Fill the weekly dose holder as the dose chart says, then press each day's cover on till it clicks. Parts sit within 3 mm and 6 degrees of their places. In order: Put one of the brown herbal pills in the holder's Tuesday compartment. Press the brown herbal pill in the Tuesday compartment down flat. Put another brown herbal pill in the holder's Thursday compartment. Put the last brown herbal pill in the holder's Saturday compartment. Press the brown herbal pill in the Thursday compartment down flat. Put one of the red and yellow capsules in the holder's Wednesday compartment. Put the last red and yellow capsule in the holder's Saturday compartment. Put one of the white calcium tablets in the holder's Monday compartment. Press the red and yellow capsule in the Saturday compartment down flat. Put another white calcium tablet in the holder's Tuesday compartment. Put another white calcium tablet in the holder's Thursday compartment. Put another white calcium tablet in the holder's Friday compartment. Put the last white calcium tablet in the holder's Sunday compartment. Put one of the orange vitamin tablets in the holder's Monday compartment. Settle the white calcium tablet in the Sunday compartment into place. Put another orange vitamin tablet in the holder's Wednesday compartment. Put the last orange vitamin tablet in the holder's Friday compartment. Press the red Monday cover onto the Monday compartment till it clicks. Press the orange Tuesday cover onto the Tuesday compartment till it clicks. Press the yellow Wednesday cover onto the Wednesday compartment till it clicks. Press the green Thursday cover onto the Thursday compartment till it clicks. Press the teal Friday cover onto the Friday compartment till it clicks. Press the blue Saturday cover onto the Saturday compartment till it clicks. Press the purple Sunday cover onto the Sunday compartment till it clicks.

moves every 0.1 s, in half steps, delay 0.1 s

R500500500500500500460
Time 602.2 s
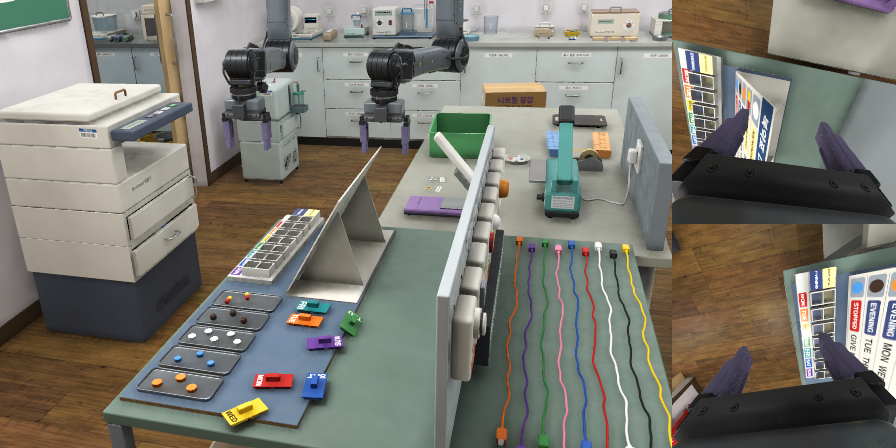C522 R436622678500600500597500475094e451577766 L524625665500600500597500475094e574577741

R500500506493500502460 L501494499497500500500
R499498513483498504460 L500484497493500502500
R503494532478494504500 L502468491488500505500
R505488555479490506460 L506448478479500506500
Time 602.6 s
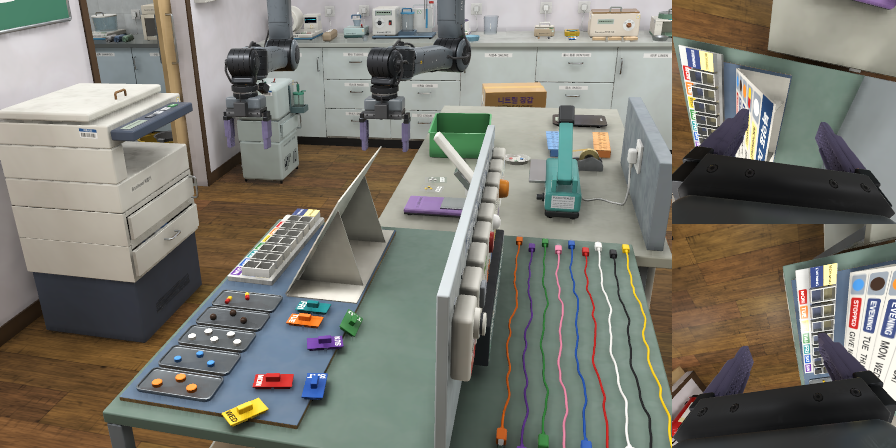C522 R436622680498600492597500476085e452577771 L524622665499600496597500475094e575577741

R508486576485488505460 L511434467473500506500
R510484589490486505460 L513426461469500508500
R512484596496484504500 L516420455465500509500
R509484599503484503500 L517420451465500509500
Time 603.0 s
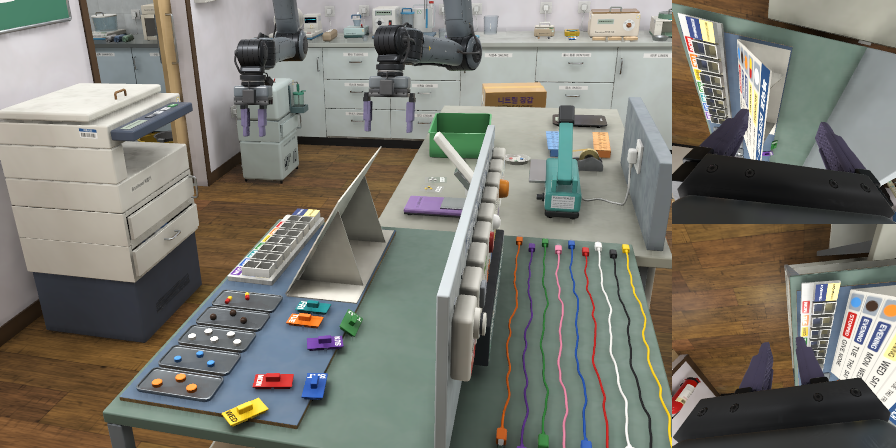C522 R437619697496598481599501486027e456574793 L527607657493597475597500475094e583577741

R509486593510486501500 L517422448466500508500
R511488584517488499500 L517422448465500509500
R509490569521490497500 L517422448465500509500
R506494548524492494500 L518422449468500509500
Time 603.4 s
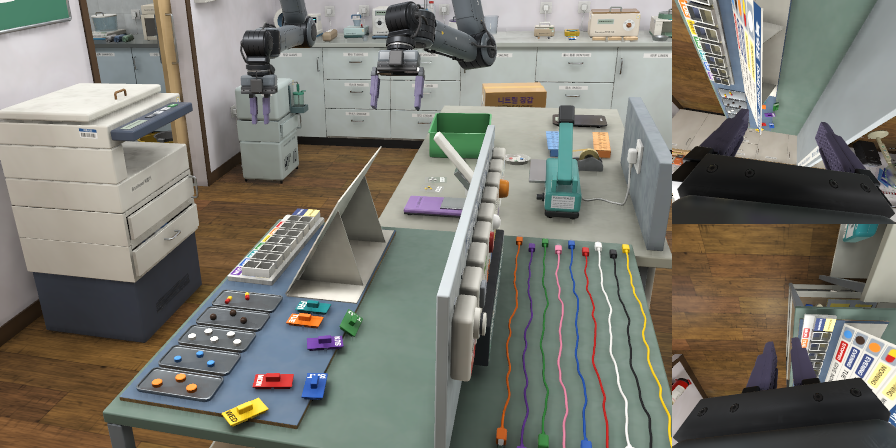C522 R439616717497599489600502496023e463566809 L531590646487586451597500475094e592575737

R503496524518496495500 L518418446465500509500
R501498508510500498500 L518420449465500509500
L520420451465500509500
L518420449465500509500
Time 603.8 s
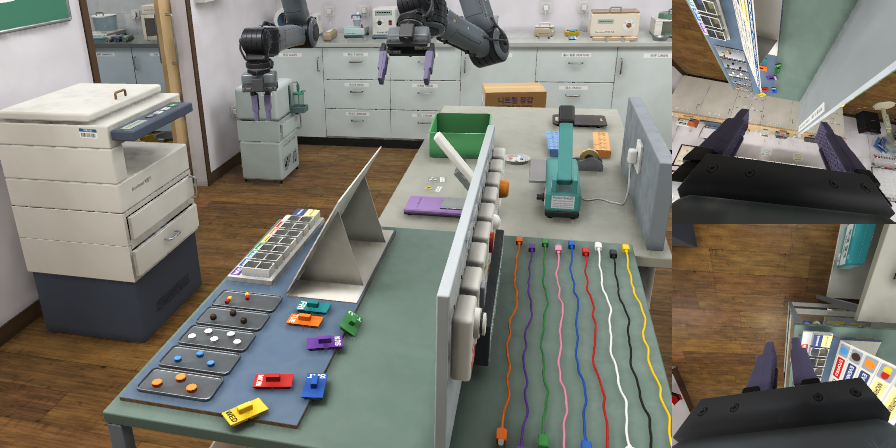C522 R440615722500600500600500499023e465566809 L535572635482570431597500475094e600572734

L518418449465500509500
L520418451465498509500
L518424455468500509500
L519430458472500507500
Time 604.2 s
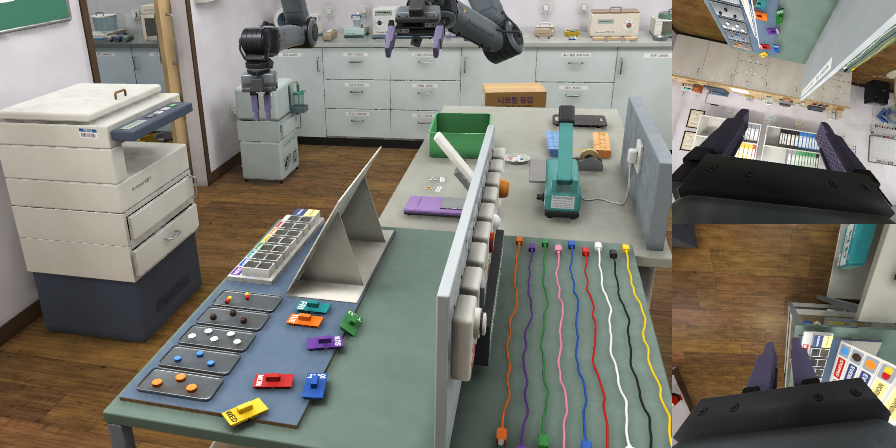C522 R440615721500600500600500499023e464567808 L539554624478548415597500475094e608568728

L512448471478500507500
L510462480483500504500
L506482490
L501494496497500500500
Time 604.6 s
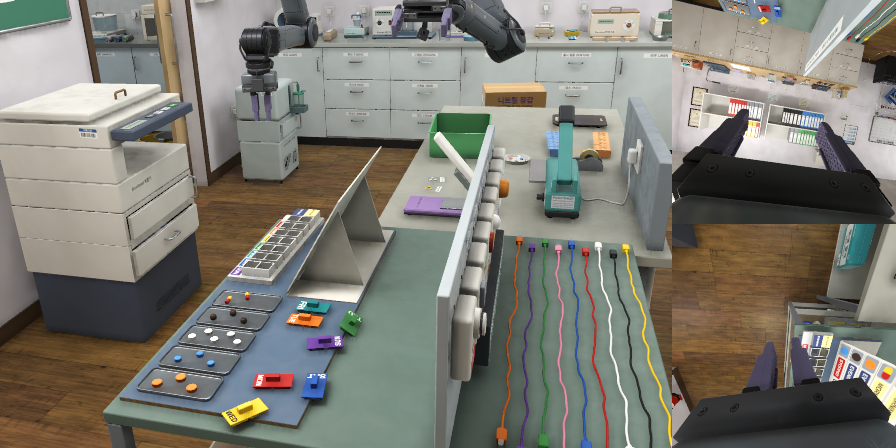C522 R440615721500600500600500499023e464567808 L541544618477535409597500475094e609567726

hold
hold
hold
B501497505
B502492512
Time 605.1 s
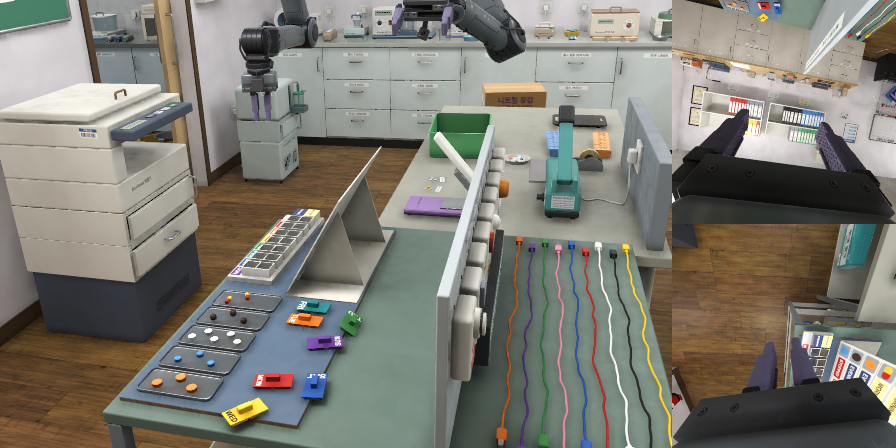C522 R440615721500600500600500499023e464567808 L542544618477534409597500475094e609567726

B503487520
B504482528
B505477536
B506472543
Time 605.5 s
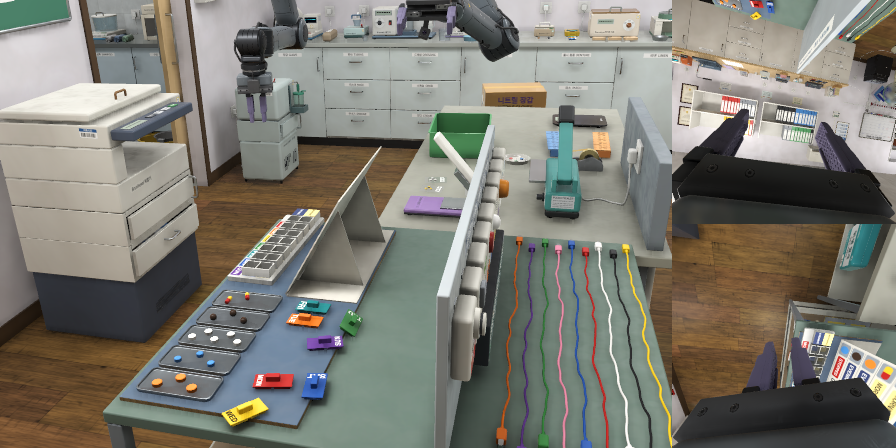C522 R437615716500600500600500506023e456567806 L545544621483534408598500482094e606567732

B507468550
B509465557
B510461562
B511458567
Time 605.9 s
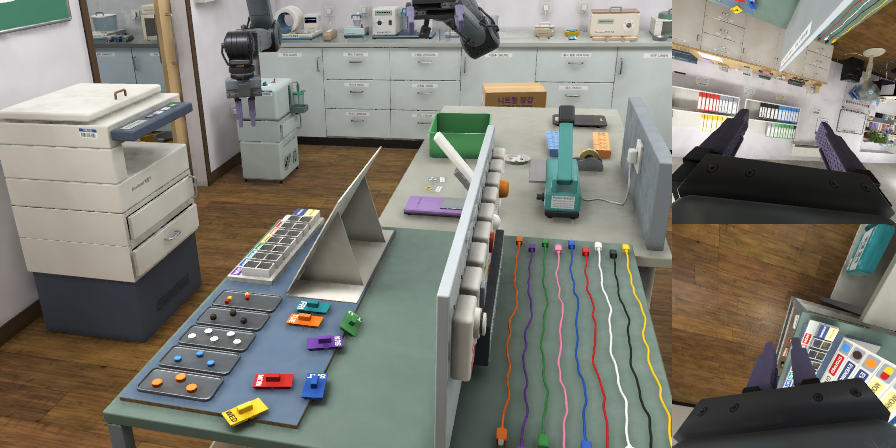C522 R430615704500600500598500522023e436567796 L552544627498534406600500498094e596567746

B512455571
B513453575
B513451578
B514450580
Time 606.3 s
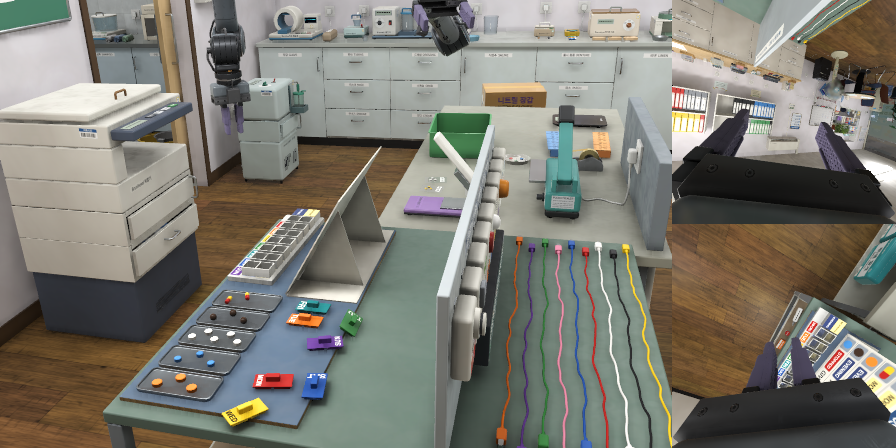C522 R424615686500600500590500543023e411567778 L561544638519534408598500520094e577567763

B514449581
B514449582
B514449582
B514449581
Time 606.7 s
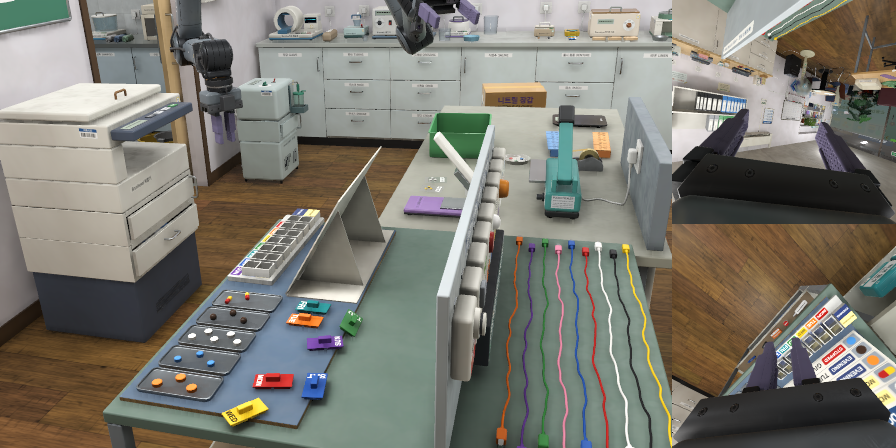C522 R423615665500600500577500564023e387567751 L567544652541534415590500544094e552567777

B514450579
B513452576
B512454573
B511457569
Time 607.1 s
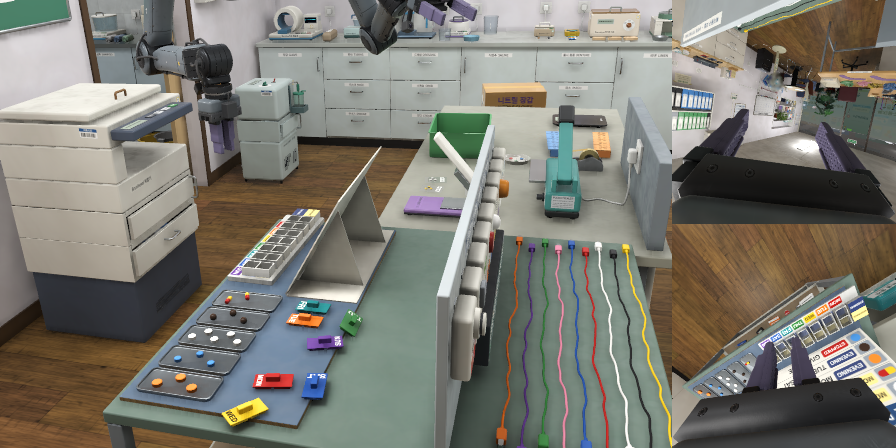C522 R427615642500600500557500582023e369567711 L569544668562534429575500566094e519567785

B511460564
B510464558
B508468552
B506471545
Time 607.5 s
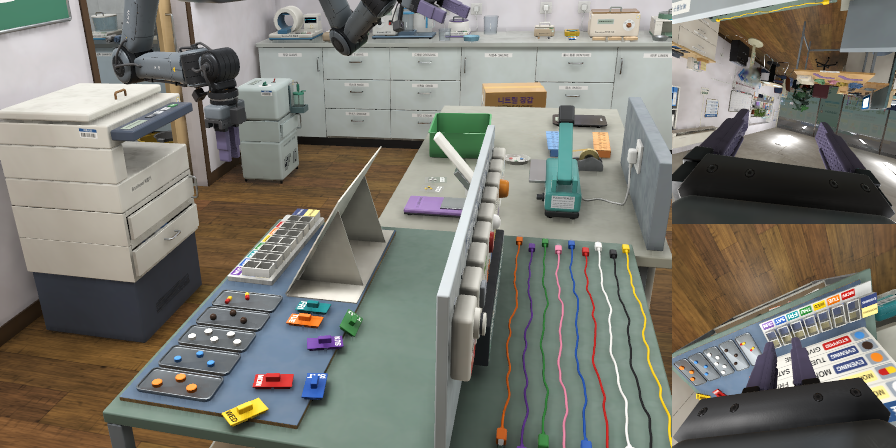C522 R434615628500600500542500591023e364567685 L569544679574534442562500578094e498567785

B505475538
B505480531
B504486524
B502491516
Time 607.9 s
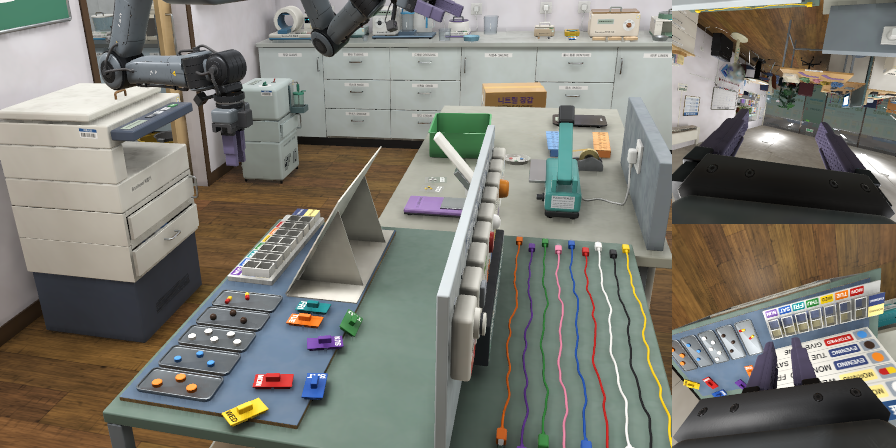C522 R438615621500600500533500594023e363567673 L568544684579534449555500584094e488567784

B500496507
hold
hold
hold
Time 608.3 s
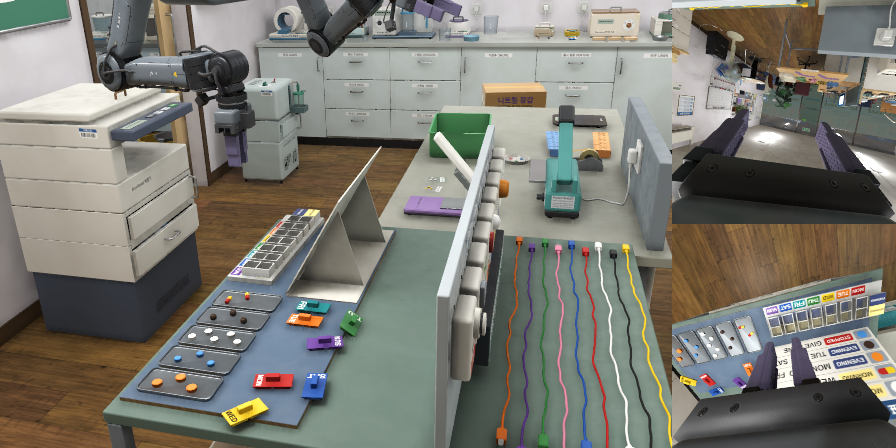C522 R439615620500600500531500595023e363567669 L567544686580534450553500585094e485567783

hold
R500502500 L500502500
R500508500e500508500 L500508500e500508500
R500518500e500520500 L500518500e500520500
R500530500e500532500 L500530500e500532500
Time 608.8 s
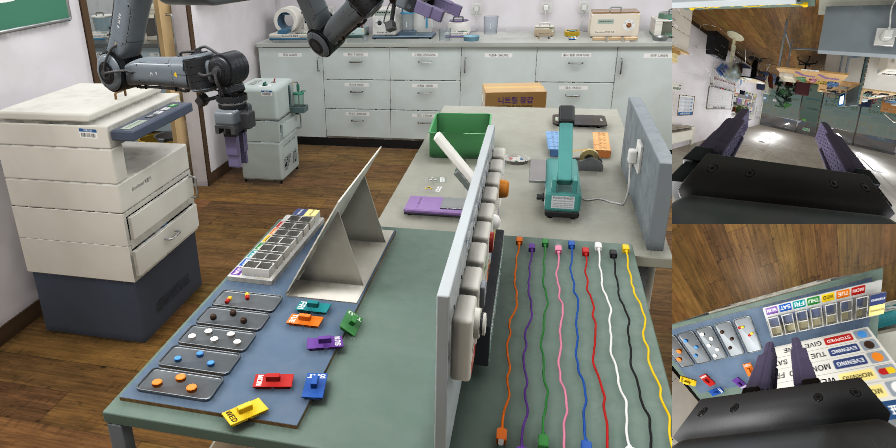C522 R439616620500600500531500595023e363567669 L568544686580534450553500585094e485568783

R500540500e500538500 L500540500e500538500
R500550500e500540500 L500550500e497542503
R500550500e500540500 L500552500e495542503
R500544500e500540500 L500546500e499540501
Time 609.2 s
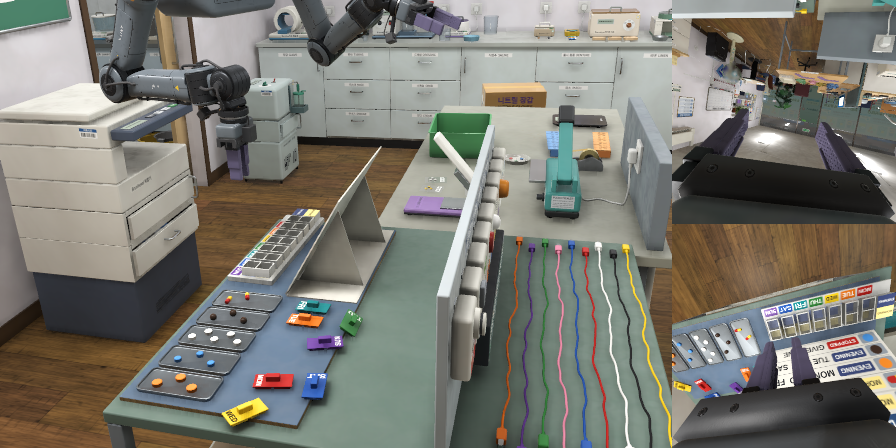C522 R439624620500600500531500595023e363575669 L568553686580534450553500585094e485576784

R500540500e500540500 L500540500e500540500
R500540500e500540500 L500540500e500540500
R500538500e500540500 L500538500e501540499
R500540500e500540500 L500538500e501540499
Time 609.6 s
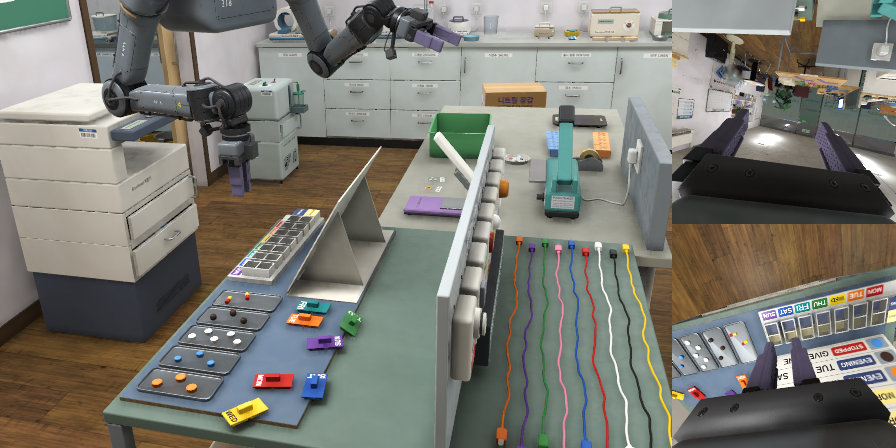C522 R439634620500600500531500595023e363584669 L568563686580534450553500585094e484585784

R500538500e500540500 L500536500e501540499
R500538500e500540500 L500538500e500540500
R500540500e500540500 L500540500e500540500
R500540500e500540500 L500540500e500540500
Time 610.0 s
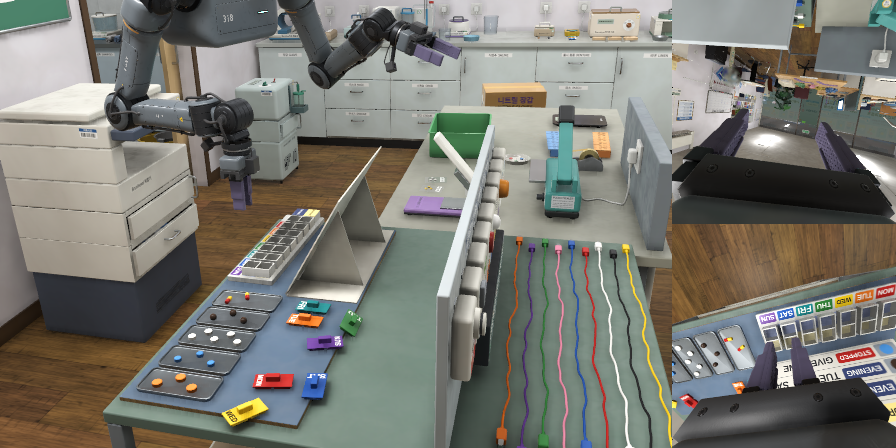C522 R439643620500600500531500595023e363593669 L567571686580534450553500585094e484593784

R500540500e500540500 L500540500e500540500
R500540500e500540500 L500540500e500540500
R500538500e500540500 L500538500e500540500
R500538500e500540500 L500540500e500540500
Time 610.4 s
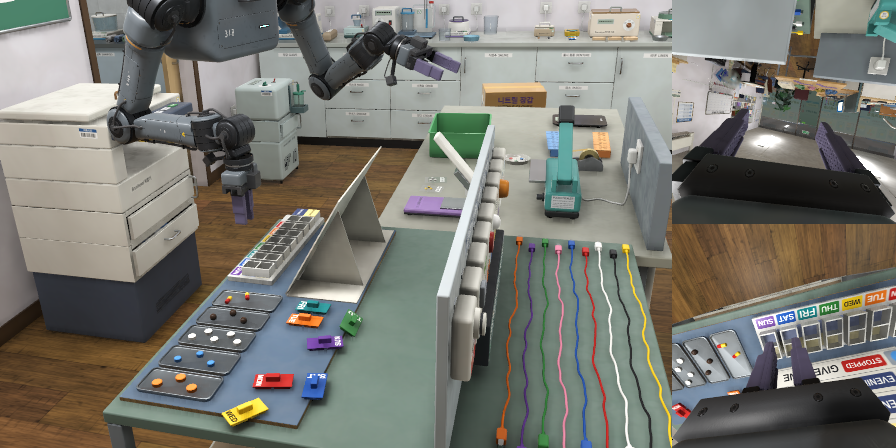C522 R439652620500600500531500595023e363601669 L568580686580534450553500585094e484602784

R500536500e500540500 L500536500e501540499
R500528500e500540500 L500528500e505540497
R500516500e500528500 L500516500e505528497
hold
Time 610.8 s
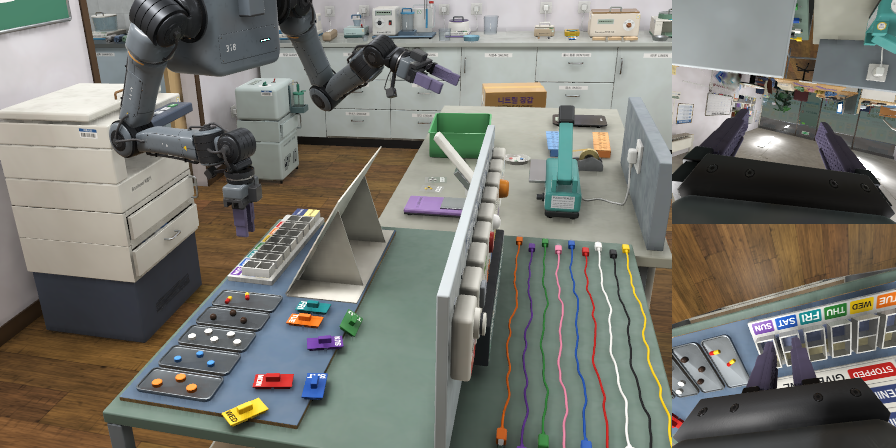C522 R439659620500600500531500595023e363610669 L567588686580534450553500585094e485611783

L500500500
hold
hold
hold
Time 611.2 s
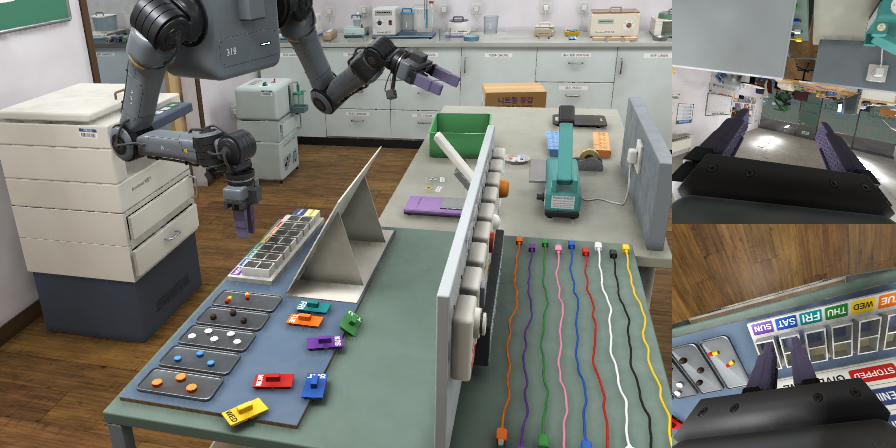C522 R439660620500600500531500595023e363612669 L568589686580534450553500585094e485612783

R499502489
R498504475500498500500
R499506465500488500500
R499508459500476500500
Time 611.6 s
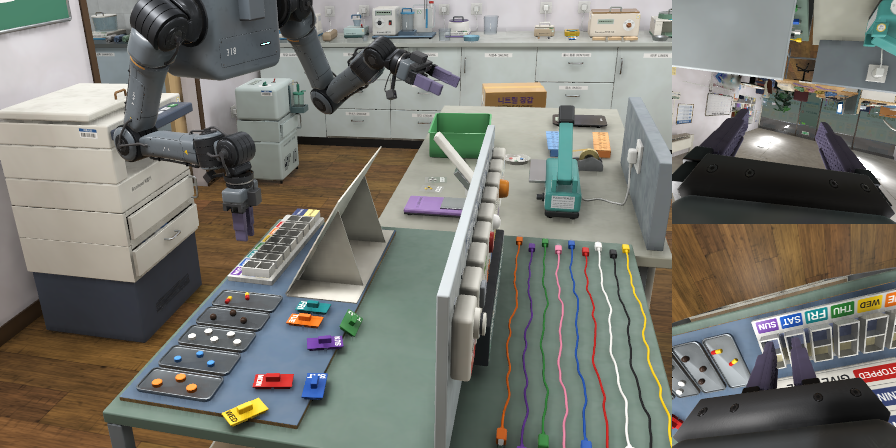C522 R438660616500600500529500596023e365612670 L567589686580534450553500585094e485612783

R499508456500468500500
R499508453500466500500
R500508452500464500500
R500508452499462501500
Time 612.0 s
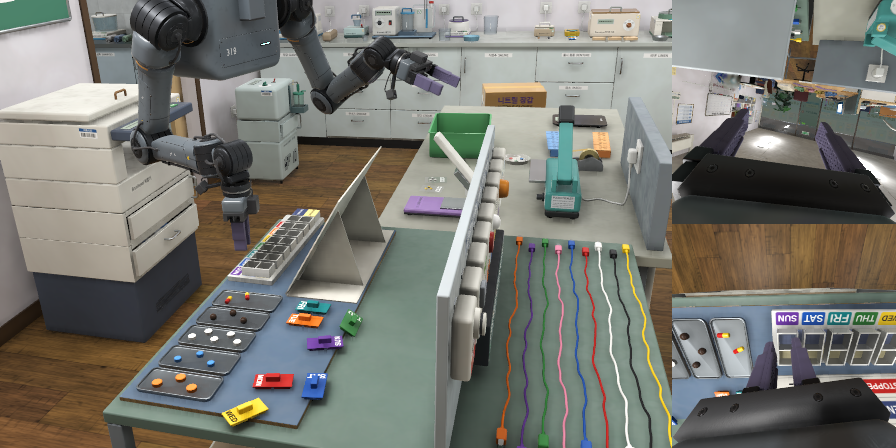C522 R438662607500600501506499600023e374615671 L568589686580534450553500585094e485612783

R498508451499464501500
R498508451500464500500
R500508452499464499500
R498508451499462499500
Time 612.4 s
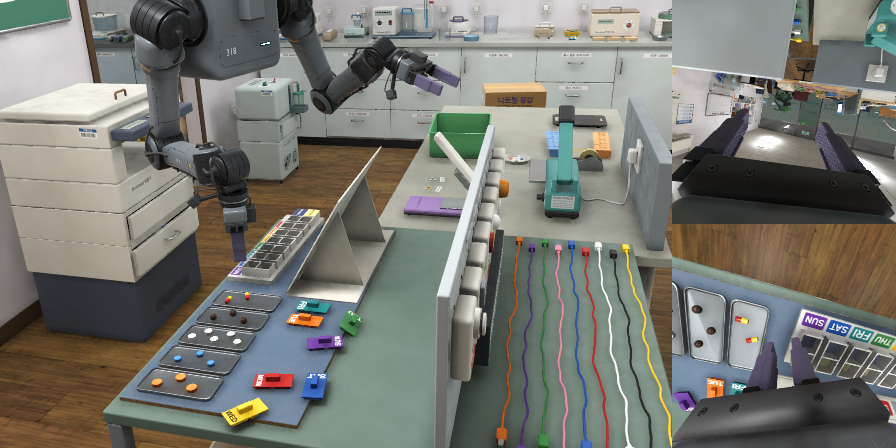C522 R438664596500600501478499598023e384618668 L568589686580534450553500585094e485612783

R497508452500462500500
R500506452499464501500
R500506452499464501500
R498508451500464500500
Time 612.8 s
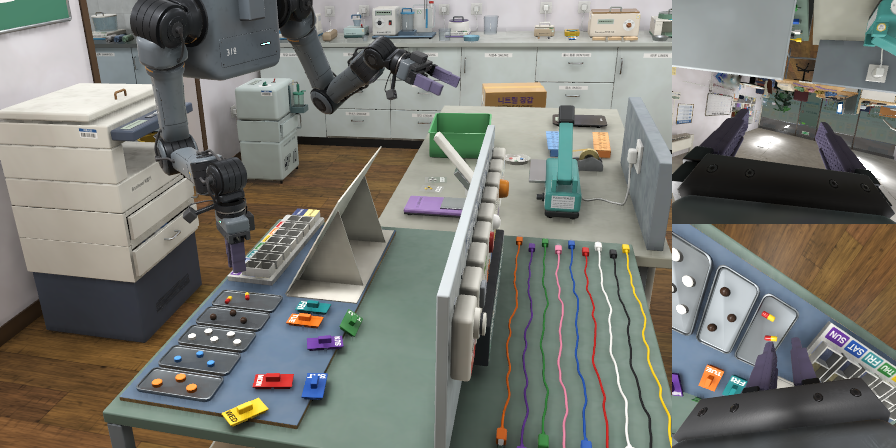C522 R438665585500600500451500587023e392620663 L568589686580534450553500585094e485612783

R498508451500464500500
R497508452500464500500
R497508452500464500500
R499508453499464499500
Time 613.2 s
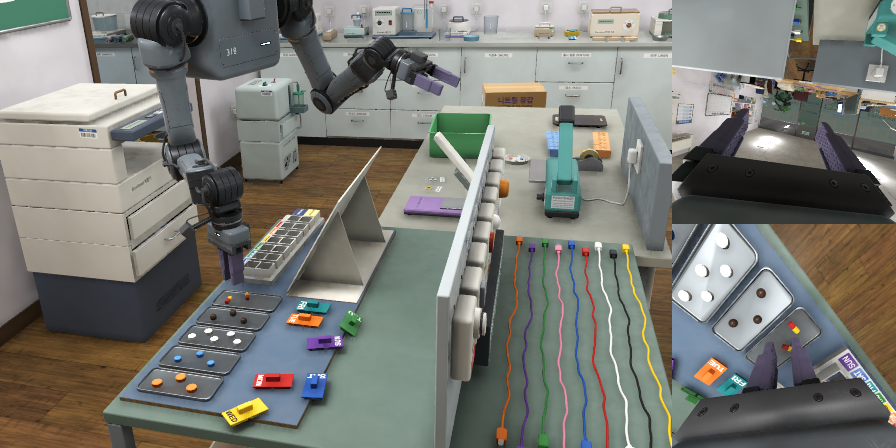C522 R438667574500600501429499571023e399622656 L568589686580534450553500585094e485612783

R500508455499466499500
R499508459499472501500
R499510465499484501500
R500512476
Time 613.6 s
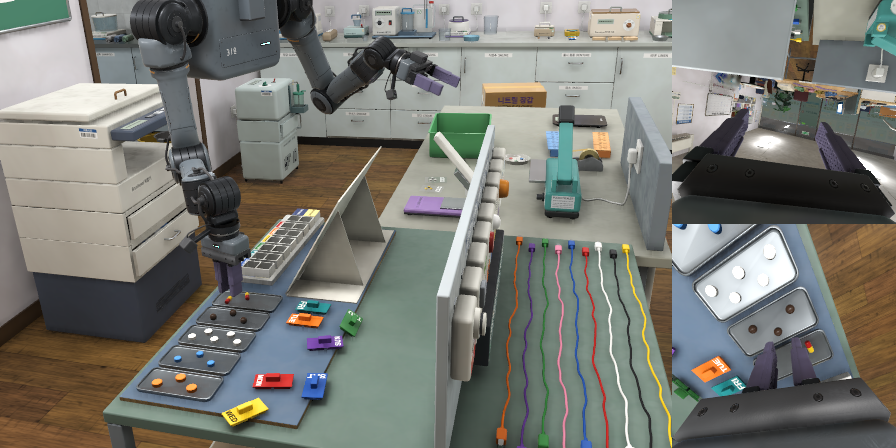C522 R438669565500600500415500552023e403622648 L568589686580534450553500585094e485612783

R499508489
hold
R500500500
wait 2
R500512500
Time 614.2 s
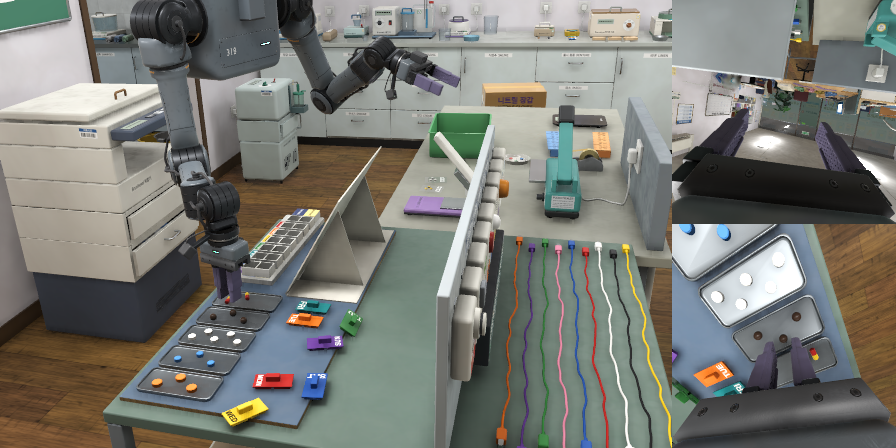C522 R438670563500600500414500552023e403622645 L568589686580534450553500585094e485612783

R501524499
R501536499
R500540500
R501532501
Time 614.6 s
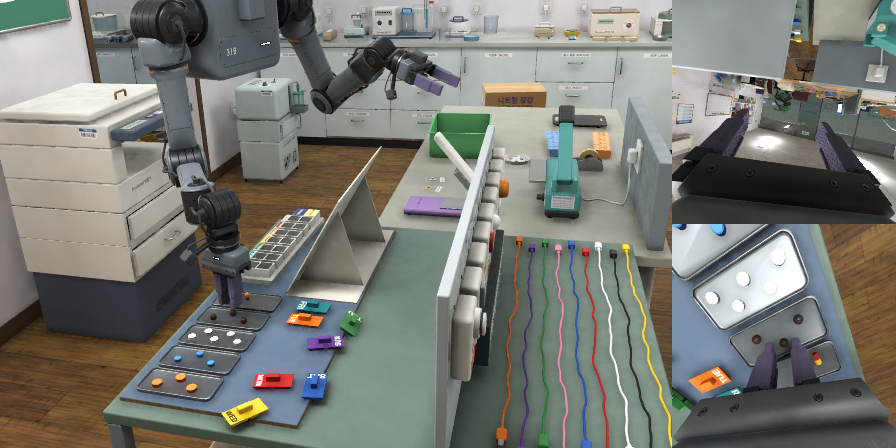C522 R438675562500600500414500552023e402622644 L568589686580534450553500585094e485612783

R501522501
R500510500
hold
hold
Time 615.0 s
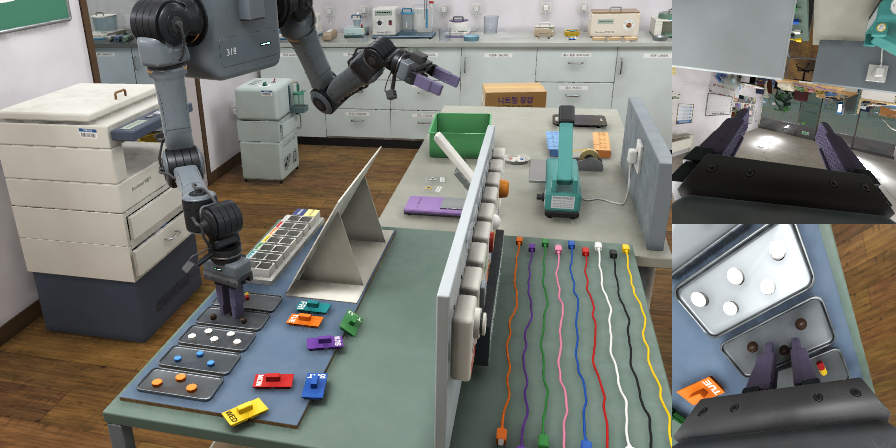C522 R438680563500600500414500552023e400622643 L568589686580534450553500585094e485612783

hold
R500500500500498500497
hold
hold
hold
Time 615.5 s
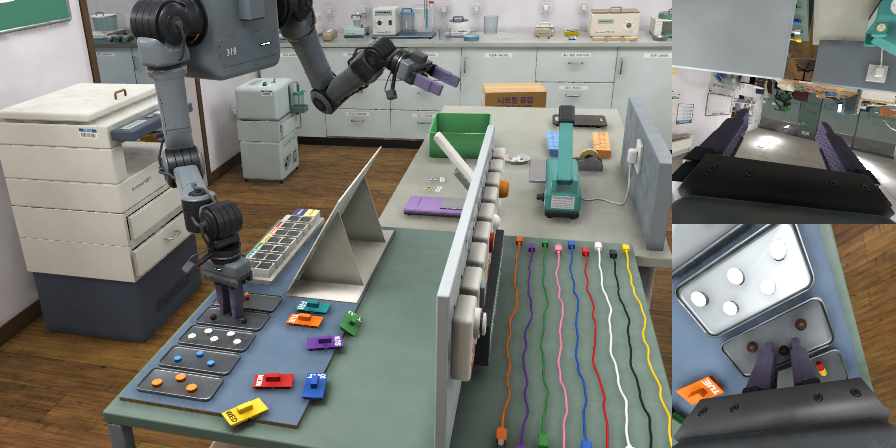C522 R438680563500600500414500551023e400622643 L568589686580534450553500585094e485612783

hold
R500500500500500500497
hold
R500500500500500500497
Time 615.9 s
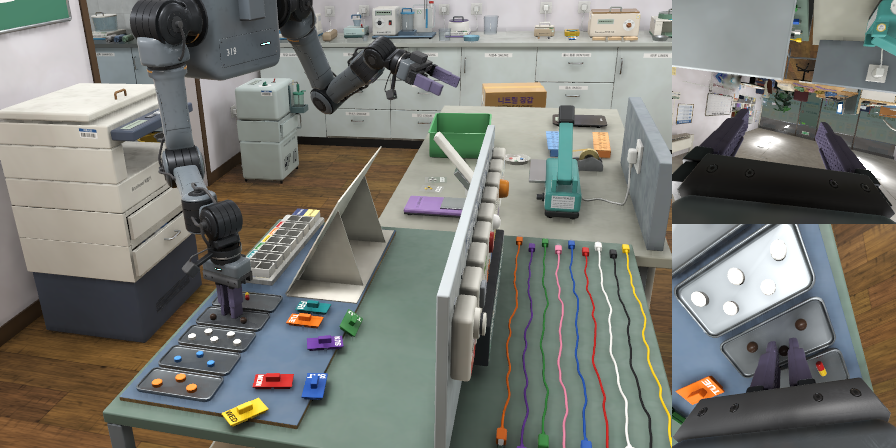C522 R438680563500600500414500551017e400622643 L568589686580534450553500585094e485612783

hold
R500500500500500500497
hold
R500500500500500500497
R500492500
R500480500
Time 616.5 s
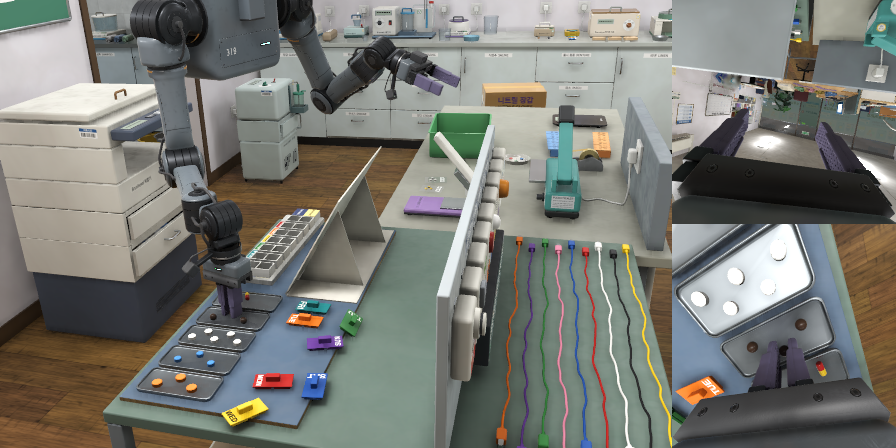C522 R438680563500600500414500551014e400622643 L568589686580534450553500585094e485612783

R502462507500508500497
R504440522500520500500
R510442549500530500500
R516466578500536500500
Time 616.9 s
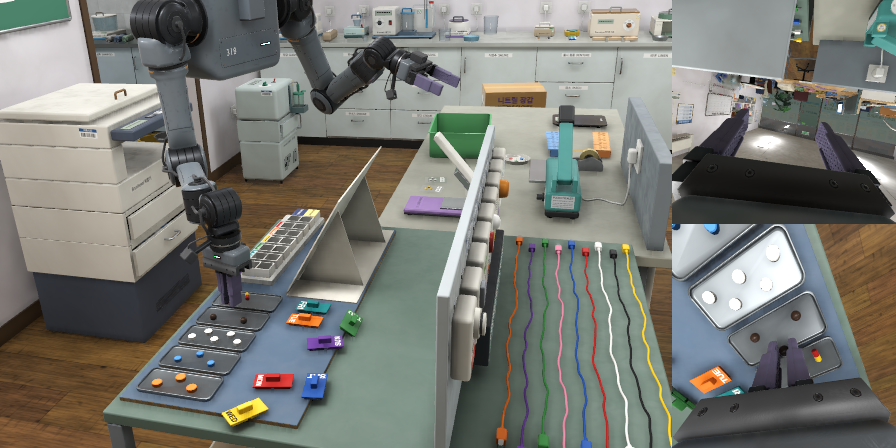C522 R438672565500600500418500557014e402622646 L568589686580534450553500585094e485612783

R520488598500538500500
R521498604501538499500
R519500602501538499500
R519500602501538501500
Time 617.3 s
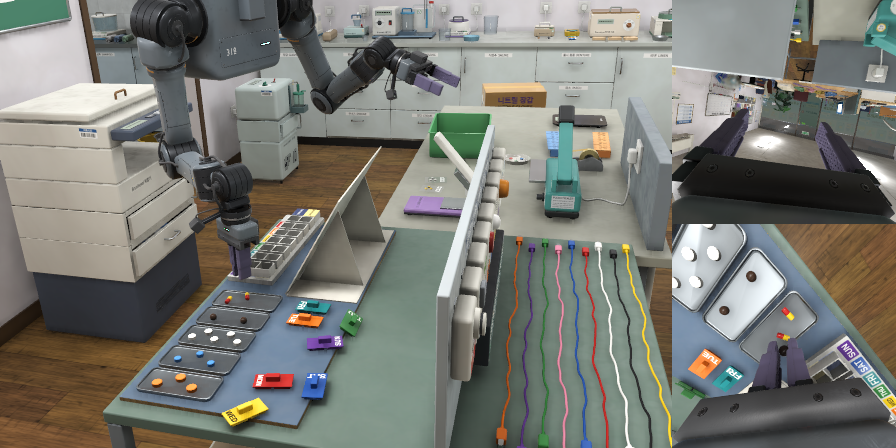C522 R442667584500600499437501578014e394621660 L568589686580534450553500585094e485612783

R519500602501538501500
R522502602501538499500
R522502602501538499500
R522500602500538500500
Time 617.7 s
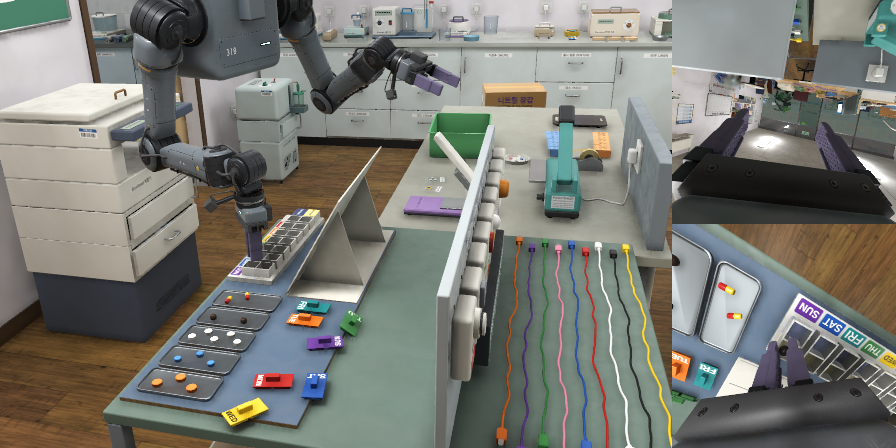C522 R446667607500600500462500592014e379618666 L568589686580534450553500585094e485612783

R522500602500538500500
R520500601501538499500
R522502602501538499500
R522502602503538500500
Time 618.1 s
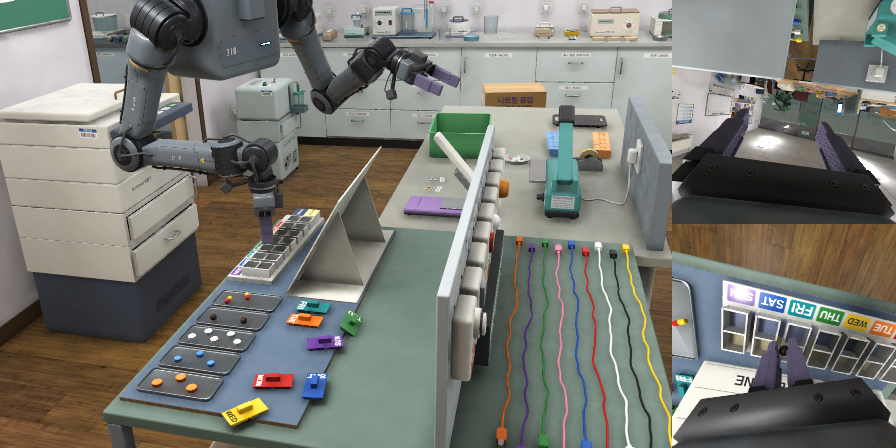C522 R451667629500600499490501599014e365615658 L567589686580534450553500585094e485612783

R523500601501536501500
R523500601500536500500
R520508595501536499500
R518518585501534499500
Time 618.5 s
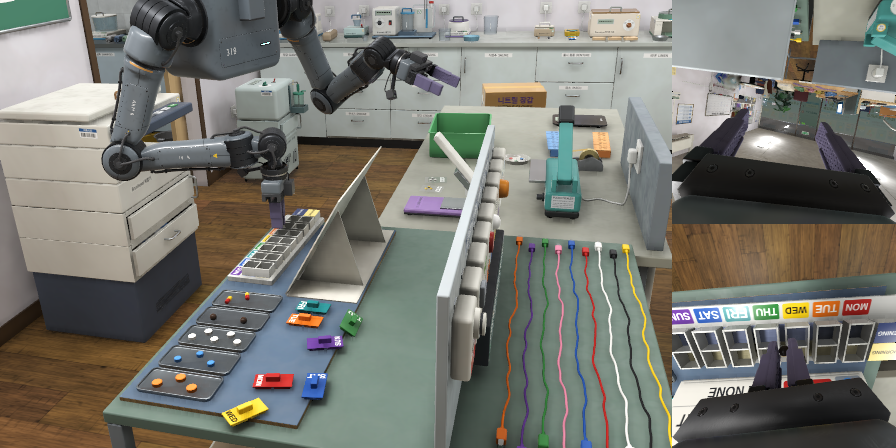C522 R455667652500600500518501598014e365616643 L568589686580534450553500585094e485612783

R515524564500526500500
R509528532
R505524510
hold
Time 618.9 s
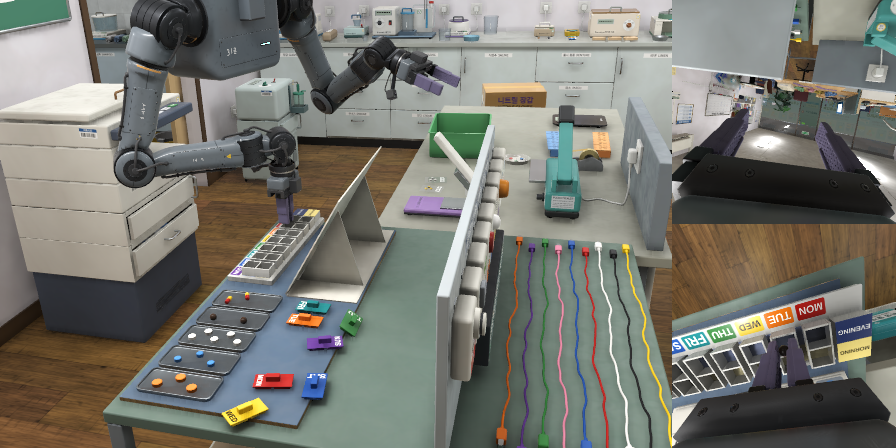C522 R458672666500600500536500593014e372618636 L568589686580534450553500585094e485612783

R501504499
hold
hold
hold
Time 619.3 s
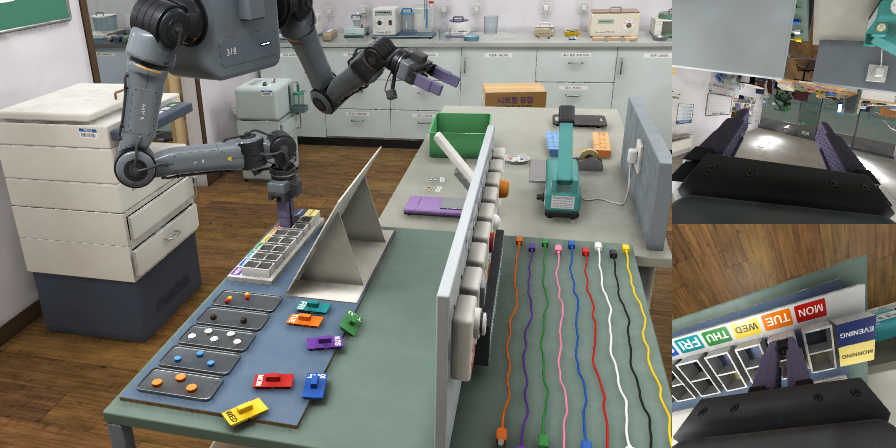C522 R458673666500600500536500593014e372618637 L568589686580534450553500585094e485612783

R501500499500500500509
hold
R500500500
hold
hold
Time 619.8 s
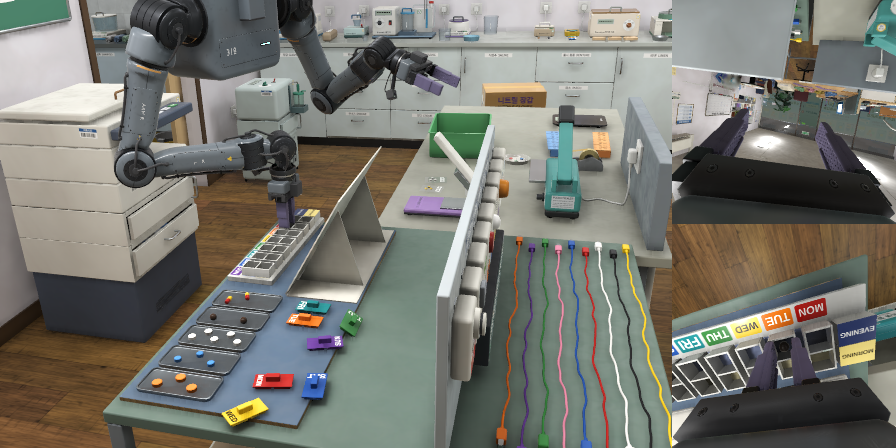C522 R458673666500600500536500593023e372618637 L568589686580534450553500585094e485612783

hold
R500494500
R500482500
R495478482500506500500
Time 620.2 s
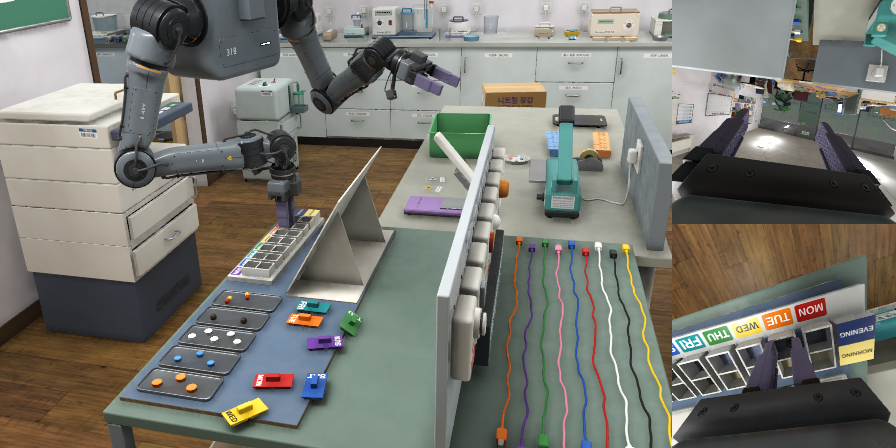C522 R458672666500600500536500593023e372618637 L568589686580534450553500585094e485612783

R487484451500516500500
R477492426500524500500
R472496411500530500500
R473498404500532500500
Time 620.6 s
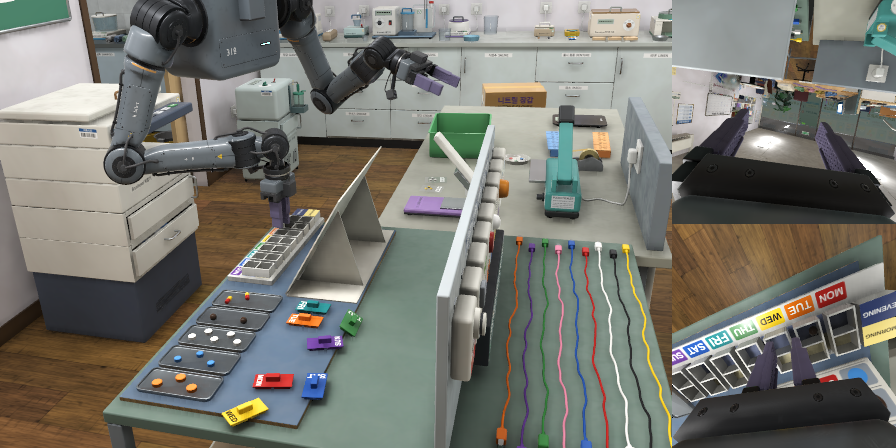C522 R455669654500600500548500588023e367616639 L567589686580534450553500585094e485612783

R474500402500534500500
R473500401500534500500
R471500400497534500500
R471500400497534500500
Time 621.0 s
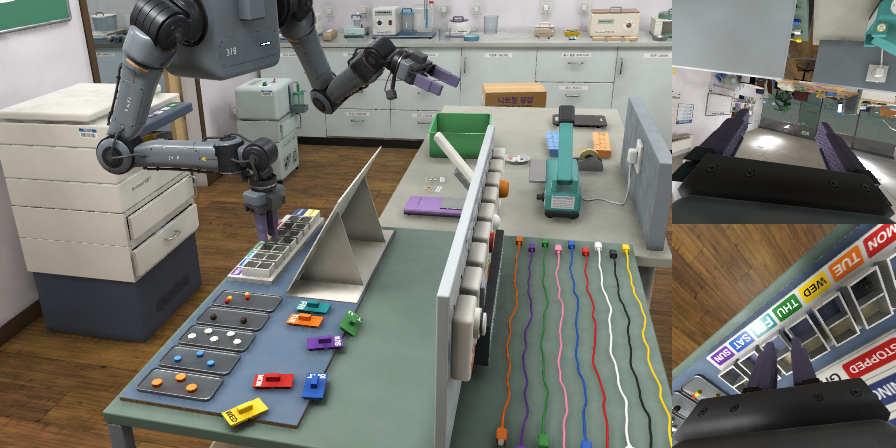C522 R448669633500600501569499573023e360614651 L567589686580534450553500585094e485612783

R474500400497534500500
R473500401499534501500
R473500401500534500500
R474500400500534500500
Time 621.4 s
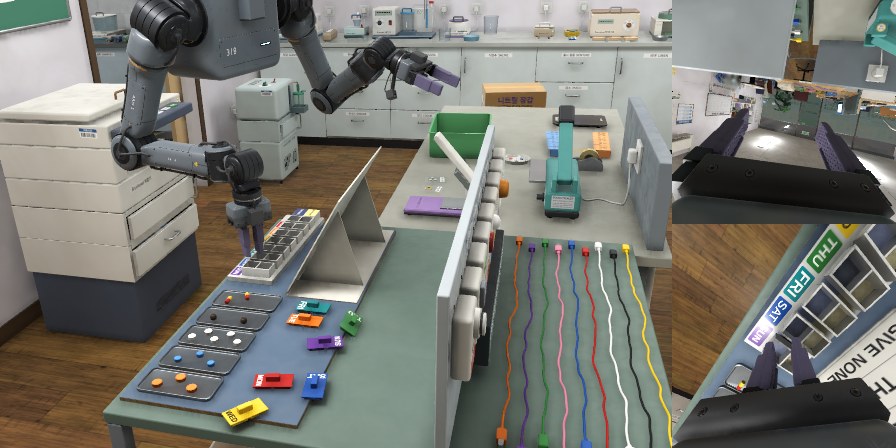C522 R442669611500600500585500553023e366615660 L567589686580534450553500585094e485612783

R473500401499534501500
R472500398497534500500
R474500400499534499500
R474500402500534500500
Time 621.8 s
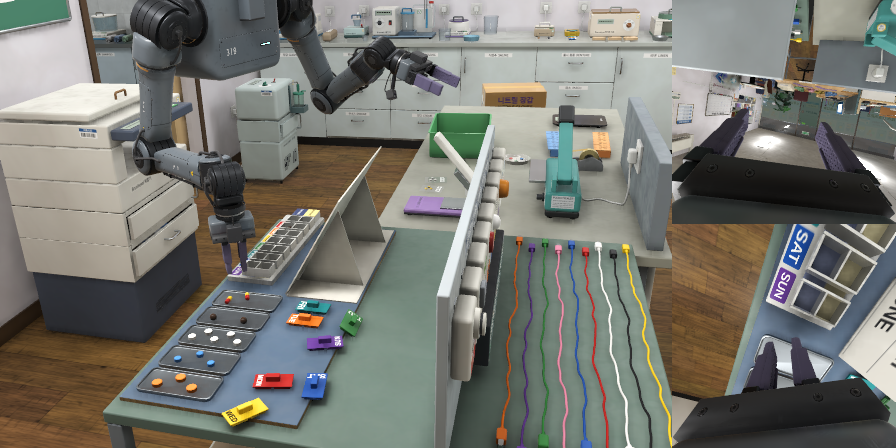C522 R436669589500600500596500529023e378619660 L567589686580534450553500585094e485612783

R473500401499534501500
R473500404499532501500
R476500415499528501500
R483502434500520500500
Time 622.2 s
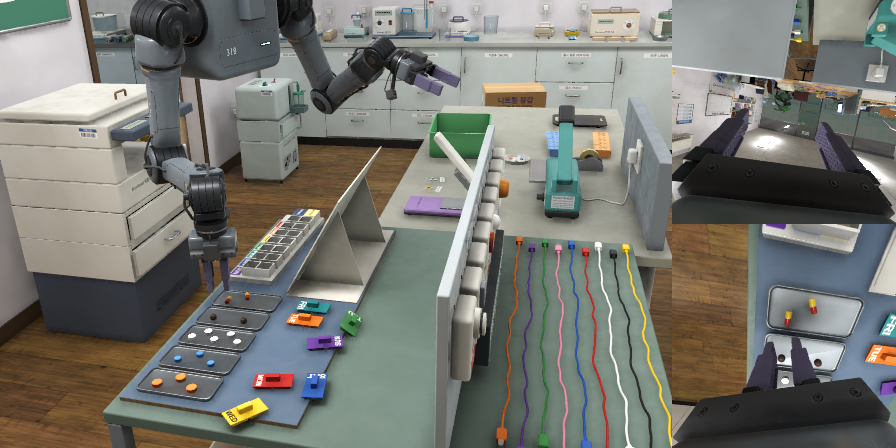C522 R430669568500600501600500505023e389622649 L567589686580534450553500585094e485612783

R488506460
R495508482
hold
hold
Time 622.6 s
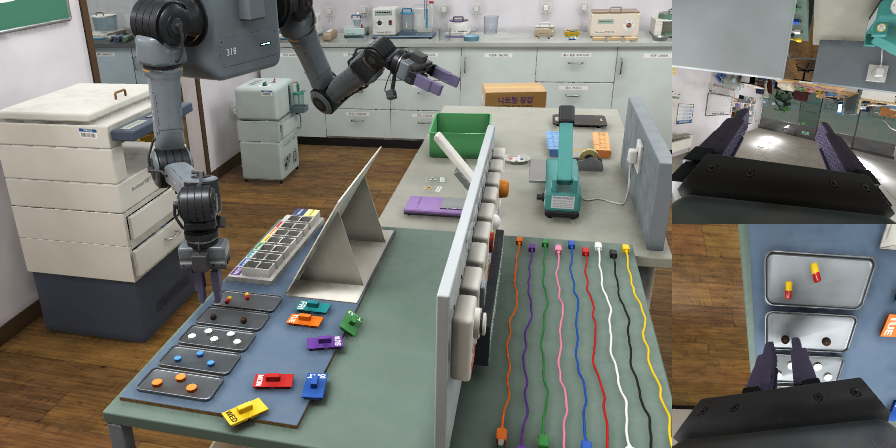C522 R428670561500600501600500498023e393622642 L567589686580534450553500585094e485612783

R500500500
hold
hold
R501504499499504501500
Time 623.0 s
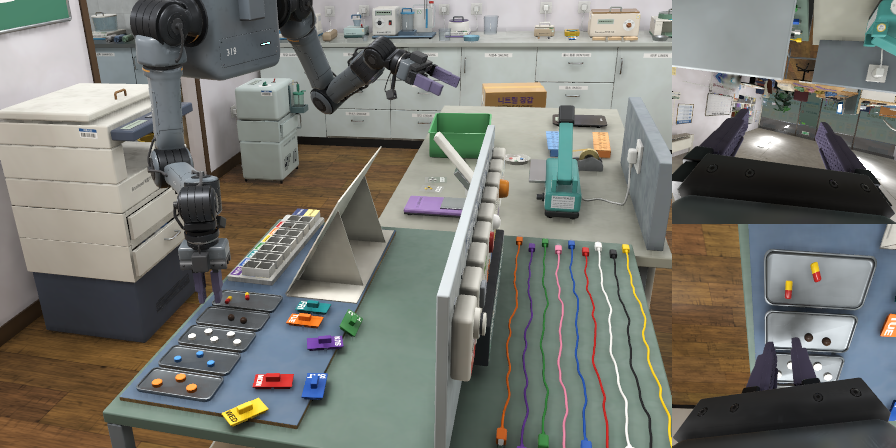C522 R428670561500600500600500499023e393622642 L568589686580534450553500585094e485612783

R503506497499508501500
R503510497500514500500
R504514496500520500500
R505520494500526500500
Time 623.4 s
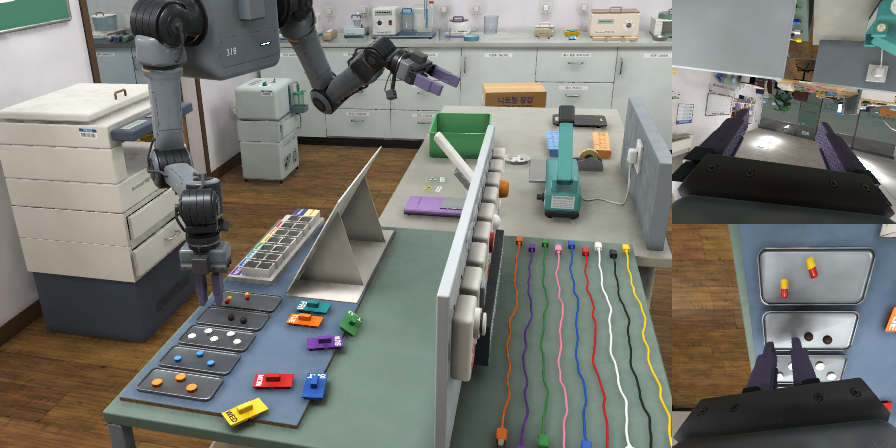C522 R428672560500600500600500490023e393622642 L568589686580534450553500585094e485612783

R505522494500526500500
R503524497499520499500
R501526499499512499500
R500522500
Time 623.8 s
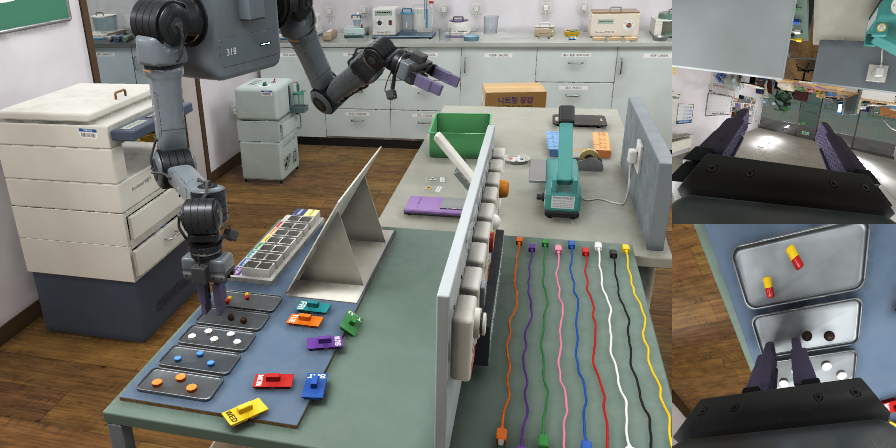C522 R429677559500600500597500474023e395622641 L568589686580534450553500585094e485612783

R500516500
R500508500
hold
hold
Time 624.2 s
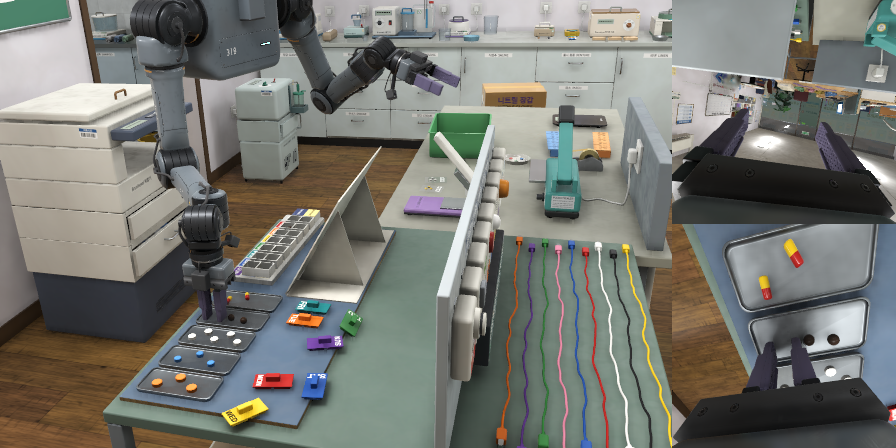C522 R429680559500600500596500473023e397622642 L568589686580534450553500585094e485612783

R500500500500500500497
hold
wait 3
R500500500500500500497
hold
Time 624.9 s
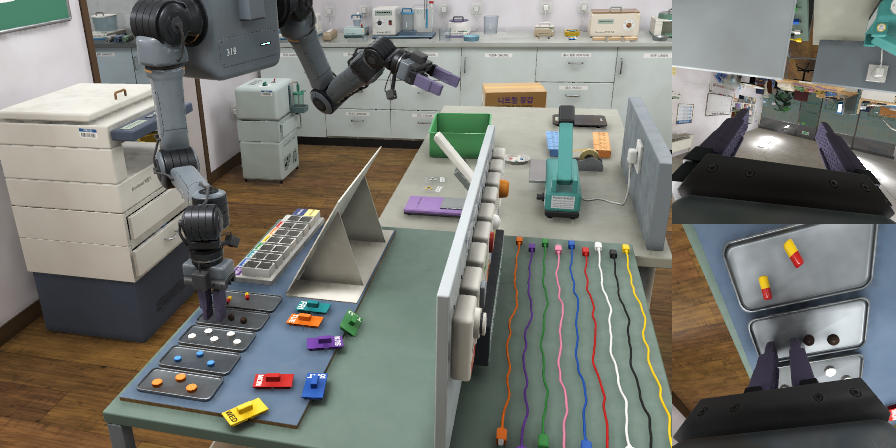C522 R429680559500600500596500473017e397622642 L568589686580534450553500585094e485612783

R500500500500500500497
hold
R500500500500500500497
hold
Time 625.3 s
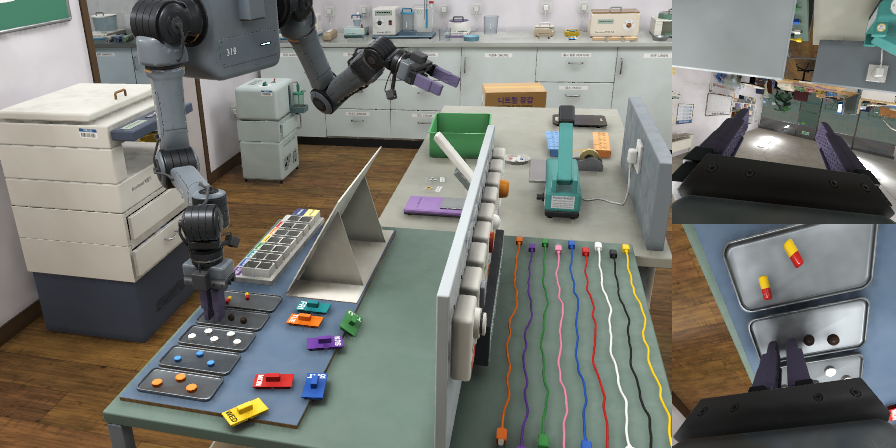C522 R429680559500600500596500473011e397622642 L568589686580534450553500585094e485612783

R500500500500500500497
hold
R500500500500500500497
hold
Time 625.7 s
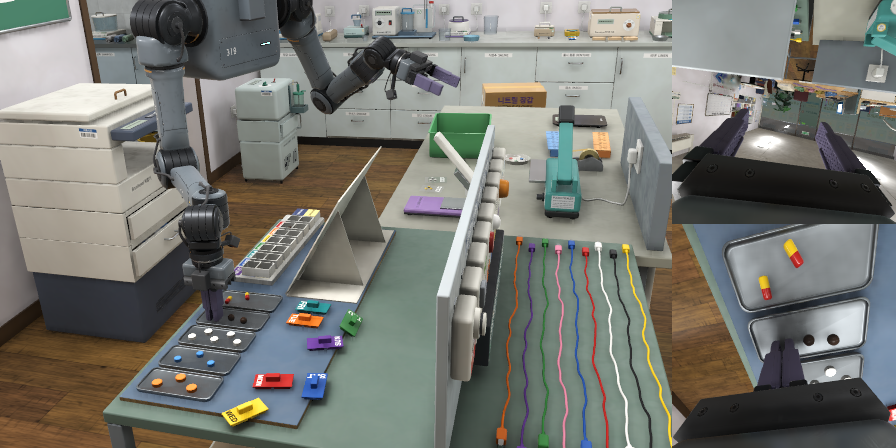C522 R429680559500600500596500473000e397622642 L568589686580534450553500585094e485612783

hold
R500494500
R500480500
R500462506500508500500
R504446514500520500500
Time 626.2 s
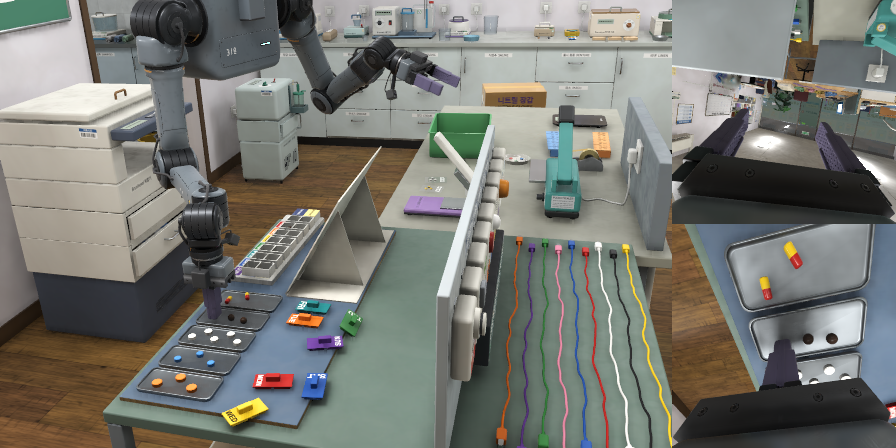C522 R429678559500600500596500473000e396622641 L568589686580534450553500585094e485612783

R509446535500530500500
R516462560501534501500
R520482577501536501500
R523494582501538499500
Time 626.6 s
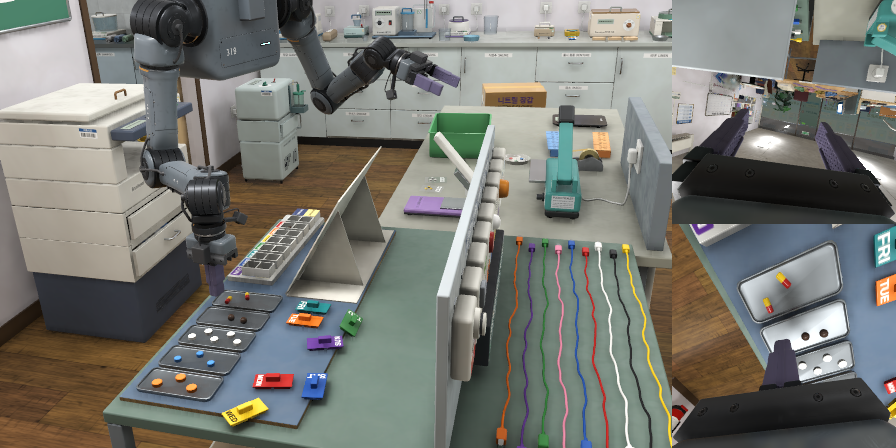C522 R431668566500600499589500455000e387622642 L568589686580534450553500585094e485612783

R523500582501538499500
R524502585500538500500
R522500584500538500500
R522500584501538499500
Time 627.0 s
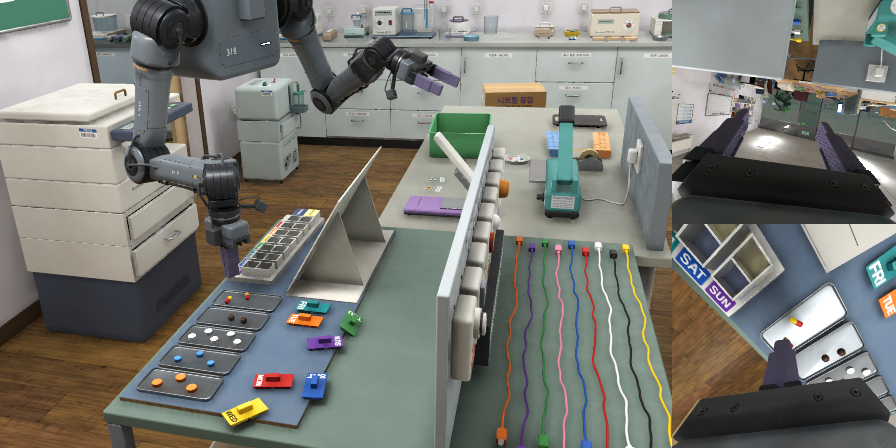C522 R436667585500600499572500431000e376620646 L568589686580534450553500585094e485612783

R525500583501538499500
R525500583500540500500
R523500582500540500500
R522500581501538499500
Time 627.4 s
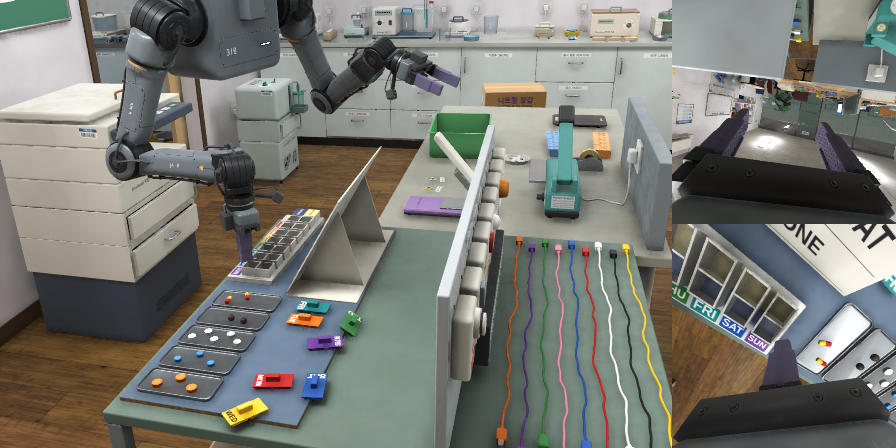C522 R442667606500600499546499411000e365616642 L568589686580534450553500585094e485612783

R523500582501538499500
R525500583500538500500
R525498583500538500500
R525498583501538499500
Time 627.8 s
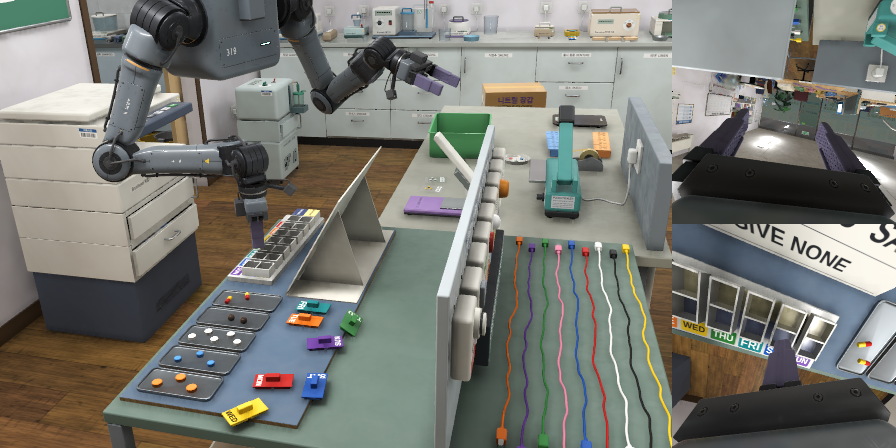C522 R446667622500600499523499403000e363614634 L568589686580534450553500585094e485612783

R523506579503538500500
R521516572503534500500
R517522553501524499500
R510526528500512500500
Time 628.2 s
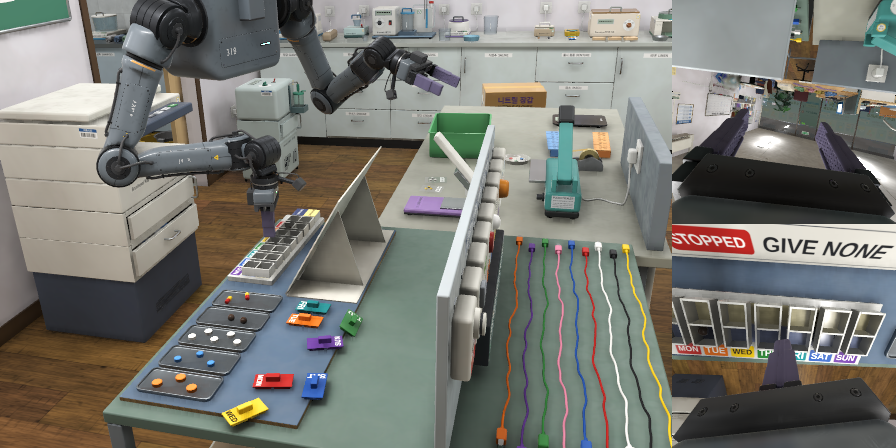C522 R451669639500600500495500400000e367615626 L568589686580534450553500585094e485612783

R502522510
R500510503
R500502500
hold
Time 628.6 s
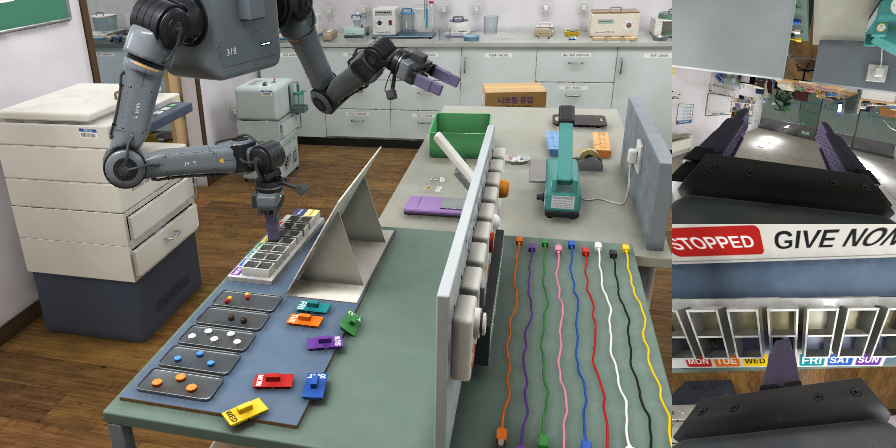C522 R452673643499600500490500401000e369616629 L568589686580534450553500585094e485612783

hold
hold
R500488500500500500538
R500476500500498500500
R501478501500486500500
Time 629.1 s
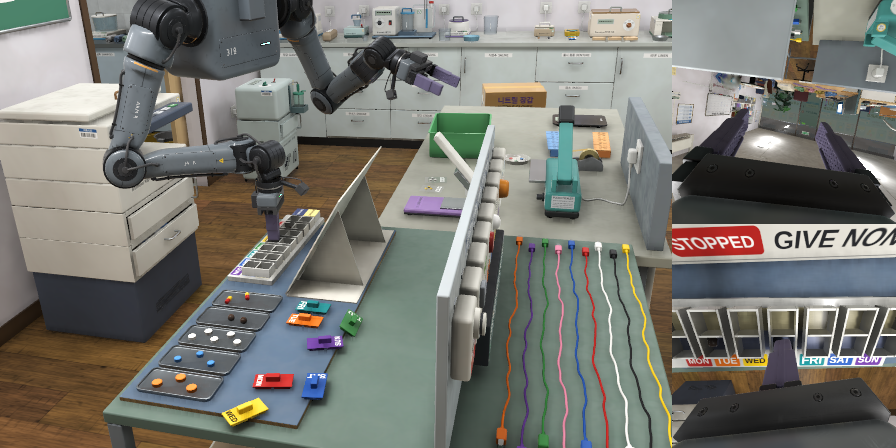C522 R452672643500600500490500400000e369616628 L568589686580534450553500585094e485612783

R502486504500474500500
R502492507501468499500
R502496507500464500500
R502496507500462500500
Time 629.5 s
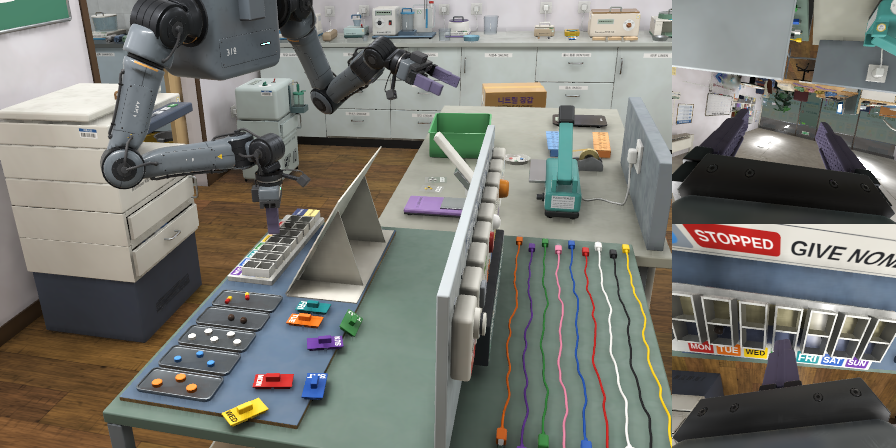C522 R452669644500600500507500400000e369615625 L568589686580534450553500585094e485612783

R503496505500462500500
R502498507500464500500
R503498508500464500500
R503498508500462500500
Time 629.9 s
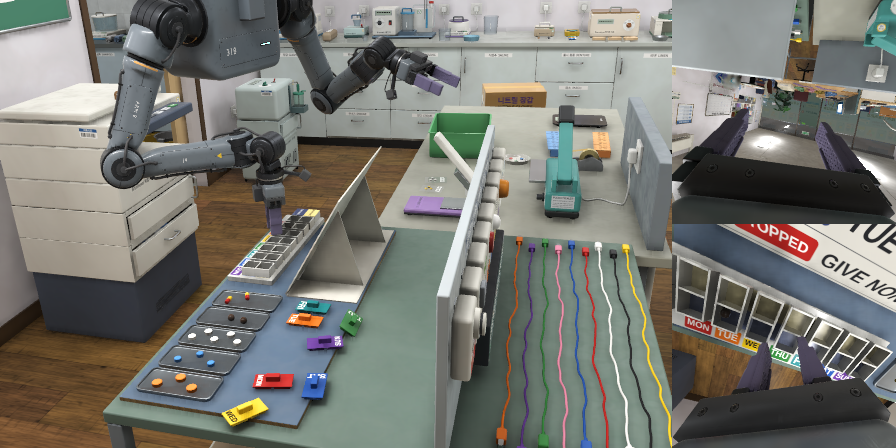C522 R453668645500600500538500407038e369615626 L568589686580534450553500585094e485612783

R503498508500462500500
R501498508500462500500
R501498508501464501500
R502498507501464501500
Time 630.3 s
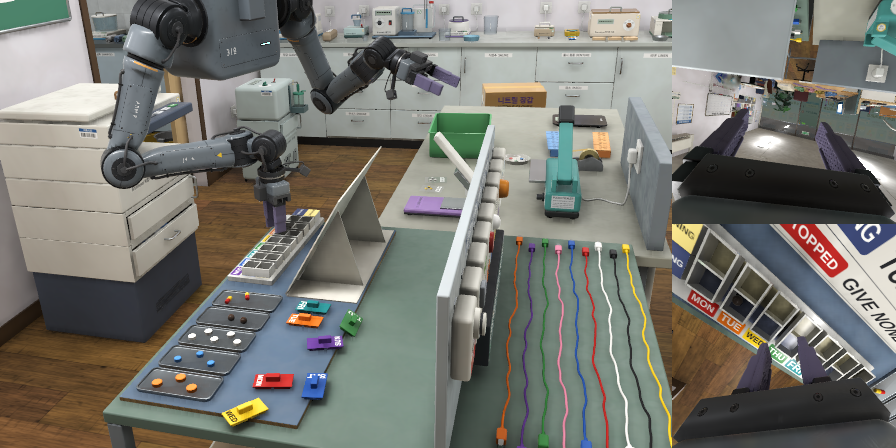C522 R453667647500600499560500420038e369615626 L568589686580534450553500585094e485612783

R503500508500462500500
R503500508501462499500
R502500510501464499500
R502498510500464500500
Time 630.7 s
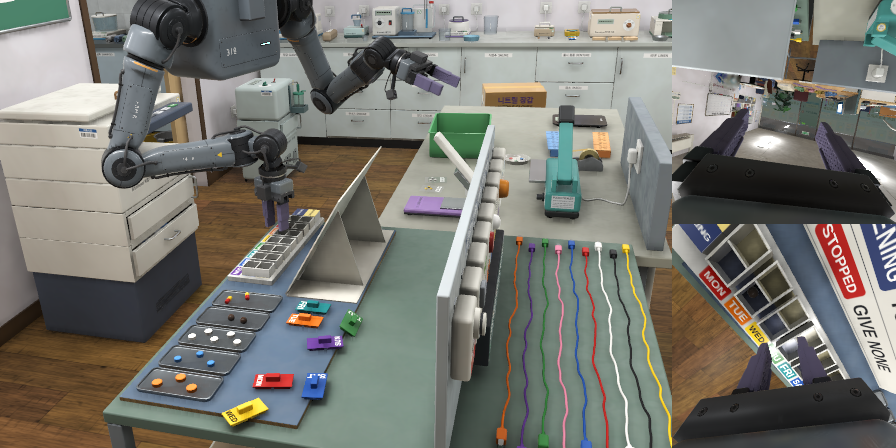C522 R454667649500600500580500440038e368615628 L568589686580534450553500585094e485612783

R502498507500462500500
R503500505500462500500
R502500507500464500500
R503500508500464500500
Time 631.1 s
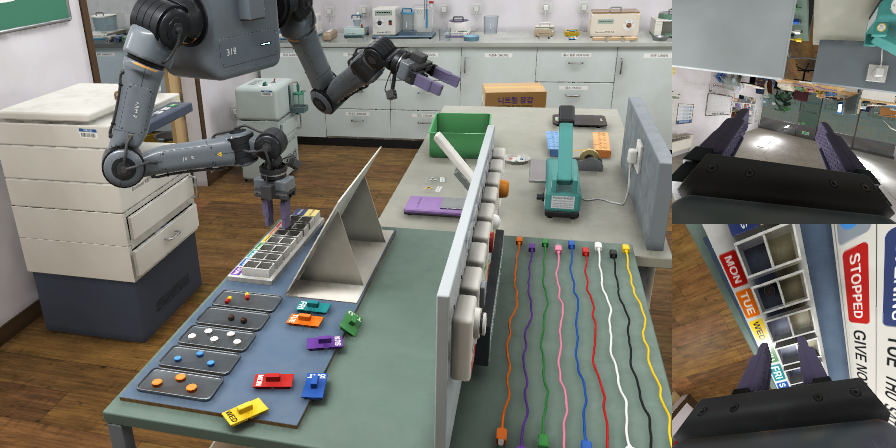C522 R454667650500600500594500465038e368616630 L568589686580534450553500585094e485612783

R503500508500462500500
R502500510500462500500
R502500510500464500500
R502500507500462500500
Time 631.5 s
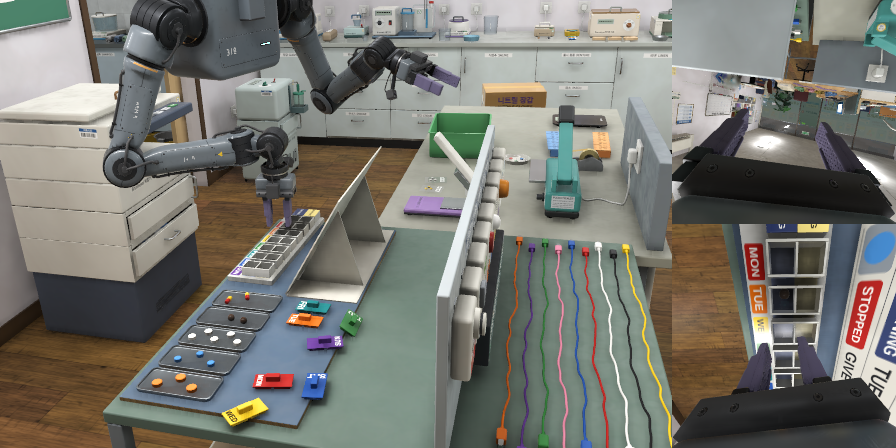C522 R455667652500600500600500493038e368616631 L568589686580534450553500585094e485612783

R502500507500462500500
R503500508500464500500
R503500508500464500500
R502500507500462500500
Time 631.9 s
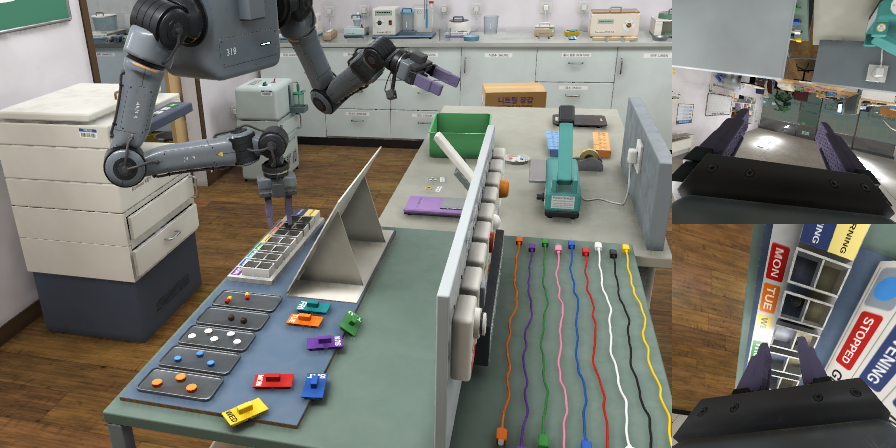C522 R455667654500600500598500522038e368616632 L567589686580534450553500585094e485612783

R502500507500462500500
R503500508500464500500
R503502508500464500500
R503502508501462501500
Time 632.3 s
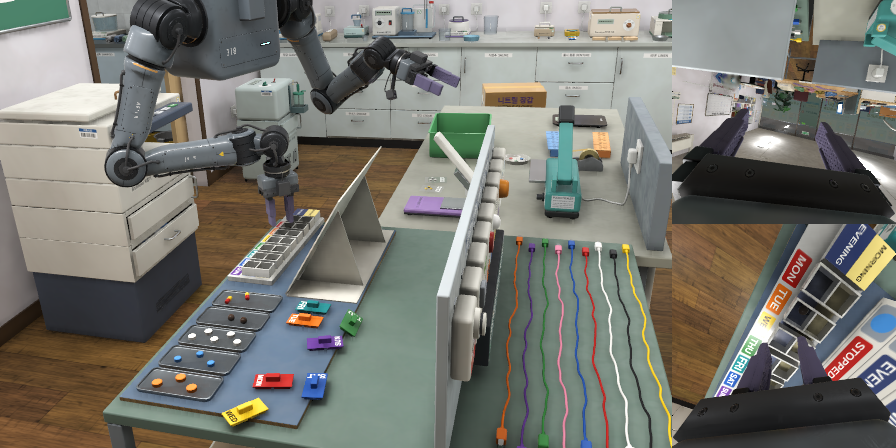C522 R456667656500600500587500548038e369617634 L567589686580534450553500585094e485612783

R501502508501462501500
R501502508500464500500
R502502507500464500500
R503500508500462500500
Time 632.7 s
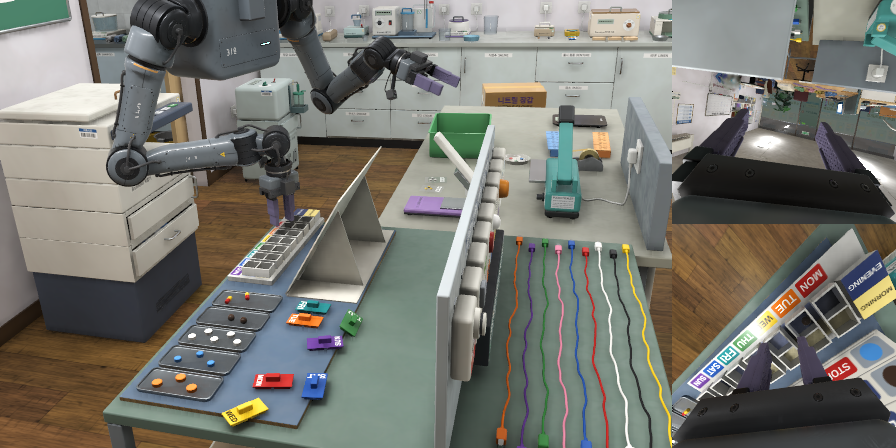C522 R456668658500600500570500571038e369617636 L568589686580534450553500585094e485612783

R503502508500462500500
R502502507500462500500
R502502507500464500500
R502504510500466500500
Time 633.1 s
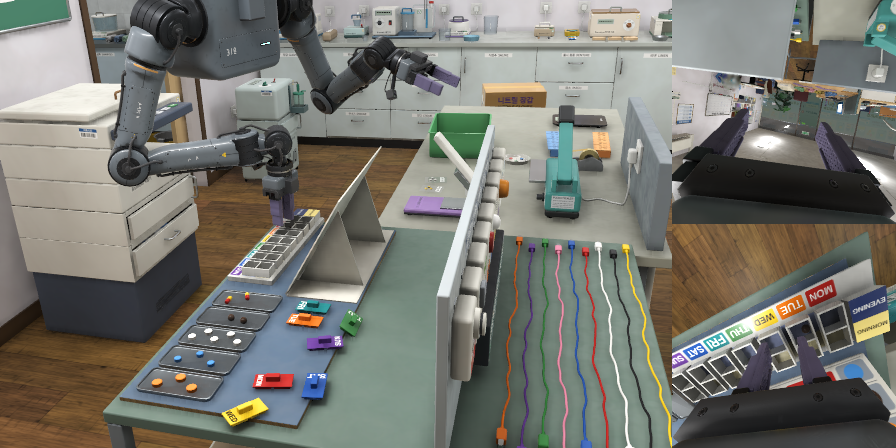C522 R457668659500600500547500588038e369617638 L568589686580534450553500585094e485612783

R503506508500472500500
R505514510500484500500
R502520510
R502516507
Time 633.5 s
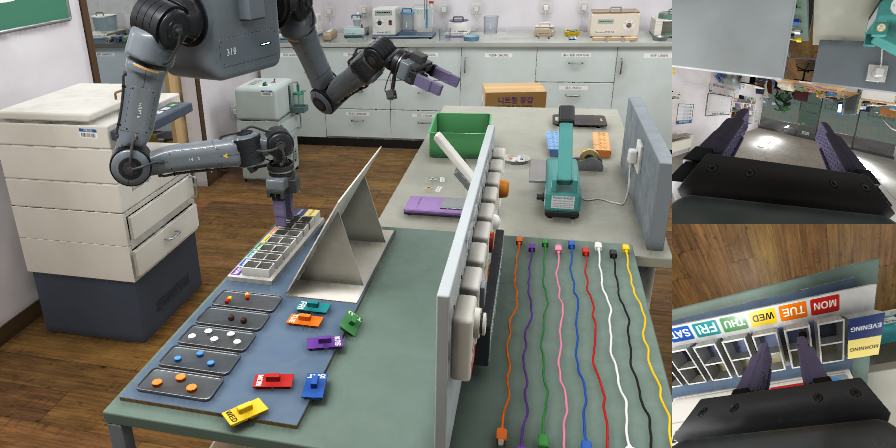C522 R458670661500600500528500596038e370618638 L568589686580534450553500585094e485612783

R501506501500500500500
hold
hold
hold
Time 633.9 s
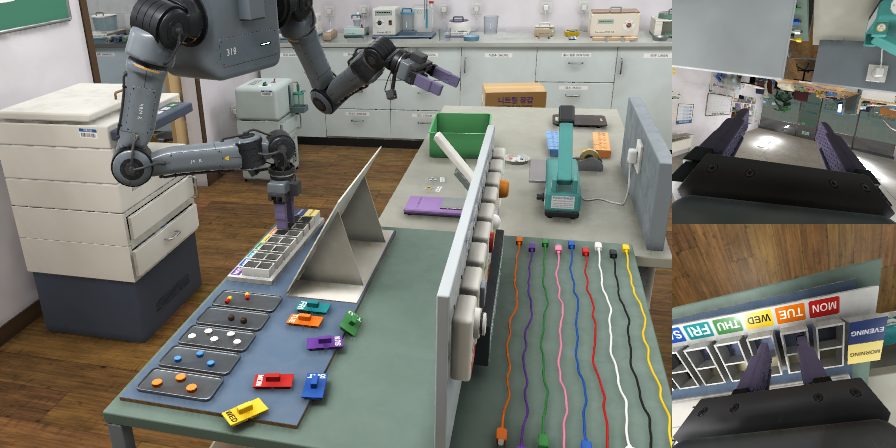C522 R458672662500600500528500596038e371618638 L568589686580534450553500585094e485612783

R500506500
R501510501
R500514503
R500516500
R499516499
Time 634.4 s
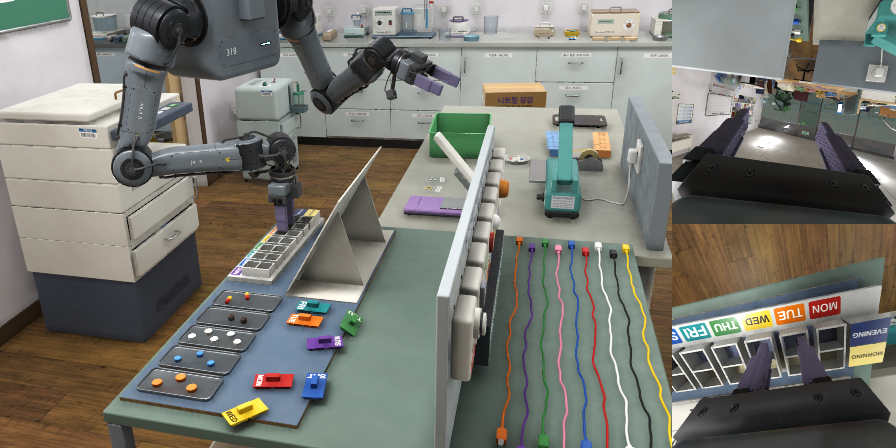C522 R458673662500600500528500596038e371618638 L568589686580534450553500585094e485612783

R499520499500500500500
hold
hold
R497520495
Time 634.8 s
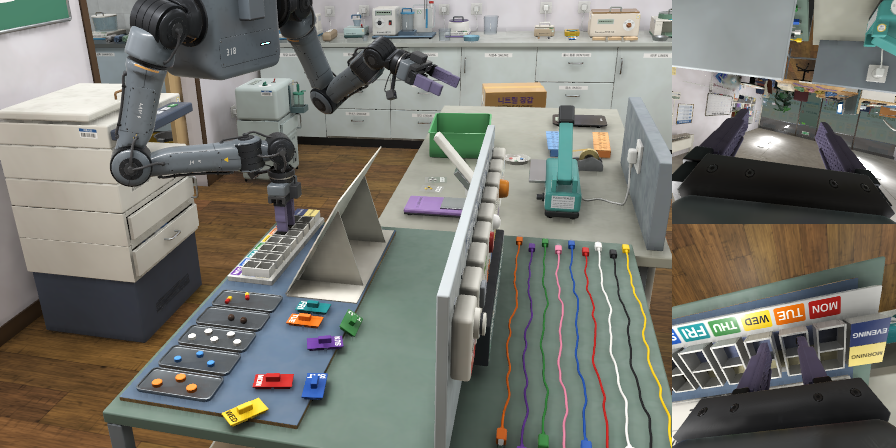C522 R458673662501600500528500596038e370618638 L567589686580534450553500585094e485612783

R497520492
R495520488
R493520483
R492520482
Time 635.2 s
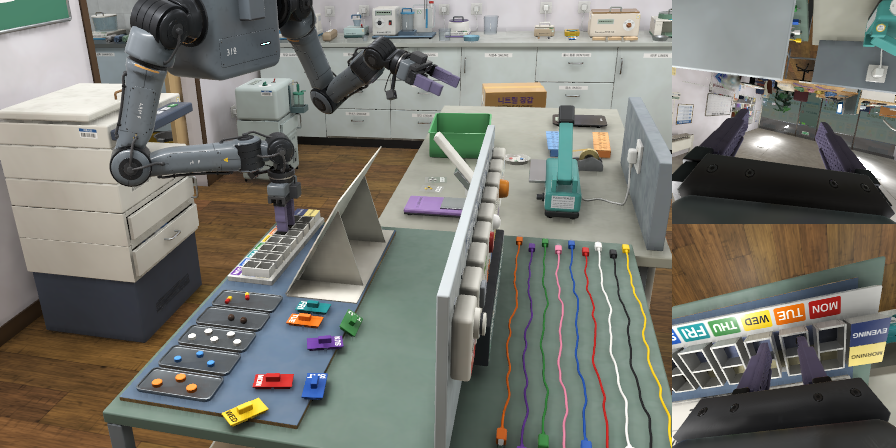C522 R458673662501600500528500596037e370617638 L568589686580534450553500585094e485612783

R492520479
hold
R492520479
R490518481
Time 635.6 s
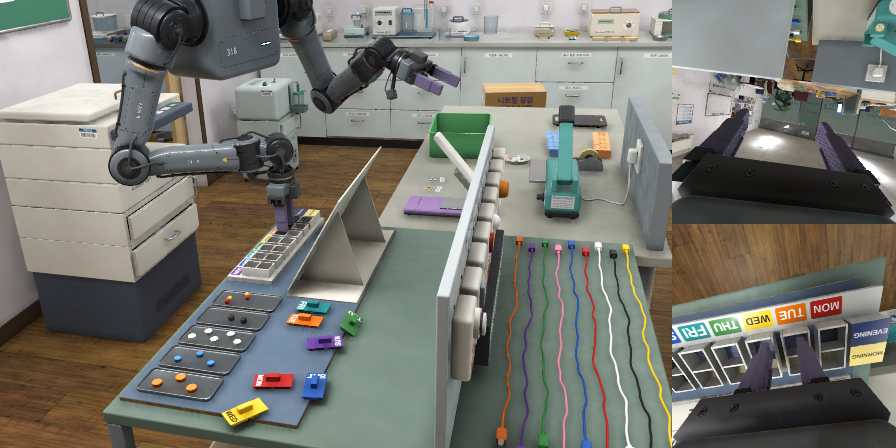C522 R458673662502600500527499596036e369617638 L568589687580534450553500585094e485612783

R492512482
R492502482
R495488490
R513468522
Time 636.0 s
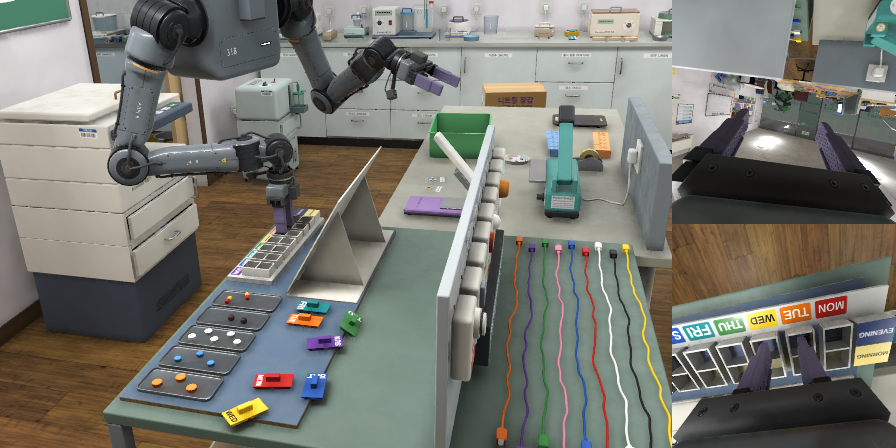C522 R457674659501600500527500596038e368617639 L568589686580534450553500585094e485613783

R530458545
R534466530
R527480505
R515490495
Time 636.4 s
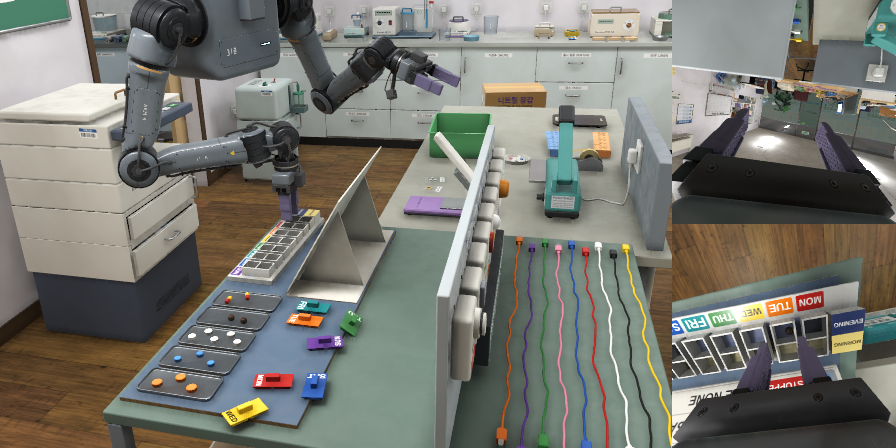C522 R462666665500600500528500596038e375619639 L568588686580534450553500585094e485612783

R508496497
hold
hold
hold
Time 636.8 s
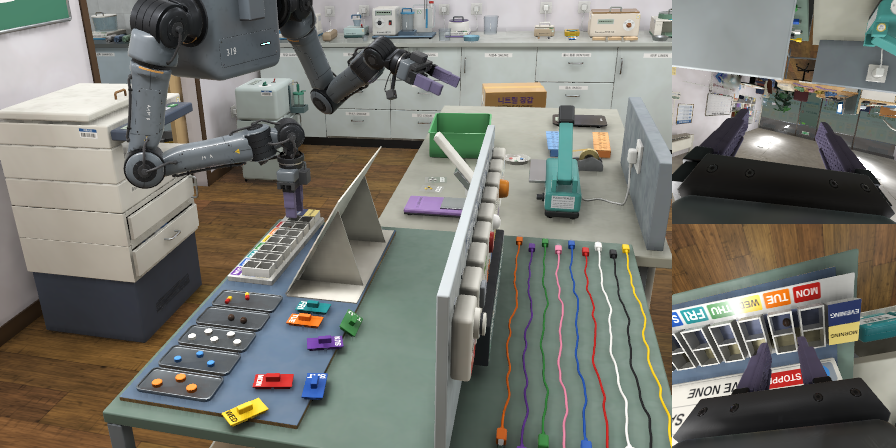C522 R464665665500600500528500596038e377620640 L568589686580534450553500585094e485612783

hold
R496504510500500500496
R491508522
R488516535
R486524543
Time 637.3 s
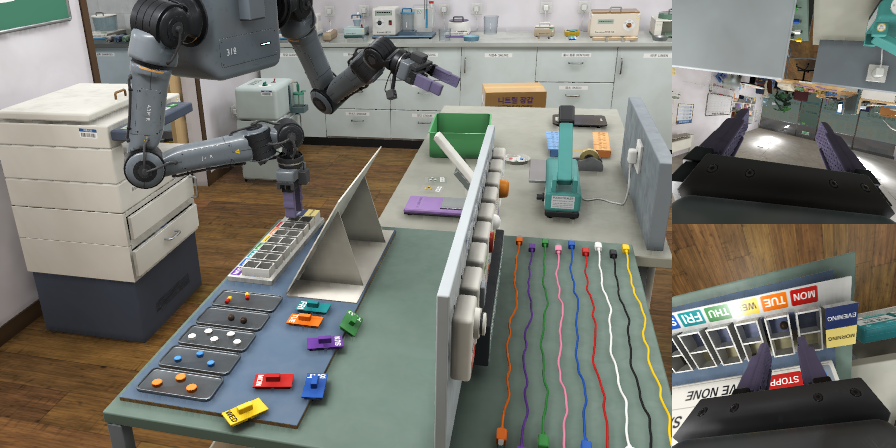C522 R463666667500600500528500596034e377620639 L568589686580534450553500585094e485612783

R489528533
R494524516
R497514503
R500506500
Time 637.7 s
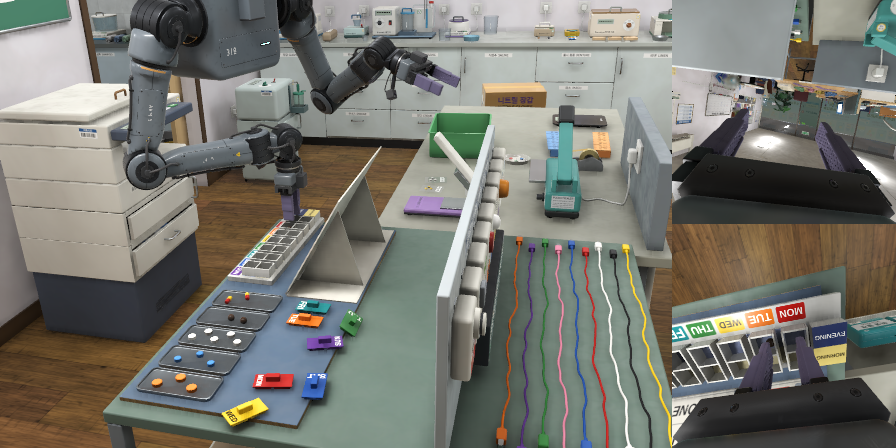C522 R461671673500600500528500596034e378620637 L568589686580534450553500585094e485612783

hold
hold
hold
R500504500
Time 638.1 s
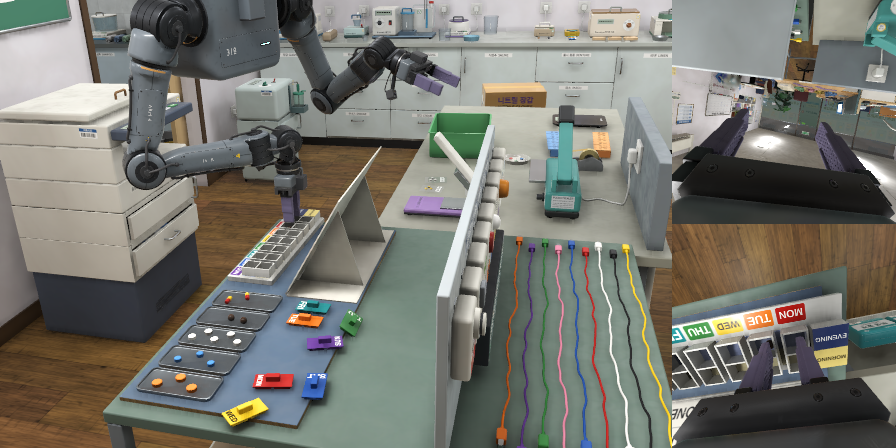C522 R461672673500600500528500596034e378620637 L568589686580534450553500585094e485612783

R501510501
R501514501
R500516500
R500514500
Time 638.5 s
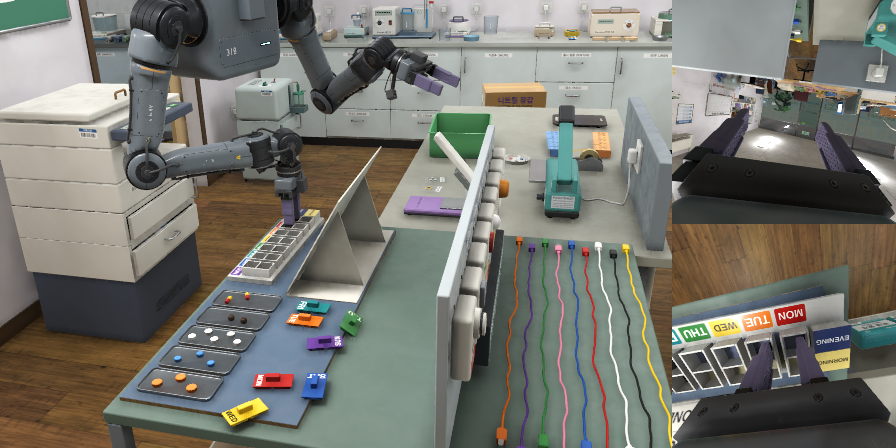C522 R461674674500600500528500596034e378620637 L568589686580534450553500585094e485612783

R500510500
hold
R500504500
R497504497
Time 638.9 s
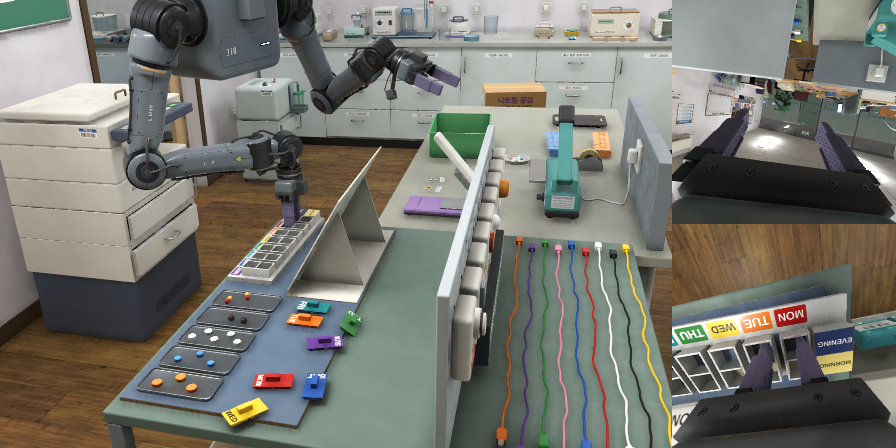C522 R461675674500600500528500596034e378620637 L567589686580534450553500585094e485612783

R497504495
R497504492
R495504490
R495506490
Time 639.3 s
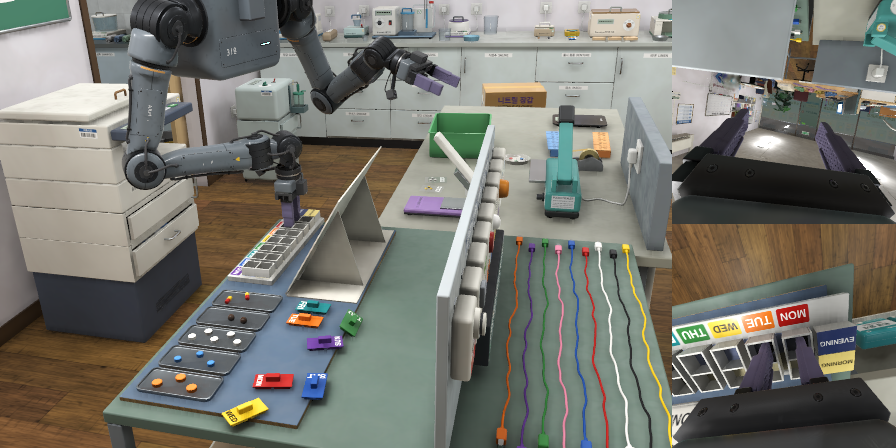C522 R461675673500600500528500596034e377620637 L568589686580534450553500585094e485612783

R494506492
hold
R497504500
R499502501
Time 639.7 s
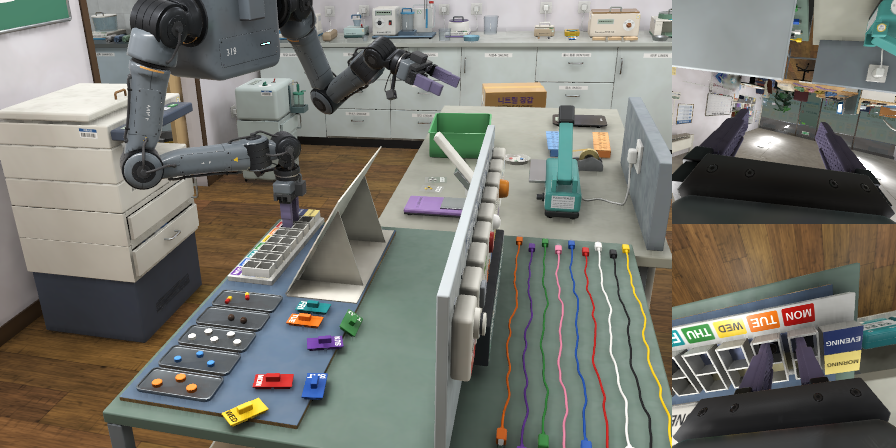C522 R460675671500600500528500596034e376619637 L568589686580534450553500585094e485612783

R499496501
R499486501
R500474497
R501464477
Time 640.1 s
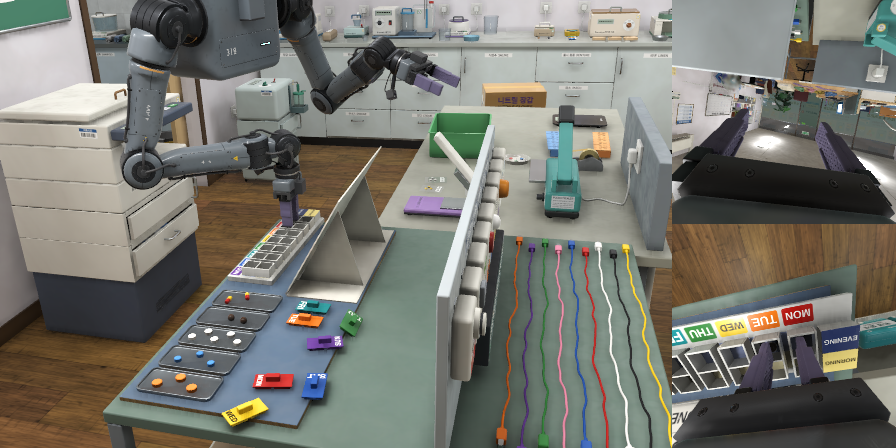C522 R460673671500600500528500596034e376619637 L568589686580534450553500585094e485612783

R506460460
R514468467
R519480485
R517490496
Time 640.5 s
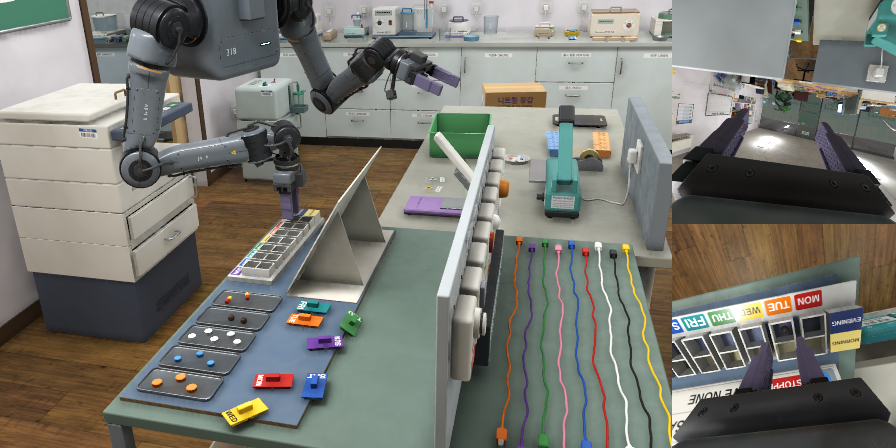C522 R462666665500600500528500596034e375619639 L567589686580534450553500585094e485612783

R510496498
hold
R501500499
hold
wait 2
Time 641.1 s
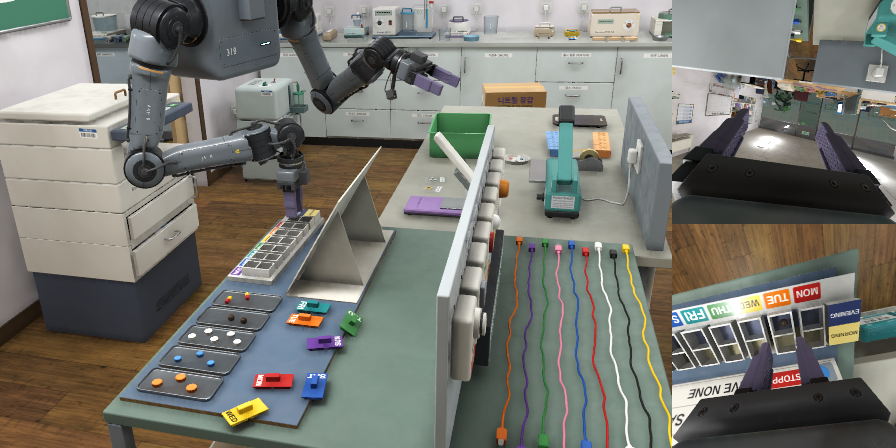C522 R464665664500600500528500596034e377620640 L568589686580534450553500585094e485612783

R493502496500500500504
R483508493
R472518489
R467528486
R477528490
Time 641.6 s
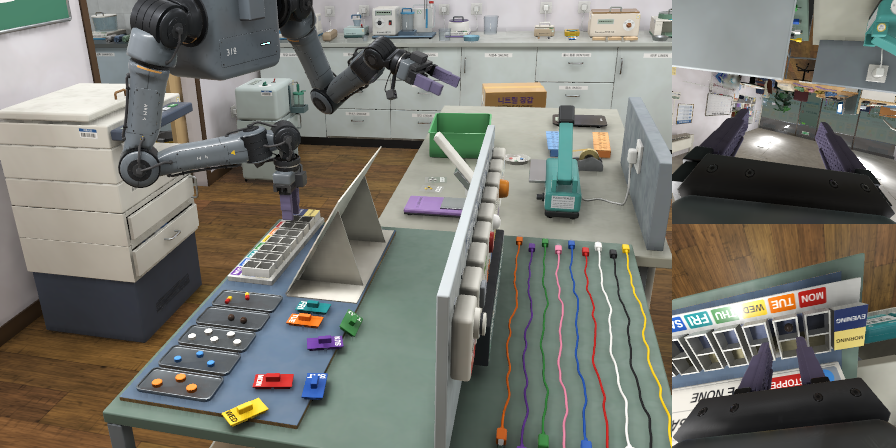C522 R461667663500600500528500596038e373619639 L568589686580534450553500585094e485612783

R491522495
R500512497
R500506500
R499502501
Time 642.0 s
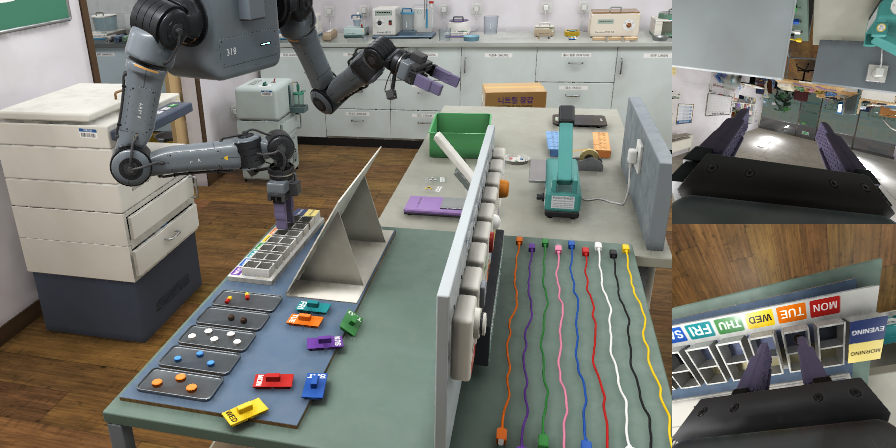C522 R458672661500600500528500596038e370618639 L568589686580534450553500585094e485612783

hold
hold
R500504500
R499508501
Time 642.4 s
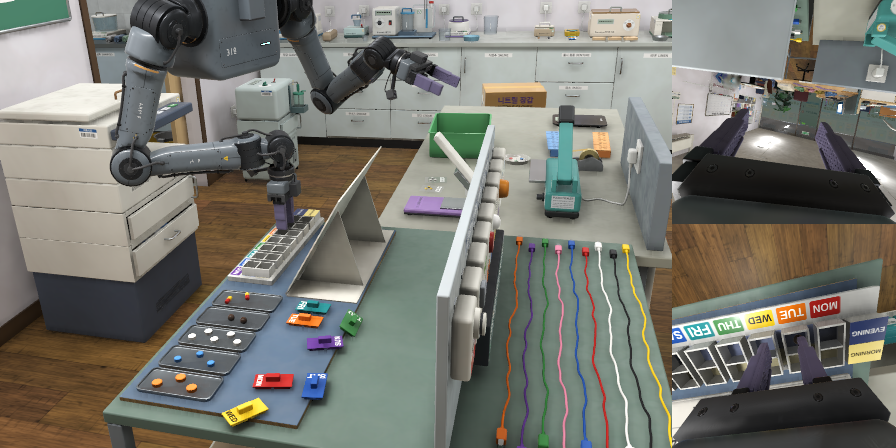C522 R458672662500600500528500596038e370618638 L568589686580534450553500585094e485612783

R499514501
R499516501
R500514500
R500510500
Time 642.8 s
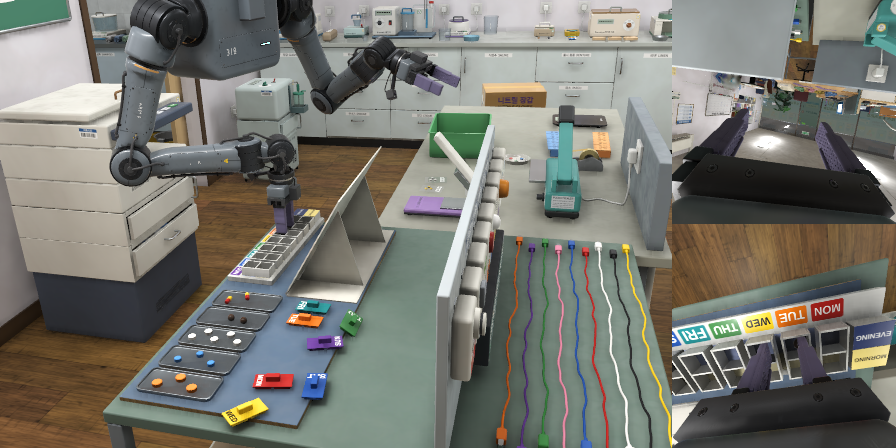C522 R457675662500600500528500596038e370618638 L568589686580534450553500585094e485612783

hold
hold
R499504499
R497504497
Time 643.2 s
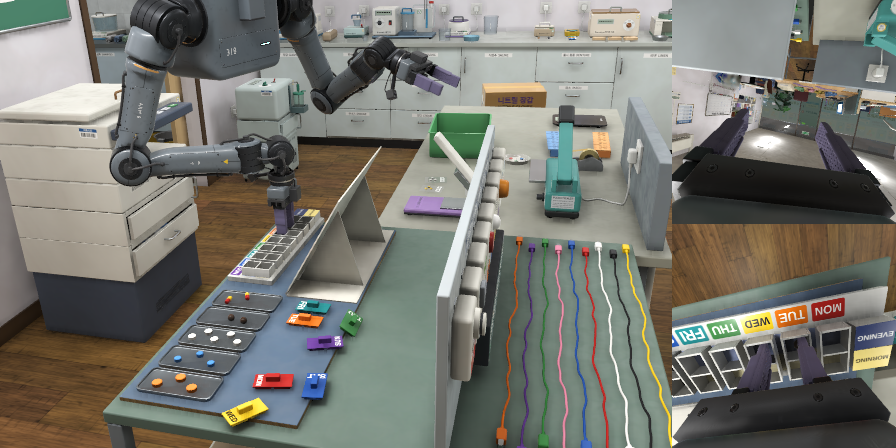C522 R458675662500600500528500596038e370618638 L568589686580534450553500585094e485612783

R496504496
R495504493
R495504493
R496504496
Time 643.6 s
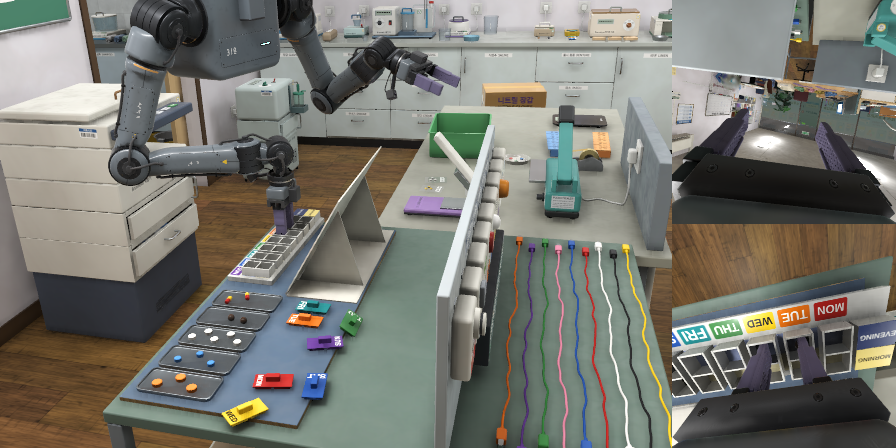C522 R457675661500600500528499596038e369617639 L568589686580534450553500585094e485612783

R497504497
hold
R499502499
R499496499
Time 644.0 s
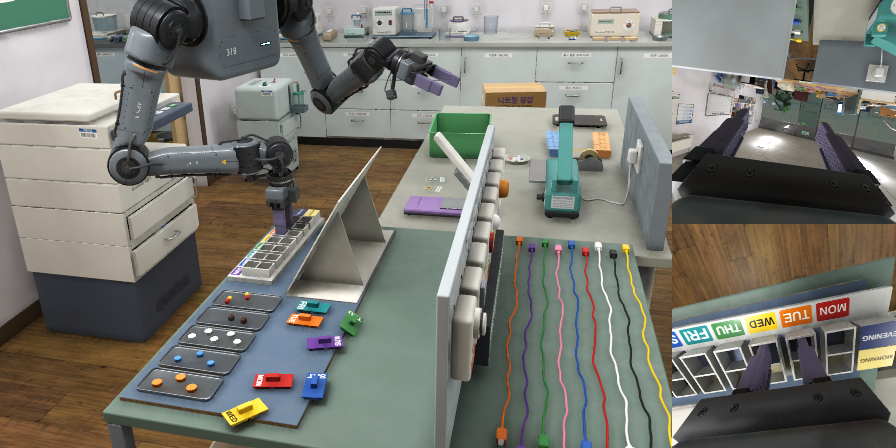C522 R457675660500600500528500596038e369617639 L568589686580534450553500585094e485612783

R500486500
R503474503
R514462520
R528458535
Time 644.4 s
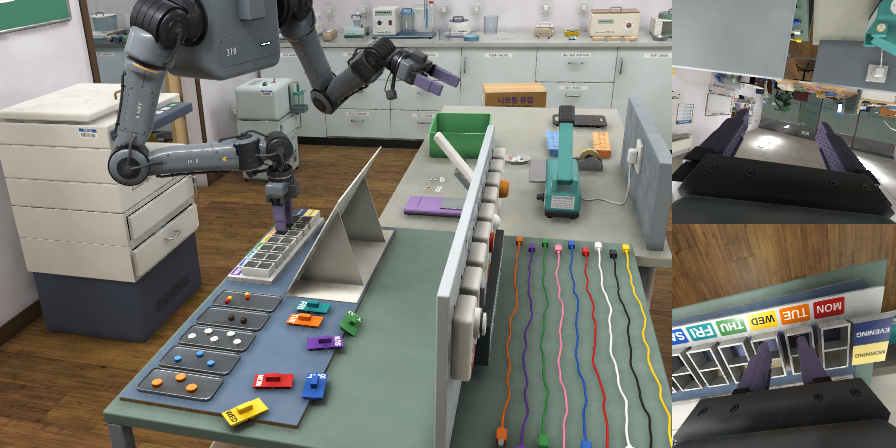C522 R457671661500600500528500596038e369617639 L567589686580534450553500585094e485612783

R531468525
R526480504
R515490495
R508496497
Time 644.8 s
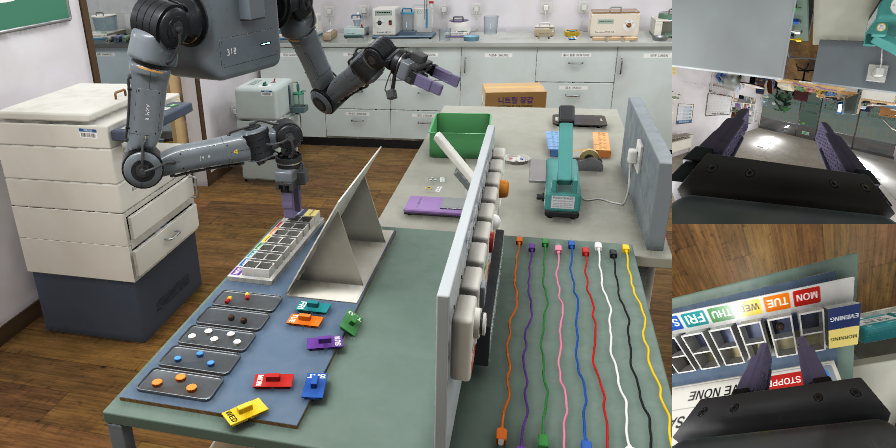C522 R463665665500600500528500596038e376620639 L568589686580534450553500585094e485612783

hold
hold
hold
R496502486500500500491
R494502471
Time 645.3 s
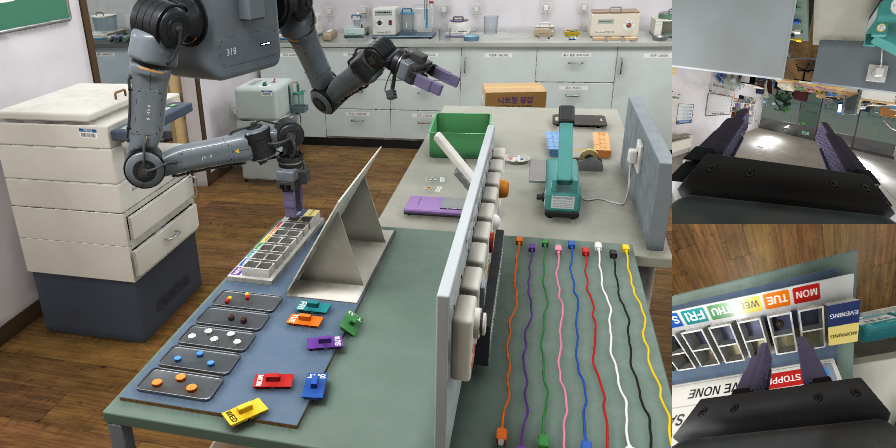C522 R464665665500600500528500596038e377620640 L568589686580534450553500585094e485612783

R487502446
R480502423
R476504407500500500493
R475504398
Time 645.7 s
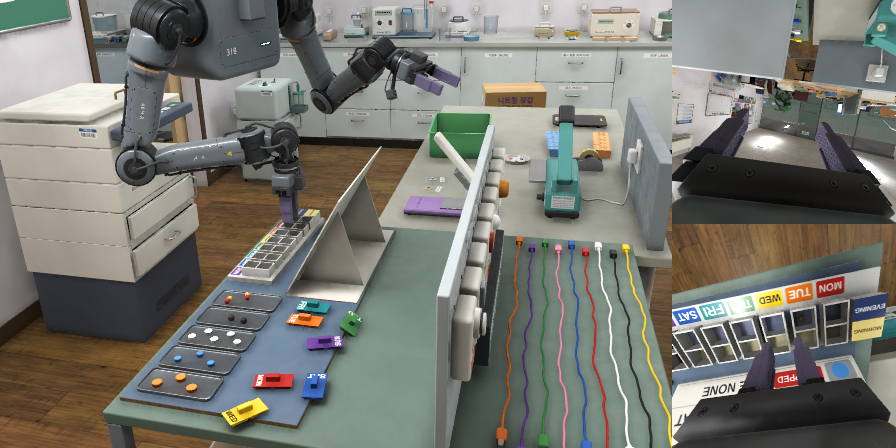C522 R461665653500600500528500596029e371618643 L568589686580534450553500585094e485612783

R474504394
R474504394
R474504394
R474504394
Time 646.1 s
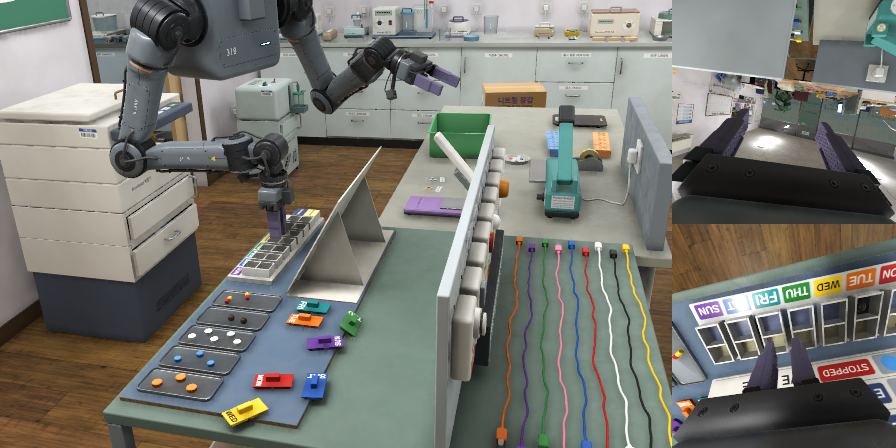C522 R456666631500600501528499596022e368617653 L567589686580534450553500585094e485612783

R475504392
R475504392
R475504392
R475504392
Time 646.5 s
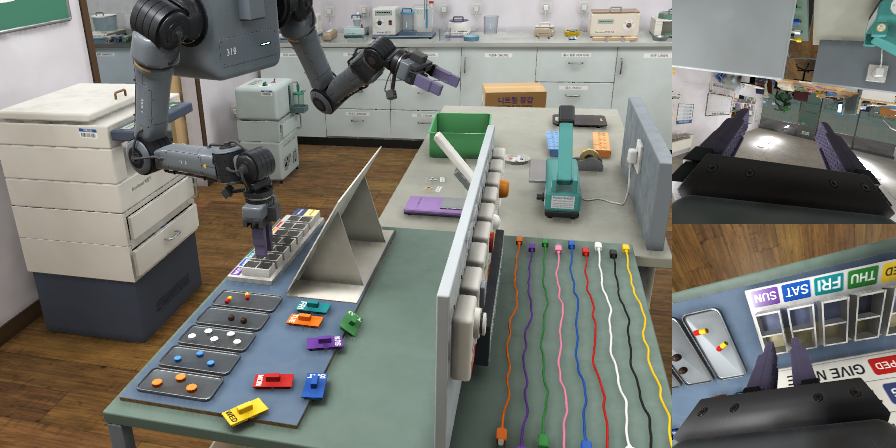C522 R450667607500600501528499596022e377619661 L567589686580534450553500585094e485612783

R475502392
R476502394
R476502394
R476504394
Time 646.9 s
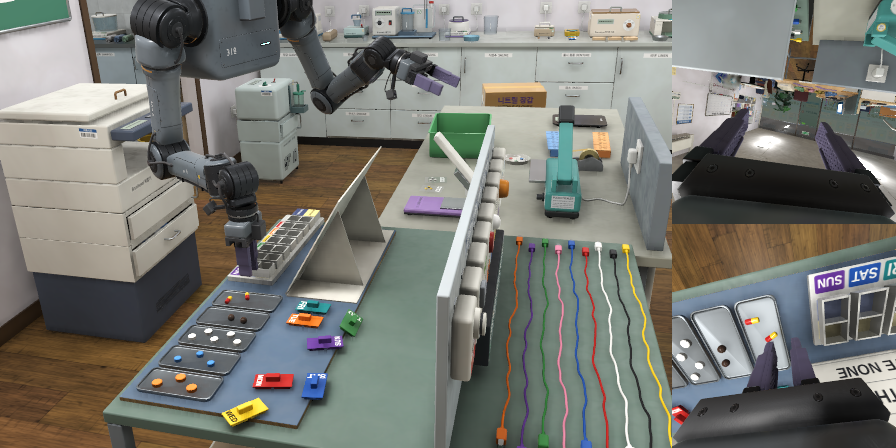C522 R444668584500600501528499596022e390621656 L568589686580534450553500585094e485612783

R477504399
R479504412
R486506440
R492508466
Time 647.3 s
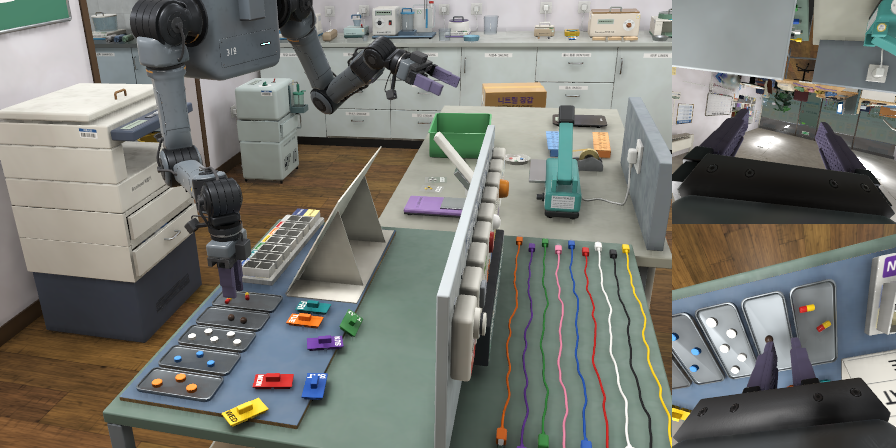C522 R439669563500600501528499596022e399622644 L568589686580534450553500585094e485612783

R496508486
hold
hold
hold
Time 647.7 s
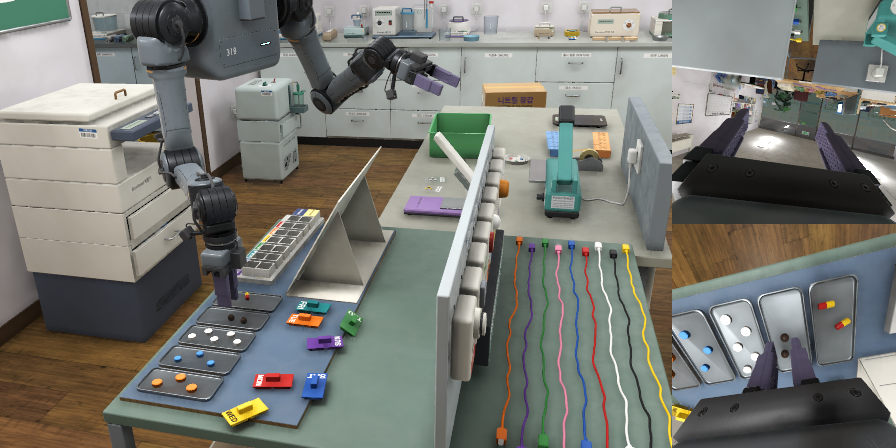C522 R438670558500600500528500596022e400622640 L568589686580534450553500585094e485612783

hold
R501510501
R503522500
R503536500
R501540499
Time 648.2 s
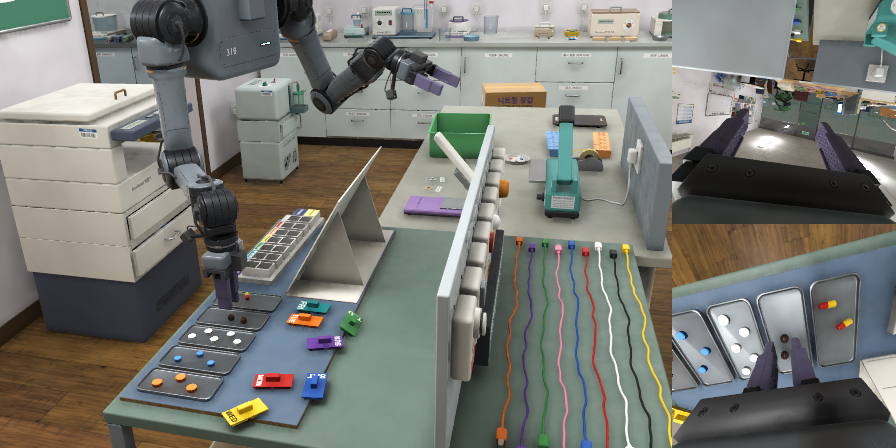C522 R438673558500600500528500596022e400622640 L568589686580534450553500585094e485612783

R500534500
R500522500
hold
R500502500
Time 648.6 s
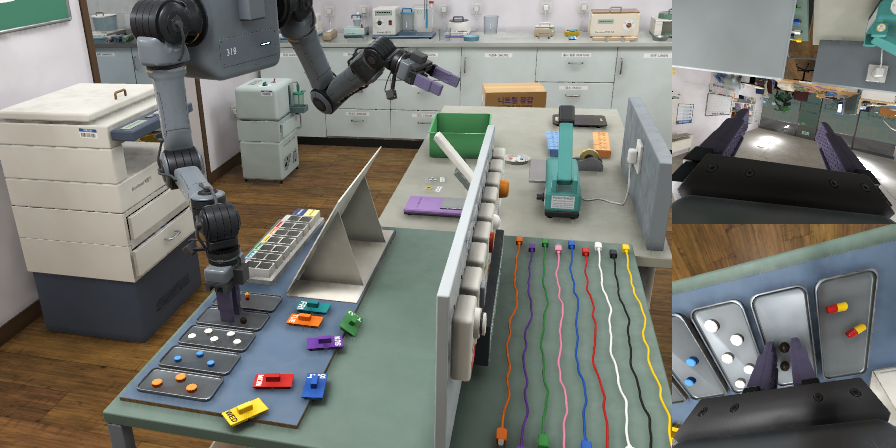C522 R438680558500600500528500596022e400622640 L568589686580534450553500585094e485612783

hold
hold
R500500500500498500497
hold
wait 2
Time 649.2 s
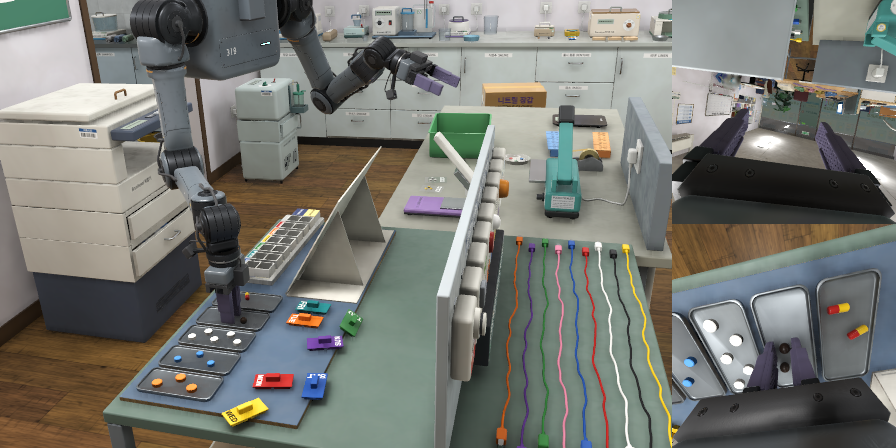C522 R438680558500600500527500596022e400622640 L568589686580534450553500585094e485612783

R500500500500502500497
hold
R500500500500500500497
hold
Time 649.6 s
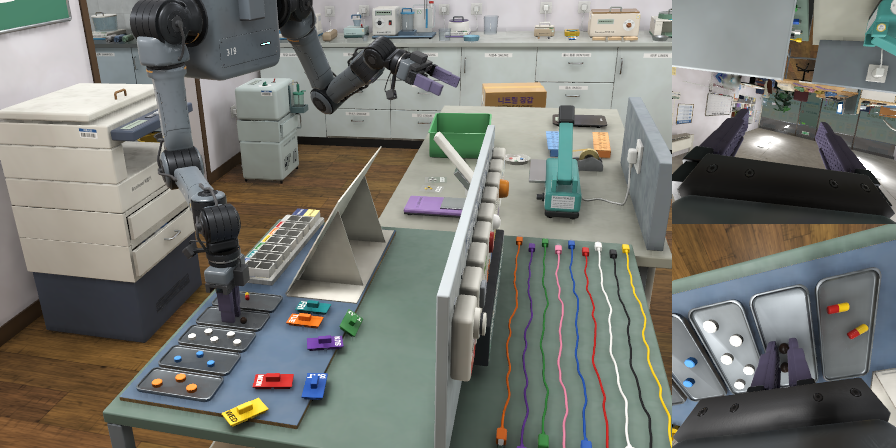C522 R438680558500600500528500596016e400622640 L568589686580534450553500585094e485612783

R500500500500500500497
hold
R500492500500500500497
R500480500
R501462508500496500500
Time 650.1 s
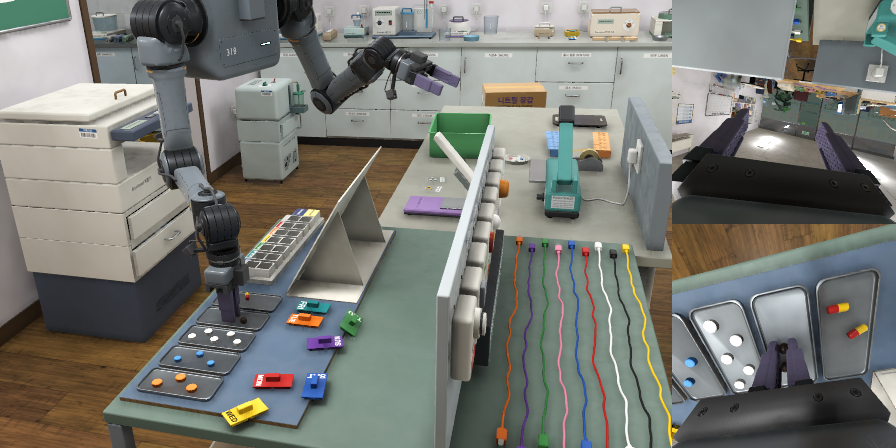C522 R438680558500600500528500596014e400622640 L568589686580534450553500585094e485612783

R503440524500492500500
R509442550500488500500
R515466583500486500500
R518488604501486501500
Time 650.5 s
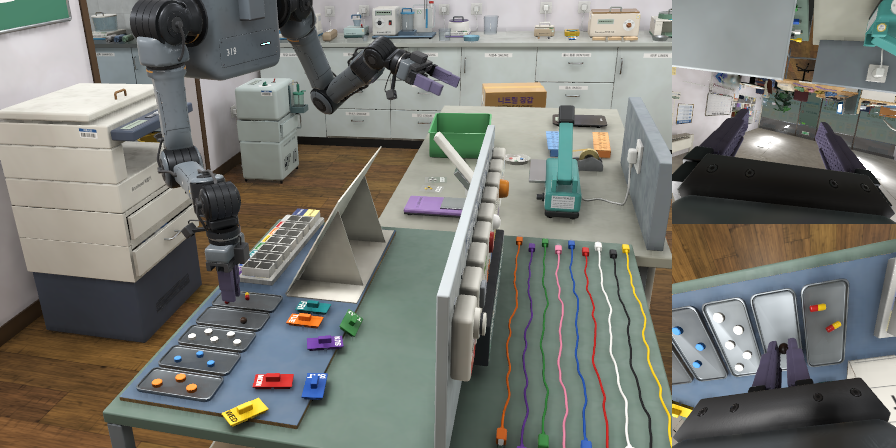C522 R439669563500600500522500598014e398622644 L568589686580534450553500585094e485612783

R520498611501486501500
R519500608500484500500
R519502608501484499500
R519502608501486499500
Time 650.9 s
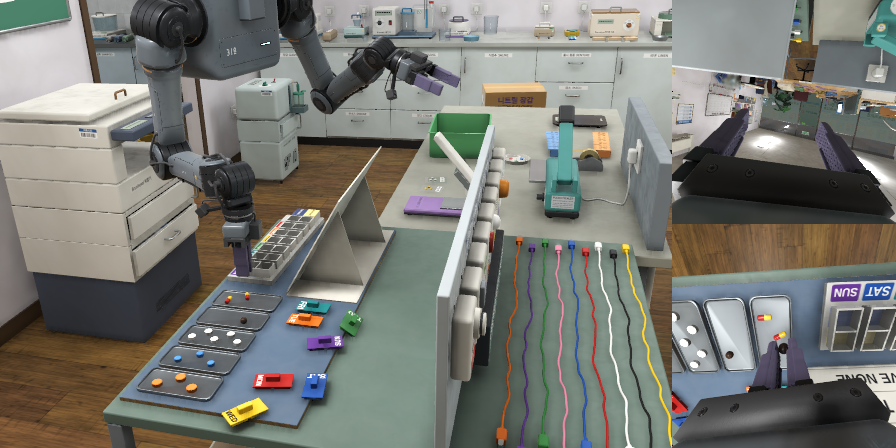C522 R443667587500600499511501599014e388621658 L568589686580534450553500585094e485612783

R519500608500486500500
R518500607500484500500
R519500605503484500500
R521502606503486500500
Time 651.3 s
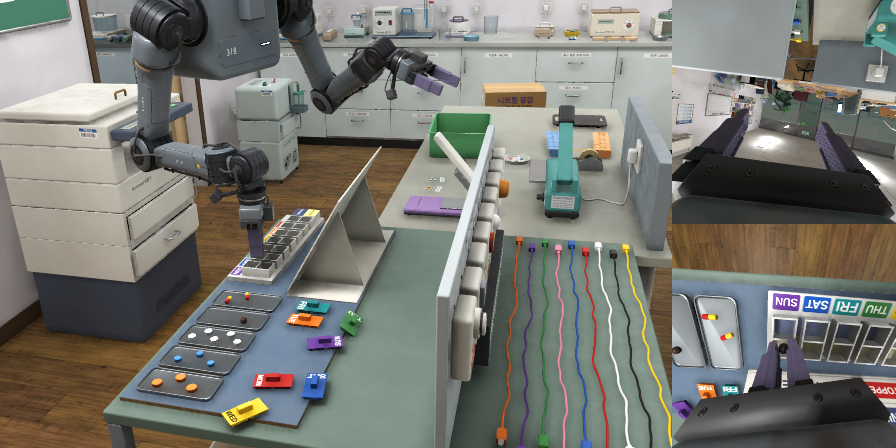C522 R447667610500600499499501600014e374617664 L568589686580534450553500585094e485612783

R521502606500486500500
R518506601500486500500
R516516591501486499500
R513524567501490499500
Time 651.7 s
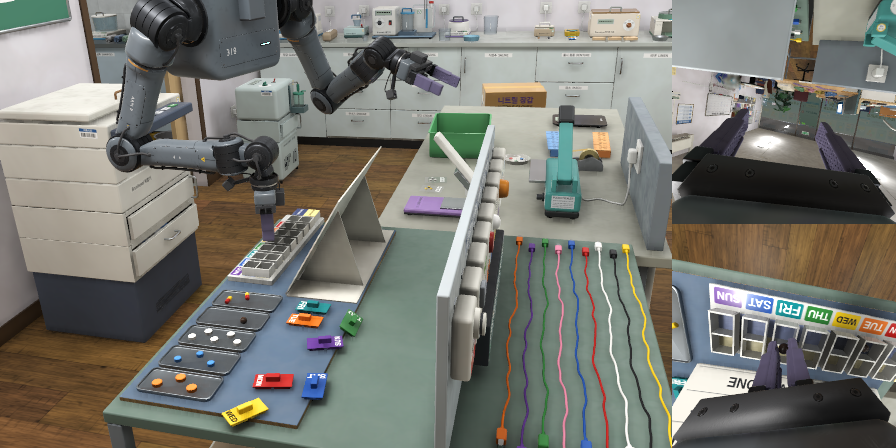C522 R451667634500600499489501599014e363615656 L567589686580534450553500585094e485612783

R508528534
R503524508
R501514501
hold
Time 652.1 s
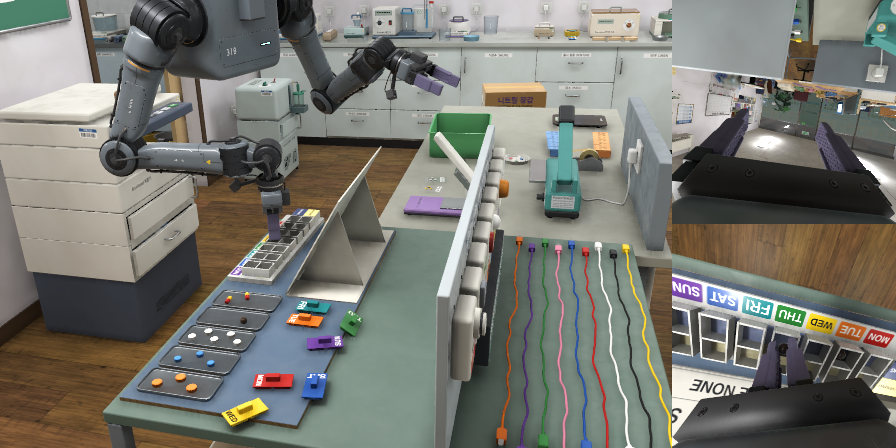C522 R453672643500600499484501599014e362615650 L568589686580534450553500585094e485612783

hold
hold
hold
R501500499500500500509
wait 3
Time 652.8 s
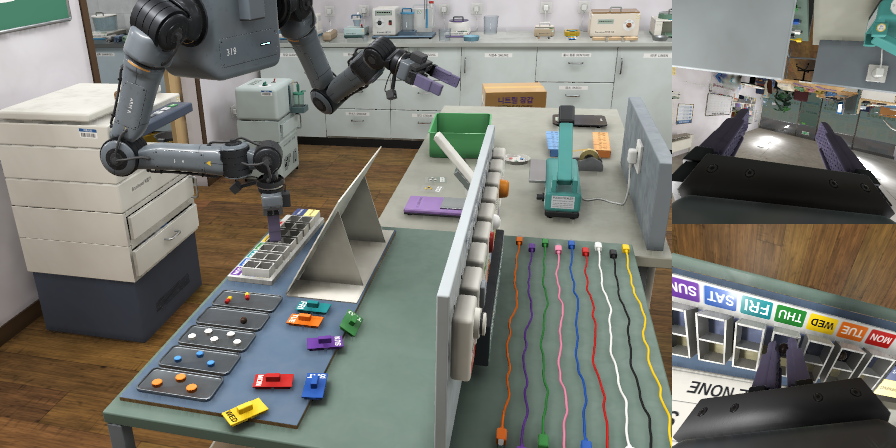C522 R453673643500600500484500599014e362615650 L568589686580534450553500585094e485612783

hold
hold
R500494500
R499482499
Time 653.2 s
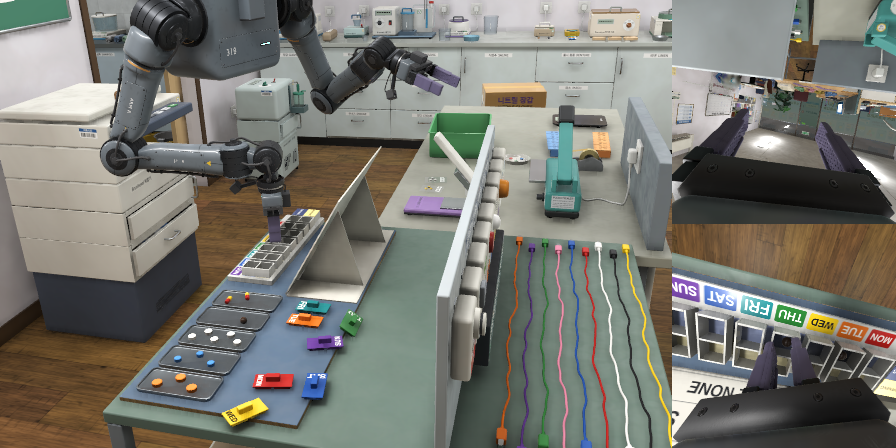C522 R453673643500600500484500599023e363615650 L568589686580534450553500585094e485612783

R497478482500494500500
R496484451500486500500
R495490424500478500500
R493496406500472500500
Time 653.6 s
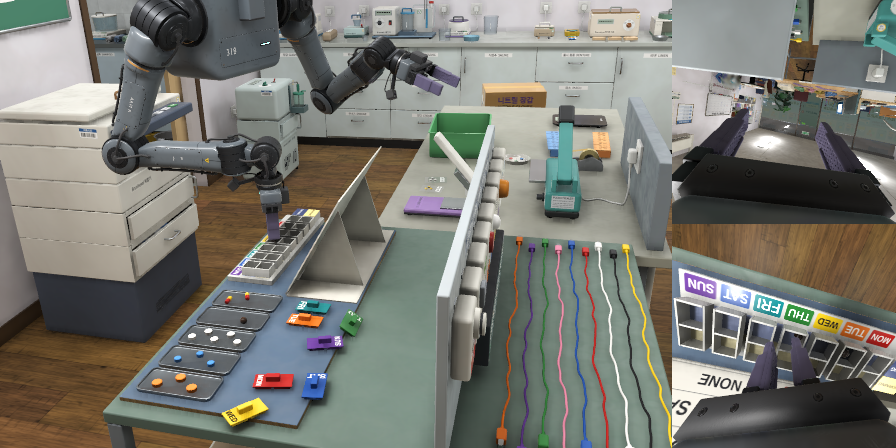C522 R452669638500600500479500598023e363615655 L567589686580534450553500585094e485612783

R491500399499470501500
R491500396499470501500
R491500396500468500500
R492500397500468500500
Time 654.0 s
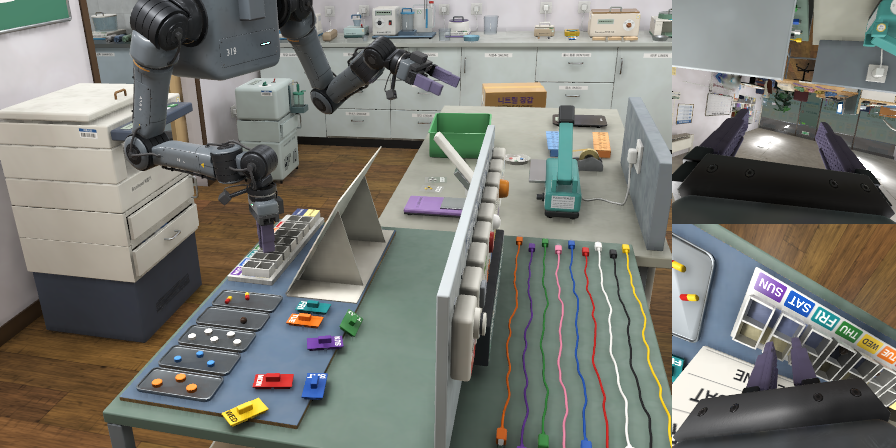C522 R450669617500600500459500591023e375617665 L567589686580534450553500585094e485612783

R494500396497470500500
R492498394497470500500
R492498394499468501500
R492500397500468500500
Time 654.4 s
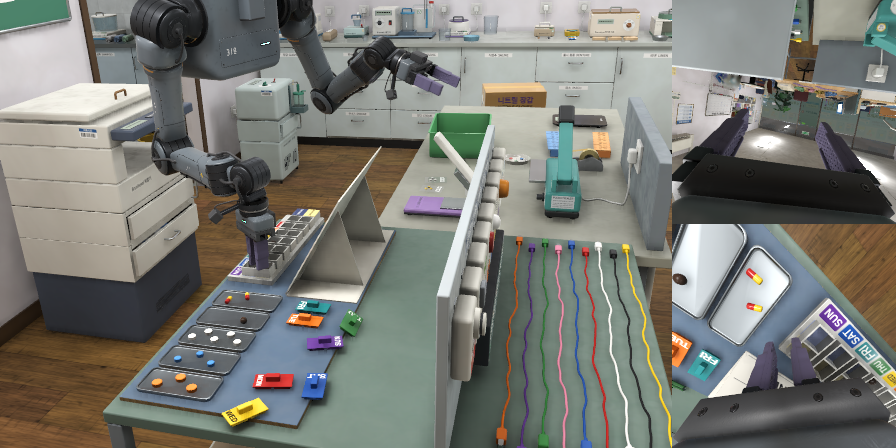C522 R448669594500600500438500579023e391621663 L567589686580534450553500585094e485612783

R491498396499470499500
R492498397497470500500
R491500401499472501500
R492500410499476501500
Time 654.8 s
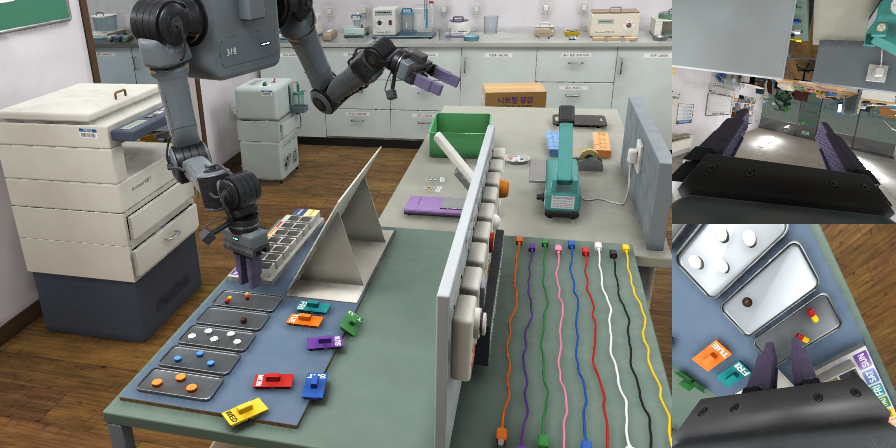C522 R447669572500600500422500562023e403622649 L568589686580534450553500585094e485612783

R494502431499482499500
R496506459
R497508482
R500506494499500501500
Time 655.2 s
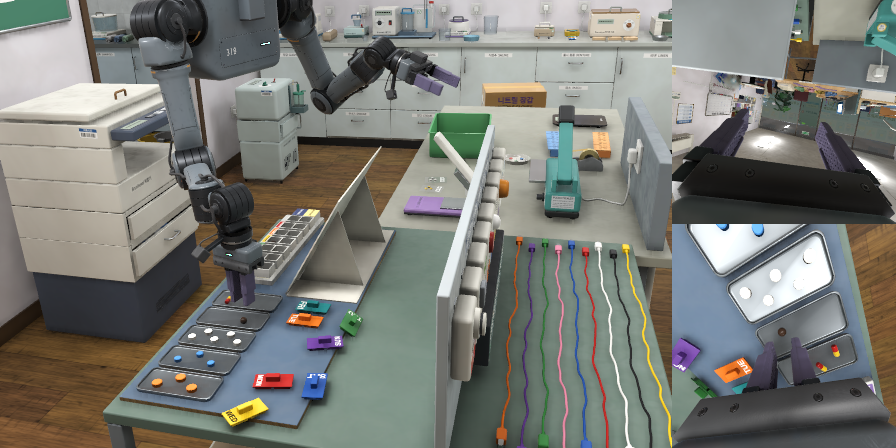C522 R446670556501600500414500551023e408621637 L568589686580534450553500585094e485612783

hold
hold
hold
hold
R500510500
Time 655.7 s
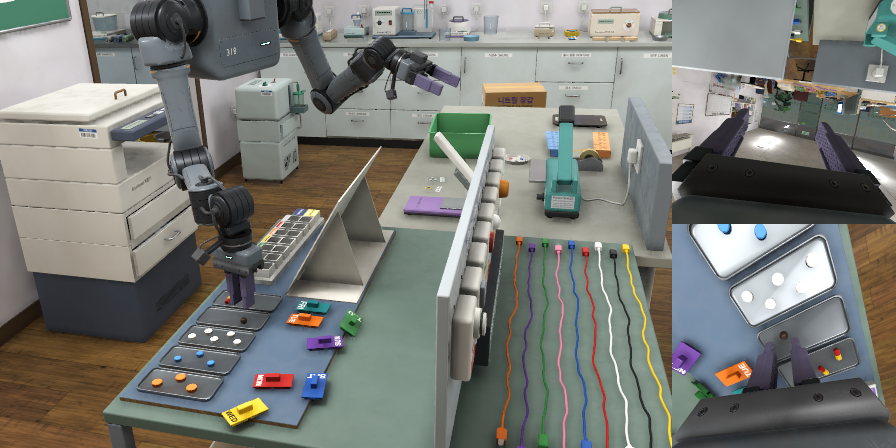C522 R446670556500600500414500551023e407621636 L568589686580534450553500585094e485612783

R500524500
R497536500
R497540500
R499532501
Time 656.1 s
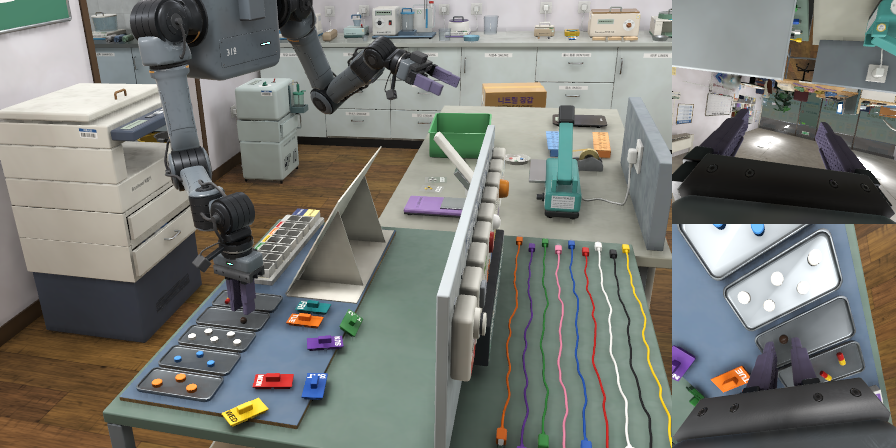C522 R445675555500600500414500551023e405621635 L568589686580534450553500585094e485612783

R500522500
hold
R500502500
hold
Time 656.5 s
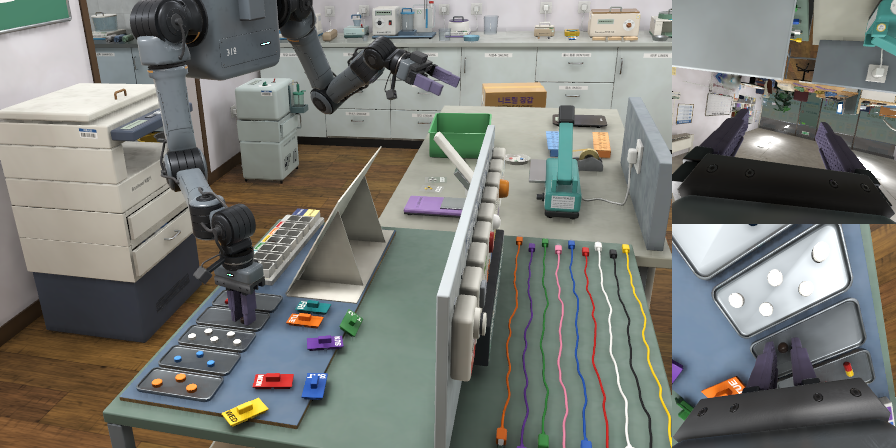C522 R445680555500600500414500551023e404621634 L568589686580534450553500585094e485612783

hold
R500500500500500500497
hold
hold
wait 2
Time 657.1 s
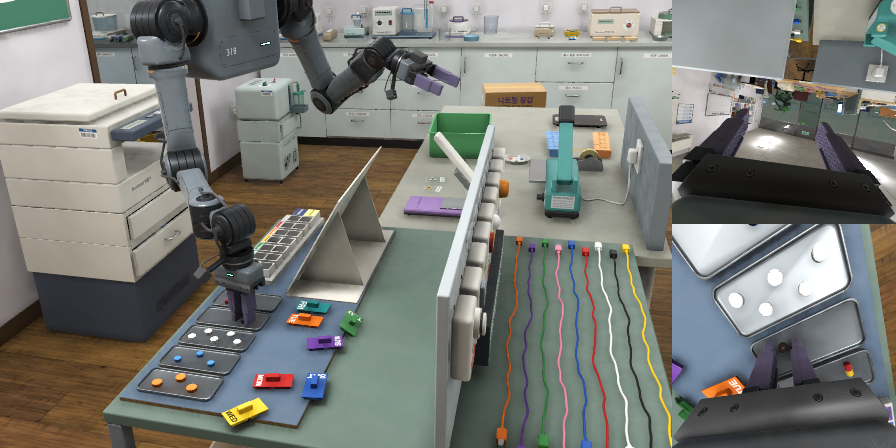C522 R445680556500600500414500551020e404621634 L568589686580534450553500585094e485612783

R500500500500500500497
hold
R500500500500500500497
hold
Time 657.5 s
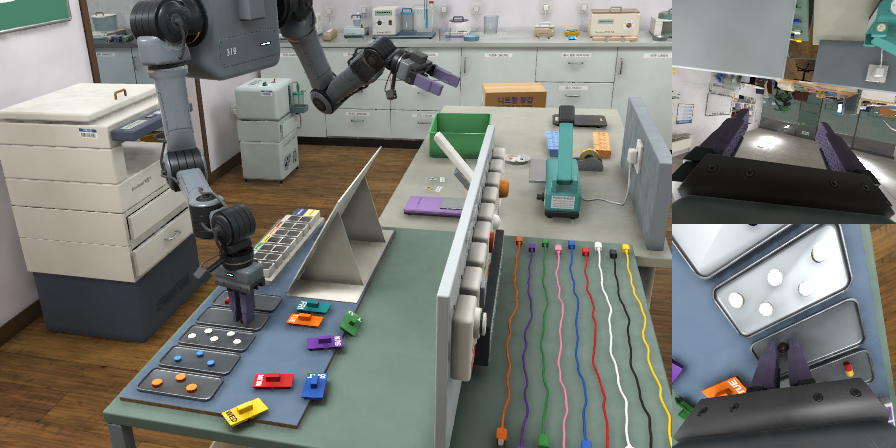C522 R445680556500600500414500551015e404621634 L568589686580534450553500585094e485612783

R500500500500500500497
hold
R500500500500500500497
R500494500
R500482500
R500464506500506500497
R501444517500516500500
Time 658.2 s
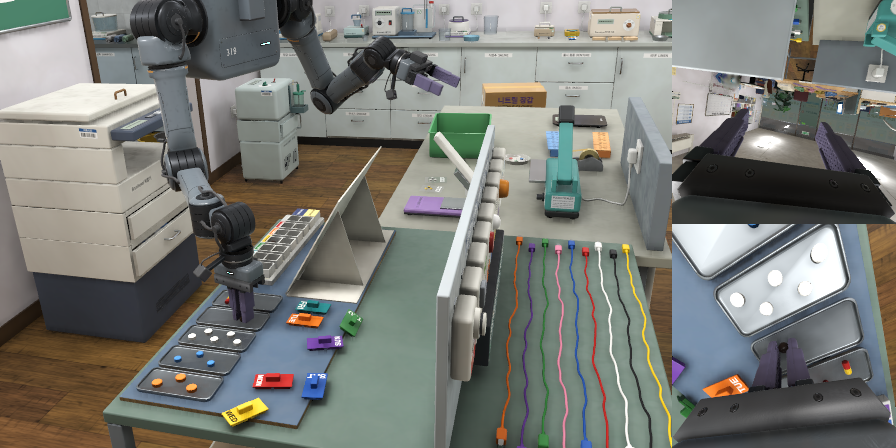C522 R445678556500600500414500551014e404621635 L567589686580534450553500585094e485612783

R501444541500526500500
R501462568500532500500
R500482591501534501500
R500496599501536501500
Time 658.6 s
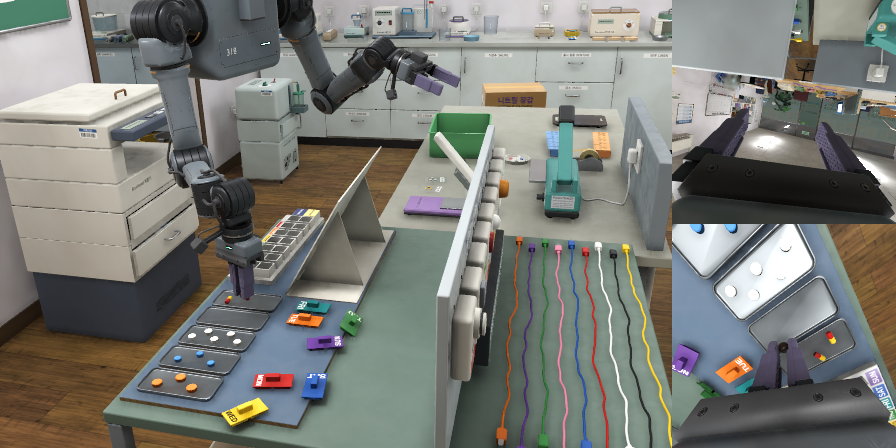C522 R446668564500600499424501565014e405622644 L568589686580534450553500585094e485612783

R500500599501536499500
R502500598501536499500
R502502598500534500500
R502502598500534500500
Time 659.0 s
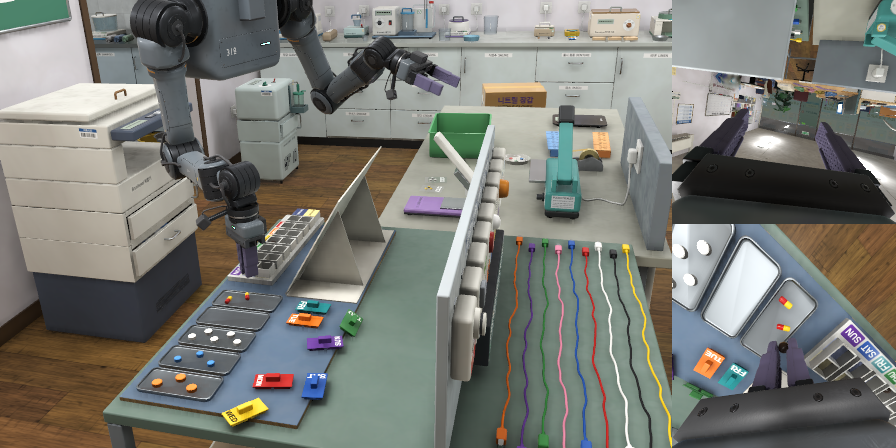C522 R445667586500600500445500584014e395621660 L568589686580534450553500585094e485612783

R500500596501536501500
R500500596503536500500
R503506591501532499500
R502518579500528500500
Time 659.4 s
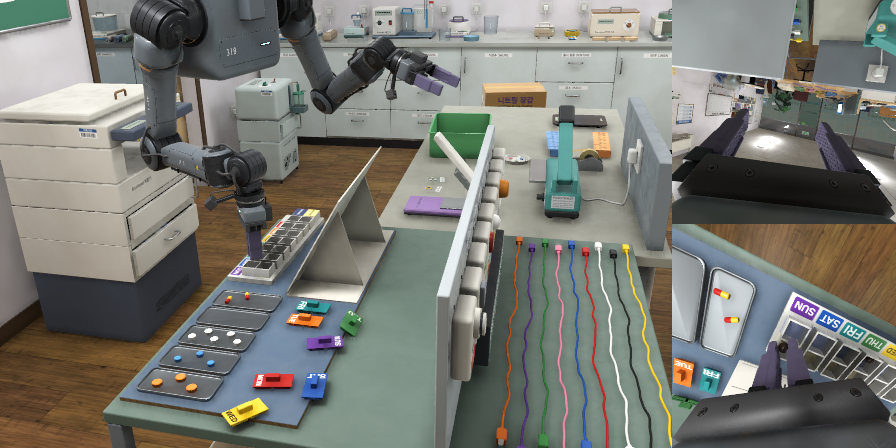C522 R446667607500600500469500595014e379617668 L568589686580534450553500585094e485612783

R501526557500522500500
R499528528
R501520508
R501510501
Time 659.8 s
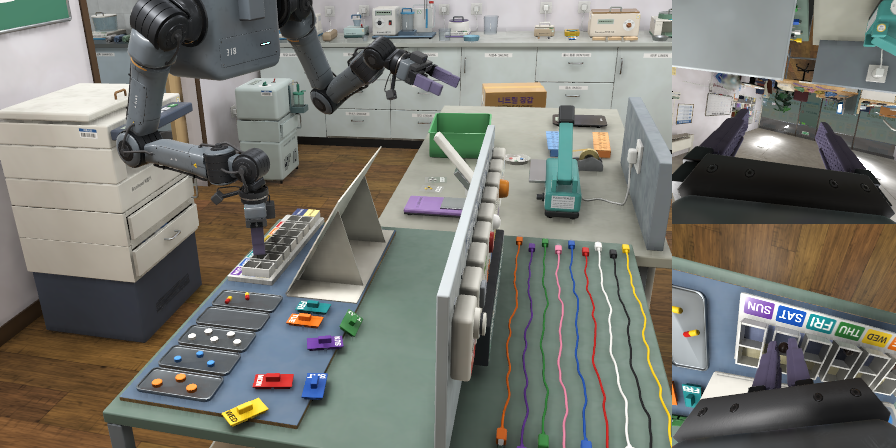C522 R446672620500600499484501599014e367615665 L567589686580534450553500585094e485612783

R501504499
hold
hold
hold
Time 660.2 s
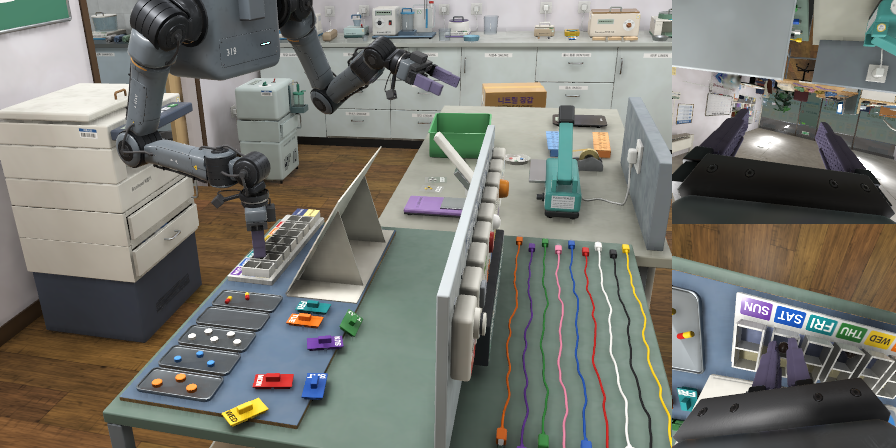C522 R446673620500600500484500599014e368615665 L568589686580534450553500585094e485612783

R501500499
R503500497
hold
hold
hold
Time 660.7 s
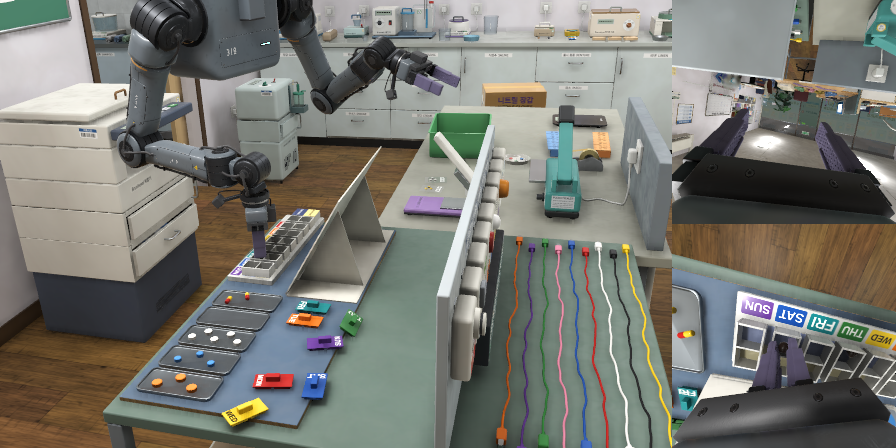C522 R446673620500600500484500599014e368615665 L568589686580534450553500585094e485612783

R500500500500500500520
hold
hold
hold
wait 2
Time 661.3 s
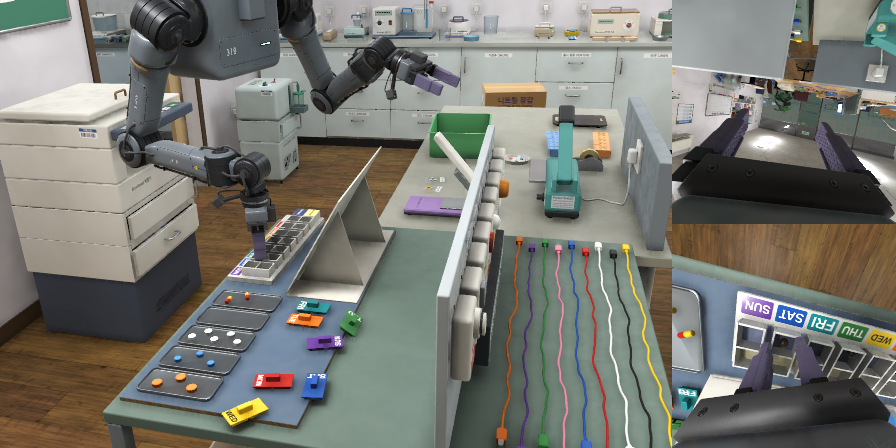C522 R446673620500600500484500599034e368615665 L568589686580534450553500585094e485612783

R500494500
R500484500
R504476514500506500500
R509474535500514500500
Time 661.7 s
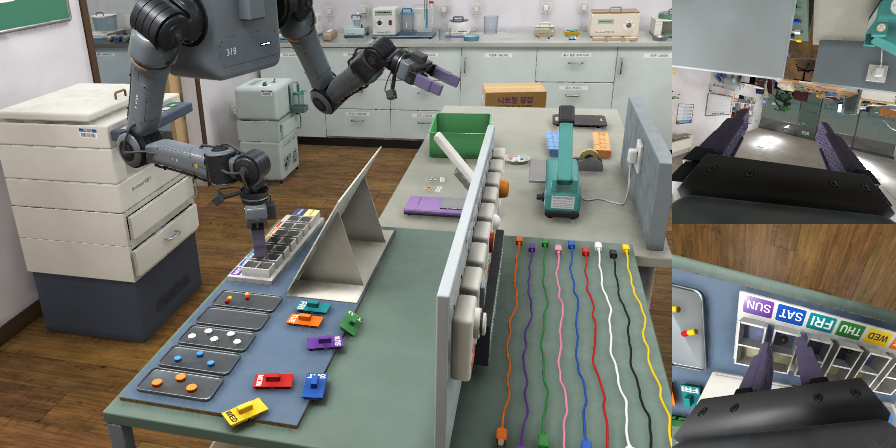C522 R446671620500600500485500599034e368615666 L568589686580534450553500585094e485612783

R515480553500524500500
R520490568500530500500
R520496577501532499500
R520500579501534499500
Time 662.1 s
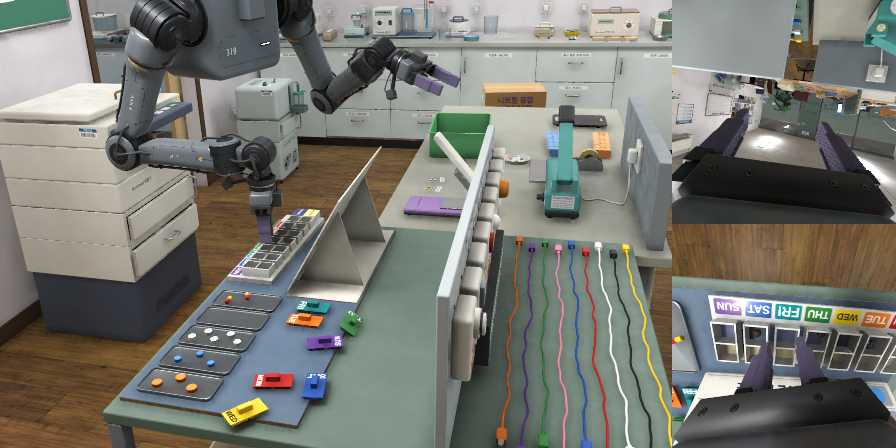C522 R450667633500600499503501600034e363614659 L568589686580534450553500585094e485612783

R520506577501532501500
R518512567501528501500
R514516550501520499500
R507520528
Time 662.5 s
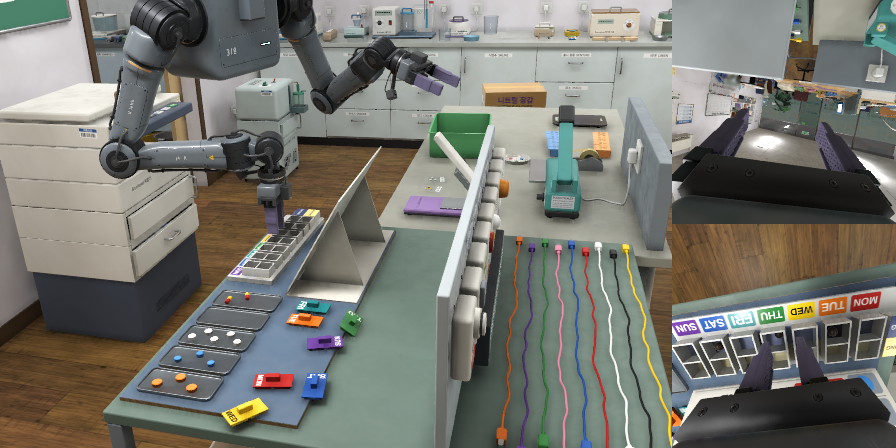C522 R454669648500600500526501597034e363615647 L568589686580534450553500585094e485612783

R504518511
hold
hold
hold
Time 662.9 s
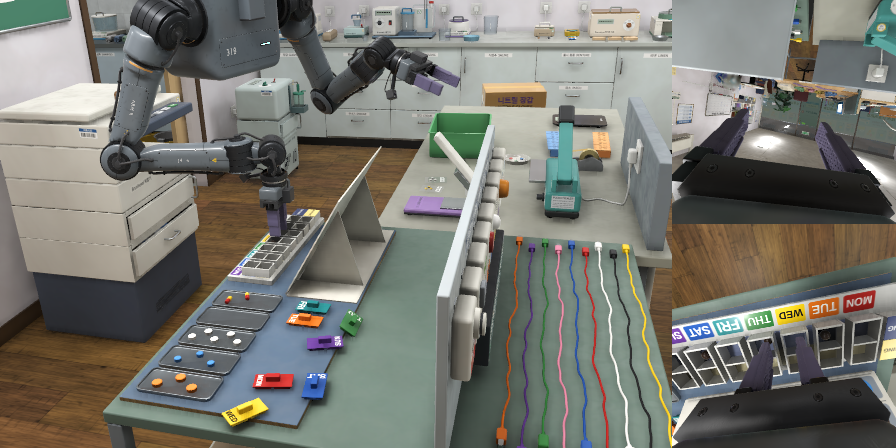C522 R454672651500600500527500596034e364616644 L568589686580534450553500585094e485612783

hold
hold
R500506500
R500510500
R500514500
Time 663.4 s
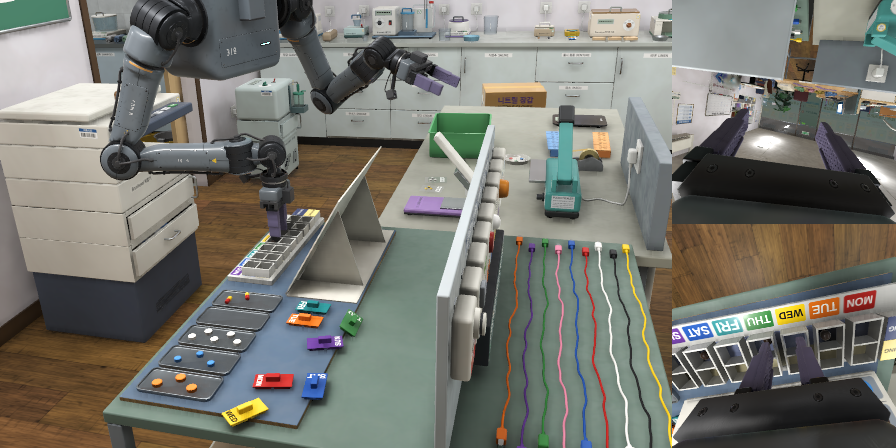C522 R454672651500600500527500596034e364616645 L568589686580534450553500585094e485612783

R500516500
R500514500
R500510500
hold
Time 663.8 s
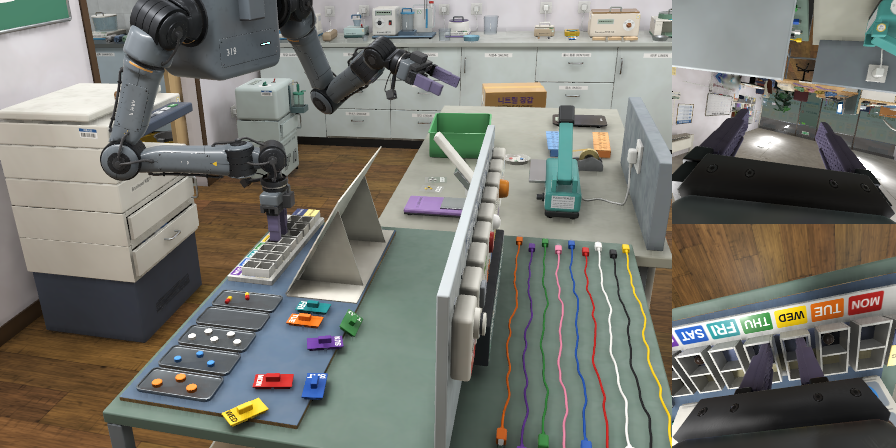C522 R454675651500600500527500596034e364616644 L568589686580534450553500585094e485612783

hold
R498504496
R498504493
R497504492
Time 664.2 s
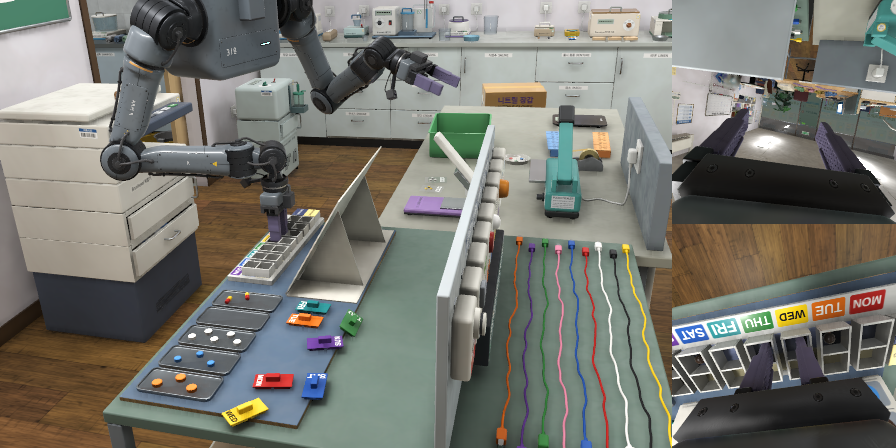C522 R454675650500600500527500596034e364616644 L568589686580534450553500585094e485612783

R497504495
R498504493
R498504493
hold
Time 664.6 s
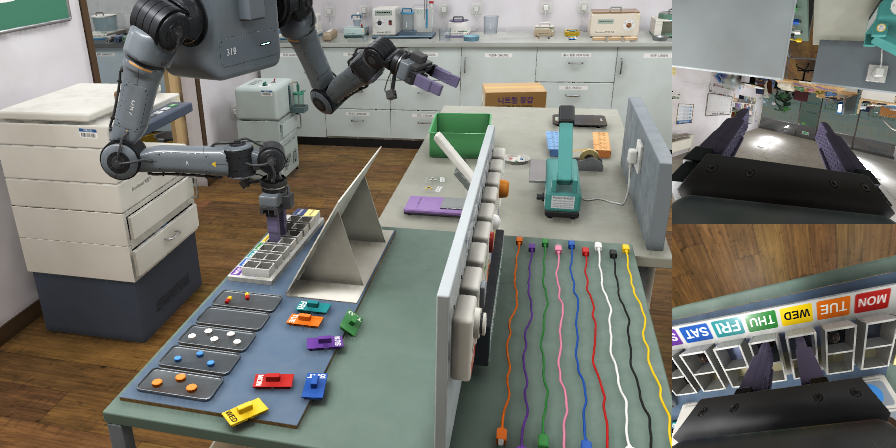C522 R454675648500600500527500596034e364616645 L567589686580534450553500585094e485612783

hold
R499502499
R500498500
R500486500
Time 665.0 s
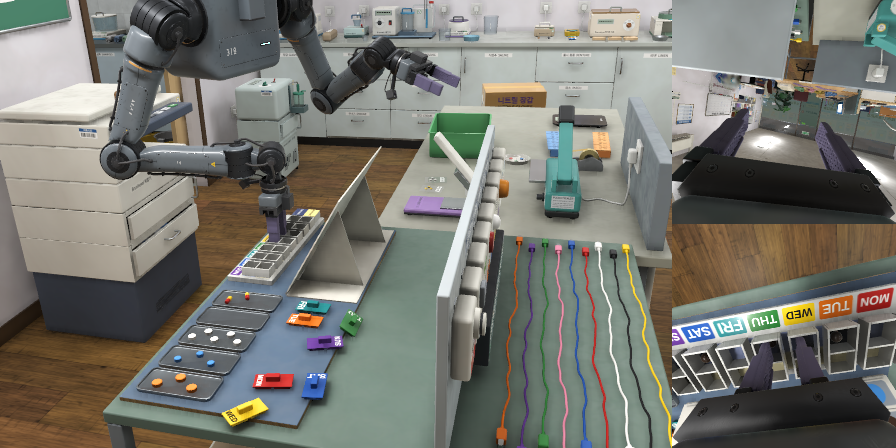C522 R454675648500600500527500596034e363615645 L568589686580534450553500585094e485612783

R500474497
R500462479
R503460463
R512468468
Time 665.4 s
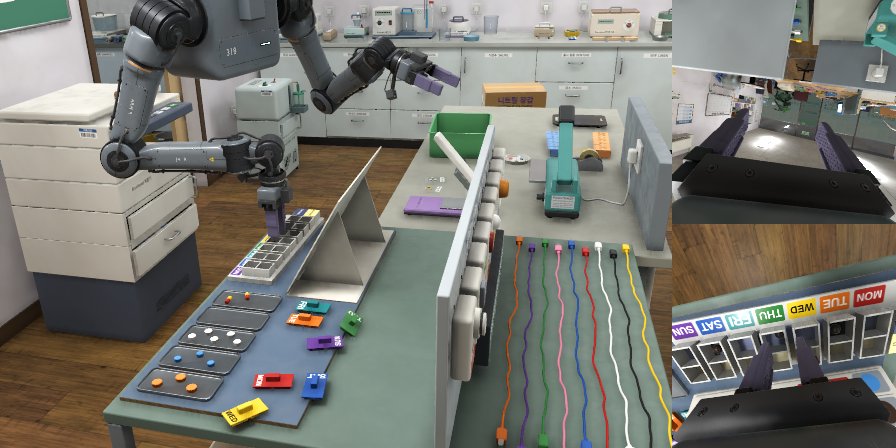C522 R454669645500600500527500596034e363615647 L567589686580534450553500585094e485612783

R519480485
R517490493
R510496498
R504500498
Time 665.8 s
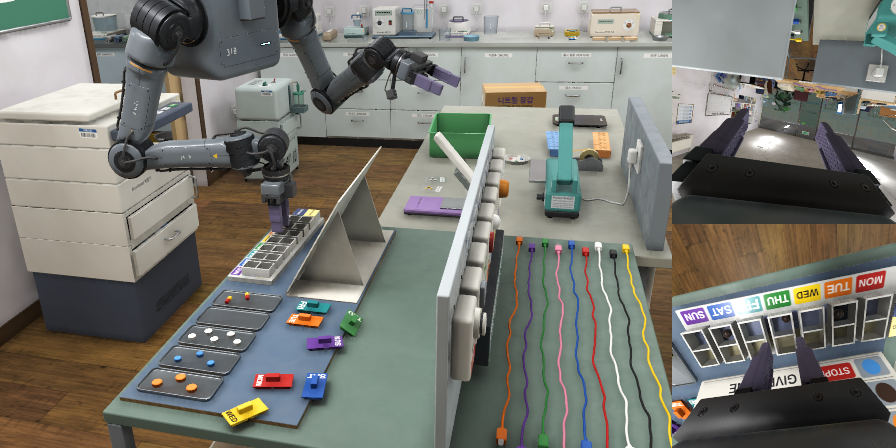C522 R457665641500600500527500596034e367617651 L568589686580534450553500585094e485612783

hold
hold
hold
R489502504
R478504507500502500500
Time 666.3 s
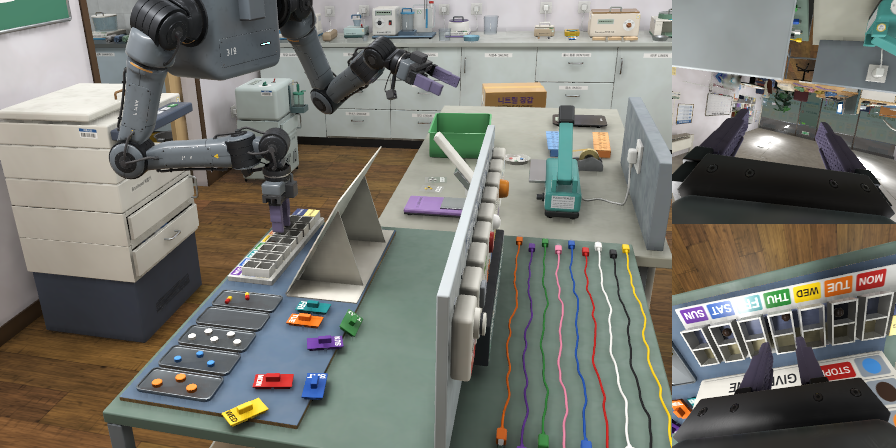C522 R458665641500600500527500596034e368617650 L568589686580534450553500585094e485612783

R478504507500512500500
R486502504500522500500
R493502502500530500500
R495502503500534500500
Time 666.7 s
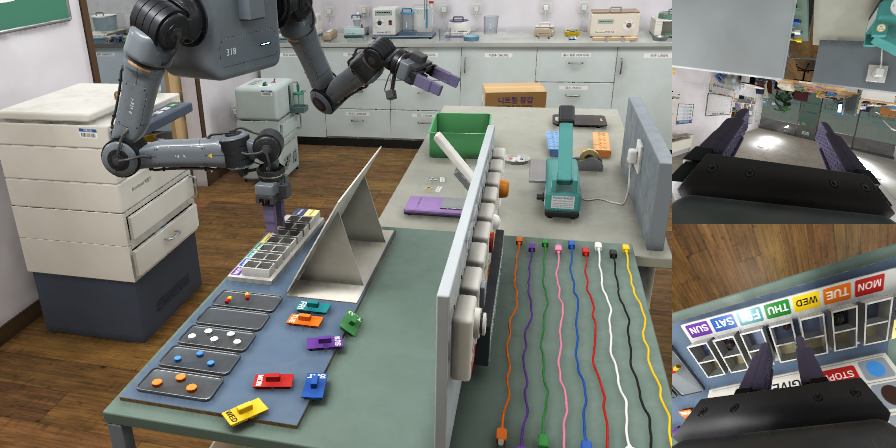C522 R453666642500600500538500592034e363615649 L568589686580534450553500585094e485612783

R493502502500536500500
R493502502500536500500
R493502502500536500500
R495502503500536500500
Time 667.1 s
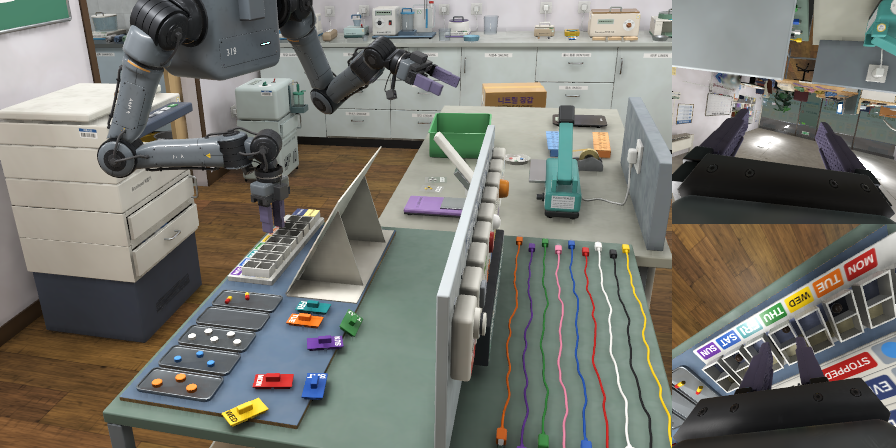C522 R452666643500600500559500581034e362615646 L568589686580534450553500585094e485612783

R493502502500534500500
R494500500500534500500
R494500500500536500500
R495502503500536500500
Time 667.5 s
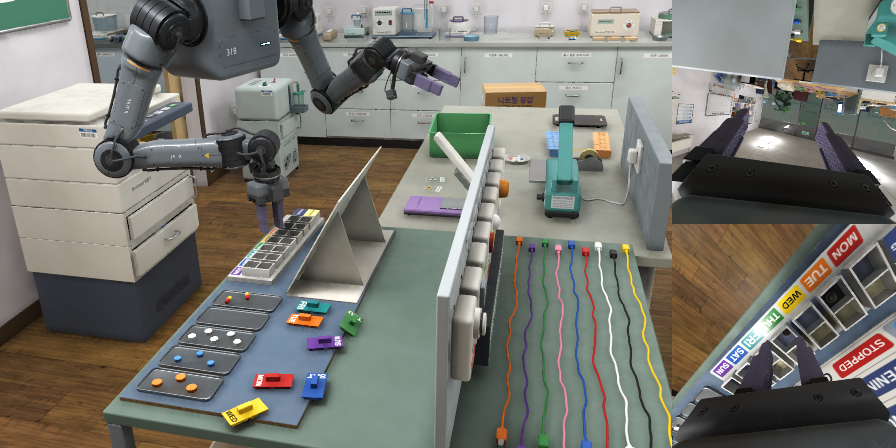C522 R451666643500600500579500562034e360614644 L568589686580534450553500585094e485612783

R495502503500536500500
R494502500500536500500
R494502500500534500500
R495502503500534500500
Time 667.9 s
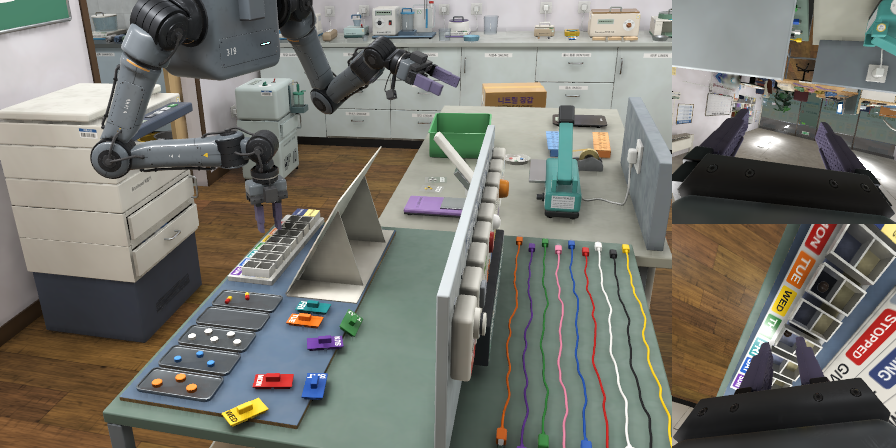C522 R450667644500600500593500538034e359613641 L568589686580534450553500585094e485612783

R495502503500536500500
R496502502500536500500
R494504500500536500500
R494504500500534500500
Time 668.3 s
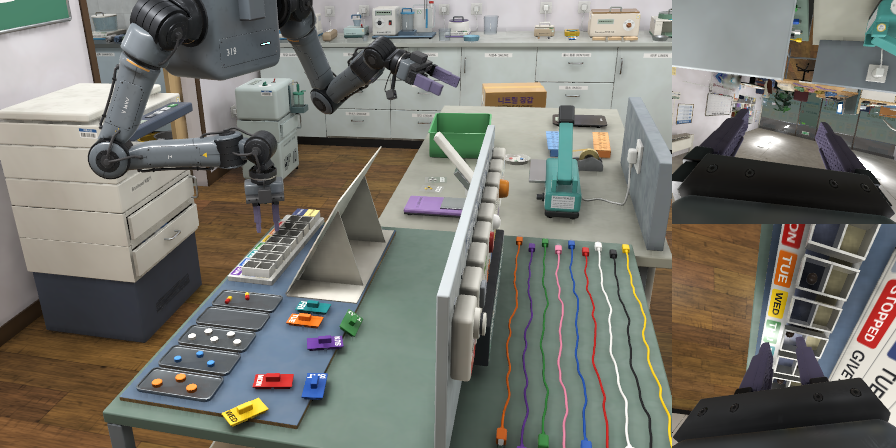C522 R448667644500600500599500511034e358613639 L568589686580534450553500585094e485612783

R495504503500534500500
R495502503500536500500
R493504502500532500500
R490508502500526500500
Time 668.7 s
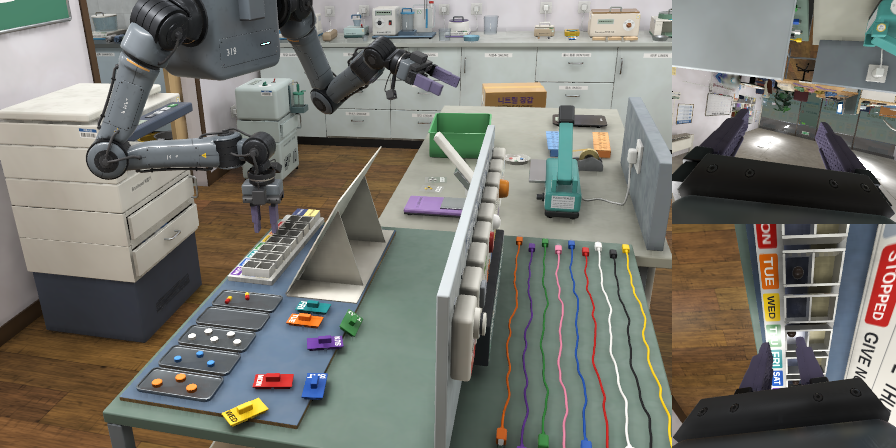C522 R447668645500600500599500484034e358612636 L568589686580534450553500585094e485612783

R489514504500514500500
R492520503
R496514502
R500506500
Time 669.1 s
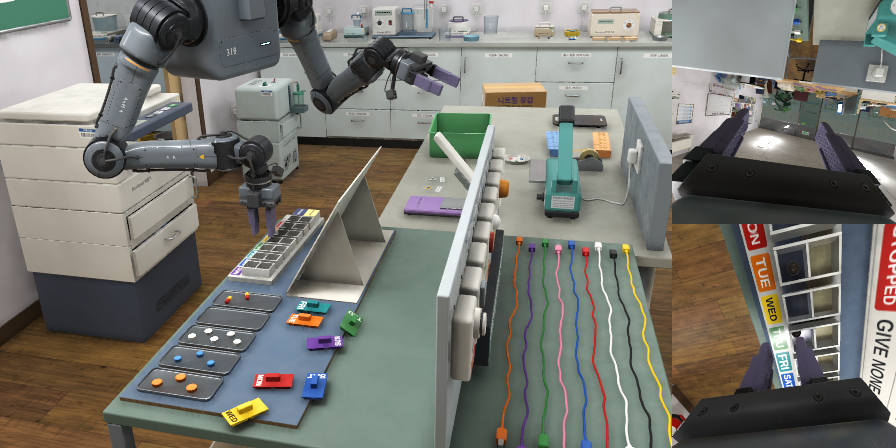C522 R445671645500600500596500473034e356611636 L567589686580534450553500585094e485612783

hold
hold
R499500501
hold
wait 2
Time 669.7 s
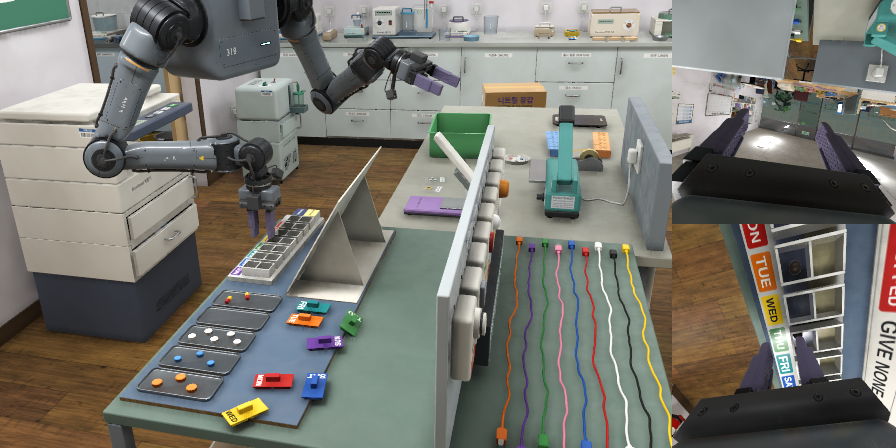C522 R445672645500600500596500473034e356611637 L568589686580534450553500585094e485612783

R499504499
R497508500
R497514503
R499516501
R500514500
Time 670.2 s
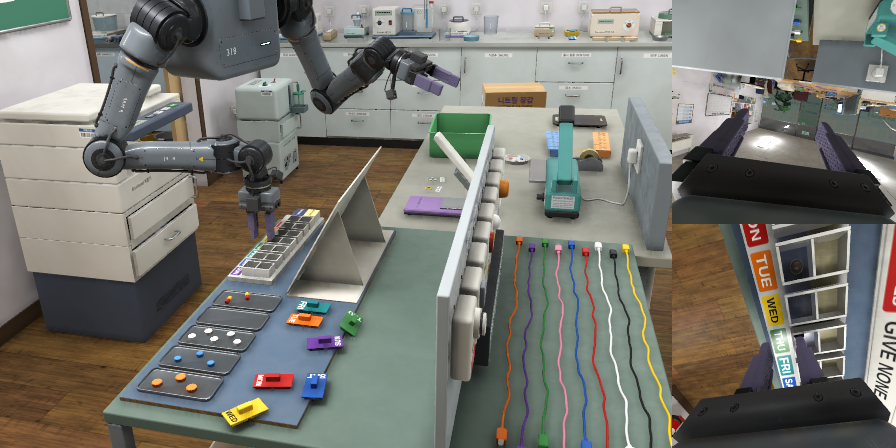C522 R445673645500600500596500473034e356611638 L567589686580534450553500585094e485612783

R501510499
hold
hold
hold
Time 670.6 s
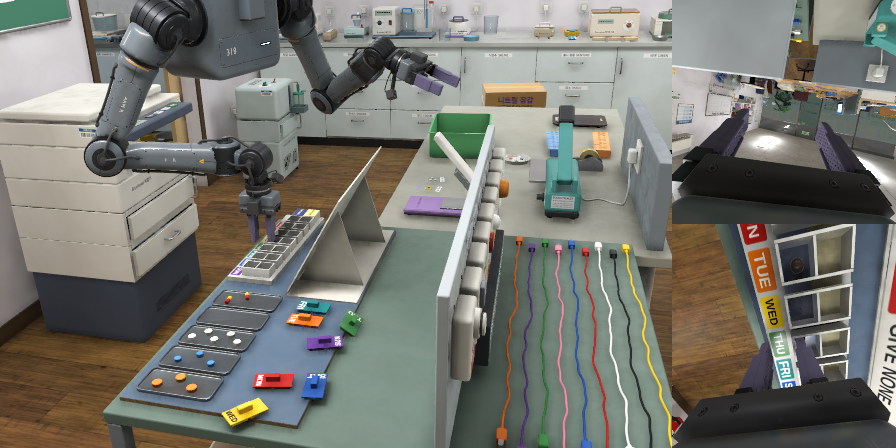C522 R445675645500600500596500473034e356611639 L568589686580534450553500585094e485612783

R501502499
R504502498
R507504498
R507504498
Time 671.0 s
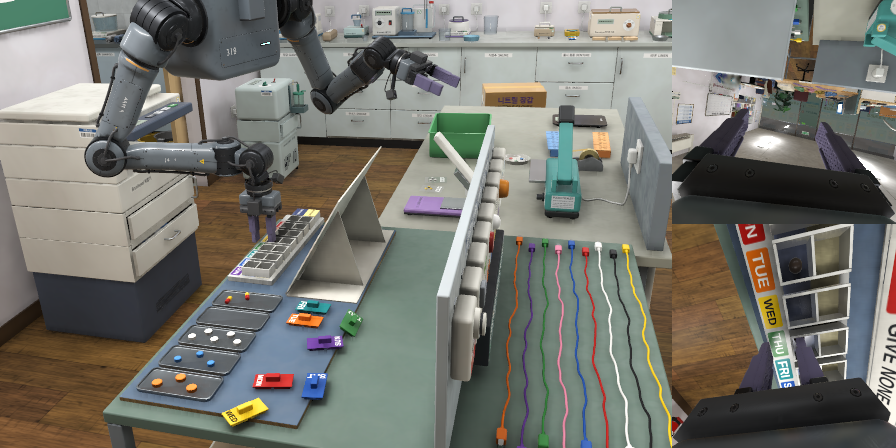C522 R445675645500600500596500473034e356612639 L568589686580534450553500585094e485612783

R505504497
R504504496
hold
hold
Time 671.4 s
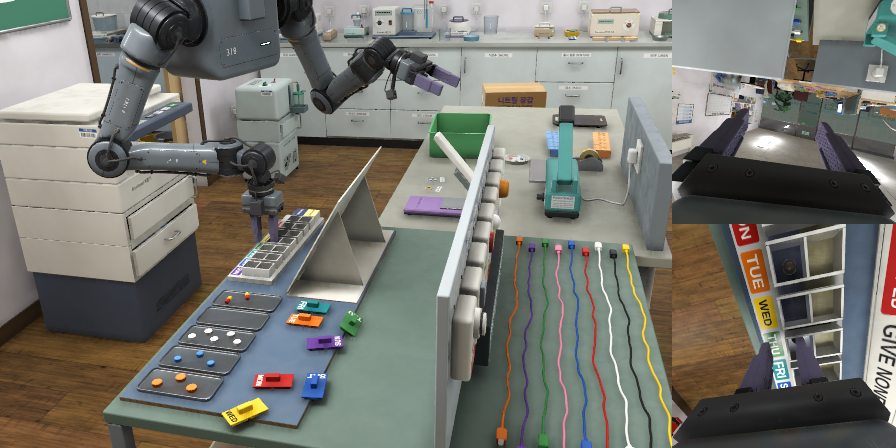C522 R447675645501600500596499473034e358612640 L568589686580534450553500585094e485612783

R499500499
R499496499
R500486500
R504474498
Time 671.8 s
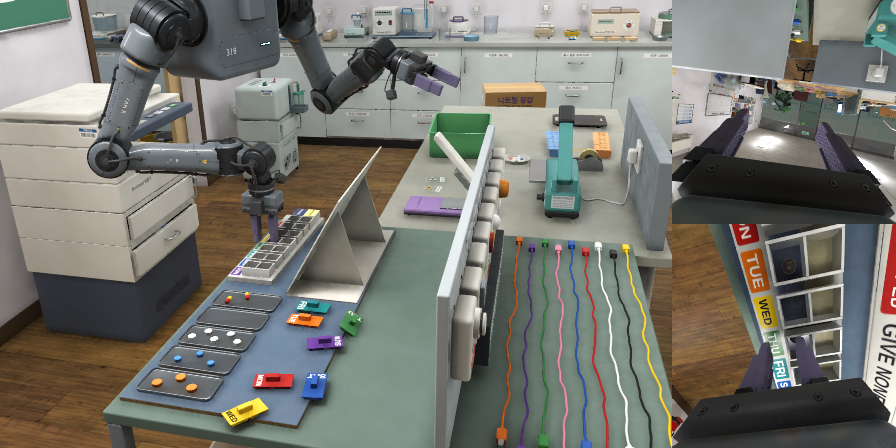C522 R447675644500600500596500473034e358613640 L568589686580534450553500585094e485612783

R518464486
R531458474
R522466472
R504480477
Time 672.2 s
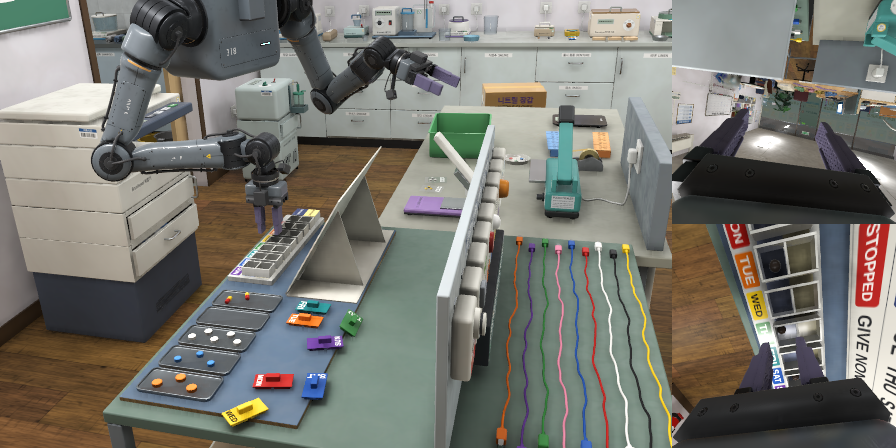C522 R451667641500600500596500473034e361614637 L568589686580534450553500585094e485612783

R493492486
R495496490
hold
hold
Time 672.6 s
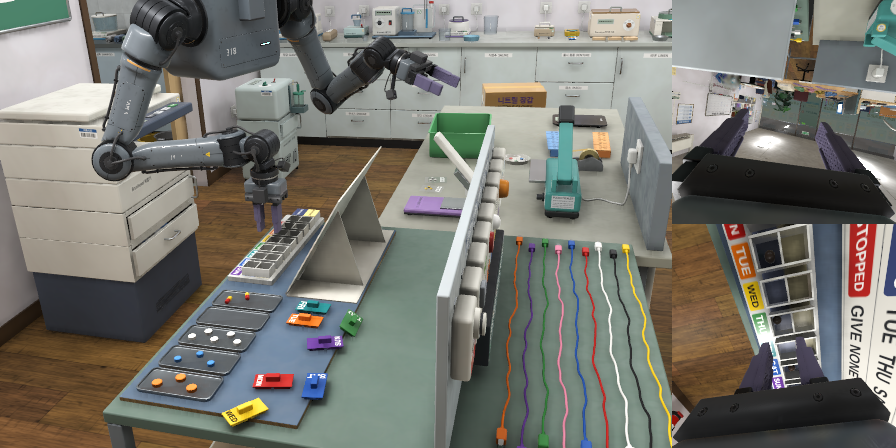C522 R450665638500600500596500473034e361614638 L568589686580534450553500585094e485612783

hold
R495508506
R490516515
R480526525
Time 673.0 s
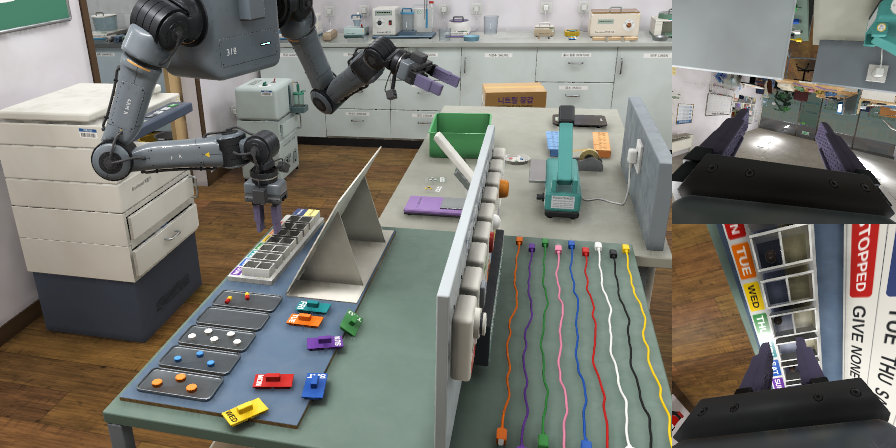C522 R450666639500600500596500473034e361614638 L568589686580534450553500585094e485612783

R474532533
R476528530
R486518519
R495510509
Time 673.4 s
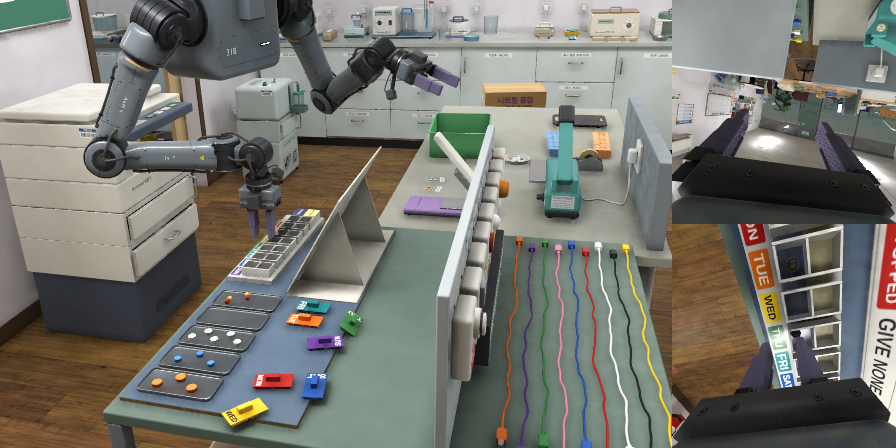C522 R445672645500600500596500473034e357612637 L567589686580534450553500585094e485612783

R499508504
R499510501
R500514500
R500514500
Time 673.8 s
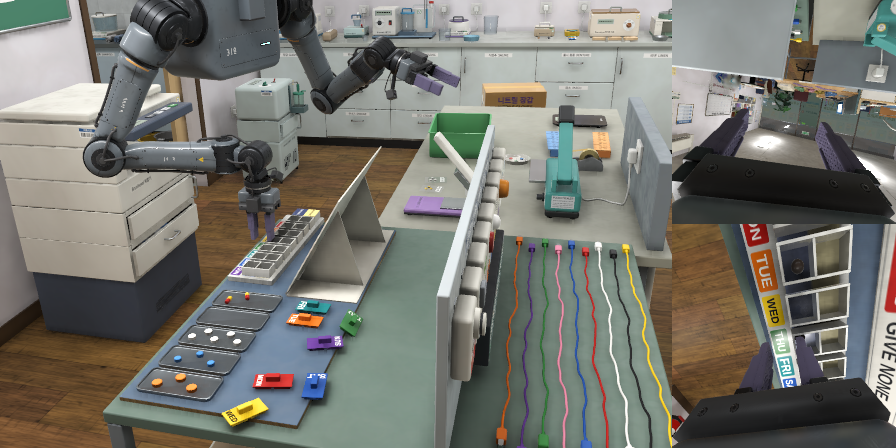C522 R444674645500600500596500473034e356611638 L568589686580534450553500585094e485612783

R501510499
hold
hold
R501504499
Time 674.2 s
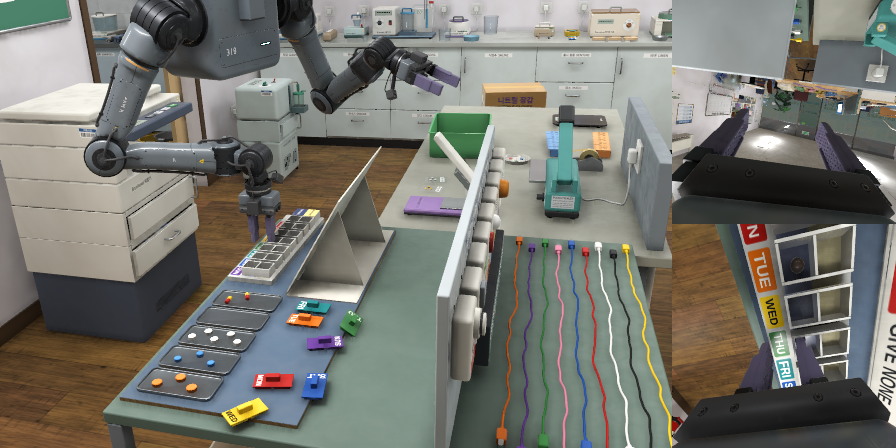C522 R445675645500600500596500473034e356611639 L568589686580534450553500585094e485612783

R505504497
R510504495
R510504495
R507506495
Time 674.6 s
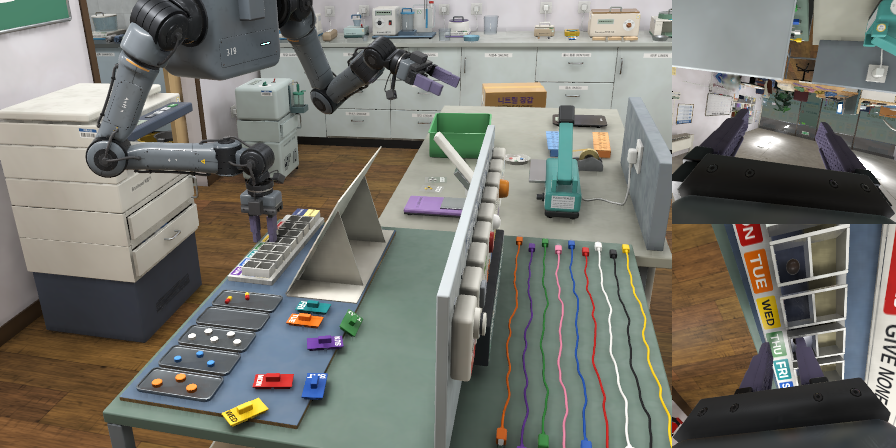C522 R446675645501600500596499473034e357612640 L568589686580534450553500585094e485612783

R505506497
hold
R500504500
R497502500501500501500
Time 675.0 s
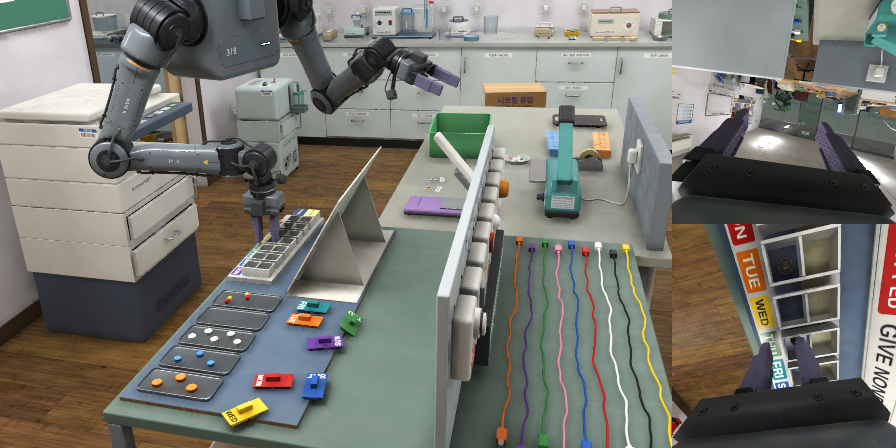C522 R448675644501600500596499473034e358613640 L568589686580534450553500585094e485612783

hold
R499498501
R499494501
R500484500
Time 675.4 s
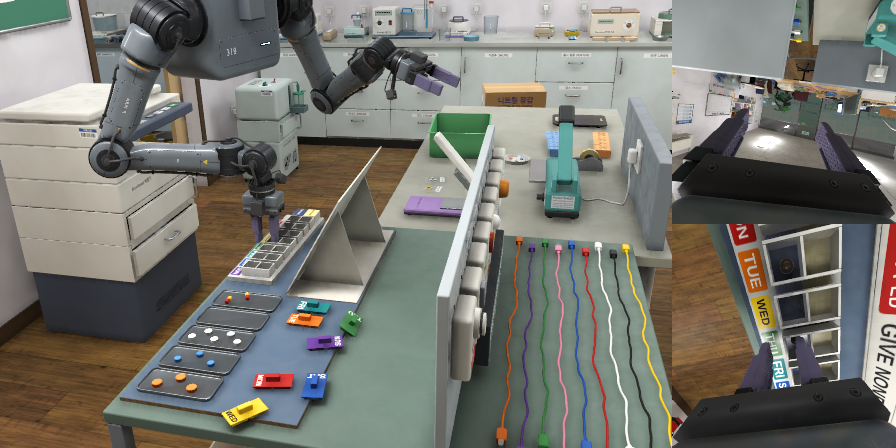C522 R447675644500600500596500473034e358613641 L568589686580534450553500585094e485612783

R503476497
R516466485
R529460473500502500500
R521466470
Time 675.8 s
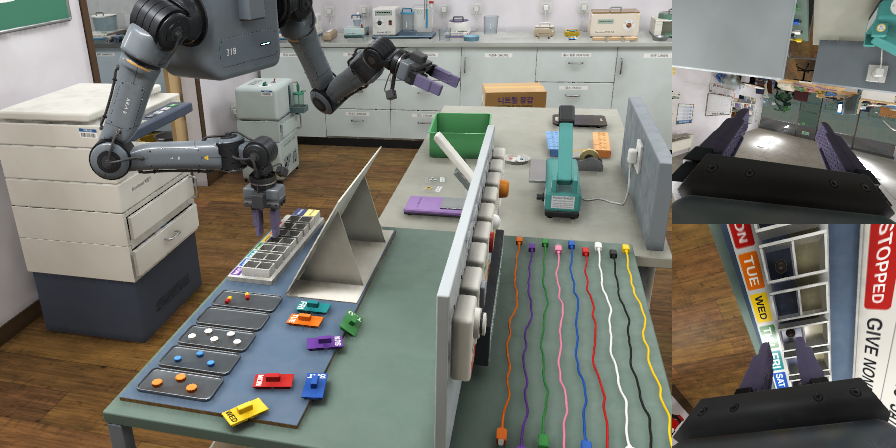C522 R449669642500600500596500472034e359613638 L567589686580534450553500585094e485612783

R504478474
R495490485
R497498492
hold
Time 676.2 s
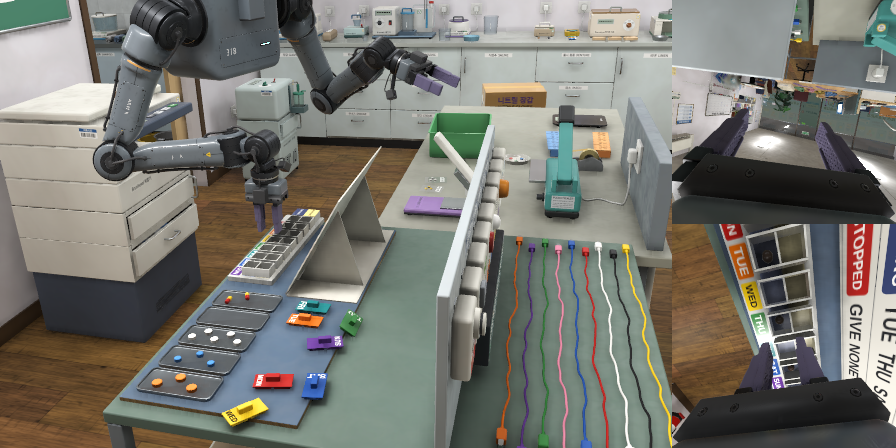C522 R451665637500600500596500472034e362614639 L567589686580534450553500585094e485612783

R500500497
hold
hold
hold
R501500501500494500504
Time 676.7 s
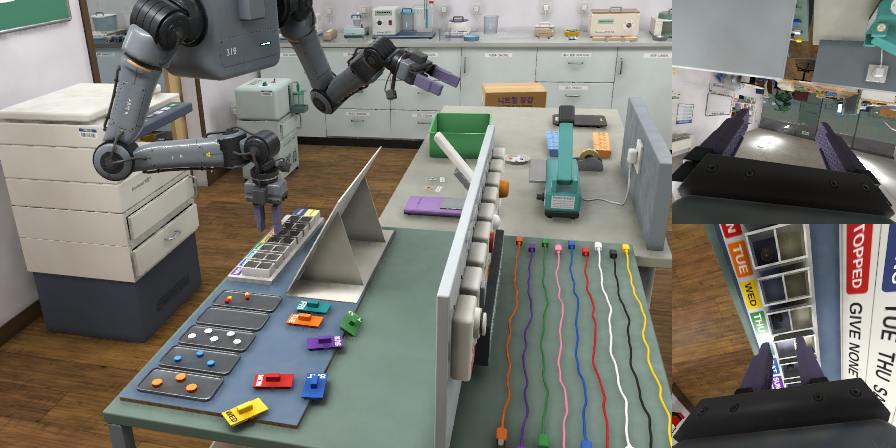C522 R451665637500600500596500472034e361614639 L568589686580534450553500585094e485612783

R500500503500490500500
R500500503500482500500
R499502504500474500500
R499504504500468500500
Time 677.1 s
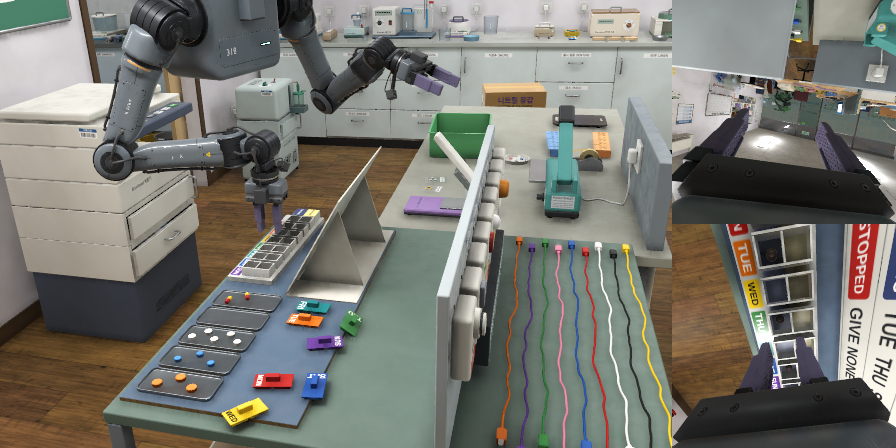C522 R451665637500600500598500480034e361614639 L568589686580534450553500585094e485612783

R500504503500464500500
R500504503500462500500
R500506503500462500500
R500506503500464500500
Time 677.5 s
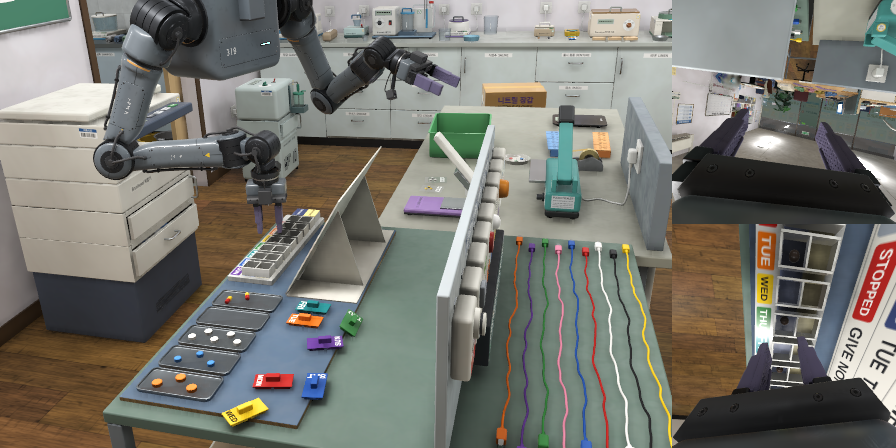C522 R451666638500600500600500506038e361614642 L568589686580534450553500585094e485612783

R500506503500464500500
R501506501500464500500
R500506500500464500500
R499506501500464500500
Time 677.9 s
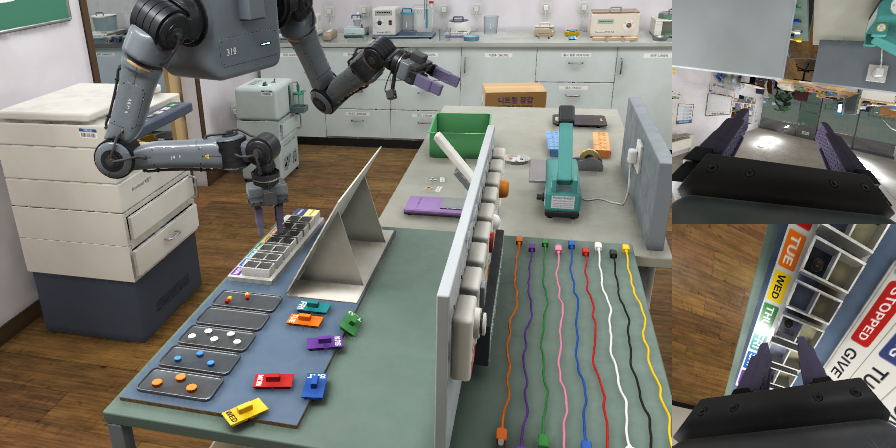C522 R451667639500600500593500537038e361614645 L568589686580534450553500585094e485612783

R499506501500464500500
R501506501500464500500
R501506501500462500500
R500506500500462500500
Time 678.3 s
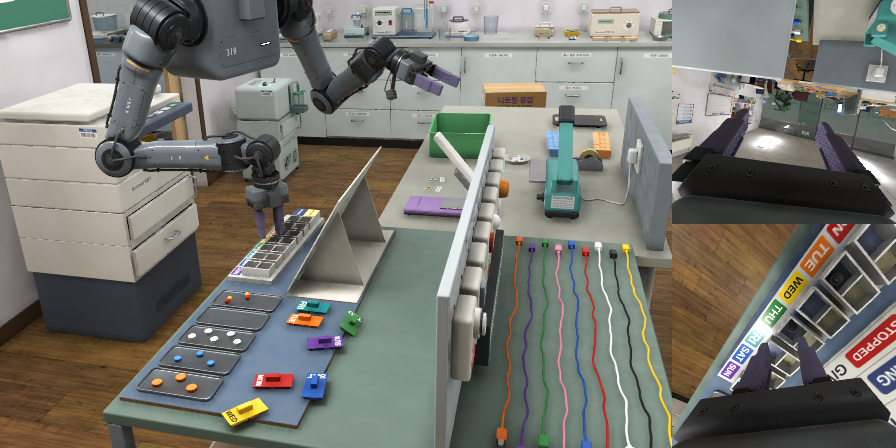C522 R451668639500600500581500558038e361614646 L567589686580534450553500585094e485612783

R500506500500464500500
R500506500500464500500
R500506500500464500500
R500506500500464500500
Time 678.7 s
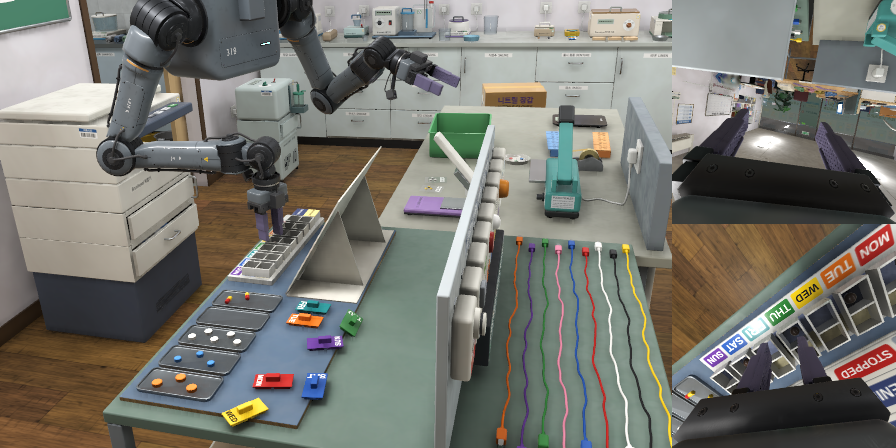C522 R451670639500600500562500579038e361614649 L568589686580534450553500585094e485612783

R500506500500464500500
R500506500500466500500
R500504500500472500500
R500504500500480500500
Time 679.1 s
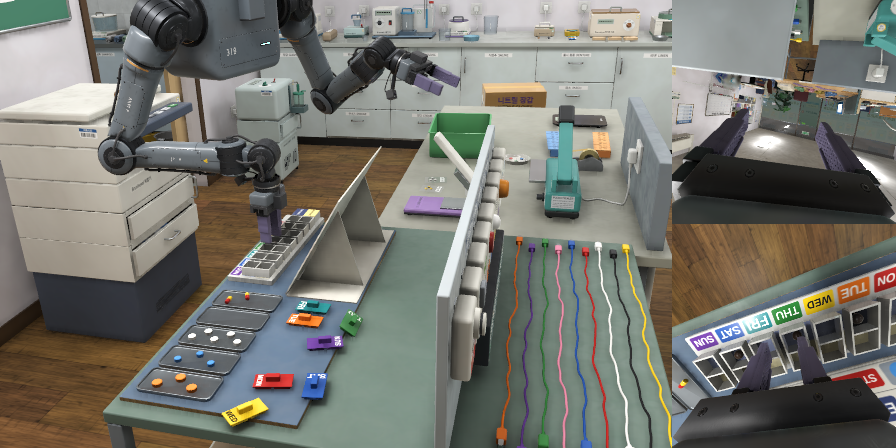C522 R451671639500600500538500593038e361614651 L568589686580534450553500585094e485612783

R500502500500486500500
R500502500
hold
hold
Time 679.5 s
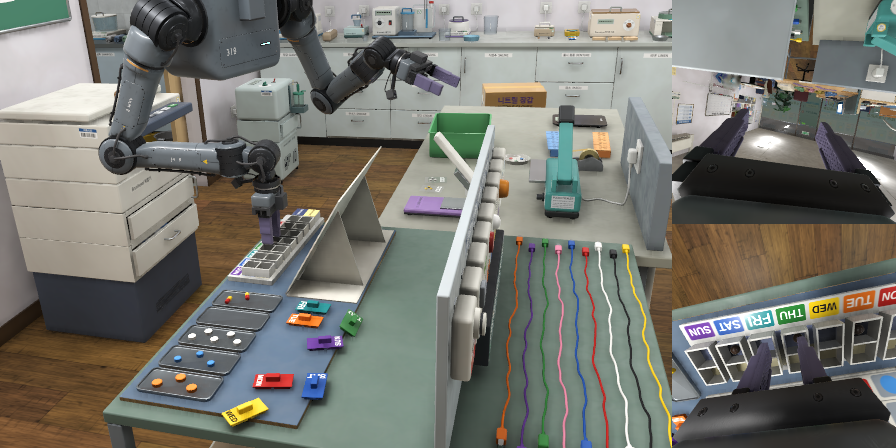C522 R451672639500600500527500596038e361614652 L568589686580534450553500585094e485612783

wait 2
R500504500
R499510501
R499516501
R500518500
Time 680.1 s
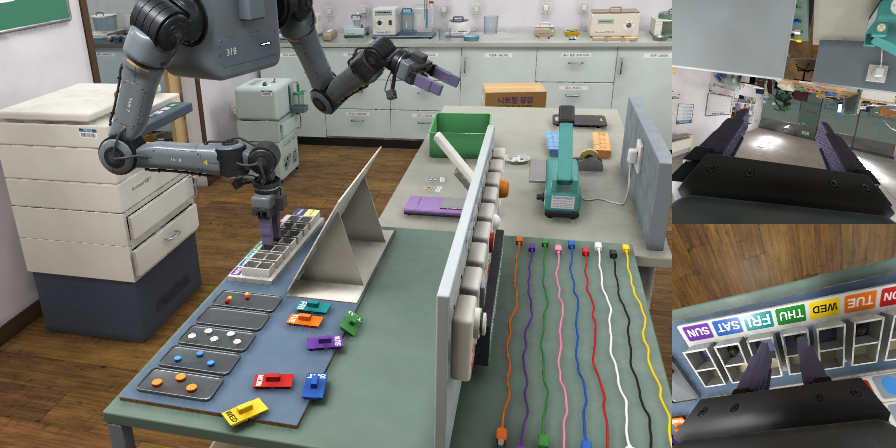C522 R451673639500600500528500596038e361614651 L568589686580534450553500585094e485612783

R501514499
R500508500
hold
R497504500
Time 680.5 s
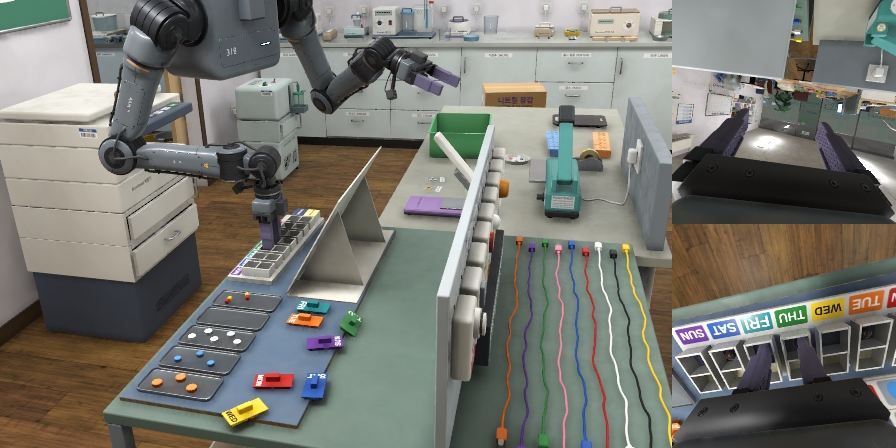C522 R451675639500600500528500596038e361614651 L568589686580534450553500585094e485612783

R499504499
R498504496
R498504493
R497504492
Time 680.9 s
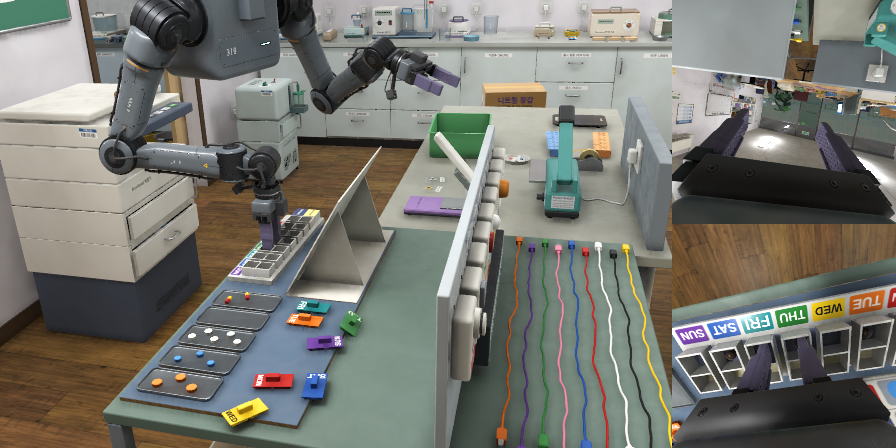C522 R451675639500600500527500596038e361614652 L568589686580534450553500585094e485612783

hold
R497504495
hold
hold
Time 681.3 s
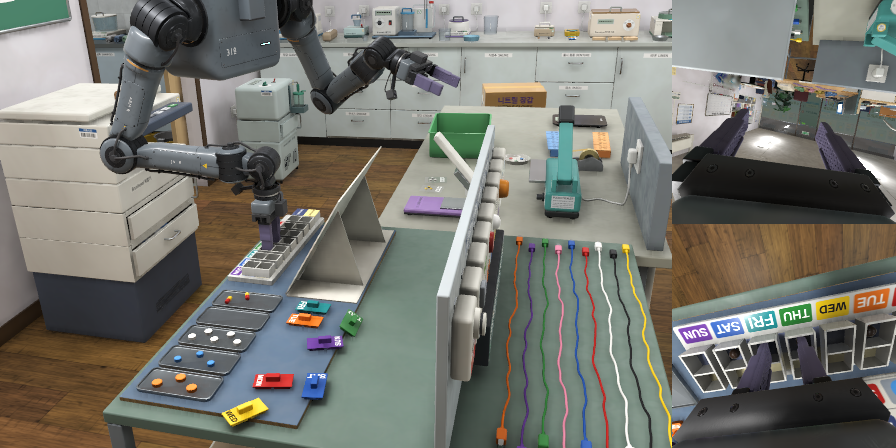C522 R451675637500600500528500596038e362614653 L568589686580534450553500585094e485612783

R497500500
R499496501
R500486500
R503474503
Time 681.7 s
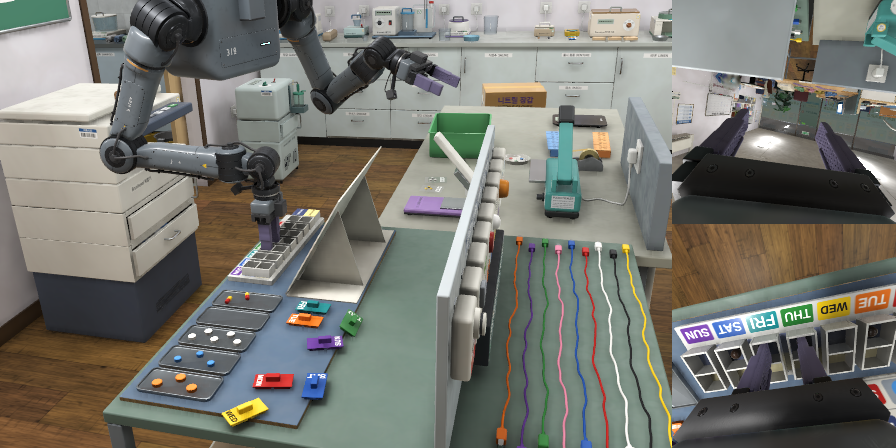C522 R450675637500600500528500596038e362614653 L567589686580534450553500585094e485612783

R514462520
R525458535
R528468525
R526480504
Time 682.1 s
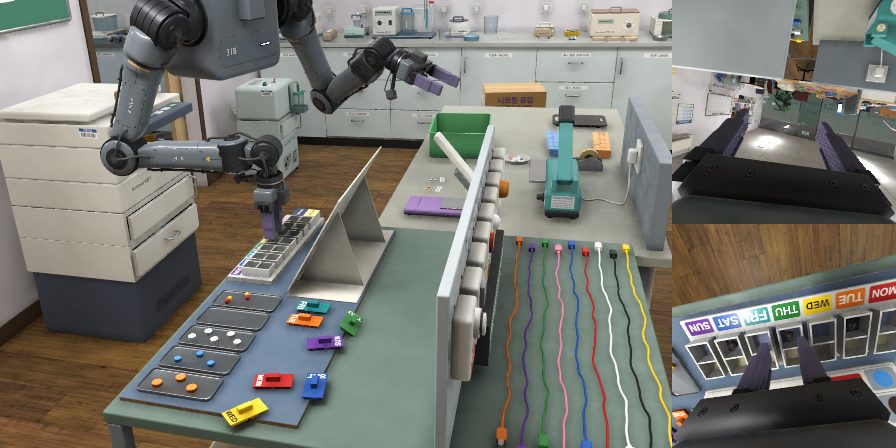C522 R453668641500600500528500596038e363615650 L567589686580534450553500585094e485612783

R517490496
R510496498
hold
hold
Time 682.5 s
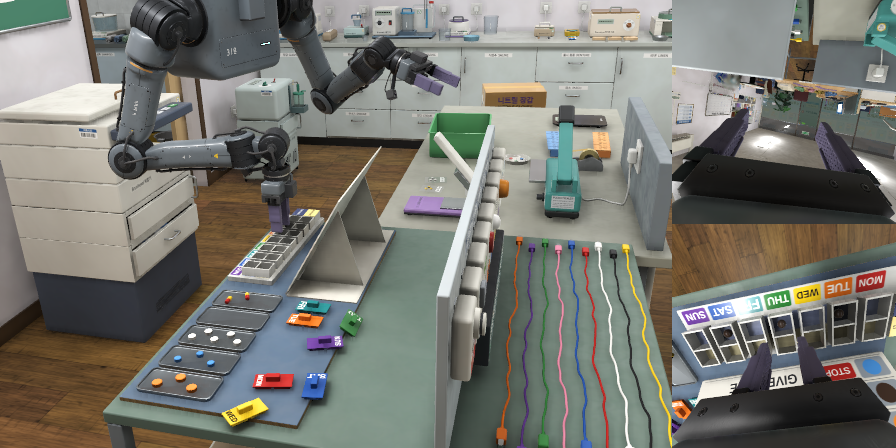C522 R457665641500600500528500596038e367617650 L568589686580534450553500585094e485612783

hold
R493502486500500500491
R488502474500504500500
R486502464500514500500
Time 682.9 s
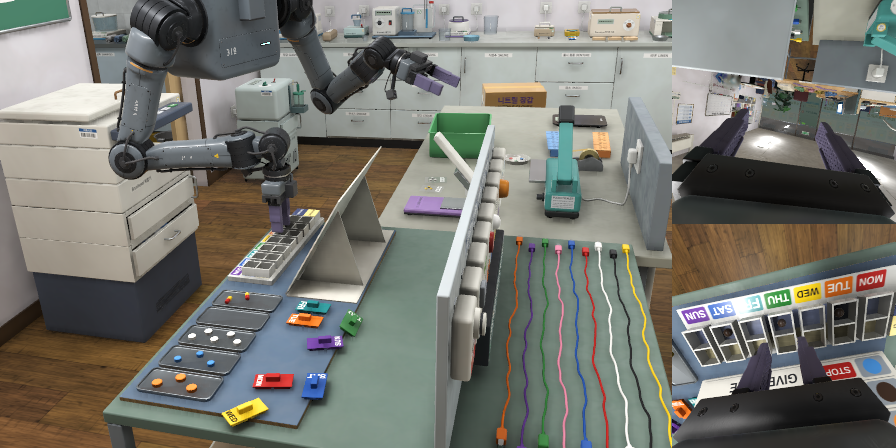C522 R457665640500600500528500596038e367617650 L568589686580534450553500585094e485612783

R485502460500526500500
R483504456500532500491
R481504452499536499500
R480504450499538499497
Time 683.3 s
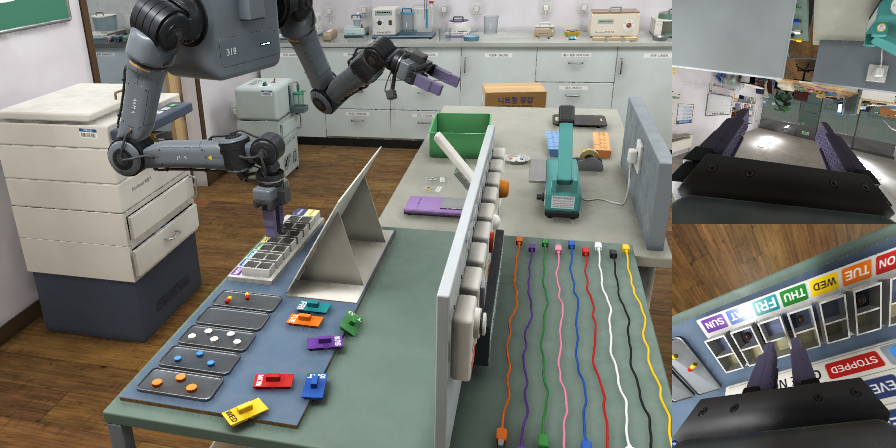C522 R454665632500600500543500590020e366616654 L568589686580534450553500585094e485612783

R480502450500538500500
R481502452500538500500
R481502452499538501500
R480504450499538501500
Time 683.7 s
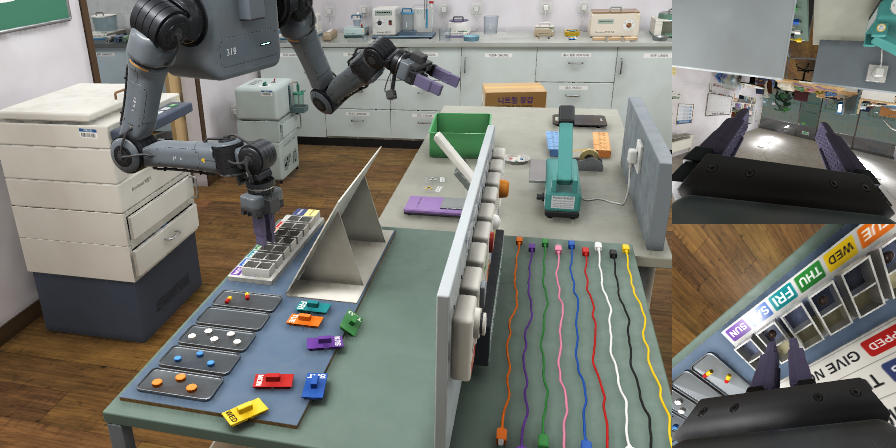C522 R449666620500600500570499571017e367616658 L568589686580534450553500585094e485612783

R481504449500538500500
R481504452500538500500
R481502452499538501500
R481502452499538501500
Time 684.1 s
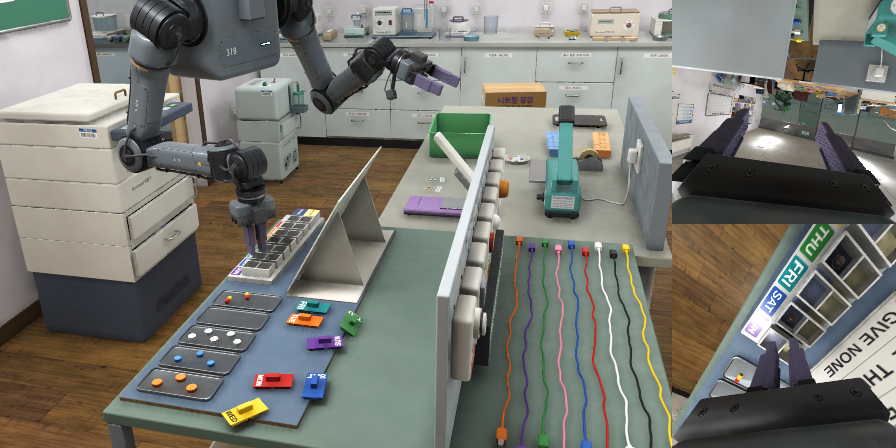C522 R445667610500600501586500551017e370617660 L568589686580534450553500585094e485612783

R481502452500538500500
R481504452500536500500
R481504452499536499500
R481504449497538500500
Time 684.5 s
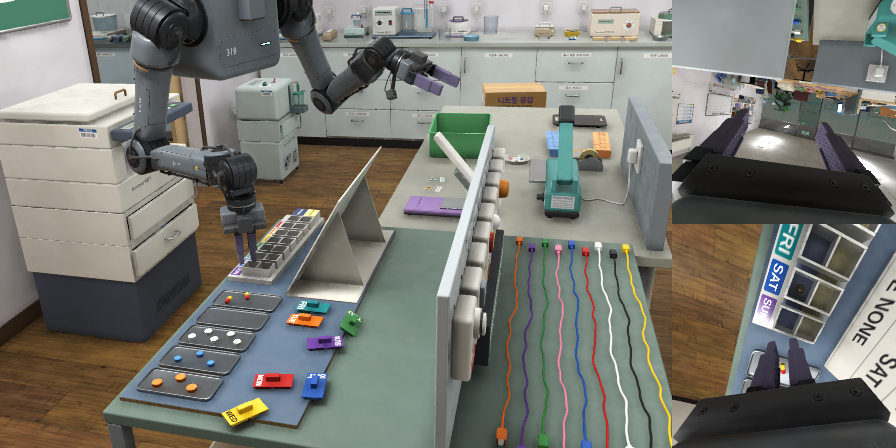C522 R441668599500600501597500525017e375618660 L568589686580534450553500585094e485612783

R480502450499538501500
R480502450500538500500
R481504452500538500500
R483506456500534500500
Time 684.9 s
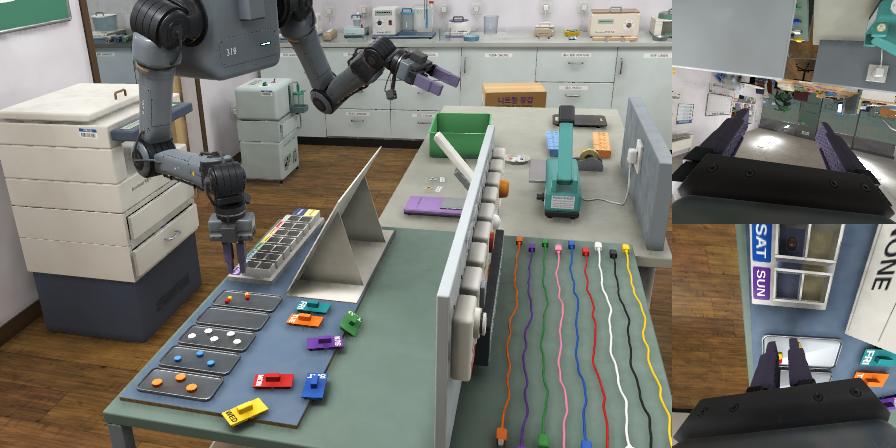C522 R437668588500600500600500496017e380620657 L567589686580534450553500585094e485612783

R485506457500530500500
R487510467499518501500
R491514476
R494510489500500500500
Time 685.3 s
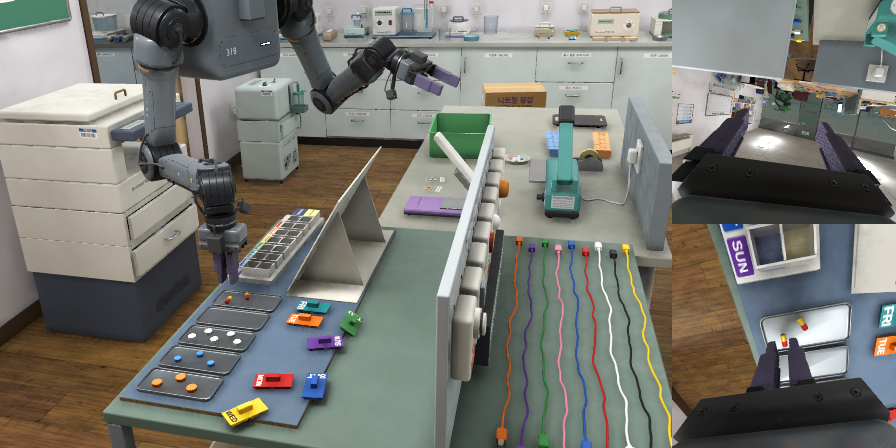C522 R434670579500600500597500474017e384621653 L568589686580534450553500585094e485612783

R498504496
hold
hold
hold
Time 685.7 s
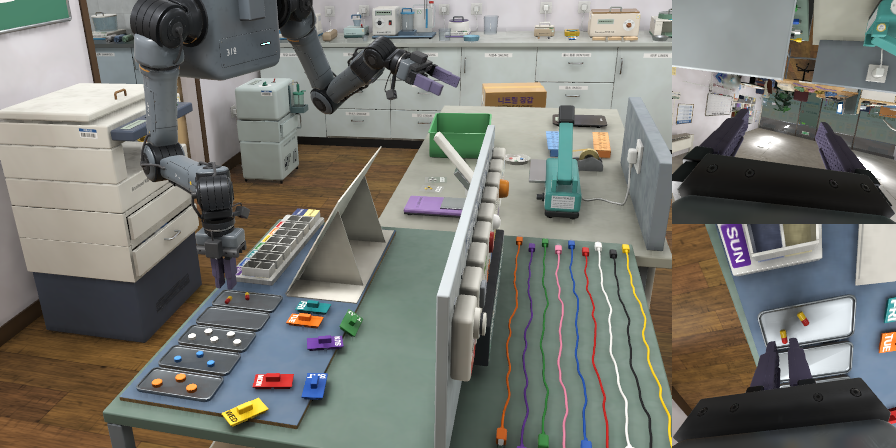C522 R433671578500600500597500474017e385621653 L568589686580534450553500585094e485612783

R500510500
R500522500
R501536501500502500500
R503542500
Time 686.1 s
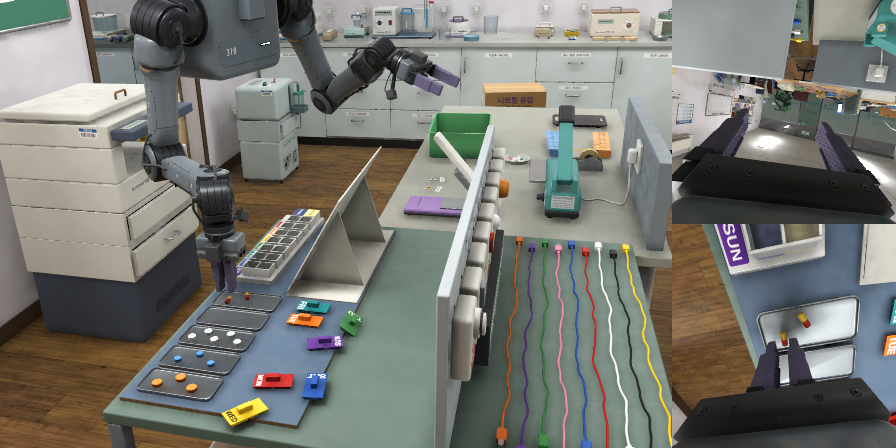C522 R433675578500600500597500474017e386621653 L568589686580534450553500585094e485612783

R501534499
R500520500
R499508499
hold
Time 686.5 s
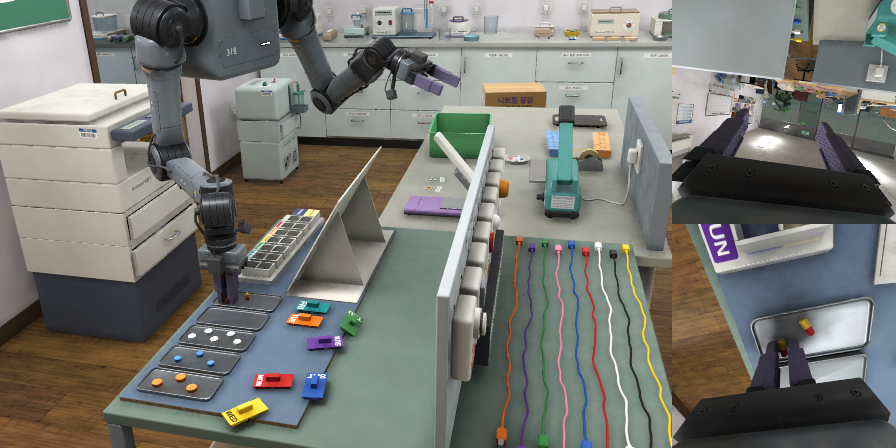C522 R433681578500600500596500474017e389622655 L568589686580534450553500585094e485612783

R500500500
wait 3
R500500500500500500497
hold
hold
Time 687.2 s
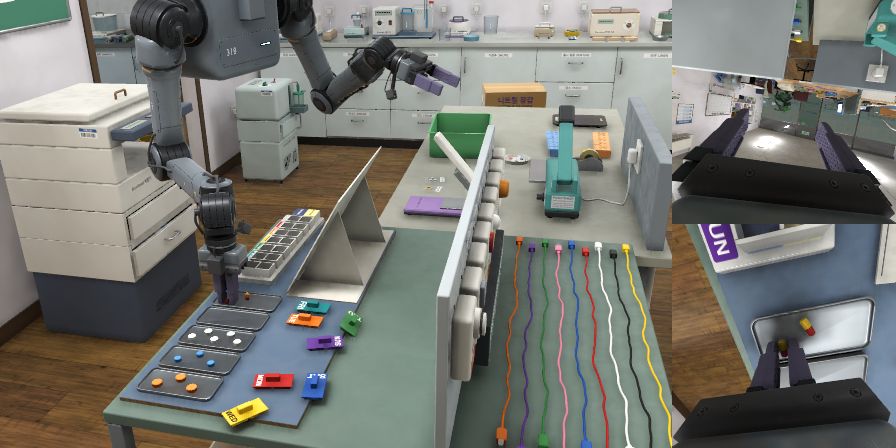C522 R433681578500600500596500474017e389622655 L568589686580534450553500585094e485612783

R500500500500500500497
R500500500500500500497
hold
R500500500500500500497
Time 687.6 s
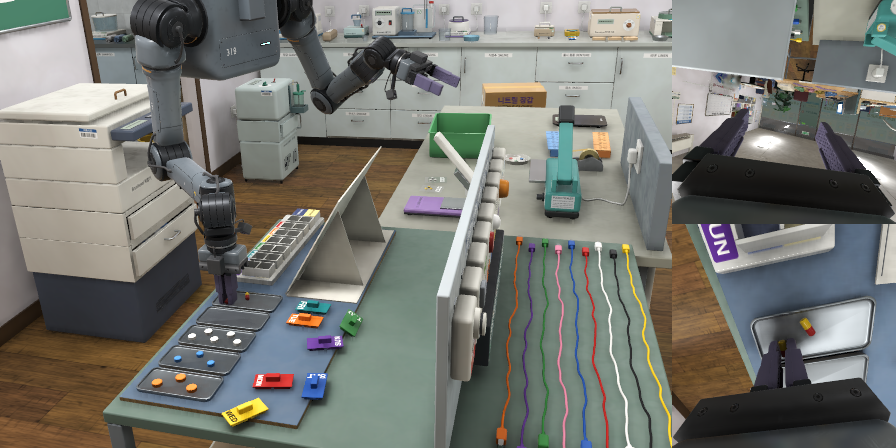C522 R433681578500600500596500474011e389622655 L568589686580534450553500585094e485612783

hold
hold
hold
R500494500
R500484500
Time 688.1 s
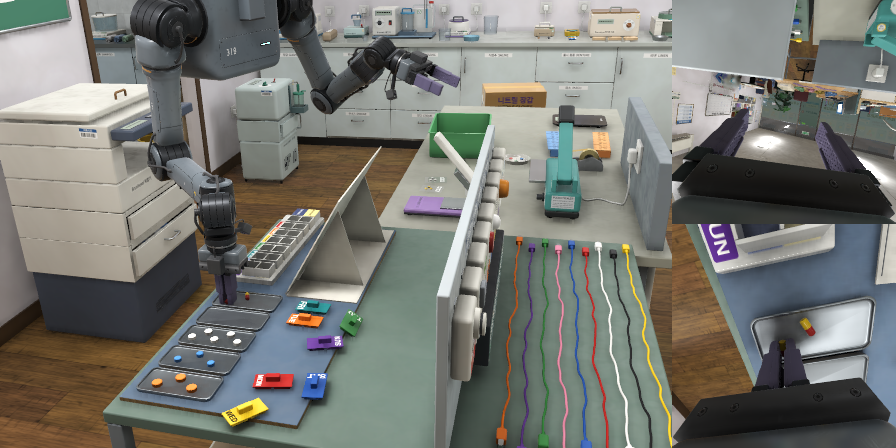C522 R433681578500600500596500474009e389622655 L568589686580534450553500585094e485612783

R503468508
R510450522
R518450546
R530464572
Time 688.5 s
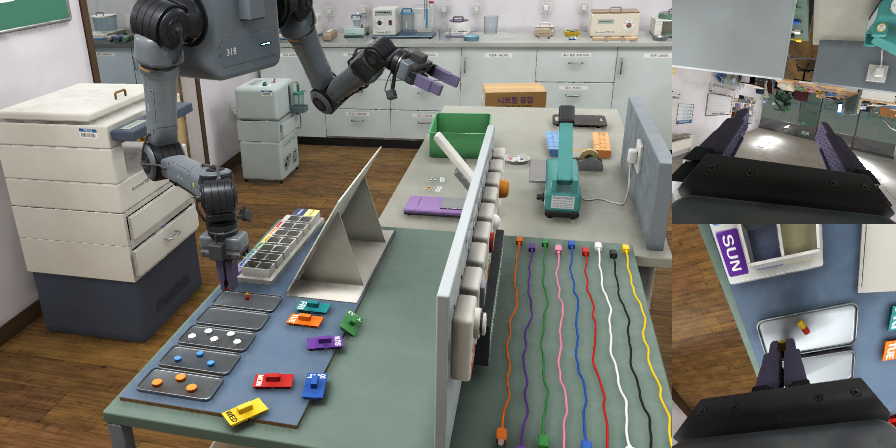C522 R435673581500600500596500473009e385621654 L568589686580534450553500585094e485612783

R537482588
R540494594500502500500
R540498594
R540500591
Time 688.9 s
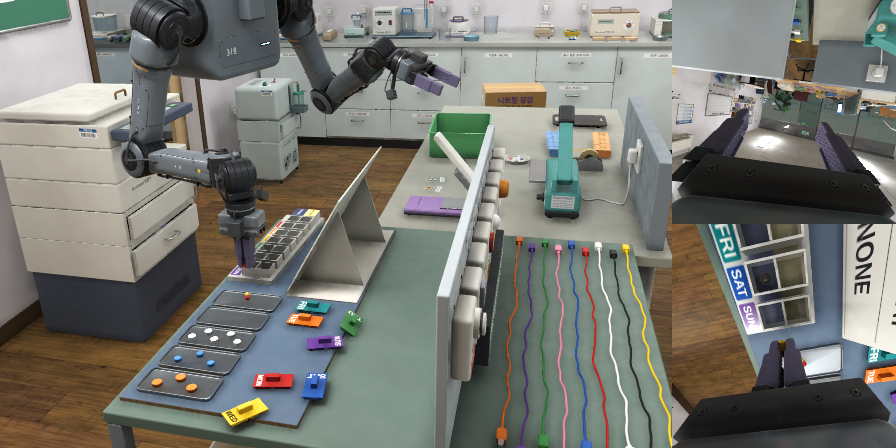C522 R443669600500600499596500473009e373618654 L568589686580534450553500585094e485612783

R541500592
R543500594
R541500592
R541500592
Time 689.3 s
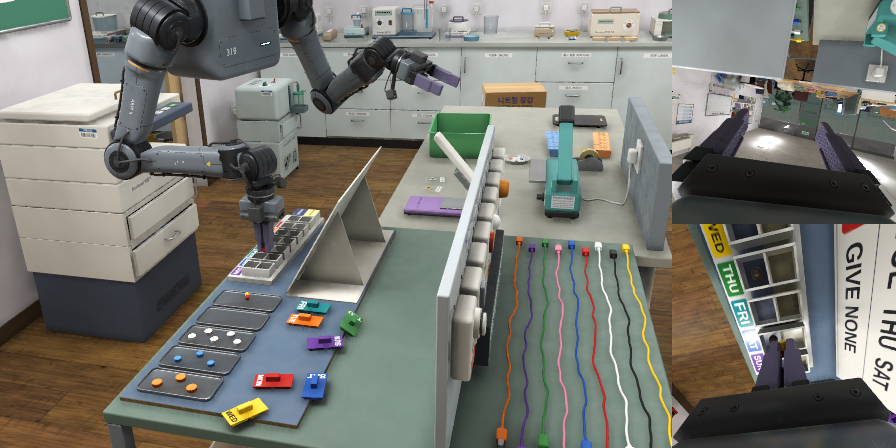C522 R451669621499600499596500473009e366617647 L568589686580534450553500585094e485612783

R541500592
R542502591
R541504587
R537508578
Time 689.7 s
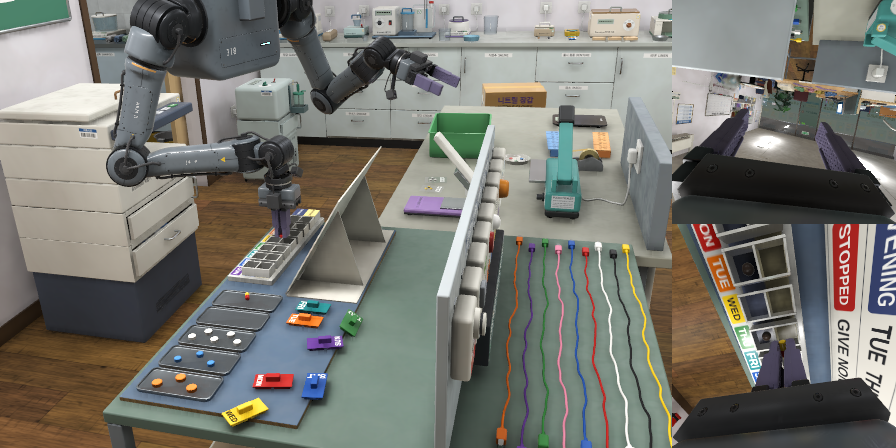C522 R459669641500600499596500473009e370617636 L568589686580534450553500585094e485612783

R528514559
R516518533
R507514514
R504508504
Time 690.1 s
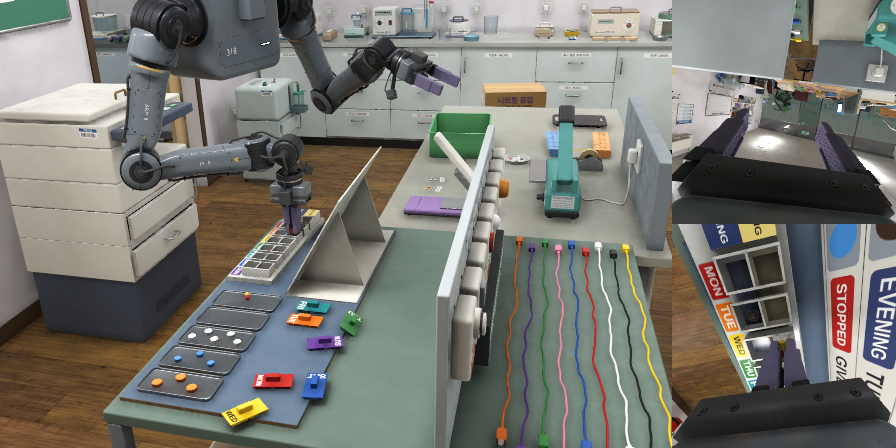C522 R464672652500600499596500473009e377619634 L568589686580534450553500585094e485612783

hold
hold
hold
hold
R497500497
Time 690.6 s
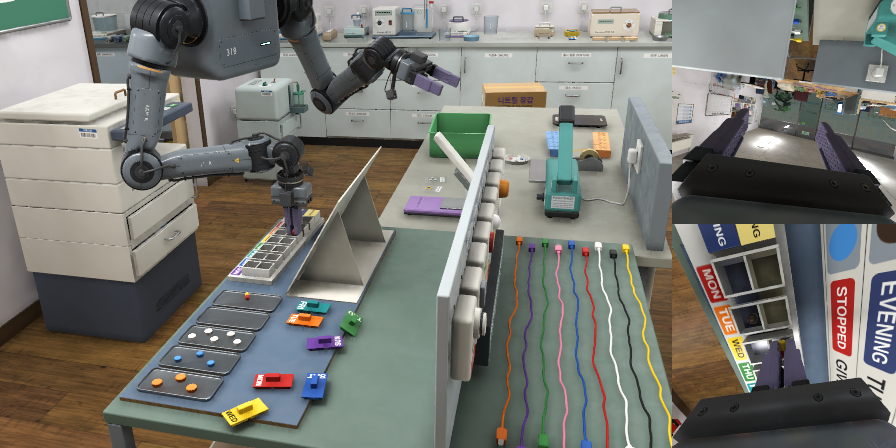C522 R464673652500600500596500473009e377619635 L568589686580534450553500585094e485612783

R494498495
R494500495500502500500
hold
hold
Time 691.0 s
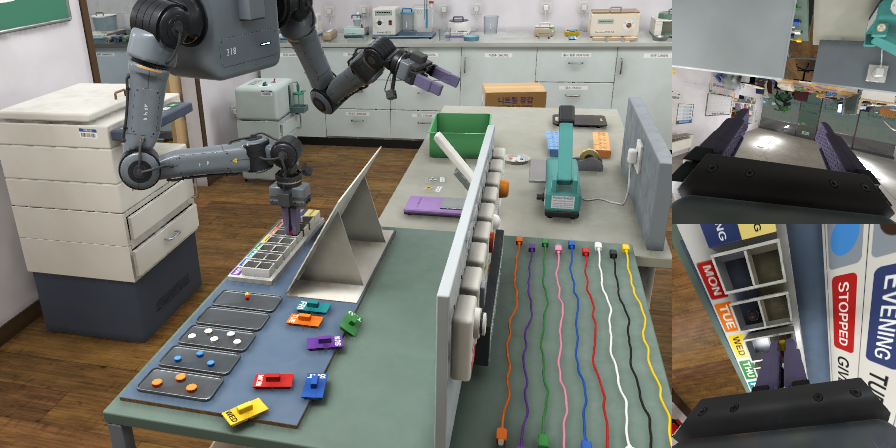C522 R463673651500600500596500472009e376619635 L567589686580534450553500585094e485612783

hold
R500498500500500500508
hold
hold
hold
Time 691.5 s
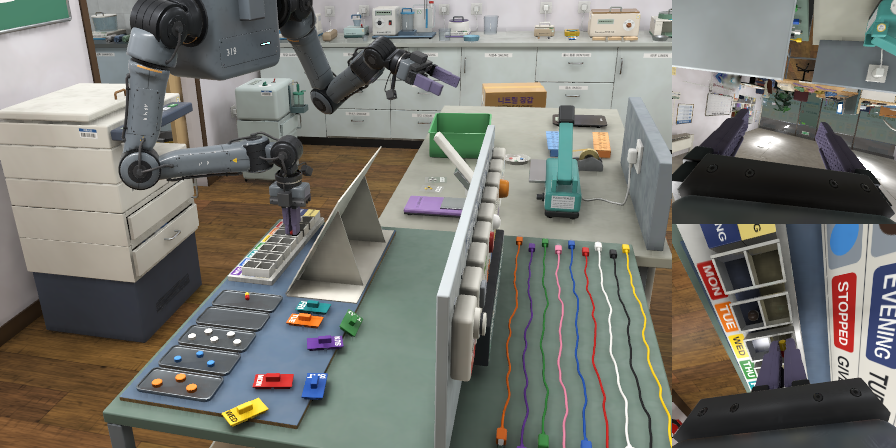C522 R463673652500600500596500472016e376619635 L568589686580534450553500585094e485612783

hold
hold
R500494500
R500484500
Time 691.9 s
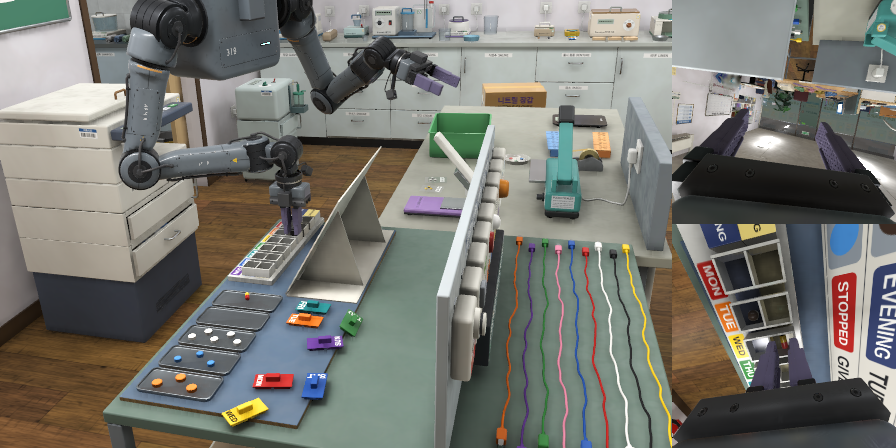C522 R463673652500600500596500472017e376619635 L568589686580534450553500585094e485612783

R496480483500496500500
R487484454500490500500
R479492428500484500500
R473496412500480500500
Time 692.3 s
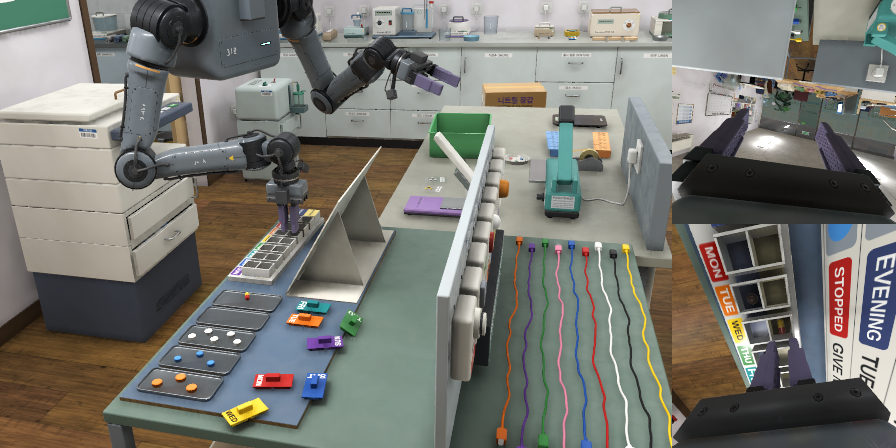C522 R462669645500600500597500477017e374618634 L568589686580534450553500585094e485612783

R473500407500478500500
R473500404500478500500
R471500403499478501500
R470500401497478500500
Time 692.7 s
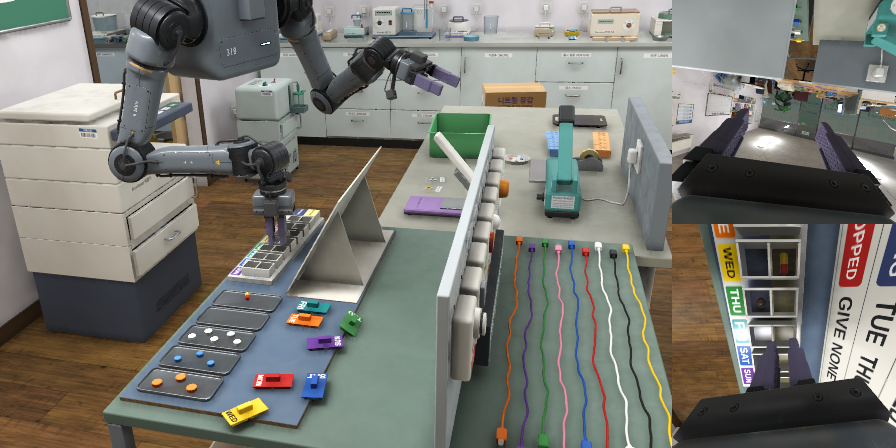C522 R456669624500600501600500493017e369618645 L567589686580534450553500585094e485612783

R470500401499478499500
R471500403500478500500
R474500402499478501500
R474500402499478501500
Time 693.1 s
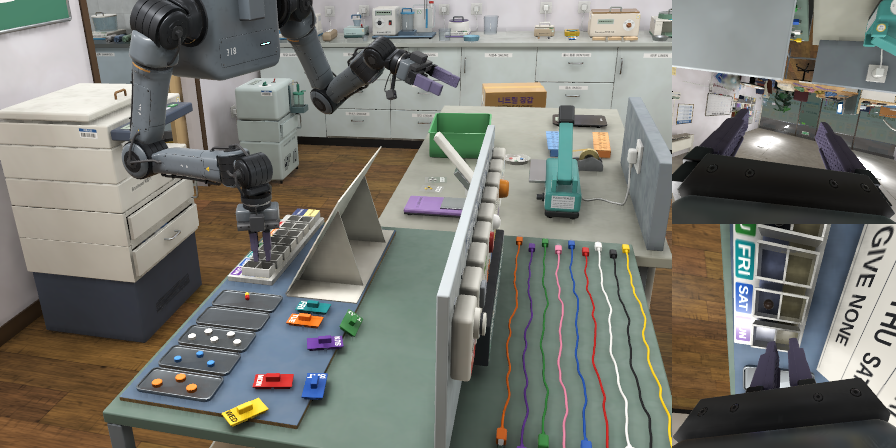C522 R449669603500600501600500510017e374619654 L567589686580534450553500585094e485612783

R473502407499478501500
R475504417499482499500
R482506436499488499500
R491510462
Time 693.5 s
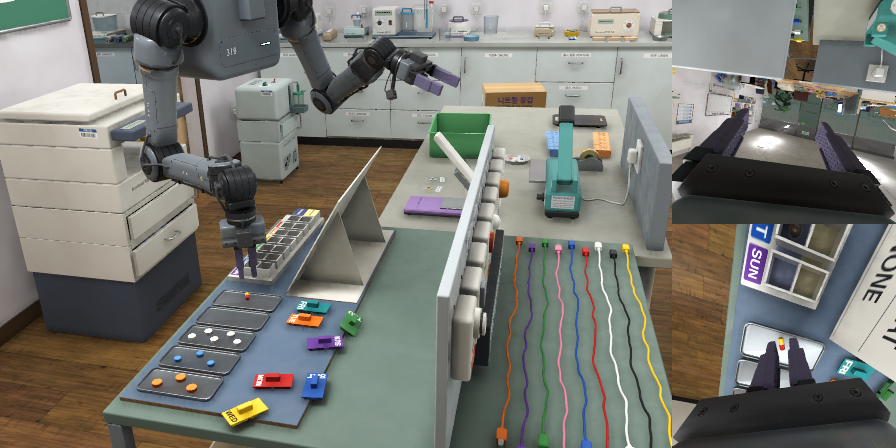C522 R443670584501600501597499524017e385621653 L568589686580534450553500585094e485612783

R496510483
R500506494
hold
hold
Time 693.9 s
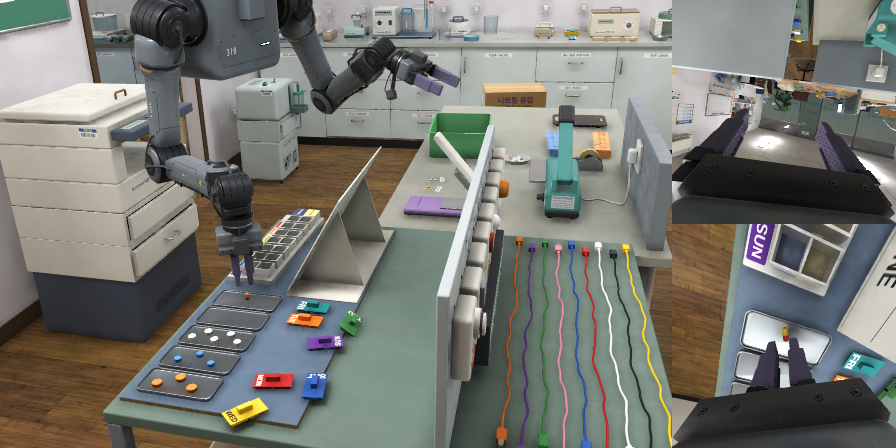C522 R443671580500600500597500525017e388622652 L568589686580534450553500585094e485612783

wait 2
R500506500500502500500
R501512501500506500500
R503520503500512500500
R504528501500516500500
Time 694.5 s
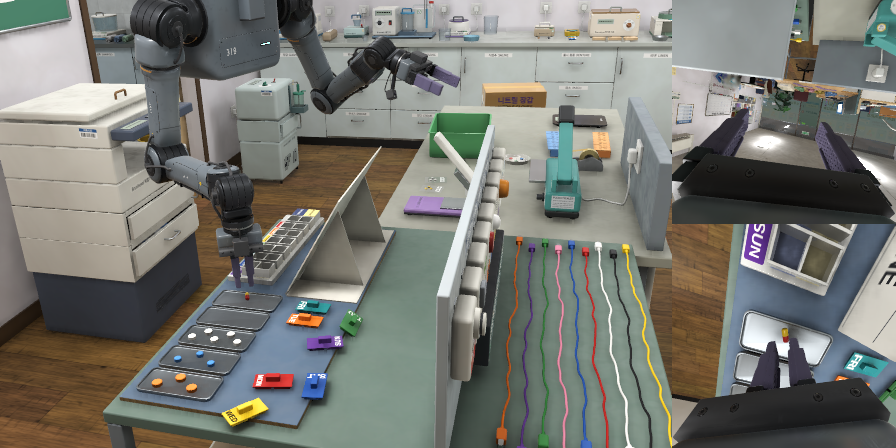C522 R443672580500600500597500523017e388622652 L568589686580534450553500585094e485612783

R503532500500514500500
R503530500500510500500
R500524500
R500516500
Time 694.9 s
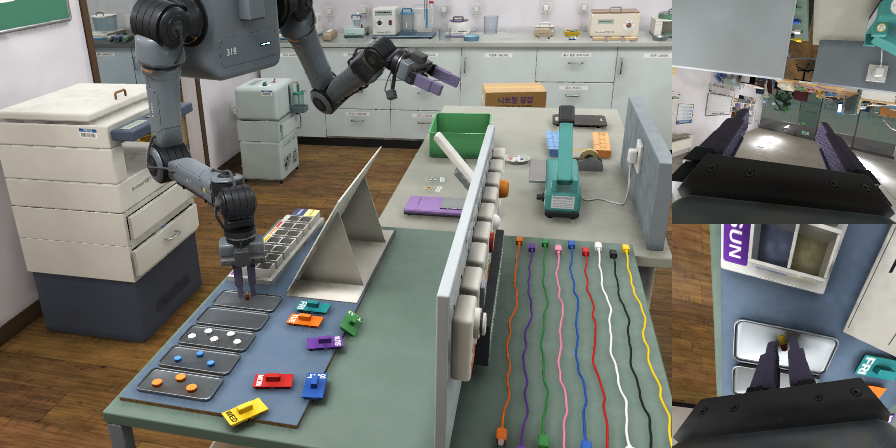C522 R443679581500600500599500513017e389622652 L568589686580534450553500585094e485612783

hold
hold
hold
R499500499500500500497
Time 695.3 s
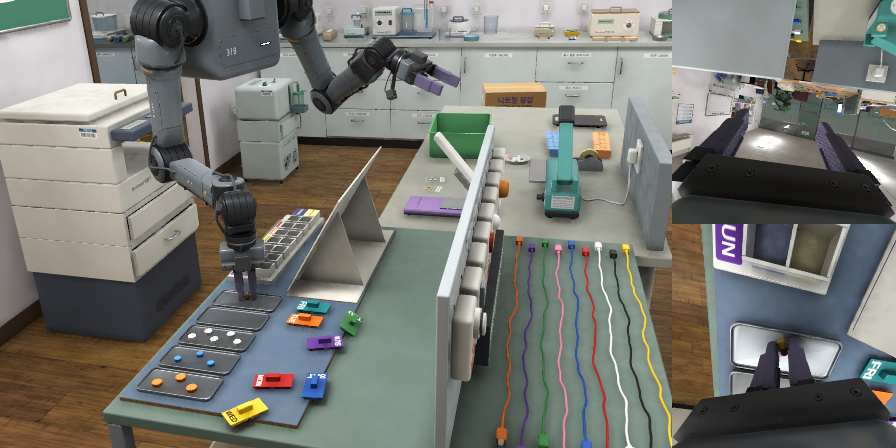C522 R443681581500600500599500513017e390622653 L568589686580534450553500585094e485612783

hold
R500500500
hold
R500500500500500500497
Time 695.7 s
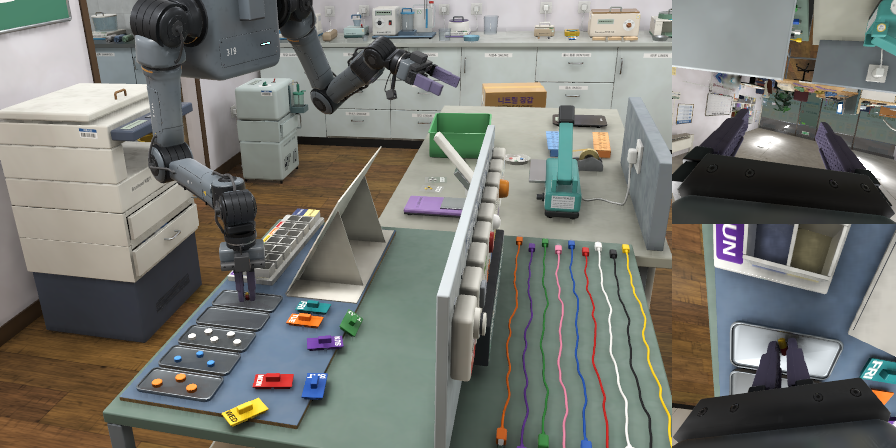C522 R443681581500600500599500513014e390622653 L568589686580534450553500585094e485612783

R500500500
R500500500500500500497
hold
hold
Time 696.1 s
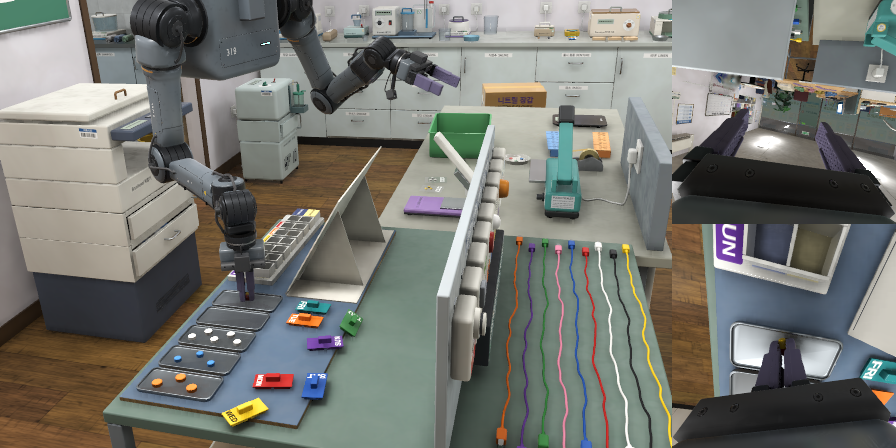C522 R443681581500600500599500513009e390622653 L568589686580534450553500585094e485612783

hold
R500494500
R500482500
R502466510500504500500
R509450526500514500500
R515450553500522500500
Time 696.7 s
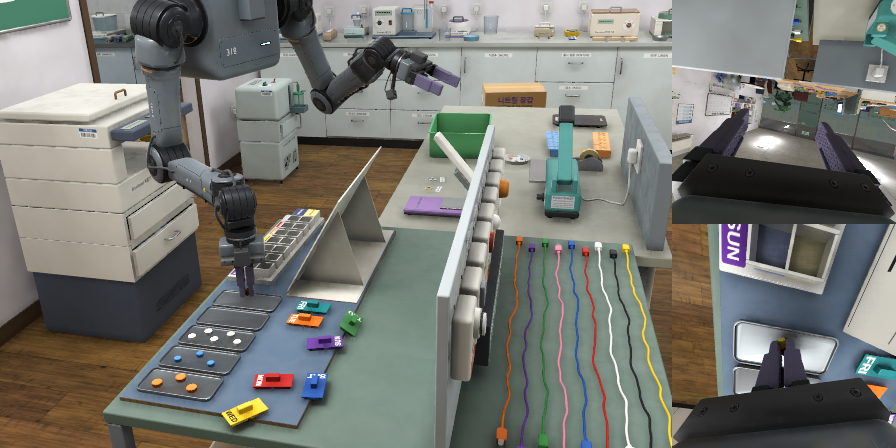C522 R444677581500600500599500512009e388622652 L568589686580534450553500585094e485612783

R522466578500528500500
R526484595501532501500
R527494599501532501500
R527502593500528500500
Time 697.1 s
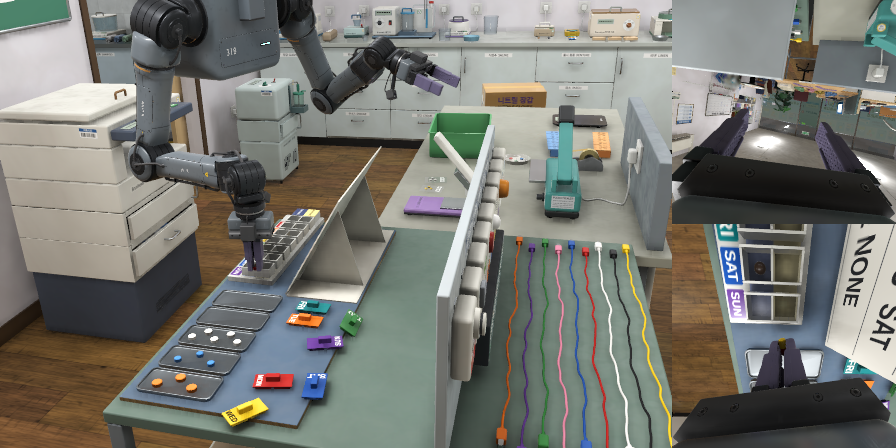C522 R448669597500600500600500492009e377620651 L567589686580534450553500585094e485612783

R526510585501526499500
R521514564501518499500
R512518538
R504516514500502500500
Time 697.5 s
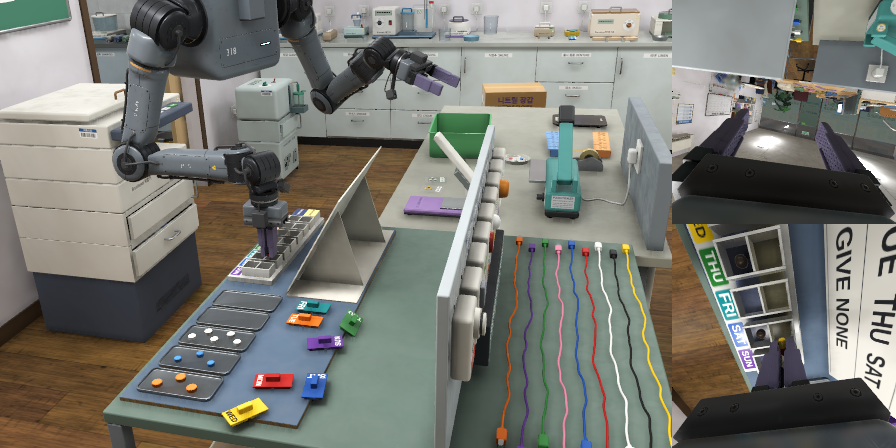C522 R453671615500600500596500473009e371618647 L568589686580534450553500585094e485612783

R502508504
R500504500
hold
R500500500
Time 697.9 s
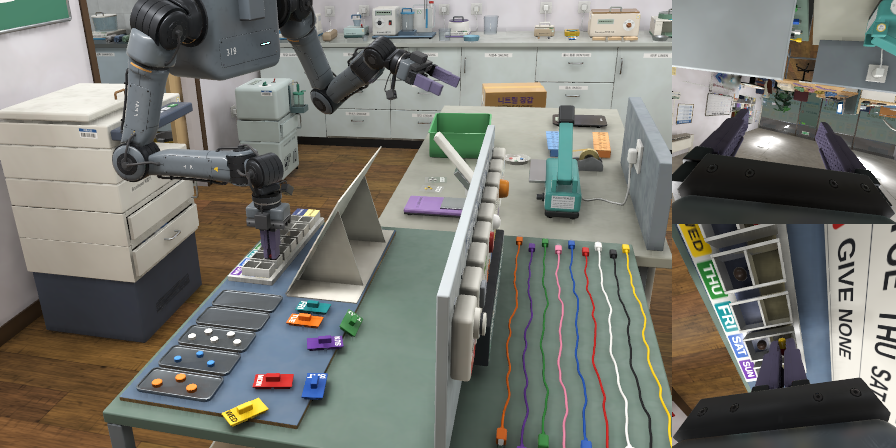C522 R454673617500600500596500472009e371618648 L568589686580534450553500585094e485612783

hold
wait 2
R500500497
R498500496
hold
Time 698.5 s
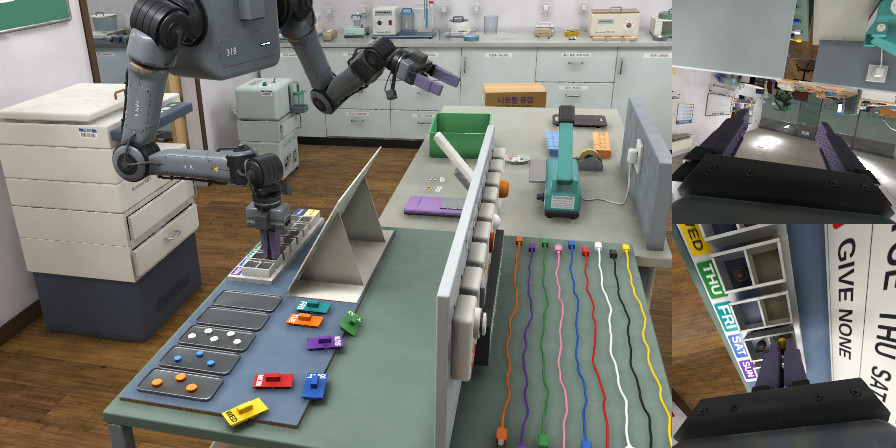C522 R454673616500600500596500472009e371618648 L568589686580534450553500585094e485612783

hold
hold
R500500500500500500515
hold
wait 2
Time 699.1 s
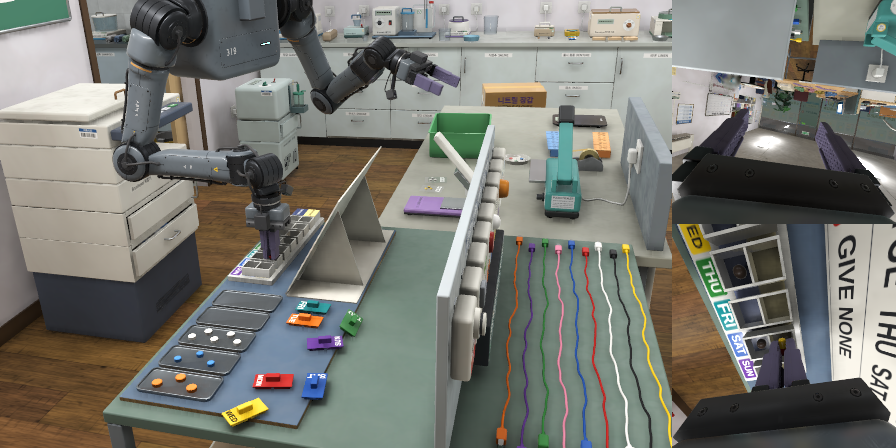C522 R453673616500600500596500472011e371618648 L568589686580534450553500585094e485612783

hold
hold
R500494500
R500484500
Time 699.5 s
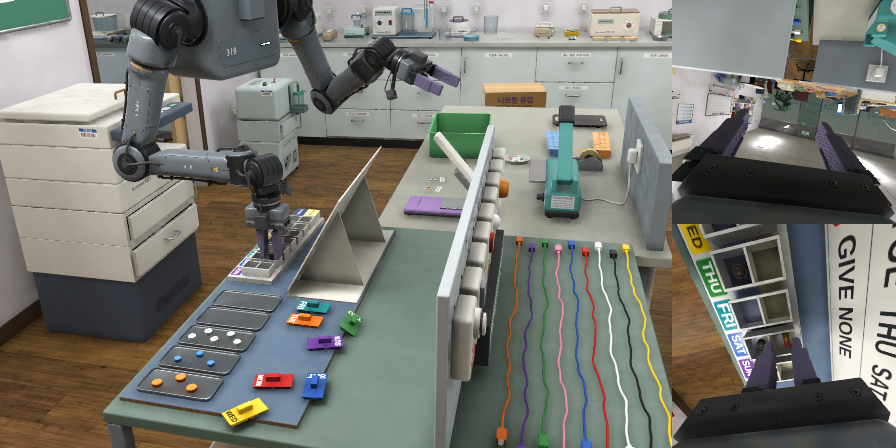C522 R453672616500600500596500472024e371618648 L568589686580534450553500585094e485612783

R493480483500504500500
R481484452500510500500
R473490425500514500500
R469496411500518500500
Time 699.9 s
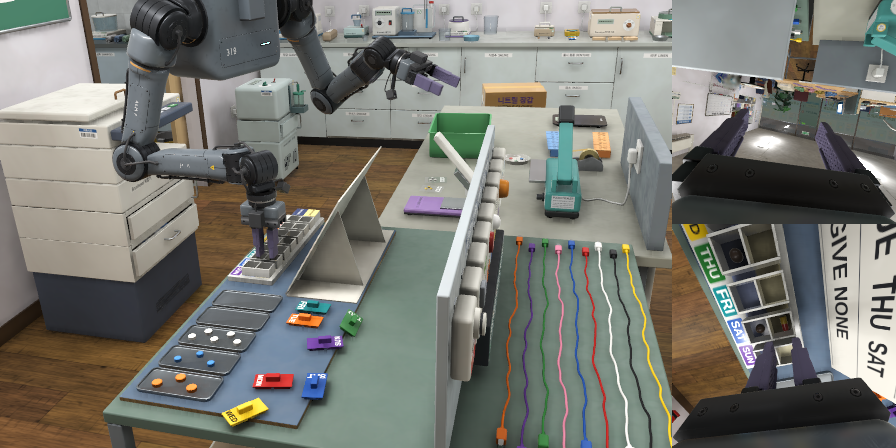C522 R451669609500600500595500468024e371618647 L567589686580534450553500585094e485612783

R469500406500520500500
R467500401500522500500
R464500402500522500500
R464500402499520501500
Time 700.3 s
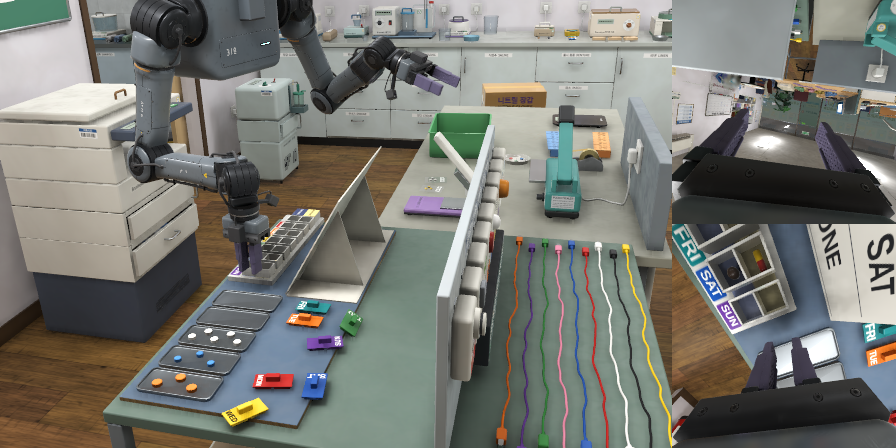C522 R444669588500600501588500453024e379620649 L568589686580534450553500585094e485612783

R466500403499520501500
R466498403499522501500
R466498403500522500500
R466500403499520499500
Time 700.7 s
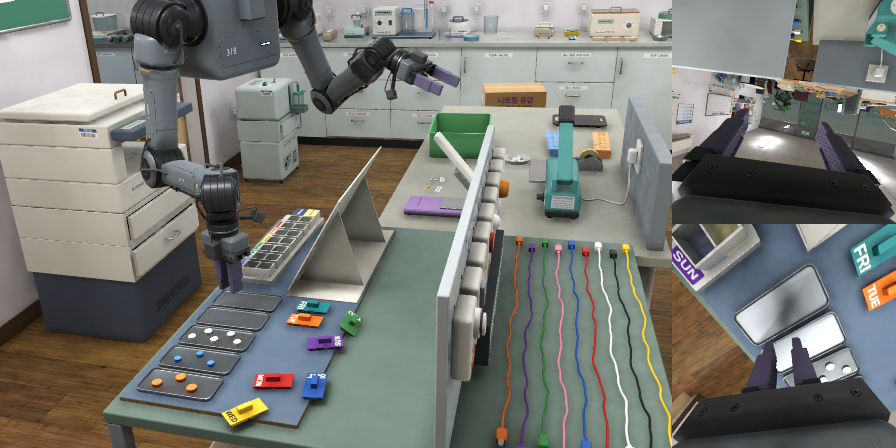C522 R436669567500600501580500440024e388622642 L568589686580534450553500585094e485612783

R467502407497518500500
R469502417499518501500
R478504435499512501500
R486508461
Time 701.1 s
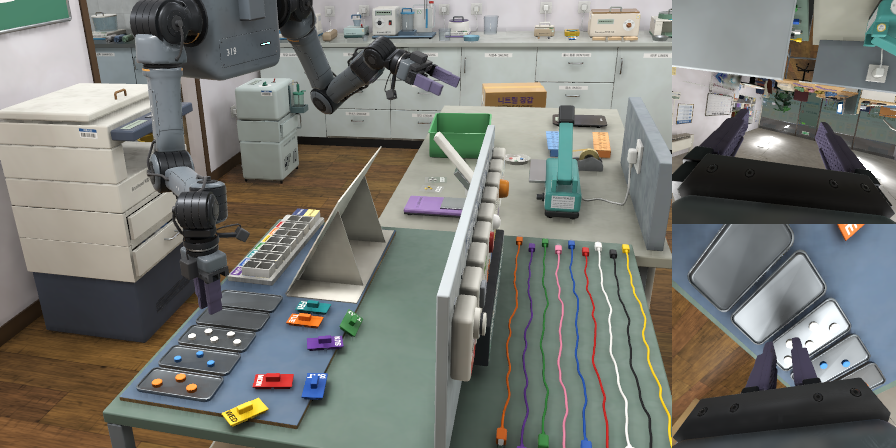C522 R429669548500600501571500429024e396621631 L568589686580534450553500585094e485612783

R493510483
hold
R500502497500502500500
hold
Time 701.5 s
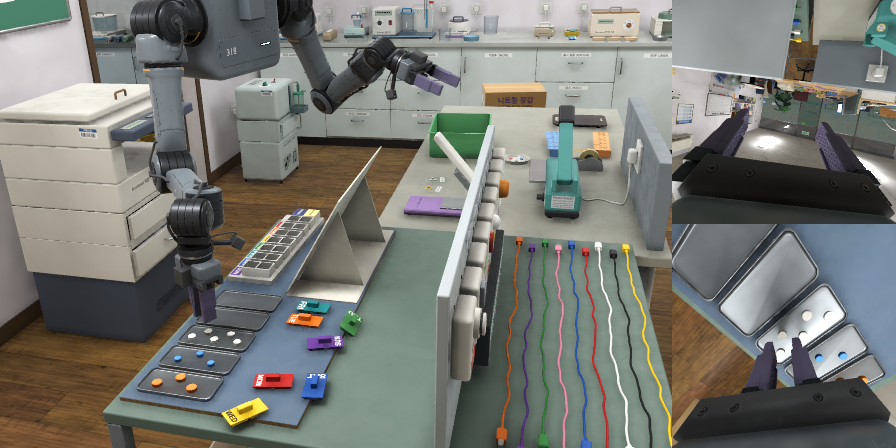C522 R428671544500600500570500429024e398620627 L568589686580534450553500585094e485612783

hold
hold
R499510501
R497522500
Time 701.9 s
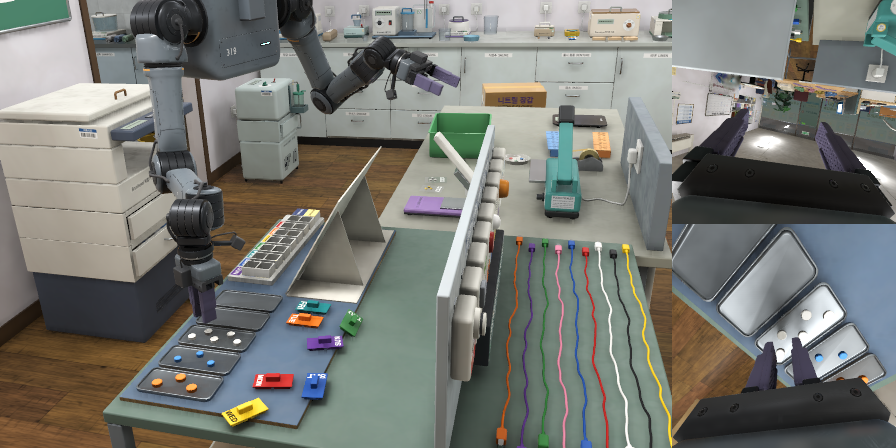C522 R428671544500600500570500428024e399620627 L568589686580534450553500585094e485612783

R497536500
R500542500
R500534500
R500520500
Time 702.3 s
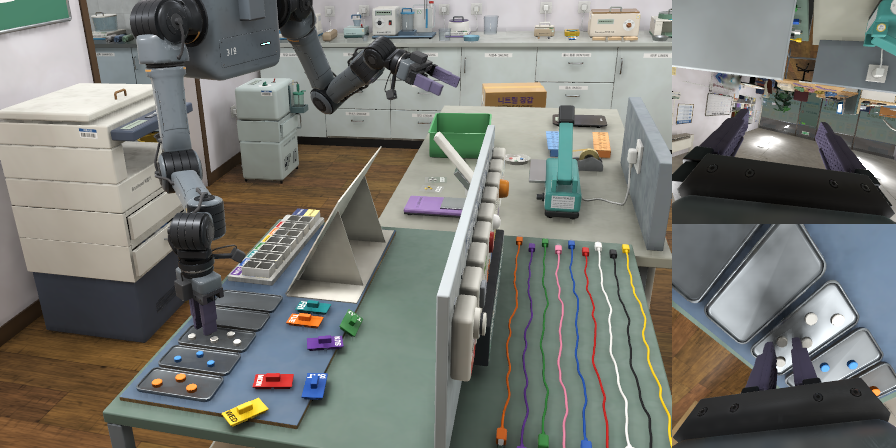C522 R428680544500600500570500428024e402621628 L568589686580534450553500585094e485612783

R500508500
hold
R499500499
hold
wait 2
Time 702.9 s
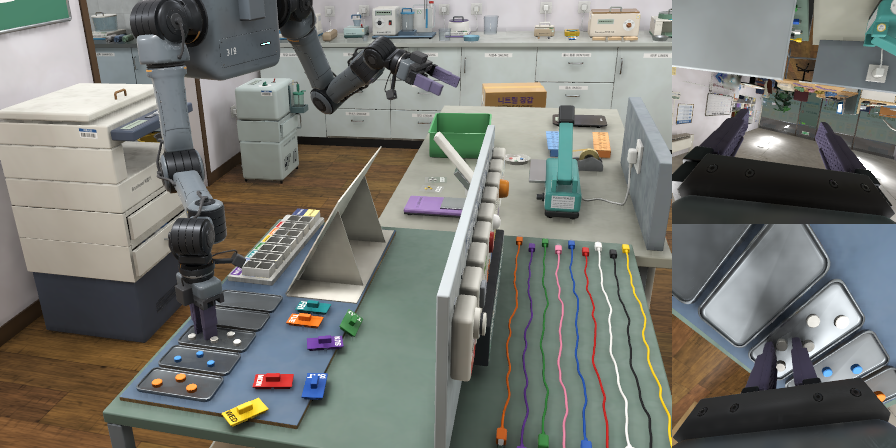C522 R427681544500600500570500428024e403621628 L568589686580534450553500585094e485612783

R500500500500500500497
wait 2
R500500500500500500497
hold
R500500500500500500497
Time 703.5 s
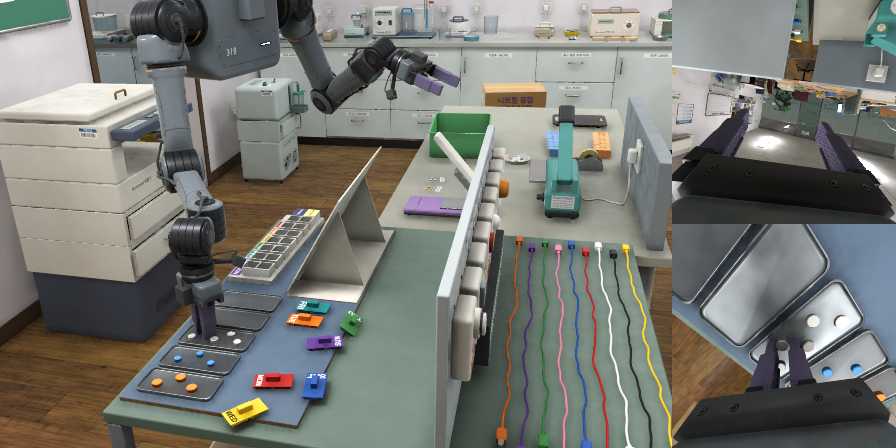C522 R427681544500600500570500428018e403621628 L568589686580534450553500585094e485612783

hold
R500500500500500500497
hold
R500500500500500500497
R500492500
R500480500500500500497
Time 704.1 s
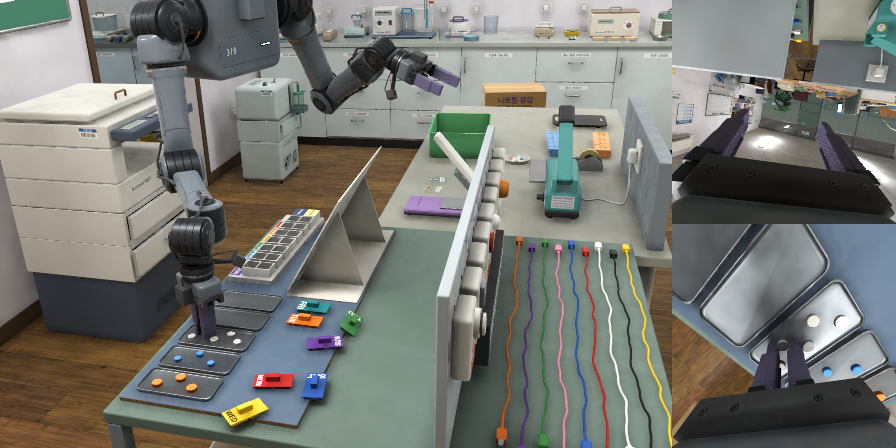C522 R427681544500600500570500428015e403621628 L568589686580534450553500585094e485612783

R504464511500498500500
R511450533500494500500
R519452560500492500500
R526470585500490500500
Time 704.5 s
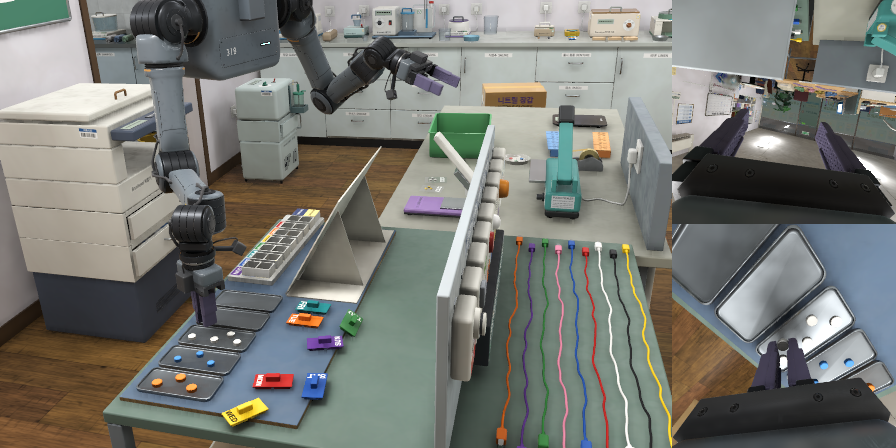C522 R429673547500600500571500430015e398621630 L568589686580534450553500585094e485612783

R533488599500490500500
R535496606503490500500
R535500603503490500500
R533500601500492500500
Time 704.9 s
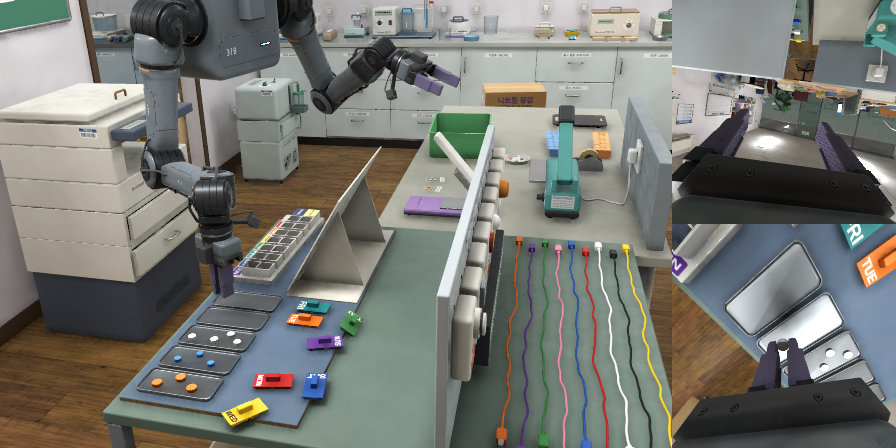C522 R435669568500600500576500435015e388622641 L568589686580534450553500585094e485612783

R535500603500492500500
R535502603501490499500
R533500601501490499500
R533500601500490500500
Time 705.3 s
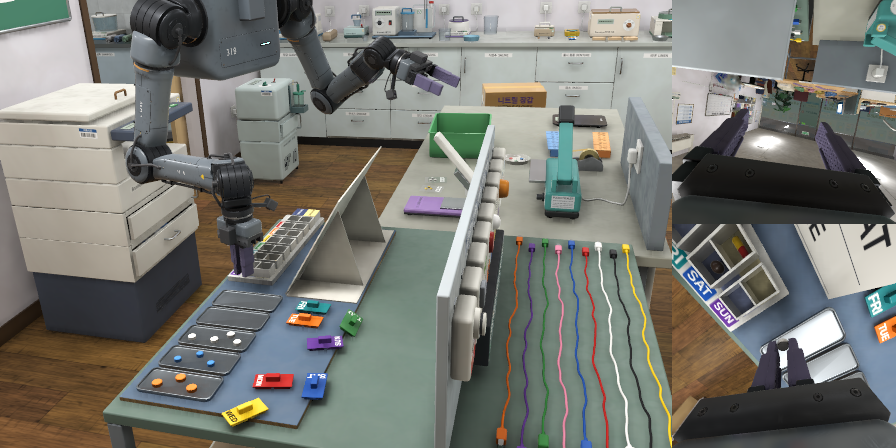C522 R442669590500600500581500441015e377620648 L567589686580534450553500585094e485612783

R533500601500490500500
R536500601501490499500
R536500601501490499500
R536500601500490500500
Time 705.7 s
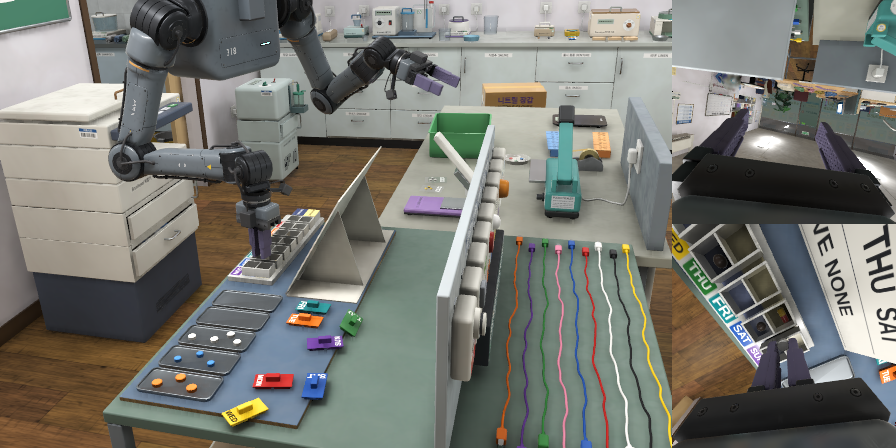C522 R450669613500600500585500447015e368617645 L567589686580534450553500585094e485612783

R536500601500490500500
R536500601503490500500
R536500601503490500500
R536500601500490500500
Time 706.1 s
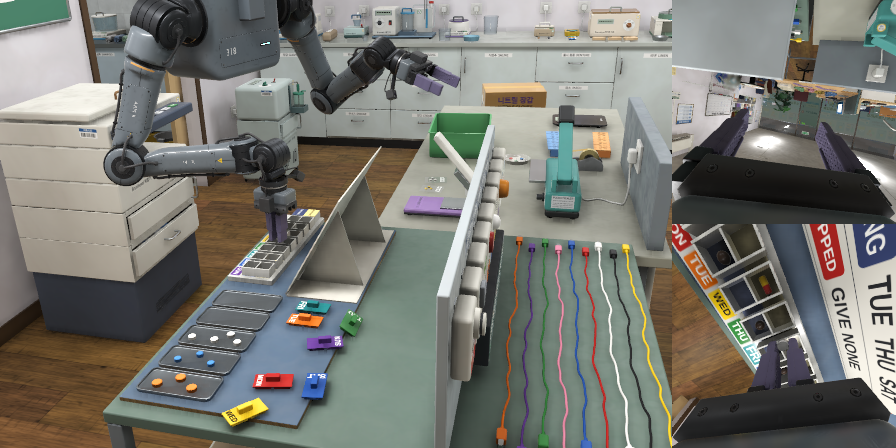C522 R457669636500600500589500454015e369617635 L567589686580534450553500585094e485612783

R536500598500490500500
R537500600501490499500
R536504598501490499500
R532508590500492500500
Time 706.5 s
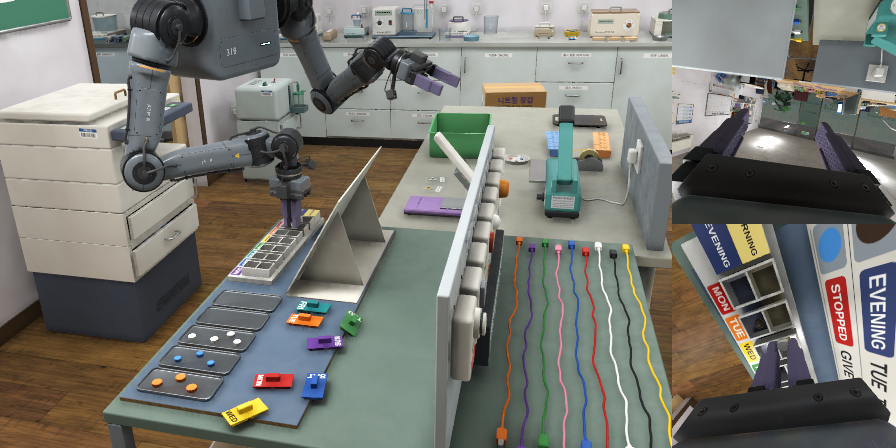C522 R465669661500600500592500461015e384620631 L568589686580534450553500585094e485612783

R525512568500494500500
R517518539
R505516515
R502508504
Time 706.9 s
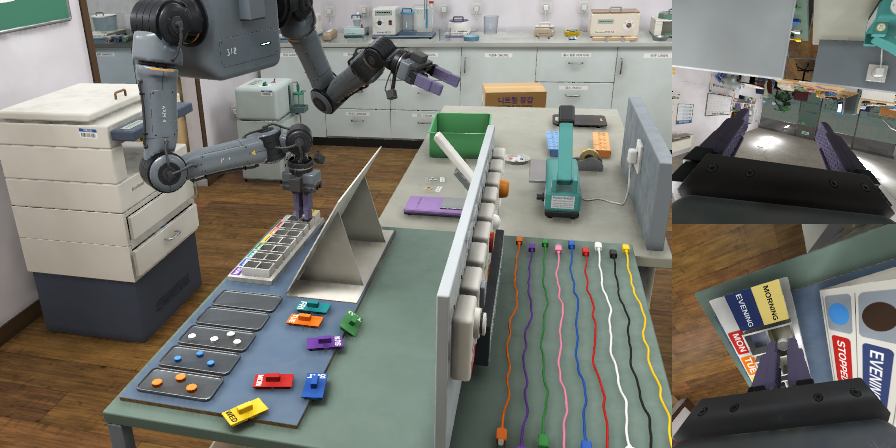C522 R470672673500600499594500465015e390621633 L568589686580534450553500585094e485612783

hold
R501500499
hold
hold
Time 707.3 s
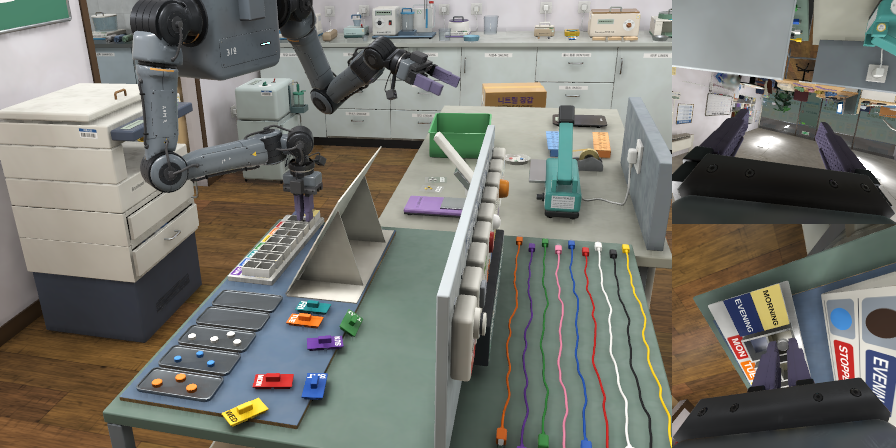C522 R470673674500600500594500465015e390621634 L568589686580534450553500585094e485612783

R500500500500500500507
hold
hold
hold
hold
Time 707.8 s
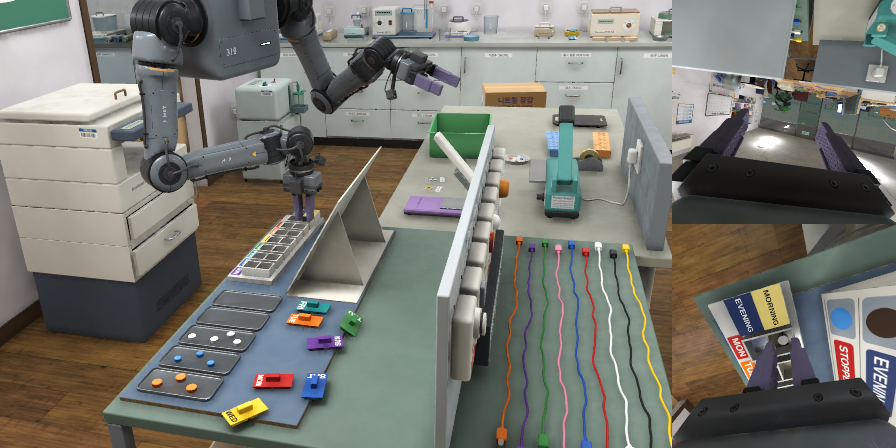C522 R470673674500600500594500465022e390621634 L568589686580534450553500585094e485612783

hold
R500496500
R500490500
R500480500
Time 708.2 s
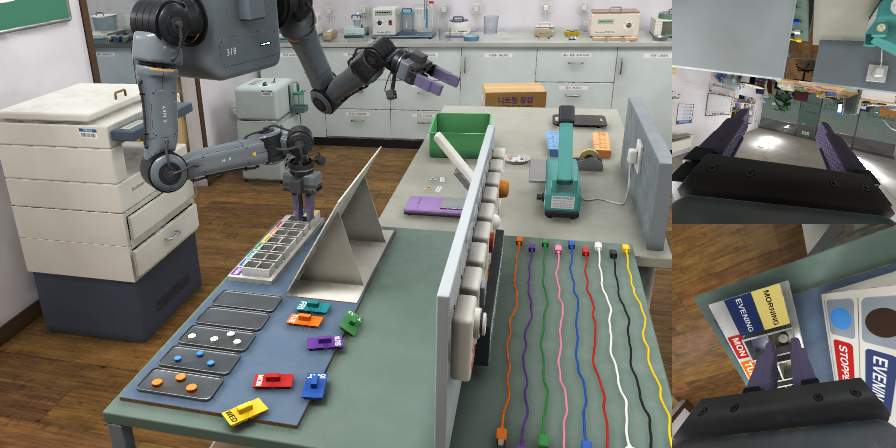C522 R470672674500600500594500465022e390621634 L568589686580534450553500585094e485612783

R500468500
R500466500
R500474500
R500486500
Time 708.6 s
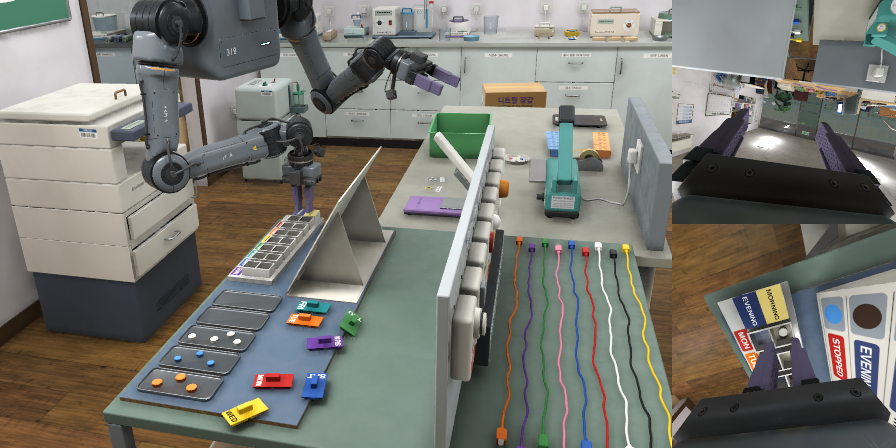C522 R470666674500600500594500465022e392621632 L568589686580534450553500585094e485612783

hold
hold
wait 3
R496500489500500500497
R493502472
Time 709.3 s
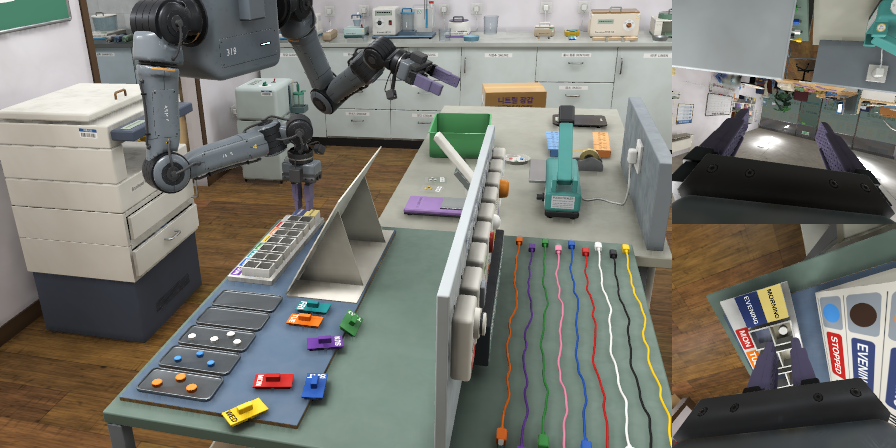C522 R470665674500600500594500465022e393621631 L568589686580534450553500585094e485612783

R483502447500498500500
R477502426500496500500
R473504410500496500497
R471504400500496500500
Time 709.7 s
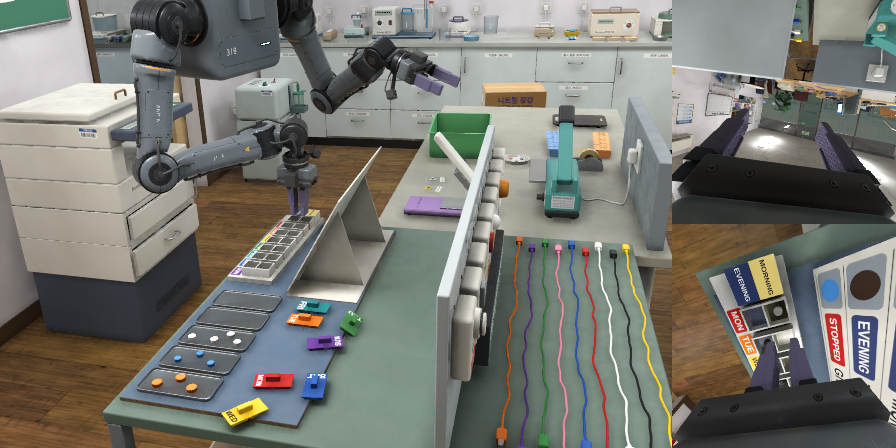C522 R467665663500600500594500466019e385620629 L568589686580534450553500585094e485612783

R470504398500496500497e438490522
R470504398500496500500
R471504400500494500497
R472506398497494500500
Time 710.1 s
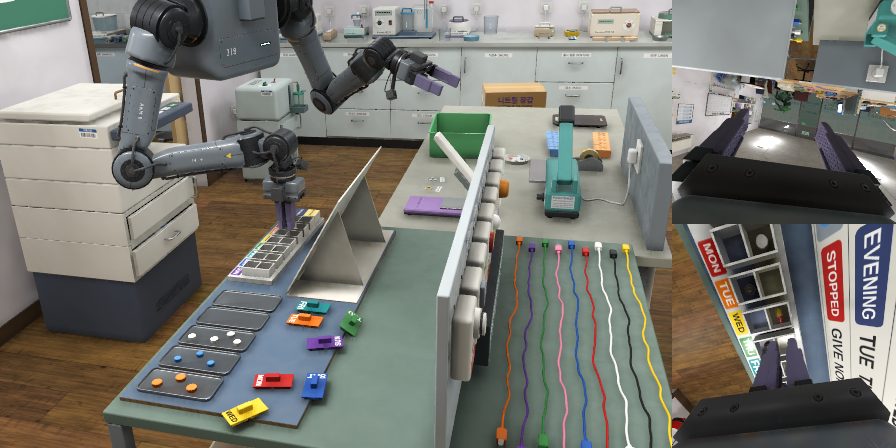C522 R460666641500600501595500469013e372618634 L567589686580534450553500585094e485612783

R473512407497496500497
R477518421
R486522450500498500497
R496522475
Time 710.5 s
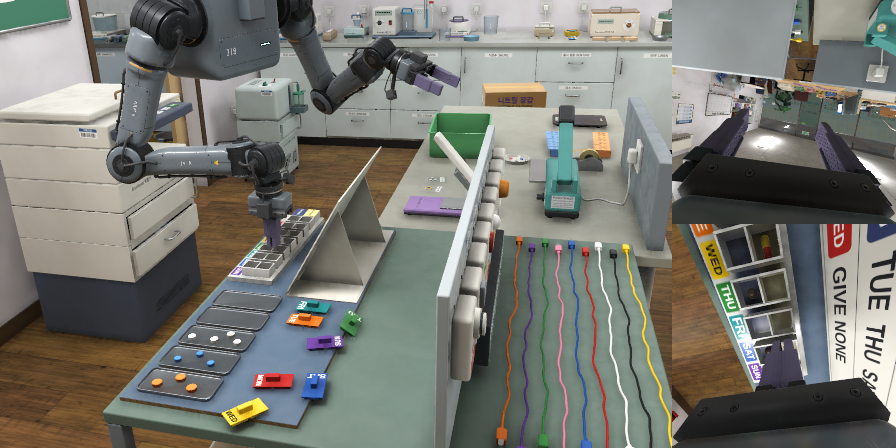C522 R454669621500600500596500472004e369618644 L567589686580534450553500585094e485612783

R499514492
hold
hold
hold
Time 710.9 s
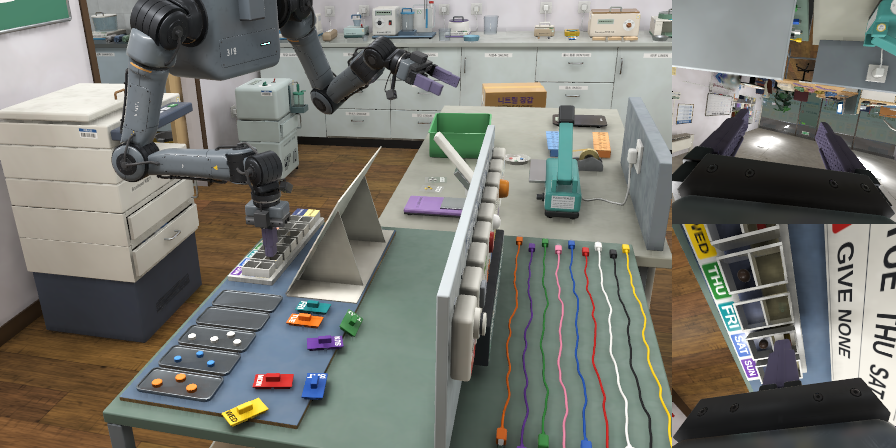C522 R453672617500600500596500473000e370618647 L568589686580534450553500585094e485612783

hold
hold
R506506500
R511512499
R508520499
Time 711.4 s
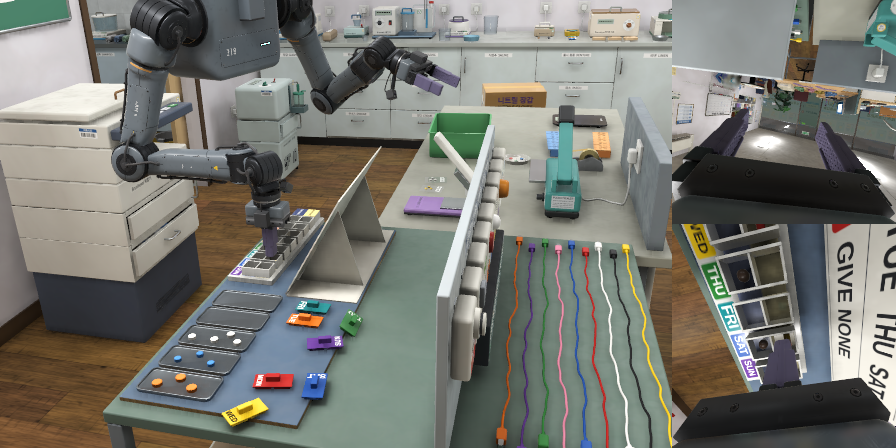C522 R454672617500600500596500473000e371618647 L567589686580534450553500585094e485612783

R503524500
R500518500
R500510500
R499504499
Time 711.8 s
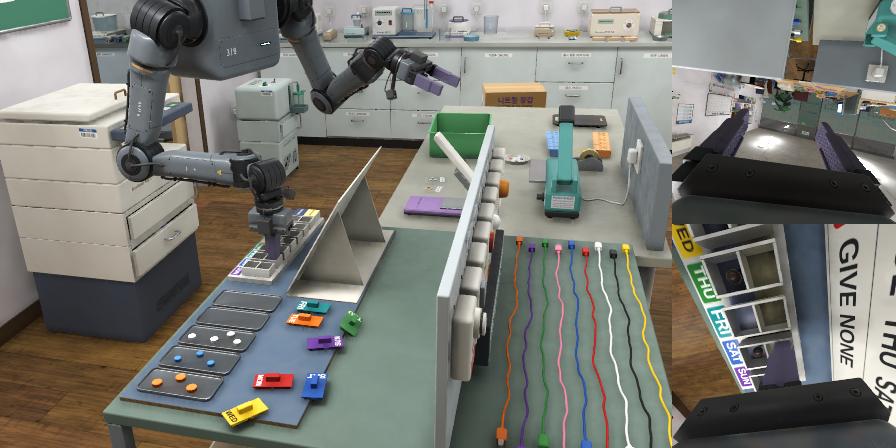C522 R455676617500600501596500473000e373619649 L567589686580534450553500585094e485612783

R497504500
R492504503
R485504505
hold
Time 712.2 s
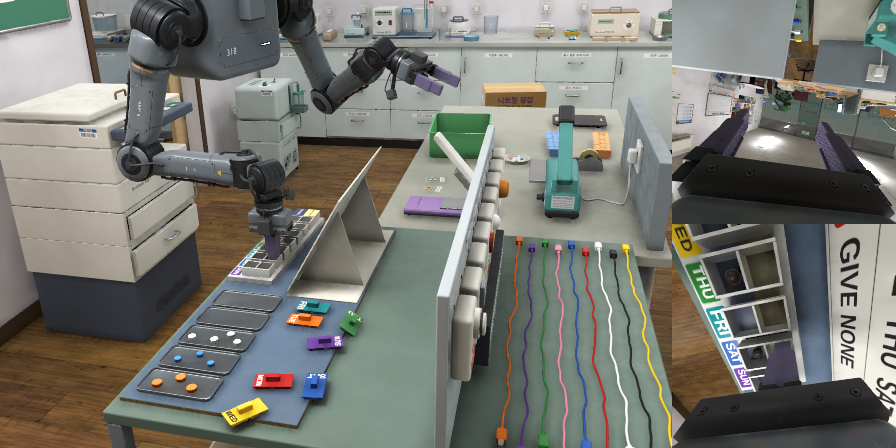C522 R455677617500600500596500473000e372619650 L568589686580534450553500585094e485612783

hold
R499500501
R499494501
R503480500
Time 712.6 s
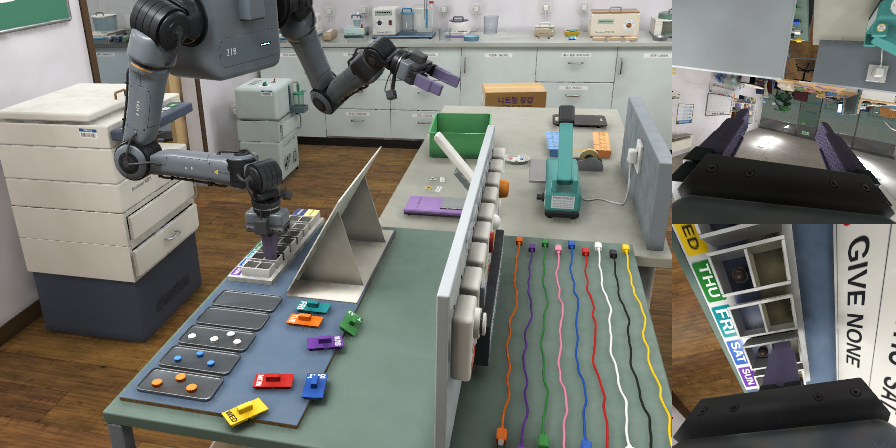C522 R453677618500600500596500473000e371618650 L568589686580534450553500585094e485612783

R507466495
R505458488
R498458485
R493468481
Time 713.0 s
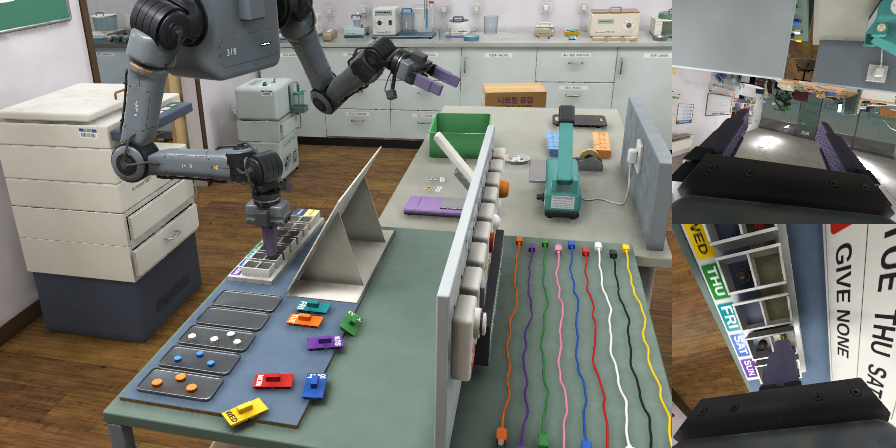C522 R454670617500600500596500473000e370618646 L568589686580534450553500585094e485612783

R493480478
R496490483
R499496492
hold
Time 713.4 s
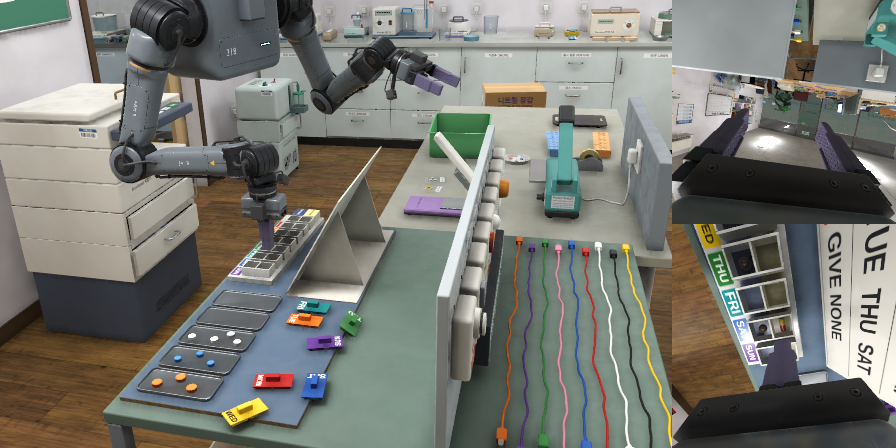C522 R452665613500600500596500473000e370618644 L568589686580534450553500585094e485612783

R499500499
hold
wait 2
R498500487500500500524
R494502471
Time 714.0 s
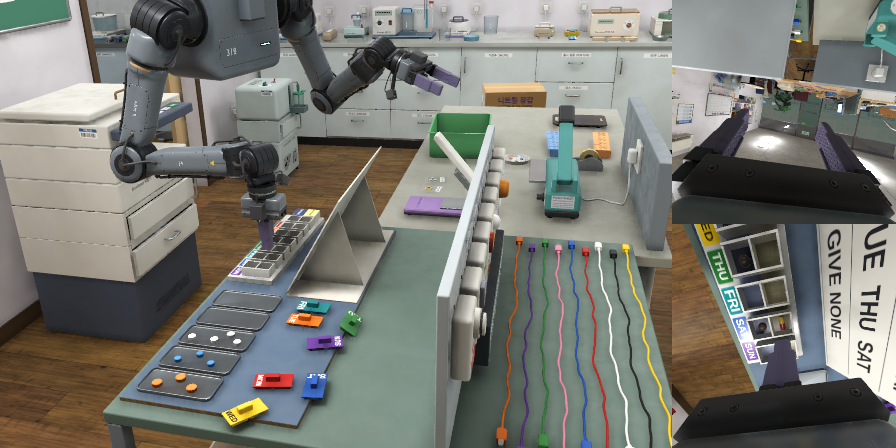C522 R452665612500600500596500473000e370618644 L568589686580534450553500585094e485612783

R487504446
R480504423
R474504405497500500500
R471506397
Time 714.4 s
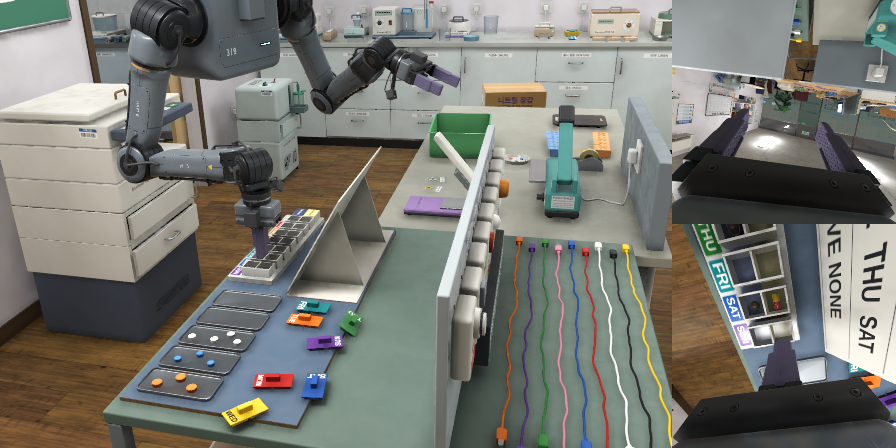C522 R450666601500600501596500473006e375619647 L568589686580534450553500585094e485612783

R471506394496500502500
R472506393492500503500
R472506390488500505500
R472506390485500505500
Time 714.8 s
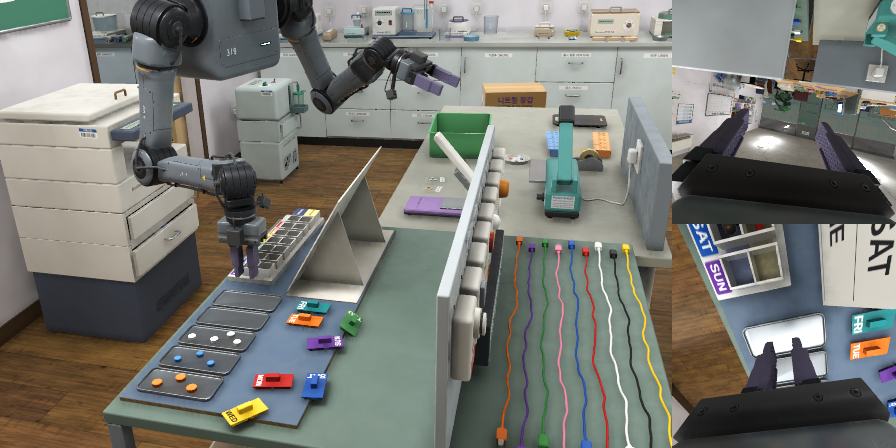C522 R443667578499600497596500473024e383621644 L568589686580534450553500585094e485612783

R470504388480500504500
R470504388476500506500
R472506398474500509500
R476506409474498509500
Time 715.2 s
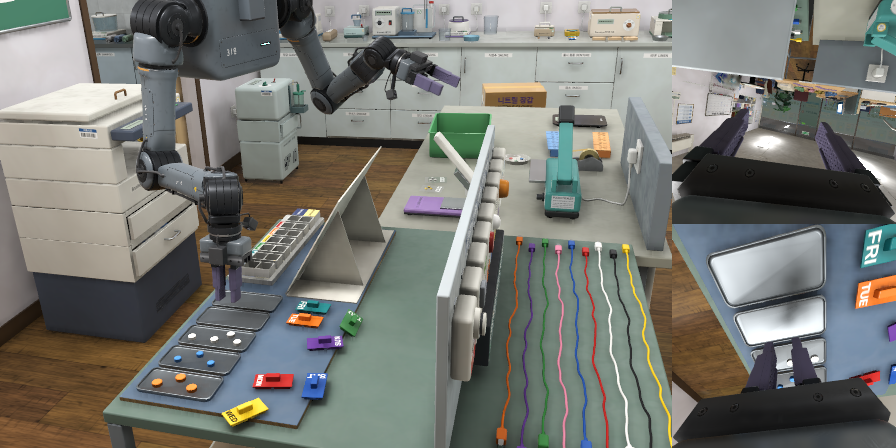C522 R437668554496599484596500473024e388621634 L568589686580534450553500585094e485612783

R483508437482498505500
R492512466
R498510487
hold
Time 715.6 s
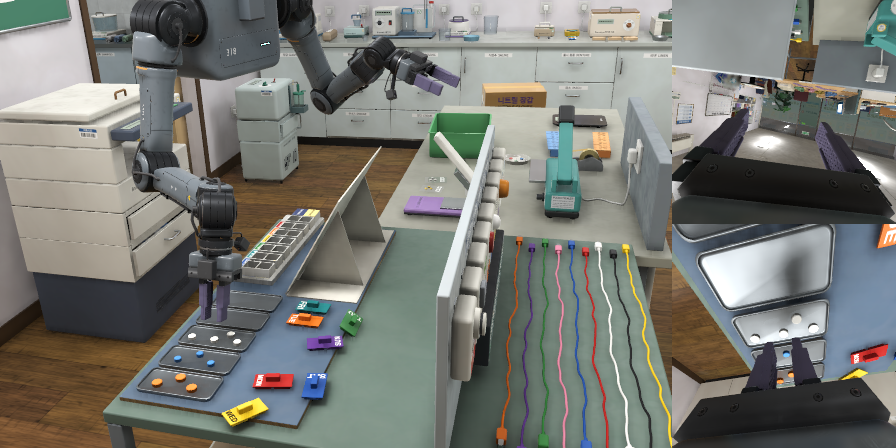C522 R433670539492596472596501473024e388620628 L567589686580534450553500585094e485612783

hold
hold
hold
R500502500503500497500
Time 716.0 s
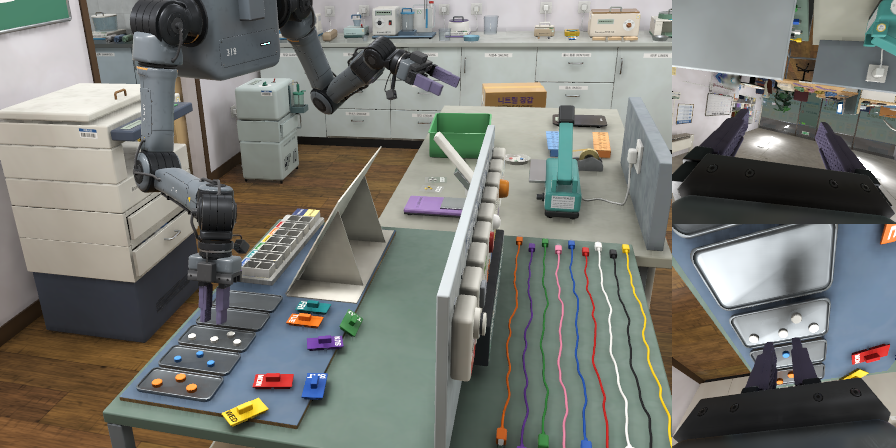C522 R433671539492596472596501473024e388620628 L568589686580534450553500585094e485612783

R499506499508500497500
R498512496517500496500
R498516493522500493500
R498520493526502491500
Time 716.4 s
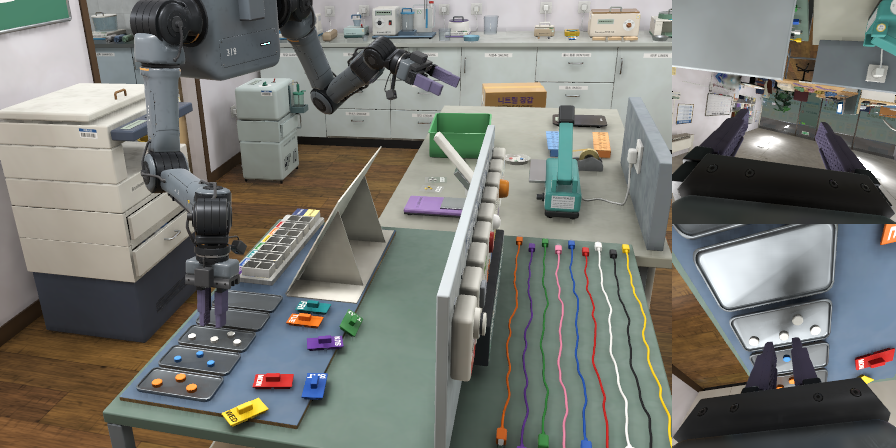C522 R433673538494598480596500473024e393621629 L568589686580534450553500585094e485612783

R500522497528500493500
R500524500524500494500
R500526500514500496500
R500524500507500498500
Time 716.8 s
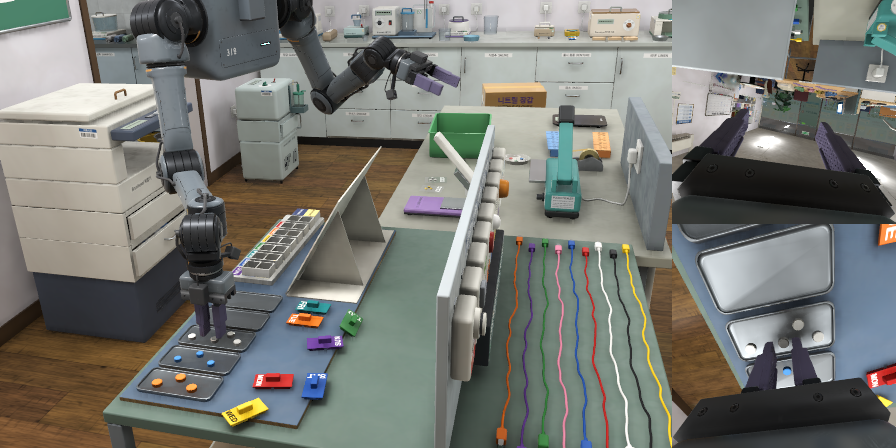C522 R433678538500600499596500473024e404619624 L568589686580534450553500585094e485612783

R500518500
R500508500
hold
hold
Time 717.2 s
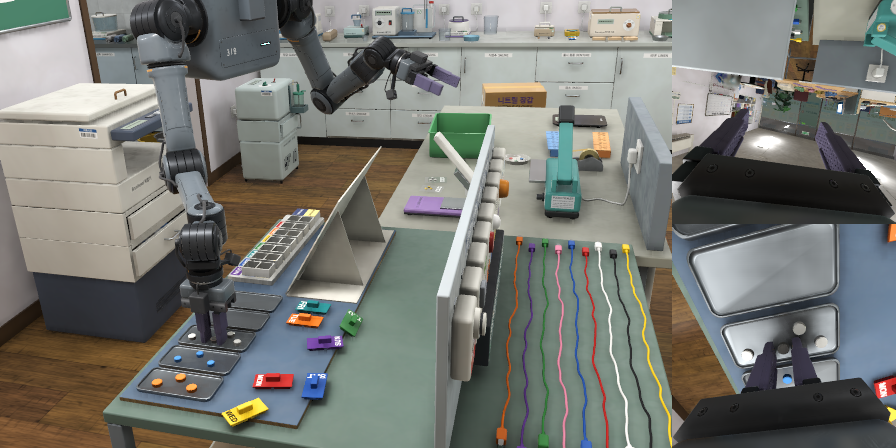C522 R433681538500600500596500473024e406619623 L568589686580534450553500585094e485612783

R500500500499500501497
hold
hold
R499500499500500500497
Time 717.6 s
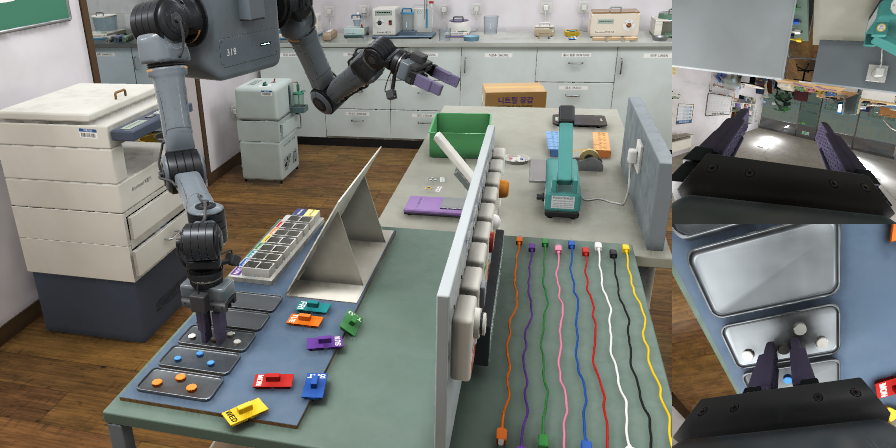C522 R433681538500600500596500473021e406619623 L568589686580534450553500585094e485612783

hold
R500500500500500500497
hold
R501500501500500500497
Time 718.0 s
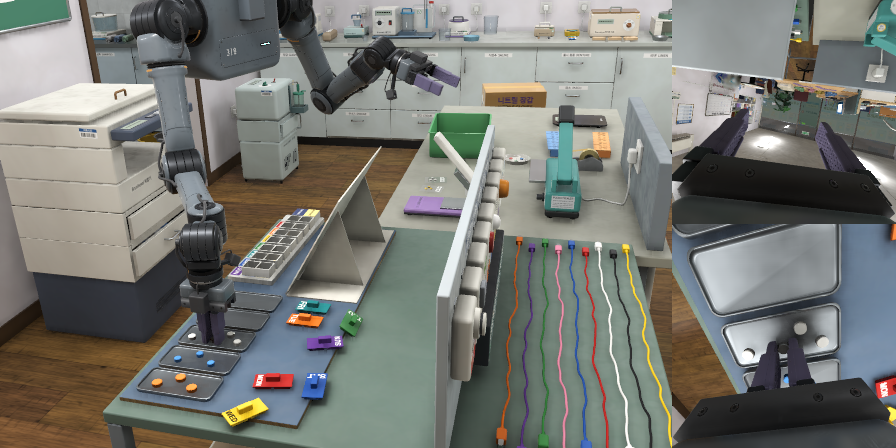C522 R433681538500600500596500473016e406619623 L568589686580534450553500585094e485612783

hold
R500500500500500500497
R500494500
R500482500500500500497
R502466510500496500500
R507450528501490499500
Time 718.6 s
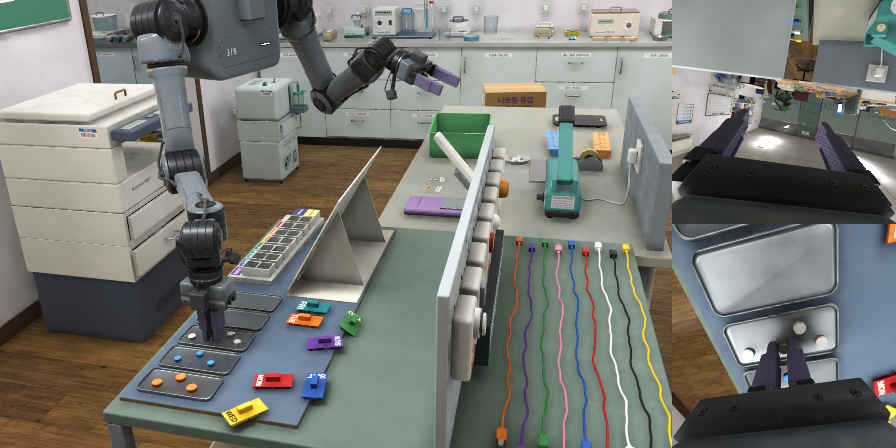C522 R433679538500600500596500473015e405619623 L568589686580534450553500585094e485612783

R515452553501486499500
R523468579500482500500
R526486598500480500500
R528496602500480500500
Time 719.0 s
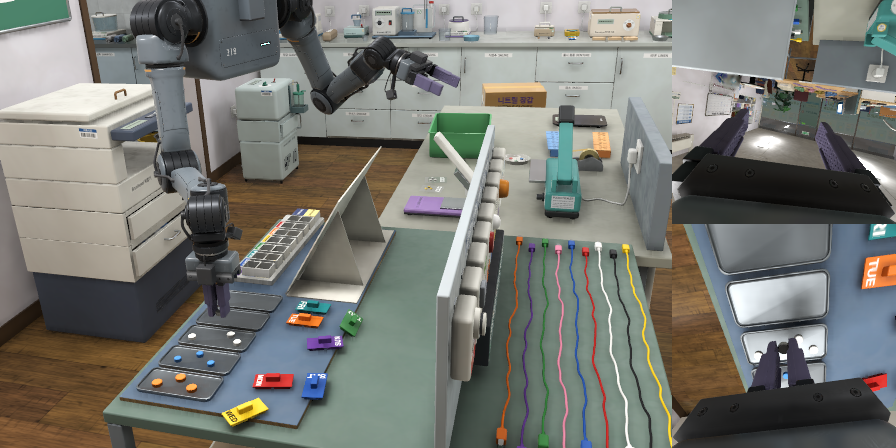C522 R436670548500600500599500483015e400621631 L568589686580534450553500585094e485612783

R528500602501480501500
R529500600501480501500
R529500600501480499500
R526500600501482499500
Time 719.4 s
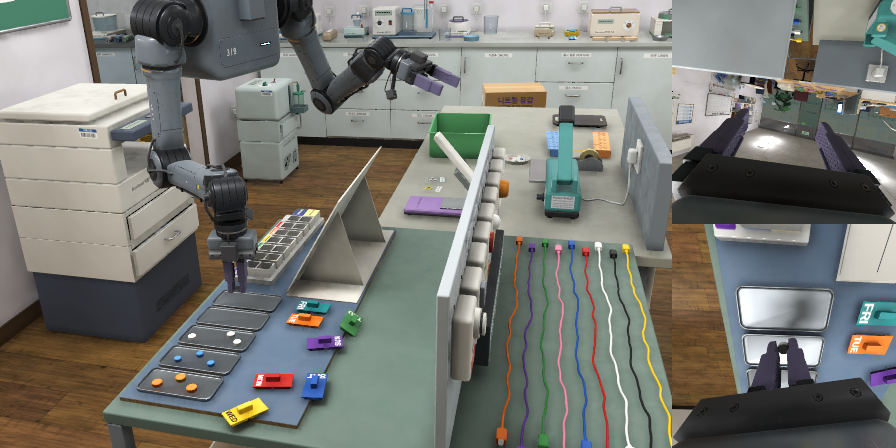C522 R442669571499600499600501498015e391622644 L568589686580534450553500585094e485612783

R526502600500482500500
R527502599500480500500
R529500597501480499500
R530500599501480499500
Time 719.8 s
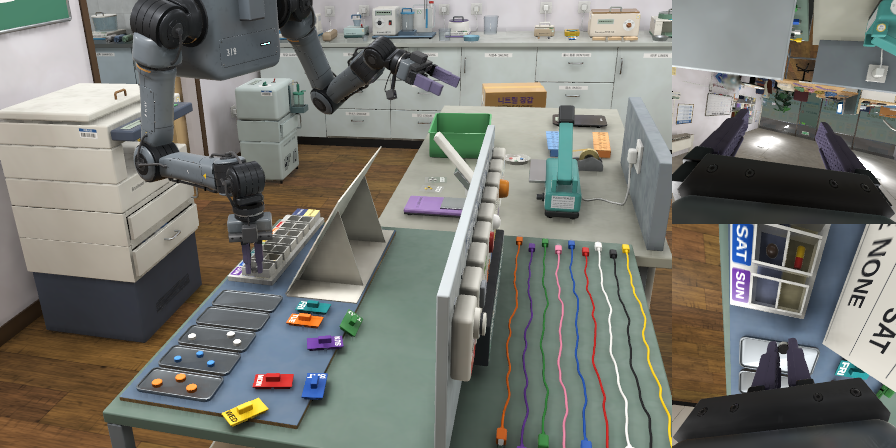C522 R448669593500600499599500513015e380621653 L568589686580534450553500585094e485612783

R529500600501480501500
R526500600501480501500
R527500599501480499500
R529500597501480499500
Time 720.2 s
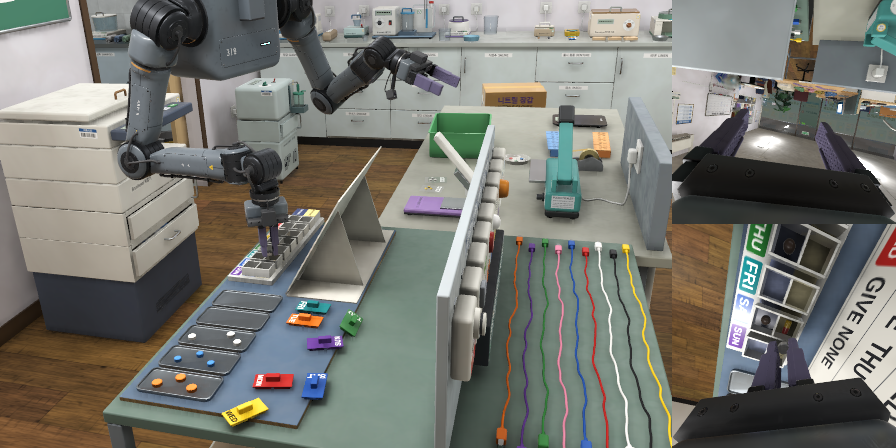C522 R454669615499600499596501528015e371618651 L568589686580534450553500585094e485612783

R530500599501480499500
R530500599500480500500
R529500600500480500500
R529502597501480499500
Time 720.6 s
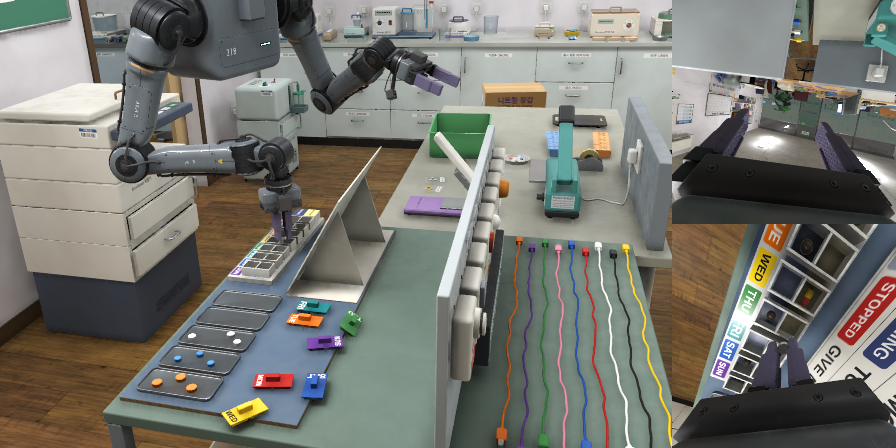C522 R460669638500600499591500542015e370618643 L567589686580534450553500585094e485612783

R528504592503482500500
R526508585501484501500
R522512565500488500500
R512518535
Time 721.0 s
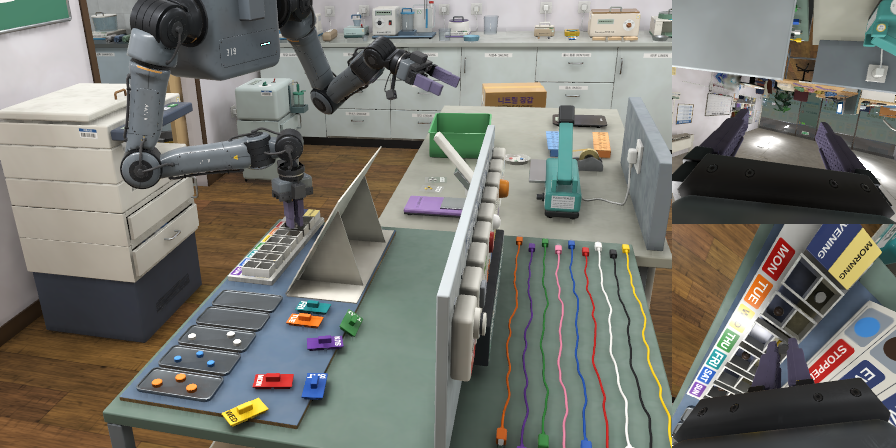C522 R465670658500600500584500554015e377620638 L568589686580534450553500585094e485612783

R504516514
R502508504
R501502501
hold
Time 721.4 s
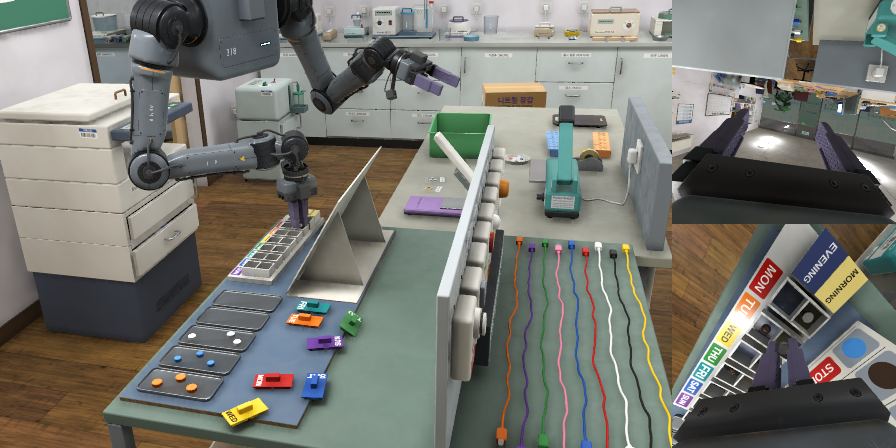C522 R467673663500600500583500556015e380620638 L567589686580534450553500585094e485612783

hold
hold
R501500501
hold
R501500501
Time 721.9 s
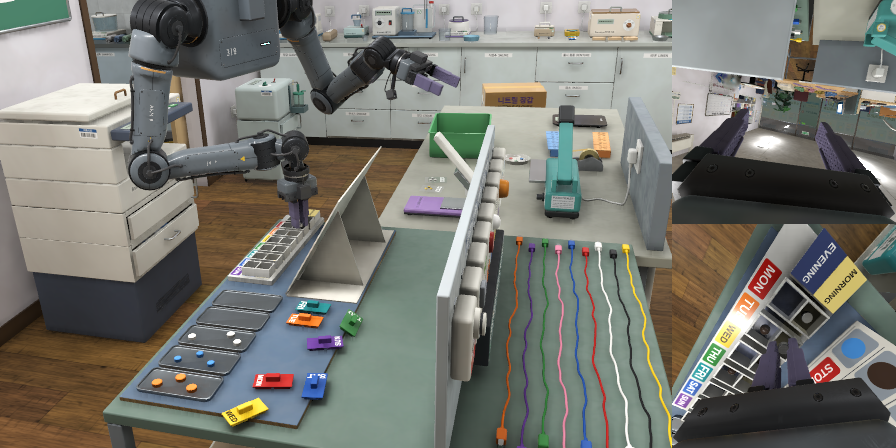C522 R467673663500600500583500556015e380620638 L568589686580534450553500585094e485612783

hold
hold
R500500500500500500509
hold
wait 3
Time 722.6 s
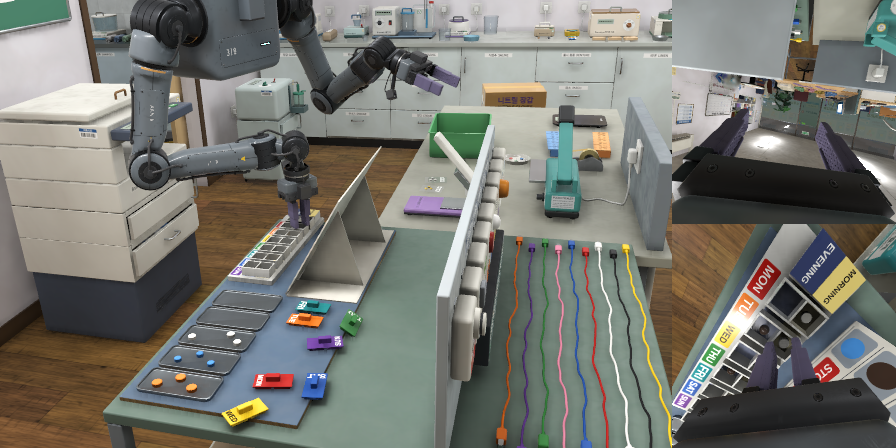C522 R467673664500600500583500556024e380621638 L568589686580534450553500585094e485612783

R500488500
R497478495
R491482465500504500500
R485490433500510500500
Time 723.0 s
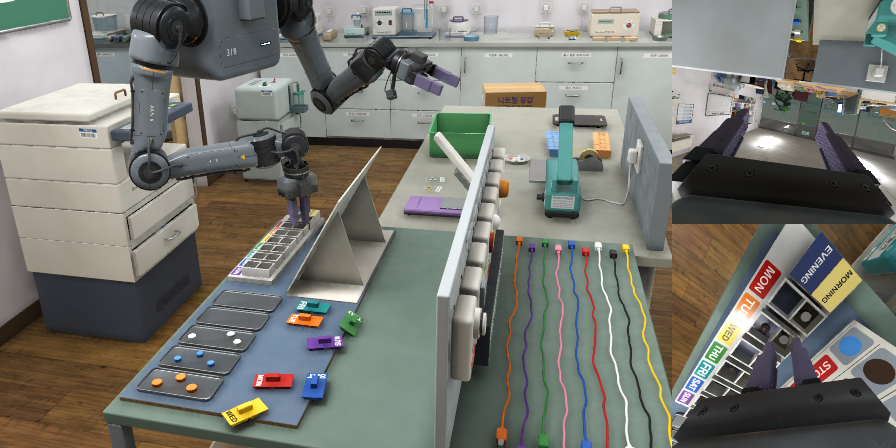C522 R467671663500600500583500556024e380620638 L568589686580534450553500585094e485612783

R479494409500514500500
R478498401500514500500
R478500398500514500500
R478500398500516500500
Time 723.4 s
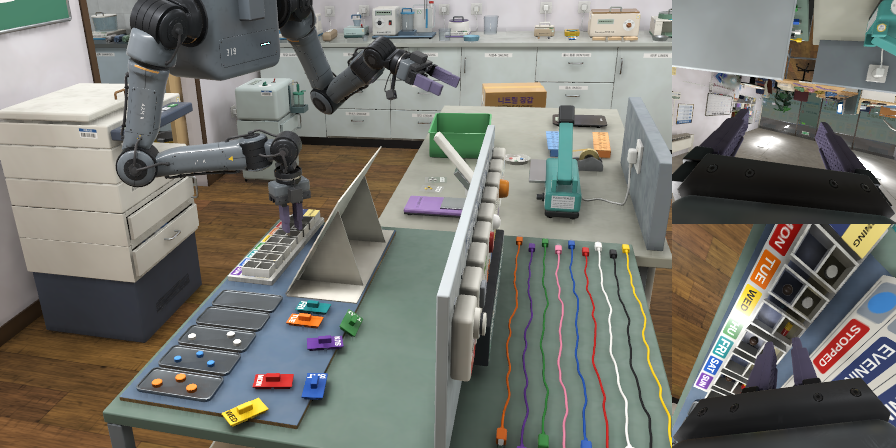C522 R463669645500600500587500549024e373619641 L567589686580534450553500585094e485612783

R478500398497516500500
R478500395497516500500
R478500395500514500500
R478500398500514500500
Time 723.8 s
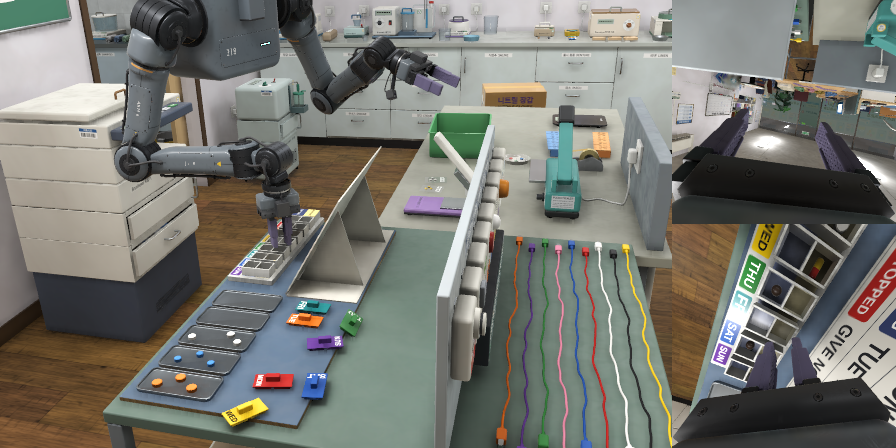C522 R458669623500600500593500538024e372619649 L567589686580534450553500585094e485612783

R478500398499516501500
R478500395497516500500
R478500395497516500500
R479500396500516500500
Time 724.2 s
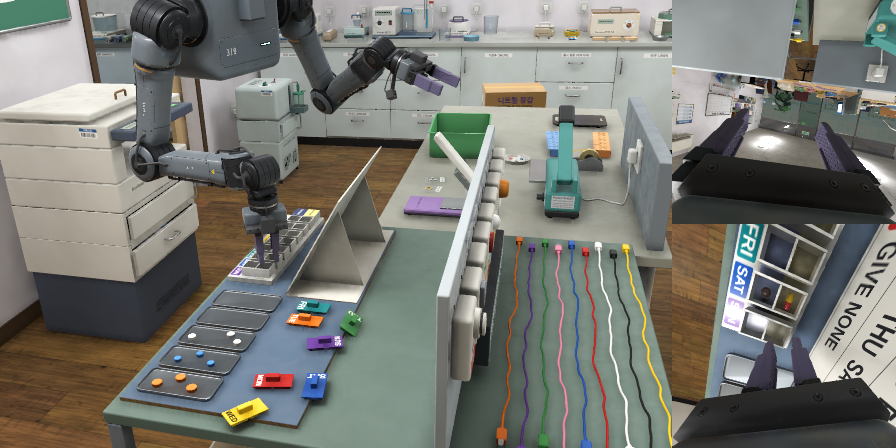C522 R453669600500600500596500527024e380621653 L568589686580534450553500585094e485612783

R479498396500514500500
R478498398499514501500
R478500398499516501500
R477500397497516500500
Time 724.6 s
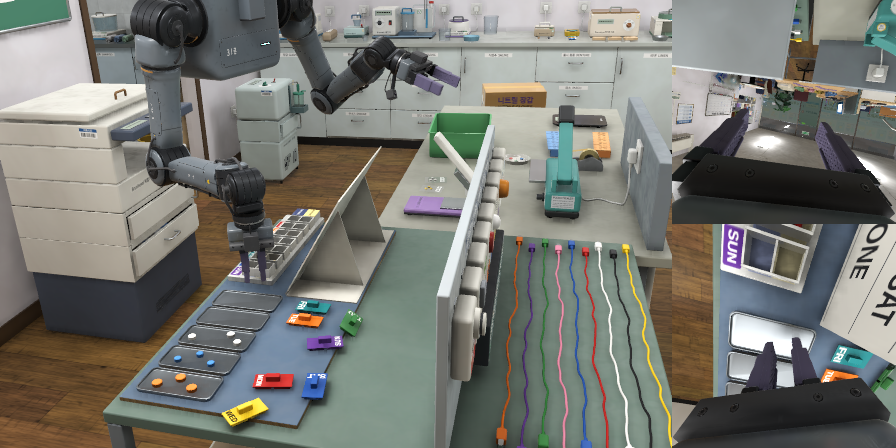C522 R448669578500600501599500516024e391622646 L568589686580534450553500585094e485612783

R477500397497514500500
R478500398500514500500
R480500405500514500500
R482502418497512500500
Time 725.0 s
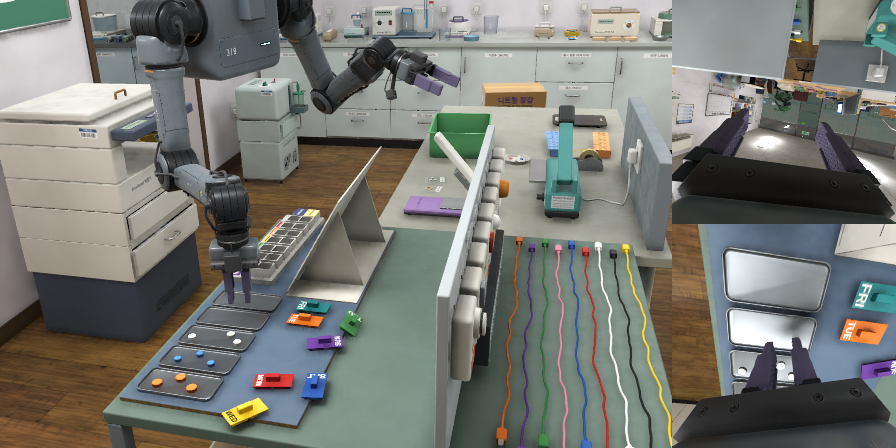C522 R443669555500600501600500505024e400622633 L567589686580534450553500585094e485612783

R487508446
R493510472500502500500
R498508490
R500504497
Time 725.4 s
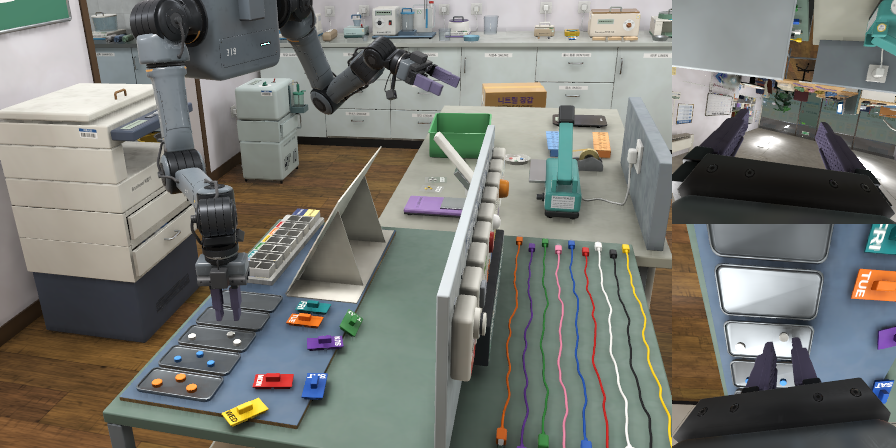C522 R440671542500600500600500499024e405620624 L567589686580534450553500585094e485612783

hold
hold
hold
R500510500
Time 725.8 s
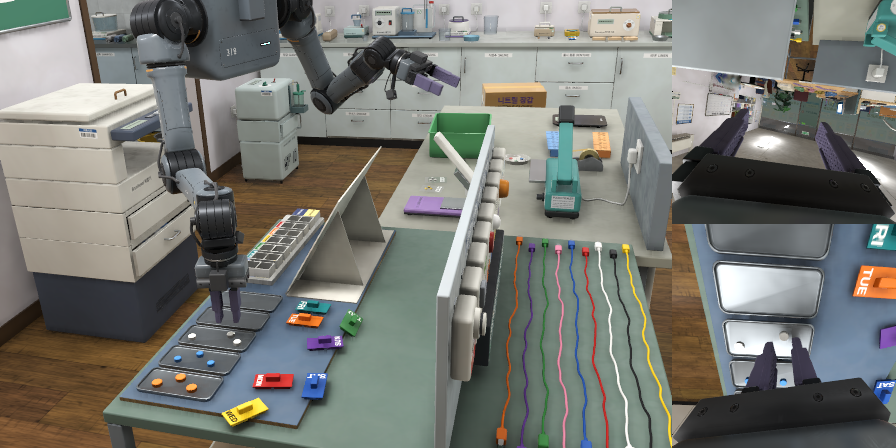C522 R440671542500600500600500499024e405619624 L568589686580534450553500585094e485612783

R500524500
R500536500
R500540500
R500532500
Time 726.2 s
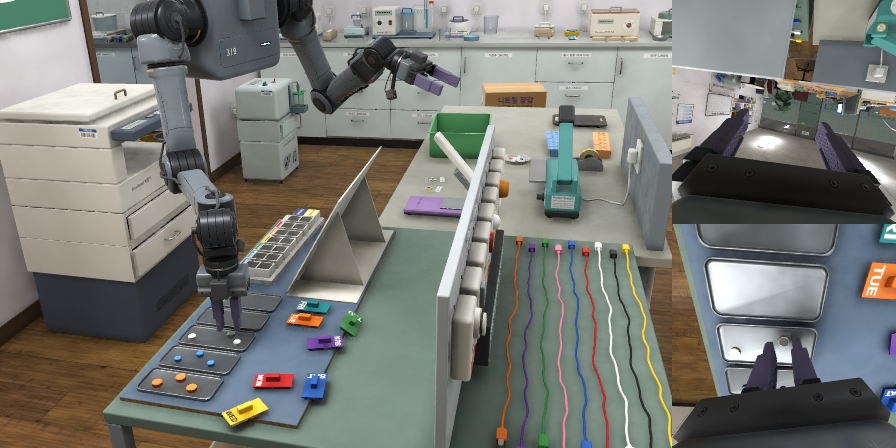C522 R440677542500600500600500499024e406619625 L568589686580534450553500585094e485612783

R500520500
R500510500
hold
R500500500
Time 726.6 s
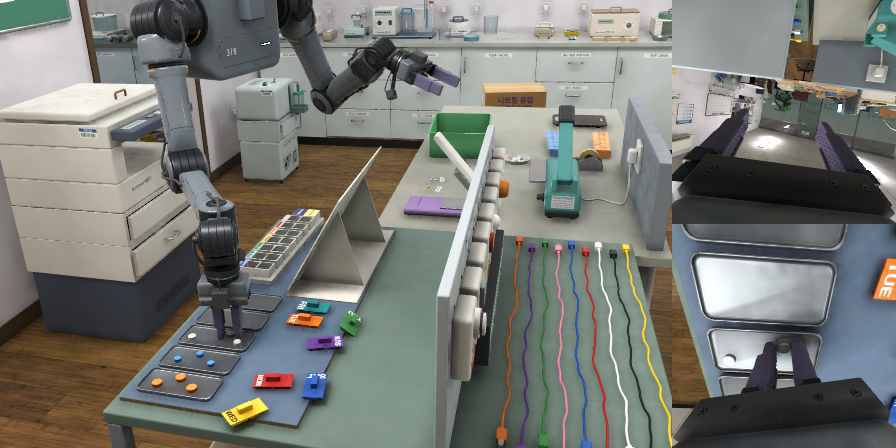C522 R440681542500600500600500499024e407619625 L568589686580534450553500585094e485612783

hold
R500500500500500500497
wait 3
R500500500500500500497
hold
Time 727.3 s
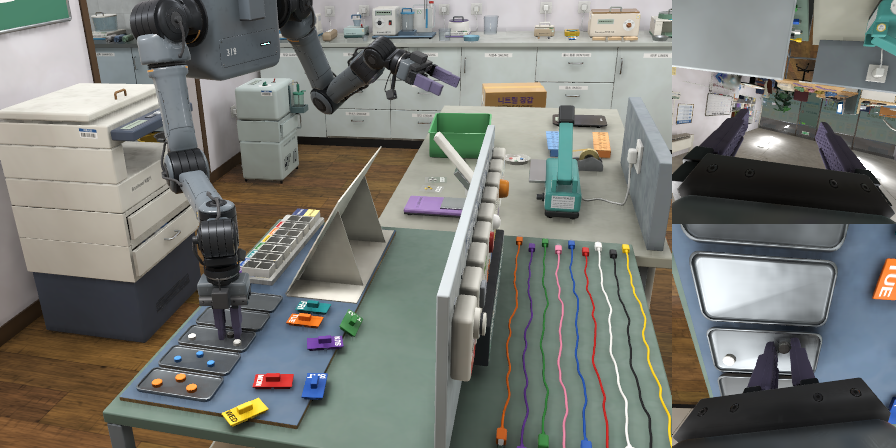C522 R440681542500600500600500499018e407619625 L568589686580534450553500585094e485612783

R500500500500500500497
hold
R500500500500500500497
hold
R500498500500500500497
R500486500
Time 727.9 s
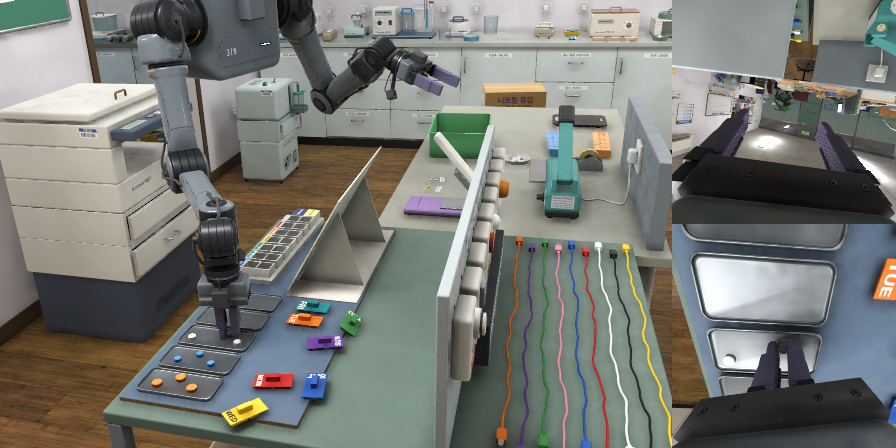C522 R440681542500600500600500499015e407619625 L568589686580534450553500585094e485612783

R500472503
R506456521500492500500
R510446546500482500500
R515460577500476500497
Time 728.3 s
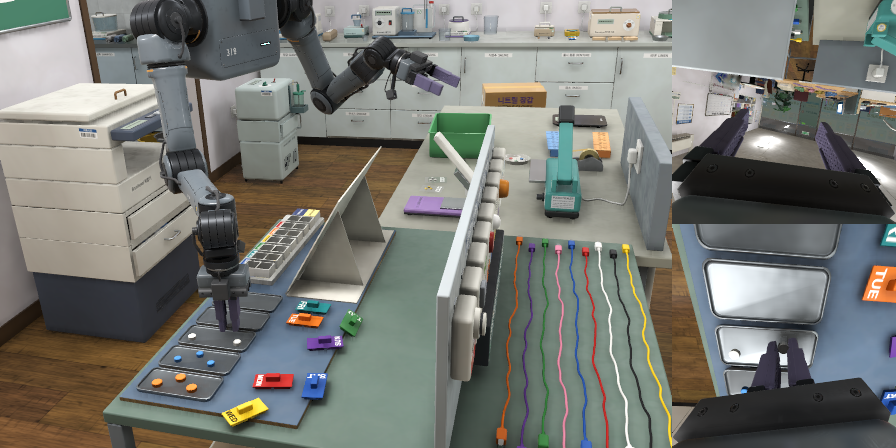C522 R441675543500600500600500501015e405620626 L568589686580534450553500585094e485612783

R520480598500474500500
R522494608501474501500
R522498608501474501500
R522500605500474500500
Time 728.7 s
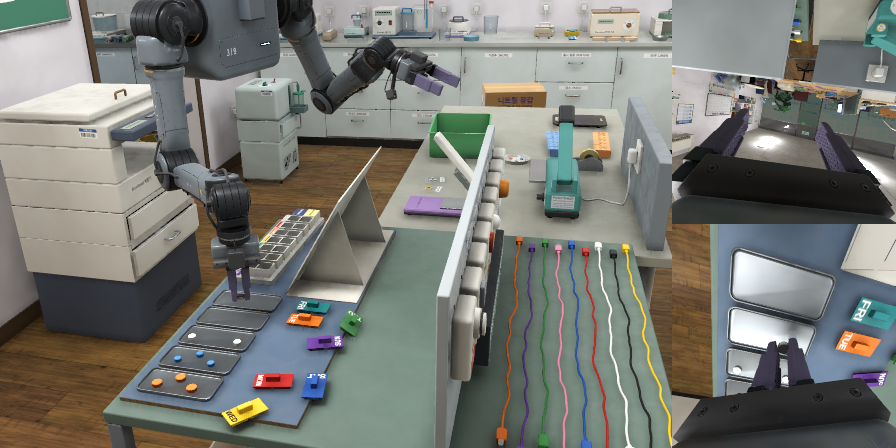C522 R445669563500600499598500520015e397622639 L568589686580534450553500585094e485612783

R522502605501474499500
R524502606503472500500
R524500606500472500500
R522500605500474500500
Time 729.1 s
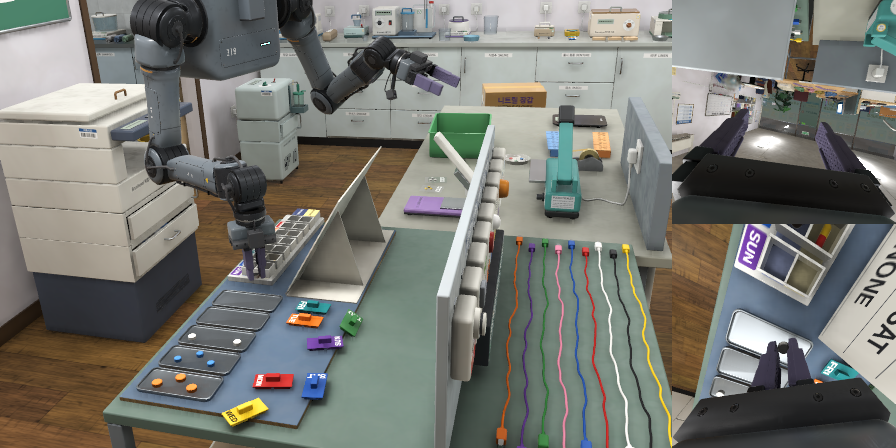C522 R450669586500600500592500540015e387622651 L568589686580534450553500585094e485612783

R521500606503474500500
R522500605501474499500
R523500603500474500500
R522502605500474500500
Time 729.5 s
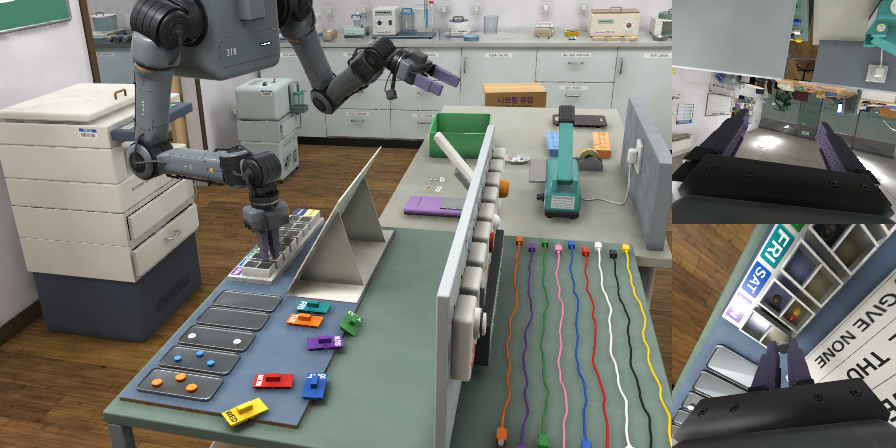C522 R454669610500600500582500557015e376619655 L568589686580534450553500585094e485612783

R522502602501474499500
R522506596503476500500
R519512584501480501500
R513516554500488500500
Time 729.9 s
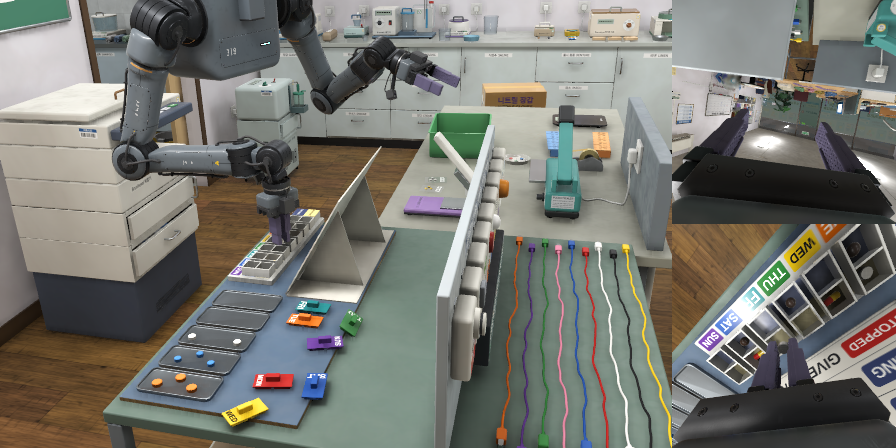C522 R459670632500600500569500572015e370618649 L567589686580534450553500585094e485612783

R507518525
R503514508
hold
hold
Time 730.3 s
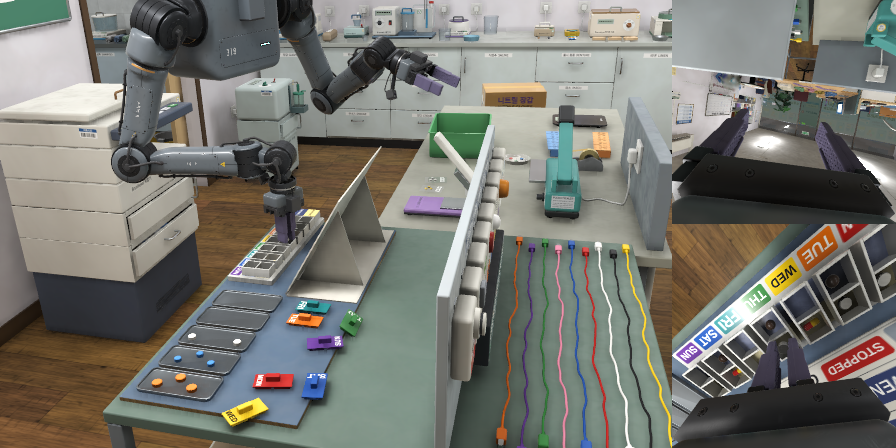C522 R460673640500600500565500576015e370618646 L567589686580534450553500585094e485612783

hold
hold
R500500500500500500508
hold
hold
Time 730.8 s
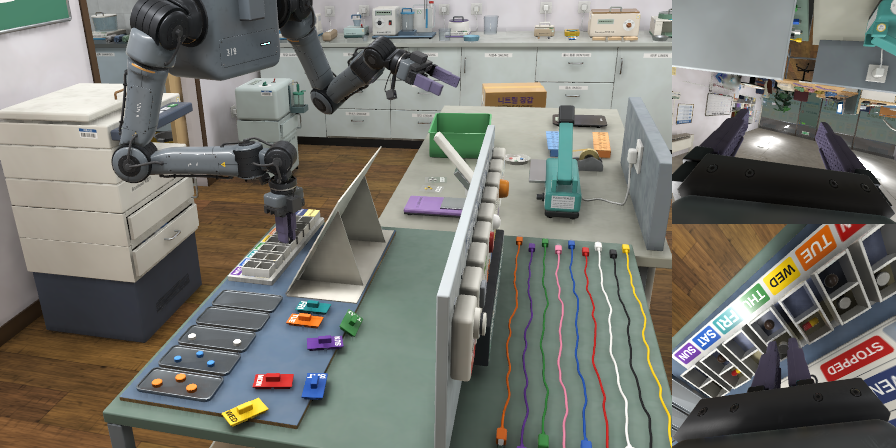C522 R461673640500600500566500576015e370618646 L568589686580534450553500585094e485612783

hold
R500494497
R500482497
R492478479500506500500
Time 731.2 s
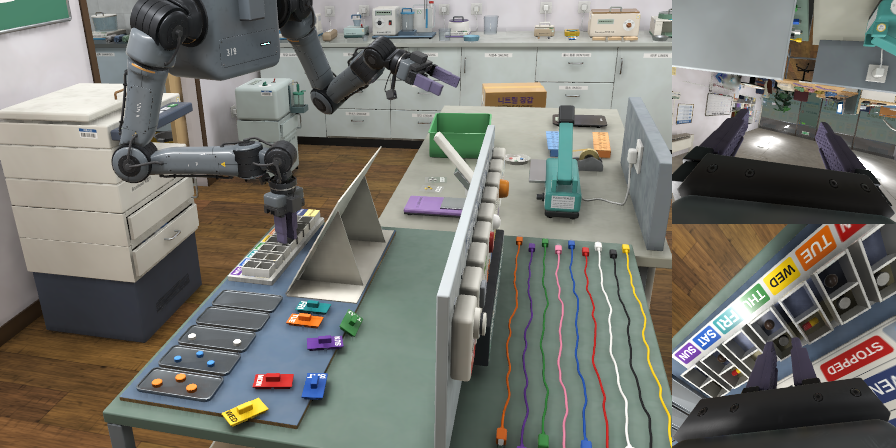C522 R461672640500600500565500576023e370618646 L568589686580534450553500585094e485612783

R478486446500516500500
R468494418500526500500
R462498405500532500500
R460498400500534500500
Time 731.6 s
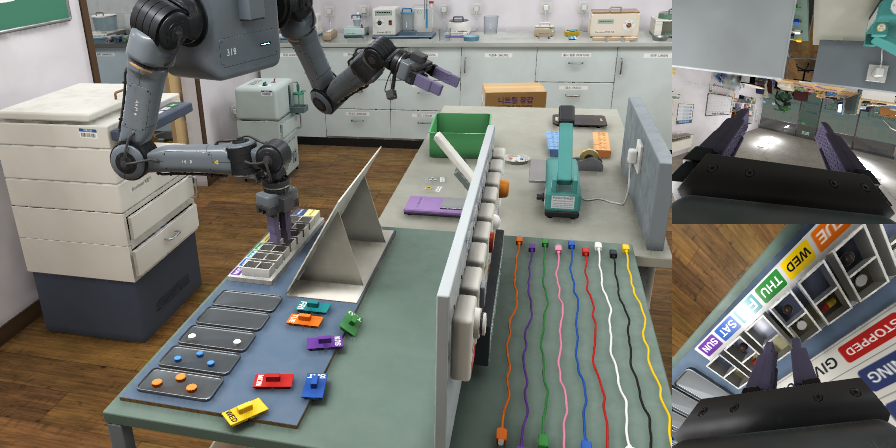C522 R457669630500600500574500568023e369617650 L567589686580534450553500585094e485612783

R460500398500536500500
R458500396499536501500
R458500396499534501500
R460500398497534500500
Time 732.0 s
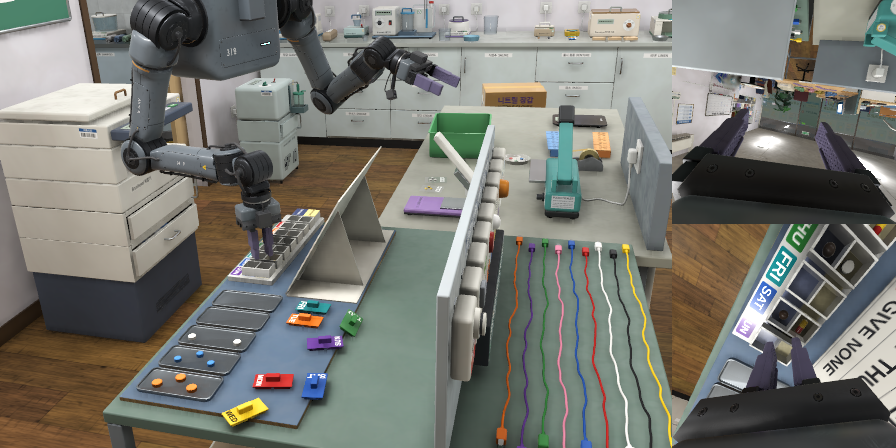C522 R448669608500600501589500546023e373618658 L568589686580534450553500585094e485612783

R460500398497536500500
R458500396499534501500
R461500396500534500500
R461500396500534500500
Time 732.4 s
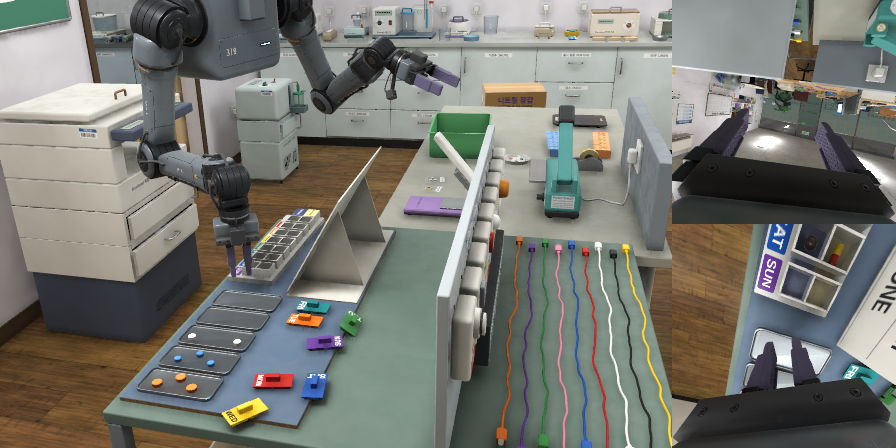C522 R439669585500600500598500522023e383621656 L567589686580534450553500585094e485612783

R460500398499534501500
R458498396499536501500
R458498396499536501500
R463500400497532500500
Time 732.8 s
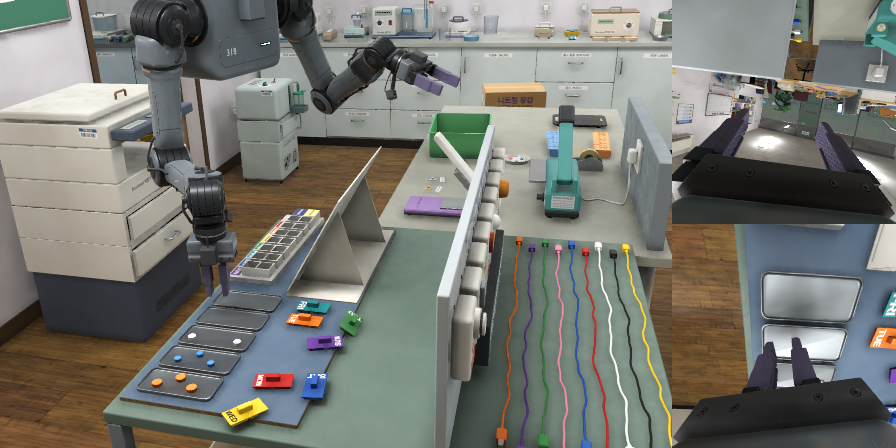C522 R430669563500600501600500495023e392622644 L567589686580534450553500585094e485612783

R465502410497530500500
R472506429500522500500
R483510456
R492510479
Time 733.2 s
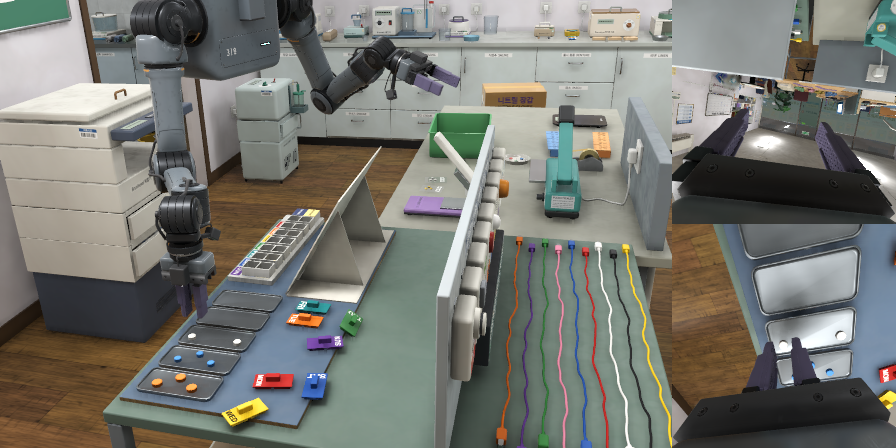C522 R422670543500600500596500474023e398621629 L567589686580534450553500585094e485612783

hold
hold
R500500500
hold
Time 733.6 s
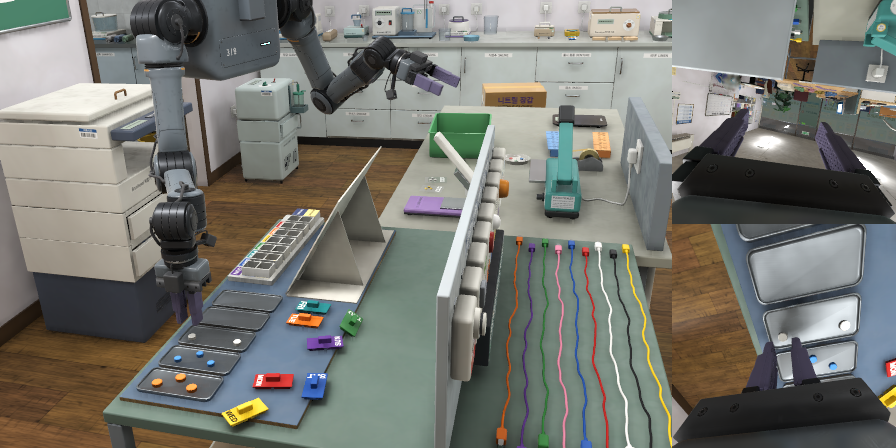C522 R421671541500600500596500473023e399621627 L568589686580534450553500585094e485612783

hold
R500512500
R500524500
R501534501
R499540501
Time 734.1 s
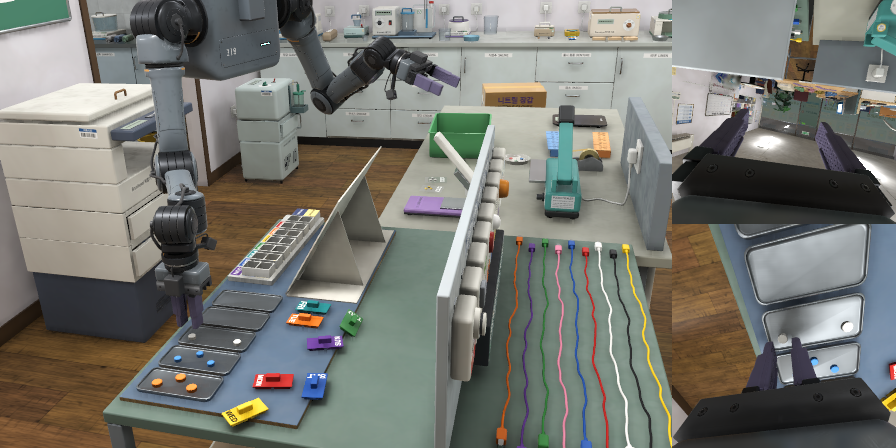C522 R421674541500600500596500473023e400621628 L568589686580534450553500585094e485612783

R500534500
R500520500
R500508500
hold
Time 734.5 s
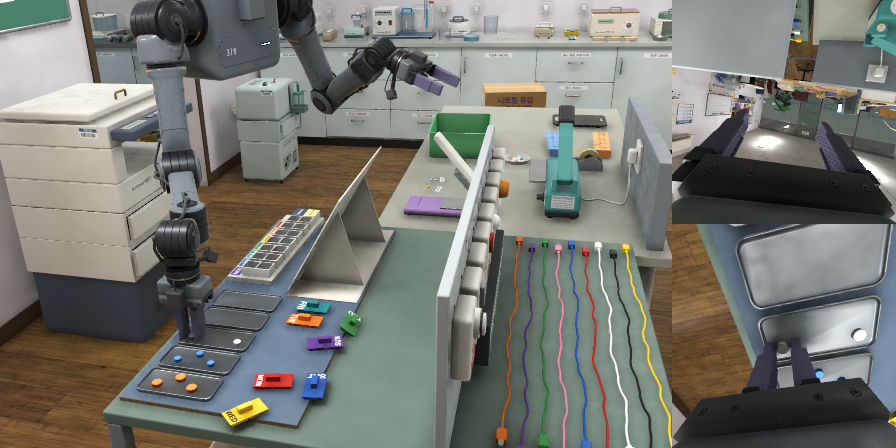C522 R421681541500600500596500473023e402621628 L568589686580534450553500585094e485612783

hold
R500500500500502500497
hold
hold
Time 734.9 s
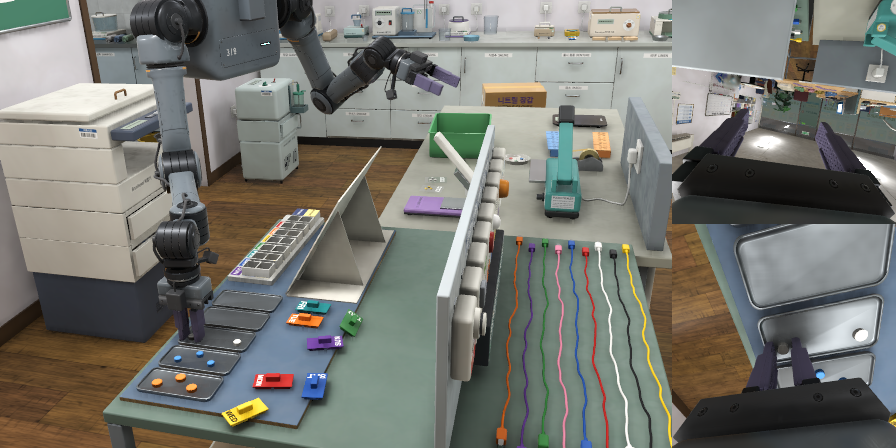C522 R421681541500600500596500472023e402621628 L568589686580534450553500585094e485612783

hold
hold
R500500500500500500497
hold
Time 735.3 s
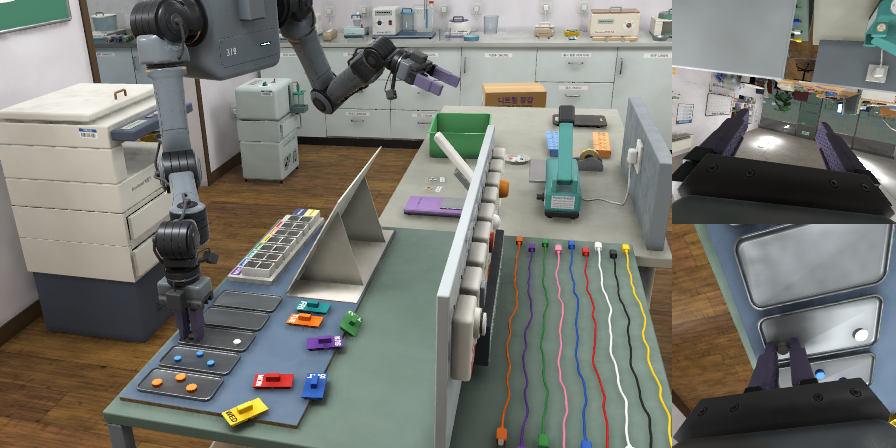C522 R421681541500600500596500472017e402621628 L568589686580534450553500585094e485612783

R500500500500500500497
hold
R500500500500500500497
hold
R500500500500500500497
R500498500
R500488500
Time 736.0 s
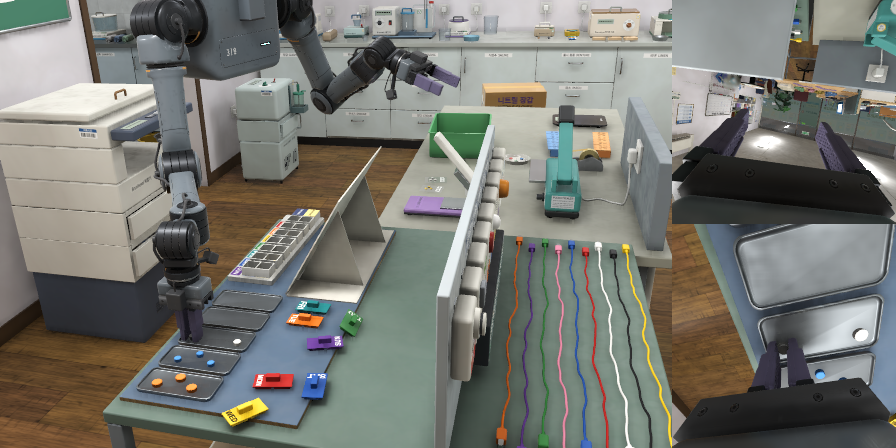C522 R421681541500600500596500472015e402621628 L568589686580534450553500585094e485612783

R503476503500498500500
R508458518500490500500
R515448537500484500497
R525458565500478500500
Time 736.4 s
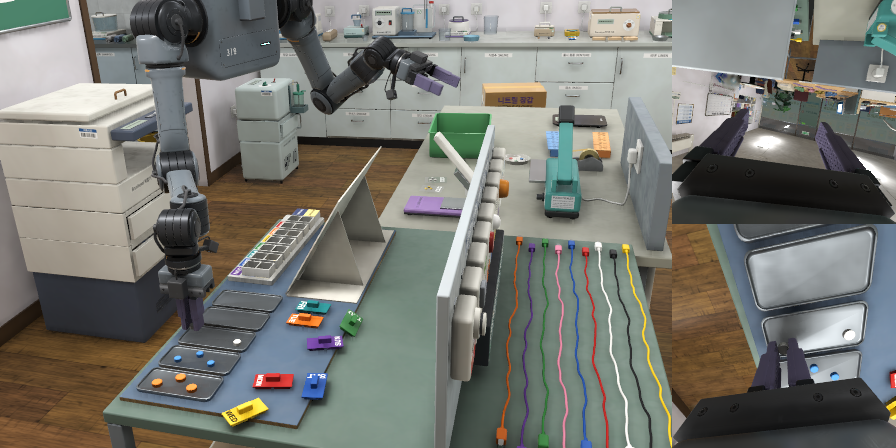C522 R422674543500600500597500477015e400621629 L568589686580534450553500585094e485612783

R534476586500474500500
R540492597500472500500
R540498597501474501500
R540500597501474501500
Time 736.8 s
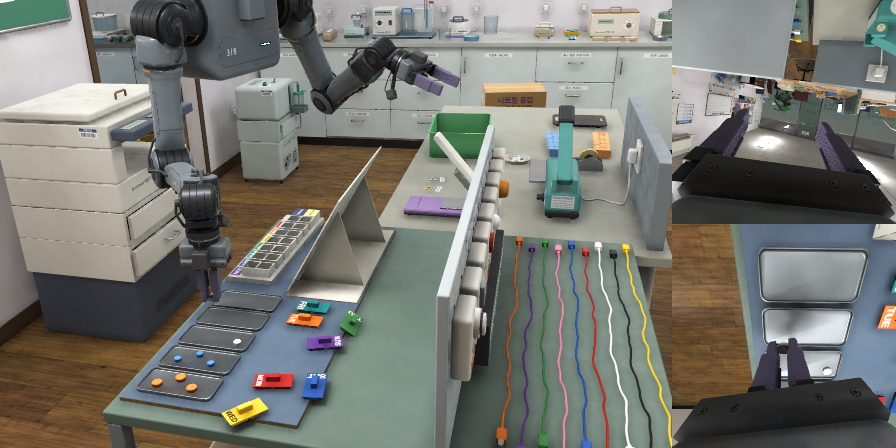C522 R430669562500600499600500496015e393622642 L568589686580534450553500585094e485612783

R538502595501472499500
R540502597501472499500
R540500597500474500500
R540500594500474500500
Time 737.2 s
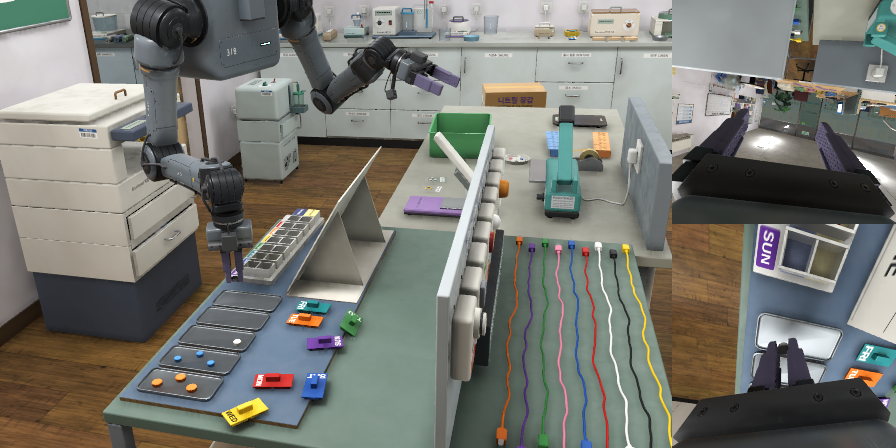C522 R439669583500600500599500517015e385621654 L568589686580534450553500585094e485612783

R540500594501474499500
R540500594501474499500
R540500594500472500500
R538502595500472500500
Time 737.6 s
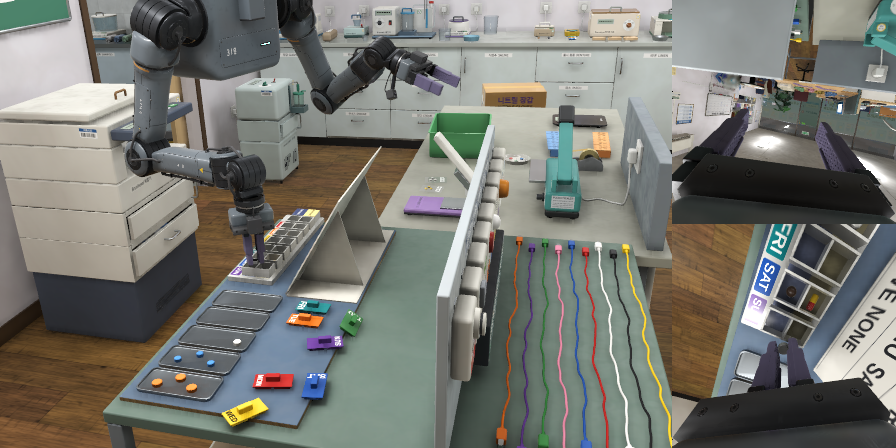C522 R447669605500600499593500536015e375619657 L568589686580534450553500585094e485612783

R540502594501474499500
R539506585503478500500
R533512574501480501500
R520516547500488500500
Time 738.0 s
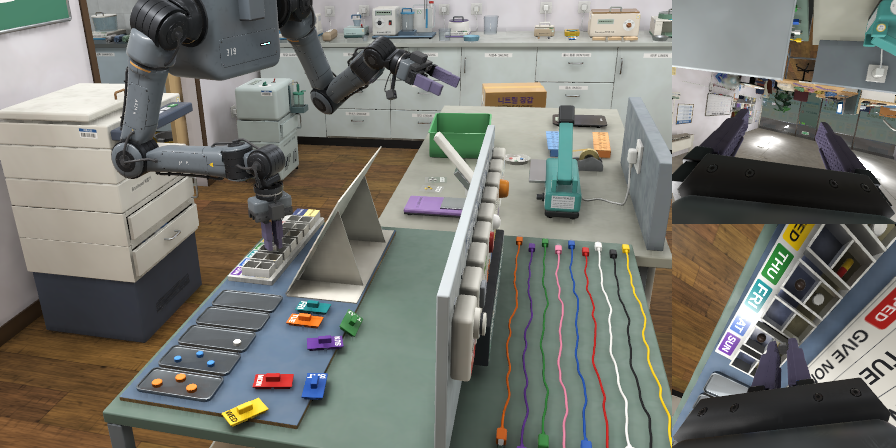C522 R455670624500600500585500553015e369617652 L568589686580534450553500585094e485612783

R508518521
R505514507
hold
hold
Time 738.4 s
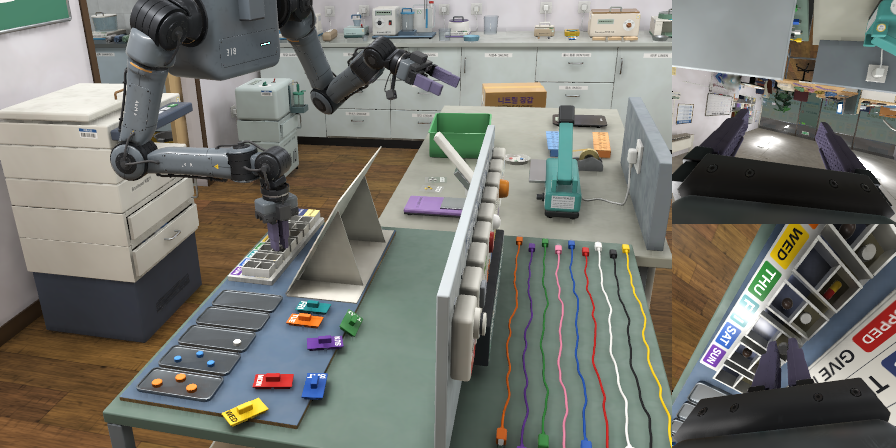C522 R457673629500600500583500556015e369618649 L568589686580534450553500585094e485612783

R499500499
hold
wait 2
R500500500500500500509
hold
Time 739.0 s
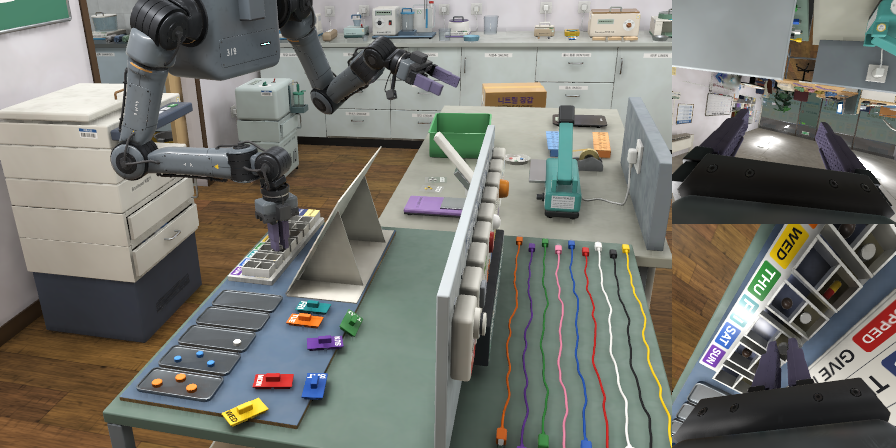C522 R457673629500600500583500556015e369618649 L568589686580534450553500585094e485612783

hold
hold
hold
hold
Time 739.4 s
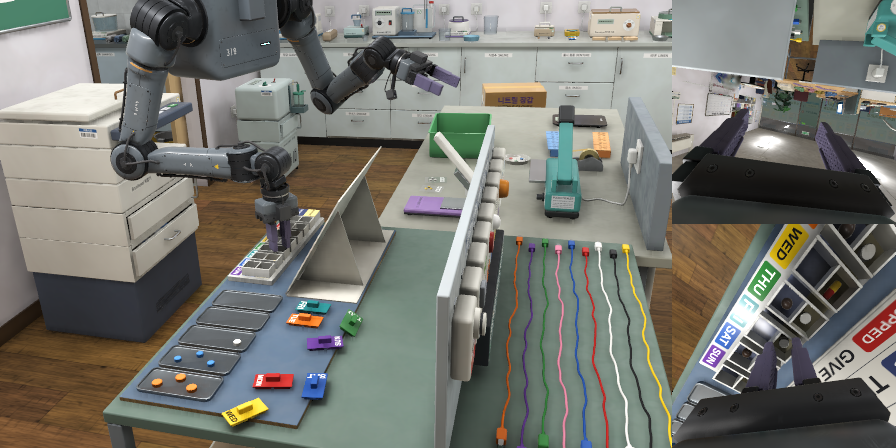C522 R457673629500600500583500556024e369618649 L568589686580534450553500585094e485612783

R499492499
R500480497
R497478476500506500500
R494486441500514500500
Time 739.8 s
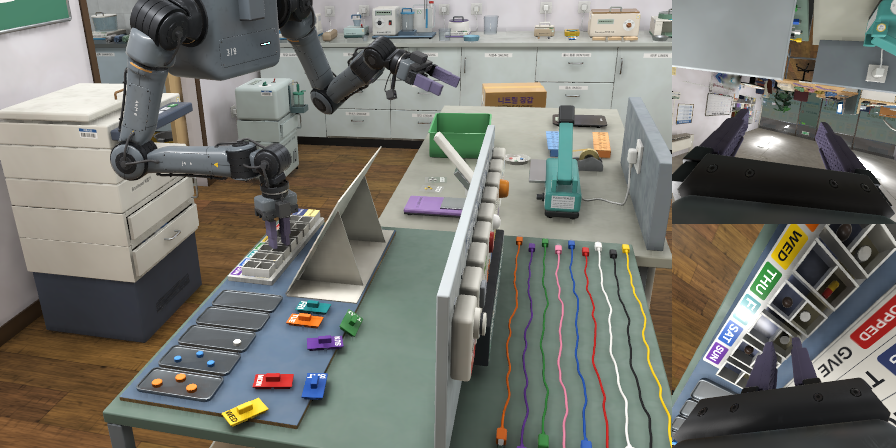C522 R457670627500600500584500555024e369618649 L568589686580534450553500585094e485612783

R489492413500522500500
R487498400500528500500
R485500393500530500500
R485500390500530500500
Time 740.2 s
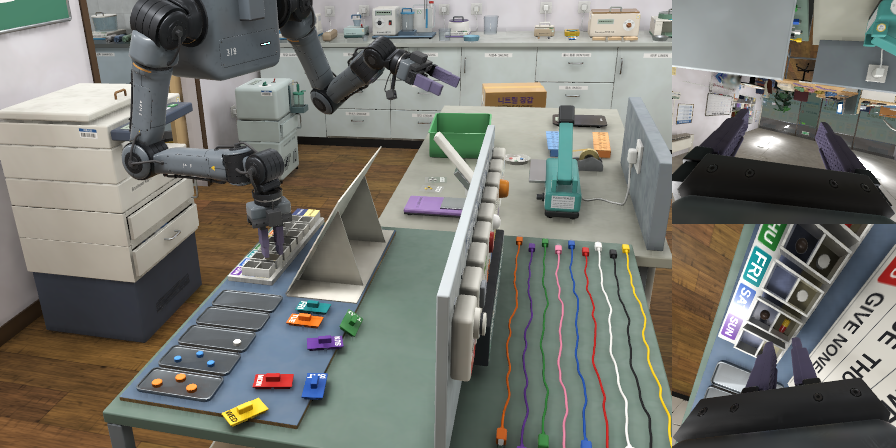C522 R454669609500600500592500540024e375619653 L567589686580534450553500585094e485612783

R486498389500530500500
R486500389497530500500
R485500390497530500500
R485500390499530501500
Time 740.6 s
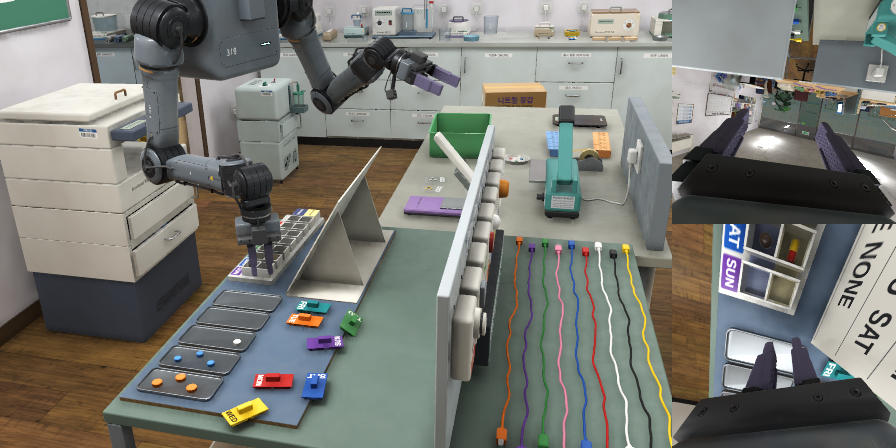C522 R451669585500600500598500518024e387622650 L568589686580534450553500585094e485612783

R485498390499530501500
R486498389499530501500
R485500390500530500500
R485500390499530499500
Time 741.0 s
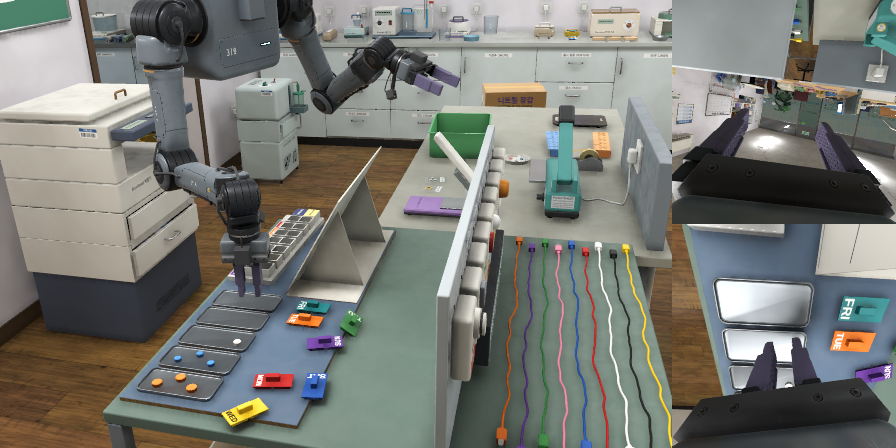C522 R448669561500600501600500495024e397622637 L567589686580534450553500585094e485612783

R487500397497528500500
R486502405499526501500
R488504423499520501500
R494508452
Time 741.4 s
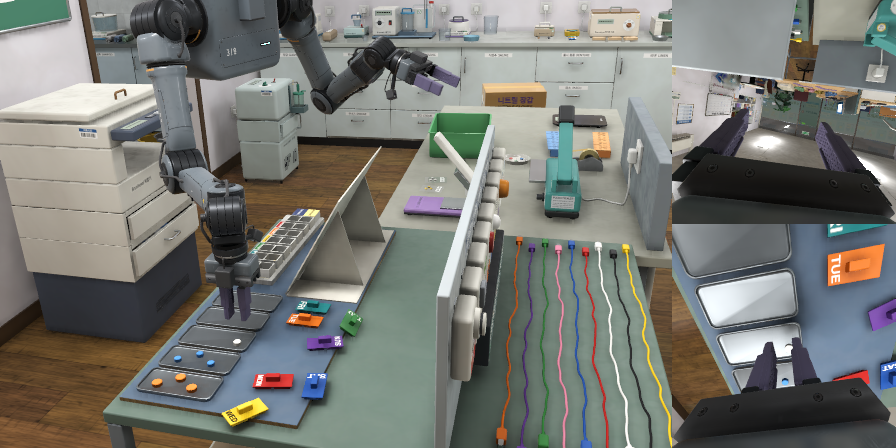C522 R445670539500600500597500475024e406619622 L568589686580534450553500585094e485612783

R497510479
hold
R500502500
hold
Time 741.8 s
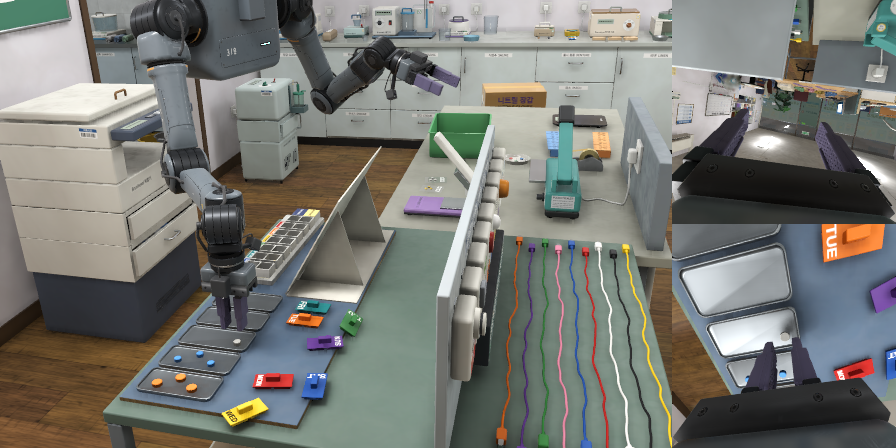C522 R445671535500600500596500473024e409617617 L568589686580534450553500585094e485612783

hold
hold
R500510500
R500524500
R500536500
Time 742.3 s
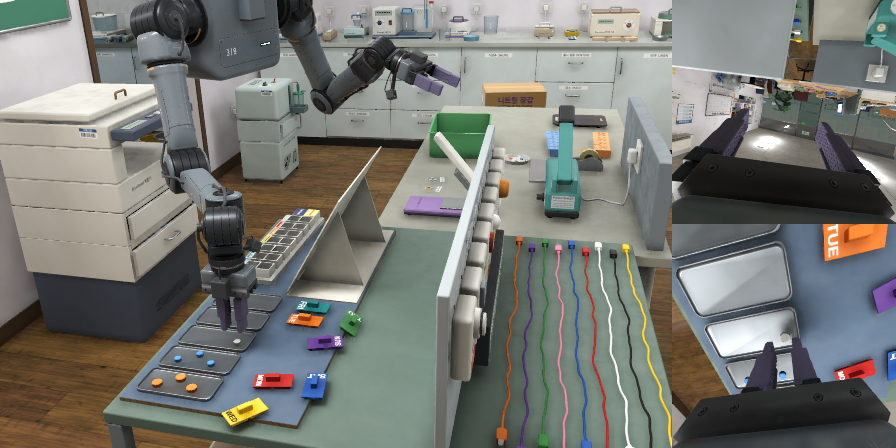C522 R445673535500600500596500473024e409617617 L568589686580534450553500585094e485612783

R500540500
R500532500
R501522501
hold
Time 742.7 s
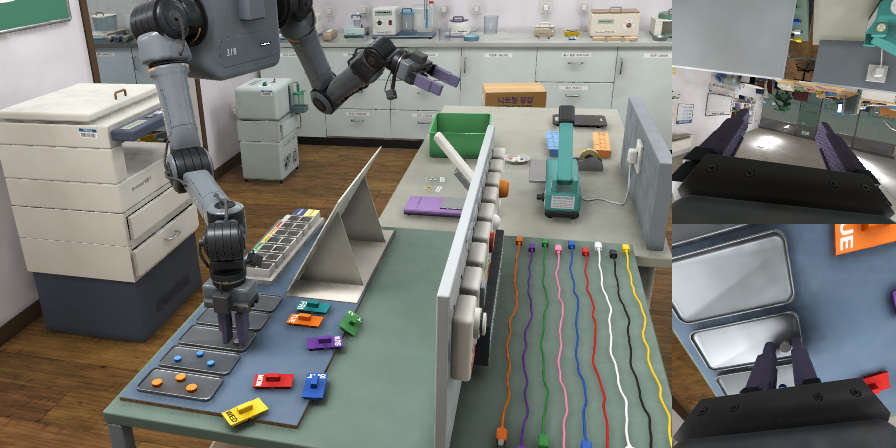C522 R445680535500600500596500473024e411617617 L568589686580534450553500585094e485612783

R500502500
hold
hold
R500500500501500499497
hold
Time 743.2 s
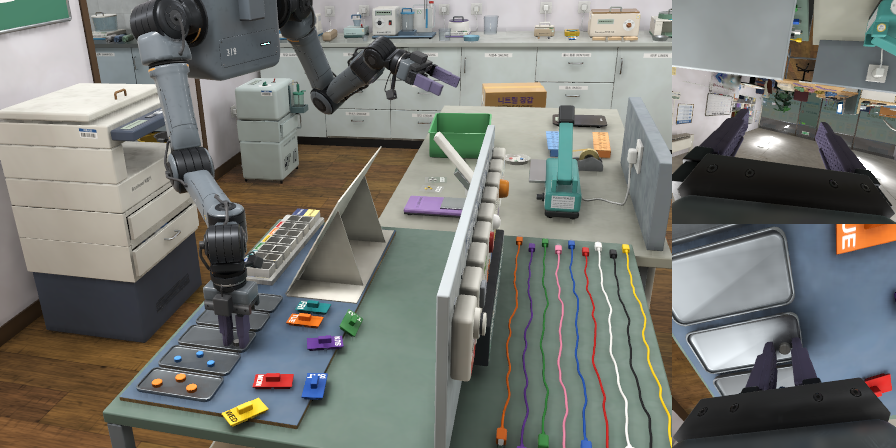C522 R445681535500600500596500473024e411617617 L568589686580534450553500585094e485612783

R500500500500500500500
hold
R500500500500500500497
R500500500500500500497
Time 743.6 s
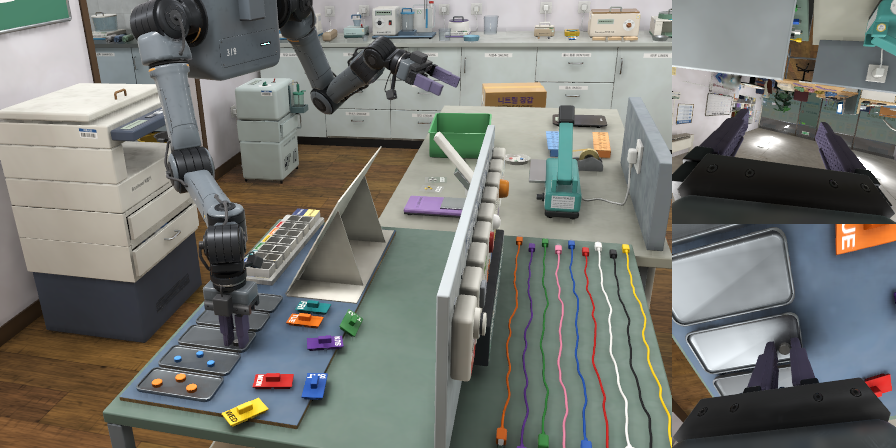C522 R445681535500600500596500473020e411616617 L568589686580534450553500585094e485612783

hold
R500500500500500500497
hold
R500500500500500500497
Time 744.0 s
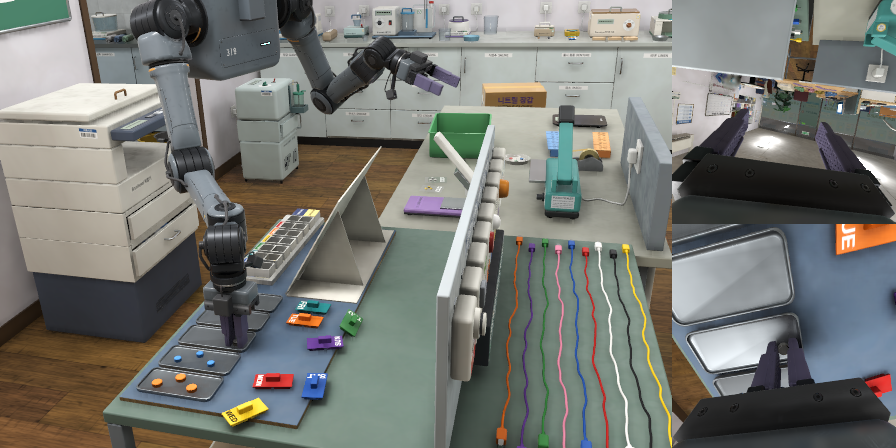C522 R445681535500600500596500473015e411616617 L568589686580534450553500585094e485612783

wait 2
R500498500500500500497
R500488500
R500476503
R500458518500506500500
R502446540500512500500
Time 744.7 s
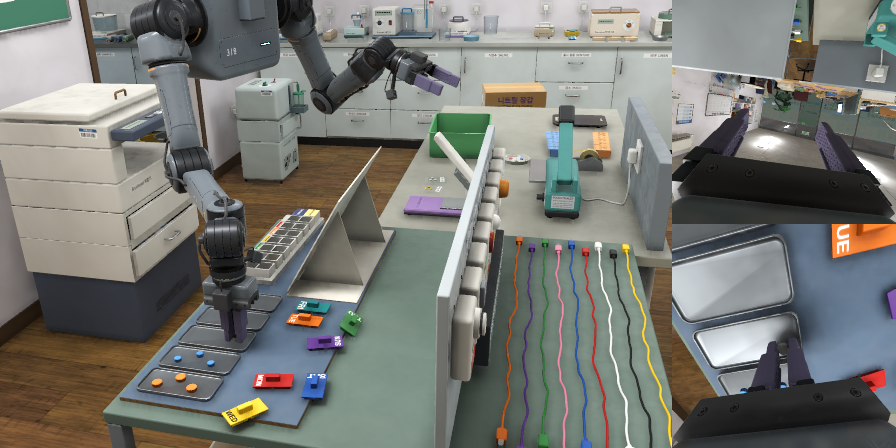C522 R445677535500600500596500472015e411617618 L568589686580534450553500585094e485612783

R506458569500514500500
R508476590500516500500
R508492603500518500500
R508500606501518501500
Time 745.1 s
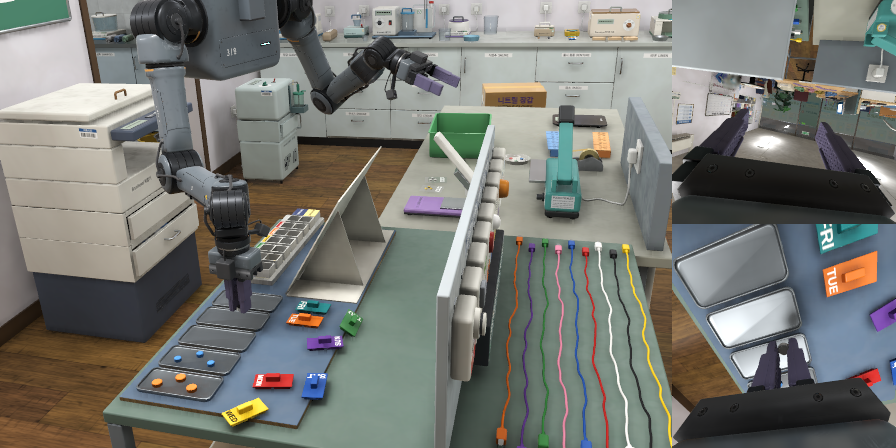C522 R446669551500600499592500461015e403620627 L568589686580534450553500585094e485612783

R509502604503518500500
R509500601501518499500
R508500603500518500500
R508502603501518501500
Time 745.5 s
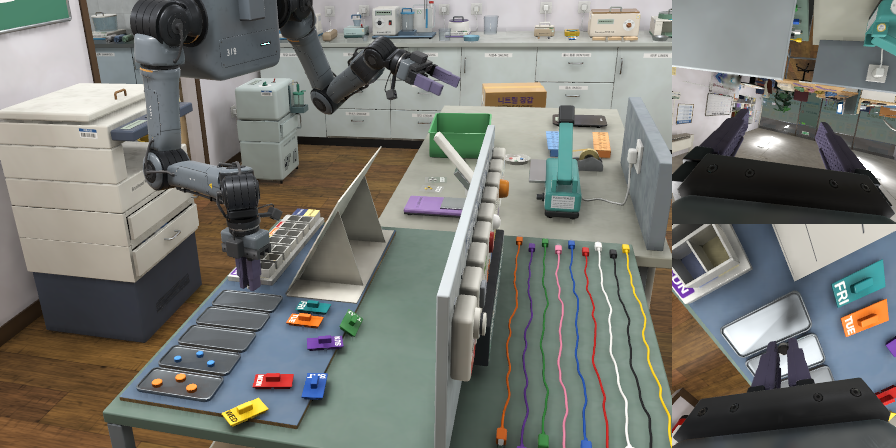C522 R448669574500600499586499449015e391622639 L568589686580534450553500585094e485612783

R509502601501518501500e448492534
R508502600501516499500e448490529
R506506593501514499500e453490517
R505512579500512500500e464490511
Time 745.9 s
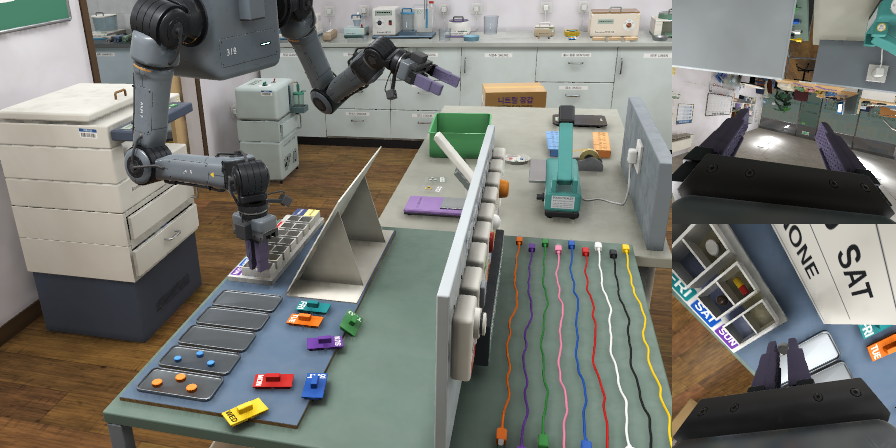C522 R449670599500600500578500437015e376620646 L567589686580534450553500585094e485612783

R506516551500508500500e482494511
R504518525e497500513
R502512510
hold
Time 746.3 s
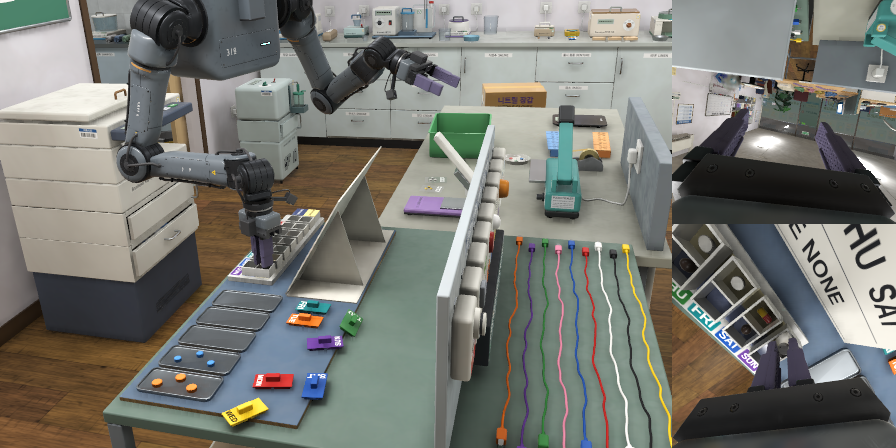C522 R450673606500600500576500434015e373619647 L568589686580534450553500585094e485612783

hold
R500502497
hold
R500500500
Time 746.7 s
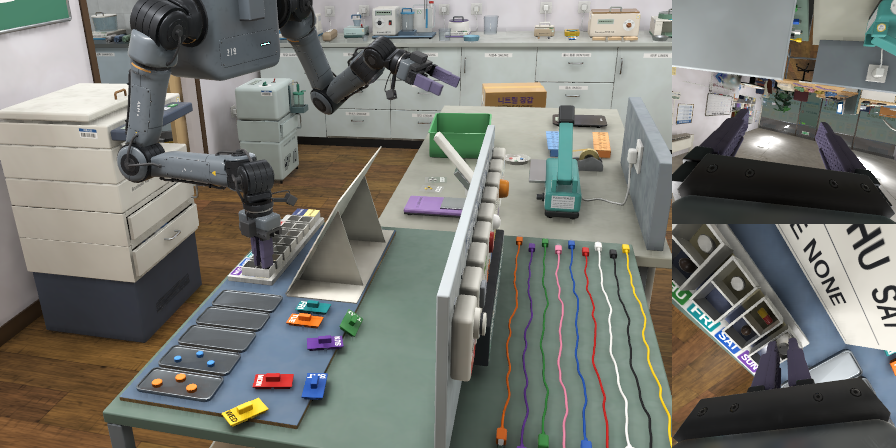C522 R450673606500600500576500435015e373619648 L568589686580534450553500585094e485613783

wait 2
R503500500
hold
R503500500
hold
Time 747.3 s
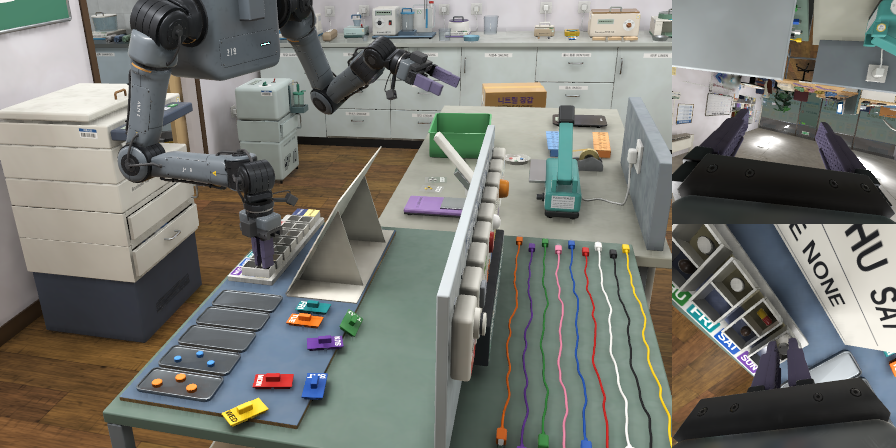C522 R450673606500600500576500435015e374619648 L568589686580534450553500585094e485613783

hold
R500500500500500500511
hold
hold
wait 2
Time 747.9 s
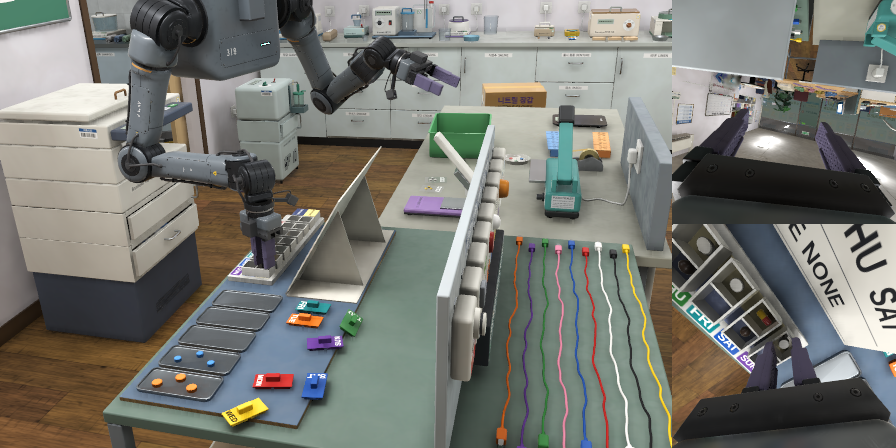C522 R451673606500600500576500435026e374619648 L568589686580534450553500585094e485613783

hold
R500498500
R500486500
R498478493
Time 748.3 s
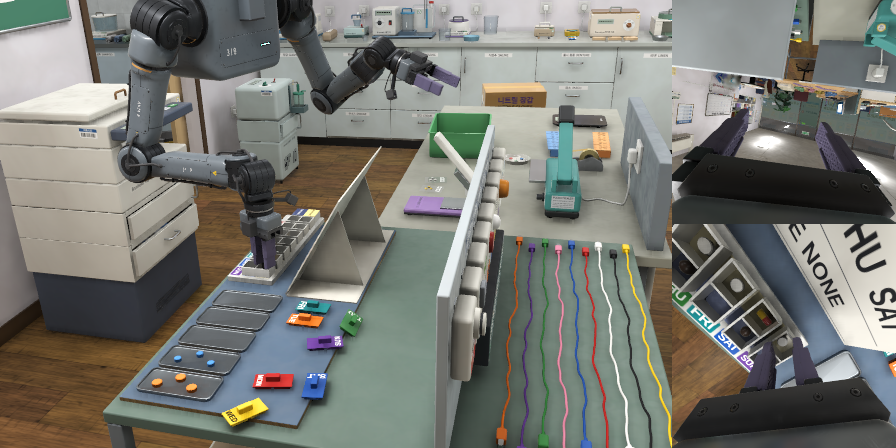C522 R451673606500600500576500435026e374619648 L568589686580534450553500585094e485613783

R491480462500498500500
R482488430500496500500
R476496409500496500500
R473498401500496500500
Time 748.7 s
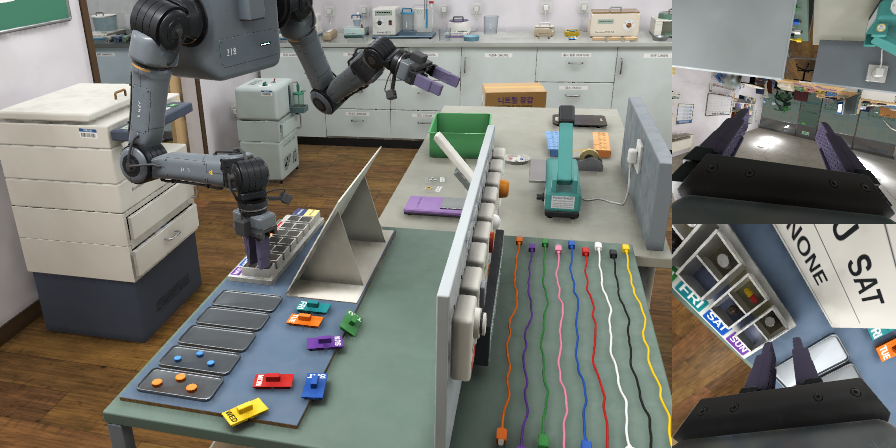C522 R447669593500600500577500436026e378620646 L568589686580534450553500585094e485613783

R471500397500494500500
R469500396500494500500
R471500397499494501500
R472498395499496501500
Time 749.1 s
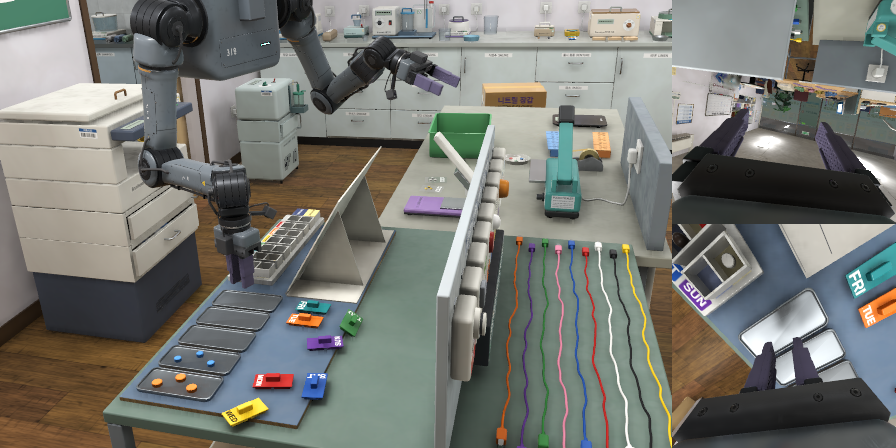C522 R441669573500600501580500439026e386622643 L568589686580534450553500585094e485613783

R471498394500496500500
R471498394499494499500
R471500397497494500500
R471500397499496501500
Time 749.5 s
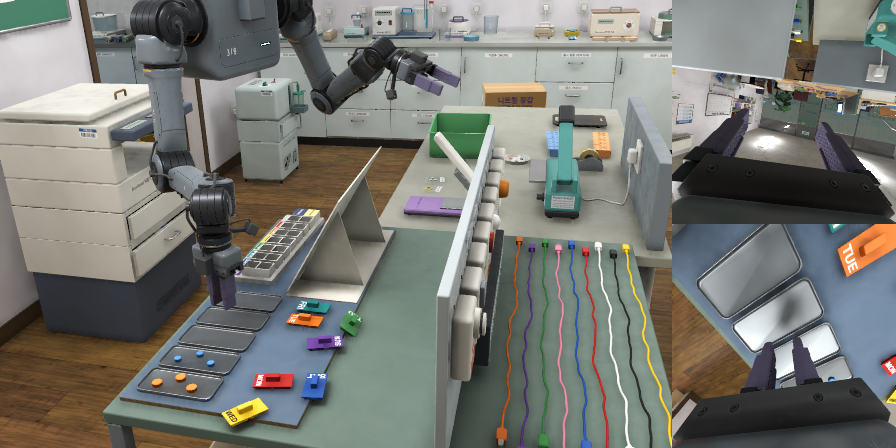C522 R435669550501600500582500443026e397621632 L568589686580534450553500585094e485613783

R471498397499496501500
R472498395499494501500
R471500397500494500500
R472500398499494499500
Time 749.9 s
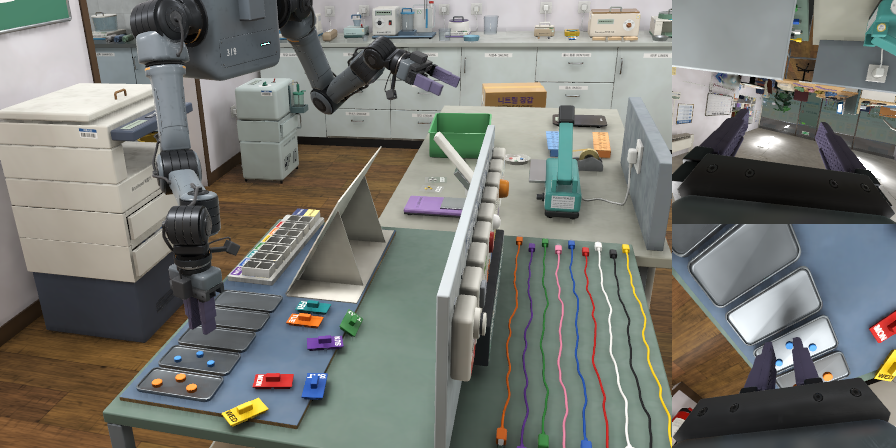C522 R428669525500600501584501446026e406615611 L568589686580534450553500585094e485613783

R474500405
R477502418499496501500
R484508443
R490510469
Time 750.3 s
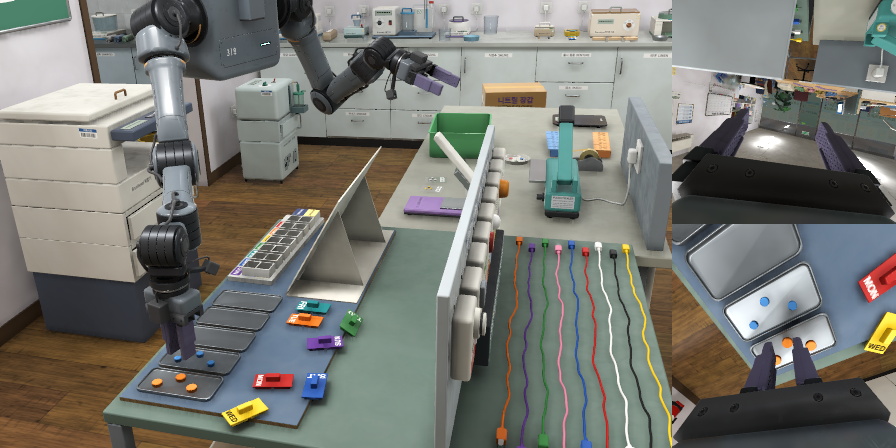C522 R424670508500600501586500449026e409607598 L568589686580534450553500585094e485613783

R495508490
R499504499
R500502500
hold
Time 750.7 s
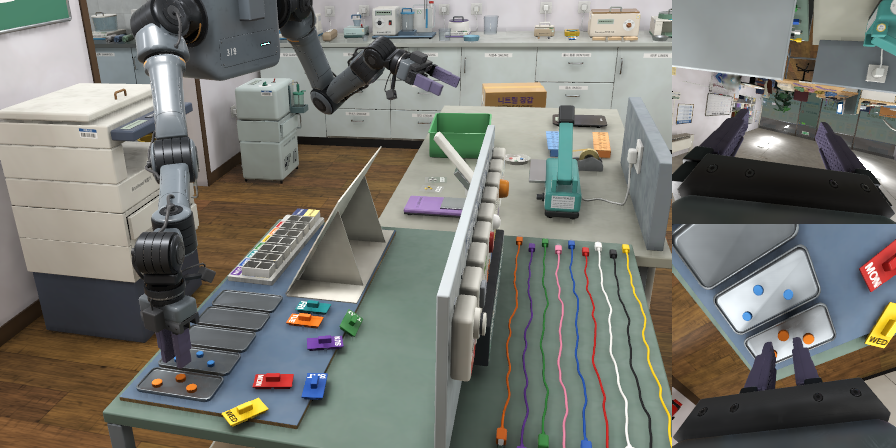C522 R423671506500600500586500449026e410604593 L568589686580534450553500585094e485613783

hold
R500512500
R500524500
R501534501
R501540501
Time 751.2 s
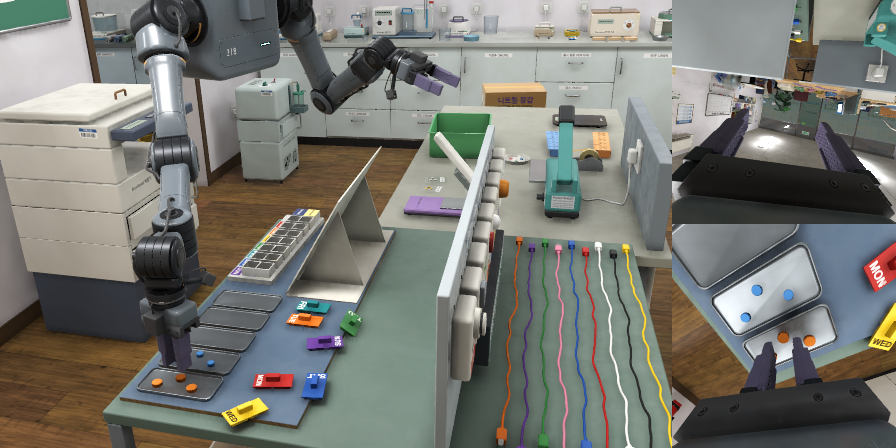C522 R423674506500600500586500449026e410603593 L568589686580534450553500585094e485613783

R500532500
R500520500
R500510500
hold
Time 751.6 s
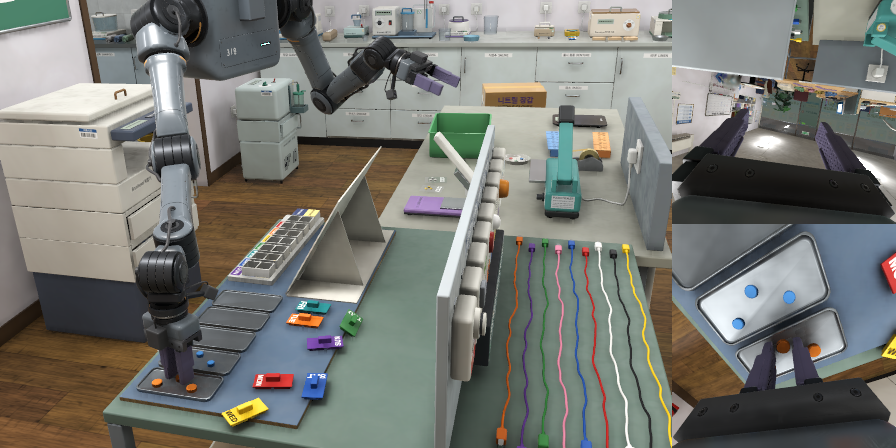C522 R423680506500600500586500449026e411602592 L568589686580534450553500585094e485613783

hold
hold
R500500500500500500497
hold
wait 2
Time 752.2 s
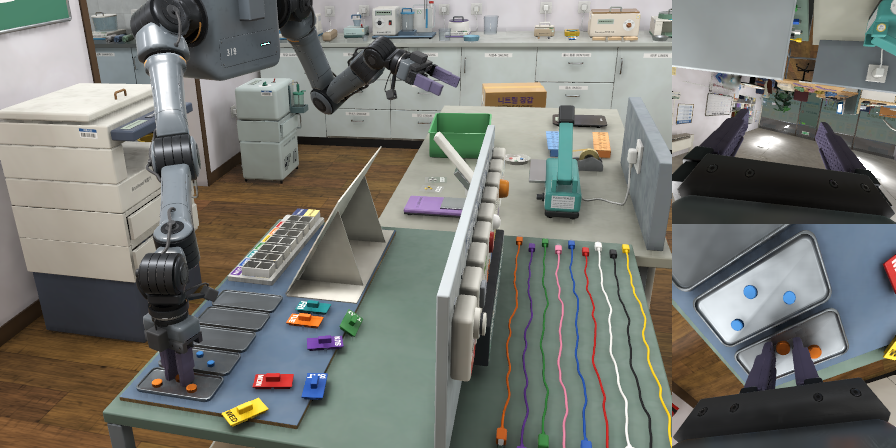C522 R423681506500600500586500449026e411602592 L568589686580534450553500585094e485613783

R500500500500500500497
hold
R500500500500500500497
hold
R500500500500500500497
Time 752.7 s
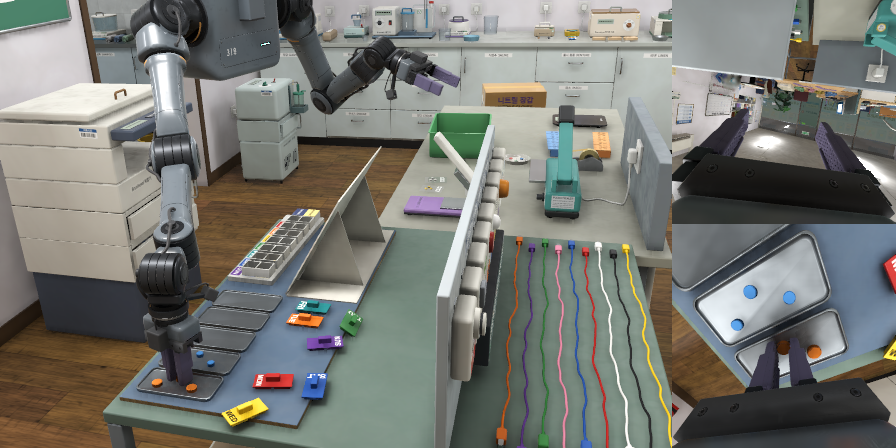C522 R423681506500600500586500449018e411602592 L568589686580534450553500585094e485613783

hold
R500492500500500500497
R500480500
R502464513500502500500
R508448536500504500500
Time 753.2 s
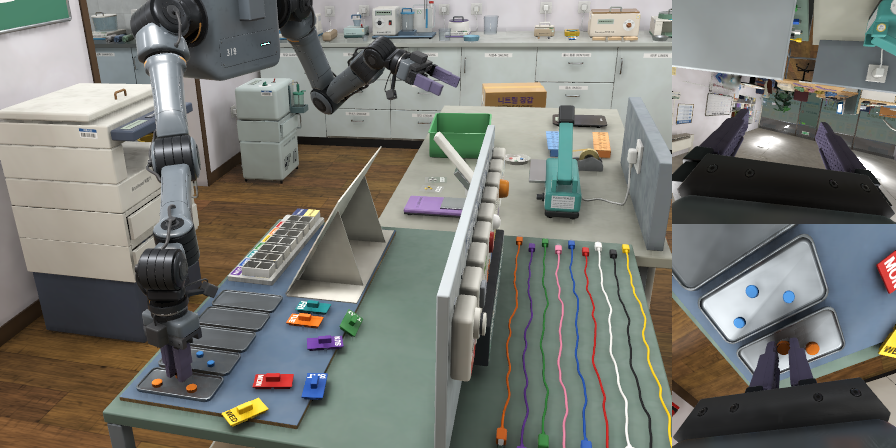C522 R423678506500600500586500449018e411602592 L568589686580534450553500585094e485613783

R515452564500506500500
R521470591500506500500
R525488605500508500500
R525498610501508499500
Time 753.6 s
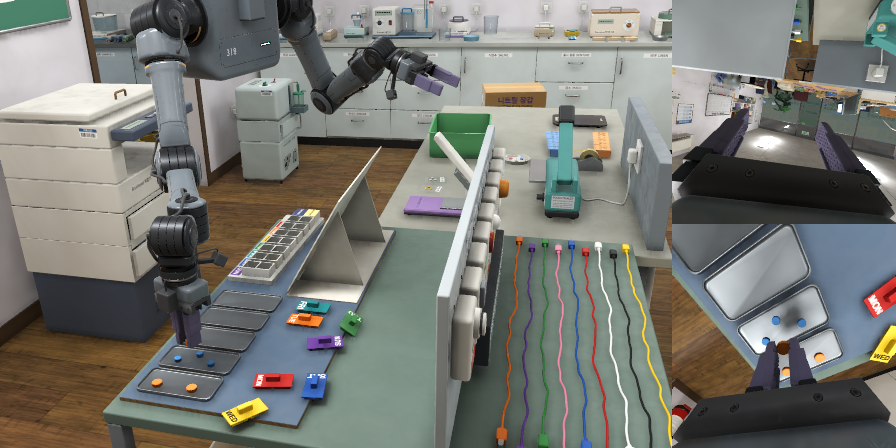C522 R427669521500600499583500445018e407612606 L568589686580534450553500585094e485613783

R525502610503508500500
R524502609501508501500
R525502608500508500500
R527502609501508499500
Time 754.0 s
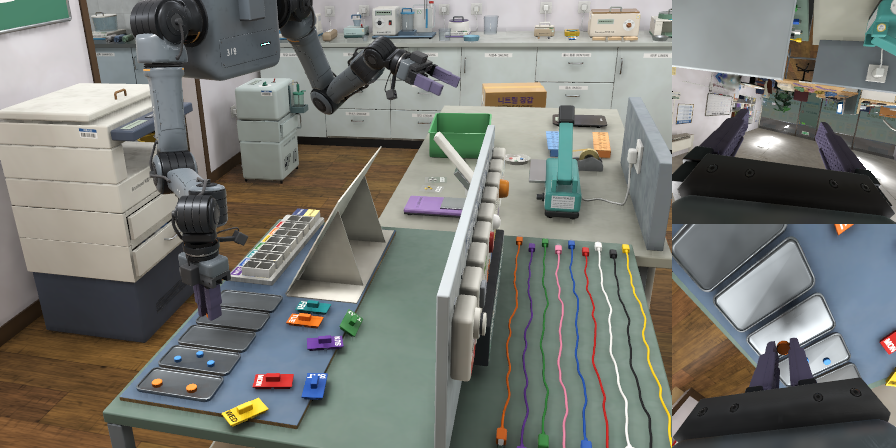C522 R432669545500600499580500440018e399620625 L568589686580534450553500585094e485613783

R525500610503508500500
R525500608501508501500
R524502606500508500500
R525502608501508499500
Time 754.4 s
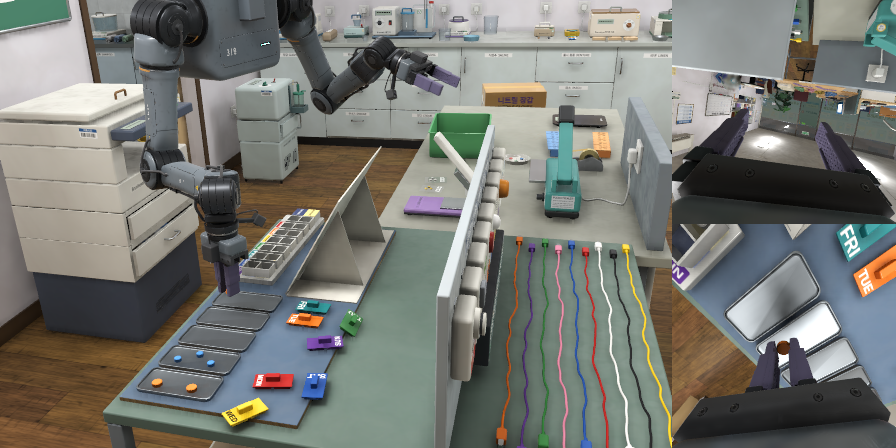C522 R438669569500600499576500435018e389622639 L568589686580534450553500585094e485613783

R525500608501508499500
R524500606500508500500
R524500606501506501500
R526500606503506500500
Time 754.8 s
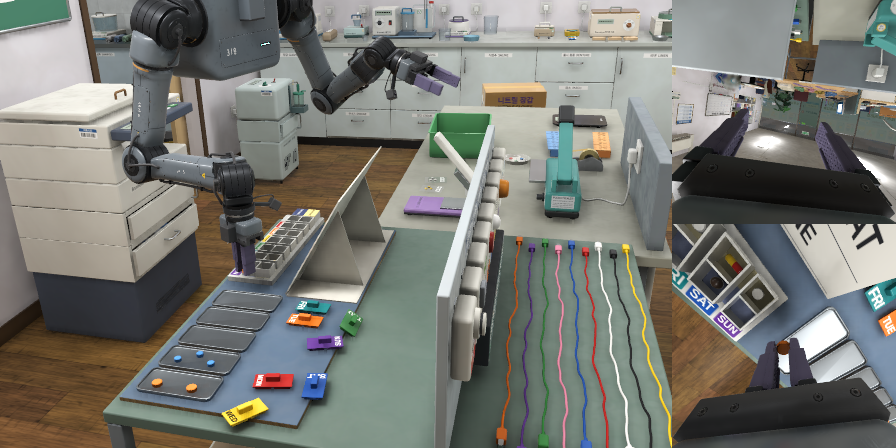C522 R443669593500600499572499431018e376620647 L568589686580534450553500585094e485613783

R526500606501508499500
R526500606500508500500
R525500605500508500500
R525500605501508499500
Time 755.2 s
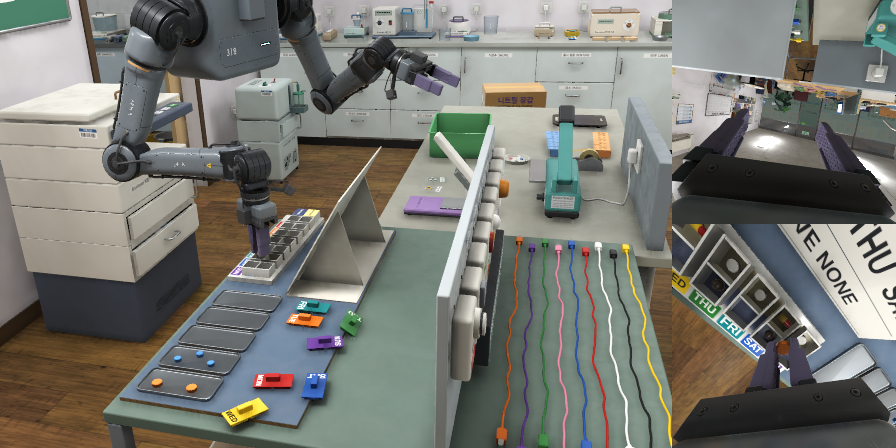C522 R448669617500600499568500427018e366617643 L567589686580534450553500585094e485613783

R526500606501508499500
R528500607500506500500
R528500605500506500500
R529500603501508499500
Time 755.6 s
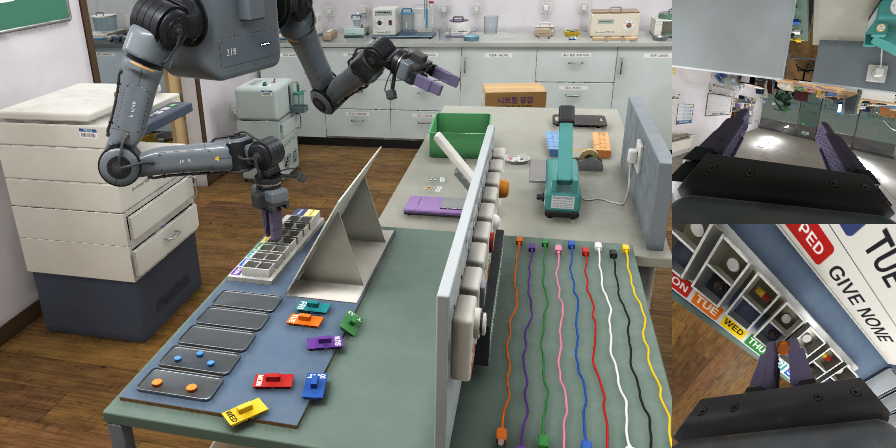C522 R453669640500600499564500423018e366615631 L568589686580534450553500585094e485613783

R526500606501508499500
R526500606500508500500
R527502599500508500500
R527508593503506500500
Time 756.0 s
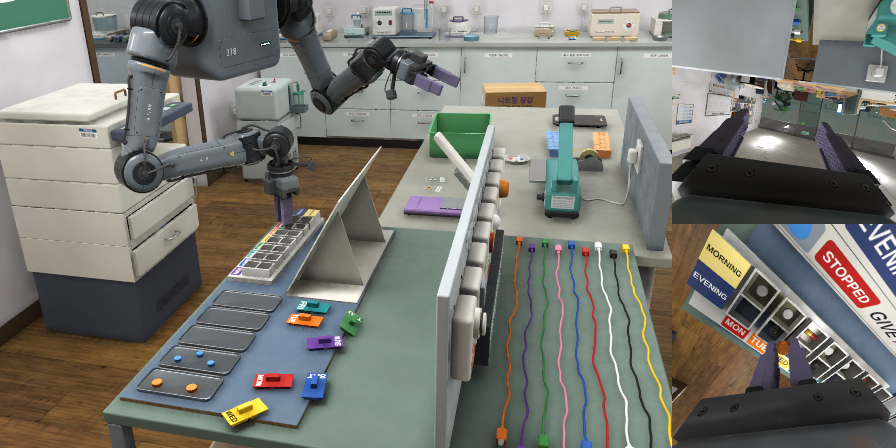C522 R459669666500600499558499418018e383618624 L568589686580534450553500585094e485613783

R521514572503504500500
R513518543
R507516517
R502508504500500500500
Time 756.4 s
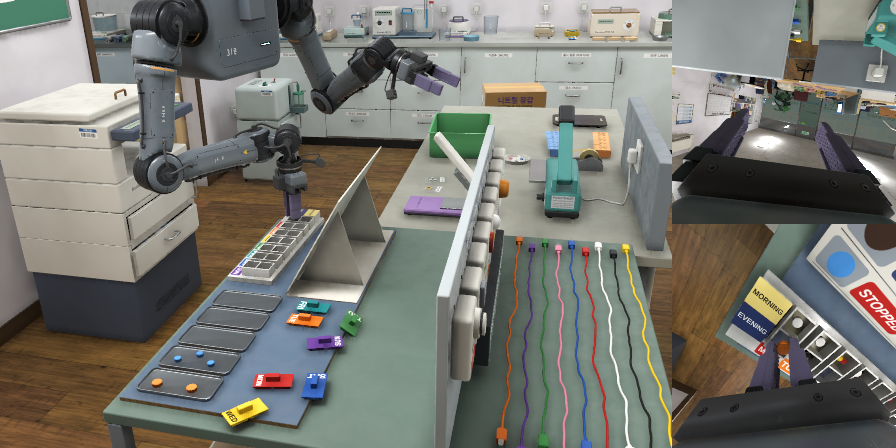C522 R462672677500600500556500417018e389620628 L568589686580534450553500585094e485613783

hold
R501500499
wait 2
R500500500500500500507
hold
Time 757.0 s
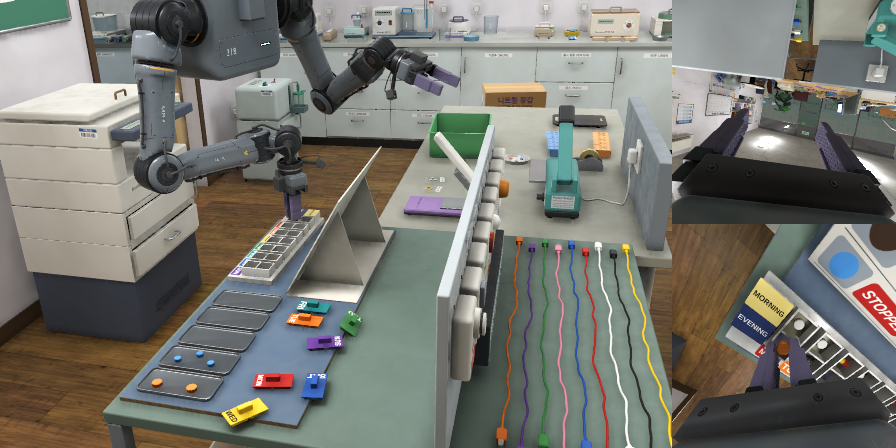C522 R462673677500600500556500417018e389621629 L568589686580534450553500585094e485613783

hold
hold
hold
hold
hold
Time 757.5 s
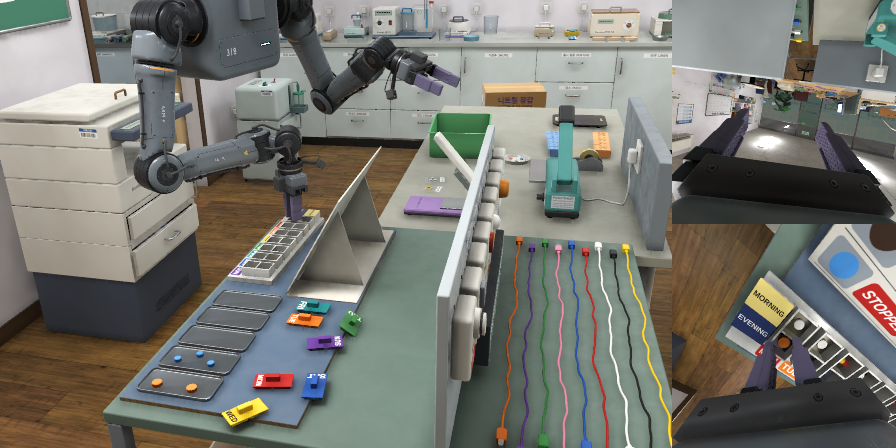C522 R462673677500600500556500417025e389621629 L568589686580534450553500585094e485613783

R500494500
R500484500
R500472500
R500466500
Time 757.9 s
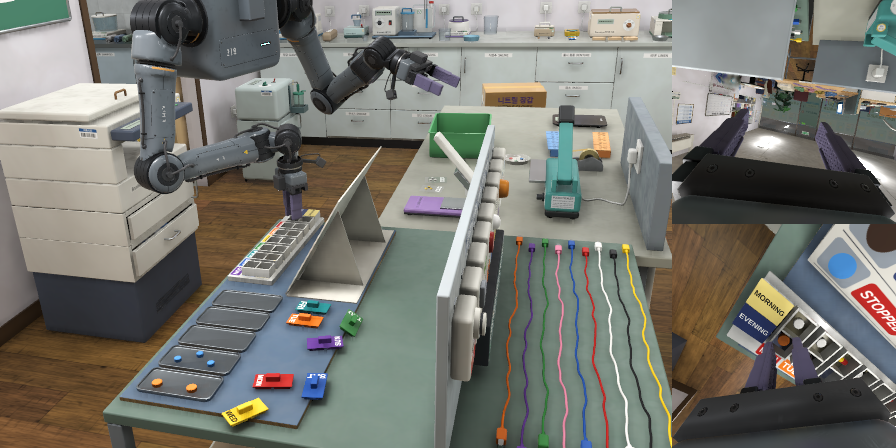C522 R462671677500600500556500417025e389620628 L567589686580534450553500585094e485613783

R500470500
R500480500
R500490500
hold
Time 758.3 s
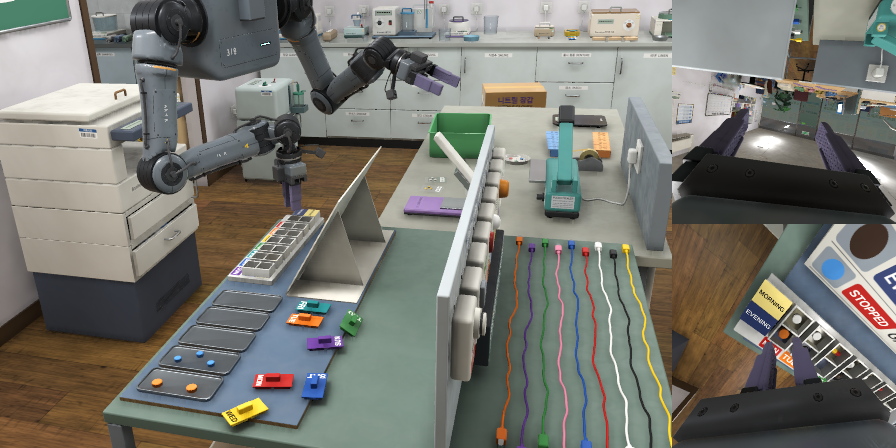C522 R462665677500600500556500417025e392620625 L568589686580534450553500585094e485613783

R500502500
hold
hold
hold
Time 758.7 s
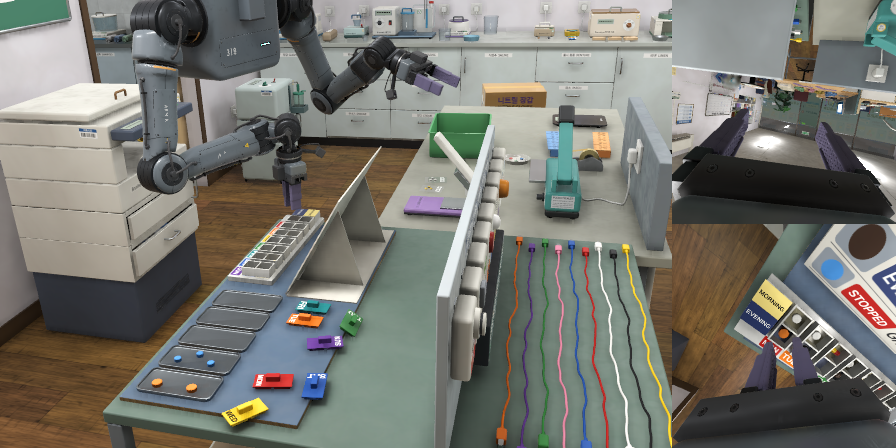C522 R462665677500600500556500417025e392620625 L568589686580534450553500585094e485613783

R498500487500500500497
R495500469500498500500
R489502443500490500500
R487502421500478500500
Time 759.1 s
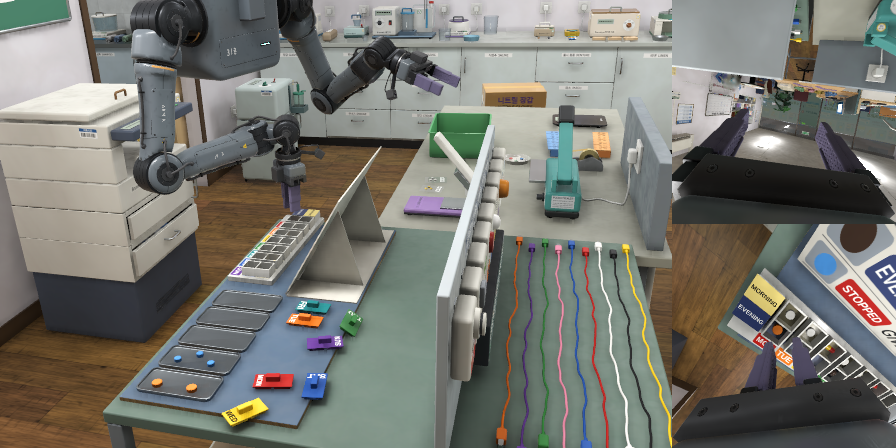C522 R461665673500600500558500418023e390620624 L568589686580534450553500585094e485613783

R483504405499472499497
R482504396499470499500
R482502393500468500497
R482502393500466500500
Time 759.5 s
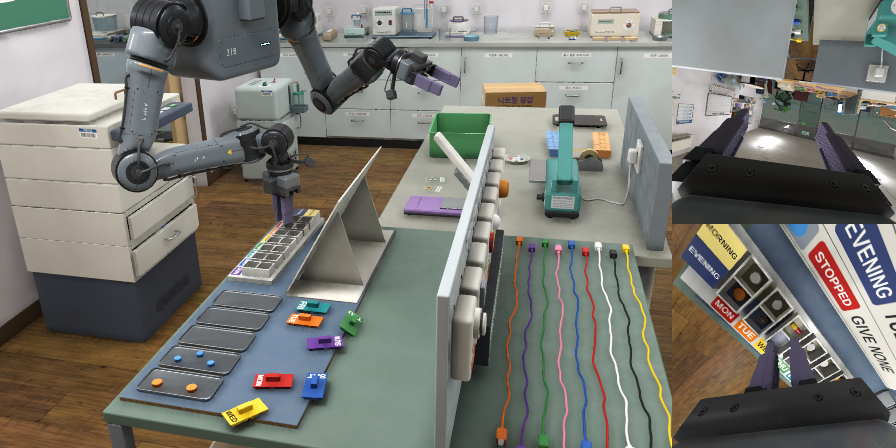C522 R457666648500600501576500434016e373617626 L567589686580534450553500585094e485613783

R485504393499466499497
R483504392497468500500
R483504392499468501497
R485504393500468500500
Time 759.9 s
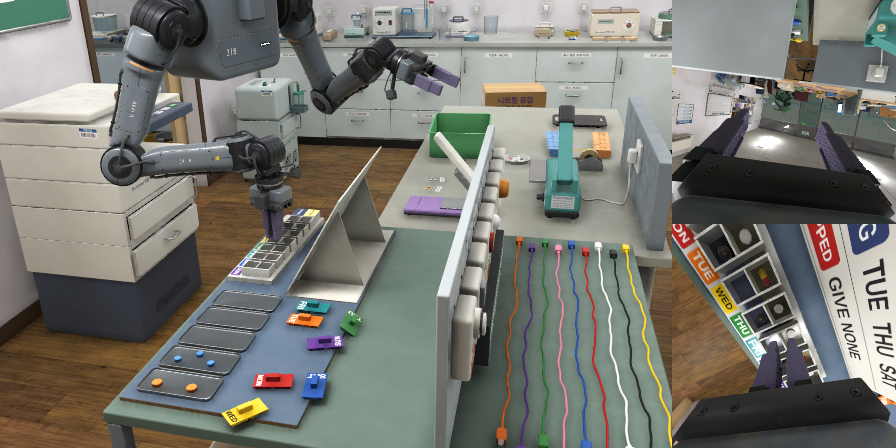C522 R454666628500600500588500452010e367616634 L567589686580534450553500585094e485613783

R484512403500470500497
R486518416497474500500
R492520445497484500497
R497520473
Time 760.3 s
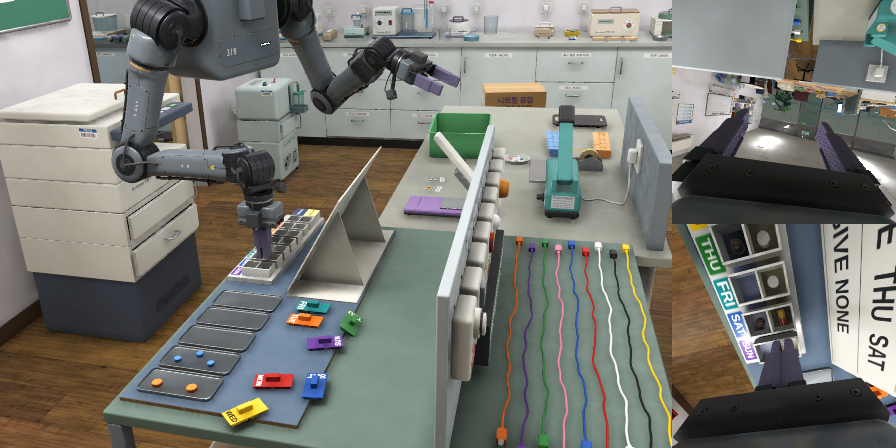C522 R450669608500600500596500471000e371618646 L568589686580534450553500585094e485613783

R499514492
R501506499
hold
hold
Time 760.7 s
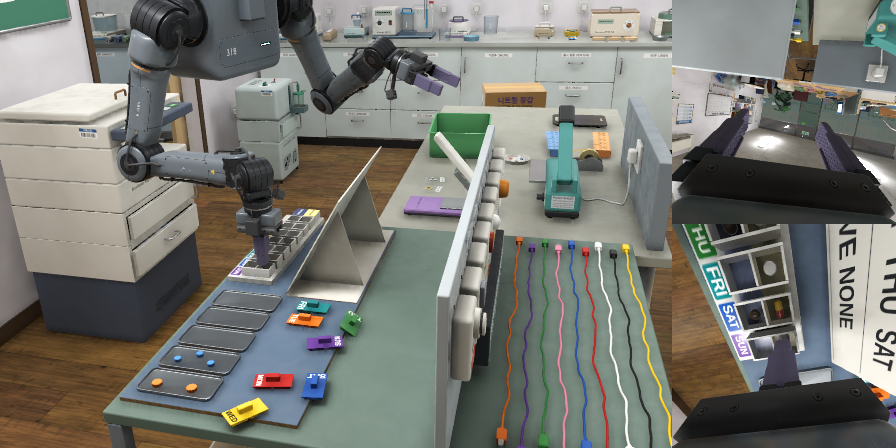C522 R450672606500600500596500473000e373619648 L568589686580534450553500585094e485613783

R501502501
hold
hold
hold
R501504501
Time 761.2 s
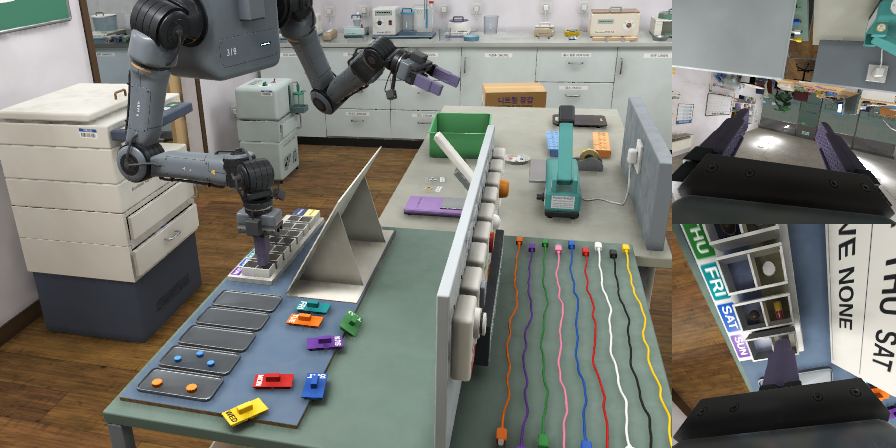C522 R450672606500600500596500472000e373619648 L568589686580534450553500585094e485613783

R502510504
R502518504
R500524503
R500520500
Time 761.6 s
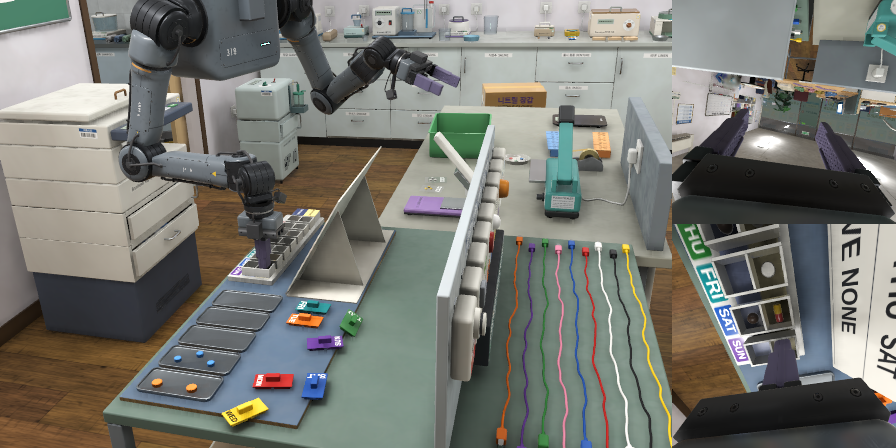C522 R450675606500600500596500473000e374619649 L568589686580534450553500585094e485613783

R500512500
R500506500
hold
R501502499
R501502496
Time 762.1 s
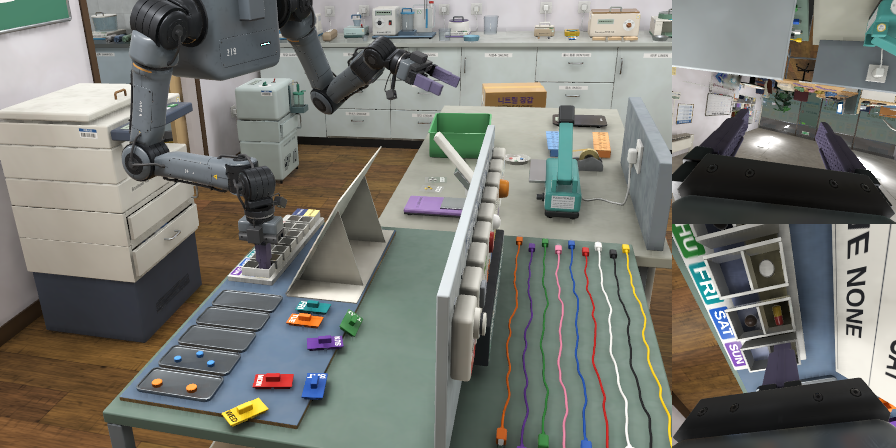C522 R450677606500600500596500472000e375619651 L568589686580534450553500585094e485613783

R502502494
R501502496500500500500
R501498496
R501492499
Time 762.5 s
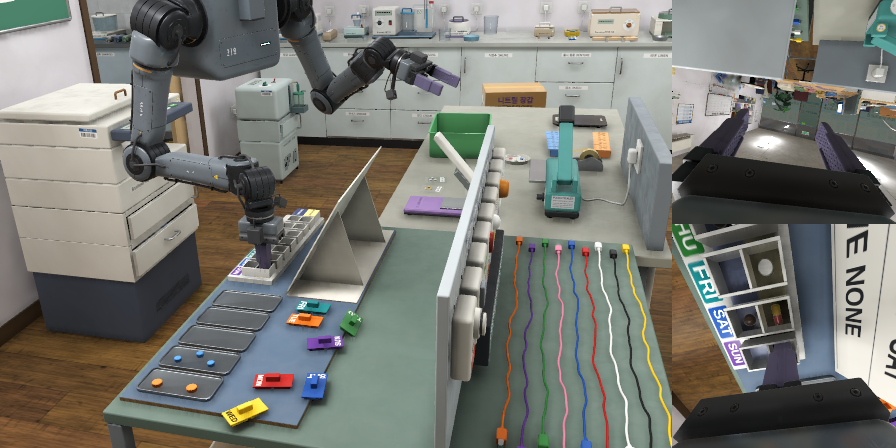C522 R451677606500600500596500473000e376620651 L568589686580534450553500585094e485613783

R500478500
R499464501
R497458495
R493458486
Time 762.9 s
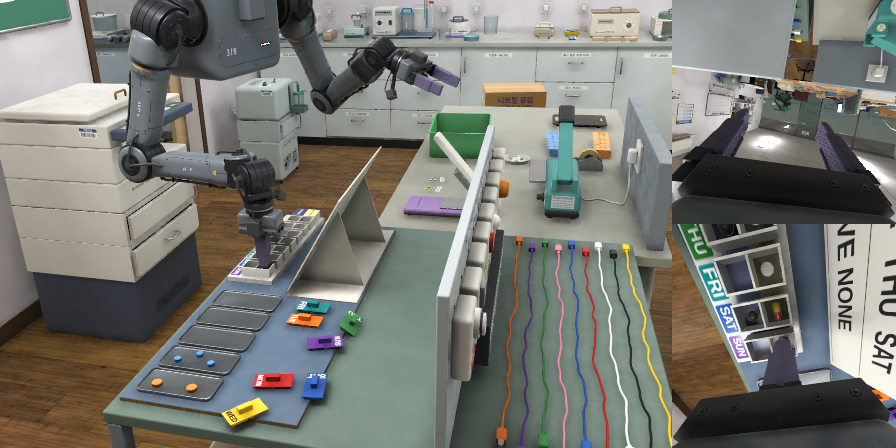C522 R451671606500600500596500473000e374619648 L568589686580534450553500585094e485613783

R493466481
R494478479
R496490483
R498498490
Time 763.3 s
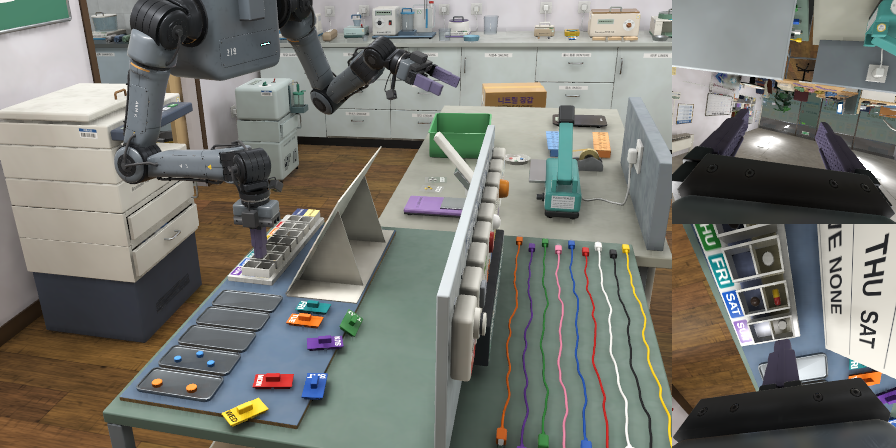C522 R449665602500600500596500473000e373619644 L568589686580534450553500585094e485613783

hold
hold
hold
R498500487496500496527
R493500472493500493500
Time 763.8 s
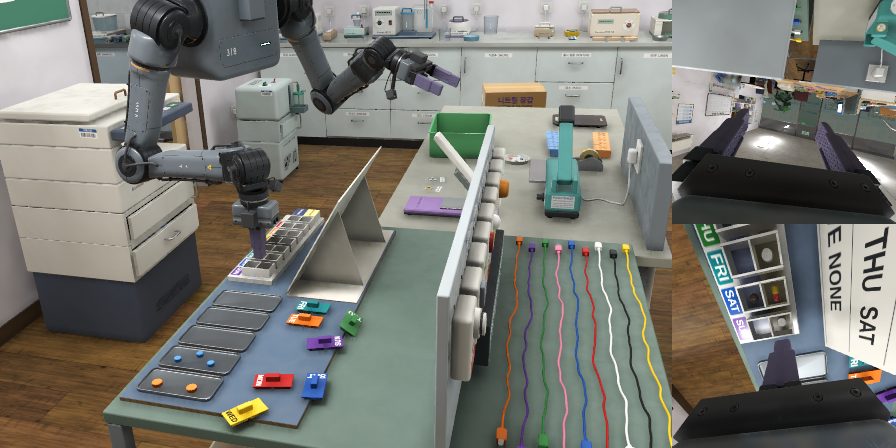C522 R449665601500600500596500473000e373619644 L568589686580534450553500585094e485613783

R483502450493500493500
R474502426491500492500
R470504410490500494500
R466504403490500496500
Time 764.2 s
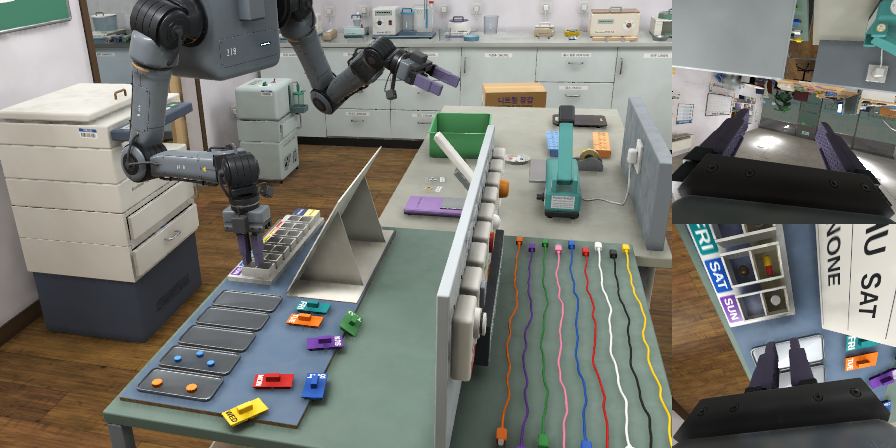C522 R445665588506600493596492473027e379620651 L568589686580534450553500585094e485613783

R464504399492500501500
R464504399495500503500
R462502397
R463502400497500503500
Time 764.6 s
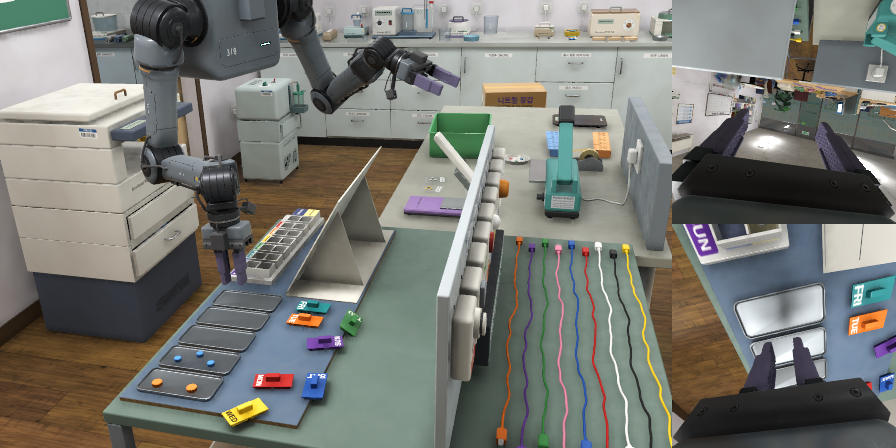C522 R438666569506599489596491473027e387622648 L567589686580534450553500585094e485613783

R464504402500500506500
R461504402503500505500
R463502400504500504500
R463502403504500504500
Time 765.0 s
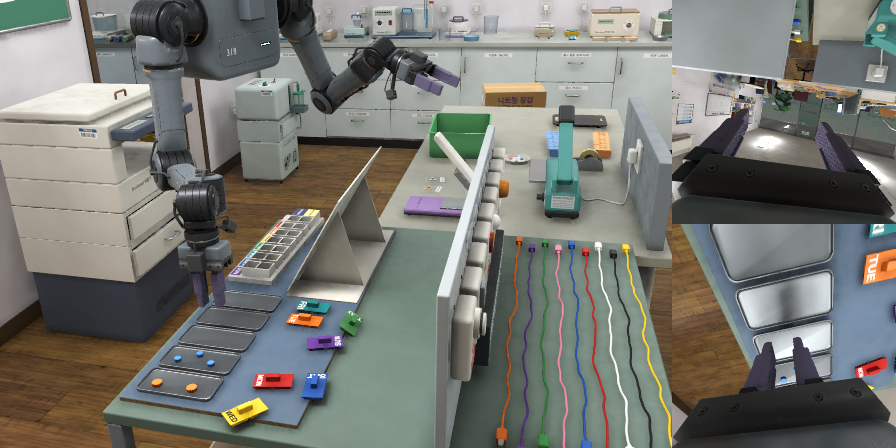C522 R430667547504599490596494473027e397622635 L567589686580534450553500585094e485613783

R463504403506500502500
R463504403506500502500
R464502404506500502500
R463502406506500502500
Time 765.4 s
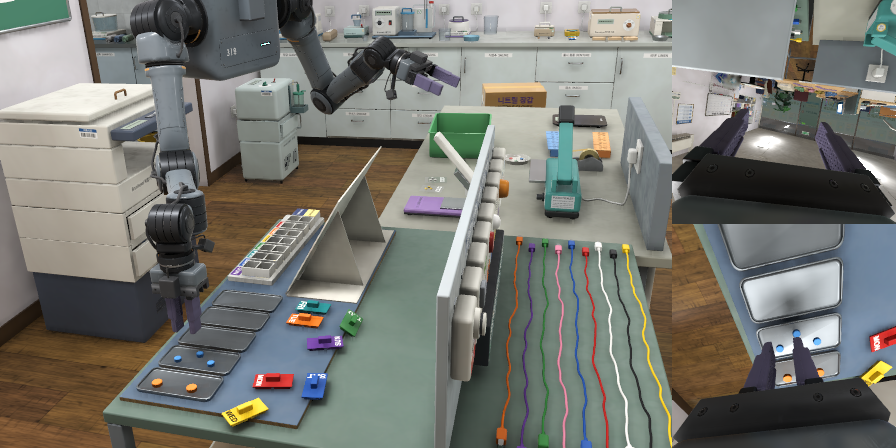C522 R422668525502600495596497473027e403617615 L568589686580534450553500585094e485613783

R466506411504500501500
R471508424504500501500
R481510449
R488510471
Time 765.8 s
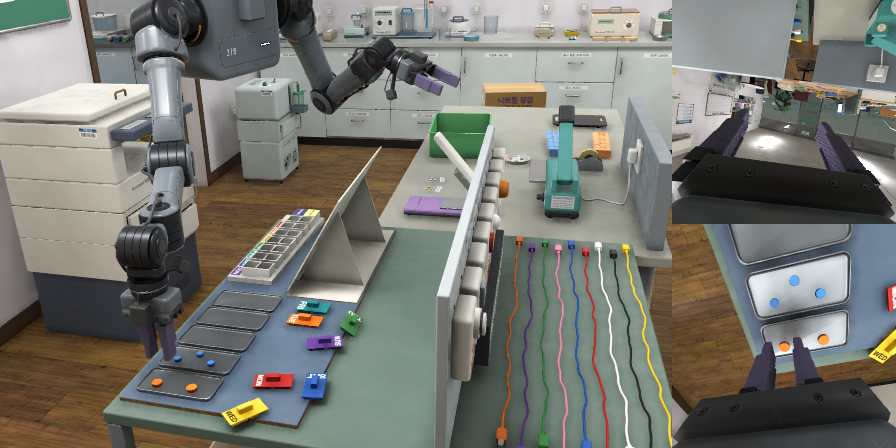C522 R415669506501600500596499473027e406605595 L567589686580534450553500585094e485613783

R495510490
hold
hold
hold
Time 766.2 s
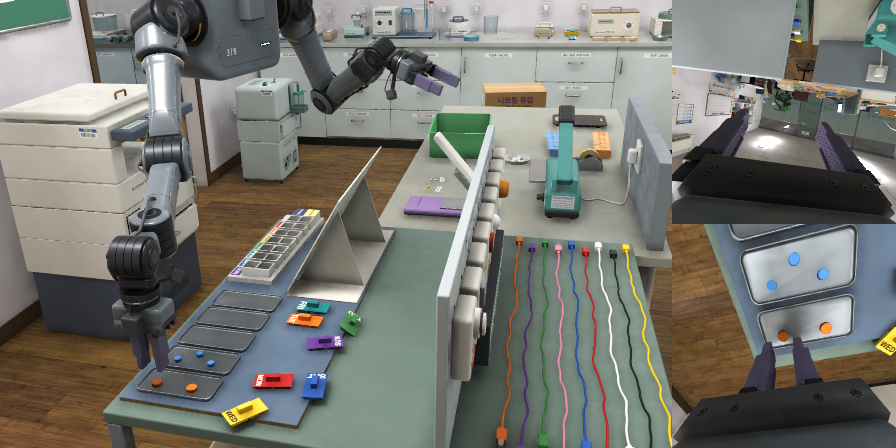C522 R413671502500600500596500473027e407602591 L568589686580534450553500585094e485613783

hold
R500512503
R500524503
R500536503
R500540500
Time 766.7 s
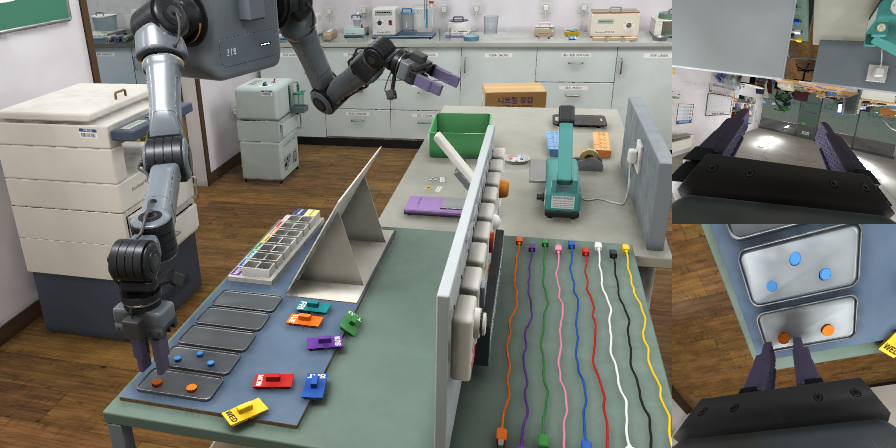C522 R413674503500600500596500473027e407602591 L568589686580534450553500585094e485613783

R500532500
R500520500
R500510500
hold
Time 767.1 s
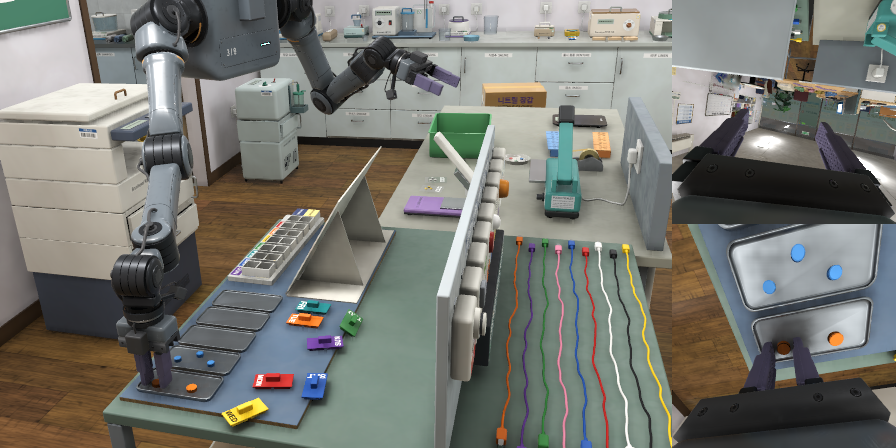C522 R413681503500600500596500473027e407600589 L568589686580534450553500585094e485613783

hold
R500500500500500500497
R500500500
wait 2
R500500500500500500497
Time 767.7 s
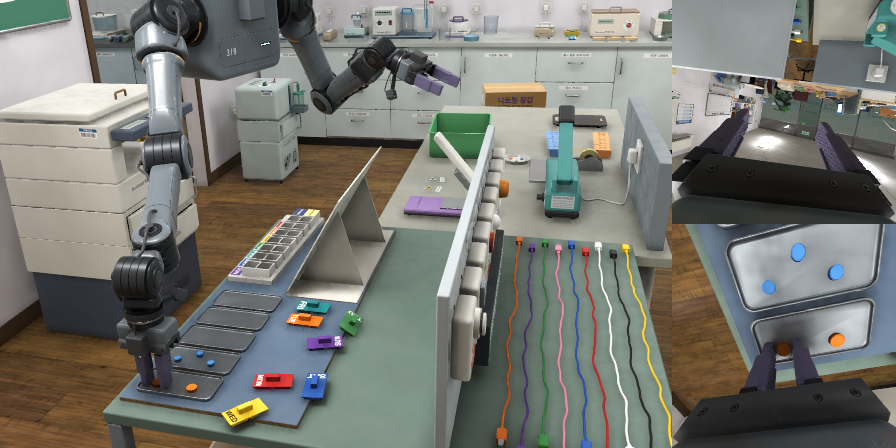C522 R414681503500600500596500473024e407600589 L568589686580534450553500585094e485613783

hold
R500500500500500500497
hold
R500500500500500500497
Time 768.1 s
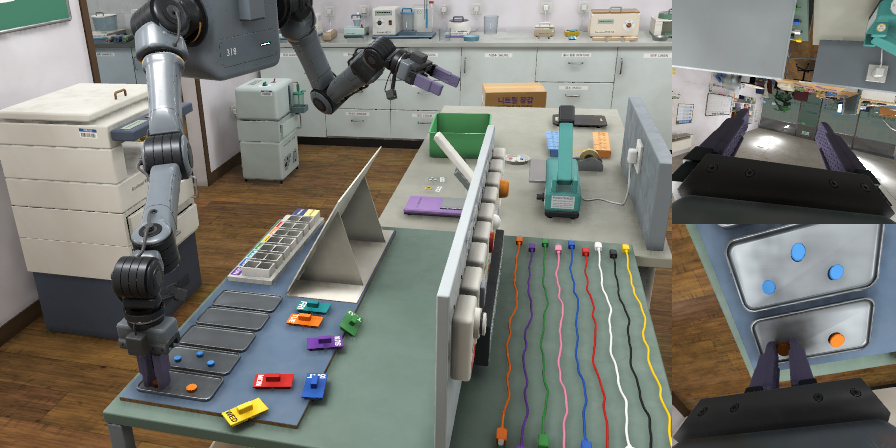C522 R414681503500600500596500473019e407600589 L568589686580534450553500585094e485613783

hold
R500498500500500500497
R500488500
R500474503500500500497
R504456520501492501500
R513446543501482501500
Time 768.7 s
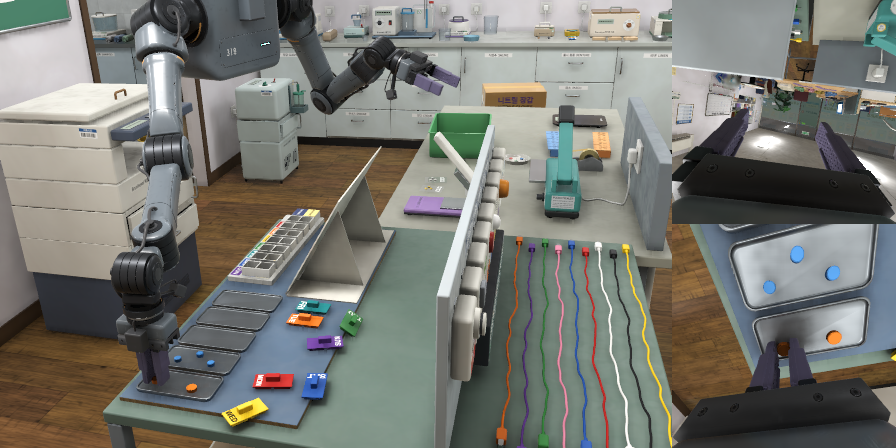C522 R413678503500600500596500473018e407601590 L568589686580534450553500585094e485613783

R521460572500476500500
R527480593501474499500
R528494605501474499500
R529498606500472500500
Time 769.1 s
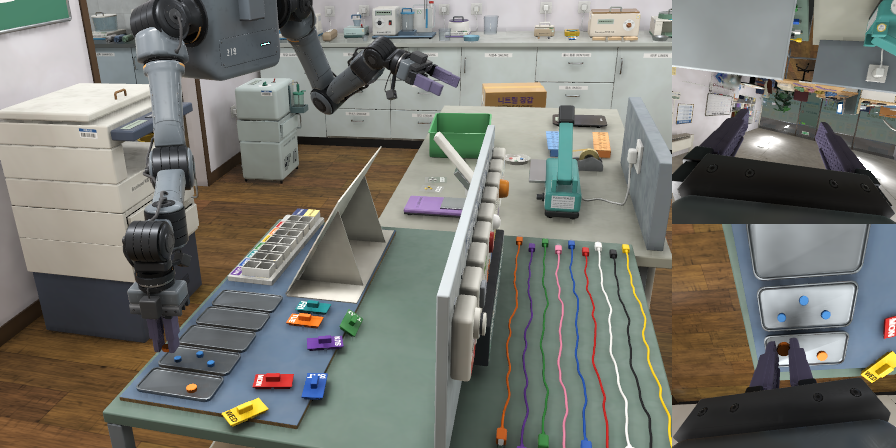C522 R417669517500600500599500489018e404612606 L568589686580534450553500585094e485613783

R531502604501472501500
R531502604503472500500
R529502603501472499500
R529502603500474500500
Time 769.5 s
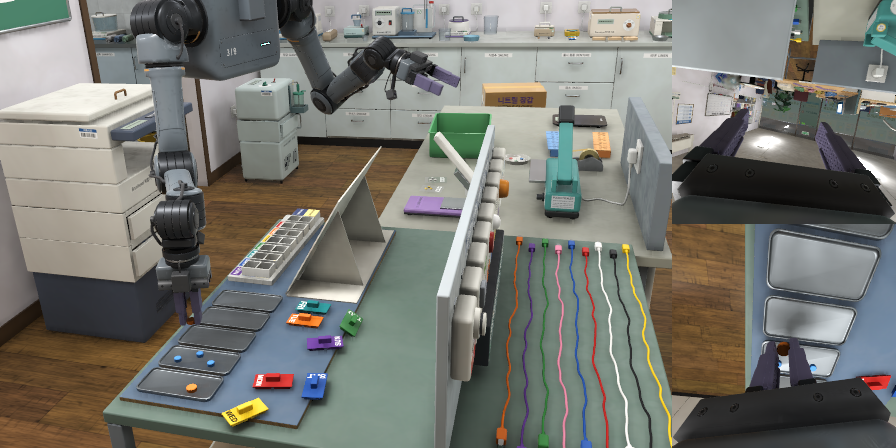C522 R424669540500600500600500510018e400620626 L568589686580534450553500585094e485613783

R529502603501474501500
R529500603501472501500
R529500603501472499500
R529502603501474499500
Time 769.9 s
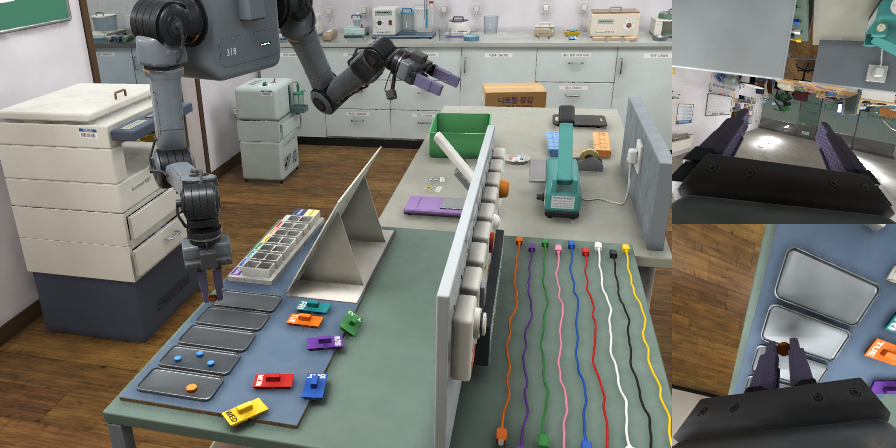C522 R430669562500600499595501530018e393622644 L568589686580534450553500585094e485613783

R529502603501474501500
R529500600501474501500
R529500600501472499500
R528502602501472499500
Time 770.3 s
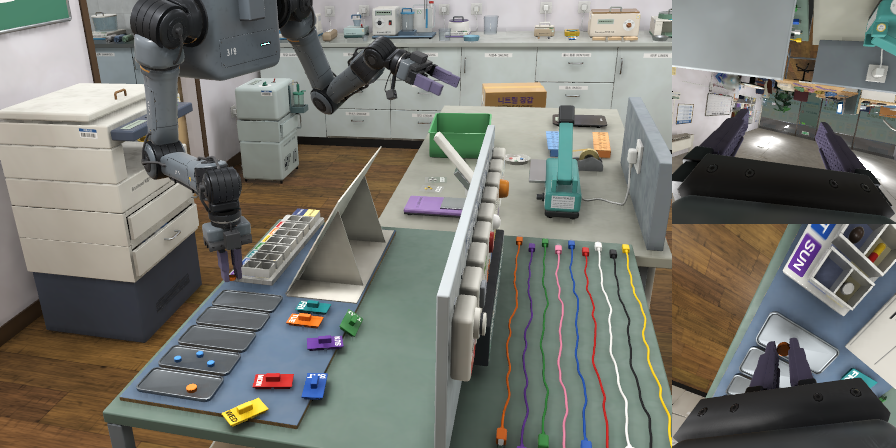C522 R436669585499600500587501549018e383621658 L568589686580534450553500585094e485613783

R529502603501474499500
R529500600500474500500
R530500599500472500500
R529500600501472499500
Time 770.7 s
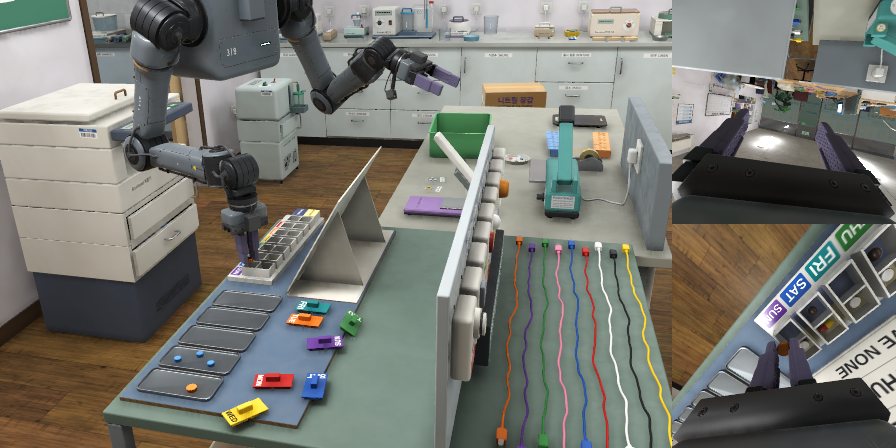C522 R443669608500600500576500565018e371617663 L568589686580534450553500585094e485613783

R530500602501474499500
R530500602500474500500
R529500600500474500500
R530502599503474500500
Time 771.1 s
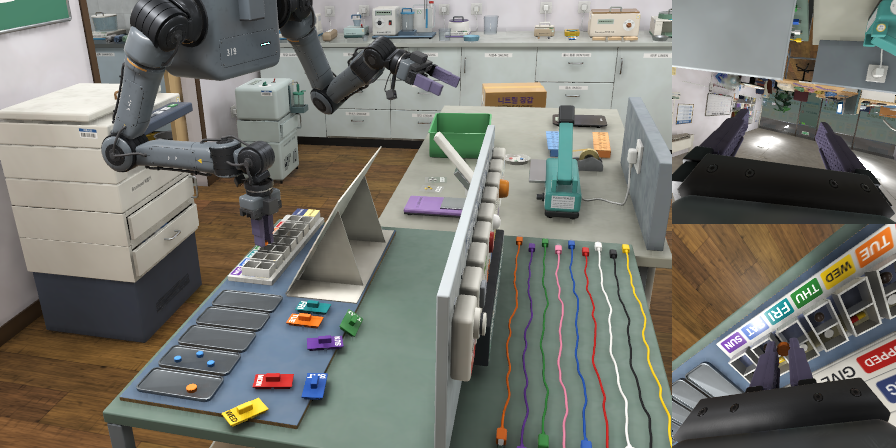C522 R449669630500600499561500580018e361614654 L568589686580534450553500585094e485613783

R528508592503476500500
R523512579500478500500
R514518550
R510520522500496500500
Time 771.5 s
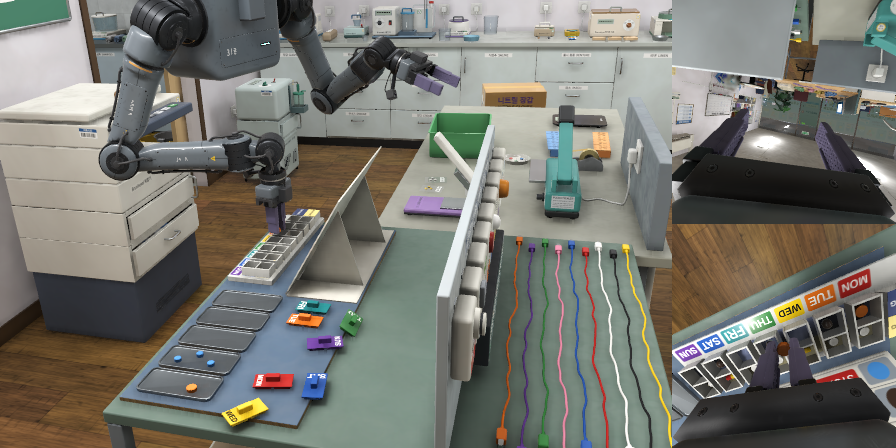C522 R454670651500600500545500589018e364616642 L568589686580534450553500585094e485613783

R505514507
hold
hold
hold
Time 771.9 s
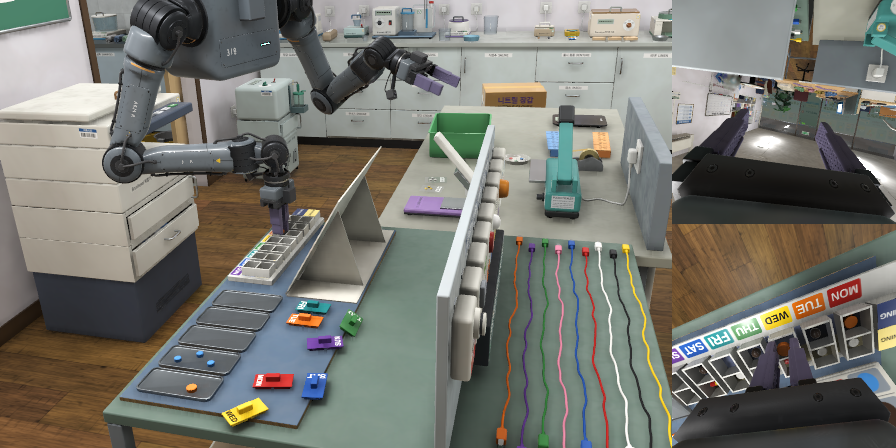C522 R455673654500600500543500590018e365616641 L568589686580534450553500585094e485613783

hold
R501502501
R503502503
hold
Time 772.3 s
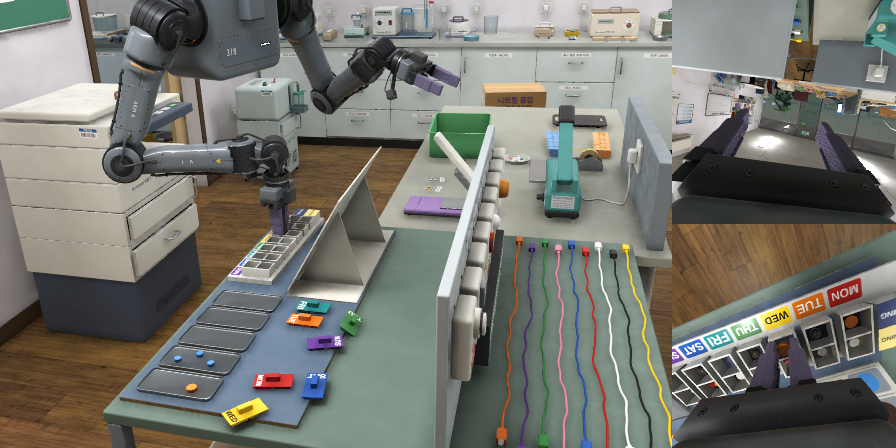C522 R455673654500600500543500590018e366616641 L568589686580534450553500585094e485613783

hold
hold
R500500500500500500509
hold
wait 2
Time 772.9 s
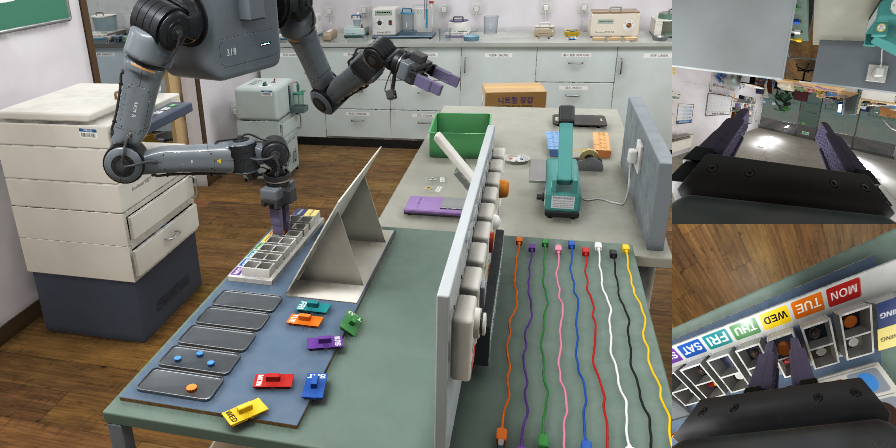C522 R456673654500600500543500590027e366616641 L568589686580534450553500585094e485613783

hold
hold
R500492500
R499480499
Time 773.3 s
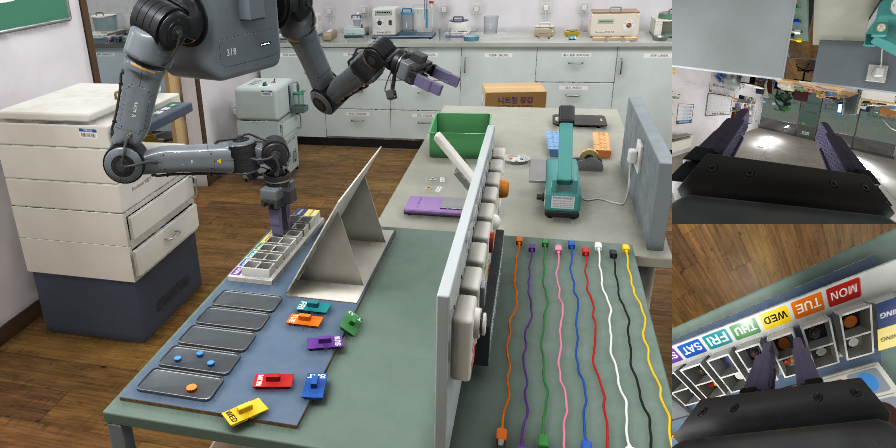C522 R456673654500600500543500590027e366616641 L568589686580534450553500585094e485613783

R496478478500506500500
R489486443500516500500
R488492414500522500500
R484498400500526500500
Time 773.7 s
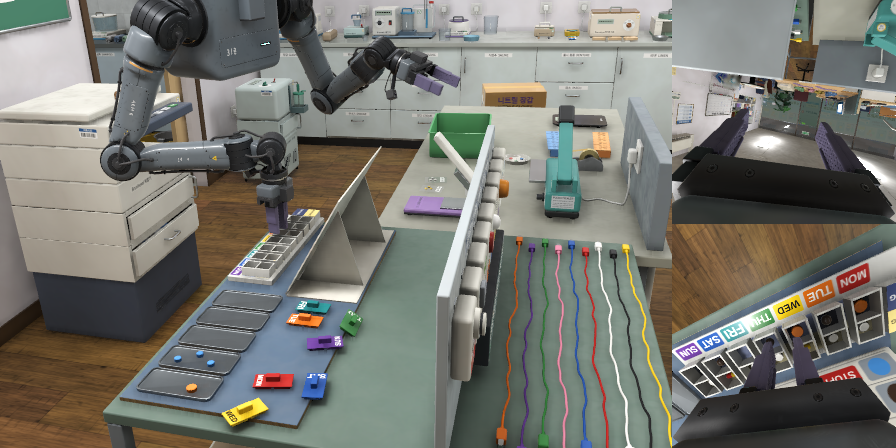C522 R454669643500600500552500585027e363615646 L567589686580534450553500585094e485613783

R485500393500528500500
R483500392499530499500
R482500391497530500500
R482500391497530500500
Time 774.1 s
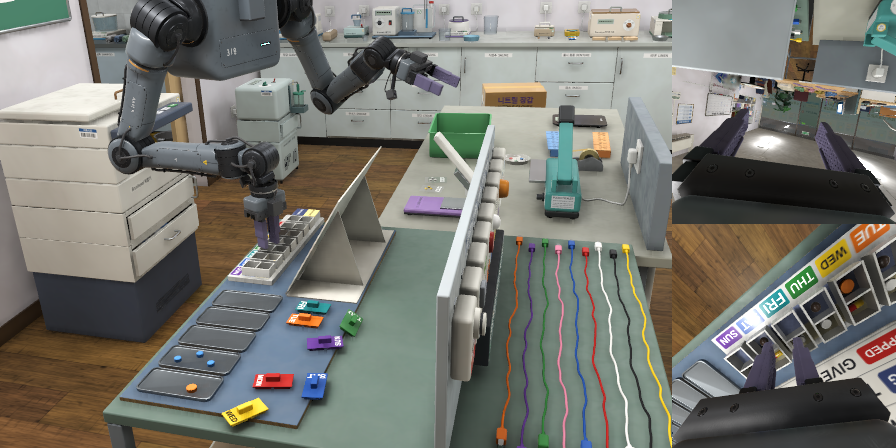C522 R450669623501600500568499574027e365616656 L568589686580534450553500585094e485613783

R483498389499528499500
R485500390499528499500
R485500390497530500500
R485498388496530499500
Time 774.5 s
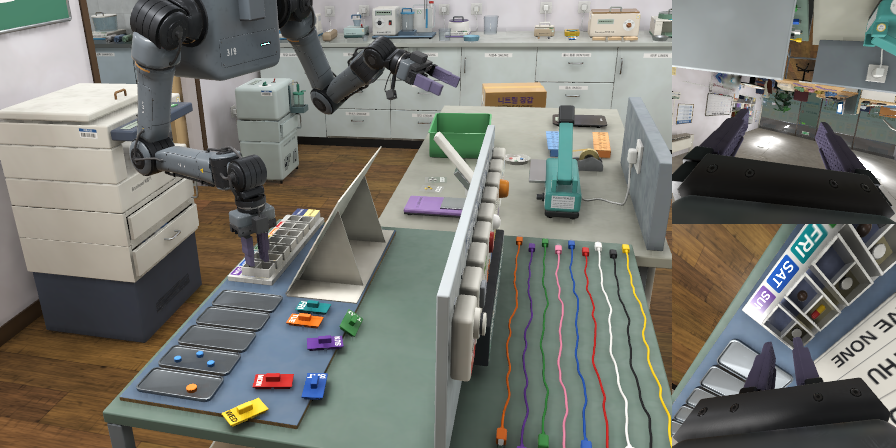C522 R447669599501600500582499557027e377619660 L568589686580534450553500585094e485613783

R485498388494528498500
R485500390496530499500
R482500391494530500500
R483498389493528499500
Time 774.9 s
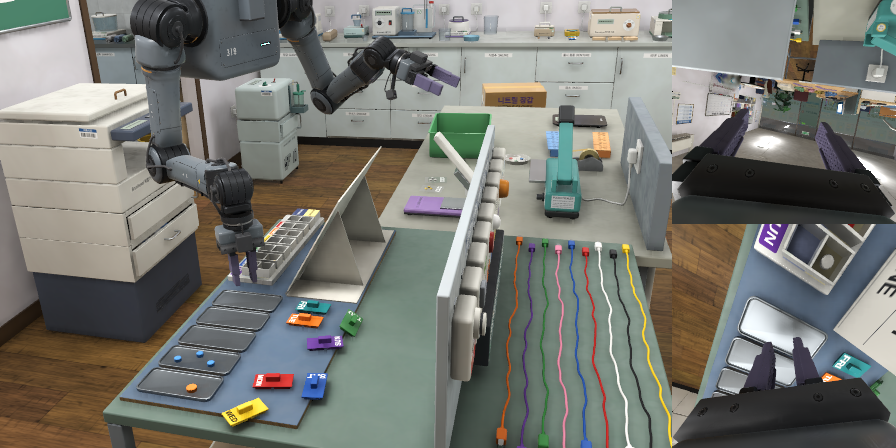C522 R443669572502600496594500535027e391622648 L568589686580534450553500585094e485613783

R483498389491528498500
R483500389491530498500
R482500391490530499500
R482498391490528499500
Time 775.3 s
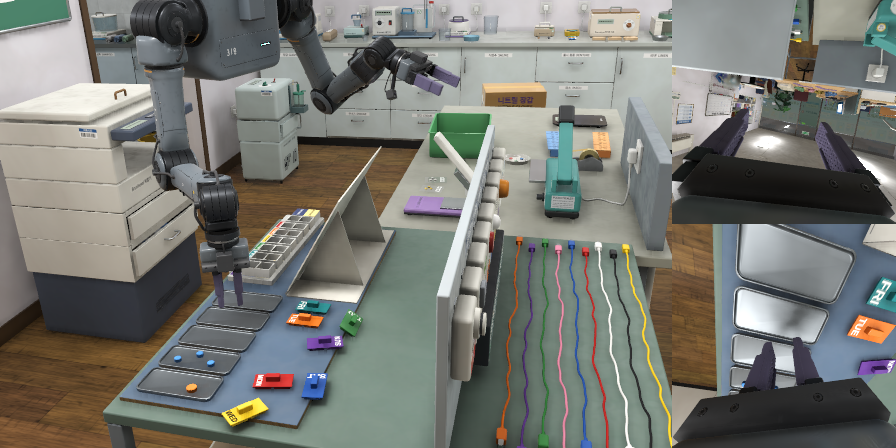C522 R439669551502600491599499516027e397622638 L568589686580534450553500585094e485613783

R480498389489528501500
R482498388487530499500
R482498388486528501500
R480500389485528502500
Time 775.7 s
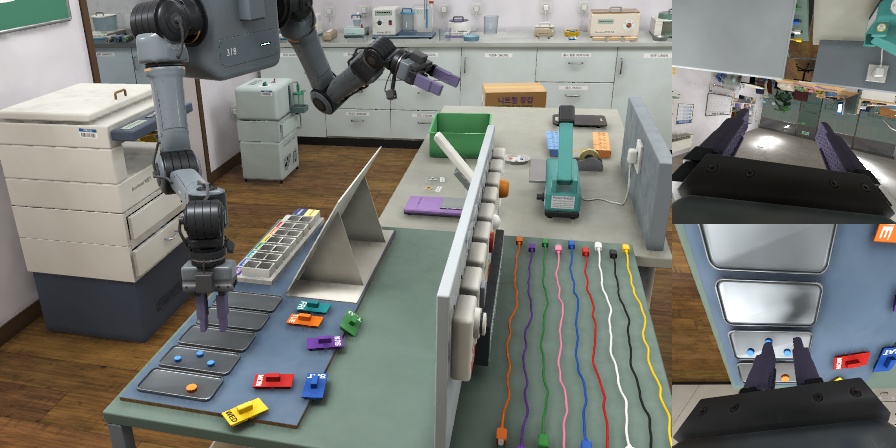C522 R435669526499599483600500494027e403619621 L568589686580534450553500585094e485613783

R481500395485528502500
R483502402485526502500
R488504423487518502500
R493508454493508502500
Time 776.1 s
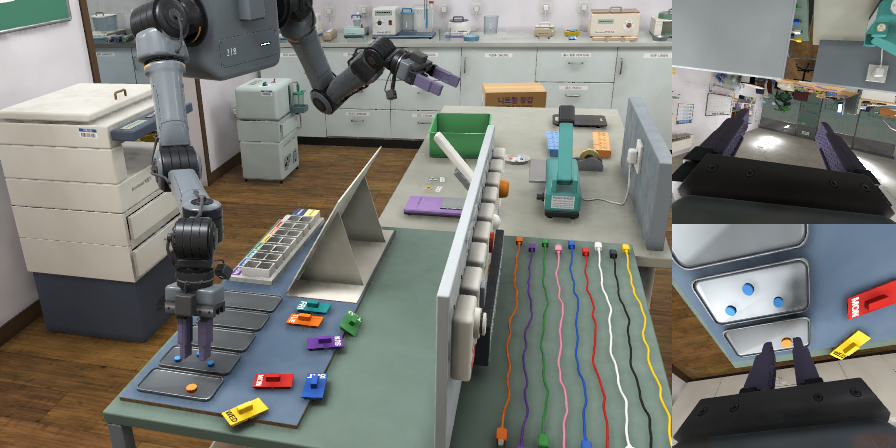C522 R431669504493596473597500474027e407612605 L568589686580534450553500585094e485613783

R496510480
R498508493
hold
R501500501
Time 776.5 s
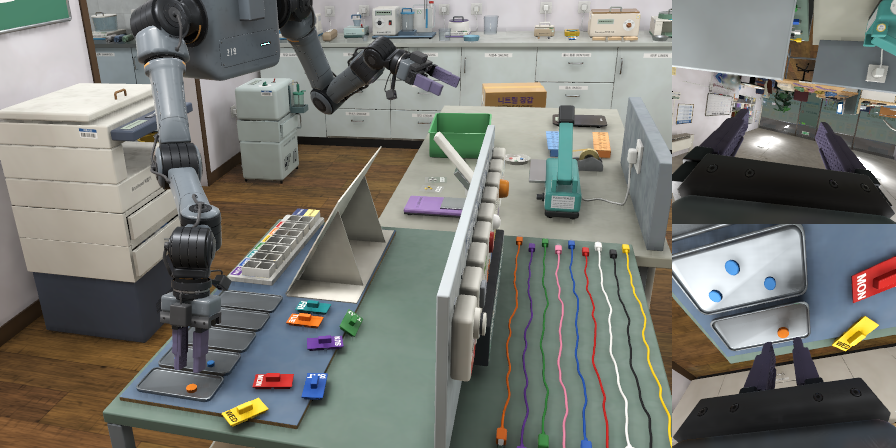C522 R431671499492596472596500472027e409608600 L567589686580534450553500585094e485613783

hold
hold
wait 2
R500502500503500500500
R501506499507500498500
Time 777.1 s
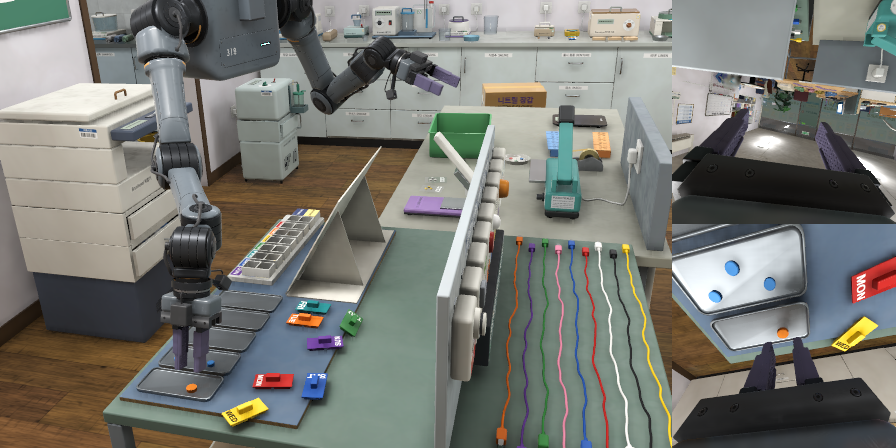C522 R431671499492596472596500473027e409608600 L568589686580534450553500585094e485613783

R498510496515500495500
R497516495524500494500
R497520495528500493500
R498520496529500491500
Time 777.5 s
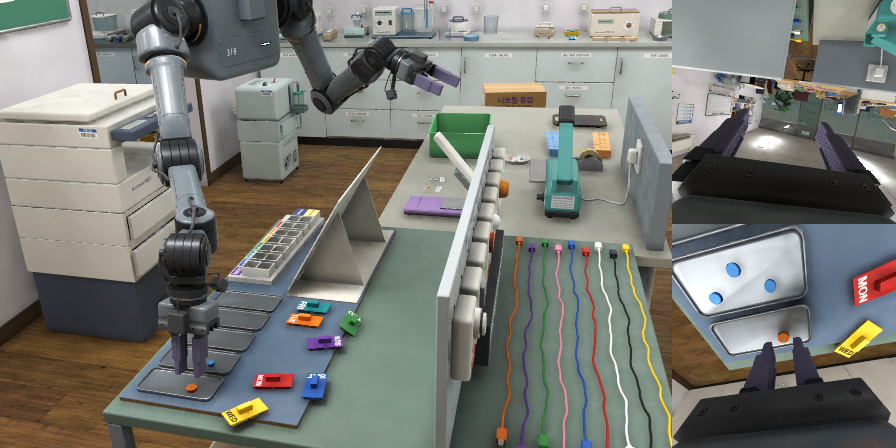C522 R430673499495598483596500473027e412604594 L568589686580534450553500585094e485613783

R500524497522500493500
R500524500514500496500
R500524506
R500518503501500499500
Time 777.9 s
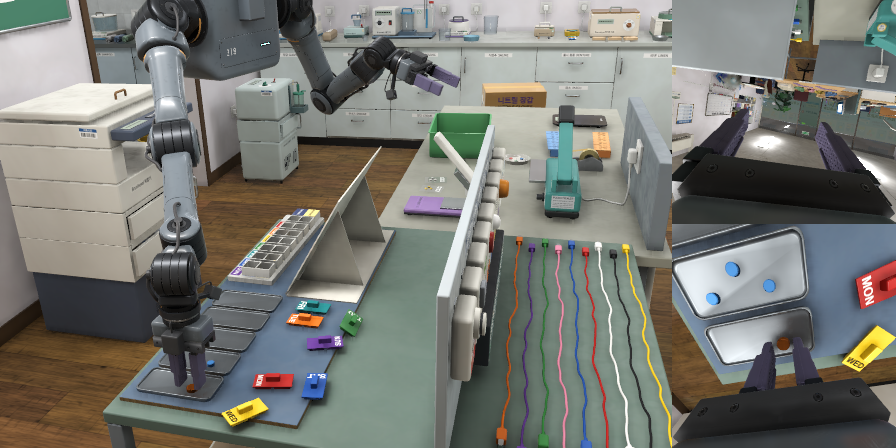C522 R430678498500600499596500473027e414590581 L568589686580534450553500585094e485613783

hold
R500502500
hold
hold
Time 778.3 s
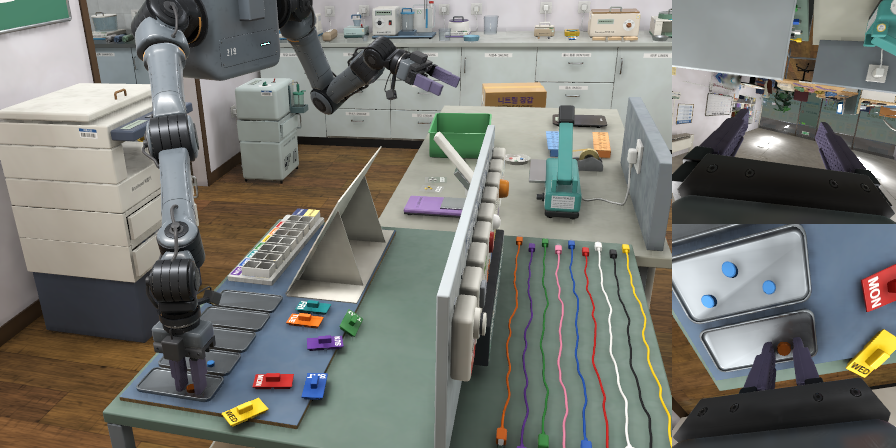C522 R430681498500600500596500473027e414588579 L568589686580534450553500585094e485613783

R500500500500500500497
hold
hold
hold
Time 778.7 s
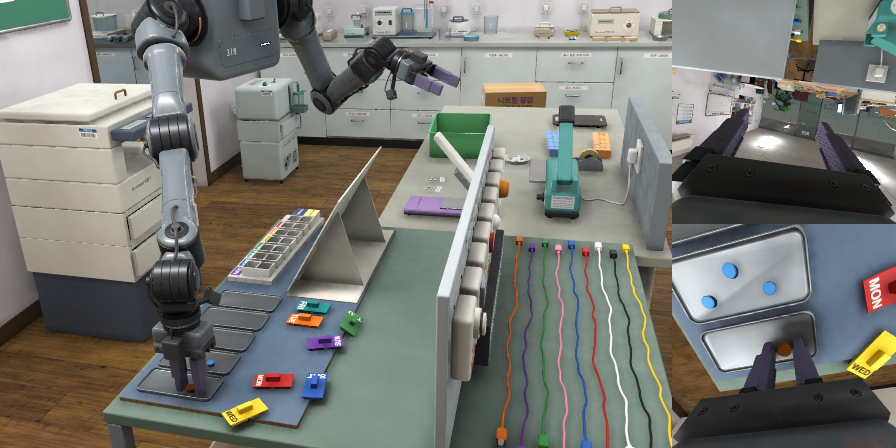C522 R430681499500600500596500473024e414588579 L568589686580534450553500585094e485613783

R500500500500500500497
hold
R500500500500500500497
hold
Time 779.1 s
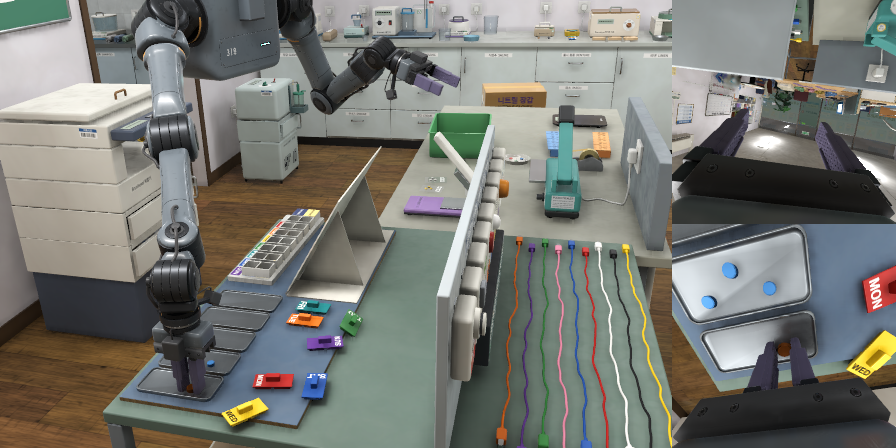C522 R430681499500600500596500473019e414588579 L568589686580534450553500585094e485613783

R500500500500500500497
hold
R500498500500500500497
R500488500
R500476503500498500497
R504462517500492500500
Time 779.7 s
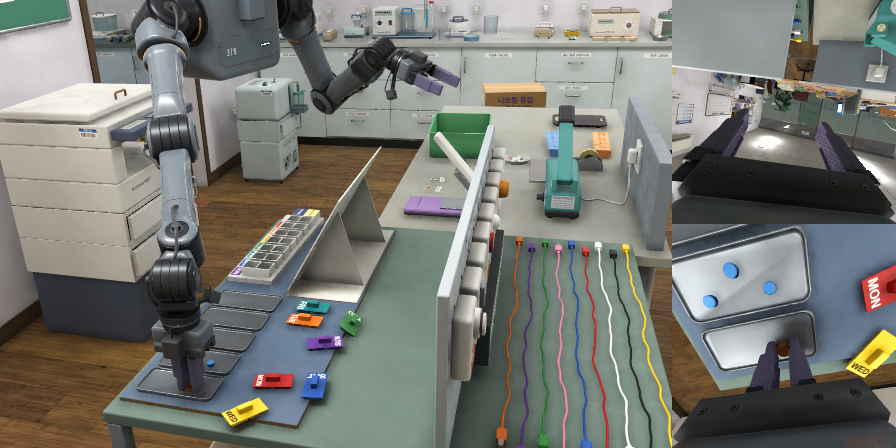C522 R430680499500600500596500473018e414589580 L568589686580534450553500585094e485613783

R505452534500484500500
R508460560501476501500
R512474586501472501500
R515488604500470500500
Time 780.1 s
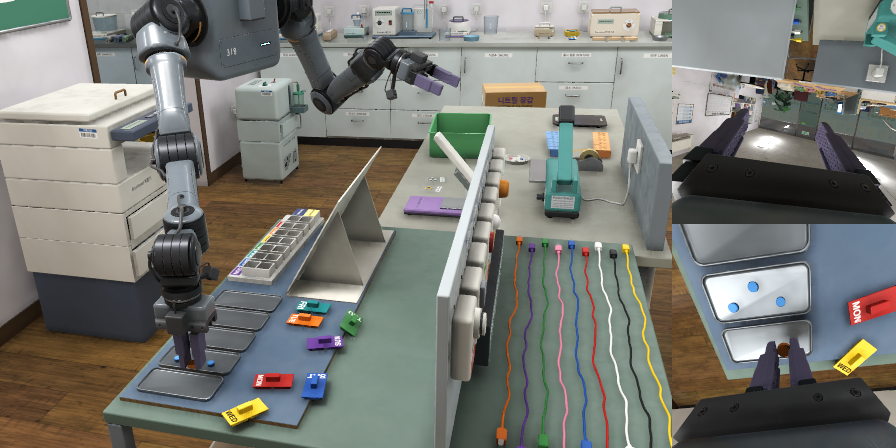C522 R431670506500600500599500484018e412603593 L568589686580534450553500585094e485613783

R515498610500468500500
R515502610501466501500
R515502607503466500500
R516502605503468500500
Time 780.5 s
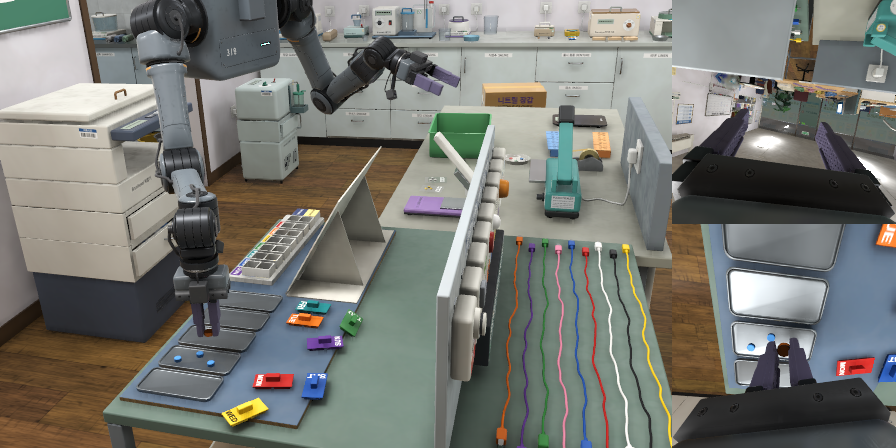C522 R435669531500600499599500510018e405618620 L568589686580534450553500585094e485613783

R515502607500468500500
R515502607500468500500
R515502607501468501500
R516502605503468500500
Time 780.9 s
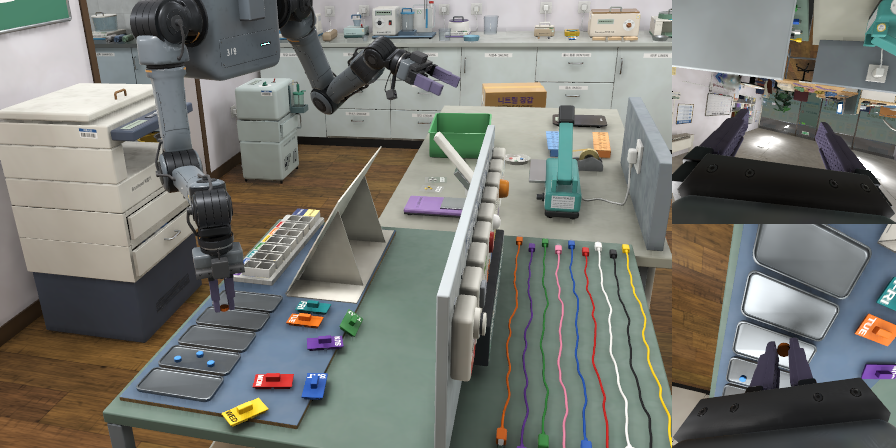C522 R438669552500600499595500531018e400622634 L568589686580534450553500585094e485613783

R516502605501468499500
R515502607500470500500e453496568
R514500605501470501500e448492558
R513500603501468501500e451488555
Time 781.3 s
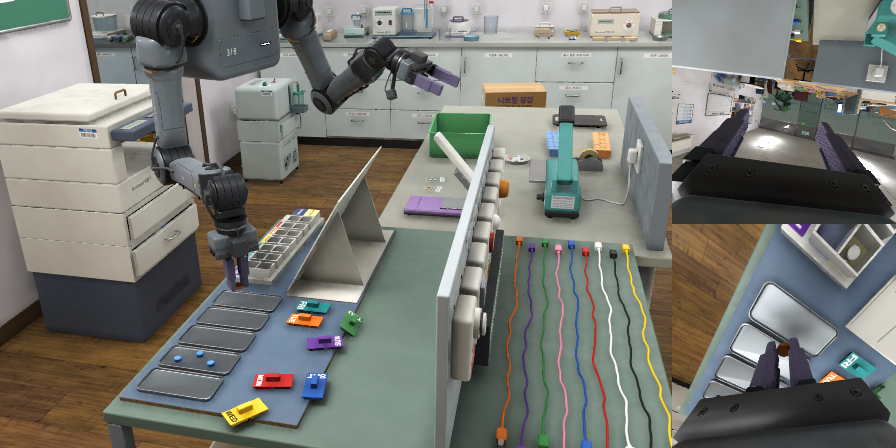C522 R441669575500600499585500553018e391622651 L568589686580534450553500585094e485613783

R516500602501468499500e449486551
R516500605501468499500e444482542
R514502605500468500500
R515502604500470500500
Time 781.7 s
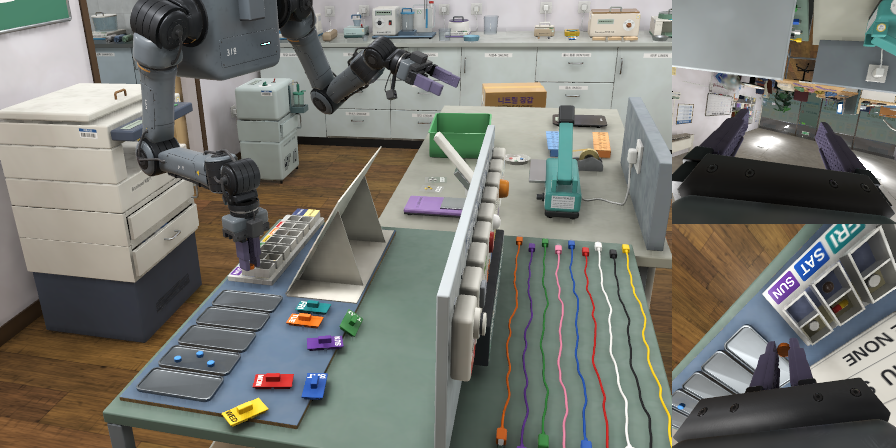C522 R444669599500600500569500572018e379619661 L568589686580534450553500585094e485612783

R515502604501470499500
R515504598503470500500
R514508590501472501500
R511514566500482500500
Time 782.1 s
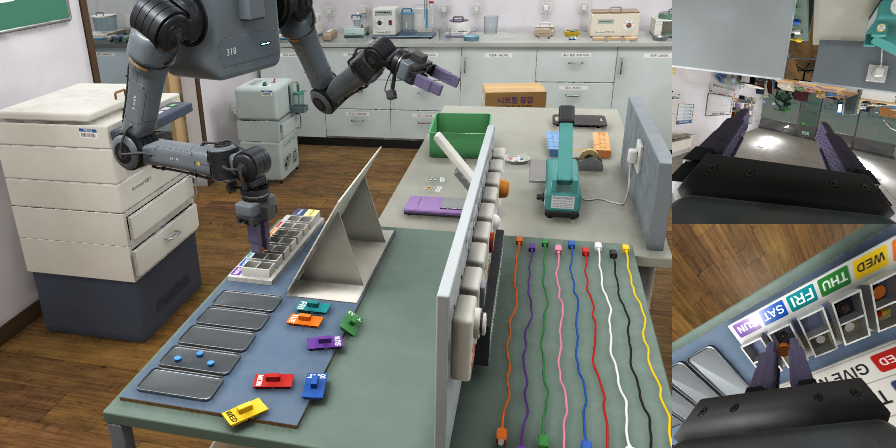C522 R447669621500600500551500586018e365615661 L567589686580534450553500585094e485612783

R505520537
R502518513501498499500
R501508501
hold
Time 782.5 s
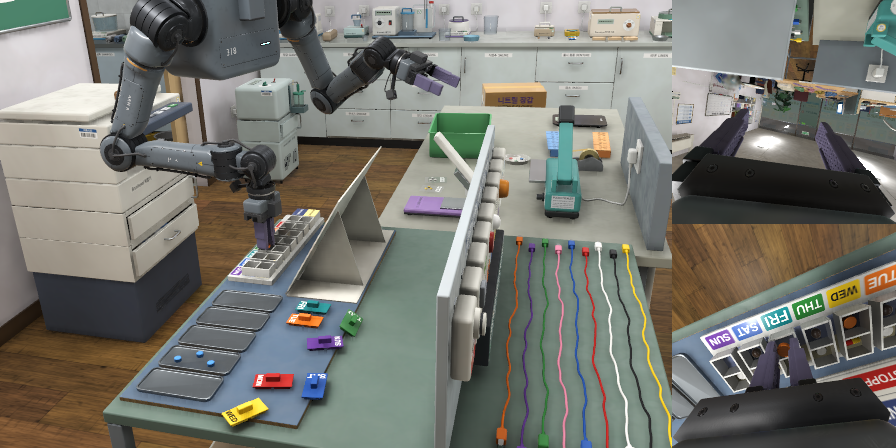C522 R448673631500600500543500590018e361614656 L567589686580534450553500585094e485612783

hold
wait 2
R500500500500500500507
hold
hold
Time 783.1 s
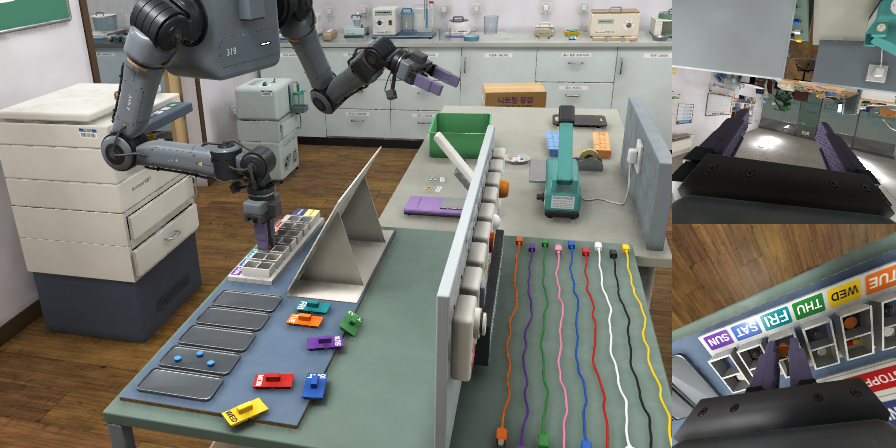C522 R448673631500600500543500590018e361614656 L568589686580534450553500585094e485612783

hold
hold
hold
R500498500
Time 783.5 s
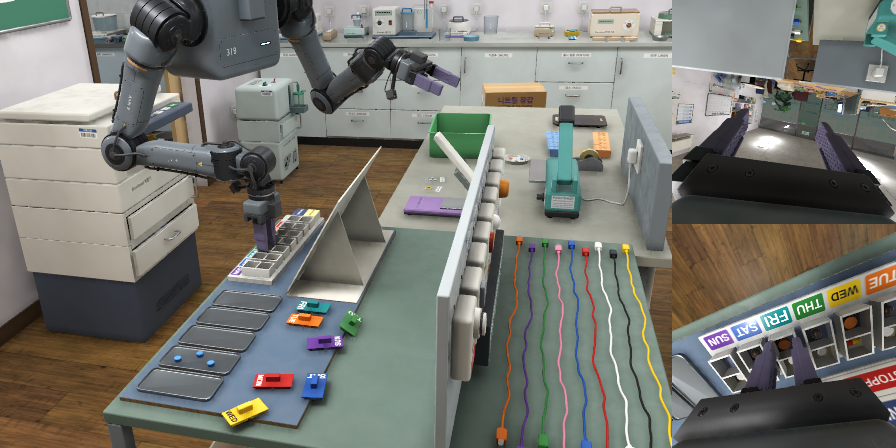C522 R448673631500600500543500590025e361614656 L568589686580534450553500585094e485612783

R500486500
R501476493
R506474463500496500500
R513478431500492500500
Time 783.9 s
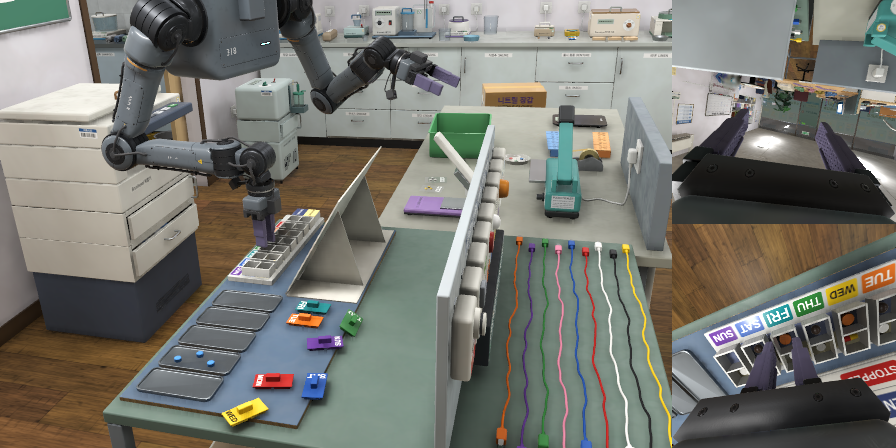C522 R449670630500600500543500590025e362614657 L567589686580534450553500585094e485612783

R514486408500492500500
R513494397499490501500
R515498393499490501500
R515498393499490501500
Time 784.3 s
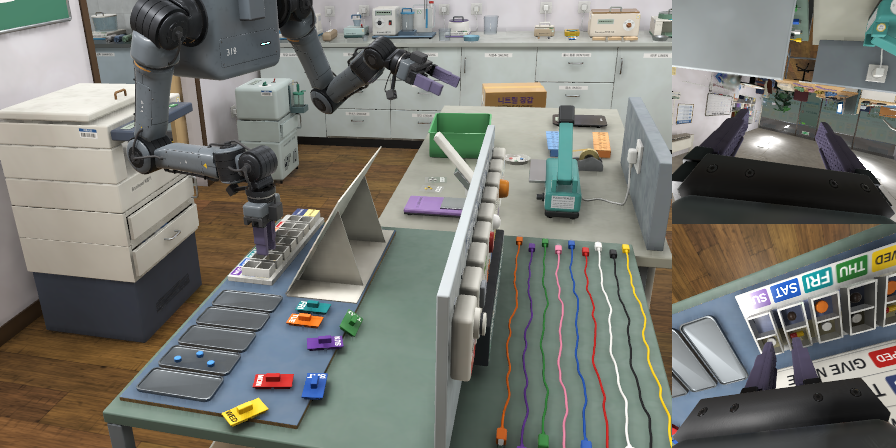C522 R452667609500600500536500593025e375618661 L568589686580534450553500585094e485612783

R516500394497490500500
R515500393497488500500
R515500393496488502500
R515498393494490500500
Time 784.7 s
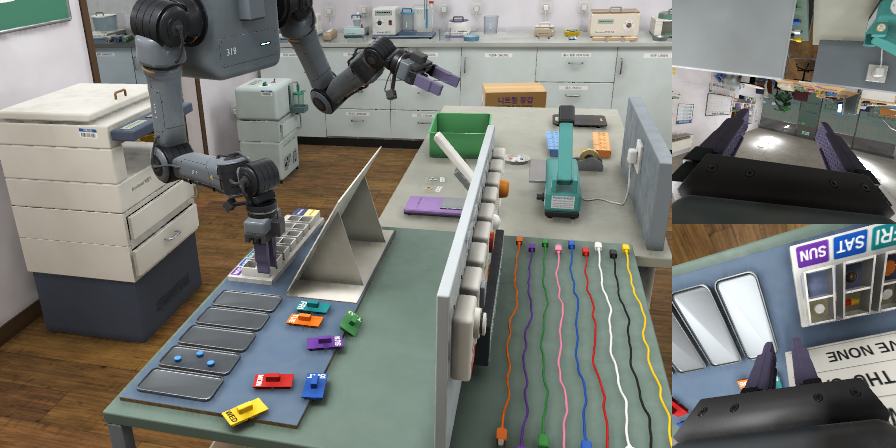C522 R455667586500600500528500596025e391622653 L567589686580534450553500585094e485612783

R513498392494490500500
R515500393493490502500
R516500391493490502500
R515498393493490502500
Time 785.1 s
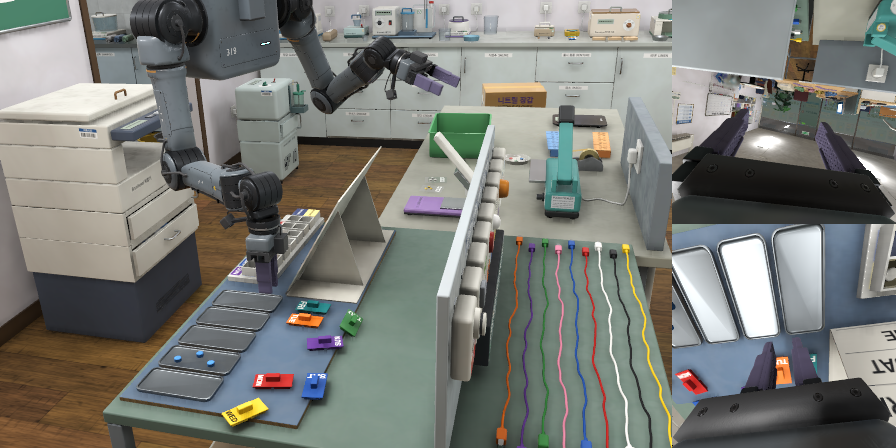C522 R459667562499600496521505598025e402622638 L568589686580534450553500585094e485612783

R515498393490490502500
R515500393489490501500
R515500393489488501500
R513498392486488501500
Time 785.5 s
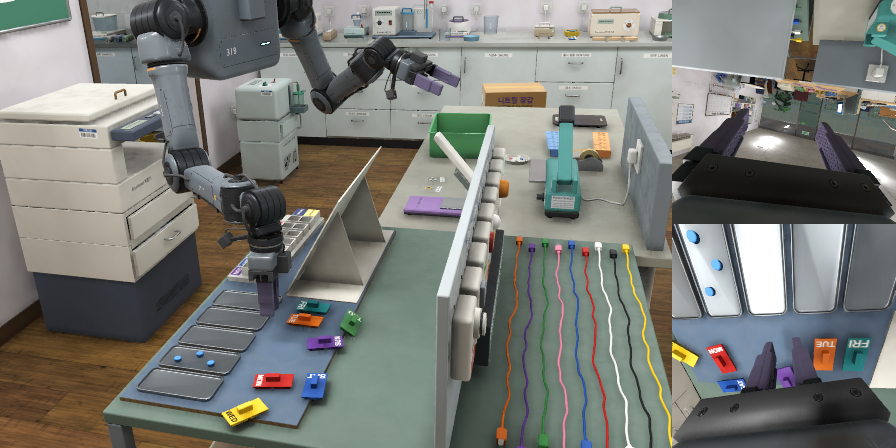C522 R462667539498599489513511599025e409617620 L567589686580534450553500585094e485612783

R514498390483490501500
R515500393483490501500
R515506401483490501500
R513512416484492500500
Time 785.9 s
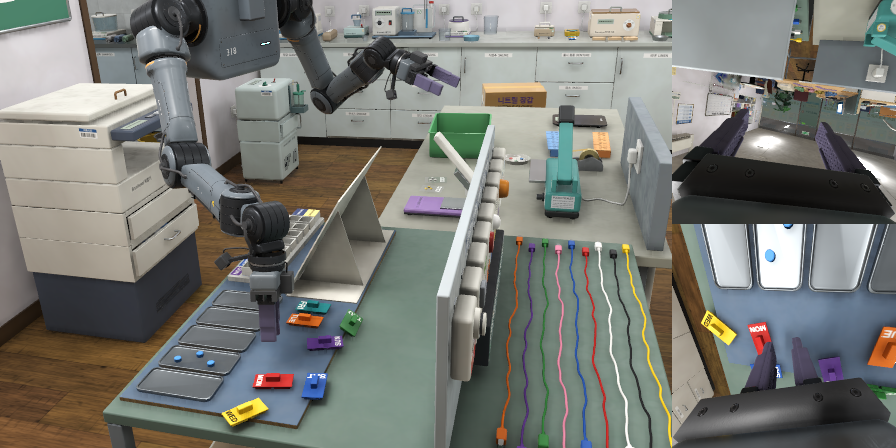C522 R465667515498598478504522597025e413609602 L568589686580534450553500585094e485612783

R509518447
R504518477
R501514493
hold
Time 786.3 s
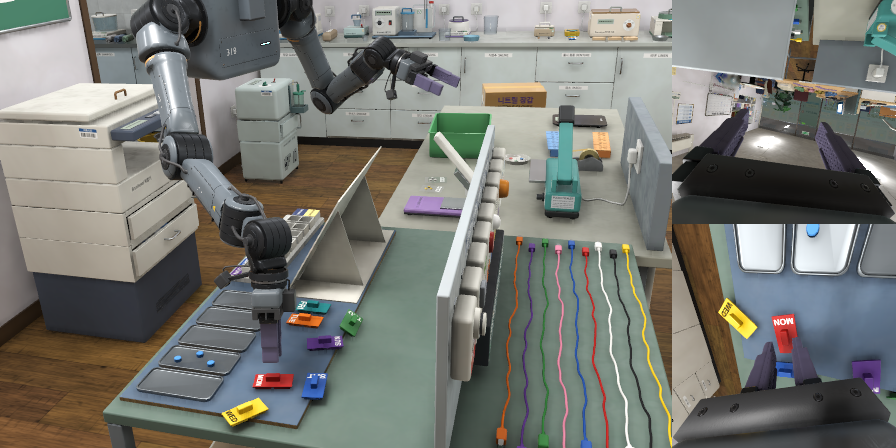C522 R467670505499596473502527596025e416601593 L568589686580534450553500585094e485612783

hold
hold
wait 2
R500502500
R500510500
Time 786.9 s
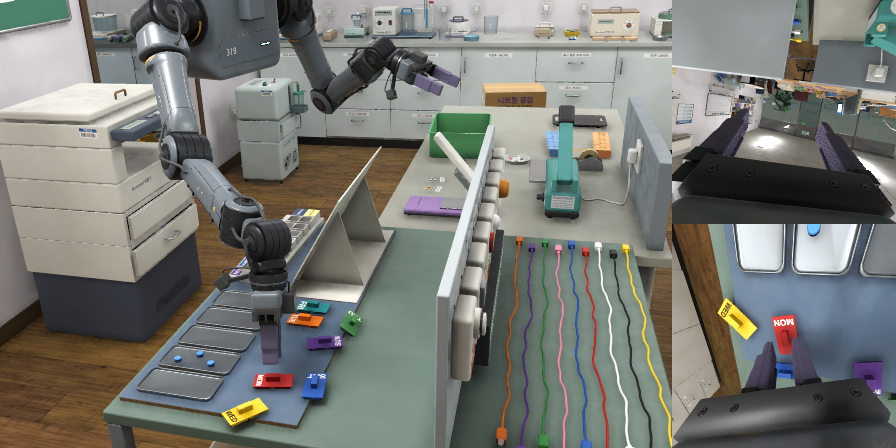C522 R467671505499596473502527596025e417601593 L568589686580534450553500585094e485612783

R500518497
R500526494
R499530492
R499524492
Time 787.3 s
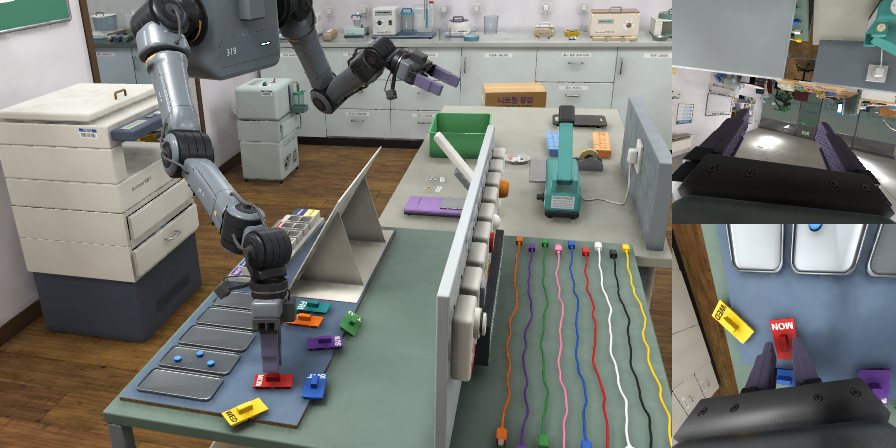C522 R467676504499596473502527596025e418600592 L568589686580534450553500585094e485612783

R500516494
R500508497
hold
hold
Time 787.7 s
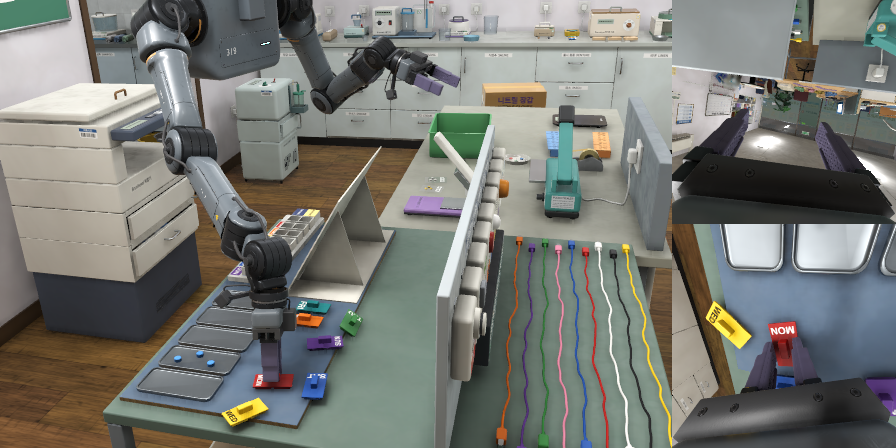C522 R466679503499596473502527596025e420597590 L568589686580534450553500585094e485612783

R500500500500500500496
R500500500
R500500500500500500496
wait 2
R500500500500500500496
hold
R500500500500500500496
hold
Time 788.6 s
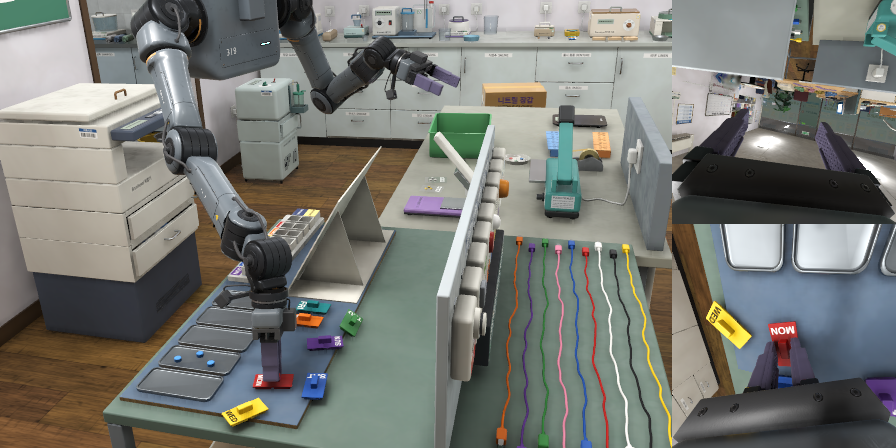C522 R466679503499596473502527596021e420597590 L568589686580534450553500585094e485612783

hold
R500500500500500500496
hold
R500500500500500500496
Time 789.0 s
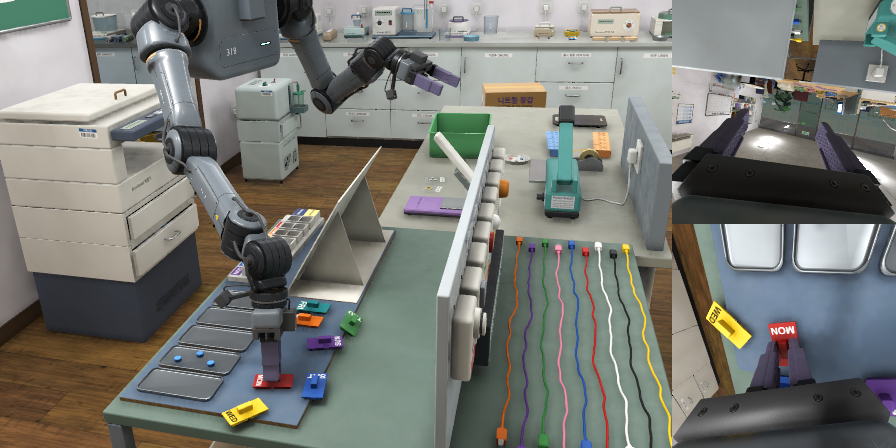C522 R466679503499596473502527596013e420597590 L568589686580534450553500585094e485612783

R500500500500500500496
R501500501
R500502503500500500497
R501500501500500500497
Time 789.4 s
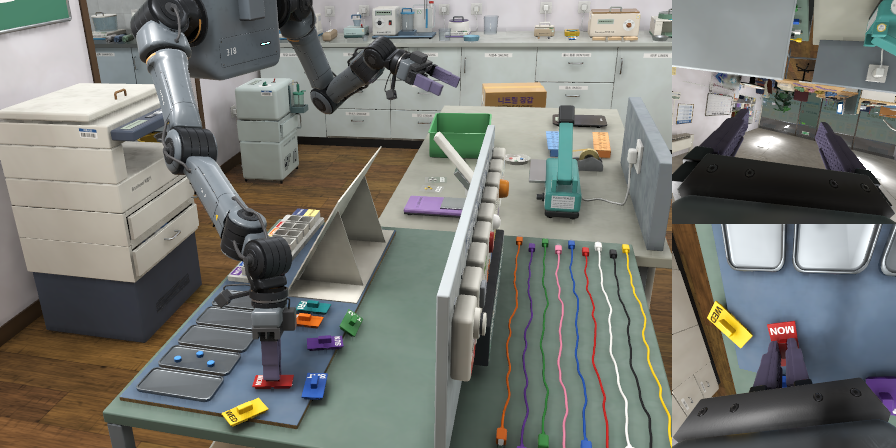C522 R466678503499596473502527596012e420597590 L567589686580534450553500585094e485612783

R501490501500500500497
R499474504501500499497
R494454522504502498500
R486444546508504499497
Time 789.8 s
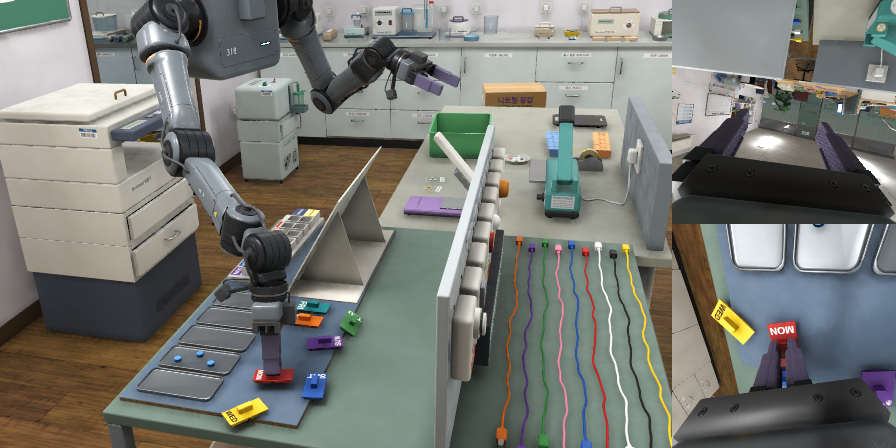C522 R466674504500596473503527596012e418599591 L568589686580534450553500585094e485612783

R478458576513504501497
R469476598513504501500
R464492607513504501500
R463500609511506499500
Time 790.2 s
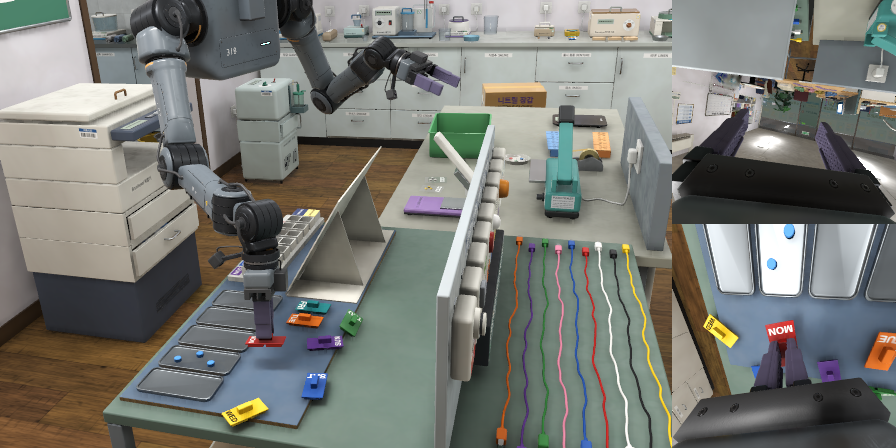C522 R461666521499598481505519598011e411610603 L568589686580534450553500585094e485612783

R466502608511506499500
R467502610511504499500
R470502610510504501500
R473502609508504499500
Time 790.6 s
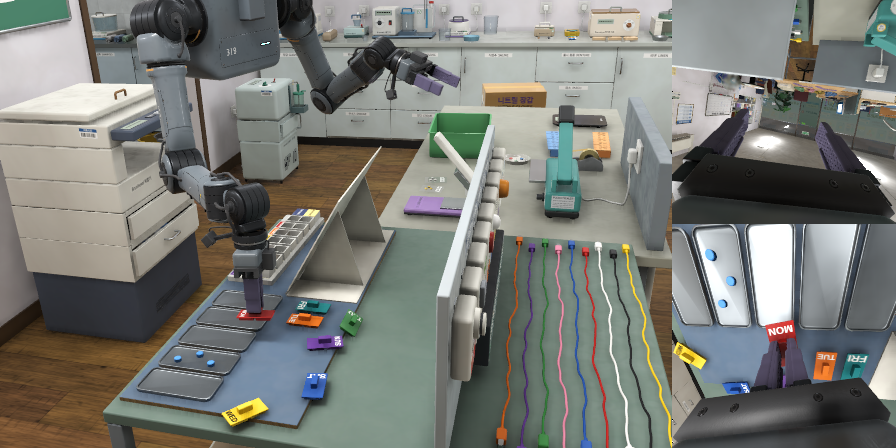C522 R453666545500599489509511599011e406619624 L568589686580534450553500585094e485612783

R479502612508504499500
R484502614507506501500
R491502612507506501500
R497502609506504500500
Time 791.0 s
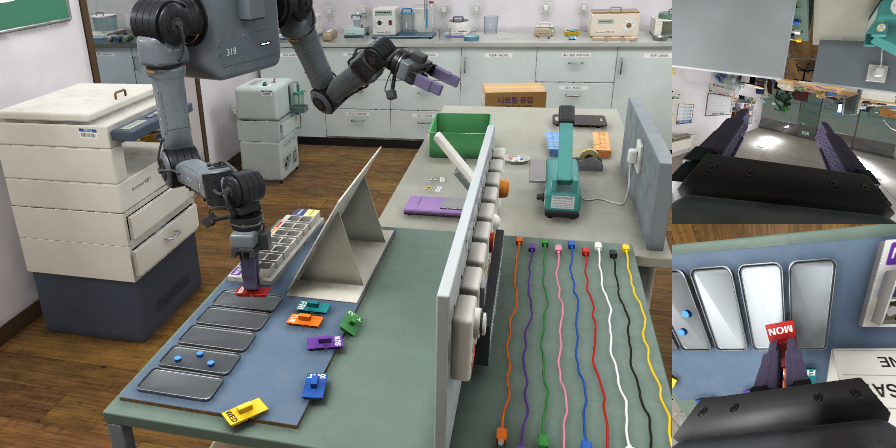C522 R449666569499600493513507599011e399622643 L568589686580534450553500585094e485612783

R504502610506504500500e452494564
R508502611506504500500
R512500610504504498500
R517500608503506500500
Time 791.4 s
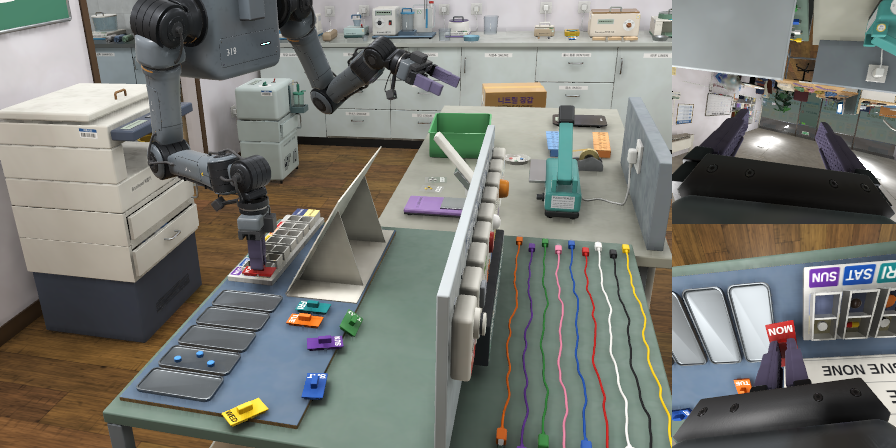C522 R450666593499600497516503599011e388621657 L568589686580534450553500585094e485612783

R519500608503506500500
R522500608503504500500
R525502608503504500500
R525502605503504500500
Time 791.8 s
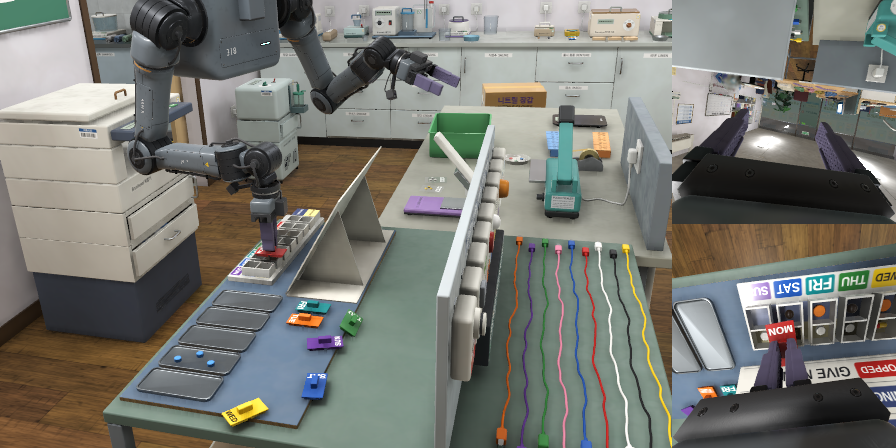C522 R454666617499600498520502598011e376618660 L567589686580534450553500585094e485612783

R524500606501504499500
R524500606501504499500
R525502608503504500500
R525502608503504500500
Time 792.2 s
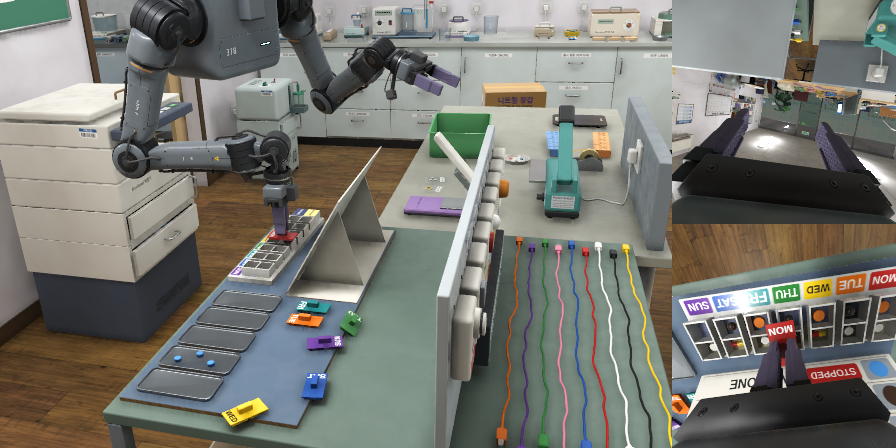C522 R459666641500600499523501597011e369617652 L567589686580534450553500585094e485612783

R524500606501504499500
R522500605501504499500
R523504598500504500500
R521506588500504500500
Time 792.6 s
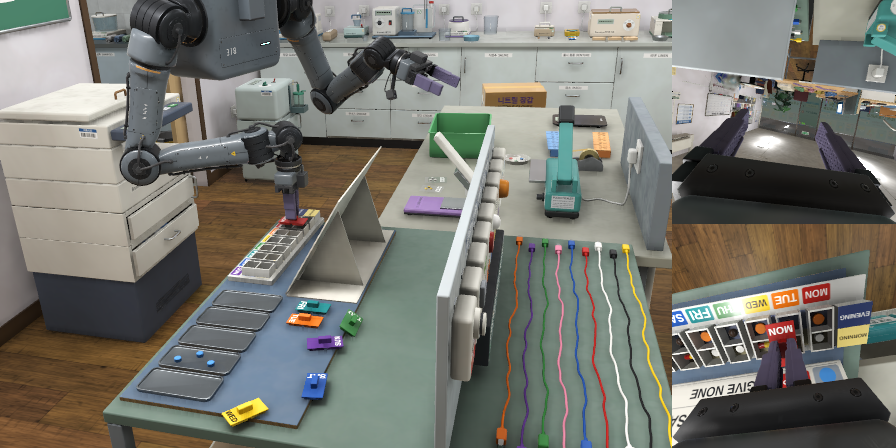C522 R463666665500600500526500597011e374619644 L567589686580534450553500585094e485612783

R515510559
R509512532
R504508511
R503504503
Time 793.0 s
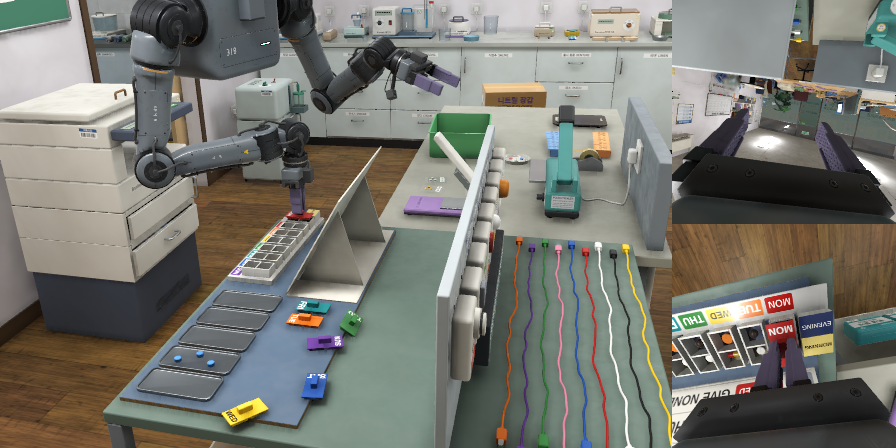C522 R466668676500600499528501596011e382621642 L568589686580534450553500585094e485612783

hold
hold
hold
R500502500
R499504501
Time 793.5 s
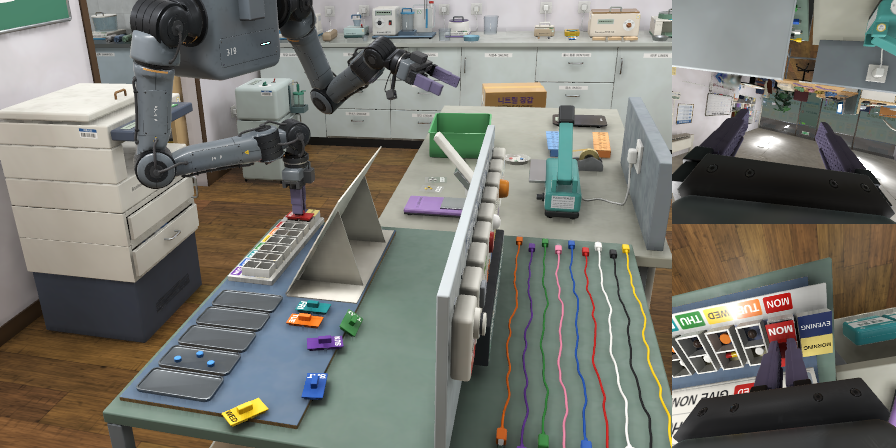C522 R466668676500600500528500596011e382621643 L568589686580534450553500585094e485612783

R499508501
R500512500
R500514500
R500516500
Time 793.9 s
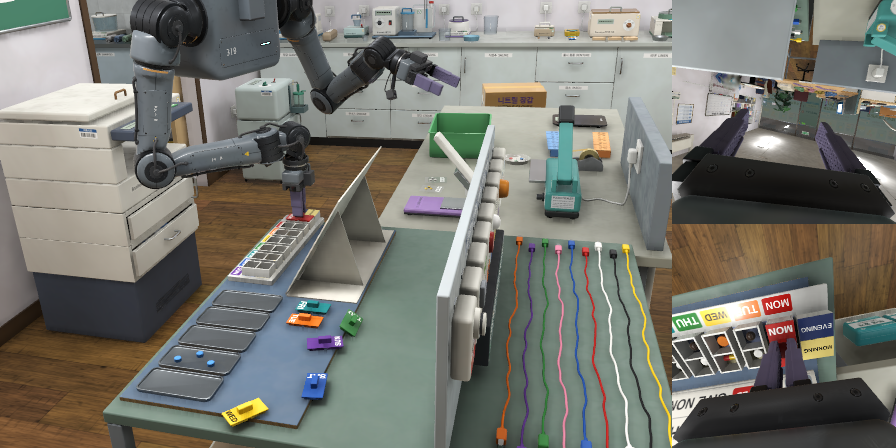C522 R466670677500600500527500596011e382621642 L568589686580534450553500585094e485612783

R500522500
R499532499
R499536499
R499536499
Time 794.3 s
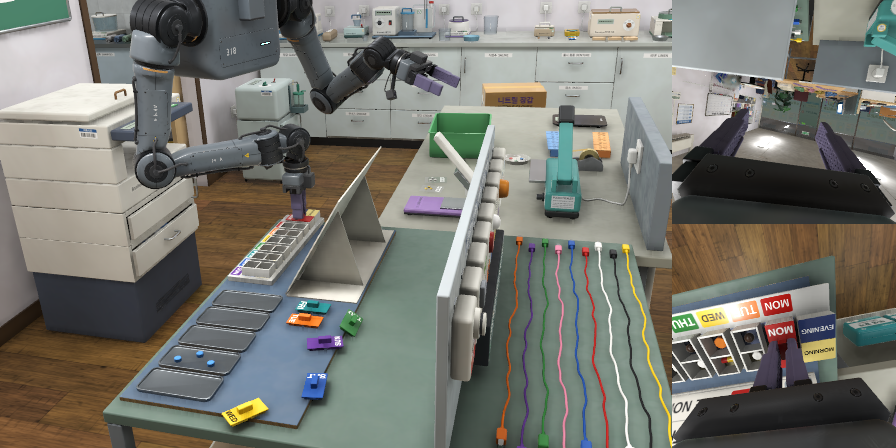C522 R466672677500600500527500596012e383621642 L567589686580534450553500585094e485612783

hold
hold
R497512500
R497498500
R497496500
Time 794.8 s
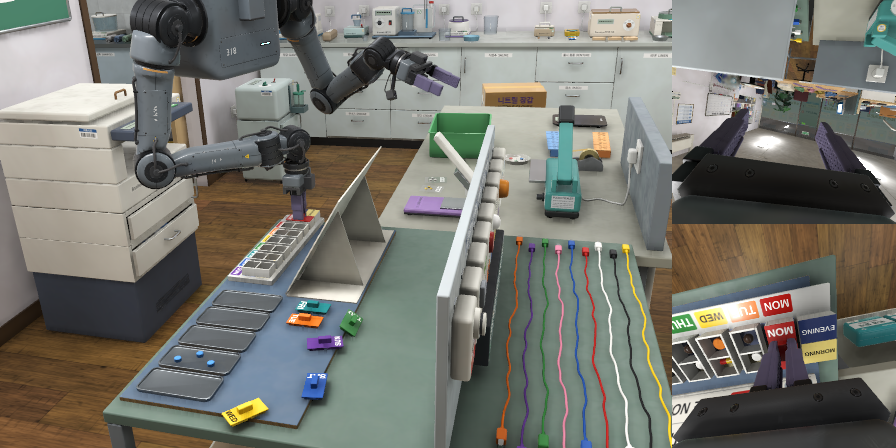C522 R466673677500600500527500596012e383621642 L568589686580534450553500585094e485612783

R499496499
hold
hold
R499496499500500500514
hold
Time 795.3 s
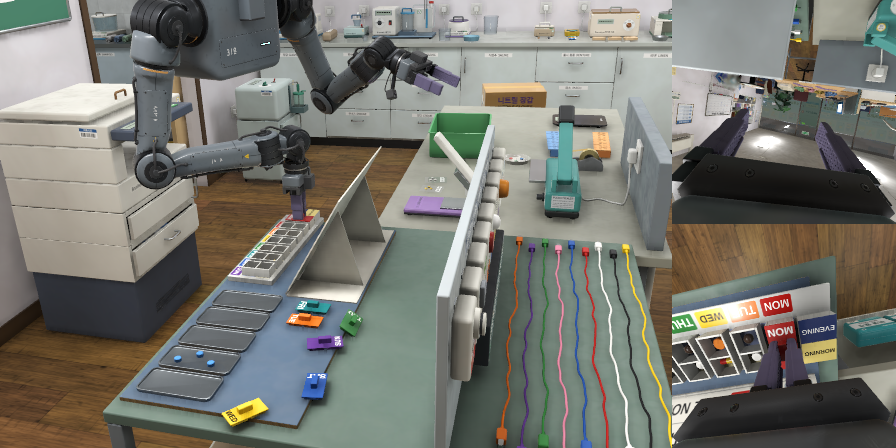C522 R466673677500600500527500596011e382621642 L568589686580534450553500585094e485612783

hold
hold
hold
hold
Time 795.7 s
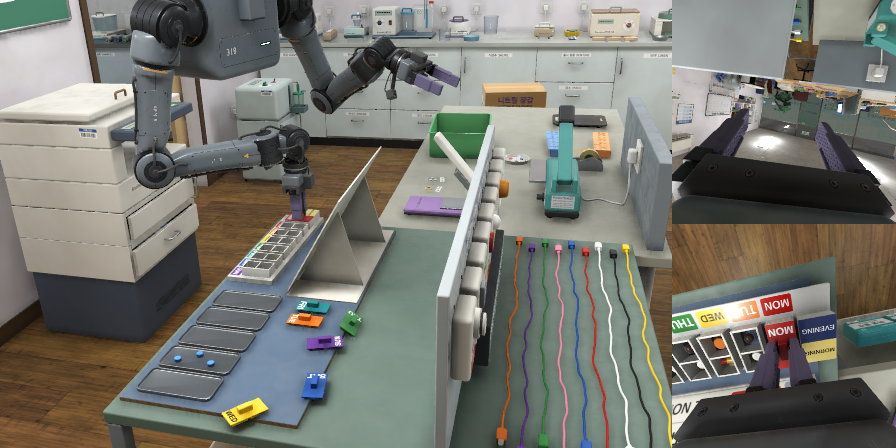C522 R466672676500600500527500596025e382621642 L568589686580534450553500585094e485612783

R501494501
R503480500501500499500
R500474479502500494500
R495480442502500491500
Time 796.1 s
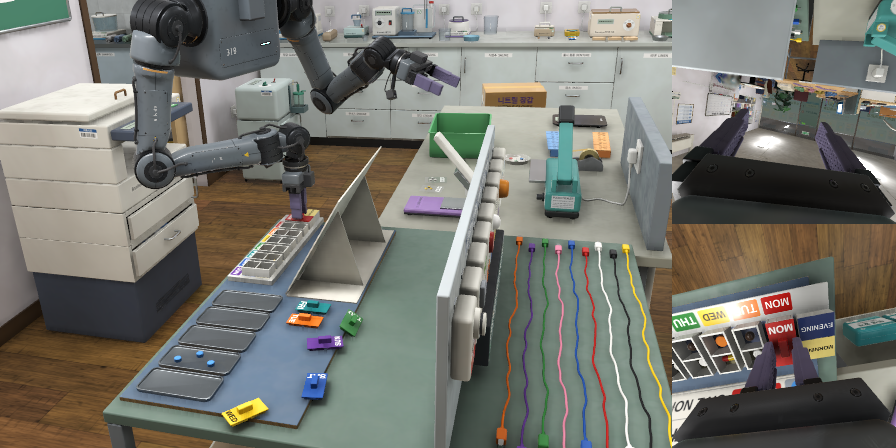C522 R466669676501600501527499596025e380621642 L568589686580534450553500585094e485612783

R490488411501500493500
R489494397499500492500
R491498393497500492500
R492500389495500493500
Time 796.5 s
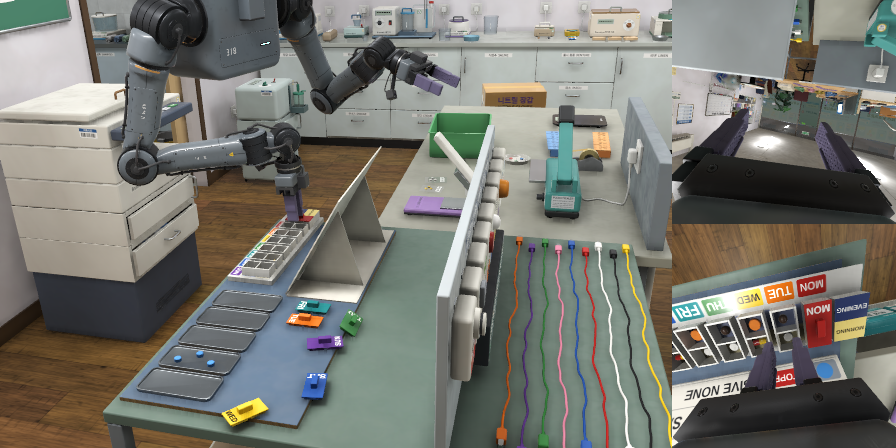C522 R465667659507600502527497596025e372618644 L567589686580534450553500585094e485612783

R492500386496500496500
R489500389496500499500
R489500389494498500500
R490502387493500502500
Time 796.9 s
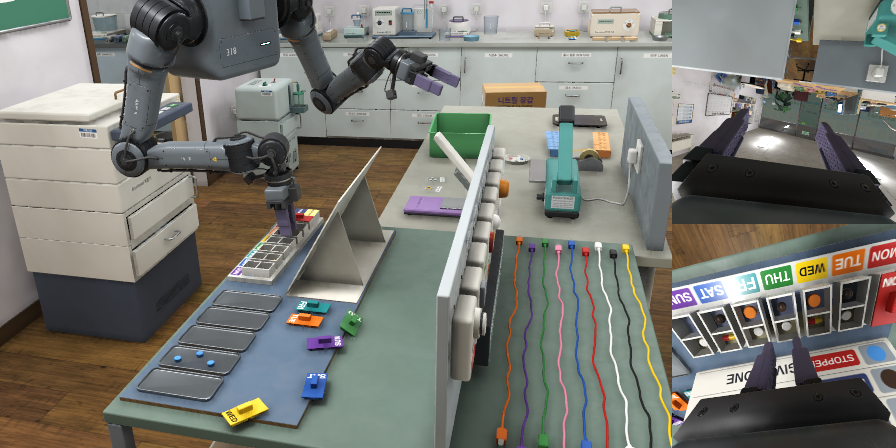C522 R462667635510599499527498596025e369617655 L567589686580534450553500585094e485612783

R489500386493500502500
R487500387
R489500389496500502500
R492500389495500503500
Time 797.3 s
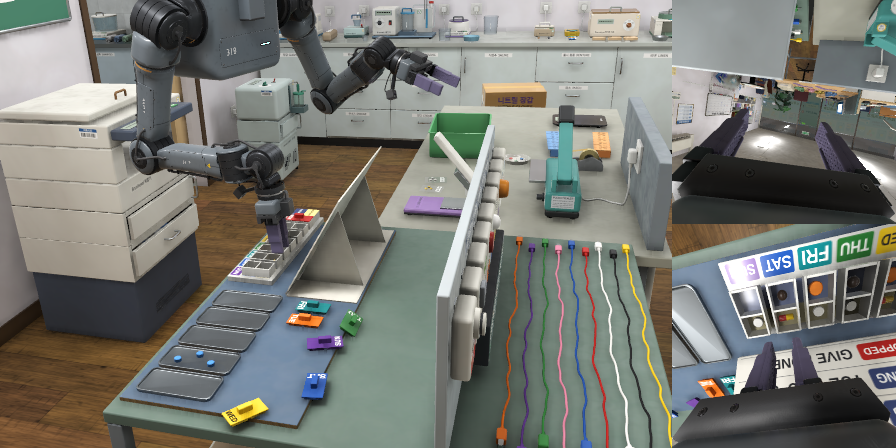C522 R459667610509599496526502596025e379619662 L567589686580534450553500585094e485612783

R494498386
R497500388497500503500
R506500391497500503500
R514498390
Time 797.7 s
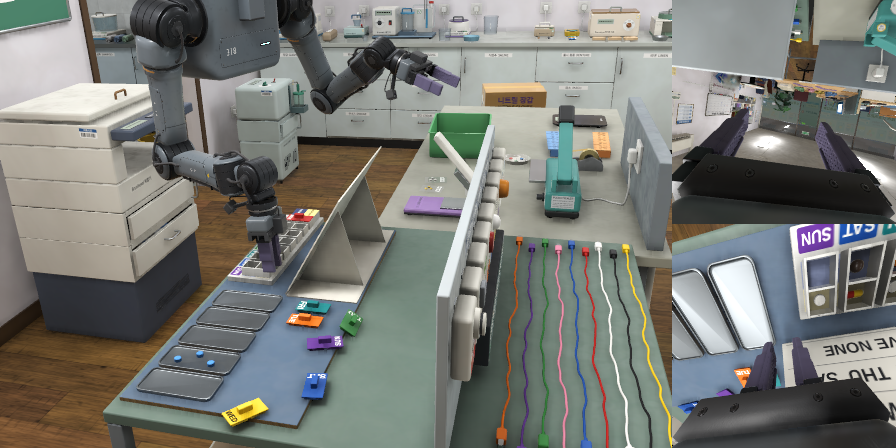C522 R458667586507600494526504596025e393622656 L567589686580534450553500585094e485612783

R532498397500500503500
R554500409502500504500
R569504425504500504500
R574510443506498505500
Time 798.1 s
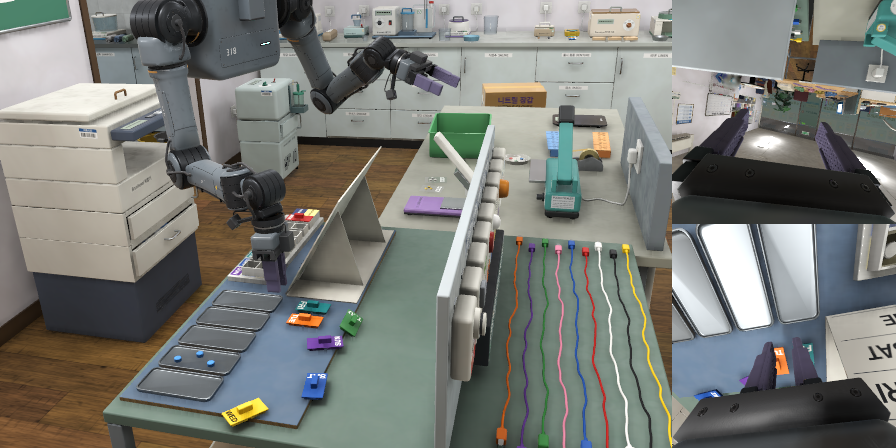C522 R465667564505600494526504596025e406621638 L567589686580534450553500585094e485612783

R560516462506500505500
R533522481506500505500
R510520495504500504500
R501512501
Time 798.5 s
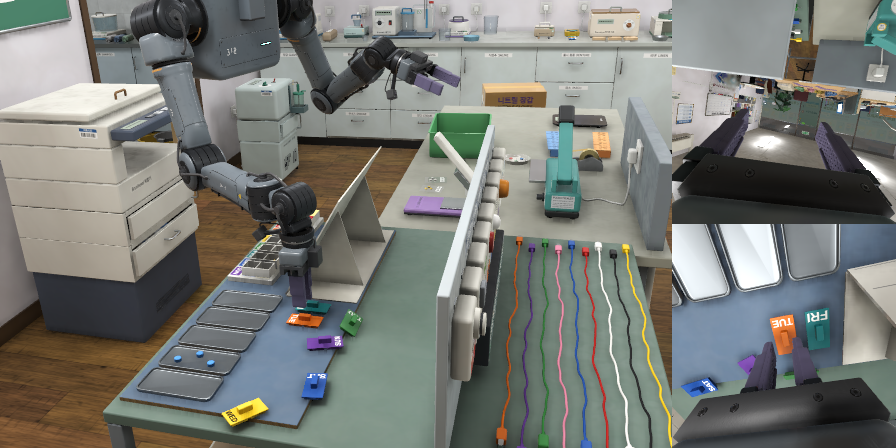C522 R477670555501600499526500597025e417617623 L568589686580534450553500585094e485612783

hold
hold
hold
hold
R500510500
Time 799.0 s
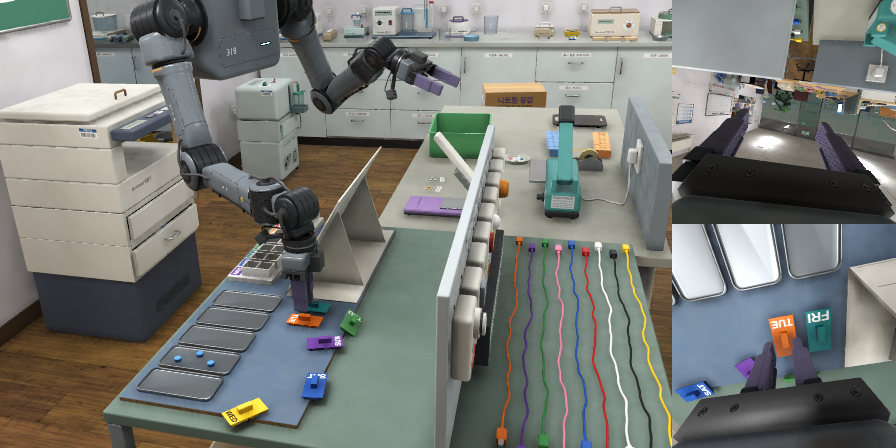C522 R477672555500600500526500597025e418617622 L568589686580534450553500585094e485612783

R500520500
R499528501
R499532501
R500528500
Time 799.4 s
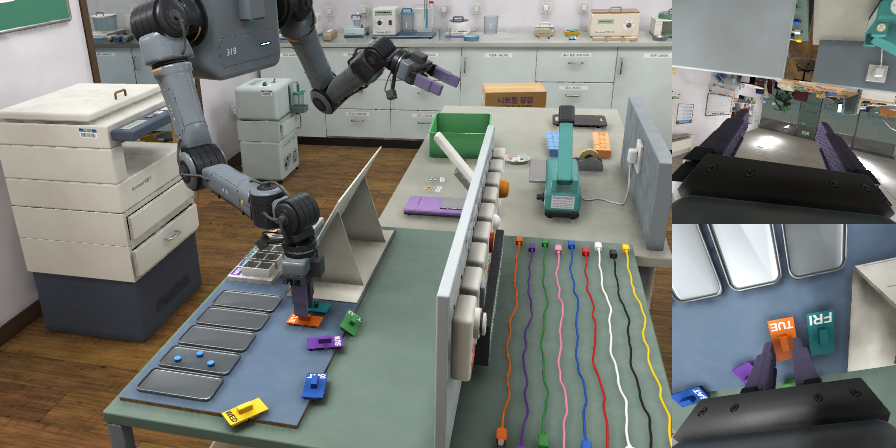C522 R477676555500600500526500597025e417617622 L568589686580534450553500585094e485612783

R500516500
R501506499500502500500
hold
hold
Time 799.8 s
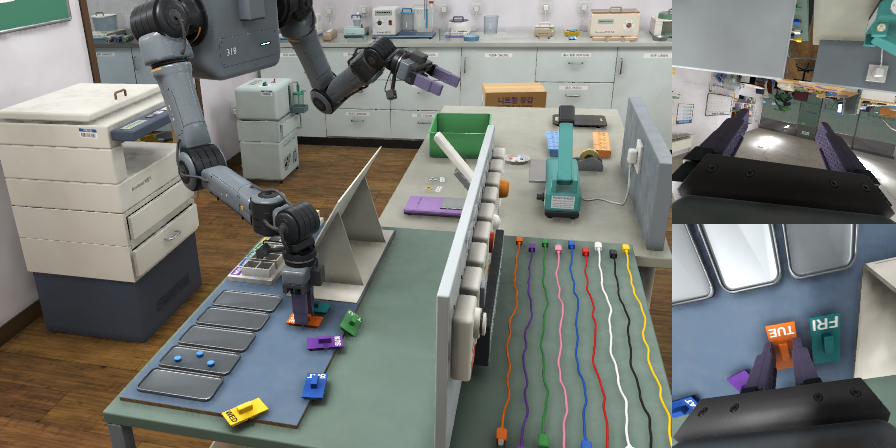C522 R477680555500600500526500597025e417616621 L568589686580534450553500585094e485612783

hold
R499500501500500500496
hold
R500500500500500500496
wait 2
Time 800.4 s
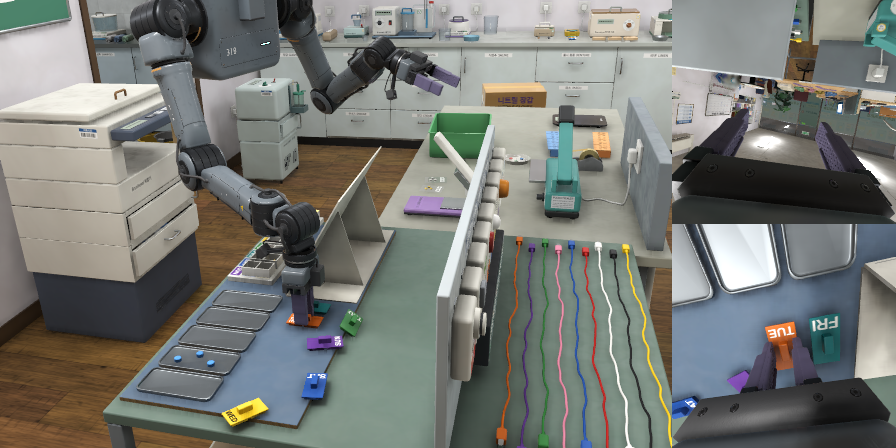C522 R477680555500600500526500596025e417616622 L568589686580534450553500585094e485612783

R500500500500500500496
hold
R500500500500500500496
hold
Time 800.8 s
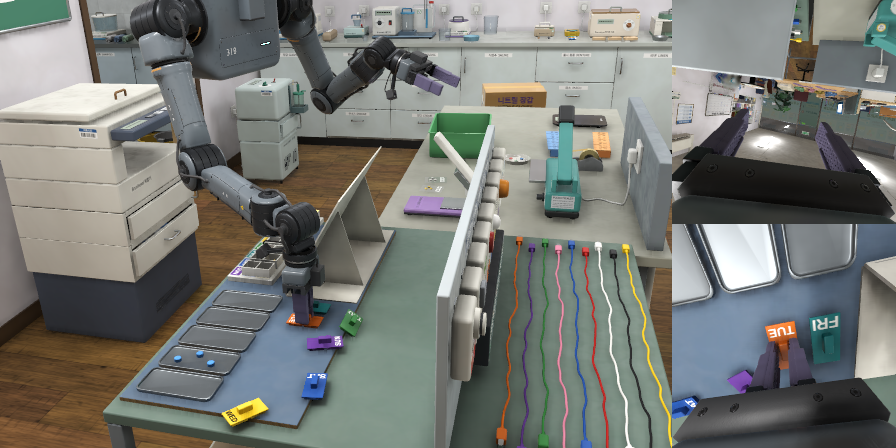C522 R477680555500600500526500596017e417616621 L568589686580534450553500585094e485612783

R500500500500500500496
hold
hold
R500494500500500500497
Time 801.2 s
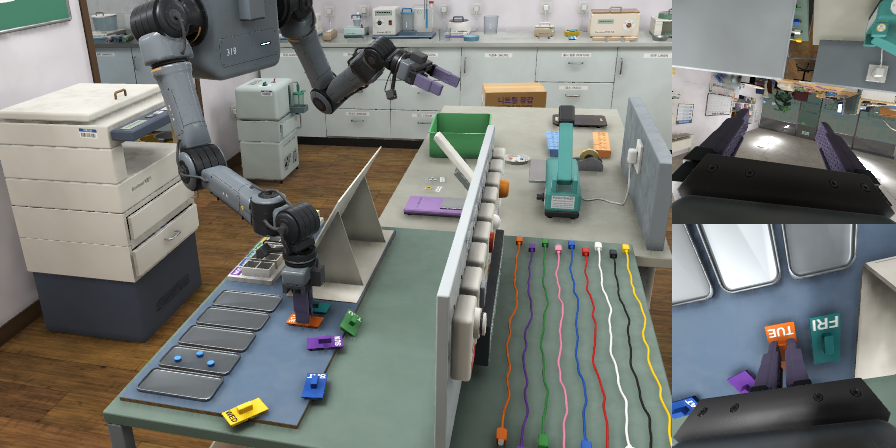C522 R477680555500600500526500596012e417616621 L568589686580534450553500585094e485612783

R500482500499500499500
R493462505496500496500
R477442511494500495500
R449442524493500496500
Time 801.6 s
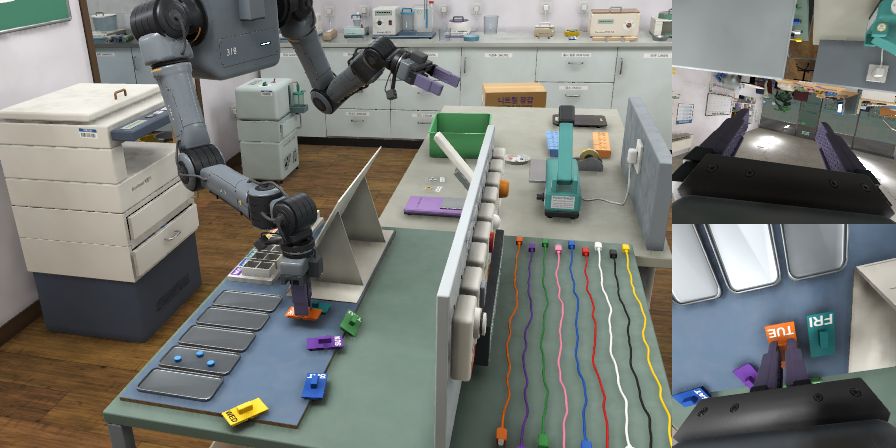C522 R476674555502600498526502596011e416617623 L568589686580534450553500585094e485612783

R424462537493500496500
R411482552494500495500
R413494565
R428500578499500499500
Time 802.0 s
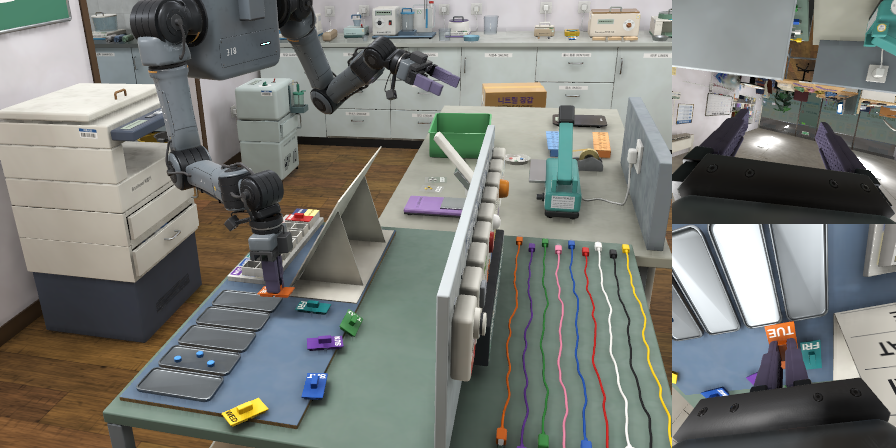C522 R460666564506600493527505596011e406622638 L567589686580534450553500585094e485612783

R449502591
R468502603
R487500608501500499500
R504500610503500497500e444484557
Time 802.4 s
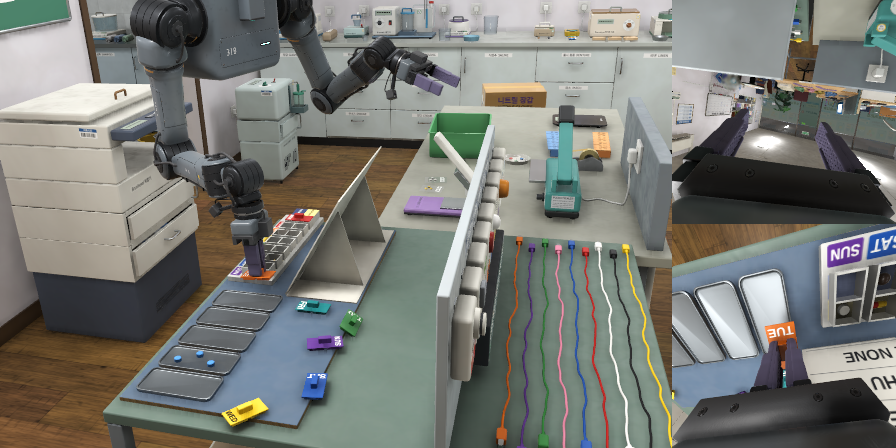C522 R450666585506599492527506596011e392621657 L568589686580534450553500585094e485612783

R515502610504500498500
R519502608504500498500
R521500606504500498500
R522500608505500497500
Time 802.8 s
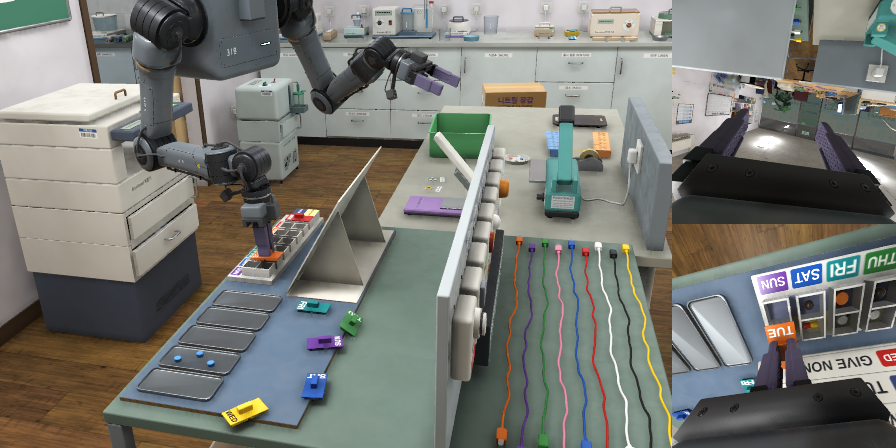C522 R453666612508600494527503596011e374617665 L567589686580534450553500585094e485612783

R525500608505500497500
R522502608507500498500
R522502608507500498500
R524502609506500500500
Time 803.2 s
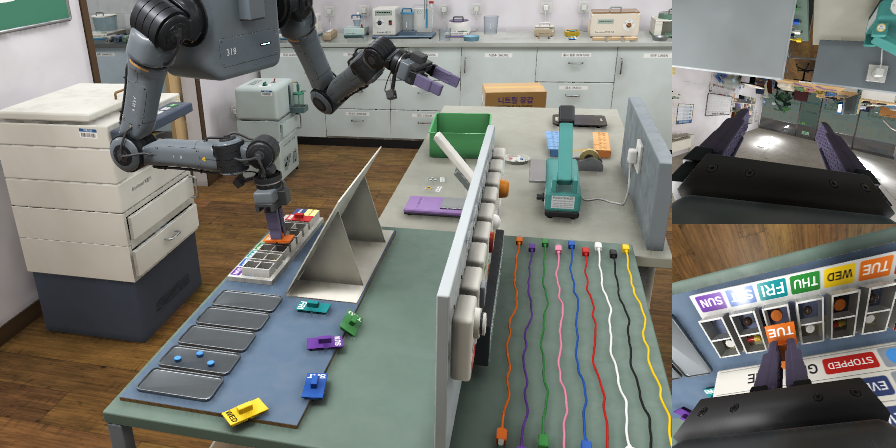C522 R457666633509600498527499596011e366615659 L568589686580534450553500585094e485612783

R522502608504500504500
R519504602503500508500
R517508595502500510500
R514512571502500510500
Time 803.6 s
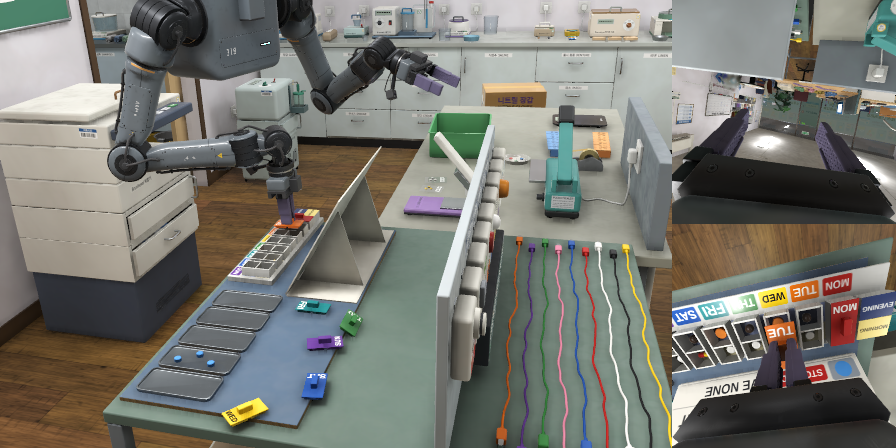C522 R461667657506600500527498596011e367617646 L568589686580534450553500585094e485612783

R508518539499500510500
R504516517499500507500
R500508506
hold
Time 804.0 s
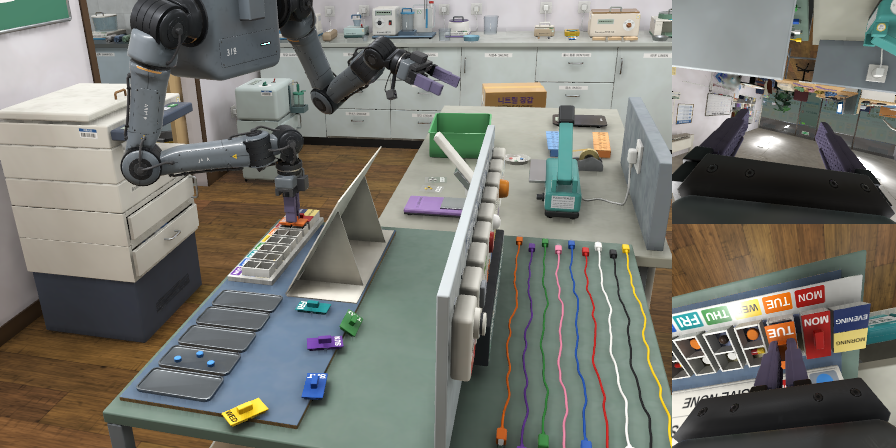C522 R463669665500600500528500596011e375619644 L568589686580534450553500585094e485612783

R500502500
hold
hold
hold
R499504499
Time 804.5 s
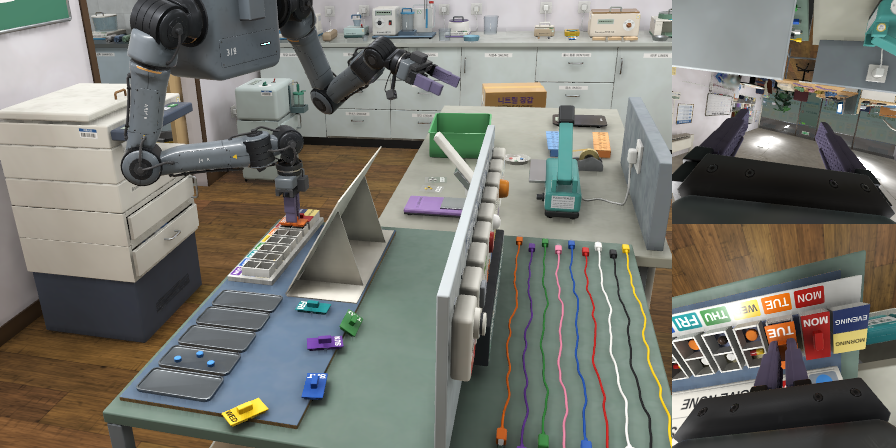C522 R463670665500600500528500596011e375619644 L568589686580534450553500585094e485612783

R499510499500498500500
R500512500
R500510500
R500512500
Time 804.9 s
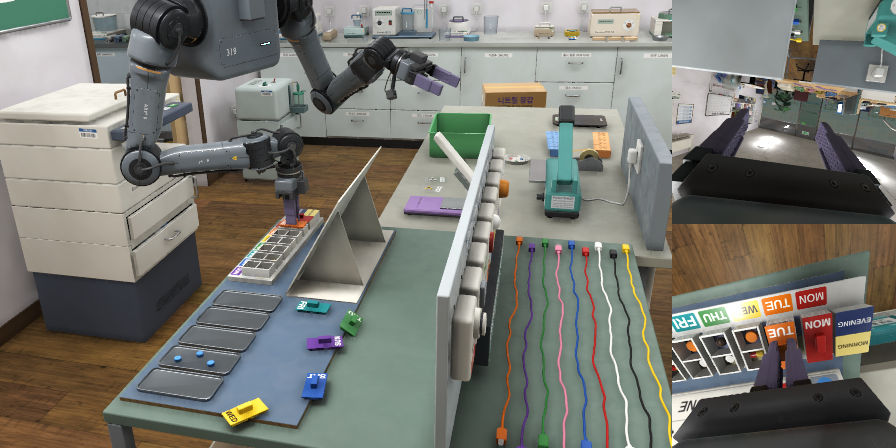C522 R462671665500600500527500596011e375619644 L567589686580534450553500585094e485612783

R501516499
R501522499
R501526499
R501528499
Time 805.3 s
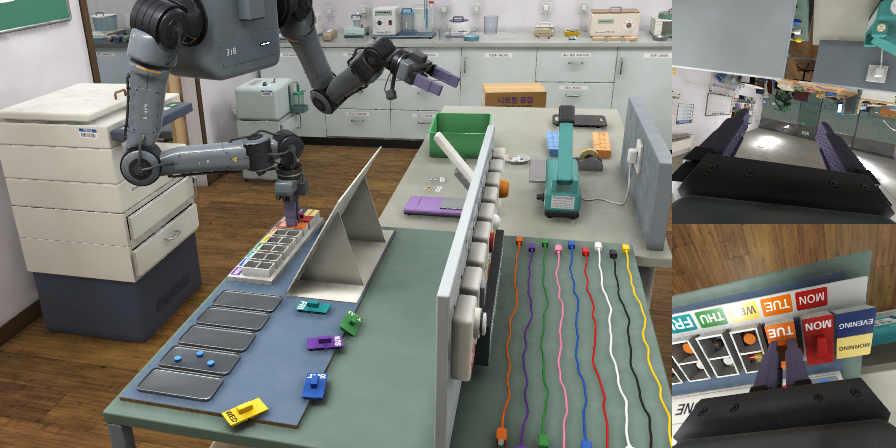C522 R462673665500600500527500596012e375619644 L567589686580534450553500585094e485612783

R501530499
hold
hold
R500514497
R499500499
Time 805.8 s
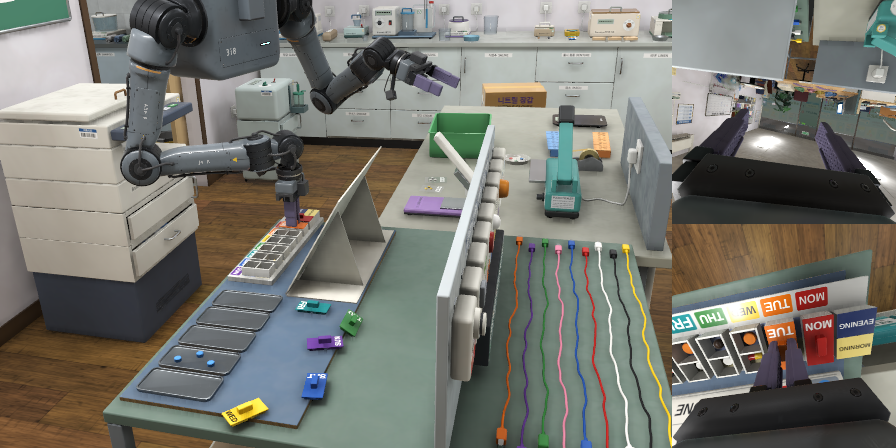C522 R462673665500600500527500596012e375619644 L567589686580534450553500585094e485612783

R499496499
hold
hold
hold
hold
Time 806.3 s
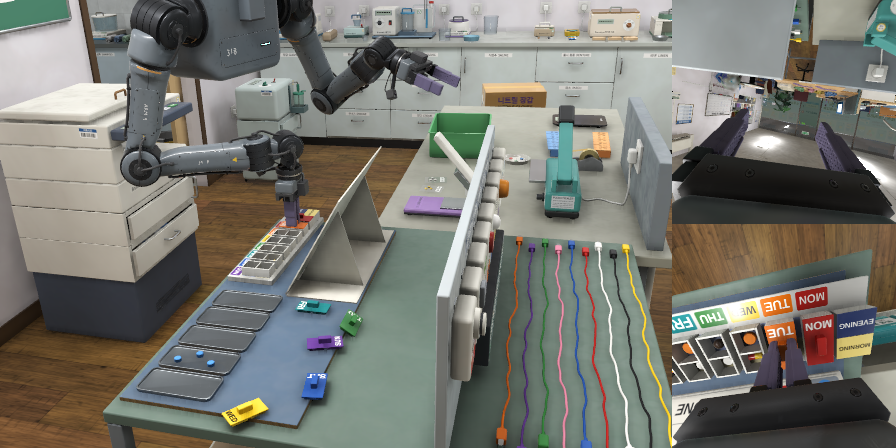C522 R462673665500600500527500596011e375620643 L568589686580534450553500585094e485613783

R499496499500500500514
hold
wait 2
R501496499
hold
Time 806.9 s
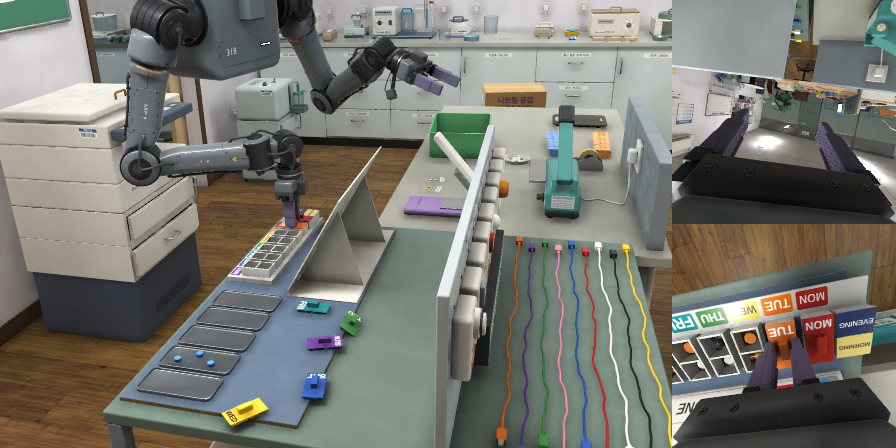C522 R462672665500600500527500596026e374619643 L568589686580534450553500585094e485612783

R500498500
R500488500
R497476495
R485476465500496500500
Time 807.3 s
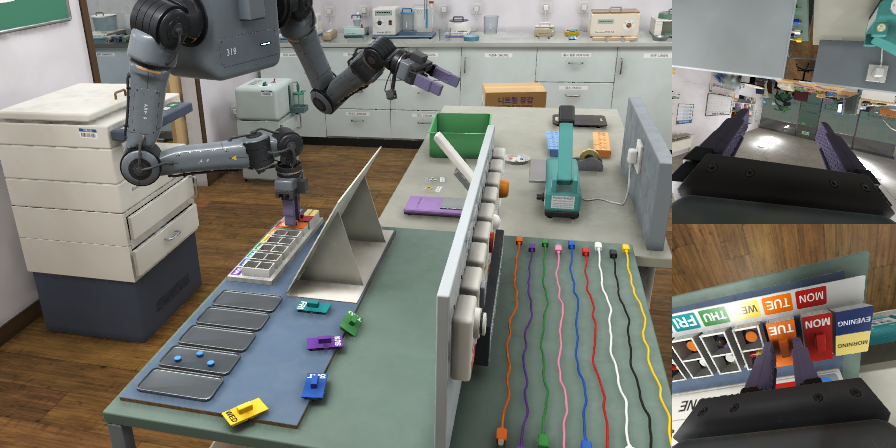C522 R462670665500600500527500596025e375619644 L568589686580534450553500585094e485612783

R472484432500490500500
R460492409499486501500e453482544
R459498402499484501500e462482555
R458500399500484500500e474484560
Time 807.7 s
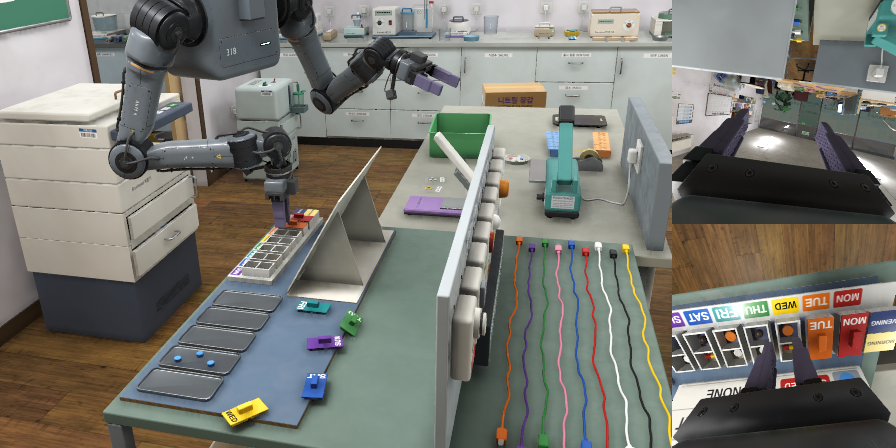C522 R456667649500600500519500598025e367617650 L567589686580534450553500585094e485612783

R458500396499484499500e491486561
R457500395497484500500
R458500396497484500500
R460500398497484500500
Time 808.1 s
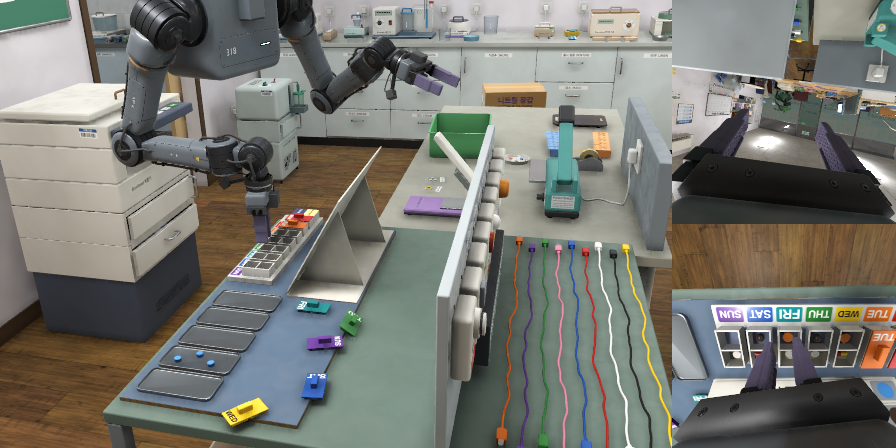C522 R446667627500600500507500600025e365614665 L567589686580534450553500585094e485612783

R459500395497484500500
R459500395497484500500
R458500396497484500500e552518490
R458500396496484502500e539520468
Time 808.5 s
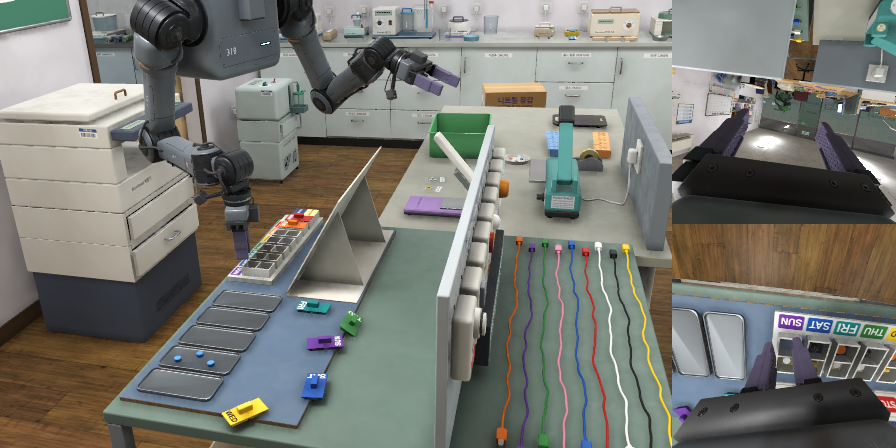C522 R437667604500600499495501600025e378615674 L568589686580534450553500585094e485612783

R458500393494484500500e544520459
R461498393496484499500
R462498395496484499500
R462500395494486500500
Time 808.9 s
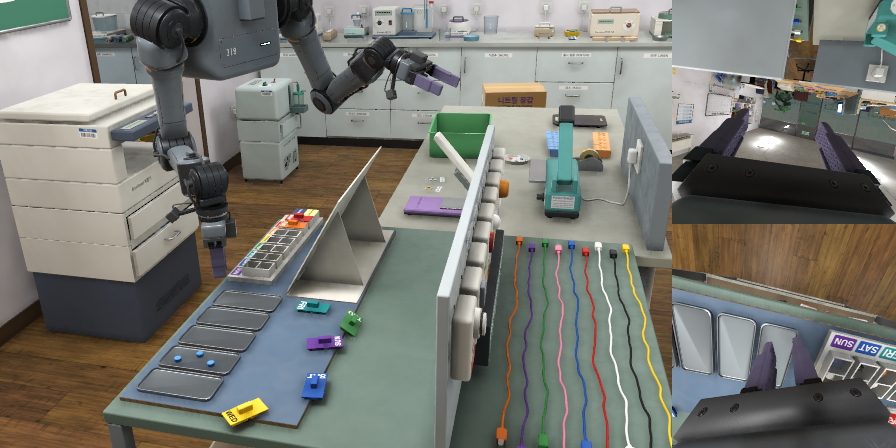C522 R428667582501600497483503598025e390619667 L568589686580534450553500585094e485612783

R461500393493486499500
R461498393493484499500
R459498395493484499500
R461498393491484498500
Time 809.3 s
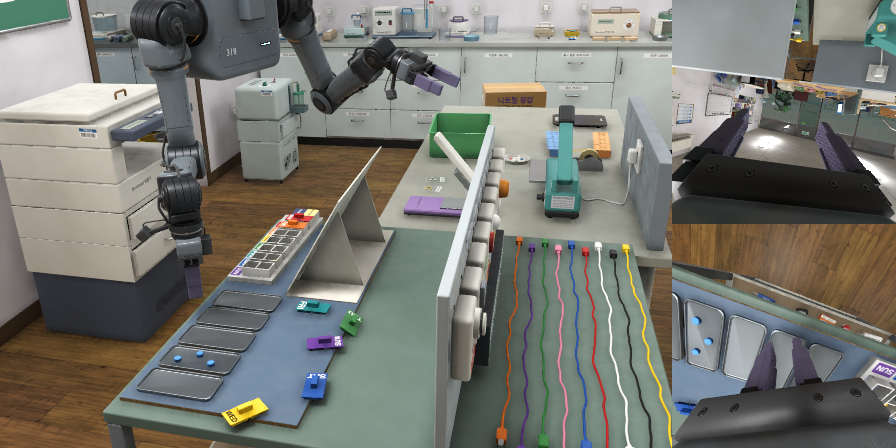C522 R419667559502600494472507596025e399622653 L568589686580534450553500585094e485612783

R459498395491484498500
R459500395491484498500
R459500395491486498500
R461498396490486496500
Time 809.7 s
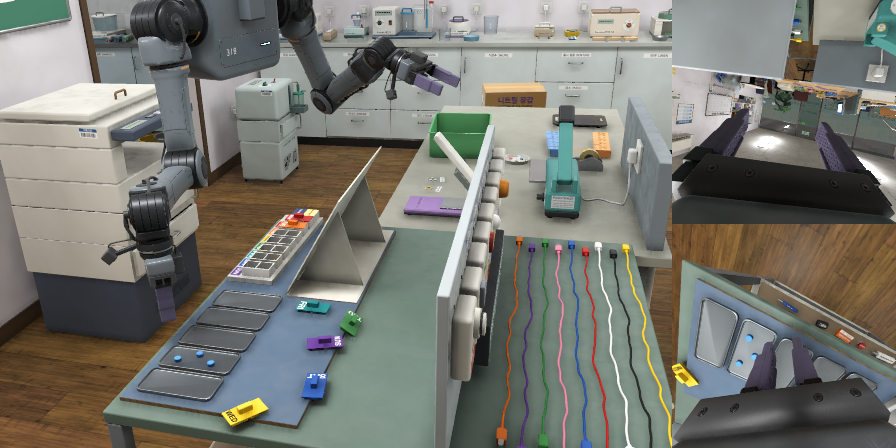C522 R410667536505599488461513591025e403622634 L568589686580534450553500585094e485612783

R460498398488484495500
R460498398488484495500
R461500396488484495500
R463504403488486495500
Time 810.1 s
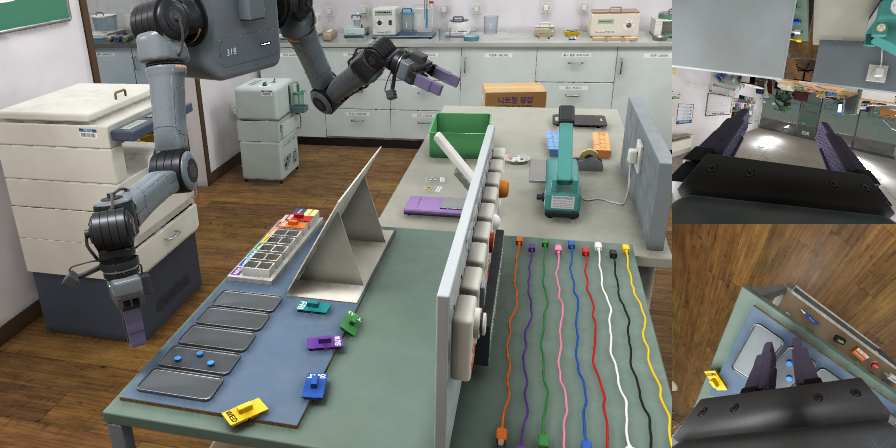C522 R401667513511598482451521584025e402617615 L568589686580534450553500585094e485612783

R468510416490488494500
R480518445
R490520472
R498514493
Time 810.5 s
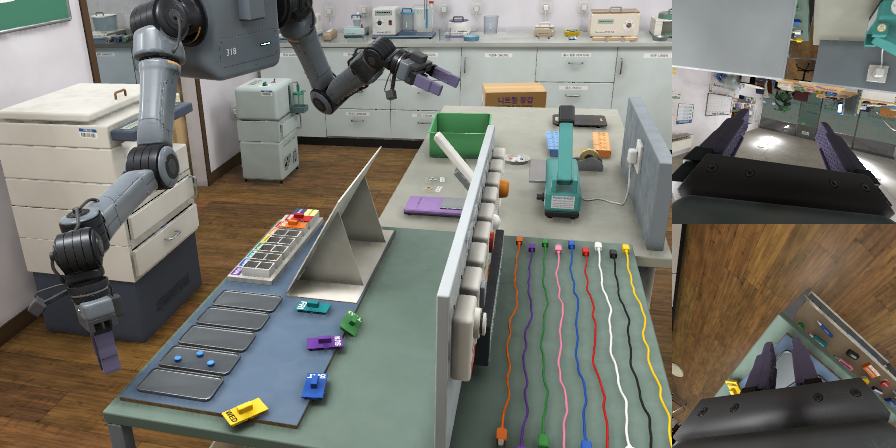C522 R395670497516596478446527579025e396608599 L567589686580534450553500585094e485612783

hold
R500502500
hold
hold
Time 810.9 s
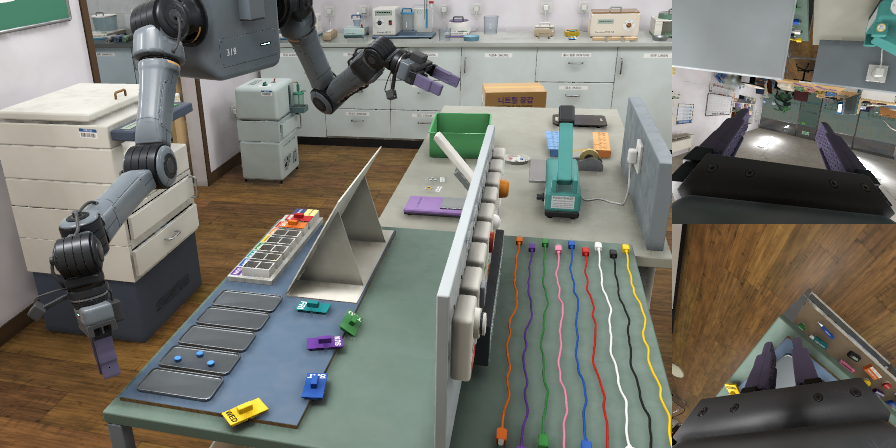C522 R395671497516596478446527580025e395608598 L568589686580534450553500585094e485612783

B501500500
B506502500
B517506500
B529511500
B540514500
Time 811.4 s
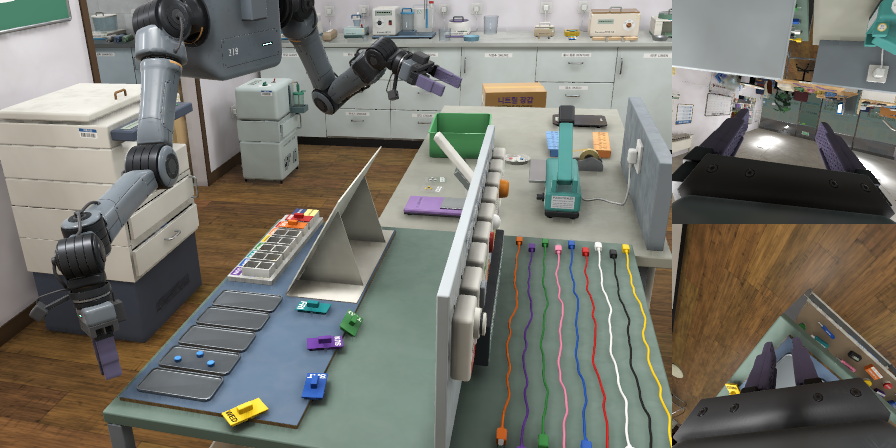C522 R397671497515596478446527580025e398608597 L570589685580534450553500585094e488612782

B549517500
B555519500
B558521500
B559521500
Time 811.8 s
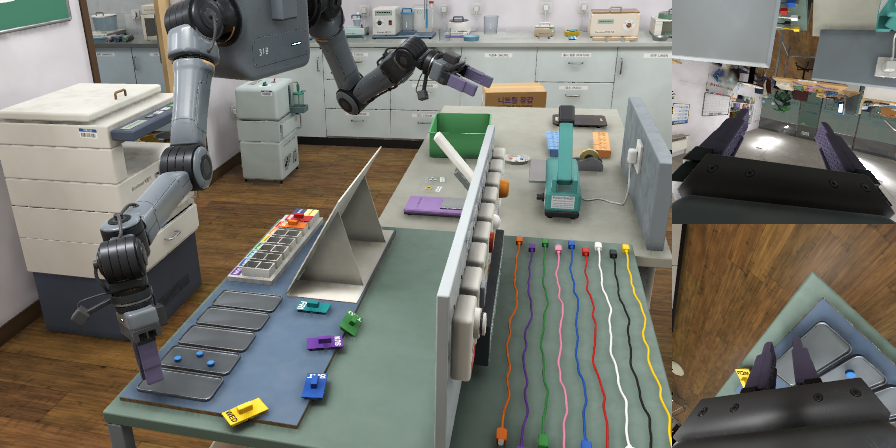C522 R419671492516596477446527580025e419608592 L592589680580534450553500585094e509612778

B557520499
B552518499
B545516500
R496500502 B536512500
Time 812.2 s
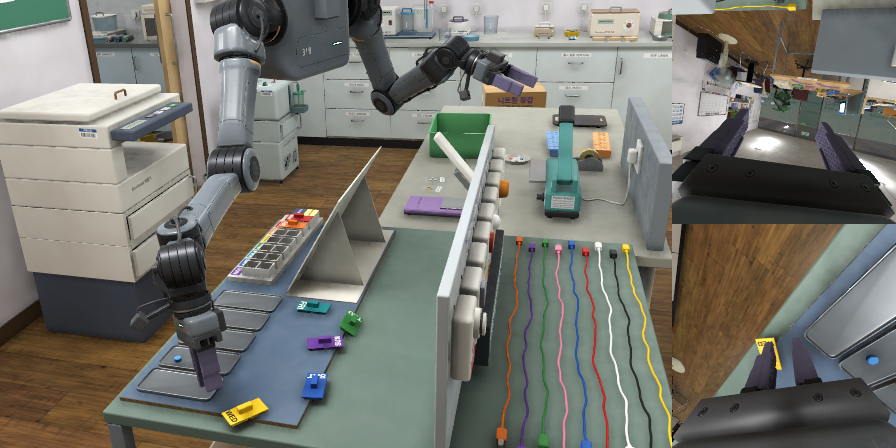C522 R445671486516596477446527580025e444608587 L618589674580534450553500585094e535612772

B525509500
B513505500
hold
hold
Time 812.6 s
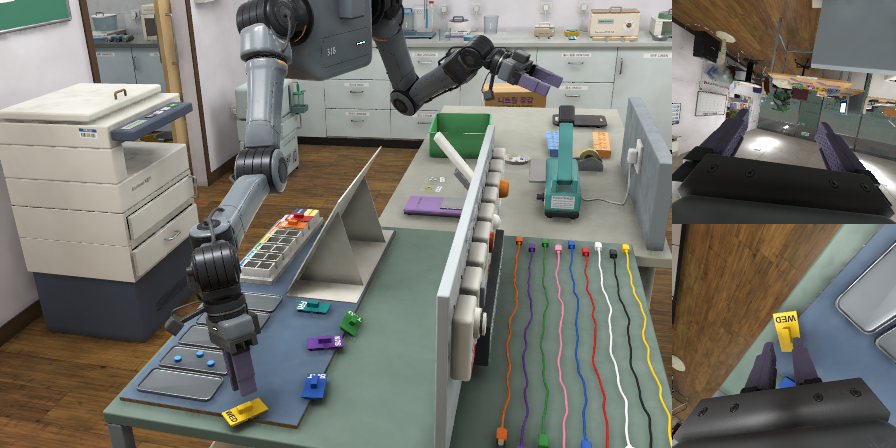C522 R458671483516596477446527580025e457608584 L631588672580534450553500585094e548612769

hold
hold
hold
hold
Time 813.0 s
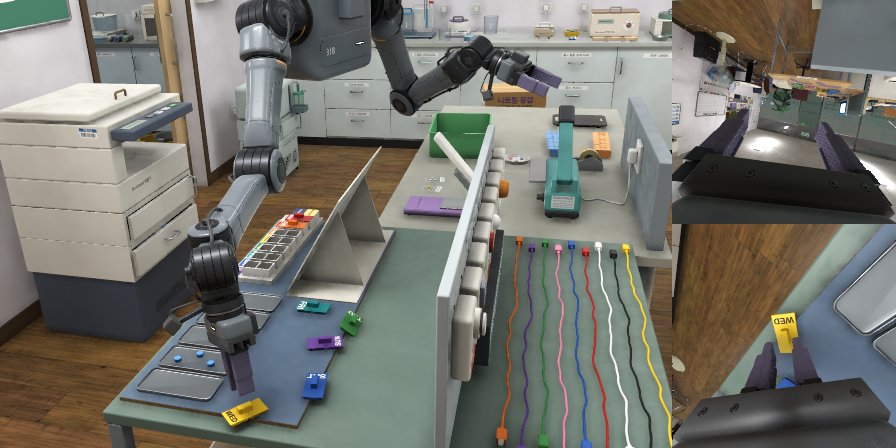C522 R457671483515596477446527580025e457608584 L630589672580534450553500585094e547612769

hold
R499508499
R498518496
R498528493
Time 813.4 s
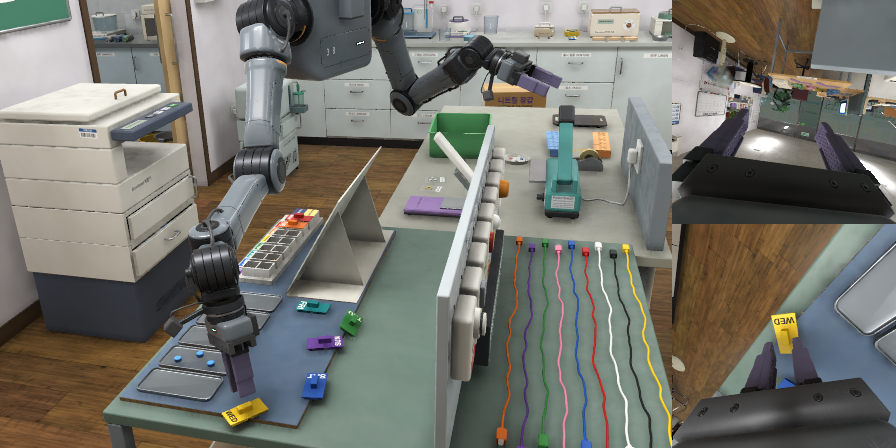C522 R457672483516596477446527580025e456608584 L630589672580534450553500585094e547612769

R499532492
R501524493
R504516496
hold
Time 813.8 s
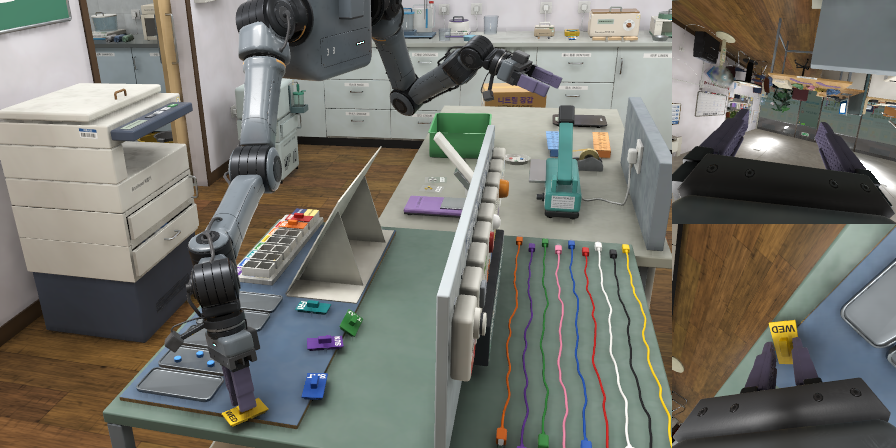C522 R457678482516596478446527580025e455606581 L630589672580534450553500585094e547612769

R500502500
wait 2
R500500500500500500496
hold
R500500500500500500496
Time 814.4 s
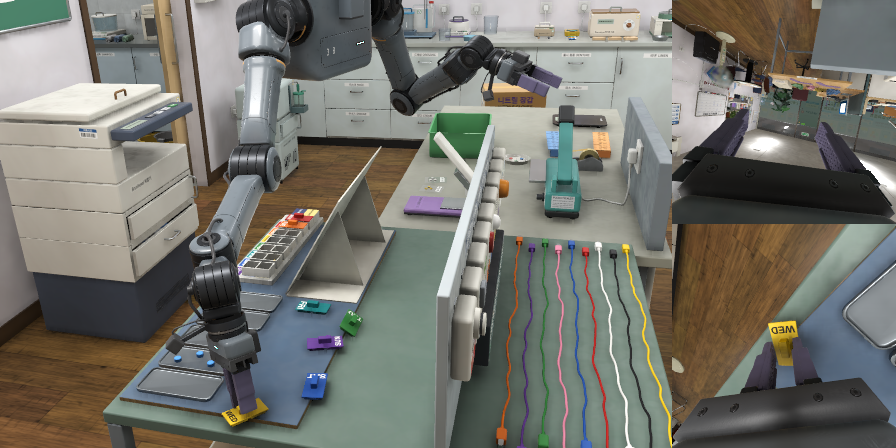C522 R457679482516596478446527580025e454605581 L630589672580534450553500585094e547612769

hold
R500500500500500500496
R500500500500500500496
hold
R500500500500500500496
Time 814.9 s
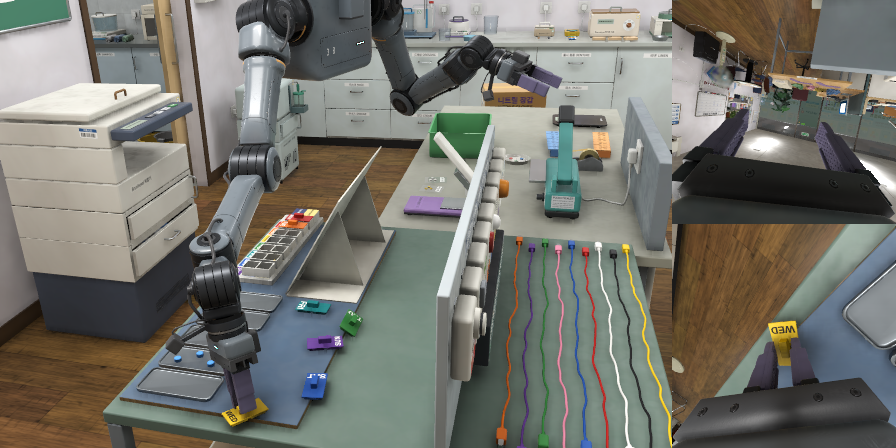C522 R457679482516596477446527580017e454605581 L630589672580534450553500585094e547612769

R500500500500500500496
hold
hold
hold
R500500500500500500496
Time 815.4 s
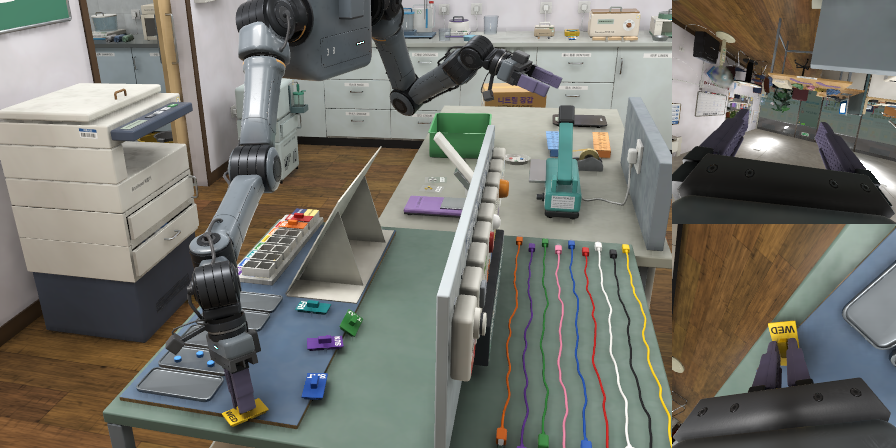C522 R457679482516596477446527580014e454605581 L630589672580534450553500585094e547612769

hold
R500498500500500500497
R500488500500500500497
R501474499500500500497
R501454499500500500497
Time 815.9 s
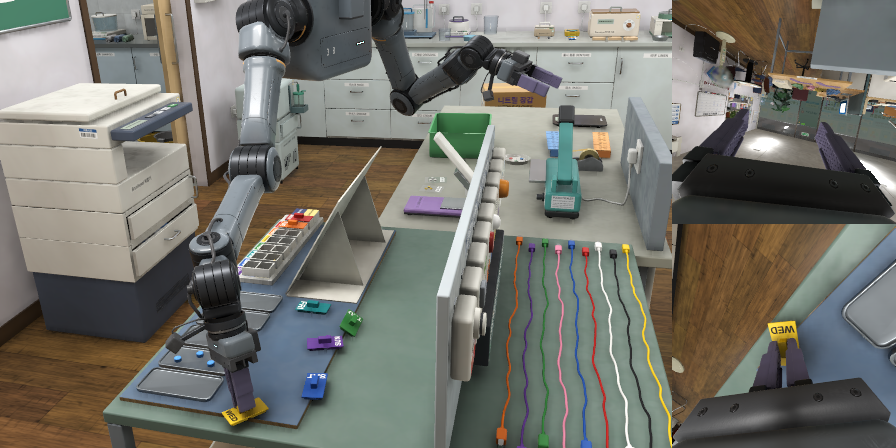C522 R457678482516596477446527580013e455606581 L630589672580534450553500585094e547612769

R500440500500500500497
R500448500500500500497
R500464500
R500482500
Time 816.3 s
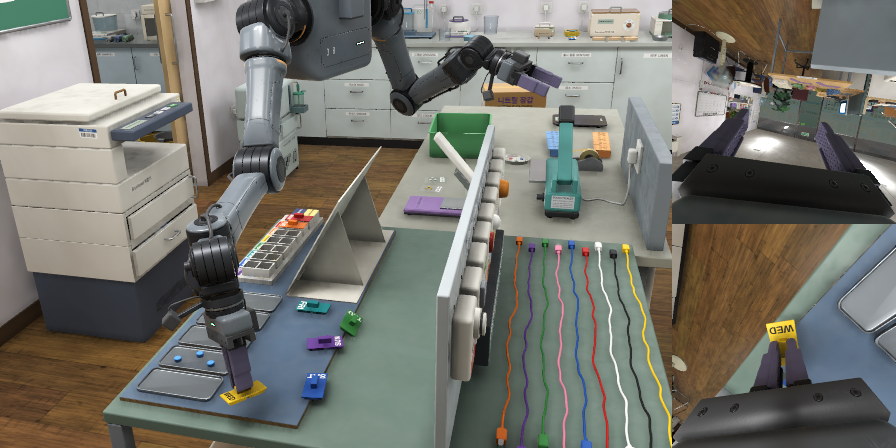C522 R457667481515596477446528580011e457607582 L630589672580534450553500585094e547612769

hold
hold
B499500500
B493498500
B483494500
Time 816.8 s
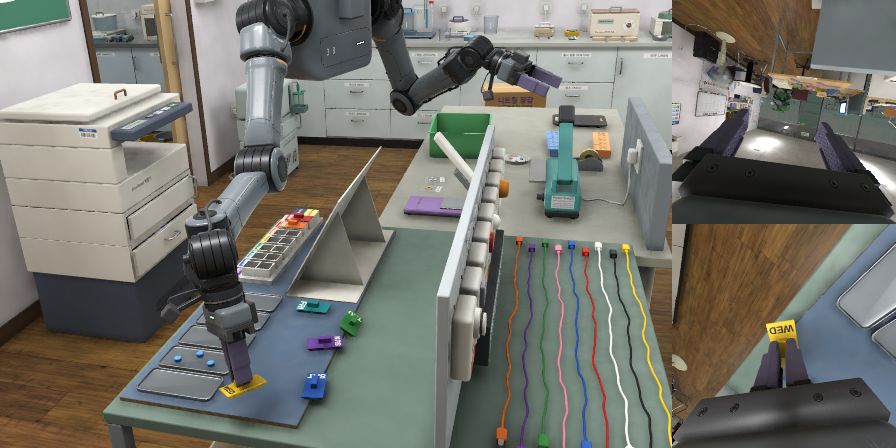C522 R457664481515596477446527580011e457607582 L630589672580534450553500585094e547612769

B471489500
B460485499
B451483499
B445481499
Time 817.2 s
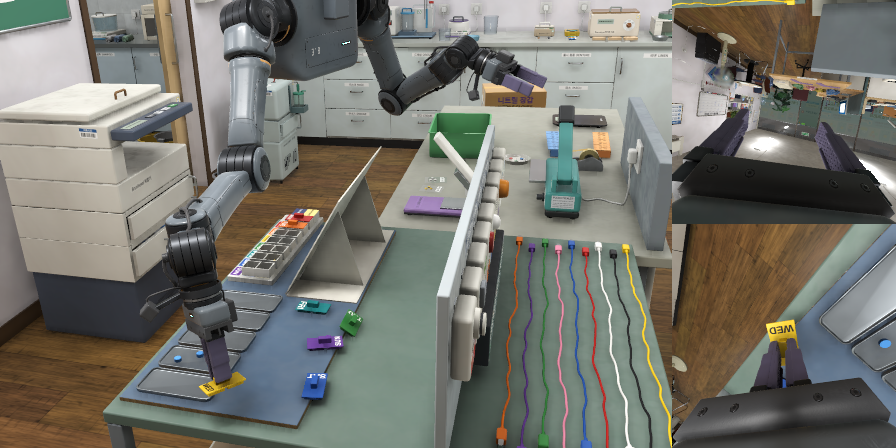C522 R445664484515596477446527580011e445607585 L618589674580534450553500585094e535612772

B441479499
B441479499
B444480499
B449482499
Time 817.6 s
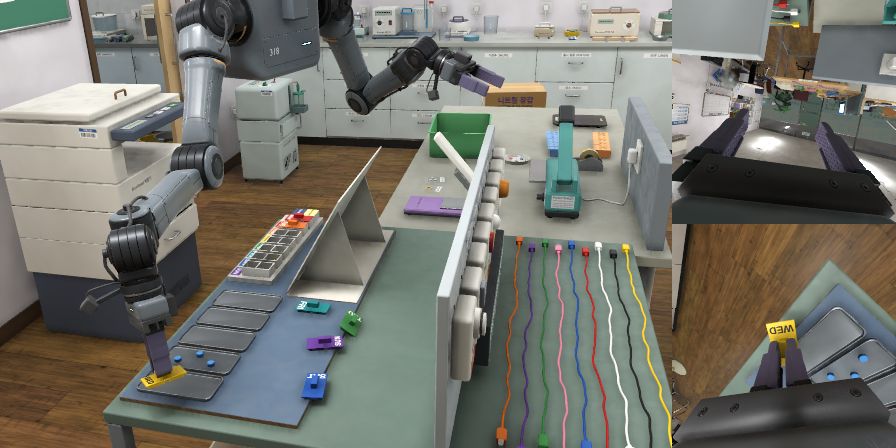C522 R418664490515596477446527580011e419607591 L591589680580534450553500585094e510612777

B456485499
B465488500
B477491500
B489496500
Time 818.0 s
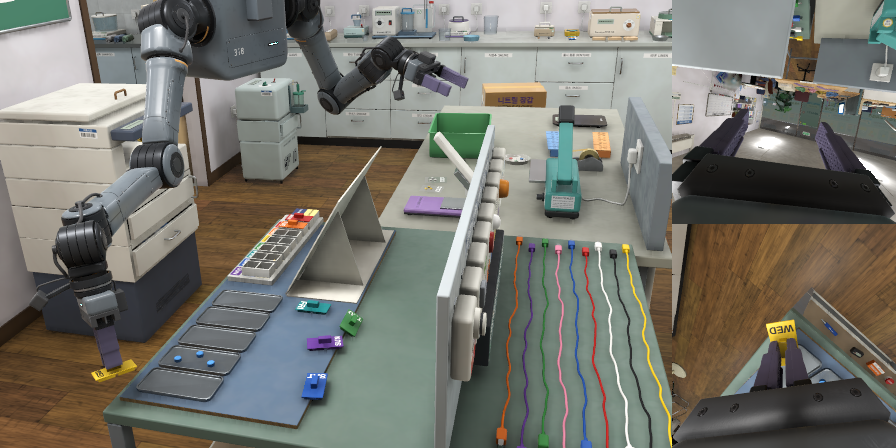C522 R397665495515596477447527580011e398607596 L571589684579534450553500585094e489612782

hold
hold
hold
hold
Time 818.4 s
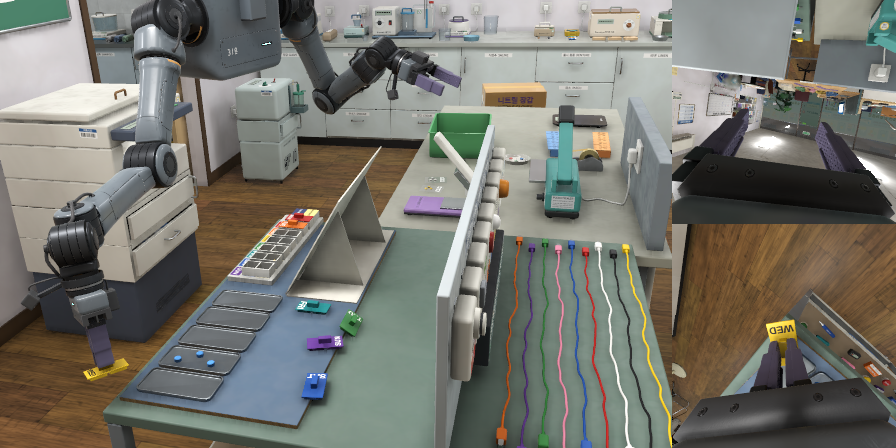C522 R395665495515596477447527580011e395607596 L569589685580534450553500585094e487612783

hold
hold
R505500512
R510500528
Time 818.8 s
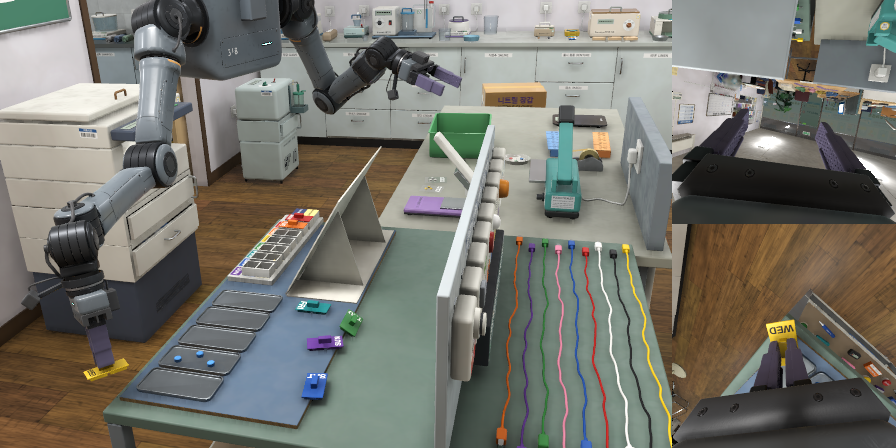C522 R395665495515596477447527580011e395607596 L568589685579534450553500585094e487612783

R522504554506506502500
R532504576509512505500
R538502593510514506500
R539502601510516506500
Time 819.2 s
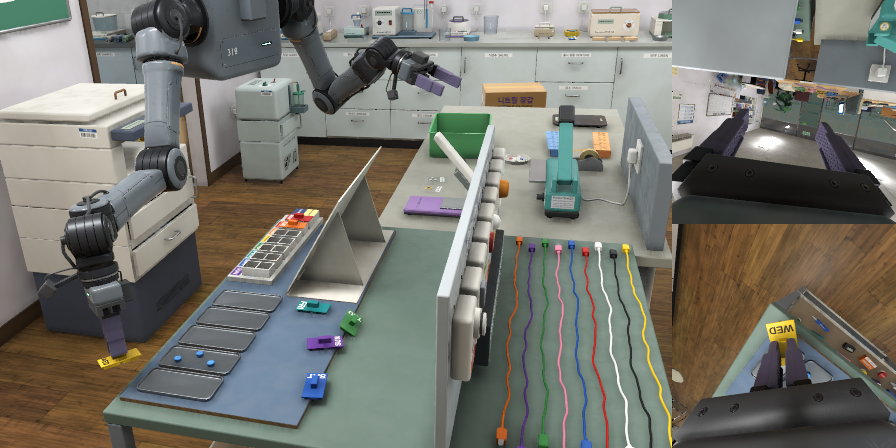C522 R399665506512597480450524583011e399613606 L568589685579534450553500585094e487612783

R540502602512516505500
R540504602512516505500
R543504602512516505500
R542502604510518504500
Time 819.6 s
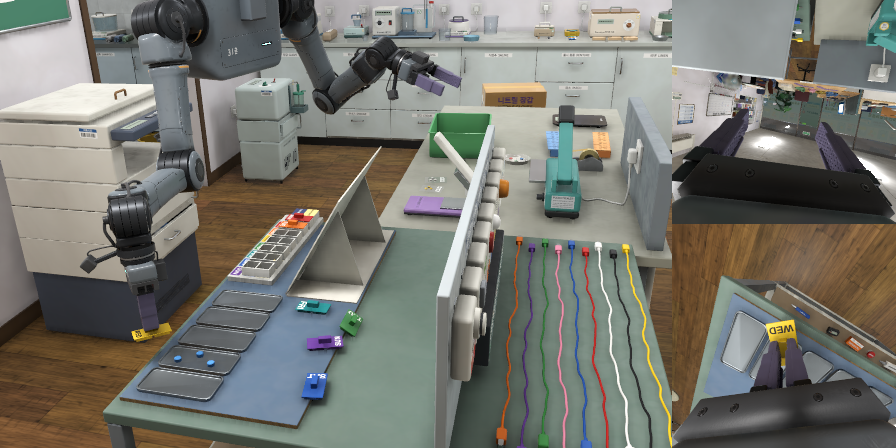C522 R407665528506599486459515590011e404620625 L568589685579534450553500585094e487612783

R540502602509518502500
R542502601509516502500
R543502602509516502500
R543502602507516501500
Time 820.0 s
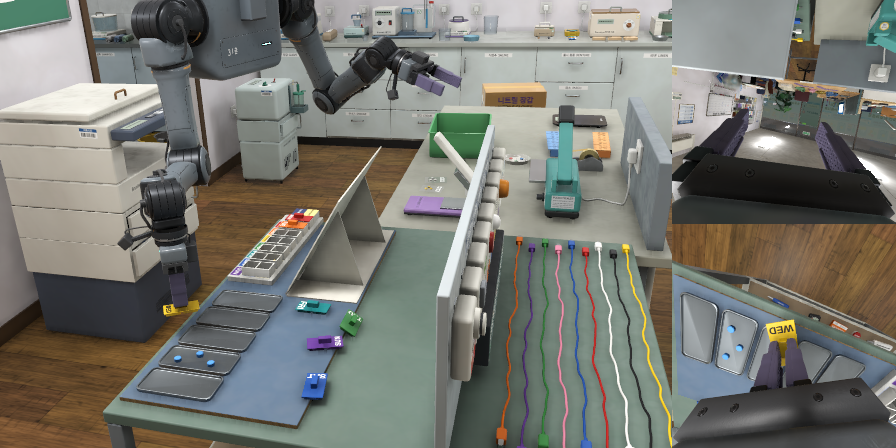C522 R416665551502600492471509595011e404622644 L568589685579534450553500585094e487612783

R542504601506516500500
R542504601506516500500e465492573
R542502601506516500500e449488564
R542500601504516501500e440484553
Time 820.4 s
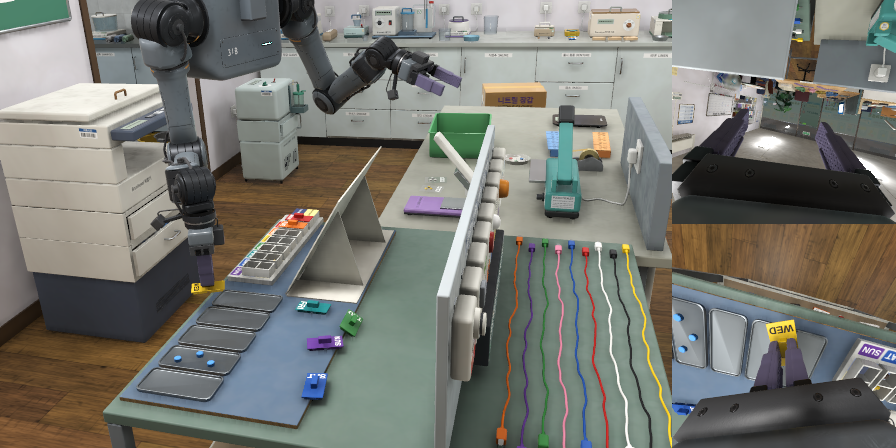C522 R426665574501600496483504599011e397621661 L568589685579534450553500585094e487613783

R543502599503516500500e439482545
R543502599503516500500e438482534
R541502598503518500500e437482519
R543502597503518500500e435484504
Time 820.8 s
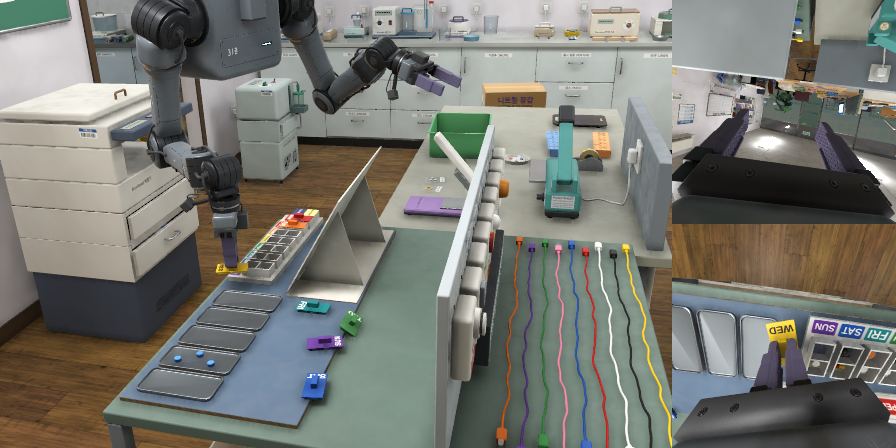C522 R435666596500600498496502600011e383617671 L568589685579534450553500585094e487612783

R544502598503516500500e437486487
R543502599501516499500e443490471
R543502599501516499500e451494456
R543502599501516499500e467500444
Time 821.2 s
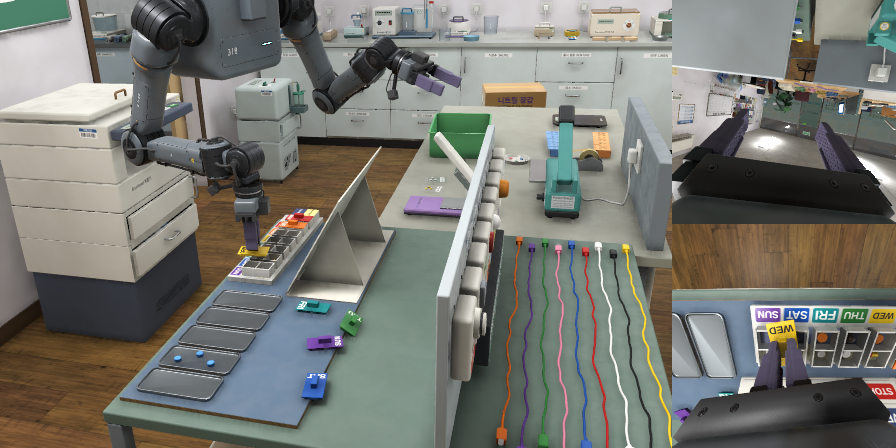C522 R444666618500600499509501600011e368614667 L568589685579534450553500585094e487612783

R544502598501516499500e485506436
R544504598501516499500e504510435
R540504591503514500500e519512442
R535506579501512501500e528514456
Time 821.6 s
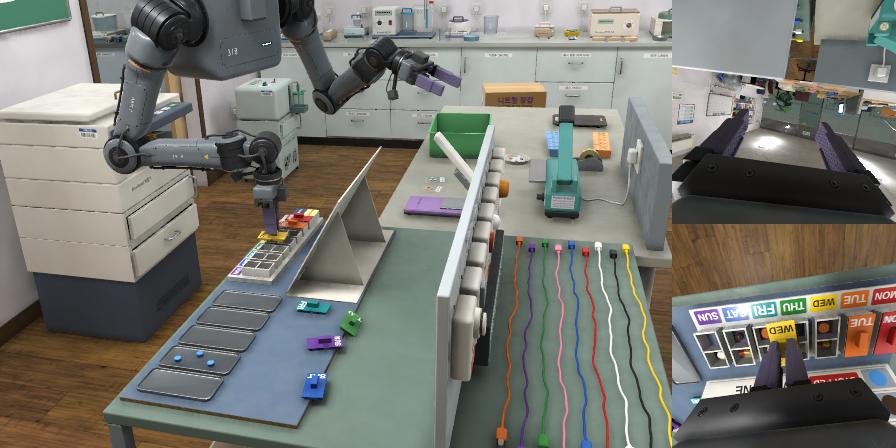C522 R453666640500600499522501598011e364615653 L568589685579534450553500585094e487613783

R525510554e525512474
R515514529500502500500e516506488
R508510509e505502497
Re501500501
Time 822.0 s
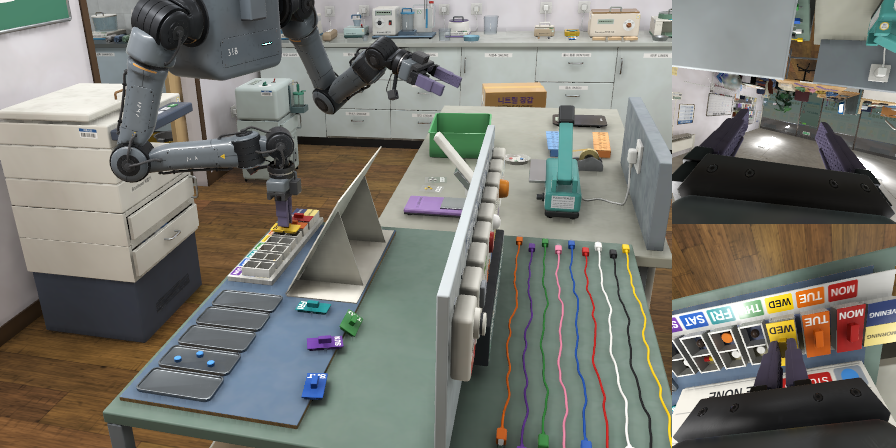C522 R459668653500600500527500596011e369618645 L568589685579534450553500585094e487612783

hold
hold
hold
hold
R499504499500498500500
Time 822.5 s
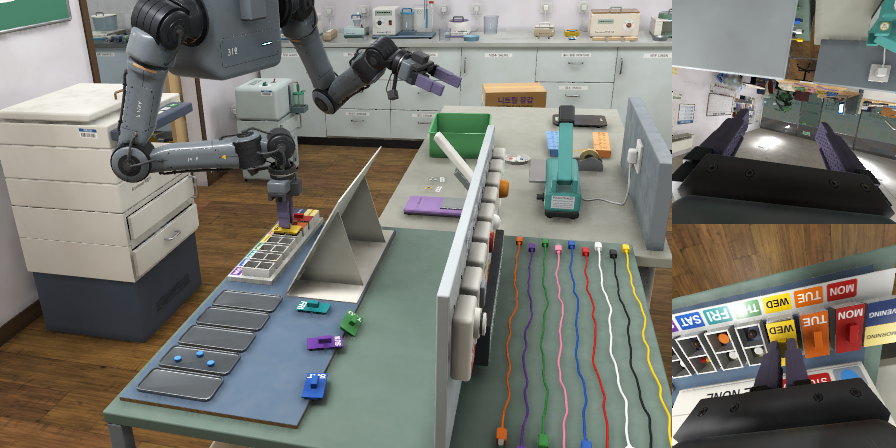C522 R459668653500600500527500596011e369618646 L568589685579534450553500585094e486612783

R499508499
R499510499500498500500
R500510497
R499514499
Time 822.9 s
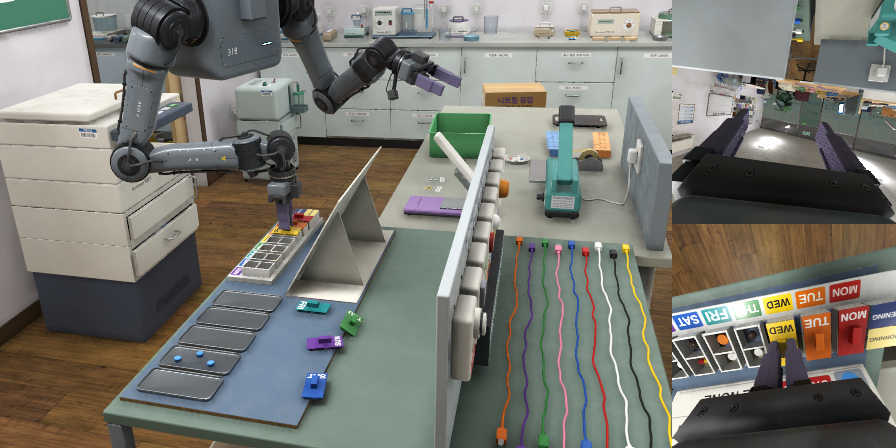C522 R459670653500600500526500597011e369617646 L568589685579534450553500585094e486612783

R499516499
R499524499
R499534499
R499530499
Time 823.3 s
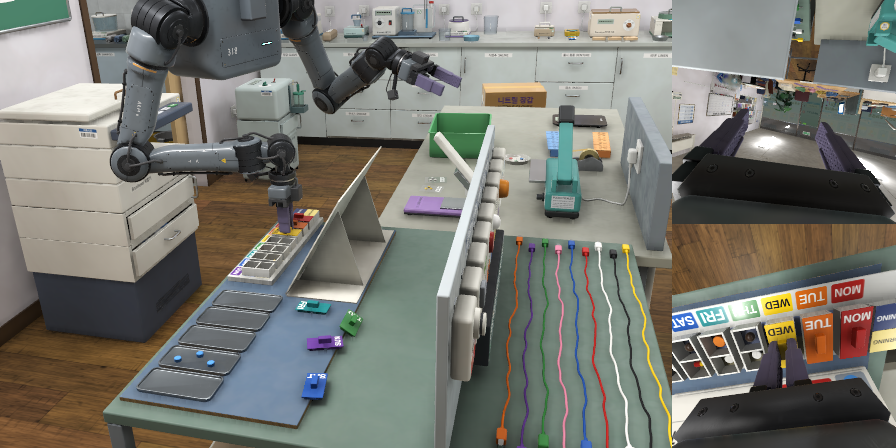C522 R459673653500600500526500597012e369617645 L568589685579534450553500585094e486612783

R497530497
hold
R497530497
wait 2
R499514499
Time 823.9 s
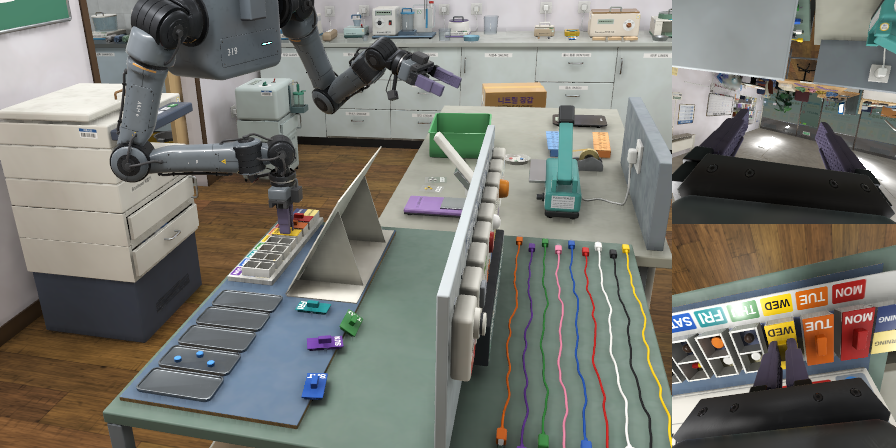C522 R459673653500600500526500597012e369617645 L568589685579534450553500585094e486612783

R499500499
R499496499
hold
hold
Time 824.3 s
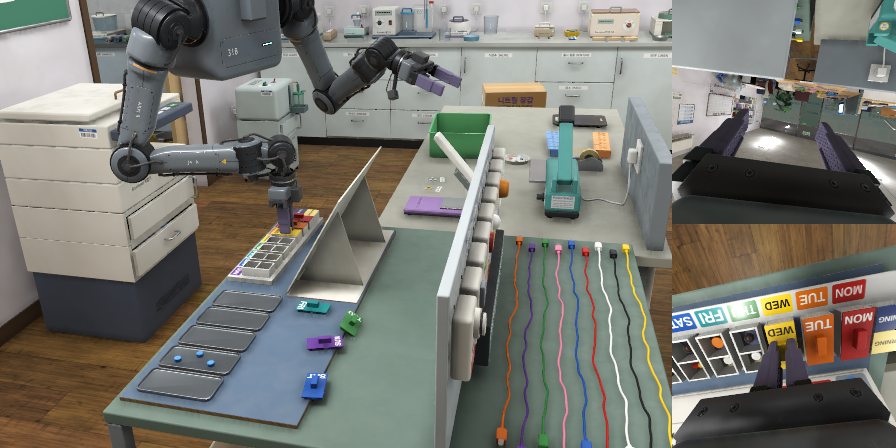C522 R459673653500600500526500597012e369618645 L568589685579534450553500585094e487613783

hold
hold
R499496499500500500514
hold
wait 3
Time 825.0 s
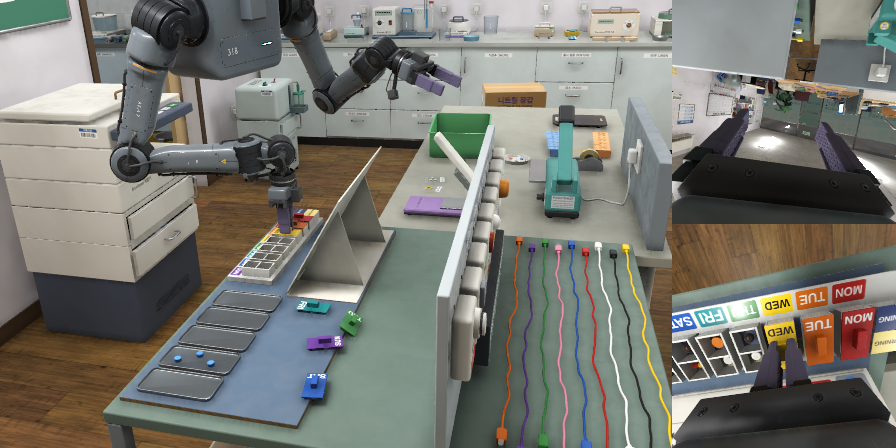C522 R459673653500600500526500597014e369617645 L568589685579534450553500585094e487612783

hold
R500498500
R500488500
R498478493500498500500
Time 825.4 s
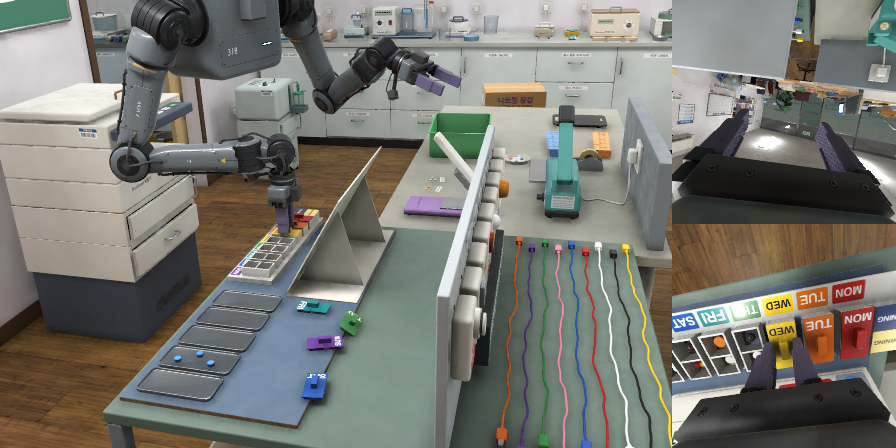C522 R459672653500600500526500597025e369617645 L568589685579534450553500585094e486612783

R494478465500488500500
R489482431500476500500
R486490407500470500500
R484496398500466500500
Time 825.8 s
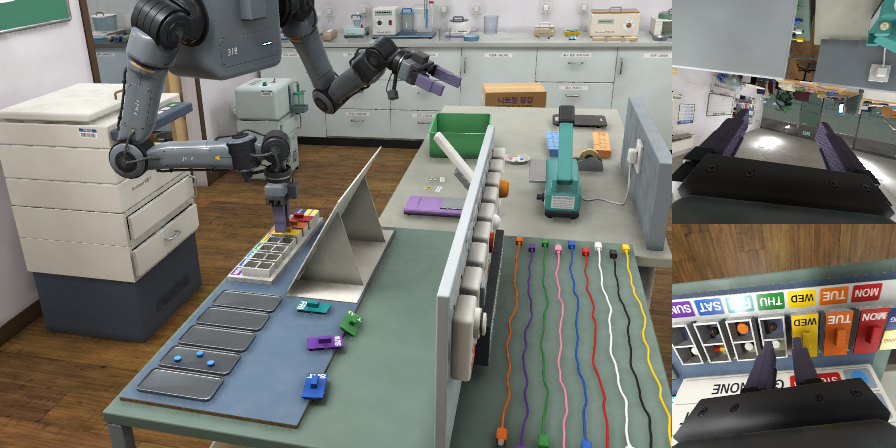C522 R457667643500600500514500599025e367617651 L568589685579534450553500584094e486612783

R482498393500464500500
R482500393500462500500
R482500393500462500500
R481500392500464500500
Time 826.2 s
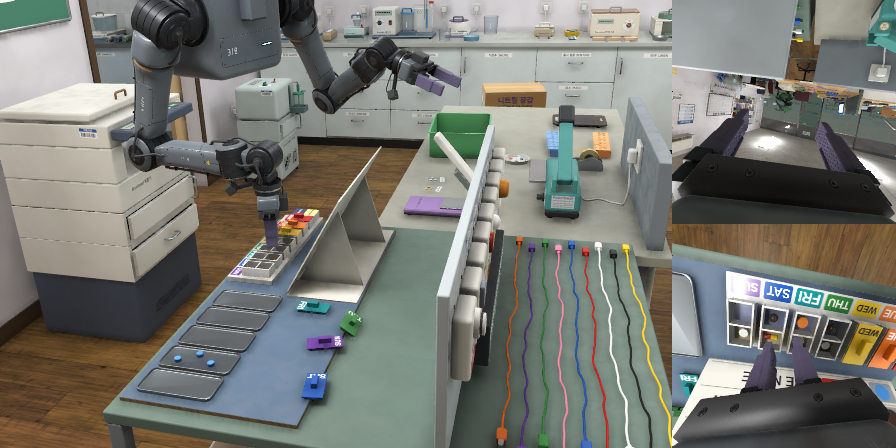C522 R453667620500600502487498599025e374617664 L568589685579534450553500585094e486612783

R481500392501464501500
R485500393501464501500
R489498392501464501500
R495498391503462503500
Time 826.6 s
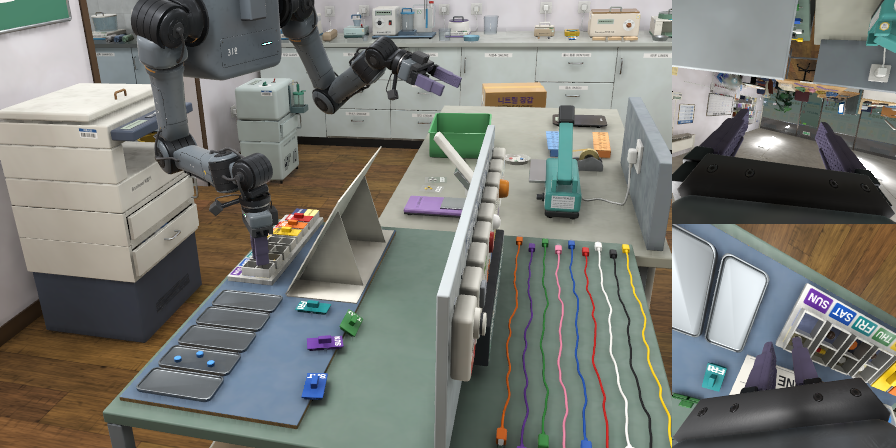C522 R449667597499600504461496592025e391620665 L568589685579534450553500585094e486612783

R505500392504462504500
R512498393506464505500
R523498398506466505500
R537498404507466507500
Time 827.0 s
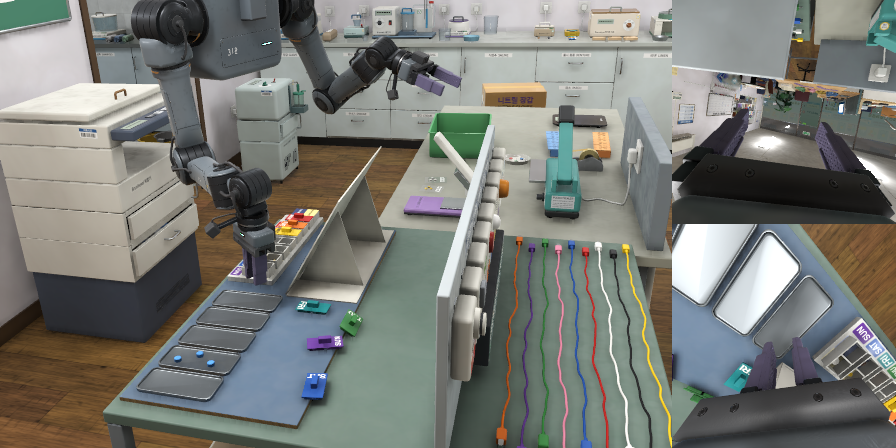C522 R451667571494599508434490575025e409622643 L568589685579534450553500585094e486612783

R550498413508466509500
R559498421508466509500
R565500429508466509500
R565504435508468512500
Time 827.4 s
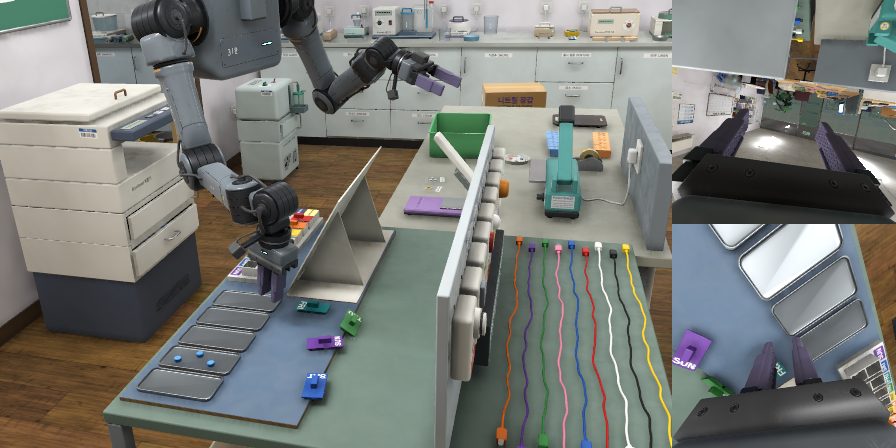C522 R462667555485598512420481557025e417617624 L568589685579534450553500585094e486612783

R560510441507470514500
R551516449506476511500
R531522468505486507500
R513522488
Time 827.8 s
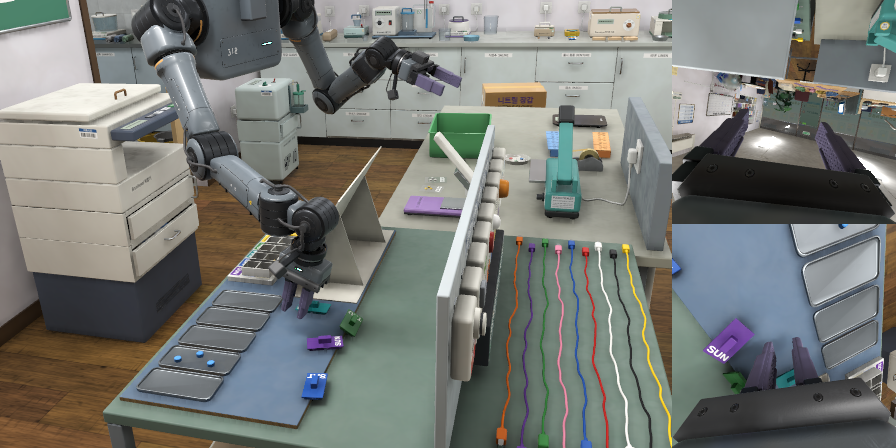C522 R475670542473595513412470538025e430601599 L568589685580534450553500585094e486612783

R503518500
hold
R501500499499500499500
hold
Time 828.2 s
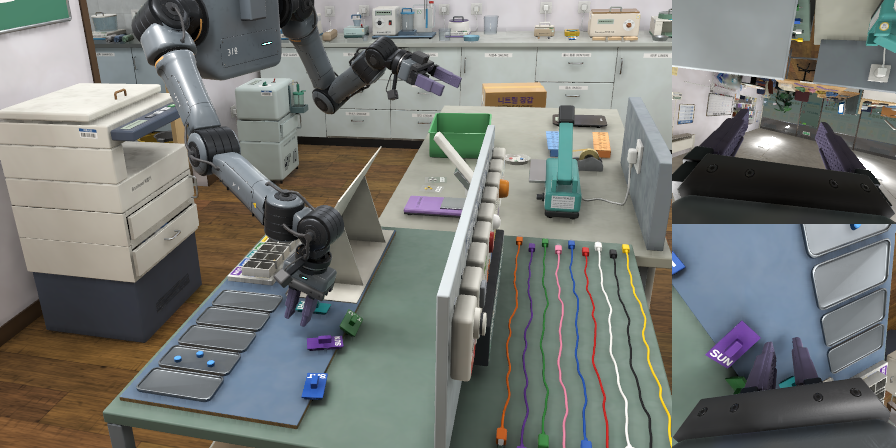C522 R475672542473595513412470538025e430600598 L568589685579534450553500585094e487612783

B501500501
R500502503 B503502511
B507504528
B511506543
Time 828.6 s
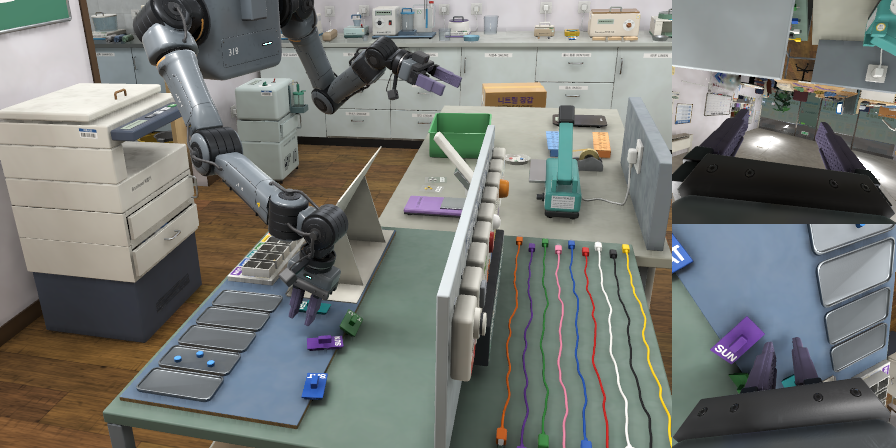C522 R479672543473596512411471536025e432600599 L569589688581534452552500586094e486612783

B513506547
B511505539
B506503522
hold
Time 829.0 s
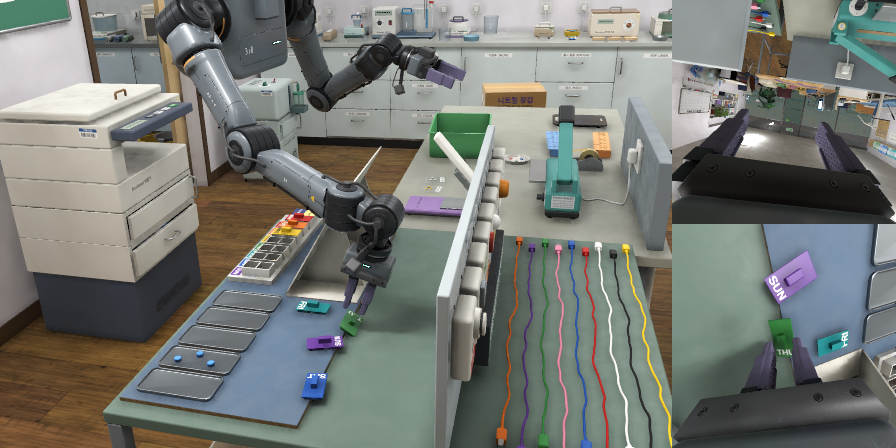C522 R505672552472596508408471524025e451600600 L576588706586534462540500591094e481612791

hold
hold
hold
hold
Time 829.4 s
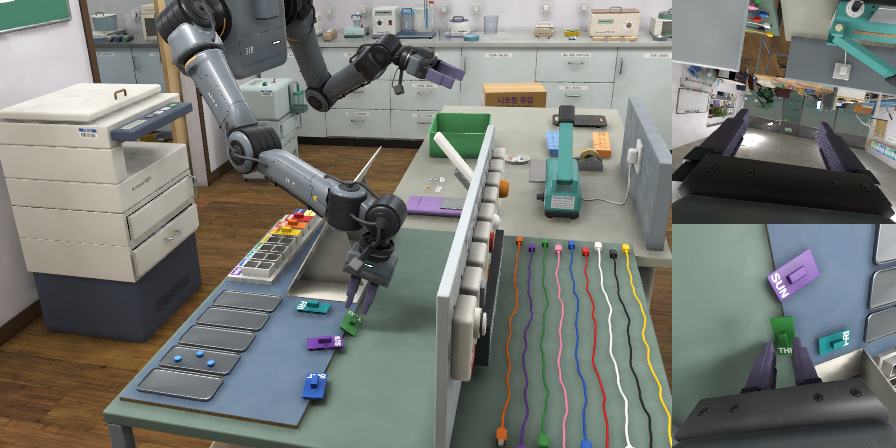C522 R505672551472596508408471524025e452600601 L576589706586534462540500592094e480612791

hold
hold
R499508501
R496518502500500503500
R492528503
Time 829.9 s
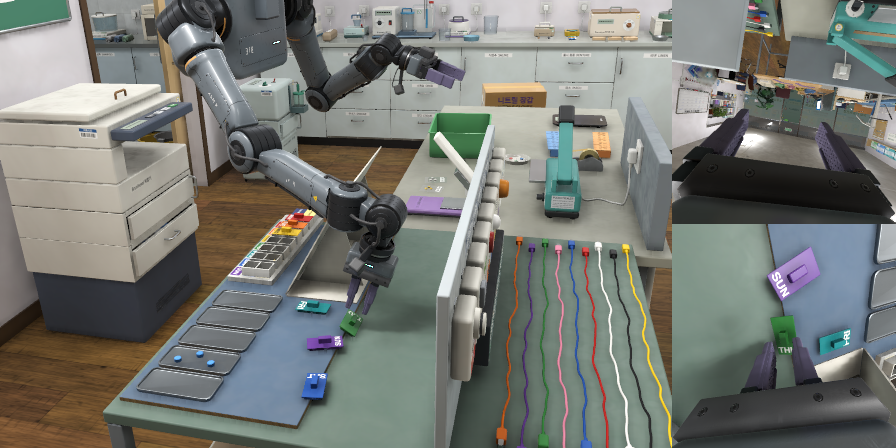C522 R505673552472596508408471524025e452600601 L576589706586534462540500592094e480612791

R492532503
R492528503
R496518502
R499508499
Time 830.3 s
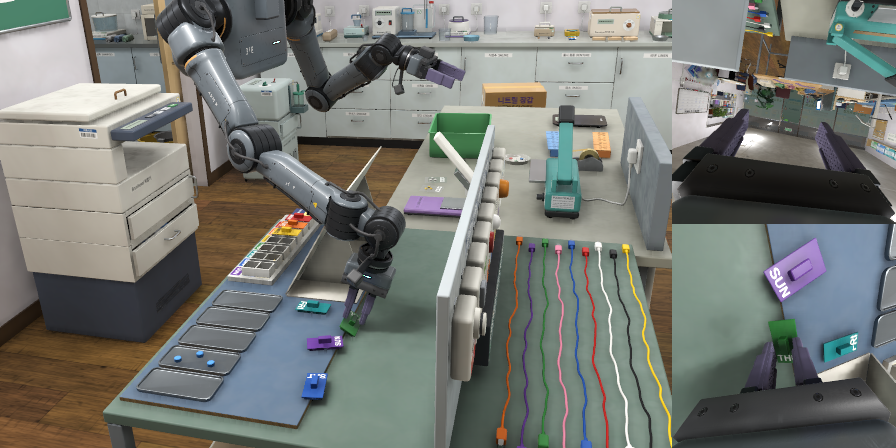C522 R503679553471595508408469524025e452600600 L576589707586534462540500592094e480612791

hold
hold
hold
R499500501499500501496
hold
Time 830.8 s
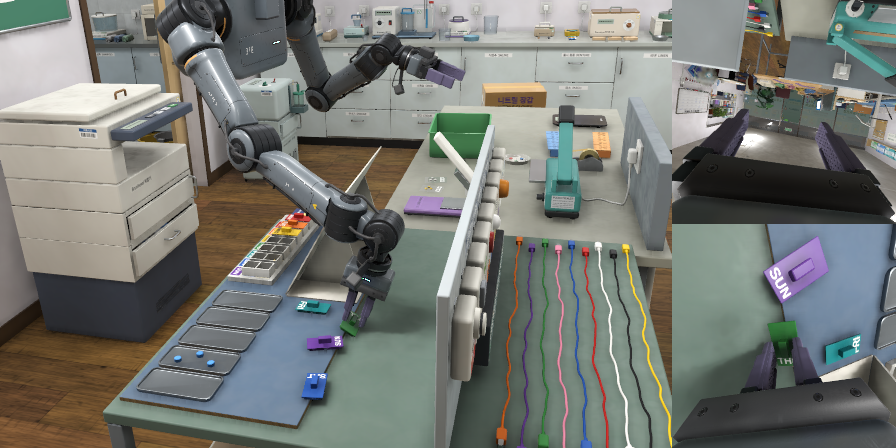C522 R503680552471595508408469524025e452599599 L576589707586534462540500592094e480612791

R500500500500500500496
hold
hold
R500500500500500500496
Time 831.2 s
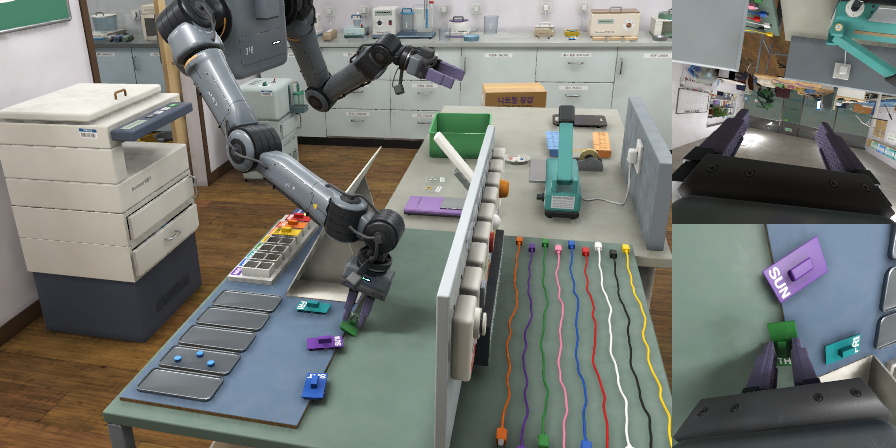C522 R503680553470595508408469524021e452600599 L576589707586534462540500592094e480612791

hold
R500500500500500500496
hold
R500500500500500500496
hold
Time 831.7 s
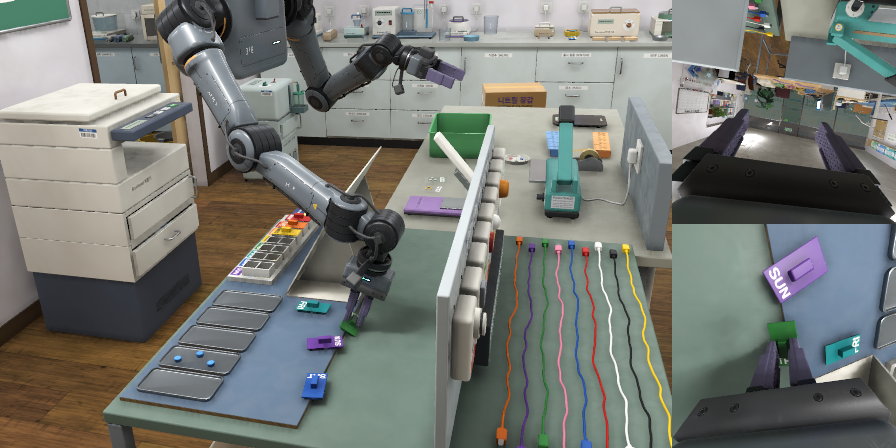C522 R503680552470595508408469524017e452600599 L576589707586534462540500592094e480612791

hold
R500500500500500500496
hold
R499502501500500500497
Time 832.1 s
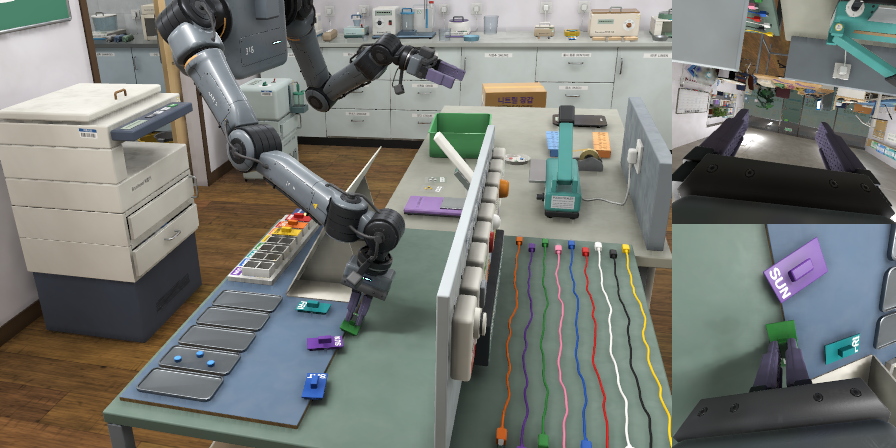C522 R503680552470595508408469524012e452599599 L576589706586534462540500592094e480612791

hold
R499494501500500500497
R499482501
R500462500
R503438500
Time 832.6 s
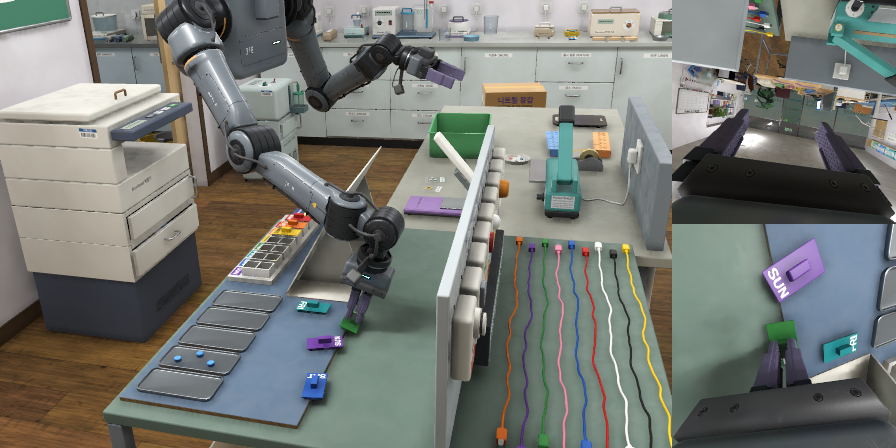C522 R503678553470595508408469524012e451600600 L576589707586534462540500592094e480612791

R503436500
R500452500
R497472500
hold
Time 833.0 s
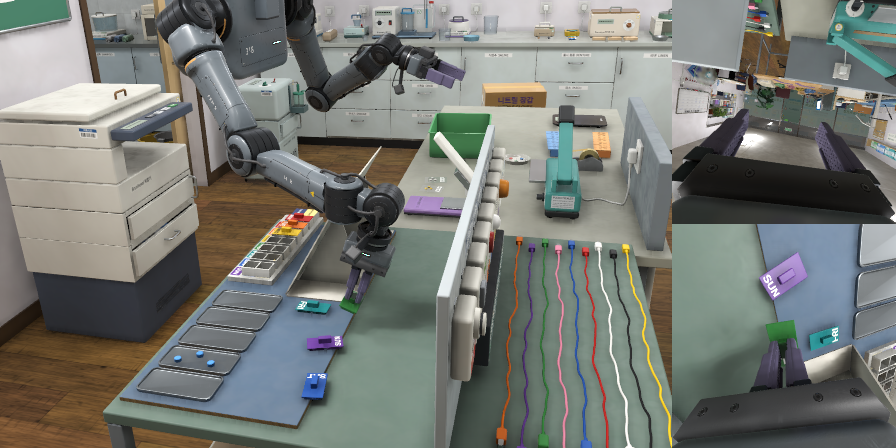C522 R503666552471595508408470524012e451603603 L576589707586534462540500592094e480612791

hold
hold
hold
B498499495
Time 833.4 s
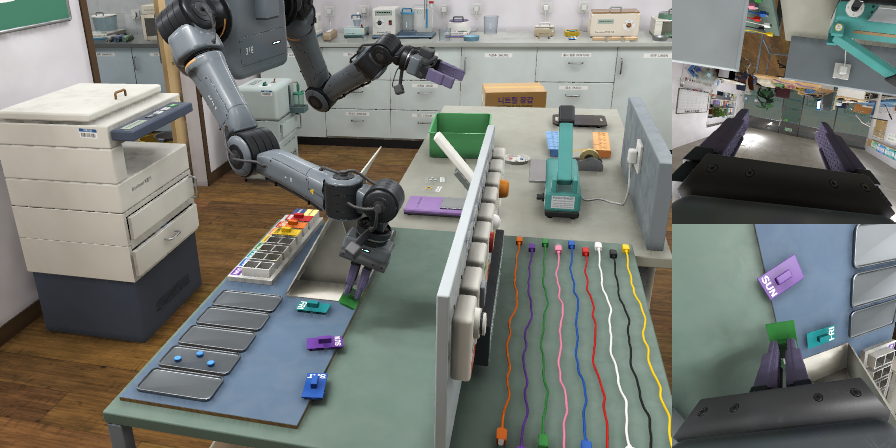C522 R503664553470595508408469524012e451603603 L576589707586534462540500592094e480612791

B494497480
B488495464
B485494455
B486494457
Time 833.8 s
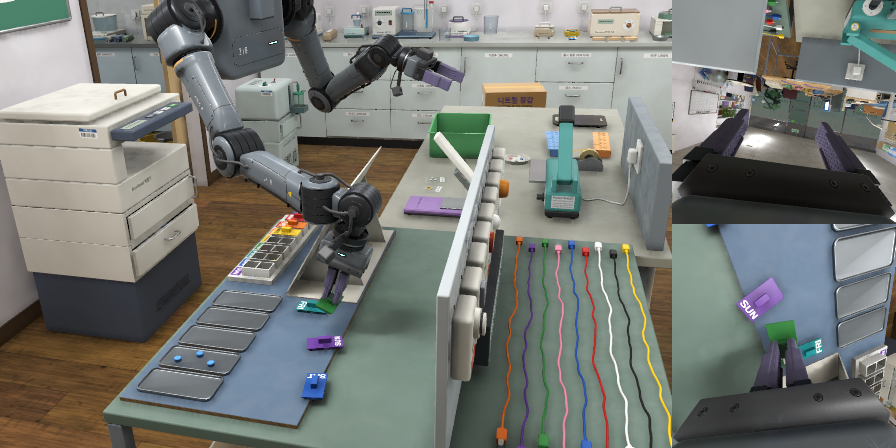C522 R488664547471595510410469531012e442603602 L572589696583534456547500588094e482612788

B490495471
hold
hold
hold
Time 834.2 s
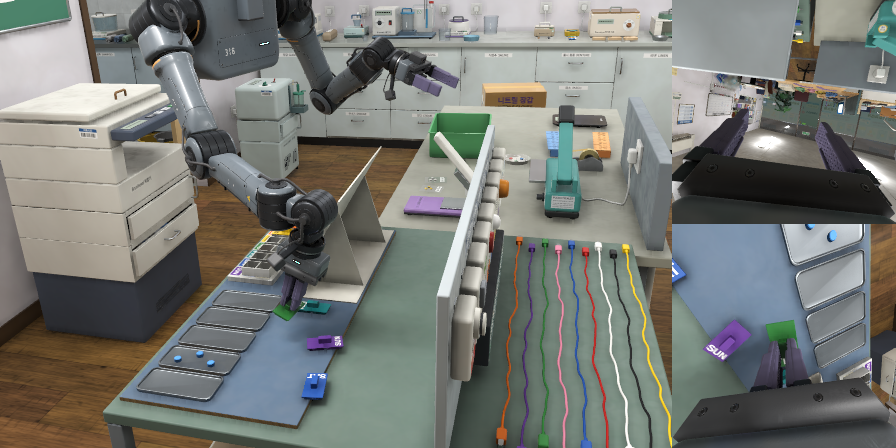C522 R472664543472595512413469538012e428603602 L567589685580534450553500585094e485612783

hold
hold
hold
hold
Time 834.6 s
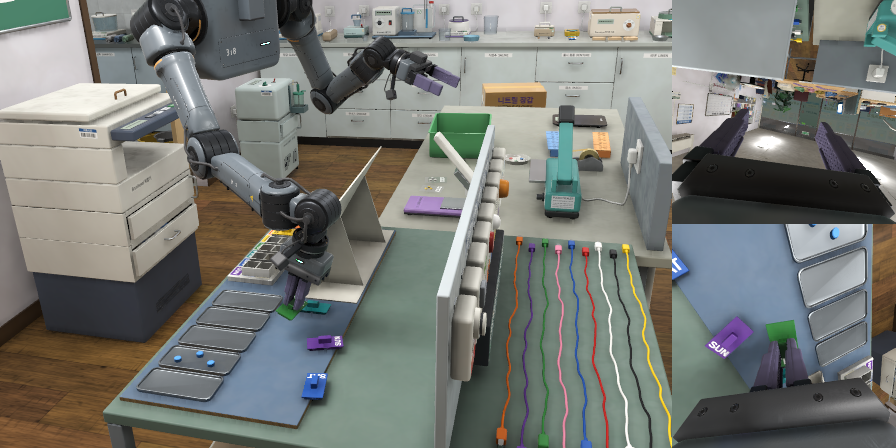C522 R473664544472595512412469537012e429603602 L567589686580534450553500585094e485612783

hold
hold
Re493508505
hold
hold
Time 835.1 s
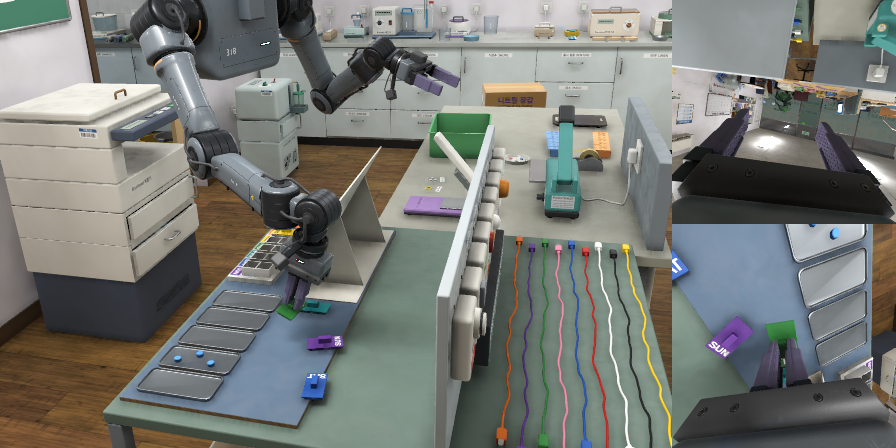C522 R473664544472595512413469537012e428603602 L567589686580534450553500585094e485612783

Re490506505
R489500506
R478502516499498499500
R467504522498490496500
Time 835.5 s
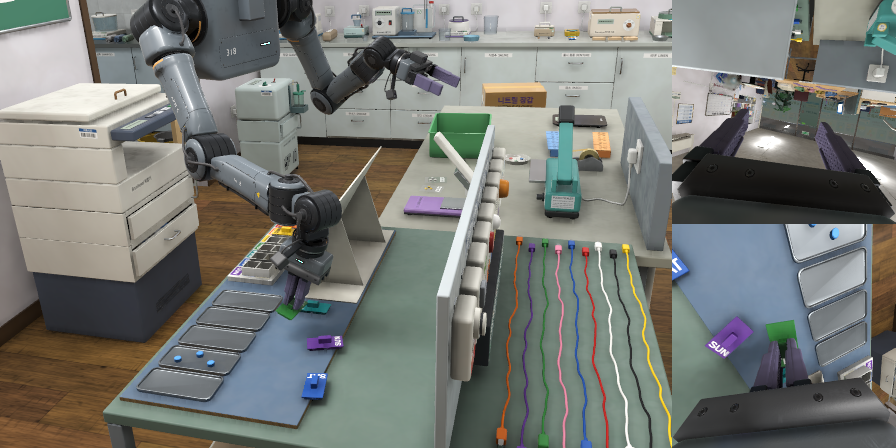C522 R473664544472595512412469537012e426605603 L568589686580534450553500585094e485612783

R461504529497480492500
R457506539496472486500
R456506547496468486500
R458504551498466487500
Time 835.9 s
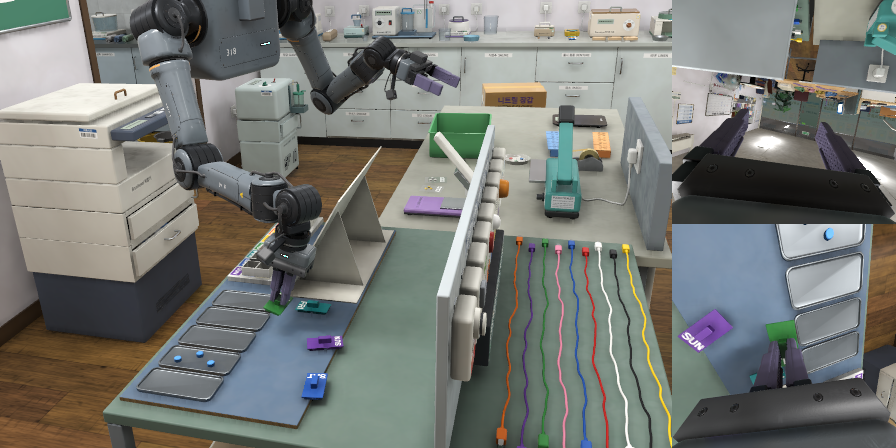C522 R465665551477597506406476525012e416614613 L567589686580534450553500585094e485612783

R464502553498466487500
R470502559499466489500
R476504564501466490500
R481504566501466490500
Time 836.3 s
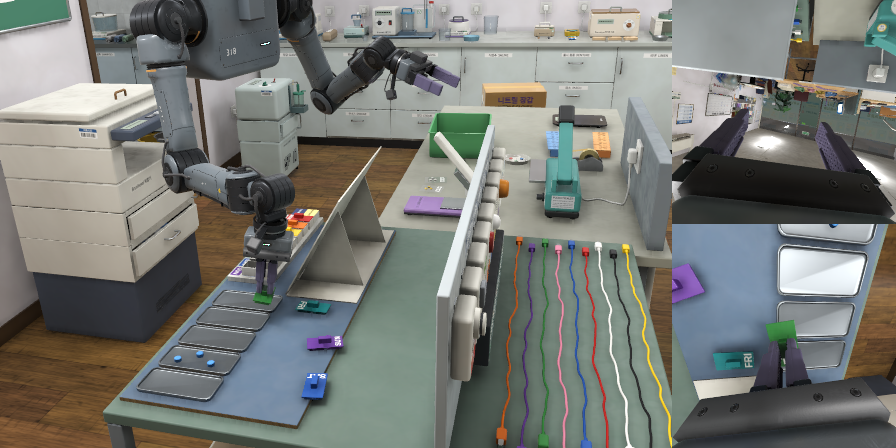C522 R456666564487599499401487497012e403622634 L567589686580534450553500585094e485612783

R484502569502466491500
R490502571504464493500
R497502572502464494500
R502500574502464494500
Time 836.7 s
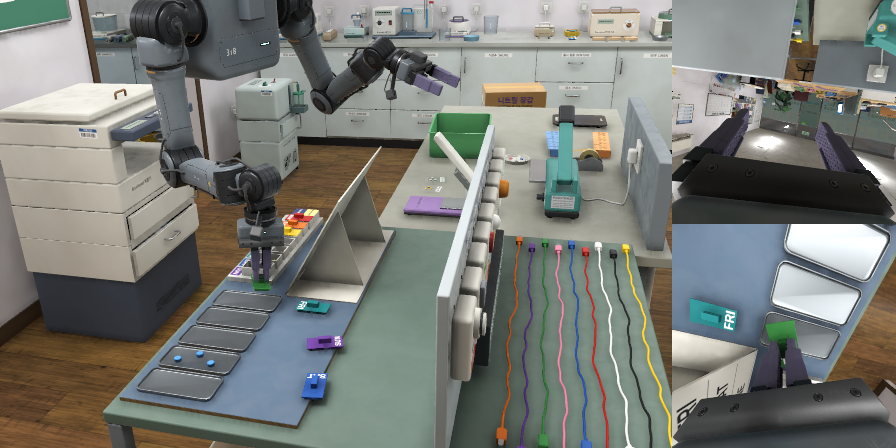C522 R453666578493600498404493474012e399622647 L567589686580534450553500585094e485612783

R503500575502464494500
R506500575504464496500
R506502575503464497500
R506500575503464497500
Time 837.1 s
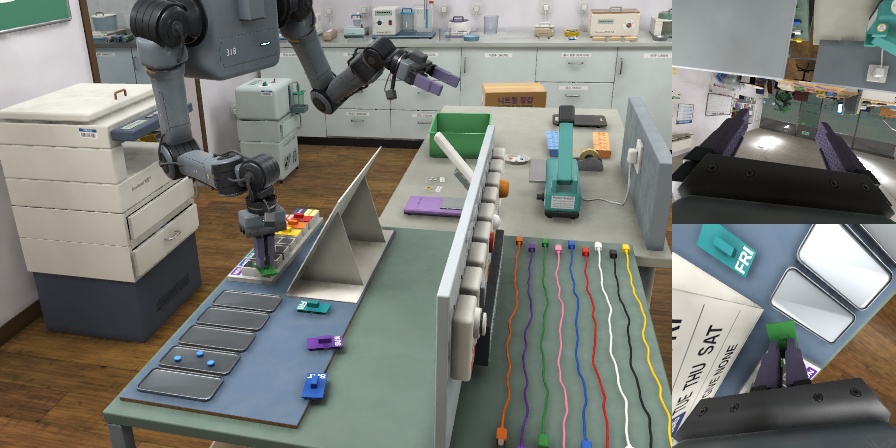C522 R453666596498600499416498445012e393621662 L567589686580534450553500585094e485612783

R503500575501464499500
R503500575501464499500
R503502575503464500500
R505502573503464500500
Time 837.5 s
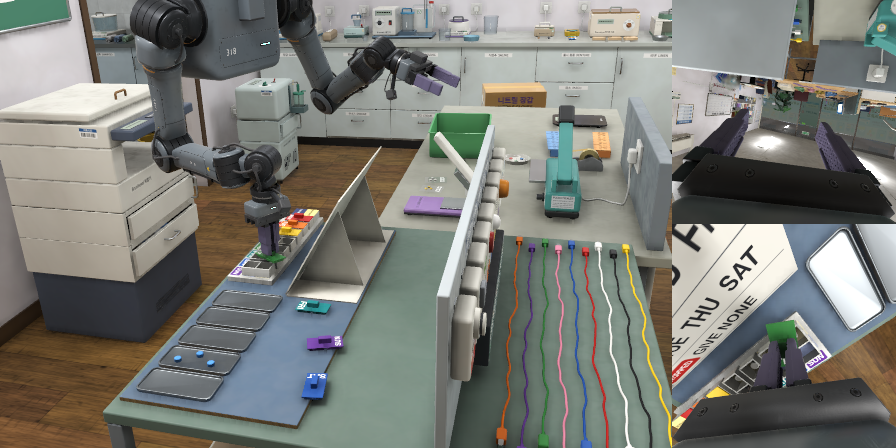C522 R454666611500600499432499427012e388619668 L567589686580534450553500585094e485612783

R505500573501464499500
R503500575501464499500
R503502575501466501500
R504502571501468501500
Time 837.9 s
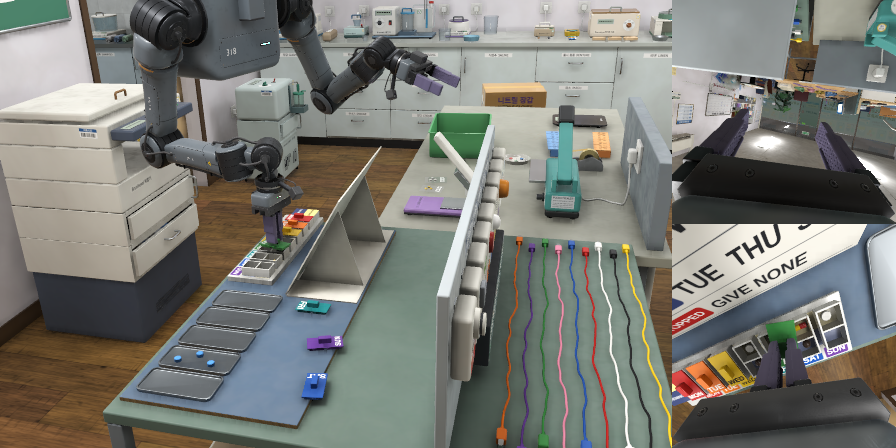C522 R455666627500600499455500411012e380617671 L567589686580534450553500585094e485612783

R504504562501472499500
R504508544501484499500
R500512527
R501508511
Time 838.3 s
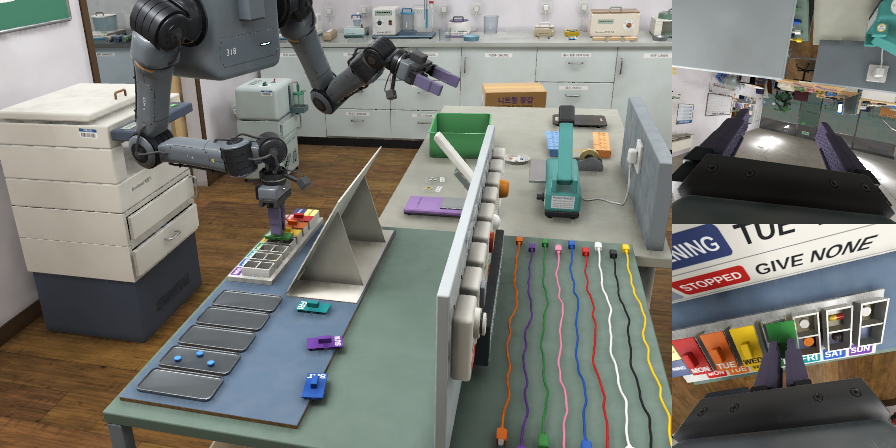C522 R456667640500600500473500404012e374616668 L567589686580534450553500585094e485612783

hold
hold
R500500500
hold
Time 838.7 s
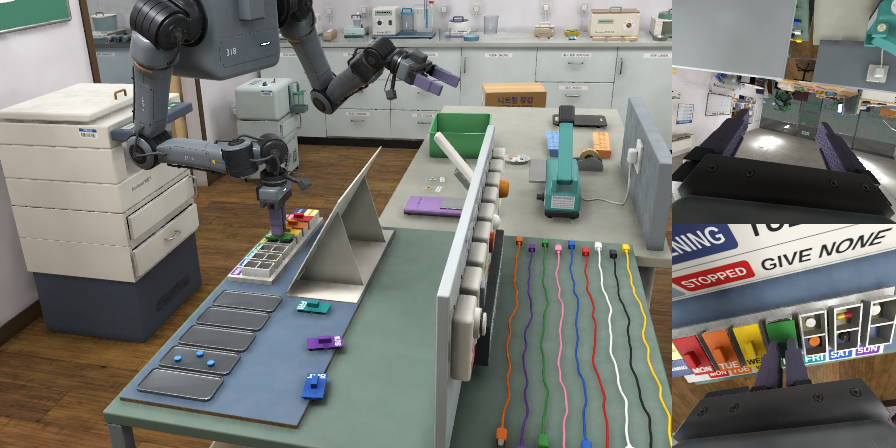C522 R456668642500600500473500404012e373616667 L567589686580534450553500585094e485612783

hold
R501504501500498500500
R504508501
R503508500
R500510500
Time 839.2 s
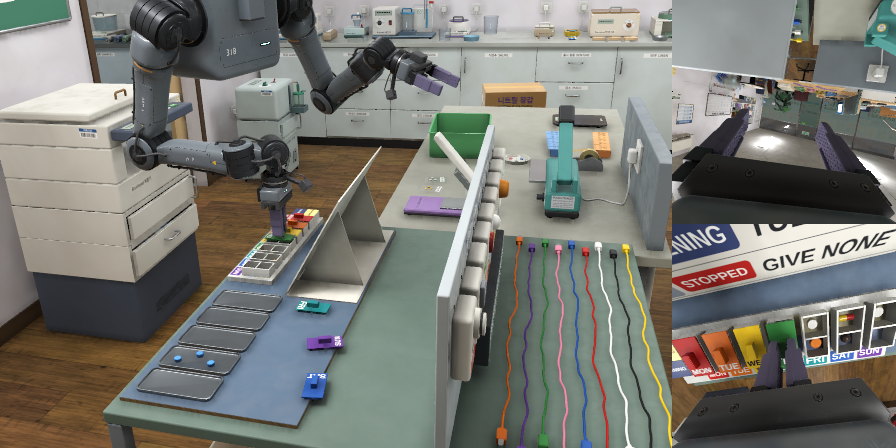C522 R456669642500600500474500404012e374617666 L567589686580534450553500585094e485612783

R500514500
R500518500
R501520499
R501528501
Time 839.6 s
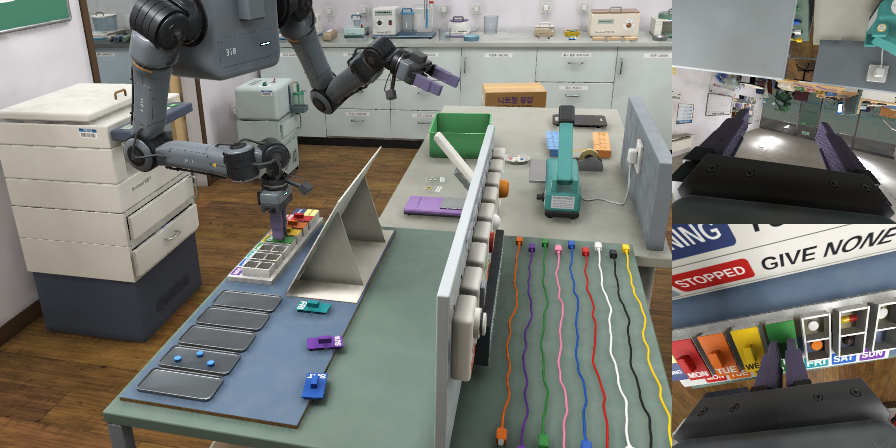C522 R456671642500600500474500404012e373617664 L567589686580534450553500585094e485612783

R501532501
R500532500
hold
hold
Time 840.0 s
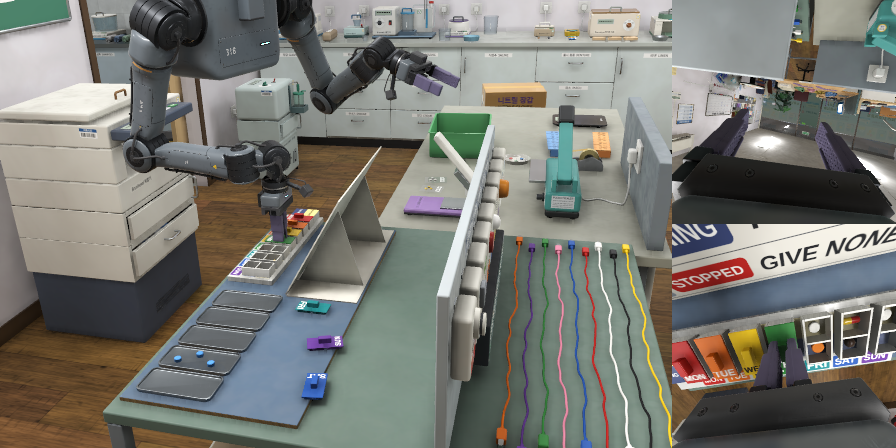C522 R456673642500600500474500403012e373617662 L567589686580534450553500585094e485612783

hold
R500514500
R499500499
R499496499
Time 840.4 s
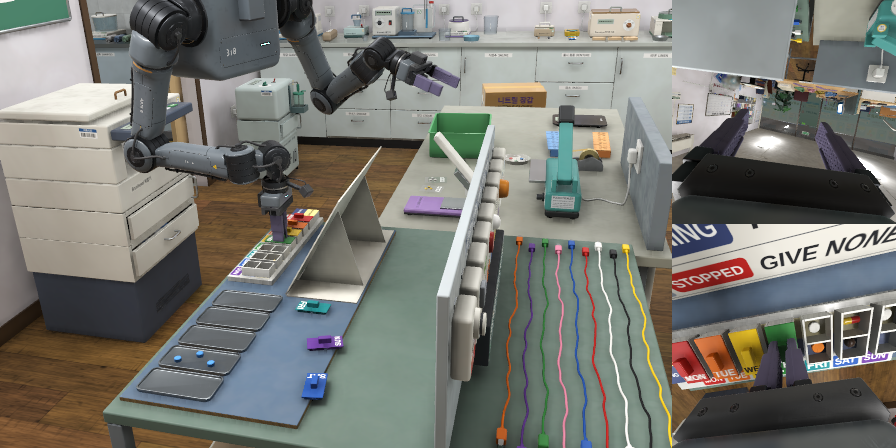C522 R456673642500600500474500404012e373617663 L567589686580534450553500585094e485612783

hold
hold
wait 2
R499496499500500500514
hold
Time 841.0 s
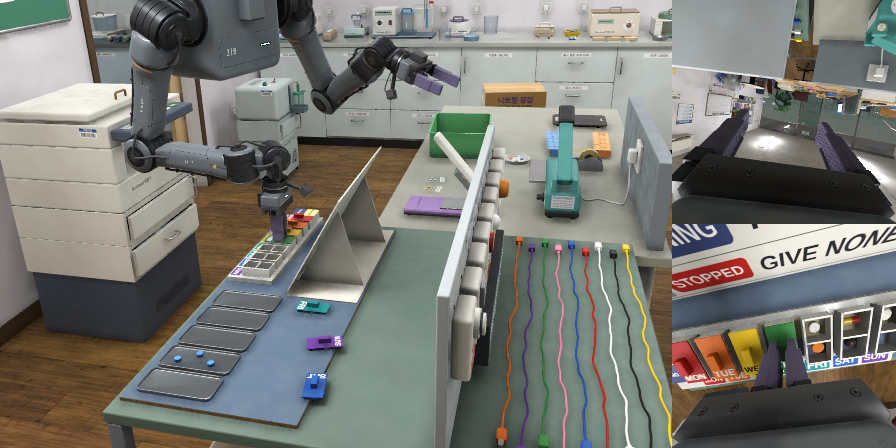C522 R456673642500600500474500404011e373617663 L567589686580534450553500585094e485613783

hold
hold
hold
R500498500
R501498501
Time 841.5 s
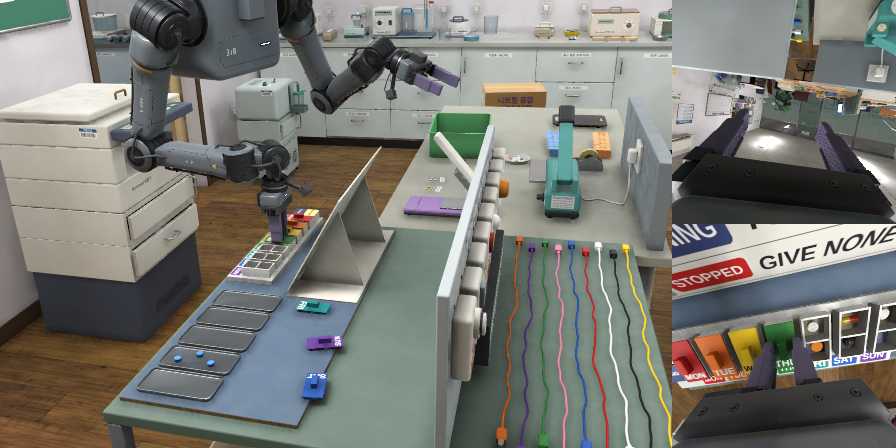C522 R456672642500600500474500404025e373617664 L567589686580534450553500585094e485612783

R501488499
R498478496500502500500
R496478483500514500500
R492484469500526500500
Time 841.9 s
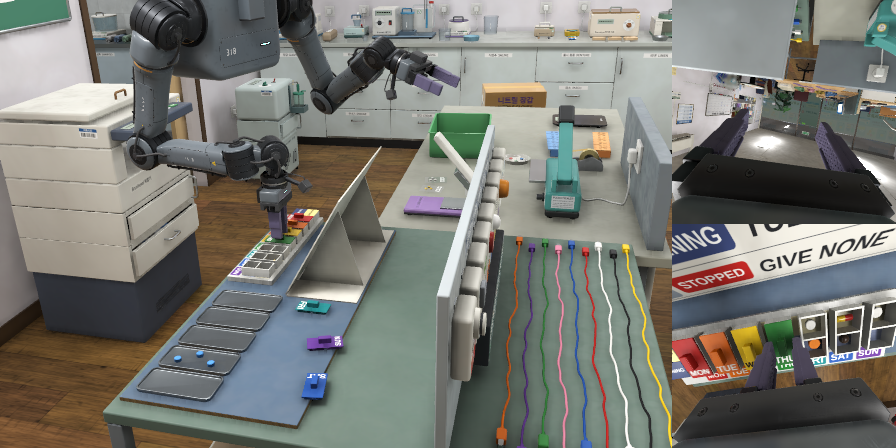C522 R456669641501600500472500404025e374617666 L567589686580534450553500585094e485612783

R490492460500532500500
R489496455500536500500
R490498454499538501500
R490498454499538501500
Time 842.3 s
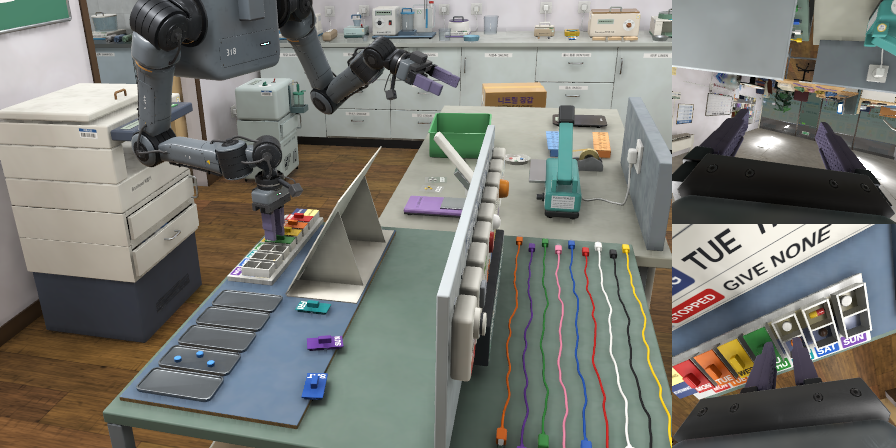C522 R454667632501600500449501414025e376616671 L567589686580534450553500585094e485612783

R490498454500538500500
R489500455500538500500
R489500455499538501500
R490500454497538500500
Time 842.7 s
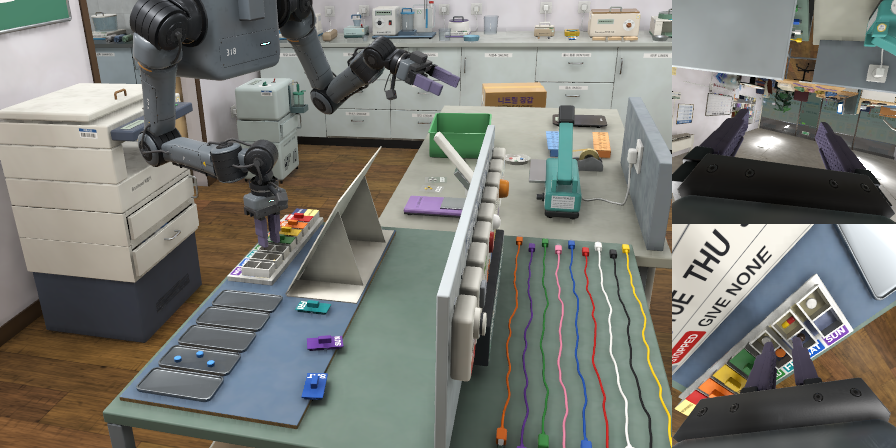C522 R451667622500600500426500433025e379616672 L567589686580534450553500585094e485612783

R490500454499538499500
R487500454500538500500
R489500455499538501500
R490500454499536501500
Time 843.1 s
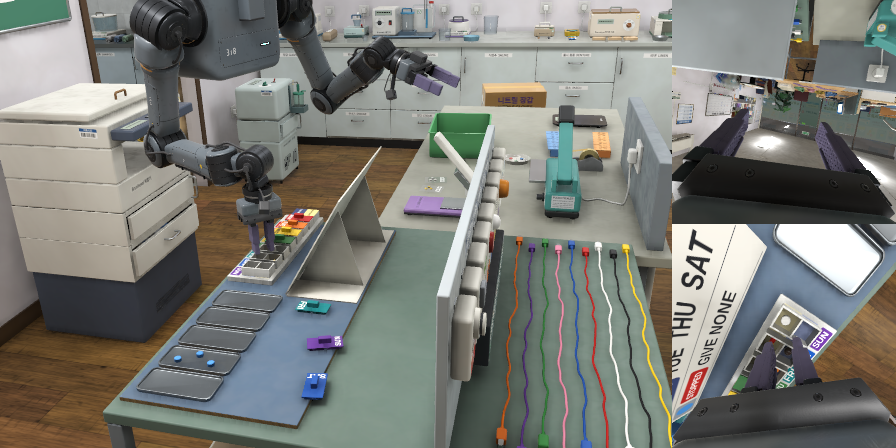C522 R449667612500600500410500457025e383617671 L567589686580534450553500585094e485612783

R489500453499536501500
R489500455500538500500
R489500455500538500500
R489500455499538501500
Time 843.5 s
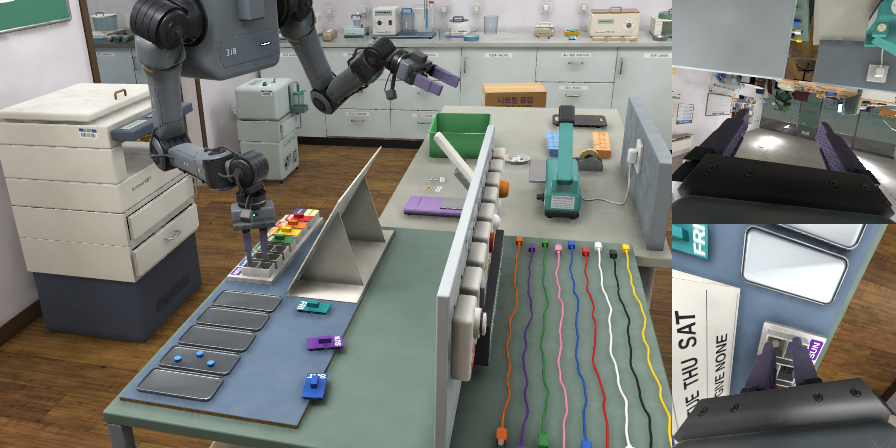C522 R447667602500600500401500485025e387619668 L567589686580534450553500585094e485612783

R490500454499538501500
R487500454500538503500
R489498455500538503500
R490500454500538503500
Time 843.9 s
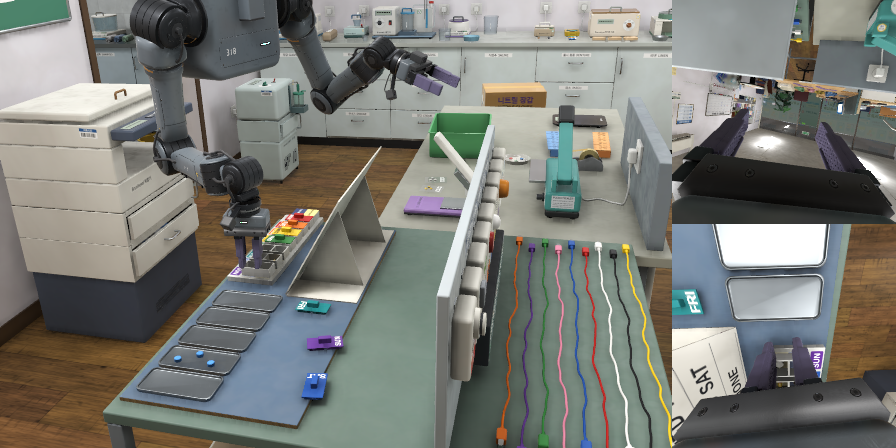C522 R444667592498600501401498514025e391620663 L567589686580534450553500585094e485612783

R490500454500536503500
R492500455499536501500
R494500455499538501500
R496500454500538503500
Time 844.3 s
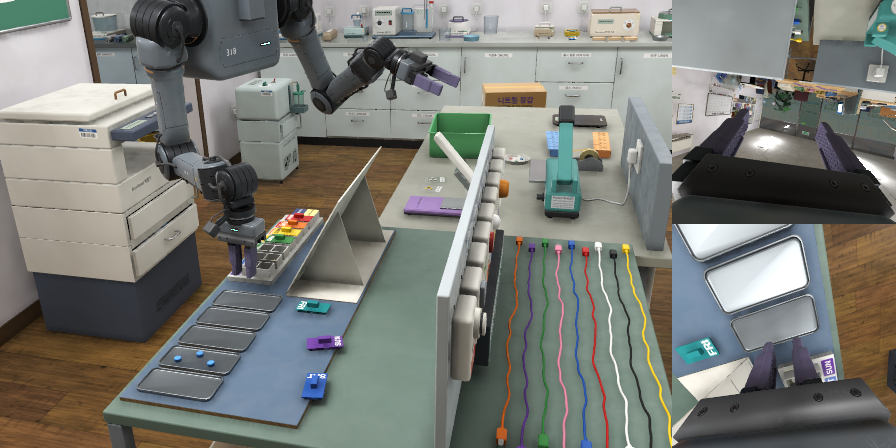C522 R442667582497600501409497541025e394622657 L567589686580534450553500585094e485612783

R501498453503538503500
R506498454501538501500
R511500457500536503500
R514500459502536504500
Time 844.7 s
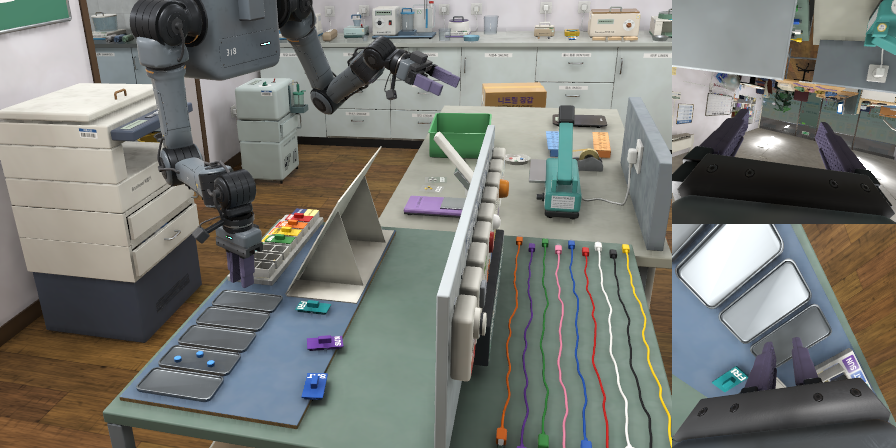C522 R443667572496600504425495566025e398622648 L567589686580534450553500585094e485612783

R525500463503538503500
R534500471501538501500
R540500482503538503500
R543500490504538501500
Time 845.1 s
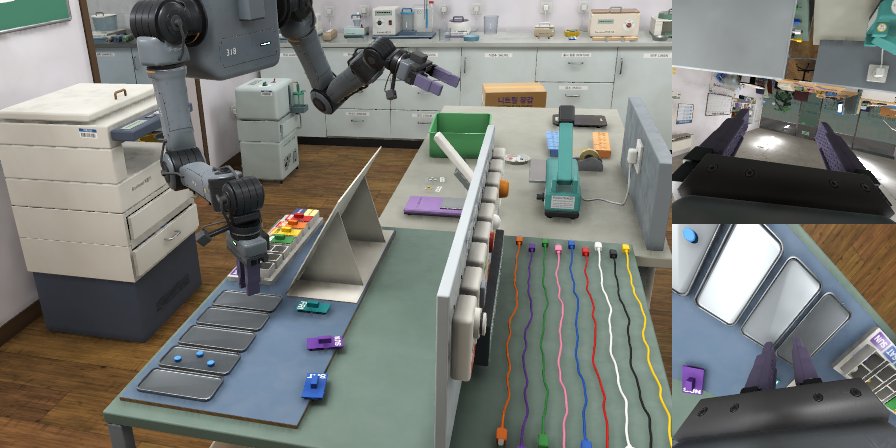C522 R450667564495600508450491586025e404622636 L567589686580534450553500585094e485612783

R545498494504536501500
R548500500504536501500
R547500504504536501500
R547500507504538501500
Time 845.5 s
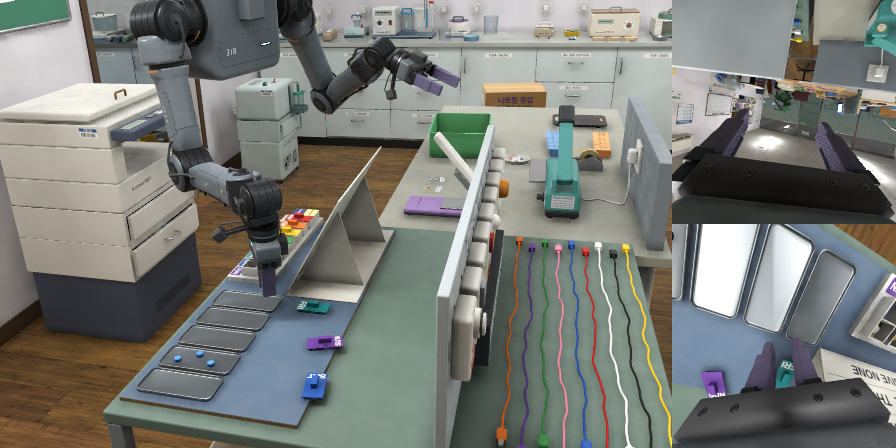C522 R459667564497599512473488595025e408621632 L567589686580534450553500585094e485612783

R547500507504538501500
R549500506506536500500
R547502507506536500500
R547504507506538500500
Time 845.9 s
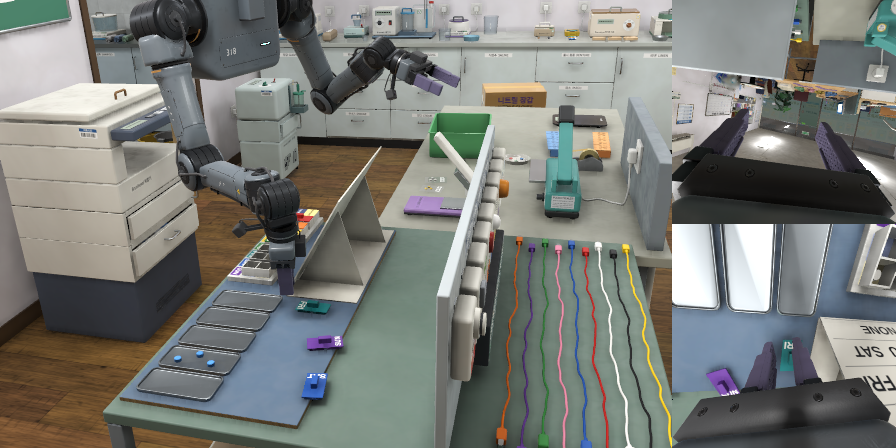C522 R470667565500599516501484599025e415619629 L567589686580534450553500585094e485612783

R544506507507534498500
R540508506507528498500
R531514504503518500500
R520518502
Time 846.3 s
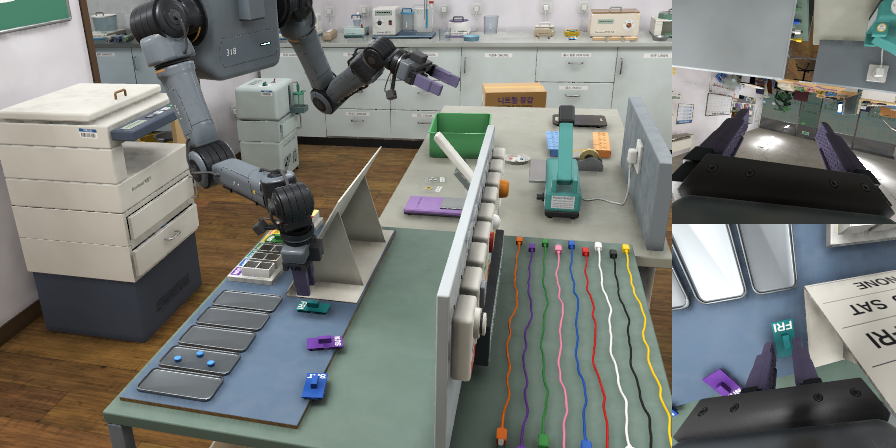C522 R479669567505598520524479595025e422617628 L567589686580534450553500585094e485612783

R509514502
hold
hold
hold
hold
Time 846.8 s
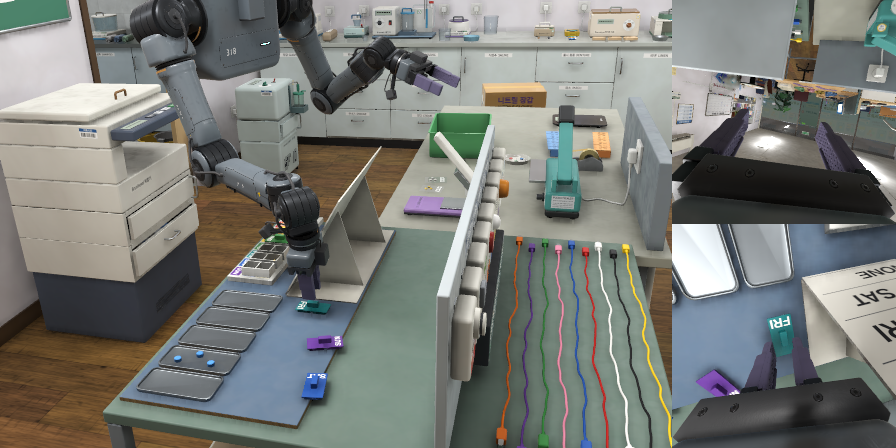C522 R481671567505598520525480595025e424616628 L567589686580534450553500585094e485612783

R499510501
R500520503
R502528507
R502532507
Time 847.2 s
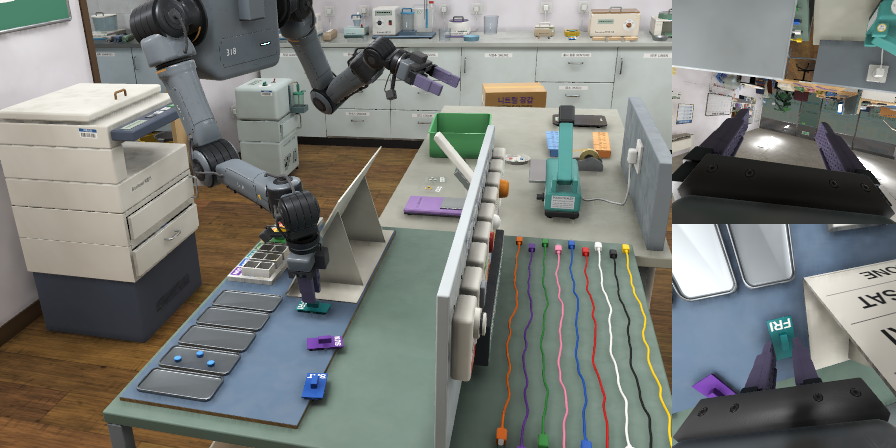C522 R481674567505598520525480595025e424616628 L567589686580534450553500585094e485612783

R500528506
R500516503
R501506501
R501502501
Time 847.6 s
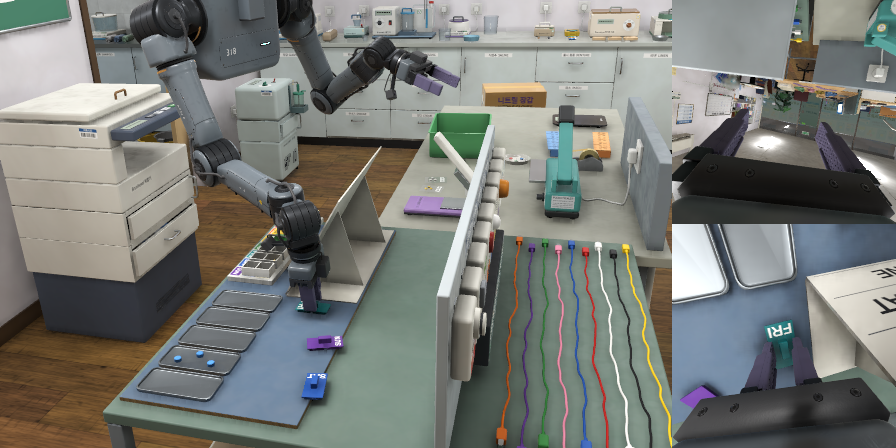C522 R481679568505598520525480595025e424616629 L567589686580534450553500585094e485612783

hold
hold
R500500500500500500496
hold
R500500500500500500496
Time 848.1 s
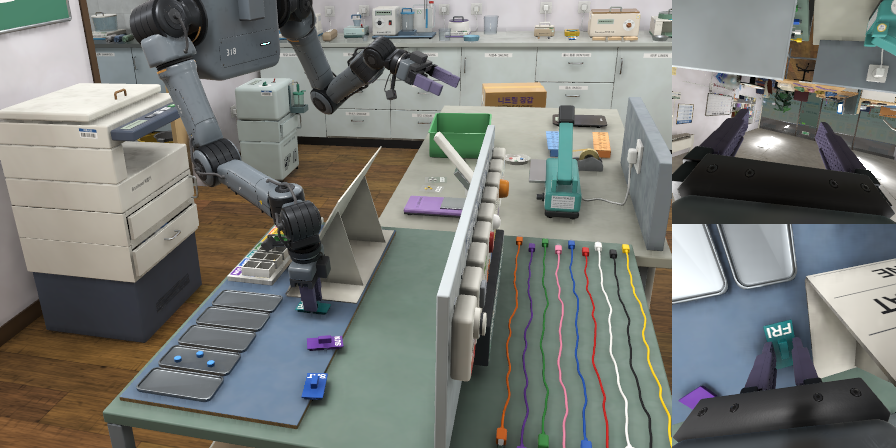C522 R481679569505598520525480595025e424616629 L567589686580534450553500585094e485612783

R500500500500500500496
hold
hold
hold
R500500500500500500496
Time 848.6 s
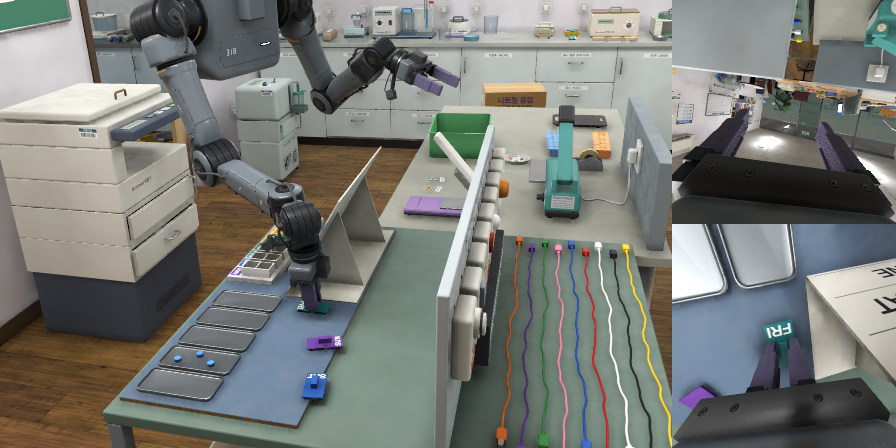C522 R481679569505598520525480595017e424616629 L567589686580534450553500585094e485612783

hold
R500500500500500500496
hold
hold
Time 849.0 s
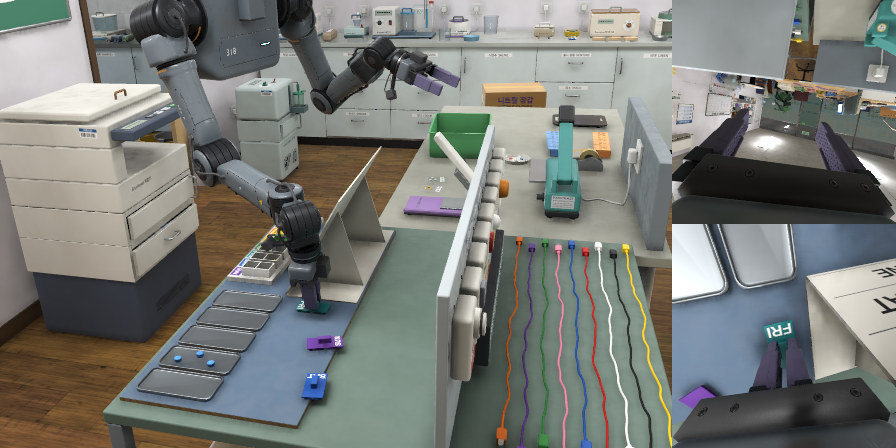C522 R481679568505598520525480595012e424616629 L567589686580534450553500585094e485612783

R500502503
R501492501501500499497
R499478501497500497497
R489456498490500496497
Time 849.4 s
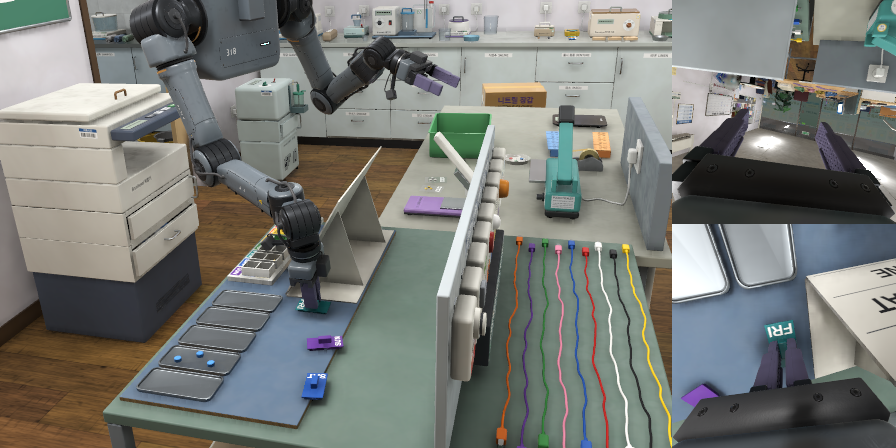C522 R481678568505598520525479595012e424616629 L567589686580534450553500585094e485612783

R470442498484502497500
R439452500480502498500
R414472507479502500500
R411490528482502500500
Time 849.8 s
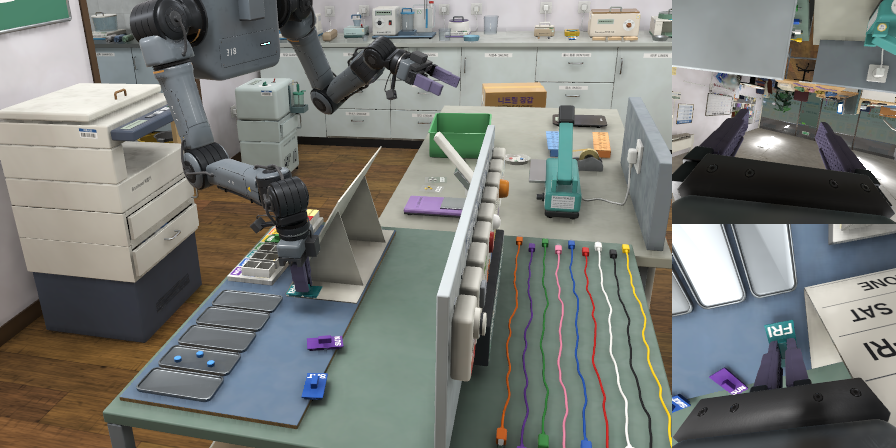C522 R474668568508599509525490596011e414620634 L568589686580534450553500585094e485612783

R422498552486500501500
R444502576489500501500
R464502589
R478500598497502500500e417490539
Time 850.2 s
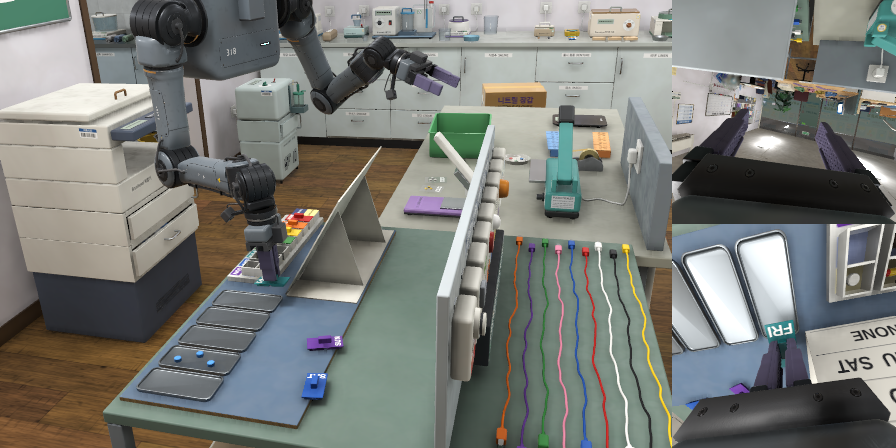C522 R458666578508600496526501597011e394622647 L567589686580534450553500585094e485612783

R488500599e418484523
R493502601500500500500
R496500601
R496500604504500501500
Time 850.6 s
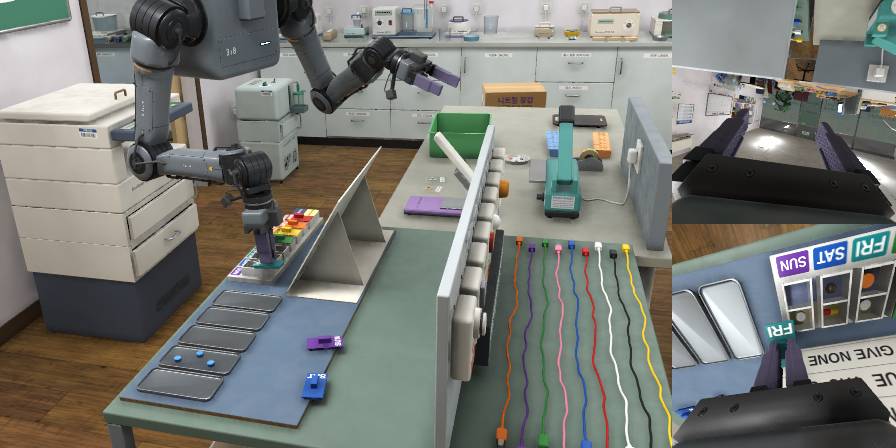C522 R454666600508600494527503596011e376619653 L567589686580534450553500585094e485612783

R496502601507500504500
R496504592506500505500
R496506580505502507500
R498510554506500508500
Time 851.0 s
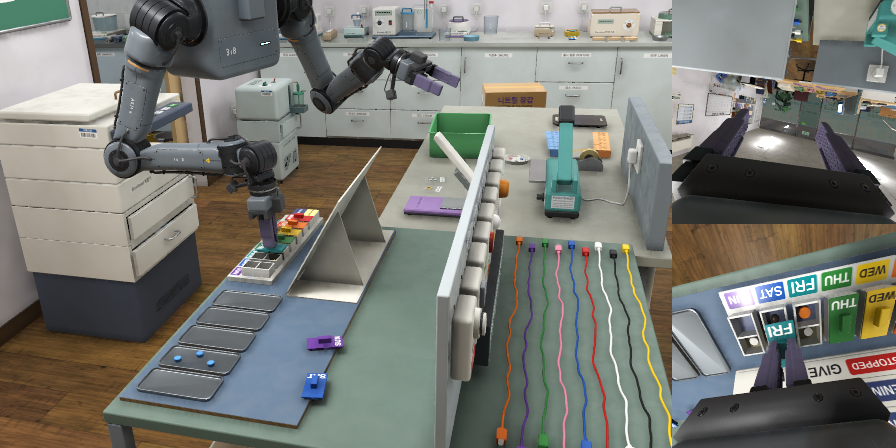C522 R453667624505600498527501596011e363615645 L567589686580534450553500585094e485612783

R499512528503500508500
R501508511502500504500
R500502500501500501500
hold
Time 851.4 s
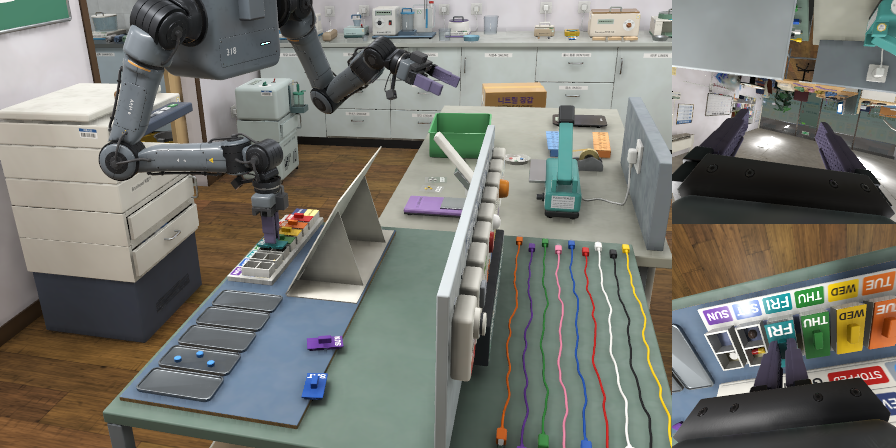C522 R453669630500600499527501596011e364615643 L567589686580534450553500585094e485612783

hold
hold
hold
R500504500
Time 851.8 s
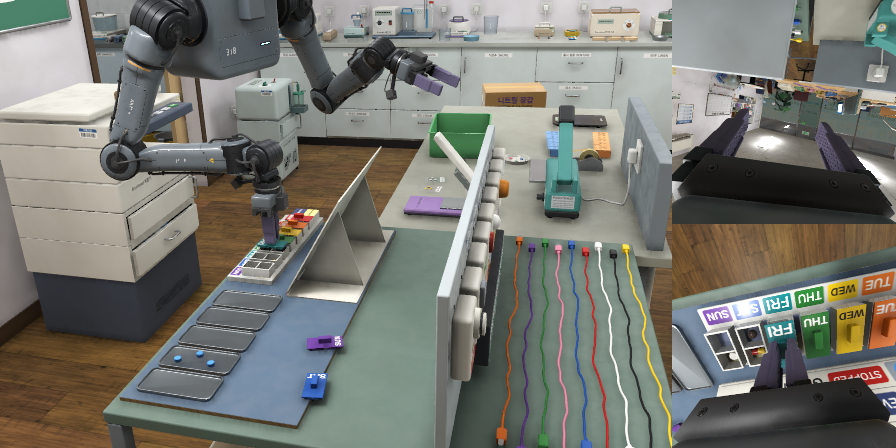C522 R453669630500600500527500596011e364616644 L567589686580534450553500585094e485612783

R501510501
R501512501
R501510501
R500512500
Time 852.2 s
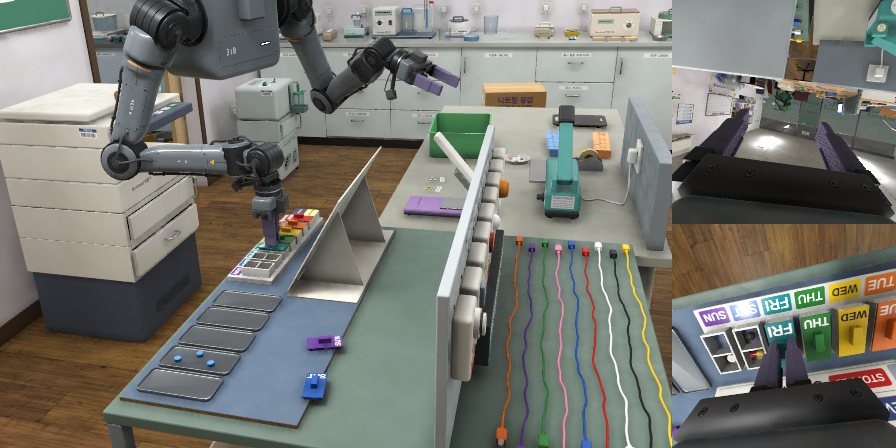C522 R453671630500600500527500596011e365616644 L567589686580534450553500585094e485612783

R500516500
R500522500
R500528500
R499532501
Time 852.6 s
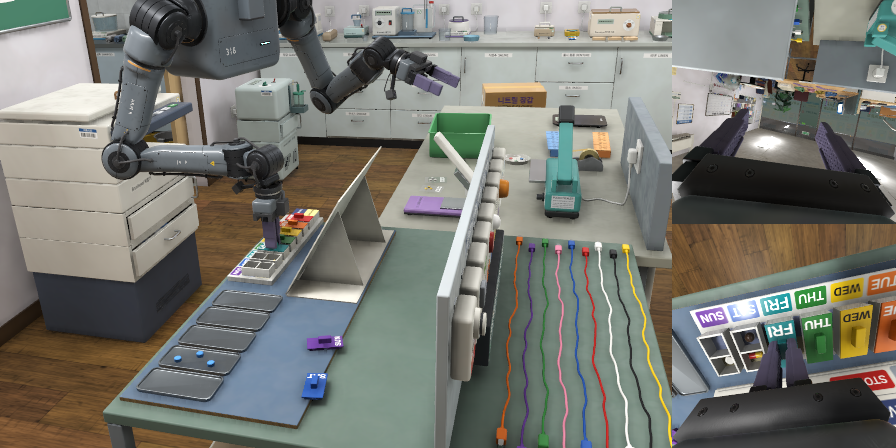C522 R453672630500600500527500596012e365616646 L567589686580534450553500585094e485612783

R499530501
hold
hold
R499514501
R497500500
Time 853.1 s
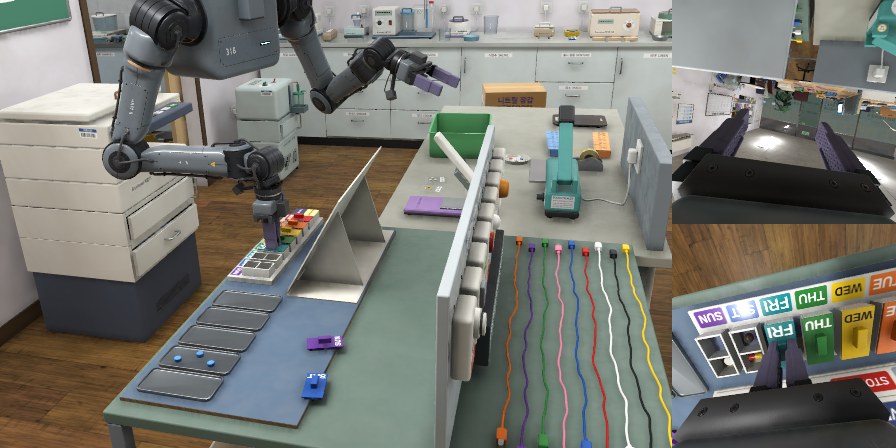C522 R453673630500600500527500596012e365616646 L567589686580534450553500585094e485612783

R499496501
hold
R500496500
hold
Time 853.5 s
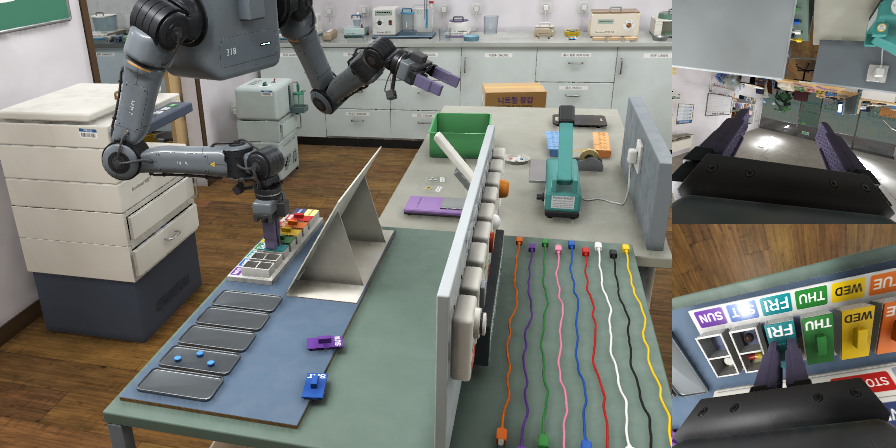C522 R453673630500600500527500596012e365616646 L567589686580534450553500585094e485612783

hold
R500496500500500500514
hold
hold
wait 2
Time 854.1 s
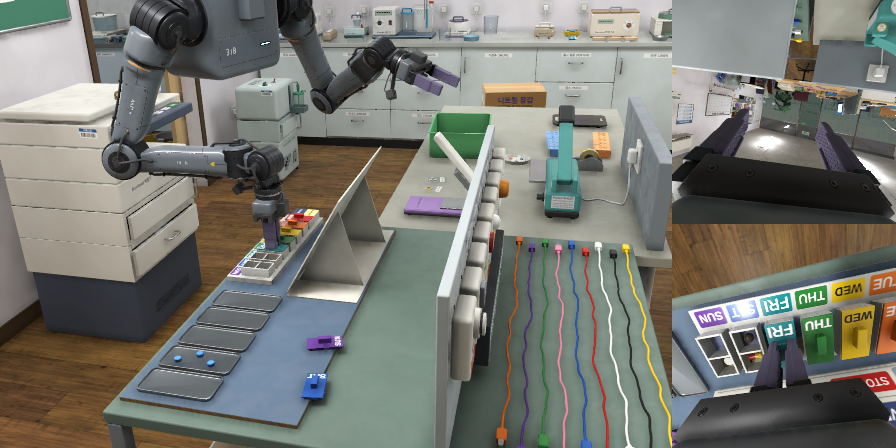C522 R453673630500600500528500596011e365616646 L567589686580534450553500585094e485612783

hold
hold
R500488500500500497500
R498476493498502496500
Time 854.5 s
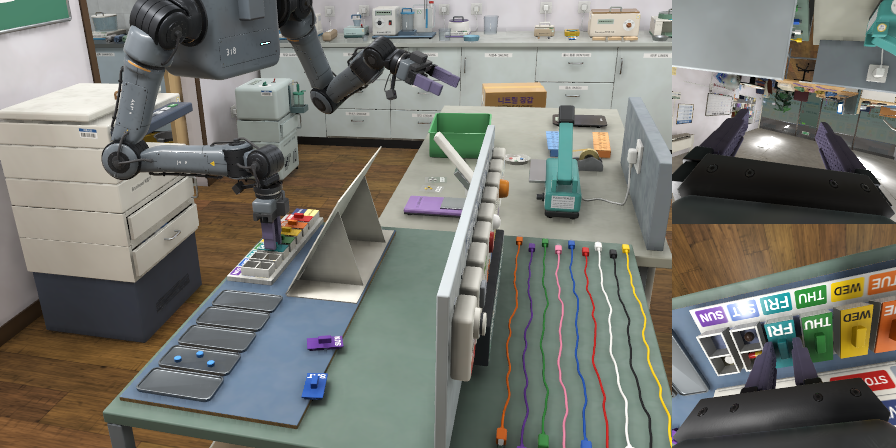C522 R453672630500600500527500596025e365616645 L567589686580534450553500585094e485612783

R491478462497512495500
R484484427498522493500
R479490406497528492500
R477496397495532493500
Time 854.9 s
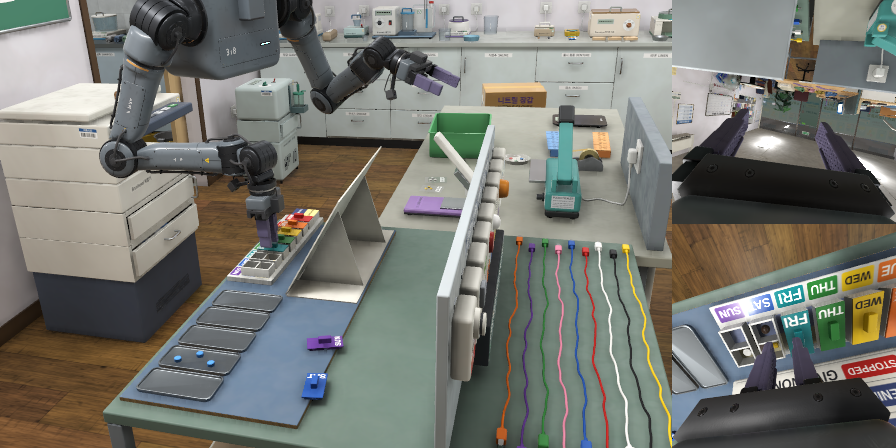C522 R451667622505600498536500593025e364615649 L567589686580534450553500585094e485612783

R472500390496534496500
R472500390494536498500
R472500393496536499500
R471500391499534499500
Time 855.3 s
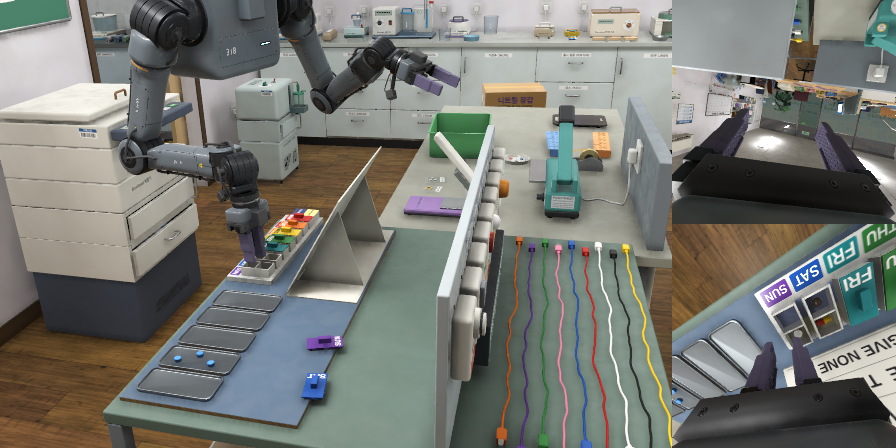C522 R446667599508600494558500582025e372618658 L567589686580534450553500585094e485612783

R472500390499534499500
R473500391499534499500
R473500391499534499500
R472500393500534497500
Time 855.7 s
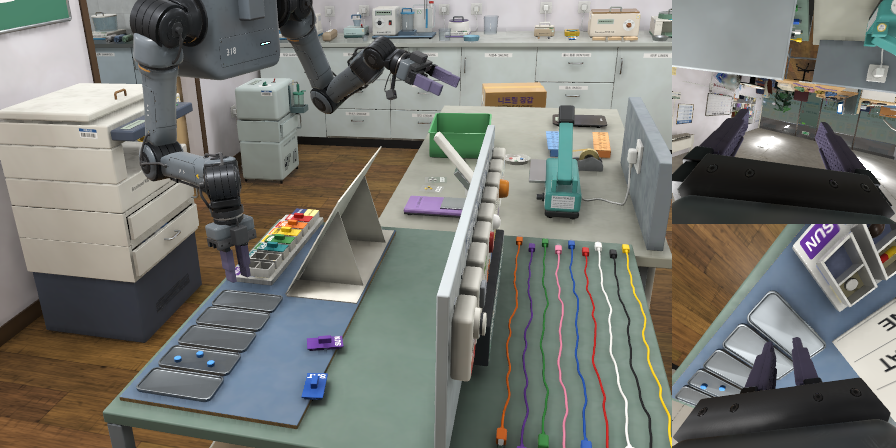C522 R439667575507599492577500564025e386621652 L567589686580534450553500585094e485612783

R472500393498534496500
R473498391498534496500
R472498393501534496500
R474498394503534497500
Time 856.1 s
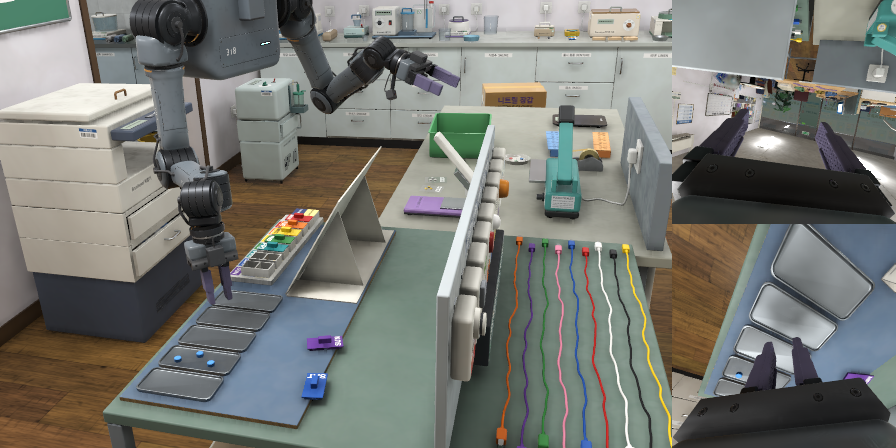C522 R433667552508599490591497542025e398622639 L567589686580534450553500585094e485612783

R474500394504534496500
R472500393504534496500
R474498394501532496500
R474500397501532496500
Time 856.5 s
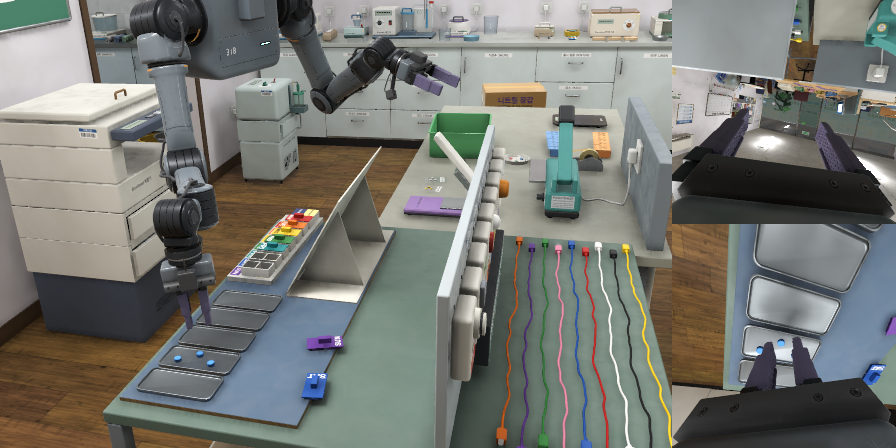C522 R428667528509599491598493517025e408617620 L567589686580534450553500585094e485612783

R474506402497532495500
R477510411494526495500
R487516443494516498500e521466449
R493520472
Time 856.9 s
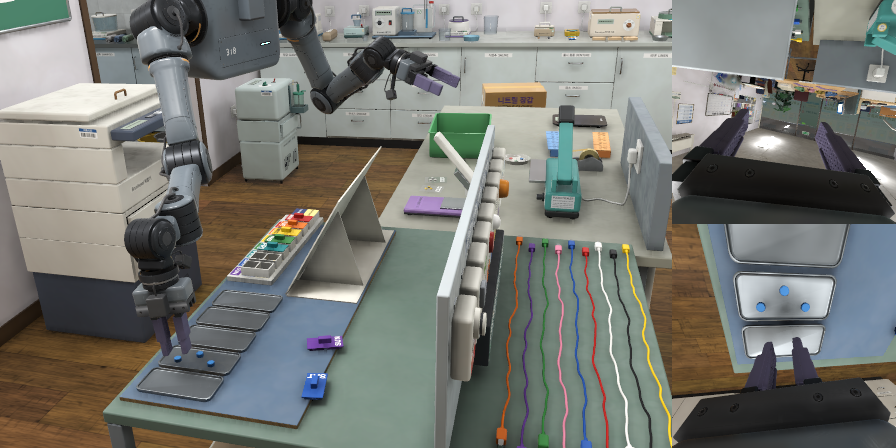C522 R422669505511599488599488493025e415606599 L567589686580534450553500585094e485612783

R498516493
hold
hold
hold
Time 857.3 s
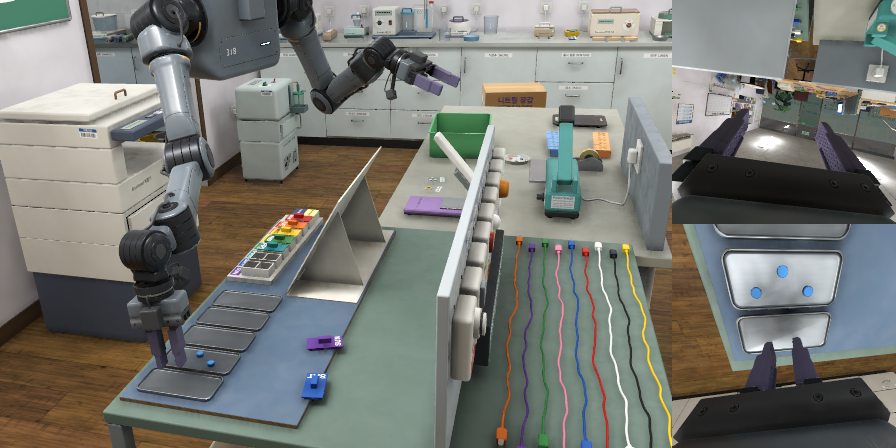C522 R422671504511599487599488492025e416605598 L567589686580534450553500585094e485612783

R500500500 B503502500
B510506500
B521512500
B533518500
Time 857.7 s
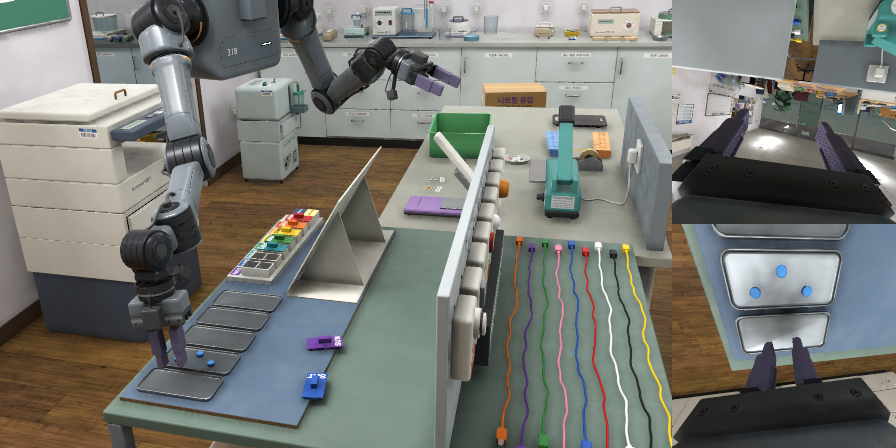C522 R423671503511599487599488492025e418605598 L569589686580534450553500585094e487612783

B542523500
B549526500
B553529500
B555530500
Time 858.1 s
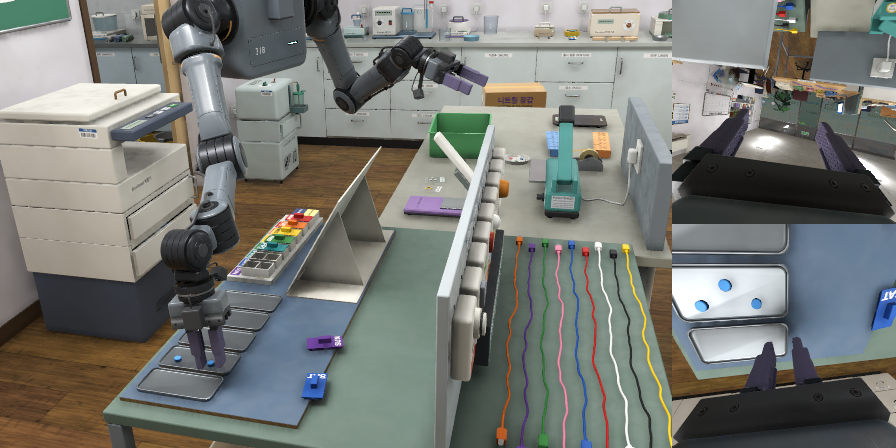C522 R443671502511598486599488492025e438605597 L589589685580534450553500585094e507612782

B555530500
B551528500
B545525500
B538521500
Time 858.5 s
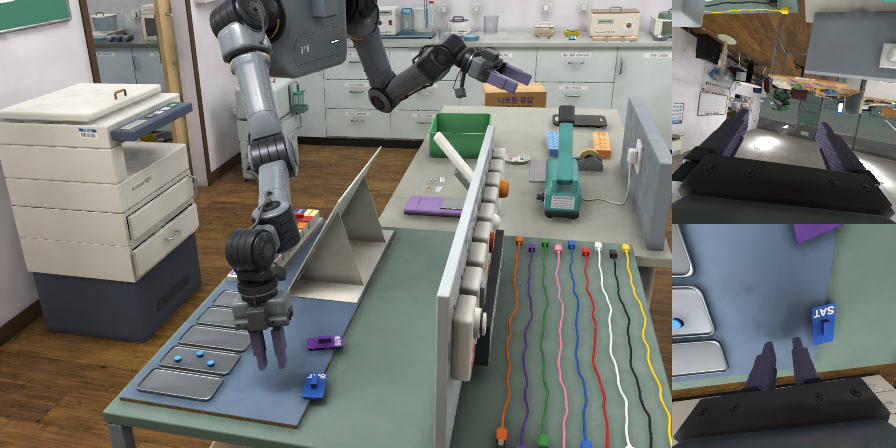C522 R471671501511598486599488492025e465605595 L617588683580534450553500585094e534612780

B529516500
B518510500
B507504500
hold
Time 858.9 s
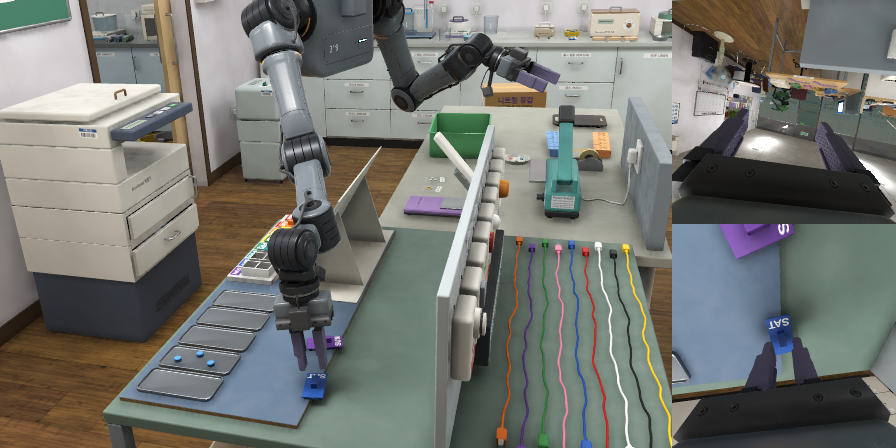C522 R487671500511598486599488492025e480605594 L632588682580534450553500585094e549612780

hold
hold
hold
hold
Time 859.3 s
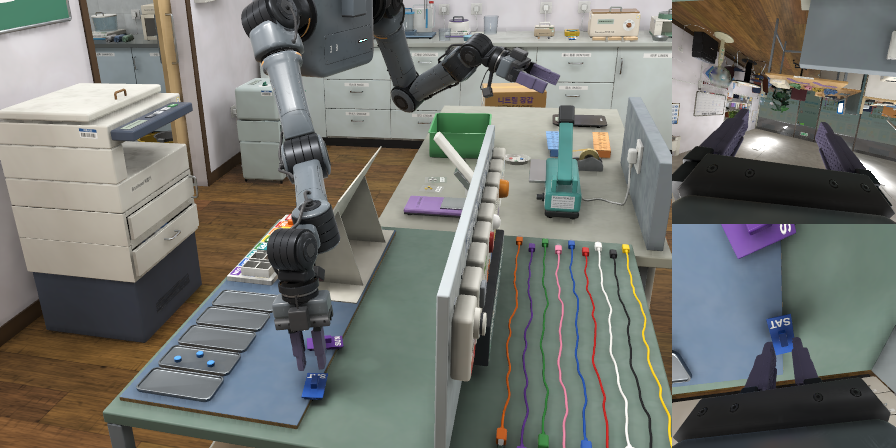C522 R485671500511599486599488492025e480605594 L631589682580534450553500585094e549612780

hold
R500508497
R501518496
R502526494
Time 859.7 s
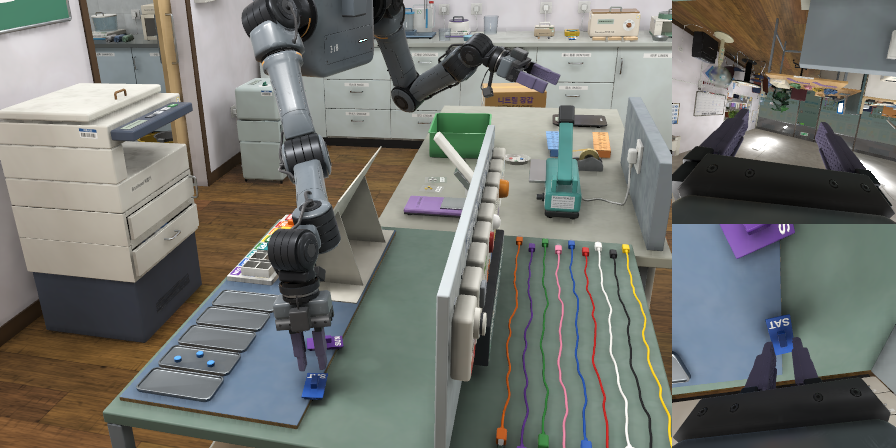C522 R486672500511599487599488492025e480605594 L631589682580534450553500585094e549612780

R504532496
R503526497
R501518499
hold
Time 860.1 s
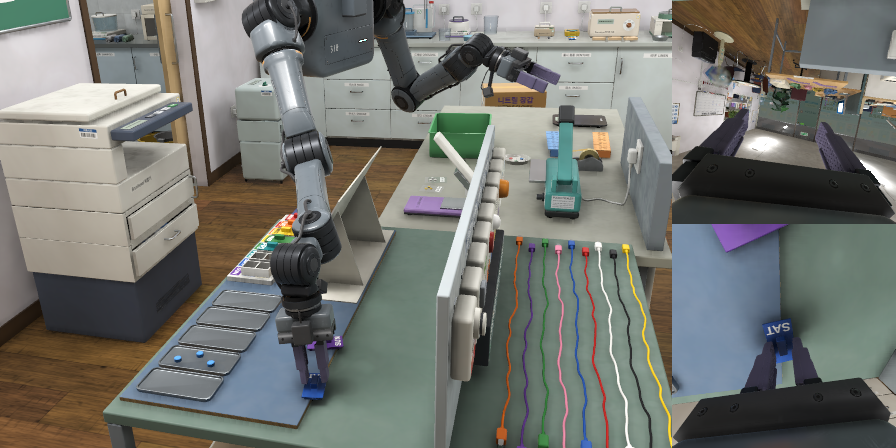C522 R486678499511599487599488492025e481603592 L632589682580534450553500585094e549612780

hold
R501500499
hold
hold
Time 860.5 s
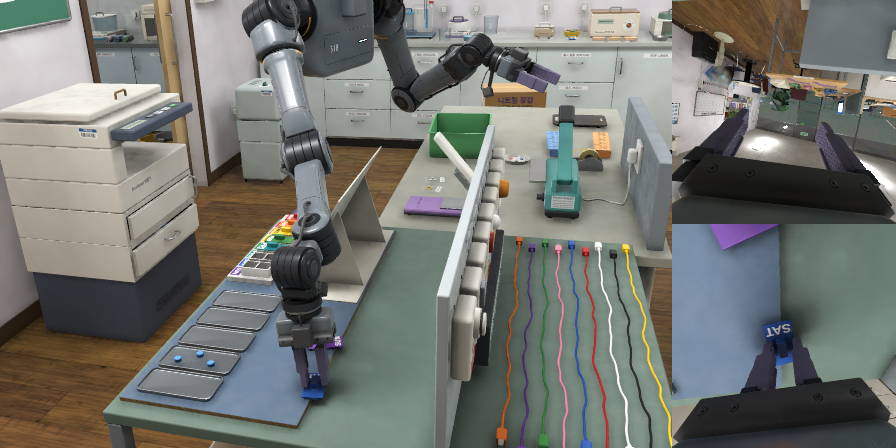C522 R486679499511599487599488492025e481603592 L632589682580534450553500585094e549612780

R499500501500500500496
hold
R500500500500500500496
hold
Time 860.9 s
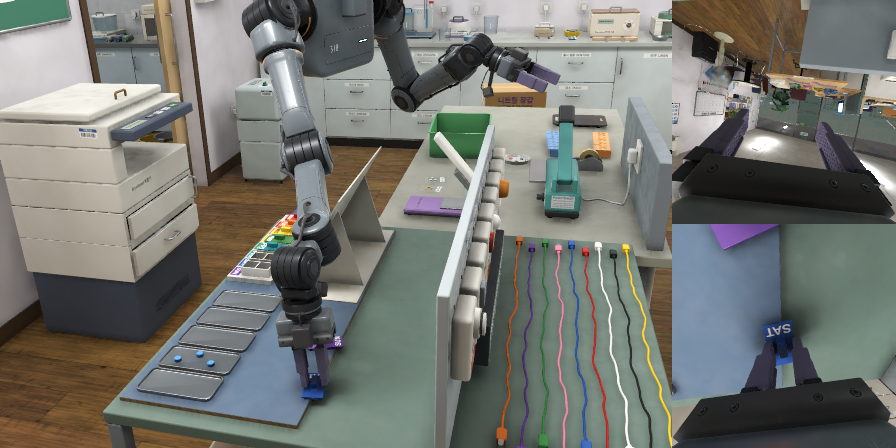C522 R486679499511598486599488492021e481603592 L632589682580534450553500585094e549612780

R501500499500500500496
R500500500
R500500500500500500496
hold
hold
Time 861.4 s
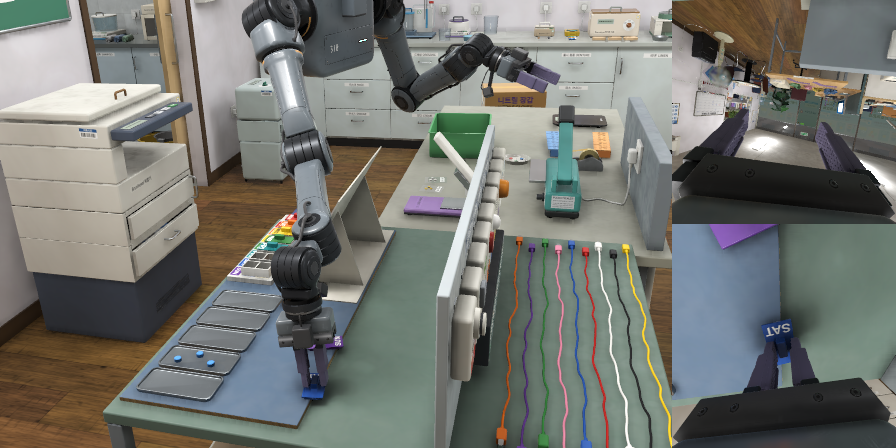C522 R486679498511598486599488492018e481603592 L632589682580534450553500585094e549612780

R500500500500500500496
hold
R500500500500500500496
hold
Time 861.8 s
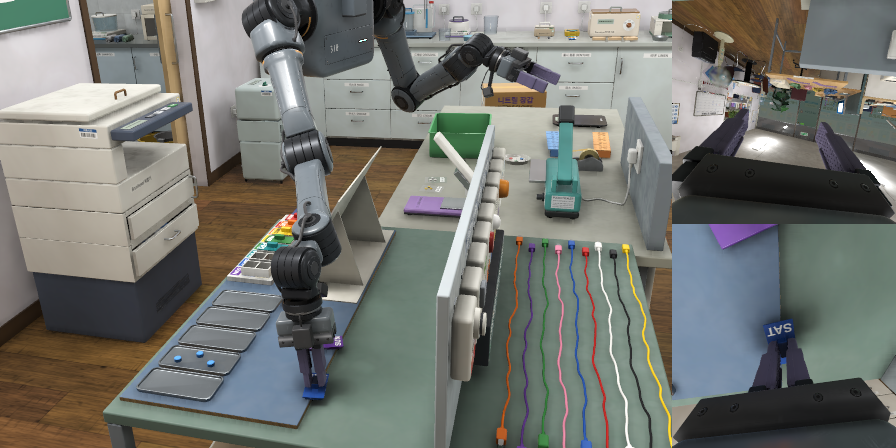C522 R486679498511598486599488492012e481603592 L632589682580534450553500585094e549612780

hold
R499500501
R499488501500500500497
R500474500
R501452499
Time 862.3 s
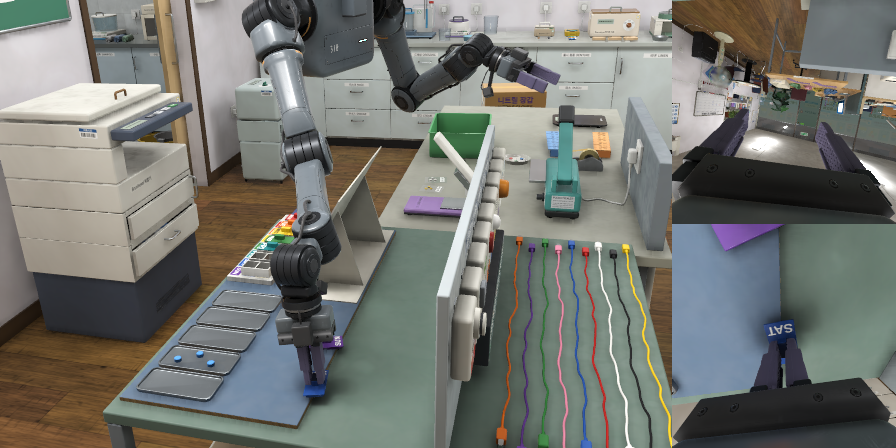C522 R486677499511598486599488492011e481603592 L632589682580534450553500585094e549612780

R501438499
R500446500
R499466501
R500484500
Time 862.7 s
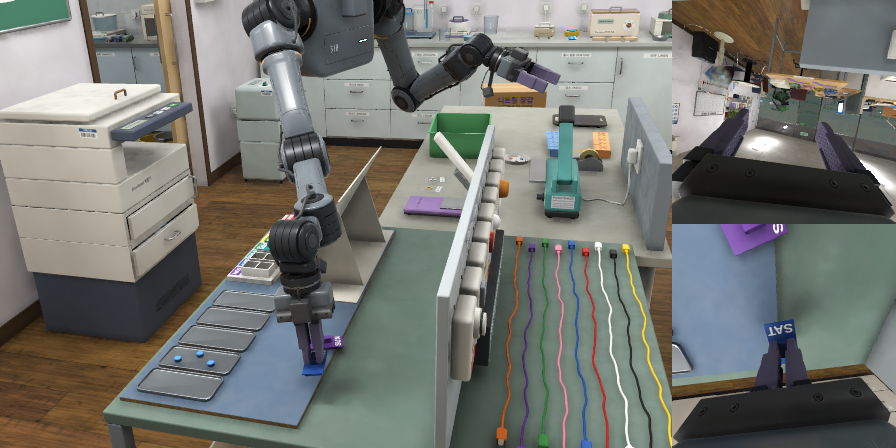C522 R486666499511598486599488492011e480605594 L632589682580534450553500585094e549612780

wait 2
R500500500
B499499500
B494497500
B484492500
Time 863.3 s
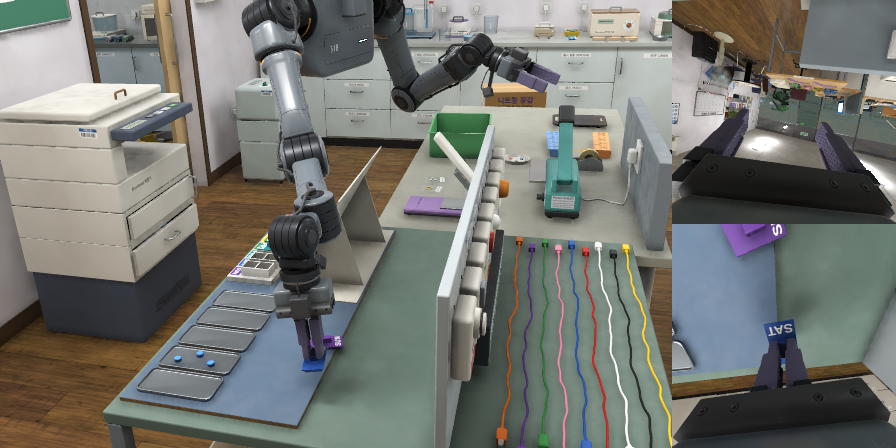C522 R486665499511598486599488492011e479605593 L631589682580534450553500585094e549612779

B473486500
B463480500
B455476500
B449473500
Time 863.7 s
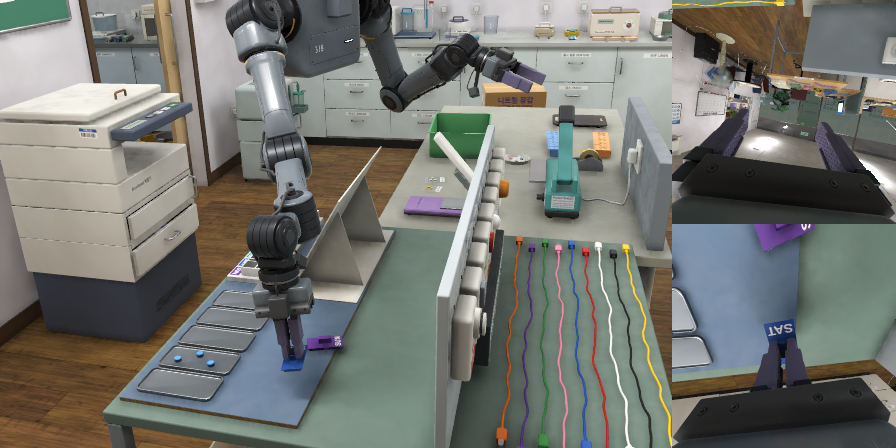C522 R475665499511599486599488492011e467605594 L620589683580534450553500585094e537612780

B445471499
B444471499
B446472500
B450473500
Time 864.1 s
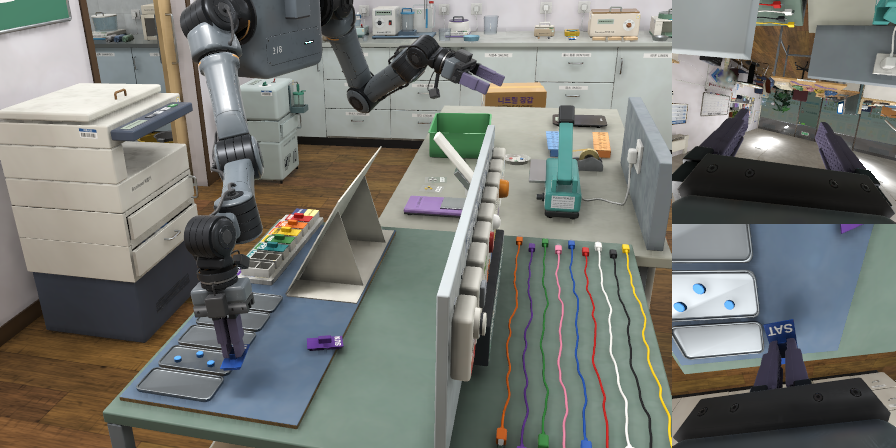C522 R444665502511599486599488492011e434605597 L589589685580534450553500585094e504612783

B456477500
B464481500
B474486500
B484492500
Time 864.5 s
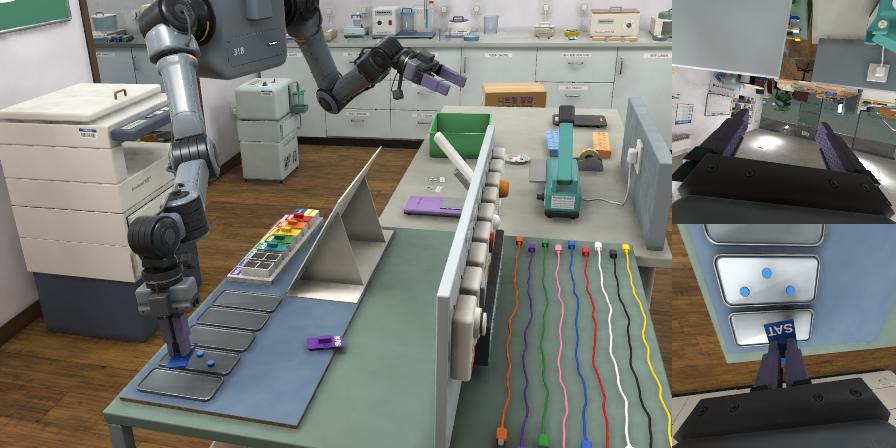C522 R424665503511599486599488492011e418605598 L570589687580534450553500585094e488612784

hold
hold
hold
hold
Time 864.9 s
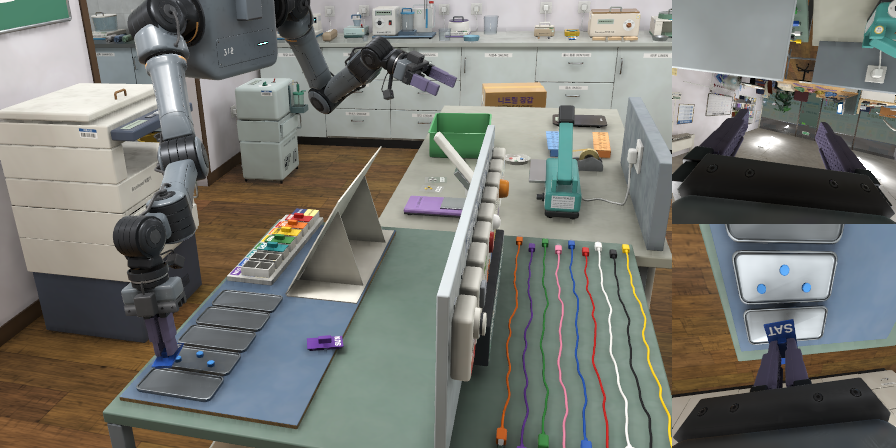C522 R420665504511598486599488492011e413605598 L566589687580534450553500585094e484612784

hold
hold
hold
R504500514
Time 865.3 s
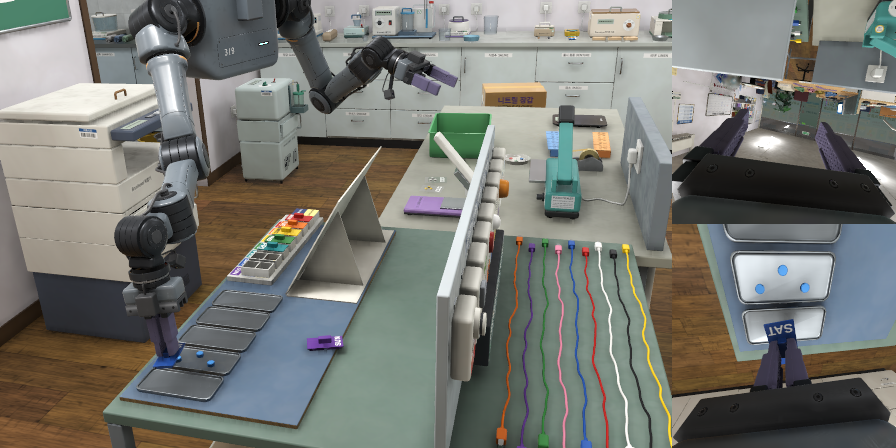C522 R421665503511598486599488492011e414605598 L566589687580534450553500585094e484612784

R508500531500498500500
R515504556500488503500
R519502575500476506500
R523502592501468508500
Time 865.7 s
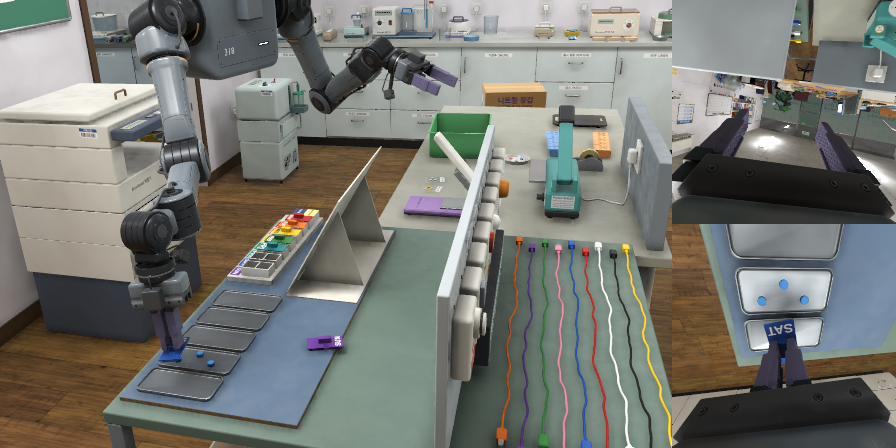C522 R422665510510599487599489496011e413609605 L566589687580534450553500585094e484612784

R525502602501464508500
R525504605500462506500
R526502603500462506500
R528502602499462504500
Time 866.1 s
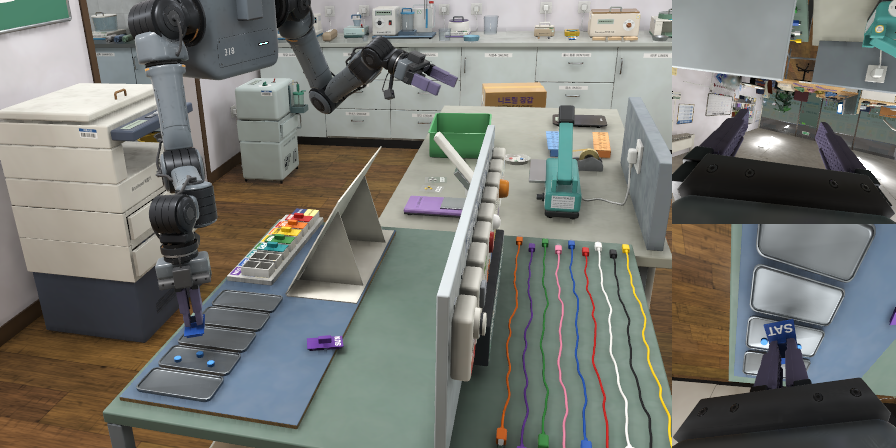C522 R427665531508599488597495522011e404618623 L566589687580534450553500585094e484612784

R528502602500462503500
R526502603500462503500
R526502603500462503500
R526504603500462503500
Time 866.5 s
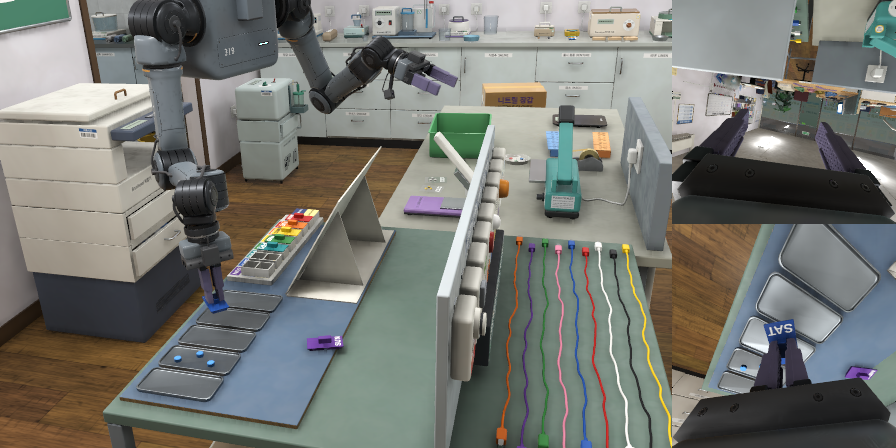C522 R433665554508599490587498549011e395622640 L566589687580534450553500585094e484612784

R528502602499462501500
R528502602500462500500
R528502602500462500500
R526502600500464500500e452486543
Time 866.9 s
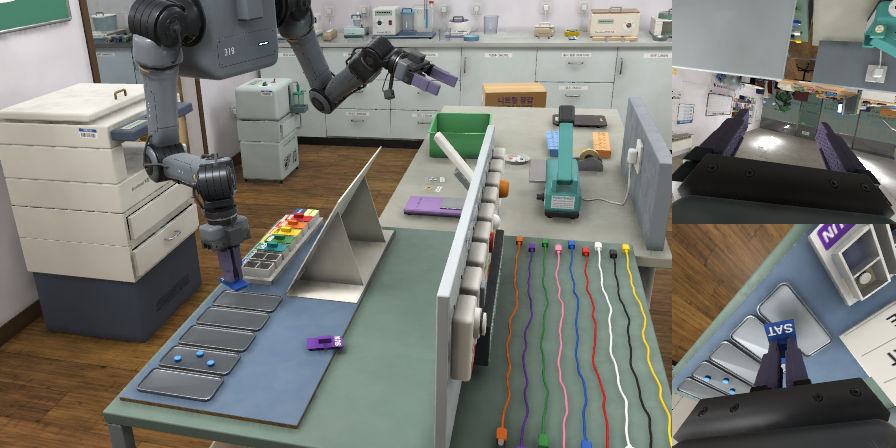C522 R440666580509599492567500574011e383621658 L566589687580534450553500585094e484612784

R525502602500464500500
R526502603500462500500
R528502602503462500500
R526502595503466500500
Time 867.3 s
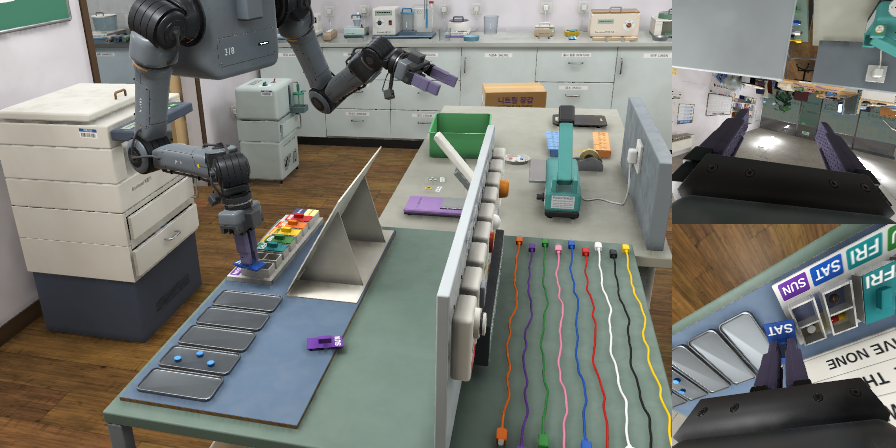C522 R445666600511599494547501588011e373618662 L566589687580534450553500585094e484612784

R523506582500470500500
R513510557500482500500
R508512531
R505510512
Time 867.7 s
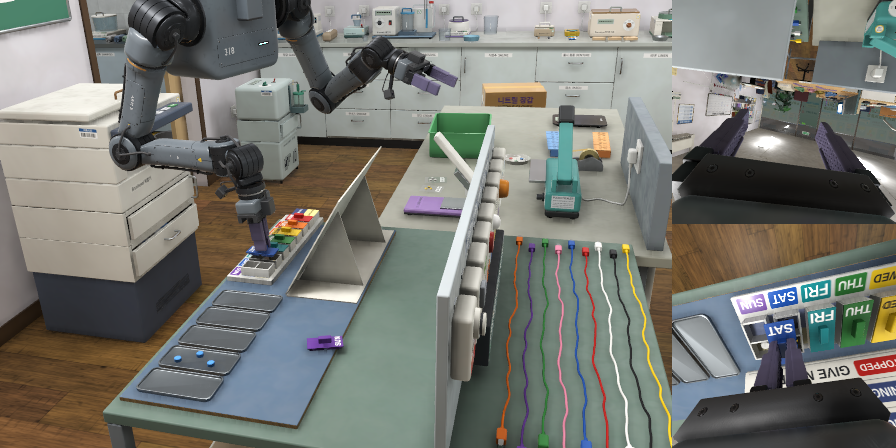C522 R449667617511599496527500596011e364615661 L566589687580534450553500585094e484612784

hold
hold
hold
hold
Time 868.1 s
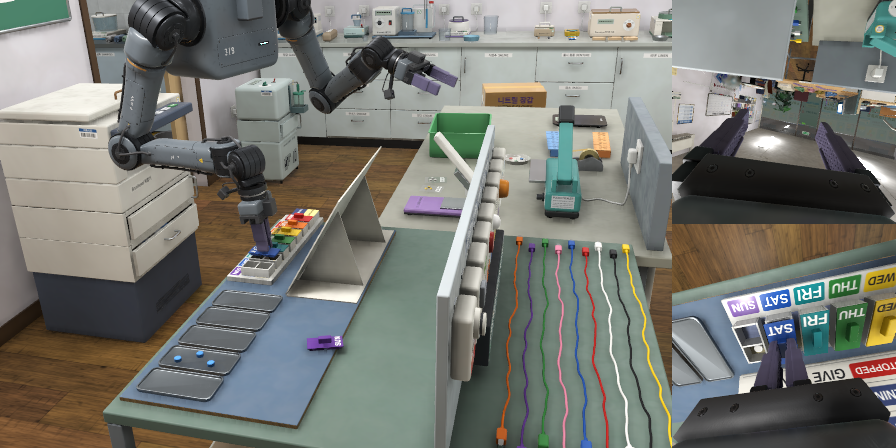C522 R450669619511599497527500596011e364615661 L566589687580534450553500585094e484612784

R501506499
R501510499
R501510499
R500510497
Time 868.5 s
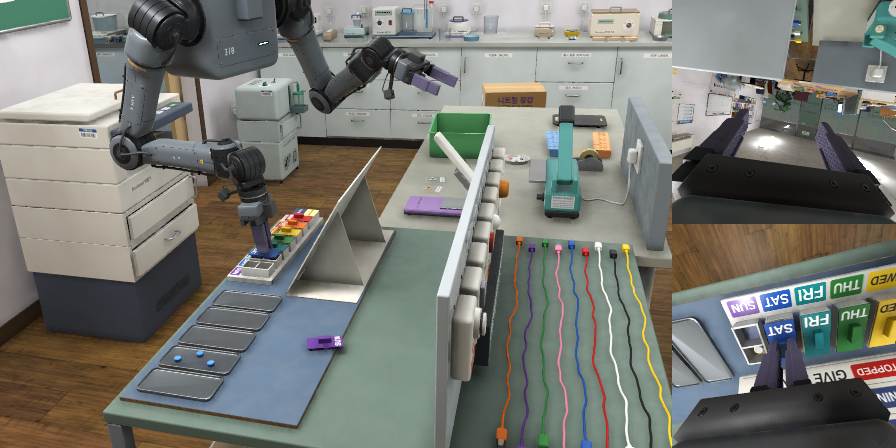C522 R450670619511599497527500596011e365615662 L566589687580534450553500585094e484612784

R499514499
R500516500
R500522500
R500530500
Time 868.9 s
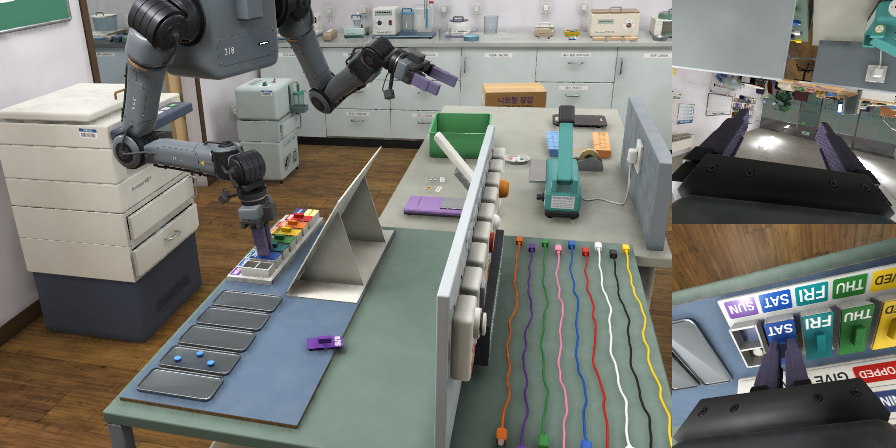C522 R450671619512599497527500596011e366615664 L566589687580534450553500585094e484612784

R497530500
R499532499
hold
hold
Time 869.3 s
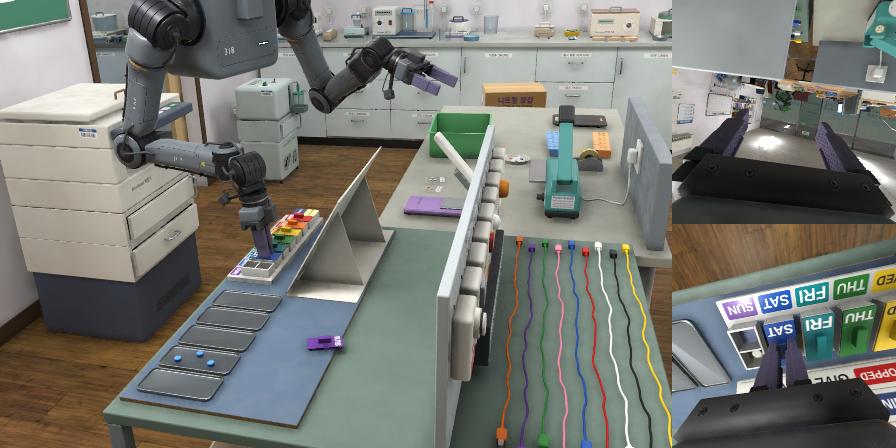C522 R450672619511599497527499596012e366615665 L566589687580534450553500585094e484612785

hold
R499514499
R499500499
R500496500
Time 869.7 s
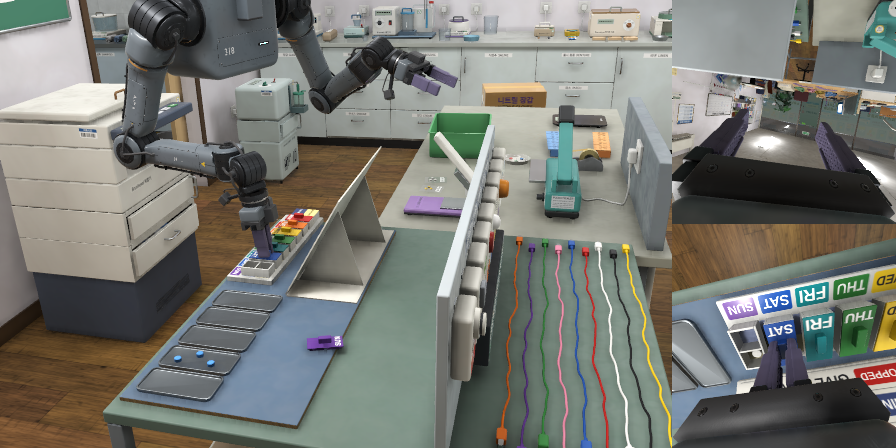C522 R450672619511599497527500596012e366615664 L566589687580534450553500585094e484612785

hold
hold
hold
hold
R500496500499500499514
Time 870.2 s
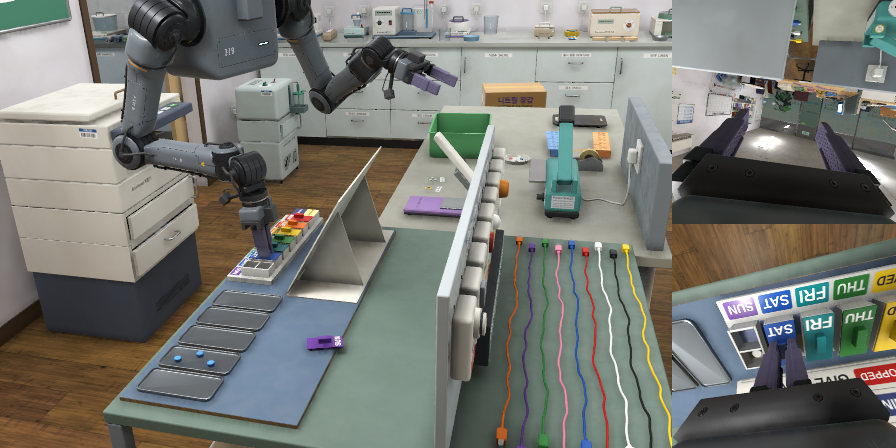C522 R450672619511599497527500596011e366615664 L566589687580534450553500585094e484612784

hold
hold
hold
R499500499
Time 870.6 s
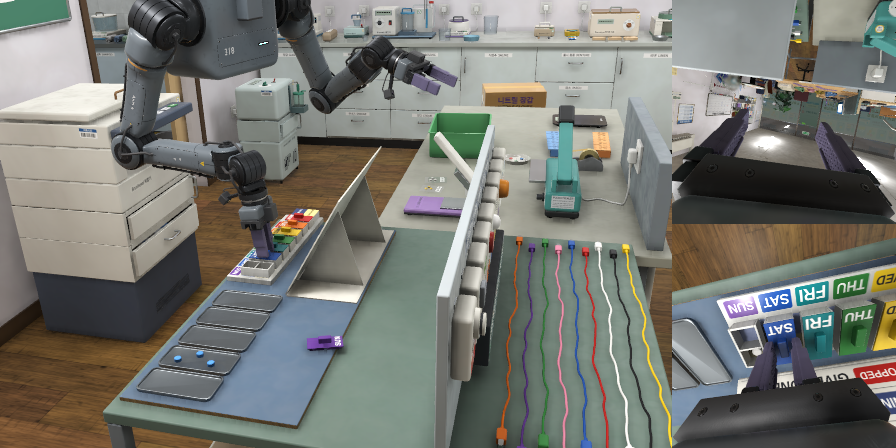C522 R450672619512599496527500596025e365615663 L566589687580534450553500585094e484612784

R499488499
R501476493
R505478459501496501500
R511484424500492500500
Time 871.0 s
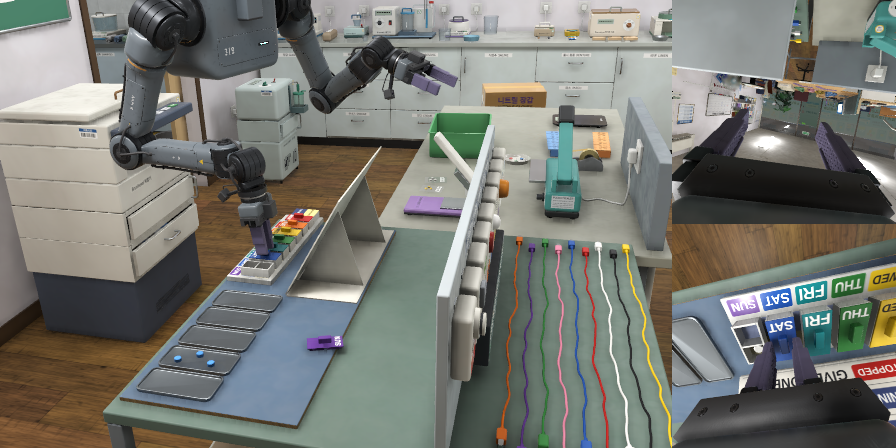C522 R450669618512599496527500596025e365615662 L566589687580534450553500585094e484612784

R515492404500488500500
R513498394500488500500
R514500390500488500500
R519500391499488501500
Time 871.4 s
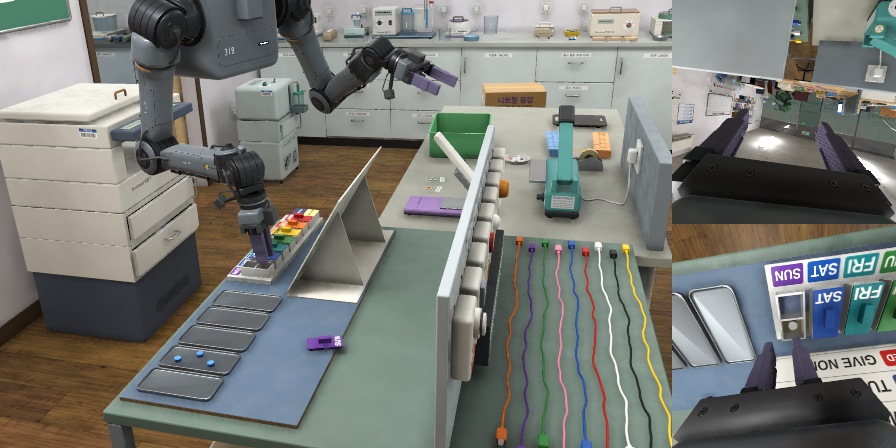C522 R452667598512599498519500598025e382620662 L566589687580534450553500585094e484612784

R524500391497488500500
R532500392497488500500
R540500397496488502500
R546498399494488500500
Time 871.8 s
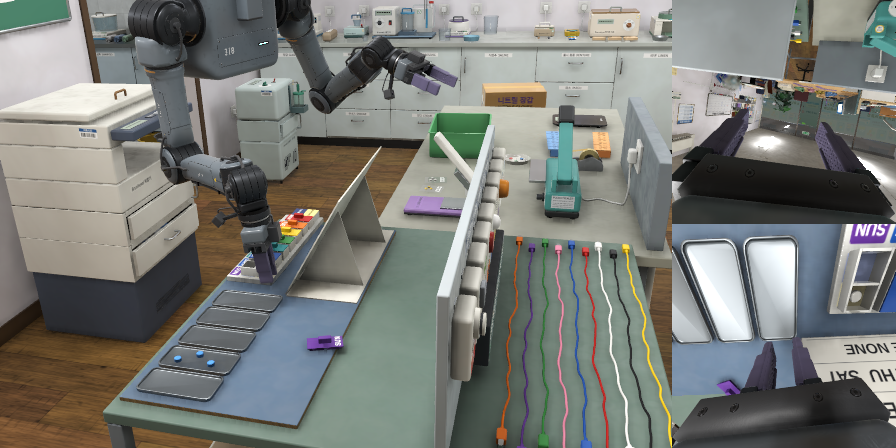C522 R458667575512599499510500599025e400622649 L566589687580534450553500585094e484612784

R555498405493488499500
R564500410493488499500
R571500413492488501500
R574500416490488499500
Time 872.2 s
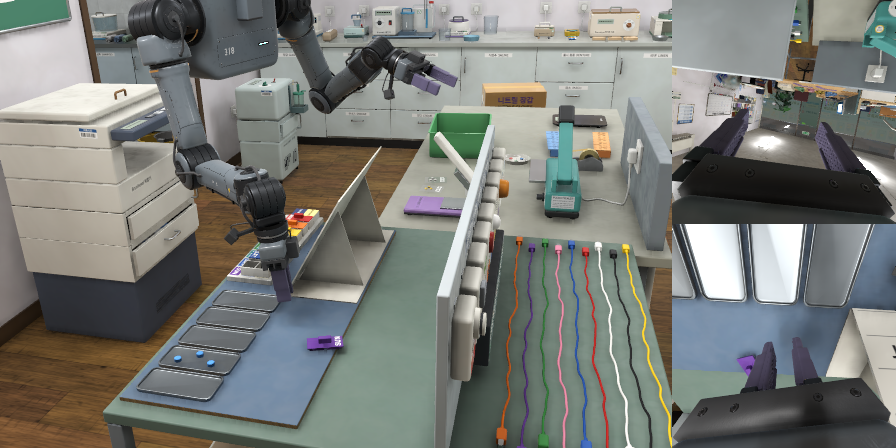C522 R470667554512599496501504600025e414619631 L566589687580534450553500585094e484612784

R570504423490490499500
R561510434490492499500
R543518455493496499500
R521520479
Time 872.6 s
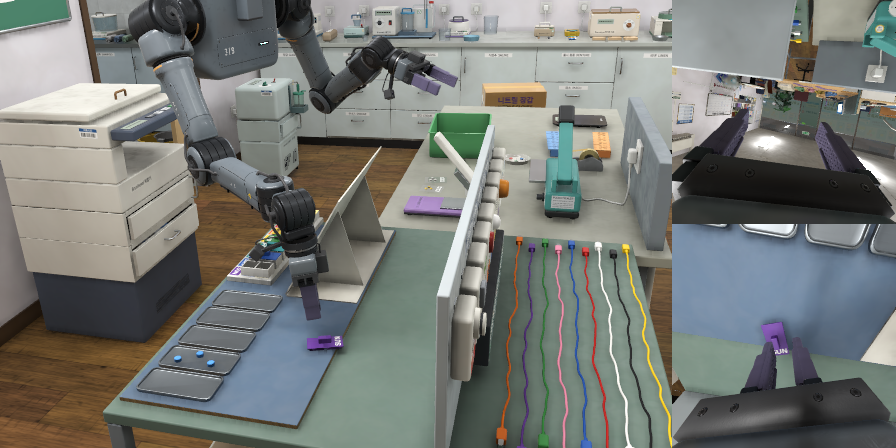C522 R485668537513599491493510599025e425611615 L566589687580534450553500585094e484612784

R505516494
hold
hold
hold
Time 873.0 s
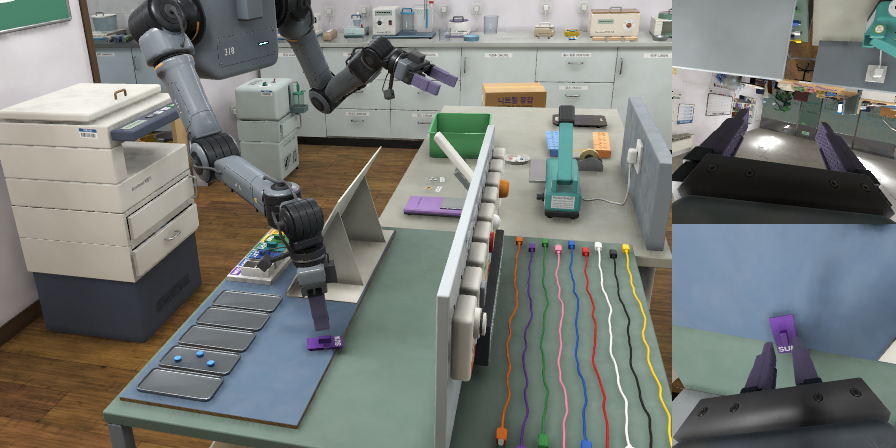C522 R488671534513599489492512599025e428608612 L566589687580534450553500585094e484612784

hold
R503510500
R501520499
R503528497
R504532496
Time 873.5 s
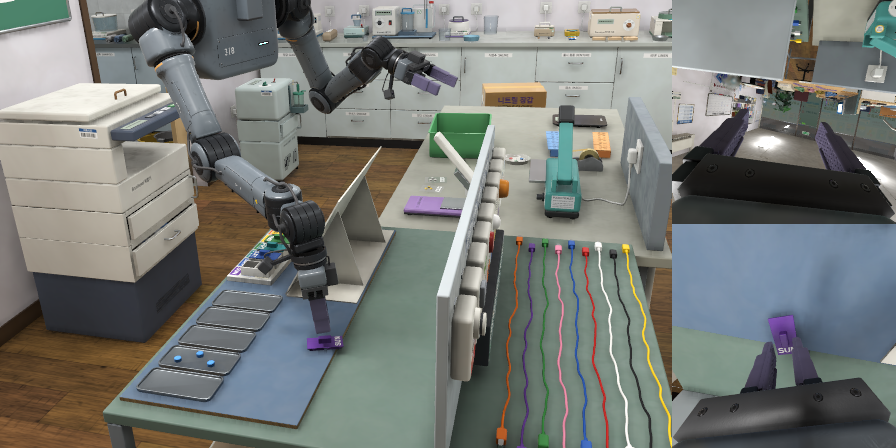C522 R488673534513599489492512599025e428608612 L566589687580534450553500585094e484612784

R504526496e514492496
R501516499
R501508501
hold
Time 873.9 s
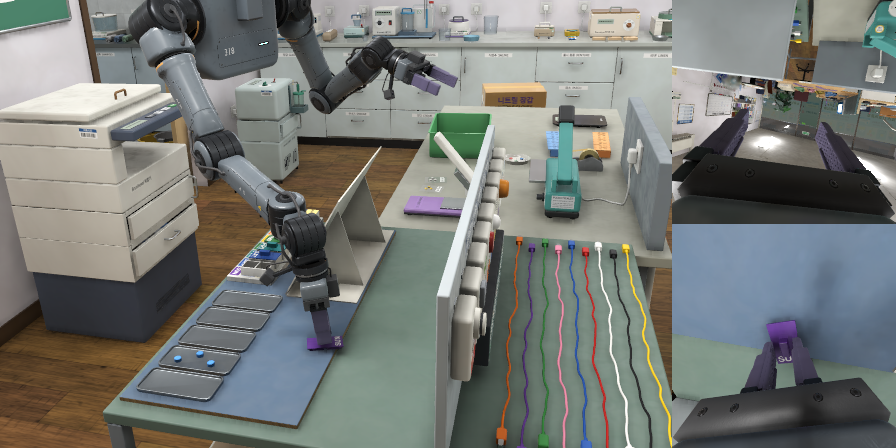C522 R489679533513599489492512599025e430606611 L566589687580534450553500585094e484612784

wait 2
R500500500500500500496
R500500500
R500500500500502500496
hold
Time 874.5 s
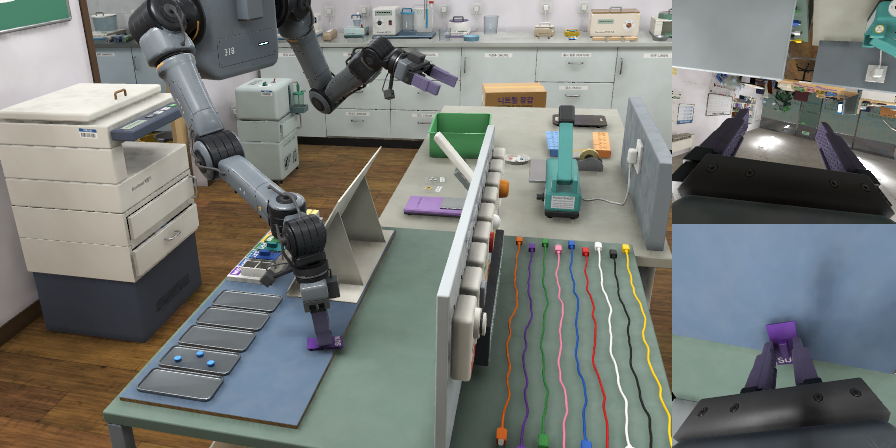C522 R489679533513599489492512599025e430606611 L566589687580534450553500585094e484612784

R500500500500500500496
R500500500
R500500500500500500496
hold
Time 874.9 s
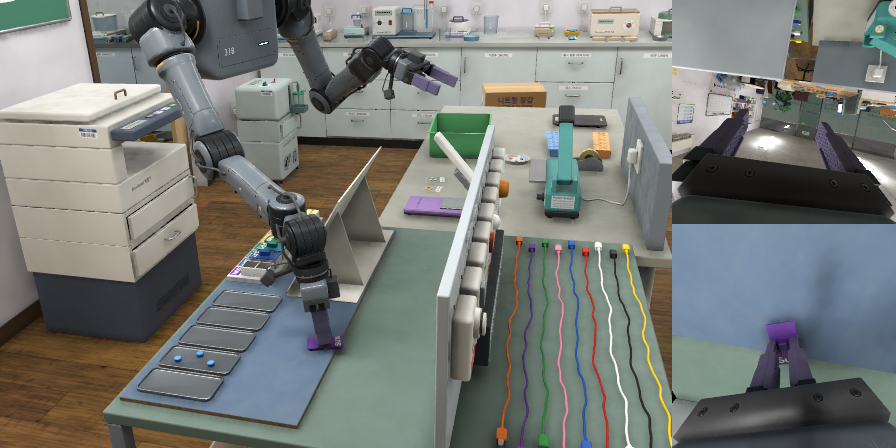C522 R489679533513599489493512599013e430606611 L566589687580534450553500585094e484612784

R500500500500500500496
hold
R499500501
R500490500499500499500
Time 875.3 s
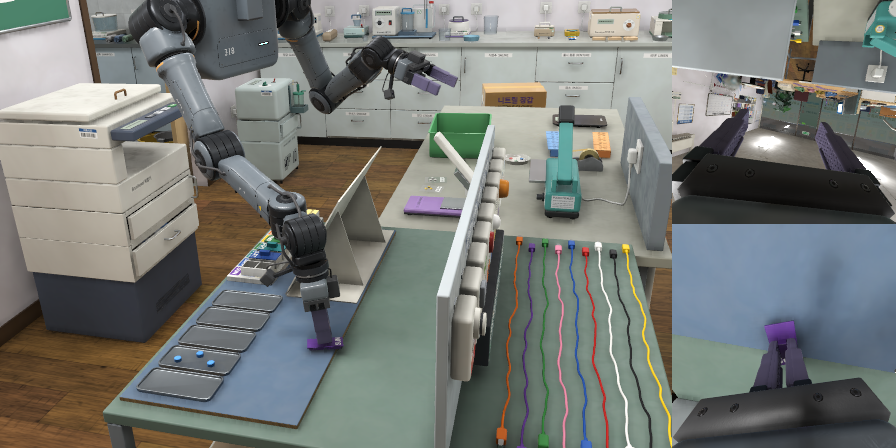C522 R489679533513599489493512599012e430606611 L566589687580534450553500585094e484612784

R500476500497502497497
R500468500496512496500
R495468503497524495500
R488470505498532493500
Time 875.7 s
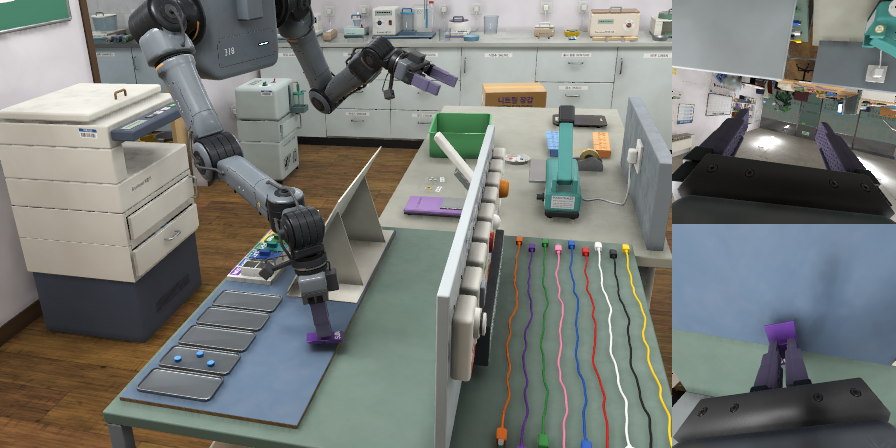C522 R489673533515598486500514599011e428609614 L566589687580534450553500585094e484612784

R482474508498536493500
R477478511500536494500
R471484515502536494500
R468488515504536496500
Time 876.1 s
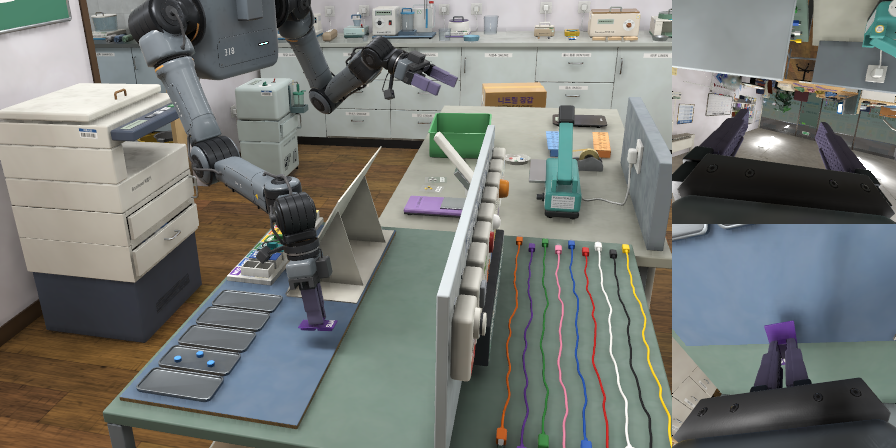C522 R485668535515597481523515596011e426612619 L566589687580534450553500585094e484612784

R467492516504536496500
R467494516504536496500
R467496516505536497500
R467498516504536498500
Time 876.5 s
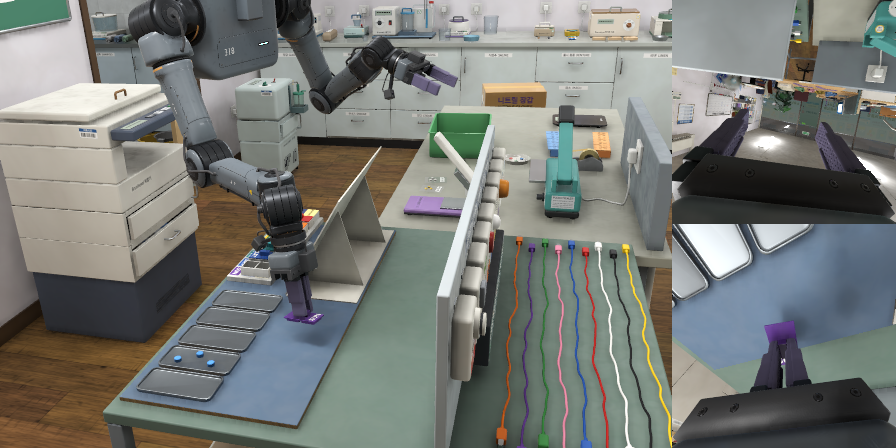C522 R478666538514597480549511586011e421615623 L566589687580534450553500585094e484612784

R467500516503538497500
R467502516504538496500
R467502519504536496500
R468500518504536496500
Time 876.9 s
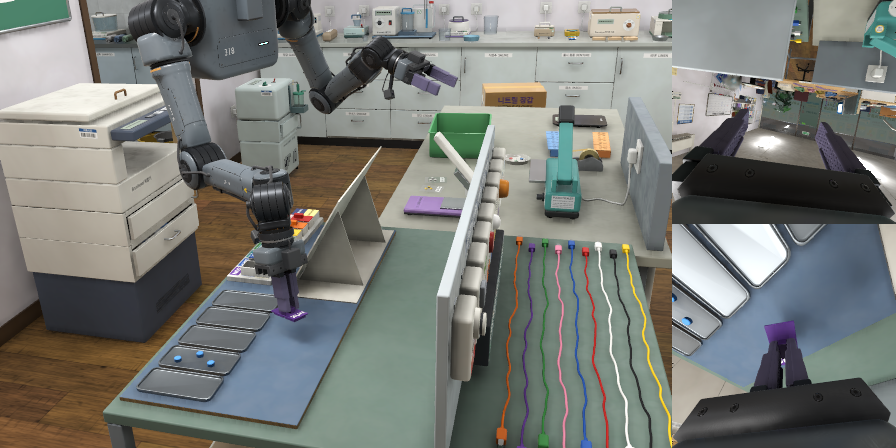C522 R471666542511597480572507569011e416617625 L566589687580534450553500585094e484612784

R466500518503536497500
R467500516503536497500
R467500516504536496500
R467500519504538496500
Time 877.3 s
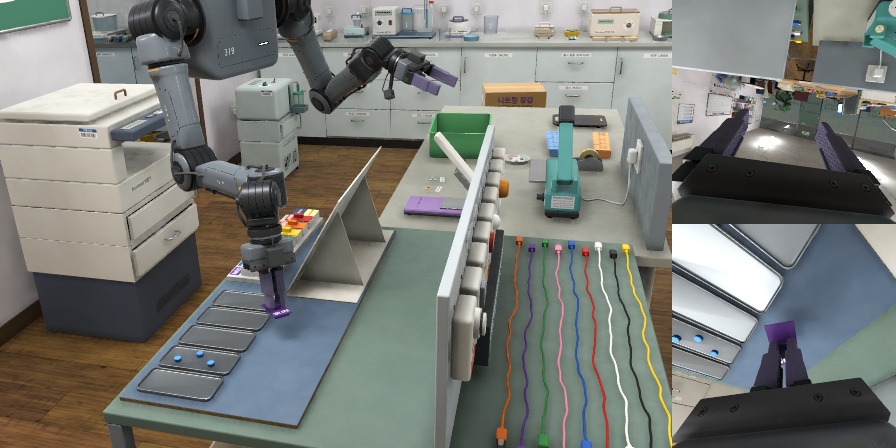C522 R463666546508597479588503547011e411619627 L566589687580534450553500585094e484612784

R467500519503536497500
R469502520503536497500
R470500522501536496500
R472500523501536496500
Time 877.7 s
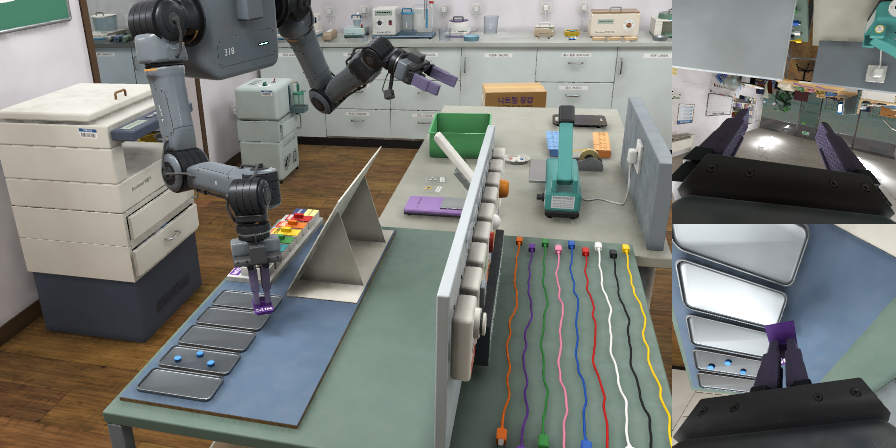C522 R456666550506598479598499521011e405620628 L566589687580534450553500585094e484612784

R472500523503536497500
R473500524503538497500
R473500527503538497500e453500499
R475500528501536496500e452500506
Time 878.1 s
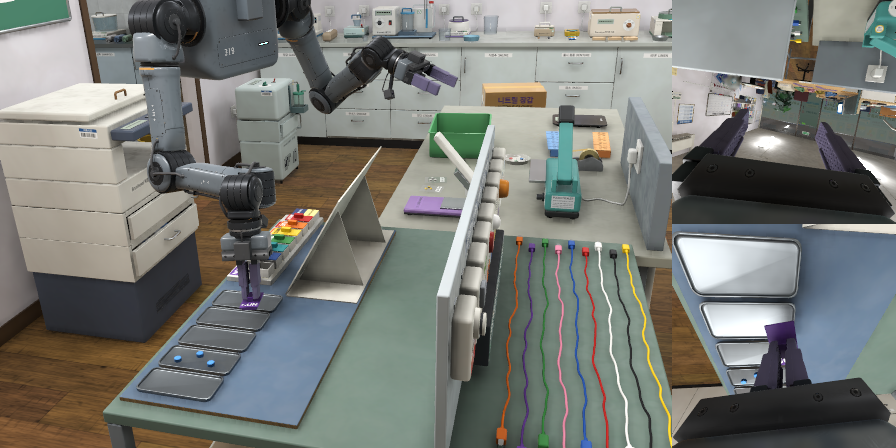C522 R450666555503598479600496492011e396620627 L566589687580534450553500585094e484612784

R476502530503536497500e456498501
R481502531504536496500e459496498
R482500532501536496500e460494497
R484500534501538496500e459494498
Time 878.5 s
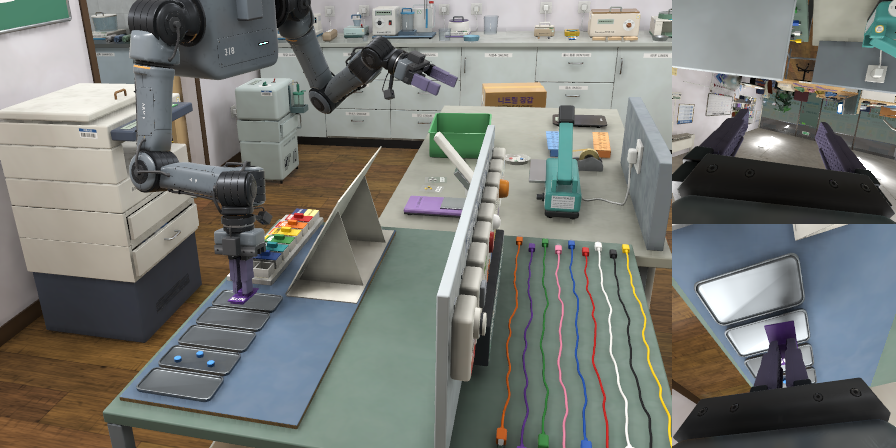C522 R445666562500598481593493465011e386620627 L566589687580534450553500585094e484612784

R486500533501538496500e463494497
R489500536503536497500e467492498
R492500536503536497500e470490495
R495500536502538494500e474492490
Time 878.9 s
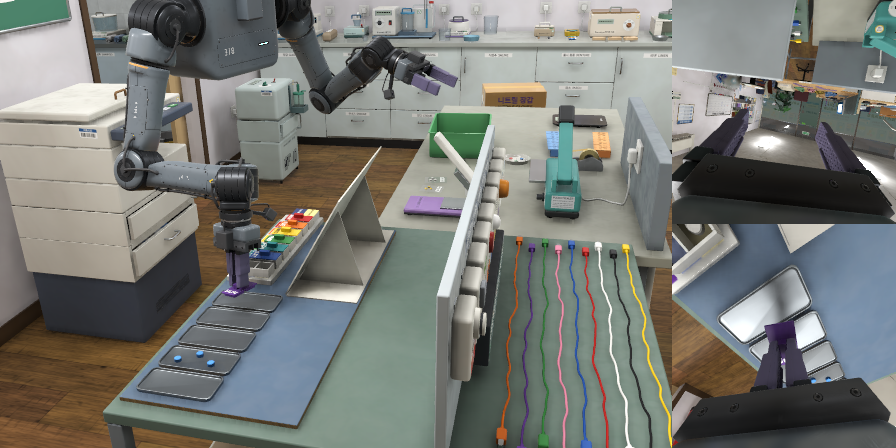C522 R442666569497598482580491440011e378618626 L566589687580534450553500585094e484612784

R497500537502538494500e476494494
R499500537503536497500e480492493
R501500538503536497500e484492494
R505500537501538496500e487494497
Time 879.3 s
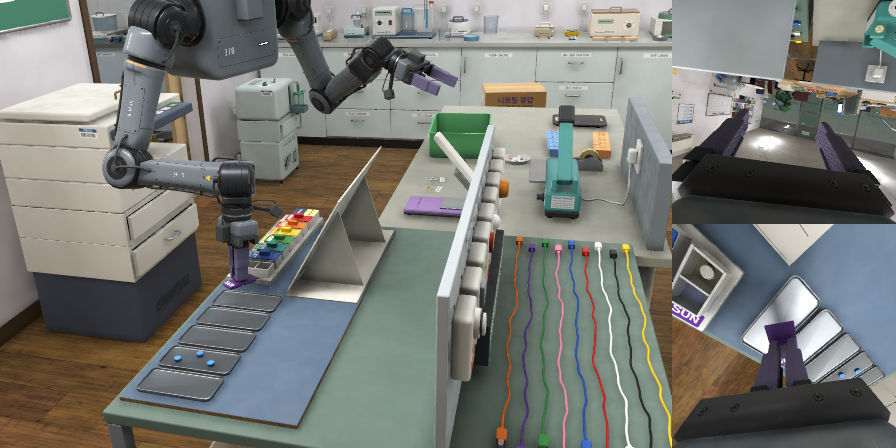C522 R441666578495599485560490420011e372616624 L566589687580534450553500585094e484612784

R507500538504538496500
R507500538504536496500
R508500536504536496500e495498493
R508500536504538496500e496500502
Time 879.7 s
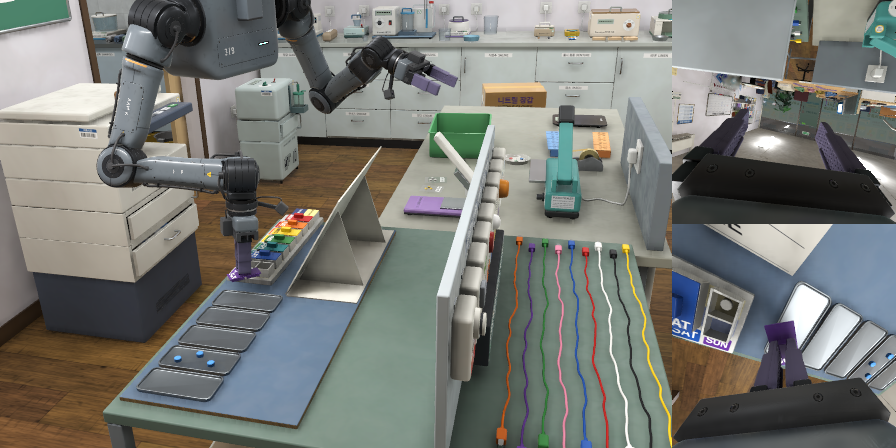C522 R442666586495599488535490407011e370615623 L566589687580534450553500585094e484612784

R508500536503538497500e497498500
R508500536503536497500e498498496
R508502536504536496500e499500501
R507502538506538500500e502504507
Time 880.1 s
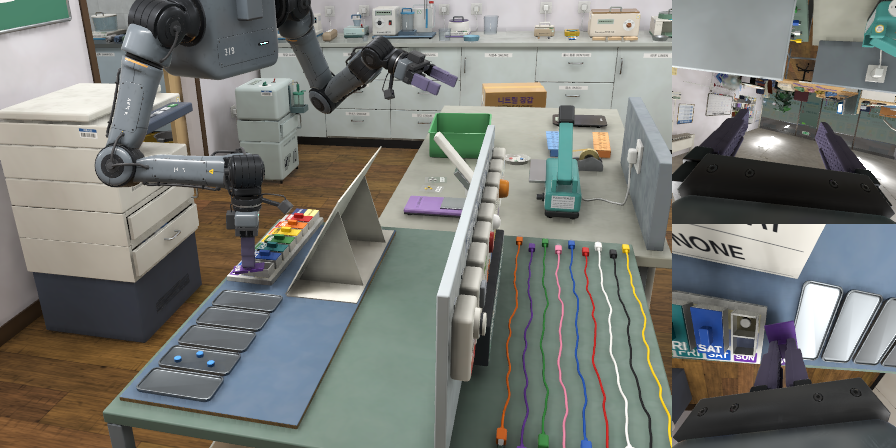C522 R444666595495600492504492400011e369614622 L566589687580534450553500585094e484612784

R507502541509536502500
R505502537507534504500
R506502532509528505500
R505508528507516507500
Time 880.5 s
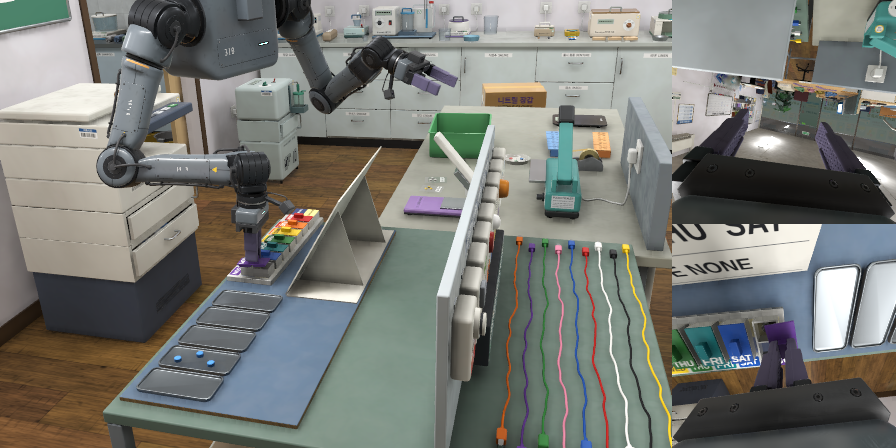C522 R445667602492600498480497402011e370615622 L566589687580534450553500585094e484612784

R503512524506506505500
R501508514
R502504504
hold
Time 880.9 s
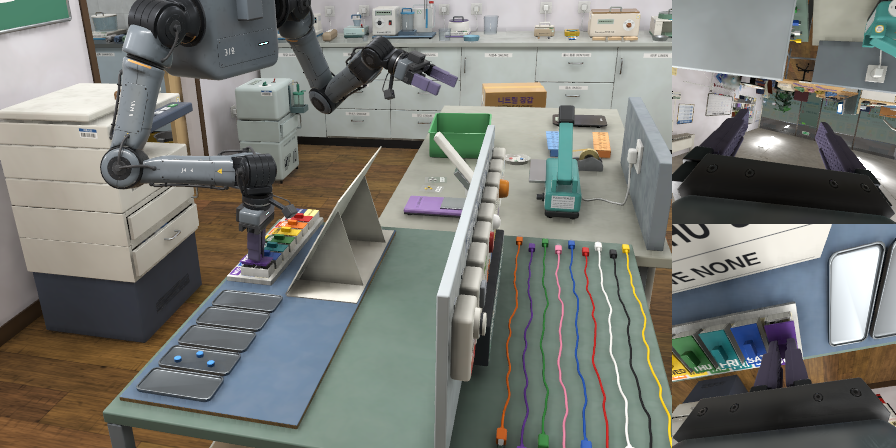C522 R446668607488599503472500404011e372615622 L566589687580534450553500585094e484612784

hold
hold
R501504499
R501508499
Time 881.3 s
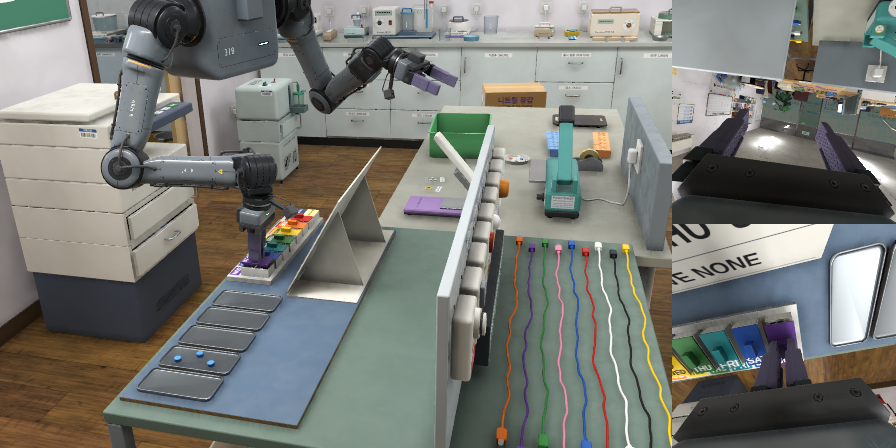C522 R446669607489599503473500404011e372615622 L566589687580534450553500585094e484612784

R503510500
R500510500
R500512500
R500518500
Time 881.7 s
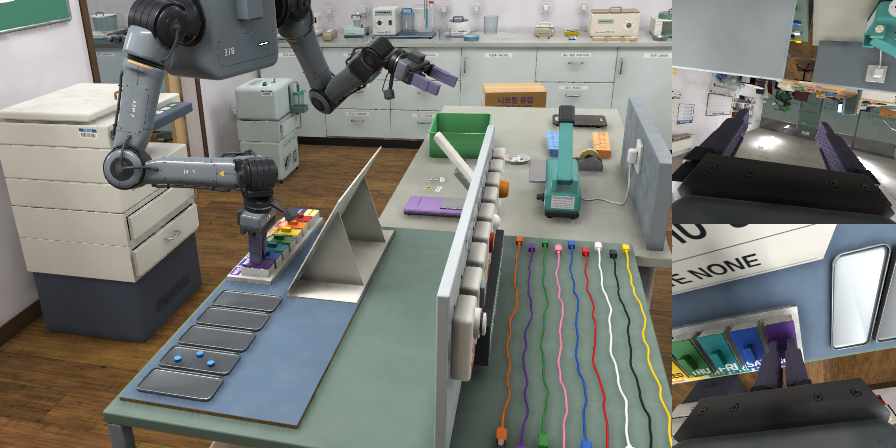C522 R446670607489599504473500404011e373616624 L566589687580534450553500585094e484612784

R500528500
R499534501
R499536499
R499536499
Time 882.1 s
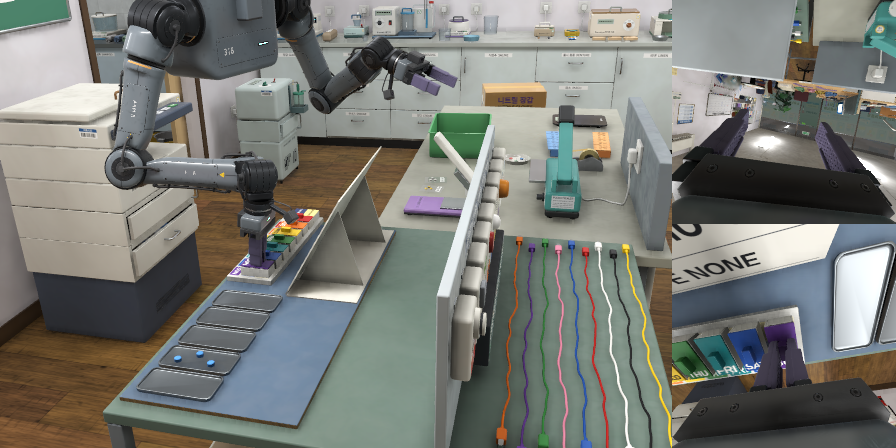C522 R446672607489599504473501404012e374617625 L566589687580534450553500585094e484612784

R499532499
R503500503500500500500
hold
hold
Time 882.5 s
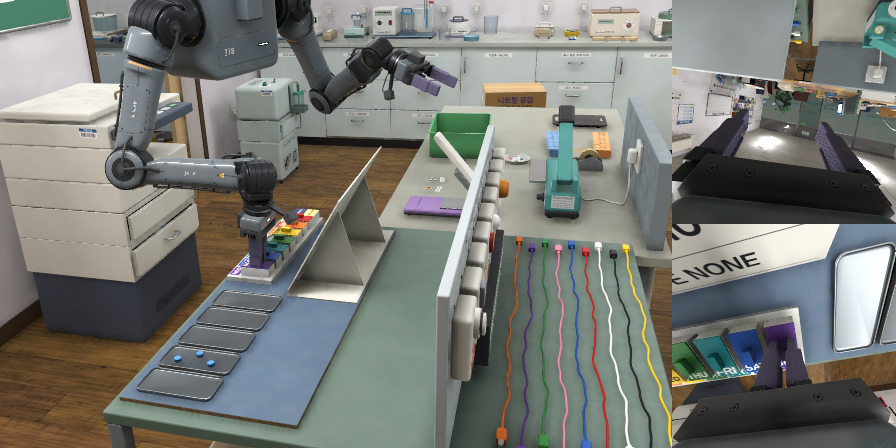C522 R446672607489599503473500404012e374617626 L566589687580534450553500585094e484613784

hold
L501500501
hold
R500500500
R500498497
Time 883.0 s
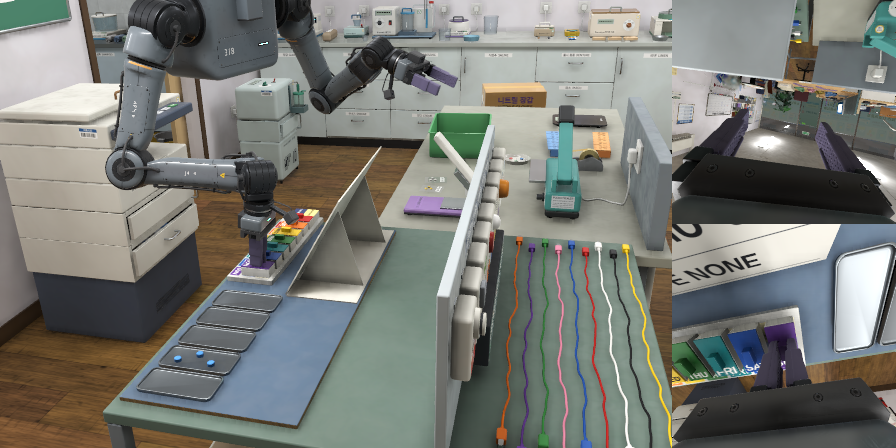C522 R446672607489599504473501404011e374617626 L566589687580534450553500585094e484613784

R500496497
hold
hold
R500496497500500500521
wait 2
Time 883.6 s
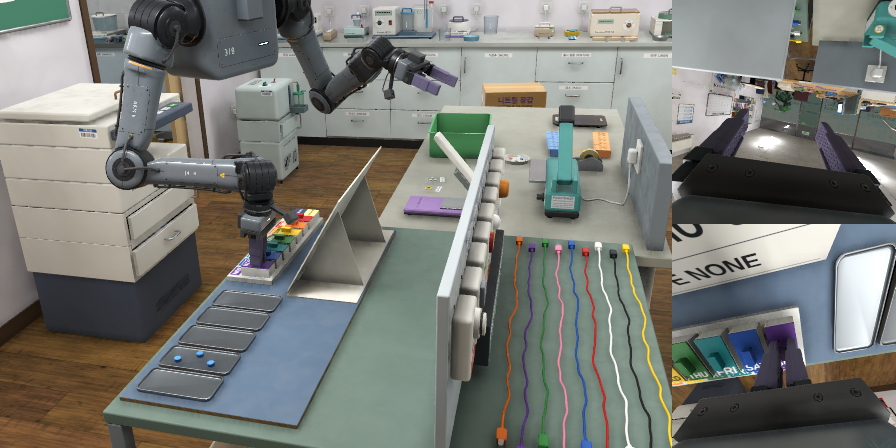C522 R446672607490599504473501404011e374617626 L566589687580534450553500585094e484612784

hold
R499502501
hold
R499498501
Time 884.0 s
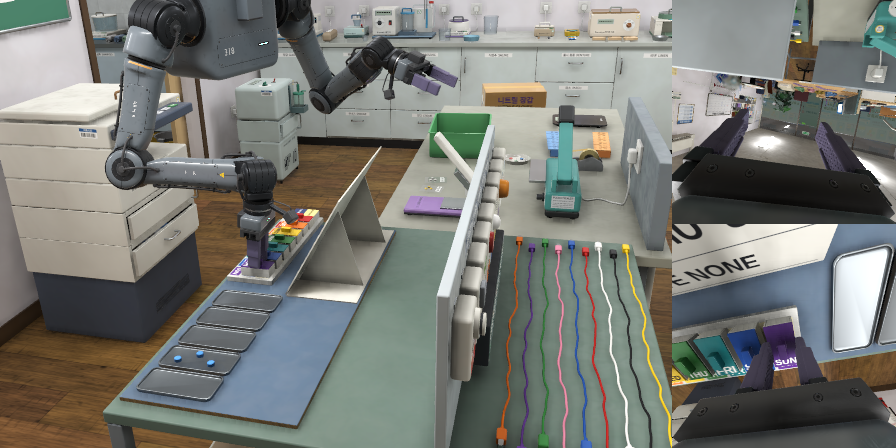C522 R446672607490599504473501404032e373617626 L566589687580534450553500585094e484612784

R500488500
R493476502
R478468507
R455468511
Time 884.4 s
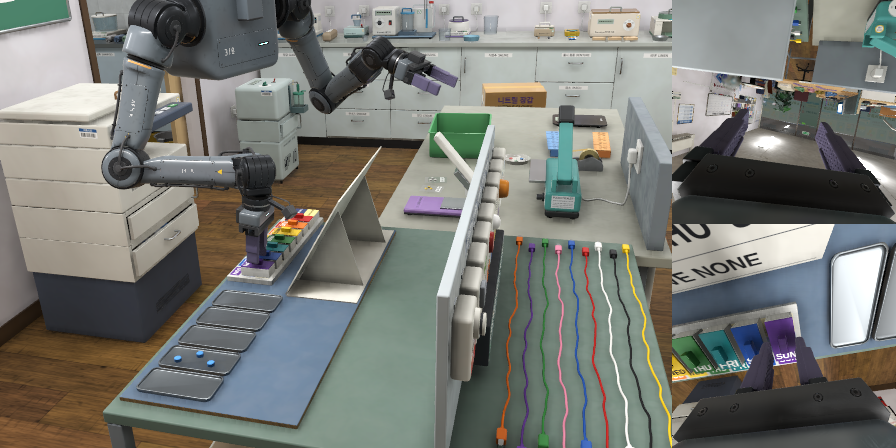C522 R445668607490599504473501404032e372616624 L566589687580534450553500585094e484612784

R432480520
R418492523e422476537
R424498523e429476547
R437500519
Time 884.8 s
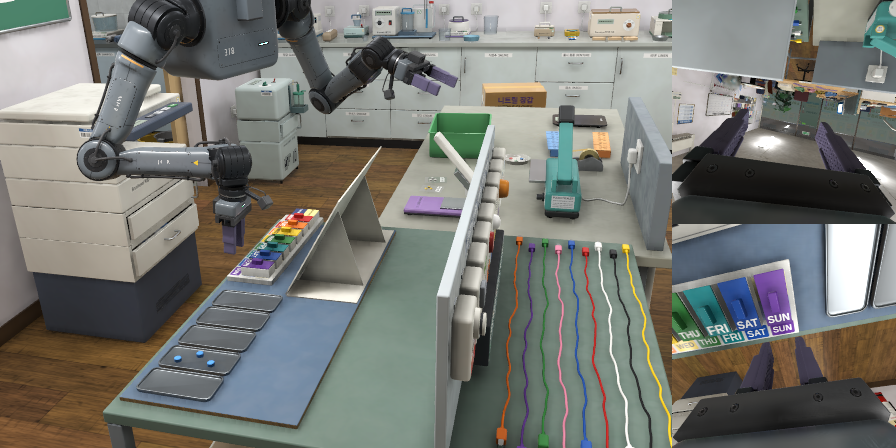C522 R430664611490599504473501404032e358611625 L566589687580534450553500585094e484612784

R460500510
R478502504
R492500503
R499500501
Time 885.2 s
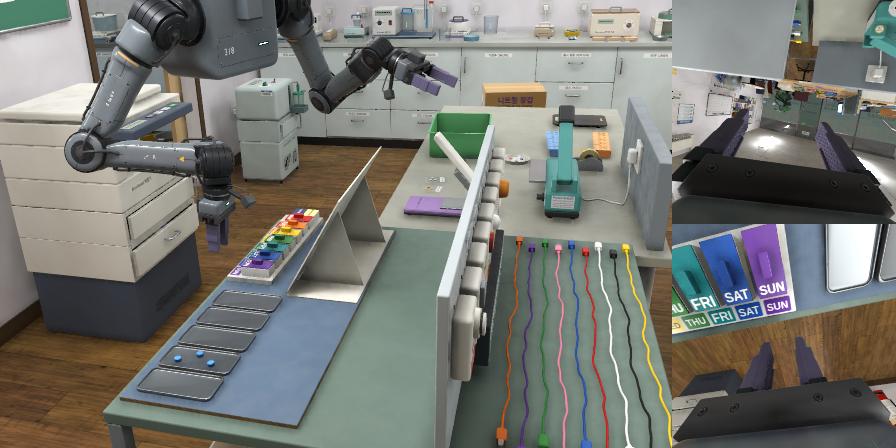C522 R422664614490599504473501404032e350607631 L566589687580534450553500585094e484612785

hold
hold
hold
hold
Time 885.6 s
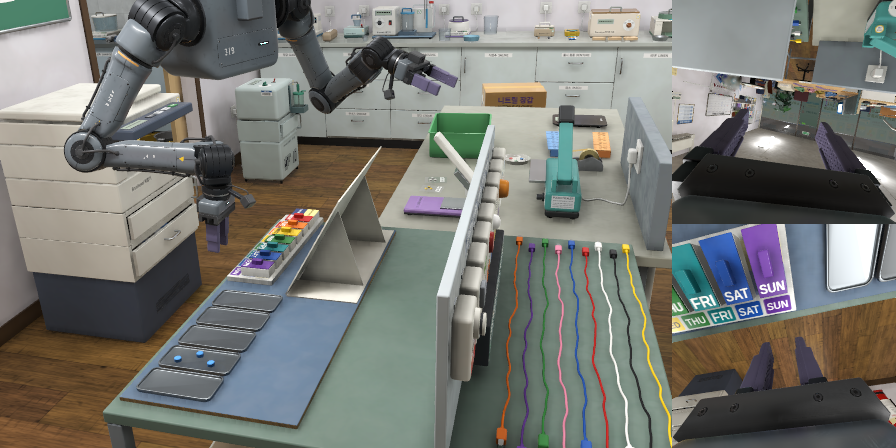C522 R422664614490599504473501404032e349607631 L566589687580534450553500585094e484612785

hold
hold
hold
hold
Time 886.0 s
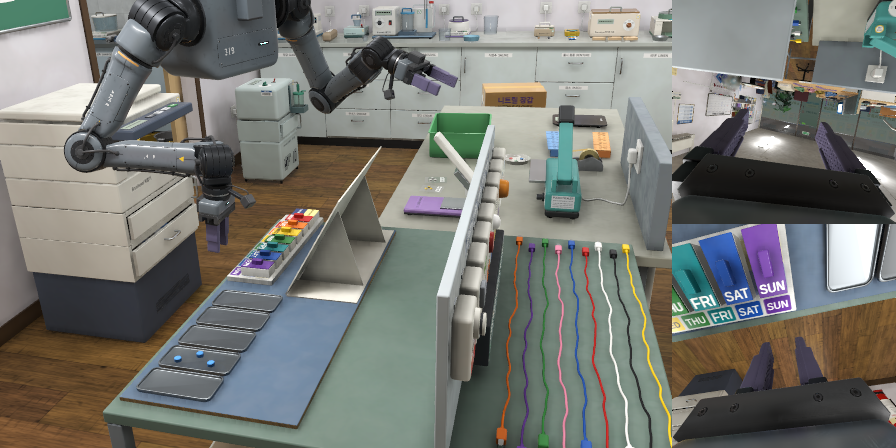C522 R422664614490599504473501404032e349607631 L566589687580534450553500585094e484612785

done
